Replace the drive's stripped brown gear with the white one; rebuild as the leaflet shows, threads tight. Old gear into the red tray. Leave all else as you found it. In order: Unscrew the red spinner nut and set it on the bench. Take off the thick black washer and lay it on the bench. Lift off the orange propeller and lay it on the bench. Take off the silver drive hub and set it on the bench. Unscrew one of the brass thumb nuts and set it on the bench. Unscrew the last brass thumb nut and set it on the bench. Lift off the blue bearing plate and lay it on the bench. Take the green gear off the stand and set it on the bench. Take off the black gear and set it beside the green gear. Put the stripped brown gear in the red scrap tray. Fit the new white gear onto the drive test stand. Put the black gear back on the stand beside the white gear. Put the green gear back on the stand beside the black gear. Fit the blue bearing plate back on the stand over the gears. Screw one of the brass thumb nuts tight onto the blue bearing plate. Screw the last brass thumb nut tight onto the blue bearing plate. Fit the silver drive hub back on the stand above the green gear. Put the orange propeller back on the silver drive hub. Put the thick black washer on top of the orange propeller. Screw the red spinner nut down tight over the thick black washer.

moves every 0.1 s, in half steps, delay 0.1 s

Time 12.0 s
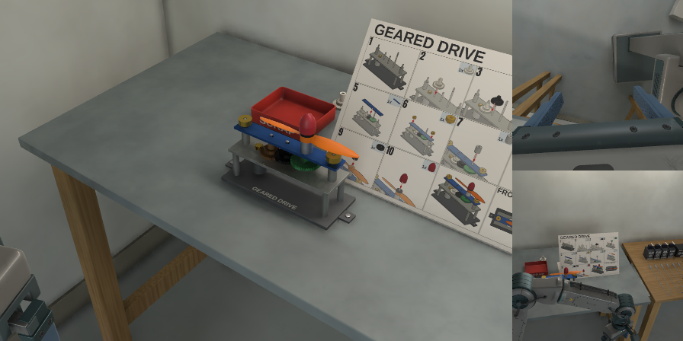C538 R444608318500600500404500526110e385532382

hold
B504500499
B515500495
B531500490
B544499485
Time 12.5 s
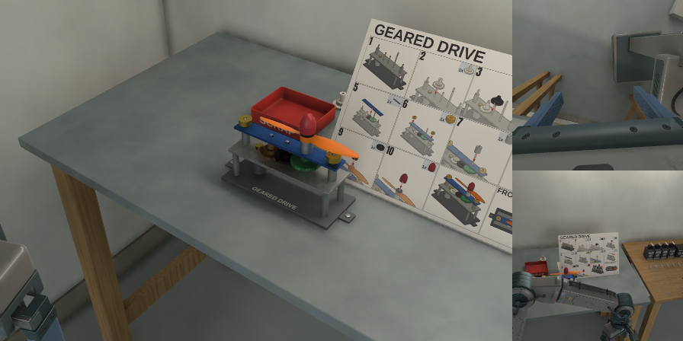C538 R444608321500600500404500527110e386532384

B554499482
B559499481
B559499482
B555499483
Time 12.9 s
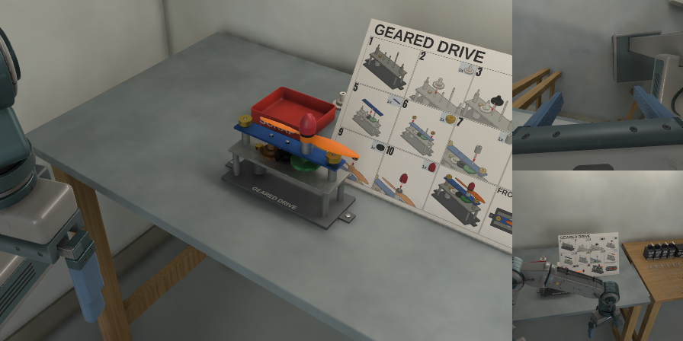C538 R448608340500600500405500532110e392532404

B547499486
B535500490
B521500494
hold
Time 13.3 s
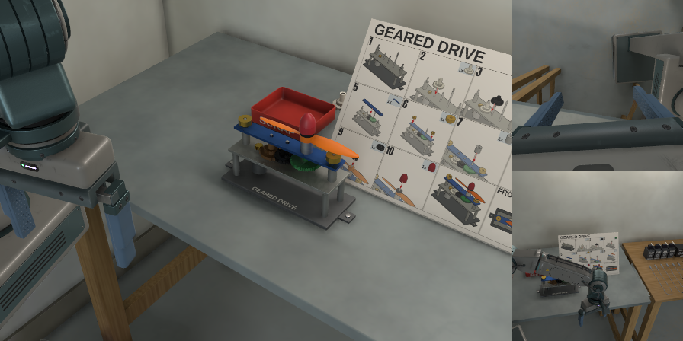C538 R452608355500600499407500536110e400532422

hold
hold
hold
hold
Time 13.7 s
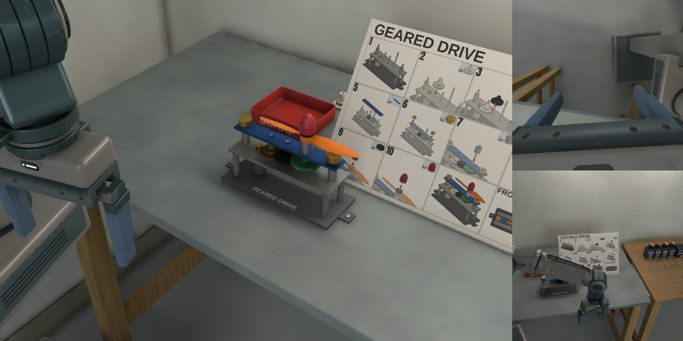C538 R452608354500600500407500536110e400532424

hold
R506480512500512500500
R518464529500528500500
R533468555500558500500
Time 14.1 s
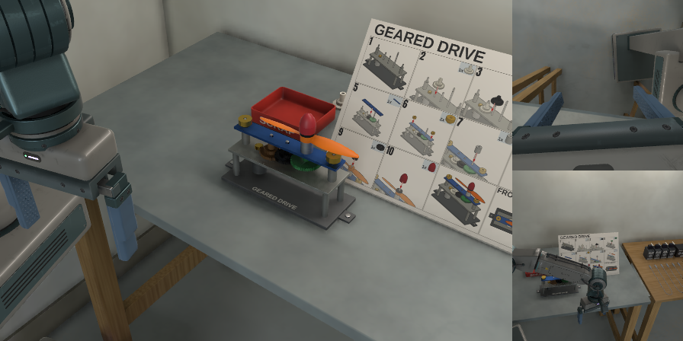C538 R453606356500600500409500542110e399532424

R549482578500586500500
R556494588500600500500
R557502591500604500500
R557510591502606501500
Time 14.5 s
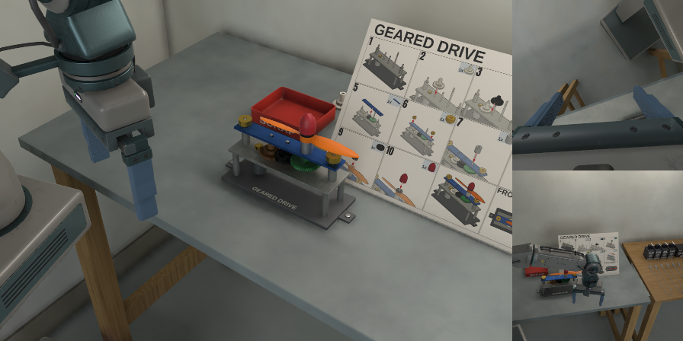C538 R463602373500600499451501587110e395531427

R558512592503608500500
R560514593501608498500
R557516594500610500460
R557518594500610500460
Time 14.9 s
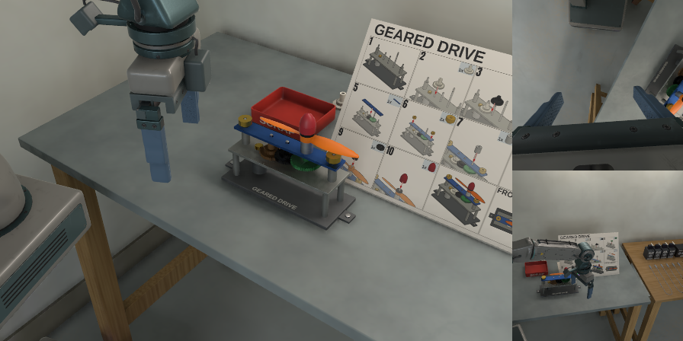C538 R476605393500600499528501596110e397531431

R560518593500610500460
R558520592501608498468
R558522592501608498500
R558522592501610498500
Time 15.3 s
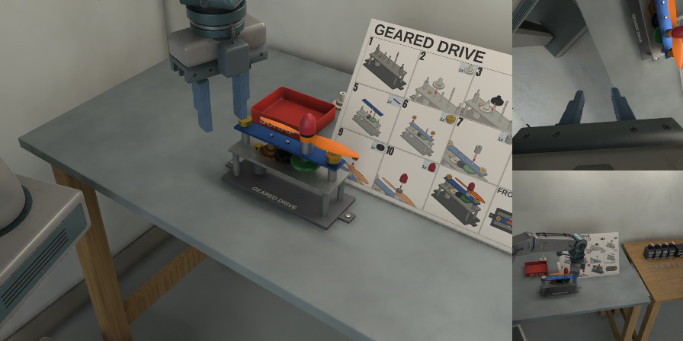C538 R488609413500600499589500546042e405533437

R558522592502610501500
R558522592502610501500
R558524592500608500500
R557526591500608500500
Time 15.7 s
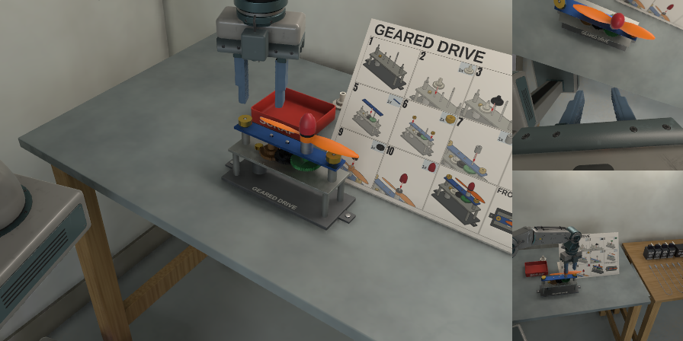C538 R501614433499600500594501467042e415537448

R557526591500608500500
R555524587500588500500
R548522579500560500500
R536516558500534497500
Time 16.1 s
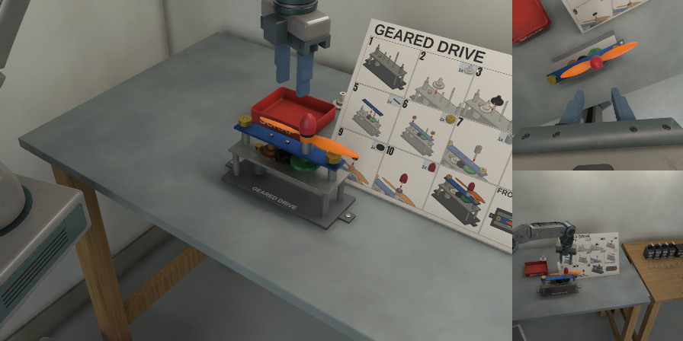C538 R513620452499600500551501414042e426547463

R523510535501516498500
R512504517
R504502505
hold
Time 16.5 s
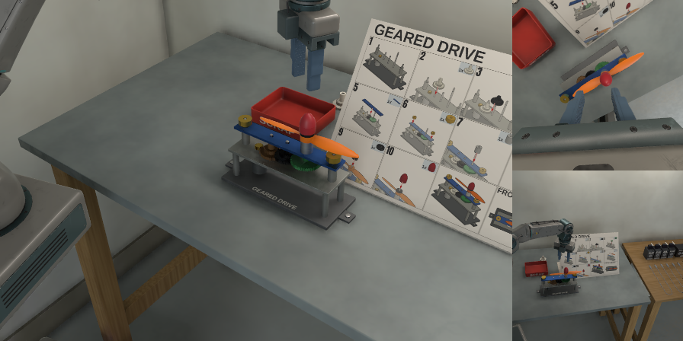C538 R518622459500600500541501409042e431552468

hold
hold
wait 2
R500498497
hold
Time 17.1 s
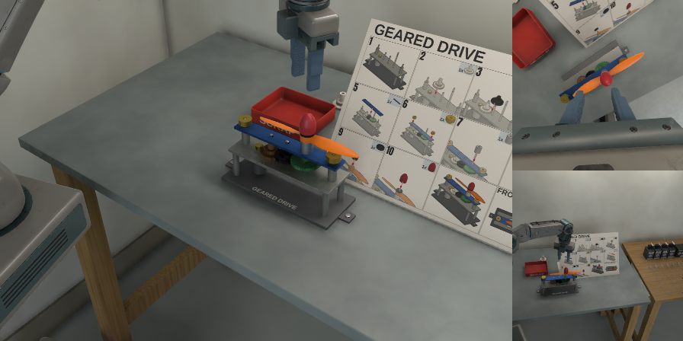C538 R517622459500600501541501409042e430552468

hold
hold
R505520486
R508544473
R507566478
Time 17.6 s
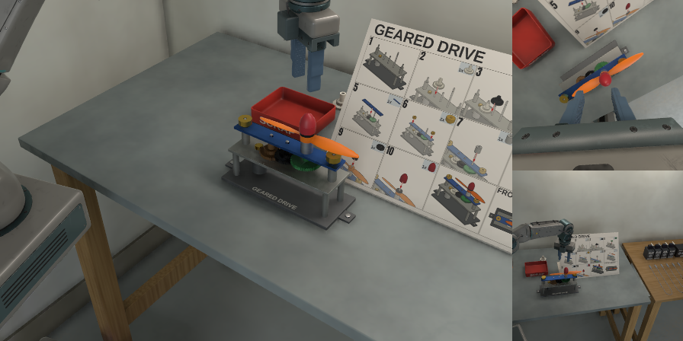C538 R518623458500600501541500409042e431552468

R503576490
R500568497498500499500
R500550500
R500530500
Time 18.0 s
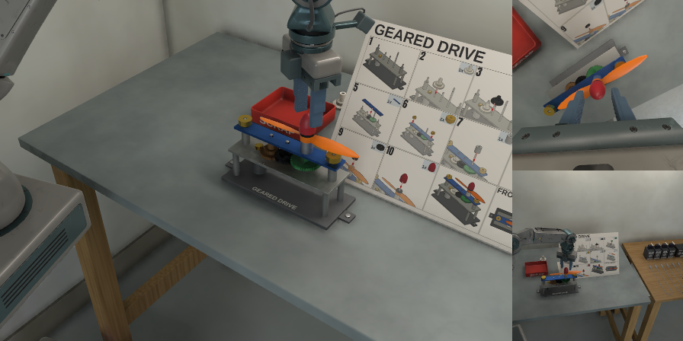C538 R519637454500600500541500409042e435555469

R500514500
R498506499
R500504500
hold
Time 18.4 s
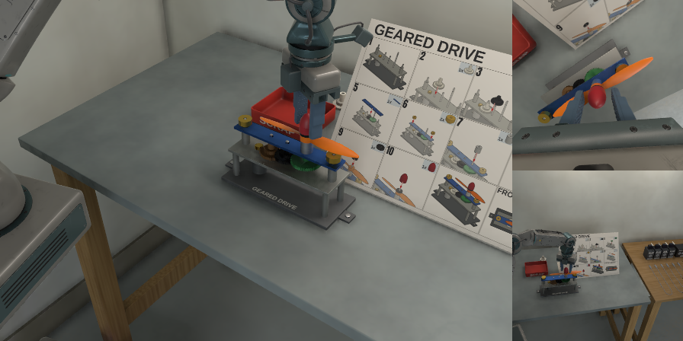C538 R519642454500600500541500409042e436556470

hold
R500500500500500500460
R499500502500500500460
R500500497500500500473
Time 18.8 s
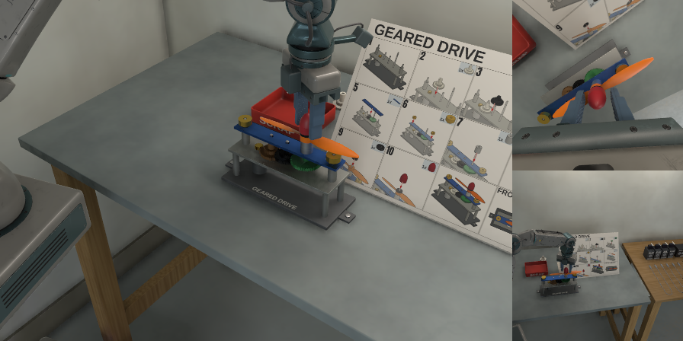C538 R519642454500600500541500409027e436557470

hold
hold
hold
R498500499500452500500
R498500499500402500500
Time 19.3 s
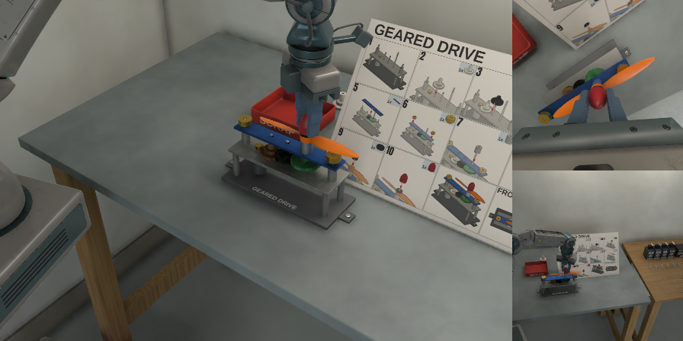C538 R519642454500600500545500411026e436556470

R500500500500380500500
R501498498500378500500
R501498498500378500500
R501498498501380498500
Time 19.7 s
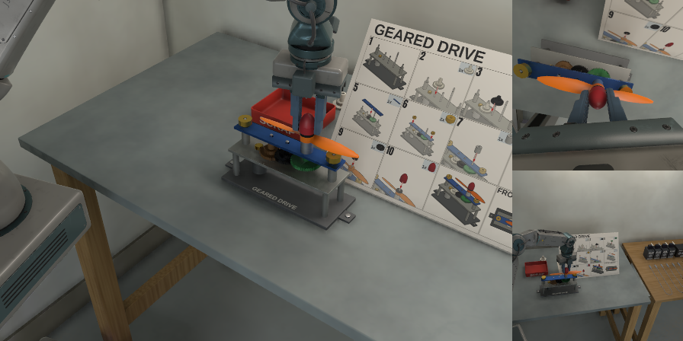C538 R519642454500600500597500477026e436554463

R501498498501380498500
R501498498500380500500
R501498498501380498500
R501498498501380498500
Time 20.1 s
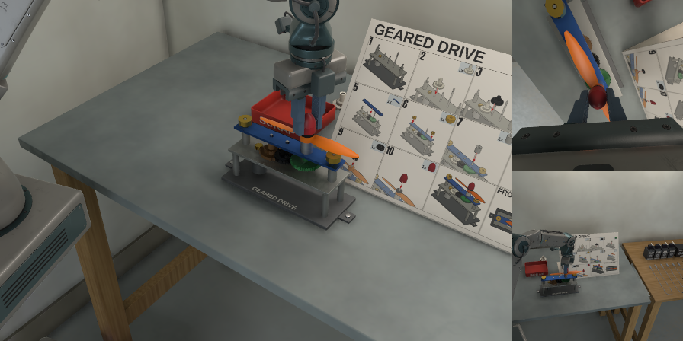C538 R519642454499600500579501561026e437551456

R501498498501380498500
R501498498501380498500
R501498498501378498500
R501498498501378498500
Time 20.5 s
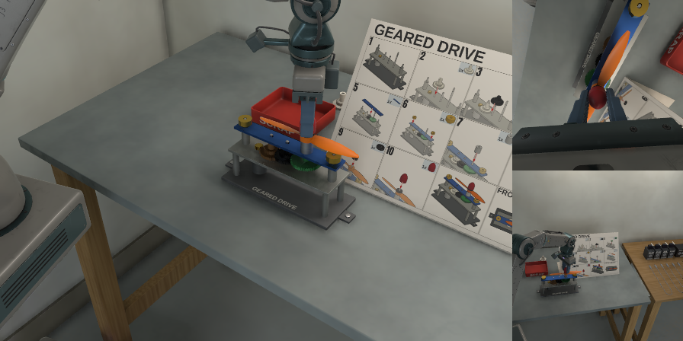C538 R519642454499600500501500600026e437550450

R501498498501380498500
R501498498501380498500
R501498498501380498500
R501498498500380500500
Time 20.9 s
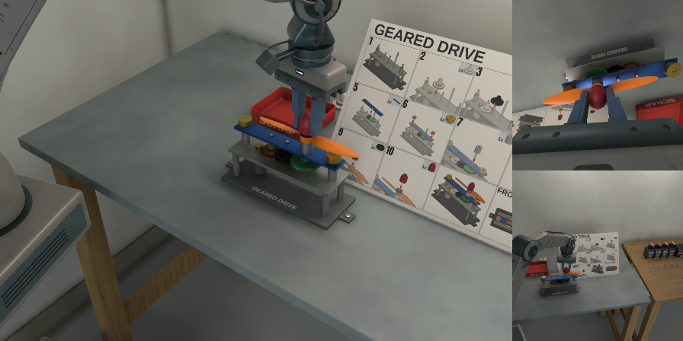C538 R519642454500600500423500563026e438549444

R501498498500380500500
R501498498500380500500
R501498498500380500500
R501498498500380500500
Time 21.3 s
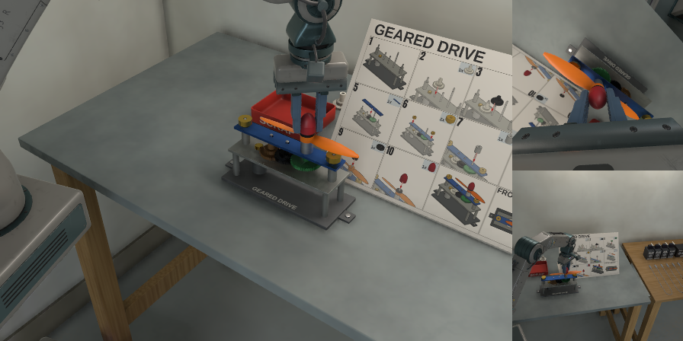C538 R519642454500600500402500480026e439549439

R501498498500380500500
R501498498501388498500
R501498498500428500500
R501498498500474500510
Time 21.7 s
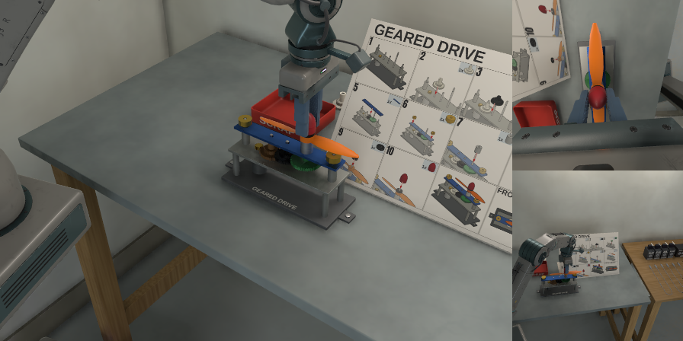C538 R519642454500600500449500414026e440550433

hold
R500498497500500500500
hold
R499500502
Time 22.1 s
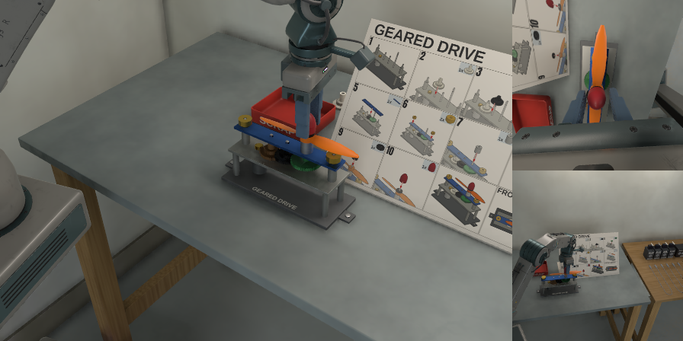C538 R519642454500600500453500412036e440550432

hold
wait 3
R499500502500548500500
R499500502500594500500
R500500500500612500500
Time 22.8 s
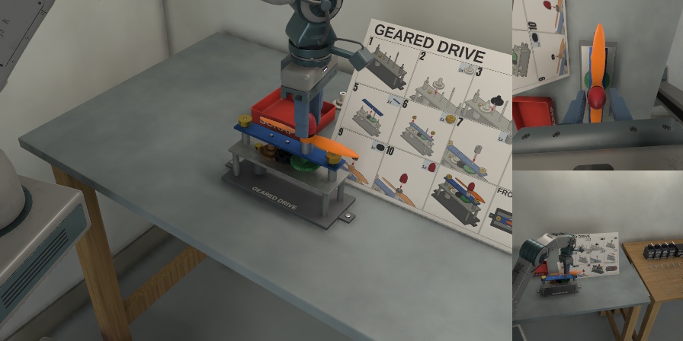C538 R519642454500600500442500419036e440550433

R500500500500614500500
R500500500500614500500
R500498500500614500500
R500500500500614500500
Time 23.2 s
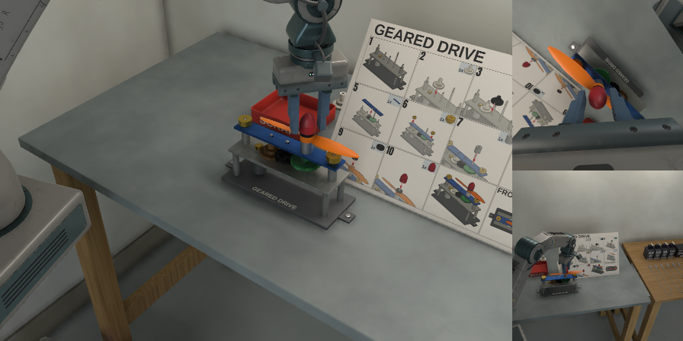C538 R519642454500600500401500489036e439549439

R500500500500614500500
R500500500500612500500
R500500500499612502500
R500500500499614502500
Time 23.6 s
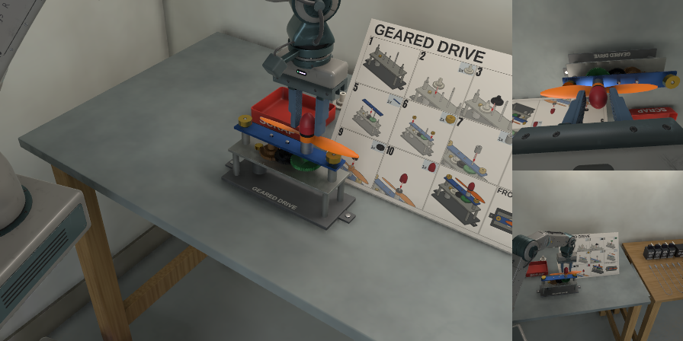C538 R519642454500600500426500567036e437549444

R500500500500614500500
R500500500500614500500
R498500499500614500500
R500500500500614500500
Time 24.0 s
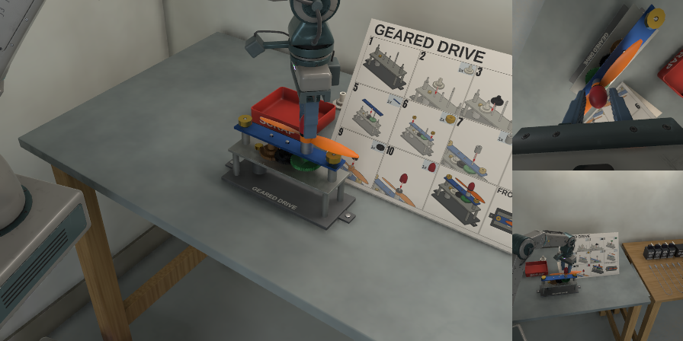C538 R519642454500600500501500600036e437550450

R500500500500612500500e498504519
R500500500500612500500
R500500500500614500500
R499500502500614500500
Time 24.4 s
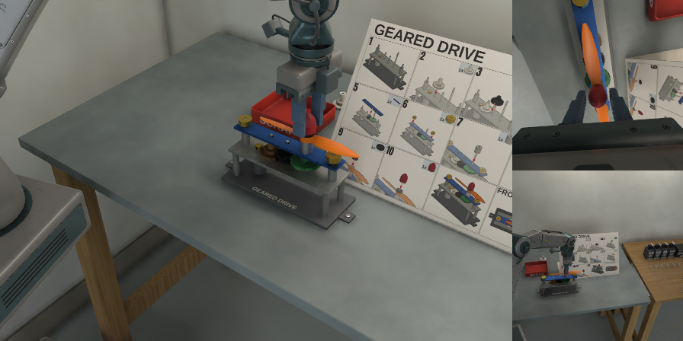C538 R519642454500600500575500566036e436551455

R499500502500614500500
R500500500500614500500
R500500500500612500500
R500500500500612500500
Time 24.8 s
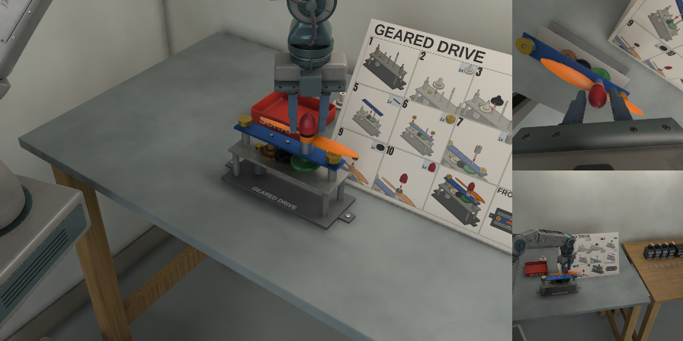C538 R519642454500600500599500487036e436553462

R500502500502614501500
R500500500500614500500
R500500500499606502500
R500500500500566500500
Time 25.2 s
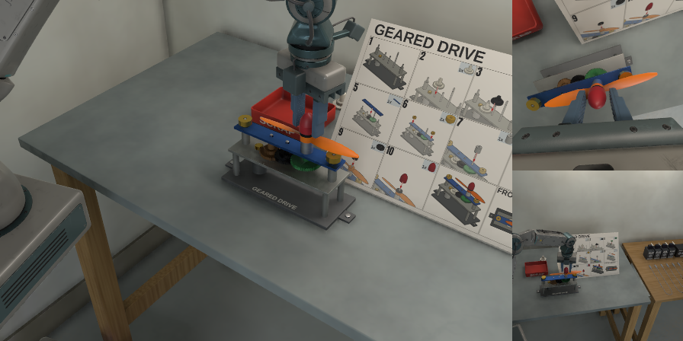C538 R519642454500600500556500417036e436556469

R501500498500524500487
hold
hold
hold
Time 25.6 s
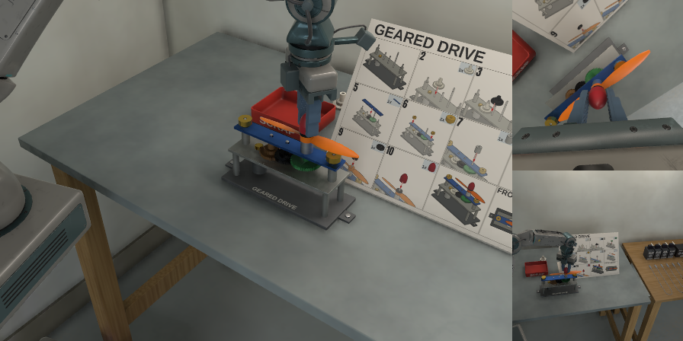C538 R519642454500600500529500404027e436557471

R498500499500500500496
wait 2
R498500499500452500500
R498500499500406500500
R498500499500388500500
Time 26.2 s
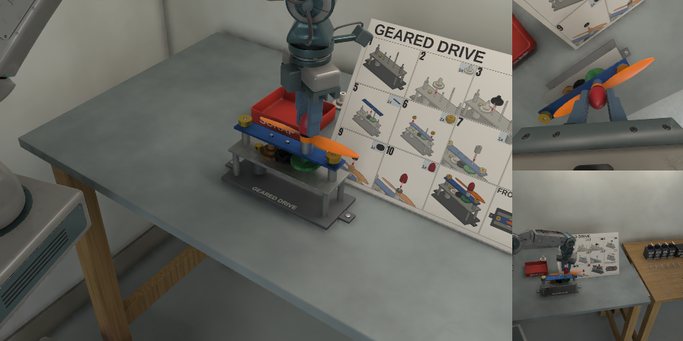C538 R519642454500600500550500414027e436557470

R500500497500386500500
R500500497500384500500
R500498497501386498500
R500498497501386498500
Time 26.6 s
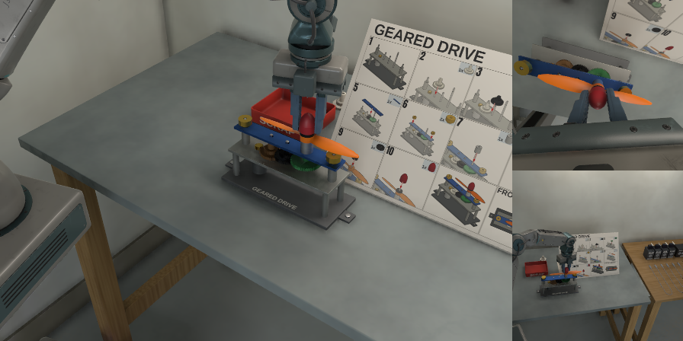C538 R519642455500600500598500480027e436554463

R500498497500386500500
R500498497498386499500
R501498498500386497500
R501498498500386500500
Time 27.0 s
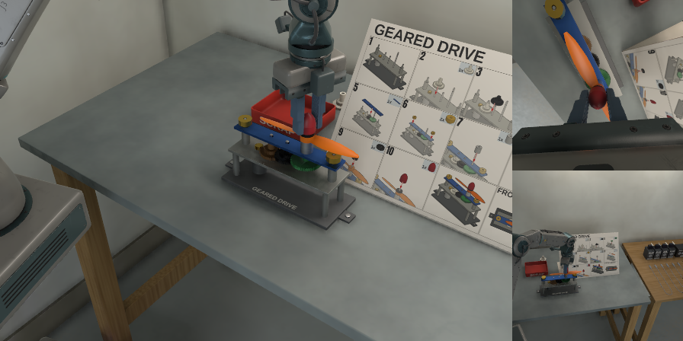C538 R518642455500600500580500560027e436551457

R501498498500386500500
R501498498501386498500
R501498498501386498500
R501498498500386500500
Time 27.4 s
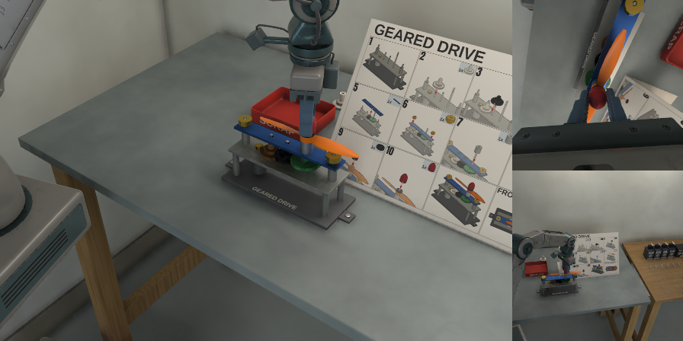C538 R518642454500600500508500600027e437550451

R501498498500386500500
R501498498501386498500
R501498498501386498500
R501498498500386500500
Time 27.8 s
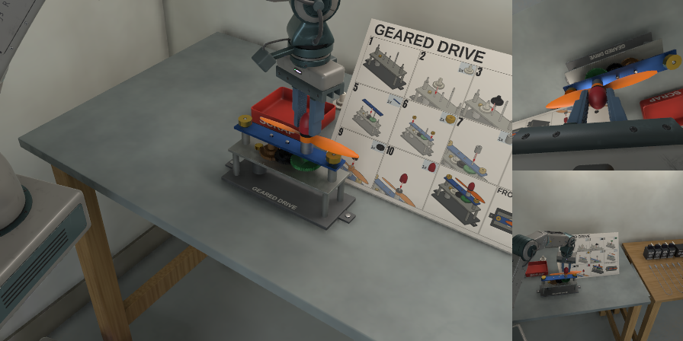C538 R518642454500600500430500572027e437549445

R501498498500386500500
R501498498500386500500
R501498498500386500500
R500498500500388500500
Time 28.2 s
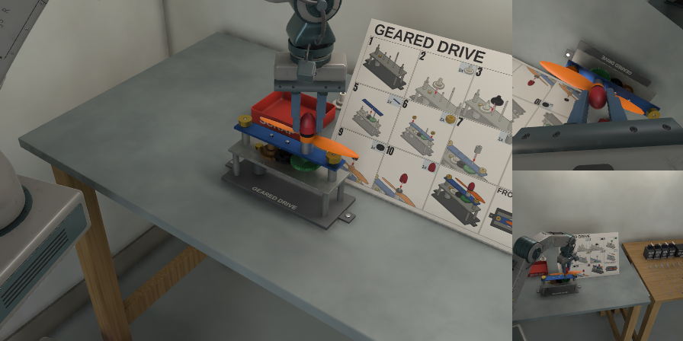C538 R519642454500600500400500495026e438549440

R500498500500388500500
R500498500500386500500
R500498500500394500500
R498498499500432500500
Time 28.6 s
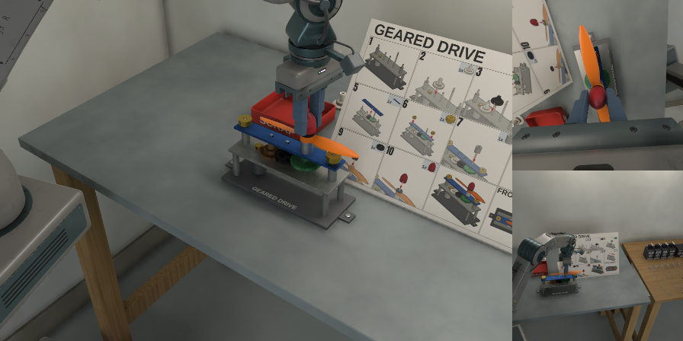C538 R519642454500600500437500423026e439550434

R498498499500474500510
hold
R500498500
hold
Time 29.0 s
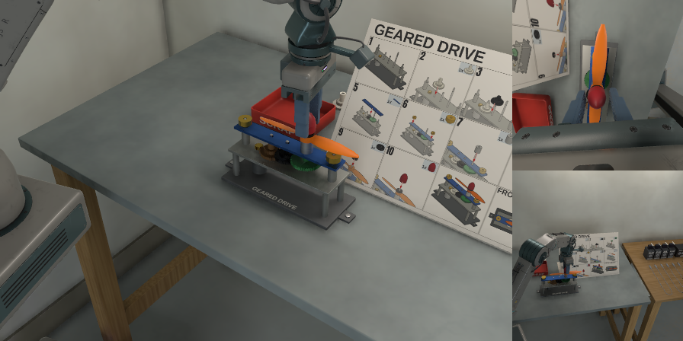C538 R519641454500600500454500411036e440550432

hold
hold
R500500500500548500500
R500500500500594500500
R499500502500612500500
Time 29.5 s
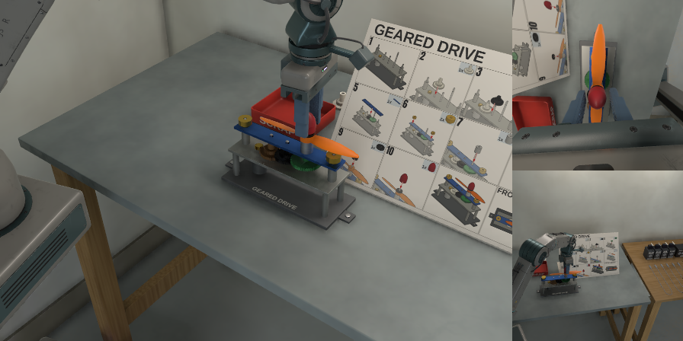C538 R519642454500600500442500419036e440550433

R500500500500614500500
R500500500500614500500
R500500500500614500500
R500500500500614500500e497498518
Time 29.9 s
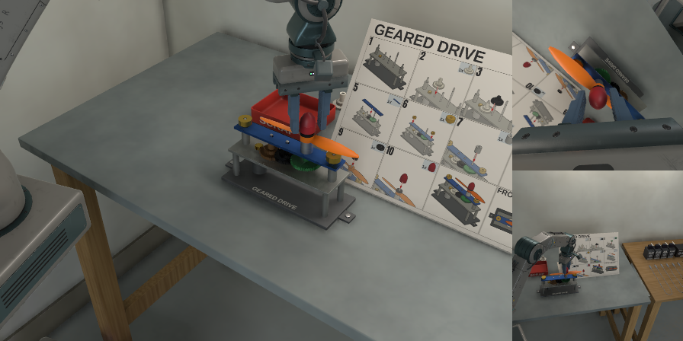C538 R519642454500600500401500489036e439549439

R500500500500614500500
R498500499500614500500
R499500502499612502500
R500500500499612502500
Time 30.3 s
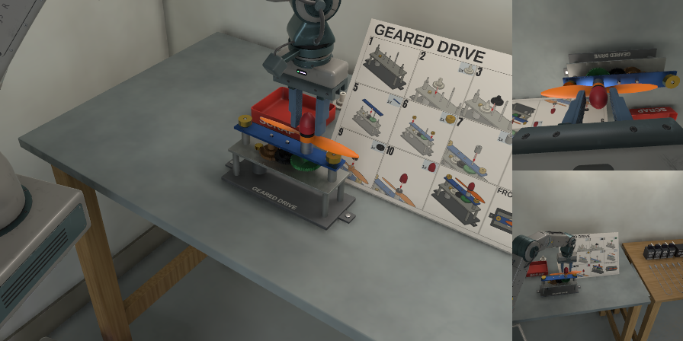C538 R519642454500600500426500567036e438549444

R500500500500614500500
R500500500500614500500
R500498500500614500500
R500500500500614500500
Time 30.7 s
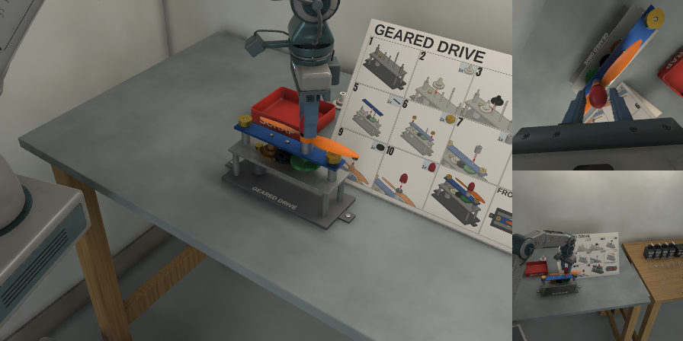C538 R519642454500600500501500600036e437550450

R500500500500612500500
R499500502500612500500
R500500500500614500500
R500500500500614500500
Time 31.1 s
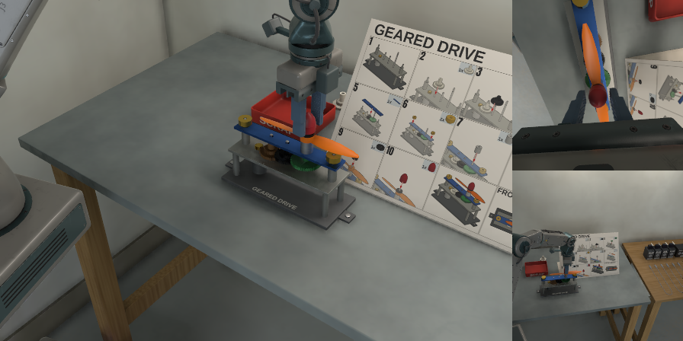C538 R519641454500600500575500566036e436551456

R500500500500614500500
R500500500500614500500
R500502500500612500500
R500500500500612500500
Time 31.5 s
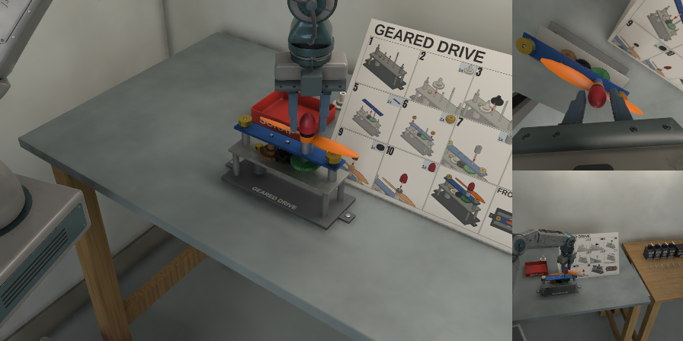C538 R519641454500600500599500487036e436553462

R500500500500614500500
R500500500500614500500
R497500500502606501500
R500500500500566500500
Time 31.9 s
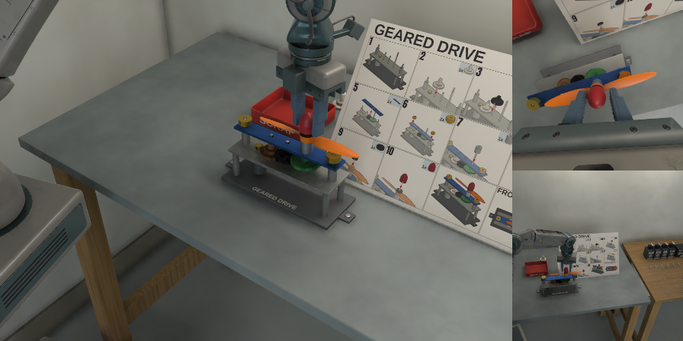C538 R519641454500600500556500417036e436556469

R500500500499524502487
hold
hold
hold
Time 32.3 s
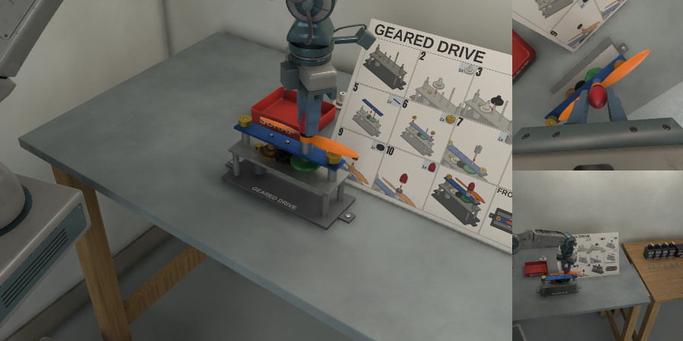C538 R519641454500600500529500404027e436557472

R501500498500500500496
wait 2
R500500500501452498500
R500500500501404498500
R500500500500386500500
R501500498500386500500
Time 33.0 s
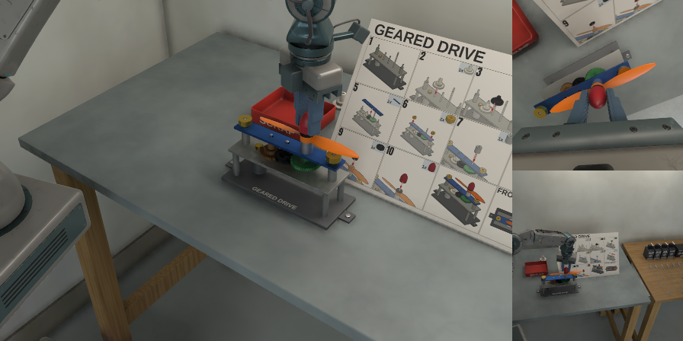C538 R519641454500600500560500420027e436556469

R501500498500386500500
R501500498501386498500
R501500498501386498500
R501500498500386500500
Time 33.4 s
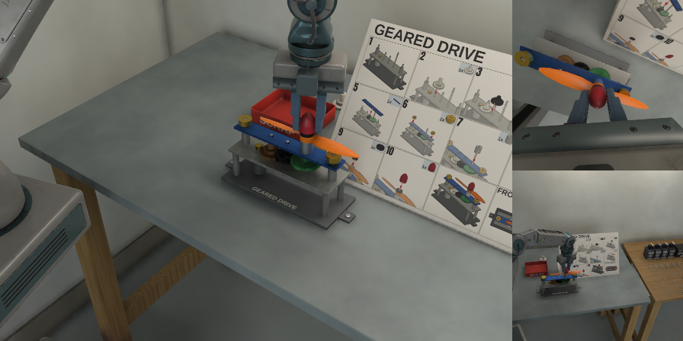C538 R519641454500600500600500492027e436553462

R501498498500386500500
R501498498501386498500
R501498498501386498500
R501498498500386500500
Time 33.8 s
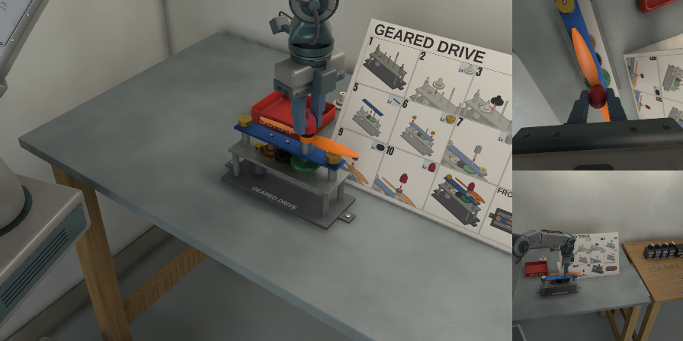C538 R519642454500600500572500569027e436551455

R501498498500386500500
R501498498501386498500
R501498498501386498500
R501498498501386498500
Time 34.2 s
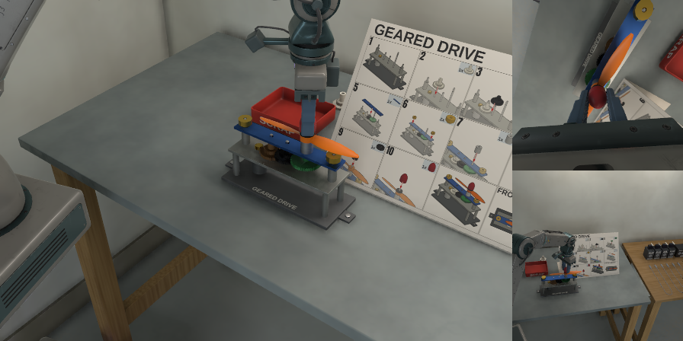C538 R519641454500600500495500600027e437550449

R501498498500386500500
R501498498500386500500
R501498498500386500500
R501498498500386500500
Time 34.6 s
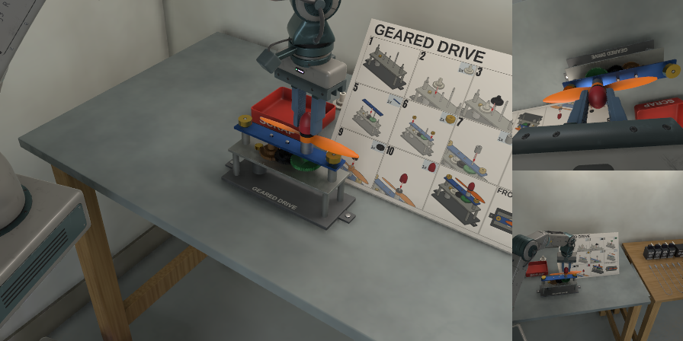C538 R519641454500600500422500563026e438549444

R501498498501386498500
R501498498501384498500
R501498498500384500500
R501498498500394500500
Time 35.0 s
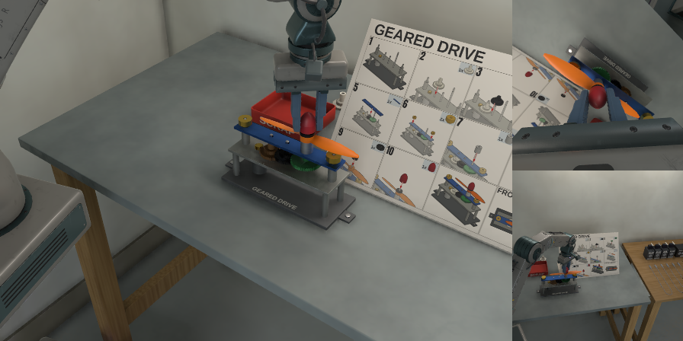C538 R519641454500600500402500482027e439549438

R501498498500434500500
R501498498500476500510
hold
hold
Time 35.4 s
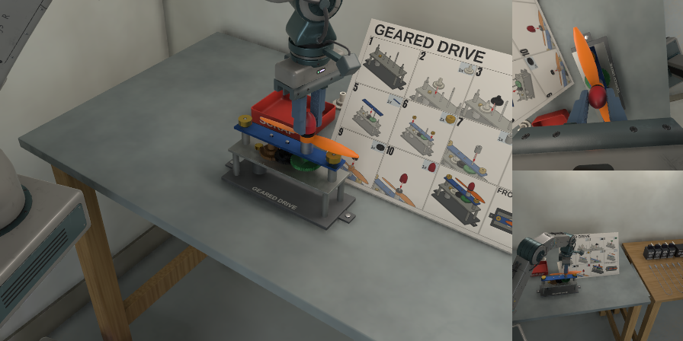C538 R519641454500600500423500436026e439549435

hold
hold
hold
hold
R499500502500500500500
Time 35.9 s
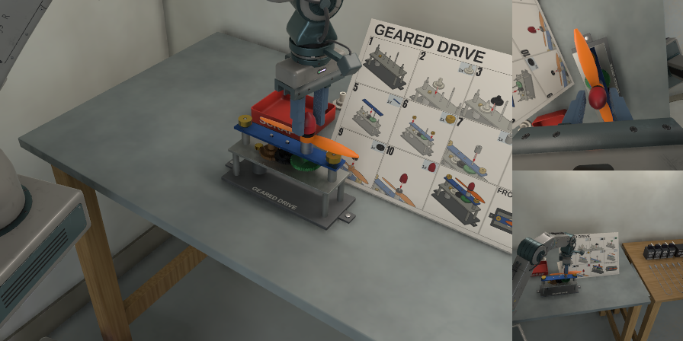C538 R519641454500600500423500436036e439549435

hold
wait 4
R499500502
hold
hold
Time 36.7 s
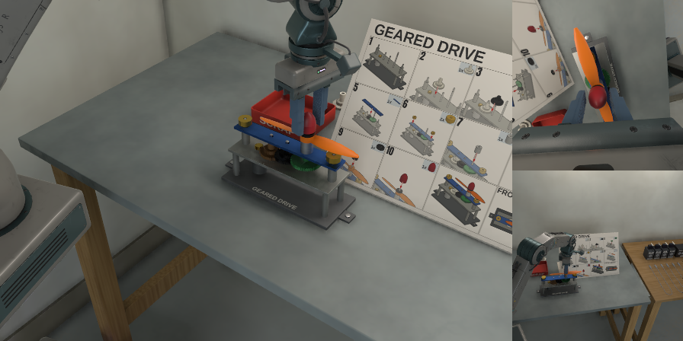C538 R519641454500600500423500436036e439549435

hold
R498500499500548500500
R498500499500596500500
R500500500500614500500
R500500500500614500500e497500520
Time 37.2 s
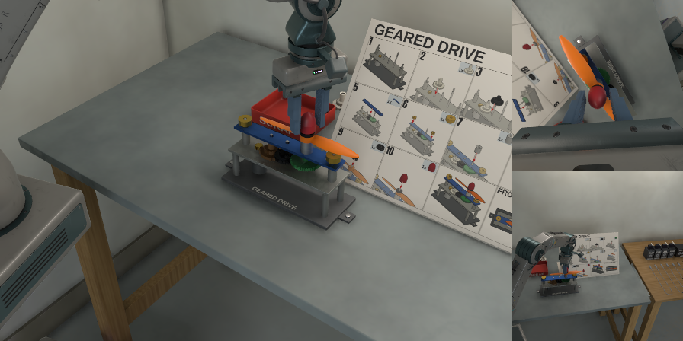C538 R518641454500600500406500466036e439549437

R500500500500614500500
R500500500500616500500
R500500503499616502500
R500500500499614502500
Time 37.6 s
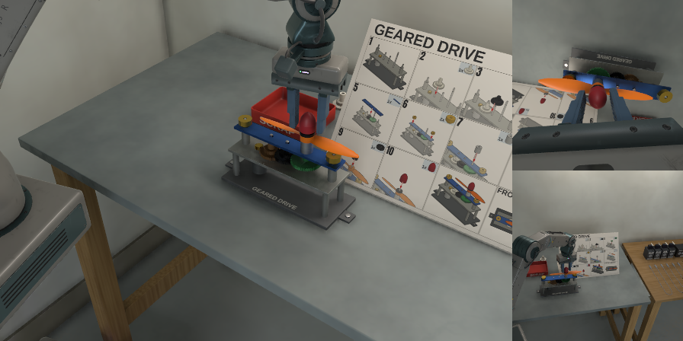C538 R518641454500600500413500549036e438549442

R500500500500614500500
R500500500500616500500
R500500500500616500500
R500500500500614500500
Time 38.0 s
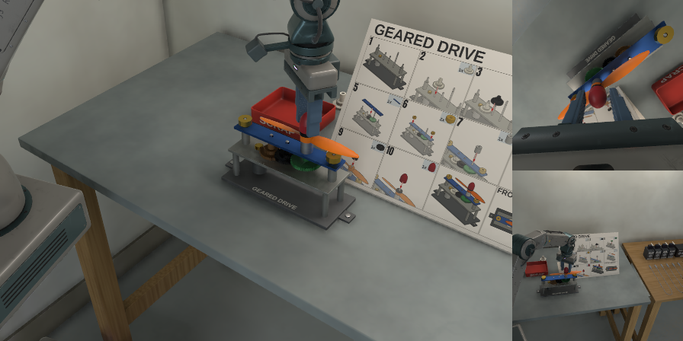C538 R519641454500600500480500598036e437549448

R500500500500614500500
R499500502500616500500
R499500502500616500500
R498500499500614500500
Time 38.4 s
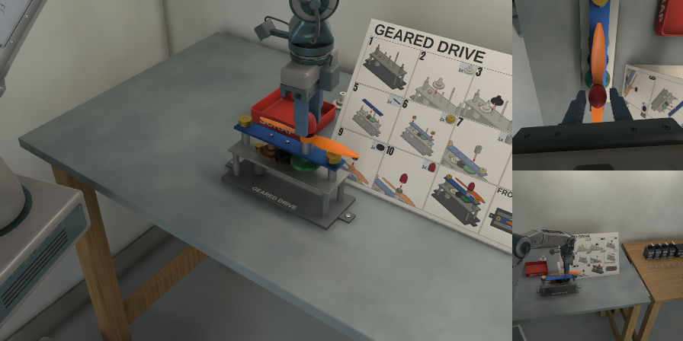C538 R519641455500600500561500580036e436550454

R501500498500614500500
R500500500500616500500
R500500500500616500500
R500500500502614501500
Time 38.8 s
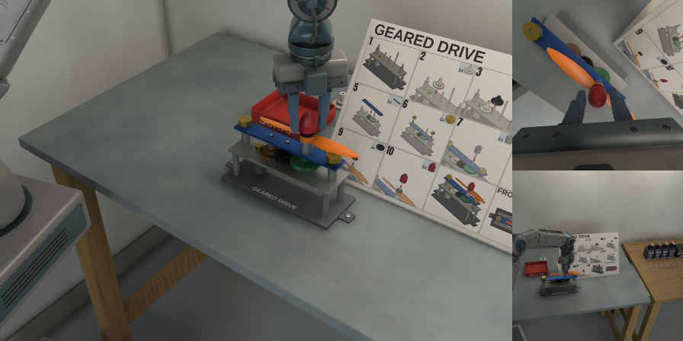C538 R519641454500600500600500506036e436552461

R500500500502614501500
R500502500500608500500
R499500502500568500500
R500500500500524500487
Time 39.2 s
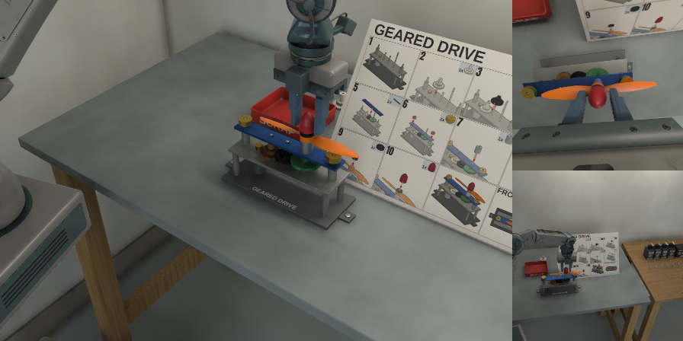C538 R519641454500600500571500430036e436555467

hold
R500500500
hold
R500500500500500500496
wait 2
R500500500500452500500
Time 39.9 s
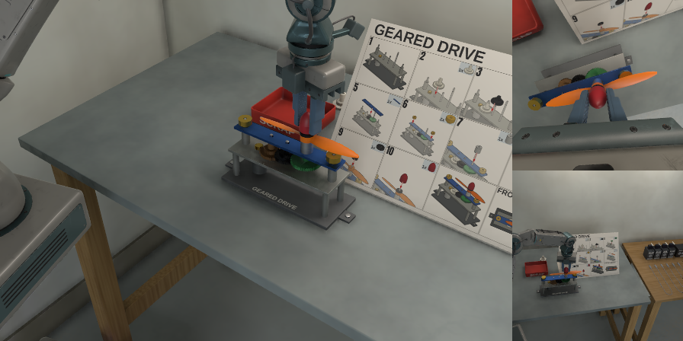C538 R519641454500600500563500423026e435555468

R500500500500404500500
R500500500500386500500
R500500500500386500500
R500500500500386500500
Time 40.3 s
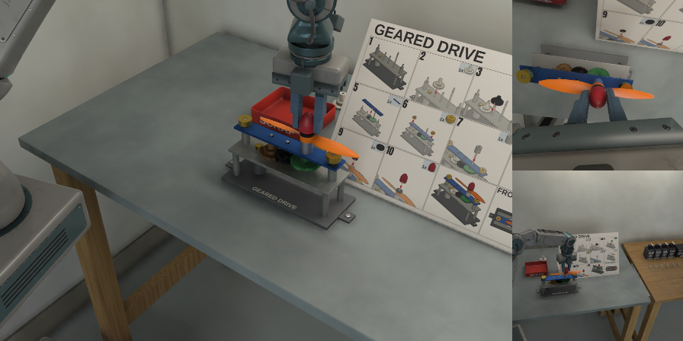C538 R519641454500600500595500468026e436554464

R500500500501384498500
R500500500501384498500
R500500500501384498500
R500500500501386498500
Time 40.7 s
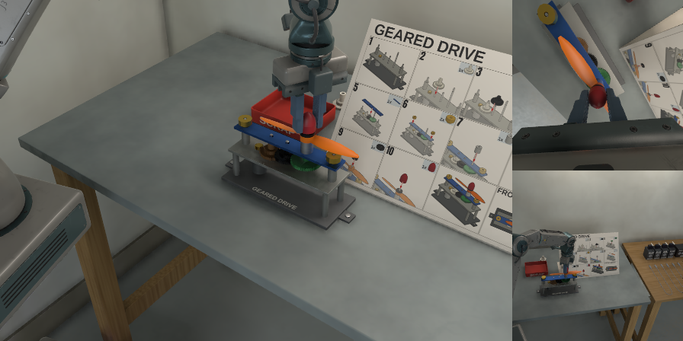C538 R519641454500600500586500551026e436551457

R500498500501386498500
R500498500501384498500
R500498500501384498500
R500498500501386498500
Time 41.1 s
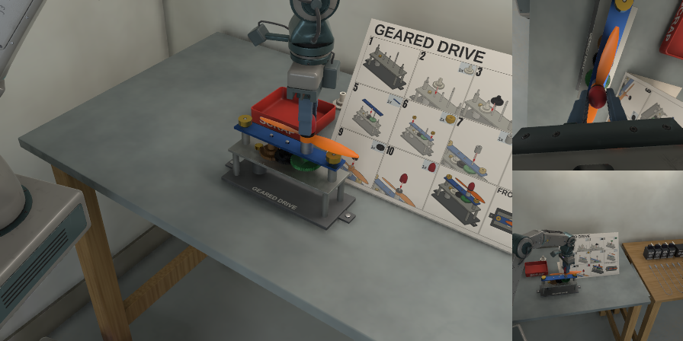C538 R519641454500600500518500598026e437550451

R500498500500386500500
R500498500500384500500
R500498500500384500500
R500498500500384500500
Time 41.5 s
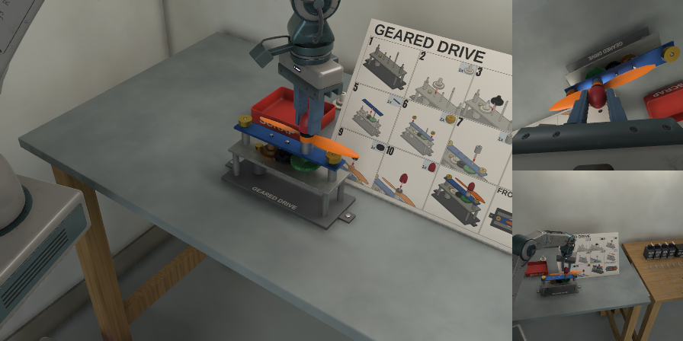C538 R519641454500600500438500578026e437549446

R500498500500386500500
R500498500500386500500e505500466
R500498500500384500500
R500498500502384501500
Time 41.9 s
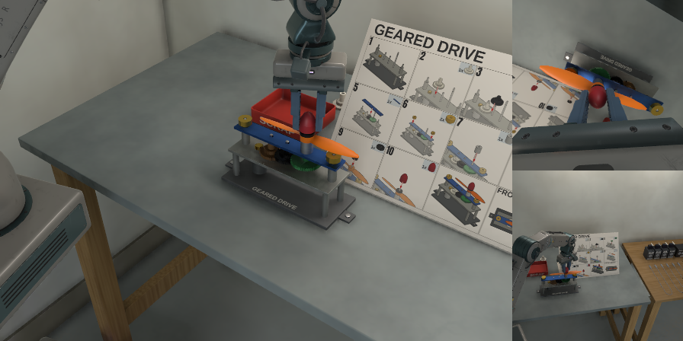C538 R519641454500600499400500504026e438549440

R500498500500392500500
R500498500500432500500
R500498500500476500510
hold
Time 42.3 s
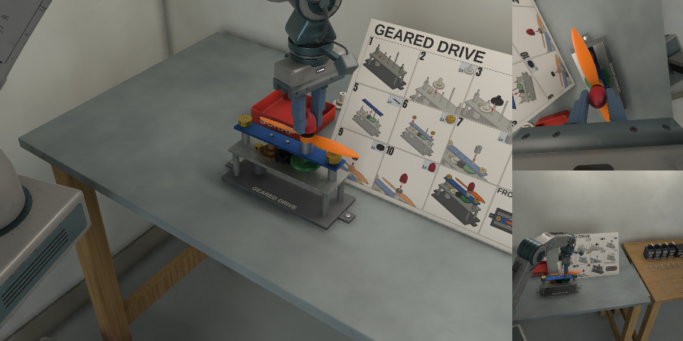C538 R519641454500600500422500437026e439549434

hold
hold
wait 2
R498500499500548500500
R500500500500596500500
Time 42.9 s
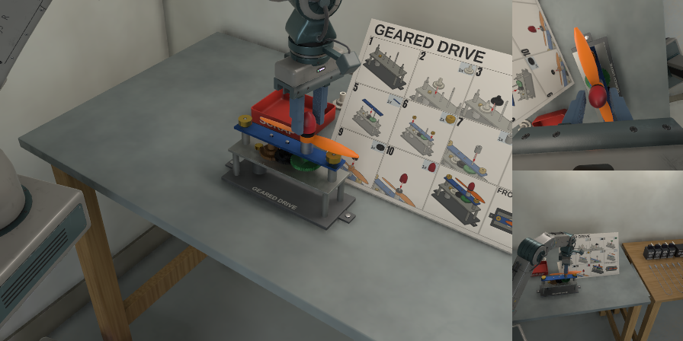C538 R519641454500600500423500436036e439549434

R499500502500614500500
R500500500500614500500
R500500500500614500500
R500500500500614500500
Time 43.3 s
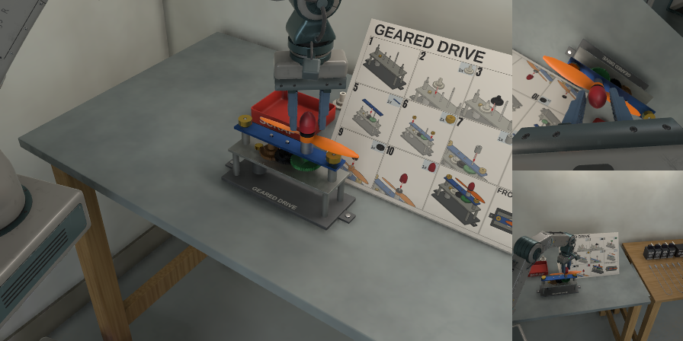C538 R518641454500600500400500508036e438549440

R499500502500614500500
R500500500500616500500
R500500500500616500500
R500500500500614500500
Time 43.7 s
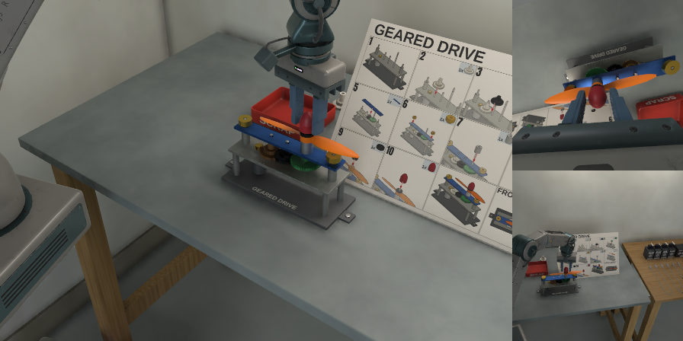C538 R518641454500600500441500580036e437549445

R500500500500614500500
R500500500502616501500
R500500500502616501500
R500500500500614500500
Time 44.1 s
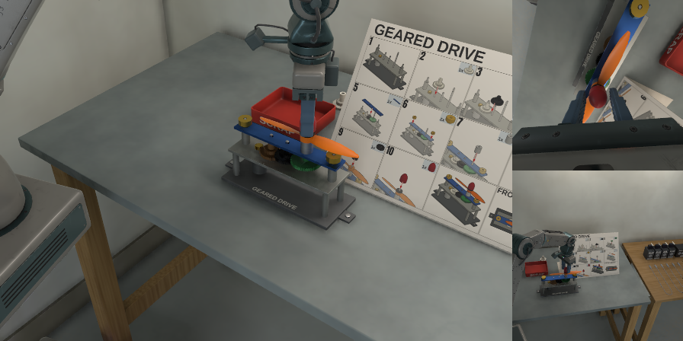C538 R519641454500600500522500598036e436550451

R499500502499614502500
R499500502499616502500
R500500500500616500500
R500500500500614500500
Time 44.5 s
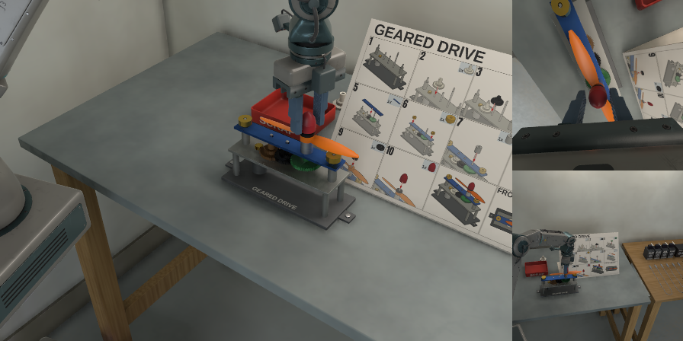C538 R519641454500600500588500547036e436551458

R500500500500614500500
R500502500500616500500
R500500500500616500500
R500500500500606500500
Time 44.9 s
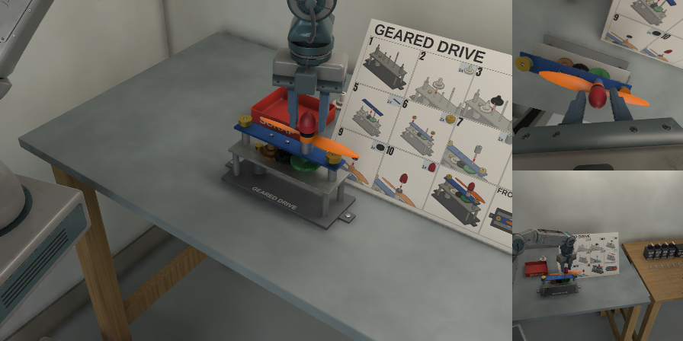C538 R519641454500600500593500464036e435553464

R500500500500566500500
R500500500500524500484
R500500500500504500500
R500500500
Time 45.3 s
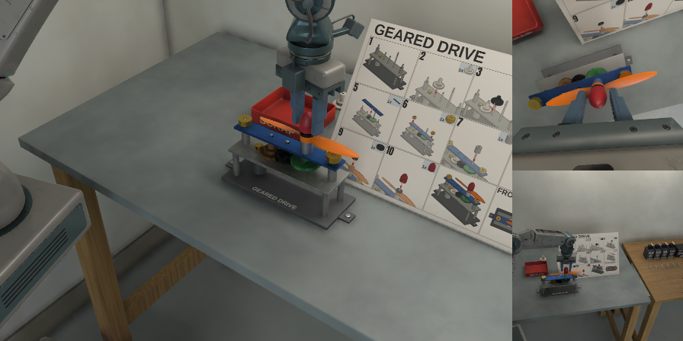C538 R519641454500600500564500423035e435555468

hold
hold
R500500500500500500493
R500500500500500500504
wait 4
R500500500500454500500
R500500500500406500500
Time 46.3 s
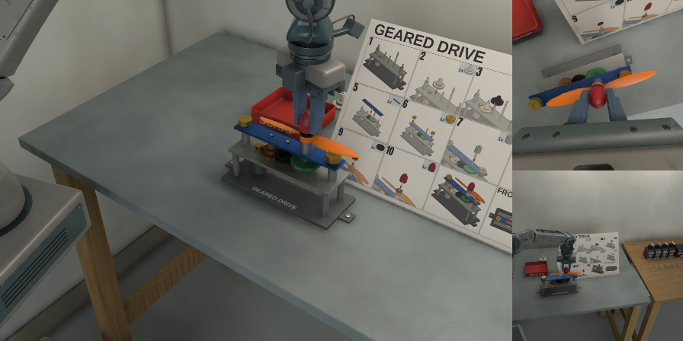C538 R519641454500600500566500425026e435555468

R500500500500388500500
R500500500500388500500
R500500500500386500500
R500500500500386500500
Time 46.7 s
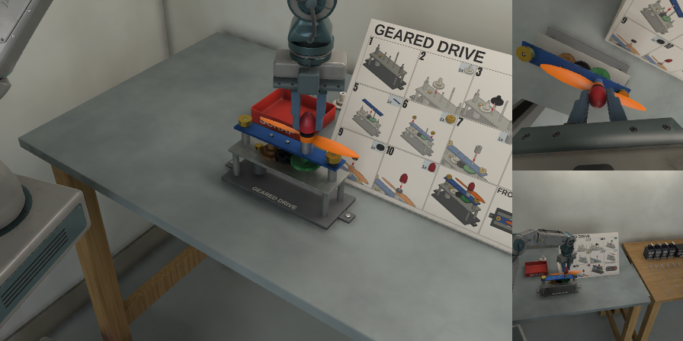C538 R519641454500600500600500498026e436553462

R500500500500386500500
R500500500501388498500
R500500500501388498500
R500500500500386500500
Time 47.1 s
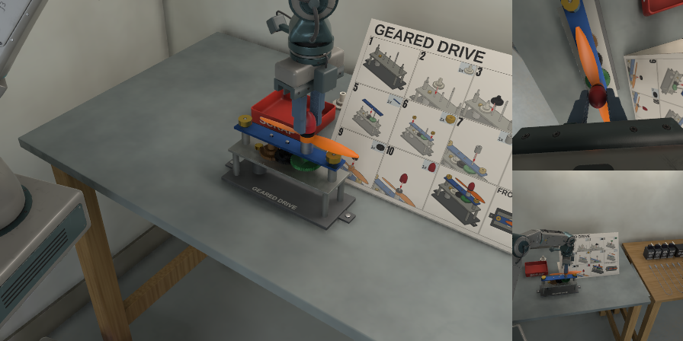C538 R519641454500600500568500573026e436551456

R500500500500386500500
R500500500500388500500
R500500500500388500500
R500500500500386500500
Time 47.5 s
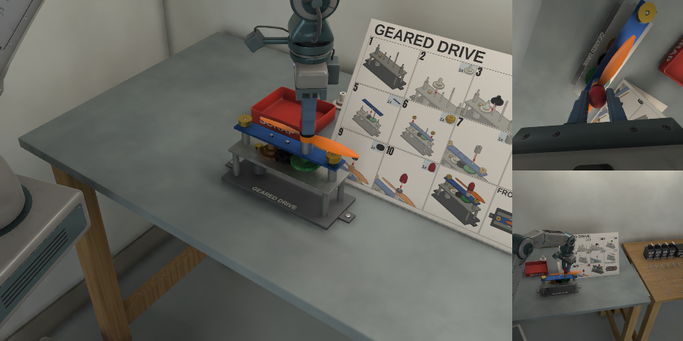C538 R519641454500600500491500600026e437549450

R500498500500386500500
R500498500500386500500
R500498500500386500500
R500498500500388500500
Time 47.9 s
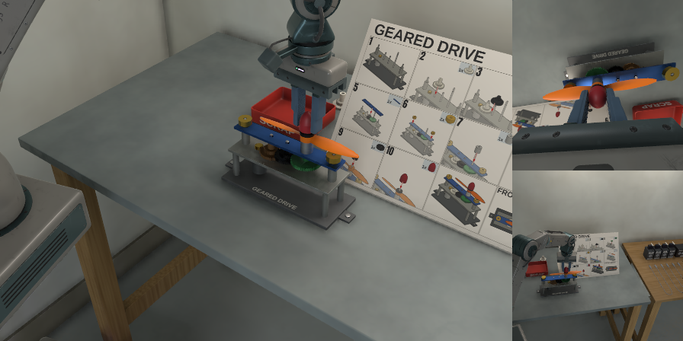C538 R519641454500600500419500559026e437549445

R500498500500388500500
R500498500502386501500e505502466
R500498500502386501500
R500498500500388500500
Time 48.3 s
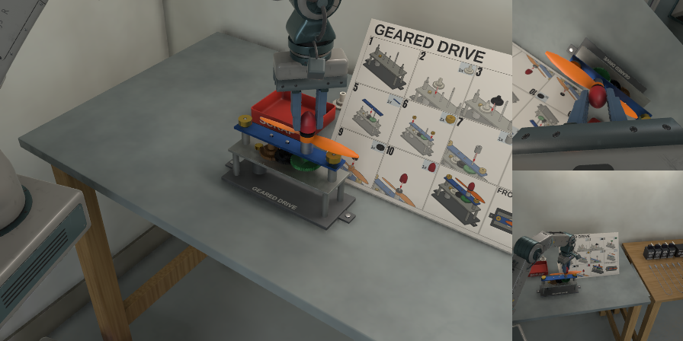C538 R519641454500600500402500479026e438549439

R500498500500388500500
R500498500500394500500
R498500499500432500500
hold
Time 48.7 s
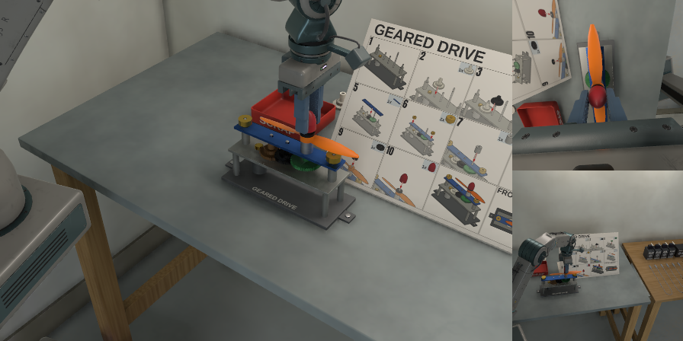C538 R519641454500600500445500416026e439550433

R500496500
R500494500
hold
hold
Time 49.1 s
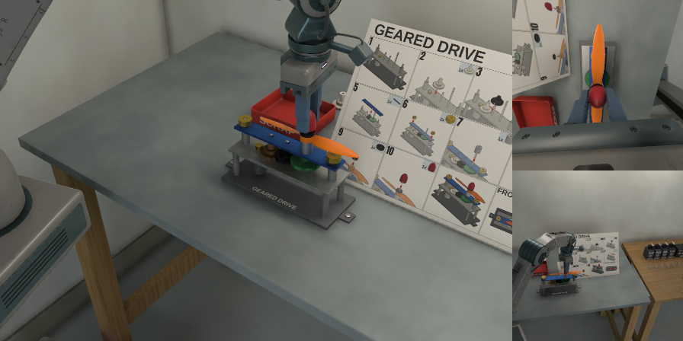C538 R519640454500600500449500414026e439549432

hold
R500494500
R500486500
R500468497500508500500
R504456491500522500500
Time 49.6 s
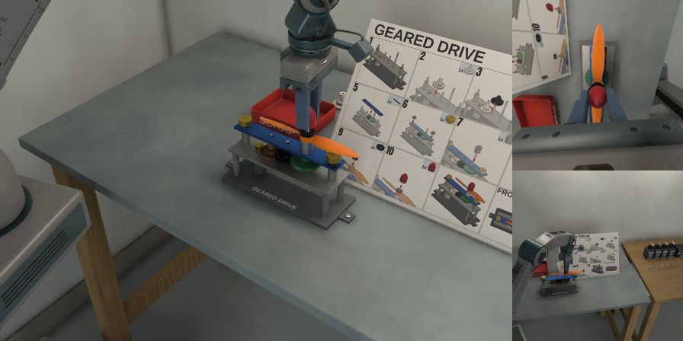C538 R519638454500600500448500415026e439549432

R514470468500556500500
R525496444500588500500
R531522436502604501500
R530536437500608500500
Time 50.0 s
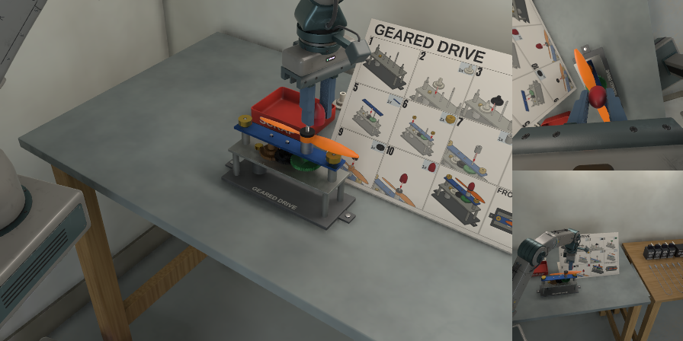C538 R522633446500600500414500449026e438549433

R528544441500608500500
R525546444500608500500
R525548444500610500500
R526550447498610499500
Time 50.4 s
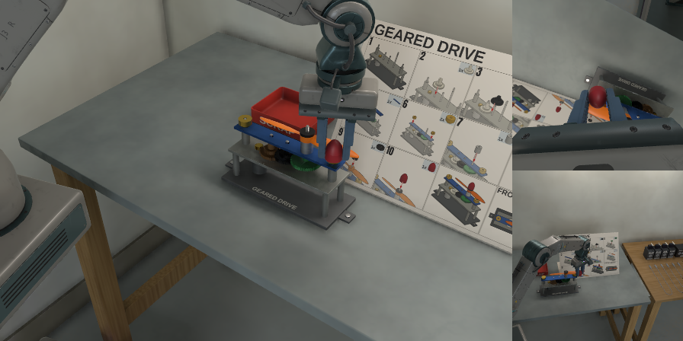C538 R528643433500600501404500527026e444554433

R524552448499608502500
R524554448500608500500
R524556448500608500500
R522556451500608500500
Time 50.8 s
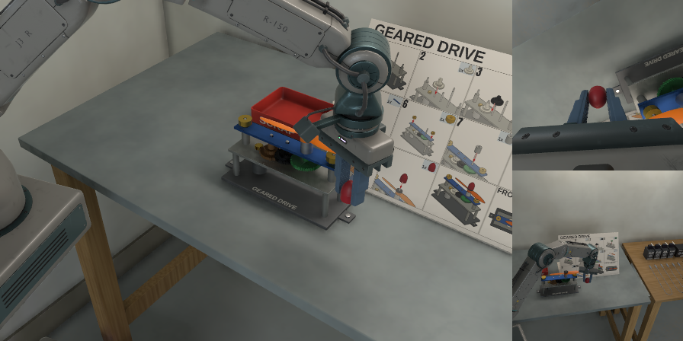C538 R534655422500600500454500589026e452561434

R522558454500608500500
R521562456500608500500
R519562459500598500500
R517562465500582500500
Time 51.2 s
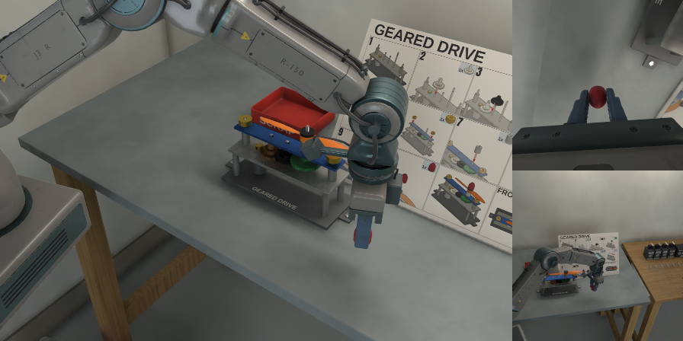C538 R538668412500600500531500595026e460571434

R511554476498554499500
R507544488498526499500
R501526496500508500500
R498514499
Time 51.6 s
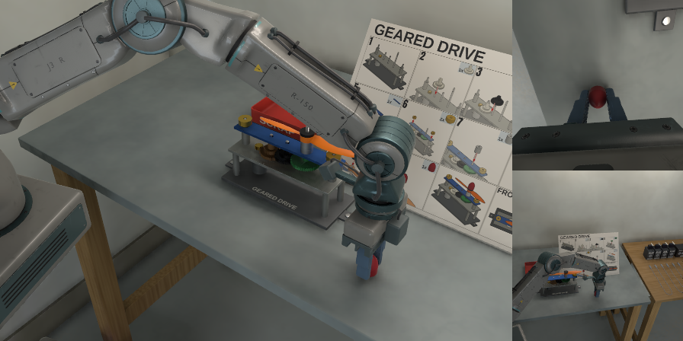C538 R540678408500600500561500579026e465580434

R500504500
R500502500
hold
R500500500500500500516
hold
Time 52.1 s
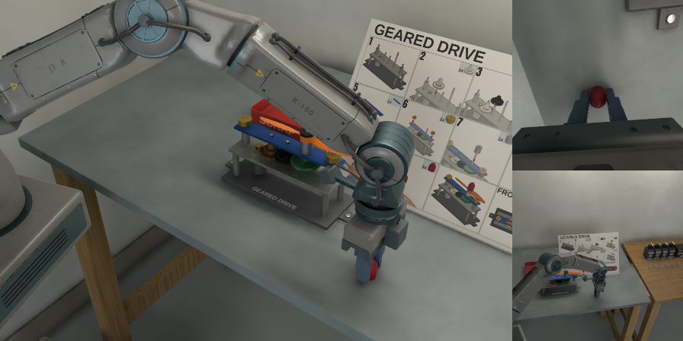C538 R540679407500600500561500579026e466582434

hold
hold
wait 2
R499474502
R498446503
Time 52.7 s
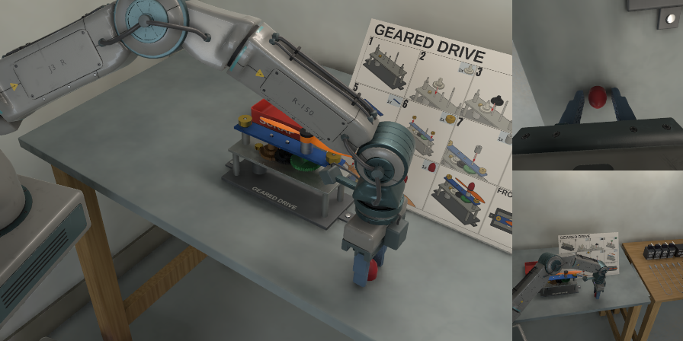C538 R540680407500600500561500579042e466582434

R496420509
R491406518
R484400531
R479404541500500500497
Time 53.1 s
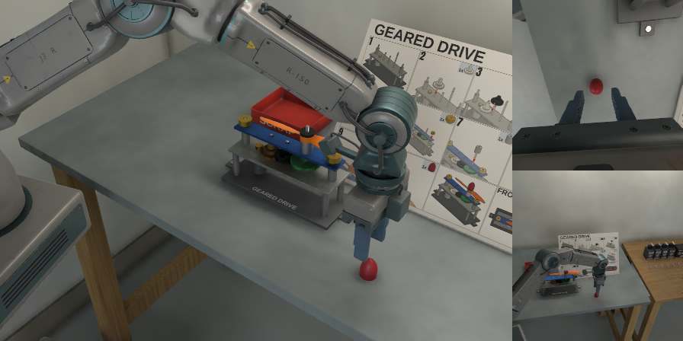C538 R540664409500600500561500579042e461573435

R472416557
R467428570
R463442582
R459456587
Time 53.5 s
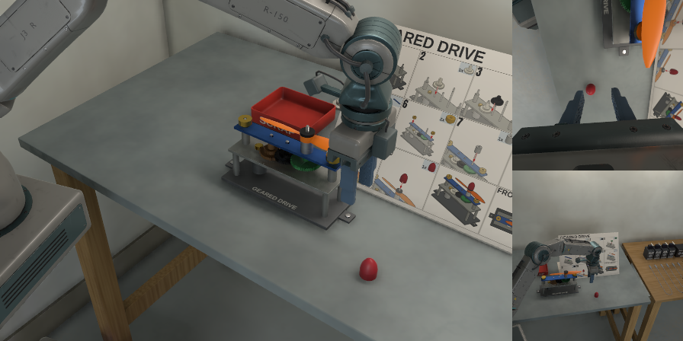C538 R534646421501600500561500579042e451561442

R457474593
R456484595
R458494591
R462502579
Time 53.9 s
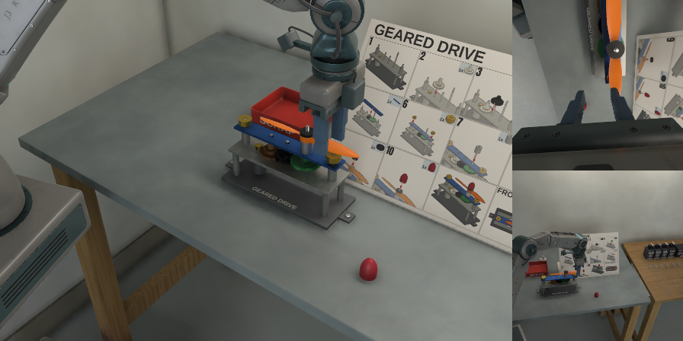C538 R525639441501600500561500579039e441553450

R474506558
R483504535
R494502515
hold
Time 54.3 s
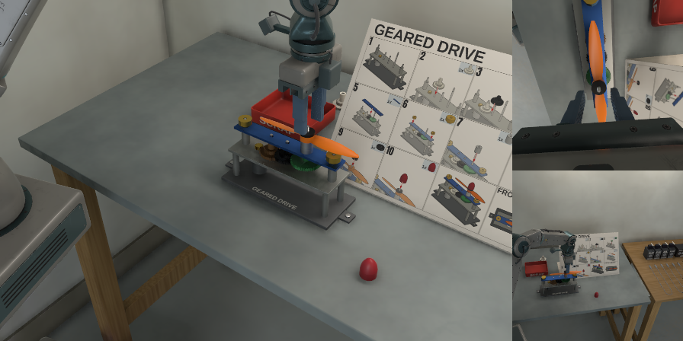C538 R519639454500600500561500579039e435550455

R500500500
hold
R500502500
R500510500
R500518500499500502500
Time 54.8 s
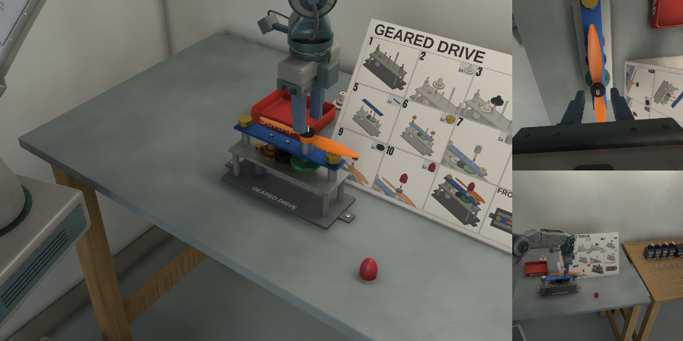C538 R518640454500600500561500579039e435550456

R500520500
R502516501
R500510500
hold
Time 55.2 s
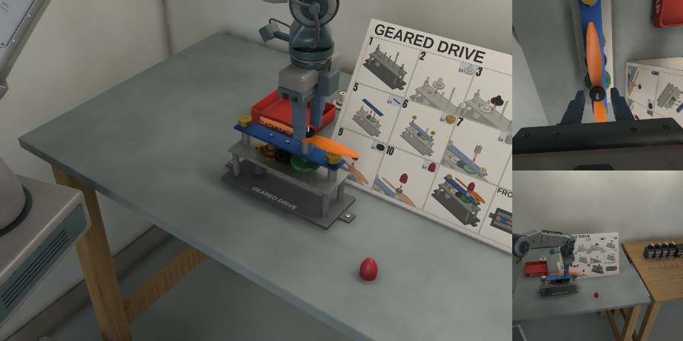C538 R519643454500600500561501579039e437552456

hold
R500500500500500500482
hold
hold
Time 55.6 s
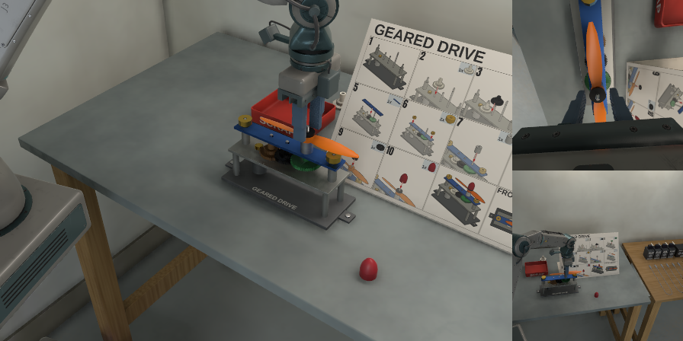C538 R519644454500600500561501579025e437552456

hold
R500500500500500500495
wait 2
R500496500
R500486500
R500464500
R499450492
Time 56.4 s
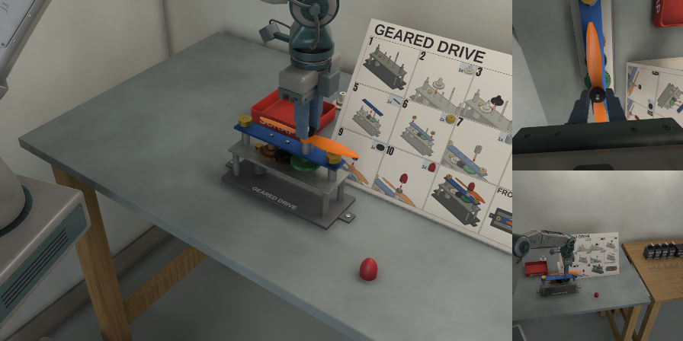C538 R519643454500600500561501579025e437551456

R502460461
R506488426
R508528410
R507560412
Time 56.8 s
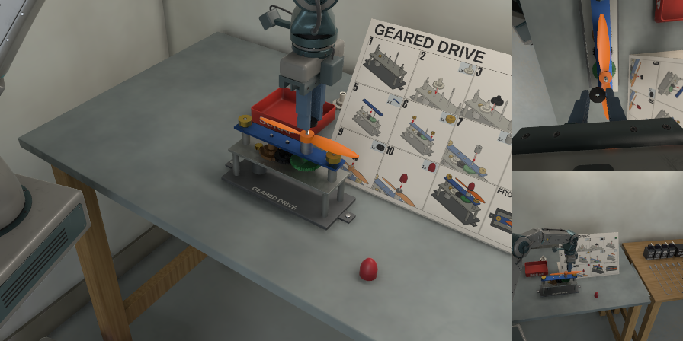C538 R519636446500600500561501579025e436549452

R505578421
R506586426
R505592434
R504598445
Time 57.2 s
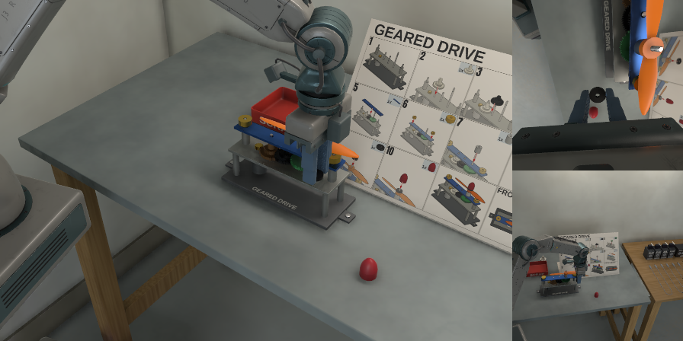C538 R520651429499600500561501579025e443554447

R503600460
R501596476
R500578490
R500554497
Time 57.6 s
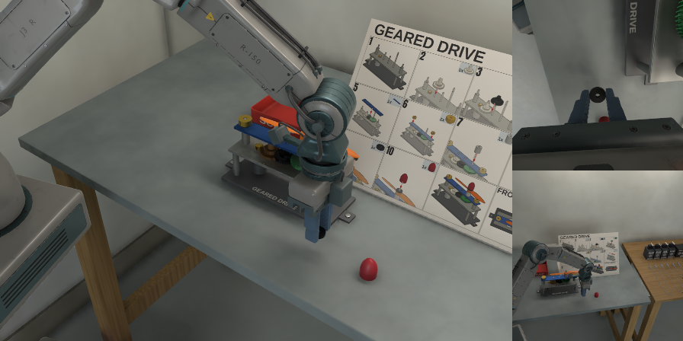C538 R521672420499600500561501579025e453563443

R500528500
R500514500
hold
R500502500
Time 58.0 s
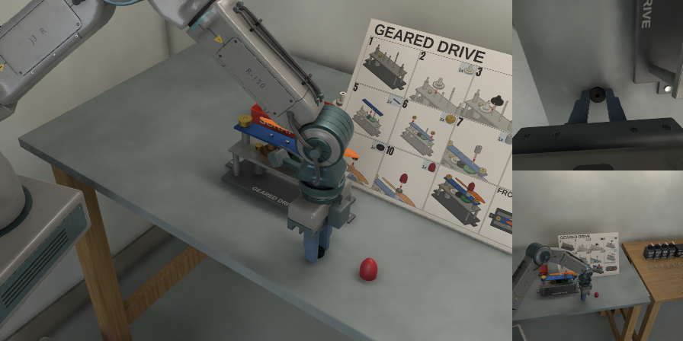C538 R521680419499600500561501579025e456567442

hold
R500502500500500500515
hold
hold
hold
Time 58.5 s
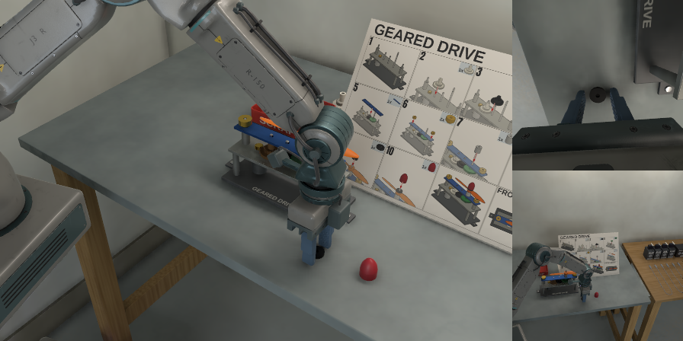C538 R521680419499600500561501579040e456567442

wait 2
R500478503
R499452504
R498424509
R498408516
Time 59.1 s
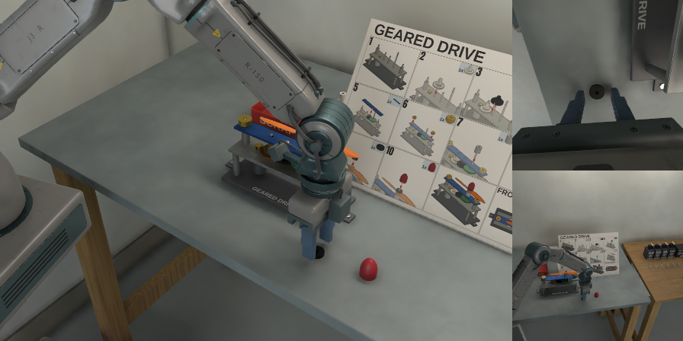C538 R521676420500600500561501579040e454564443

R499402527
R497404538500500500497
R495408546
R496412552
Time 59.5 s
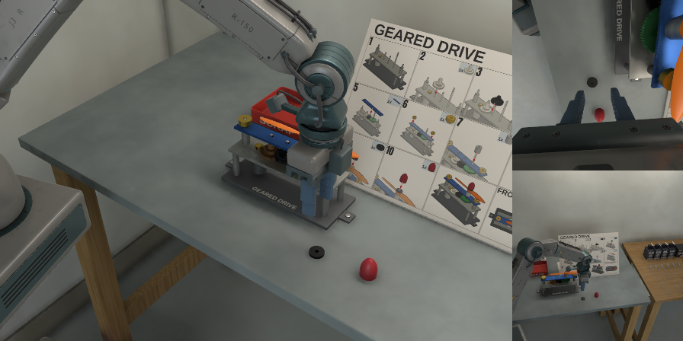C538 R521655425500600500561500579037e445556445

R496420562
R496428572
R494446584
R493470588
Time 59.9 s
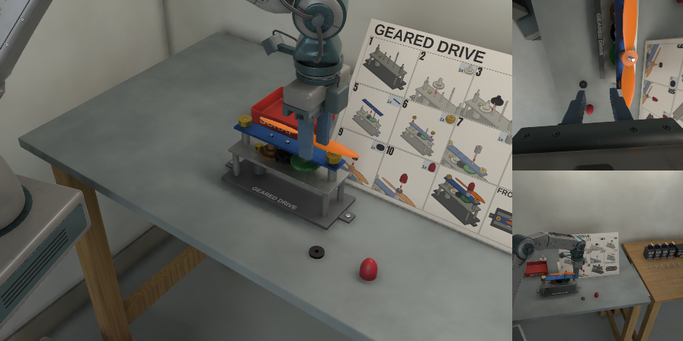C538 R520638438500600500561500579037e437550450

R496514572
R497552548
R499562524
R500546510
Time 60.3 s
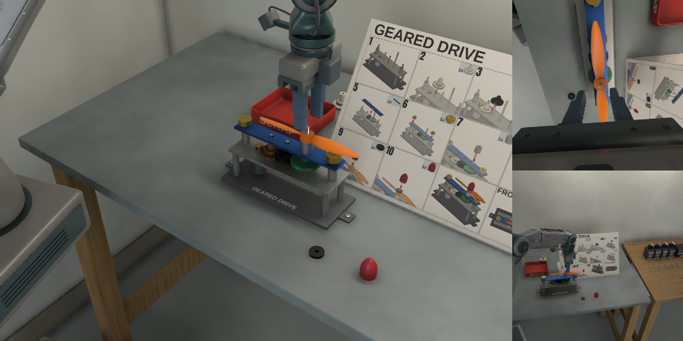C538 R519639453500600499561501579037e436550456

R499528502
R498514499
R501506498
R500504500
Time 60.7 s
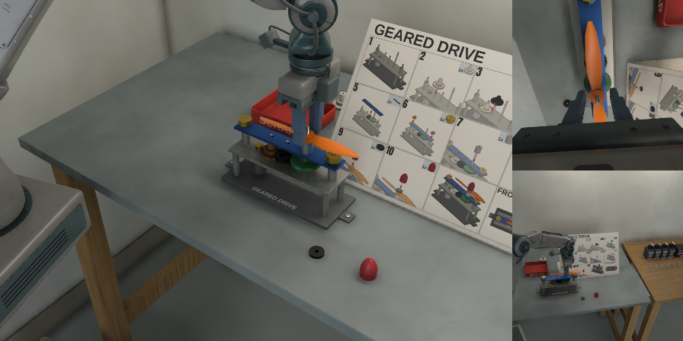C538 R519646454500600500561500579037e438552457

hold
hold
R500500500500500500482
hold
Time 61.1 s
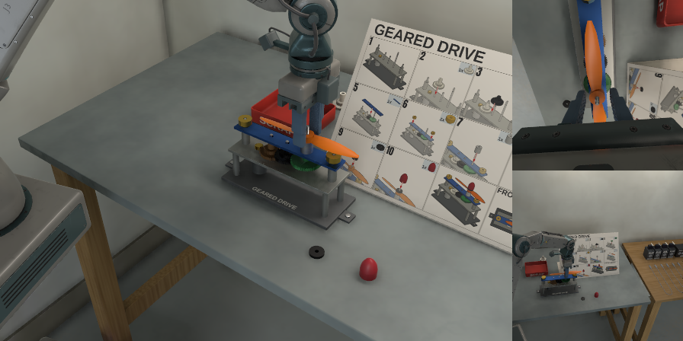C538 R519647455500600500561500579037e438552457

hold
hold
R500500500500500500495
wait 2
R500494500
R500486500
R500470500
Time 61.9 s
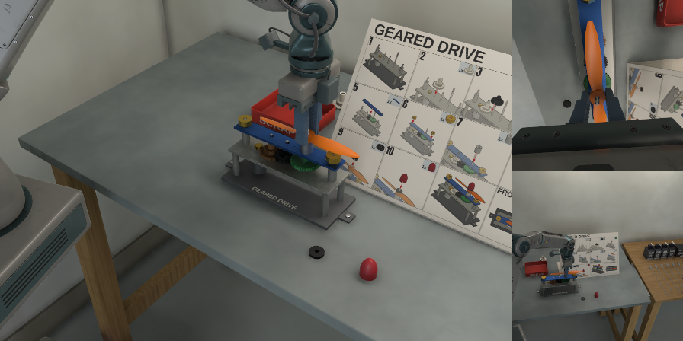C538 R519646454500600500561500579023e438552457

R500452500
R500432497
R500424490
R503446460
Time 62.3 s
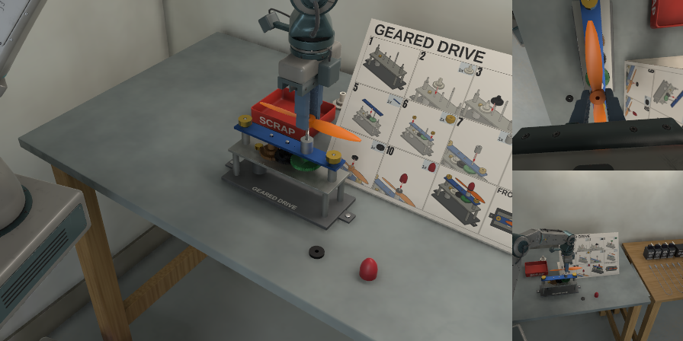C538 R519637454500600500561500579023e435550456

R505480424
R509516406
R507538408
R507552412
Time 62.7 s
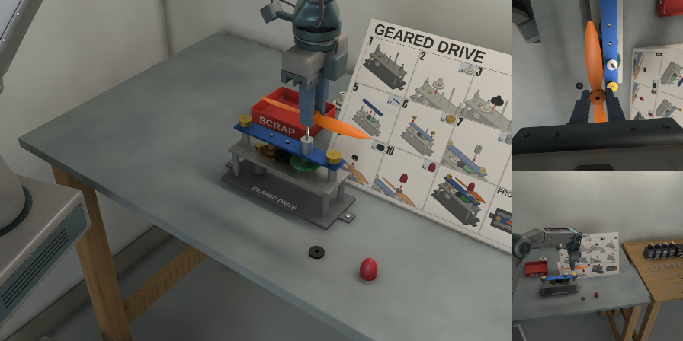C538 R520631441500600500561500579023e435549450

R507556415
R506562416
R505566421
R507570425
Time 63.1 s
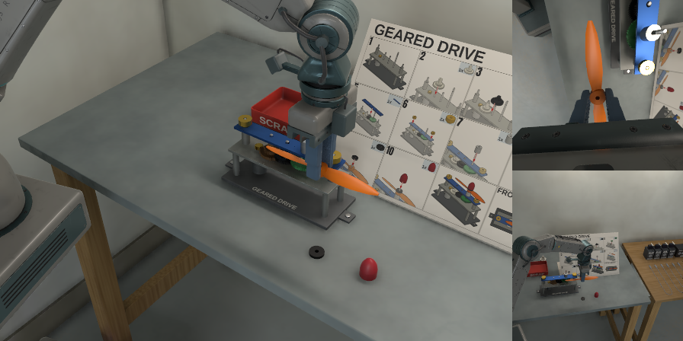C538 R521643422499600500561500579023e442552444

R506572429500502500500
R504578435
R504584445
R505586461
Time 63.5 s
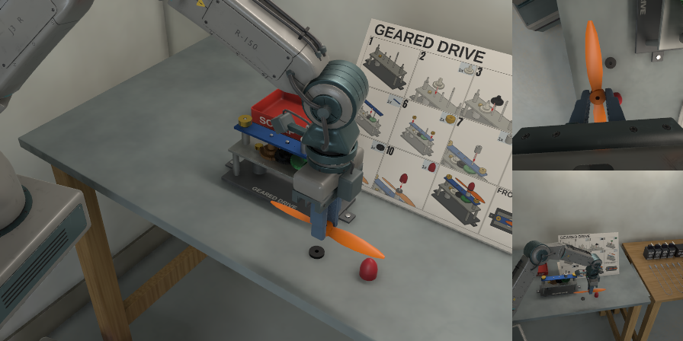C538 R522659407499600500562501579023e450560437

R503582477
R500566490
R498546499
R500526500
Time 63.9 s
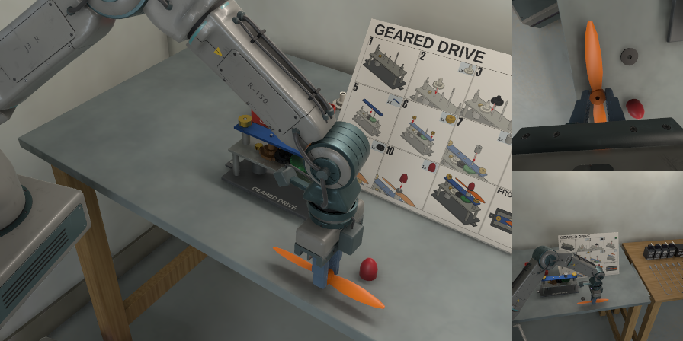C538 R523676401499600500562501579023e457568433

R500512500
R500506500
hold
hold
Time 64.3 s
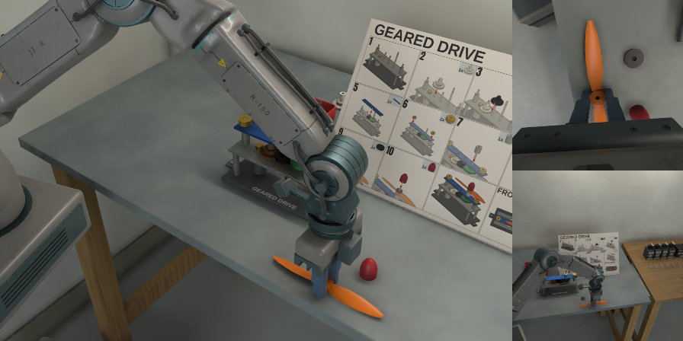C538 R523680401499600500562500579023e459570433

R500502500500500500515
hold
hold
hold
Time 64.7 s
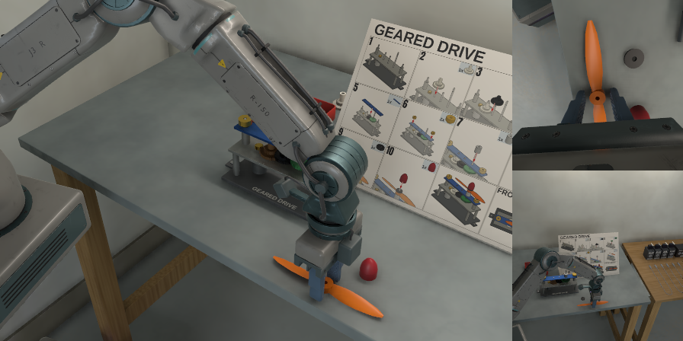C538 R523680401499600500562500579038e459570433

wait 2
R500478500
R499452502
R499426512
R496414525
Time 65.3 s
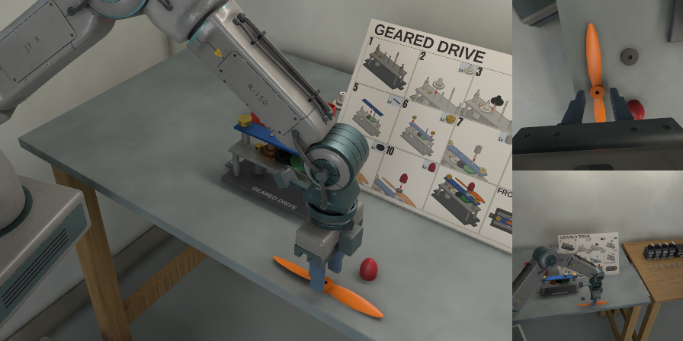C538 R523674401500600500562500579038e457567433

R496412542
R495416556
R495420566
R494426571500500500497
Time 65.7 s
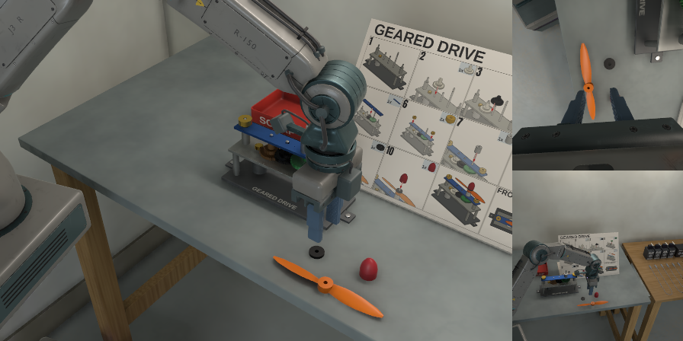C538 R522655411500600500562500579038e449558438

R493432575
R494436578
R494440584
R492446587
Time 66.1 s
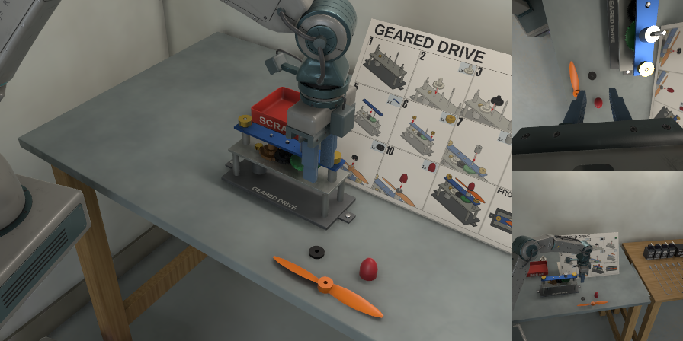C538 R521640427500600500562500579035e441552445

R494454591500498500500
R493468592
R493504585
R494540571
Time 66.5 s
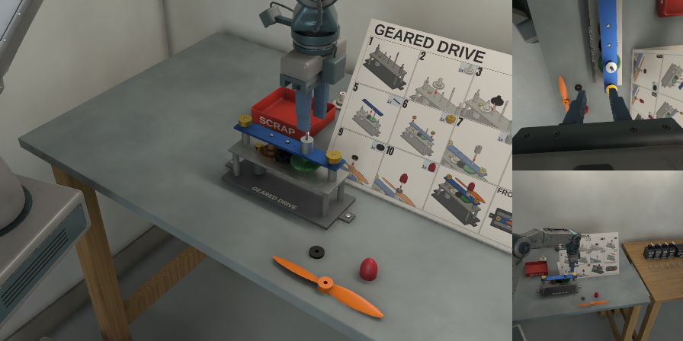C538 R519632447500600500561500579035e435549452

R499568542
R499574514
R499562502
R500544500
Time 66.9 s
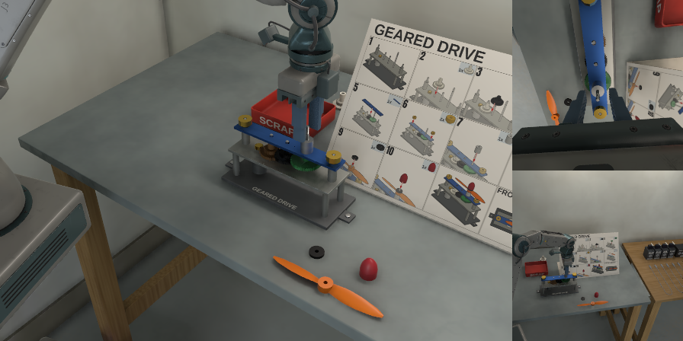C538 R518646454500600500561500579035e437552457

R500528500
R500514500
R500506500
hold
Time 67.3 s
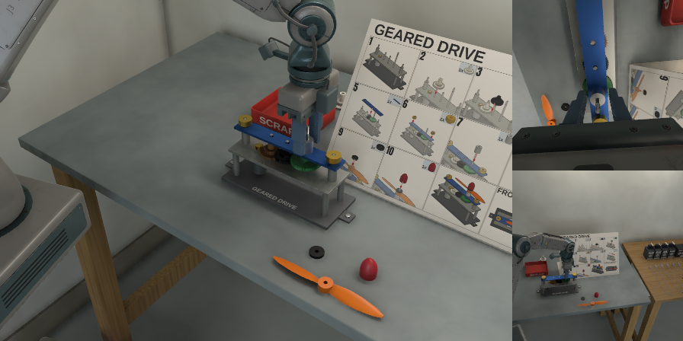C538 R518651454500600500561500579035e439554457

hold
R501500498500500500482
hold
R500500500
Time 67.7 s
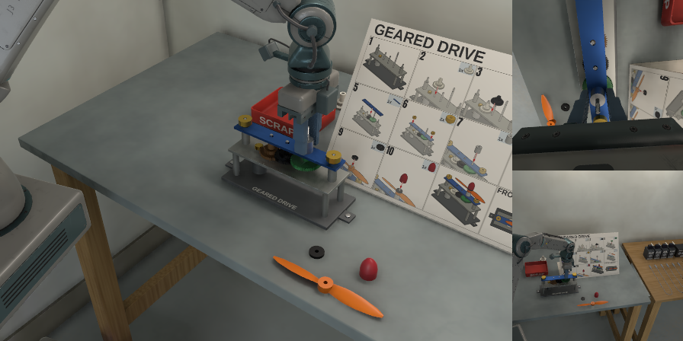C538 R519651454500600500561500579021e439554457

hold
hold
R500500500500500500495
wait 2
R500496500
R500488500
R500468500
R498448499
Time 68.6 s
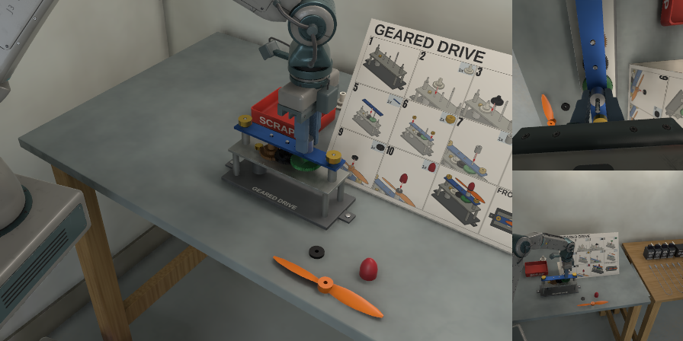C538 R519650454500600500561500579021e439553457

R498428499
R498418499
R497410490
R494420478
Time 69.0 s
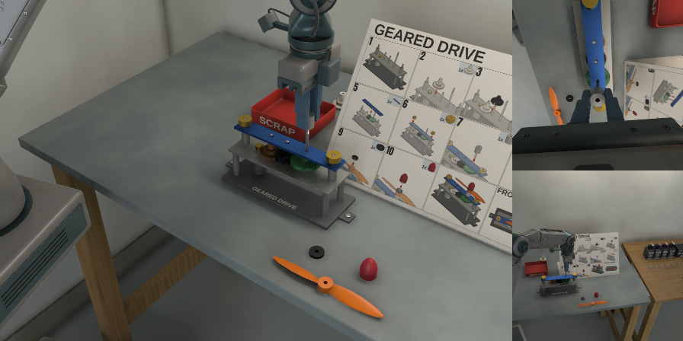C538 R518636454500600500561500579021e435550456

R492476454
R488538436
R489578432
R489588439
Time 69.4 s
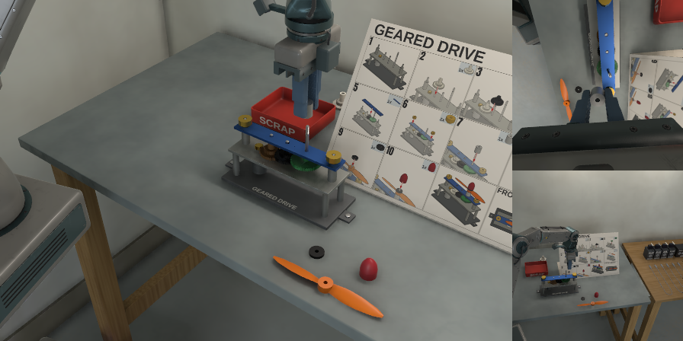C538 R517631445500600500561500579021e432547452

R490594447
R491596453
R493598457
R492598461
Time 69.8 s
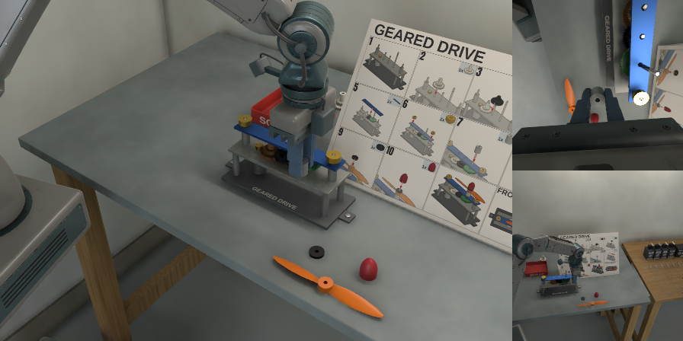C538 R515651433500600500561500579021e438550449

R494596468
R495588476
R496570485
R499548494
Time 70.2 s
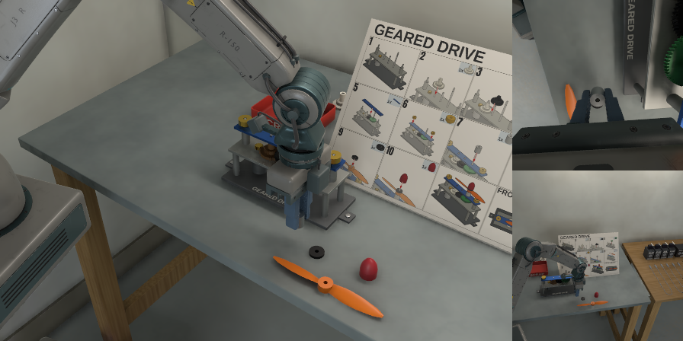C538 R513671426500600500561500579021e447558446

R500528497
R500514500
R500506500
hold
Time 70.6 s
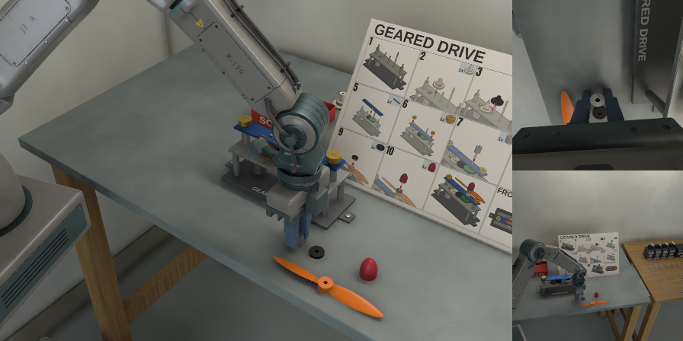C538 R513679425500600500561500579021e450561446

hold
R500502500500500500515
hold
hold
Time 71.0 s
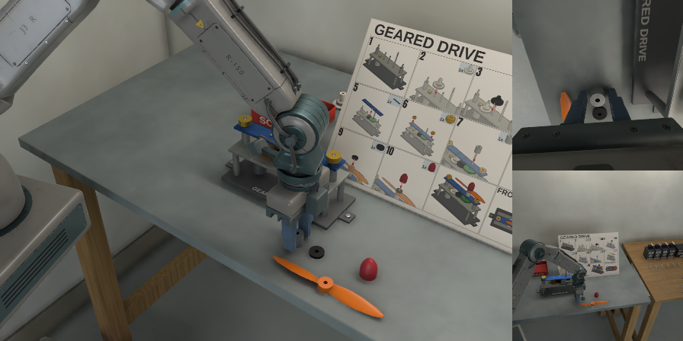C538 R513679425500600500561500579036e451561446

hold
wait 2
R499478502500512500500
R499458502500528500500
R500444503500556500500
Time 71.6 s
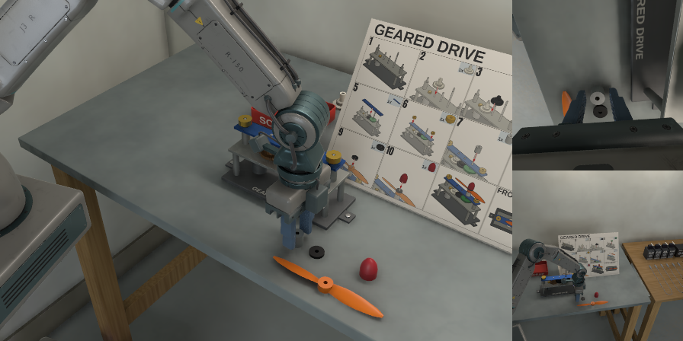C538 R513676425500600500566500575036e450561446

R504440505500584500500
R508436509500598500500e479486531
R510436513500602500503e481492531
R514440518500602500500
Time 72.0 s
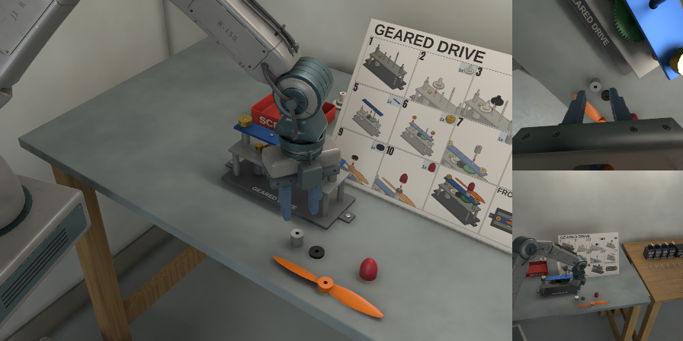C538 R514663427500600500597500523036e445557452

R519444525499602502500
R524450531499602502500
R528456536500602500500
R531466541500602500500
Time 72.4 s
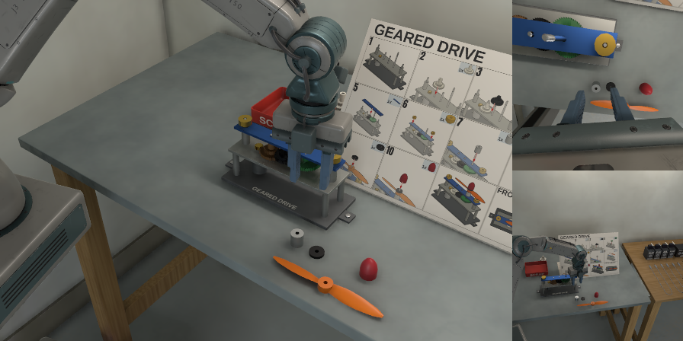C538 R519651432500600499586500450039e443558460

R535474547500600500500
R535484547500590500500
R531492541500576500500
R524498531500548500500
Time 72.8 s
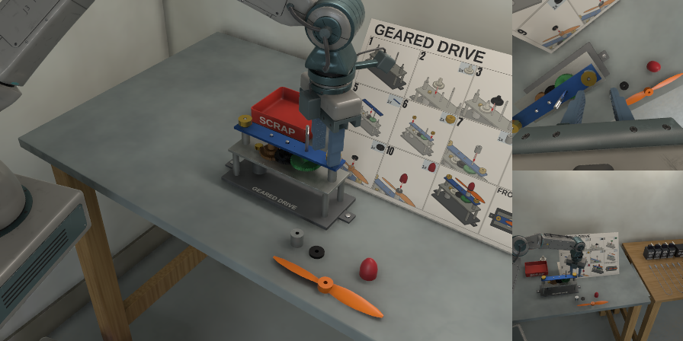C538 R526646442500600500534500406039e445564469

R517500523500522500500
R509500512
hold
hold
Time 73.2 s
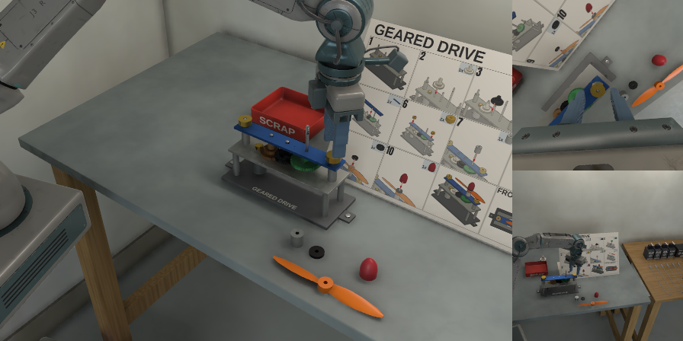C538 R529646446500600500518500402039e447568472

hold
hold
hold
R501500498
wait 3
R499512502
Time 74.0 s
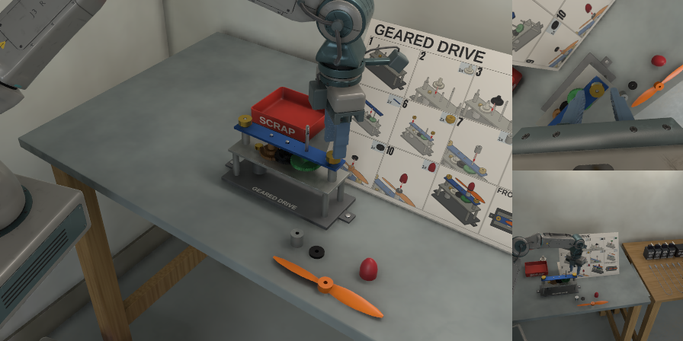C538 R529646446500600500519500402039e447568471

R497524500
R499526502
R500520500
R500514500
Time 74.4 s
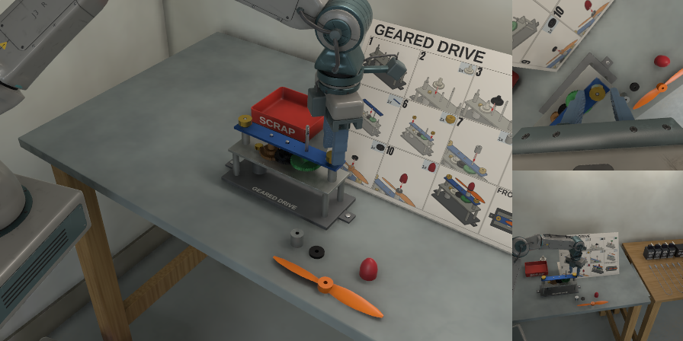C538 R529650446500600500519500402039e447569472

hold
R500502500
R498500499500500497461
hold
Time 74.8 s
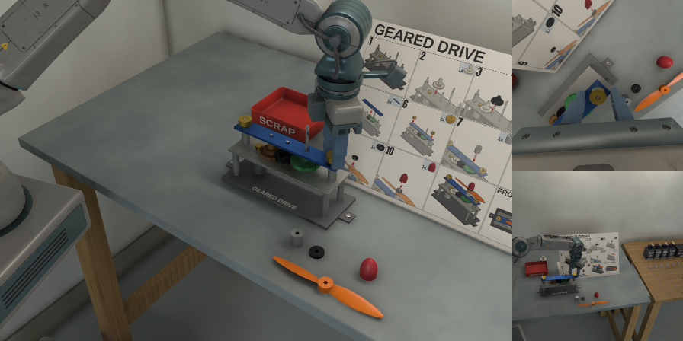C538 R529652446500600500519500402039e448570472

R500500500500500500500
hold
hold
hold
R500498500500454500500
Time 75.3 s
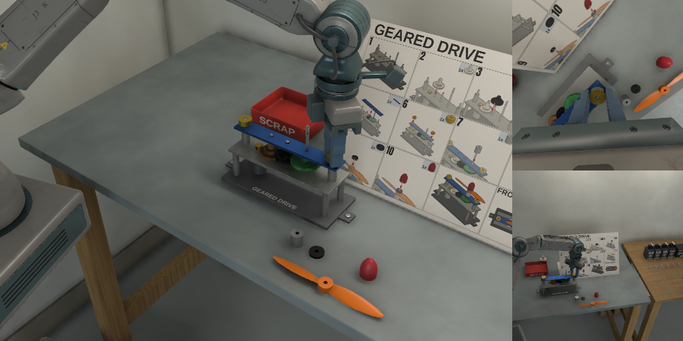C538 R529652446501600500519499402025e448570472

R500498500500406500500
R500498500500386500500
R500498500500386500500
R500498500500386500500
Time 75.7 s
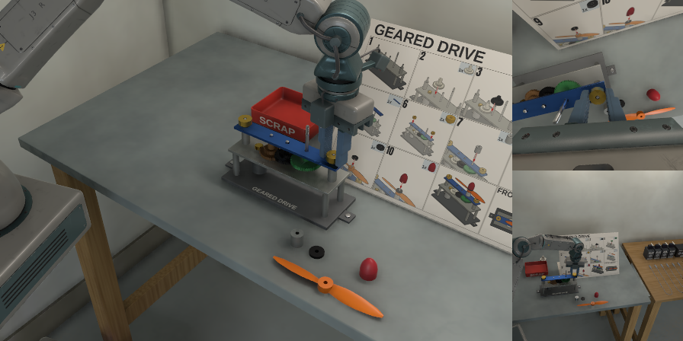C538 R529652446500600500575499434025e447567468

R500498500500386500500
R500498500500386500500
R500498500500384500500
R500498500500384500500
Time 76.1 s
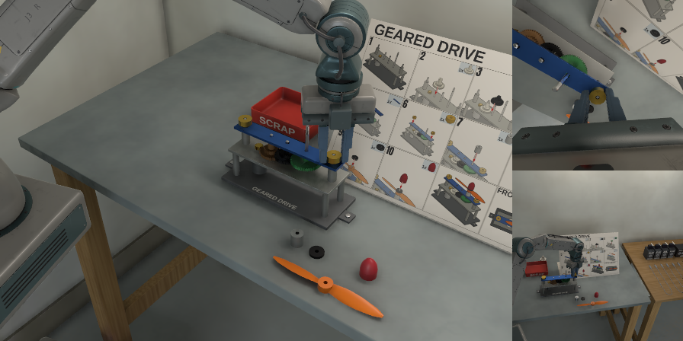C538 R529652446500600499599500512025e447563462

R498498499500386500500
R497498500500386500500
R497498500500386500500
R497498500500386500500
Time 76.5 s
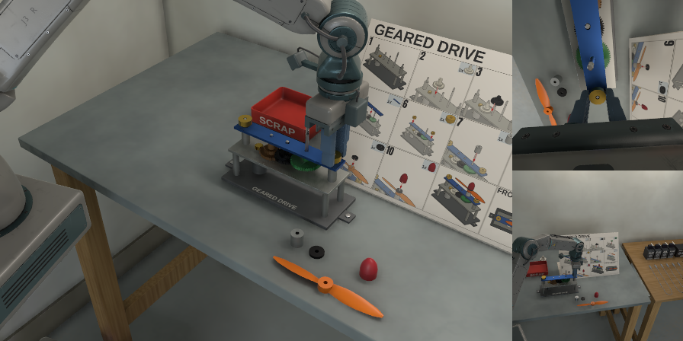C538 R529652446501600499556500583025e447560455

R498498499500386500500
R498498499500384500500
R498498499499384502500
R498498499499386502500
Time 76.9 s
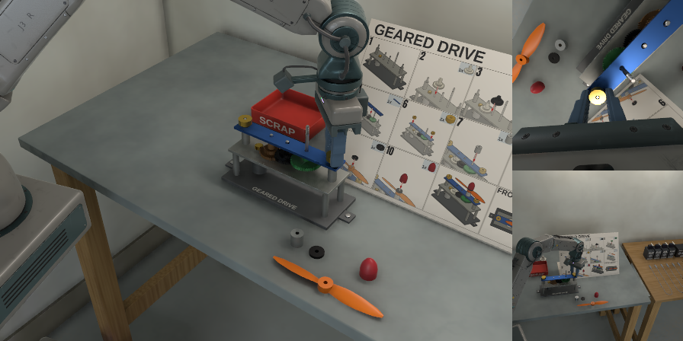C538 R529652446501600500474500596025e447559448

R498498499500386500500
R498498499500386500500
R498496499500386500500
R498496499500386500500
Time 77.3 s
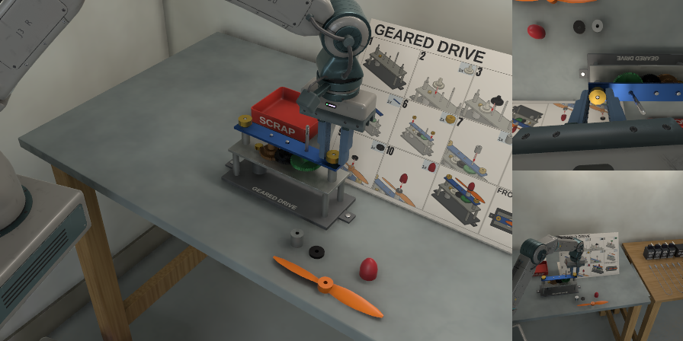C538 R529652446500600500410500544025e448558442

R498496499500386500500
R500496497500384500500
R500496497498384499500
R500496497498386499500
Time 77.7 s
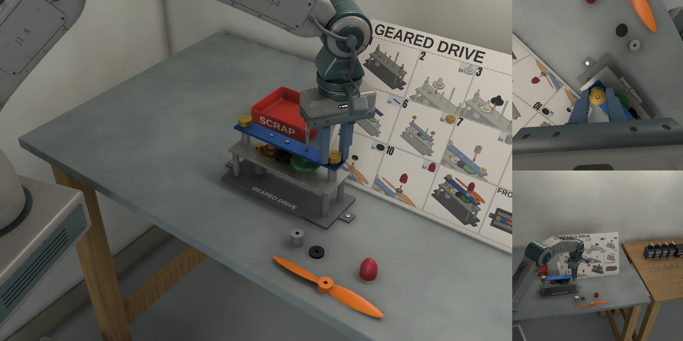C538 R529652446500600500408500461025e449558435

R500496497500394500500
R500496497500432500500
R500496497500476500510
R500496497500498500509
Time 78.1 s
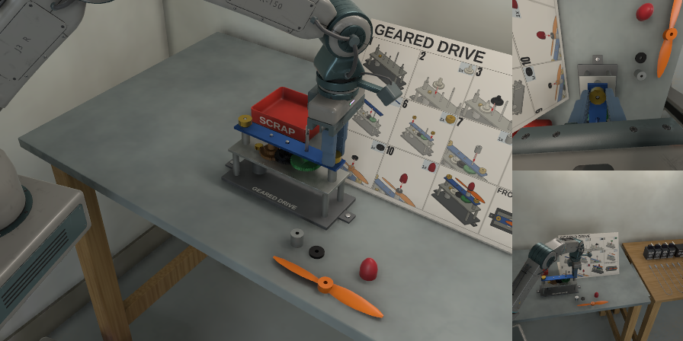C538 R529652446500600500448500415025e449559430

hold
R499502502500500500500
hold
hold
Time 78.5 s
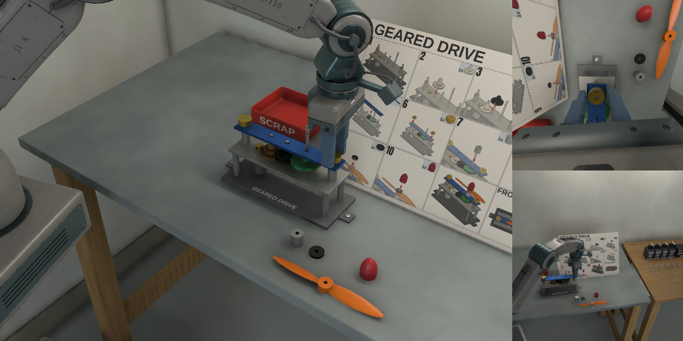C538 R529651446500600500448500415034e449558429

R500500500
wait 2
R500500500500548500500
R500500500500594500500
R499500502500612500500
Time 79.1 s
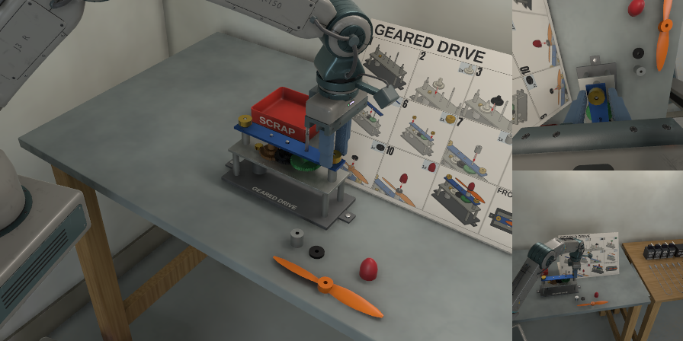C538 R529651446500600500429500429034e449558431

R500500500500614500500
R500498500500614500500
R500498500500614500500
R499500502500614500500
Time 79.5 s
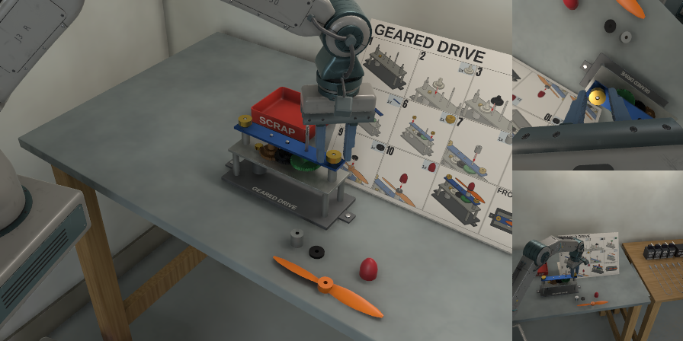C538 R529651446500600500400500506034e448558437

R500500500500612500500
R500500500500612500500
R500500500500614500500
R500500500500614500500
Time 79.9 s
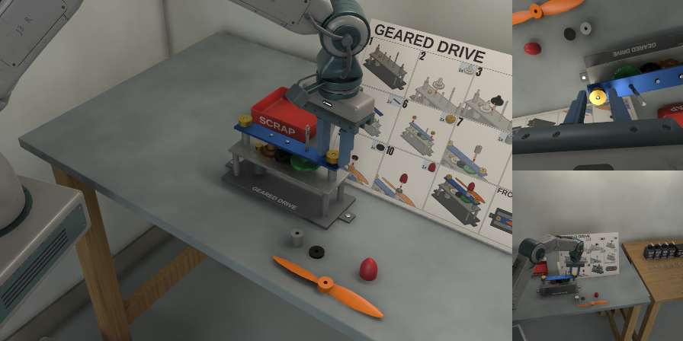C538 R529651446500600500438501579034e448558444

R500500500500614500500
R500500500500614500500
R499500502500612500500
R500500500500612500500
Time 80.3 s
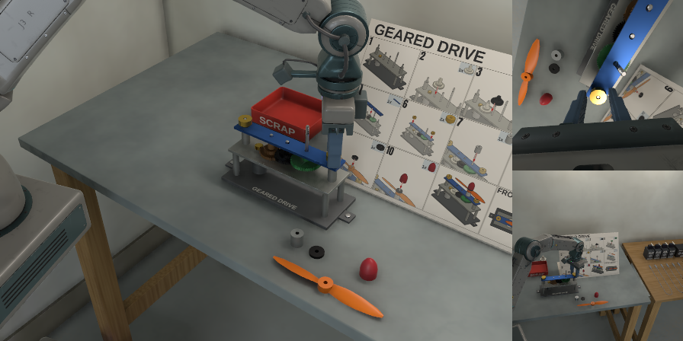C538 R529651446500600499518501598034e447559450

R500500500500614500500
R500500500500614500500
R499502502501614498500
R500500500501614498500
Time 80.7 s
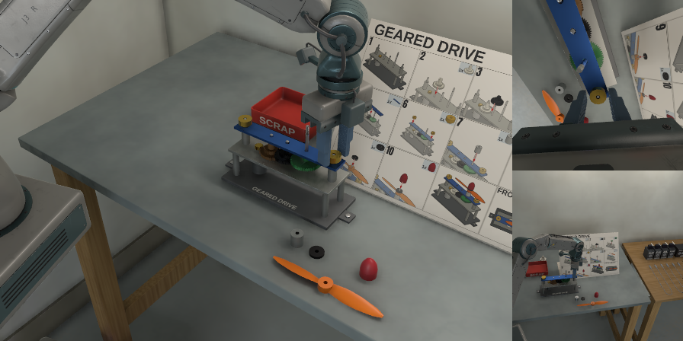C538 R529651446500600499586500552034e447561457

R500500500500612500500
R500500500500612500500
R500500500500614500500
R500500500500614500500
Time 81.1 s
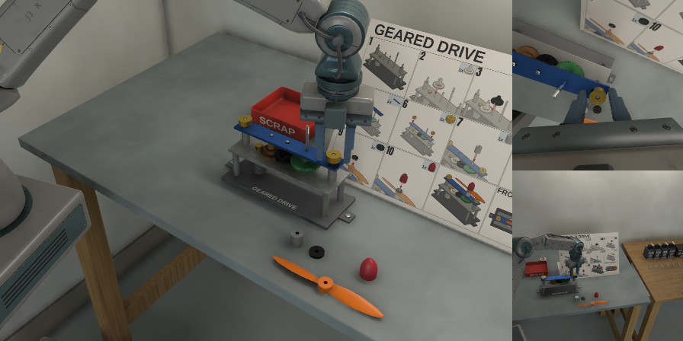C538 R529651446501600499596499471034e447564463

R500500500502614501500
R500500500500614500500
R498500499500606500500
R500500500500566500500
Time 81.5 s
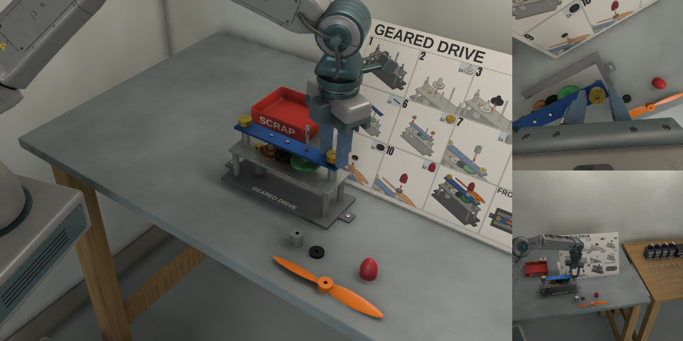C538 R529651446500600499542499409034e447568469

R500500500500524500487
R500500500
hold
hold
R498500499500500500494
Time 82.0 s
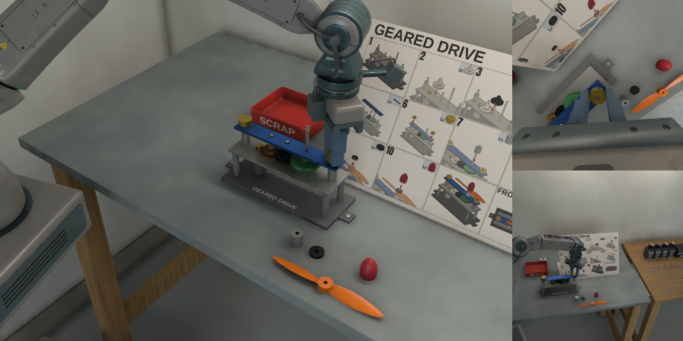C538 R529651446500600500523500403025e448569471

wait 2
R498500499500452500500
R498500499500406500500
R498500499500388500500
R498500499500386500500
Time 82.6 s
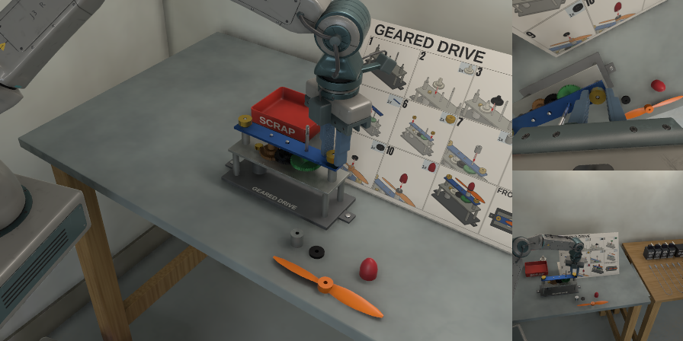C538 R529651446500600500562500421025e447567469

R498500499500384500500
R498500499500384500500
R498500499500386500500
R498500499500386500500
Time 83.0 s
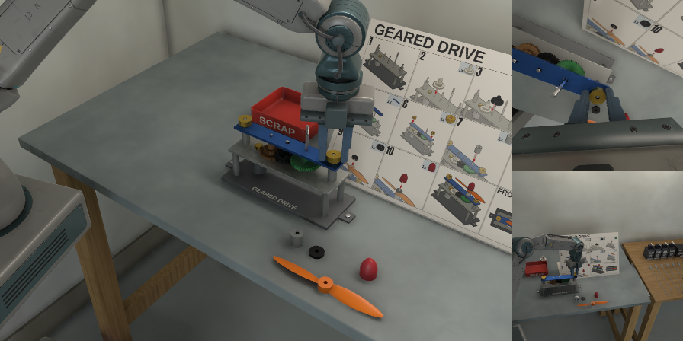C538 R529651446500600500600500495025e447563462

R498500499500386500500
R498500499500386500500
R498498499498386499500
R498498499498386499500
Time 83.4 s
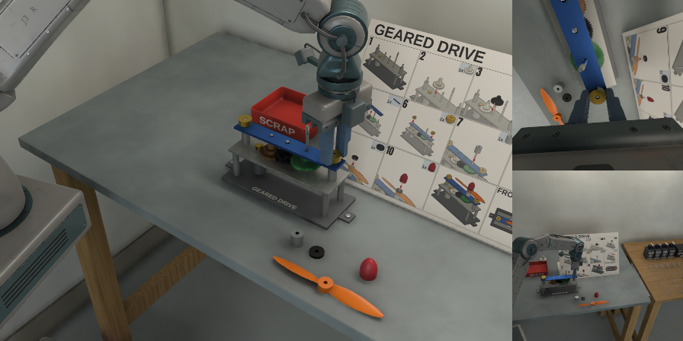C538 R529651446500600500570500571025e447561456

R498498499500386500500
R498498499499386502500
R498498499499386502500
R498498499500386500500
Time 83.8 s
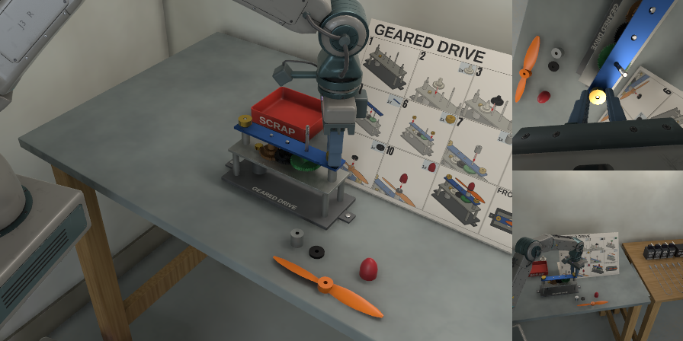C538 R529651446500600500493500600025e447559449

R498498499500386500500
R498498499500388500500
R498498499500388500500
R498498499500386500500
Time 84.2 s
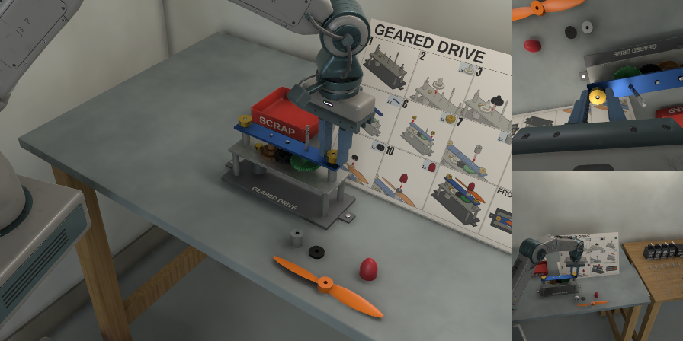C538 R529651446500600500421500561025e448558443

R498498499500386500500
R498498499498386499500
R498498499498386499500
R498498499500386500500
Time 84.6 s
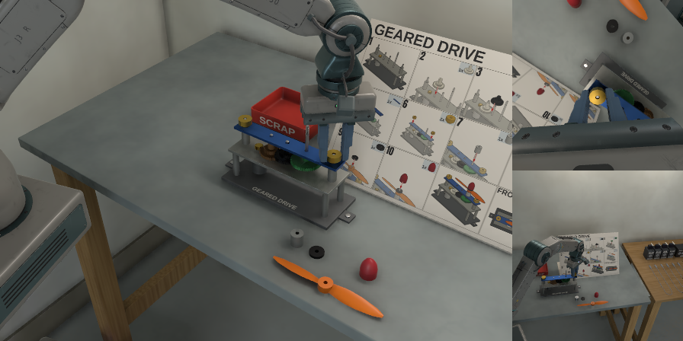C538 R529651446501600500402501481025e448558436

R498498499500386500500
R498498499500394500500
R498498499500434500500
R498498499500476500510
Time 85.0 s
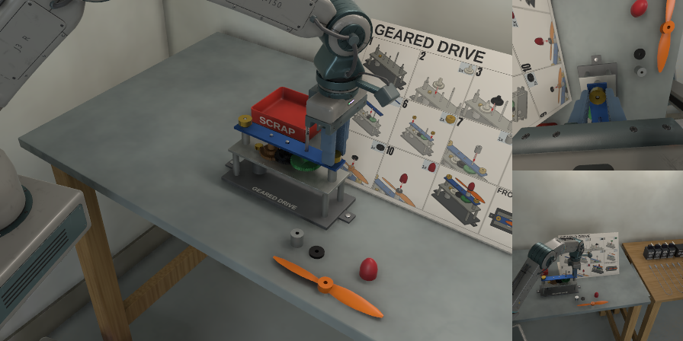C538 R529651446501600500444500417025e449558430

R498498499500496500509
hold
hold
hold
R500500500
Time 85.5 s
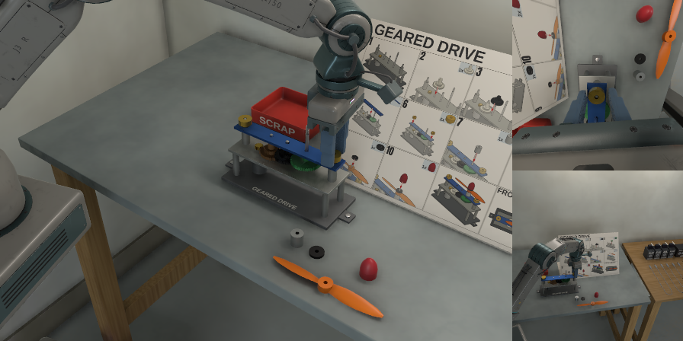C538 R529651446500600500448500415034e449558429

hold
hold
R500500500500548500500
R500500500500594500500
R499500502500612500500
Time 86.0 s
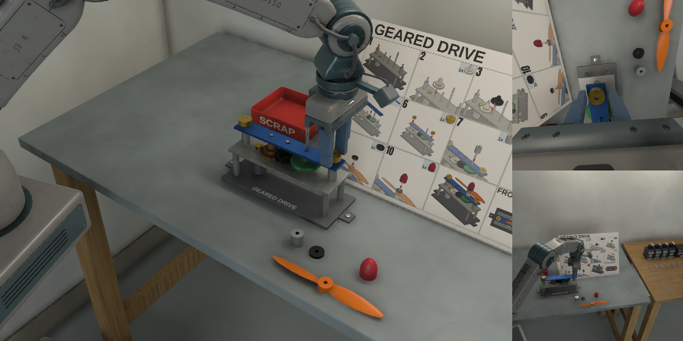C538 R529651446500600500429500429034e449558430

R500498500500614500500
R500498500500614500500
R500500500500614500500
R500500500500614500500
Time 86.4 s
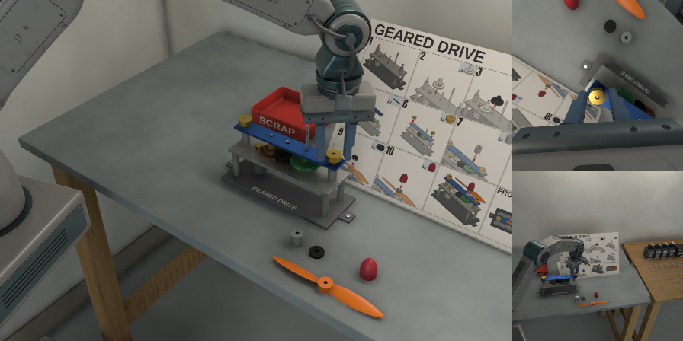C538 R529651446501600500400501506034e448558437

R500500500500614500500
R500500500500612500500
R499500502500612500500
R500500500500614500500
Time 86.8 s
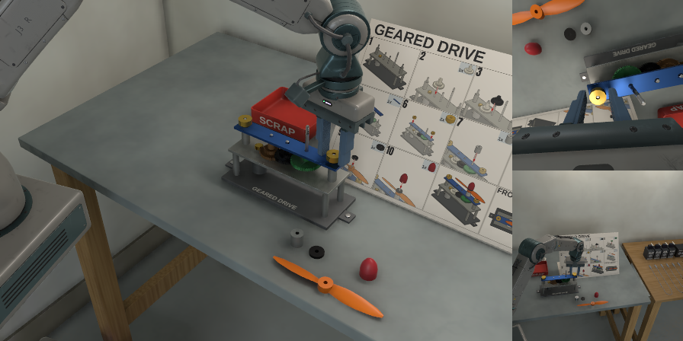C538 R529651446501600499438501578034e448558443

R500500500502614501500
R500500500502614501500
R500500500500614500500
R499500502500612500500
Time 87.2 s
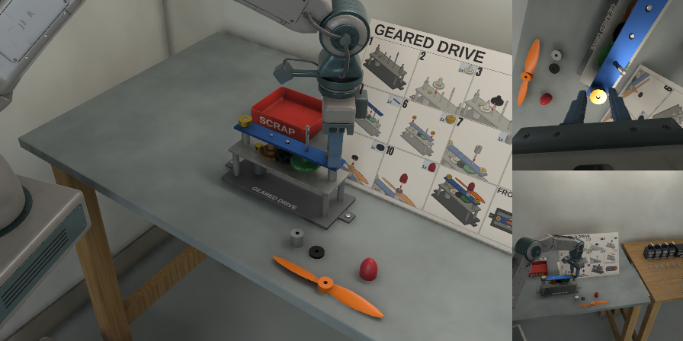C538 R529651446500600500518500598034e447559450

R499500502500612500500
R498500499500614500500
R500500500500614500500
R500502500500614500500
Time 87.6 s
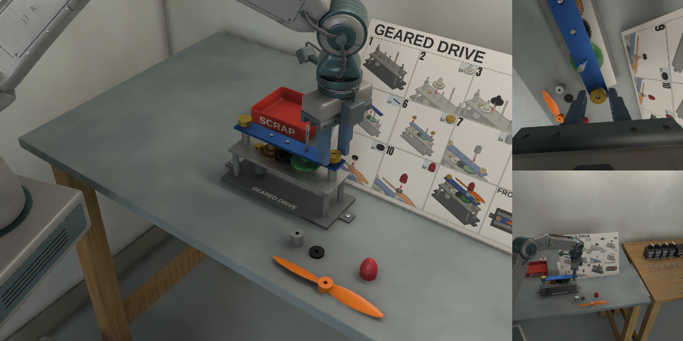C538 R529651446500600500586500552034e447561456

R500500500500614500500
R500500500500614500500
R500500500500612500500
R500500500500612500500
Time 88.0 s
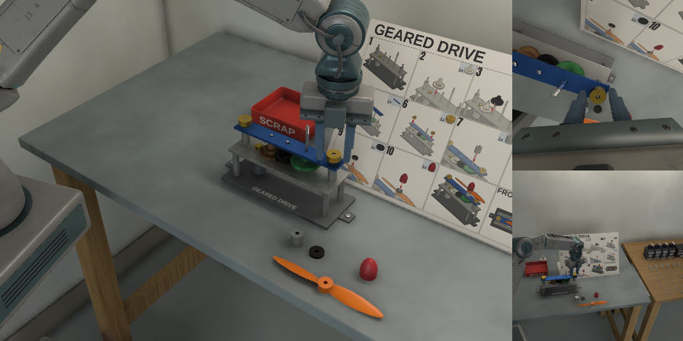C538 R529651446500600500595500470034e447563463

R500500500500614500500
R500500500500614500500e502524537
R500502500500606500500
R500500500500566500500
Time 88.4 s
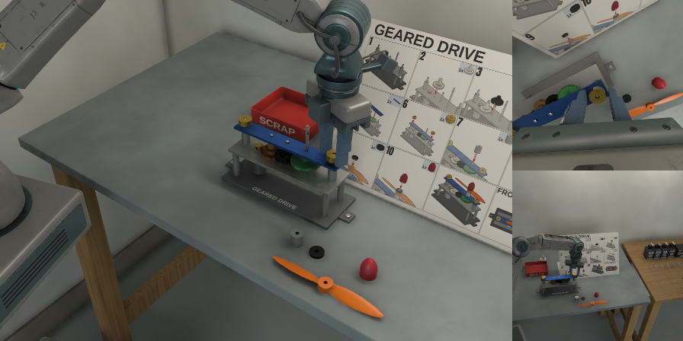C538 R529651446500600500542500409034e447568470

R498500499500524500487
hold
R500500500
hold
R500500500500500500494
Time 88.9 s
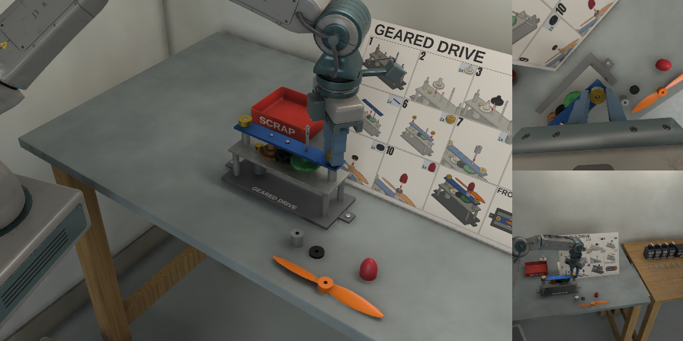C538 R529651446500600500523500403025e447569472

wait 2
R500500500500452500500
R500500500500404500500
R500500500500386500500
R500500500500386500500
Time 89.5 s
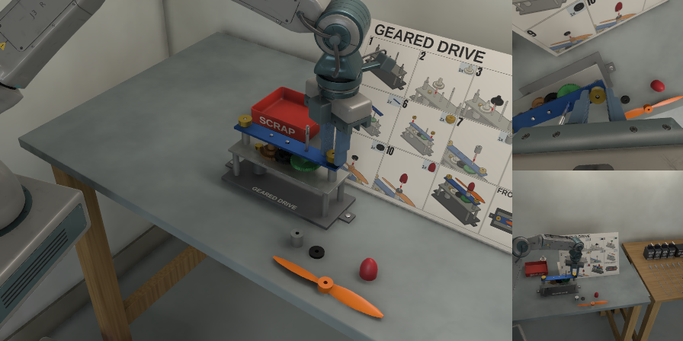C538 R529651446500600500563500422025e447567470

R500500500500386500500
R500500500500386500500
R500500500500386500500
R500500500500386500500
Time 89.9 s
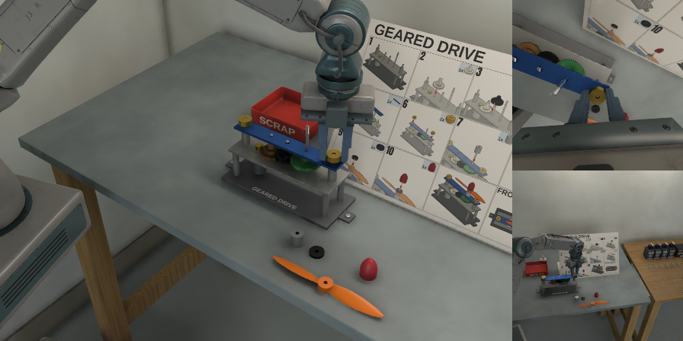C538 R529651446500600499600500496025e447563463

R499500502500386500500
R497500500500386500500
R497500500500386500500
R497498500500386500500
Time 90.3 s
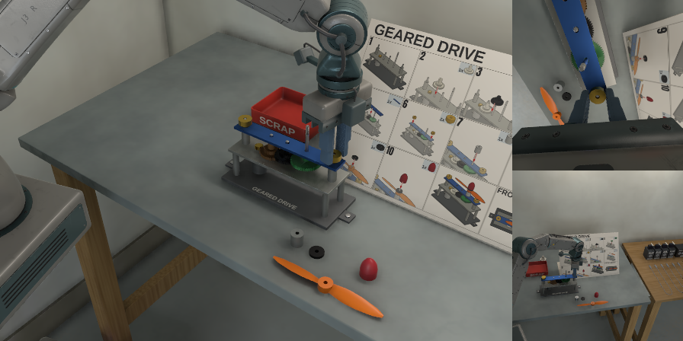C538 R529651446501600499569500572025e447560456

R497498500502386501500
R497498500500386503500
R498498499499386502500
R498498499500386500500
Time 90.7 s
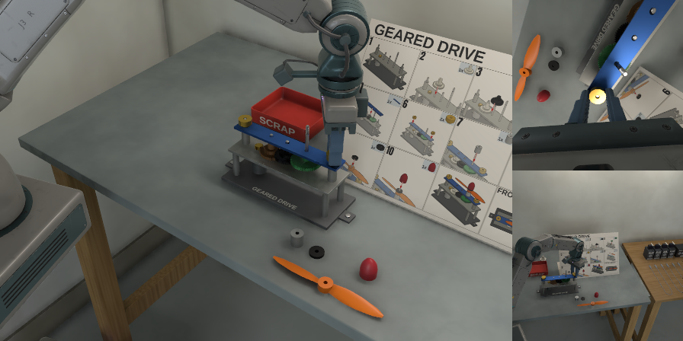C538 R529651446500600500491500600025e447559450

R497498498500386500500
R497498498500386500500
R497498498500386500500
R498498499498386499500
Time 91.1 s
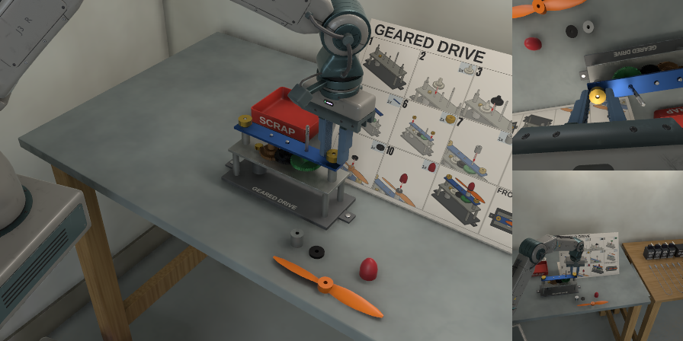C538 R529651446500600500419500559025e448558443

R498498499497386500500
R498498499499386502500
R498498499500386500500
R500498497500392500500
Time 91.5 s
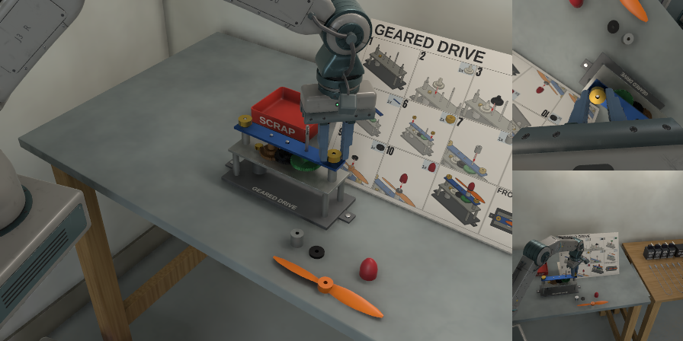C538 R529651446500600499402500478025e448558437

R500498497500432500500
R500498497500476500510
R500498497500496500509
hold
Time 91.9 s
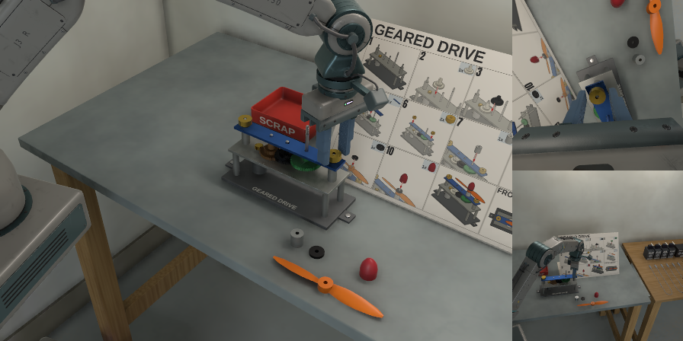C538 R529651446500600500419500441035e449558433

hold
R499500502500502500500
hold
hold
hold
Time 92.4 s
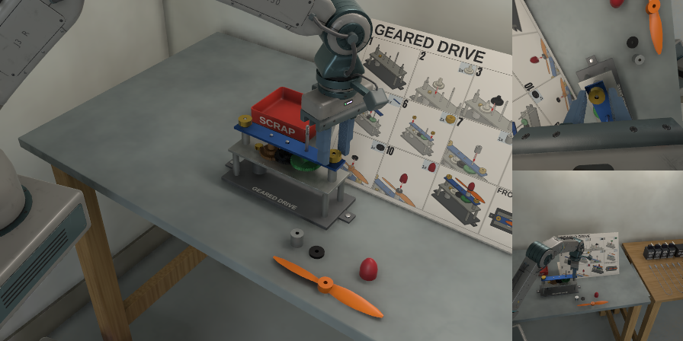C538 R529651446500600500419500441034e449558433

R500500500500548500500
R500500500500596500500
R500500503500614500500
R500500500500614500500
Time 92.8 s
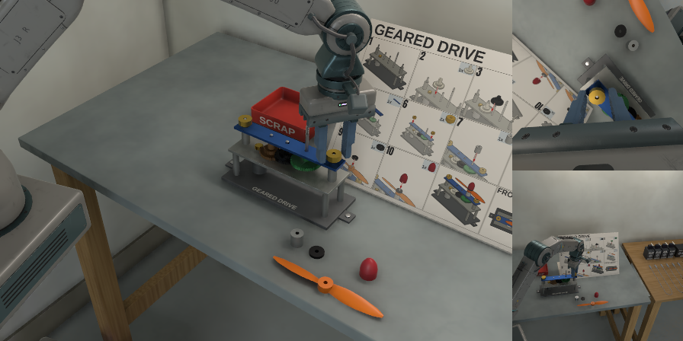C538 R529651446500600500402500483034e448558436

R500500500500614500500
R500500500500614500500
R500500500500616500500
R500500500500616500500
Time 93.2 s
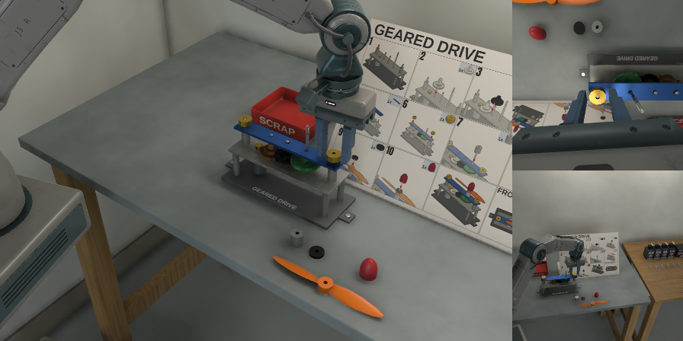C538 R529651446500600500422500563034e448558442

R500500500500614500500
R500500500500614500500
R500500500500616500500
R500500500500616500500
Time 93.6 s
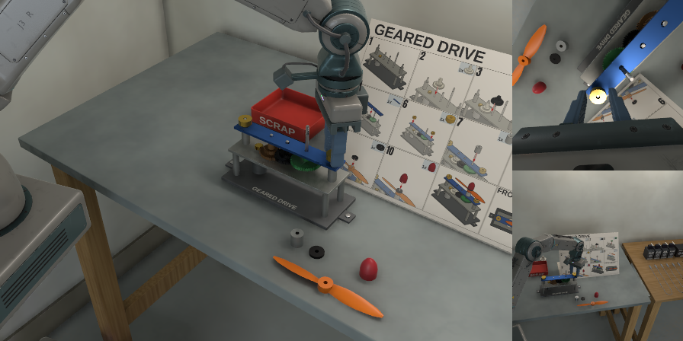C538 R529651446500600499496501600034e447558449

R500500500500614500500
R500500500500614500500
R499500502500614500500
R499500502501616498500
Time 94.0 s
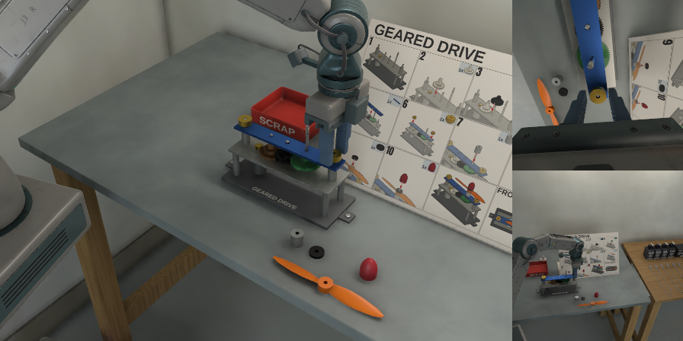C538 R529651446500600499573500568034e447560455

R500500500501616498500
R498500499500614500500
R500502500502614501500
R500502500500616500500
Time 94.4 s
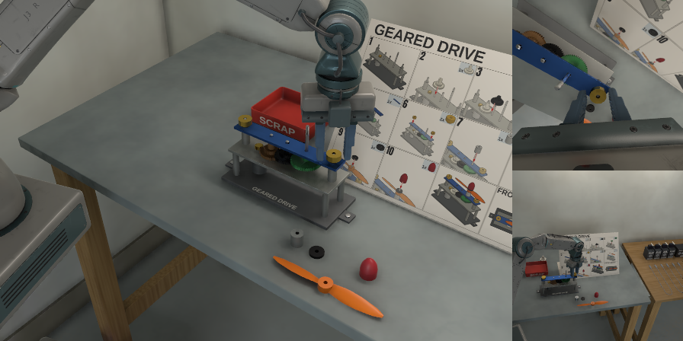C538 R529651446500600500599500490034e447563462

R500500500500616500500
R499500502500606500500
R500500500500566500500
R500500500500524500487
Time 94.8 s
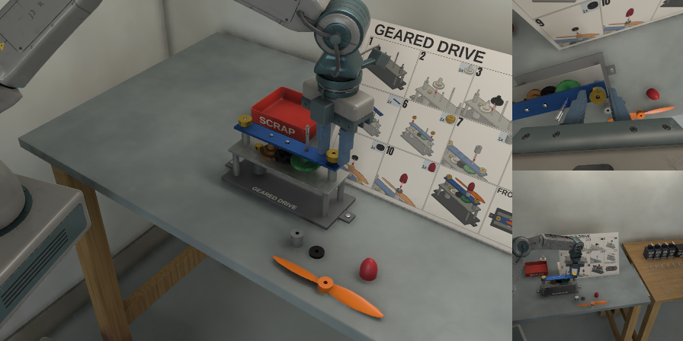C538 R529651446500600500562499422034e447566468

R501498498500504500500
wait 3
R500498500500500500494
hold
hold
R500498500500452500500
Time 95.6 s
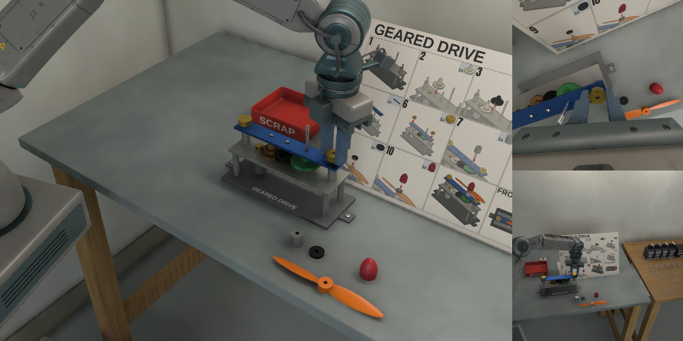C538 R529651446500600500559500419025e447567469

R500498500500404500500
R500498500500386500500
R500498500500386500500
R500498500500386500500
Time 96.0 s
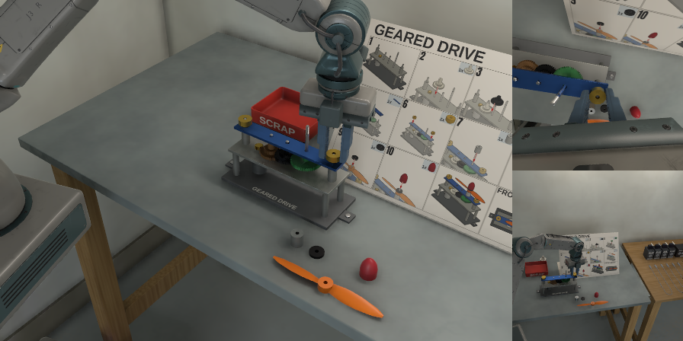C538 R529651446500600499596500472025e447564464

R498498499500384500500
R498498499500384500500
R498498499500386500500
R498498499500386500500
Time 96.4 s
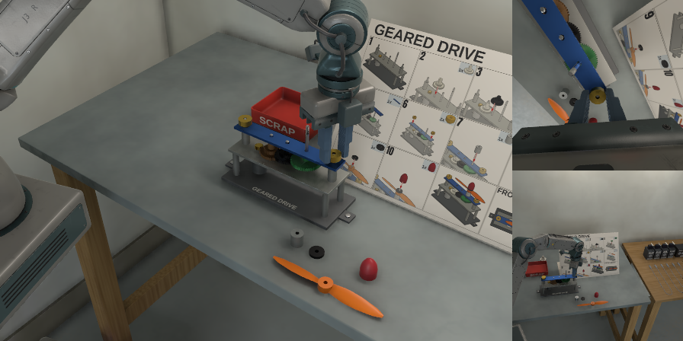C538 R529651446500600499584500554025e447561458

R498498499500384500500
R498498499500384500500
R498498499500386500500
R498498499499386502500
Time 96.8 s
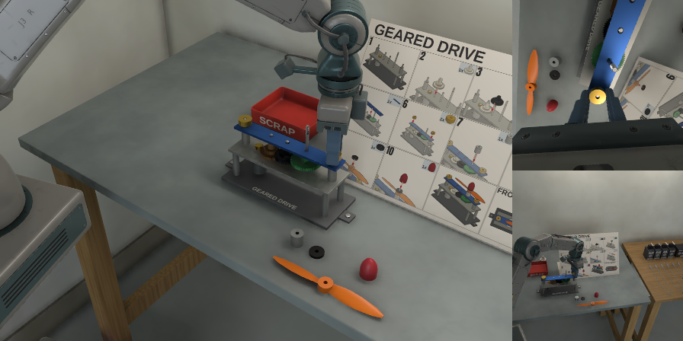C538 R529651446501600500514500599025e447559451

R498498499499384502500
R498498499500384500500
R498498499500386500500
R498498499500386500500
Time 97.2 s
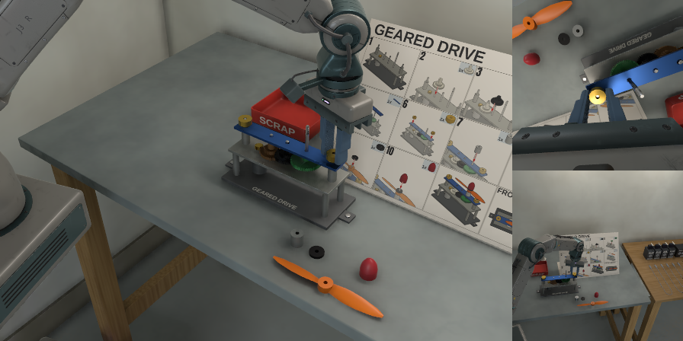C538 R529651446501600500434500575025e448558444

R498498499500384500500
R498498499500384500500
R498496499498386499500
R500498500498386499500
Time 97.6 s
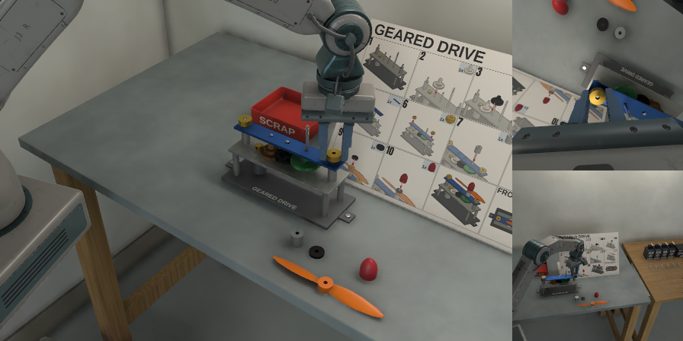C538 R529651446500600500400500499024e448557438

R498498499500392500500
R498498499500432500500
R498498499500476500510
hold
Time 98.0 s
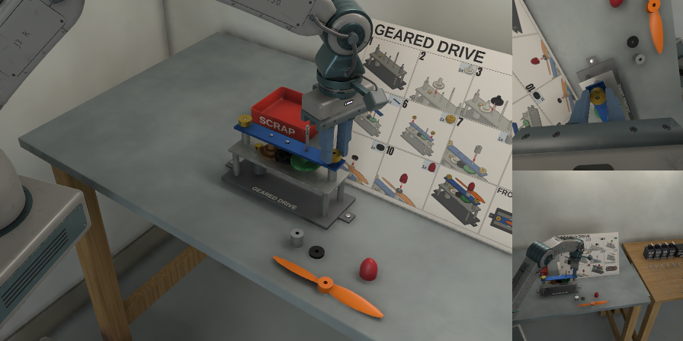C538 R529651446501600500419500442023e449558433

R497498500500500500500
hold
hold
hold
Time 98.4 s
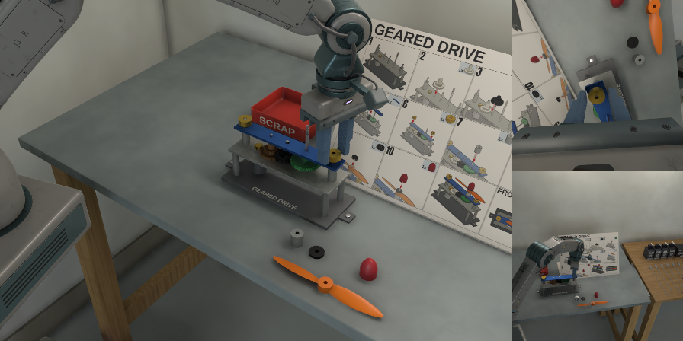C538 R529651446500600500419500441033e448558432

R500500500500548500500
R500500500500596500500
R502498501500614500500
R500500500500614500500
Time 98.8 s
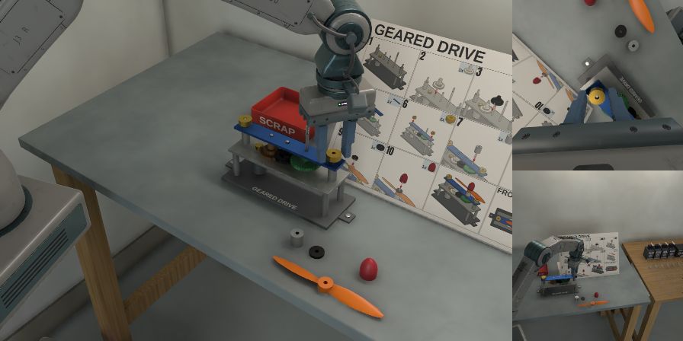C538 R529651446500600500402500482033e448557435

R500500500500616500500
R500500500500616500500
R500500500500614500500
R500500500500614500500
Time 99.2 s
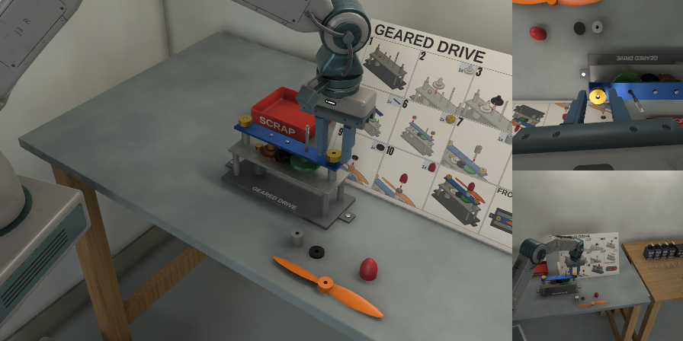C538 R529650446500600499422501563033e448557442

R499500502500616500500
R499500502500616500500
R500500500501614498500
R500500500501614498500
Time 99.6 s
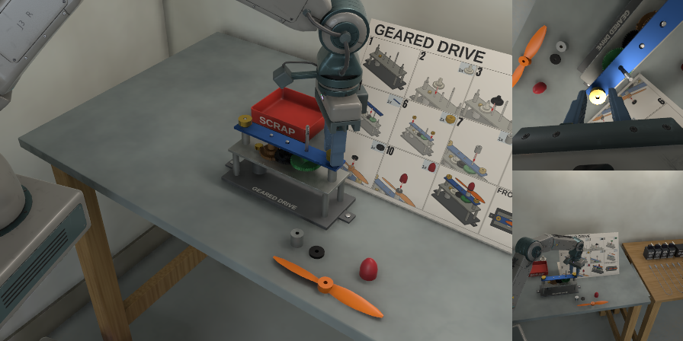C538 R529650446500600499496501600033e447558448

R498500499502616501500
R500500500502616501500
R500500500500614500500
R500500500500614500500
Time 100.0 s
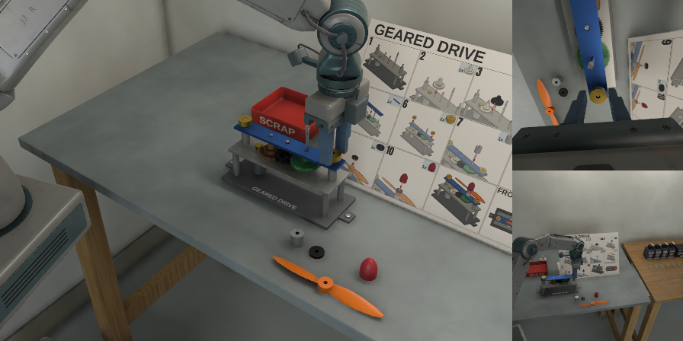C538 R529650446500600500573500568033e447560455

R500502500500616500500
R500500500500616500500
R499500502500614500500
R500500500500614500500
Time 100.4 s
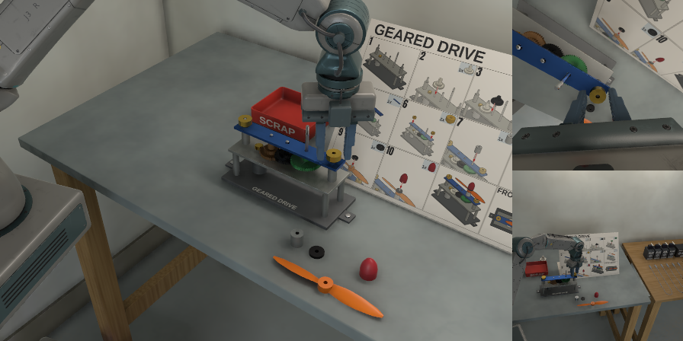C538 R529650446500600500599500489033e447562461

R500500500500614500500
R500500500500608500500
R500500500500568500500
R500500500500524500485
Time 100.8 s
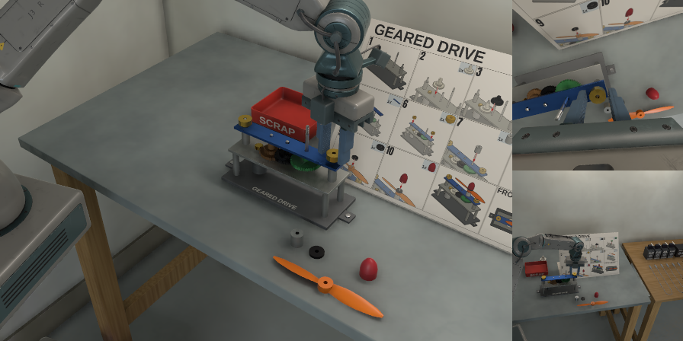C538 R529650446500600499562499421033e447566468

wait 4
R498500499500500500494
hold
hold
R498500499500450500500e500496493
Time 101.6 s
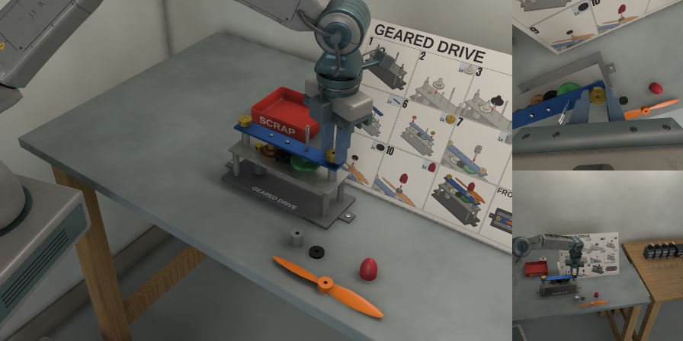C538 R529650446500600500559499419023e447566468

R498500499500402500500
R498500499500382500500
R498500499500380500500
R498500499500380500500
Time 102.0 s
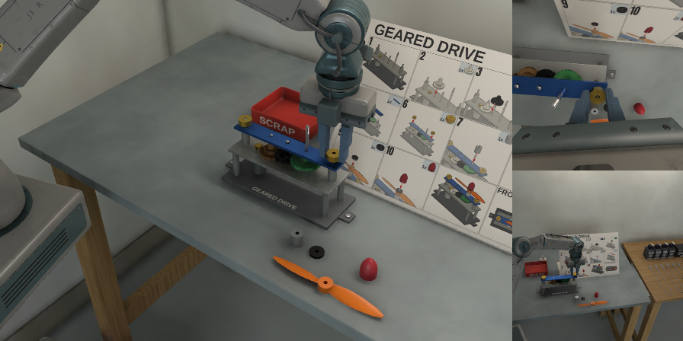C538 R529650446500600500593499464023e447564465

R498500499500382500500
R498498499500382500500
R498498499500380500500
R498498499500380500500
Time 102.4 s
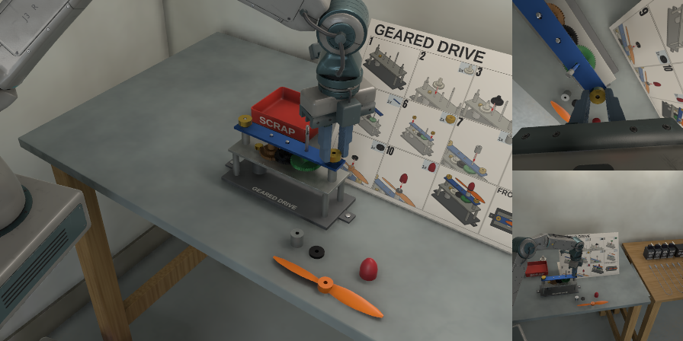C538 R529650446500600500587500549023e447561458

R498498499500380500500
R498498499500380500500
R498498499500380500500
R498498499500380500500
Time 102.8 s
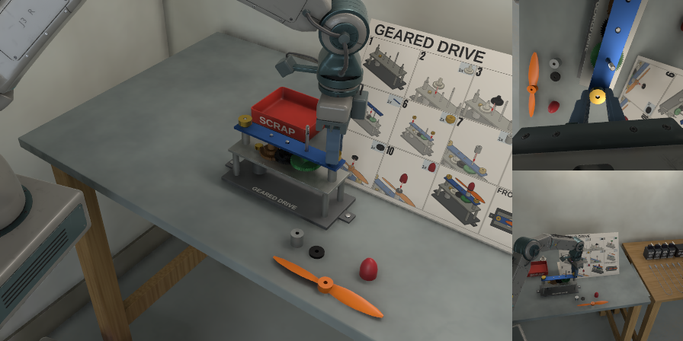C538 R529650446500600500517500599023e447559451

R498498499500380500500
R498498499500382500500
R498498499500382500500
R498498499500380500500
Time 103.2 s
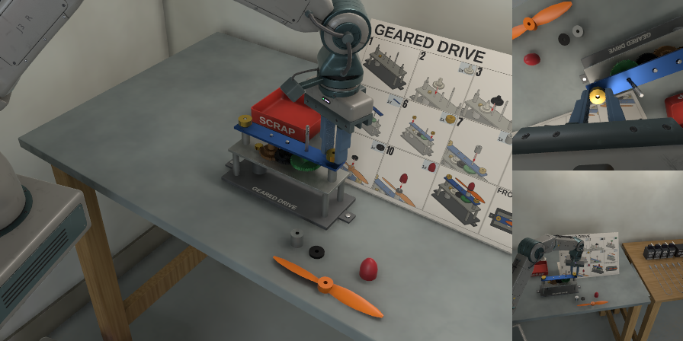C538 R529650446500600500434500575023e448558444

R498498499500380500500
R498498499500380500500
R498498499500380500500
R498498499500382500500
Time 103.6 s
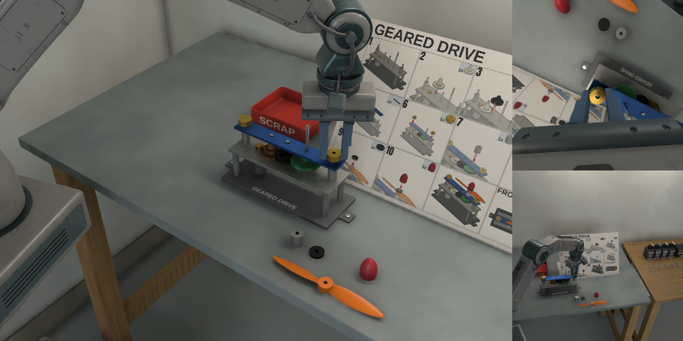C538 R529650446500600500400500496023e448558438

R498498499500390500500
R500498497500430500500
R498498499500474500500
R498496499
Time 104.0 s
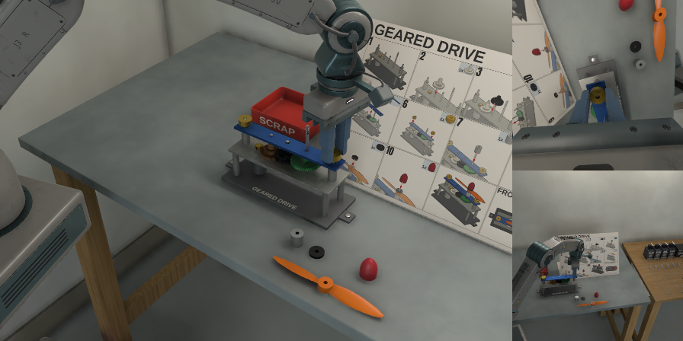C538 R529650446500600500429500430023e449558432

R498494499
R498494499
hold
hold
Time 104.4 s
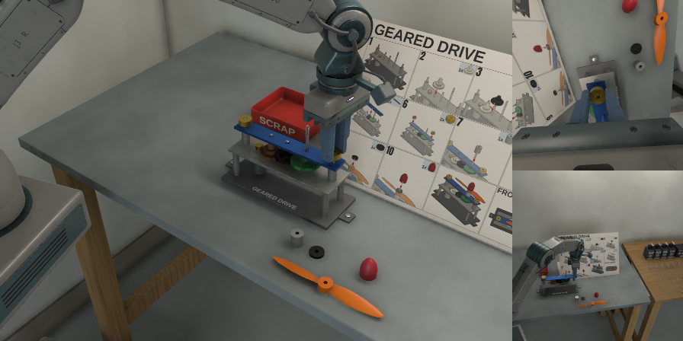C538 R529650446500600500430500429023e448558432

hold
R500494500
R500486500500502500500
R500468497500514500500
R500458493500532500500
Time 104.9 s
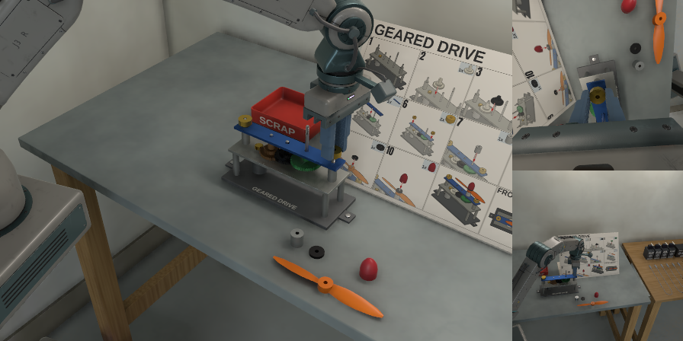C538 R529648446500600500429500429023e448557432

R501468476500564500500
R503488457500592500500
R504512448500606500500
R504530448500610500500
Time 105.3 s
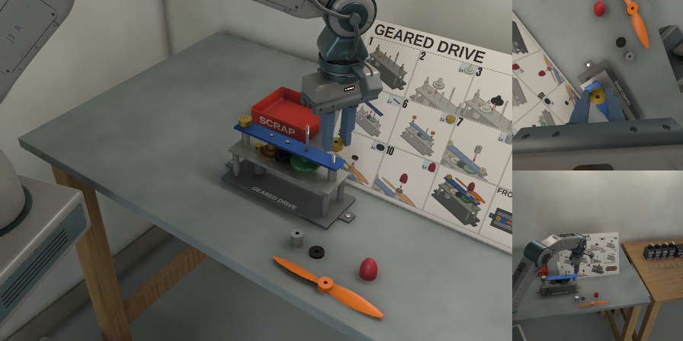C538 R529642441500600500406500467023e446555433

R503540452500610500500
R504542455500610500500
R503546457500612500500
R503548460498612499500
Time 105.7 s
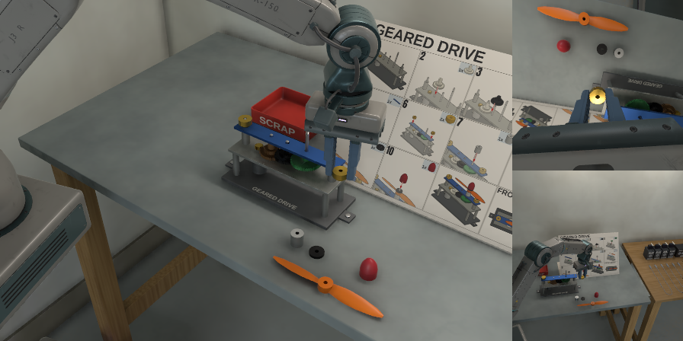C538 R530650430500600500411500546023e449558434

R502548461498610499500
R503550462500610500500
R502552464500610500500
R503552467501610498500
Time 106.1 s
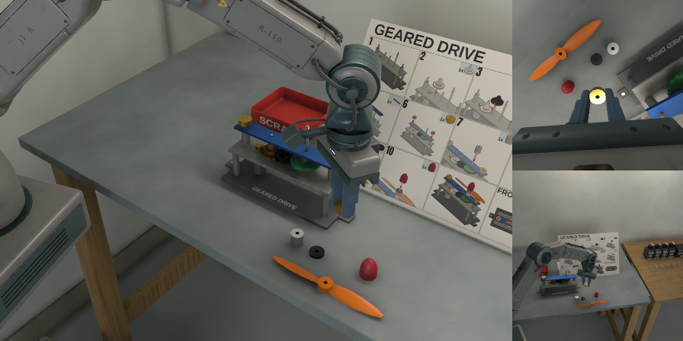C538 R531660422500600499474501597023e453563437

R501552473501606498500
R501552476500594500500
R502550484500564500500
R502542491500532500500
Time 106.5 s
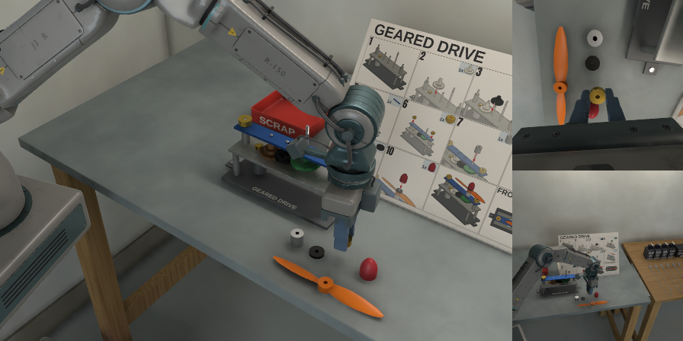C538 R531672415500600499549500587023e458570440

R501526496
R500514497500502500500
R500506500
hold
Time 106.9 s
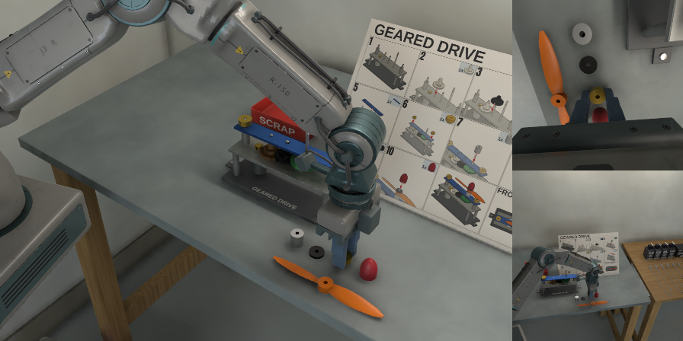C538 R532678414500600500561500579023e461573440

hold
R500502500500500500516
hold
hold
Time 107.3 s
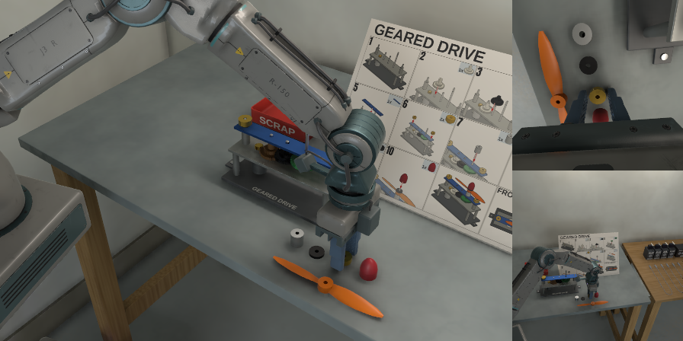C538 R531679414500600500561500579039e461574440

hold
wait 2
R499474502500502500500
R496448505500510500500
R487426520500534500500
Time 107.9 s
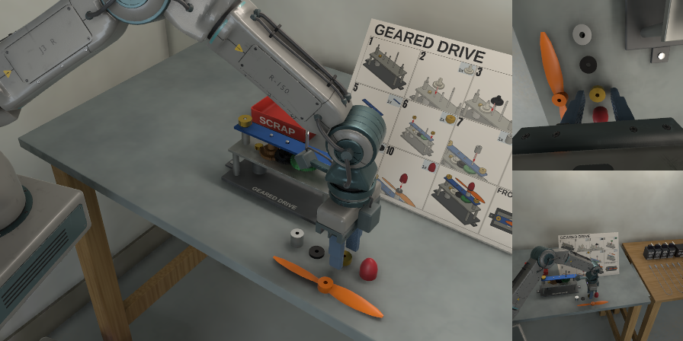C538 R532675414500600500562500578039e460573440

R474420541500560500500
R461426561500576500500
R451440571500582500500
R448454578500582500500
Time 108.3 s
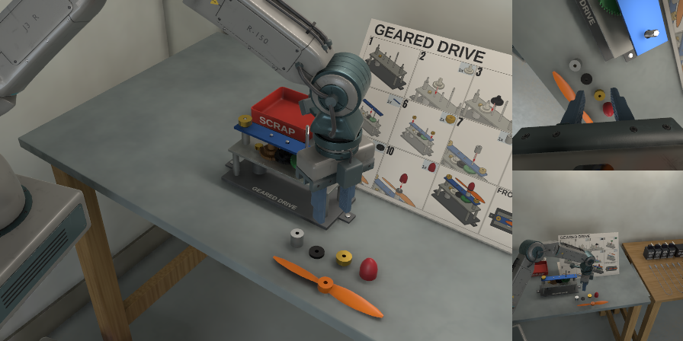C538 R525660424501600499590500543039e452563449

R447462583500582500500
R445468586502582501500
R442474586502582501500
R442478586499582502500
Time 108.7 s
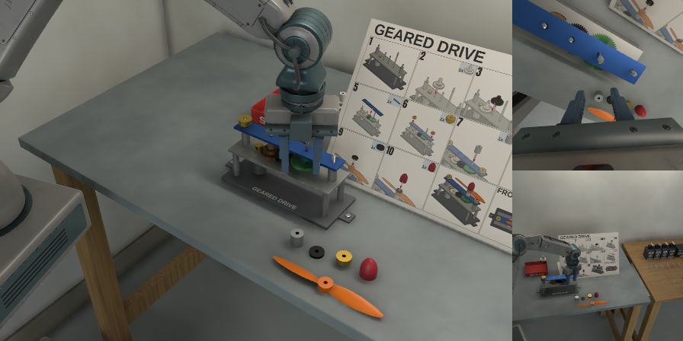C538 R513652442501600500599499483039e438555462

R443480588499582502500
R443484588502582501500
R442486586502580501500
R445488582500568500500
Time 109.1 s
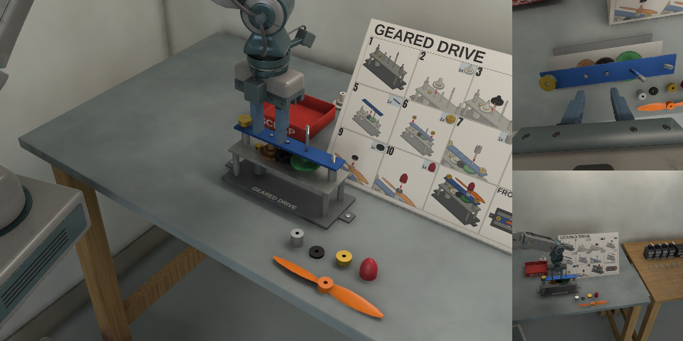C538 R501647461501600500571499430039e424551474

R453492572500550500500e446500544
R467496550500530500500e463502529
R480498530499514502500
R492500514
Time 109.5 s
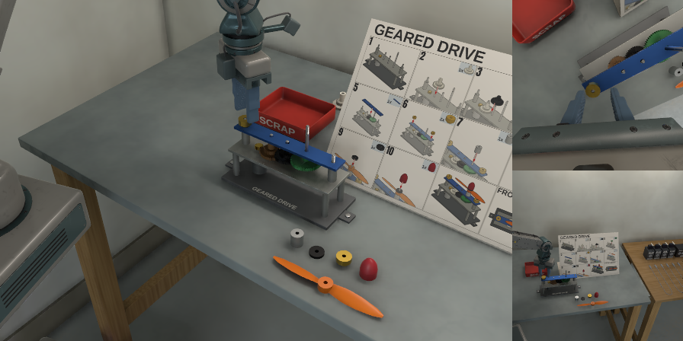C538 R492646474501600499545499411039e412550483

hold
hold
hold
R500510500
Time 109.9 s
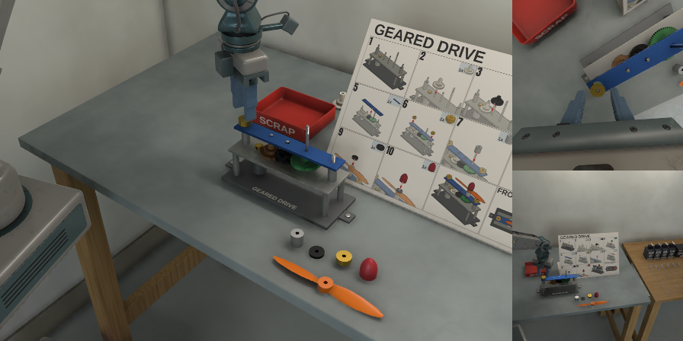C538 R492646475500600499544499410039e411550483

R500522500
R501526498501500498500
R500522500
R500514500
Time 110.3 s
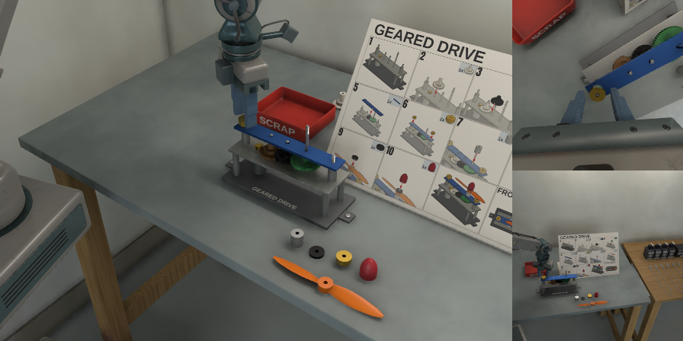C538 R492650475501600500544499410039e413551484

hold
hold
R500500500500500500461
R500500500
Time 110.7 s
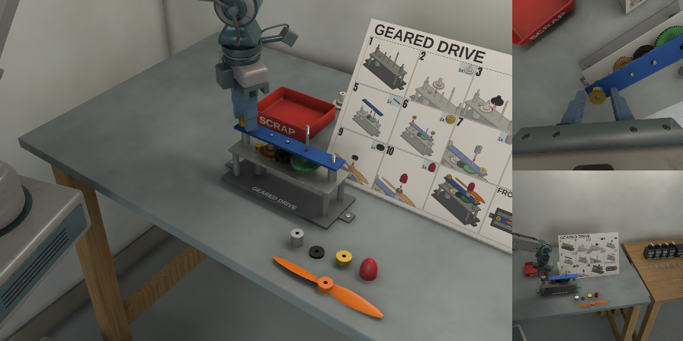C538 R492651475501600500544499410039e413552485

hold
hold
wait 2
R500500500500454500500
R500500500500406500500
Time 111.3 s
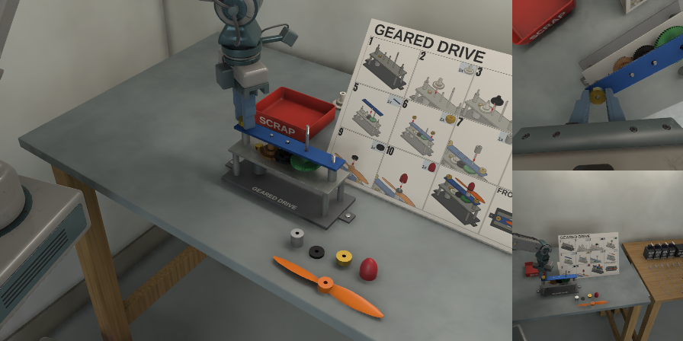C538 R492652475501600500545499410023e413552485

R500500500500386500500
R500500500500384500500
R500498500500384500500
R500498500500386500500
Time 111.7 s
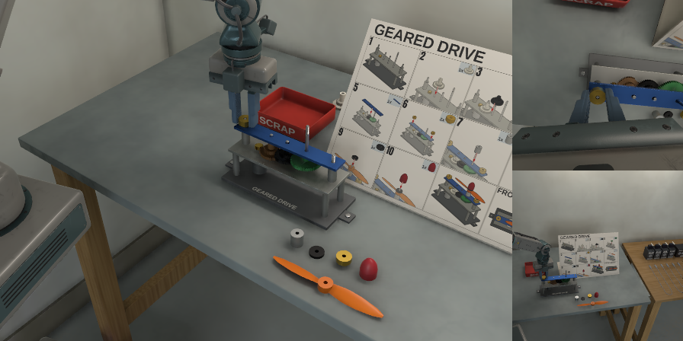C538 R492652475501600500594499466023e415548476

R500498500500386500500
R500498500500386500500
R498498499500386500500
R498498499498386499500
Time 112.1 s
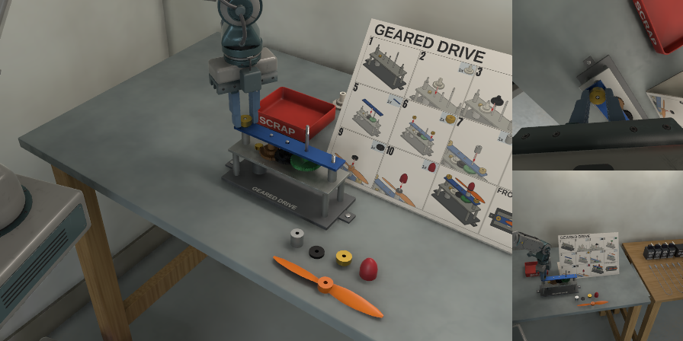C538 R492652475501600500587500549023e418545469

R498498499498384499500
R498498499500384500500
R498498499499386502500
R498498499499386502500
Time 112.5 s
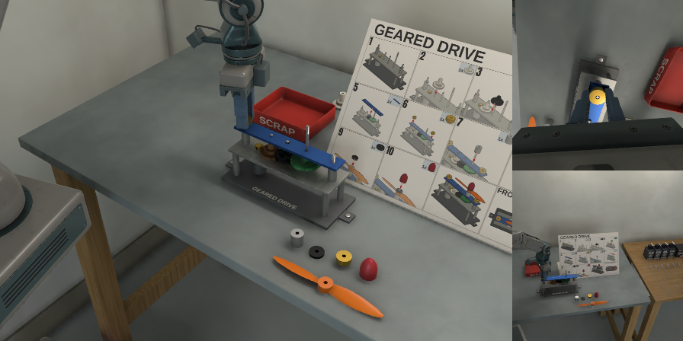C538 R492652475501600500520500598023e419543462

R498498499499386502500
R498498499499386502500
R498498499498386499500
R498498499498384499500
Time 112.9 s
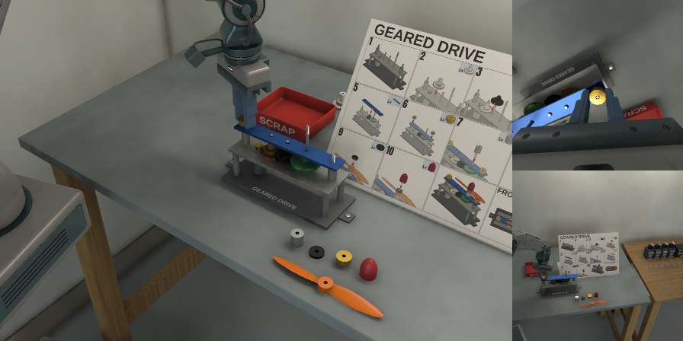C538 R492652475500600500440500580023e422542457

R498498499497384500500
R500498497497386500500
R500498497500386500500
R500498497500386500500
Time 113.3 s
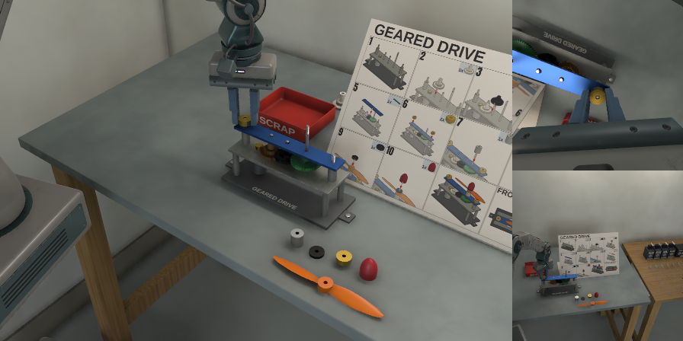C538 R492652475501600500400501507023e423542452

R500498497498386499500
R500498497498386499500
R500496497497386500500
R500496497497392500500
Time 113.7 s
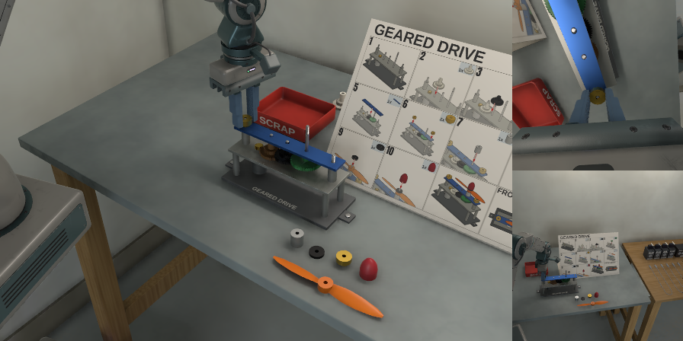C538 R492652475501600500429500430023e425542447

R500496497500432500500
R500498497500476500510
hold
R500498500
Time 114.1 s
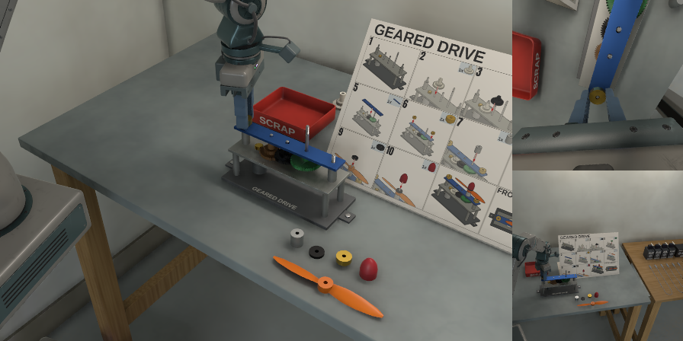C538 R492651475501600500473500404033e426542444

hold
hold
hold
R500500500500546500500
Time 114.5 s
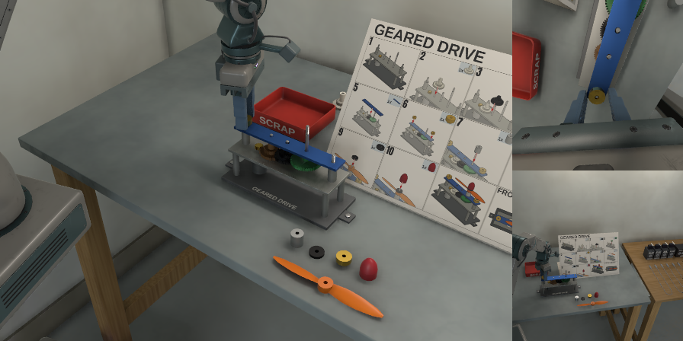C538 R492651475501600500473500404033e426542444

R500500500500594500500
R499500502500612500500
R500500500500614500500
R500500500501614498500
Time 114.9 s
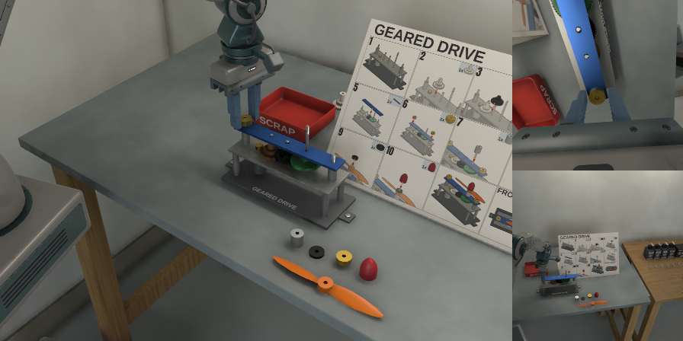C538 R492651475500600499420500440033e425542447

R500498500501614498500
R500498500500614500500
R500500500500612500500
R499502502500612500500
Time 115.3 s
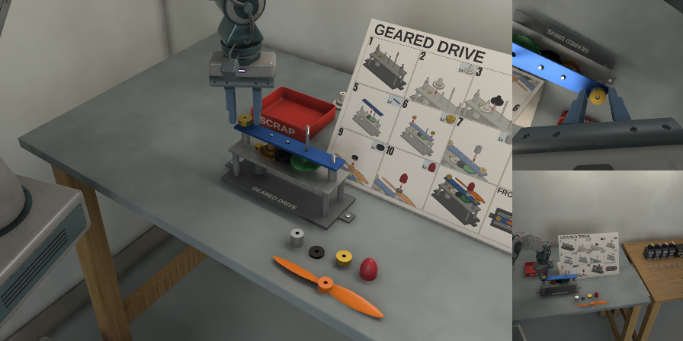C538 R492651475501600499402501520033e423542452

R499500502502614501500
R500500500502614501500
R501500498500614500500
R500500500500614500500
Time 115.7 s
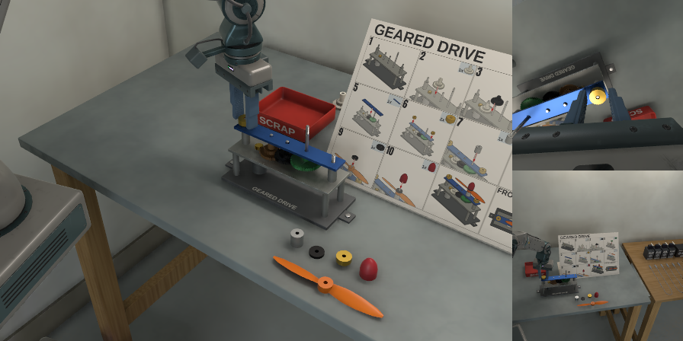C538 R492651475500600500450500587033e421542457

R499500502500612500500
R500500500500612500500
R500500500500614500500
R500500500500614500500
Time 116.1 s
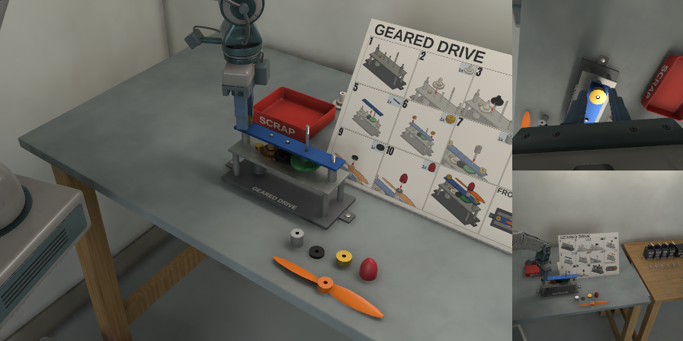C538 R492651475500600500532500595033e419543462

R500500500500614500500
R500500500500614500500
R500500500501612498500
R500500500500612500500
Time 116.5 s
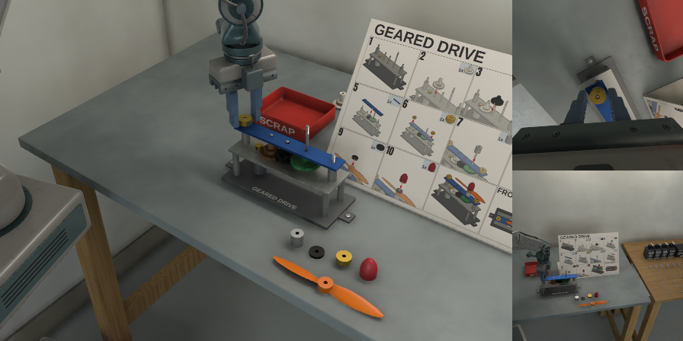C538 R492651475500600500592500539033e418545468

R500500500500614500500
R500502500500614500500
R498502499500614500500
R500500500500614500500e488522546
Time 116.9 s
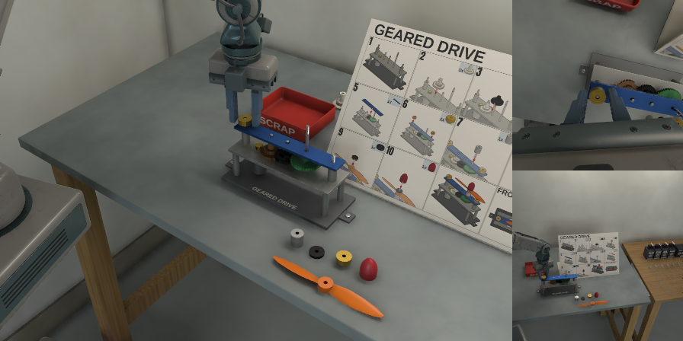C538 R492651475500600500590499457033e415547476

R502500501500606500500
R499500502500566500500
R500500500500524500487
hold
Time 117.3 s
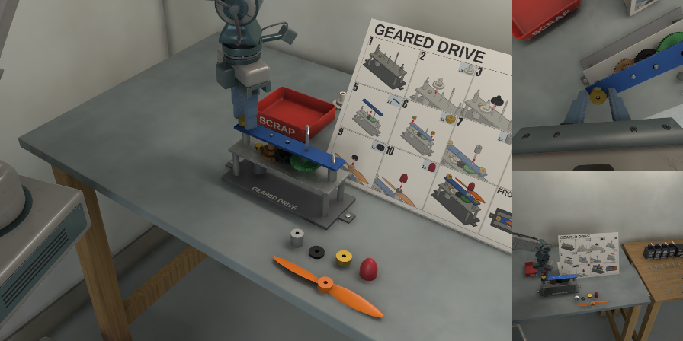C538 R492651475501600500549499413032e414551484

R500500500
hold
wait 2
R500500500500452500500
R500500500500406500500
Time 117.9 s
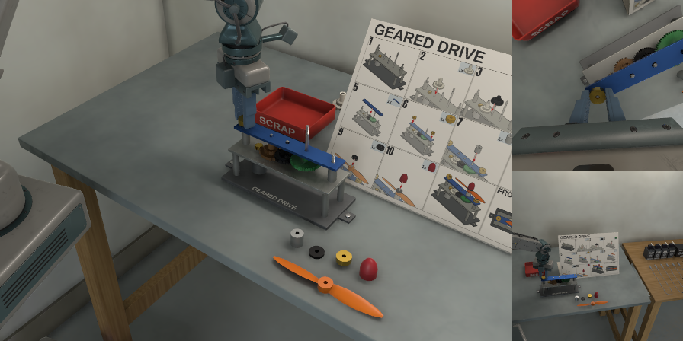C538 R492651475500600500552499415024e414551484

R500500500500388500500
R500500500500386500500
R500500500500386500500
R500500500500386500500
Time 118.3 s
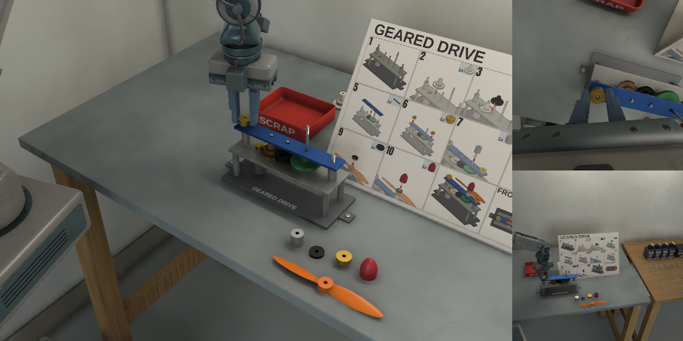C538 R492651475501600499598499481024e415547476

R500500500500386500500
R500500500500386500500
R498500499500386500500
R498498499500388500500
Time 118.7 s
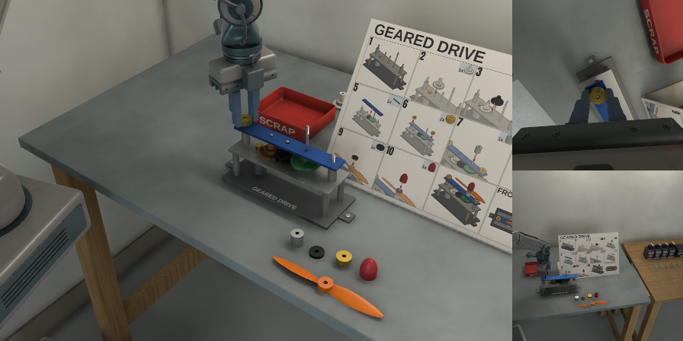C538 R492651475501600499579500561024e417544468

R498498499499388502500
R498498499499386502500
R498498499500386500500
R498498499500386500500
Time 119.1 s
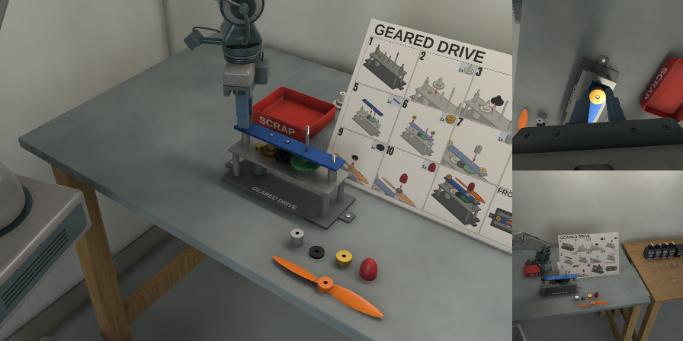C538 R492651475501600500507500600024e419543462

R498498499499386502500
R498498499499388502500
R498498499500388500500
R498498499500386500500
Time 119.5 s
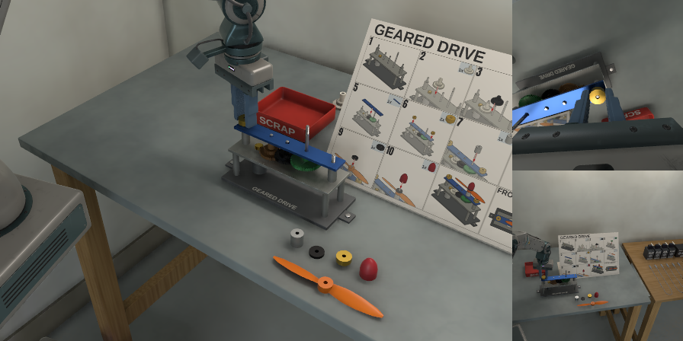C538 R492651475500600500430500572024e421542456

R498498499498386499500
R500498497498386499500
R500498497497386500500
R500498497499386502500
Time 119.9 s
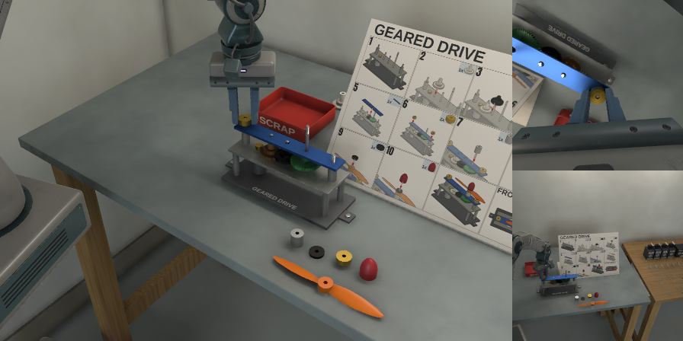C538 R492651475501600500400501495024e423542451

R500498497500388500500
R500498497500388500500
R500498497498386499500
R500498497498394499500
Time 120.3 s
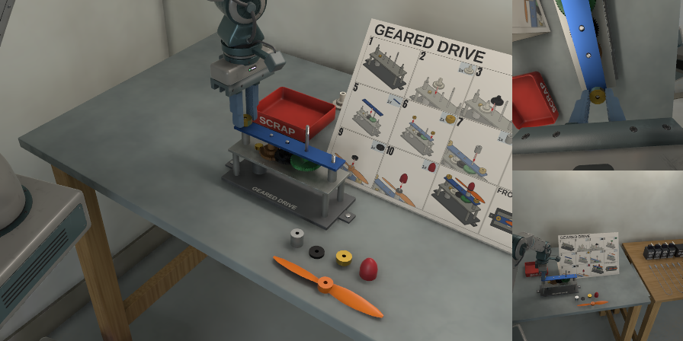C538 R492651475501600500437500422024e425542447

R500498497500434500500
R500498497499476502510
hold
hold
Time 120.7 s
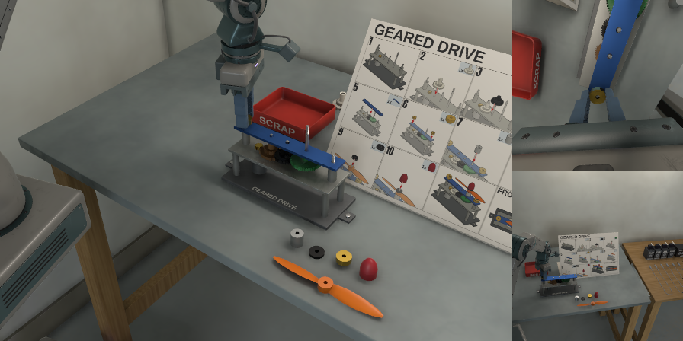C538 R492651475500600499474500404033e426542444

hold
hold
hold
R500500500501546498500
R500500500501594498500
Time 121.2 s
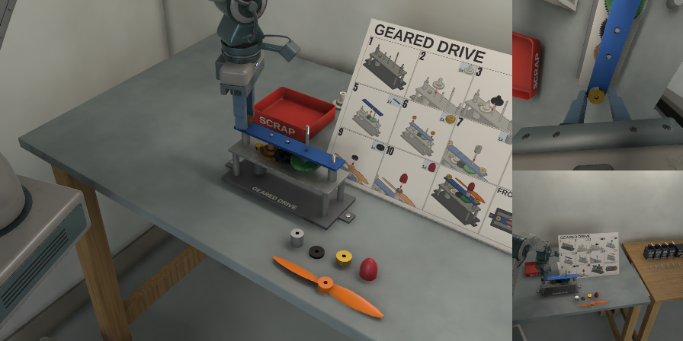C538 R492651475500600499469500405034e426542444

R499500502500612500500
R499500502500614500500
R500500500500614500500
R500500500500614500500
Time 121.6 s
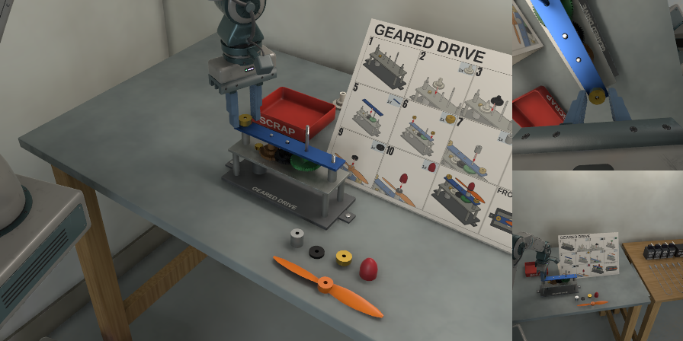C538 R492651475501600499409500458034e424541448

R500500500500614500500
R500500500501612498500
R500500500501612498500
R500500500502614501500
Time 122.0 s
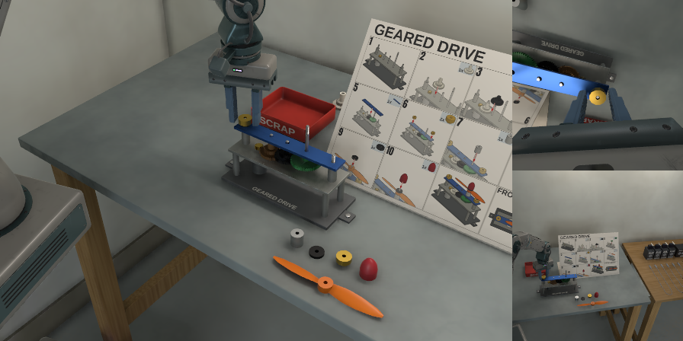C538 R492651475501600500408501540034e422542453

R500500500502614501500
R500500500500614500500
R499500502500614500500
R499500502500614500500
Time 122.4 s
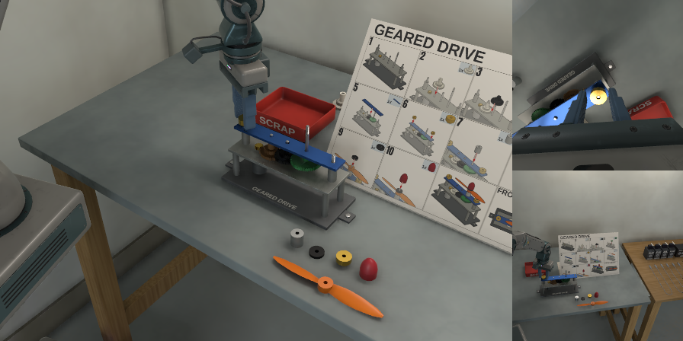C538 R492651475501600500470500595034e421542458

R500500500500612500500
R500500500500612500500
R500500500500614500500
R500500500500614500500
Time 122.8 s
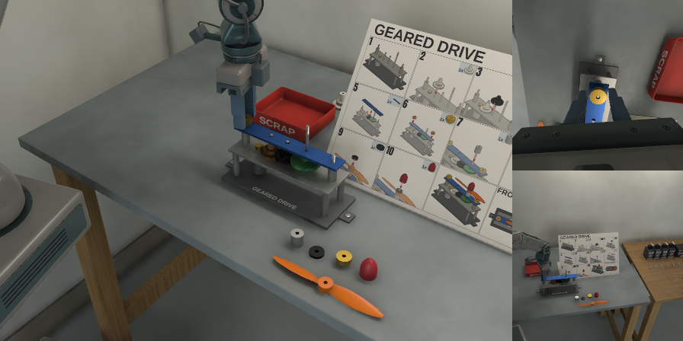C538 R492651475501600499551500586034e419543463

R500500500500614500500
R500500500501614498500
R500500500501612498500
R500500500500612500500
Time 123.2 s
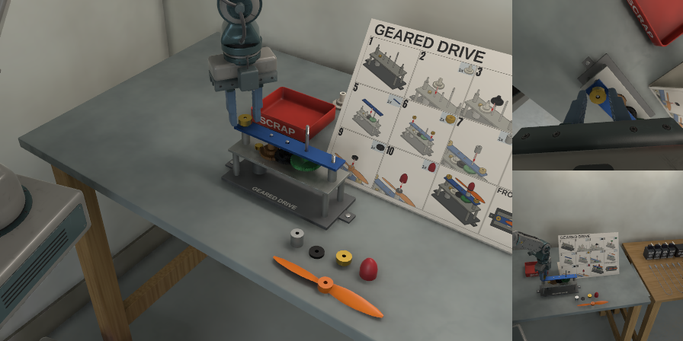C538 R492651475501600500598499519034e417545470

R500500500500614500500
R500502500500614500500
R500500500502614501500
R500500500500606500500e491524546
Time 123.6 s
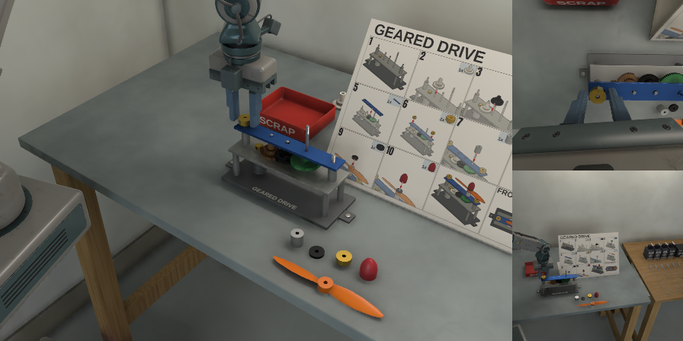C538 R492651475500600500579499439034e415548477

R500500500500566500500
R499500502500522500487
hold
R500500500500500500500
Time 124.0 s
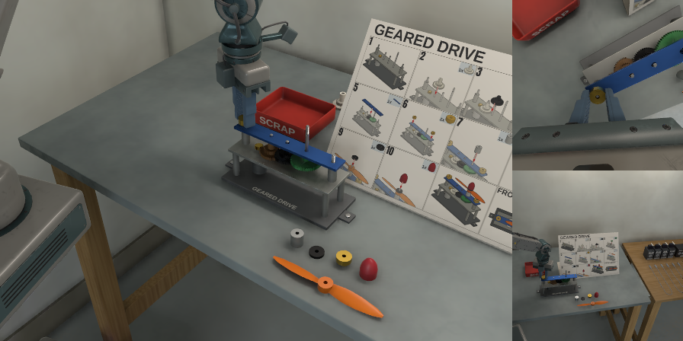C538 R492651475500600500549500413023e413551483

hold
R500500500500500500496
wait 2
R500500500500452500500
R500500500500404500500
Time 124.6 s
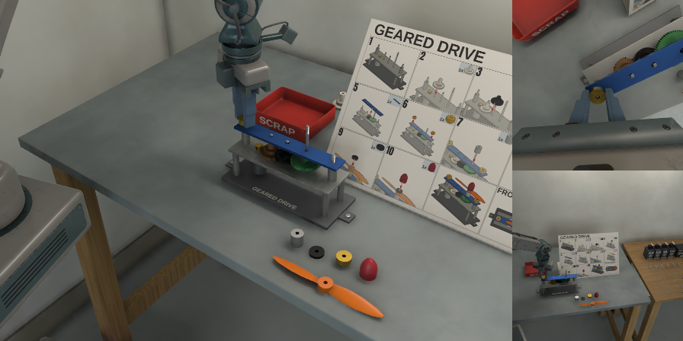C538 R492651475500600500549500413023e413551483

R500500500500386500500
R500500500500386500500
R500500500500386500500
R500500500500386500500
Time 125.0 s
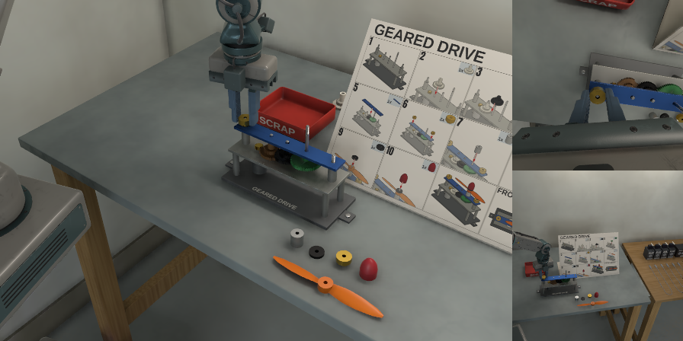C538 R492651475500600499596499471023e415547475

R500500500500386500500
R500500500500386500500
R498500499500386500500
R498500499500386500500
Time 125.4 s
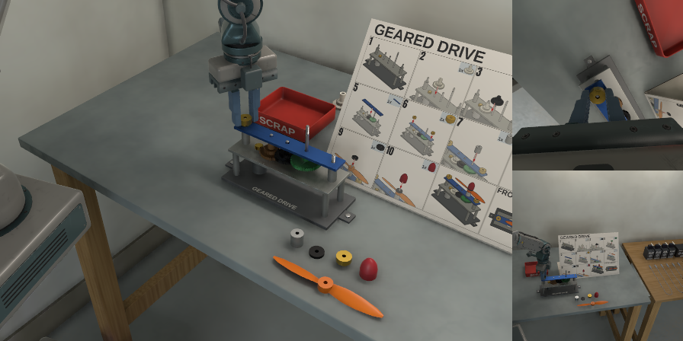C538 R492651475501600500585500553023e418544468

R498498499500386500500
R498498499500386500500
R498498499500386500500
R498498499500386500500
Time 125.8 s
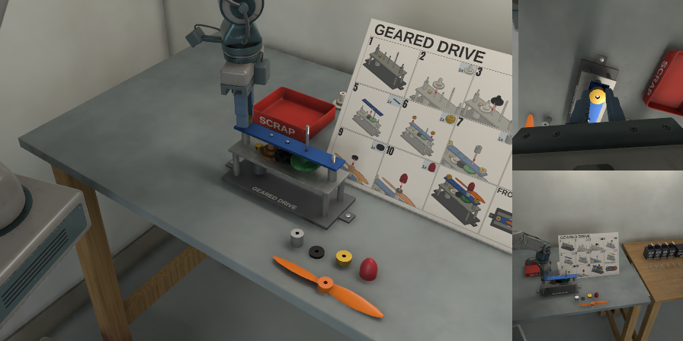C538 R492651475501600500516500599023e419543461

R498498499497386500500
R498498499497386500500
R498498499500386500500
R498498499500386500500
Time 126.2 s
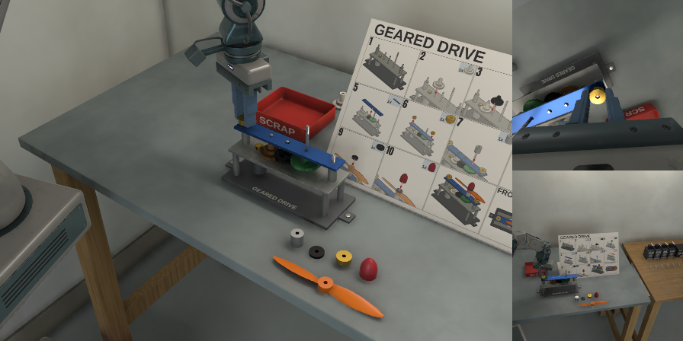C538 R492651475501600499437501577024e421542456

R498498499499386502500
R500498497497386500500
R500498497498386499500
R500498497500386500500
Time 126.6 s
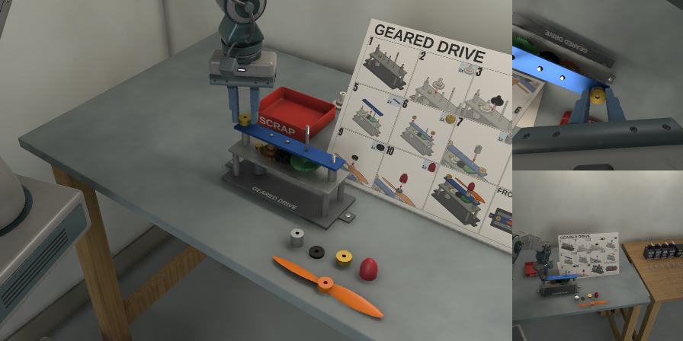C538 R492651475500600500400501503024e423541451

R500498497500386500500
R500498497500392500500
R500498497500432500500
R500498497500476500510
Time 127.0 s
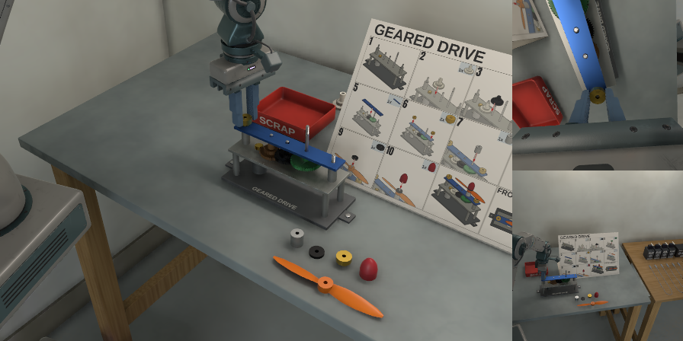C538 R492651475501600500430500428023e425541447

hold
hold
hold
hold
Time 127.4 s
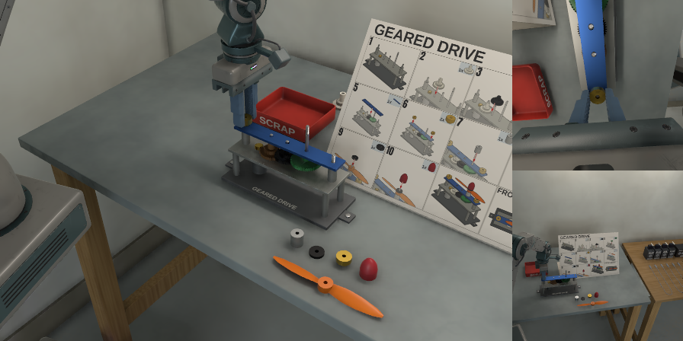C538 R492651475501600500439500421023e425541446

hold
hold
hold
hold
R500500500500548500500
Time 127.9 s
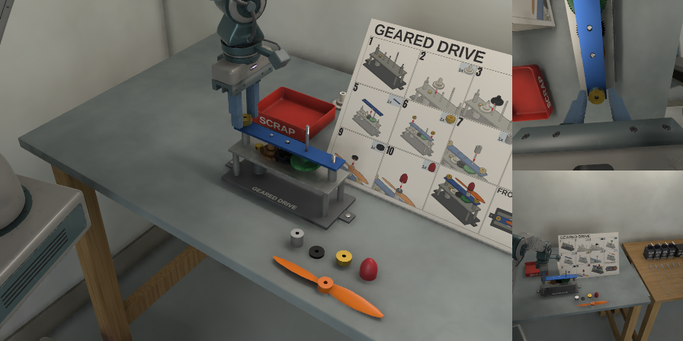C538 R492650475501600500438500421033e425541446

R500500500500596500500
R500500503500614500500
R499500502500614500500
R500500500500614500500
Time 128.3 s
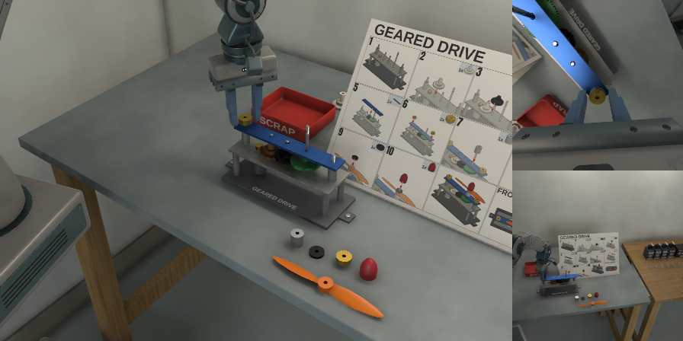C538 R492651475501600500403500476033e424541449

R500500500500614500500
R500500500500616500500
R500500500500616500500
R500500500500614500500
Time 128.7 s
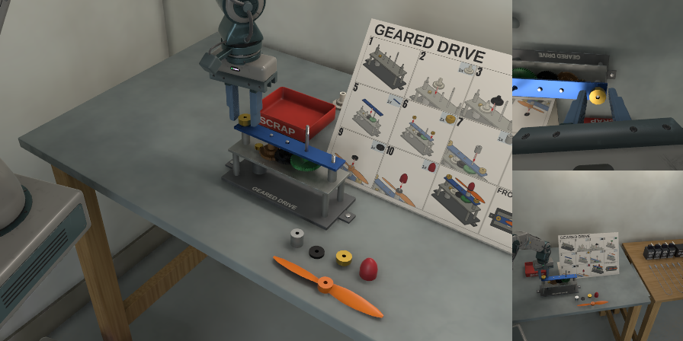C538 R492651475501600499418501558033e422542454

R500500500500614500500
R500500500500616500500
R500500500501616498500
R500500500501614498500
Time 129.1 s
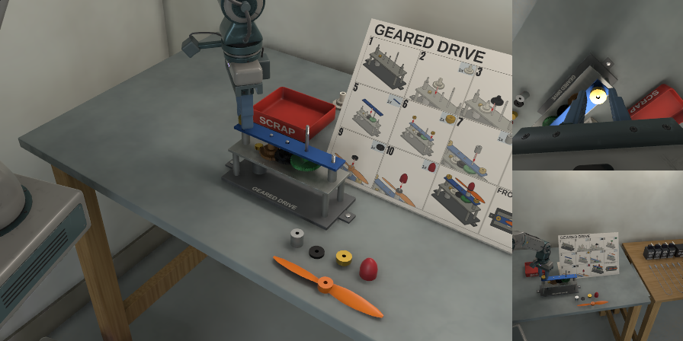C538 R492651475500600499490501600033e420542459

R500500500500614500500
R500500500502616501500
R499500502502616501500
R498500499500614500500
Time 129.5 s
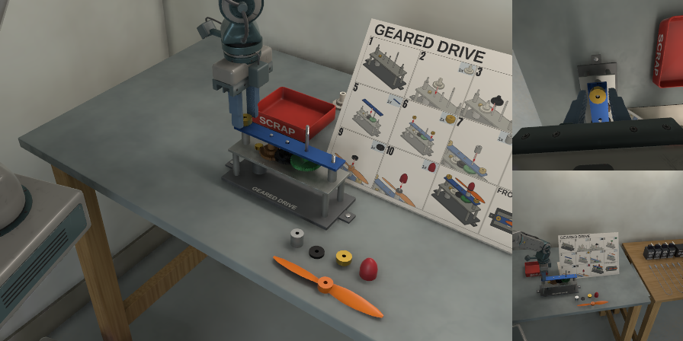C538 R492650475500600500569500572033e418543465

R500500500500614500500
R500500500500614500500
R500502500500614500500
R500500500500616500500
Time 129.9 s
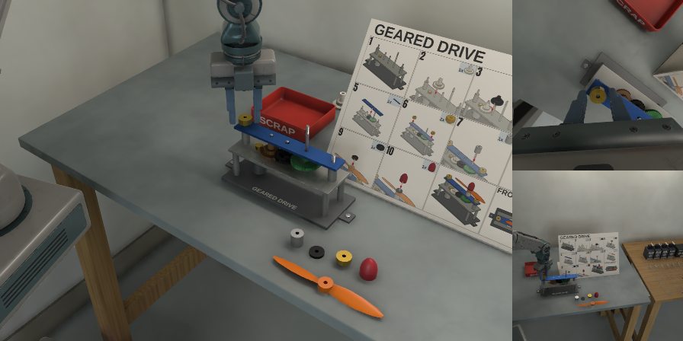C538 R492650475500600500600500496033e416545471

R500500500500608500500
R500500500500568500500
R500500500500524500487
hold
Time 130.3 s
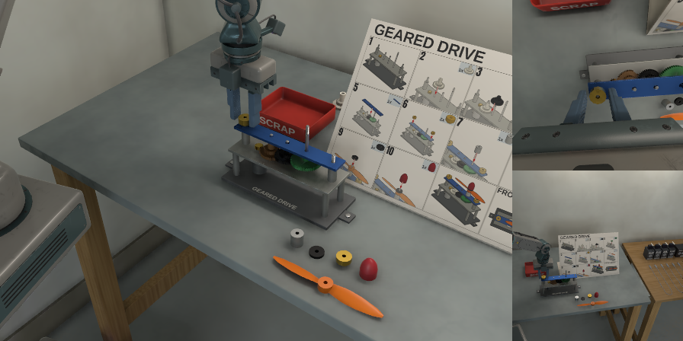C538 R492651475500600500578499438031e415548478

R500500500
hold
R500500500500500500496
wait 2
R500500500500452500500
R500500500500404500500
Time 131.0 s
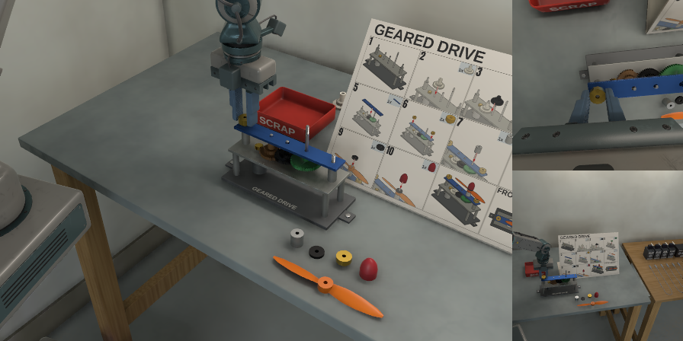C538 R492651475500600500581499441023e415548478

R500500500500386500500
R500500500500386500500
R500500500500386500500
R500500500500384500500
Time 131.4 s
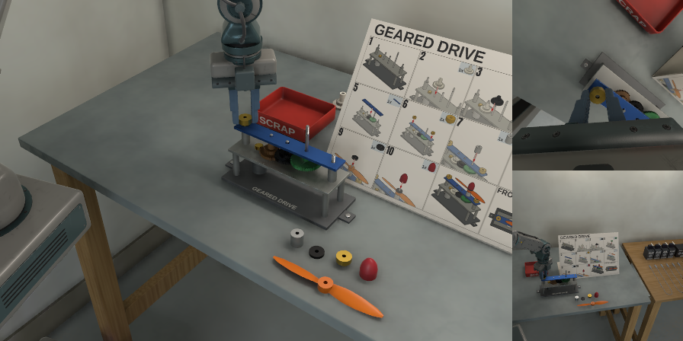C538 R492651475500600500598500521023e417545471

R498500499500384500500
R498498499500384500500
R498498499500386500500
R498498499500386500500
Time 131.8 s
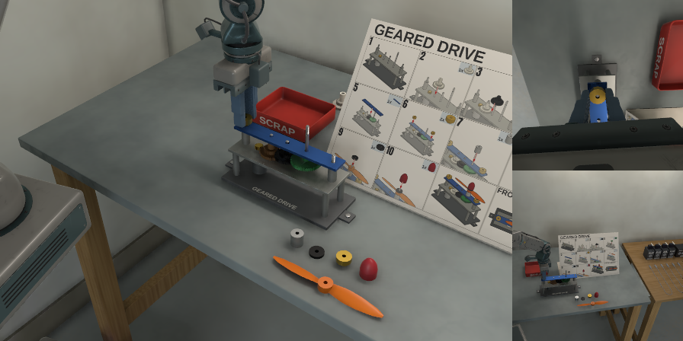C538 R492651475500600500548500588023e419543464

R498498499498384499500
R498498499498384499500
R498498499500386500500
R498498499499386502500
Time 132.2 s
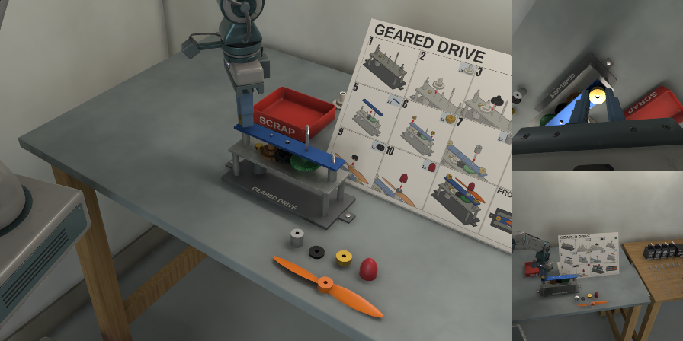C538 R492651475501600500465501594023e420542458

R498498499499384502500
R498498499499384502500
R498498499498386499500
R500498497498386499500
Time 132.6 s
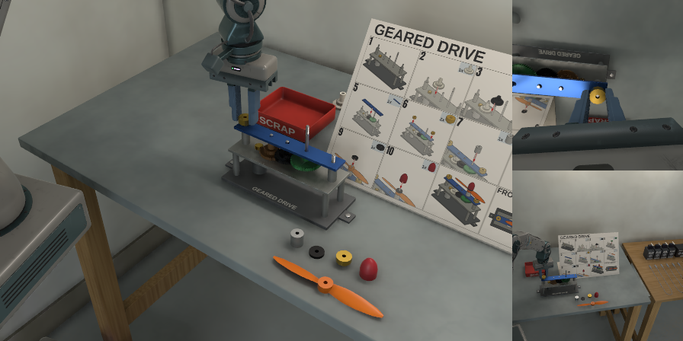C538 R492651475500600500406501535023e422542453

R500498497499384502500
R500498497499384502500
R500498497500386500500
R500498497500394500500
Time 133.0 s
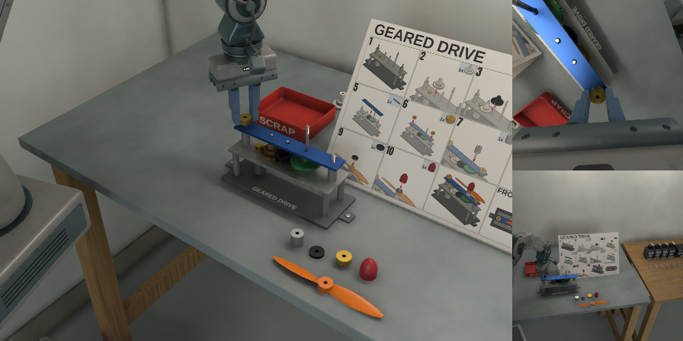C538 R492650475500600500412500452023e424541449

R500498497498432499500
R500498497498474499510
hold
R500498500500502500500
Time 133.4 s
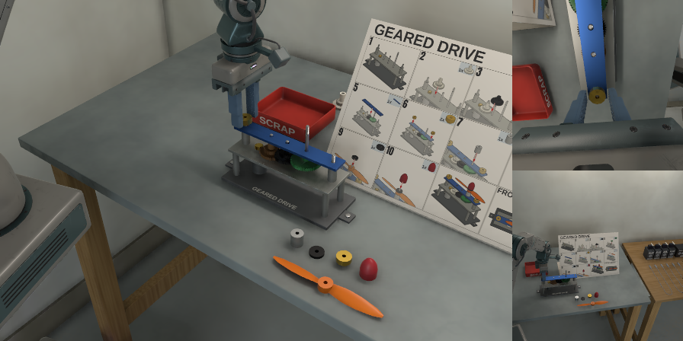C538 R492650475501600500439500421033e425541446

hold
hold
hold
R500500500500548500500
R500500500500596500500
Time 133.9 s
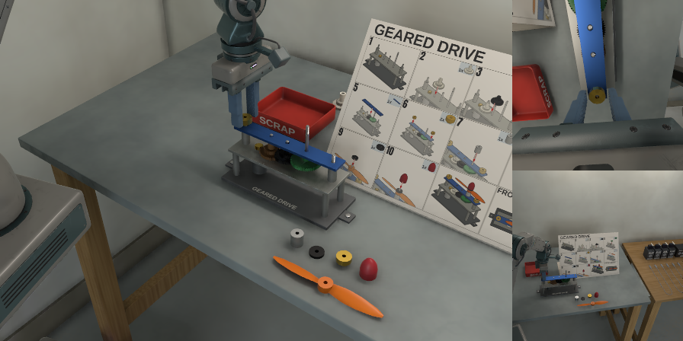C538 R492650475501600500438500421033e425541446

R500500500500614500500
R500500500500614500500
R500500500501614498500
R500500500501616498500
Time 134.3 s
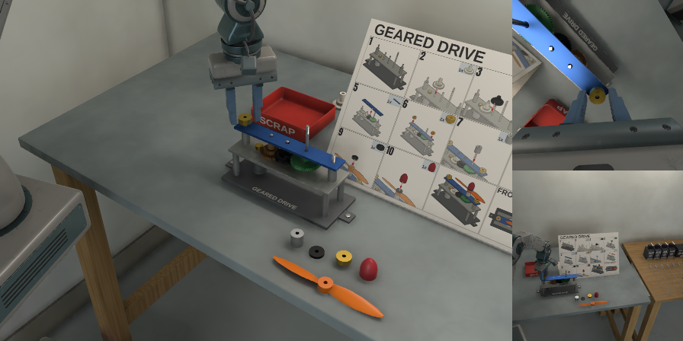C538 R492650475500600499401500486033e423541450

R500500500500616500500
R500500500502614501500
R500500500502614501500
R498500499500616500500
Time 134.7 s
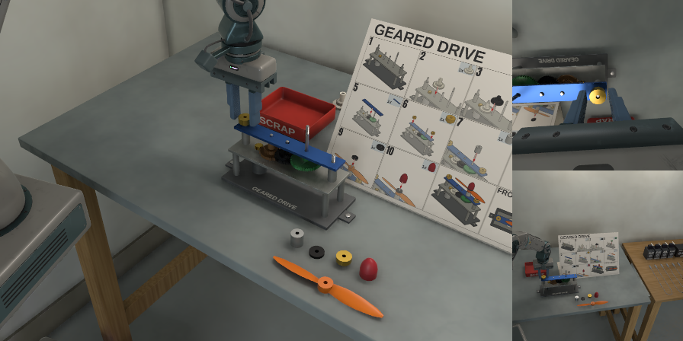C538 R492650475501600500425501566033e421542455

R500500500500616500500
R499500502500614500500
R500500500500614500500
R500500500500616500500
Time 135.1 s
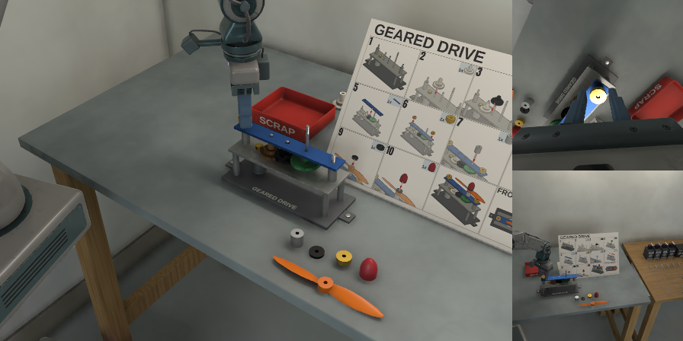C538 R492650475501600500501500600033e420542460

R500500500500616500500
R500500500500614500500
R500500500501614498500
R500500500501614498500
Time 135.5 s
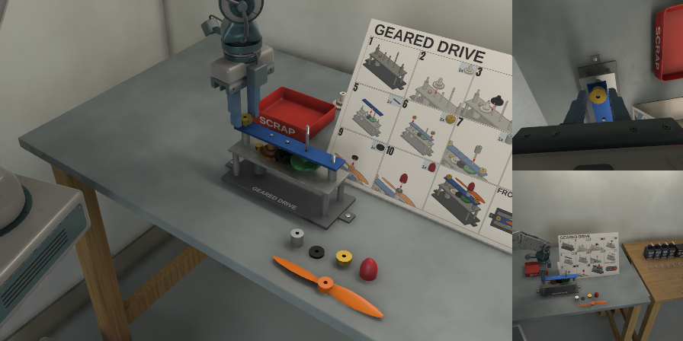C538 R492650475500600499576500565033e418544466

R500500500500616500500
R500502500502616501500e490516543
R500502500500614500500
R499500502500606500500
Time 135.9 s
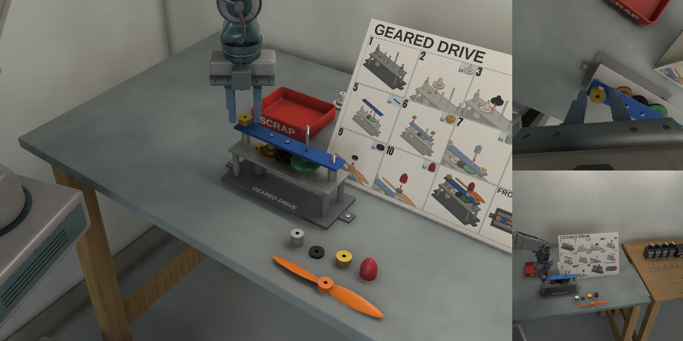C538 R492650475500600500599499485033e416546473

R500500500500568500500
R500500500500524500485
hold
R500500500500500500500
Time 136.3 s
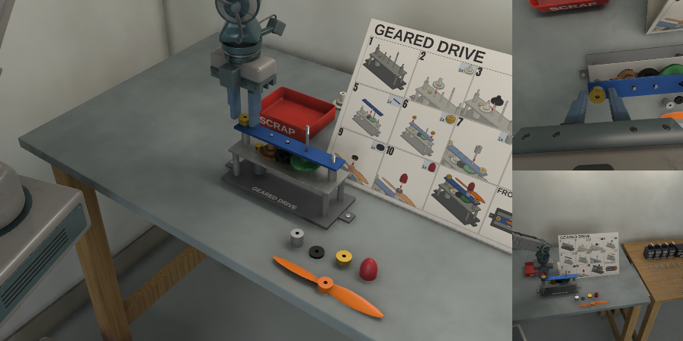C538 R492650475500600500579499438023e414549479

hold
R500500500500500500494
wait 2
R500500500500450500500
R500500500500400500500
R500500500500382500500
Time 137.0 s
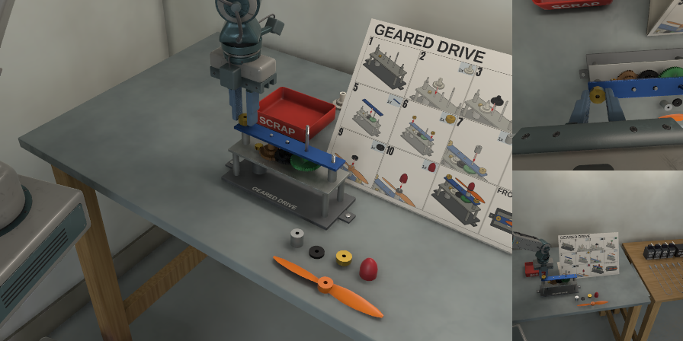C538 R492650475501600499586499449023e415548478

R500500500500382500500
R500498500500380500500
R500498500500380500500
R500498500500382500500
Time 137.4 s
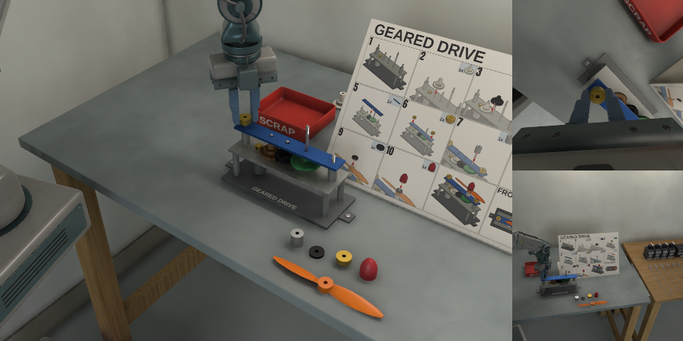C538 R492650475501600500594500535023e417545469

R498498499500382500500
R498498499500380500500
R498498499498380499500
R498498499498380499500
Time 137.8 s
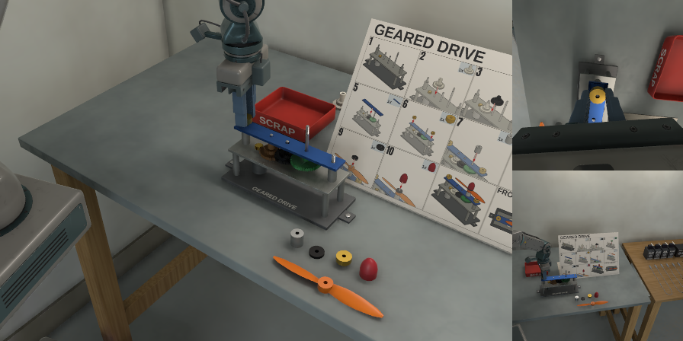C538 R492650475500600500533500595023e419543462

R498498499500382500500
R498498499499382502500
R498498499497380500500
R498498499497380500500
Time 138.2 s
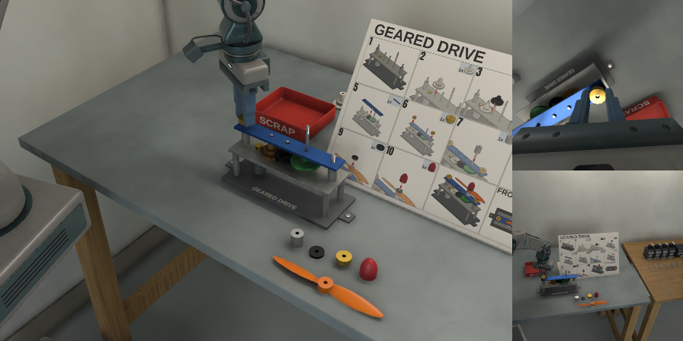C538 R492650475501600500447500585023e421542457

R498498499500382500500
R500498497500382500500
R500498497498380499500
R500498497498380499500
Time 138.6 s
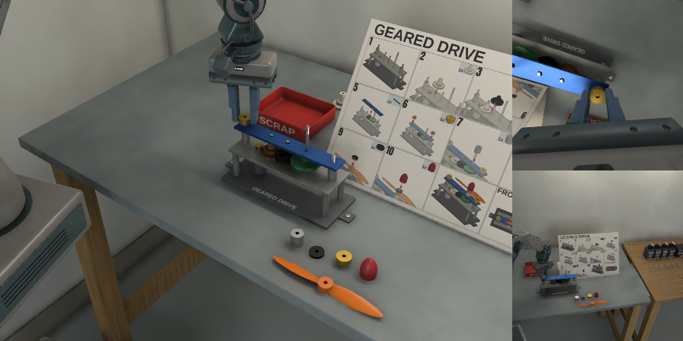C538 R492650475501600500401501513023e423541452

R500498497497382500500
R500498497497382500500
R500498497500388500500
R501498498500430500500
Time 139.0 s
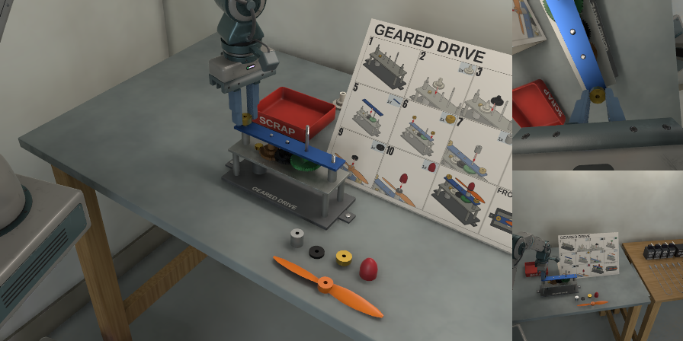C538 R492650475501600499427500431023e424541447

R501498498500474500500
R501496498
R500494497
hold
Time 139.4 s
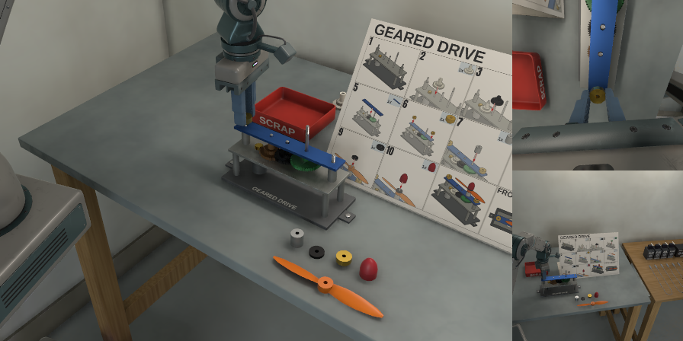C538 R492650475500600500453500412023e425541445

hold
hold
R500494500
R500486500500504500500
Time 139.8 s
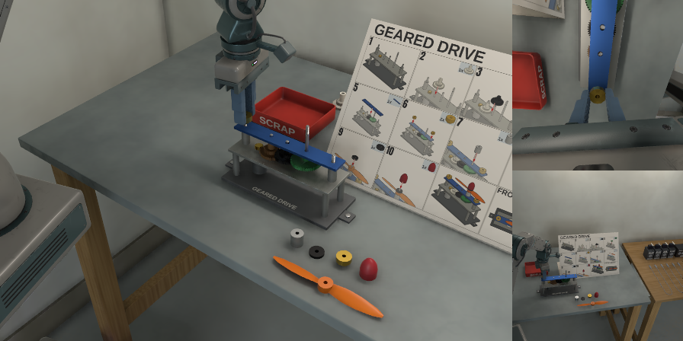C538 R492649475501600500453500412023e425541445

R498468499500512500500
R496456495500526500500
R488468483500560500500
R478490473500594500500
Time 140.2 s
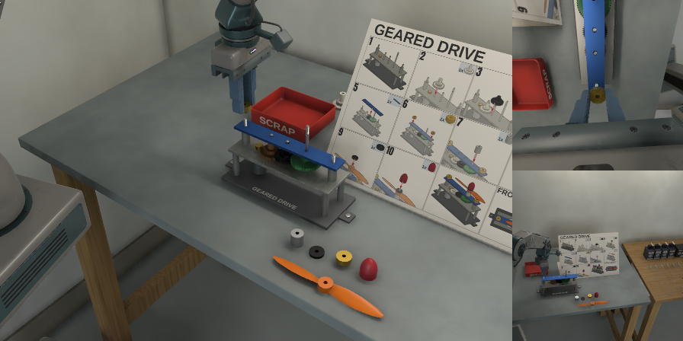C538 R491642474501600500440501420023e421539444

R474510468500610500500
R476522469500612500500
R477528470500612500500
R479530471500612500500
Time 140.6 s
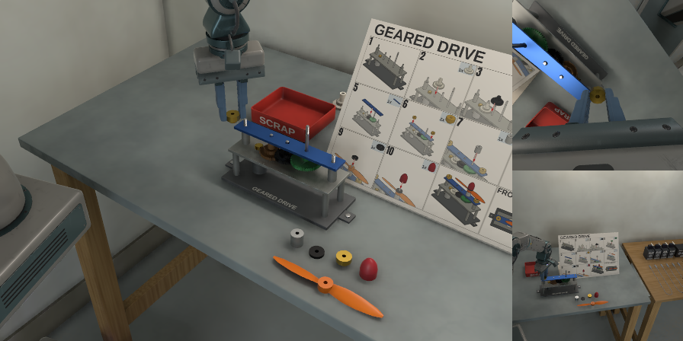C538 R486645468501600500401501488023e416537445

R481532473500614500500
R481534473502614501500
R481536475502612501500
R483538477500612500500
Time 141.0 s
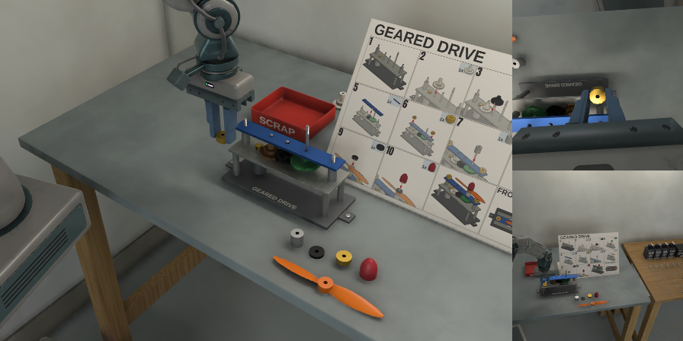C538 R482652462500600500425500567023e415537447

R484538478500614500500
R484538478500614500500
R485540481500612500500
R485544484500610500500
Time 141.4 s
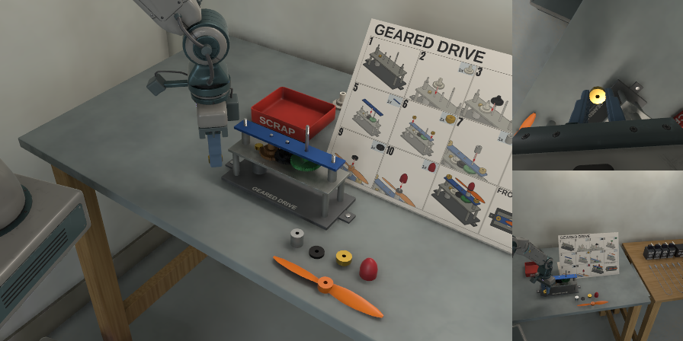C538 R478660457500600500500500600023e416538450

R490554487500594500500
R493562490500572500500
R496558495500540500500
R500546497
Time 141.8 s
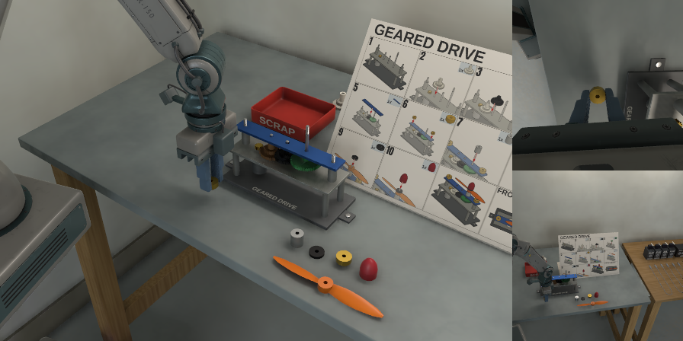C538 R476673454500600499559501581023e422542457

R500530500
R500514500
R500506500
hold
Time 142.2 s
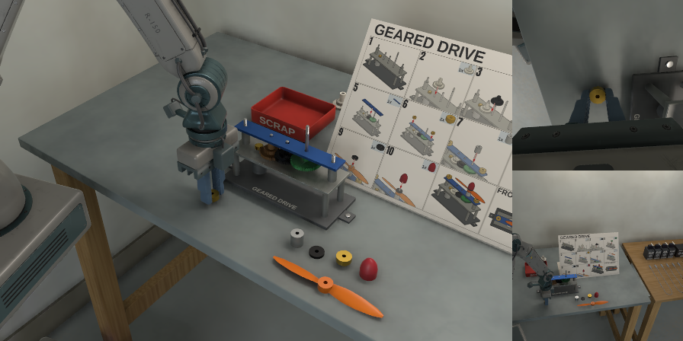C538 R476678454500600499560500580023e427546459

hold
R500500500501502498516
hold
R500500500500500500500
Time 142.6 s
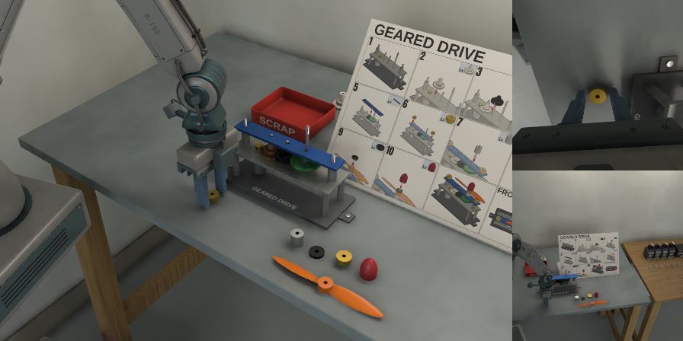C538 R476678454501600500561500579039e428546458

hold
hold
hold
R500474500
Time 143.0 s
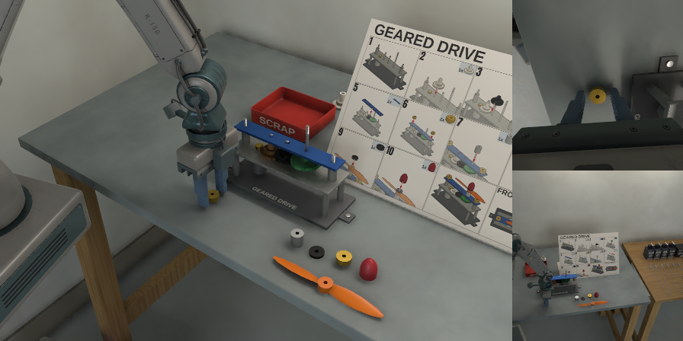C538 R476678454501600500561500579039e428546458

R502444501
R509416502
R520402503500500500507
R542404507
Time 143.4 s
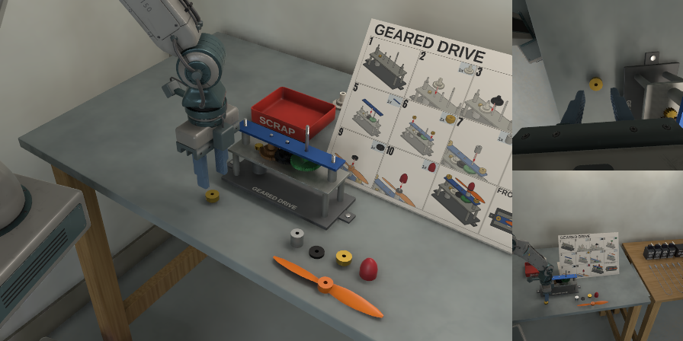C538 R478665454501600500561500579039e420541456

R563418513
R587442518
R599464518
R599486518
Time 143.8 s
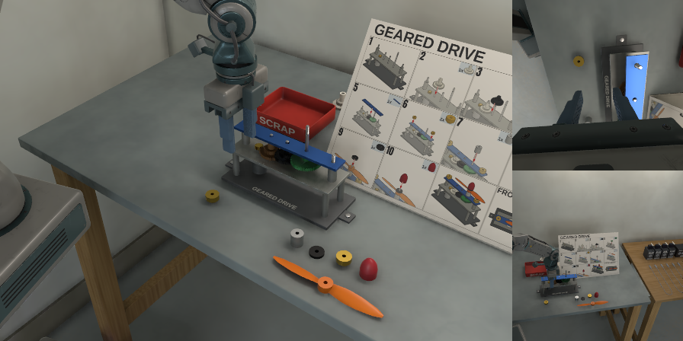C538 R492649457501600500561500579046e418540456

R589502518
R566508512
R541508509
R518504503
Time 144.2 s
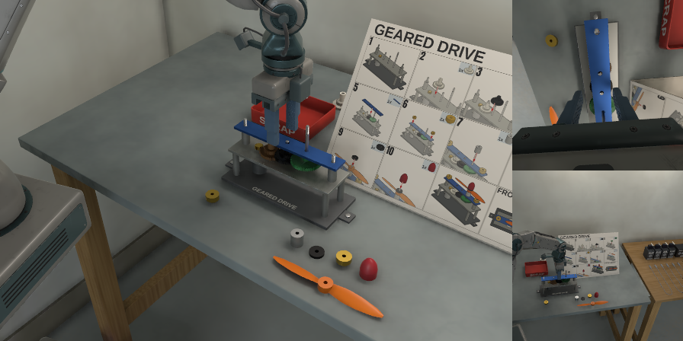C538 R509649460500600500561500579046e430548460

hold
hold
hold
R500508500
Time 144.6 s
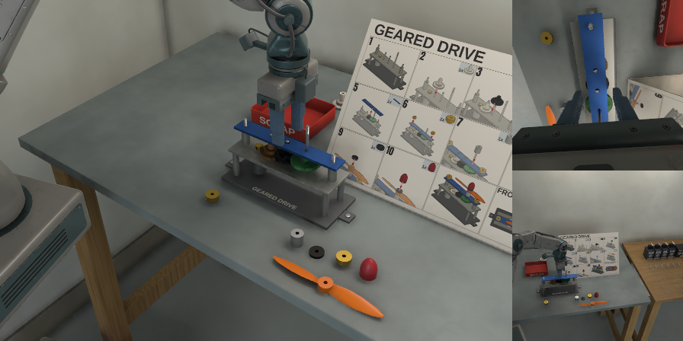C538 R511650461501600500561500579046e432550461

R500518500499500502500
R498522499
R500518500
R500510500
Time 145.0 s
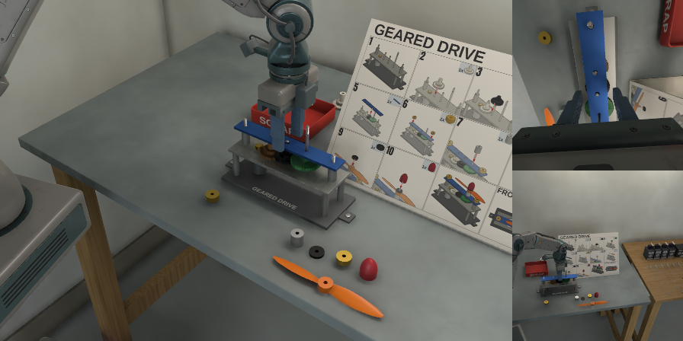C538 R511653461500600499561501579046e433551462

R500504500
hold
R500500500500500500481
hold
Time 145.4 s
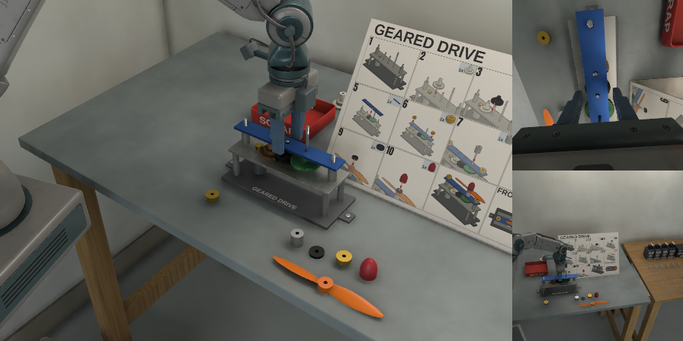C538 R511654461500600499561501579046e434551462

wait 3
R500500500500500500494
hold
hold
R500496500
R500486500
R500466500
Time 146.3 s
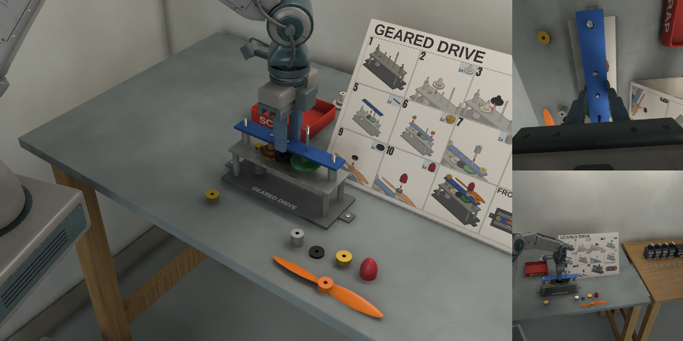C538 R511654461500600499561501579032e434551462

R500446500
R498426499
R497412500
R493404502
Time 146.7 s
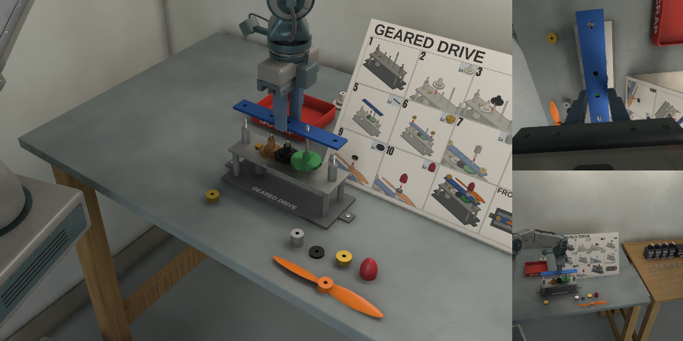C538 R511641461500600499561501579032e430548460

R484406505
R452438511
R418480518
R403520525
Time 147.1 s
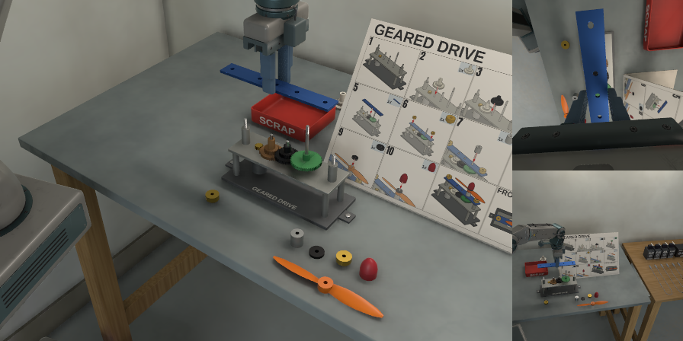C538 R503625462500600499561500579032e421542457

R406546524
R413564522
R417570520
R418574518
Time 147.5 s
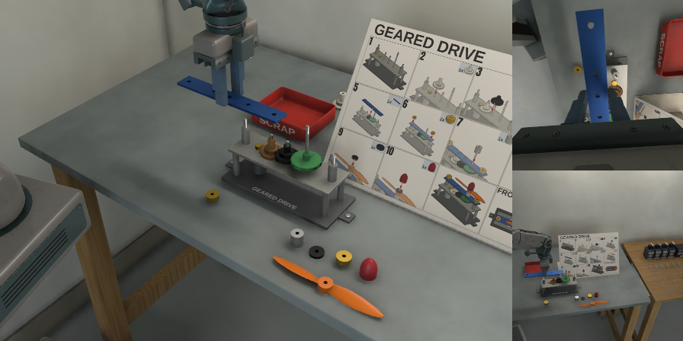C538 R484636467500600499561501579032e408536453

R421576518
R425576519
R425578519
R428582518
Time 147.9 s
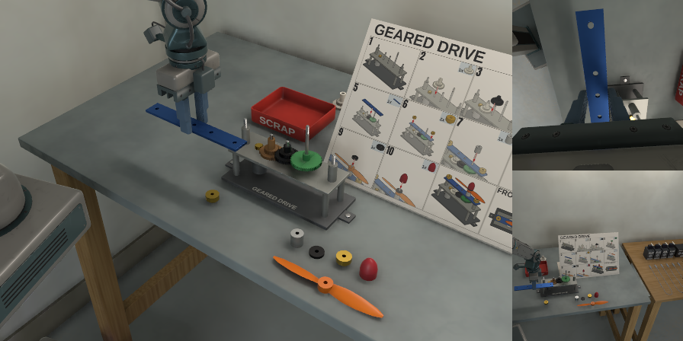C538 R467652471500600499561501579032e404535453

R431584515
R436582514
R445578513
R460562510
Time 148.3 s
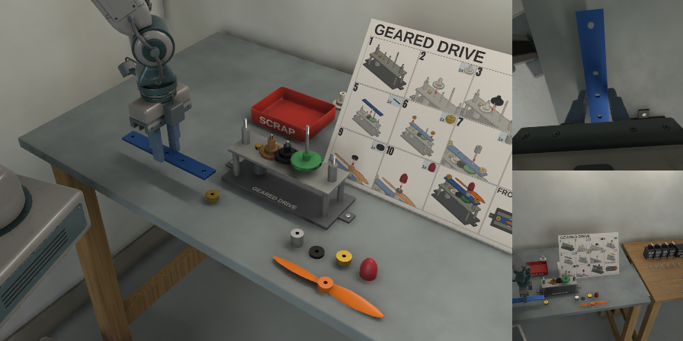C538 R452670475500600499561501579032e406537460

R478546506
R490526503
R497512500
R500506500
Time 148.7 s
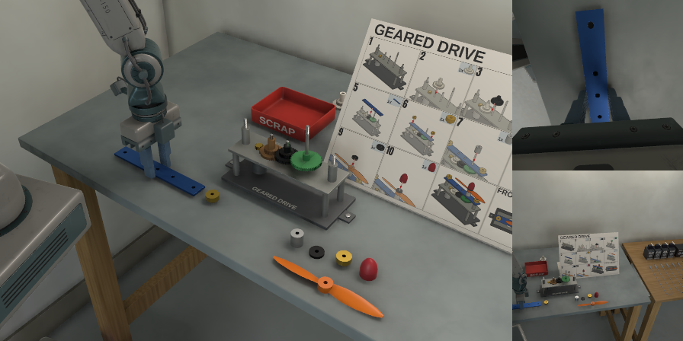C538 R448679476500600499561501579032e411541465

hold
hold
R500500500501500498514
hold
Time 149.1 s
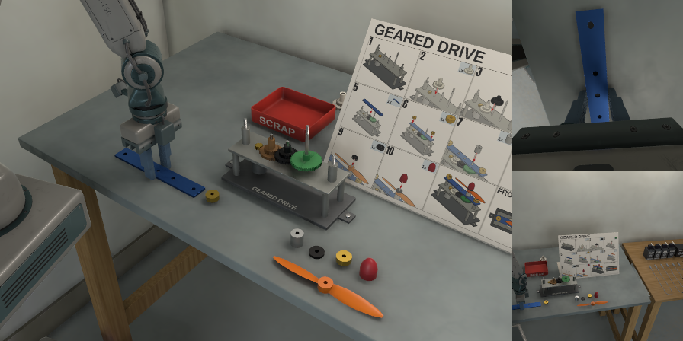C538 R448680476500600499561500579037e412541466

hold
hold
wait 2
R504476498
R514452495
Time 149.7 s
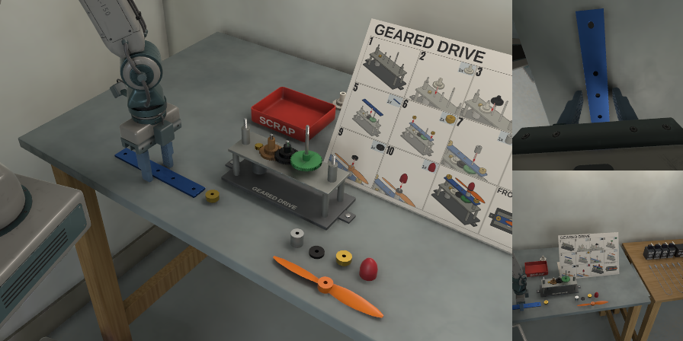C538 R448680476500600500561500579046e412541466

R530432490
R548422486
R559418482
R564422478
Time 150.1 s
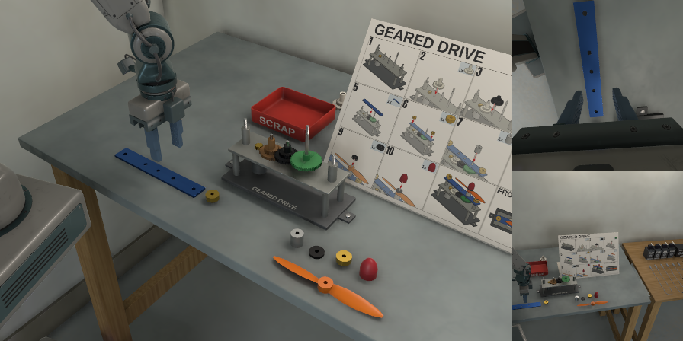C538 R456664473500600500561500579046e405536458

R570426478
R575430477499500502484
R577432478
R578436476
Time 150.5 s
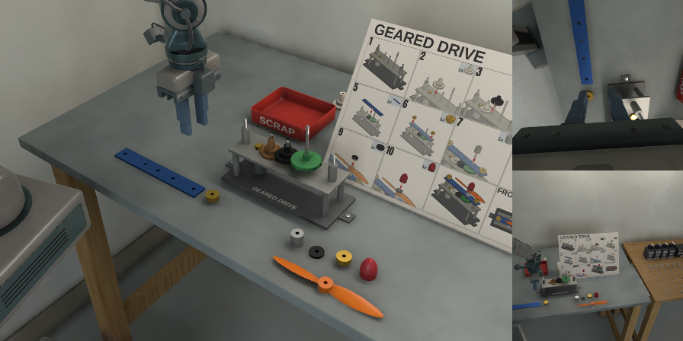C538 R471648469500600500561500579030e404534453

R579440475
R582442475
R587446475
R589452475
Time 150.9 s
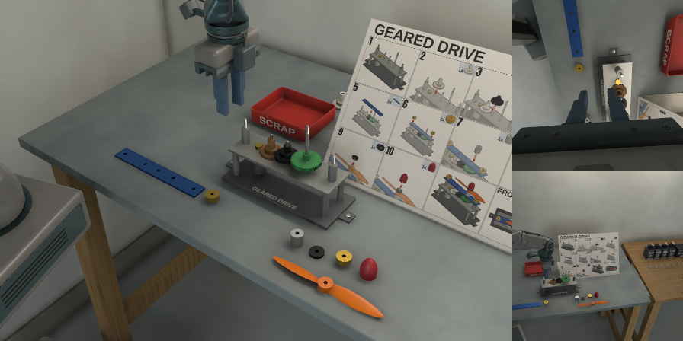C538 R489635463500600500561501579030e409536454

R591460473
R592470472501500498500
R592498472
R584528476
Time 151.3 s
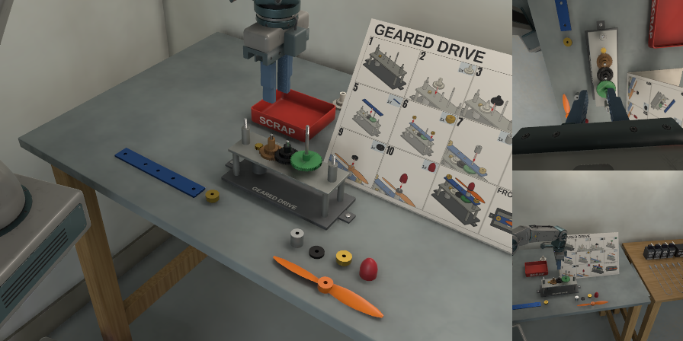C538 R508627457500600500561500579030e422542456

R558564484
R528588493
R507596498
R501590498
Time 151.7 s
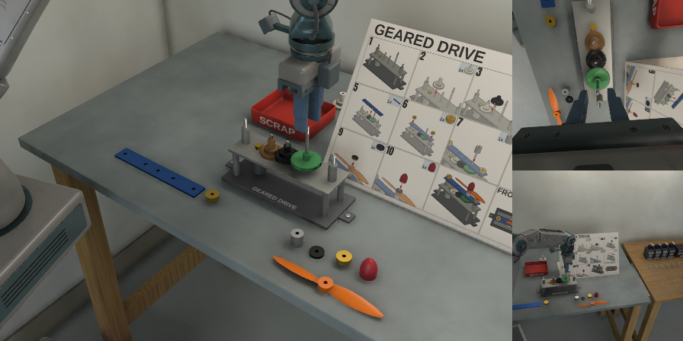C538 R519642455500600500561500579030e436551459

R500570500
R499548502
R499528502
R500514500
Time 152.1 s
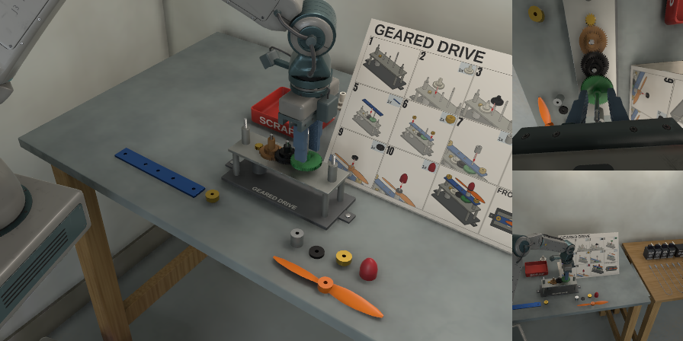C538 R519656454500600500561500579030e440556460

R500506500
hold
hold
R500500500500500500480
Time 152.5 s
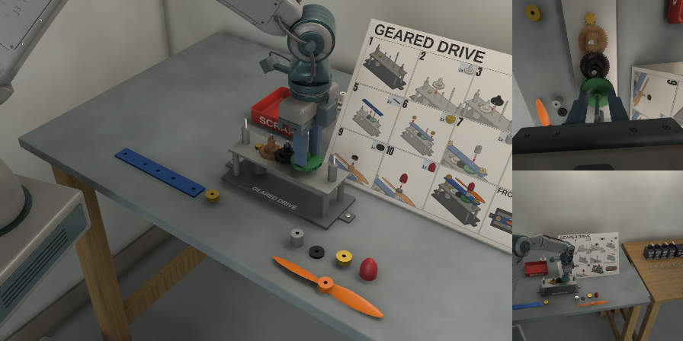C538 R519657454500600500561500579030e441557461

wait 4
R500500500500500500496
hold
hold
R500494500
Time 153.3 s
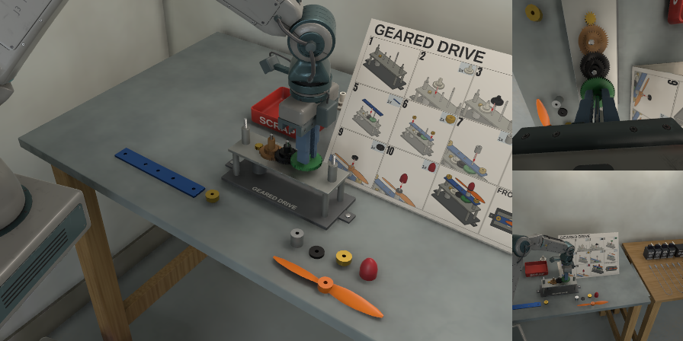C538 R519657454500600500561500579013e441557461

R500486500
R500466500
R500446500
R500426500
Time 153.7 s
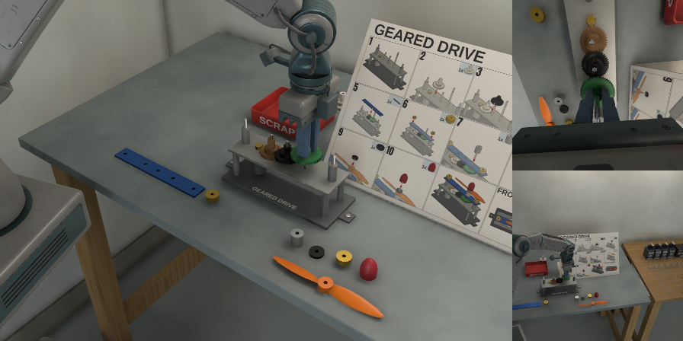C538 R519652454500600500561500579013e440555460

R500414500
R500410500
R498410499
R495410494
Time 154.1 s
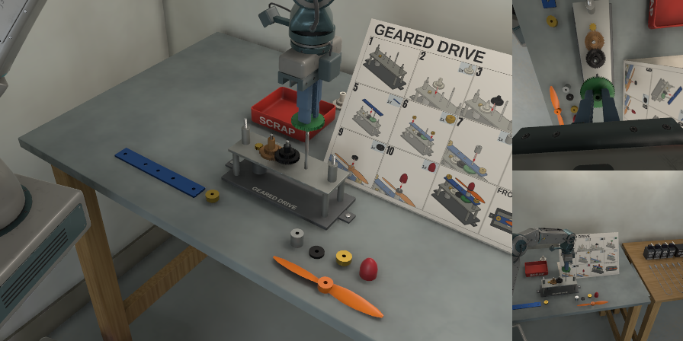C538 R519634454500600500561500579013e435551458

R485422484
R467470457
R451524435
R450562434
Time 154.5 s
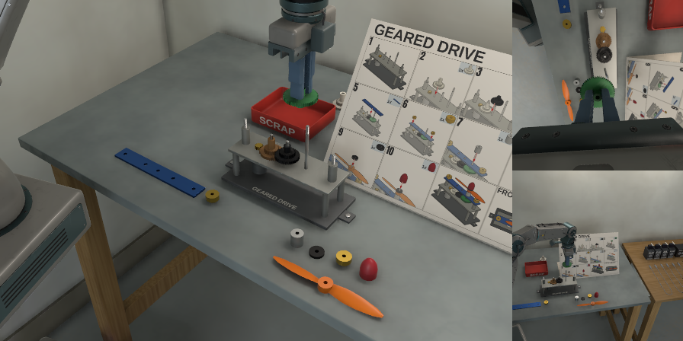C538 R514623448500600500561500579013e429545454

R457582445
R464594458
R473602467
R479606474
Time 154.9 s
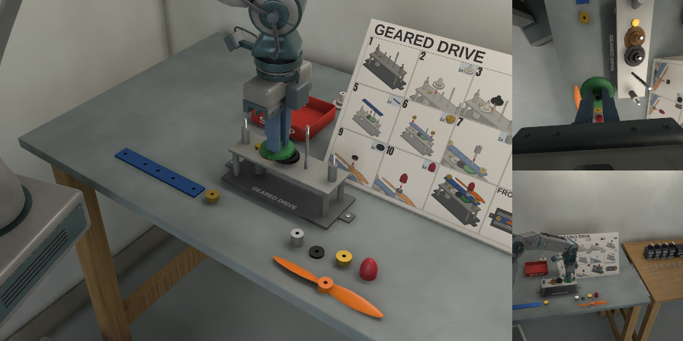C538 R505641437500600500561500579013e426543451

R485606481
R490604487
R495596494
R498576496
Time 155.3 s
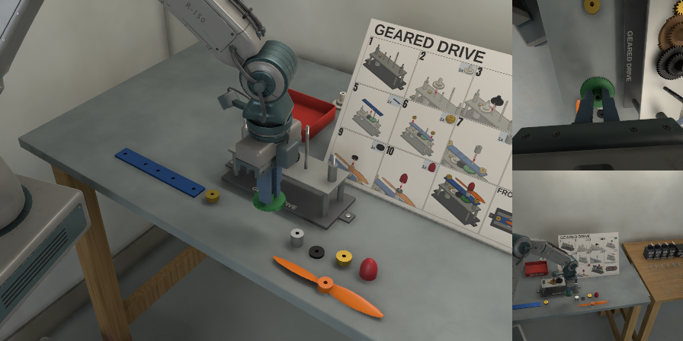C538 R502664433500600500561500579013e435548451

R500554497
R498530499
R500512500
R500504500
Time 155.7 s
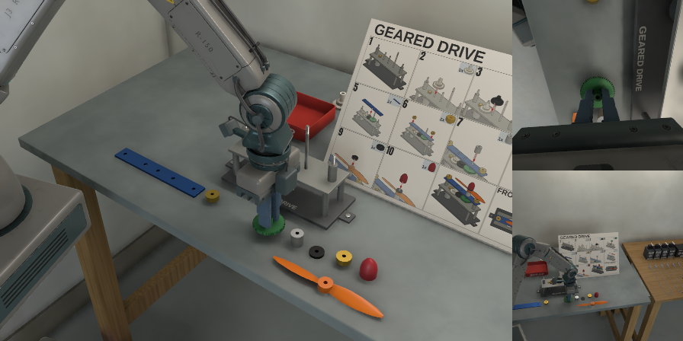C538 R502674433500600500561500579013e441554452

R500502500
hold
R500502500500500500517
hold
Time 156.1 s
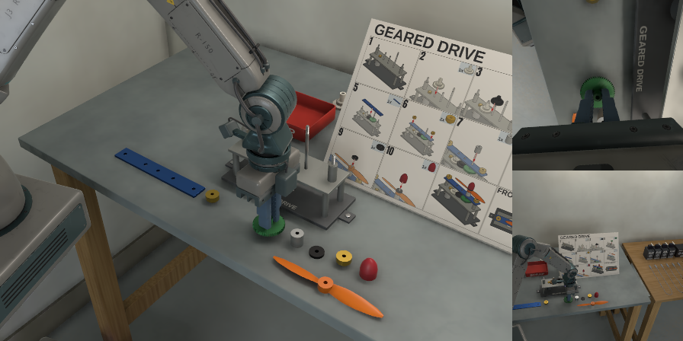C538 R502675433500600500561500579013e442554452

hold
hold
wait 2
R500476500
R502452504
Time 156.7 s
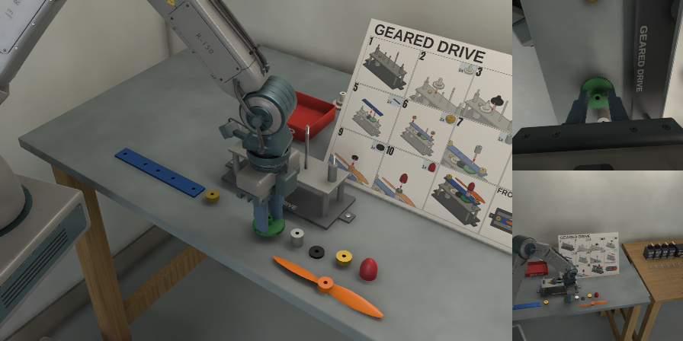C538 R502675432500600500561500579030e442554451

R504428518
R509418534
R515414546
R518418556
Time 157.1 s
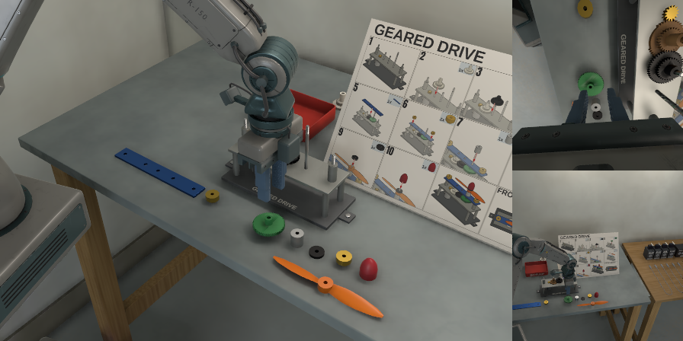C538 R503659437500600500561500579030e435549453

R520426563
R521434569
R523456575
R525486577
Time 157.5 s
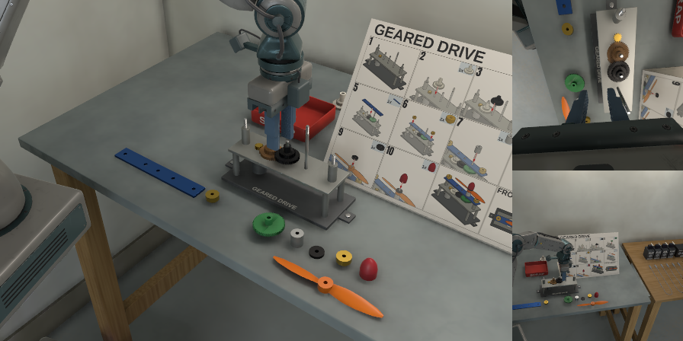C538 R508643451500600500561500579030e429546456

R516532552
R506566522
R500566503
R502546501
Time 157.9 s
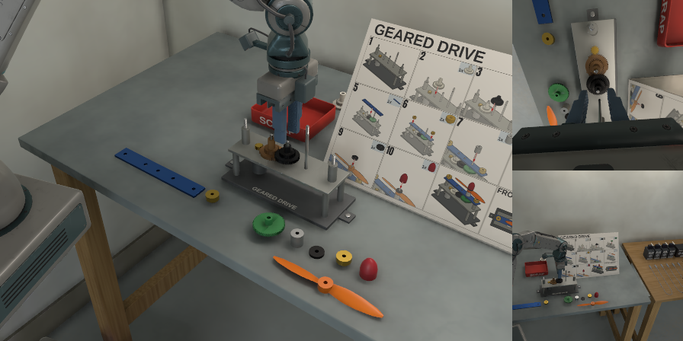C538 R510651461500600500561501579030e432550462

R500528500
R498514499
R498506499
R500502500
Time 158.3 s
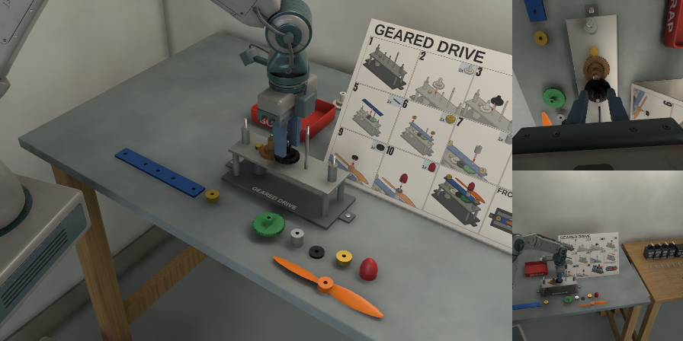C538 R510657461500600500561500579030e435552463

hold
R501500498500500500480
hold
R500500500
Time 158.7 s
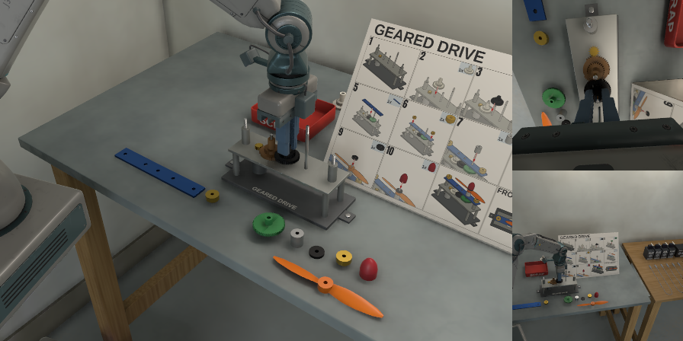C538 R510657461500600500561500579013e435552463

hold
R500500500500500500496
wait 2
R500496500
R500488500
R500468500
R500448500
R498428499
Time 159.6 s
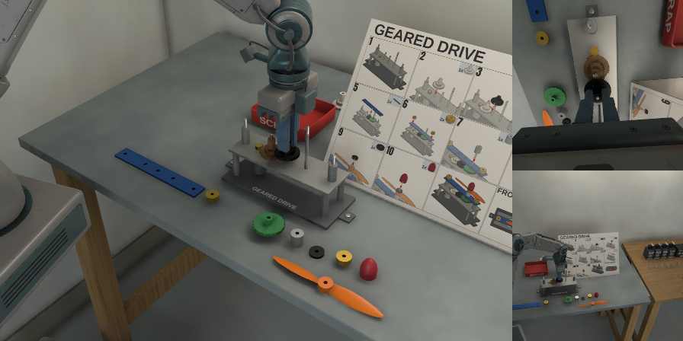C538 R510654461500600500561500579013e434551462

R494422495
R471452478
R449496458
R439538451
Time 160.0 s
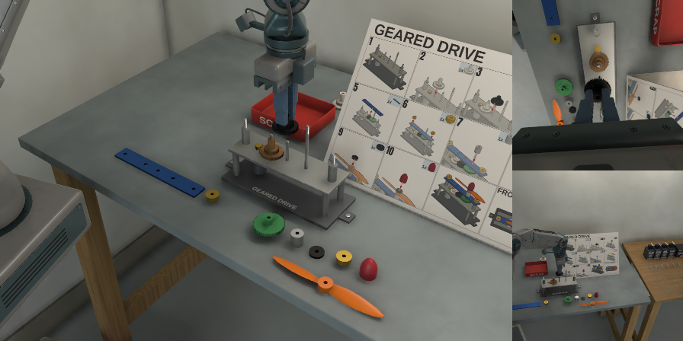C538 R508640459500600500561500579013e427546459

R443566452
R450584457
R455590463
R460590470
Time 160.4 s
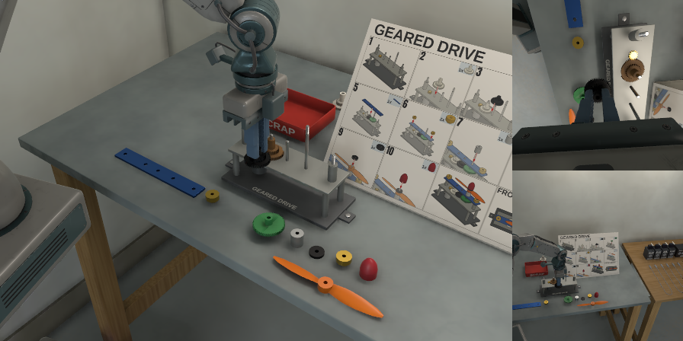C538 R496653448500600500561500579013e424543455

R468584476
R481568483
R492548491
R497528498
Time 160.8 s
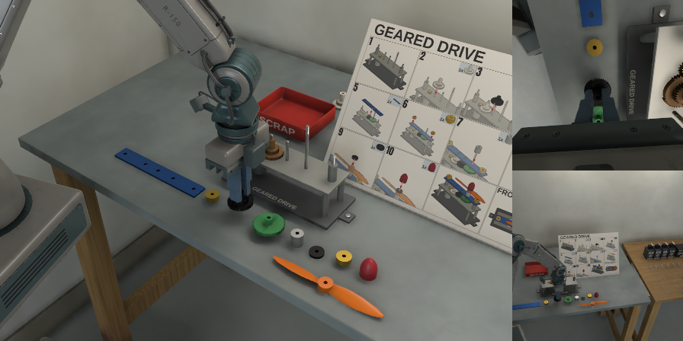C538 R489670443500600500561500579013e431547455

R500512500
R500504500
R500502500
hold
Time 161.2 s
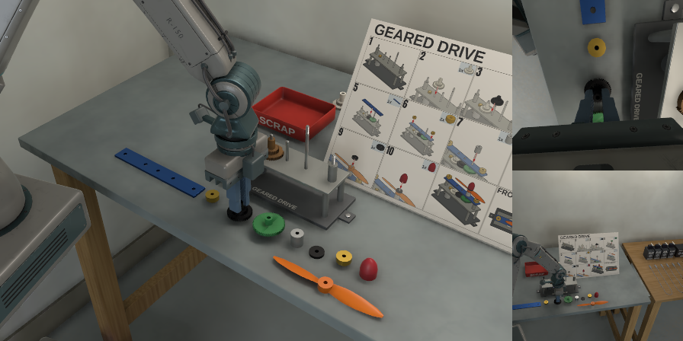C538 R489674443500600500561500579013e433548455

R500502500498500499517
hold
hold
hold
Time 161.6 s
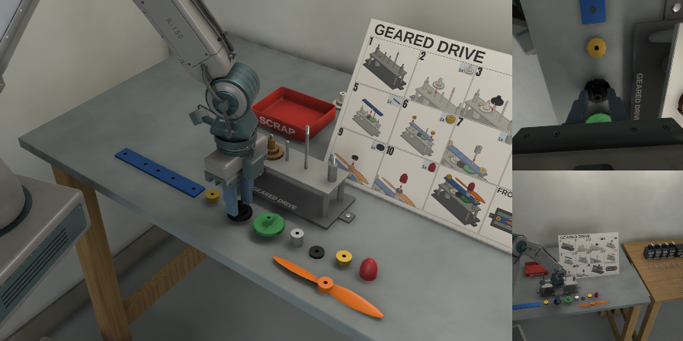C538 R489675443500600499561500579030e433548456

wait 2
R500476503
R502452507
R509430517
R520418530
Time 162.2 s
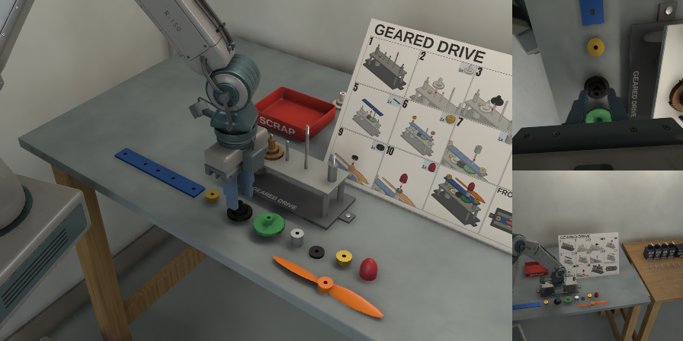C538 R489670443500600499561500579030e430546455

R529414542
R531418549
R533424555
R538434559
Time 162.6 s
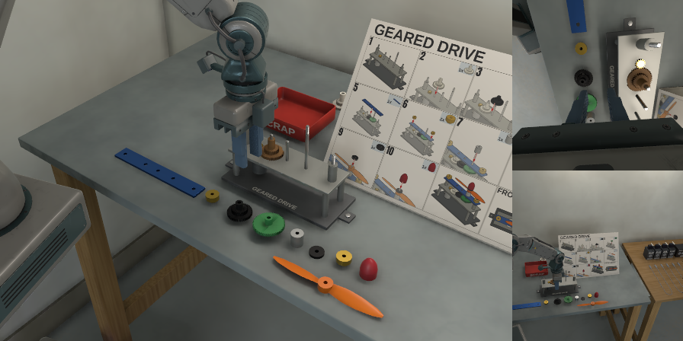C538 R494652452500600499561500579030e422542457

R541466561
R538506559502500501500
R524544538
R509564512
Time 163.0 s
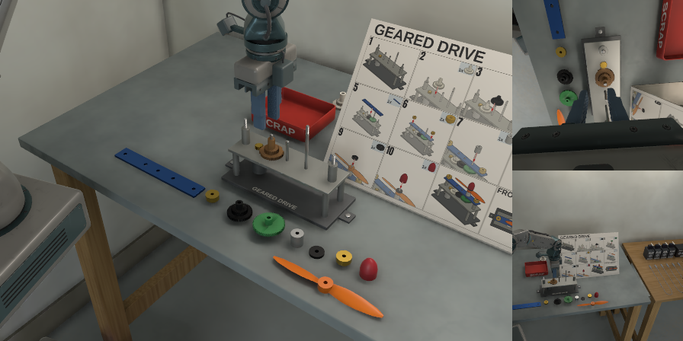C538 R502644464500600499561501579030e424545461

R500560500
R500546497
R500528500
R500514500
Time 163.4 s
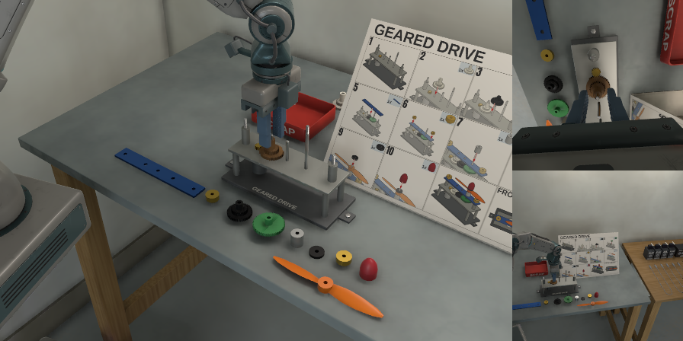C538 R504656466500600500561500579030e430549465

R500506500
hold
hold
R500500500500500500480
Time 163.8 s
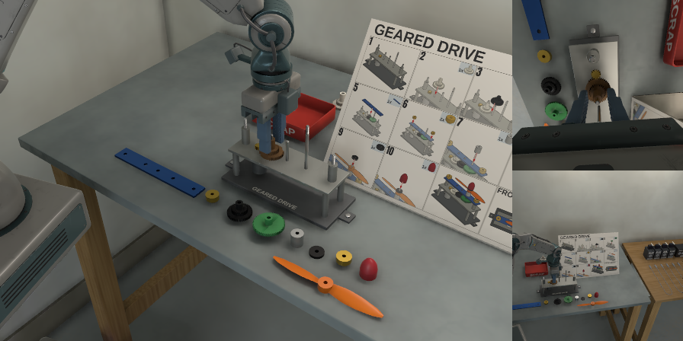C538 R504659466500600500561500579030e431550465

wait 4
R500500500500500500496
hold
hold
R500496500
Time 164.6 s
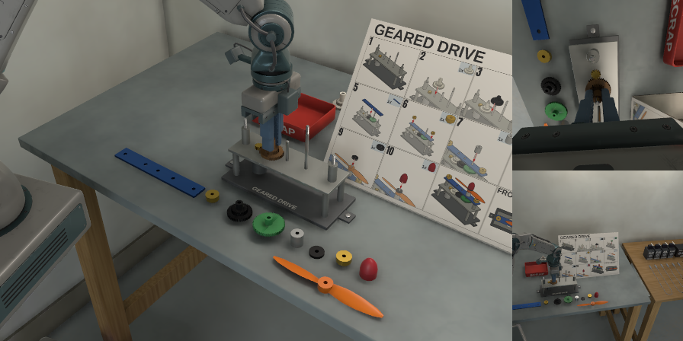C538 R504659466500600500561500579013e431550465

R500488500
R500470500
R498452499
R498432499
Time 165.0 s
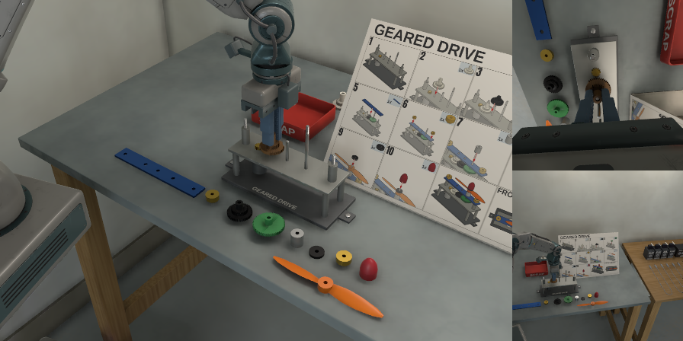C538 R504654466500600500561500579013e429549464

R501424506
R507438528
R513464555
R518500579
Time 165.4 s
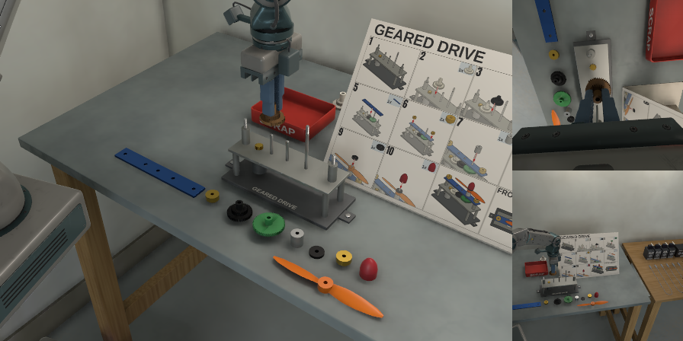C538 R504640470500600500561500579013e424545462

R521526589
R523540593
R521544591
R519548590
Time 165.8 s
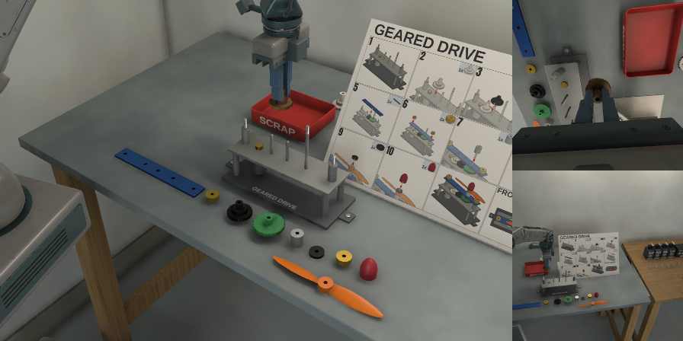C538 R509646489500600499561501579013e429552471

R521548589
R522550587
R520550586
R519546577
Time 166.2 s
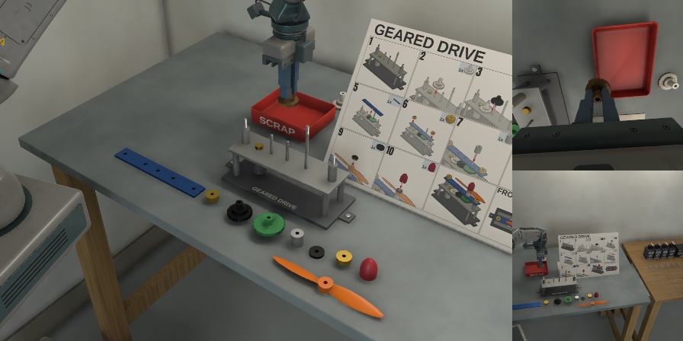C538 R513657508500600499561501579013e435563481

R515540566
R511528546
R507518528
R503508512500502500500
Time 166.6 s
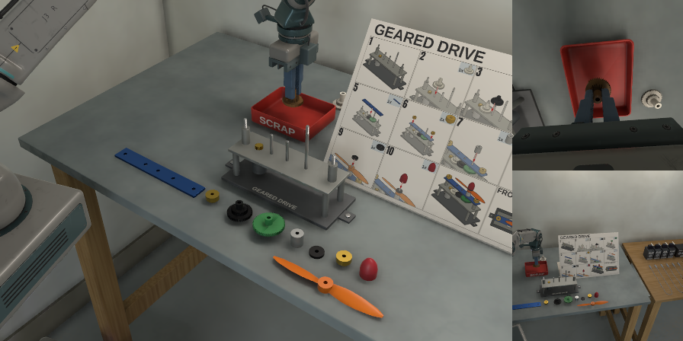C538 R516664520500600500561500579013e439575489

hold
hold
R500498500
R500502500
R500518500
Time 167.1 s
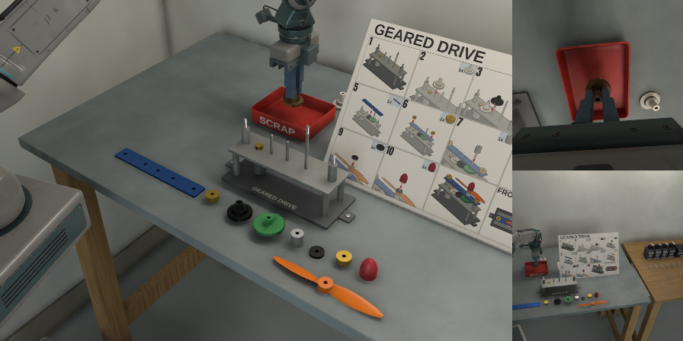C538 R517665521500600500562500579013e440576489

R500536500
R500542500
R500538500
R500524500
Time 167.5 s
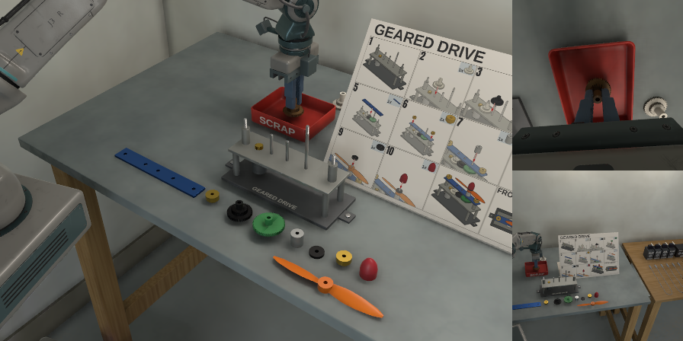C538 R517672522500600499562501579013e441579490

R500514500
R500508500
R498506499
hold
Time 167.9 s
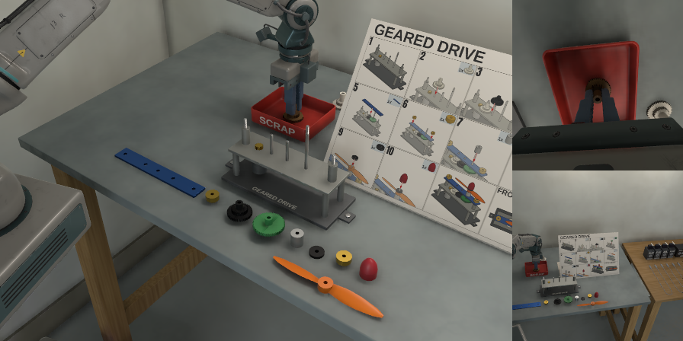C538 R517675522500600499562500579013e442581491

hold
hold
R500502500500500500517
hold
hold
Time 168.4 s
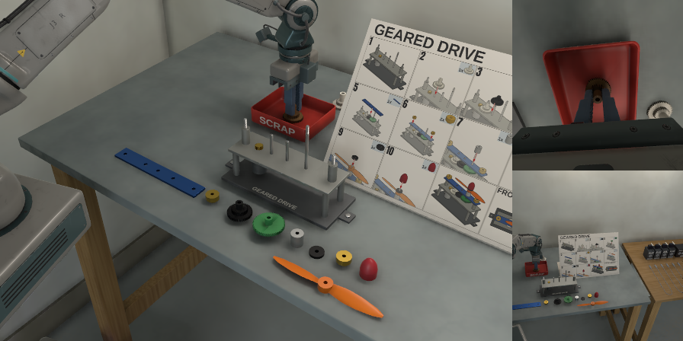C538 R516675521500600500562500579027e442581491

hold
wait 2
R500476500
R500452500498498499500
R508434503498494496500
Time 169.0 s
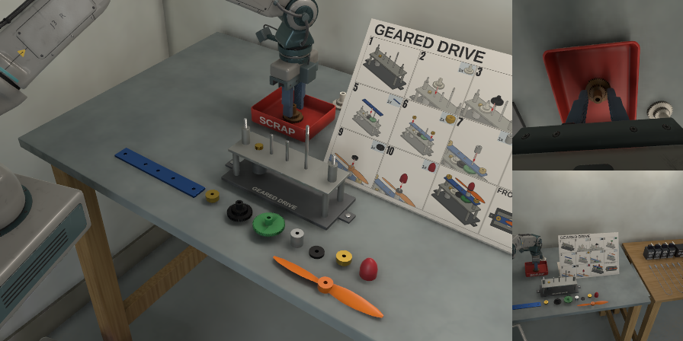C538 R517674521500600500562500579030e442580491

R518434509499488492500
R547460521498472483500
R571492532495456476500
R585516537492450471500
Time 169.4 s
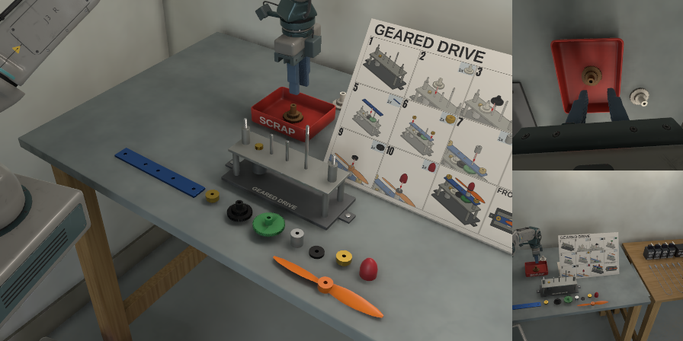C538 R521661524507600499552497585030e440577490

R585522537489450469500
R575520534487454470500
R565520530488462476500
R549516522492476484500
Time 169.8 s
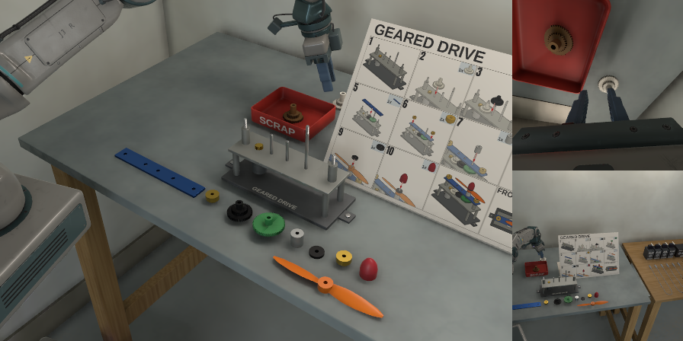C538 R539665531528596497518498598030e446590493

R530510513496488492500
R515504506
hold
hold
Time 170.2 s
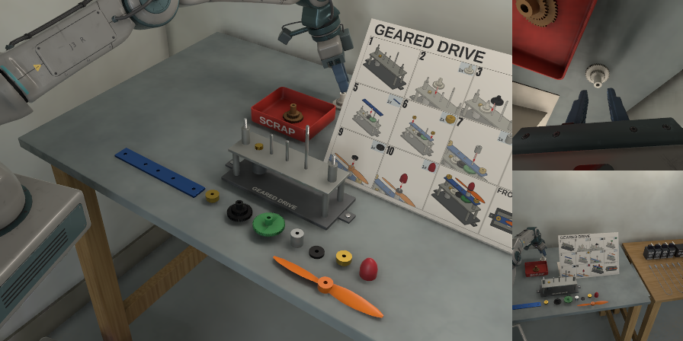C538 R546668535535594497506501600030e450599493

hold
R497514500
R497530500
R497536500
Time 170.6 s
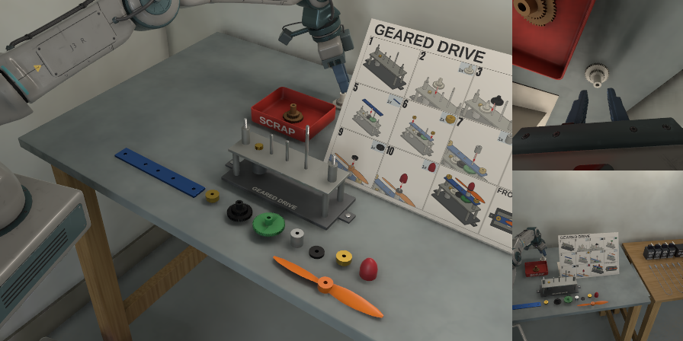C538 R546669535535594497506501600030e450599493

R499530502
R500518500
hold
hold
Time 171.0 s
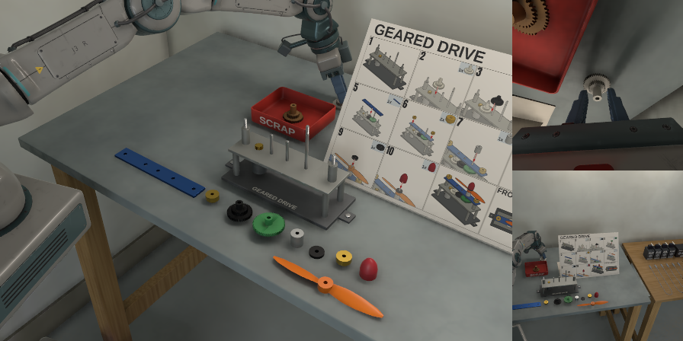C538 R546675535535593497506501600030e450602494

R500500500500500500480
hold
hold
hold
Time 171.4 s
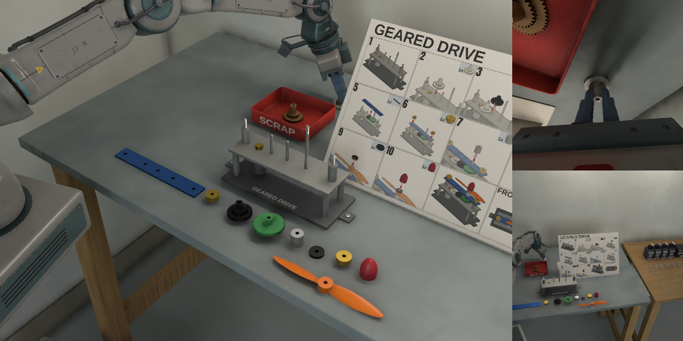C538 R546675535535594497506501600012e450602494

hold
R500500500500500500497
R500500500500500500505
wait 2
R498474496500502500500
R493444490500508500500
R482420471502514501500
R471416453500520503500
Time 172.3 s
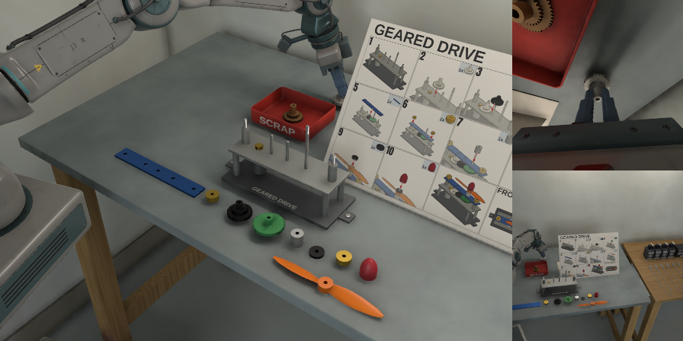C538 R545670534535593497508500600012e449598494

R460422434499522502500
R451436422499522502500
R447450412499524502500
R444462405499524502500
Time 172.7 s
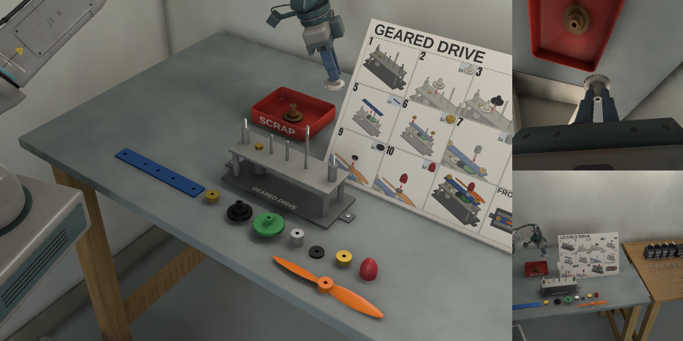C538 R537654521534594492523500597012e439577491

R443472404499524502500
R443478404500522500500
R443482404500522500500
R441488402499524502500
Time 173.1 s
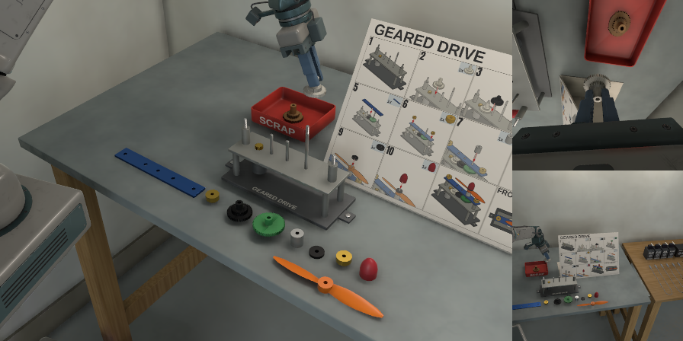C538 R525647500532594486540500592012e428560485

R441492402497524500500
R443496404498522499500
R446498409498518499500
R452500418498514499500
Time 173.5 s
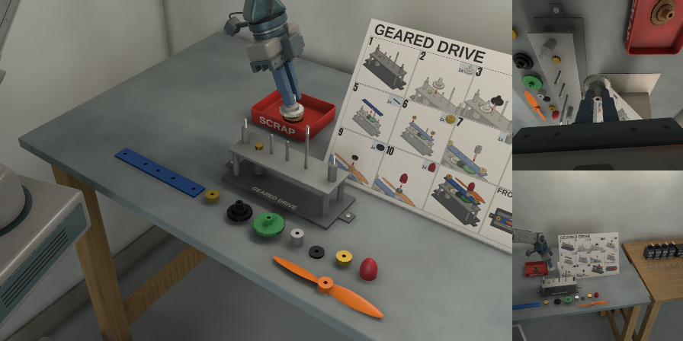C538 R512645479529594481555500584012e418549478

R465500441498510499500
R478500463
R489500484499502502500
hold
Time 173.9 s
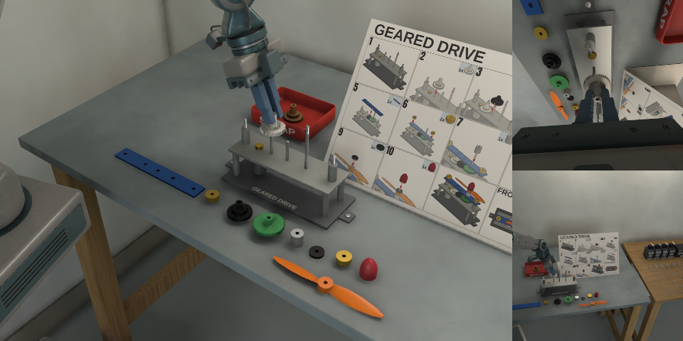C538 R504645466529593478561500579012e412544472

R502500501
hold
hold
hold
R500504500500496500500
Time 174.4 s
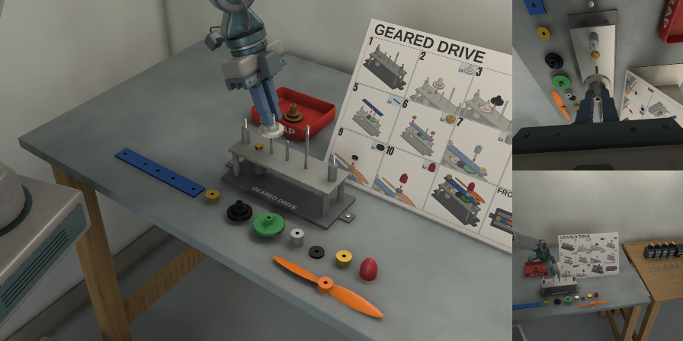C538 R504645465528593478561501579012e412544472

R502510501500492500500
R502512501
R500514500
R500528500499498502500
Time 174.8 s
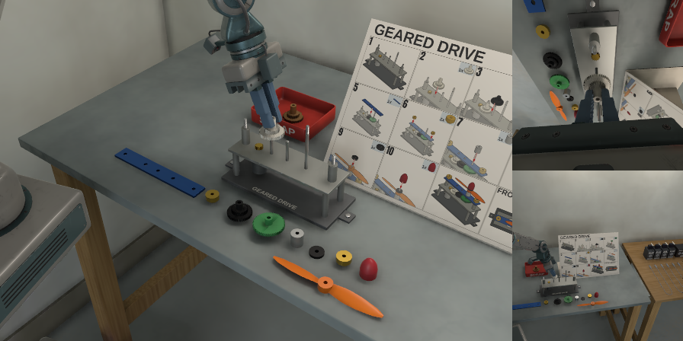C538 R504646466529593479558501581012e413544472

R500544500
R500544500500500500500
R500536500
R500524500
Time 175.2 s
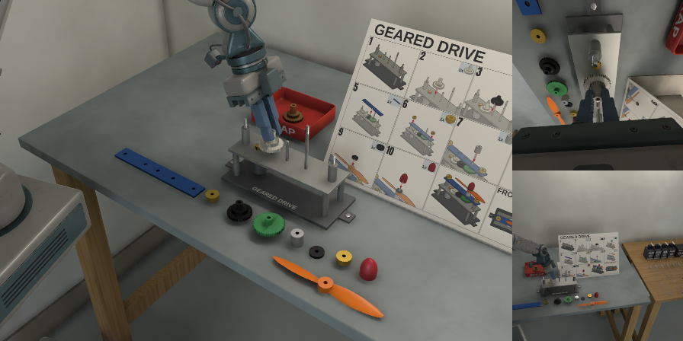C538 R504654466528593478558501582012e416547475

R500514500
R500506500
hold
R500504500
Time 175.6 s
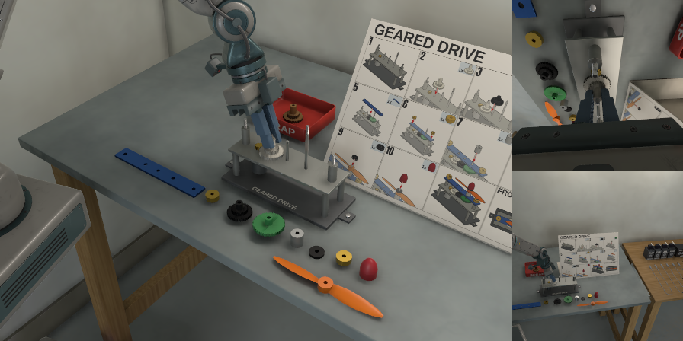C538 R504657466529593479558501582012e418548476

hold
hold
R500500500
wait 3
R500500500500500500518
hold
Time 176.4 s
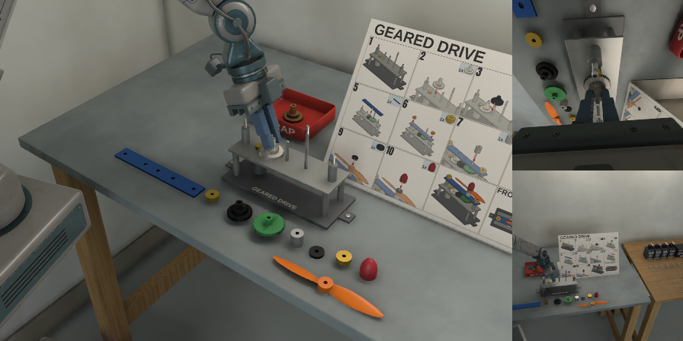C538 R504657466529593479558501582012e418548476

hold
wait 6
R500500503
hold
hold
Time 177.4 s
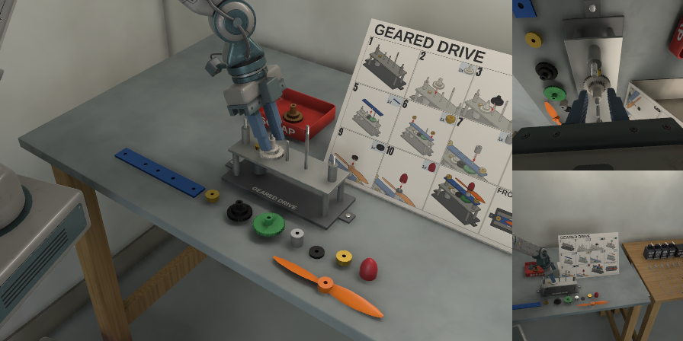C538 R504657466529593479558501582030e418548476

hold
R500478497
R498454496
R493436490503500502500
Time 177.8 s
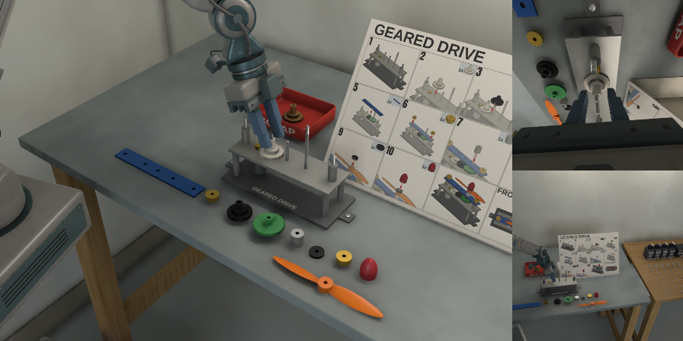C538 R504654466529593479558501582030e417548475

R487440480507502508500
R474486458511502516500
R462540438514502521500
R457570435517504523500
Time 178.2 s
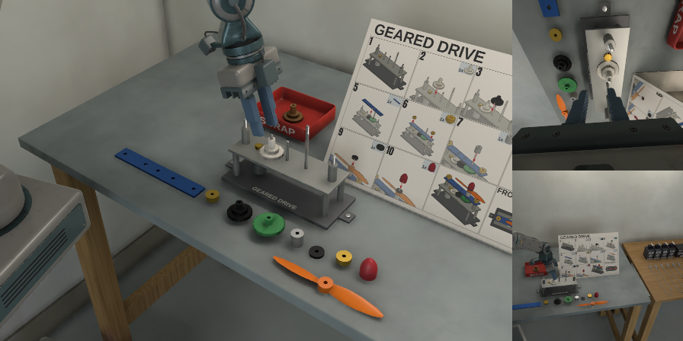C538 R500648459521596484558501581030e414542467

R459576439519504525500
R463572447517504523500
R468564453514502521500
R477546467509502512500
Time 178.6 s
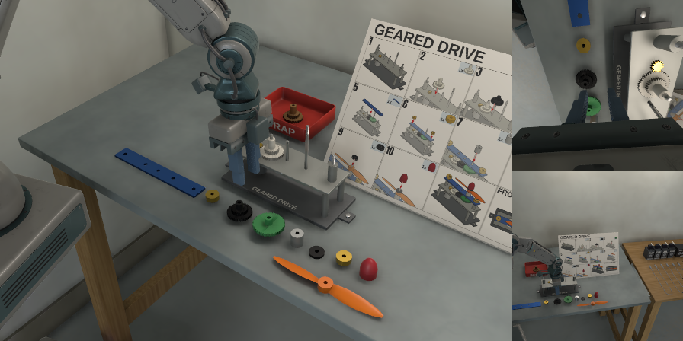C538 R492663446504600496561501579030e424544458

R486530479504502505500
R492514491
hold
hold
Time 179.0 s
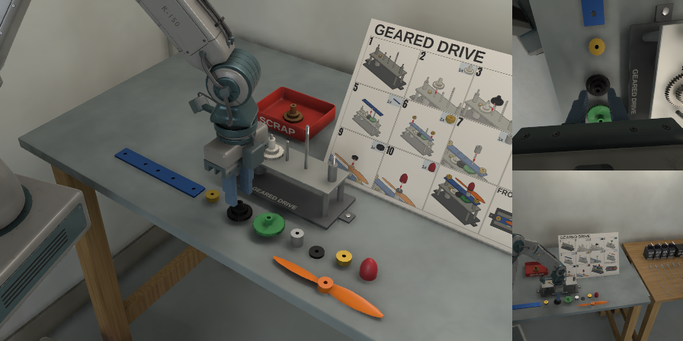C538 R489669443499600499561501579030e430546455

hold
R502512501
R502524501
R500526500
R500522500
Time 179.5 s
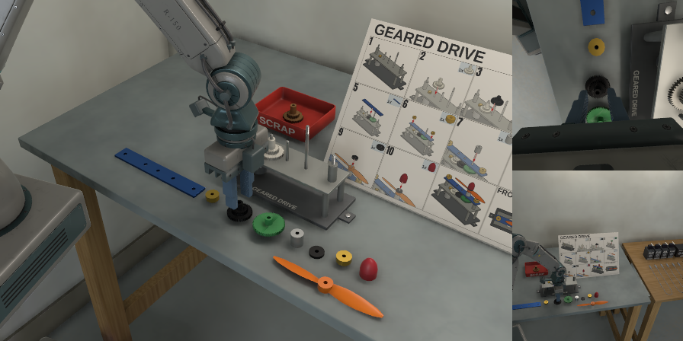C538 R489672443499600499561501579030e431547456

R500514500
R500506500
hold
R500500500500500500479
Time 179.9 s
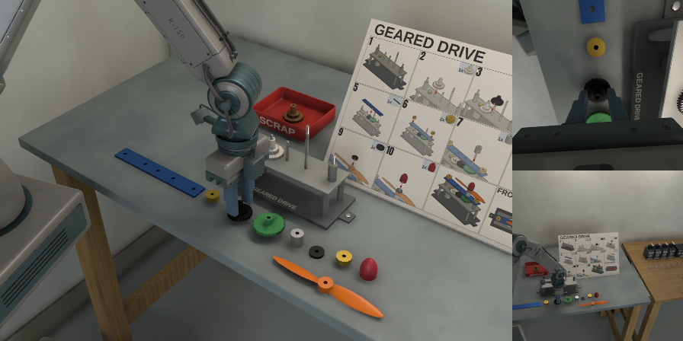C538 R489675443499600499561501579030e433549456

R500500500
hold
hold
hold
hold
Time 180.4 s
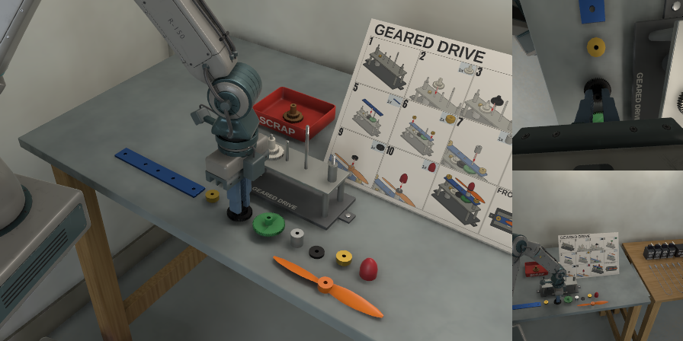C538 R489675443499600499561501579013e433549456

R500478500
R502454501
R507428508
R515412514
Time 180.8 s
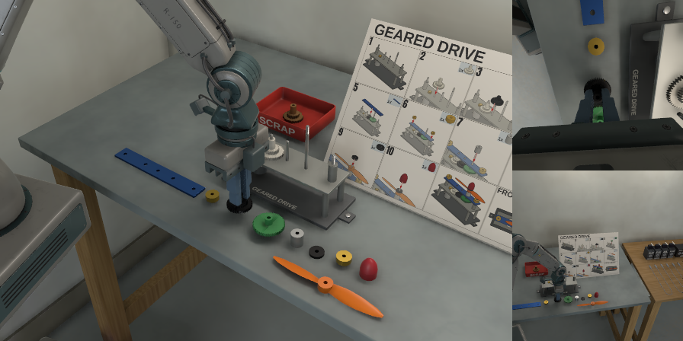C538 R489668443500600499561501579013e430547456

R526410522500498500500
R537418531
R553434543
R562450550
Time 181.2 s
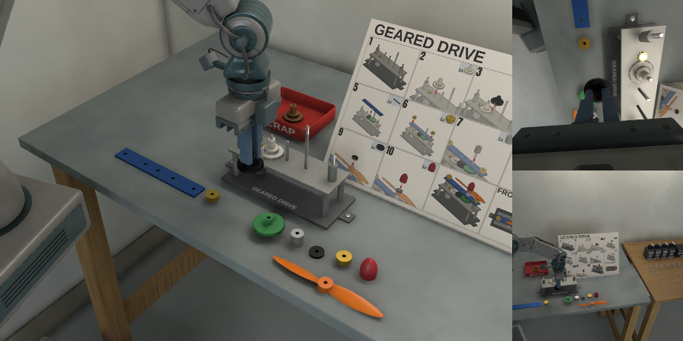C538 R496650448500600499561501579013e423542455

R564472551
R558488546
R542498534
R524500521
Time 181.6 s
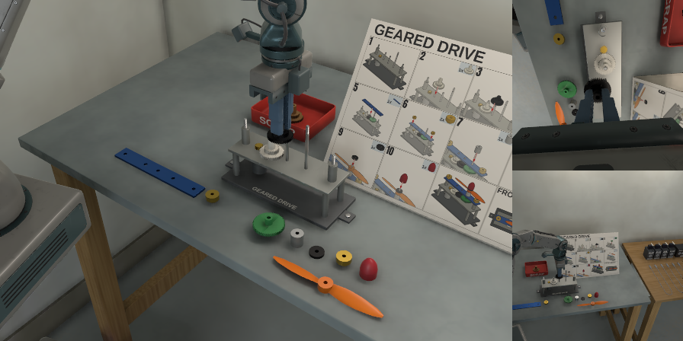C538 R509644459499600499561501579013e428547460

R511500508
hold
hold
hold
R500506500500498500500
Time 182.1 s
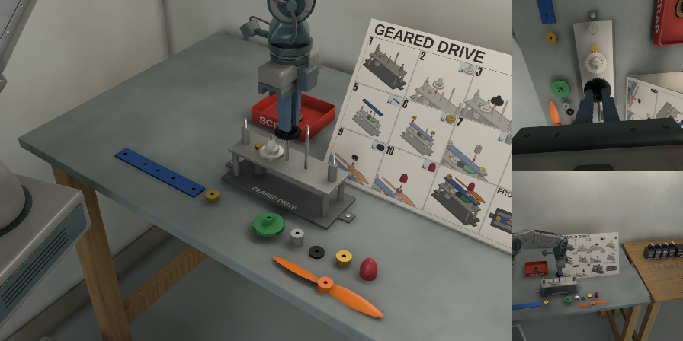C538 R511644461500600499561501579013e431549462

R500510500501496498500
R498512499
R497514500
R500528500
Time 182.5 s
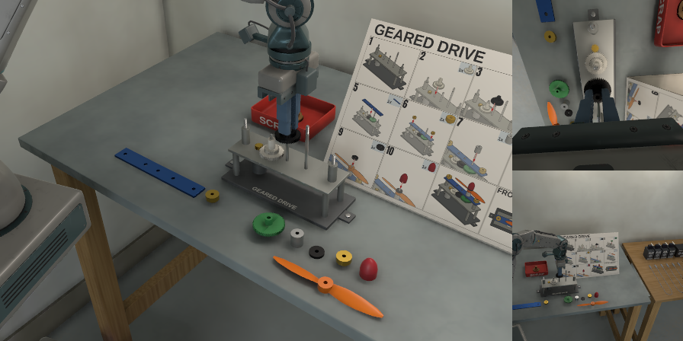C538 R511646460500600500559500580013e431549461

R500542500
R500544500
R500538500
R500524500
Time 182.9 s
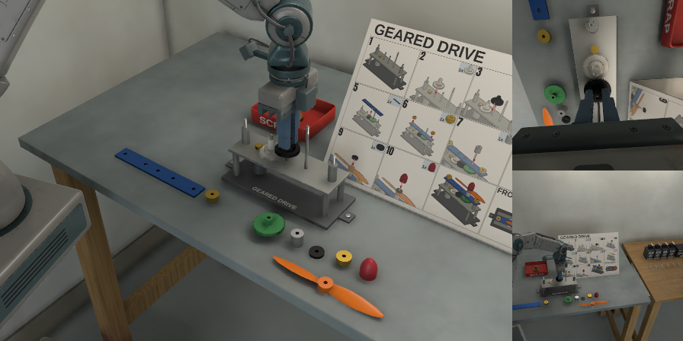C538 R511655461500600500559500580013e434551463

R500512500
R500504500
R500504500
R500502500
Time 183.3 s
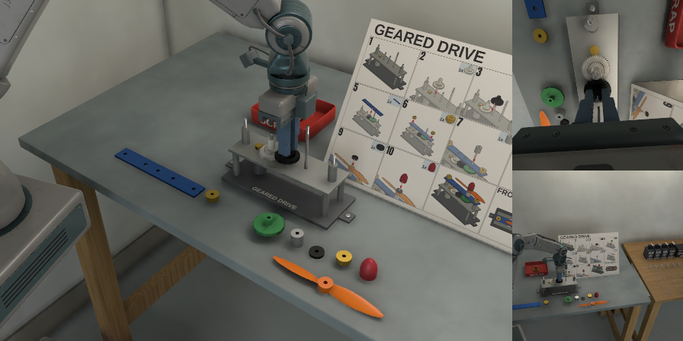C538 R511657461500600500559500580013e435553463

hold
hold
R500502500500500500517
hold
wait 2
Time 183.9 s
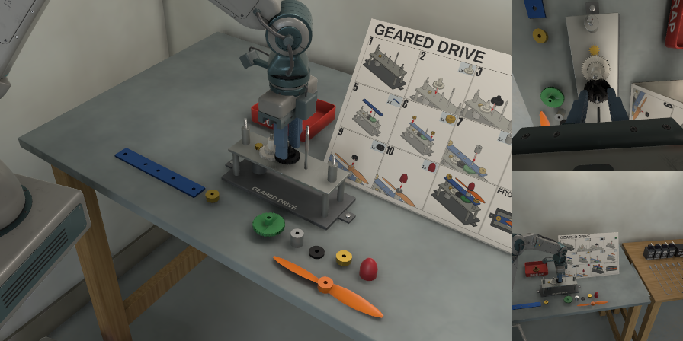C538 R511658461500600500559500581030e435553463

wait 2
R500472500
R498444499
R494428485
R490434470
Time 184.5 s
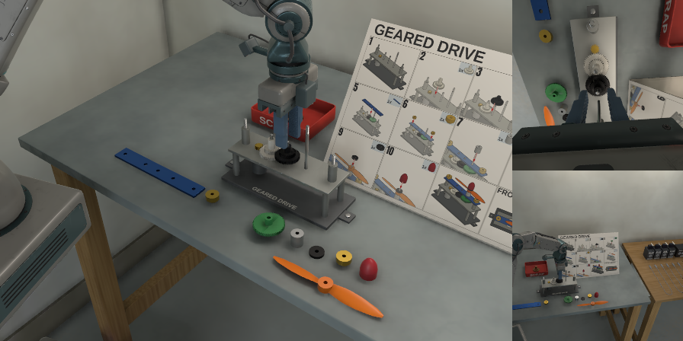C538 R511650460501600500559500581030e433551462

R482478441
R473528419499502502500
R471562413
R473574419500502500500
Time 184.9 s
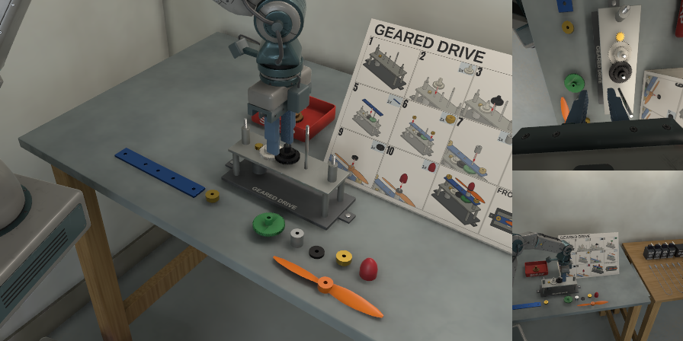C538 R506649447500600499560500580030e429546457

R478578433500502500500
R485576451
R490560470
R495540486
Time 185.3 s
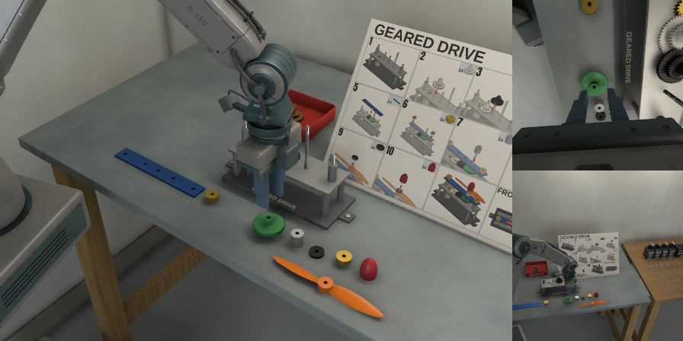C538 R502665433500600500561500579030e436549452

R497520498
R500506500
hold
hold
hold
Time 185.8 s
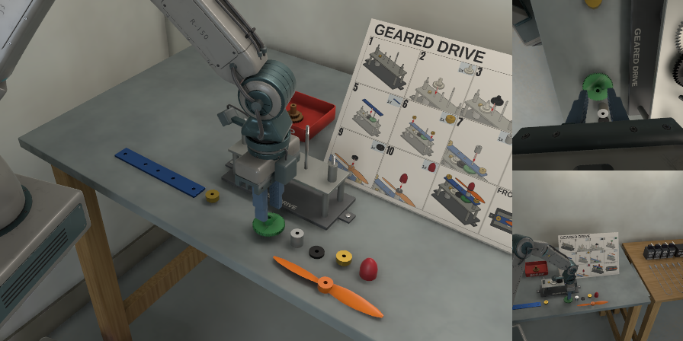C538 R501669432500600499561500579030e438551452

R500512500
R500524500
R500528500
R500522500
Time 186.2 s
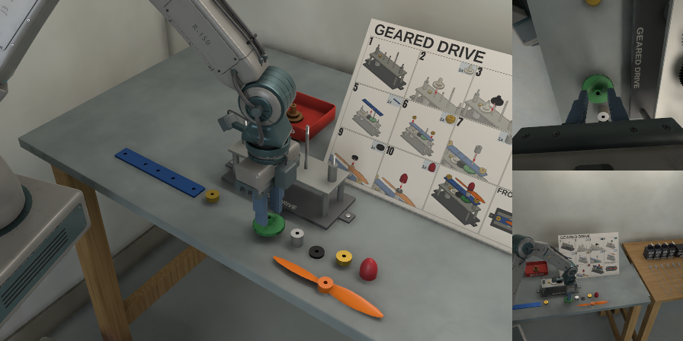C538 R502672432500600499561501579030e440552452

R499514502
hold
hold
R500500500500502500480
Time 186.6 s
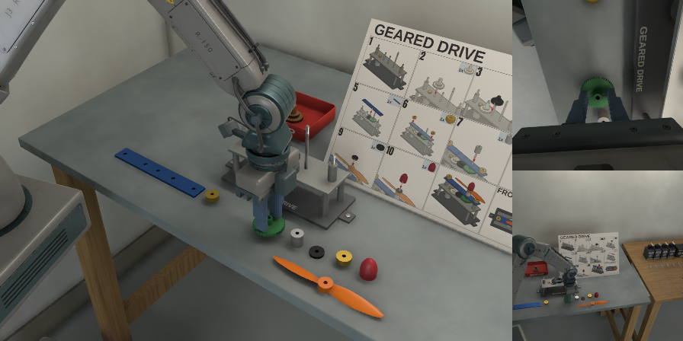C538 R501675433500600499561500579030e441554452

hold
R500500500500500500500
hold
R500500500500500500496
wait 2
R500478500
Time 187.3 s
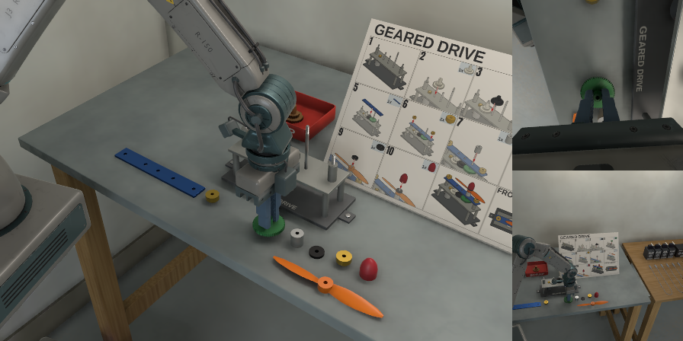C538 R501675433500600499561501579013e441554452

R502454501
R502428504
R505412506
R509404512
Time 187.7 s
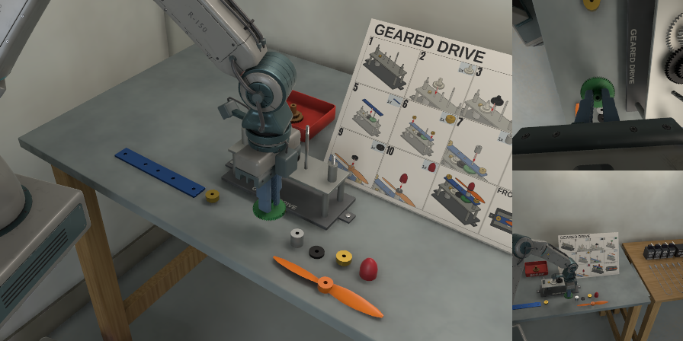C538 R502663433500600499561500579013e437550452

R512404517
R521408526
R527414533
R537428548500498500500
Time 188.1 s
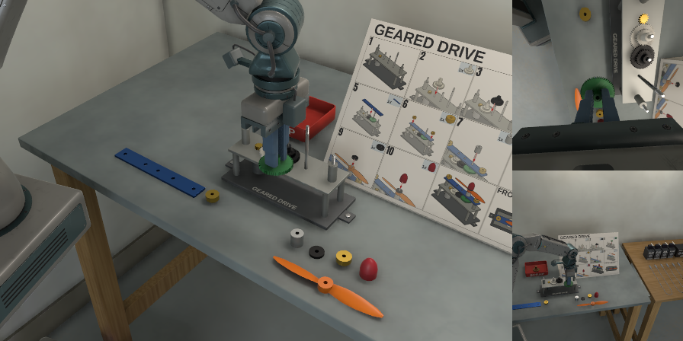C538 R506643438500600499561500579013e428544452

R545442557
R548466562
R545486557
R531498541
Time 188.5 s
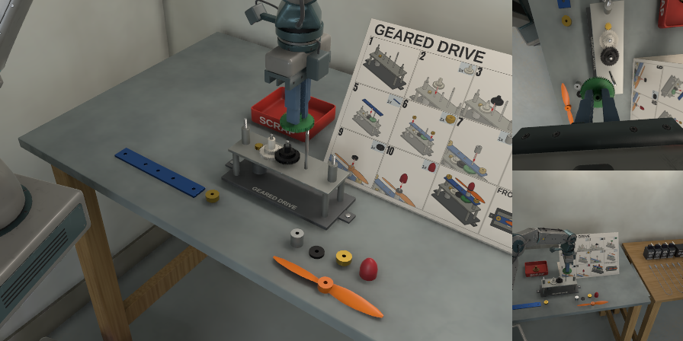C538 R515632450500600499561501579013e430546455

R519502525
R509502512
hold
hold
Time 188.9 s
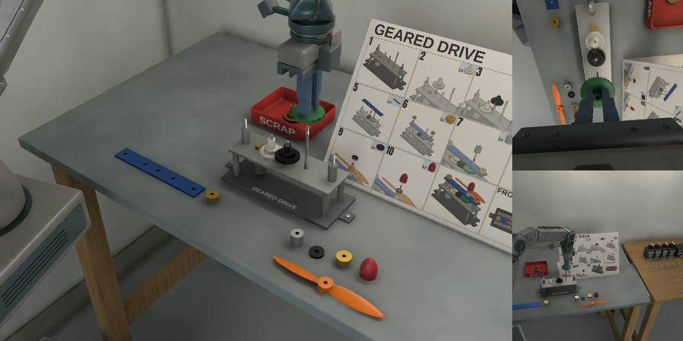C538 R519632454500600499561500579013e434550458

hold
R500504500500506500500
R500508500502510501500
R500512500
R500514497
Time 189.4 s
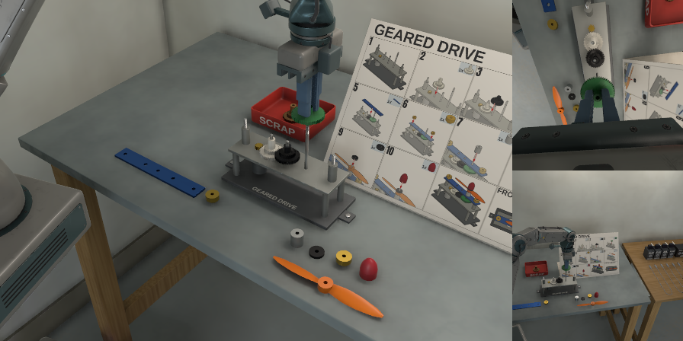C538 R519634455500600500564500577013e434550458

R498526499
R500538500
R500550500
R500556500
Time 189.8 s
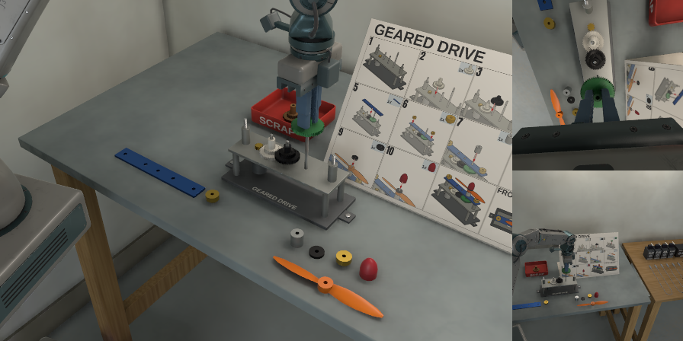C538 R519640454500600500564500577013e435551459

R500560500
R500558500
R500548500
R500536500
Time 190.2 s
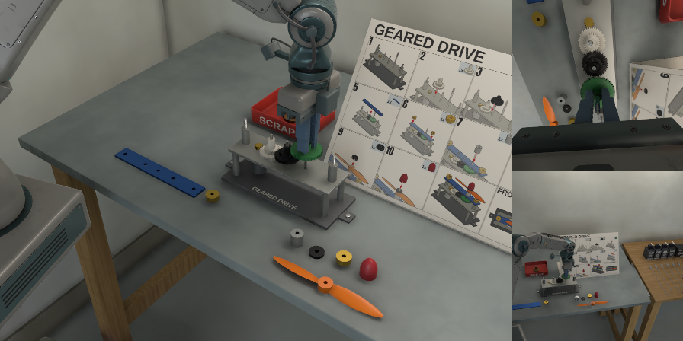C538 R519653454499600500564500577013e439555460

R500522500
R500512500
R500504500
R500502500
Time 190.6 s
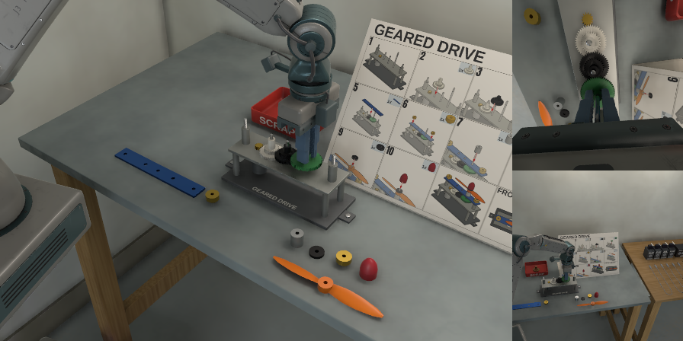C538 R519657454500600500564500577013e441557461

R500502500
hold
hold
R500502500500500500517
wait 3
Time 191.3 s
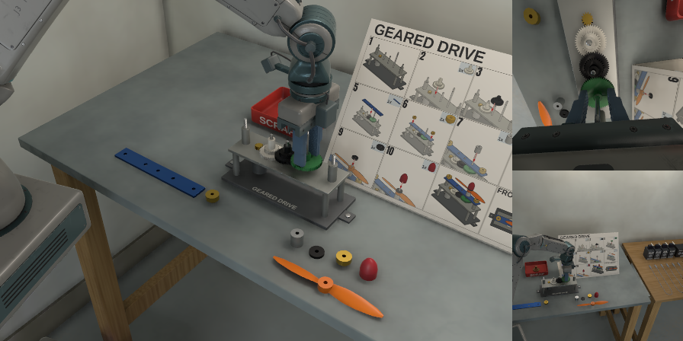C538 R519657454500600500564500577030e441557461

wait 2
R500474500
R500446500
R498424499
R497414500
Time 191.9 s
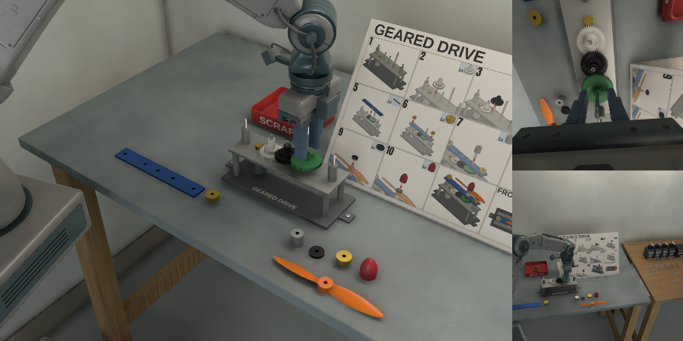C538 R519652454500600500564500577030e439555460

R488408503
R471410508
R440444520
R412484526499498502500
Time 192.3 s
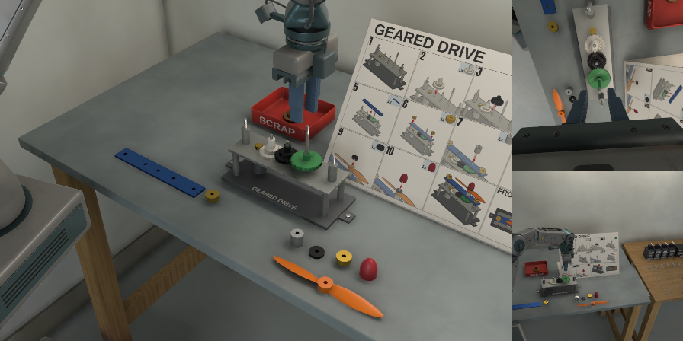C538 R516633455500600500564500577030e431548458

R401520531
R403540532500498500500
R407554530
R409558527500498500516
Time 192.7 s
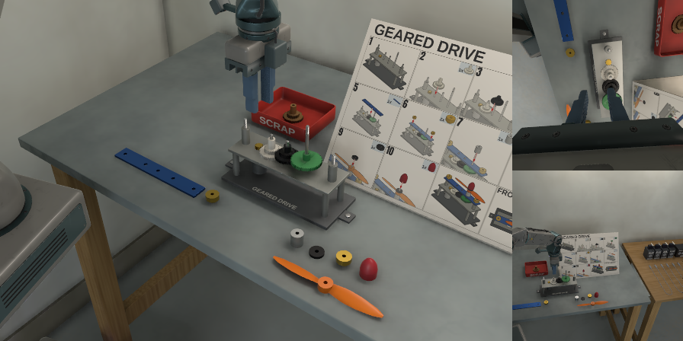C538 R496635461500600500563500578030e416539456

R412562526
R414566527
R415568526
R416568524499498502500
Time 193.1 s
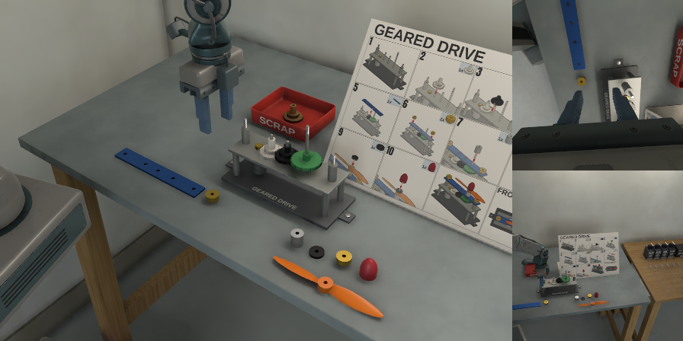C538 R477648467500600500562500578046e408536455

R418568525
R421570525502498501500
R426566522
R434560520
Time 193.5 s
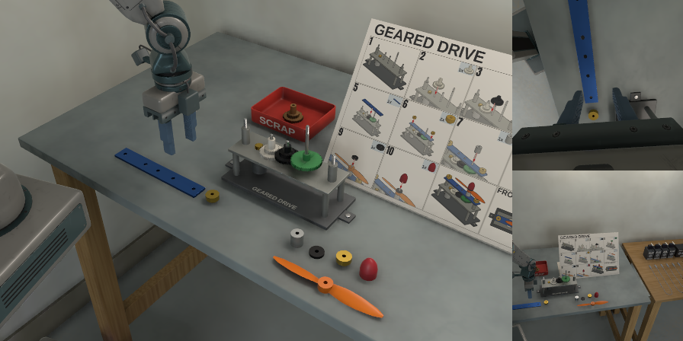C538 R459663473500600500561500579046e405536458

R452544517
R471528508
R486512502500500500500
hold
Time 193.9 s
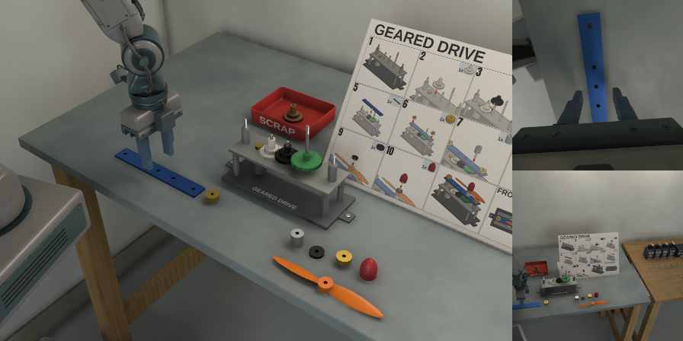C538 R448673476500600500561500579046e407538463

hold
hold
hold
hold
R502514501
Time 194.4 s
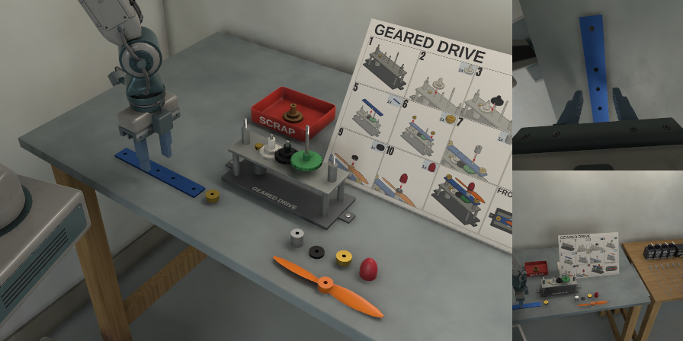C538 R448674476500600500561500579046e406538463

R502526501
R502528501
R500524500
R498514499
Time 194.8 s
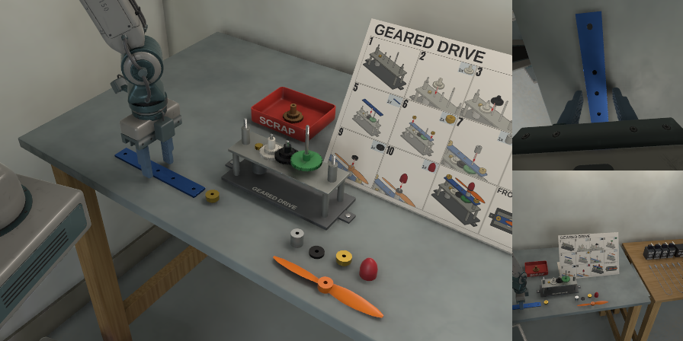C538 R448679476500600500561500579046e410540465

R500506500
hold
hold
R500500500500500500481
hold
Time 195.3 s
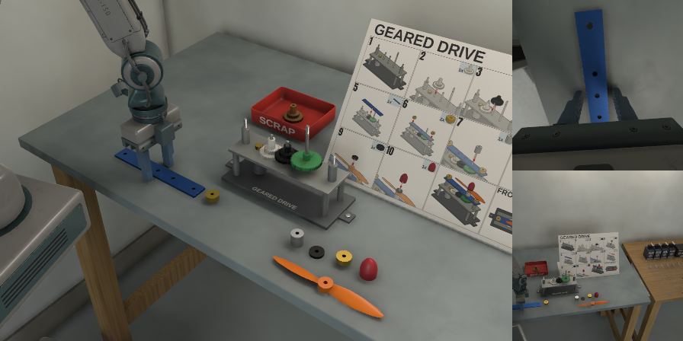C538 R448680476500600500561500579046e412541466

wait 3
R500500500500500500494
hold
hold
R501476498
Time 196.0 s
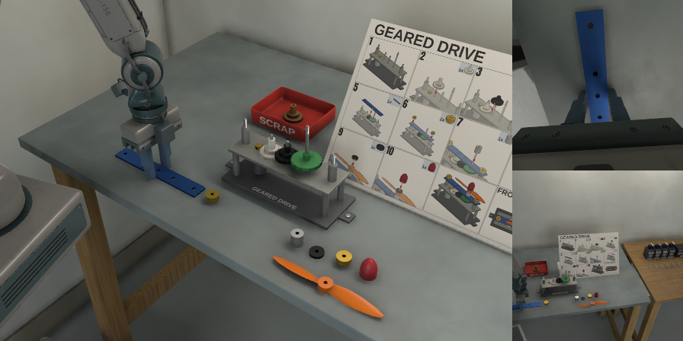C538 R448680476500600500561500579032e412541466

R504448498
R511420496
R522404494
R537402491
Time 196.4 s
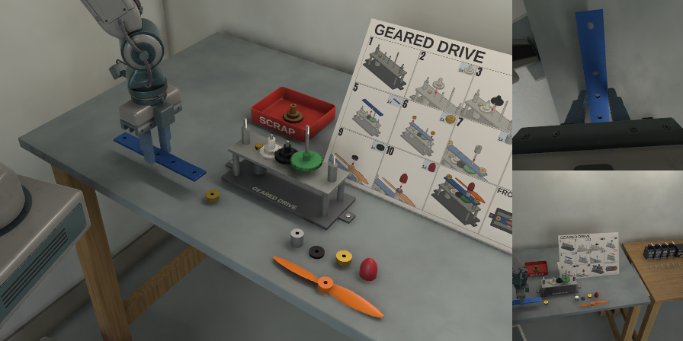C538 R450667475500600500561500579032e404537461

R552408487
R566420485
R577430481
R587444478
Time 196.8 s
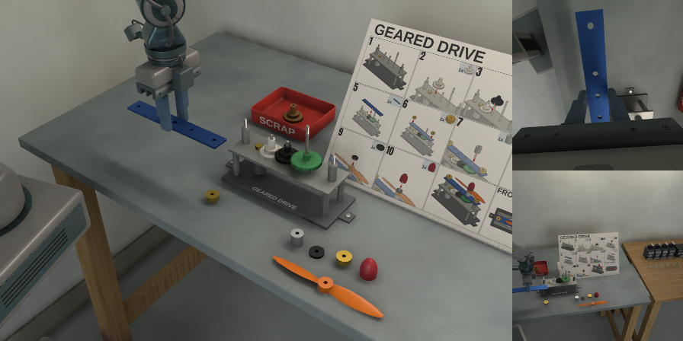C538 R462648473500600500561500579032e398533451

R594456479
R600466478
R601474476
R602484475
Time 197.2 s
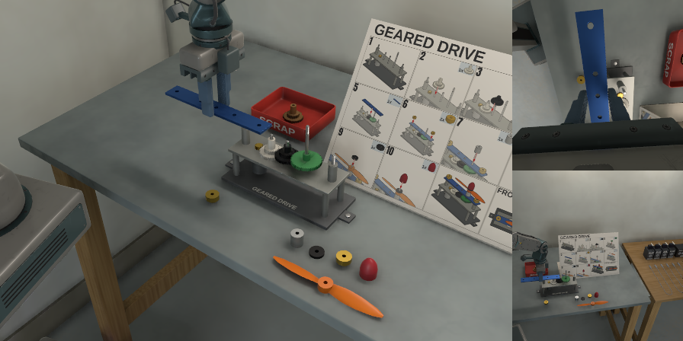C538 R482639468499600500561501579032e406535455

R602490475
R597496475
R584500479
R561502486
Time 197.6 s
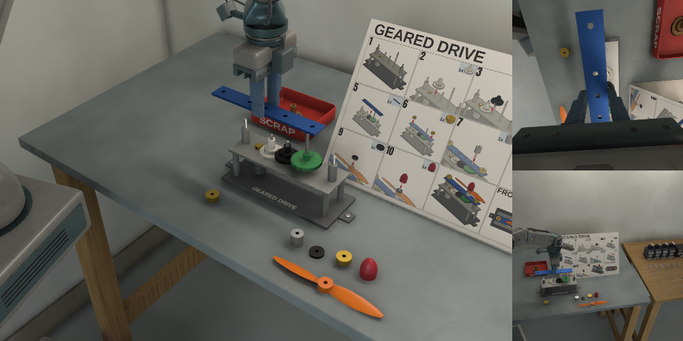C538 R503637462499600500561501579032e421543460

R537502491
R515500496
R504500498
R500500500
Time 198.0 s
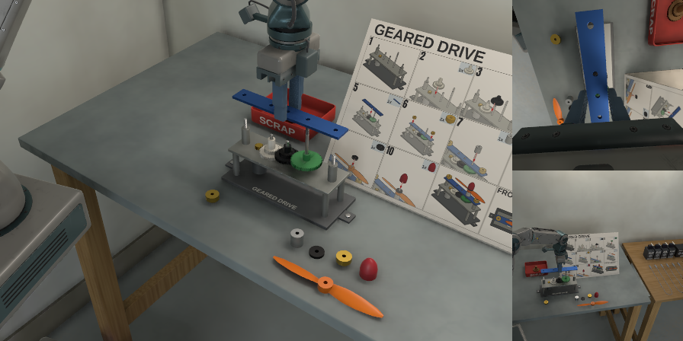C538 R511638461500600500561500579032e428547461

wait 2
R500502500
R500506500
R500510500
R500514500
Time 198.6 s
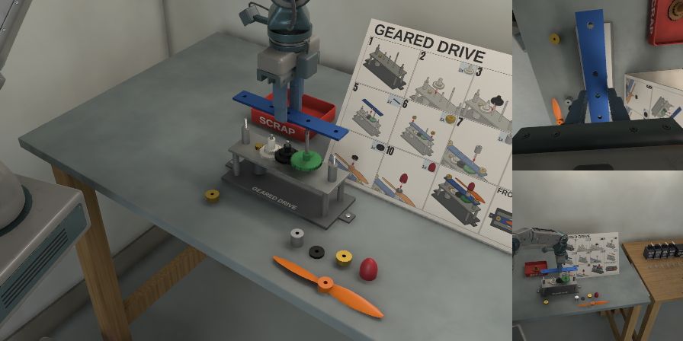C538 R511639461500600500561500579032e429548462

R499528502
R499538502
R500536500
R500528500
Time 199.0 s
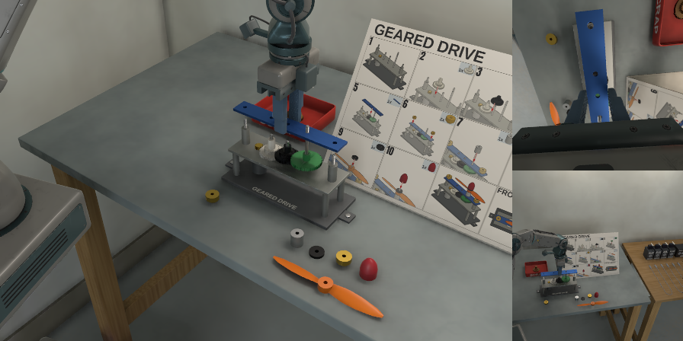C538 R511645461499600500561501579032e430549462

R498520499
R500516500
R500520500
R500526500
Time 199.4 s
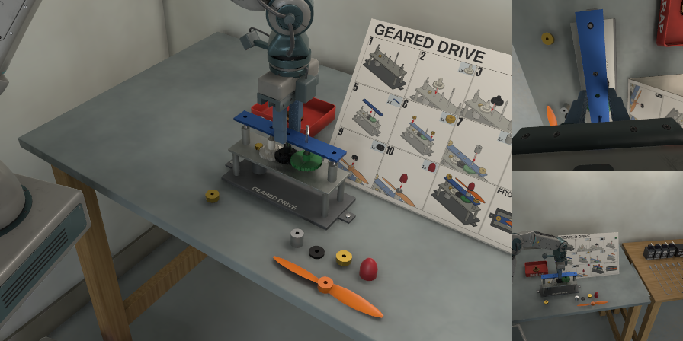C538 R511650461500600500561500579032e432550463

R500522500
R500512500
hold
R500502500
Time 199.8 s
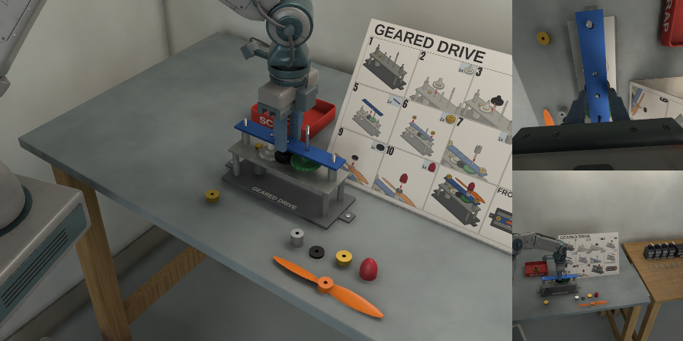C538 R511654461500600500561500579032e434552464

R500502500
hold
hold
R500502500500500500514
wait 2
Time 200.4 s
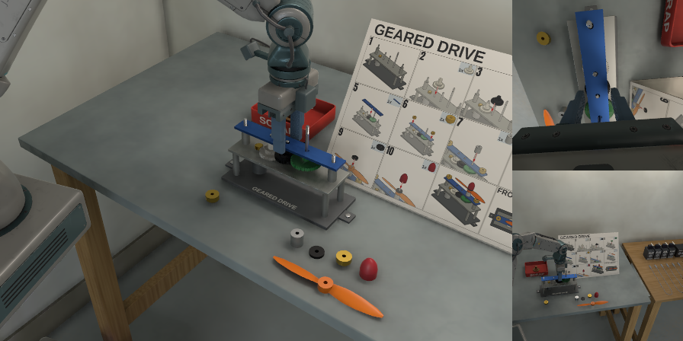C538 R511654461500600500561500579046e434552464

hold
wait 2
R493476500
R481454495
R447460490
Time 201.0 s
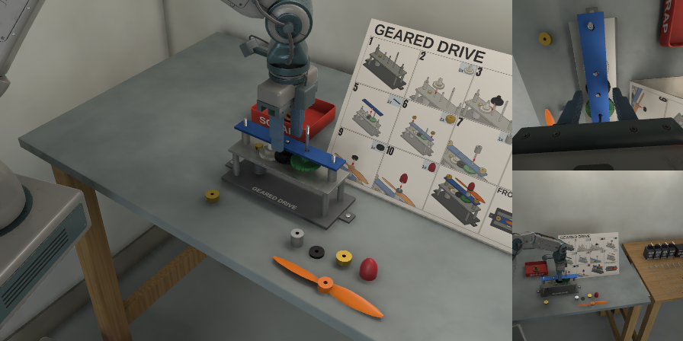C538 R510651461500600500561500579046e433551464

R416486484500500500494
R405516483
R406542481
R415562483
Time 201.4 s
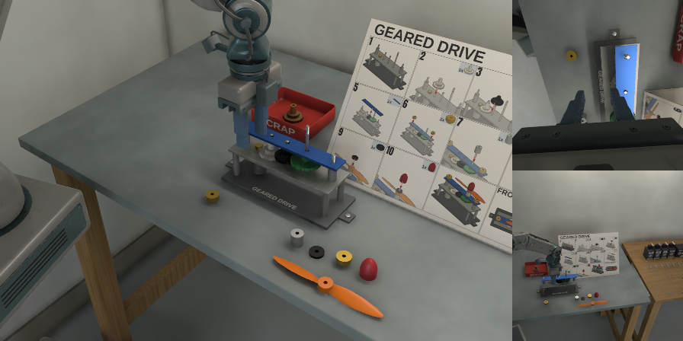C538 R492650457500600500561500579040e421543459

R425572486
R442576491
R459576494
R478558496
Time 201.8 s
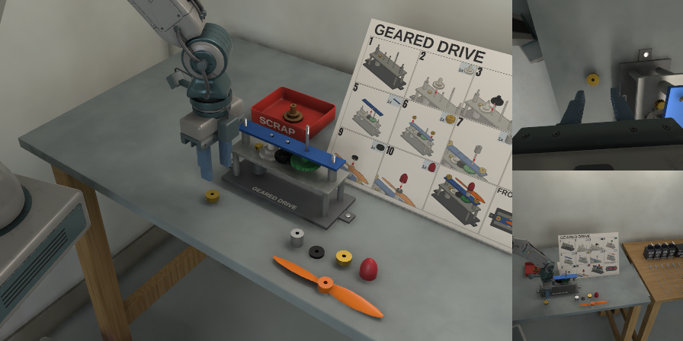C538 R478666455500600500561500579040e418541458

R491536498
R498516499
R500506500
hold
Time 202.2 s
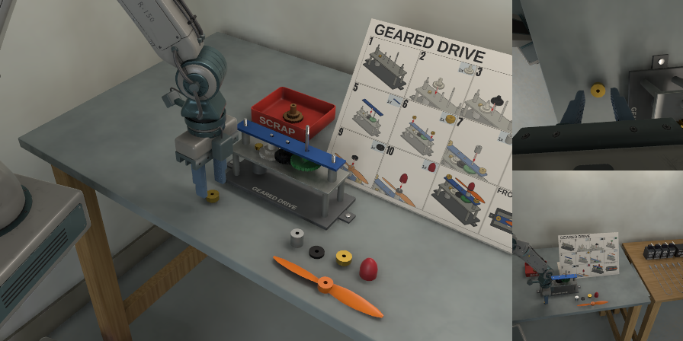C538 R476673454500600500561500579040e423544460

hold
R500510500
R500522500
R501526498498500499500
R500522500
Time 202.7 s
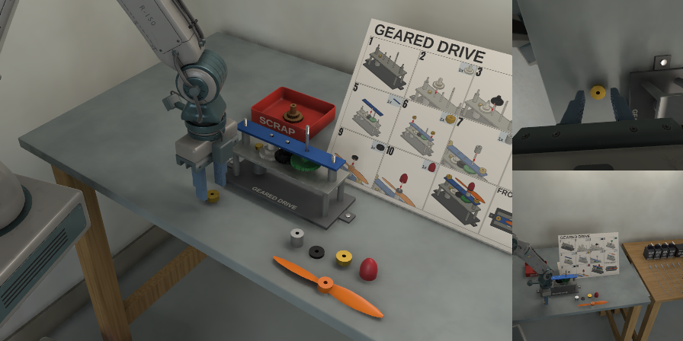C538 R476675454500600500561500579040e425545460

R500514500
hold
hold
R500500500500500500460
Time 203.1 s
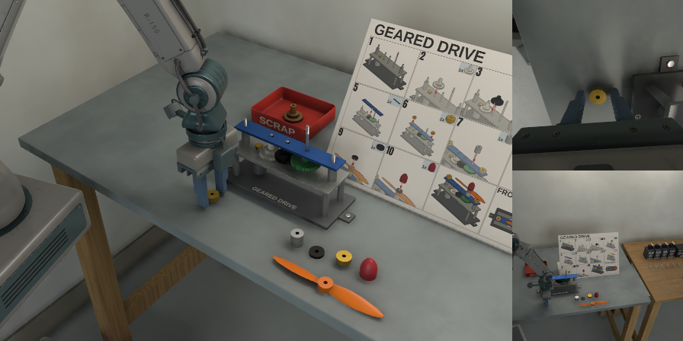C538 R476679454500600499561501579040e427547461

hold
hold
hold
hold
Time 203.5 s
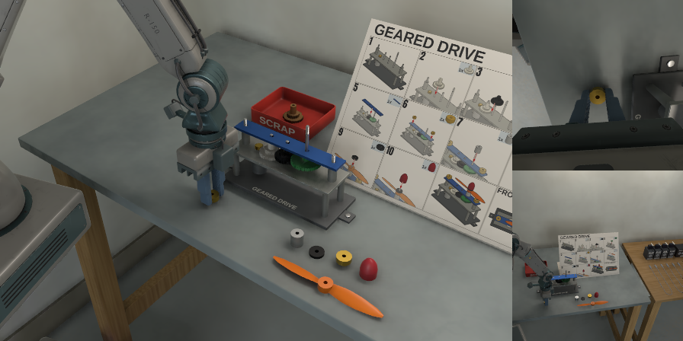C538 R476679454500600499561501579023e427547461

hold
R499476502
R499452502500494500500
R502444504500460500500
R505448506500422500500
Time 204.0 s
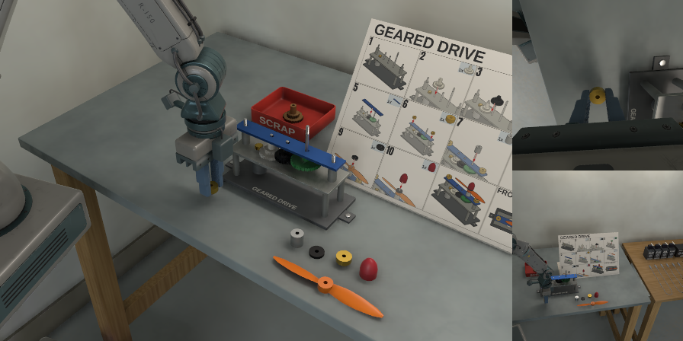C538 R476672454500600499557500582023e423544460

R510456510500402500500
R510462513500394500500
R512466517500392500500
R514466518499392502500
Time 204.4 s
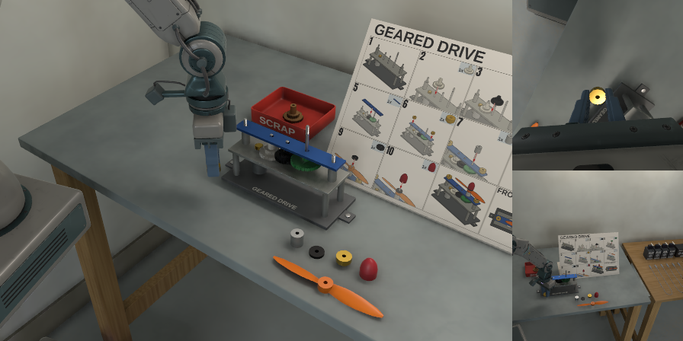C538 R478663457501600499487501599023e418540453

R515468519499392502500
R517468521500394500500
R516470522500394500500
R514470521500392500500
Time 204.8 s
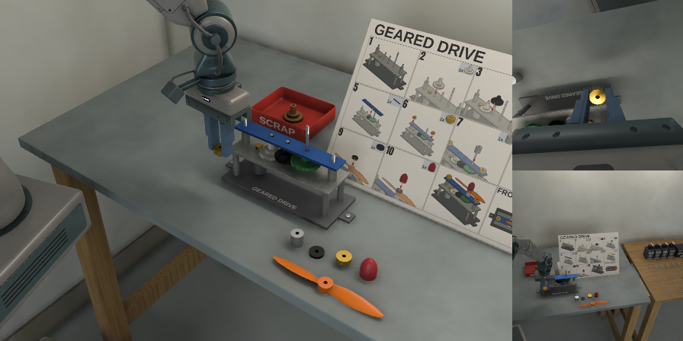C538 R481656461500600499420501560023e417538449

R516472522500392500500
R517472523500392500500
R517472523500392500500
R517472523500392500500
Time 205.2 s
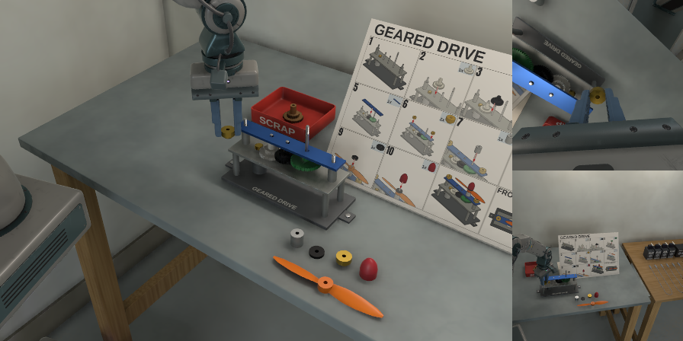C538 R485650466501600499401500483023e417538446

R517472523500392500500
R517474523500394500500
R516476522500400500500
R517478521500412500500
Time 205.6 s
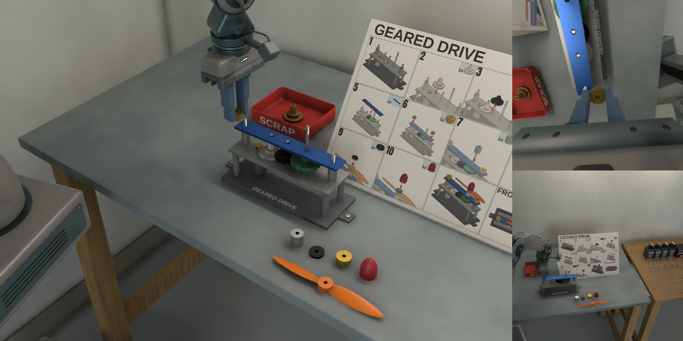C538 R489644471501600500443500418023e419538444

R515480519500442500500
R512482517500470500500
R507488510500488500500
hold
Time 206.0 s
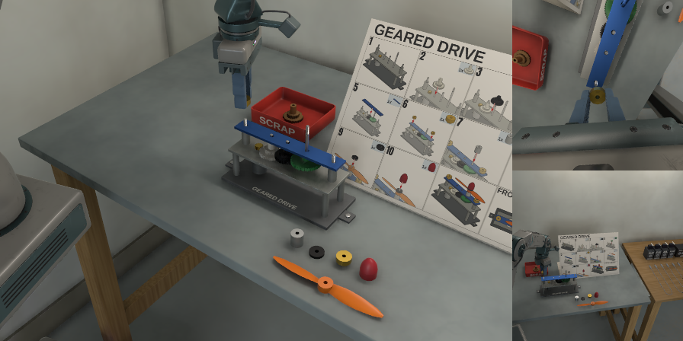C538 R491640475501600500477500403023e421539443

hold
hold
R499516502
R499530502
R499530502
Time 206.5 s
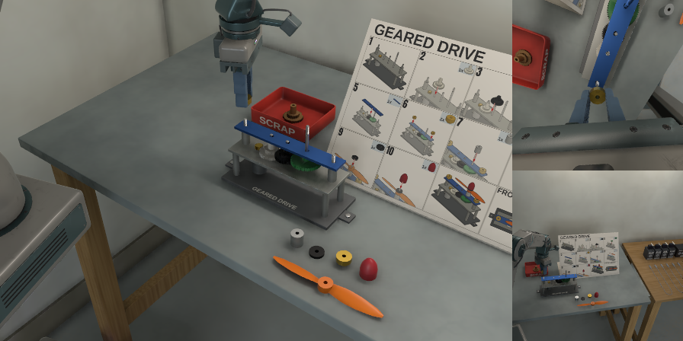C538 R492641475501600500477500403023e421539443

R500522500
R500514500
R500512500
R500512500
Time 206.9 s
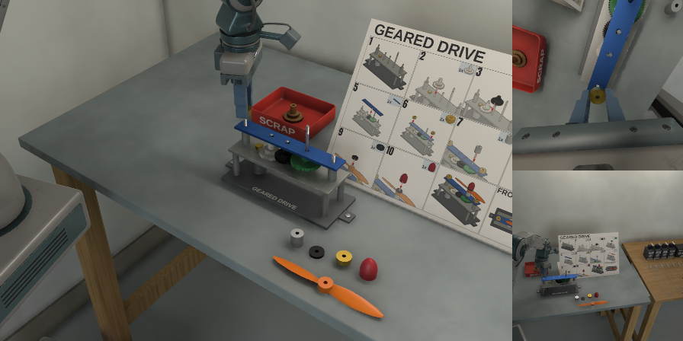C538 R492646475501600500477500403023e424540444

R500512500
R500512500
R500512500
R500510500
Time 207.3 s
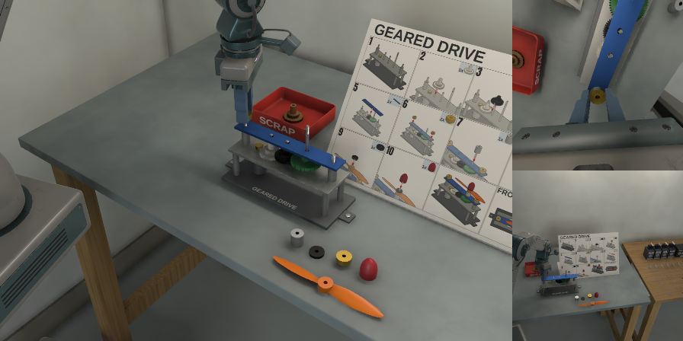C538 R492649475501600500477500403023e425541444

R500506500
R500504500
hold
hold
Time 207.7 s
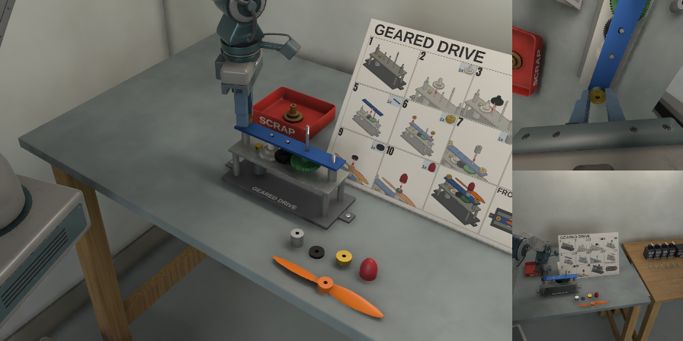C538 R492651475501600500477500403023e426541445

R500504500500546500500
R500504500500596500500
R500504500500616500500
R500504500501618498500
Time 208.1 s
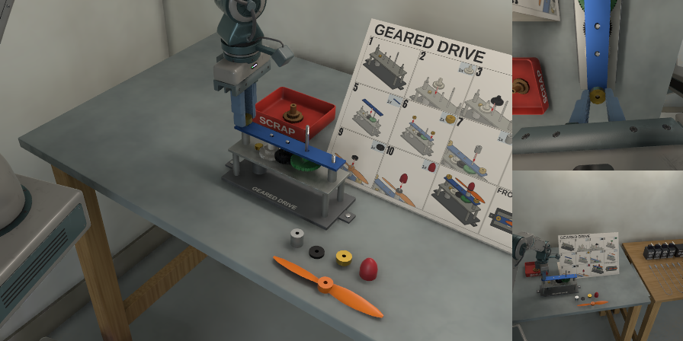C538 R492651475500600500438500422023e425541447

R500504500501618498500
R498504499500618500500
R498504499502618501500
R497504500502618501500
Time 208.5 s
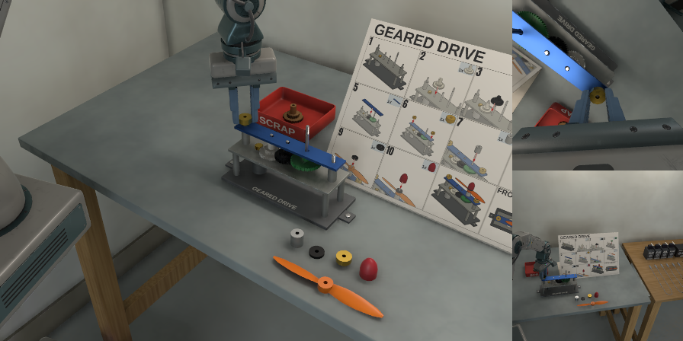C538 R492651475501600500400501496023e423541451

R497504500500618500500
R497504500500618500500
R497504500502618501500
R497504500502618501500
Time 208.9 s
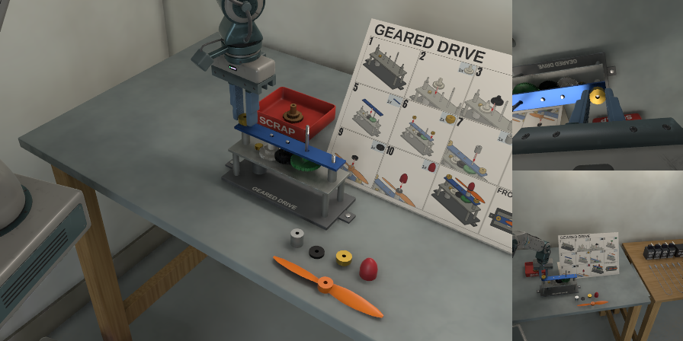C538 R492651475501600500433501574023e421542456

R497504500502618501500
R497504500502618501500
R497504500502618501500
R497504500502618501500
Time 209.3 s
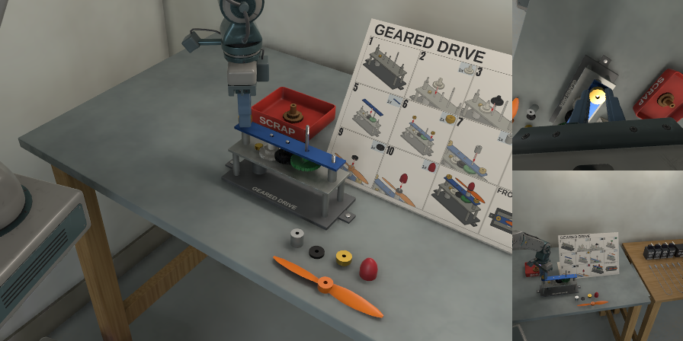C538 R492651475501600500512500599023e419543462

R497504500502618501500
R497504500502618501500
R496504502502618501500
R498506503502618501500
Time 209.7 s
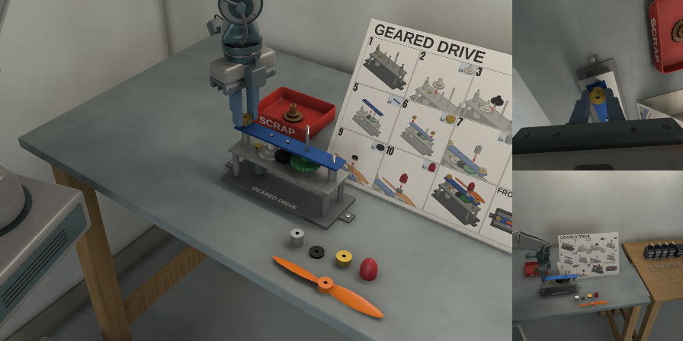C538 R492651475501600500584500555023e417544468

R498506503500618500500
R498506503500618500500e488520546
R499506502502618501500
R499506502502610501500
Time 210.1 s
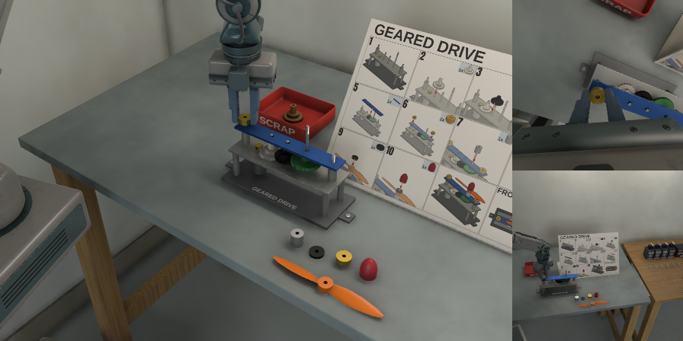C538 R492651475501600500596499472023e415547476

R499506502500570500500
R499506502500528500510
hold
hold
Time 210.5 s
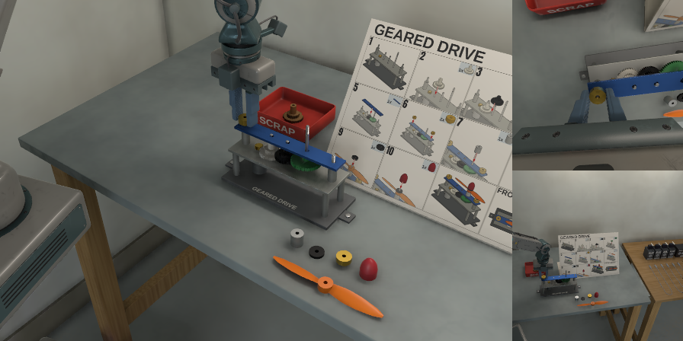C538 R492651475501600500576499435033e414550481

hold
hold
hold
R500500500500452500500
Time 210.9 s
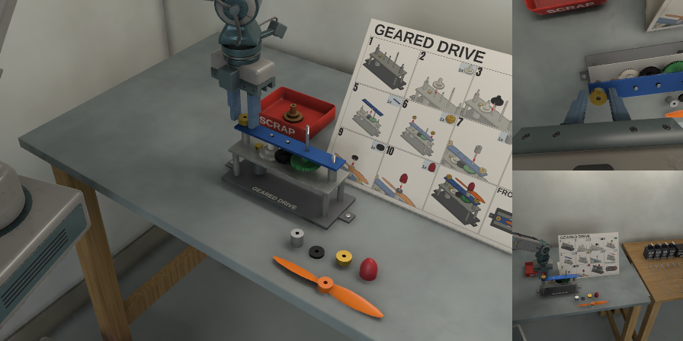C538 R491651475501600500576499435033e414550482

R500500500500406500500
R500498500500388500500
R500498500500388500500
R499498502500386500500
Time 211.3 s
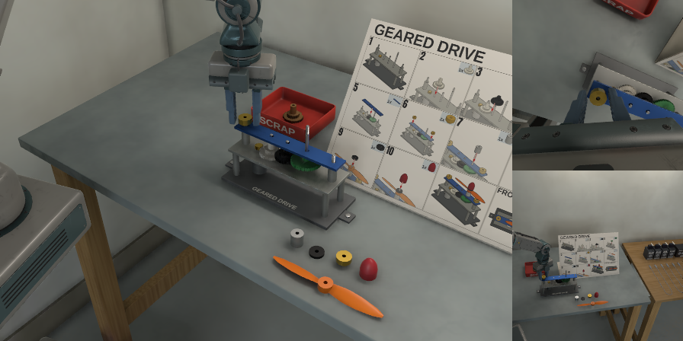C538 R492651475500600500600500494033e415547476

R500500500500386500500
R500500500500386500500
R500500500500386500500
R500500500500388500500
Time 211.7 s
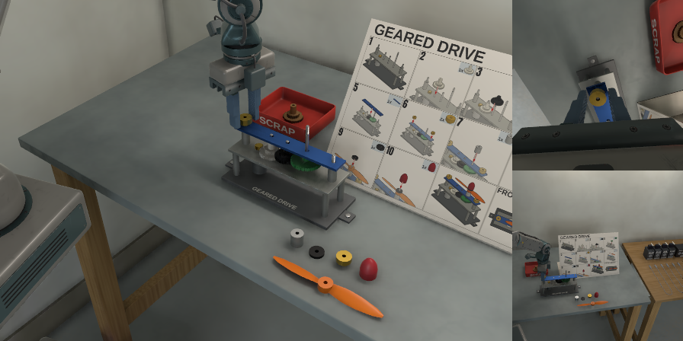C538 R491651476500600500570500571033e418544468

R500500500500388500500
R500498500500386500500
R500500500500386500500
R500500500500386500500
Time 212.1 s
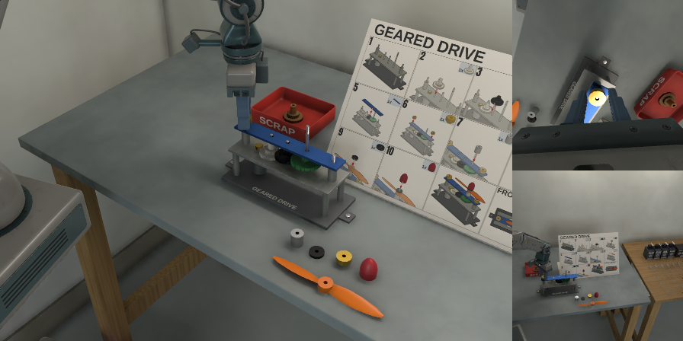C538 R491651475500600500493500600033e420543462

R500500500500388500500
R500500500500388500500
R500500500500386500500
R500500500498386499500
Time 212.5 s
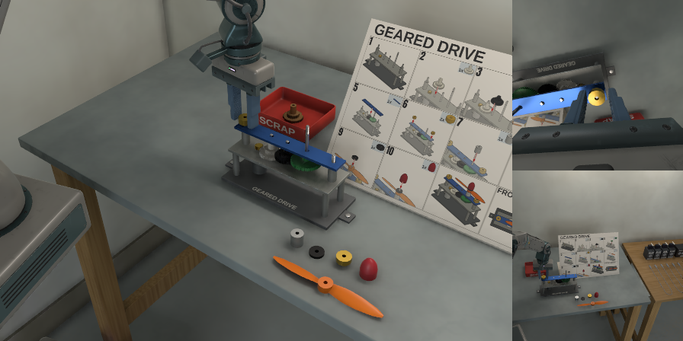C538 R491651476500600500421500562033e422542456

R501500498498386499500
R500500500500386500500
R500498500500388500500
R498498499500388500500
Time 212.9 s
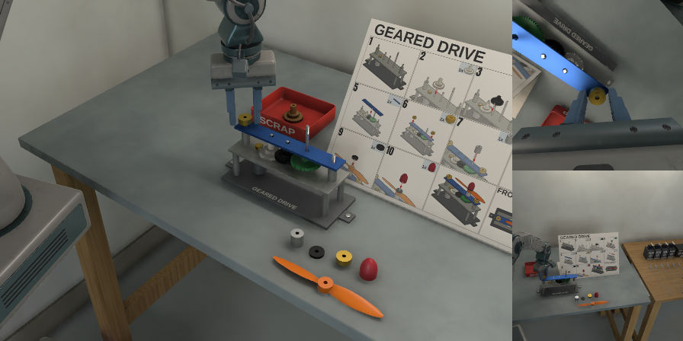C538 R492651476501600500402500481033e423542451

R498500499500386500500
R500500500500386500500
R500500500500386500500
R500500500500386500500
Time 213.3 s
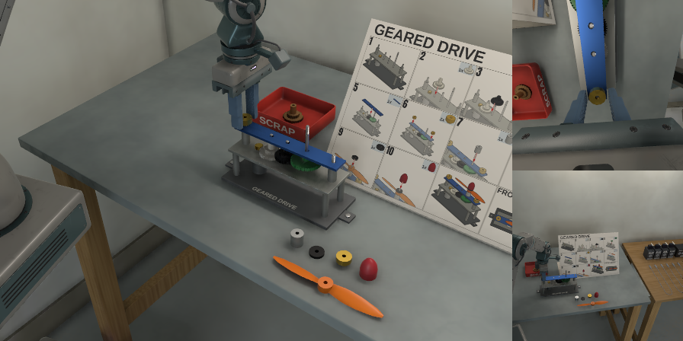C538 R492651475501600500449500414033e425542446

R500500500500394500500
R500500500500434500500
R500500500500476500487
hold
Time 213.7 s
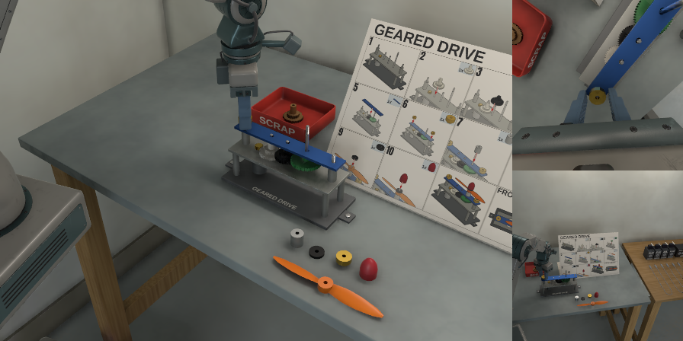C538 R491651475500600500507500400033e427542442

hold
hold
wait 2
R500500500500548500500
R500500500500594500500
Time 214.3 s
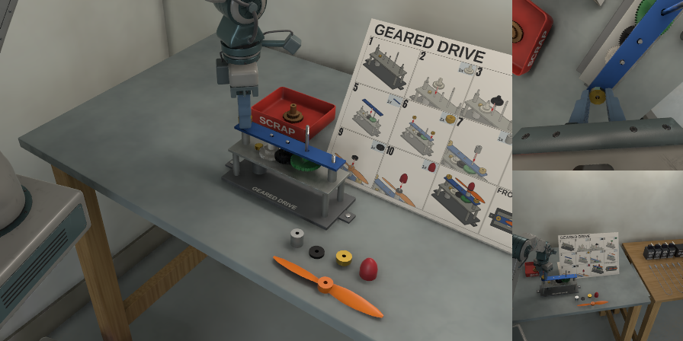C538 R491651475500600500504500400024e427542442

R500500500500612500500
R500500500500612500500
R500502500500612500500
R500502500500614500500
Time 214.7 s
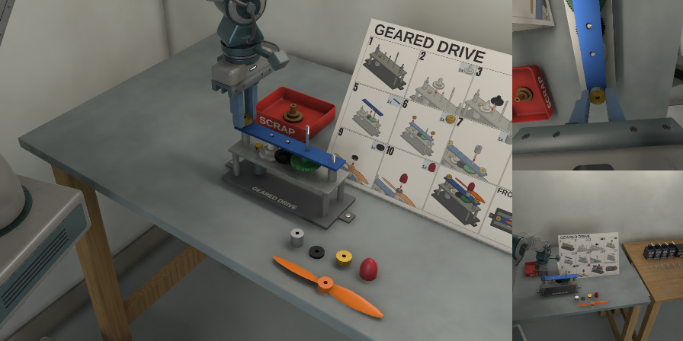C538 R492651476501600500429500429024e425542447

R500502500500614500500
R498502499500614500500
R498502499500612500500
R498502499500612500500
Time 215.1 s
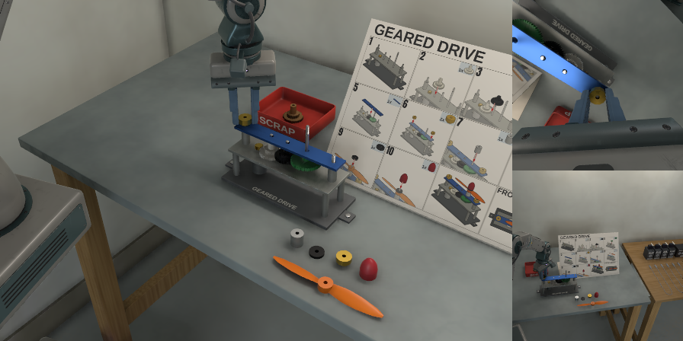C538 R492651476501600500400501506024e423542452

R498502499502614501500
R498502499502614501500
R497502500500614500500
R497502500500612500500
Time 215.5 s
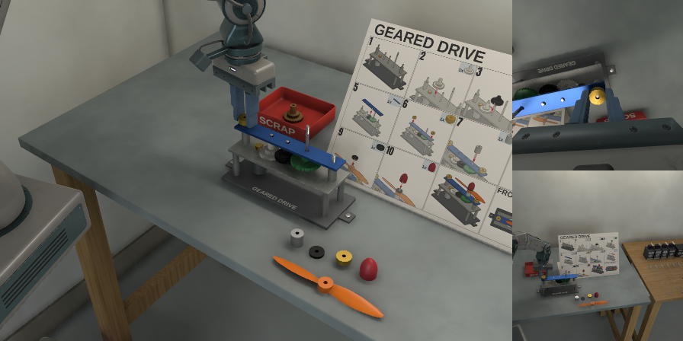C538 R492651475501600500438500578024e422542456

R497502500502612501500
R497502500502614501500
R497502500502614501500
R496502502502612501500
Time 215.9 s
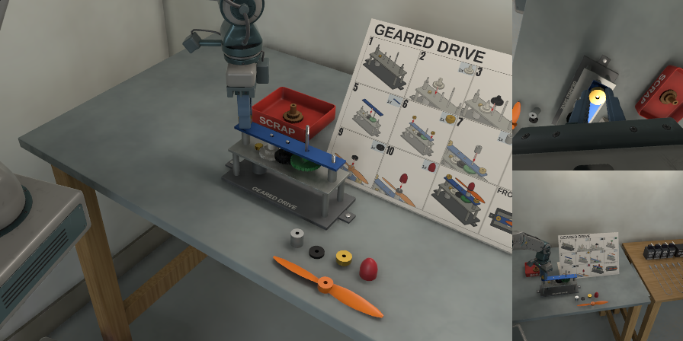C538 R492651475501600500517500599024e420543462

R496502502502612501500e489508537
R496502502502614501500
R496502502502614501500
R498502503502612501500
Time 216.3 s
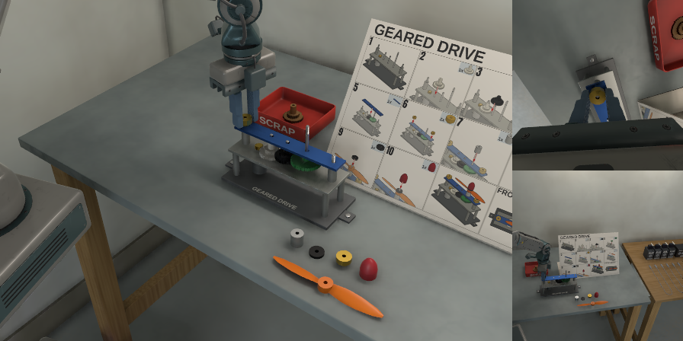C538 R492651475501600500585499553024e417544469

R498502503502612501500
R498502503502614501500
R498504503502614501500
R498504503500606500500
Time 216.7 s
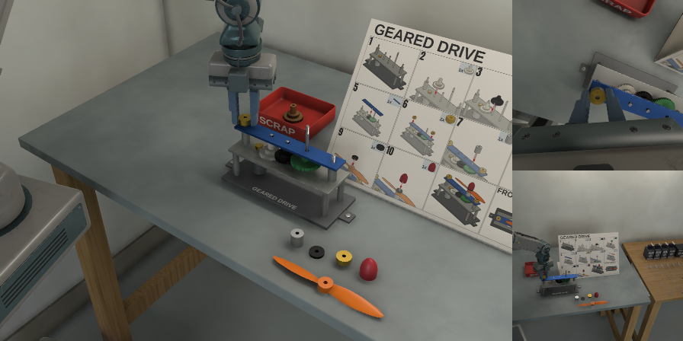C538 R492651475501600500596499472024e415547476

R498502503500566500500
R499502502502524501510
hold
R499502502
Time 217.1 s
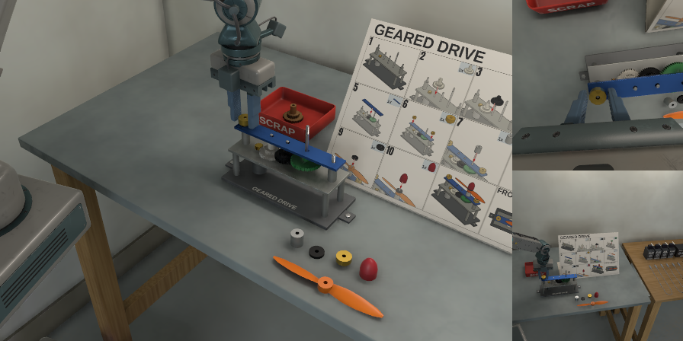C538 R492651475501600500577499436034e414550481

hold
hold
hold
R500500500500452500500
R500500500498406499500
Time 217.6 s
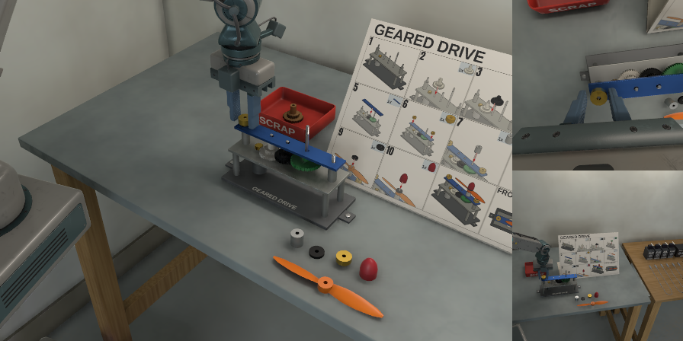C538 R491652476501600500580500439034e414550481

R501500498498388499500
R500500500500386500500
R500498500500386500500
R500498500500386500500
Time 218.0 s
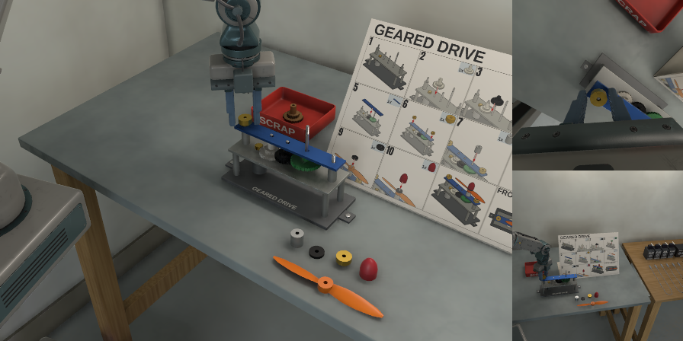C538 R491652475501600500598499518034e416546474

R500500500500388500500
R502500501500388500500
R500500500498386499500
R500500500498386499500
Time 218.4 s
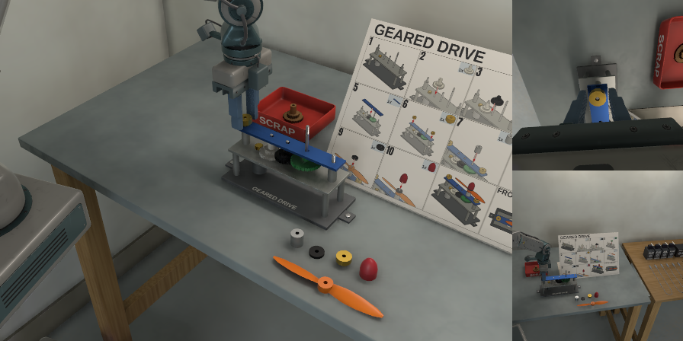C538 R492652476500600500552500585034e418544466

R498500499500386500500
R500500500500388500500
R500498500500388500500
R500498500500386500500
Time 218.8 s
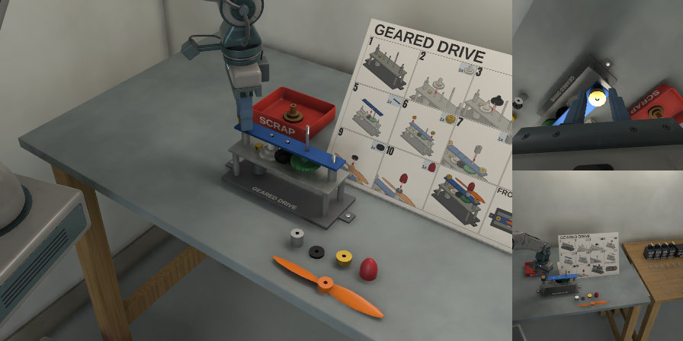C538 R491652476501600500471500596034e420542460

R500500500500386500500
R500500500498386499500
R500500500498386499500
R498500499500386500500
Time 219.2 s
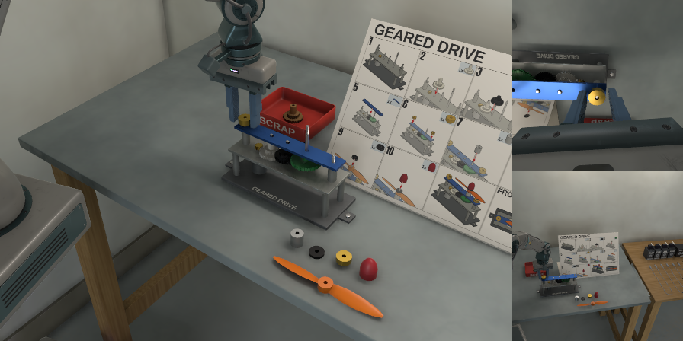C538 R492652476501600500409501541034e422542455

R501500498500388500500
R500500500498388499500
R500500500498386499500
R500500500499386502500
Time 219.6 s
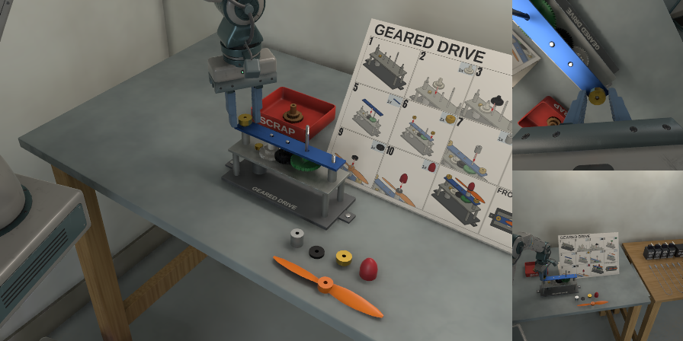C538 R491652476501600500409501459034e424541450

R500500500499386502500
R500500500500386500500
R500500500500388500500
R500500500500396500500
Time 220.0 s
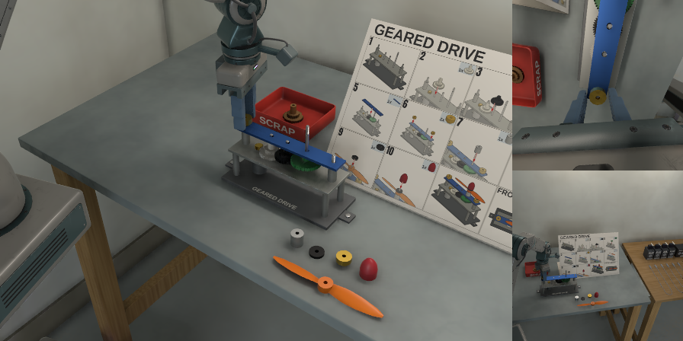C538 R491652475500600500470500405034e426542445

R500500500500434500500
R498500499500474500487
hold
hold
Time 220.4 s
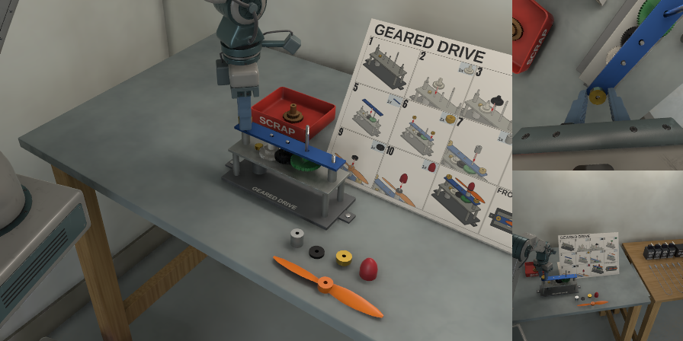C538 R491652475500600500511500401023e427542442

hold
hold
R500500500500502500496
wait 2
R500500500500546500500
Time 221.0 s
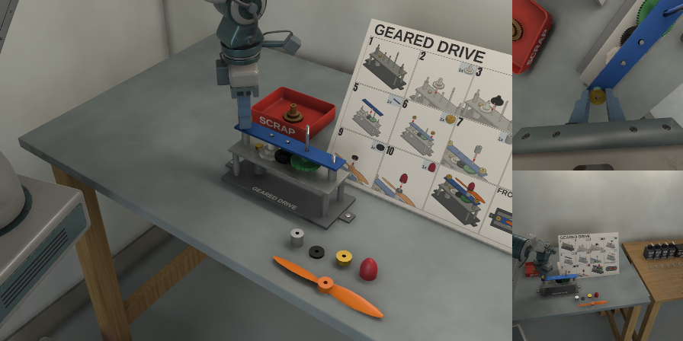C538 R491652475500600500510500400023e427542442

R500500500500594500500
R500500500500612500500
R500500500501614498500
R500500500501614498500
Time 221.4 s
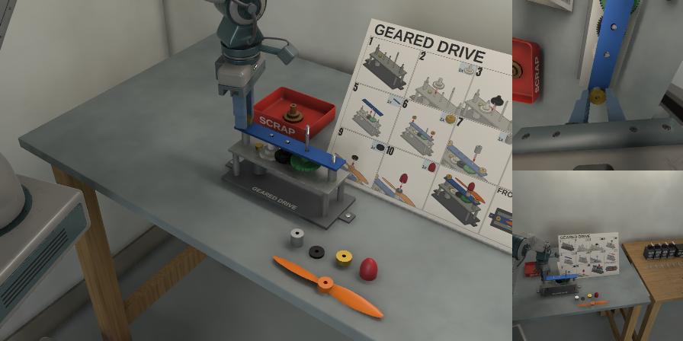C538 R491652475500600500457500410023e426542445

R500500500500614500500
R500500500502614501500
R498500499502614501500
R498500499500614500500
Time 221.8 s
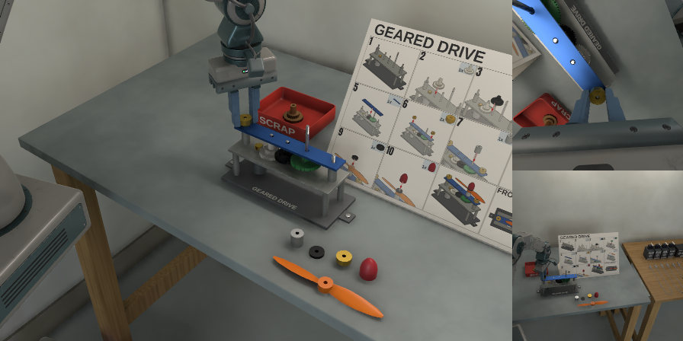C538 R492652476501600500404501473024e424542450

R498500499500614500500
R498500499500614500500
R497500498502614501500
R496500499502614501500
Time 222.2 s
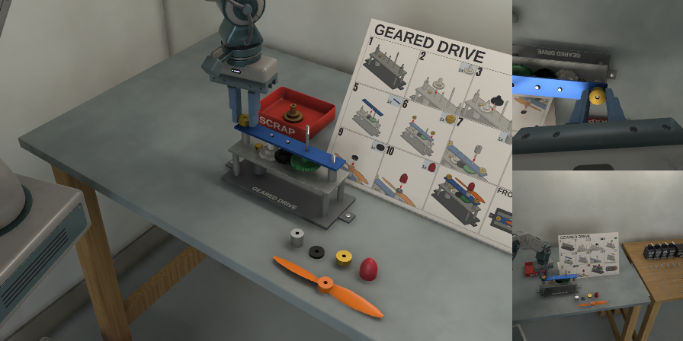C538 R492652476501600500416501554023e422542455

R496502499500614503500
R496502499500614503500
R496502499500614503500
R496502499502614501500
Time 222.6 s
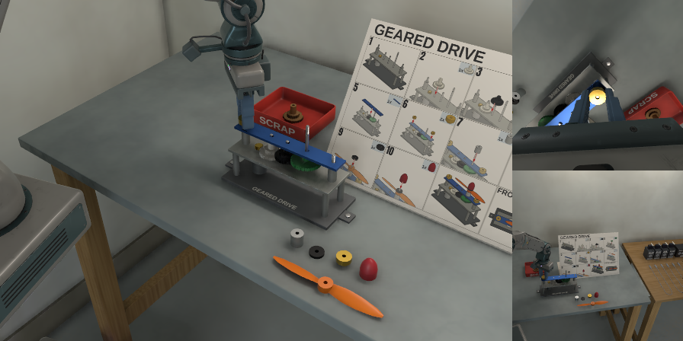C538 R492652475501600500485500599024e420542460

R496502502502614501500
R496502502502614501500
R496502502502614501500e488512539
R496502502502614501500
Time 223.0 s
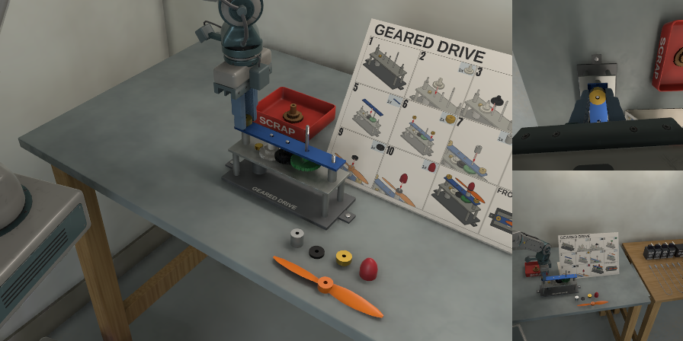C538 R492652475501600500565499576024e418544466

R496502502500614503500
R498502503500614503500
R498502503500606500500
R498502503500566500500
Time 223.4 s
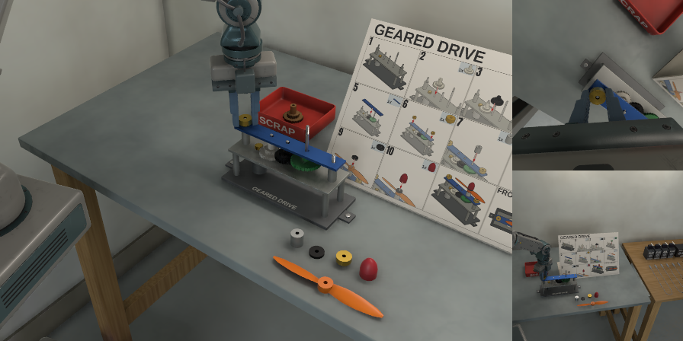C538 R492652475501600500600499501024e416547474

R498502503500524500510
hold
hold
hold
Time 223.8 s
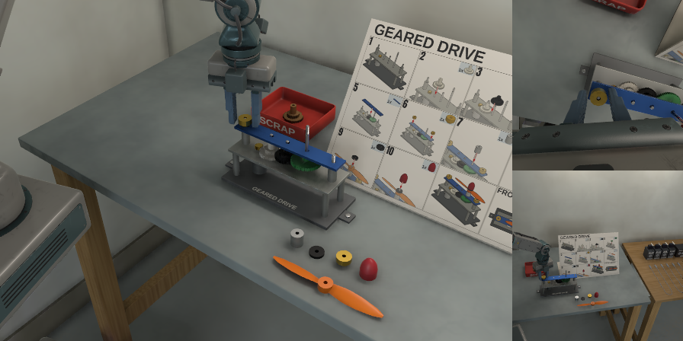C538 R491652476501600500596499472034e415548477

hold
hold
R500500500500452500500
R500500500500404500500
R501498498500386500500
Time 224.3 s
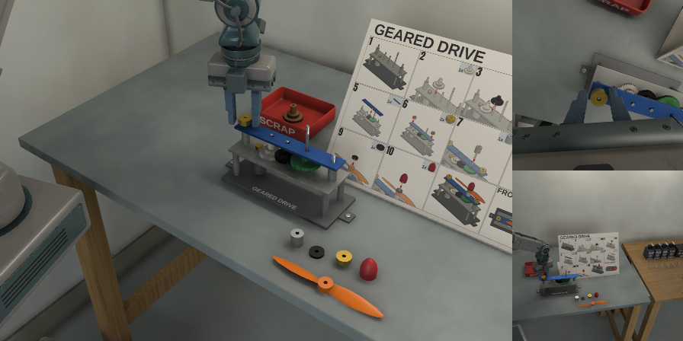C538 R491652476501600500599499485034e415547476

R500500500500386500500
R500500500500386500500
R500500500500384500500
R500498500498384499500
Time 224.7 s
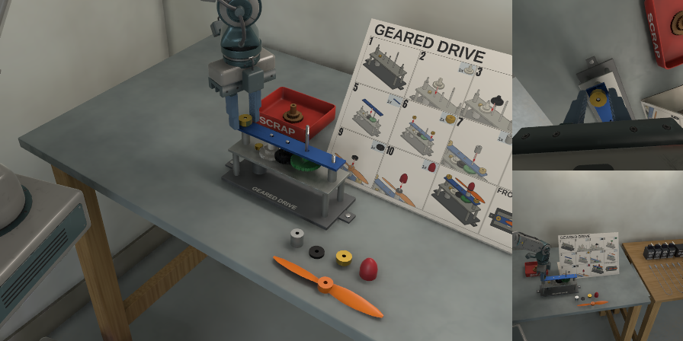C538 R491652475500600500576500564034e418545468

R500498500498386499500
R500500500500386500500
R501500498500386500500
R500500500500384500500
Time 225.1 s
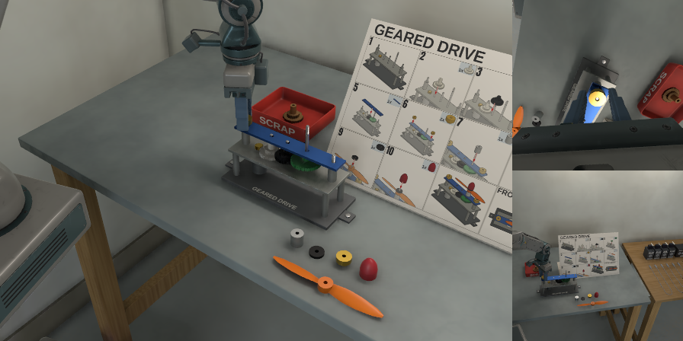C538 R491652475501600500501500600034e420543462

R499500502500384500500
R500500500500386500500
R501500498498386499500
R500500500498384499500
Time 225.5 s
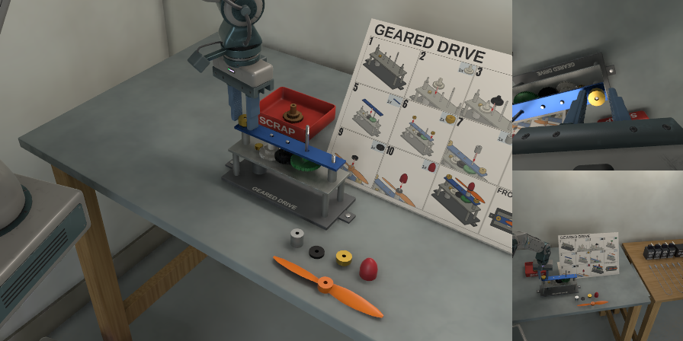C538 R491652476501600500425500566034e422542456

R499500502500384500500
R500500500500386500500
R501500498498386499500
R500498500498386499500
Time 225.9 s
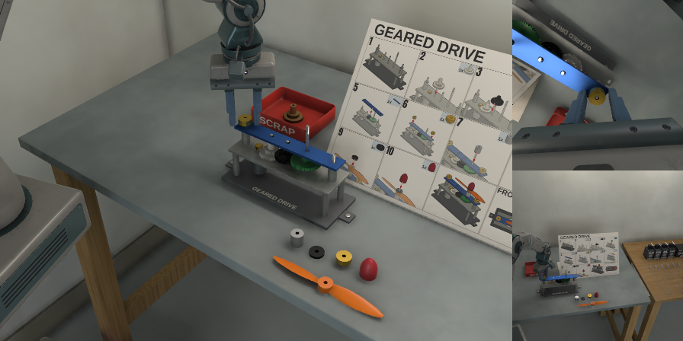C538 R492652476501600500401501487034e424542451

R500498500500384500500
R500500500499384502500
R498500499500394500500
R500500500500434500500
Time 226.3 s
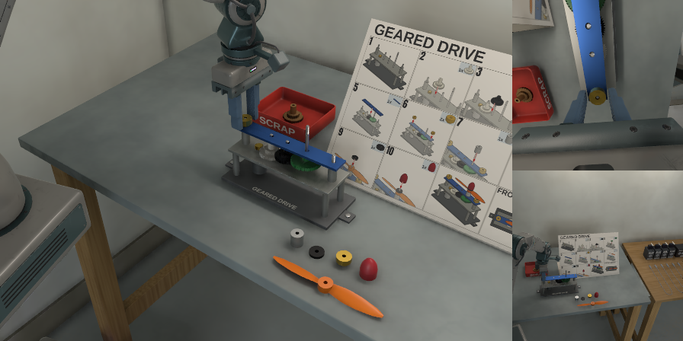C538 R492652475500600500445500416034e426542446

R500500500500476500487
R500502500500496500500
R500500500
hold
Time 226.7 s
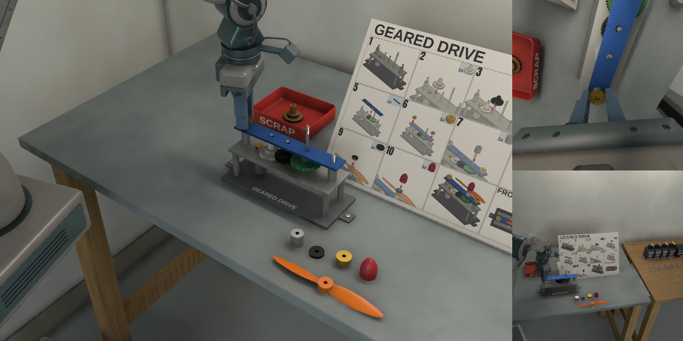C538 R492652475501600500473500404023e426542444

hold
R500500500500500500496
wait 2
R500500500500548500500
R500500500500596500500
R500500500500614500500
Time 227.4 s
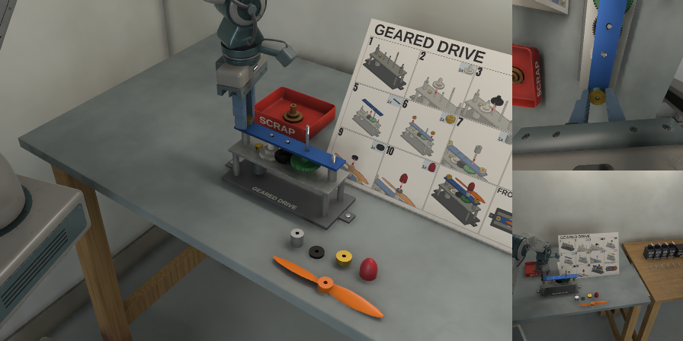C538 R492652475501600500451500413023e426542445

R500500500500614500500
R500500500500614500500
R498500499500616500500
R498500499500616500500
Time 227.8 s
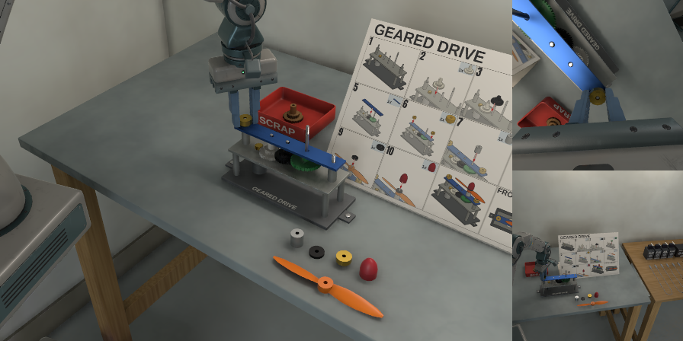C538 R492652475500600500402500480023e424542450

R498500499501616498500
R497500500501614498500
R497502500502614501500
R497502500502616501500
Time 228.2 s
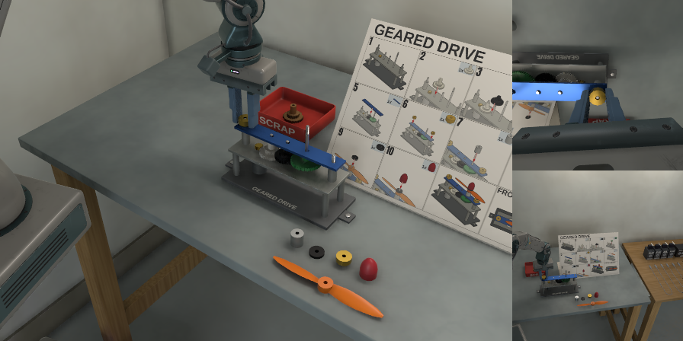C538 R492652475501600500421501561024e422542455

R497502500502616501500
R497502500502614501500
R497502500502614501500
R497502500502616501500
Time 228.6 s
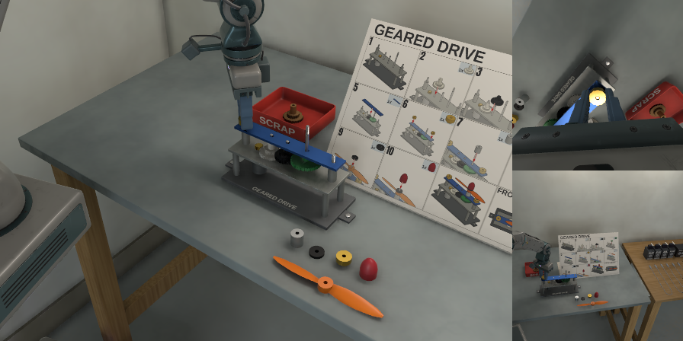C538 R492652475501600500494500600023e420543460

R497502500502616501500
R497502500502616501500
R497502500502614501500
R496502502502614501500
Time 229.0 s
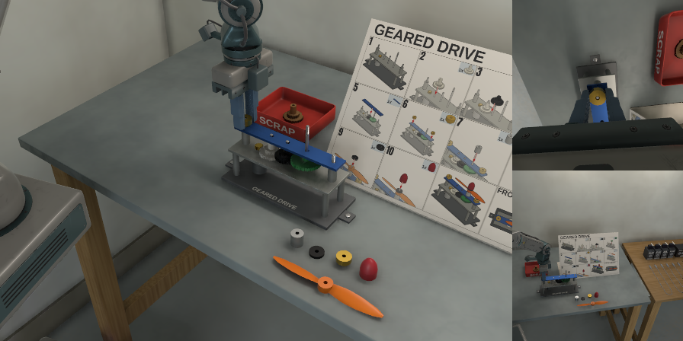C538 R492652475501600500572499570023e418544466

R498502503502616501500e489514542
R498502503502616501500
R499502502500606500500
R499502502500566500500
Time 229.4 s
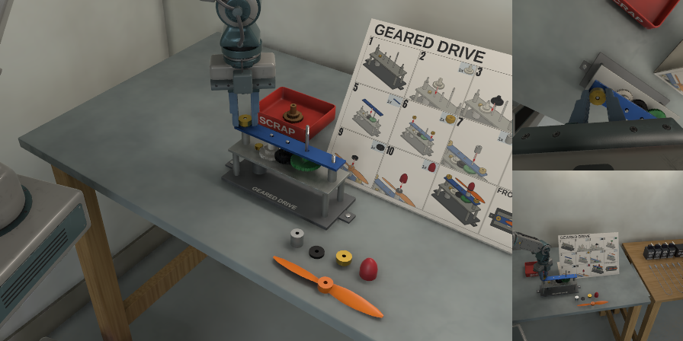C538 R492652475501600500600499492023e416547474

R499502502500524500510
hold
R499502502500500500500
hold
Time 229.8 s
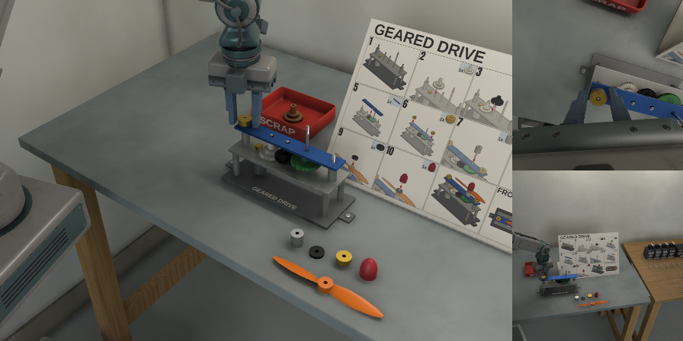C538 R492652475501600500596499472033e415548477

hold
hold
R500500500500452500500
R500500500500404500500
R501498498500386500500
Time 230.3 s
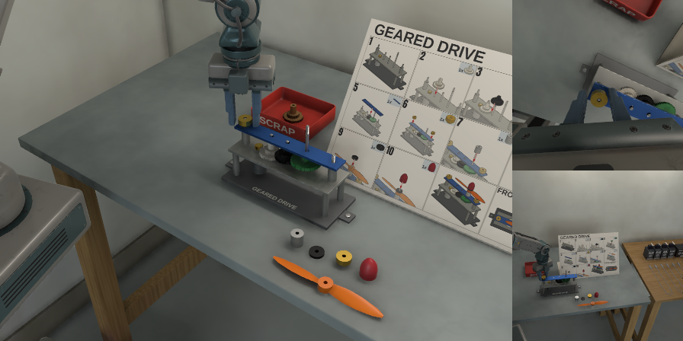C538 R491652476501600500600499496033e416547476

R501498498500386500500
R500500500500386500500
R500500500498386499500
R500500500498384499500
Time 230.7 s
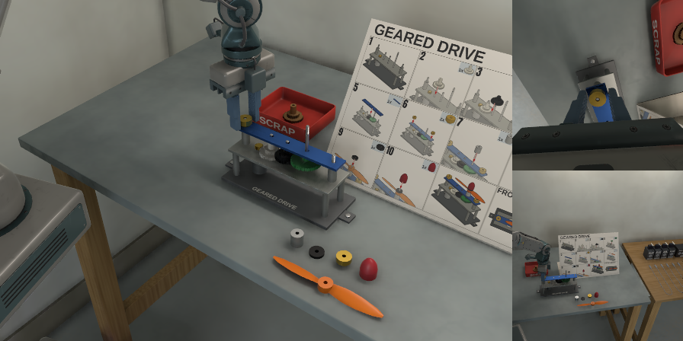C538 R492652476501600500569499572033e418545468

R498500499500384500500
R501498498500386500500
R500498500500386500500
R499500502500384500500
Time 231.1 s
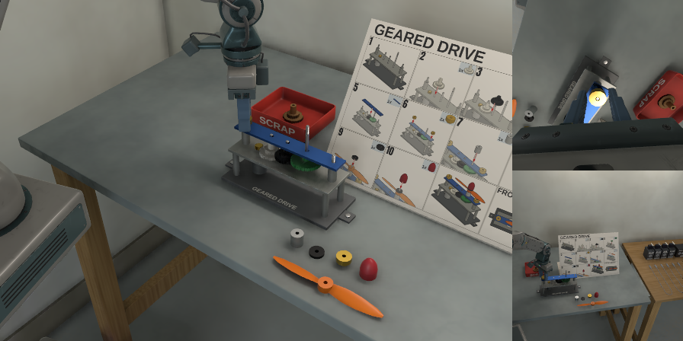C538 R492652475501600500490500600033e420543462

R500500500498384499500
R501500498498386499500
R500500500499386502500
R500500500499386502500
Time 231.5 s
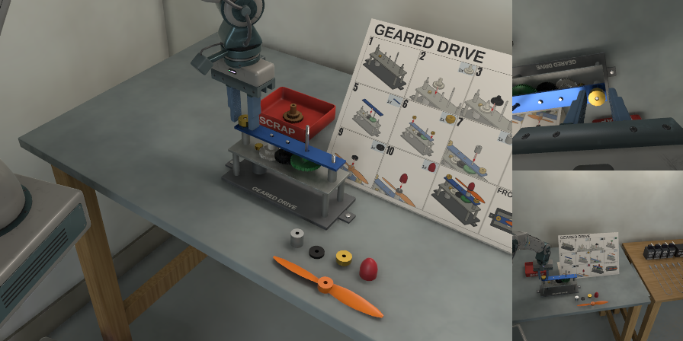C538 R492652475501600500418501558033e422542456

R500500500500386500500
R498500499500384500500
R498500499500384500500
R500500500500386500500
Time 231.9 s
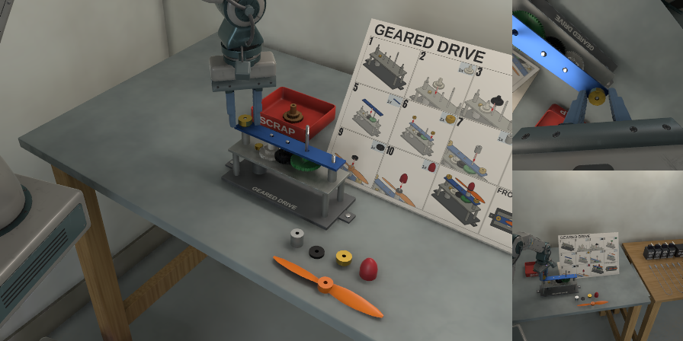C538 R491652475500600500403500476033e424542451

R500500500500386500500
R500500500500384500500
R500500500500392500500
R500500500500432500500
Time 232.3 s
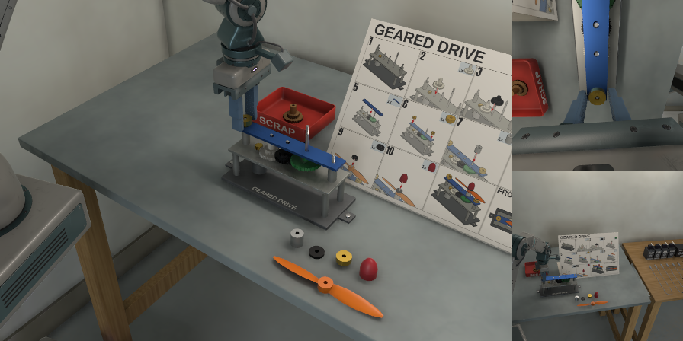C538 R491652475500600500454500411033e426542446

R500500500500476500466
hold
hold
hold
hold
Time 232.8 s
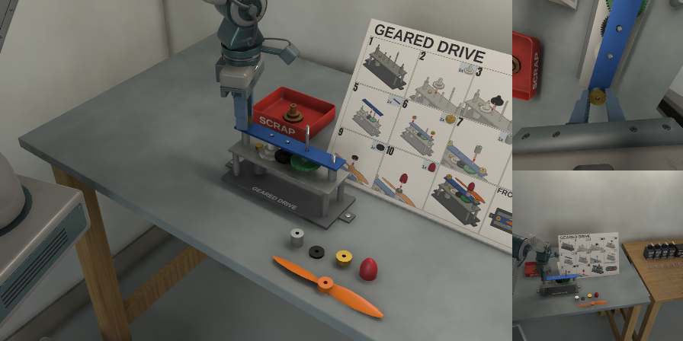C538 R491652475500600500473500404023e427542444

hold
R500500500501550498500
R500500500501600498500
R500500500500618500500
R500500500500618500500
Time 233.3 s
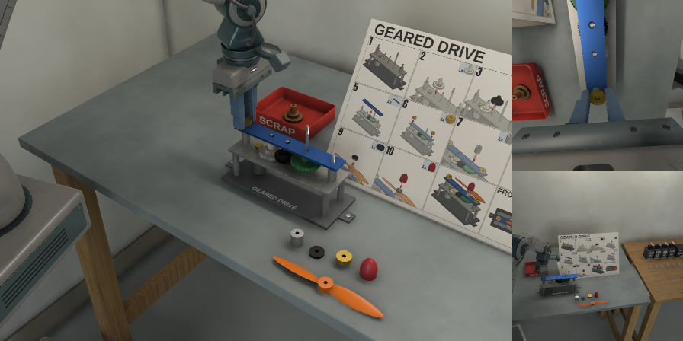C538 R492652476500600500432500427023e426542446

R500500500500620500500
R498500499500620500500
R498500499501620498500
R498500499501620498500
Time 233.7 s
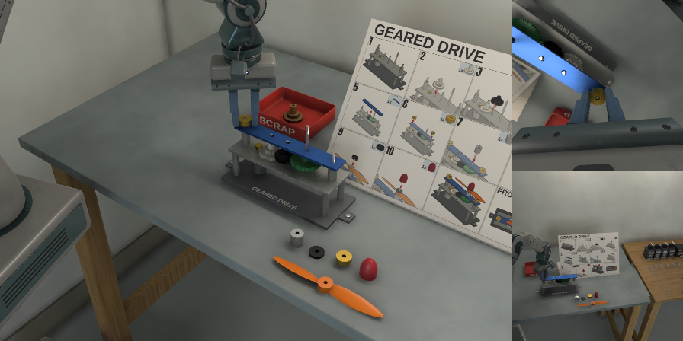C538 R492652476500600500400500506023e424542452

R498500499500620500500
R497500500502620501500
R497500500502620501500
R497500500502620501500
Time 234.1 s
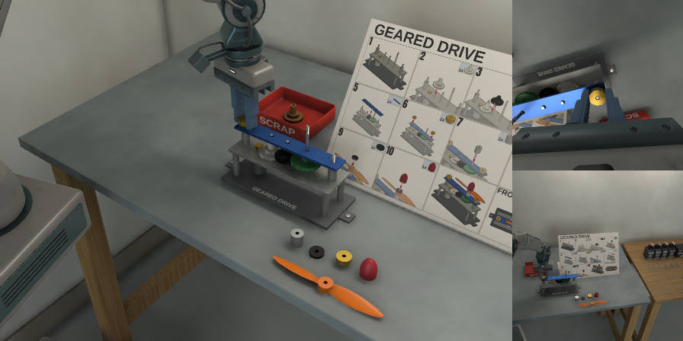C538 R492652475501600500442501582023e422542457

R497500500502620501500
R497500500502620501500
R497500500502620501500
R496500502502620501500
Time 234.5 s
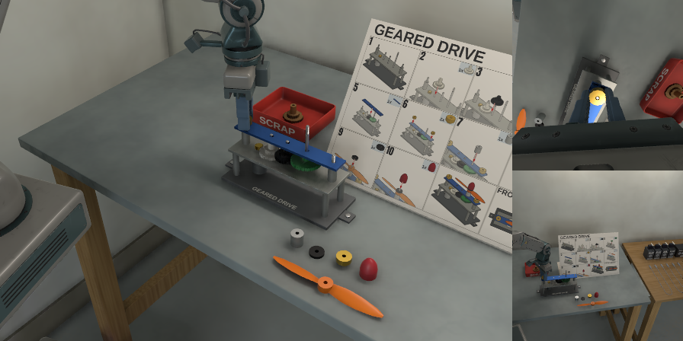C538 R492652475501600499528500596023e420543463

R496502502502620501500
R496502502502620501500e488512539
R498502503502620501500
R498502503502616501500
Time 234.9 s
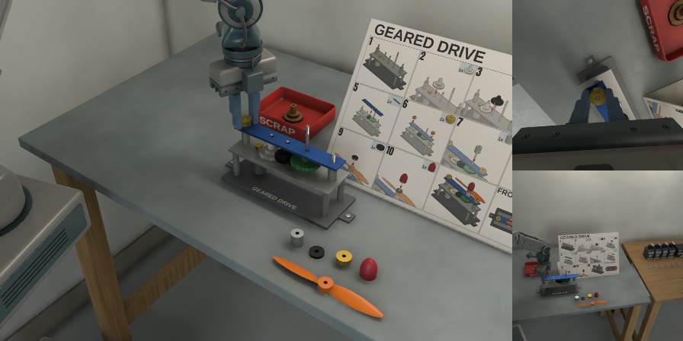C538 R492652475500600499592500539023e418545470

R498502503500598500500
R498502503500574500500
R498502503500540500500
R498502503500514500500
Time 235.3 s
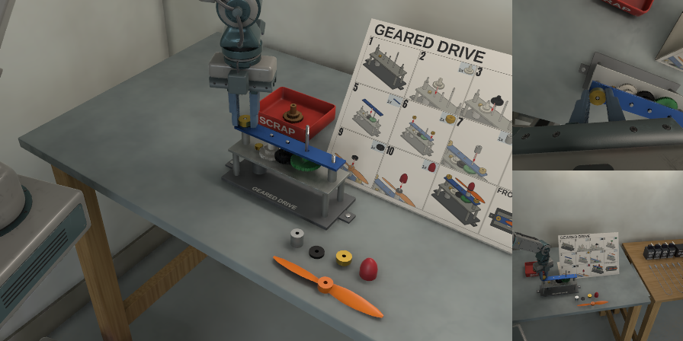C538 R492652475501600499597499476023e416548477

hold
hold
R498502503502514501500
R498502503502524501500
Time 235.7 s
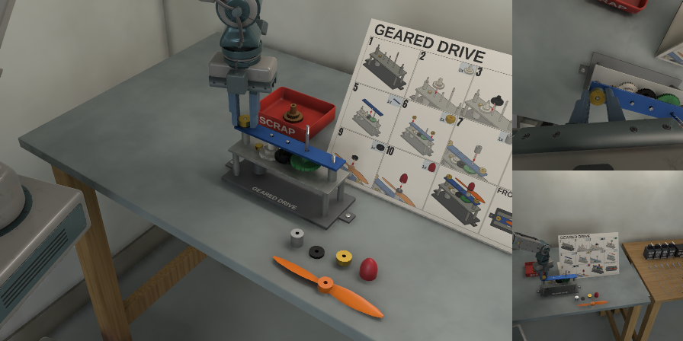C538 R492652475501600499596499473023e415548477

R498502503500518500500
hold
hold
R500500500500500500500
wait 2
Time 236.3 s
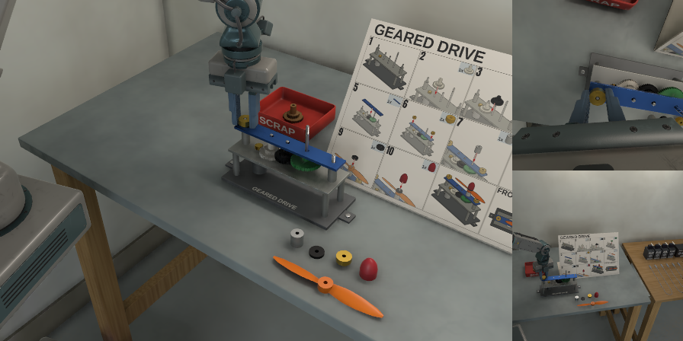C538 R492652475501600499593499464023e415549478

hold
R499500502500500500516
hold
hold
hold
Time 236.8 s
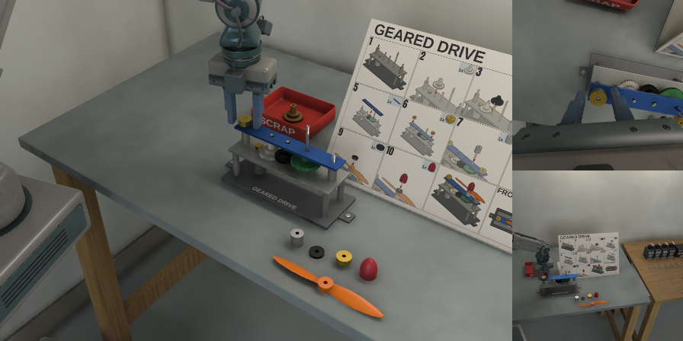C538 R492652475501600499593499464039e415549478

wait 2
R502474497500498500500
R506450489502492501500
R523442463502474501500
R544452433500458500500
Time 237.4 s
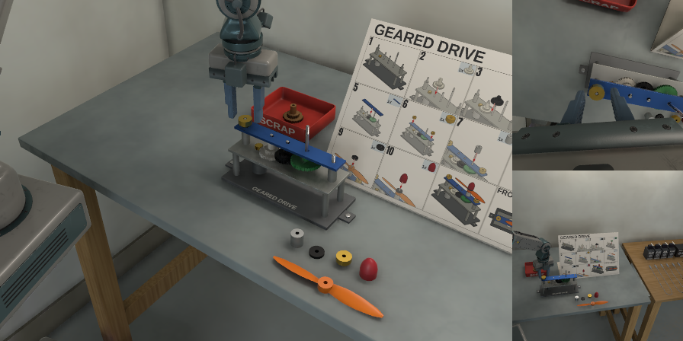C538 R492647475500600500594500467039e414547476

R557476415500452500500
R559500409500450500500
R559518409500450500500
R559526409500450497500
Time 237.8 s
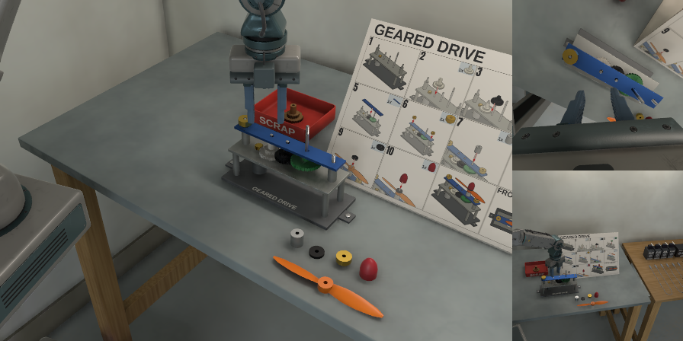C538 R503641458500600500600500500039e423547468

R558534411500450497500
R557540412500448500500
R557546415500448500500
R556552417498450499500
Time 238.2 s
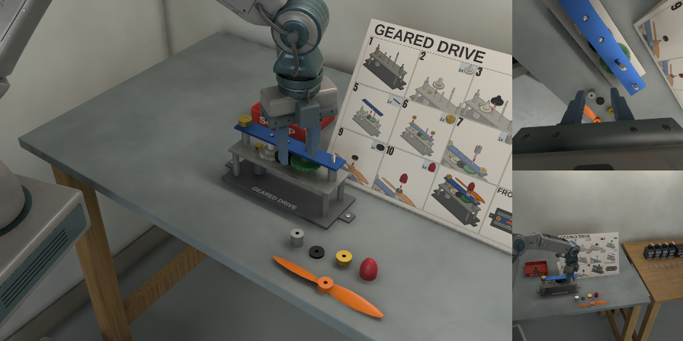C538 R515648439500600500593500537039e438553459

R550558420500450497500
R547564425501452498500
R541568436500458500500
R533568450498468499500
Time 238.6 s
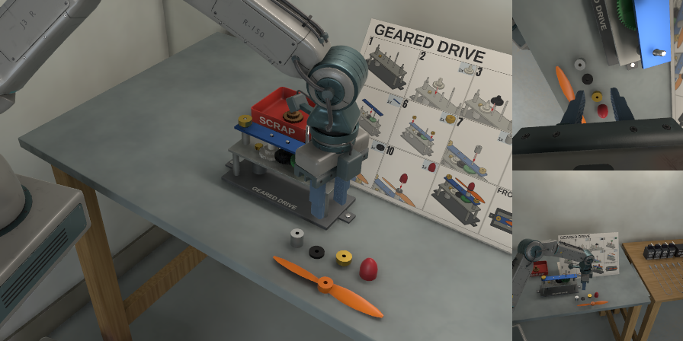C538 R526661421500600500573500568039e452563448

R519554472498482499500
R507536488501492498500
R502516497
R500504500
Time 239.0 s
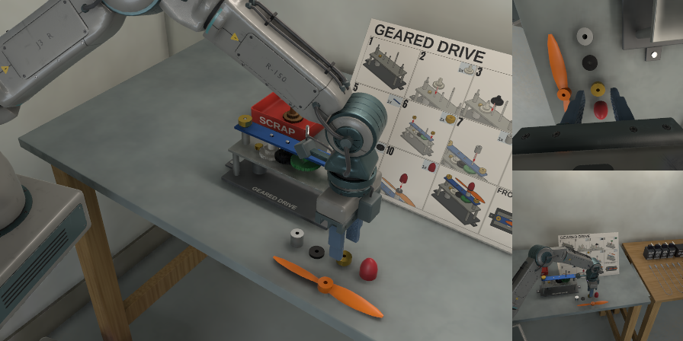C538 R531673414500600500561500579039e459571442

hold
hold
R500512500
R500522500
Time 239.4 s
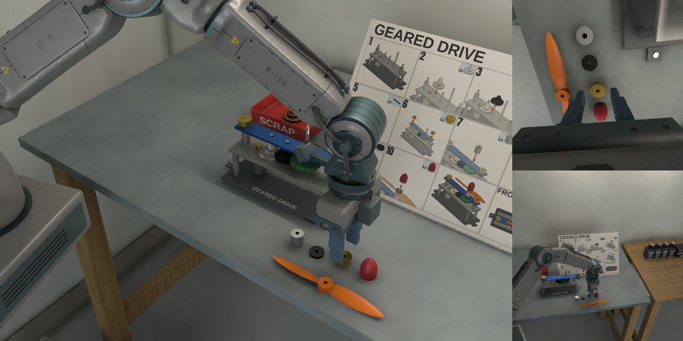C538 R531673414501600501561499579039e459571442

R500526500
R500522500
R500514500
hold
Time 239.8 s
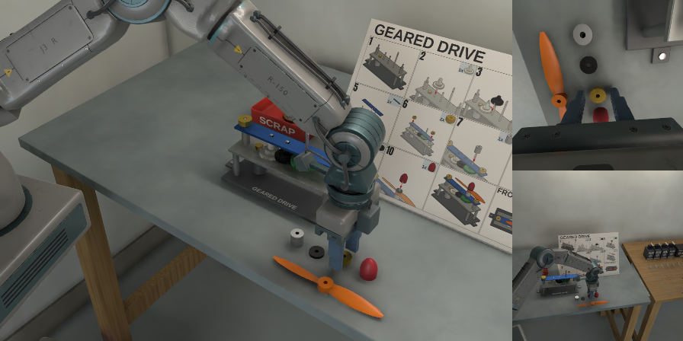C538 R531678414501600501562499579039e461574442

hold
R499500502497500500461
hold
R500500500500500500500
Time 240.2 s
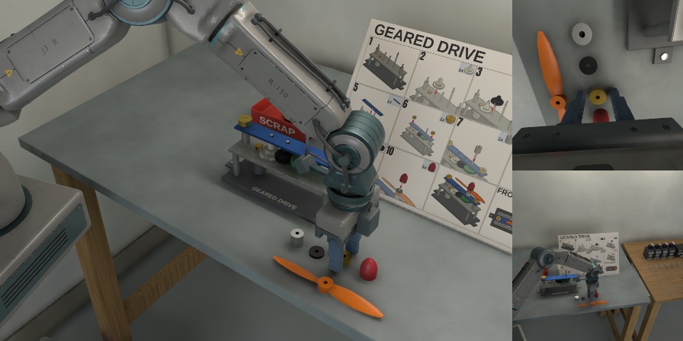C538 R531679414501600500562500579037e461574442

hold
hold
hold
R498484506500480500500
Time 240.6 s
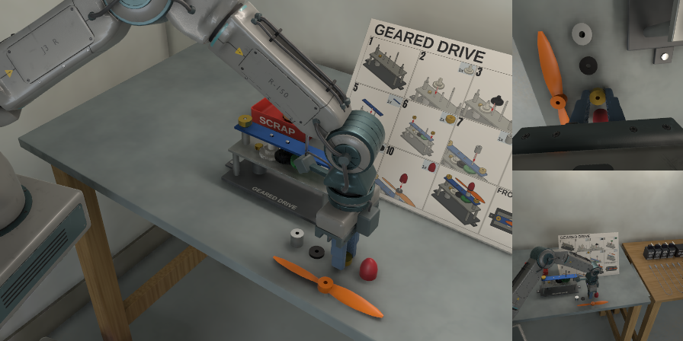C538 R531679414501600500562500579023e461574442

R499468512500454500500
R497458520500428500500
R497458528500406500500
R499458532500396500500
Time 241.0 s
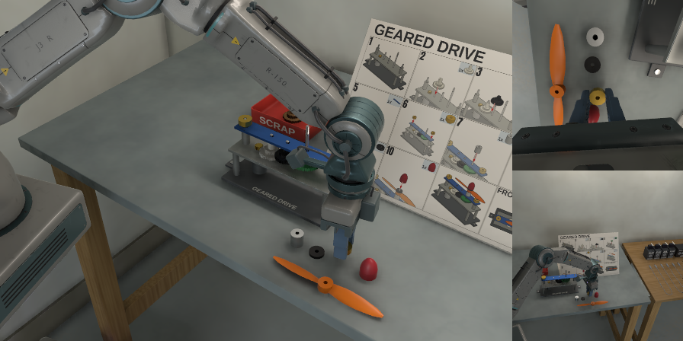C538 R531674416501600500534500594023e459570441

R497458530500394500500
R497460533500394500500
R497460533498394499500
R497462533498394499500
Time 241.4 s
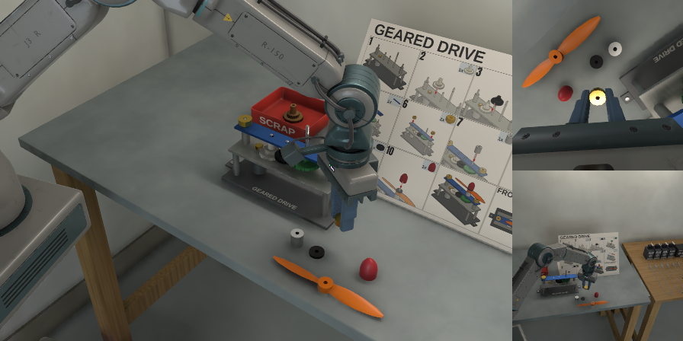C538 R531665423500600500458500591023e454564437

R496462535500396500500
R499462534500396500500
R499462534500394500500
R498462536500394500500
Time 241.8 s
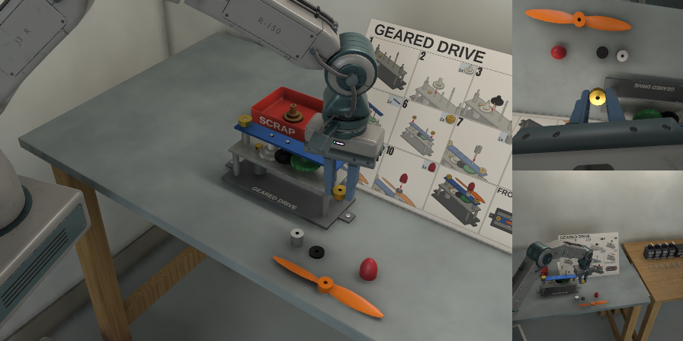C538 R530657431501600500406501534023e450560434

R496462535500394500500
R496464535500394500500
R496464535498396499500
R498466536498404499500
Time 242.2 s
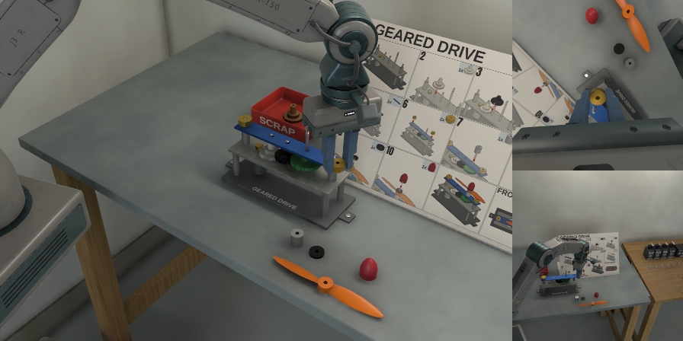C538 R530649438500600500410500457023e448557431

R497466533500418500500
R498472526500448500500
R497480520500474500500
R499488512
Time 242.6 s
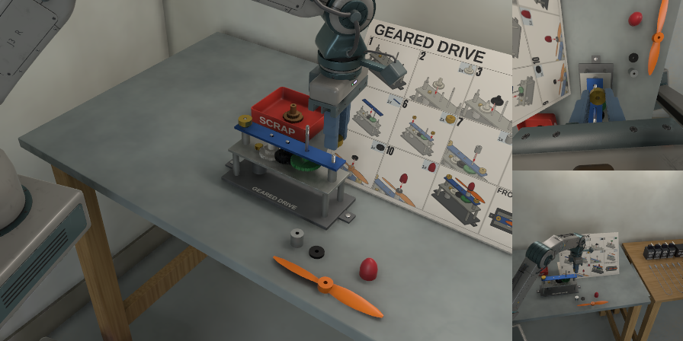C538 R529642445501600500448500414023e446555430

hold
hold
R500500500500500500500
R500502500
R500516500
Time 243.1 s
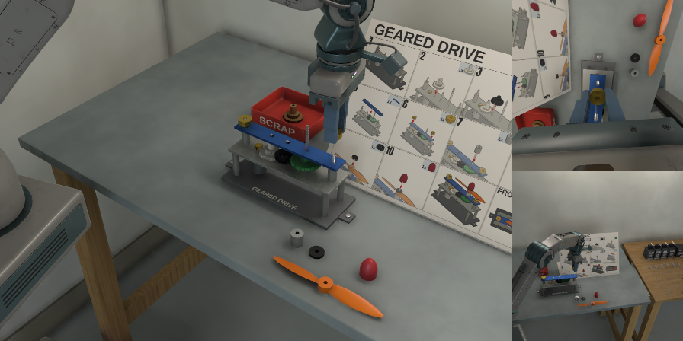C538 R529640446501600500452500412023e446555431

R501528498
R501530498
R500522500
R499516502
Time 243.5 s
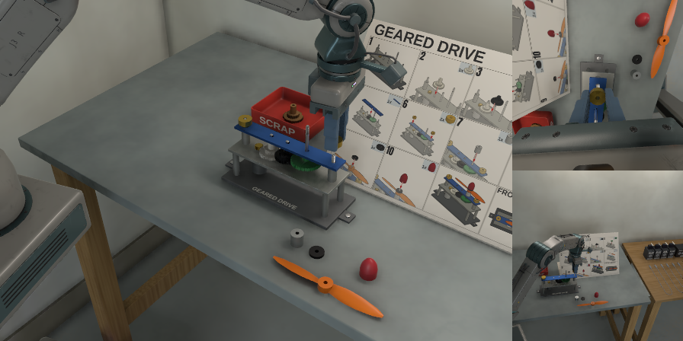C538 R529645446501600500452500412023e447556431

R500512500
R500510500
R500510500
R500512500
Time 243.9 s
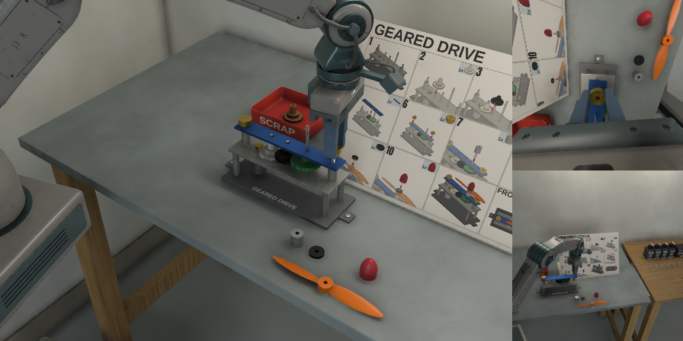C538 R529648446501600500452500412023e448557431

R500512500
R500510500
R500508500
hold
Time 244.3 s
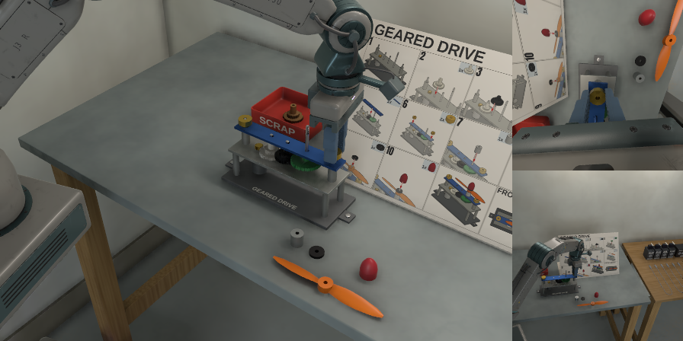C538 R529650446501600500452500412023e449558431

R499502502
hold
hold
R499504502502546501500
R499504502502594501500
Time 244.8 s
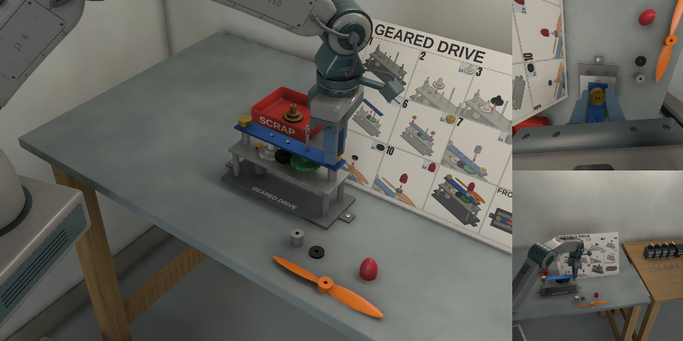C538 R529651446501600500452500412023e449558431

R499504502500616500500
R499504502500618500500
R500504503502618501500
R500504503502616501500
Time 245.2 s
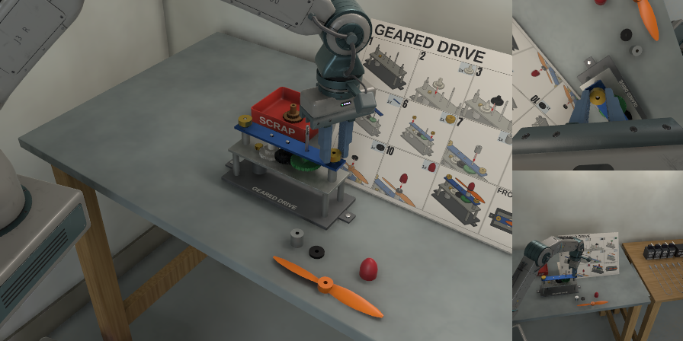C538 R529651446500600500405500470023e448558436

R500504503500616500500
R502504501500618500500
R502504501501618498500
R502504501500618500500
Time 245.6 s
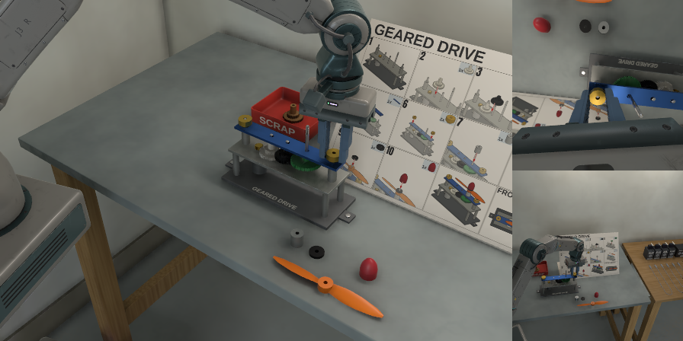C538 R529651446500600500415500553023e448558443

R502504501502618501500
R502504501501616498500
R502504501500616500500
R502504501502618501500
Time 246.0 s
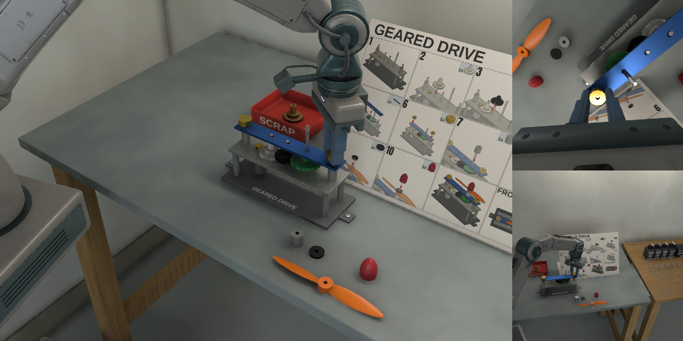C538 R529651446500600500484500599023e447559449

R502504501500618500500
R502504501500618500500
R502504501501618498500
R502506501500618500500
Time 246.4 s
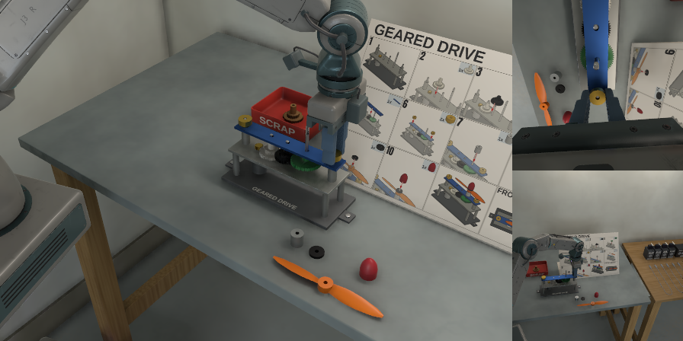C538 R529651446500600500565500576023e447560456

R502506501500618500500
R502506501500616500500
R502506501500616500500e502522537
R500506500500618500500
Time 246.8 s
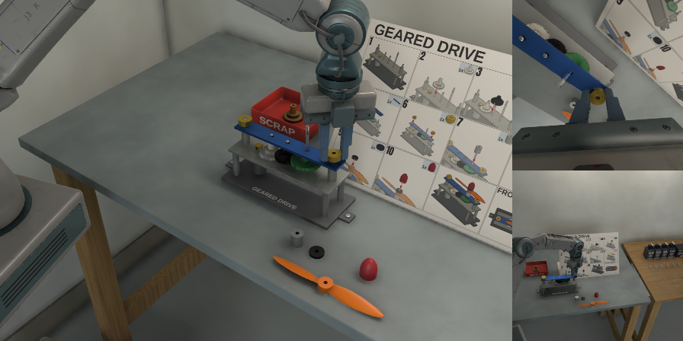C538 R529651446500600500600500501023e447563463

R500506500500618500500
R500506500500610500500
R500506500500570500500
R500506500500526500510
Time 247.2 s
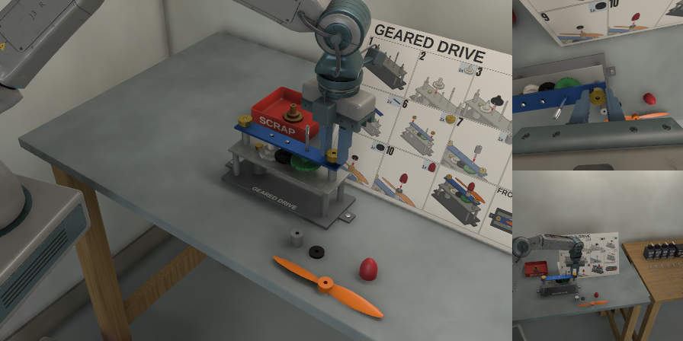C538 R529651446500600499567499426023e447568469

hold
hold
hold
hold
hold
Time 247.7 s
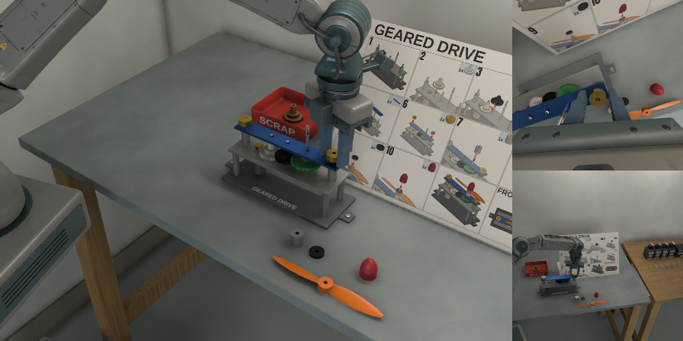C538 R529652446500600499558499419033e448568470

R500500500500454500500
R500500500500408500500
R500498500500388500500
R500498500500386500500
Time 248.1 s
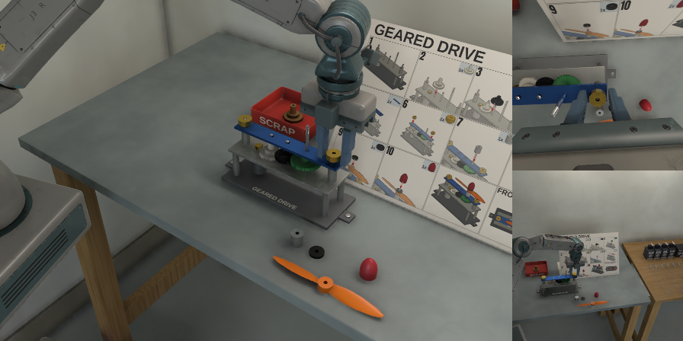C538 R529652446500600499587500451033e448567468

R500500500500386500500
R500500500500386500500
R500500500500386500500
R500498500500386500500
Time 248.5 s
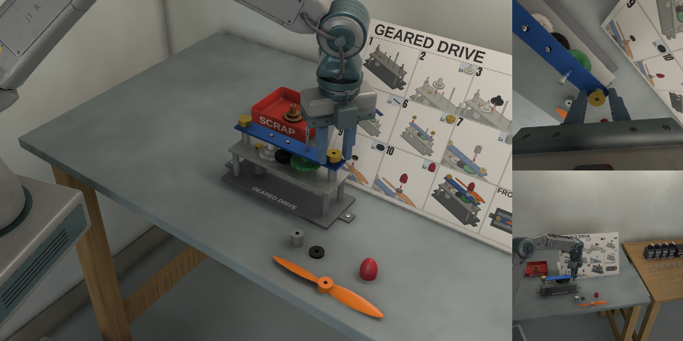C538 R529652446500600499594500533033e447563461

R498498499500388500500
R500500500500388500500
R500500500500386500500
R500500500500386500500
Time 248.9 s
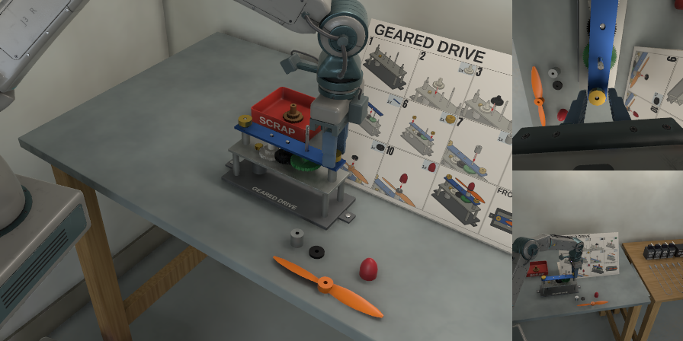C538 R529652446500600500538500593033e447560454

R498500499500386500500
R500500500500386500500
R500500500500388500500
R500500500500388500500
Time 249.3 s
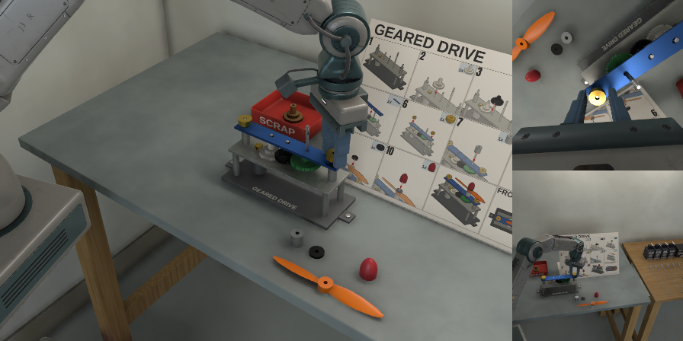C538 R529652446500600500456500590033e448559448

R498498499500386500500
R500498500500386500500
R500500500500386500500
R500500500500386500500
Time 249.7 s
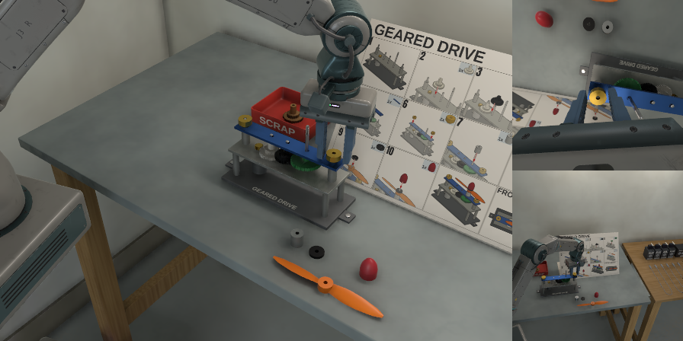C538 R529652446500600500403500526033e448558441

R500500500500388500500
R500500500500388500500
R500500500500386500500
R500500500501386498500
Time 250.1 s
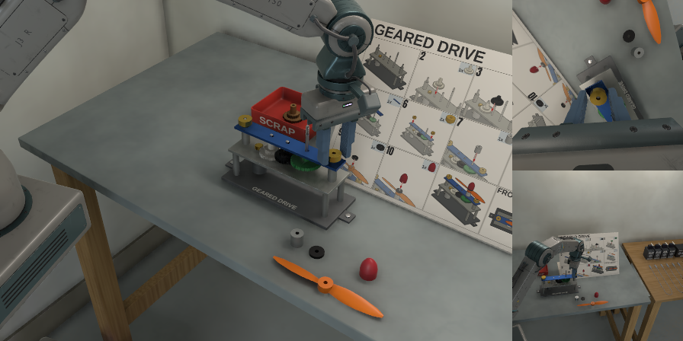C538 R529652446500600500416500445033e449558435

R500500500501386498500
R498500499500394500500
R500500500500434500500
R500500500500476500487
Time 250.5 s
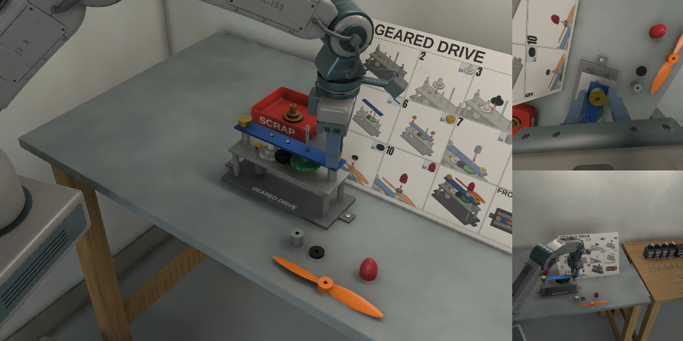C538 R529652446500600500480500402033e450559428

hold
hold
hold
R499500502500548500500
R499500502500594500500
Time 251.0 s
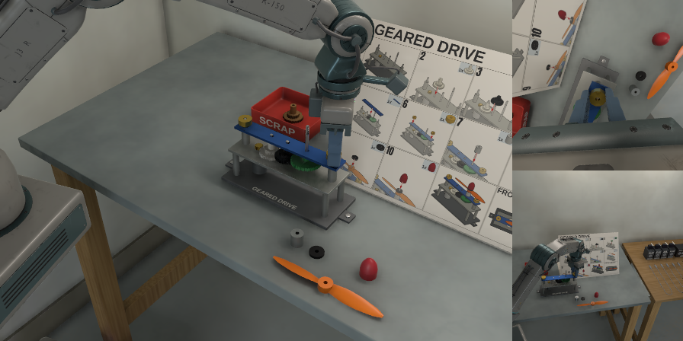C538 R529652446500600500480500402024e450559428

R499500502500612500500
R499500502500612500500
R499500502500612500500
R499500502500614500500
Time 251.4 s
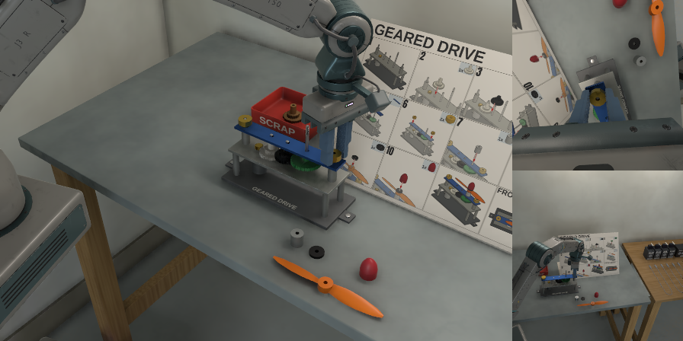C538 R529652446500600500415500448024e449558433

R500500503500614500500
R500500503500612500500
R500500503500612500500
R500500503500614500500
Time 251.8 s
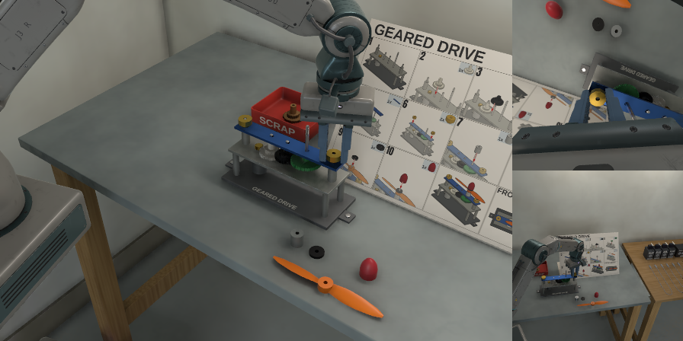C538 R529652446500600500404500529024e448558440

R502500504500614500500
R503500502501612498500
R503502502501612498500
R503502502500612500500
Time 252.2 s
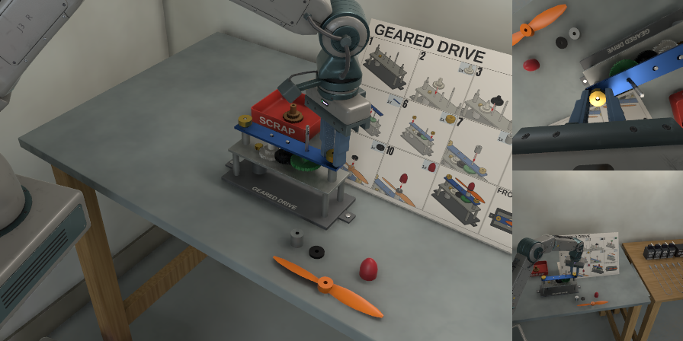C538 R529652446500600500458500591024e448558446

R503502502500614500500
R503502502501614498500
R503502502501612498500
R503502500500612500500
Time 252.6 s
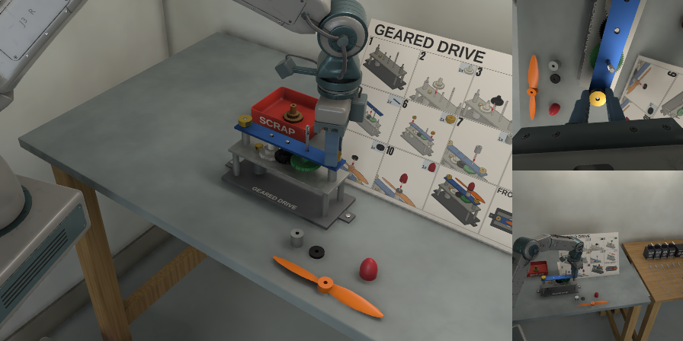C538 R529652446500600500540500592024e447560453

R503502500500614500500e501514538
R503502500500614500500
R503502500500612500500
R502502501500612500500
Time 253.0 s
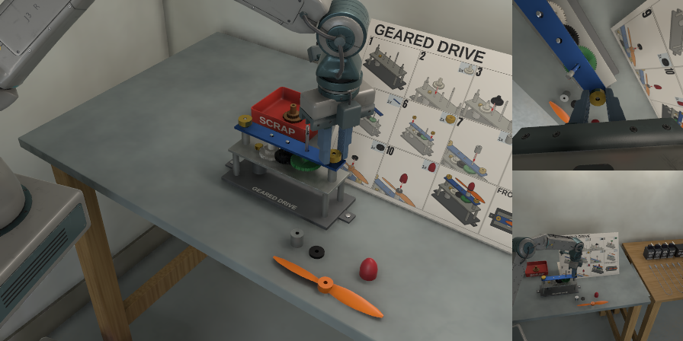C538 R529652446500600500595500532024e447562460

R502502501500614500500
R500502500500614500500
R500502500500612500500
R500502500500604500500
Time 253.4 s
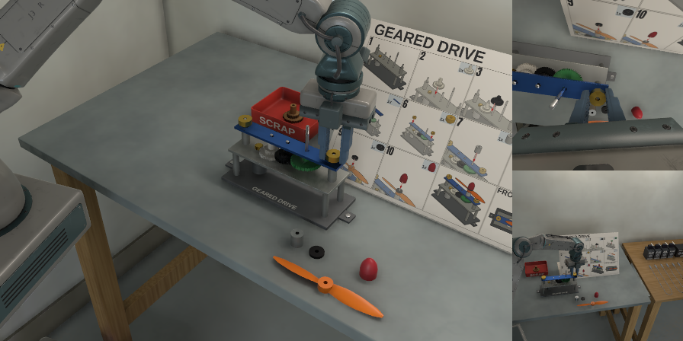C538 R529652446500600500587500450024e447566467

R500502500500566500500
R500502500500526500510
hold
hold
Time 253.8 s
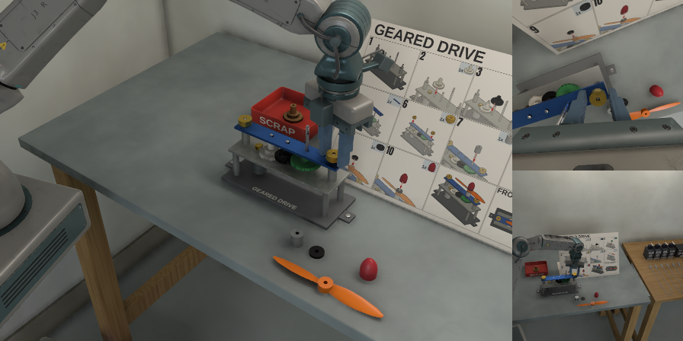C538 R529652446500600500560500420034e448568470

hold
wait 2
R500500500500452500500
R500500500500406500500
R498498499500388500500
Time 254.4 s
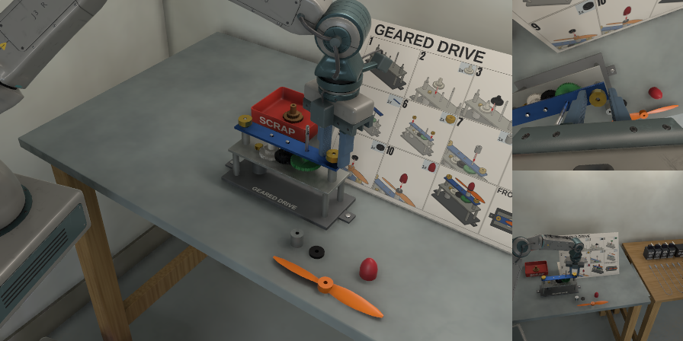C538 R529652446500600500570500429034e448568469

R498498499500386500500
R500500500500386500500
R500500500500386500500
R500500500500386500500
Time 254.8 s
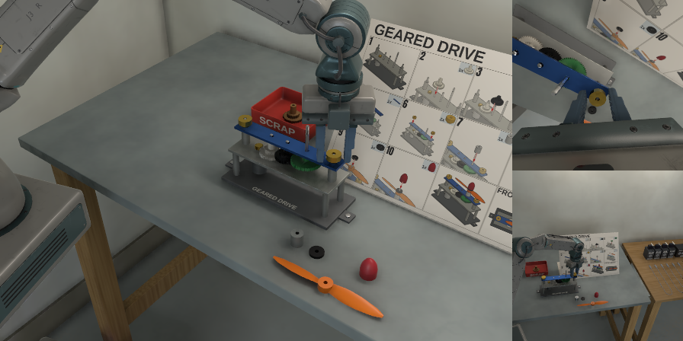C538 R529652446500600500600500505034e448564462

R500498500500386500500
R500500500500388500500
R500500500501388498500
R500500500501386498500
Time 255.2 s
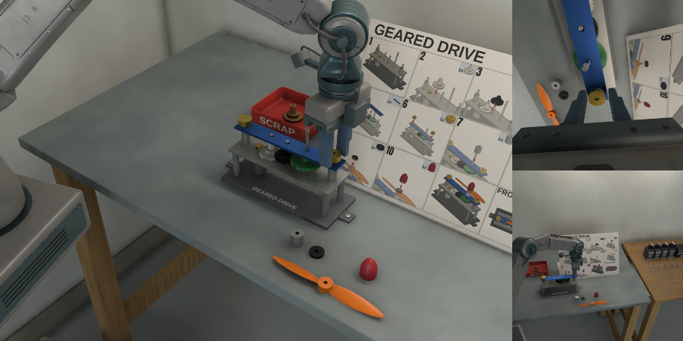C538 R529652446500600500563500578034e448561456

R498500499500386500500
R500500500498386499500
R500498500498386499500
R499498502500386500500
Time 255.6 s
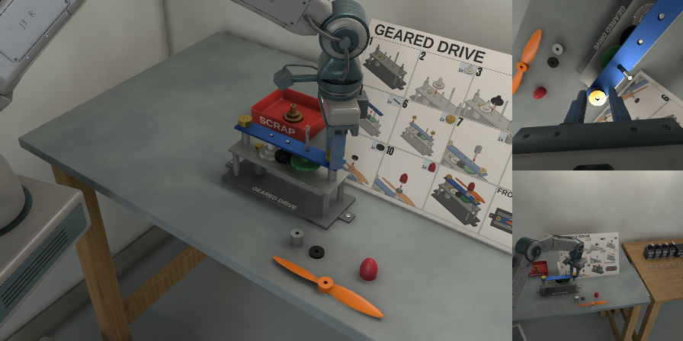C538 R529652446501600500483500599034e448559449

R500500500500388500500
R500500500500388500500
R498500499500386500500
R500500500500386500500
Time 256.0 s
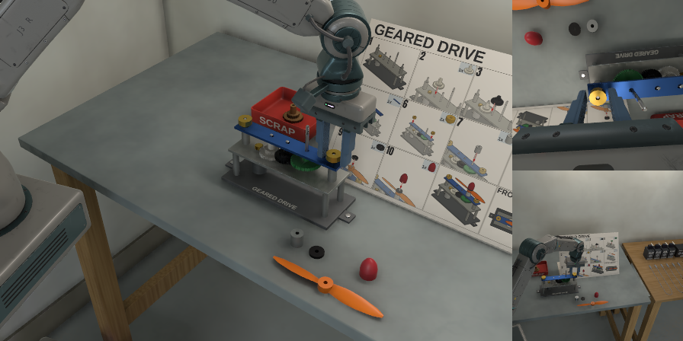C538 R529652446500600500415500553034e448558443

R500500500498386499500
R500500500498386499500
R498498499500388500500
R500500500500388500500
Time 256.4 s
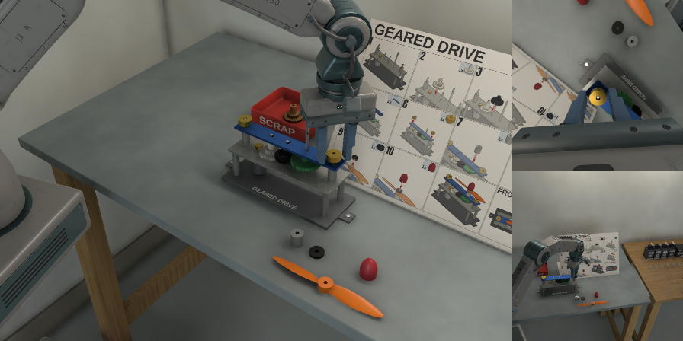C538 R529652446500600500404500471034e449558436

R500500500500386500500
R500500500500386500500
R500500500500394500500
R500500500500434500500
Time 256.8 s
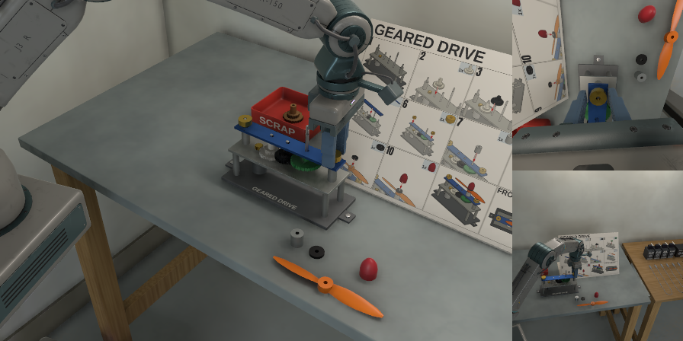C538 R529652446500600500458500409034e450559430

R500500500500476500487
hold
hold
hold
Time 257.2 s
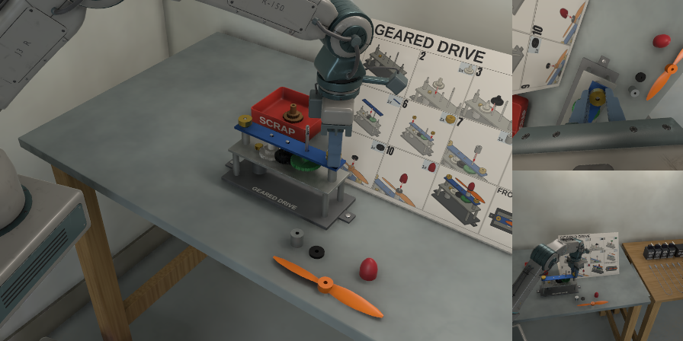C538 R529652446500600500487500401024e450559427

R500500500500500500496
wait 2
R500500500500548500500
R499500502500596500500
R499500502500614500500
R499500502500614500500
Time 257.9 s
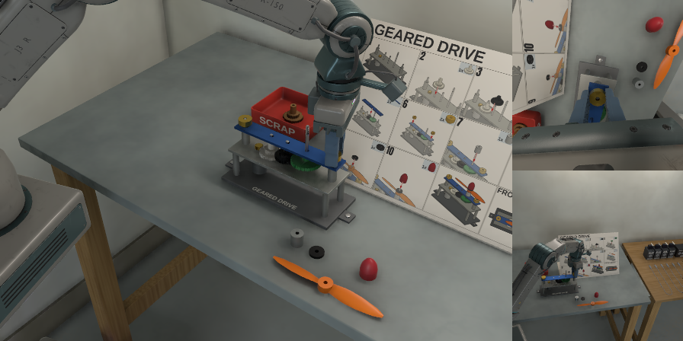C538 R529652446500600500454500411023e450559430

R499500502500614500500
R499500502500614500500
R500500503500614500500
R500500503500614500500
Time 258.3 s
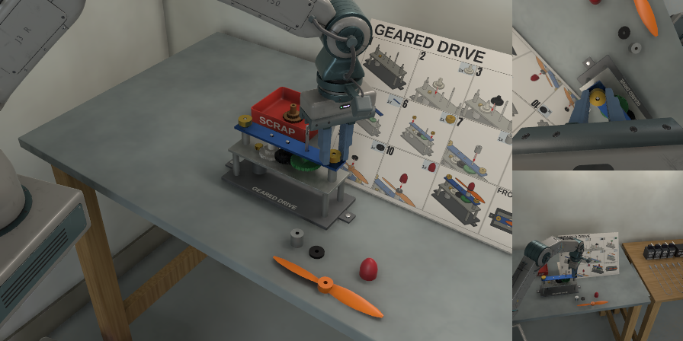C538 R529652446500600500403500476023e449558437

R502500501500614500500
R502500501501614498500
R502500501501614498500
R502502501500614500500
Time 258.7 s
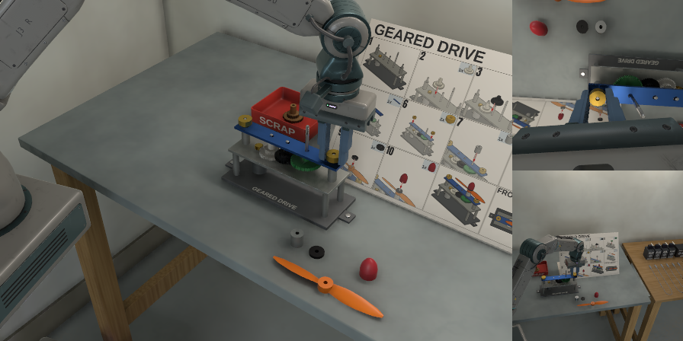C538 R529652446500600500418500557023e448558443

R502502501500614500500
R502502501500614500500
R502502501500614500500
R502502501500614500500
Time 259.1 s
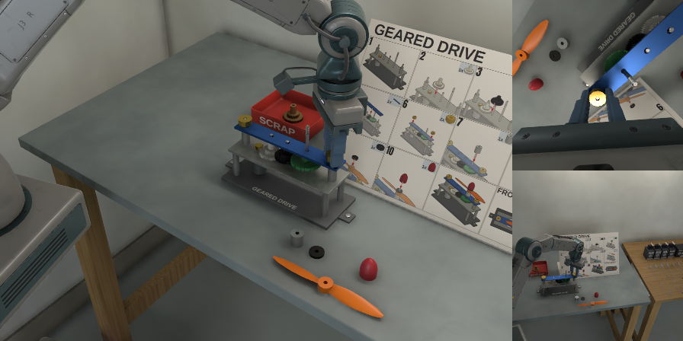C538 R529652446500600500488500599023e448559450

R502502501500614500500
R502502501500614500500
R502502501500614500500e501516536
R502502501500614500500
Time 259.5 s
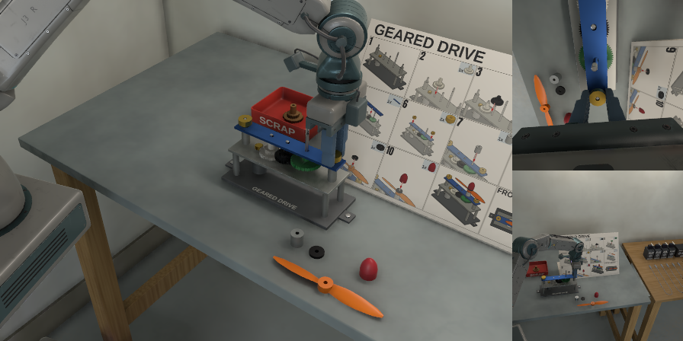C538 R529652446500600499567500574023e447561456

R502502501500614500500
R502502501500614500500
R502502501500614500500
R500502500500606500500
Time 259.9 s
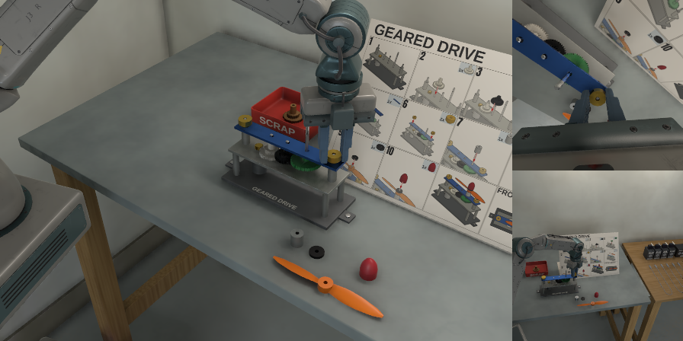C538 R529652446500600500600500499023e447564463

R500502500500566500500
R500502500500524500510
hold
hold
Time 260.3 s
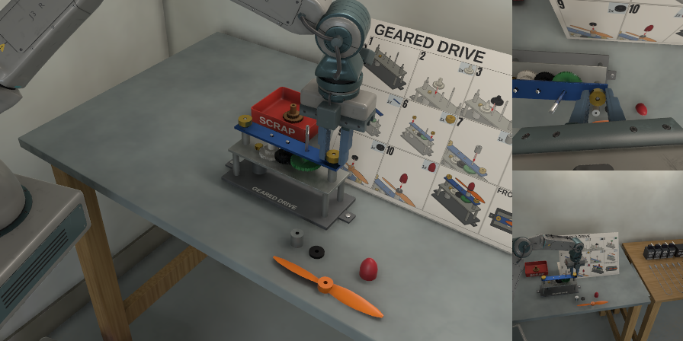C538 R529652446500600500587500450033e448566467

R500500500500500500500
hold
hold
R500500500500452500500
R500500500500404500500
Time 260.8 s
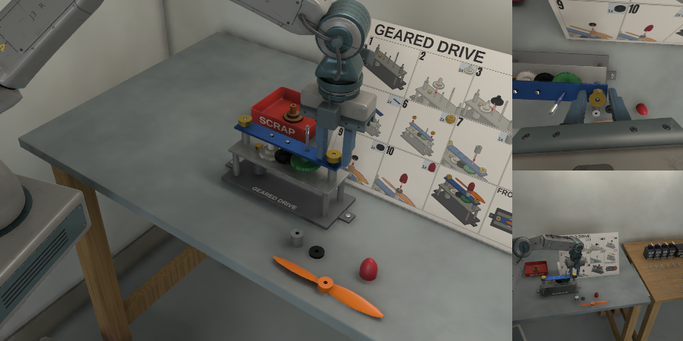C538 R529652446500600500589500454033e448566467

R500498497500386500500
R500498500500386500500
R500500500501386498500
R500500500500386500500
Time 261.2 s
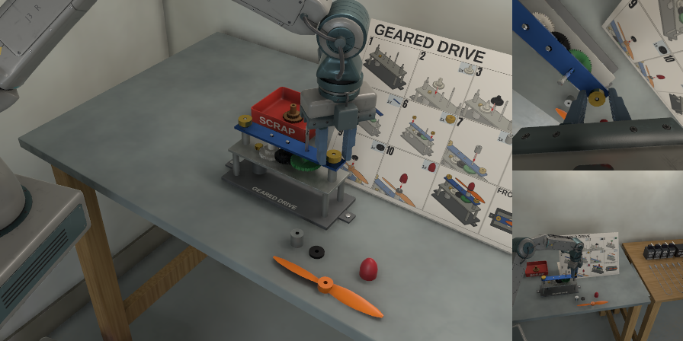C538 R529652446500600500594500535033e448563461

R498500499500384500500
R500500500500384500500
R500498500500386500500
R500498500500386500500
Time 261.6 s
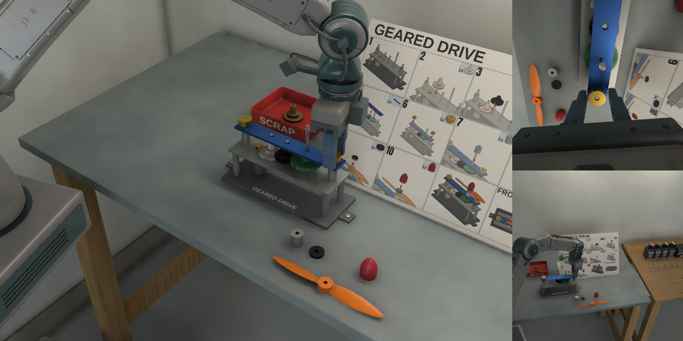C538 R529652446500600500535500594033e448560454

R500500500500384500500
R500500500500384500500
R500500500500386500500
R500500500500386500500
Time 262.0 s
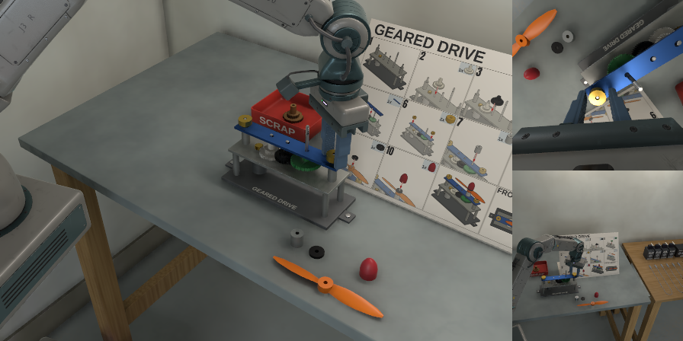C538 R529652446500600500452500588033e448559447

R498500499500386500500
R498500499501384498500
R500500500501384498500
R500498500498386499500
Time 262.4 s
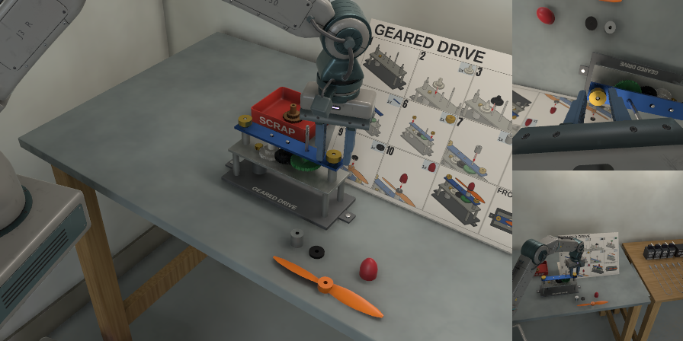C538 R529652446500600500402500521033e448558441

R500500500498386499500
R500500500500384500500
R500500500500384500500
R500500500500394500500
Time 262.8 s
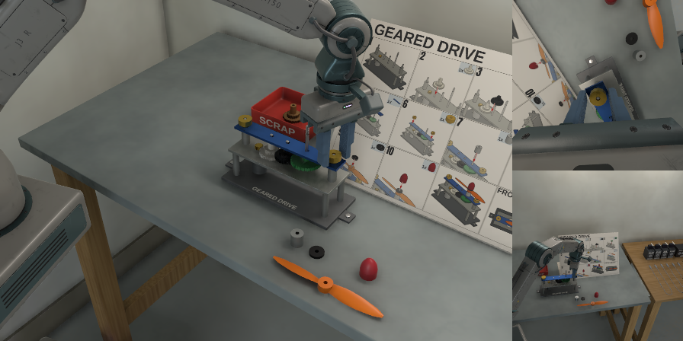C538 R529652446500600500420500440033e449558434

R498500499500434500500
R500500500500476500487
R499500502
hold
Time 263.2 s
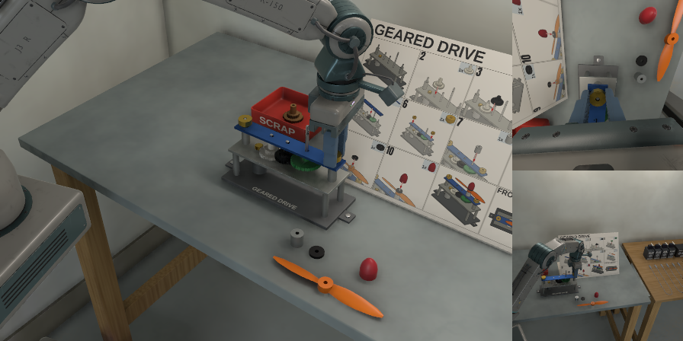C538 R529652446500600500451500413023e450559430

hold
R499500502500500500496
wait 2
R499500502500548500500
R499500502500596500500
R499500502500614500500
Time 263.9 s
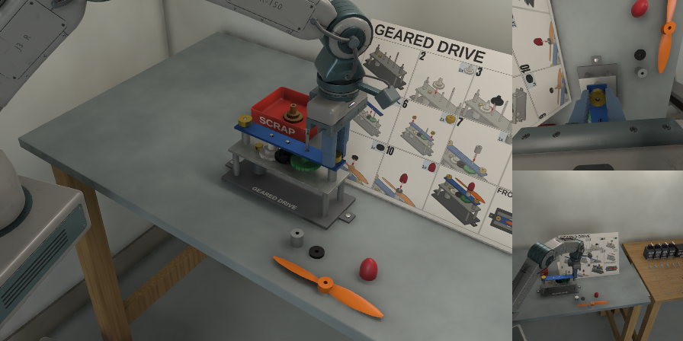C538 R529652446500600500431500427023e449559431

R499500502500614500500
R500500503500616500500
R500500503500616500500
R500500503500616500500
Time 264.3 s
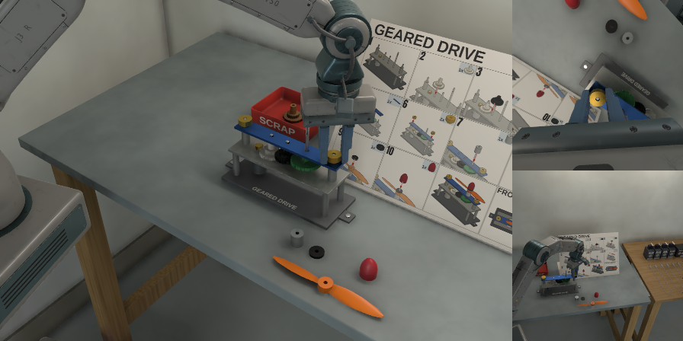C538 R529652446500600500400500504023e449558438

R500500503500616500500
R500500503501616498500
R503500502501614498500
R503502502500614500500
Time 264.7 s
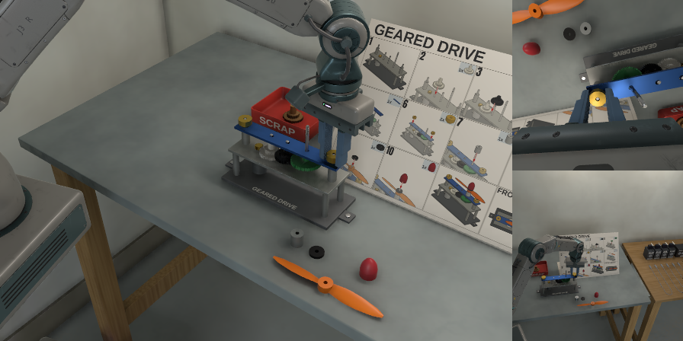C538 R529652446500600500438501578024e448558445

R503502502500616500500
R503502502500616500500
R503502502501616498500
R503502502501616498500e499510537
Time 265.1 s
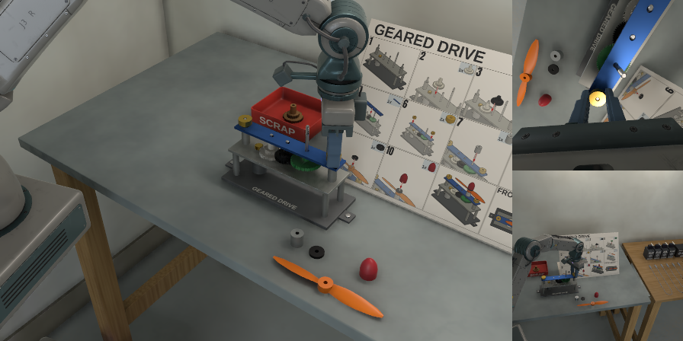C538 R529652446500600499518501598023e448560451

R502502501500616500500
R502502501500616500500
R503502500500614500500
R503502500500614500500
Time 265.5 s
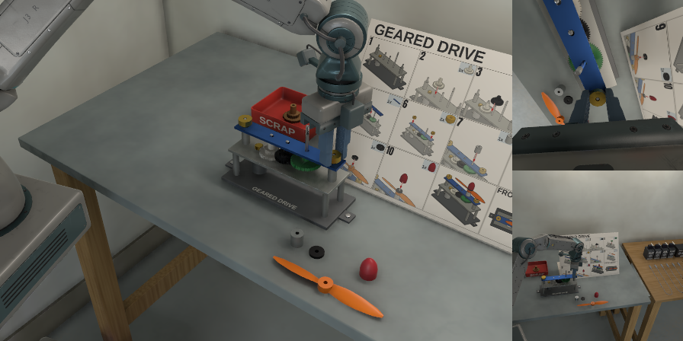C538 R529652446500600500586500551023e447562459

R503502500500616500500
R502502501500616500500
R500502500500608500500
R500502500500568500500
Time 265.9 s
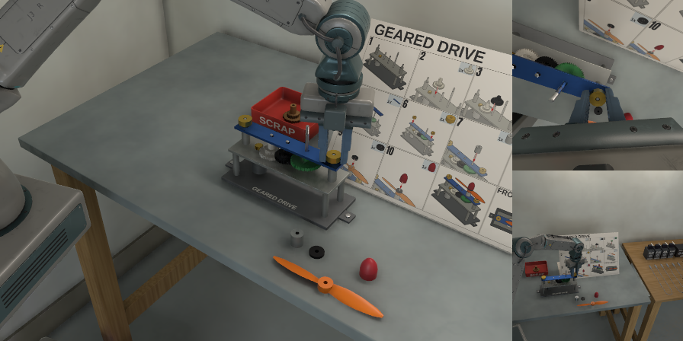C538 R529652446500600500595500469023e448565465

R500502500500526500510
hold
hold
hold
R500500500500452500500
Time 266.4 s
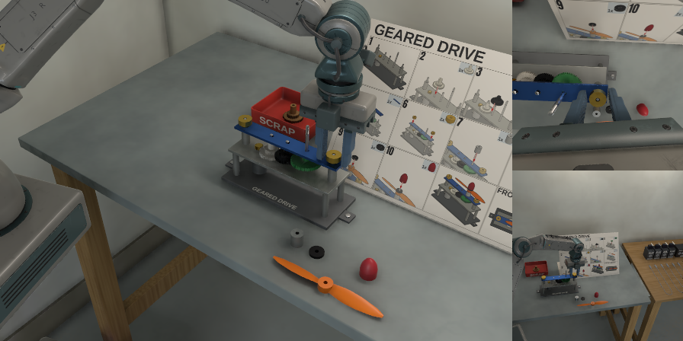C538 R529653446500600500587500450033e448566467

R500500500500404500500
R500498497500386500500
R500498500500384500500
R500498500498384499500
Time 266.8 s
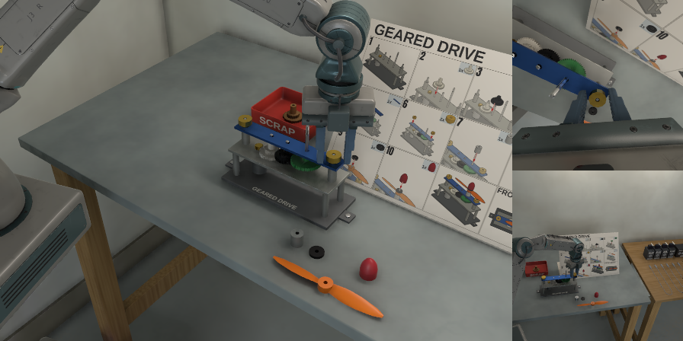C538 R529653446500600500600500503033e448564463

R500500500501386498500
R498500499500386500500
R500500497500384500500
R500498500500384500500
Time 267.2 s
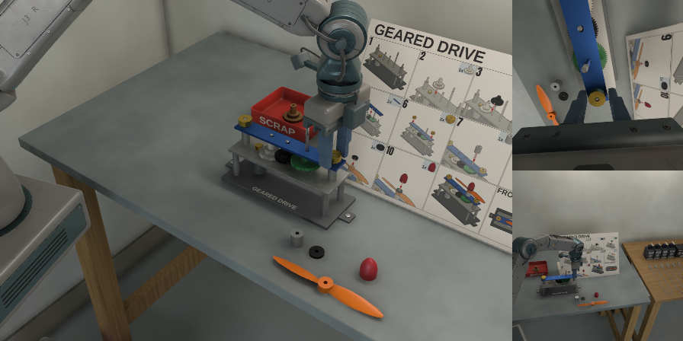C538 R529653446500600500563500578033e448561456

R500498500500386500500
R500500500500386500500
R500500500500386500500
R500500500500384500500
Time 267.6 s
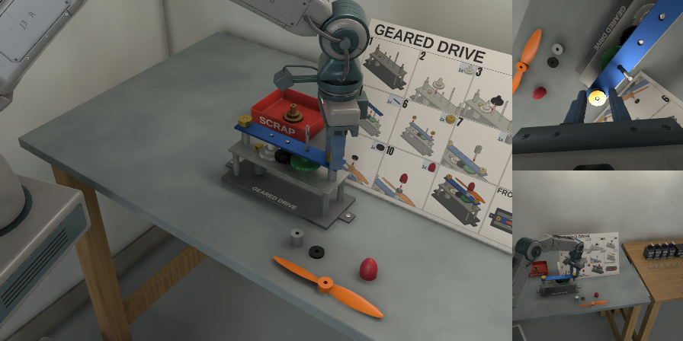C538 R529653446500600500482500598033e448559449

R500500500500384500500
R500500500500386500500
R500500500501386498500
R500500500501384498500
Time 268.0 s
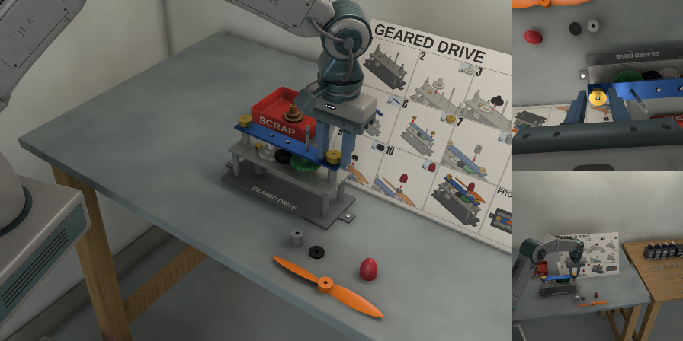C538 R529653446500600500414500551033e449559443

R498500499498384499500
R500500500498386499500
R500500500500386500500
R500500500500386500500
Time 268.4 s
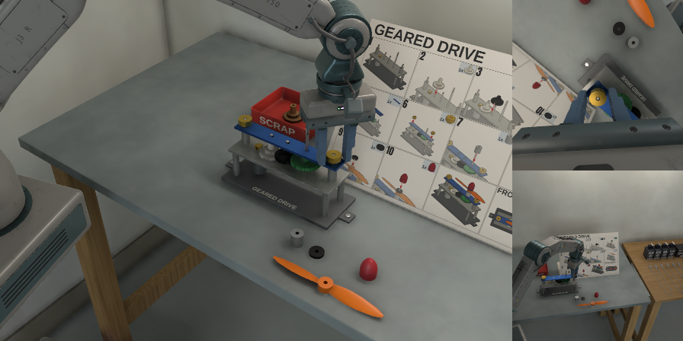C538 R529653446500600500405500468033e449558436

R500500500500394500500
R500500500500432500500
R500500500500474500466
hold
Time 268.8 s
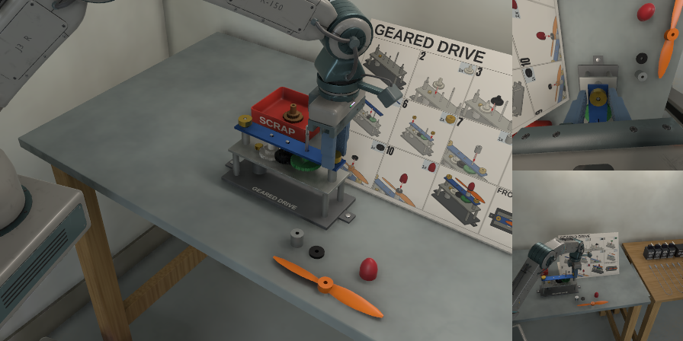C538 R529653446500600500449500414033e450559431

hold
hold
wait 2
R499500502500546500500
R499500502500592500500
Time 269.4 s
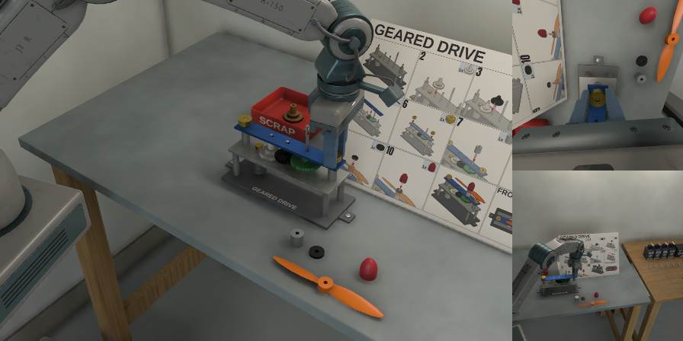C538 R529653446500600500451500413023e450559430

R499500502500608500500
R499500502500610500500
R500500503500610500500
R500500503500610500500
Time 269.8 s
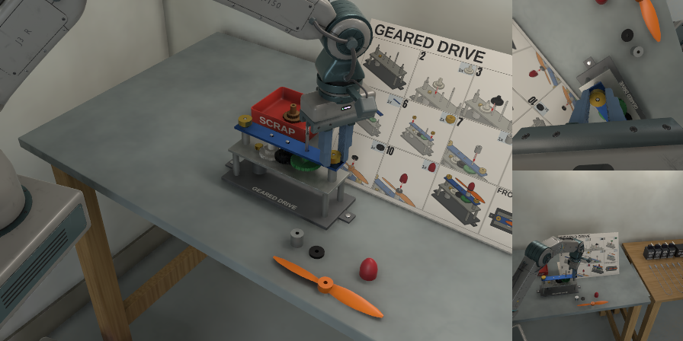C538 R529653446500600500405500468023e449558436

R500500503500610500500
R500500503501612498500
R502500504501612498500
R502500504500610500500
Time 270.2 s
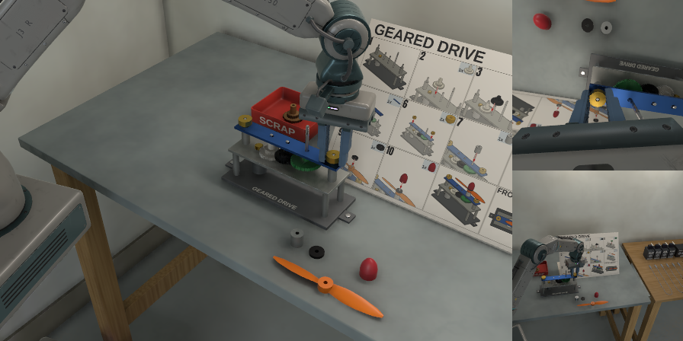C538 R529653446500600500412500548023e448558442

R503500502500610500500
R503500502500610500500
R503500502501610498500
R503500502501610498500
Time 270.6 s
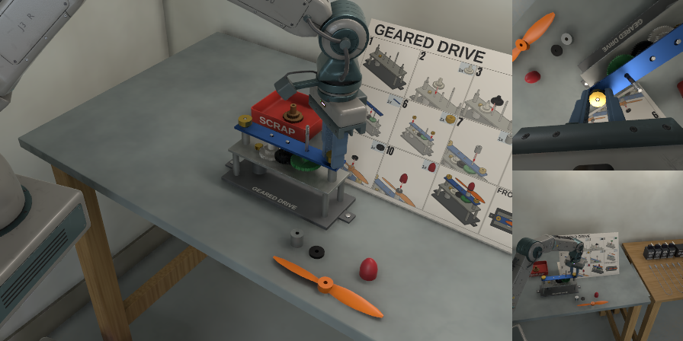C538 R529653446500600500475500597023e448559449

R503500502500610500500
R503500502500610500500
R504500501500612500500e499514537
R503500500500612500500
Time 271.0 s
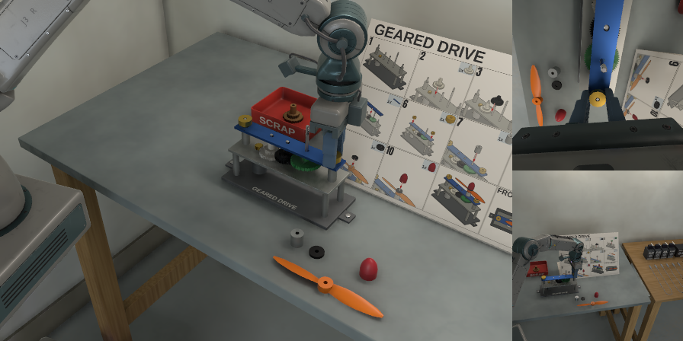C538 R529653446500600500553500585023e448561455

R503502500500610500500
R503502500500610500500
R503502500500610500500
R501502498500608500500
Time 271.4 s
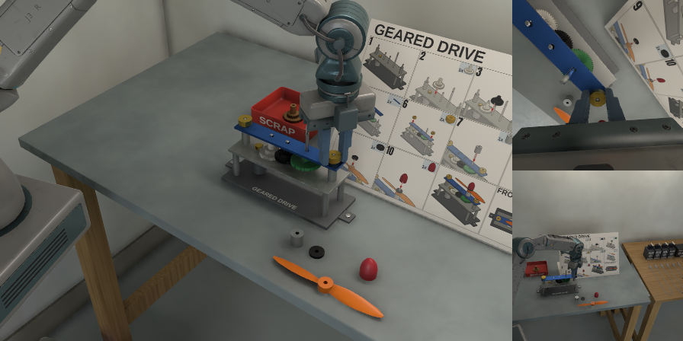C538 R529653446500600500598500519023e448564462

R500502500500592500500
R500502500500572500500
R500502500500540500500
R500502500500514500500
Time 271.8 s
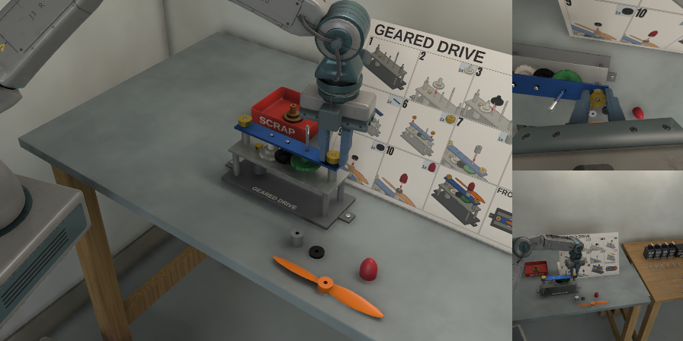C538 R529653446500600500588500453023e448566467

hold
hold
R500502500500514500500
R500502500500526500500
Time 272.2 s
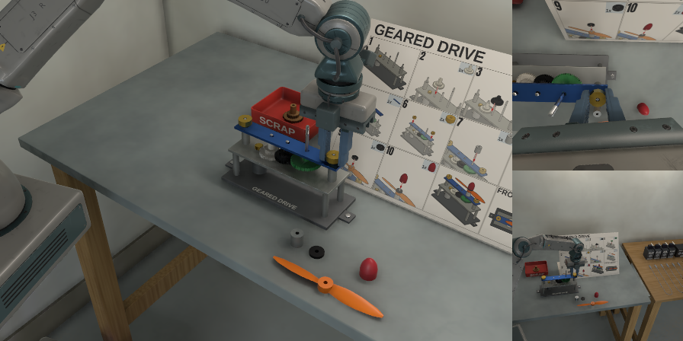C538 R529653446500600500585500448023e448567468

R500502500500530500500
R500502500500530500500
R500502500500520500500
hold
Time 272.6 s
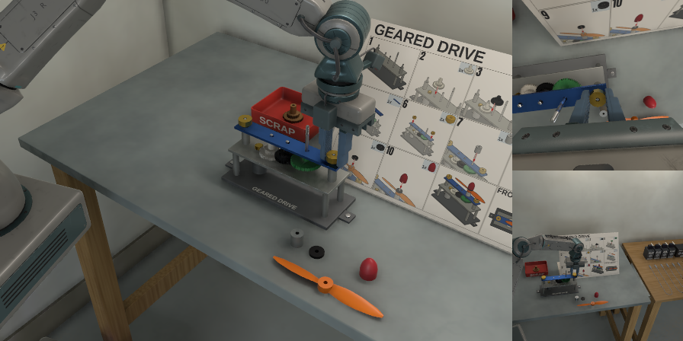C538 R529653446501600500574499433023e448568469

hold
R498502499500504500516
hold
hold
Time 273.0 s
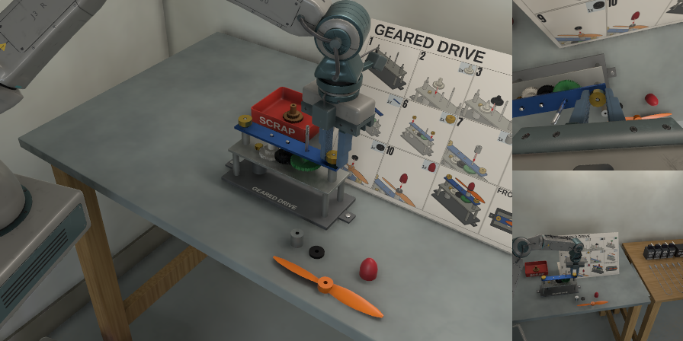C538 R529653446501600500572499431023e448568469

hold
hold
hold
R498478496500488500500
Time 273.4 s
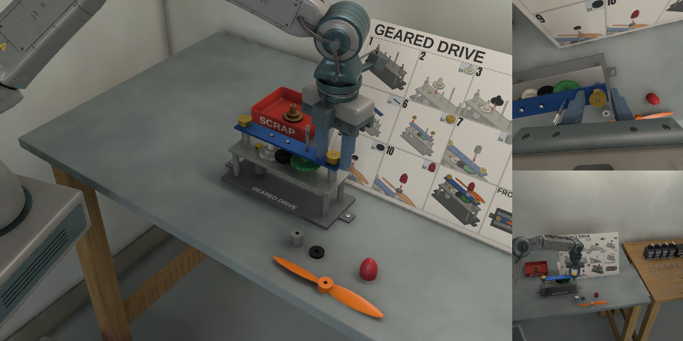C538 R529653446501600500571499430039e448568469

R491462488500468500500
R474474468500436500500
R462506448500408500497
R458530443500394500500
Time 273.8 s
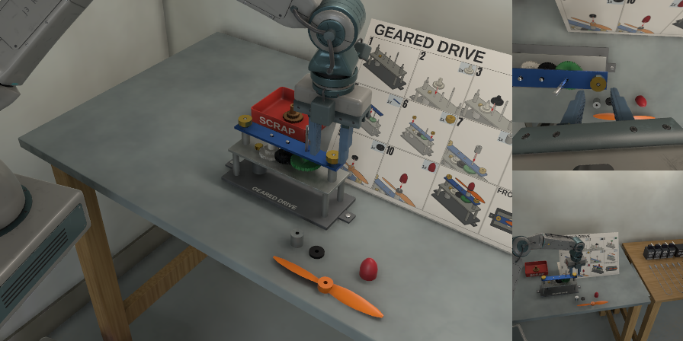C538 R526648442501600500591499458039e445563466

R458544446500392500500
R462554451500392500500
R467558455498392499500
R472560464498400499500
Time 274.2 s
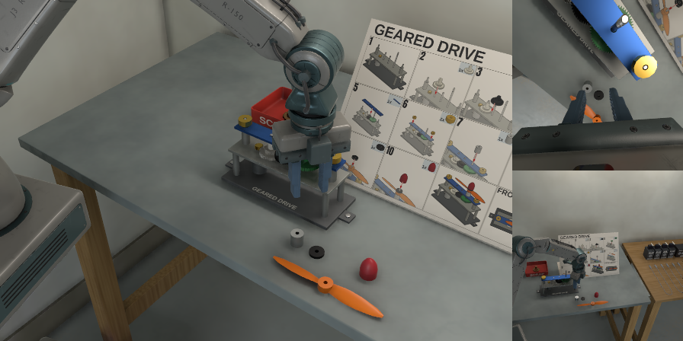C538 R517659430500600500593499536036e444557455

R479556474500414500500
R488546486500444500500
R495534494500474500500
R498516499
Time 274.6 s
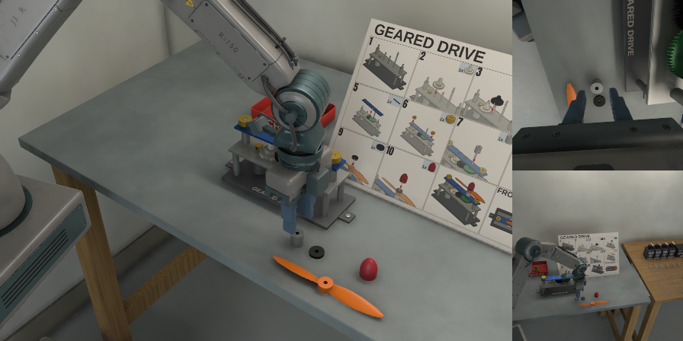C538 R513670425501600500562499578036e446557447

hold
hold
R498516499
R500532500
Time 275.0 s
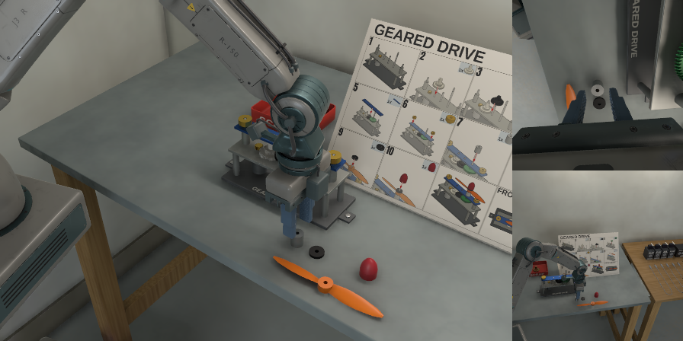C538 R513671425501600500561499579036e447558447

R500536500499500502500
R500530500
R500518500
R500508500
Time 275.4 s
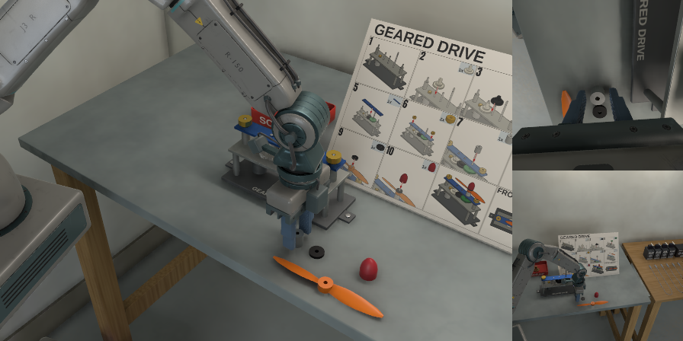C538 R513678425500600500561500579036e450561447

R500502500
hold
R500500500500500500481
hold
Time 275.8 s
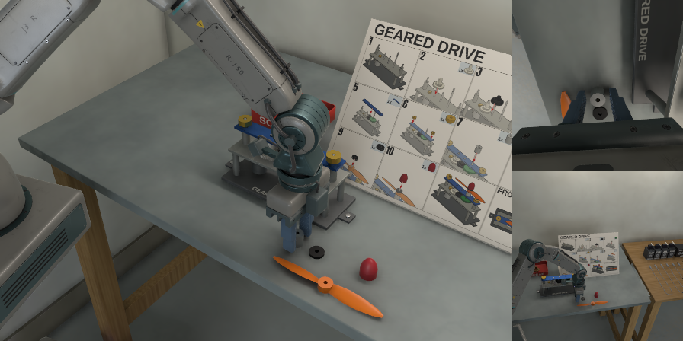C538 R513679425500600500561500579035e451562447

hold
hold
R500498500500500500495
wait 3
R499480502
R499454504
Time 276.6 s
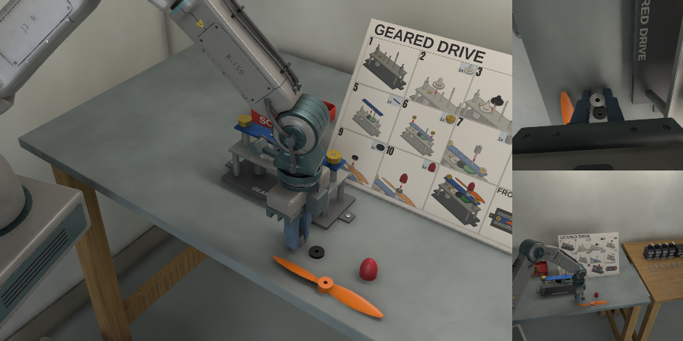C538 R513679425500600500561500579021e451562447

R502430511
R503416522
R506410535
R507412543
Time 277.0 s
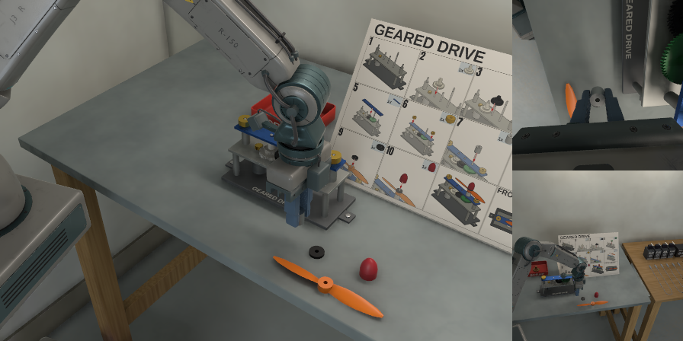C538 R514665428500600500561500579021e444556448

R510418550
R510422556
R511424561
R510428563
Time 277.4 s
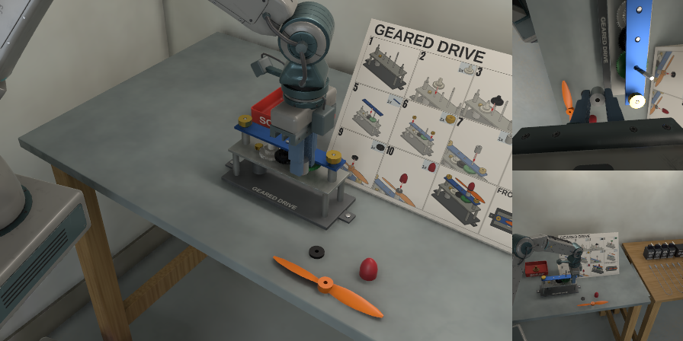C538 R516647438500600500561500579021e437550452

R508440562
R509450554
R508466539
R505480524
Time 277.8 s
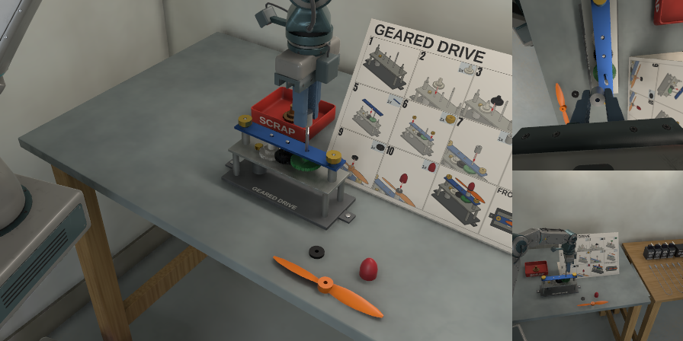C538 R518633451500600500561500579021e433549456

R502492511
hold
R500500500
hold
R500502500
R502514501
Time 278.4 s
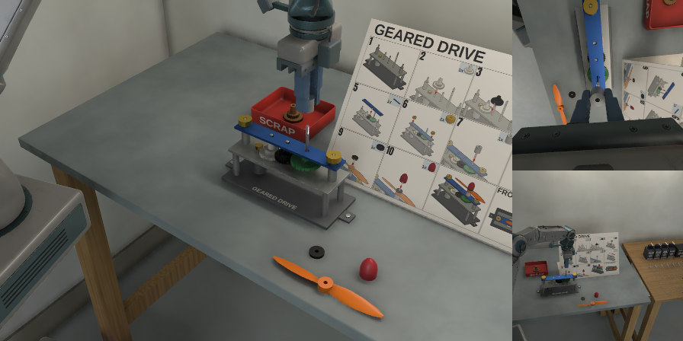C538 R518631454500600500561500579021e433549456

R503528500
R503528500
R500520500
R498514499
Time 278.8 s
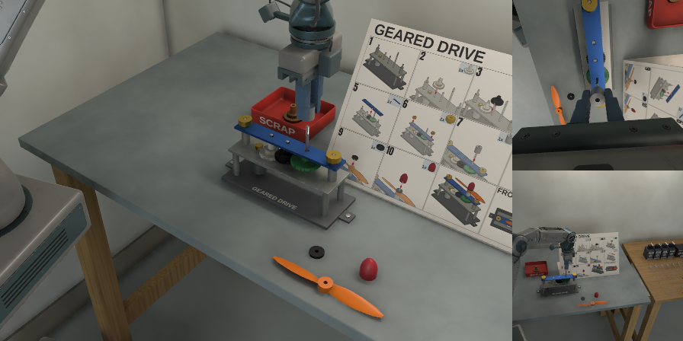C538 R519635454500600500561500579021e435550457

R500512500
R500512500
R500514500
R500520500
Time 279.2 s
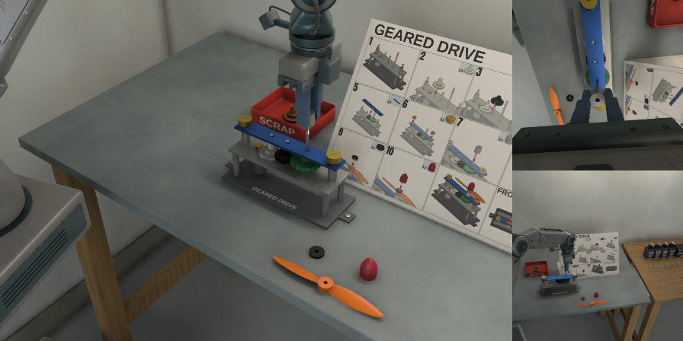C538 R519638454500600500561500579021e435551457

R500530500
R500540500
R500544500
R500538500
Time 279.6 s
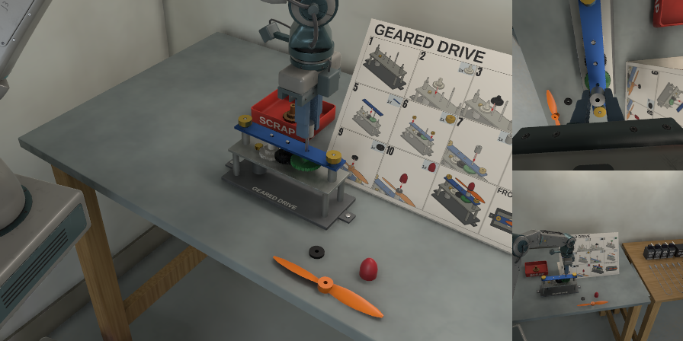C538 R519644454500600500561500579021e437552458

R500528500
R500516500
R500510500
R500506500
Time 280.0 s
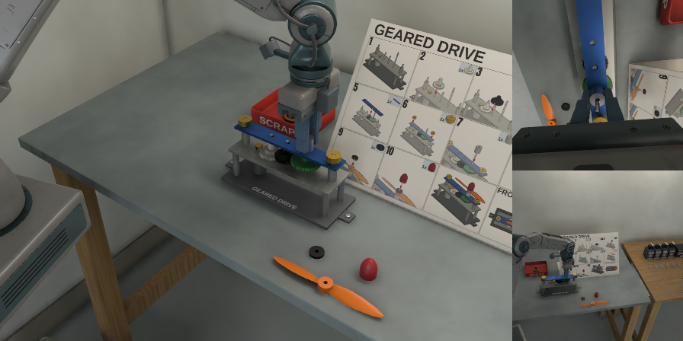C538 R519651454500600500561500579021e439554459

hold
R500502500
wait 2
R500502500500500500515
hold
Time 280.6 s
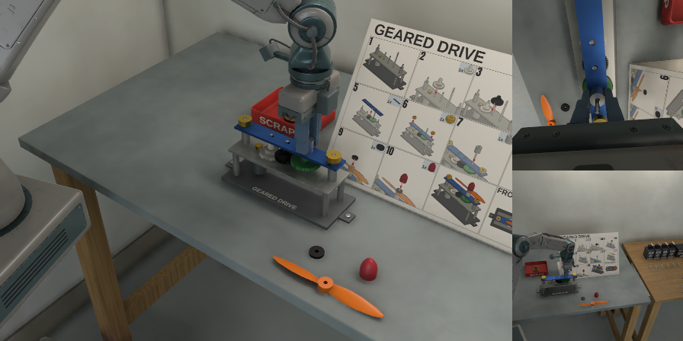C538 R519652454500600500561500579021e439554459

hold
hold
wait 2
R500476500
R498450499
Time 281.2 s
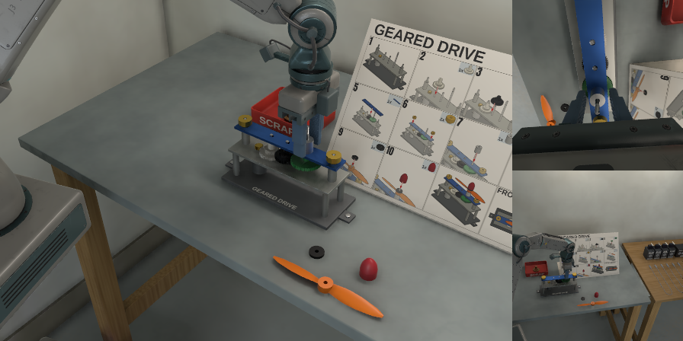C538 R519652454500600500561500579036e439555459

R497426498
R500420490
R504446458
R505484424
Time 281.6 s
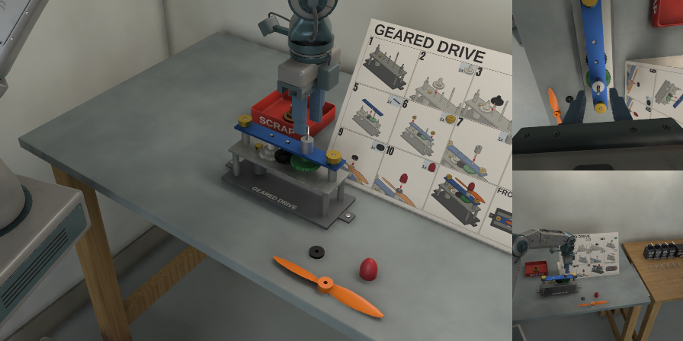C538 R519638454500600500561500579036e435550457

R506522409
R508548410500498500503
R509562416
R506568419
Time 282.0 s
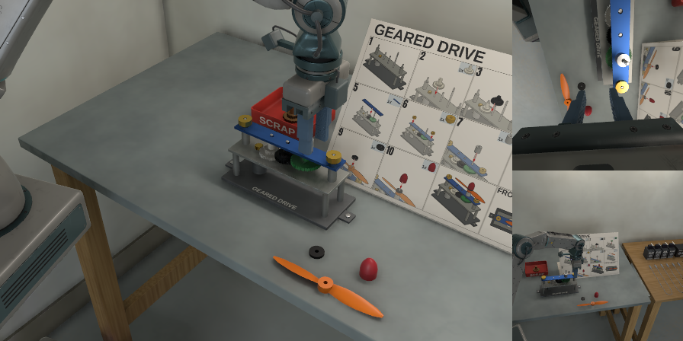C538 R520641436500600500561500579036e439551450

R505570421
R506570422
R505572424
R506574426
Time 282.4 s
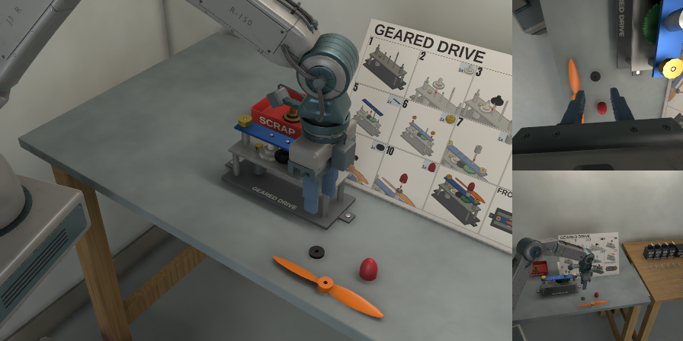C538 R521655419500600500561500579039e447557444

R505568434
R505560441
R504542458
R502526474
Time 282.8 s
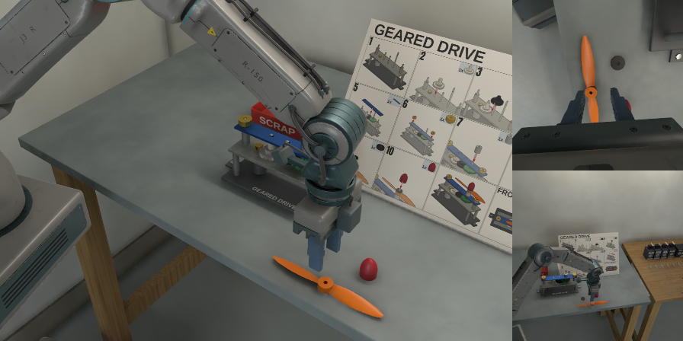C538 R522670404500600500561500579039e455565436

R500512490
hold
hold
hold
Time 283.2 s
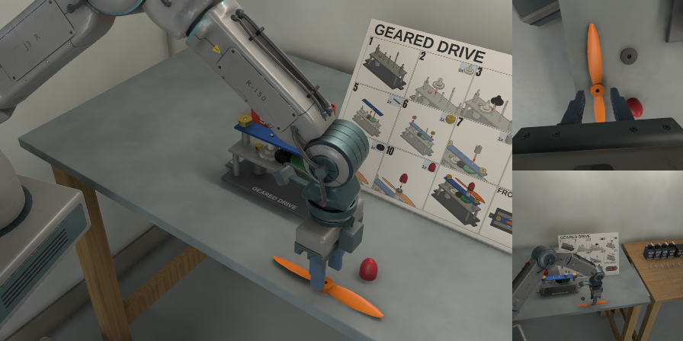C538 R523674401500600500561500579039e457567434

R500512500
R500524500
R500526500
R500522500
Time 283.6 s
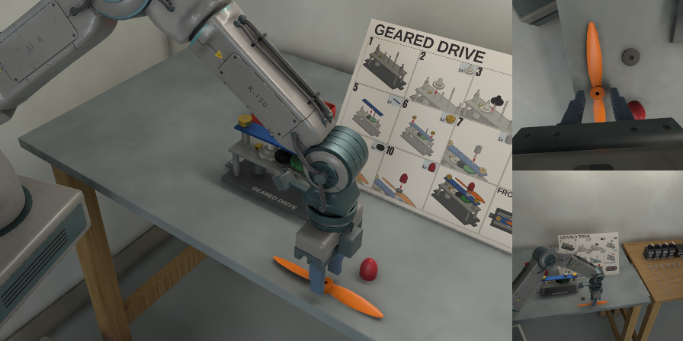C538 R523677401500600500561500579039e458568434

R498514499
R500506500
hold
R499500502500500500480
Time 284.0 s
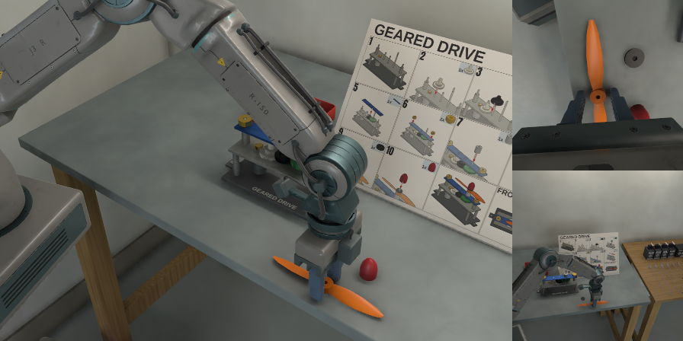C538 R523680401500600500561500579039e459570434

hold
R500500500
hold
hold
R500500500500500500495
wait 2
R499474502
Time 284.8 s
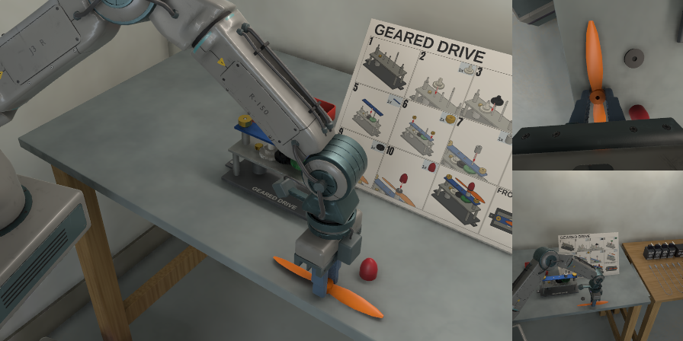C538 R523680401500600500561500579023e459570434

R499444504
R499416512
R497402520
R498398536
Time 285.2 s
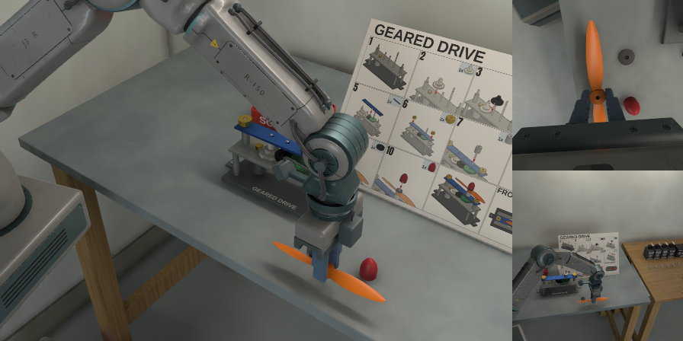C538 R523669402500600500561500579023e455565435

R496402552
R495414566
R492426580
R491442591
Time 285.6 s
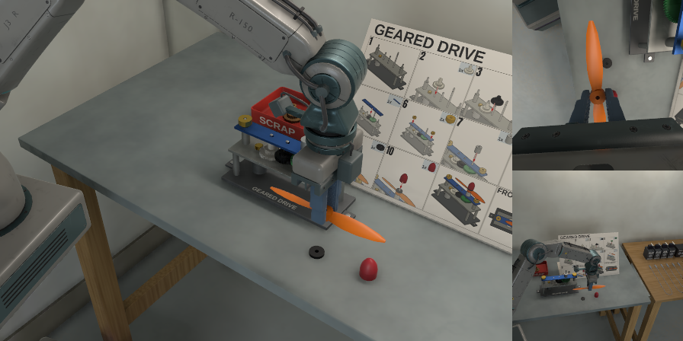C538 R522649412500600500561500579023e446555441

R492456600
R493470605
R492480607
R491490601500498500500
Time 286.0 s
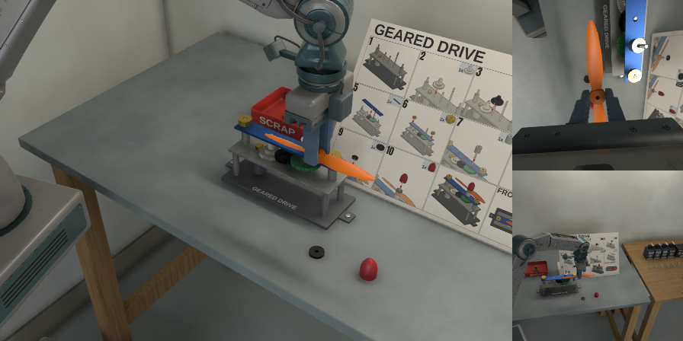C538 R520639433500600500561500579023e438551449

R494498591
R496502565500500500500
R497502540
R499502517
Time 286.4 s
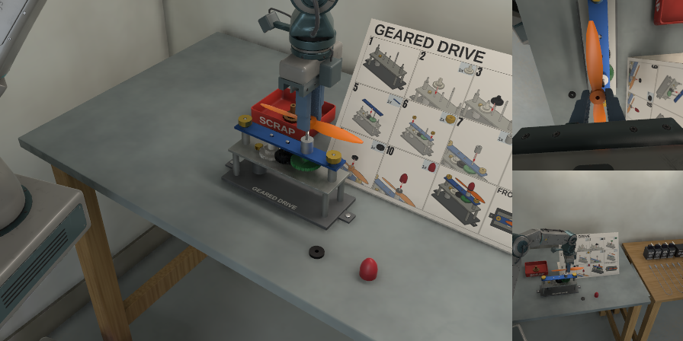C538 R519637452500600499560501580023e435550456

hold
R500500500
hold
hold
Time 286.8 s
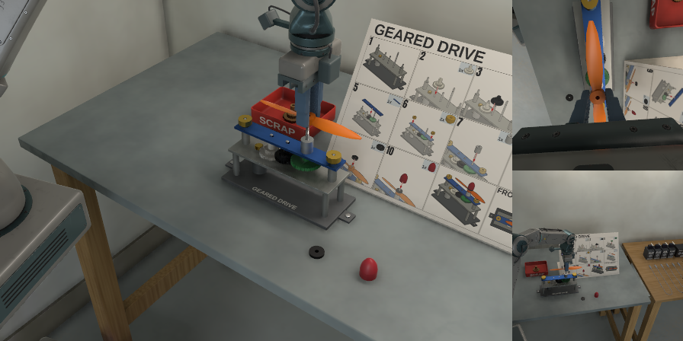C538 R519638455500600500560500580023e435550457

R498504499
R498510499
R500512500
R500514500
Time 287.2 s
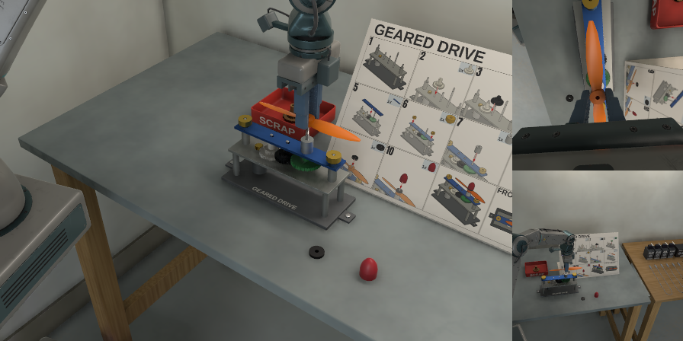C538 R518639454500600499560500580023e435550457

R500520500
R500524500
R500526500
R500522500
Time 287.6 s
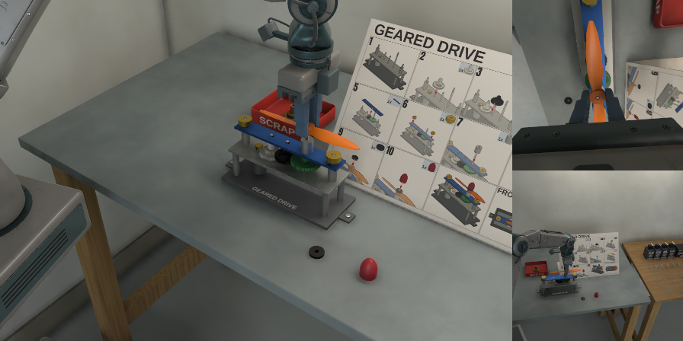C538 R519643454500600499560500580023e436552458

R500516500
R500510500
hold
R500502500
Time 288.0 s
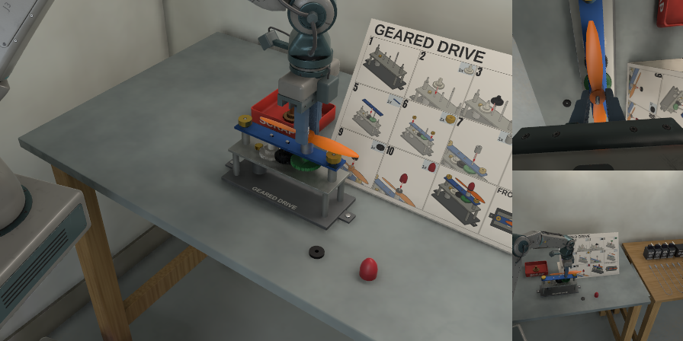C538 R519647454500600499560500580023e437553458

R500502500
hold
hold
R500502500500500500515
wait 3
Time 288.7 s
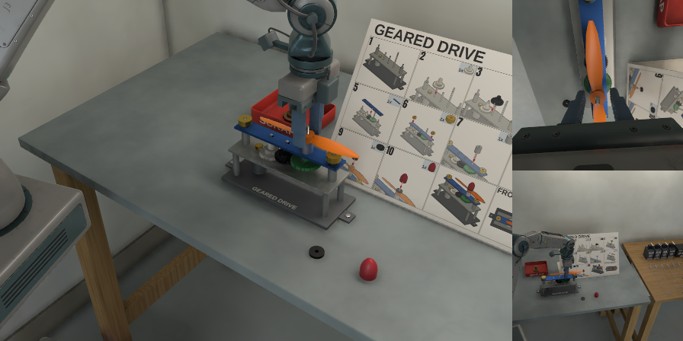C538 R519647454500600500560500580038e438553458

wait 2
R498478499
R498454496
R500436480
R504438458
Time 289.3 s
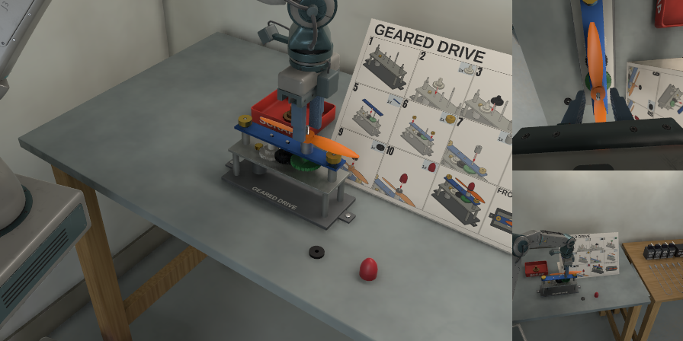C538 R518642454500600500560500580038e436551457

R506474432
R505518418500500500503
R506550419
R506564426
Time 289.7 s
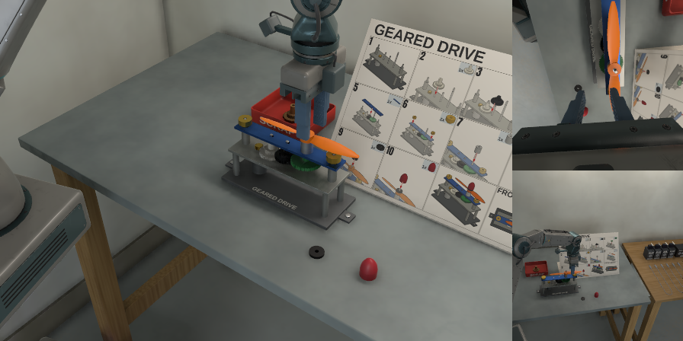C538 R519637441500600500560500580038e436550452

R505574434500502500500
R505580441
R503586450
R501588458
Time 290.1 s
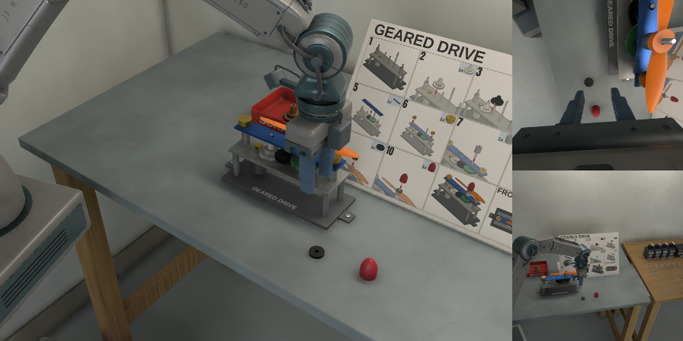C538 R521652427500600500561500579041e444555447

R503582470
R502572481
R500552490
R500532497
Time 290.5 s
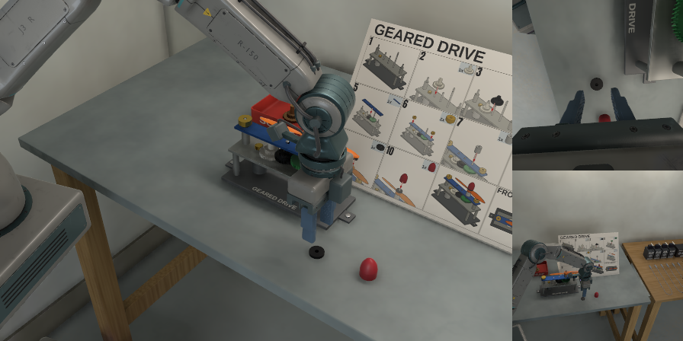C538 R521670420500600500561500579041e452562444

hold
R500502500
hold
hold
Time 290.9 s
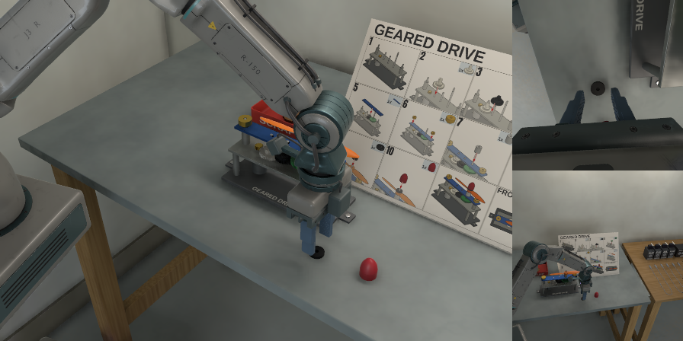C538 R521674419500600500561500579041e453564444

R500512500
R500526500
R500530500
R500524500
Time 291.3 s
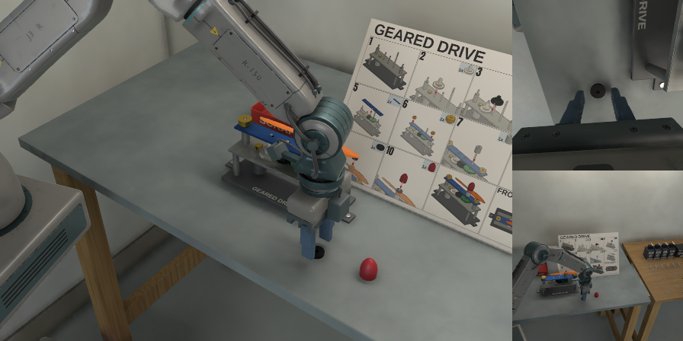C538 R521677419500600500561500579041e454565444

R500514500
R500506500
hold
R500500500500500500480
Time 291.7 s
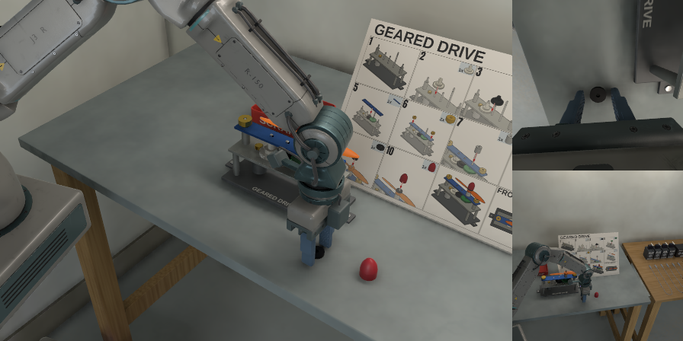C538 R521680419500600500561500579041e456567443

hold
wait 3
R499500502500500500495
hold
hold
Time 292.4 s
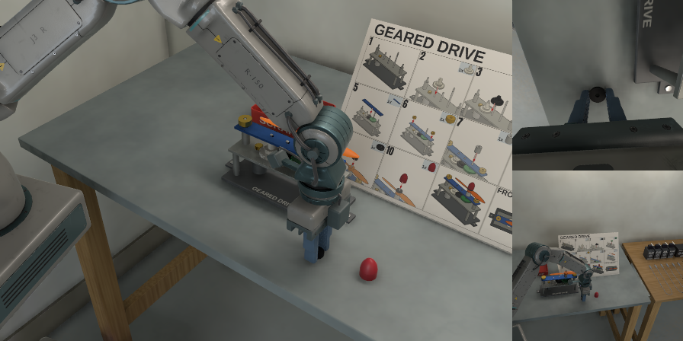C538 R521680419500600500561500579025e456567444

hold
R500476500
R500448503
R499422512
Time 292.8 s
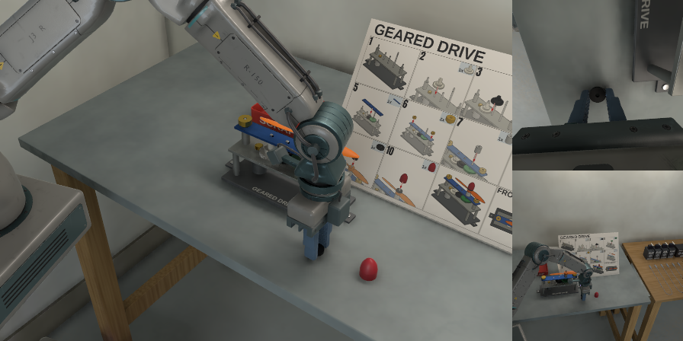C538 R521677419500600500561500579025e455566444

R497408523
R498402536
R496404545
R496412555
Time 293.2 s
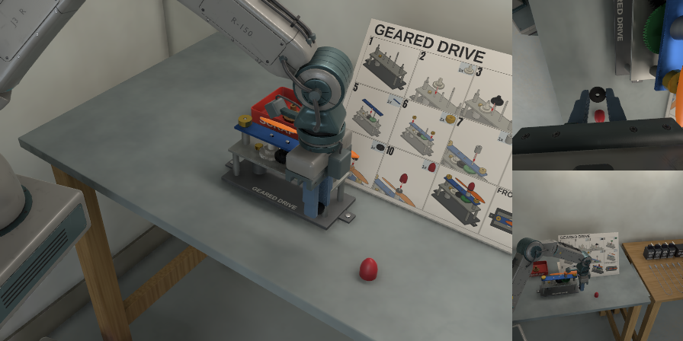C538 R521657425500600500561500579025e447557446

R496420565
R495426576
R492434580
R494444578
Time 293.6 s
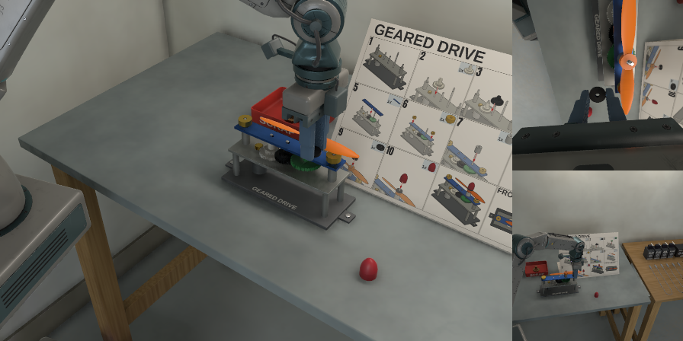C538 R520640440500600500561500579025e438551451

R496456572
R497472553
R497484533
R499494514
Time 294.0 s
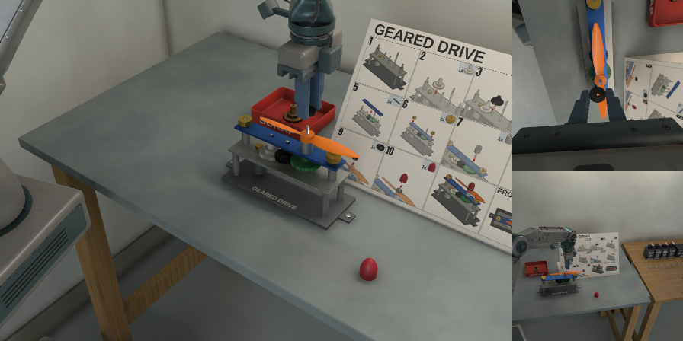C538 R519632453500600499561500579025e434549456

R501498506
hold
hold
R500518500e504506511
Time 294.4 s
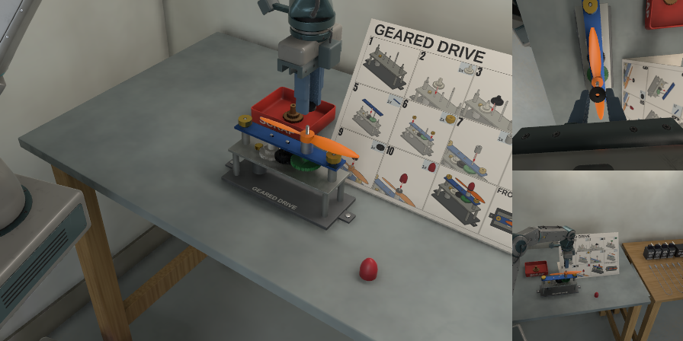C538 R519631454500600500561500579025e433549456

R501532498
R500532500
R500524497
R498518499
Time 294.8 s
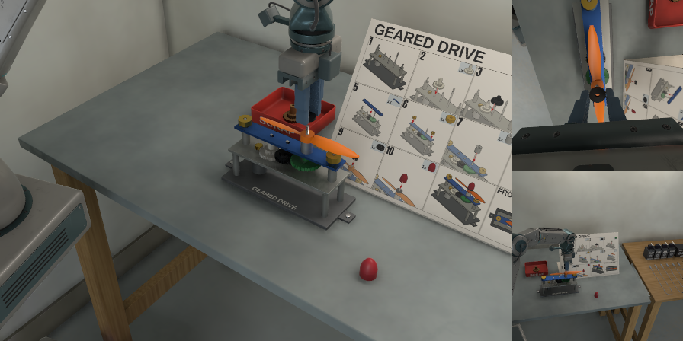C538 R519637454500600500561500579025e435550458

R500512500
R502510501
R500512500
R500518500
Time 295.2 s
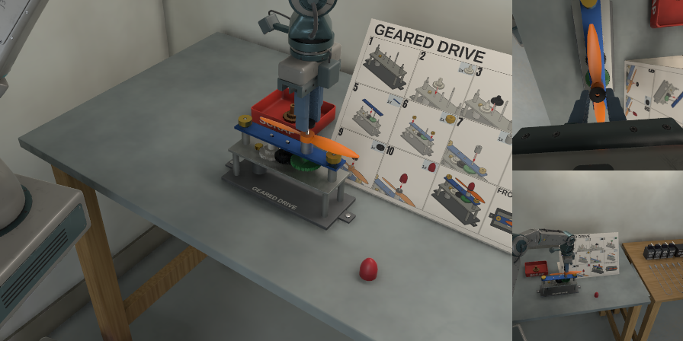C538 R519640454500600500561500579025e435551458

R500520500
R500516500
R500510500
R500506500
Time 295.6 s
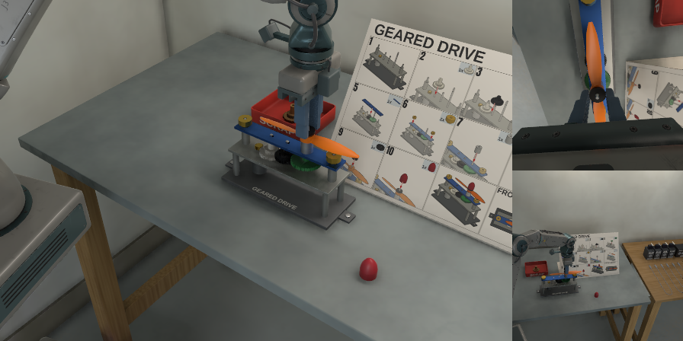C538 R519643454500600500561500579025e436552459

R500504500
hold
hold
R500502500499500502515
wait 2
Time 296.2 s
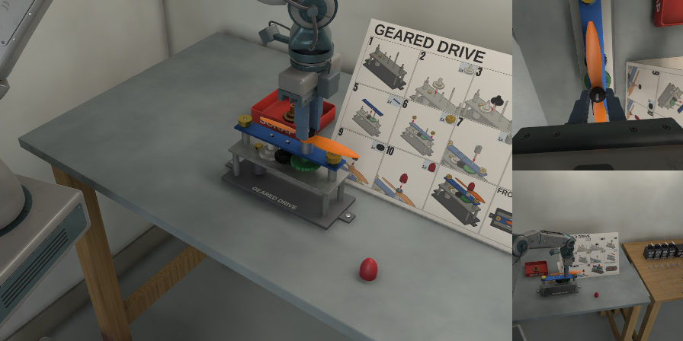C538 R519644454500600499561500579030e437552459

hold
hold
hold
R502480494
R506462485
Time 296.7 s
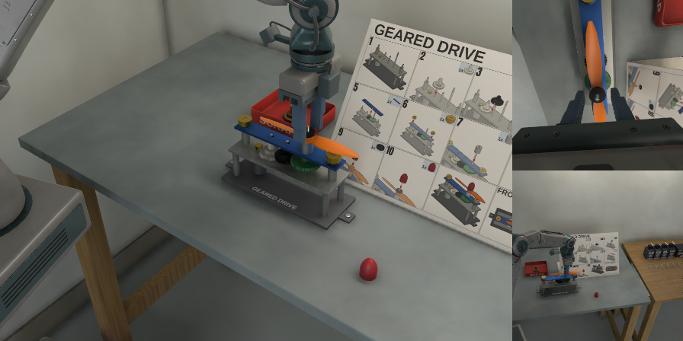C538 R519644454499600499561501579040e437553459

R519466455
R533484427
R542504411
R542516411500500500503
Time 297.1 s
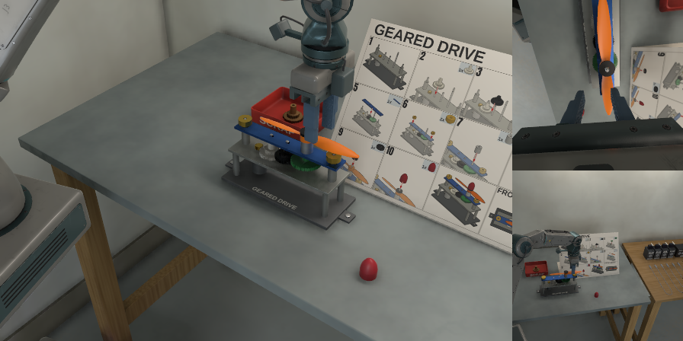C538 R524638443499600499561501579040e439553455

R538528413
R539536416
R537546418
R536552422
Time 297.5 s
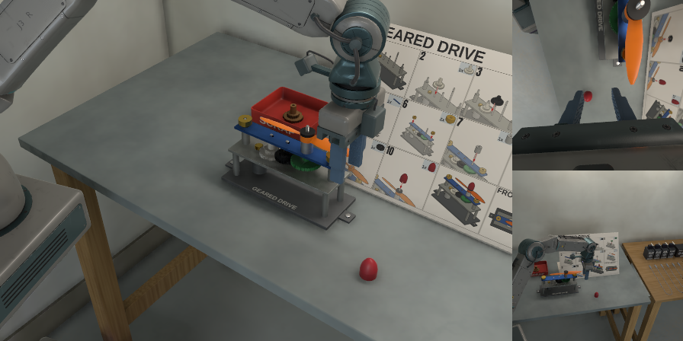C538 R533645424499600499561501579043e449560447

R533562430
R529570439
R521572456
R515566471
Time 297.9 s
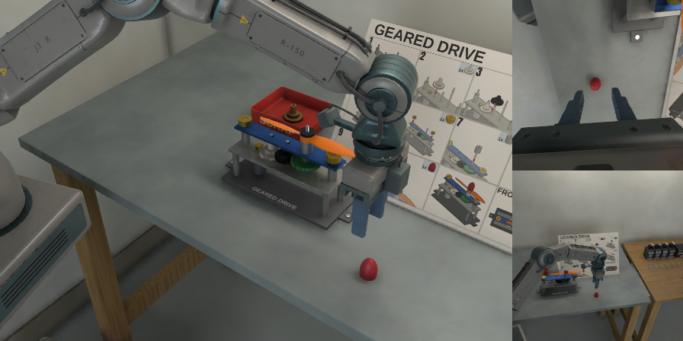C538 R539659410499600499561501579043e459571439

R506550485
R502532494
R498514499
hold
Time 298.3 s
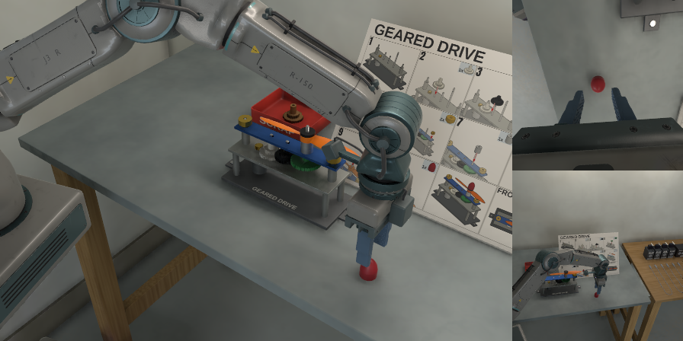C538 R541668407499600499561501579043e464577436

R500500500
hold
R499502502
R499514502
R502526501501500498500
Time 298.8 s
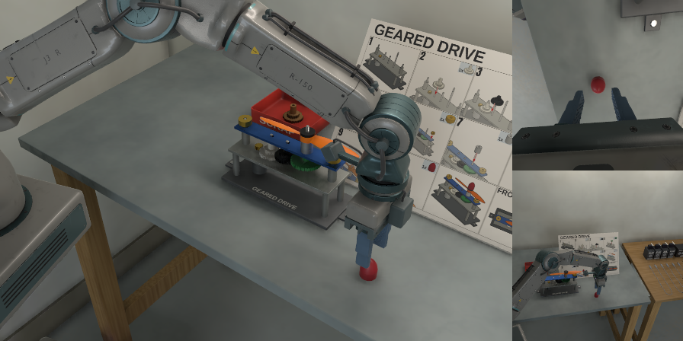C538 R540669407499600499561501579043e464578436

R502538501
R500540500
R499536502
R500526500
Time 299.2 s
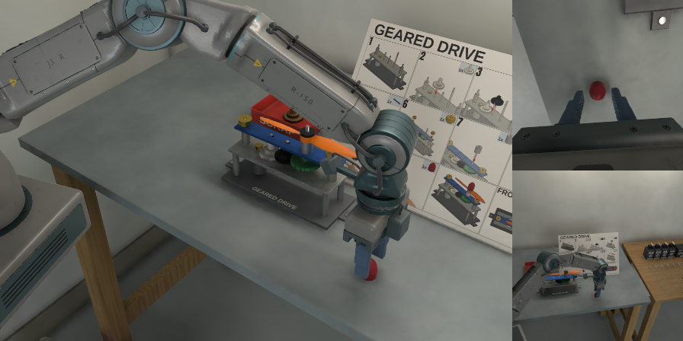C538 R541676407500600500561500579043e465581436

R500514500
R498506499
hold
hold
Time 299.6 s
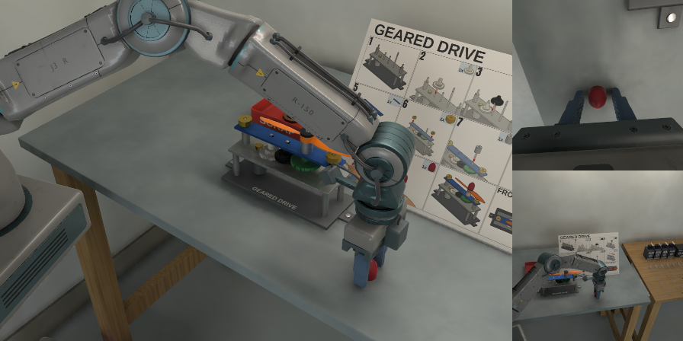C538 R541680407500600500561500579043e466582436

R500500500500500500460
R500500500500500500460
R500500500500500500472
hold
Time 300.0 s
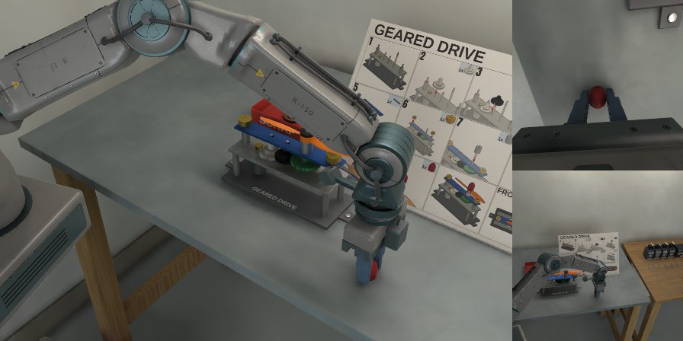C538 R541680407500600500561500579026e466582436

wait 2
R499478502500482500500
R498454506500458500500
R491436516500428500500
R488434526500404500500
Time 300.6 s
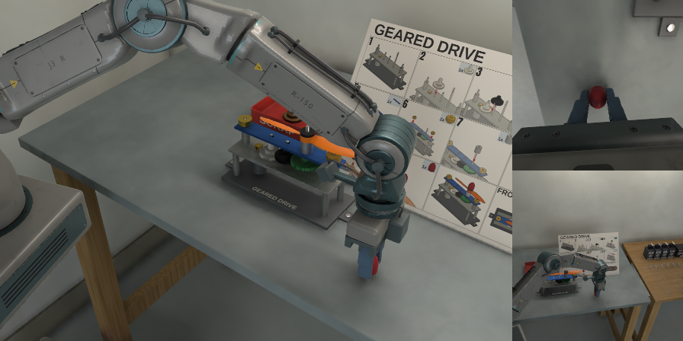C538 R540675408500600500549500587026e465579435

R485434534500392500500
R481436541499390502500
R478440546499390502500
R477444547500390500500
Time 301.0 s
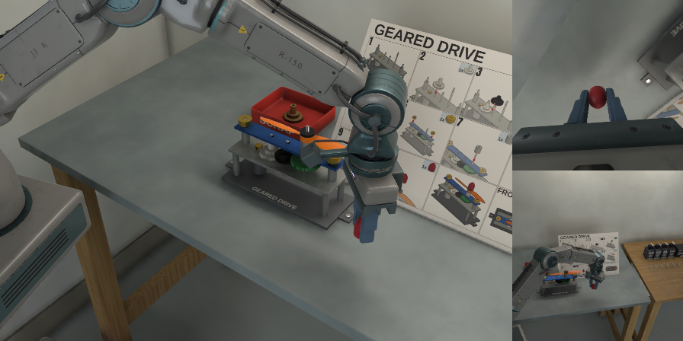C538 R537661415500600500475500597026e458568434

R475448549500390500500
R474450553500390500500
R475452556499390502500
R475454556499390502500
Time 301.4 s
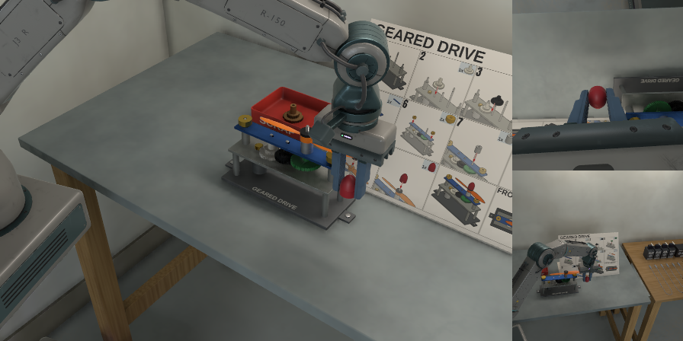C538 R532650425501600499412501548026e450559433

R474456558502390501500
R472458559502390501500
R472458559500390500500
R472460559500392500500
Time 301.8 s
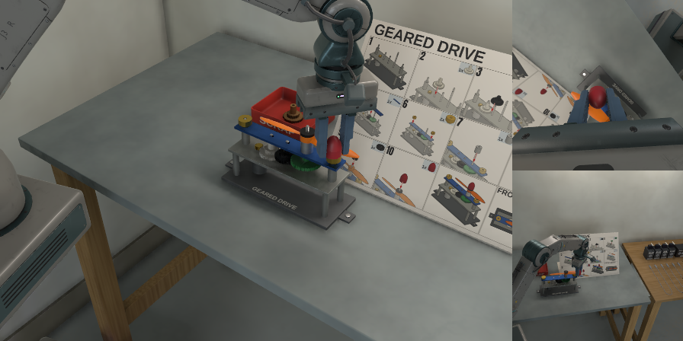C538 R526640438500600499405500468026e443553432

R472464559500404500500
R473468555500422503500
R480474543500452503500
R488484529500478500500
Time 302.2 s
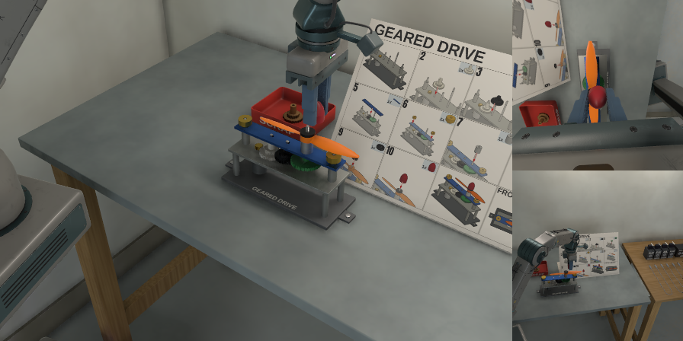C538 R520632451500600499449499414026e438548433

R494492515
hold
hold
hold
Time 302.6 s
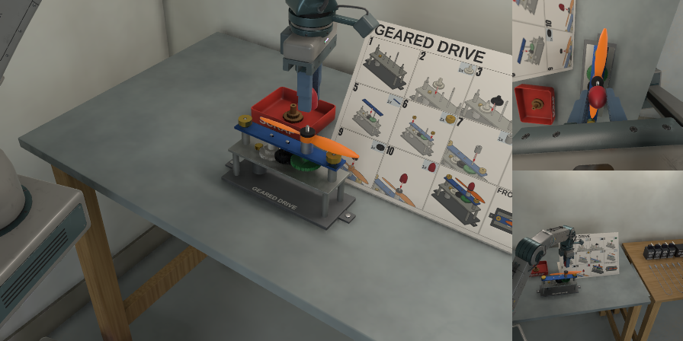C538 R519630454500600499458499409026e436547434

hold
R499520502
R497536500
R497538500
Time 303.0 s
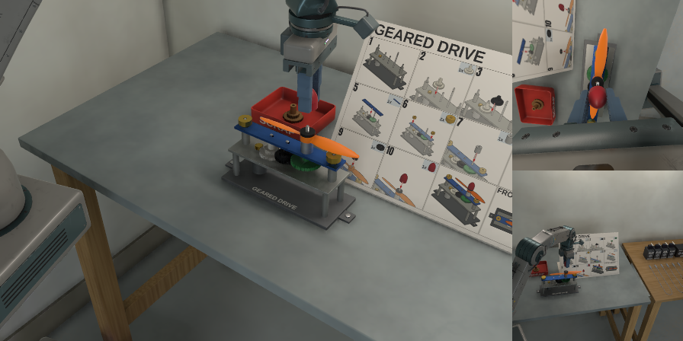C538 R519631454500600499458499409026e437548434

R500526500501500498500
R500518500
R500514500
R500512500
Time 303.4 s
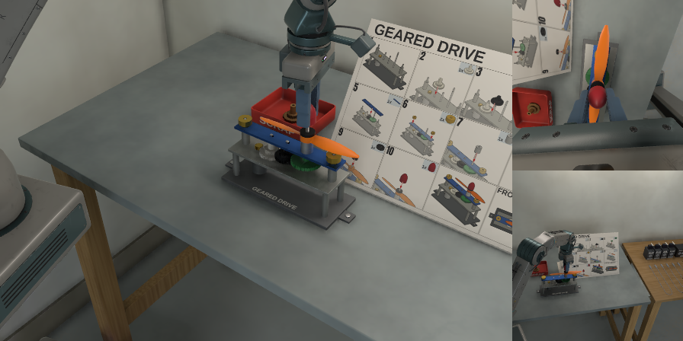C538 R518638455501600500458500409026e438549434

R500512500
R500508500
R500504500
R500504500
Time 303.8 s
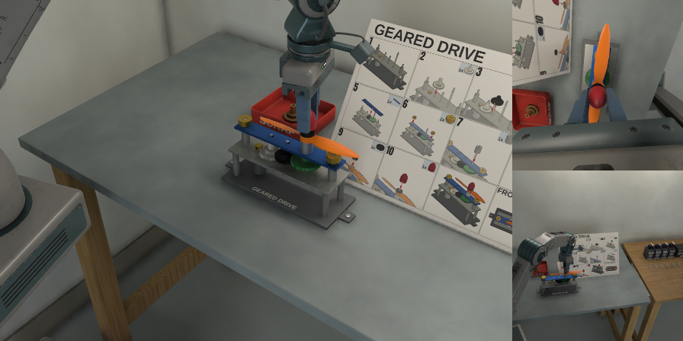C538 R519640455501600500458500409026e439549434

R500506500
hold
R500502500
hold
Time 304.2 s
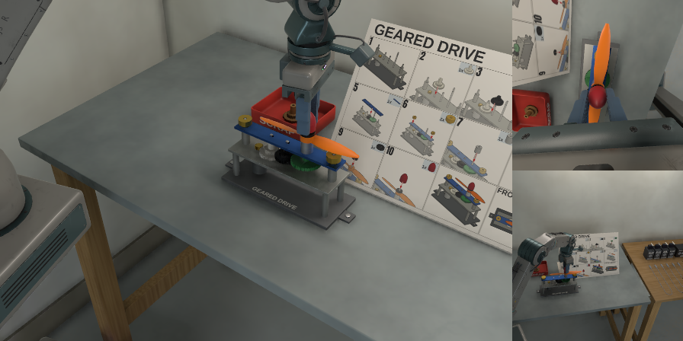C538 R518641455500600500458500409026e439549434

hold
R500502500500546500500
R500502500500594500500
R500502500500616500500
R500502500500618500500
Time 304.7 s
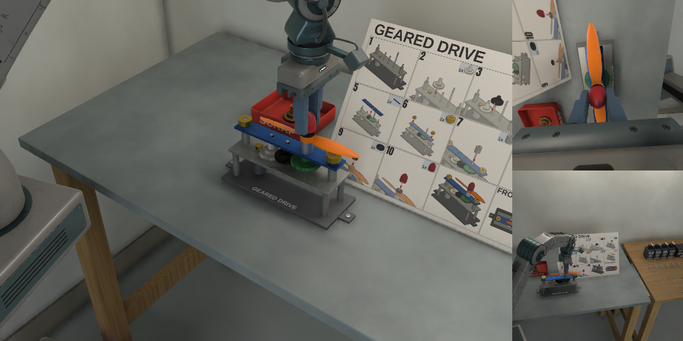C538 R518641455500600500431500428026e439549436

R500502500500618500500
R500502500500616500500
R500502500500616500500
R500502500501616498500
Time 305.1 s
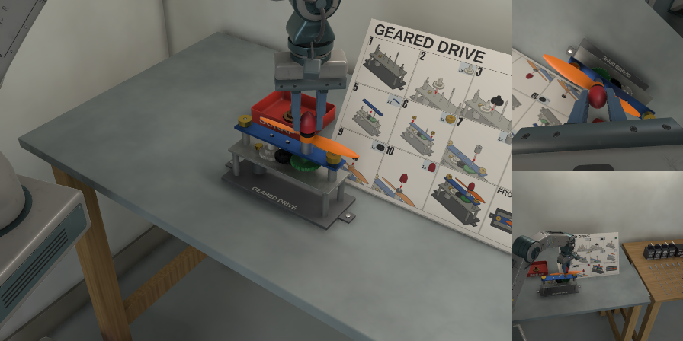C538 R519641455500600500400500507026e438549442

R500502500501616498500
R500502500500616500500
R498502499500616500500
R497502500500616500500
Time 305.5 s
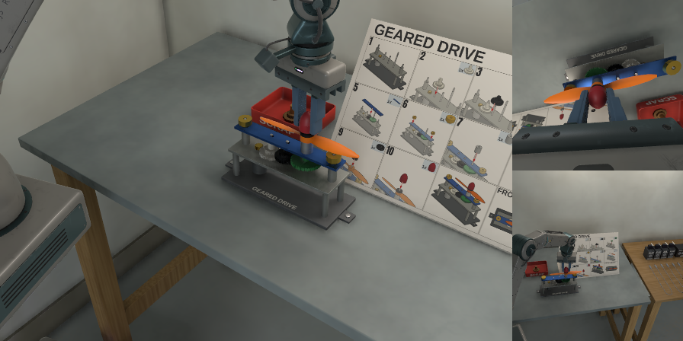C538 R519641455500600500440500580026e437549447

R497504500502616501500
R499504502502616501500
R499504502502616501500
R499504502502616501500
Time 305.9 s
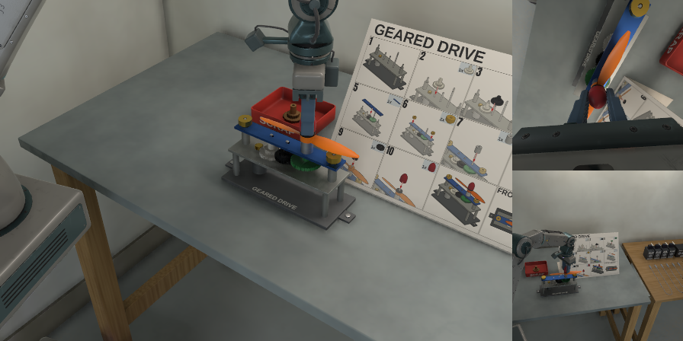C538 R519641454501600500522500598026e436550453

R499504502502616501500
R499504502502616501500
R499504502500616500500
R499504502500614500500
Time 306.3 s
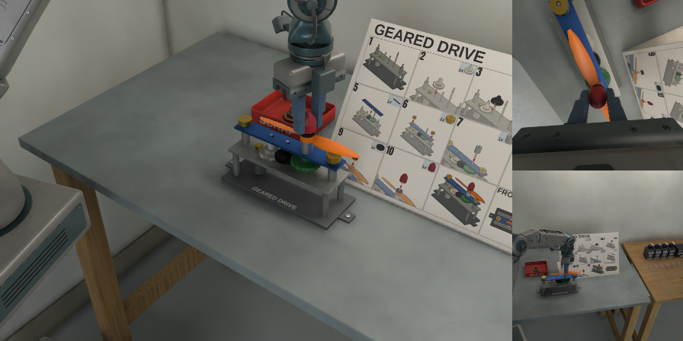C538 R519641454500600500588500547026e436552460

R499504502502614501500
R499504502502616501500
R499504502500616500500
R499504502500608500500
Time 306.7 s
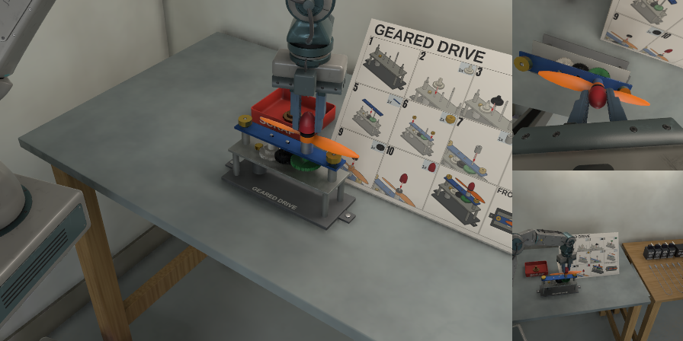C538 R519641454500600500593500464026e435554466

R500504503500568500500
R500504503500526500510
hold
hold
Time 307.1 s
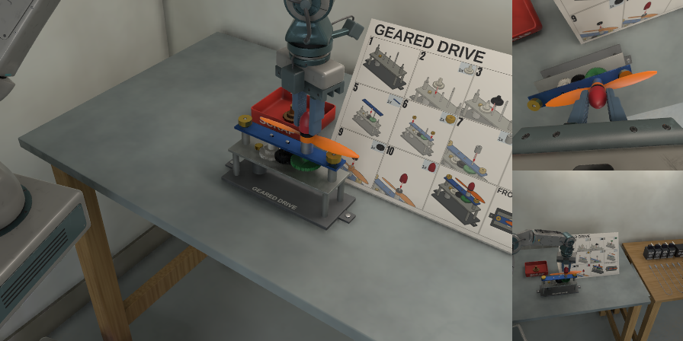C538 R518641454501600500563499422031e435557471

hold
hold
hold
R500500500500452500500
R498500499500406500500
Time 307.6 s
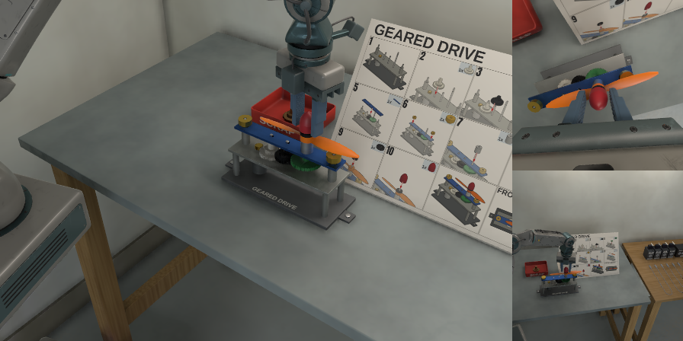C538 R519642455501600500563499422036e435557471

R500498497500388500500
R500498500500386500500
R500500500500386500500
R500500500500386500500
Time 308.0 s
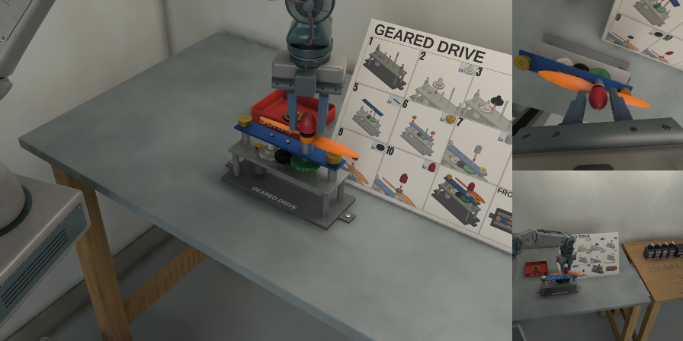C538 R518642455500600500599500487036e436554465

R500500500500386500500
R500498500500386500500
R498500499500388500500
R500500500500388500500
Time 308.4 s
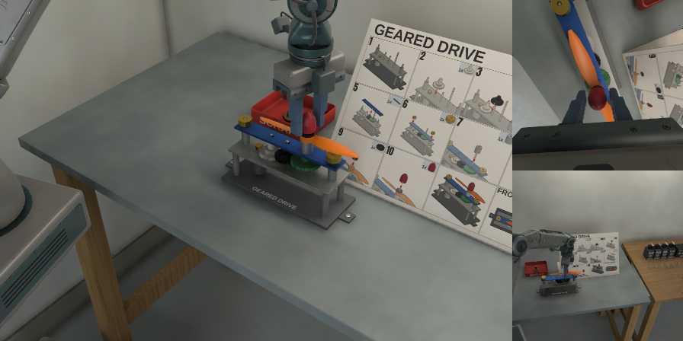C538 R518642455500600500575500566036e436551458

R500500500500386500500
R500500500500386500500
R498500499500386500500
R500498500500386500500
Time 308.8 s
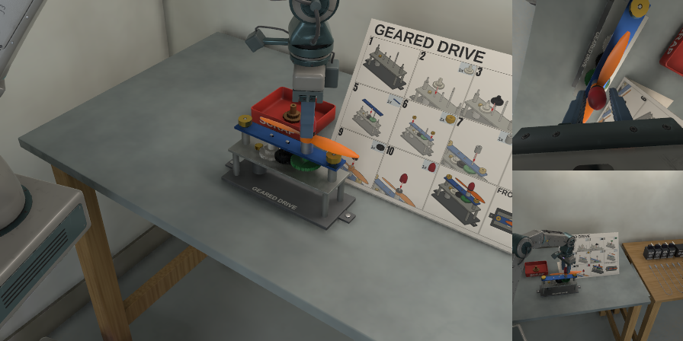C538 R518642455500600500501500600036e437550452

R501498498500388500500
R501500498501388498500
R500500500501386498500
R499500502498386499500
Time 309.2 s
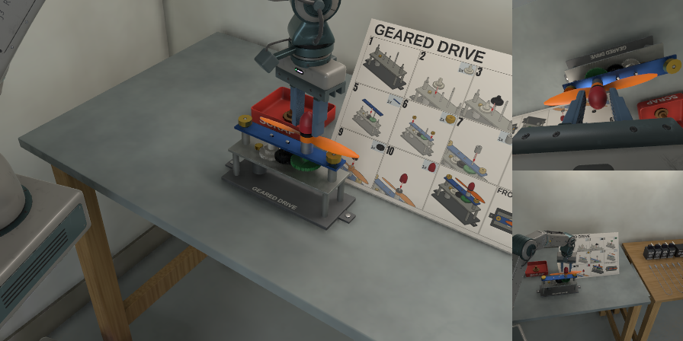C538 R519642454500600500426500567036e437549446

R500500500498386499500
R500500500500386500500
R498500499500388500500
R498500499500388500500
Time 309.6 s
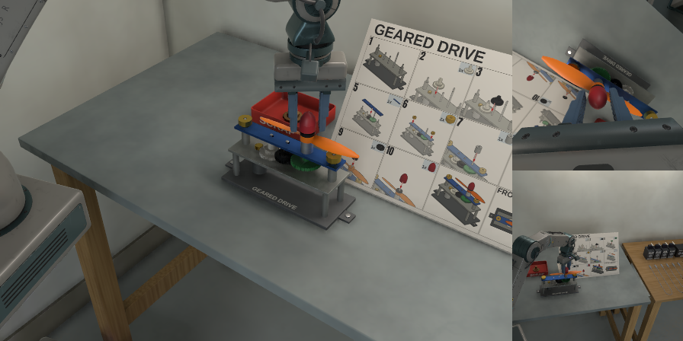C538 R519642455500600500401500489036e438549440

R500500500500386500500
R501500498500386500500
R500500500500386500500
R500500500500394500500
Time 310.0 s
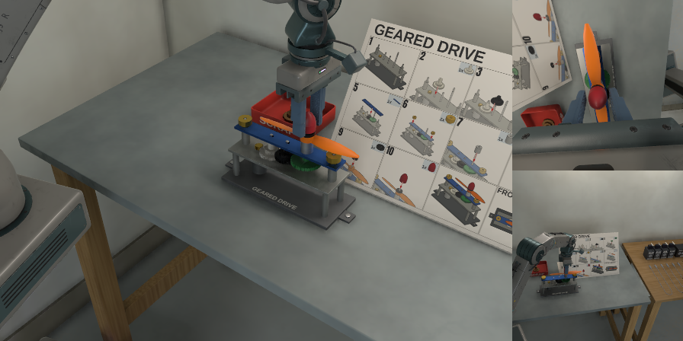C538 R519642454500600500442500418036e439549435

R500500500500434500500
R500500500500476500487
hold
hold
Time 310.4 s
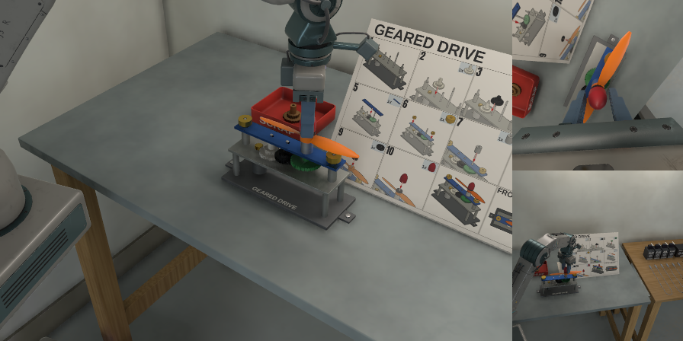C538 R519642455500600500490500401027e440550431

hold
R500500500500500500496
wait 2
R500500500500548500500
R500500500500594500500
R499500502500612500500
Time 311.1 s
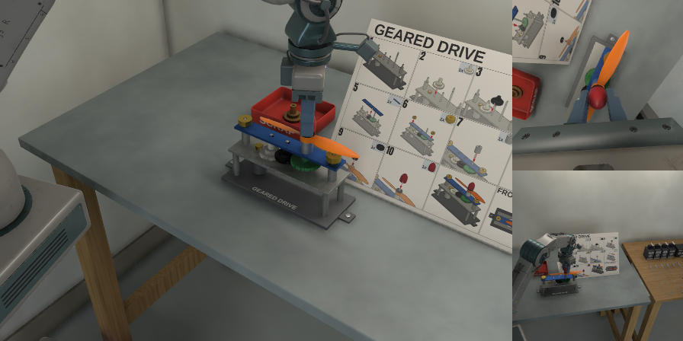C538 R519642454500600500477500403026e440550432

R499500502500612500500
R499500502500614500500
R499500502500614500500
R499500502500612500500
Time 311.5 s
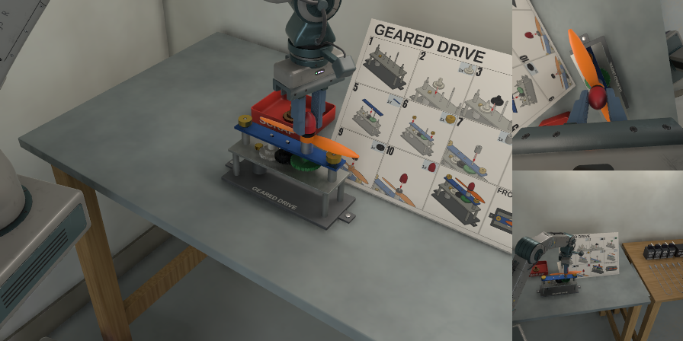C538 R519642454500600500412500452026e439549438

R499500502500612500500
R500500500500614500500
R500500500500614500500
R500500500500614500500
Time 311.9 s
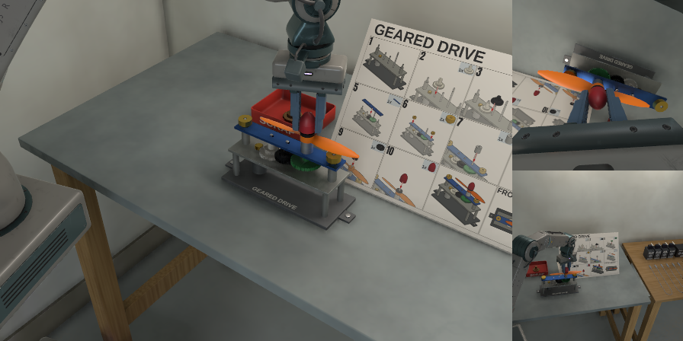C538 R519642454500600500406500534026e438549444

R500500500500614500500
R499502502500612500500
R499502502500612500500
R499502502500614500500
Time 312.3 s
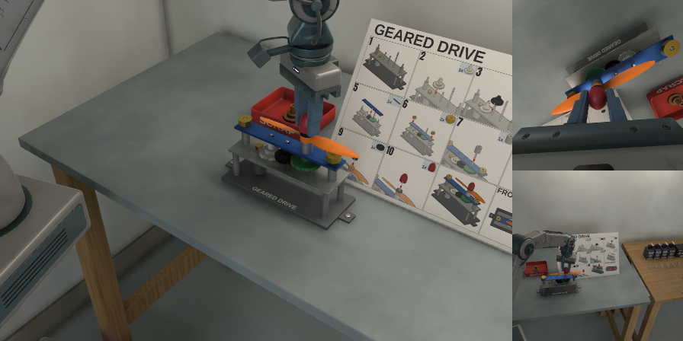C538 R519642454500600500462501593026e437550450

R500502500500614500500
R500502500502612501500
R500502500502612501500
R500502500500614500500
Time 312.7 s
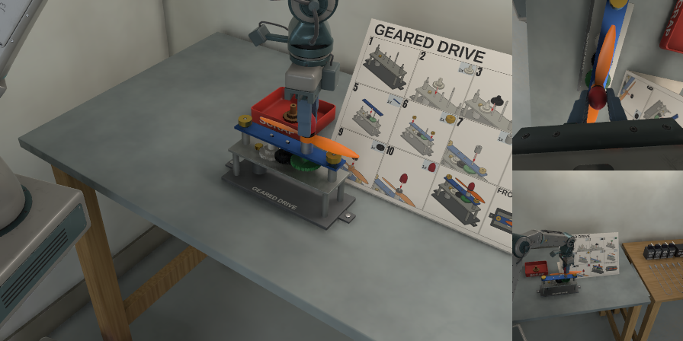C538 R519642454500600500544500590026e436551456

R500502500500614500500
R500502500500614500500
R499502502500612500500
R499502502500612500500
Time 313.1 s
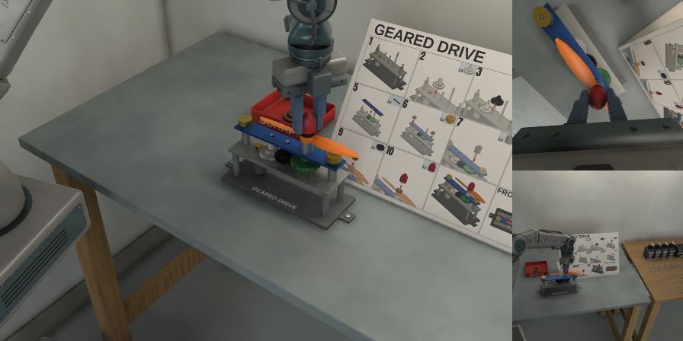C538 R519642454500600500596500526026e436553462

R499502502500614500500
R500502500500614500500
R500502500500606500500
R500502500500566500500
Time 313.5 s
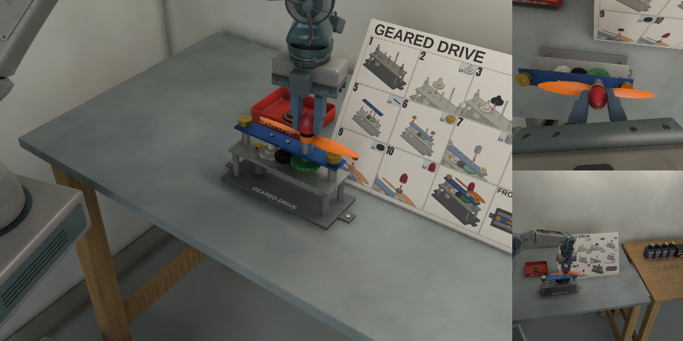C538 R519642454501600500584500446026e435556469

R499502502500524500510
hold
hold
hold
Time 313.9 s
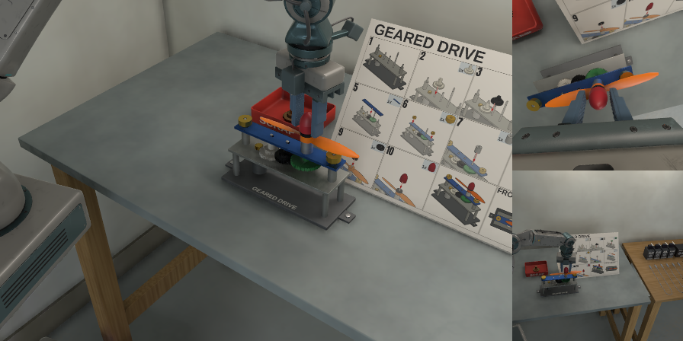C538 R518642455501600500564500423036e435557471

hold
hold
R500500500500452500500
R501500498500406500500
R500498497500388500500
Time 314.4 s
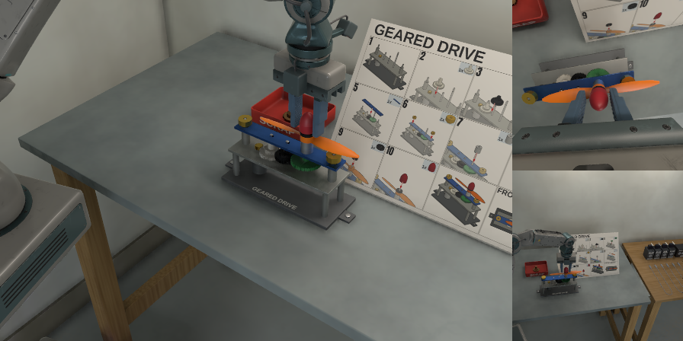C538 R518642455501600500581500441036e435556470

R500498500500388500500
R499500502500386500500
R500500500500386500500
R498500499500386500500
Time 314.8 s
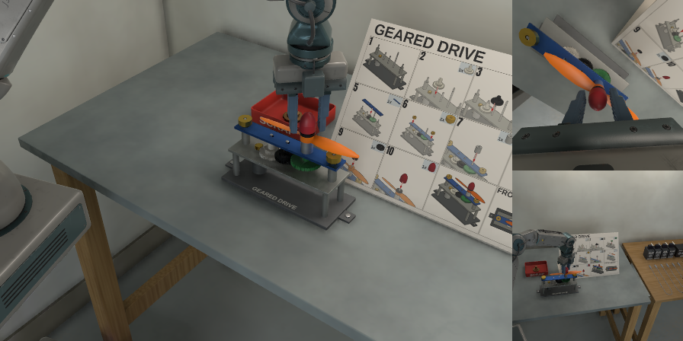C538 R518642455500600500598500521036e436553463

R500498500500386500500
R500500500500386500500
R500500500500388500500
R500500500500388500500
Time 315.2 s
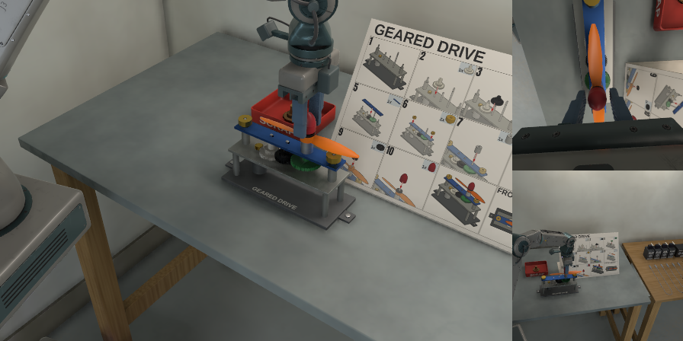C538 R519642455500600500549500587036e436551456

R500498500500386500500
R501500498500386500500
R500500497500386500500
R498500499500386500500
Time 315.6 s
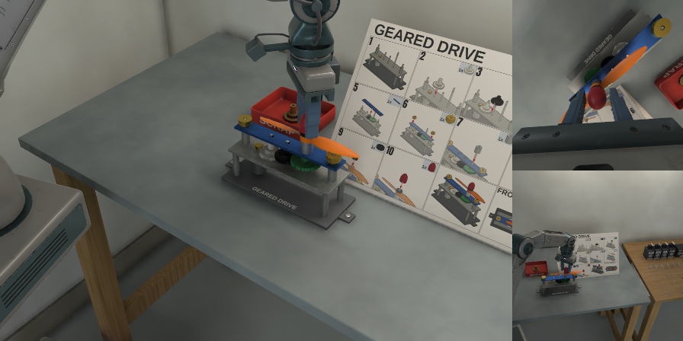C538 R519642454500600500468500595036e437550450

R500500500501388498500
R500500500501388498500
R500500500500386500500
R500500500498386499500
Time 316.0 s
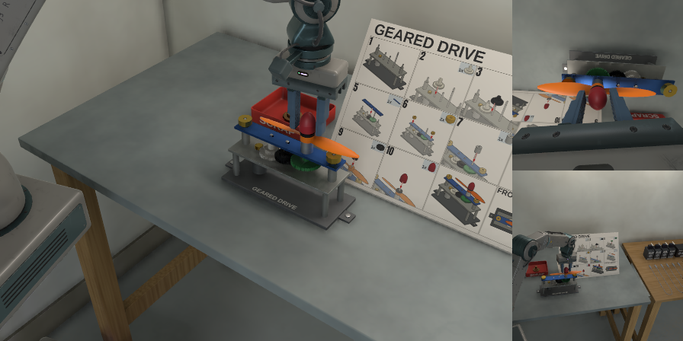C538 R519642454500600500408500539036e438549445

R500500500498386499500
R498498499500386500500
R500500500500388500500
R500500500500388500500
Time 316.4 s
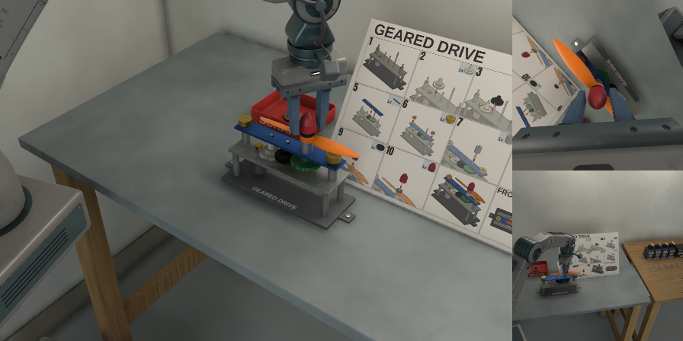C538 R518642454500600500410500456036e438549439

R500500500500386500500
R500500500500386500500
R500500500500394500500
R500500500500434500500
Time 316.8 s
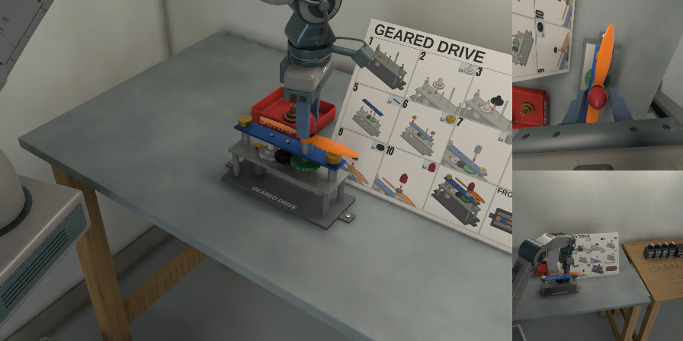C538 R519642455500600500472500404036e440550434

R500500500500476500487
hold
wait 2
R500500500500500500496
hold
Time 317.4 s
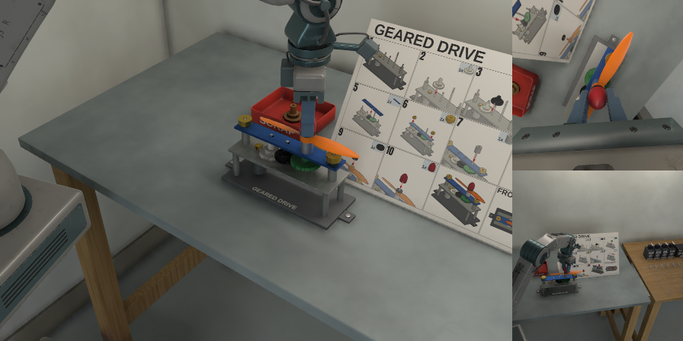C538 R519642455500600500492500400026e440550432

hold
R500500500500548500500
R500500500500596500500
R500500500500614500500
R500500500500614500500
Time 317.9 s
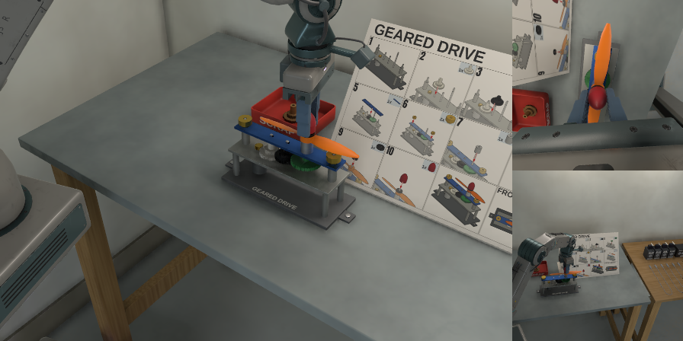C538 R519642455500600500449500414026e440550434

R500500500500614500500
R500500500500614500500
R500500500500614500500
R500500500500614500500
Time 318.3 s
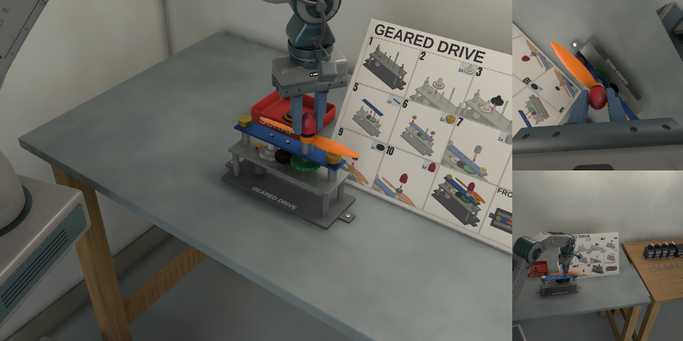C538 R519642455500600500402500481026e438549440

R500500500500614500500
R500500500500614500500
R499500502500614500500
R499500502500614500500
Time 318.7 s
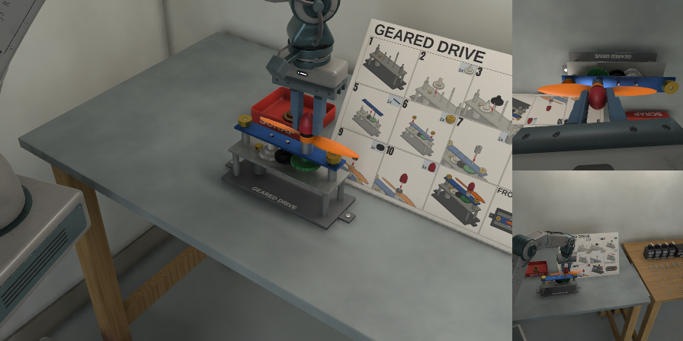C538 R519642454500600500421500561026e437549445

R499500502500614500500
R500500500500614500500
R500502500502614501500
R500502500500614500500
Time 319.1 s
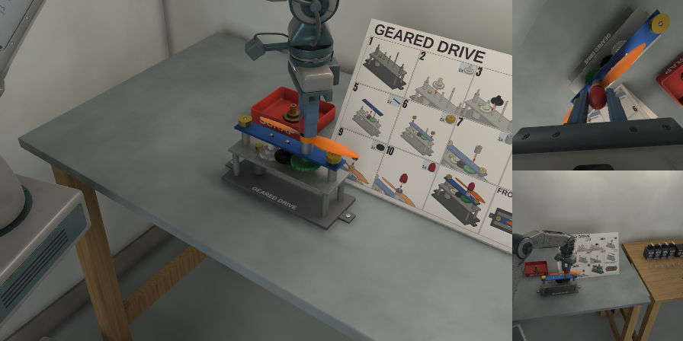C538 R519642454500600500494500600026e437550451

R499502502500614500500
R499502502500616500500
R499502502500614500500
R499502502500614500500
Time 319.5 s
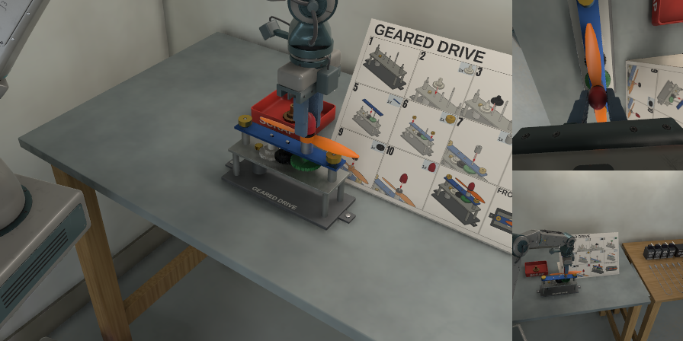C538 R519642454500600499571500570026e436551458

R499502502502614501500
R499502502500614500500
R499502502500614500500
R499502502500606500500
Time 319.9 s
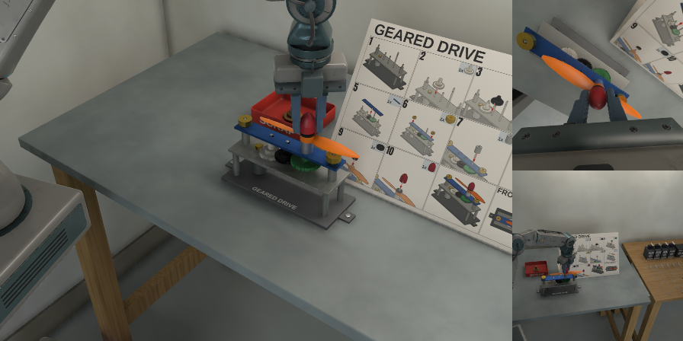C538 R519642454500600500600500493026e436554464

R499502502500568500500
R499502502500526500510
hold
hold
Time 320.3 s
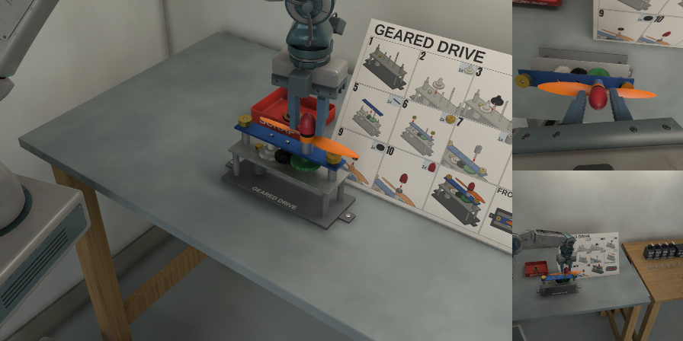C538 R518642455500600500588500453036e436556468

hold
hold
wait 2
R501500498500452500500
R501500498500404500500
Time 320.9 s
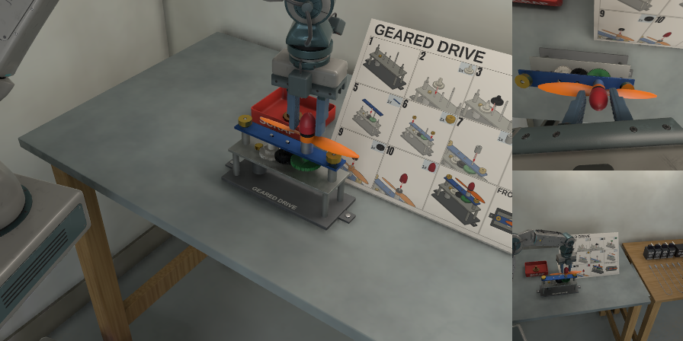C538 R518643455500600500590500457036e436556468

R501498498500386500500
R500498500500386500500
R499500502500384500500
R500500500500384500500
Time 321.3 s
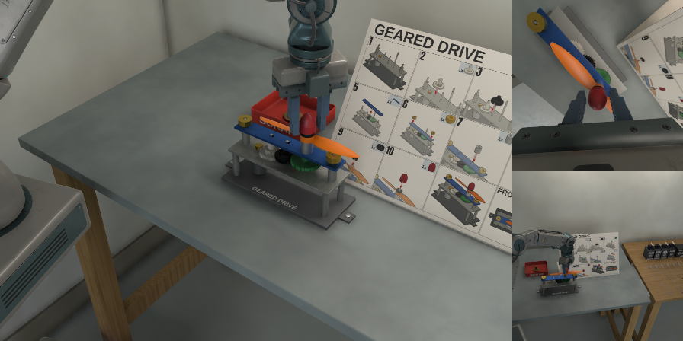C538 R519642455500600500592500539036e436553462

R500500500500386500500
R500500500500386500500
R498500499500384500500
R498498499500384500500
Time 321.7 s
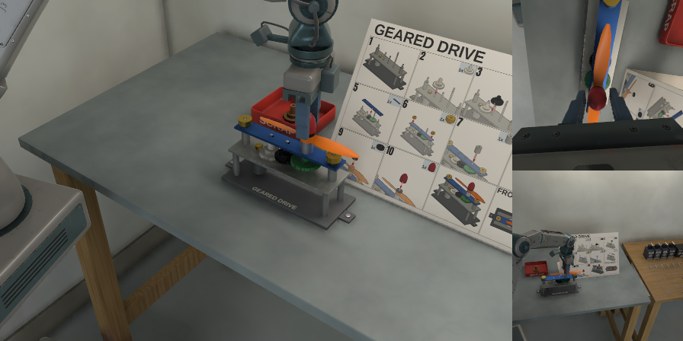C538 R519643455500600500531500595036e436551455

R500500500500386500500
R502500501500386500500
R500500500500384500500
R500498500500384500500
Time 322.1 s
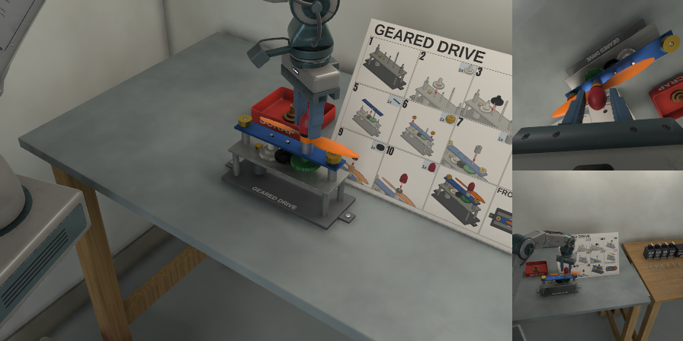C538 R519643455500600500448500586036e437550449

R500498500500386500500
R500500500500386500500
R498500499500386500500
R498500499500384500500
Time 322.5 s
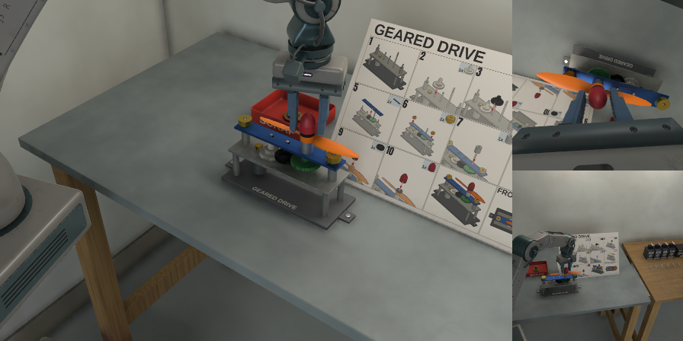C538 R519642455500600500401500517036e438549443

R500500500500384500500
R500500500500386500500
R500500500500386500500
R500500500500392500500
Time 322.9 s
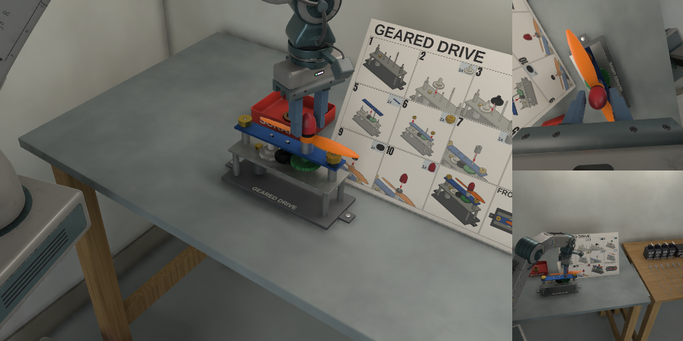C538 R519642454500600500423500437036e439549438

R500500500500432500500
R500500500500476500487
hold
hold
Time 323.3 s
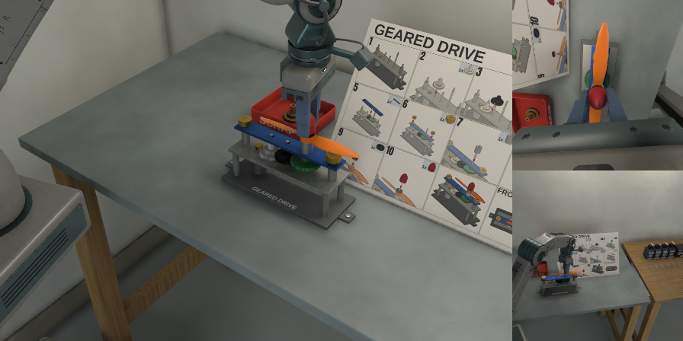C538 R519642455500600500455500411027e440550434

hold
R500500500500500500496
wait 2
R500500500500548500500
R500500500500596500500
R500500500500614500500
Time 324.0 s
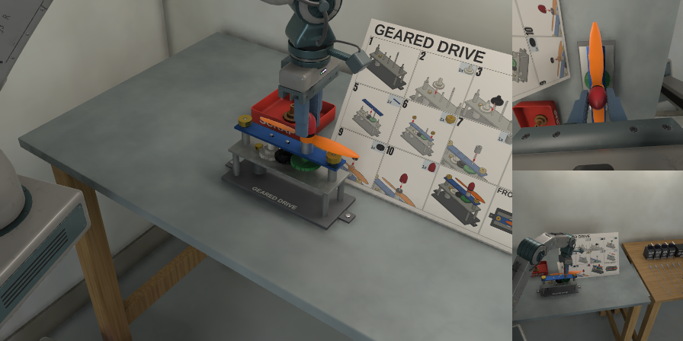C538 R519642455500600500435500424026e439550435

R500500500500614500500
R500500500500614500500
R500500500500616500500
R500500500500616500500
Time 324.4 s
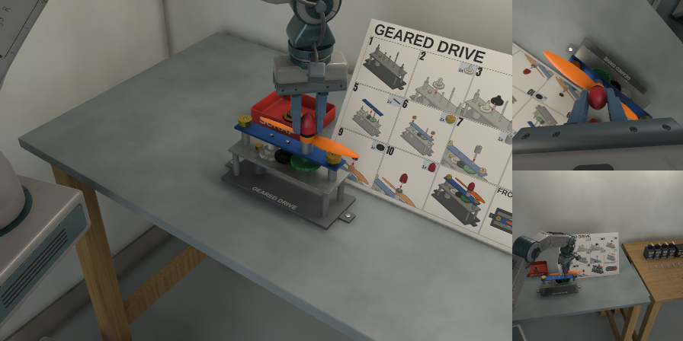C538 R519642455500600500400500499026e438549441

R500500500500614500500
R500500500500614500500
R500502500500616500500
R499502502500616500500
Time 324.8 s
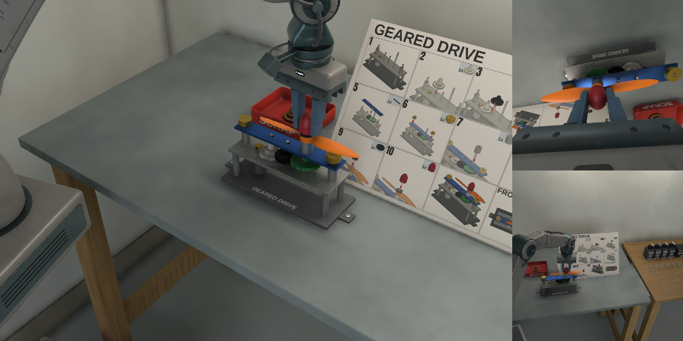C538 R519642454500600500434500575026e437549447

R499502502500616500500
R499502502500614500500
R499502502500614500500
R499502502502616501500
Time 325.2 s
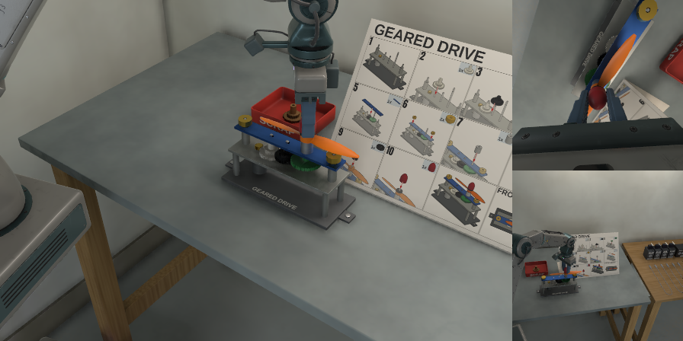C538 R519642454501600500514500599026e437550453

R499502502502616501500
R499502502500614500500
R499502502500614500500
R499502502502616501500
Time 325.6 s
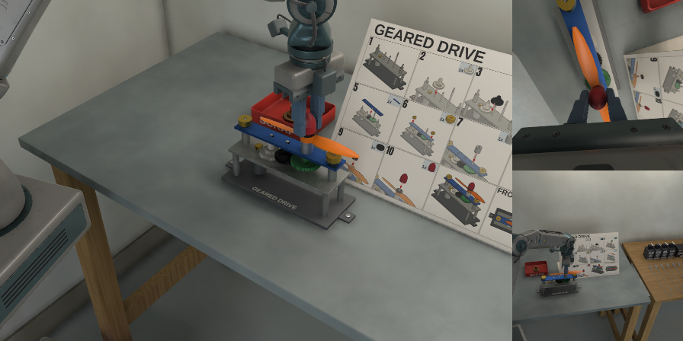C538 R519642454501600500584500555026e436552459

R499502502502616501500
R499502502500614500500
R499502502500606500500
R499502502500568500500
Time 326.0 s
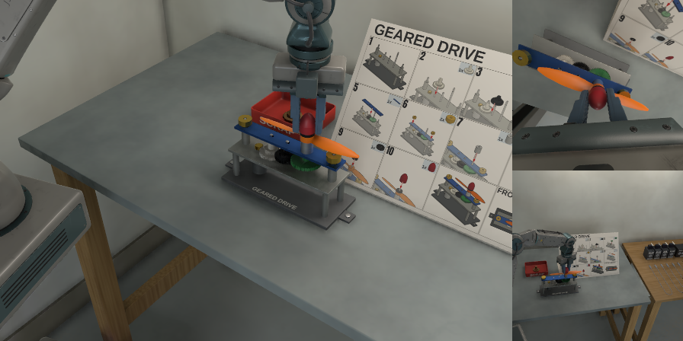C538 R519642454501600500596499473026e436554466

R499502502500526500510
hold
hold
hold
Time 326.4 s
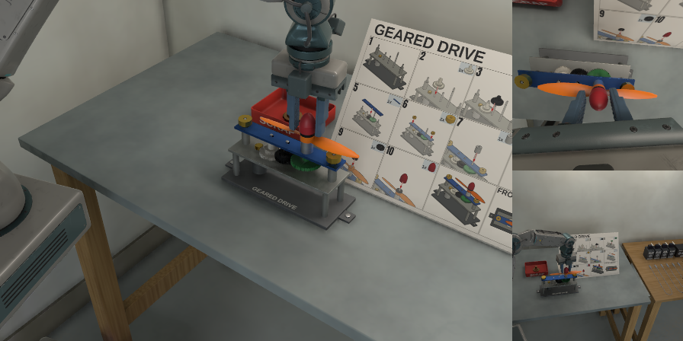C538 R518643455501600500589499454036e435556469

hold
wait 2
R501500498500452500500
R501500498500404500500
R501498498500386500500
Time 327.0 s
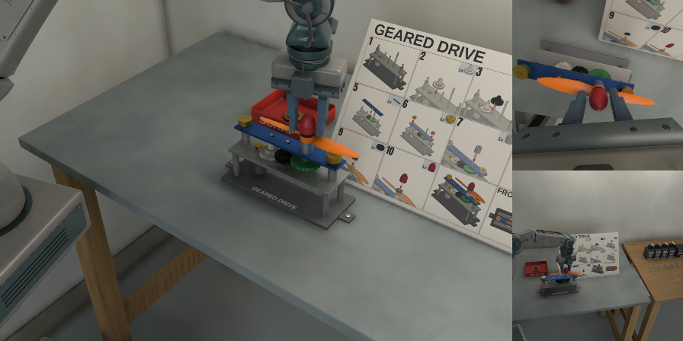C538 R519643455501600500597499476036e436555467

R500498500500386500500
R499500502500386500500
R500500500500384500500
R500500500500384500500
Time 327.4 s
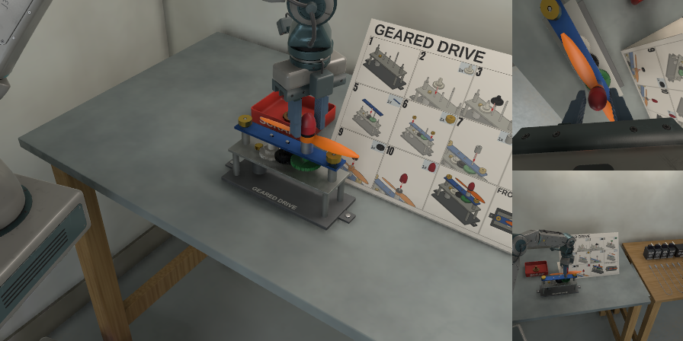C538 R519643455500600500582500557036e436552460

R500500500500386500500
R498500499500386500500
R498498499500384500500
R500500500500384500500
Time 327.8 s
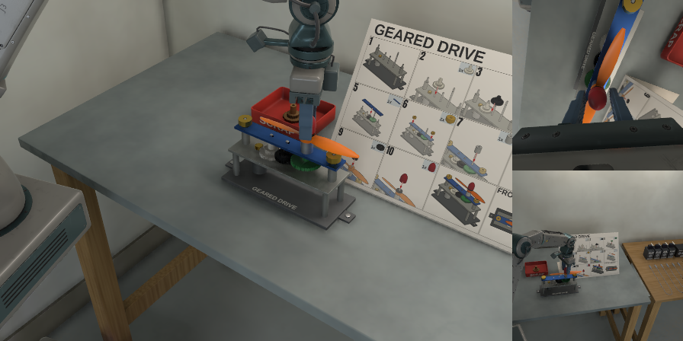C538 R518643454500600500510500600036e437551454

R502500501500386500500
R500500500500386500500
R498500499501386498500
R498500499501384498500
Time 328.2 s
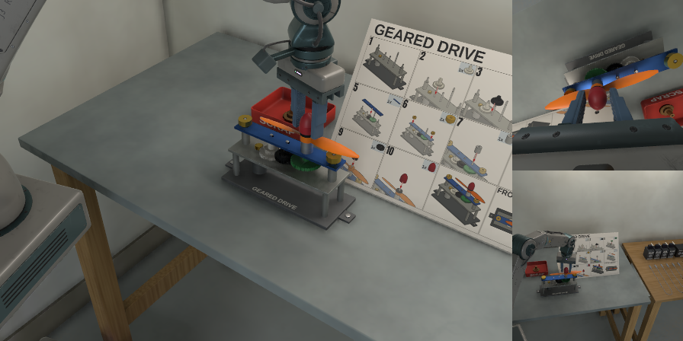C538 R519643455500600500431500573036e438550448

R500498500500384500500
R500500500498386499500
R500500500498386499500
R500500500500384500500
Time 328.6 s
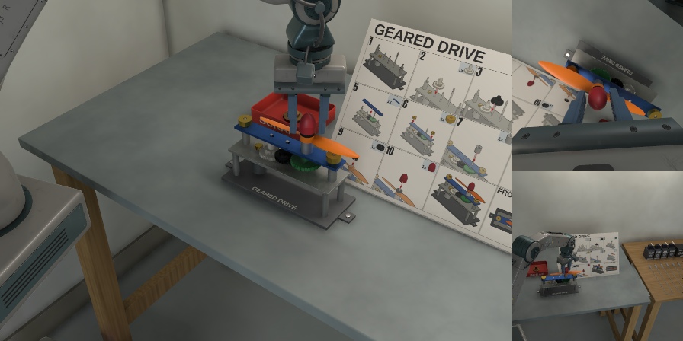C538 R518643454501600500400501496036e438549442

R500500500500384500500
R500500500500386500500
R500498500500394500500
R500500500500432500500
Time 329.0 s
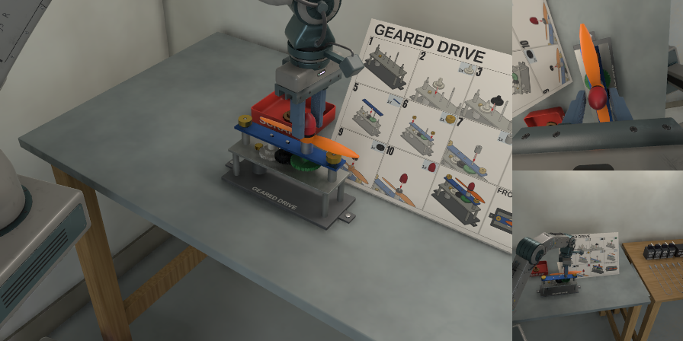C538 R519643455500600500437500422036e439549436

R500500500500476500464
hold
hold
R500500500500500500500
hold
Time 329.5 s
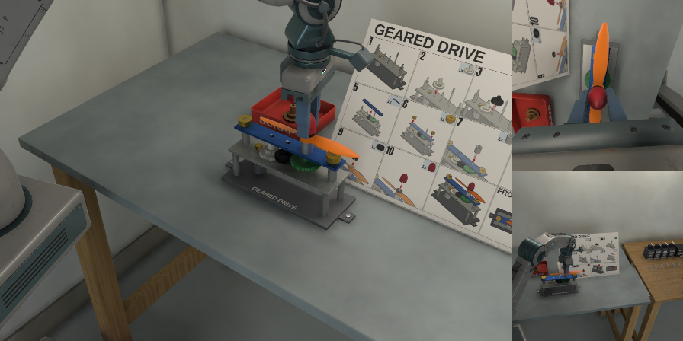C538 R519643455500600500455500411026e440550434

hold
R500500500500550500500
R500500500500598500500
R500500500500616500500
R500500500500618500500
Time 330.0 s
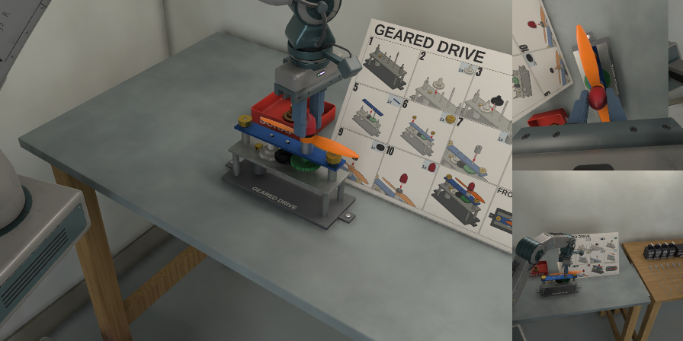C538 R519643455500600500420500440026e439549437

R500500500500618500500
R500500500500618500500
R500500500500618500500
R500500500500618500500
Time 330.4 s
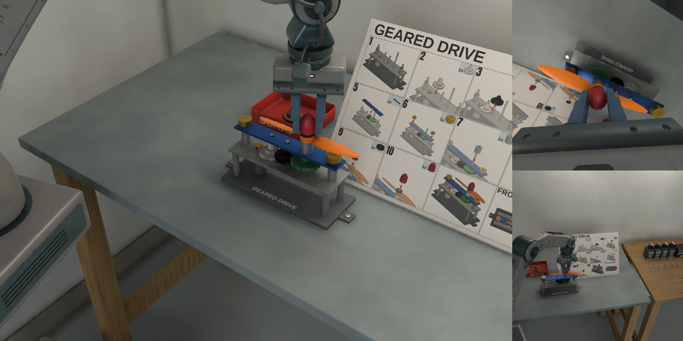C538 R519643454500600500403500524026e438549443

R499500502500618500500
R499500502500618500500
R499500502500618500500
R500500500500618500500
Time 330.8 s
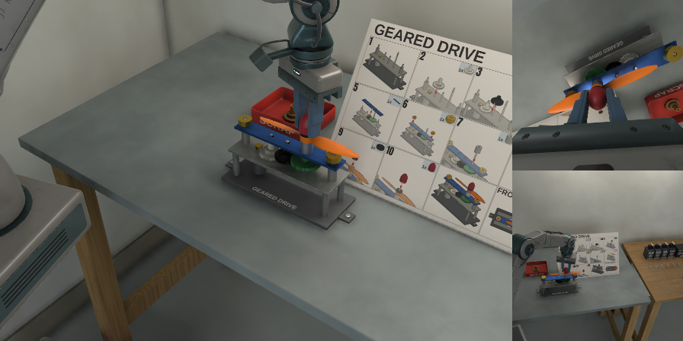C538 R519643454500600500457500590026e437550449

R500500500500618500500
R500500500500618500500
R499502502500618500500
R499502502500618500500
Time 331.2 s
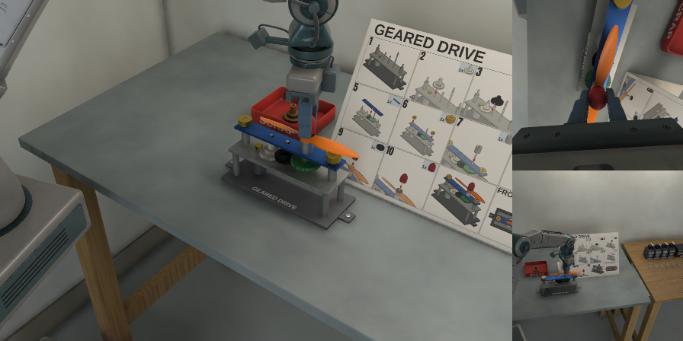C538 R519643454500600499541500591026e437551455

R499502502502618501500
R499502502500618500500
R499502502500618500500
R499502502500614500500
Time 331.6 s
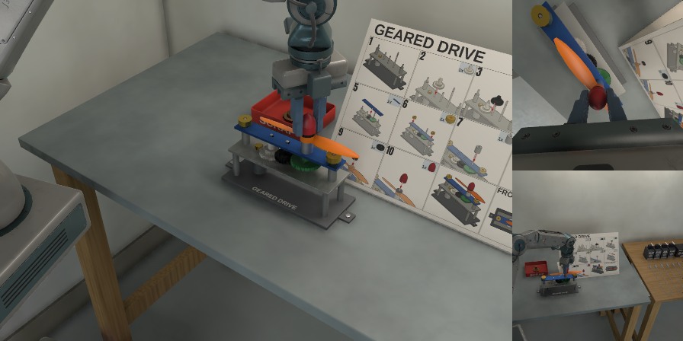C538 R519643454500600500597500526026e436553462

R499502502500596500500
R499502502500572500500
R499502502500542500500
hold
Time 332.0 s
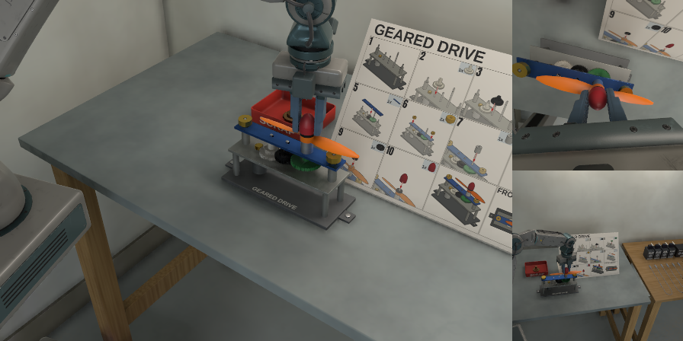C538 R519643454500600500593500464026e436555467

hold
hold
R499502502500520500500
R499502502500536500500
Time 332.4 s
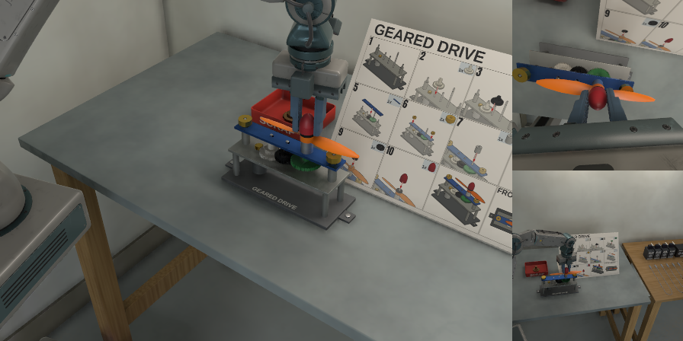C538 R519643454500600500592500460026e436556468

R499502502500528500500
hold
hold
R498502499500502500516
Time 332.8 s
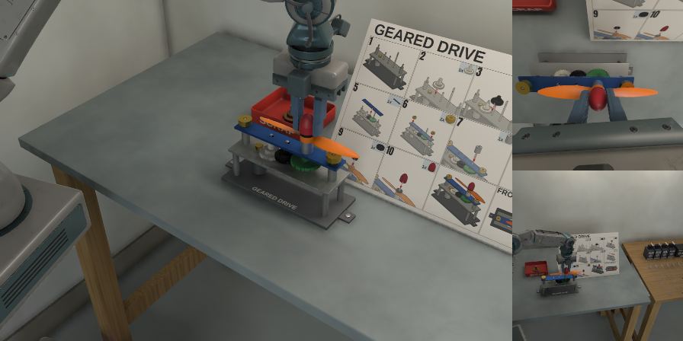C538 R519643455500600500585499447026e436556469

hold
hold
hold
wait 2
R500476500500496500500
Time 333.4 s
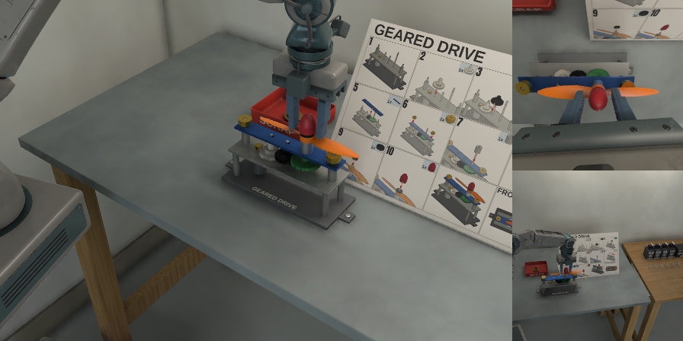C538 R519643455500600500584499446042e436556469

R498450499500488500500
R494426498500480500500
R488412496500474500528
R474414495500468500500
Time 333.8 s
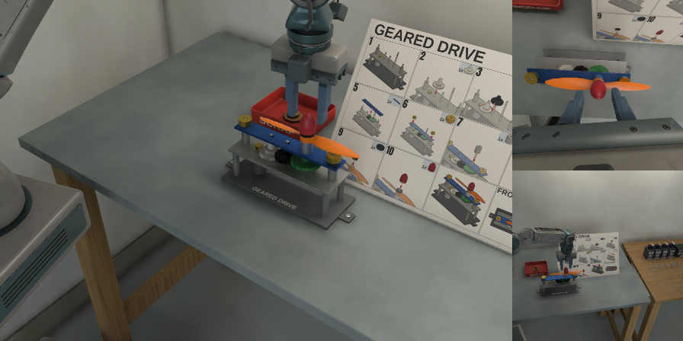C538 R518634454500600500588499453042e433553467

R456426489500466500500
R441446485500470500500
R435466483500476500500
R447484487500484503500
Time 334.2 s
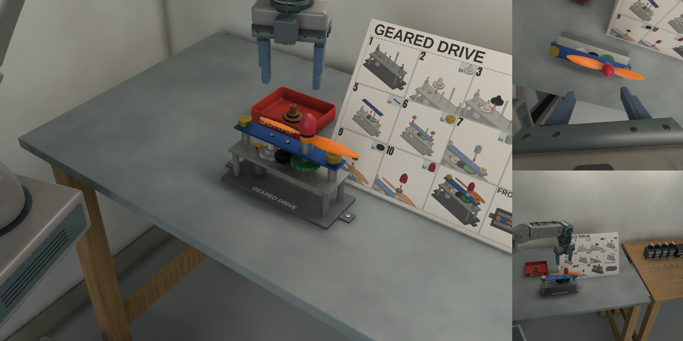C538 R510618452501600500597499475070e422544461

R466494492500490503500
R487498498
hold
R500500500
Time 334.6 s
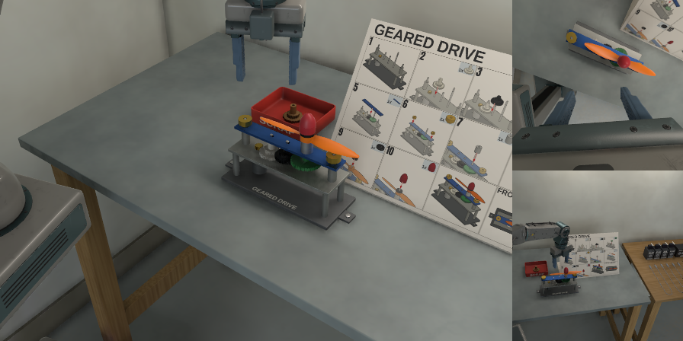C538 R502616450500600500599500483070e415539457

hold
hold
hold
hold
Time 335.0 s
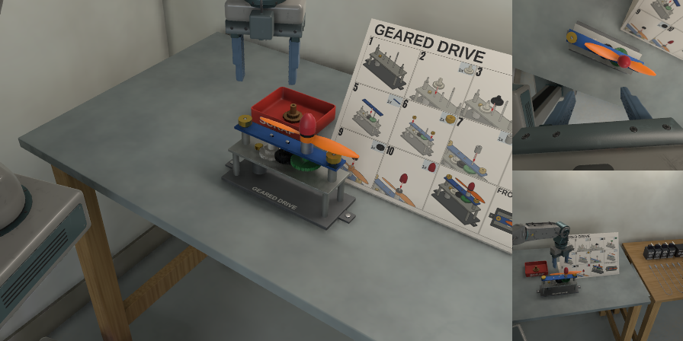C538 R502616450500600500599500483070e415539457

hold
hold
hold
hold
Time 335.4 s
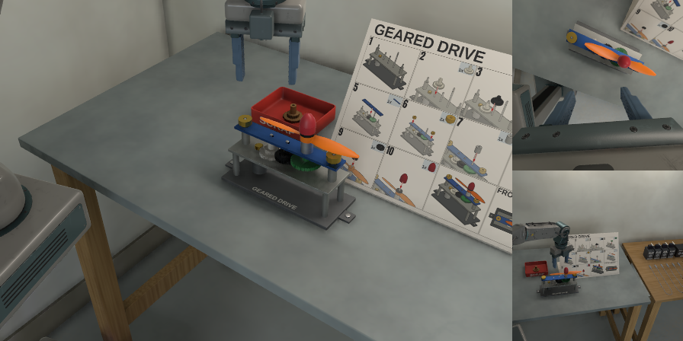C538 R502616450500600500599500483070e415539457

hold
hold
hold
hold
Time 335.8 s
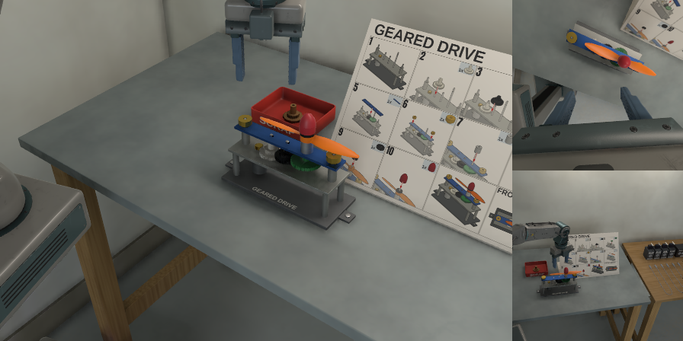C538 R502616450500600500599500483070e415539457

done
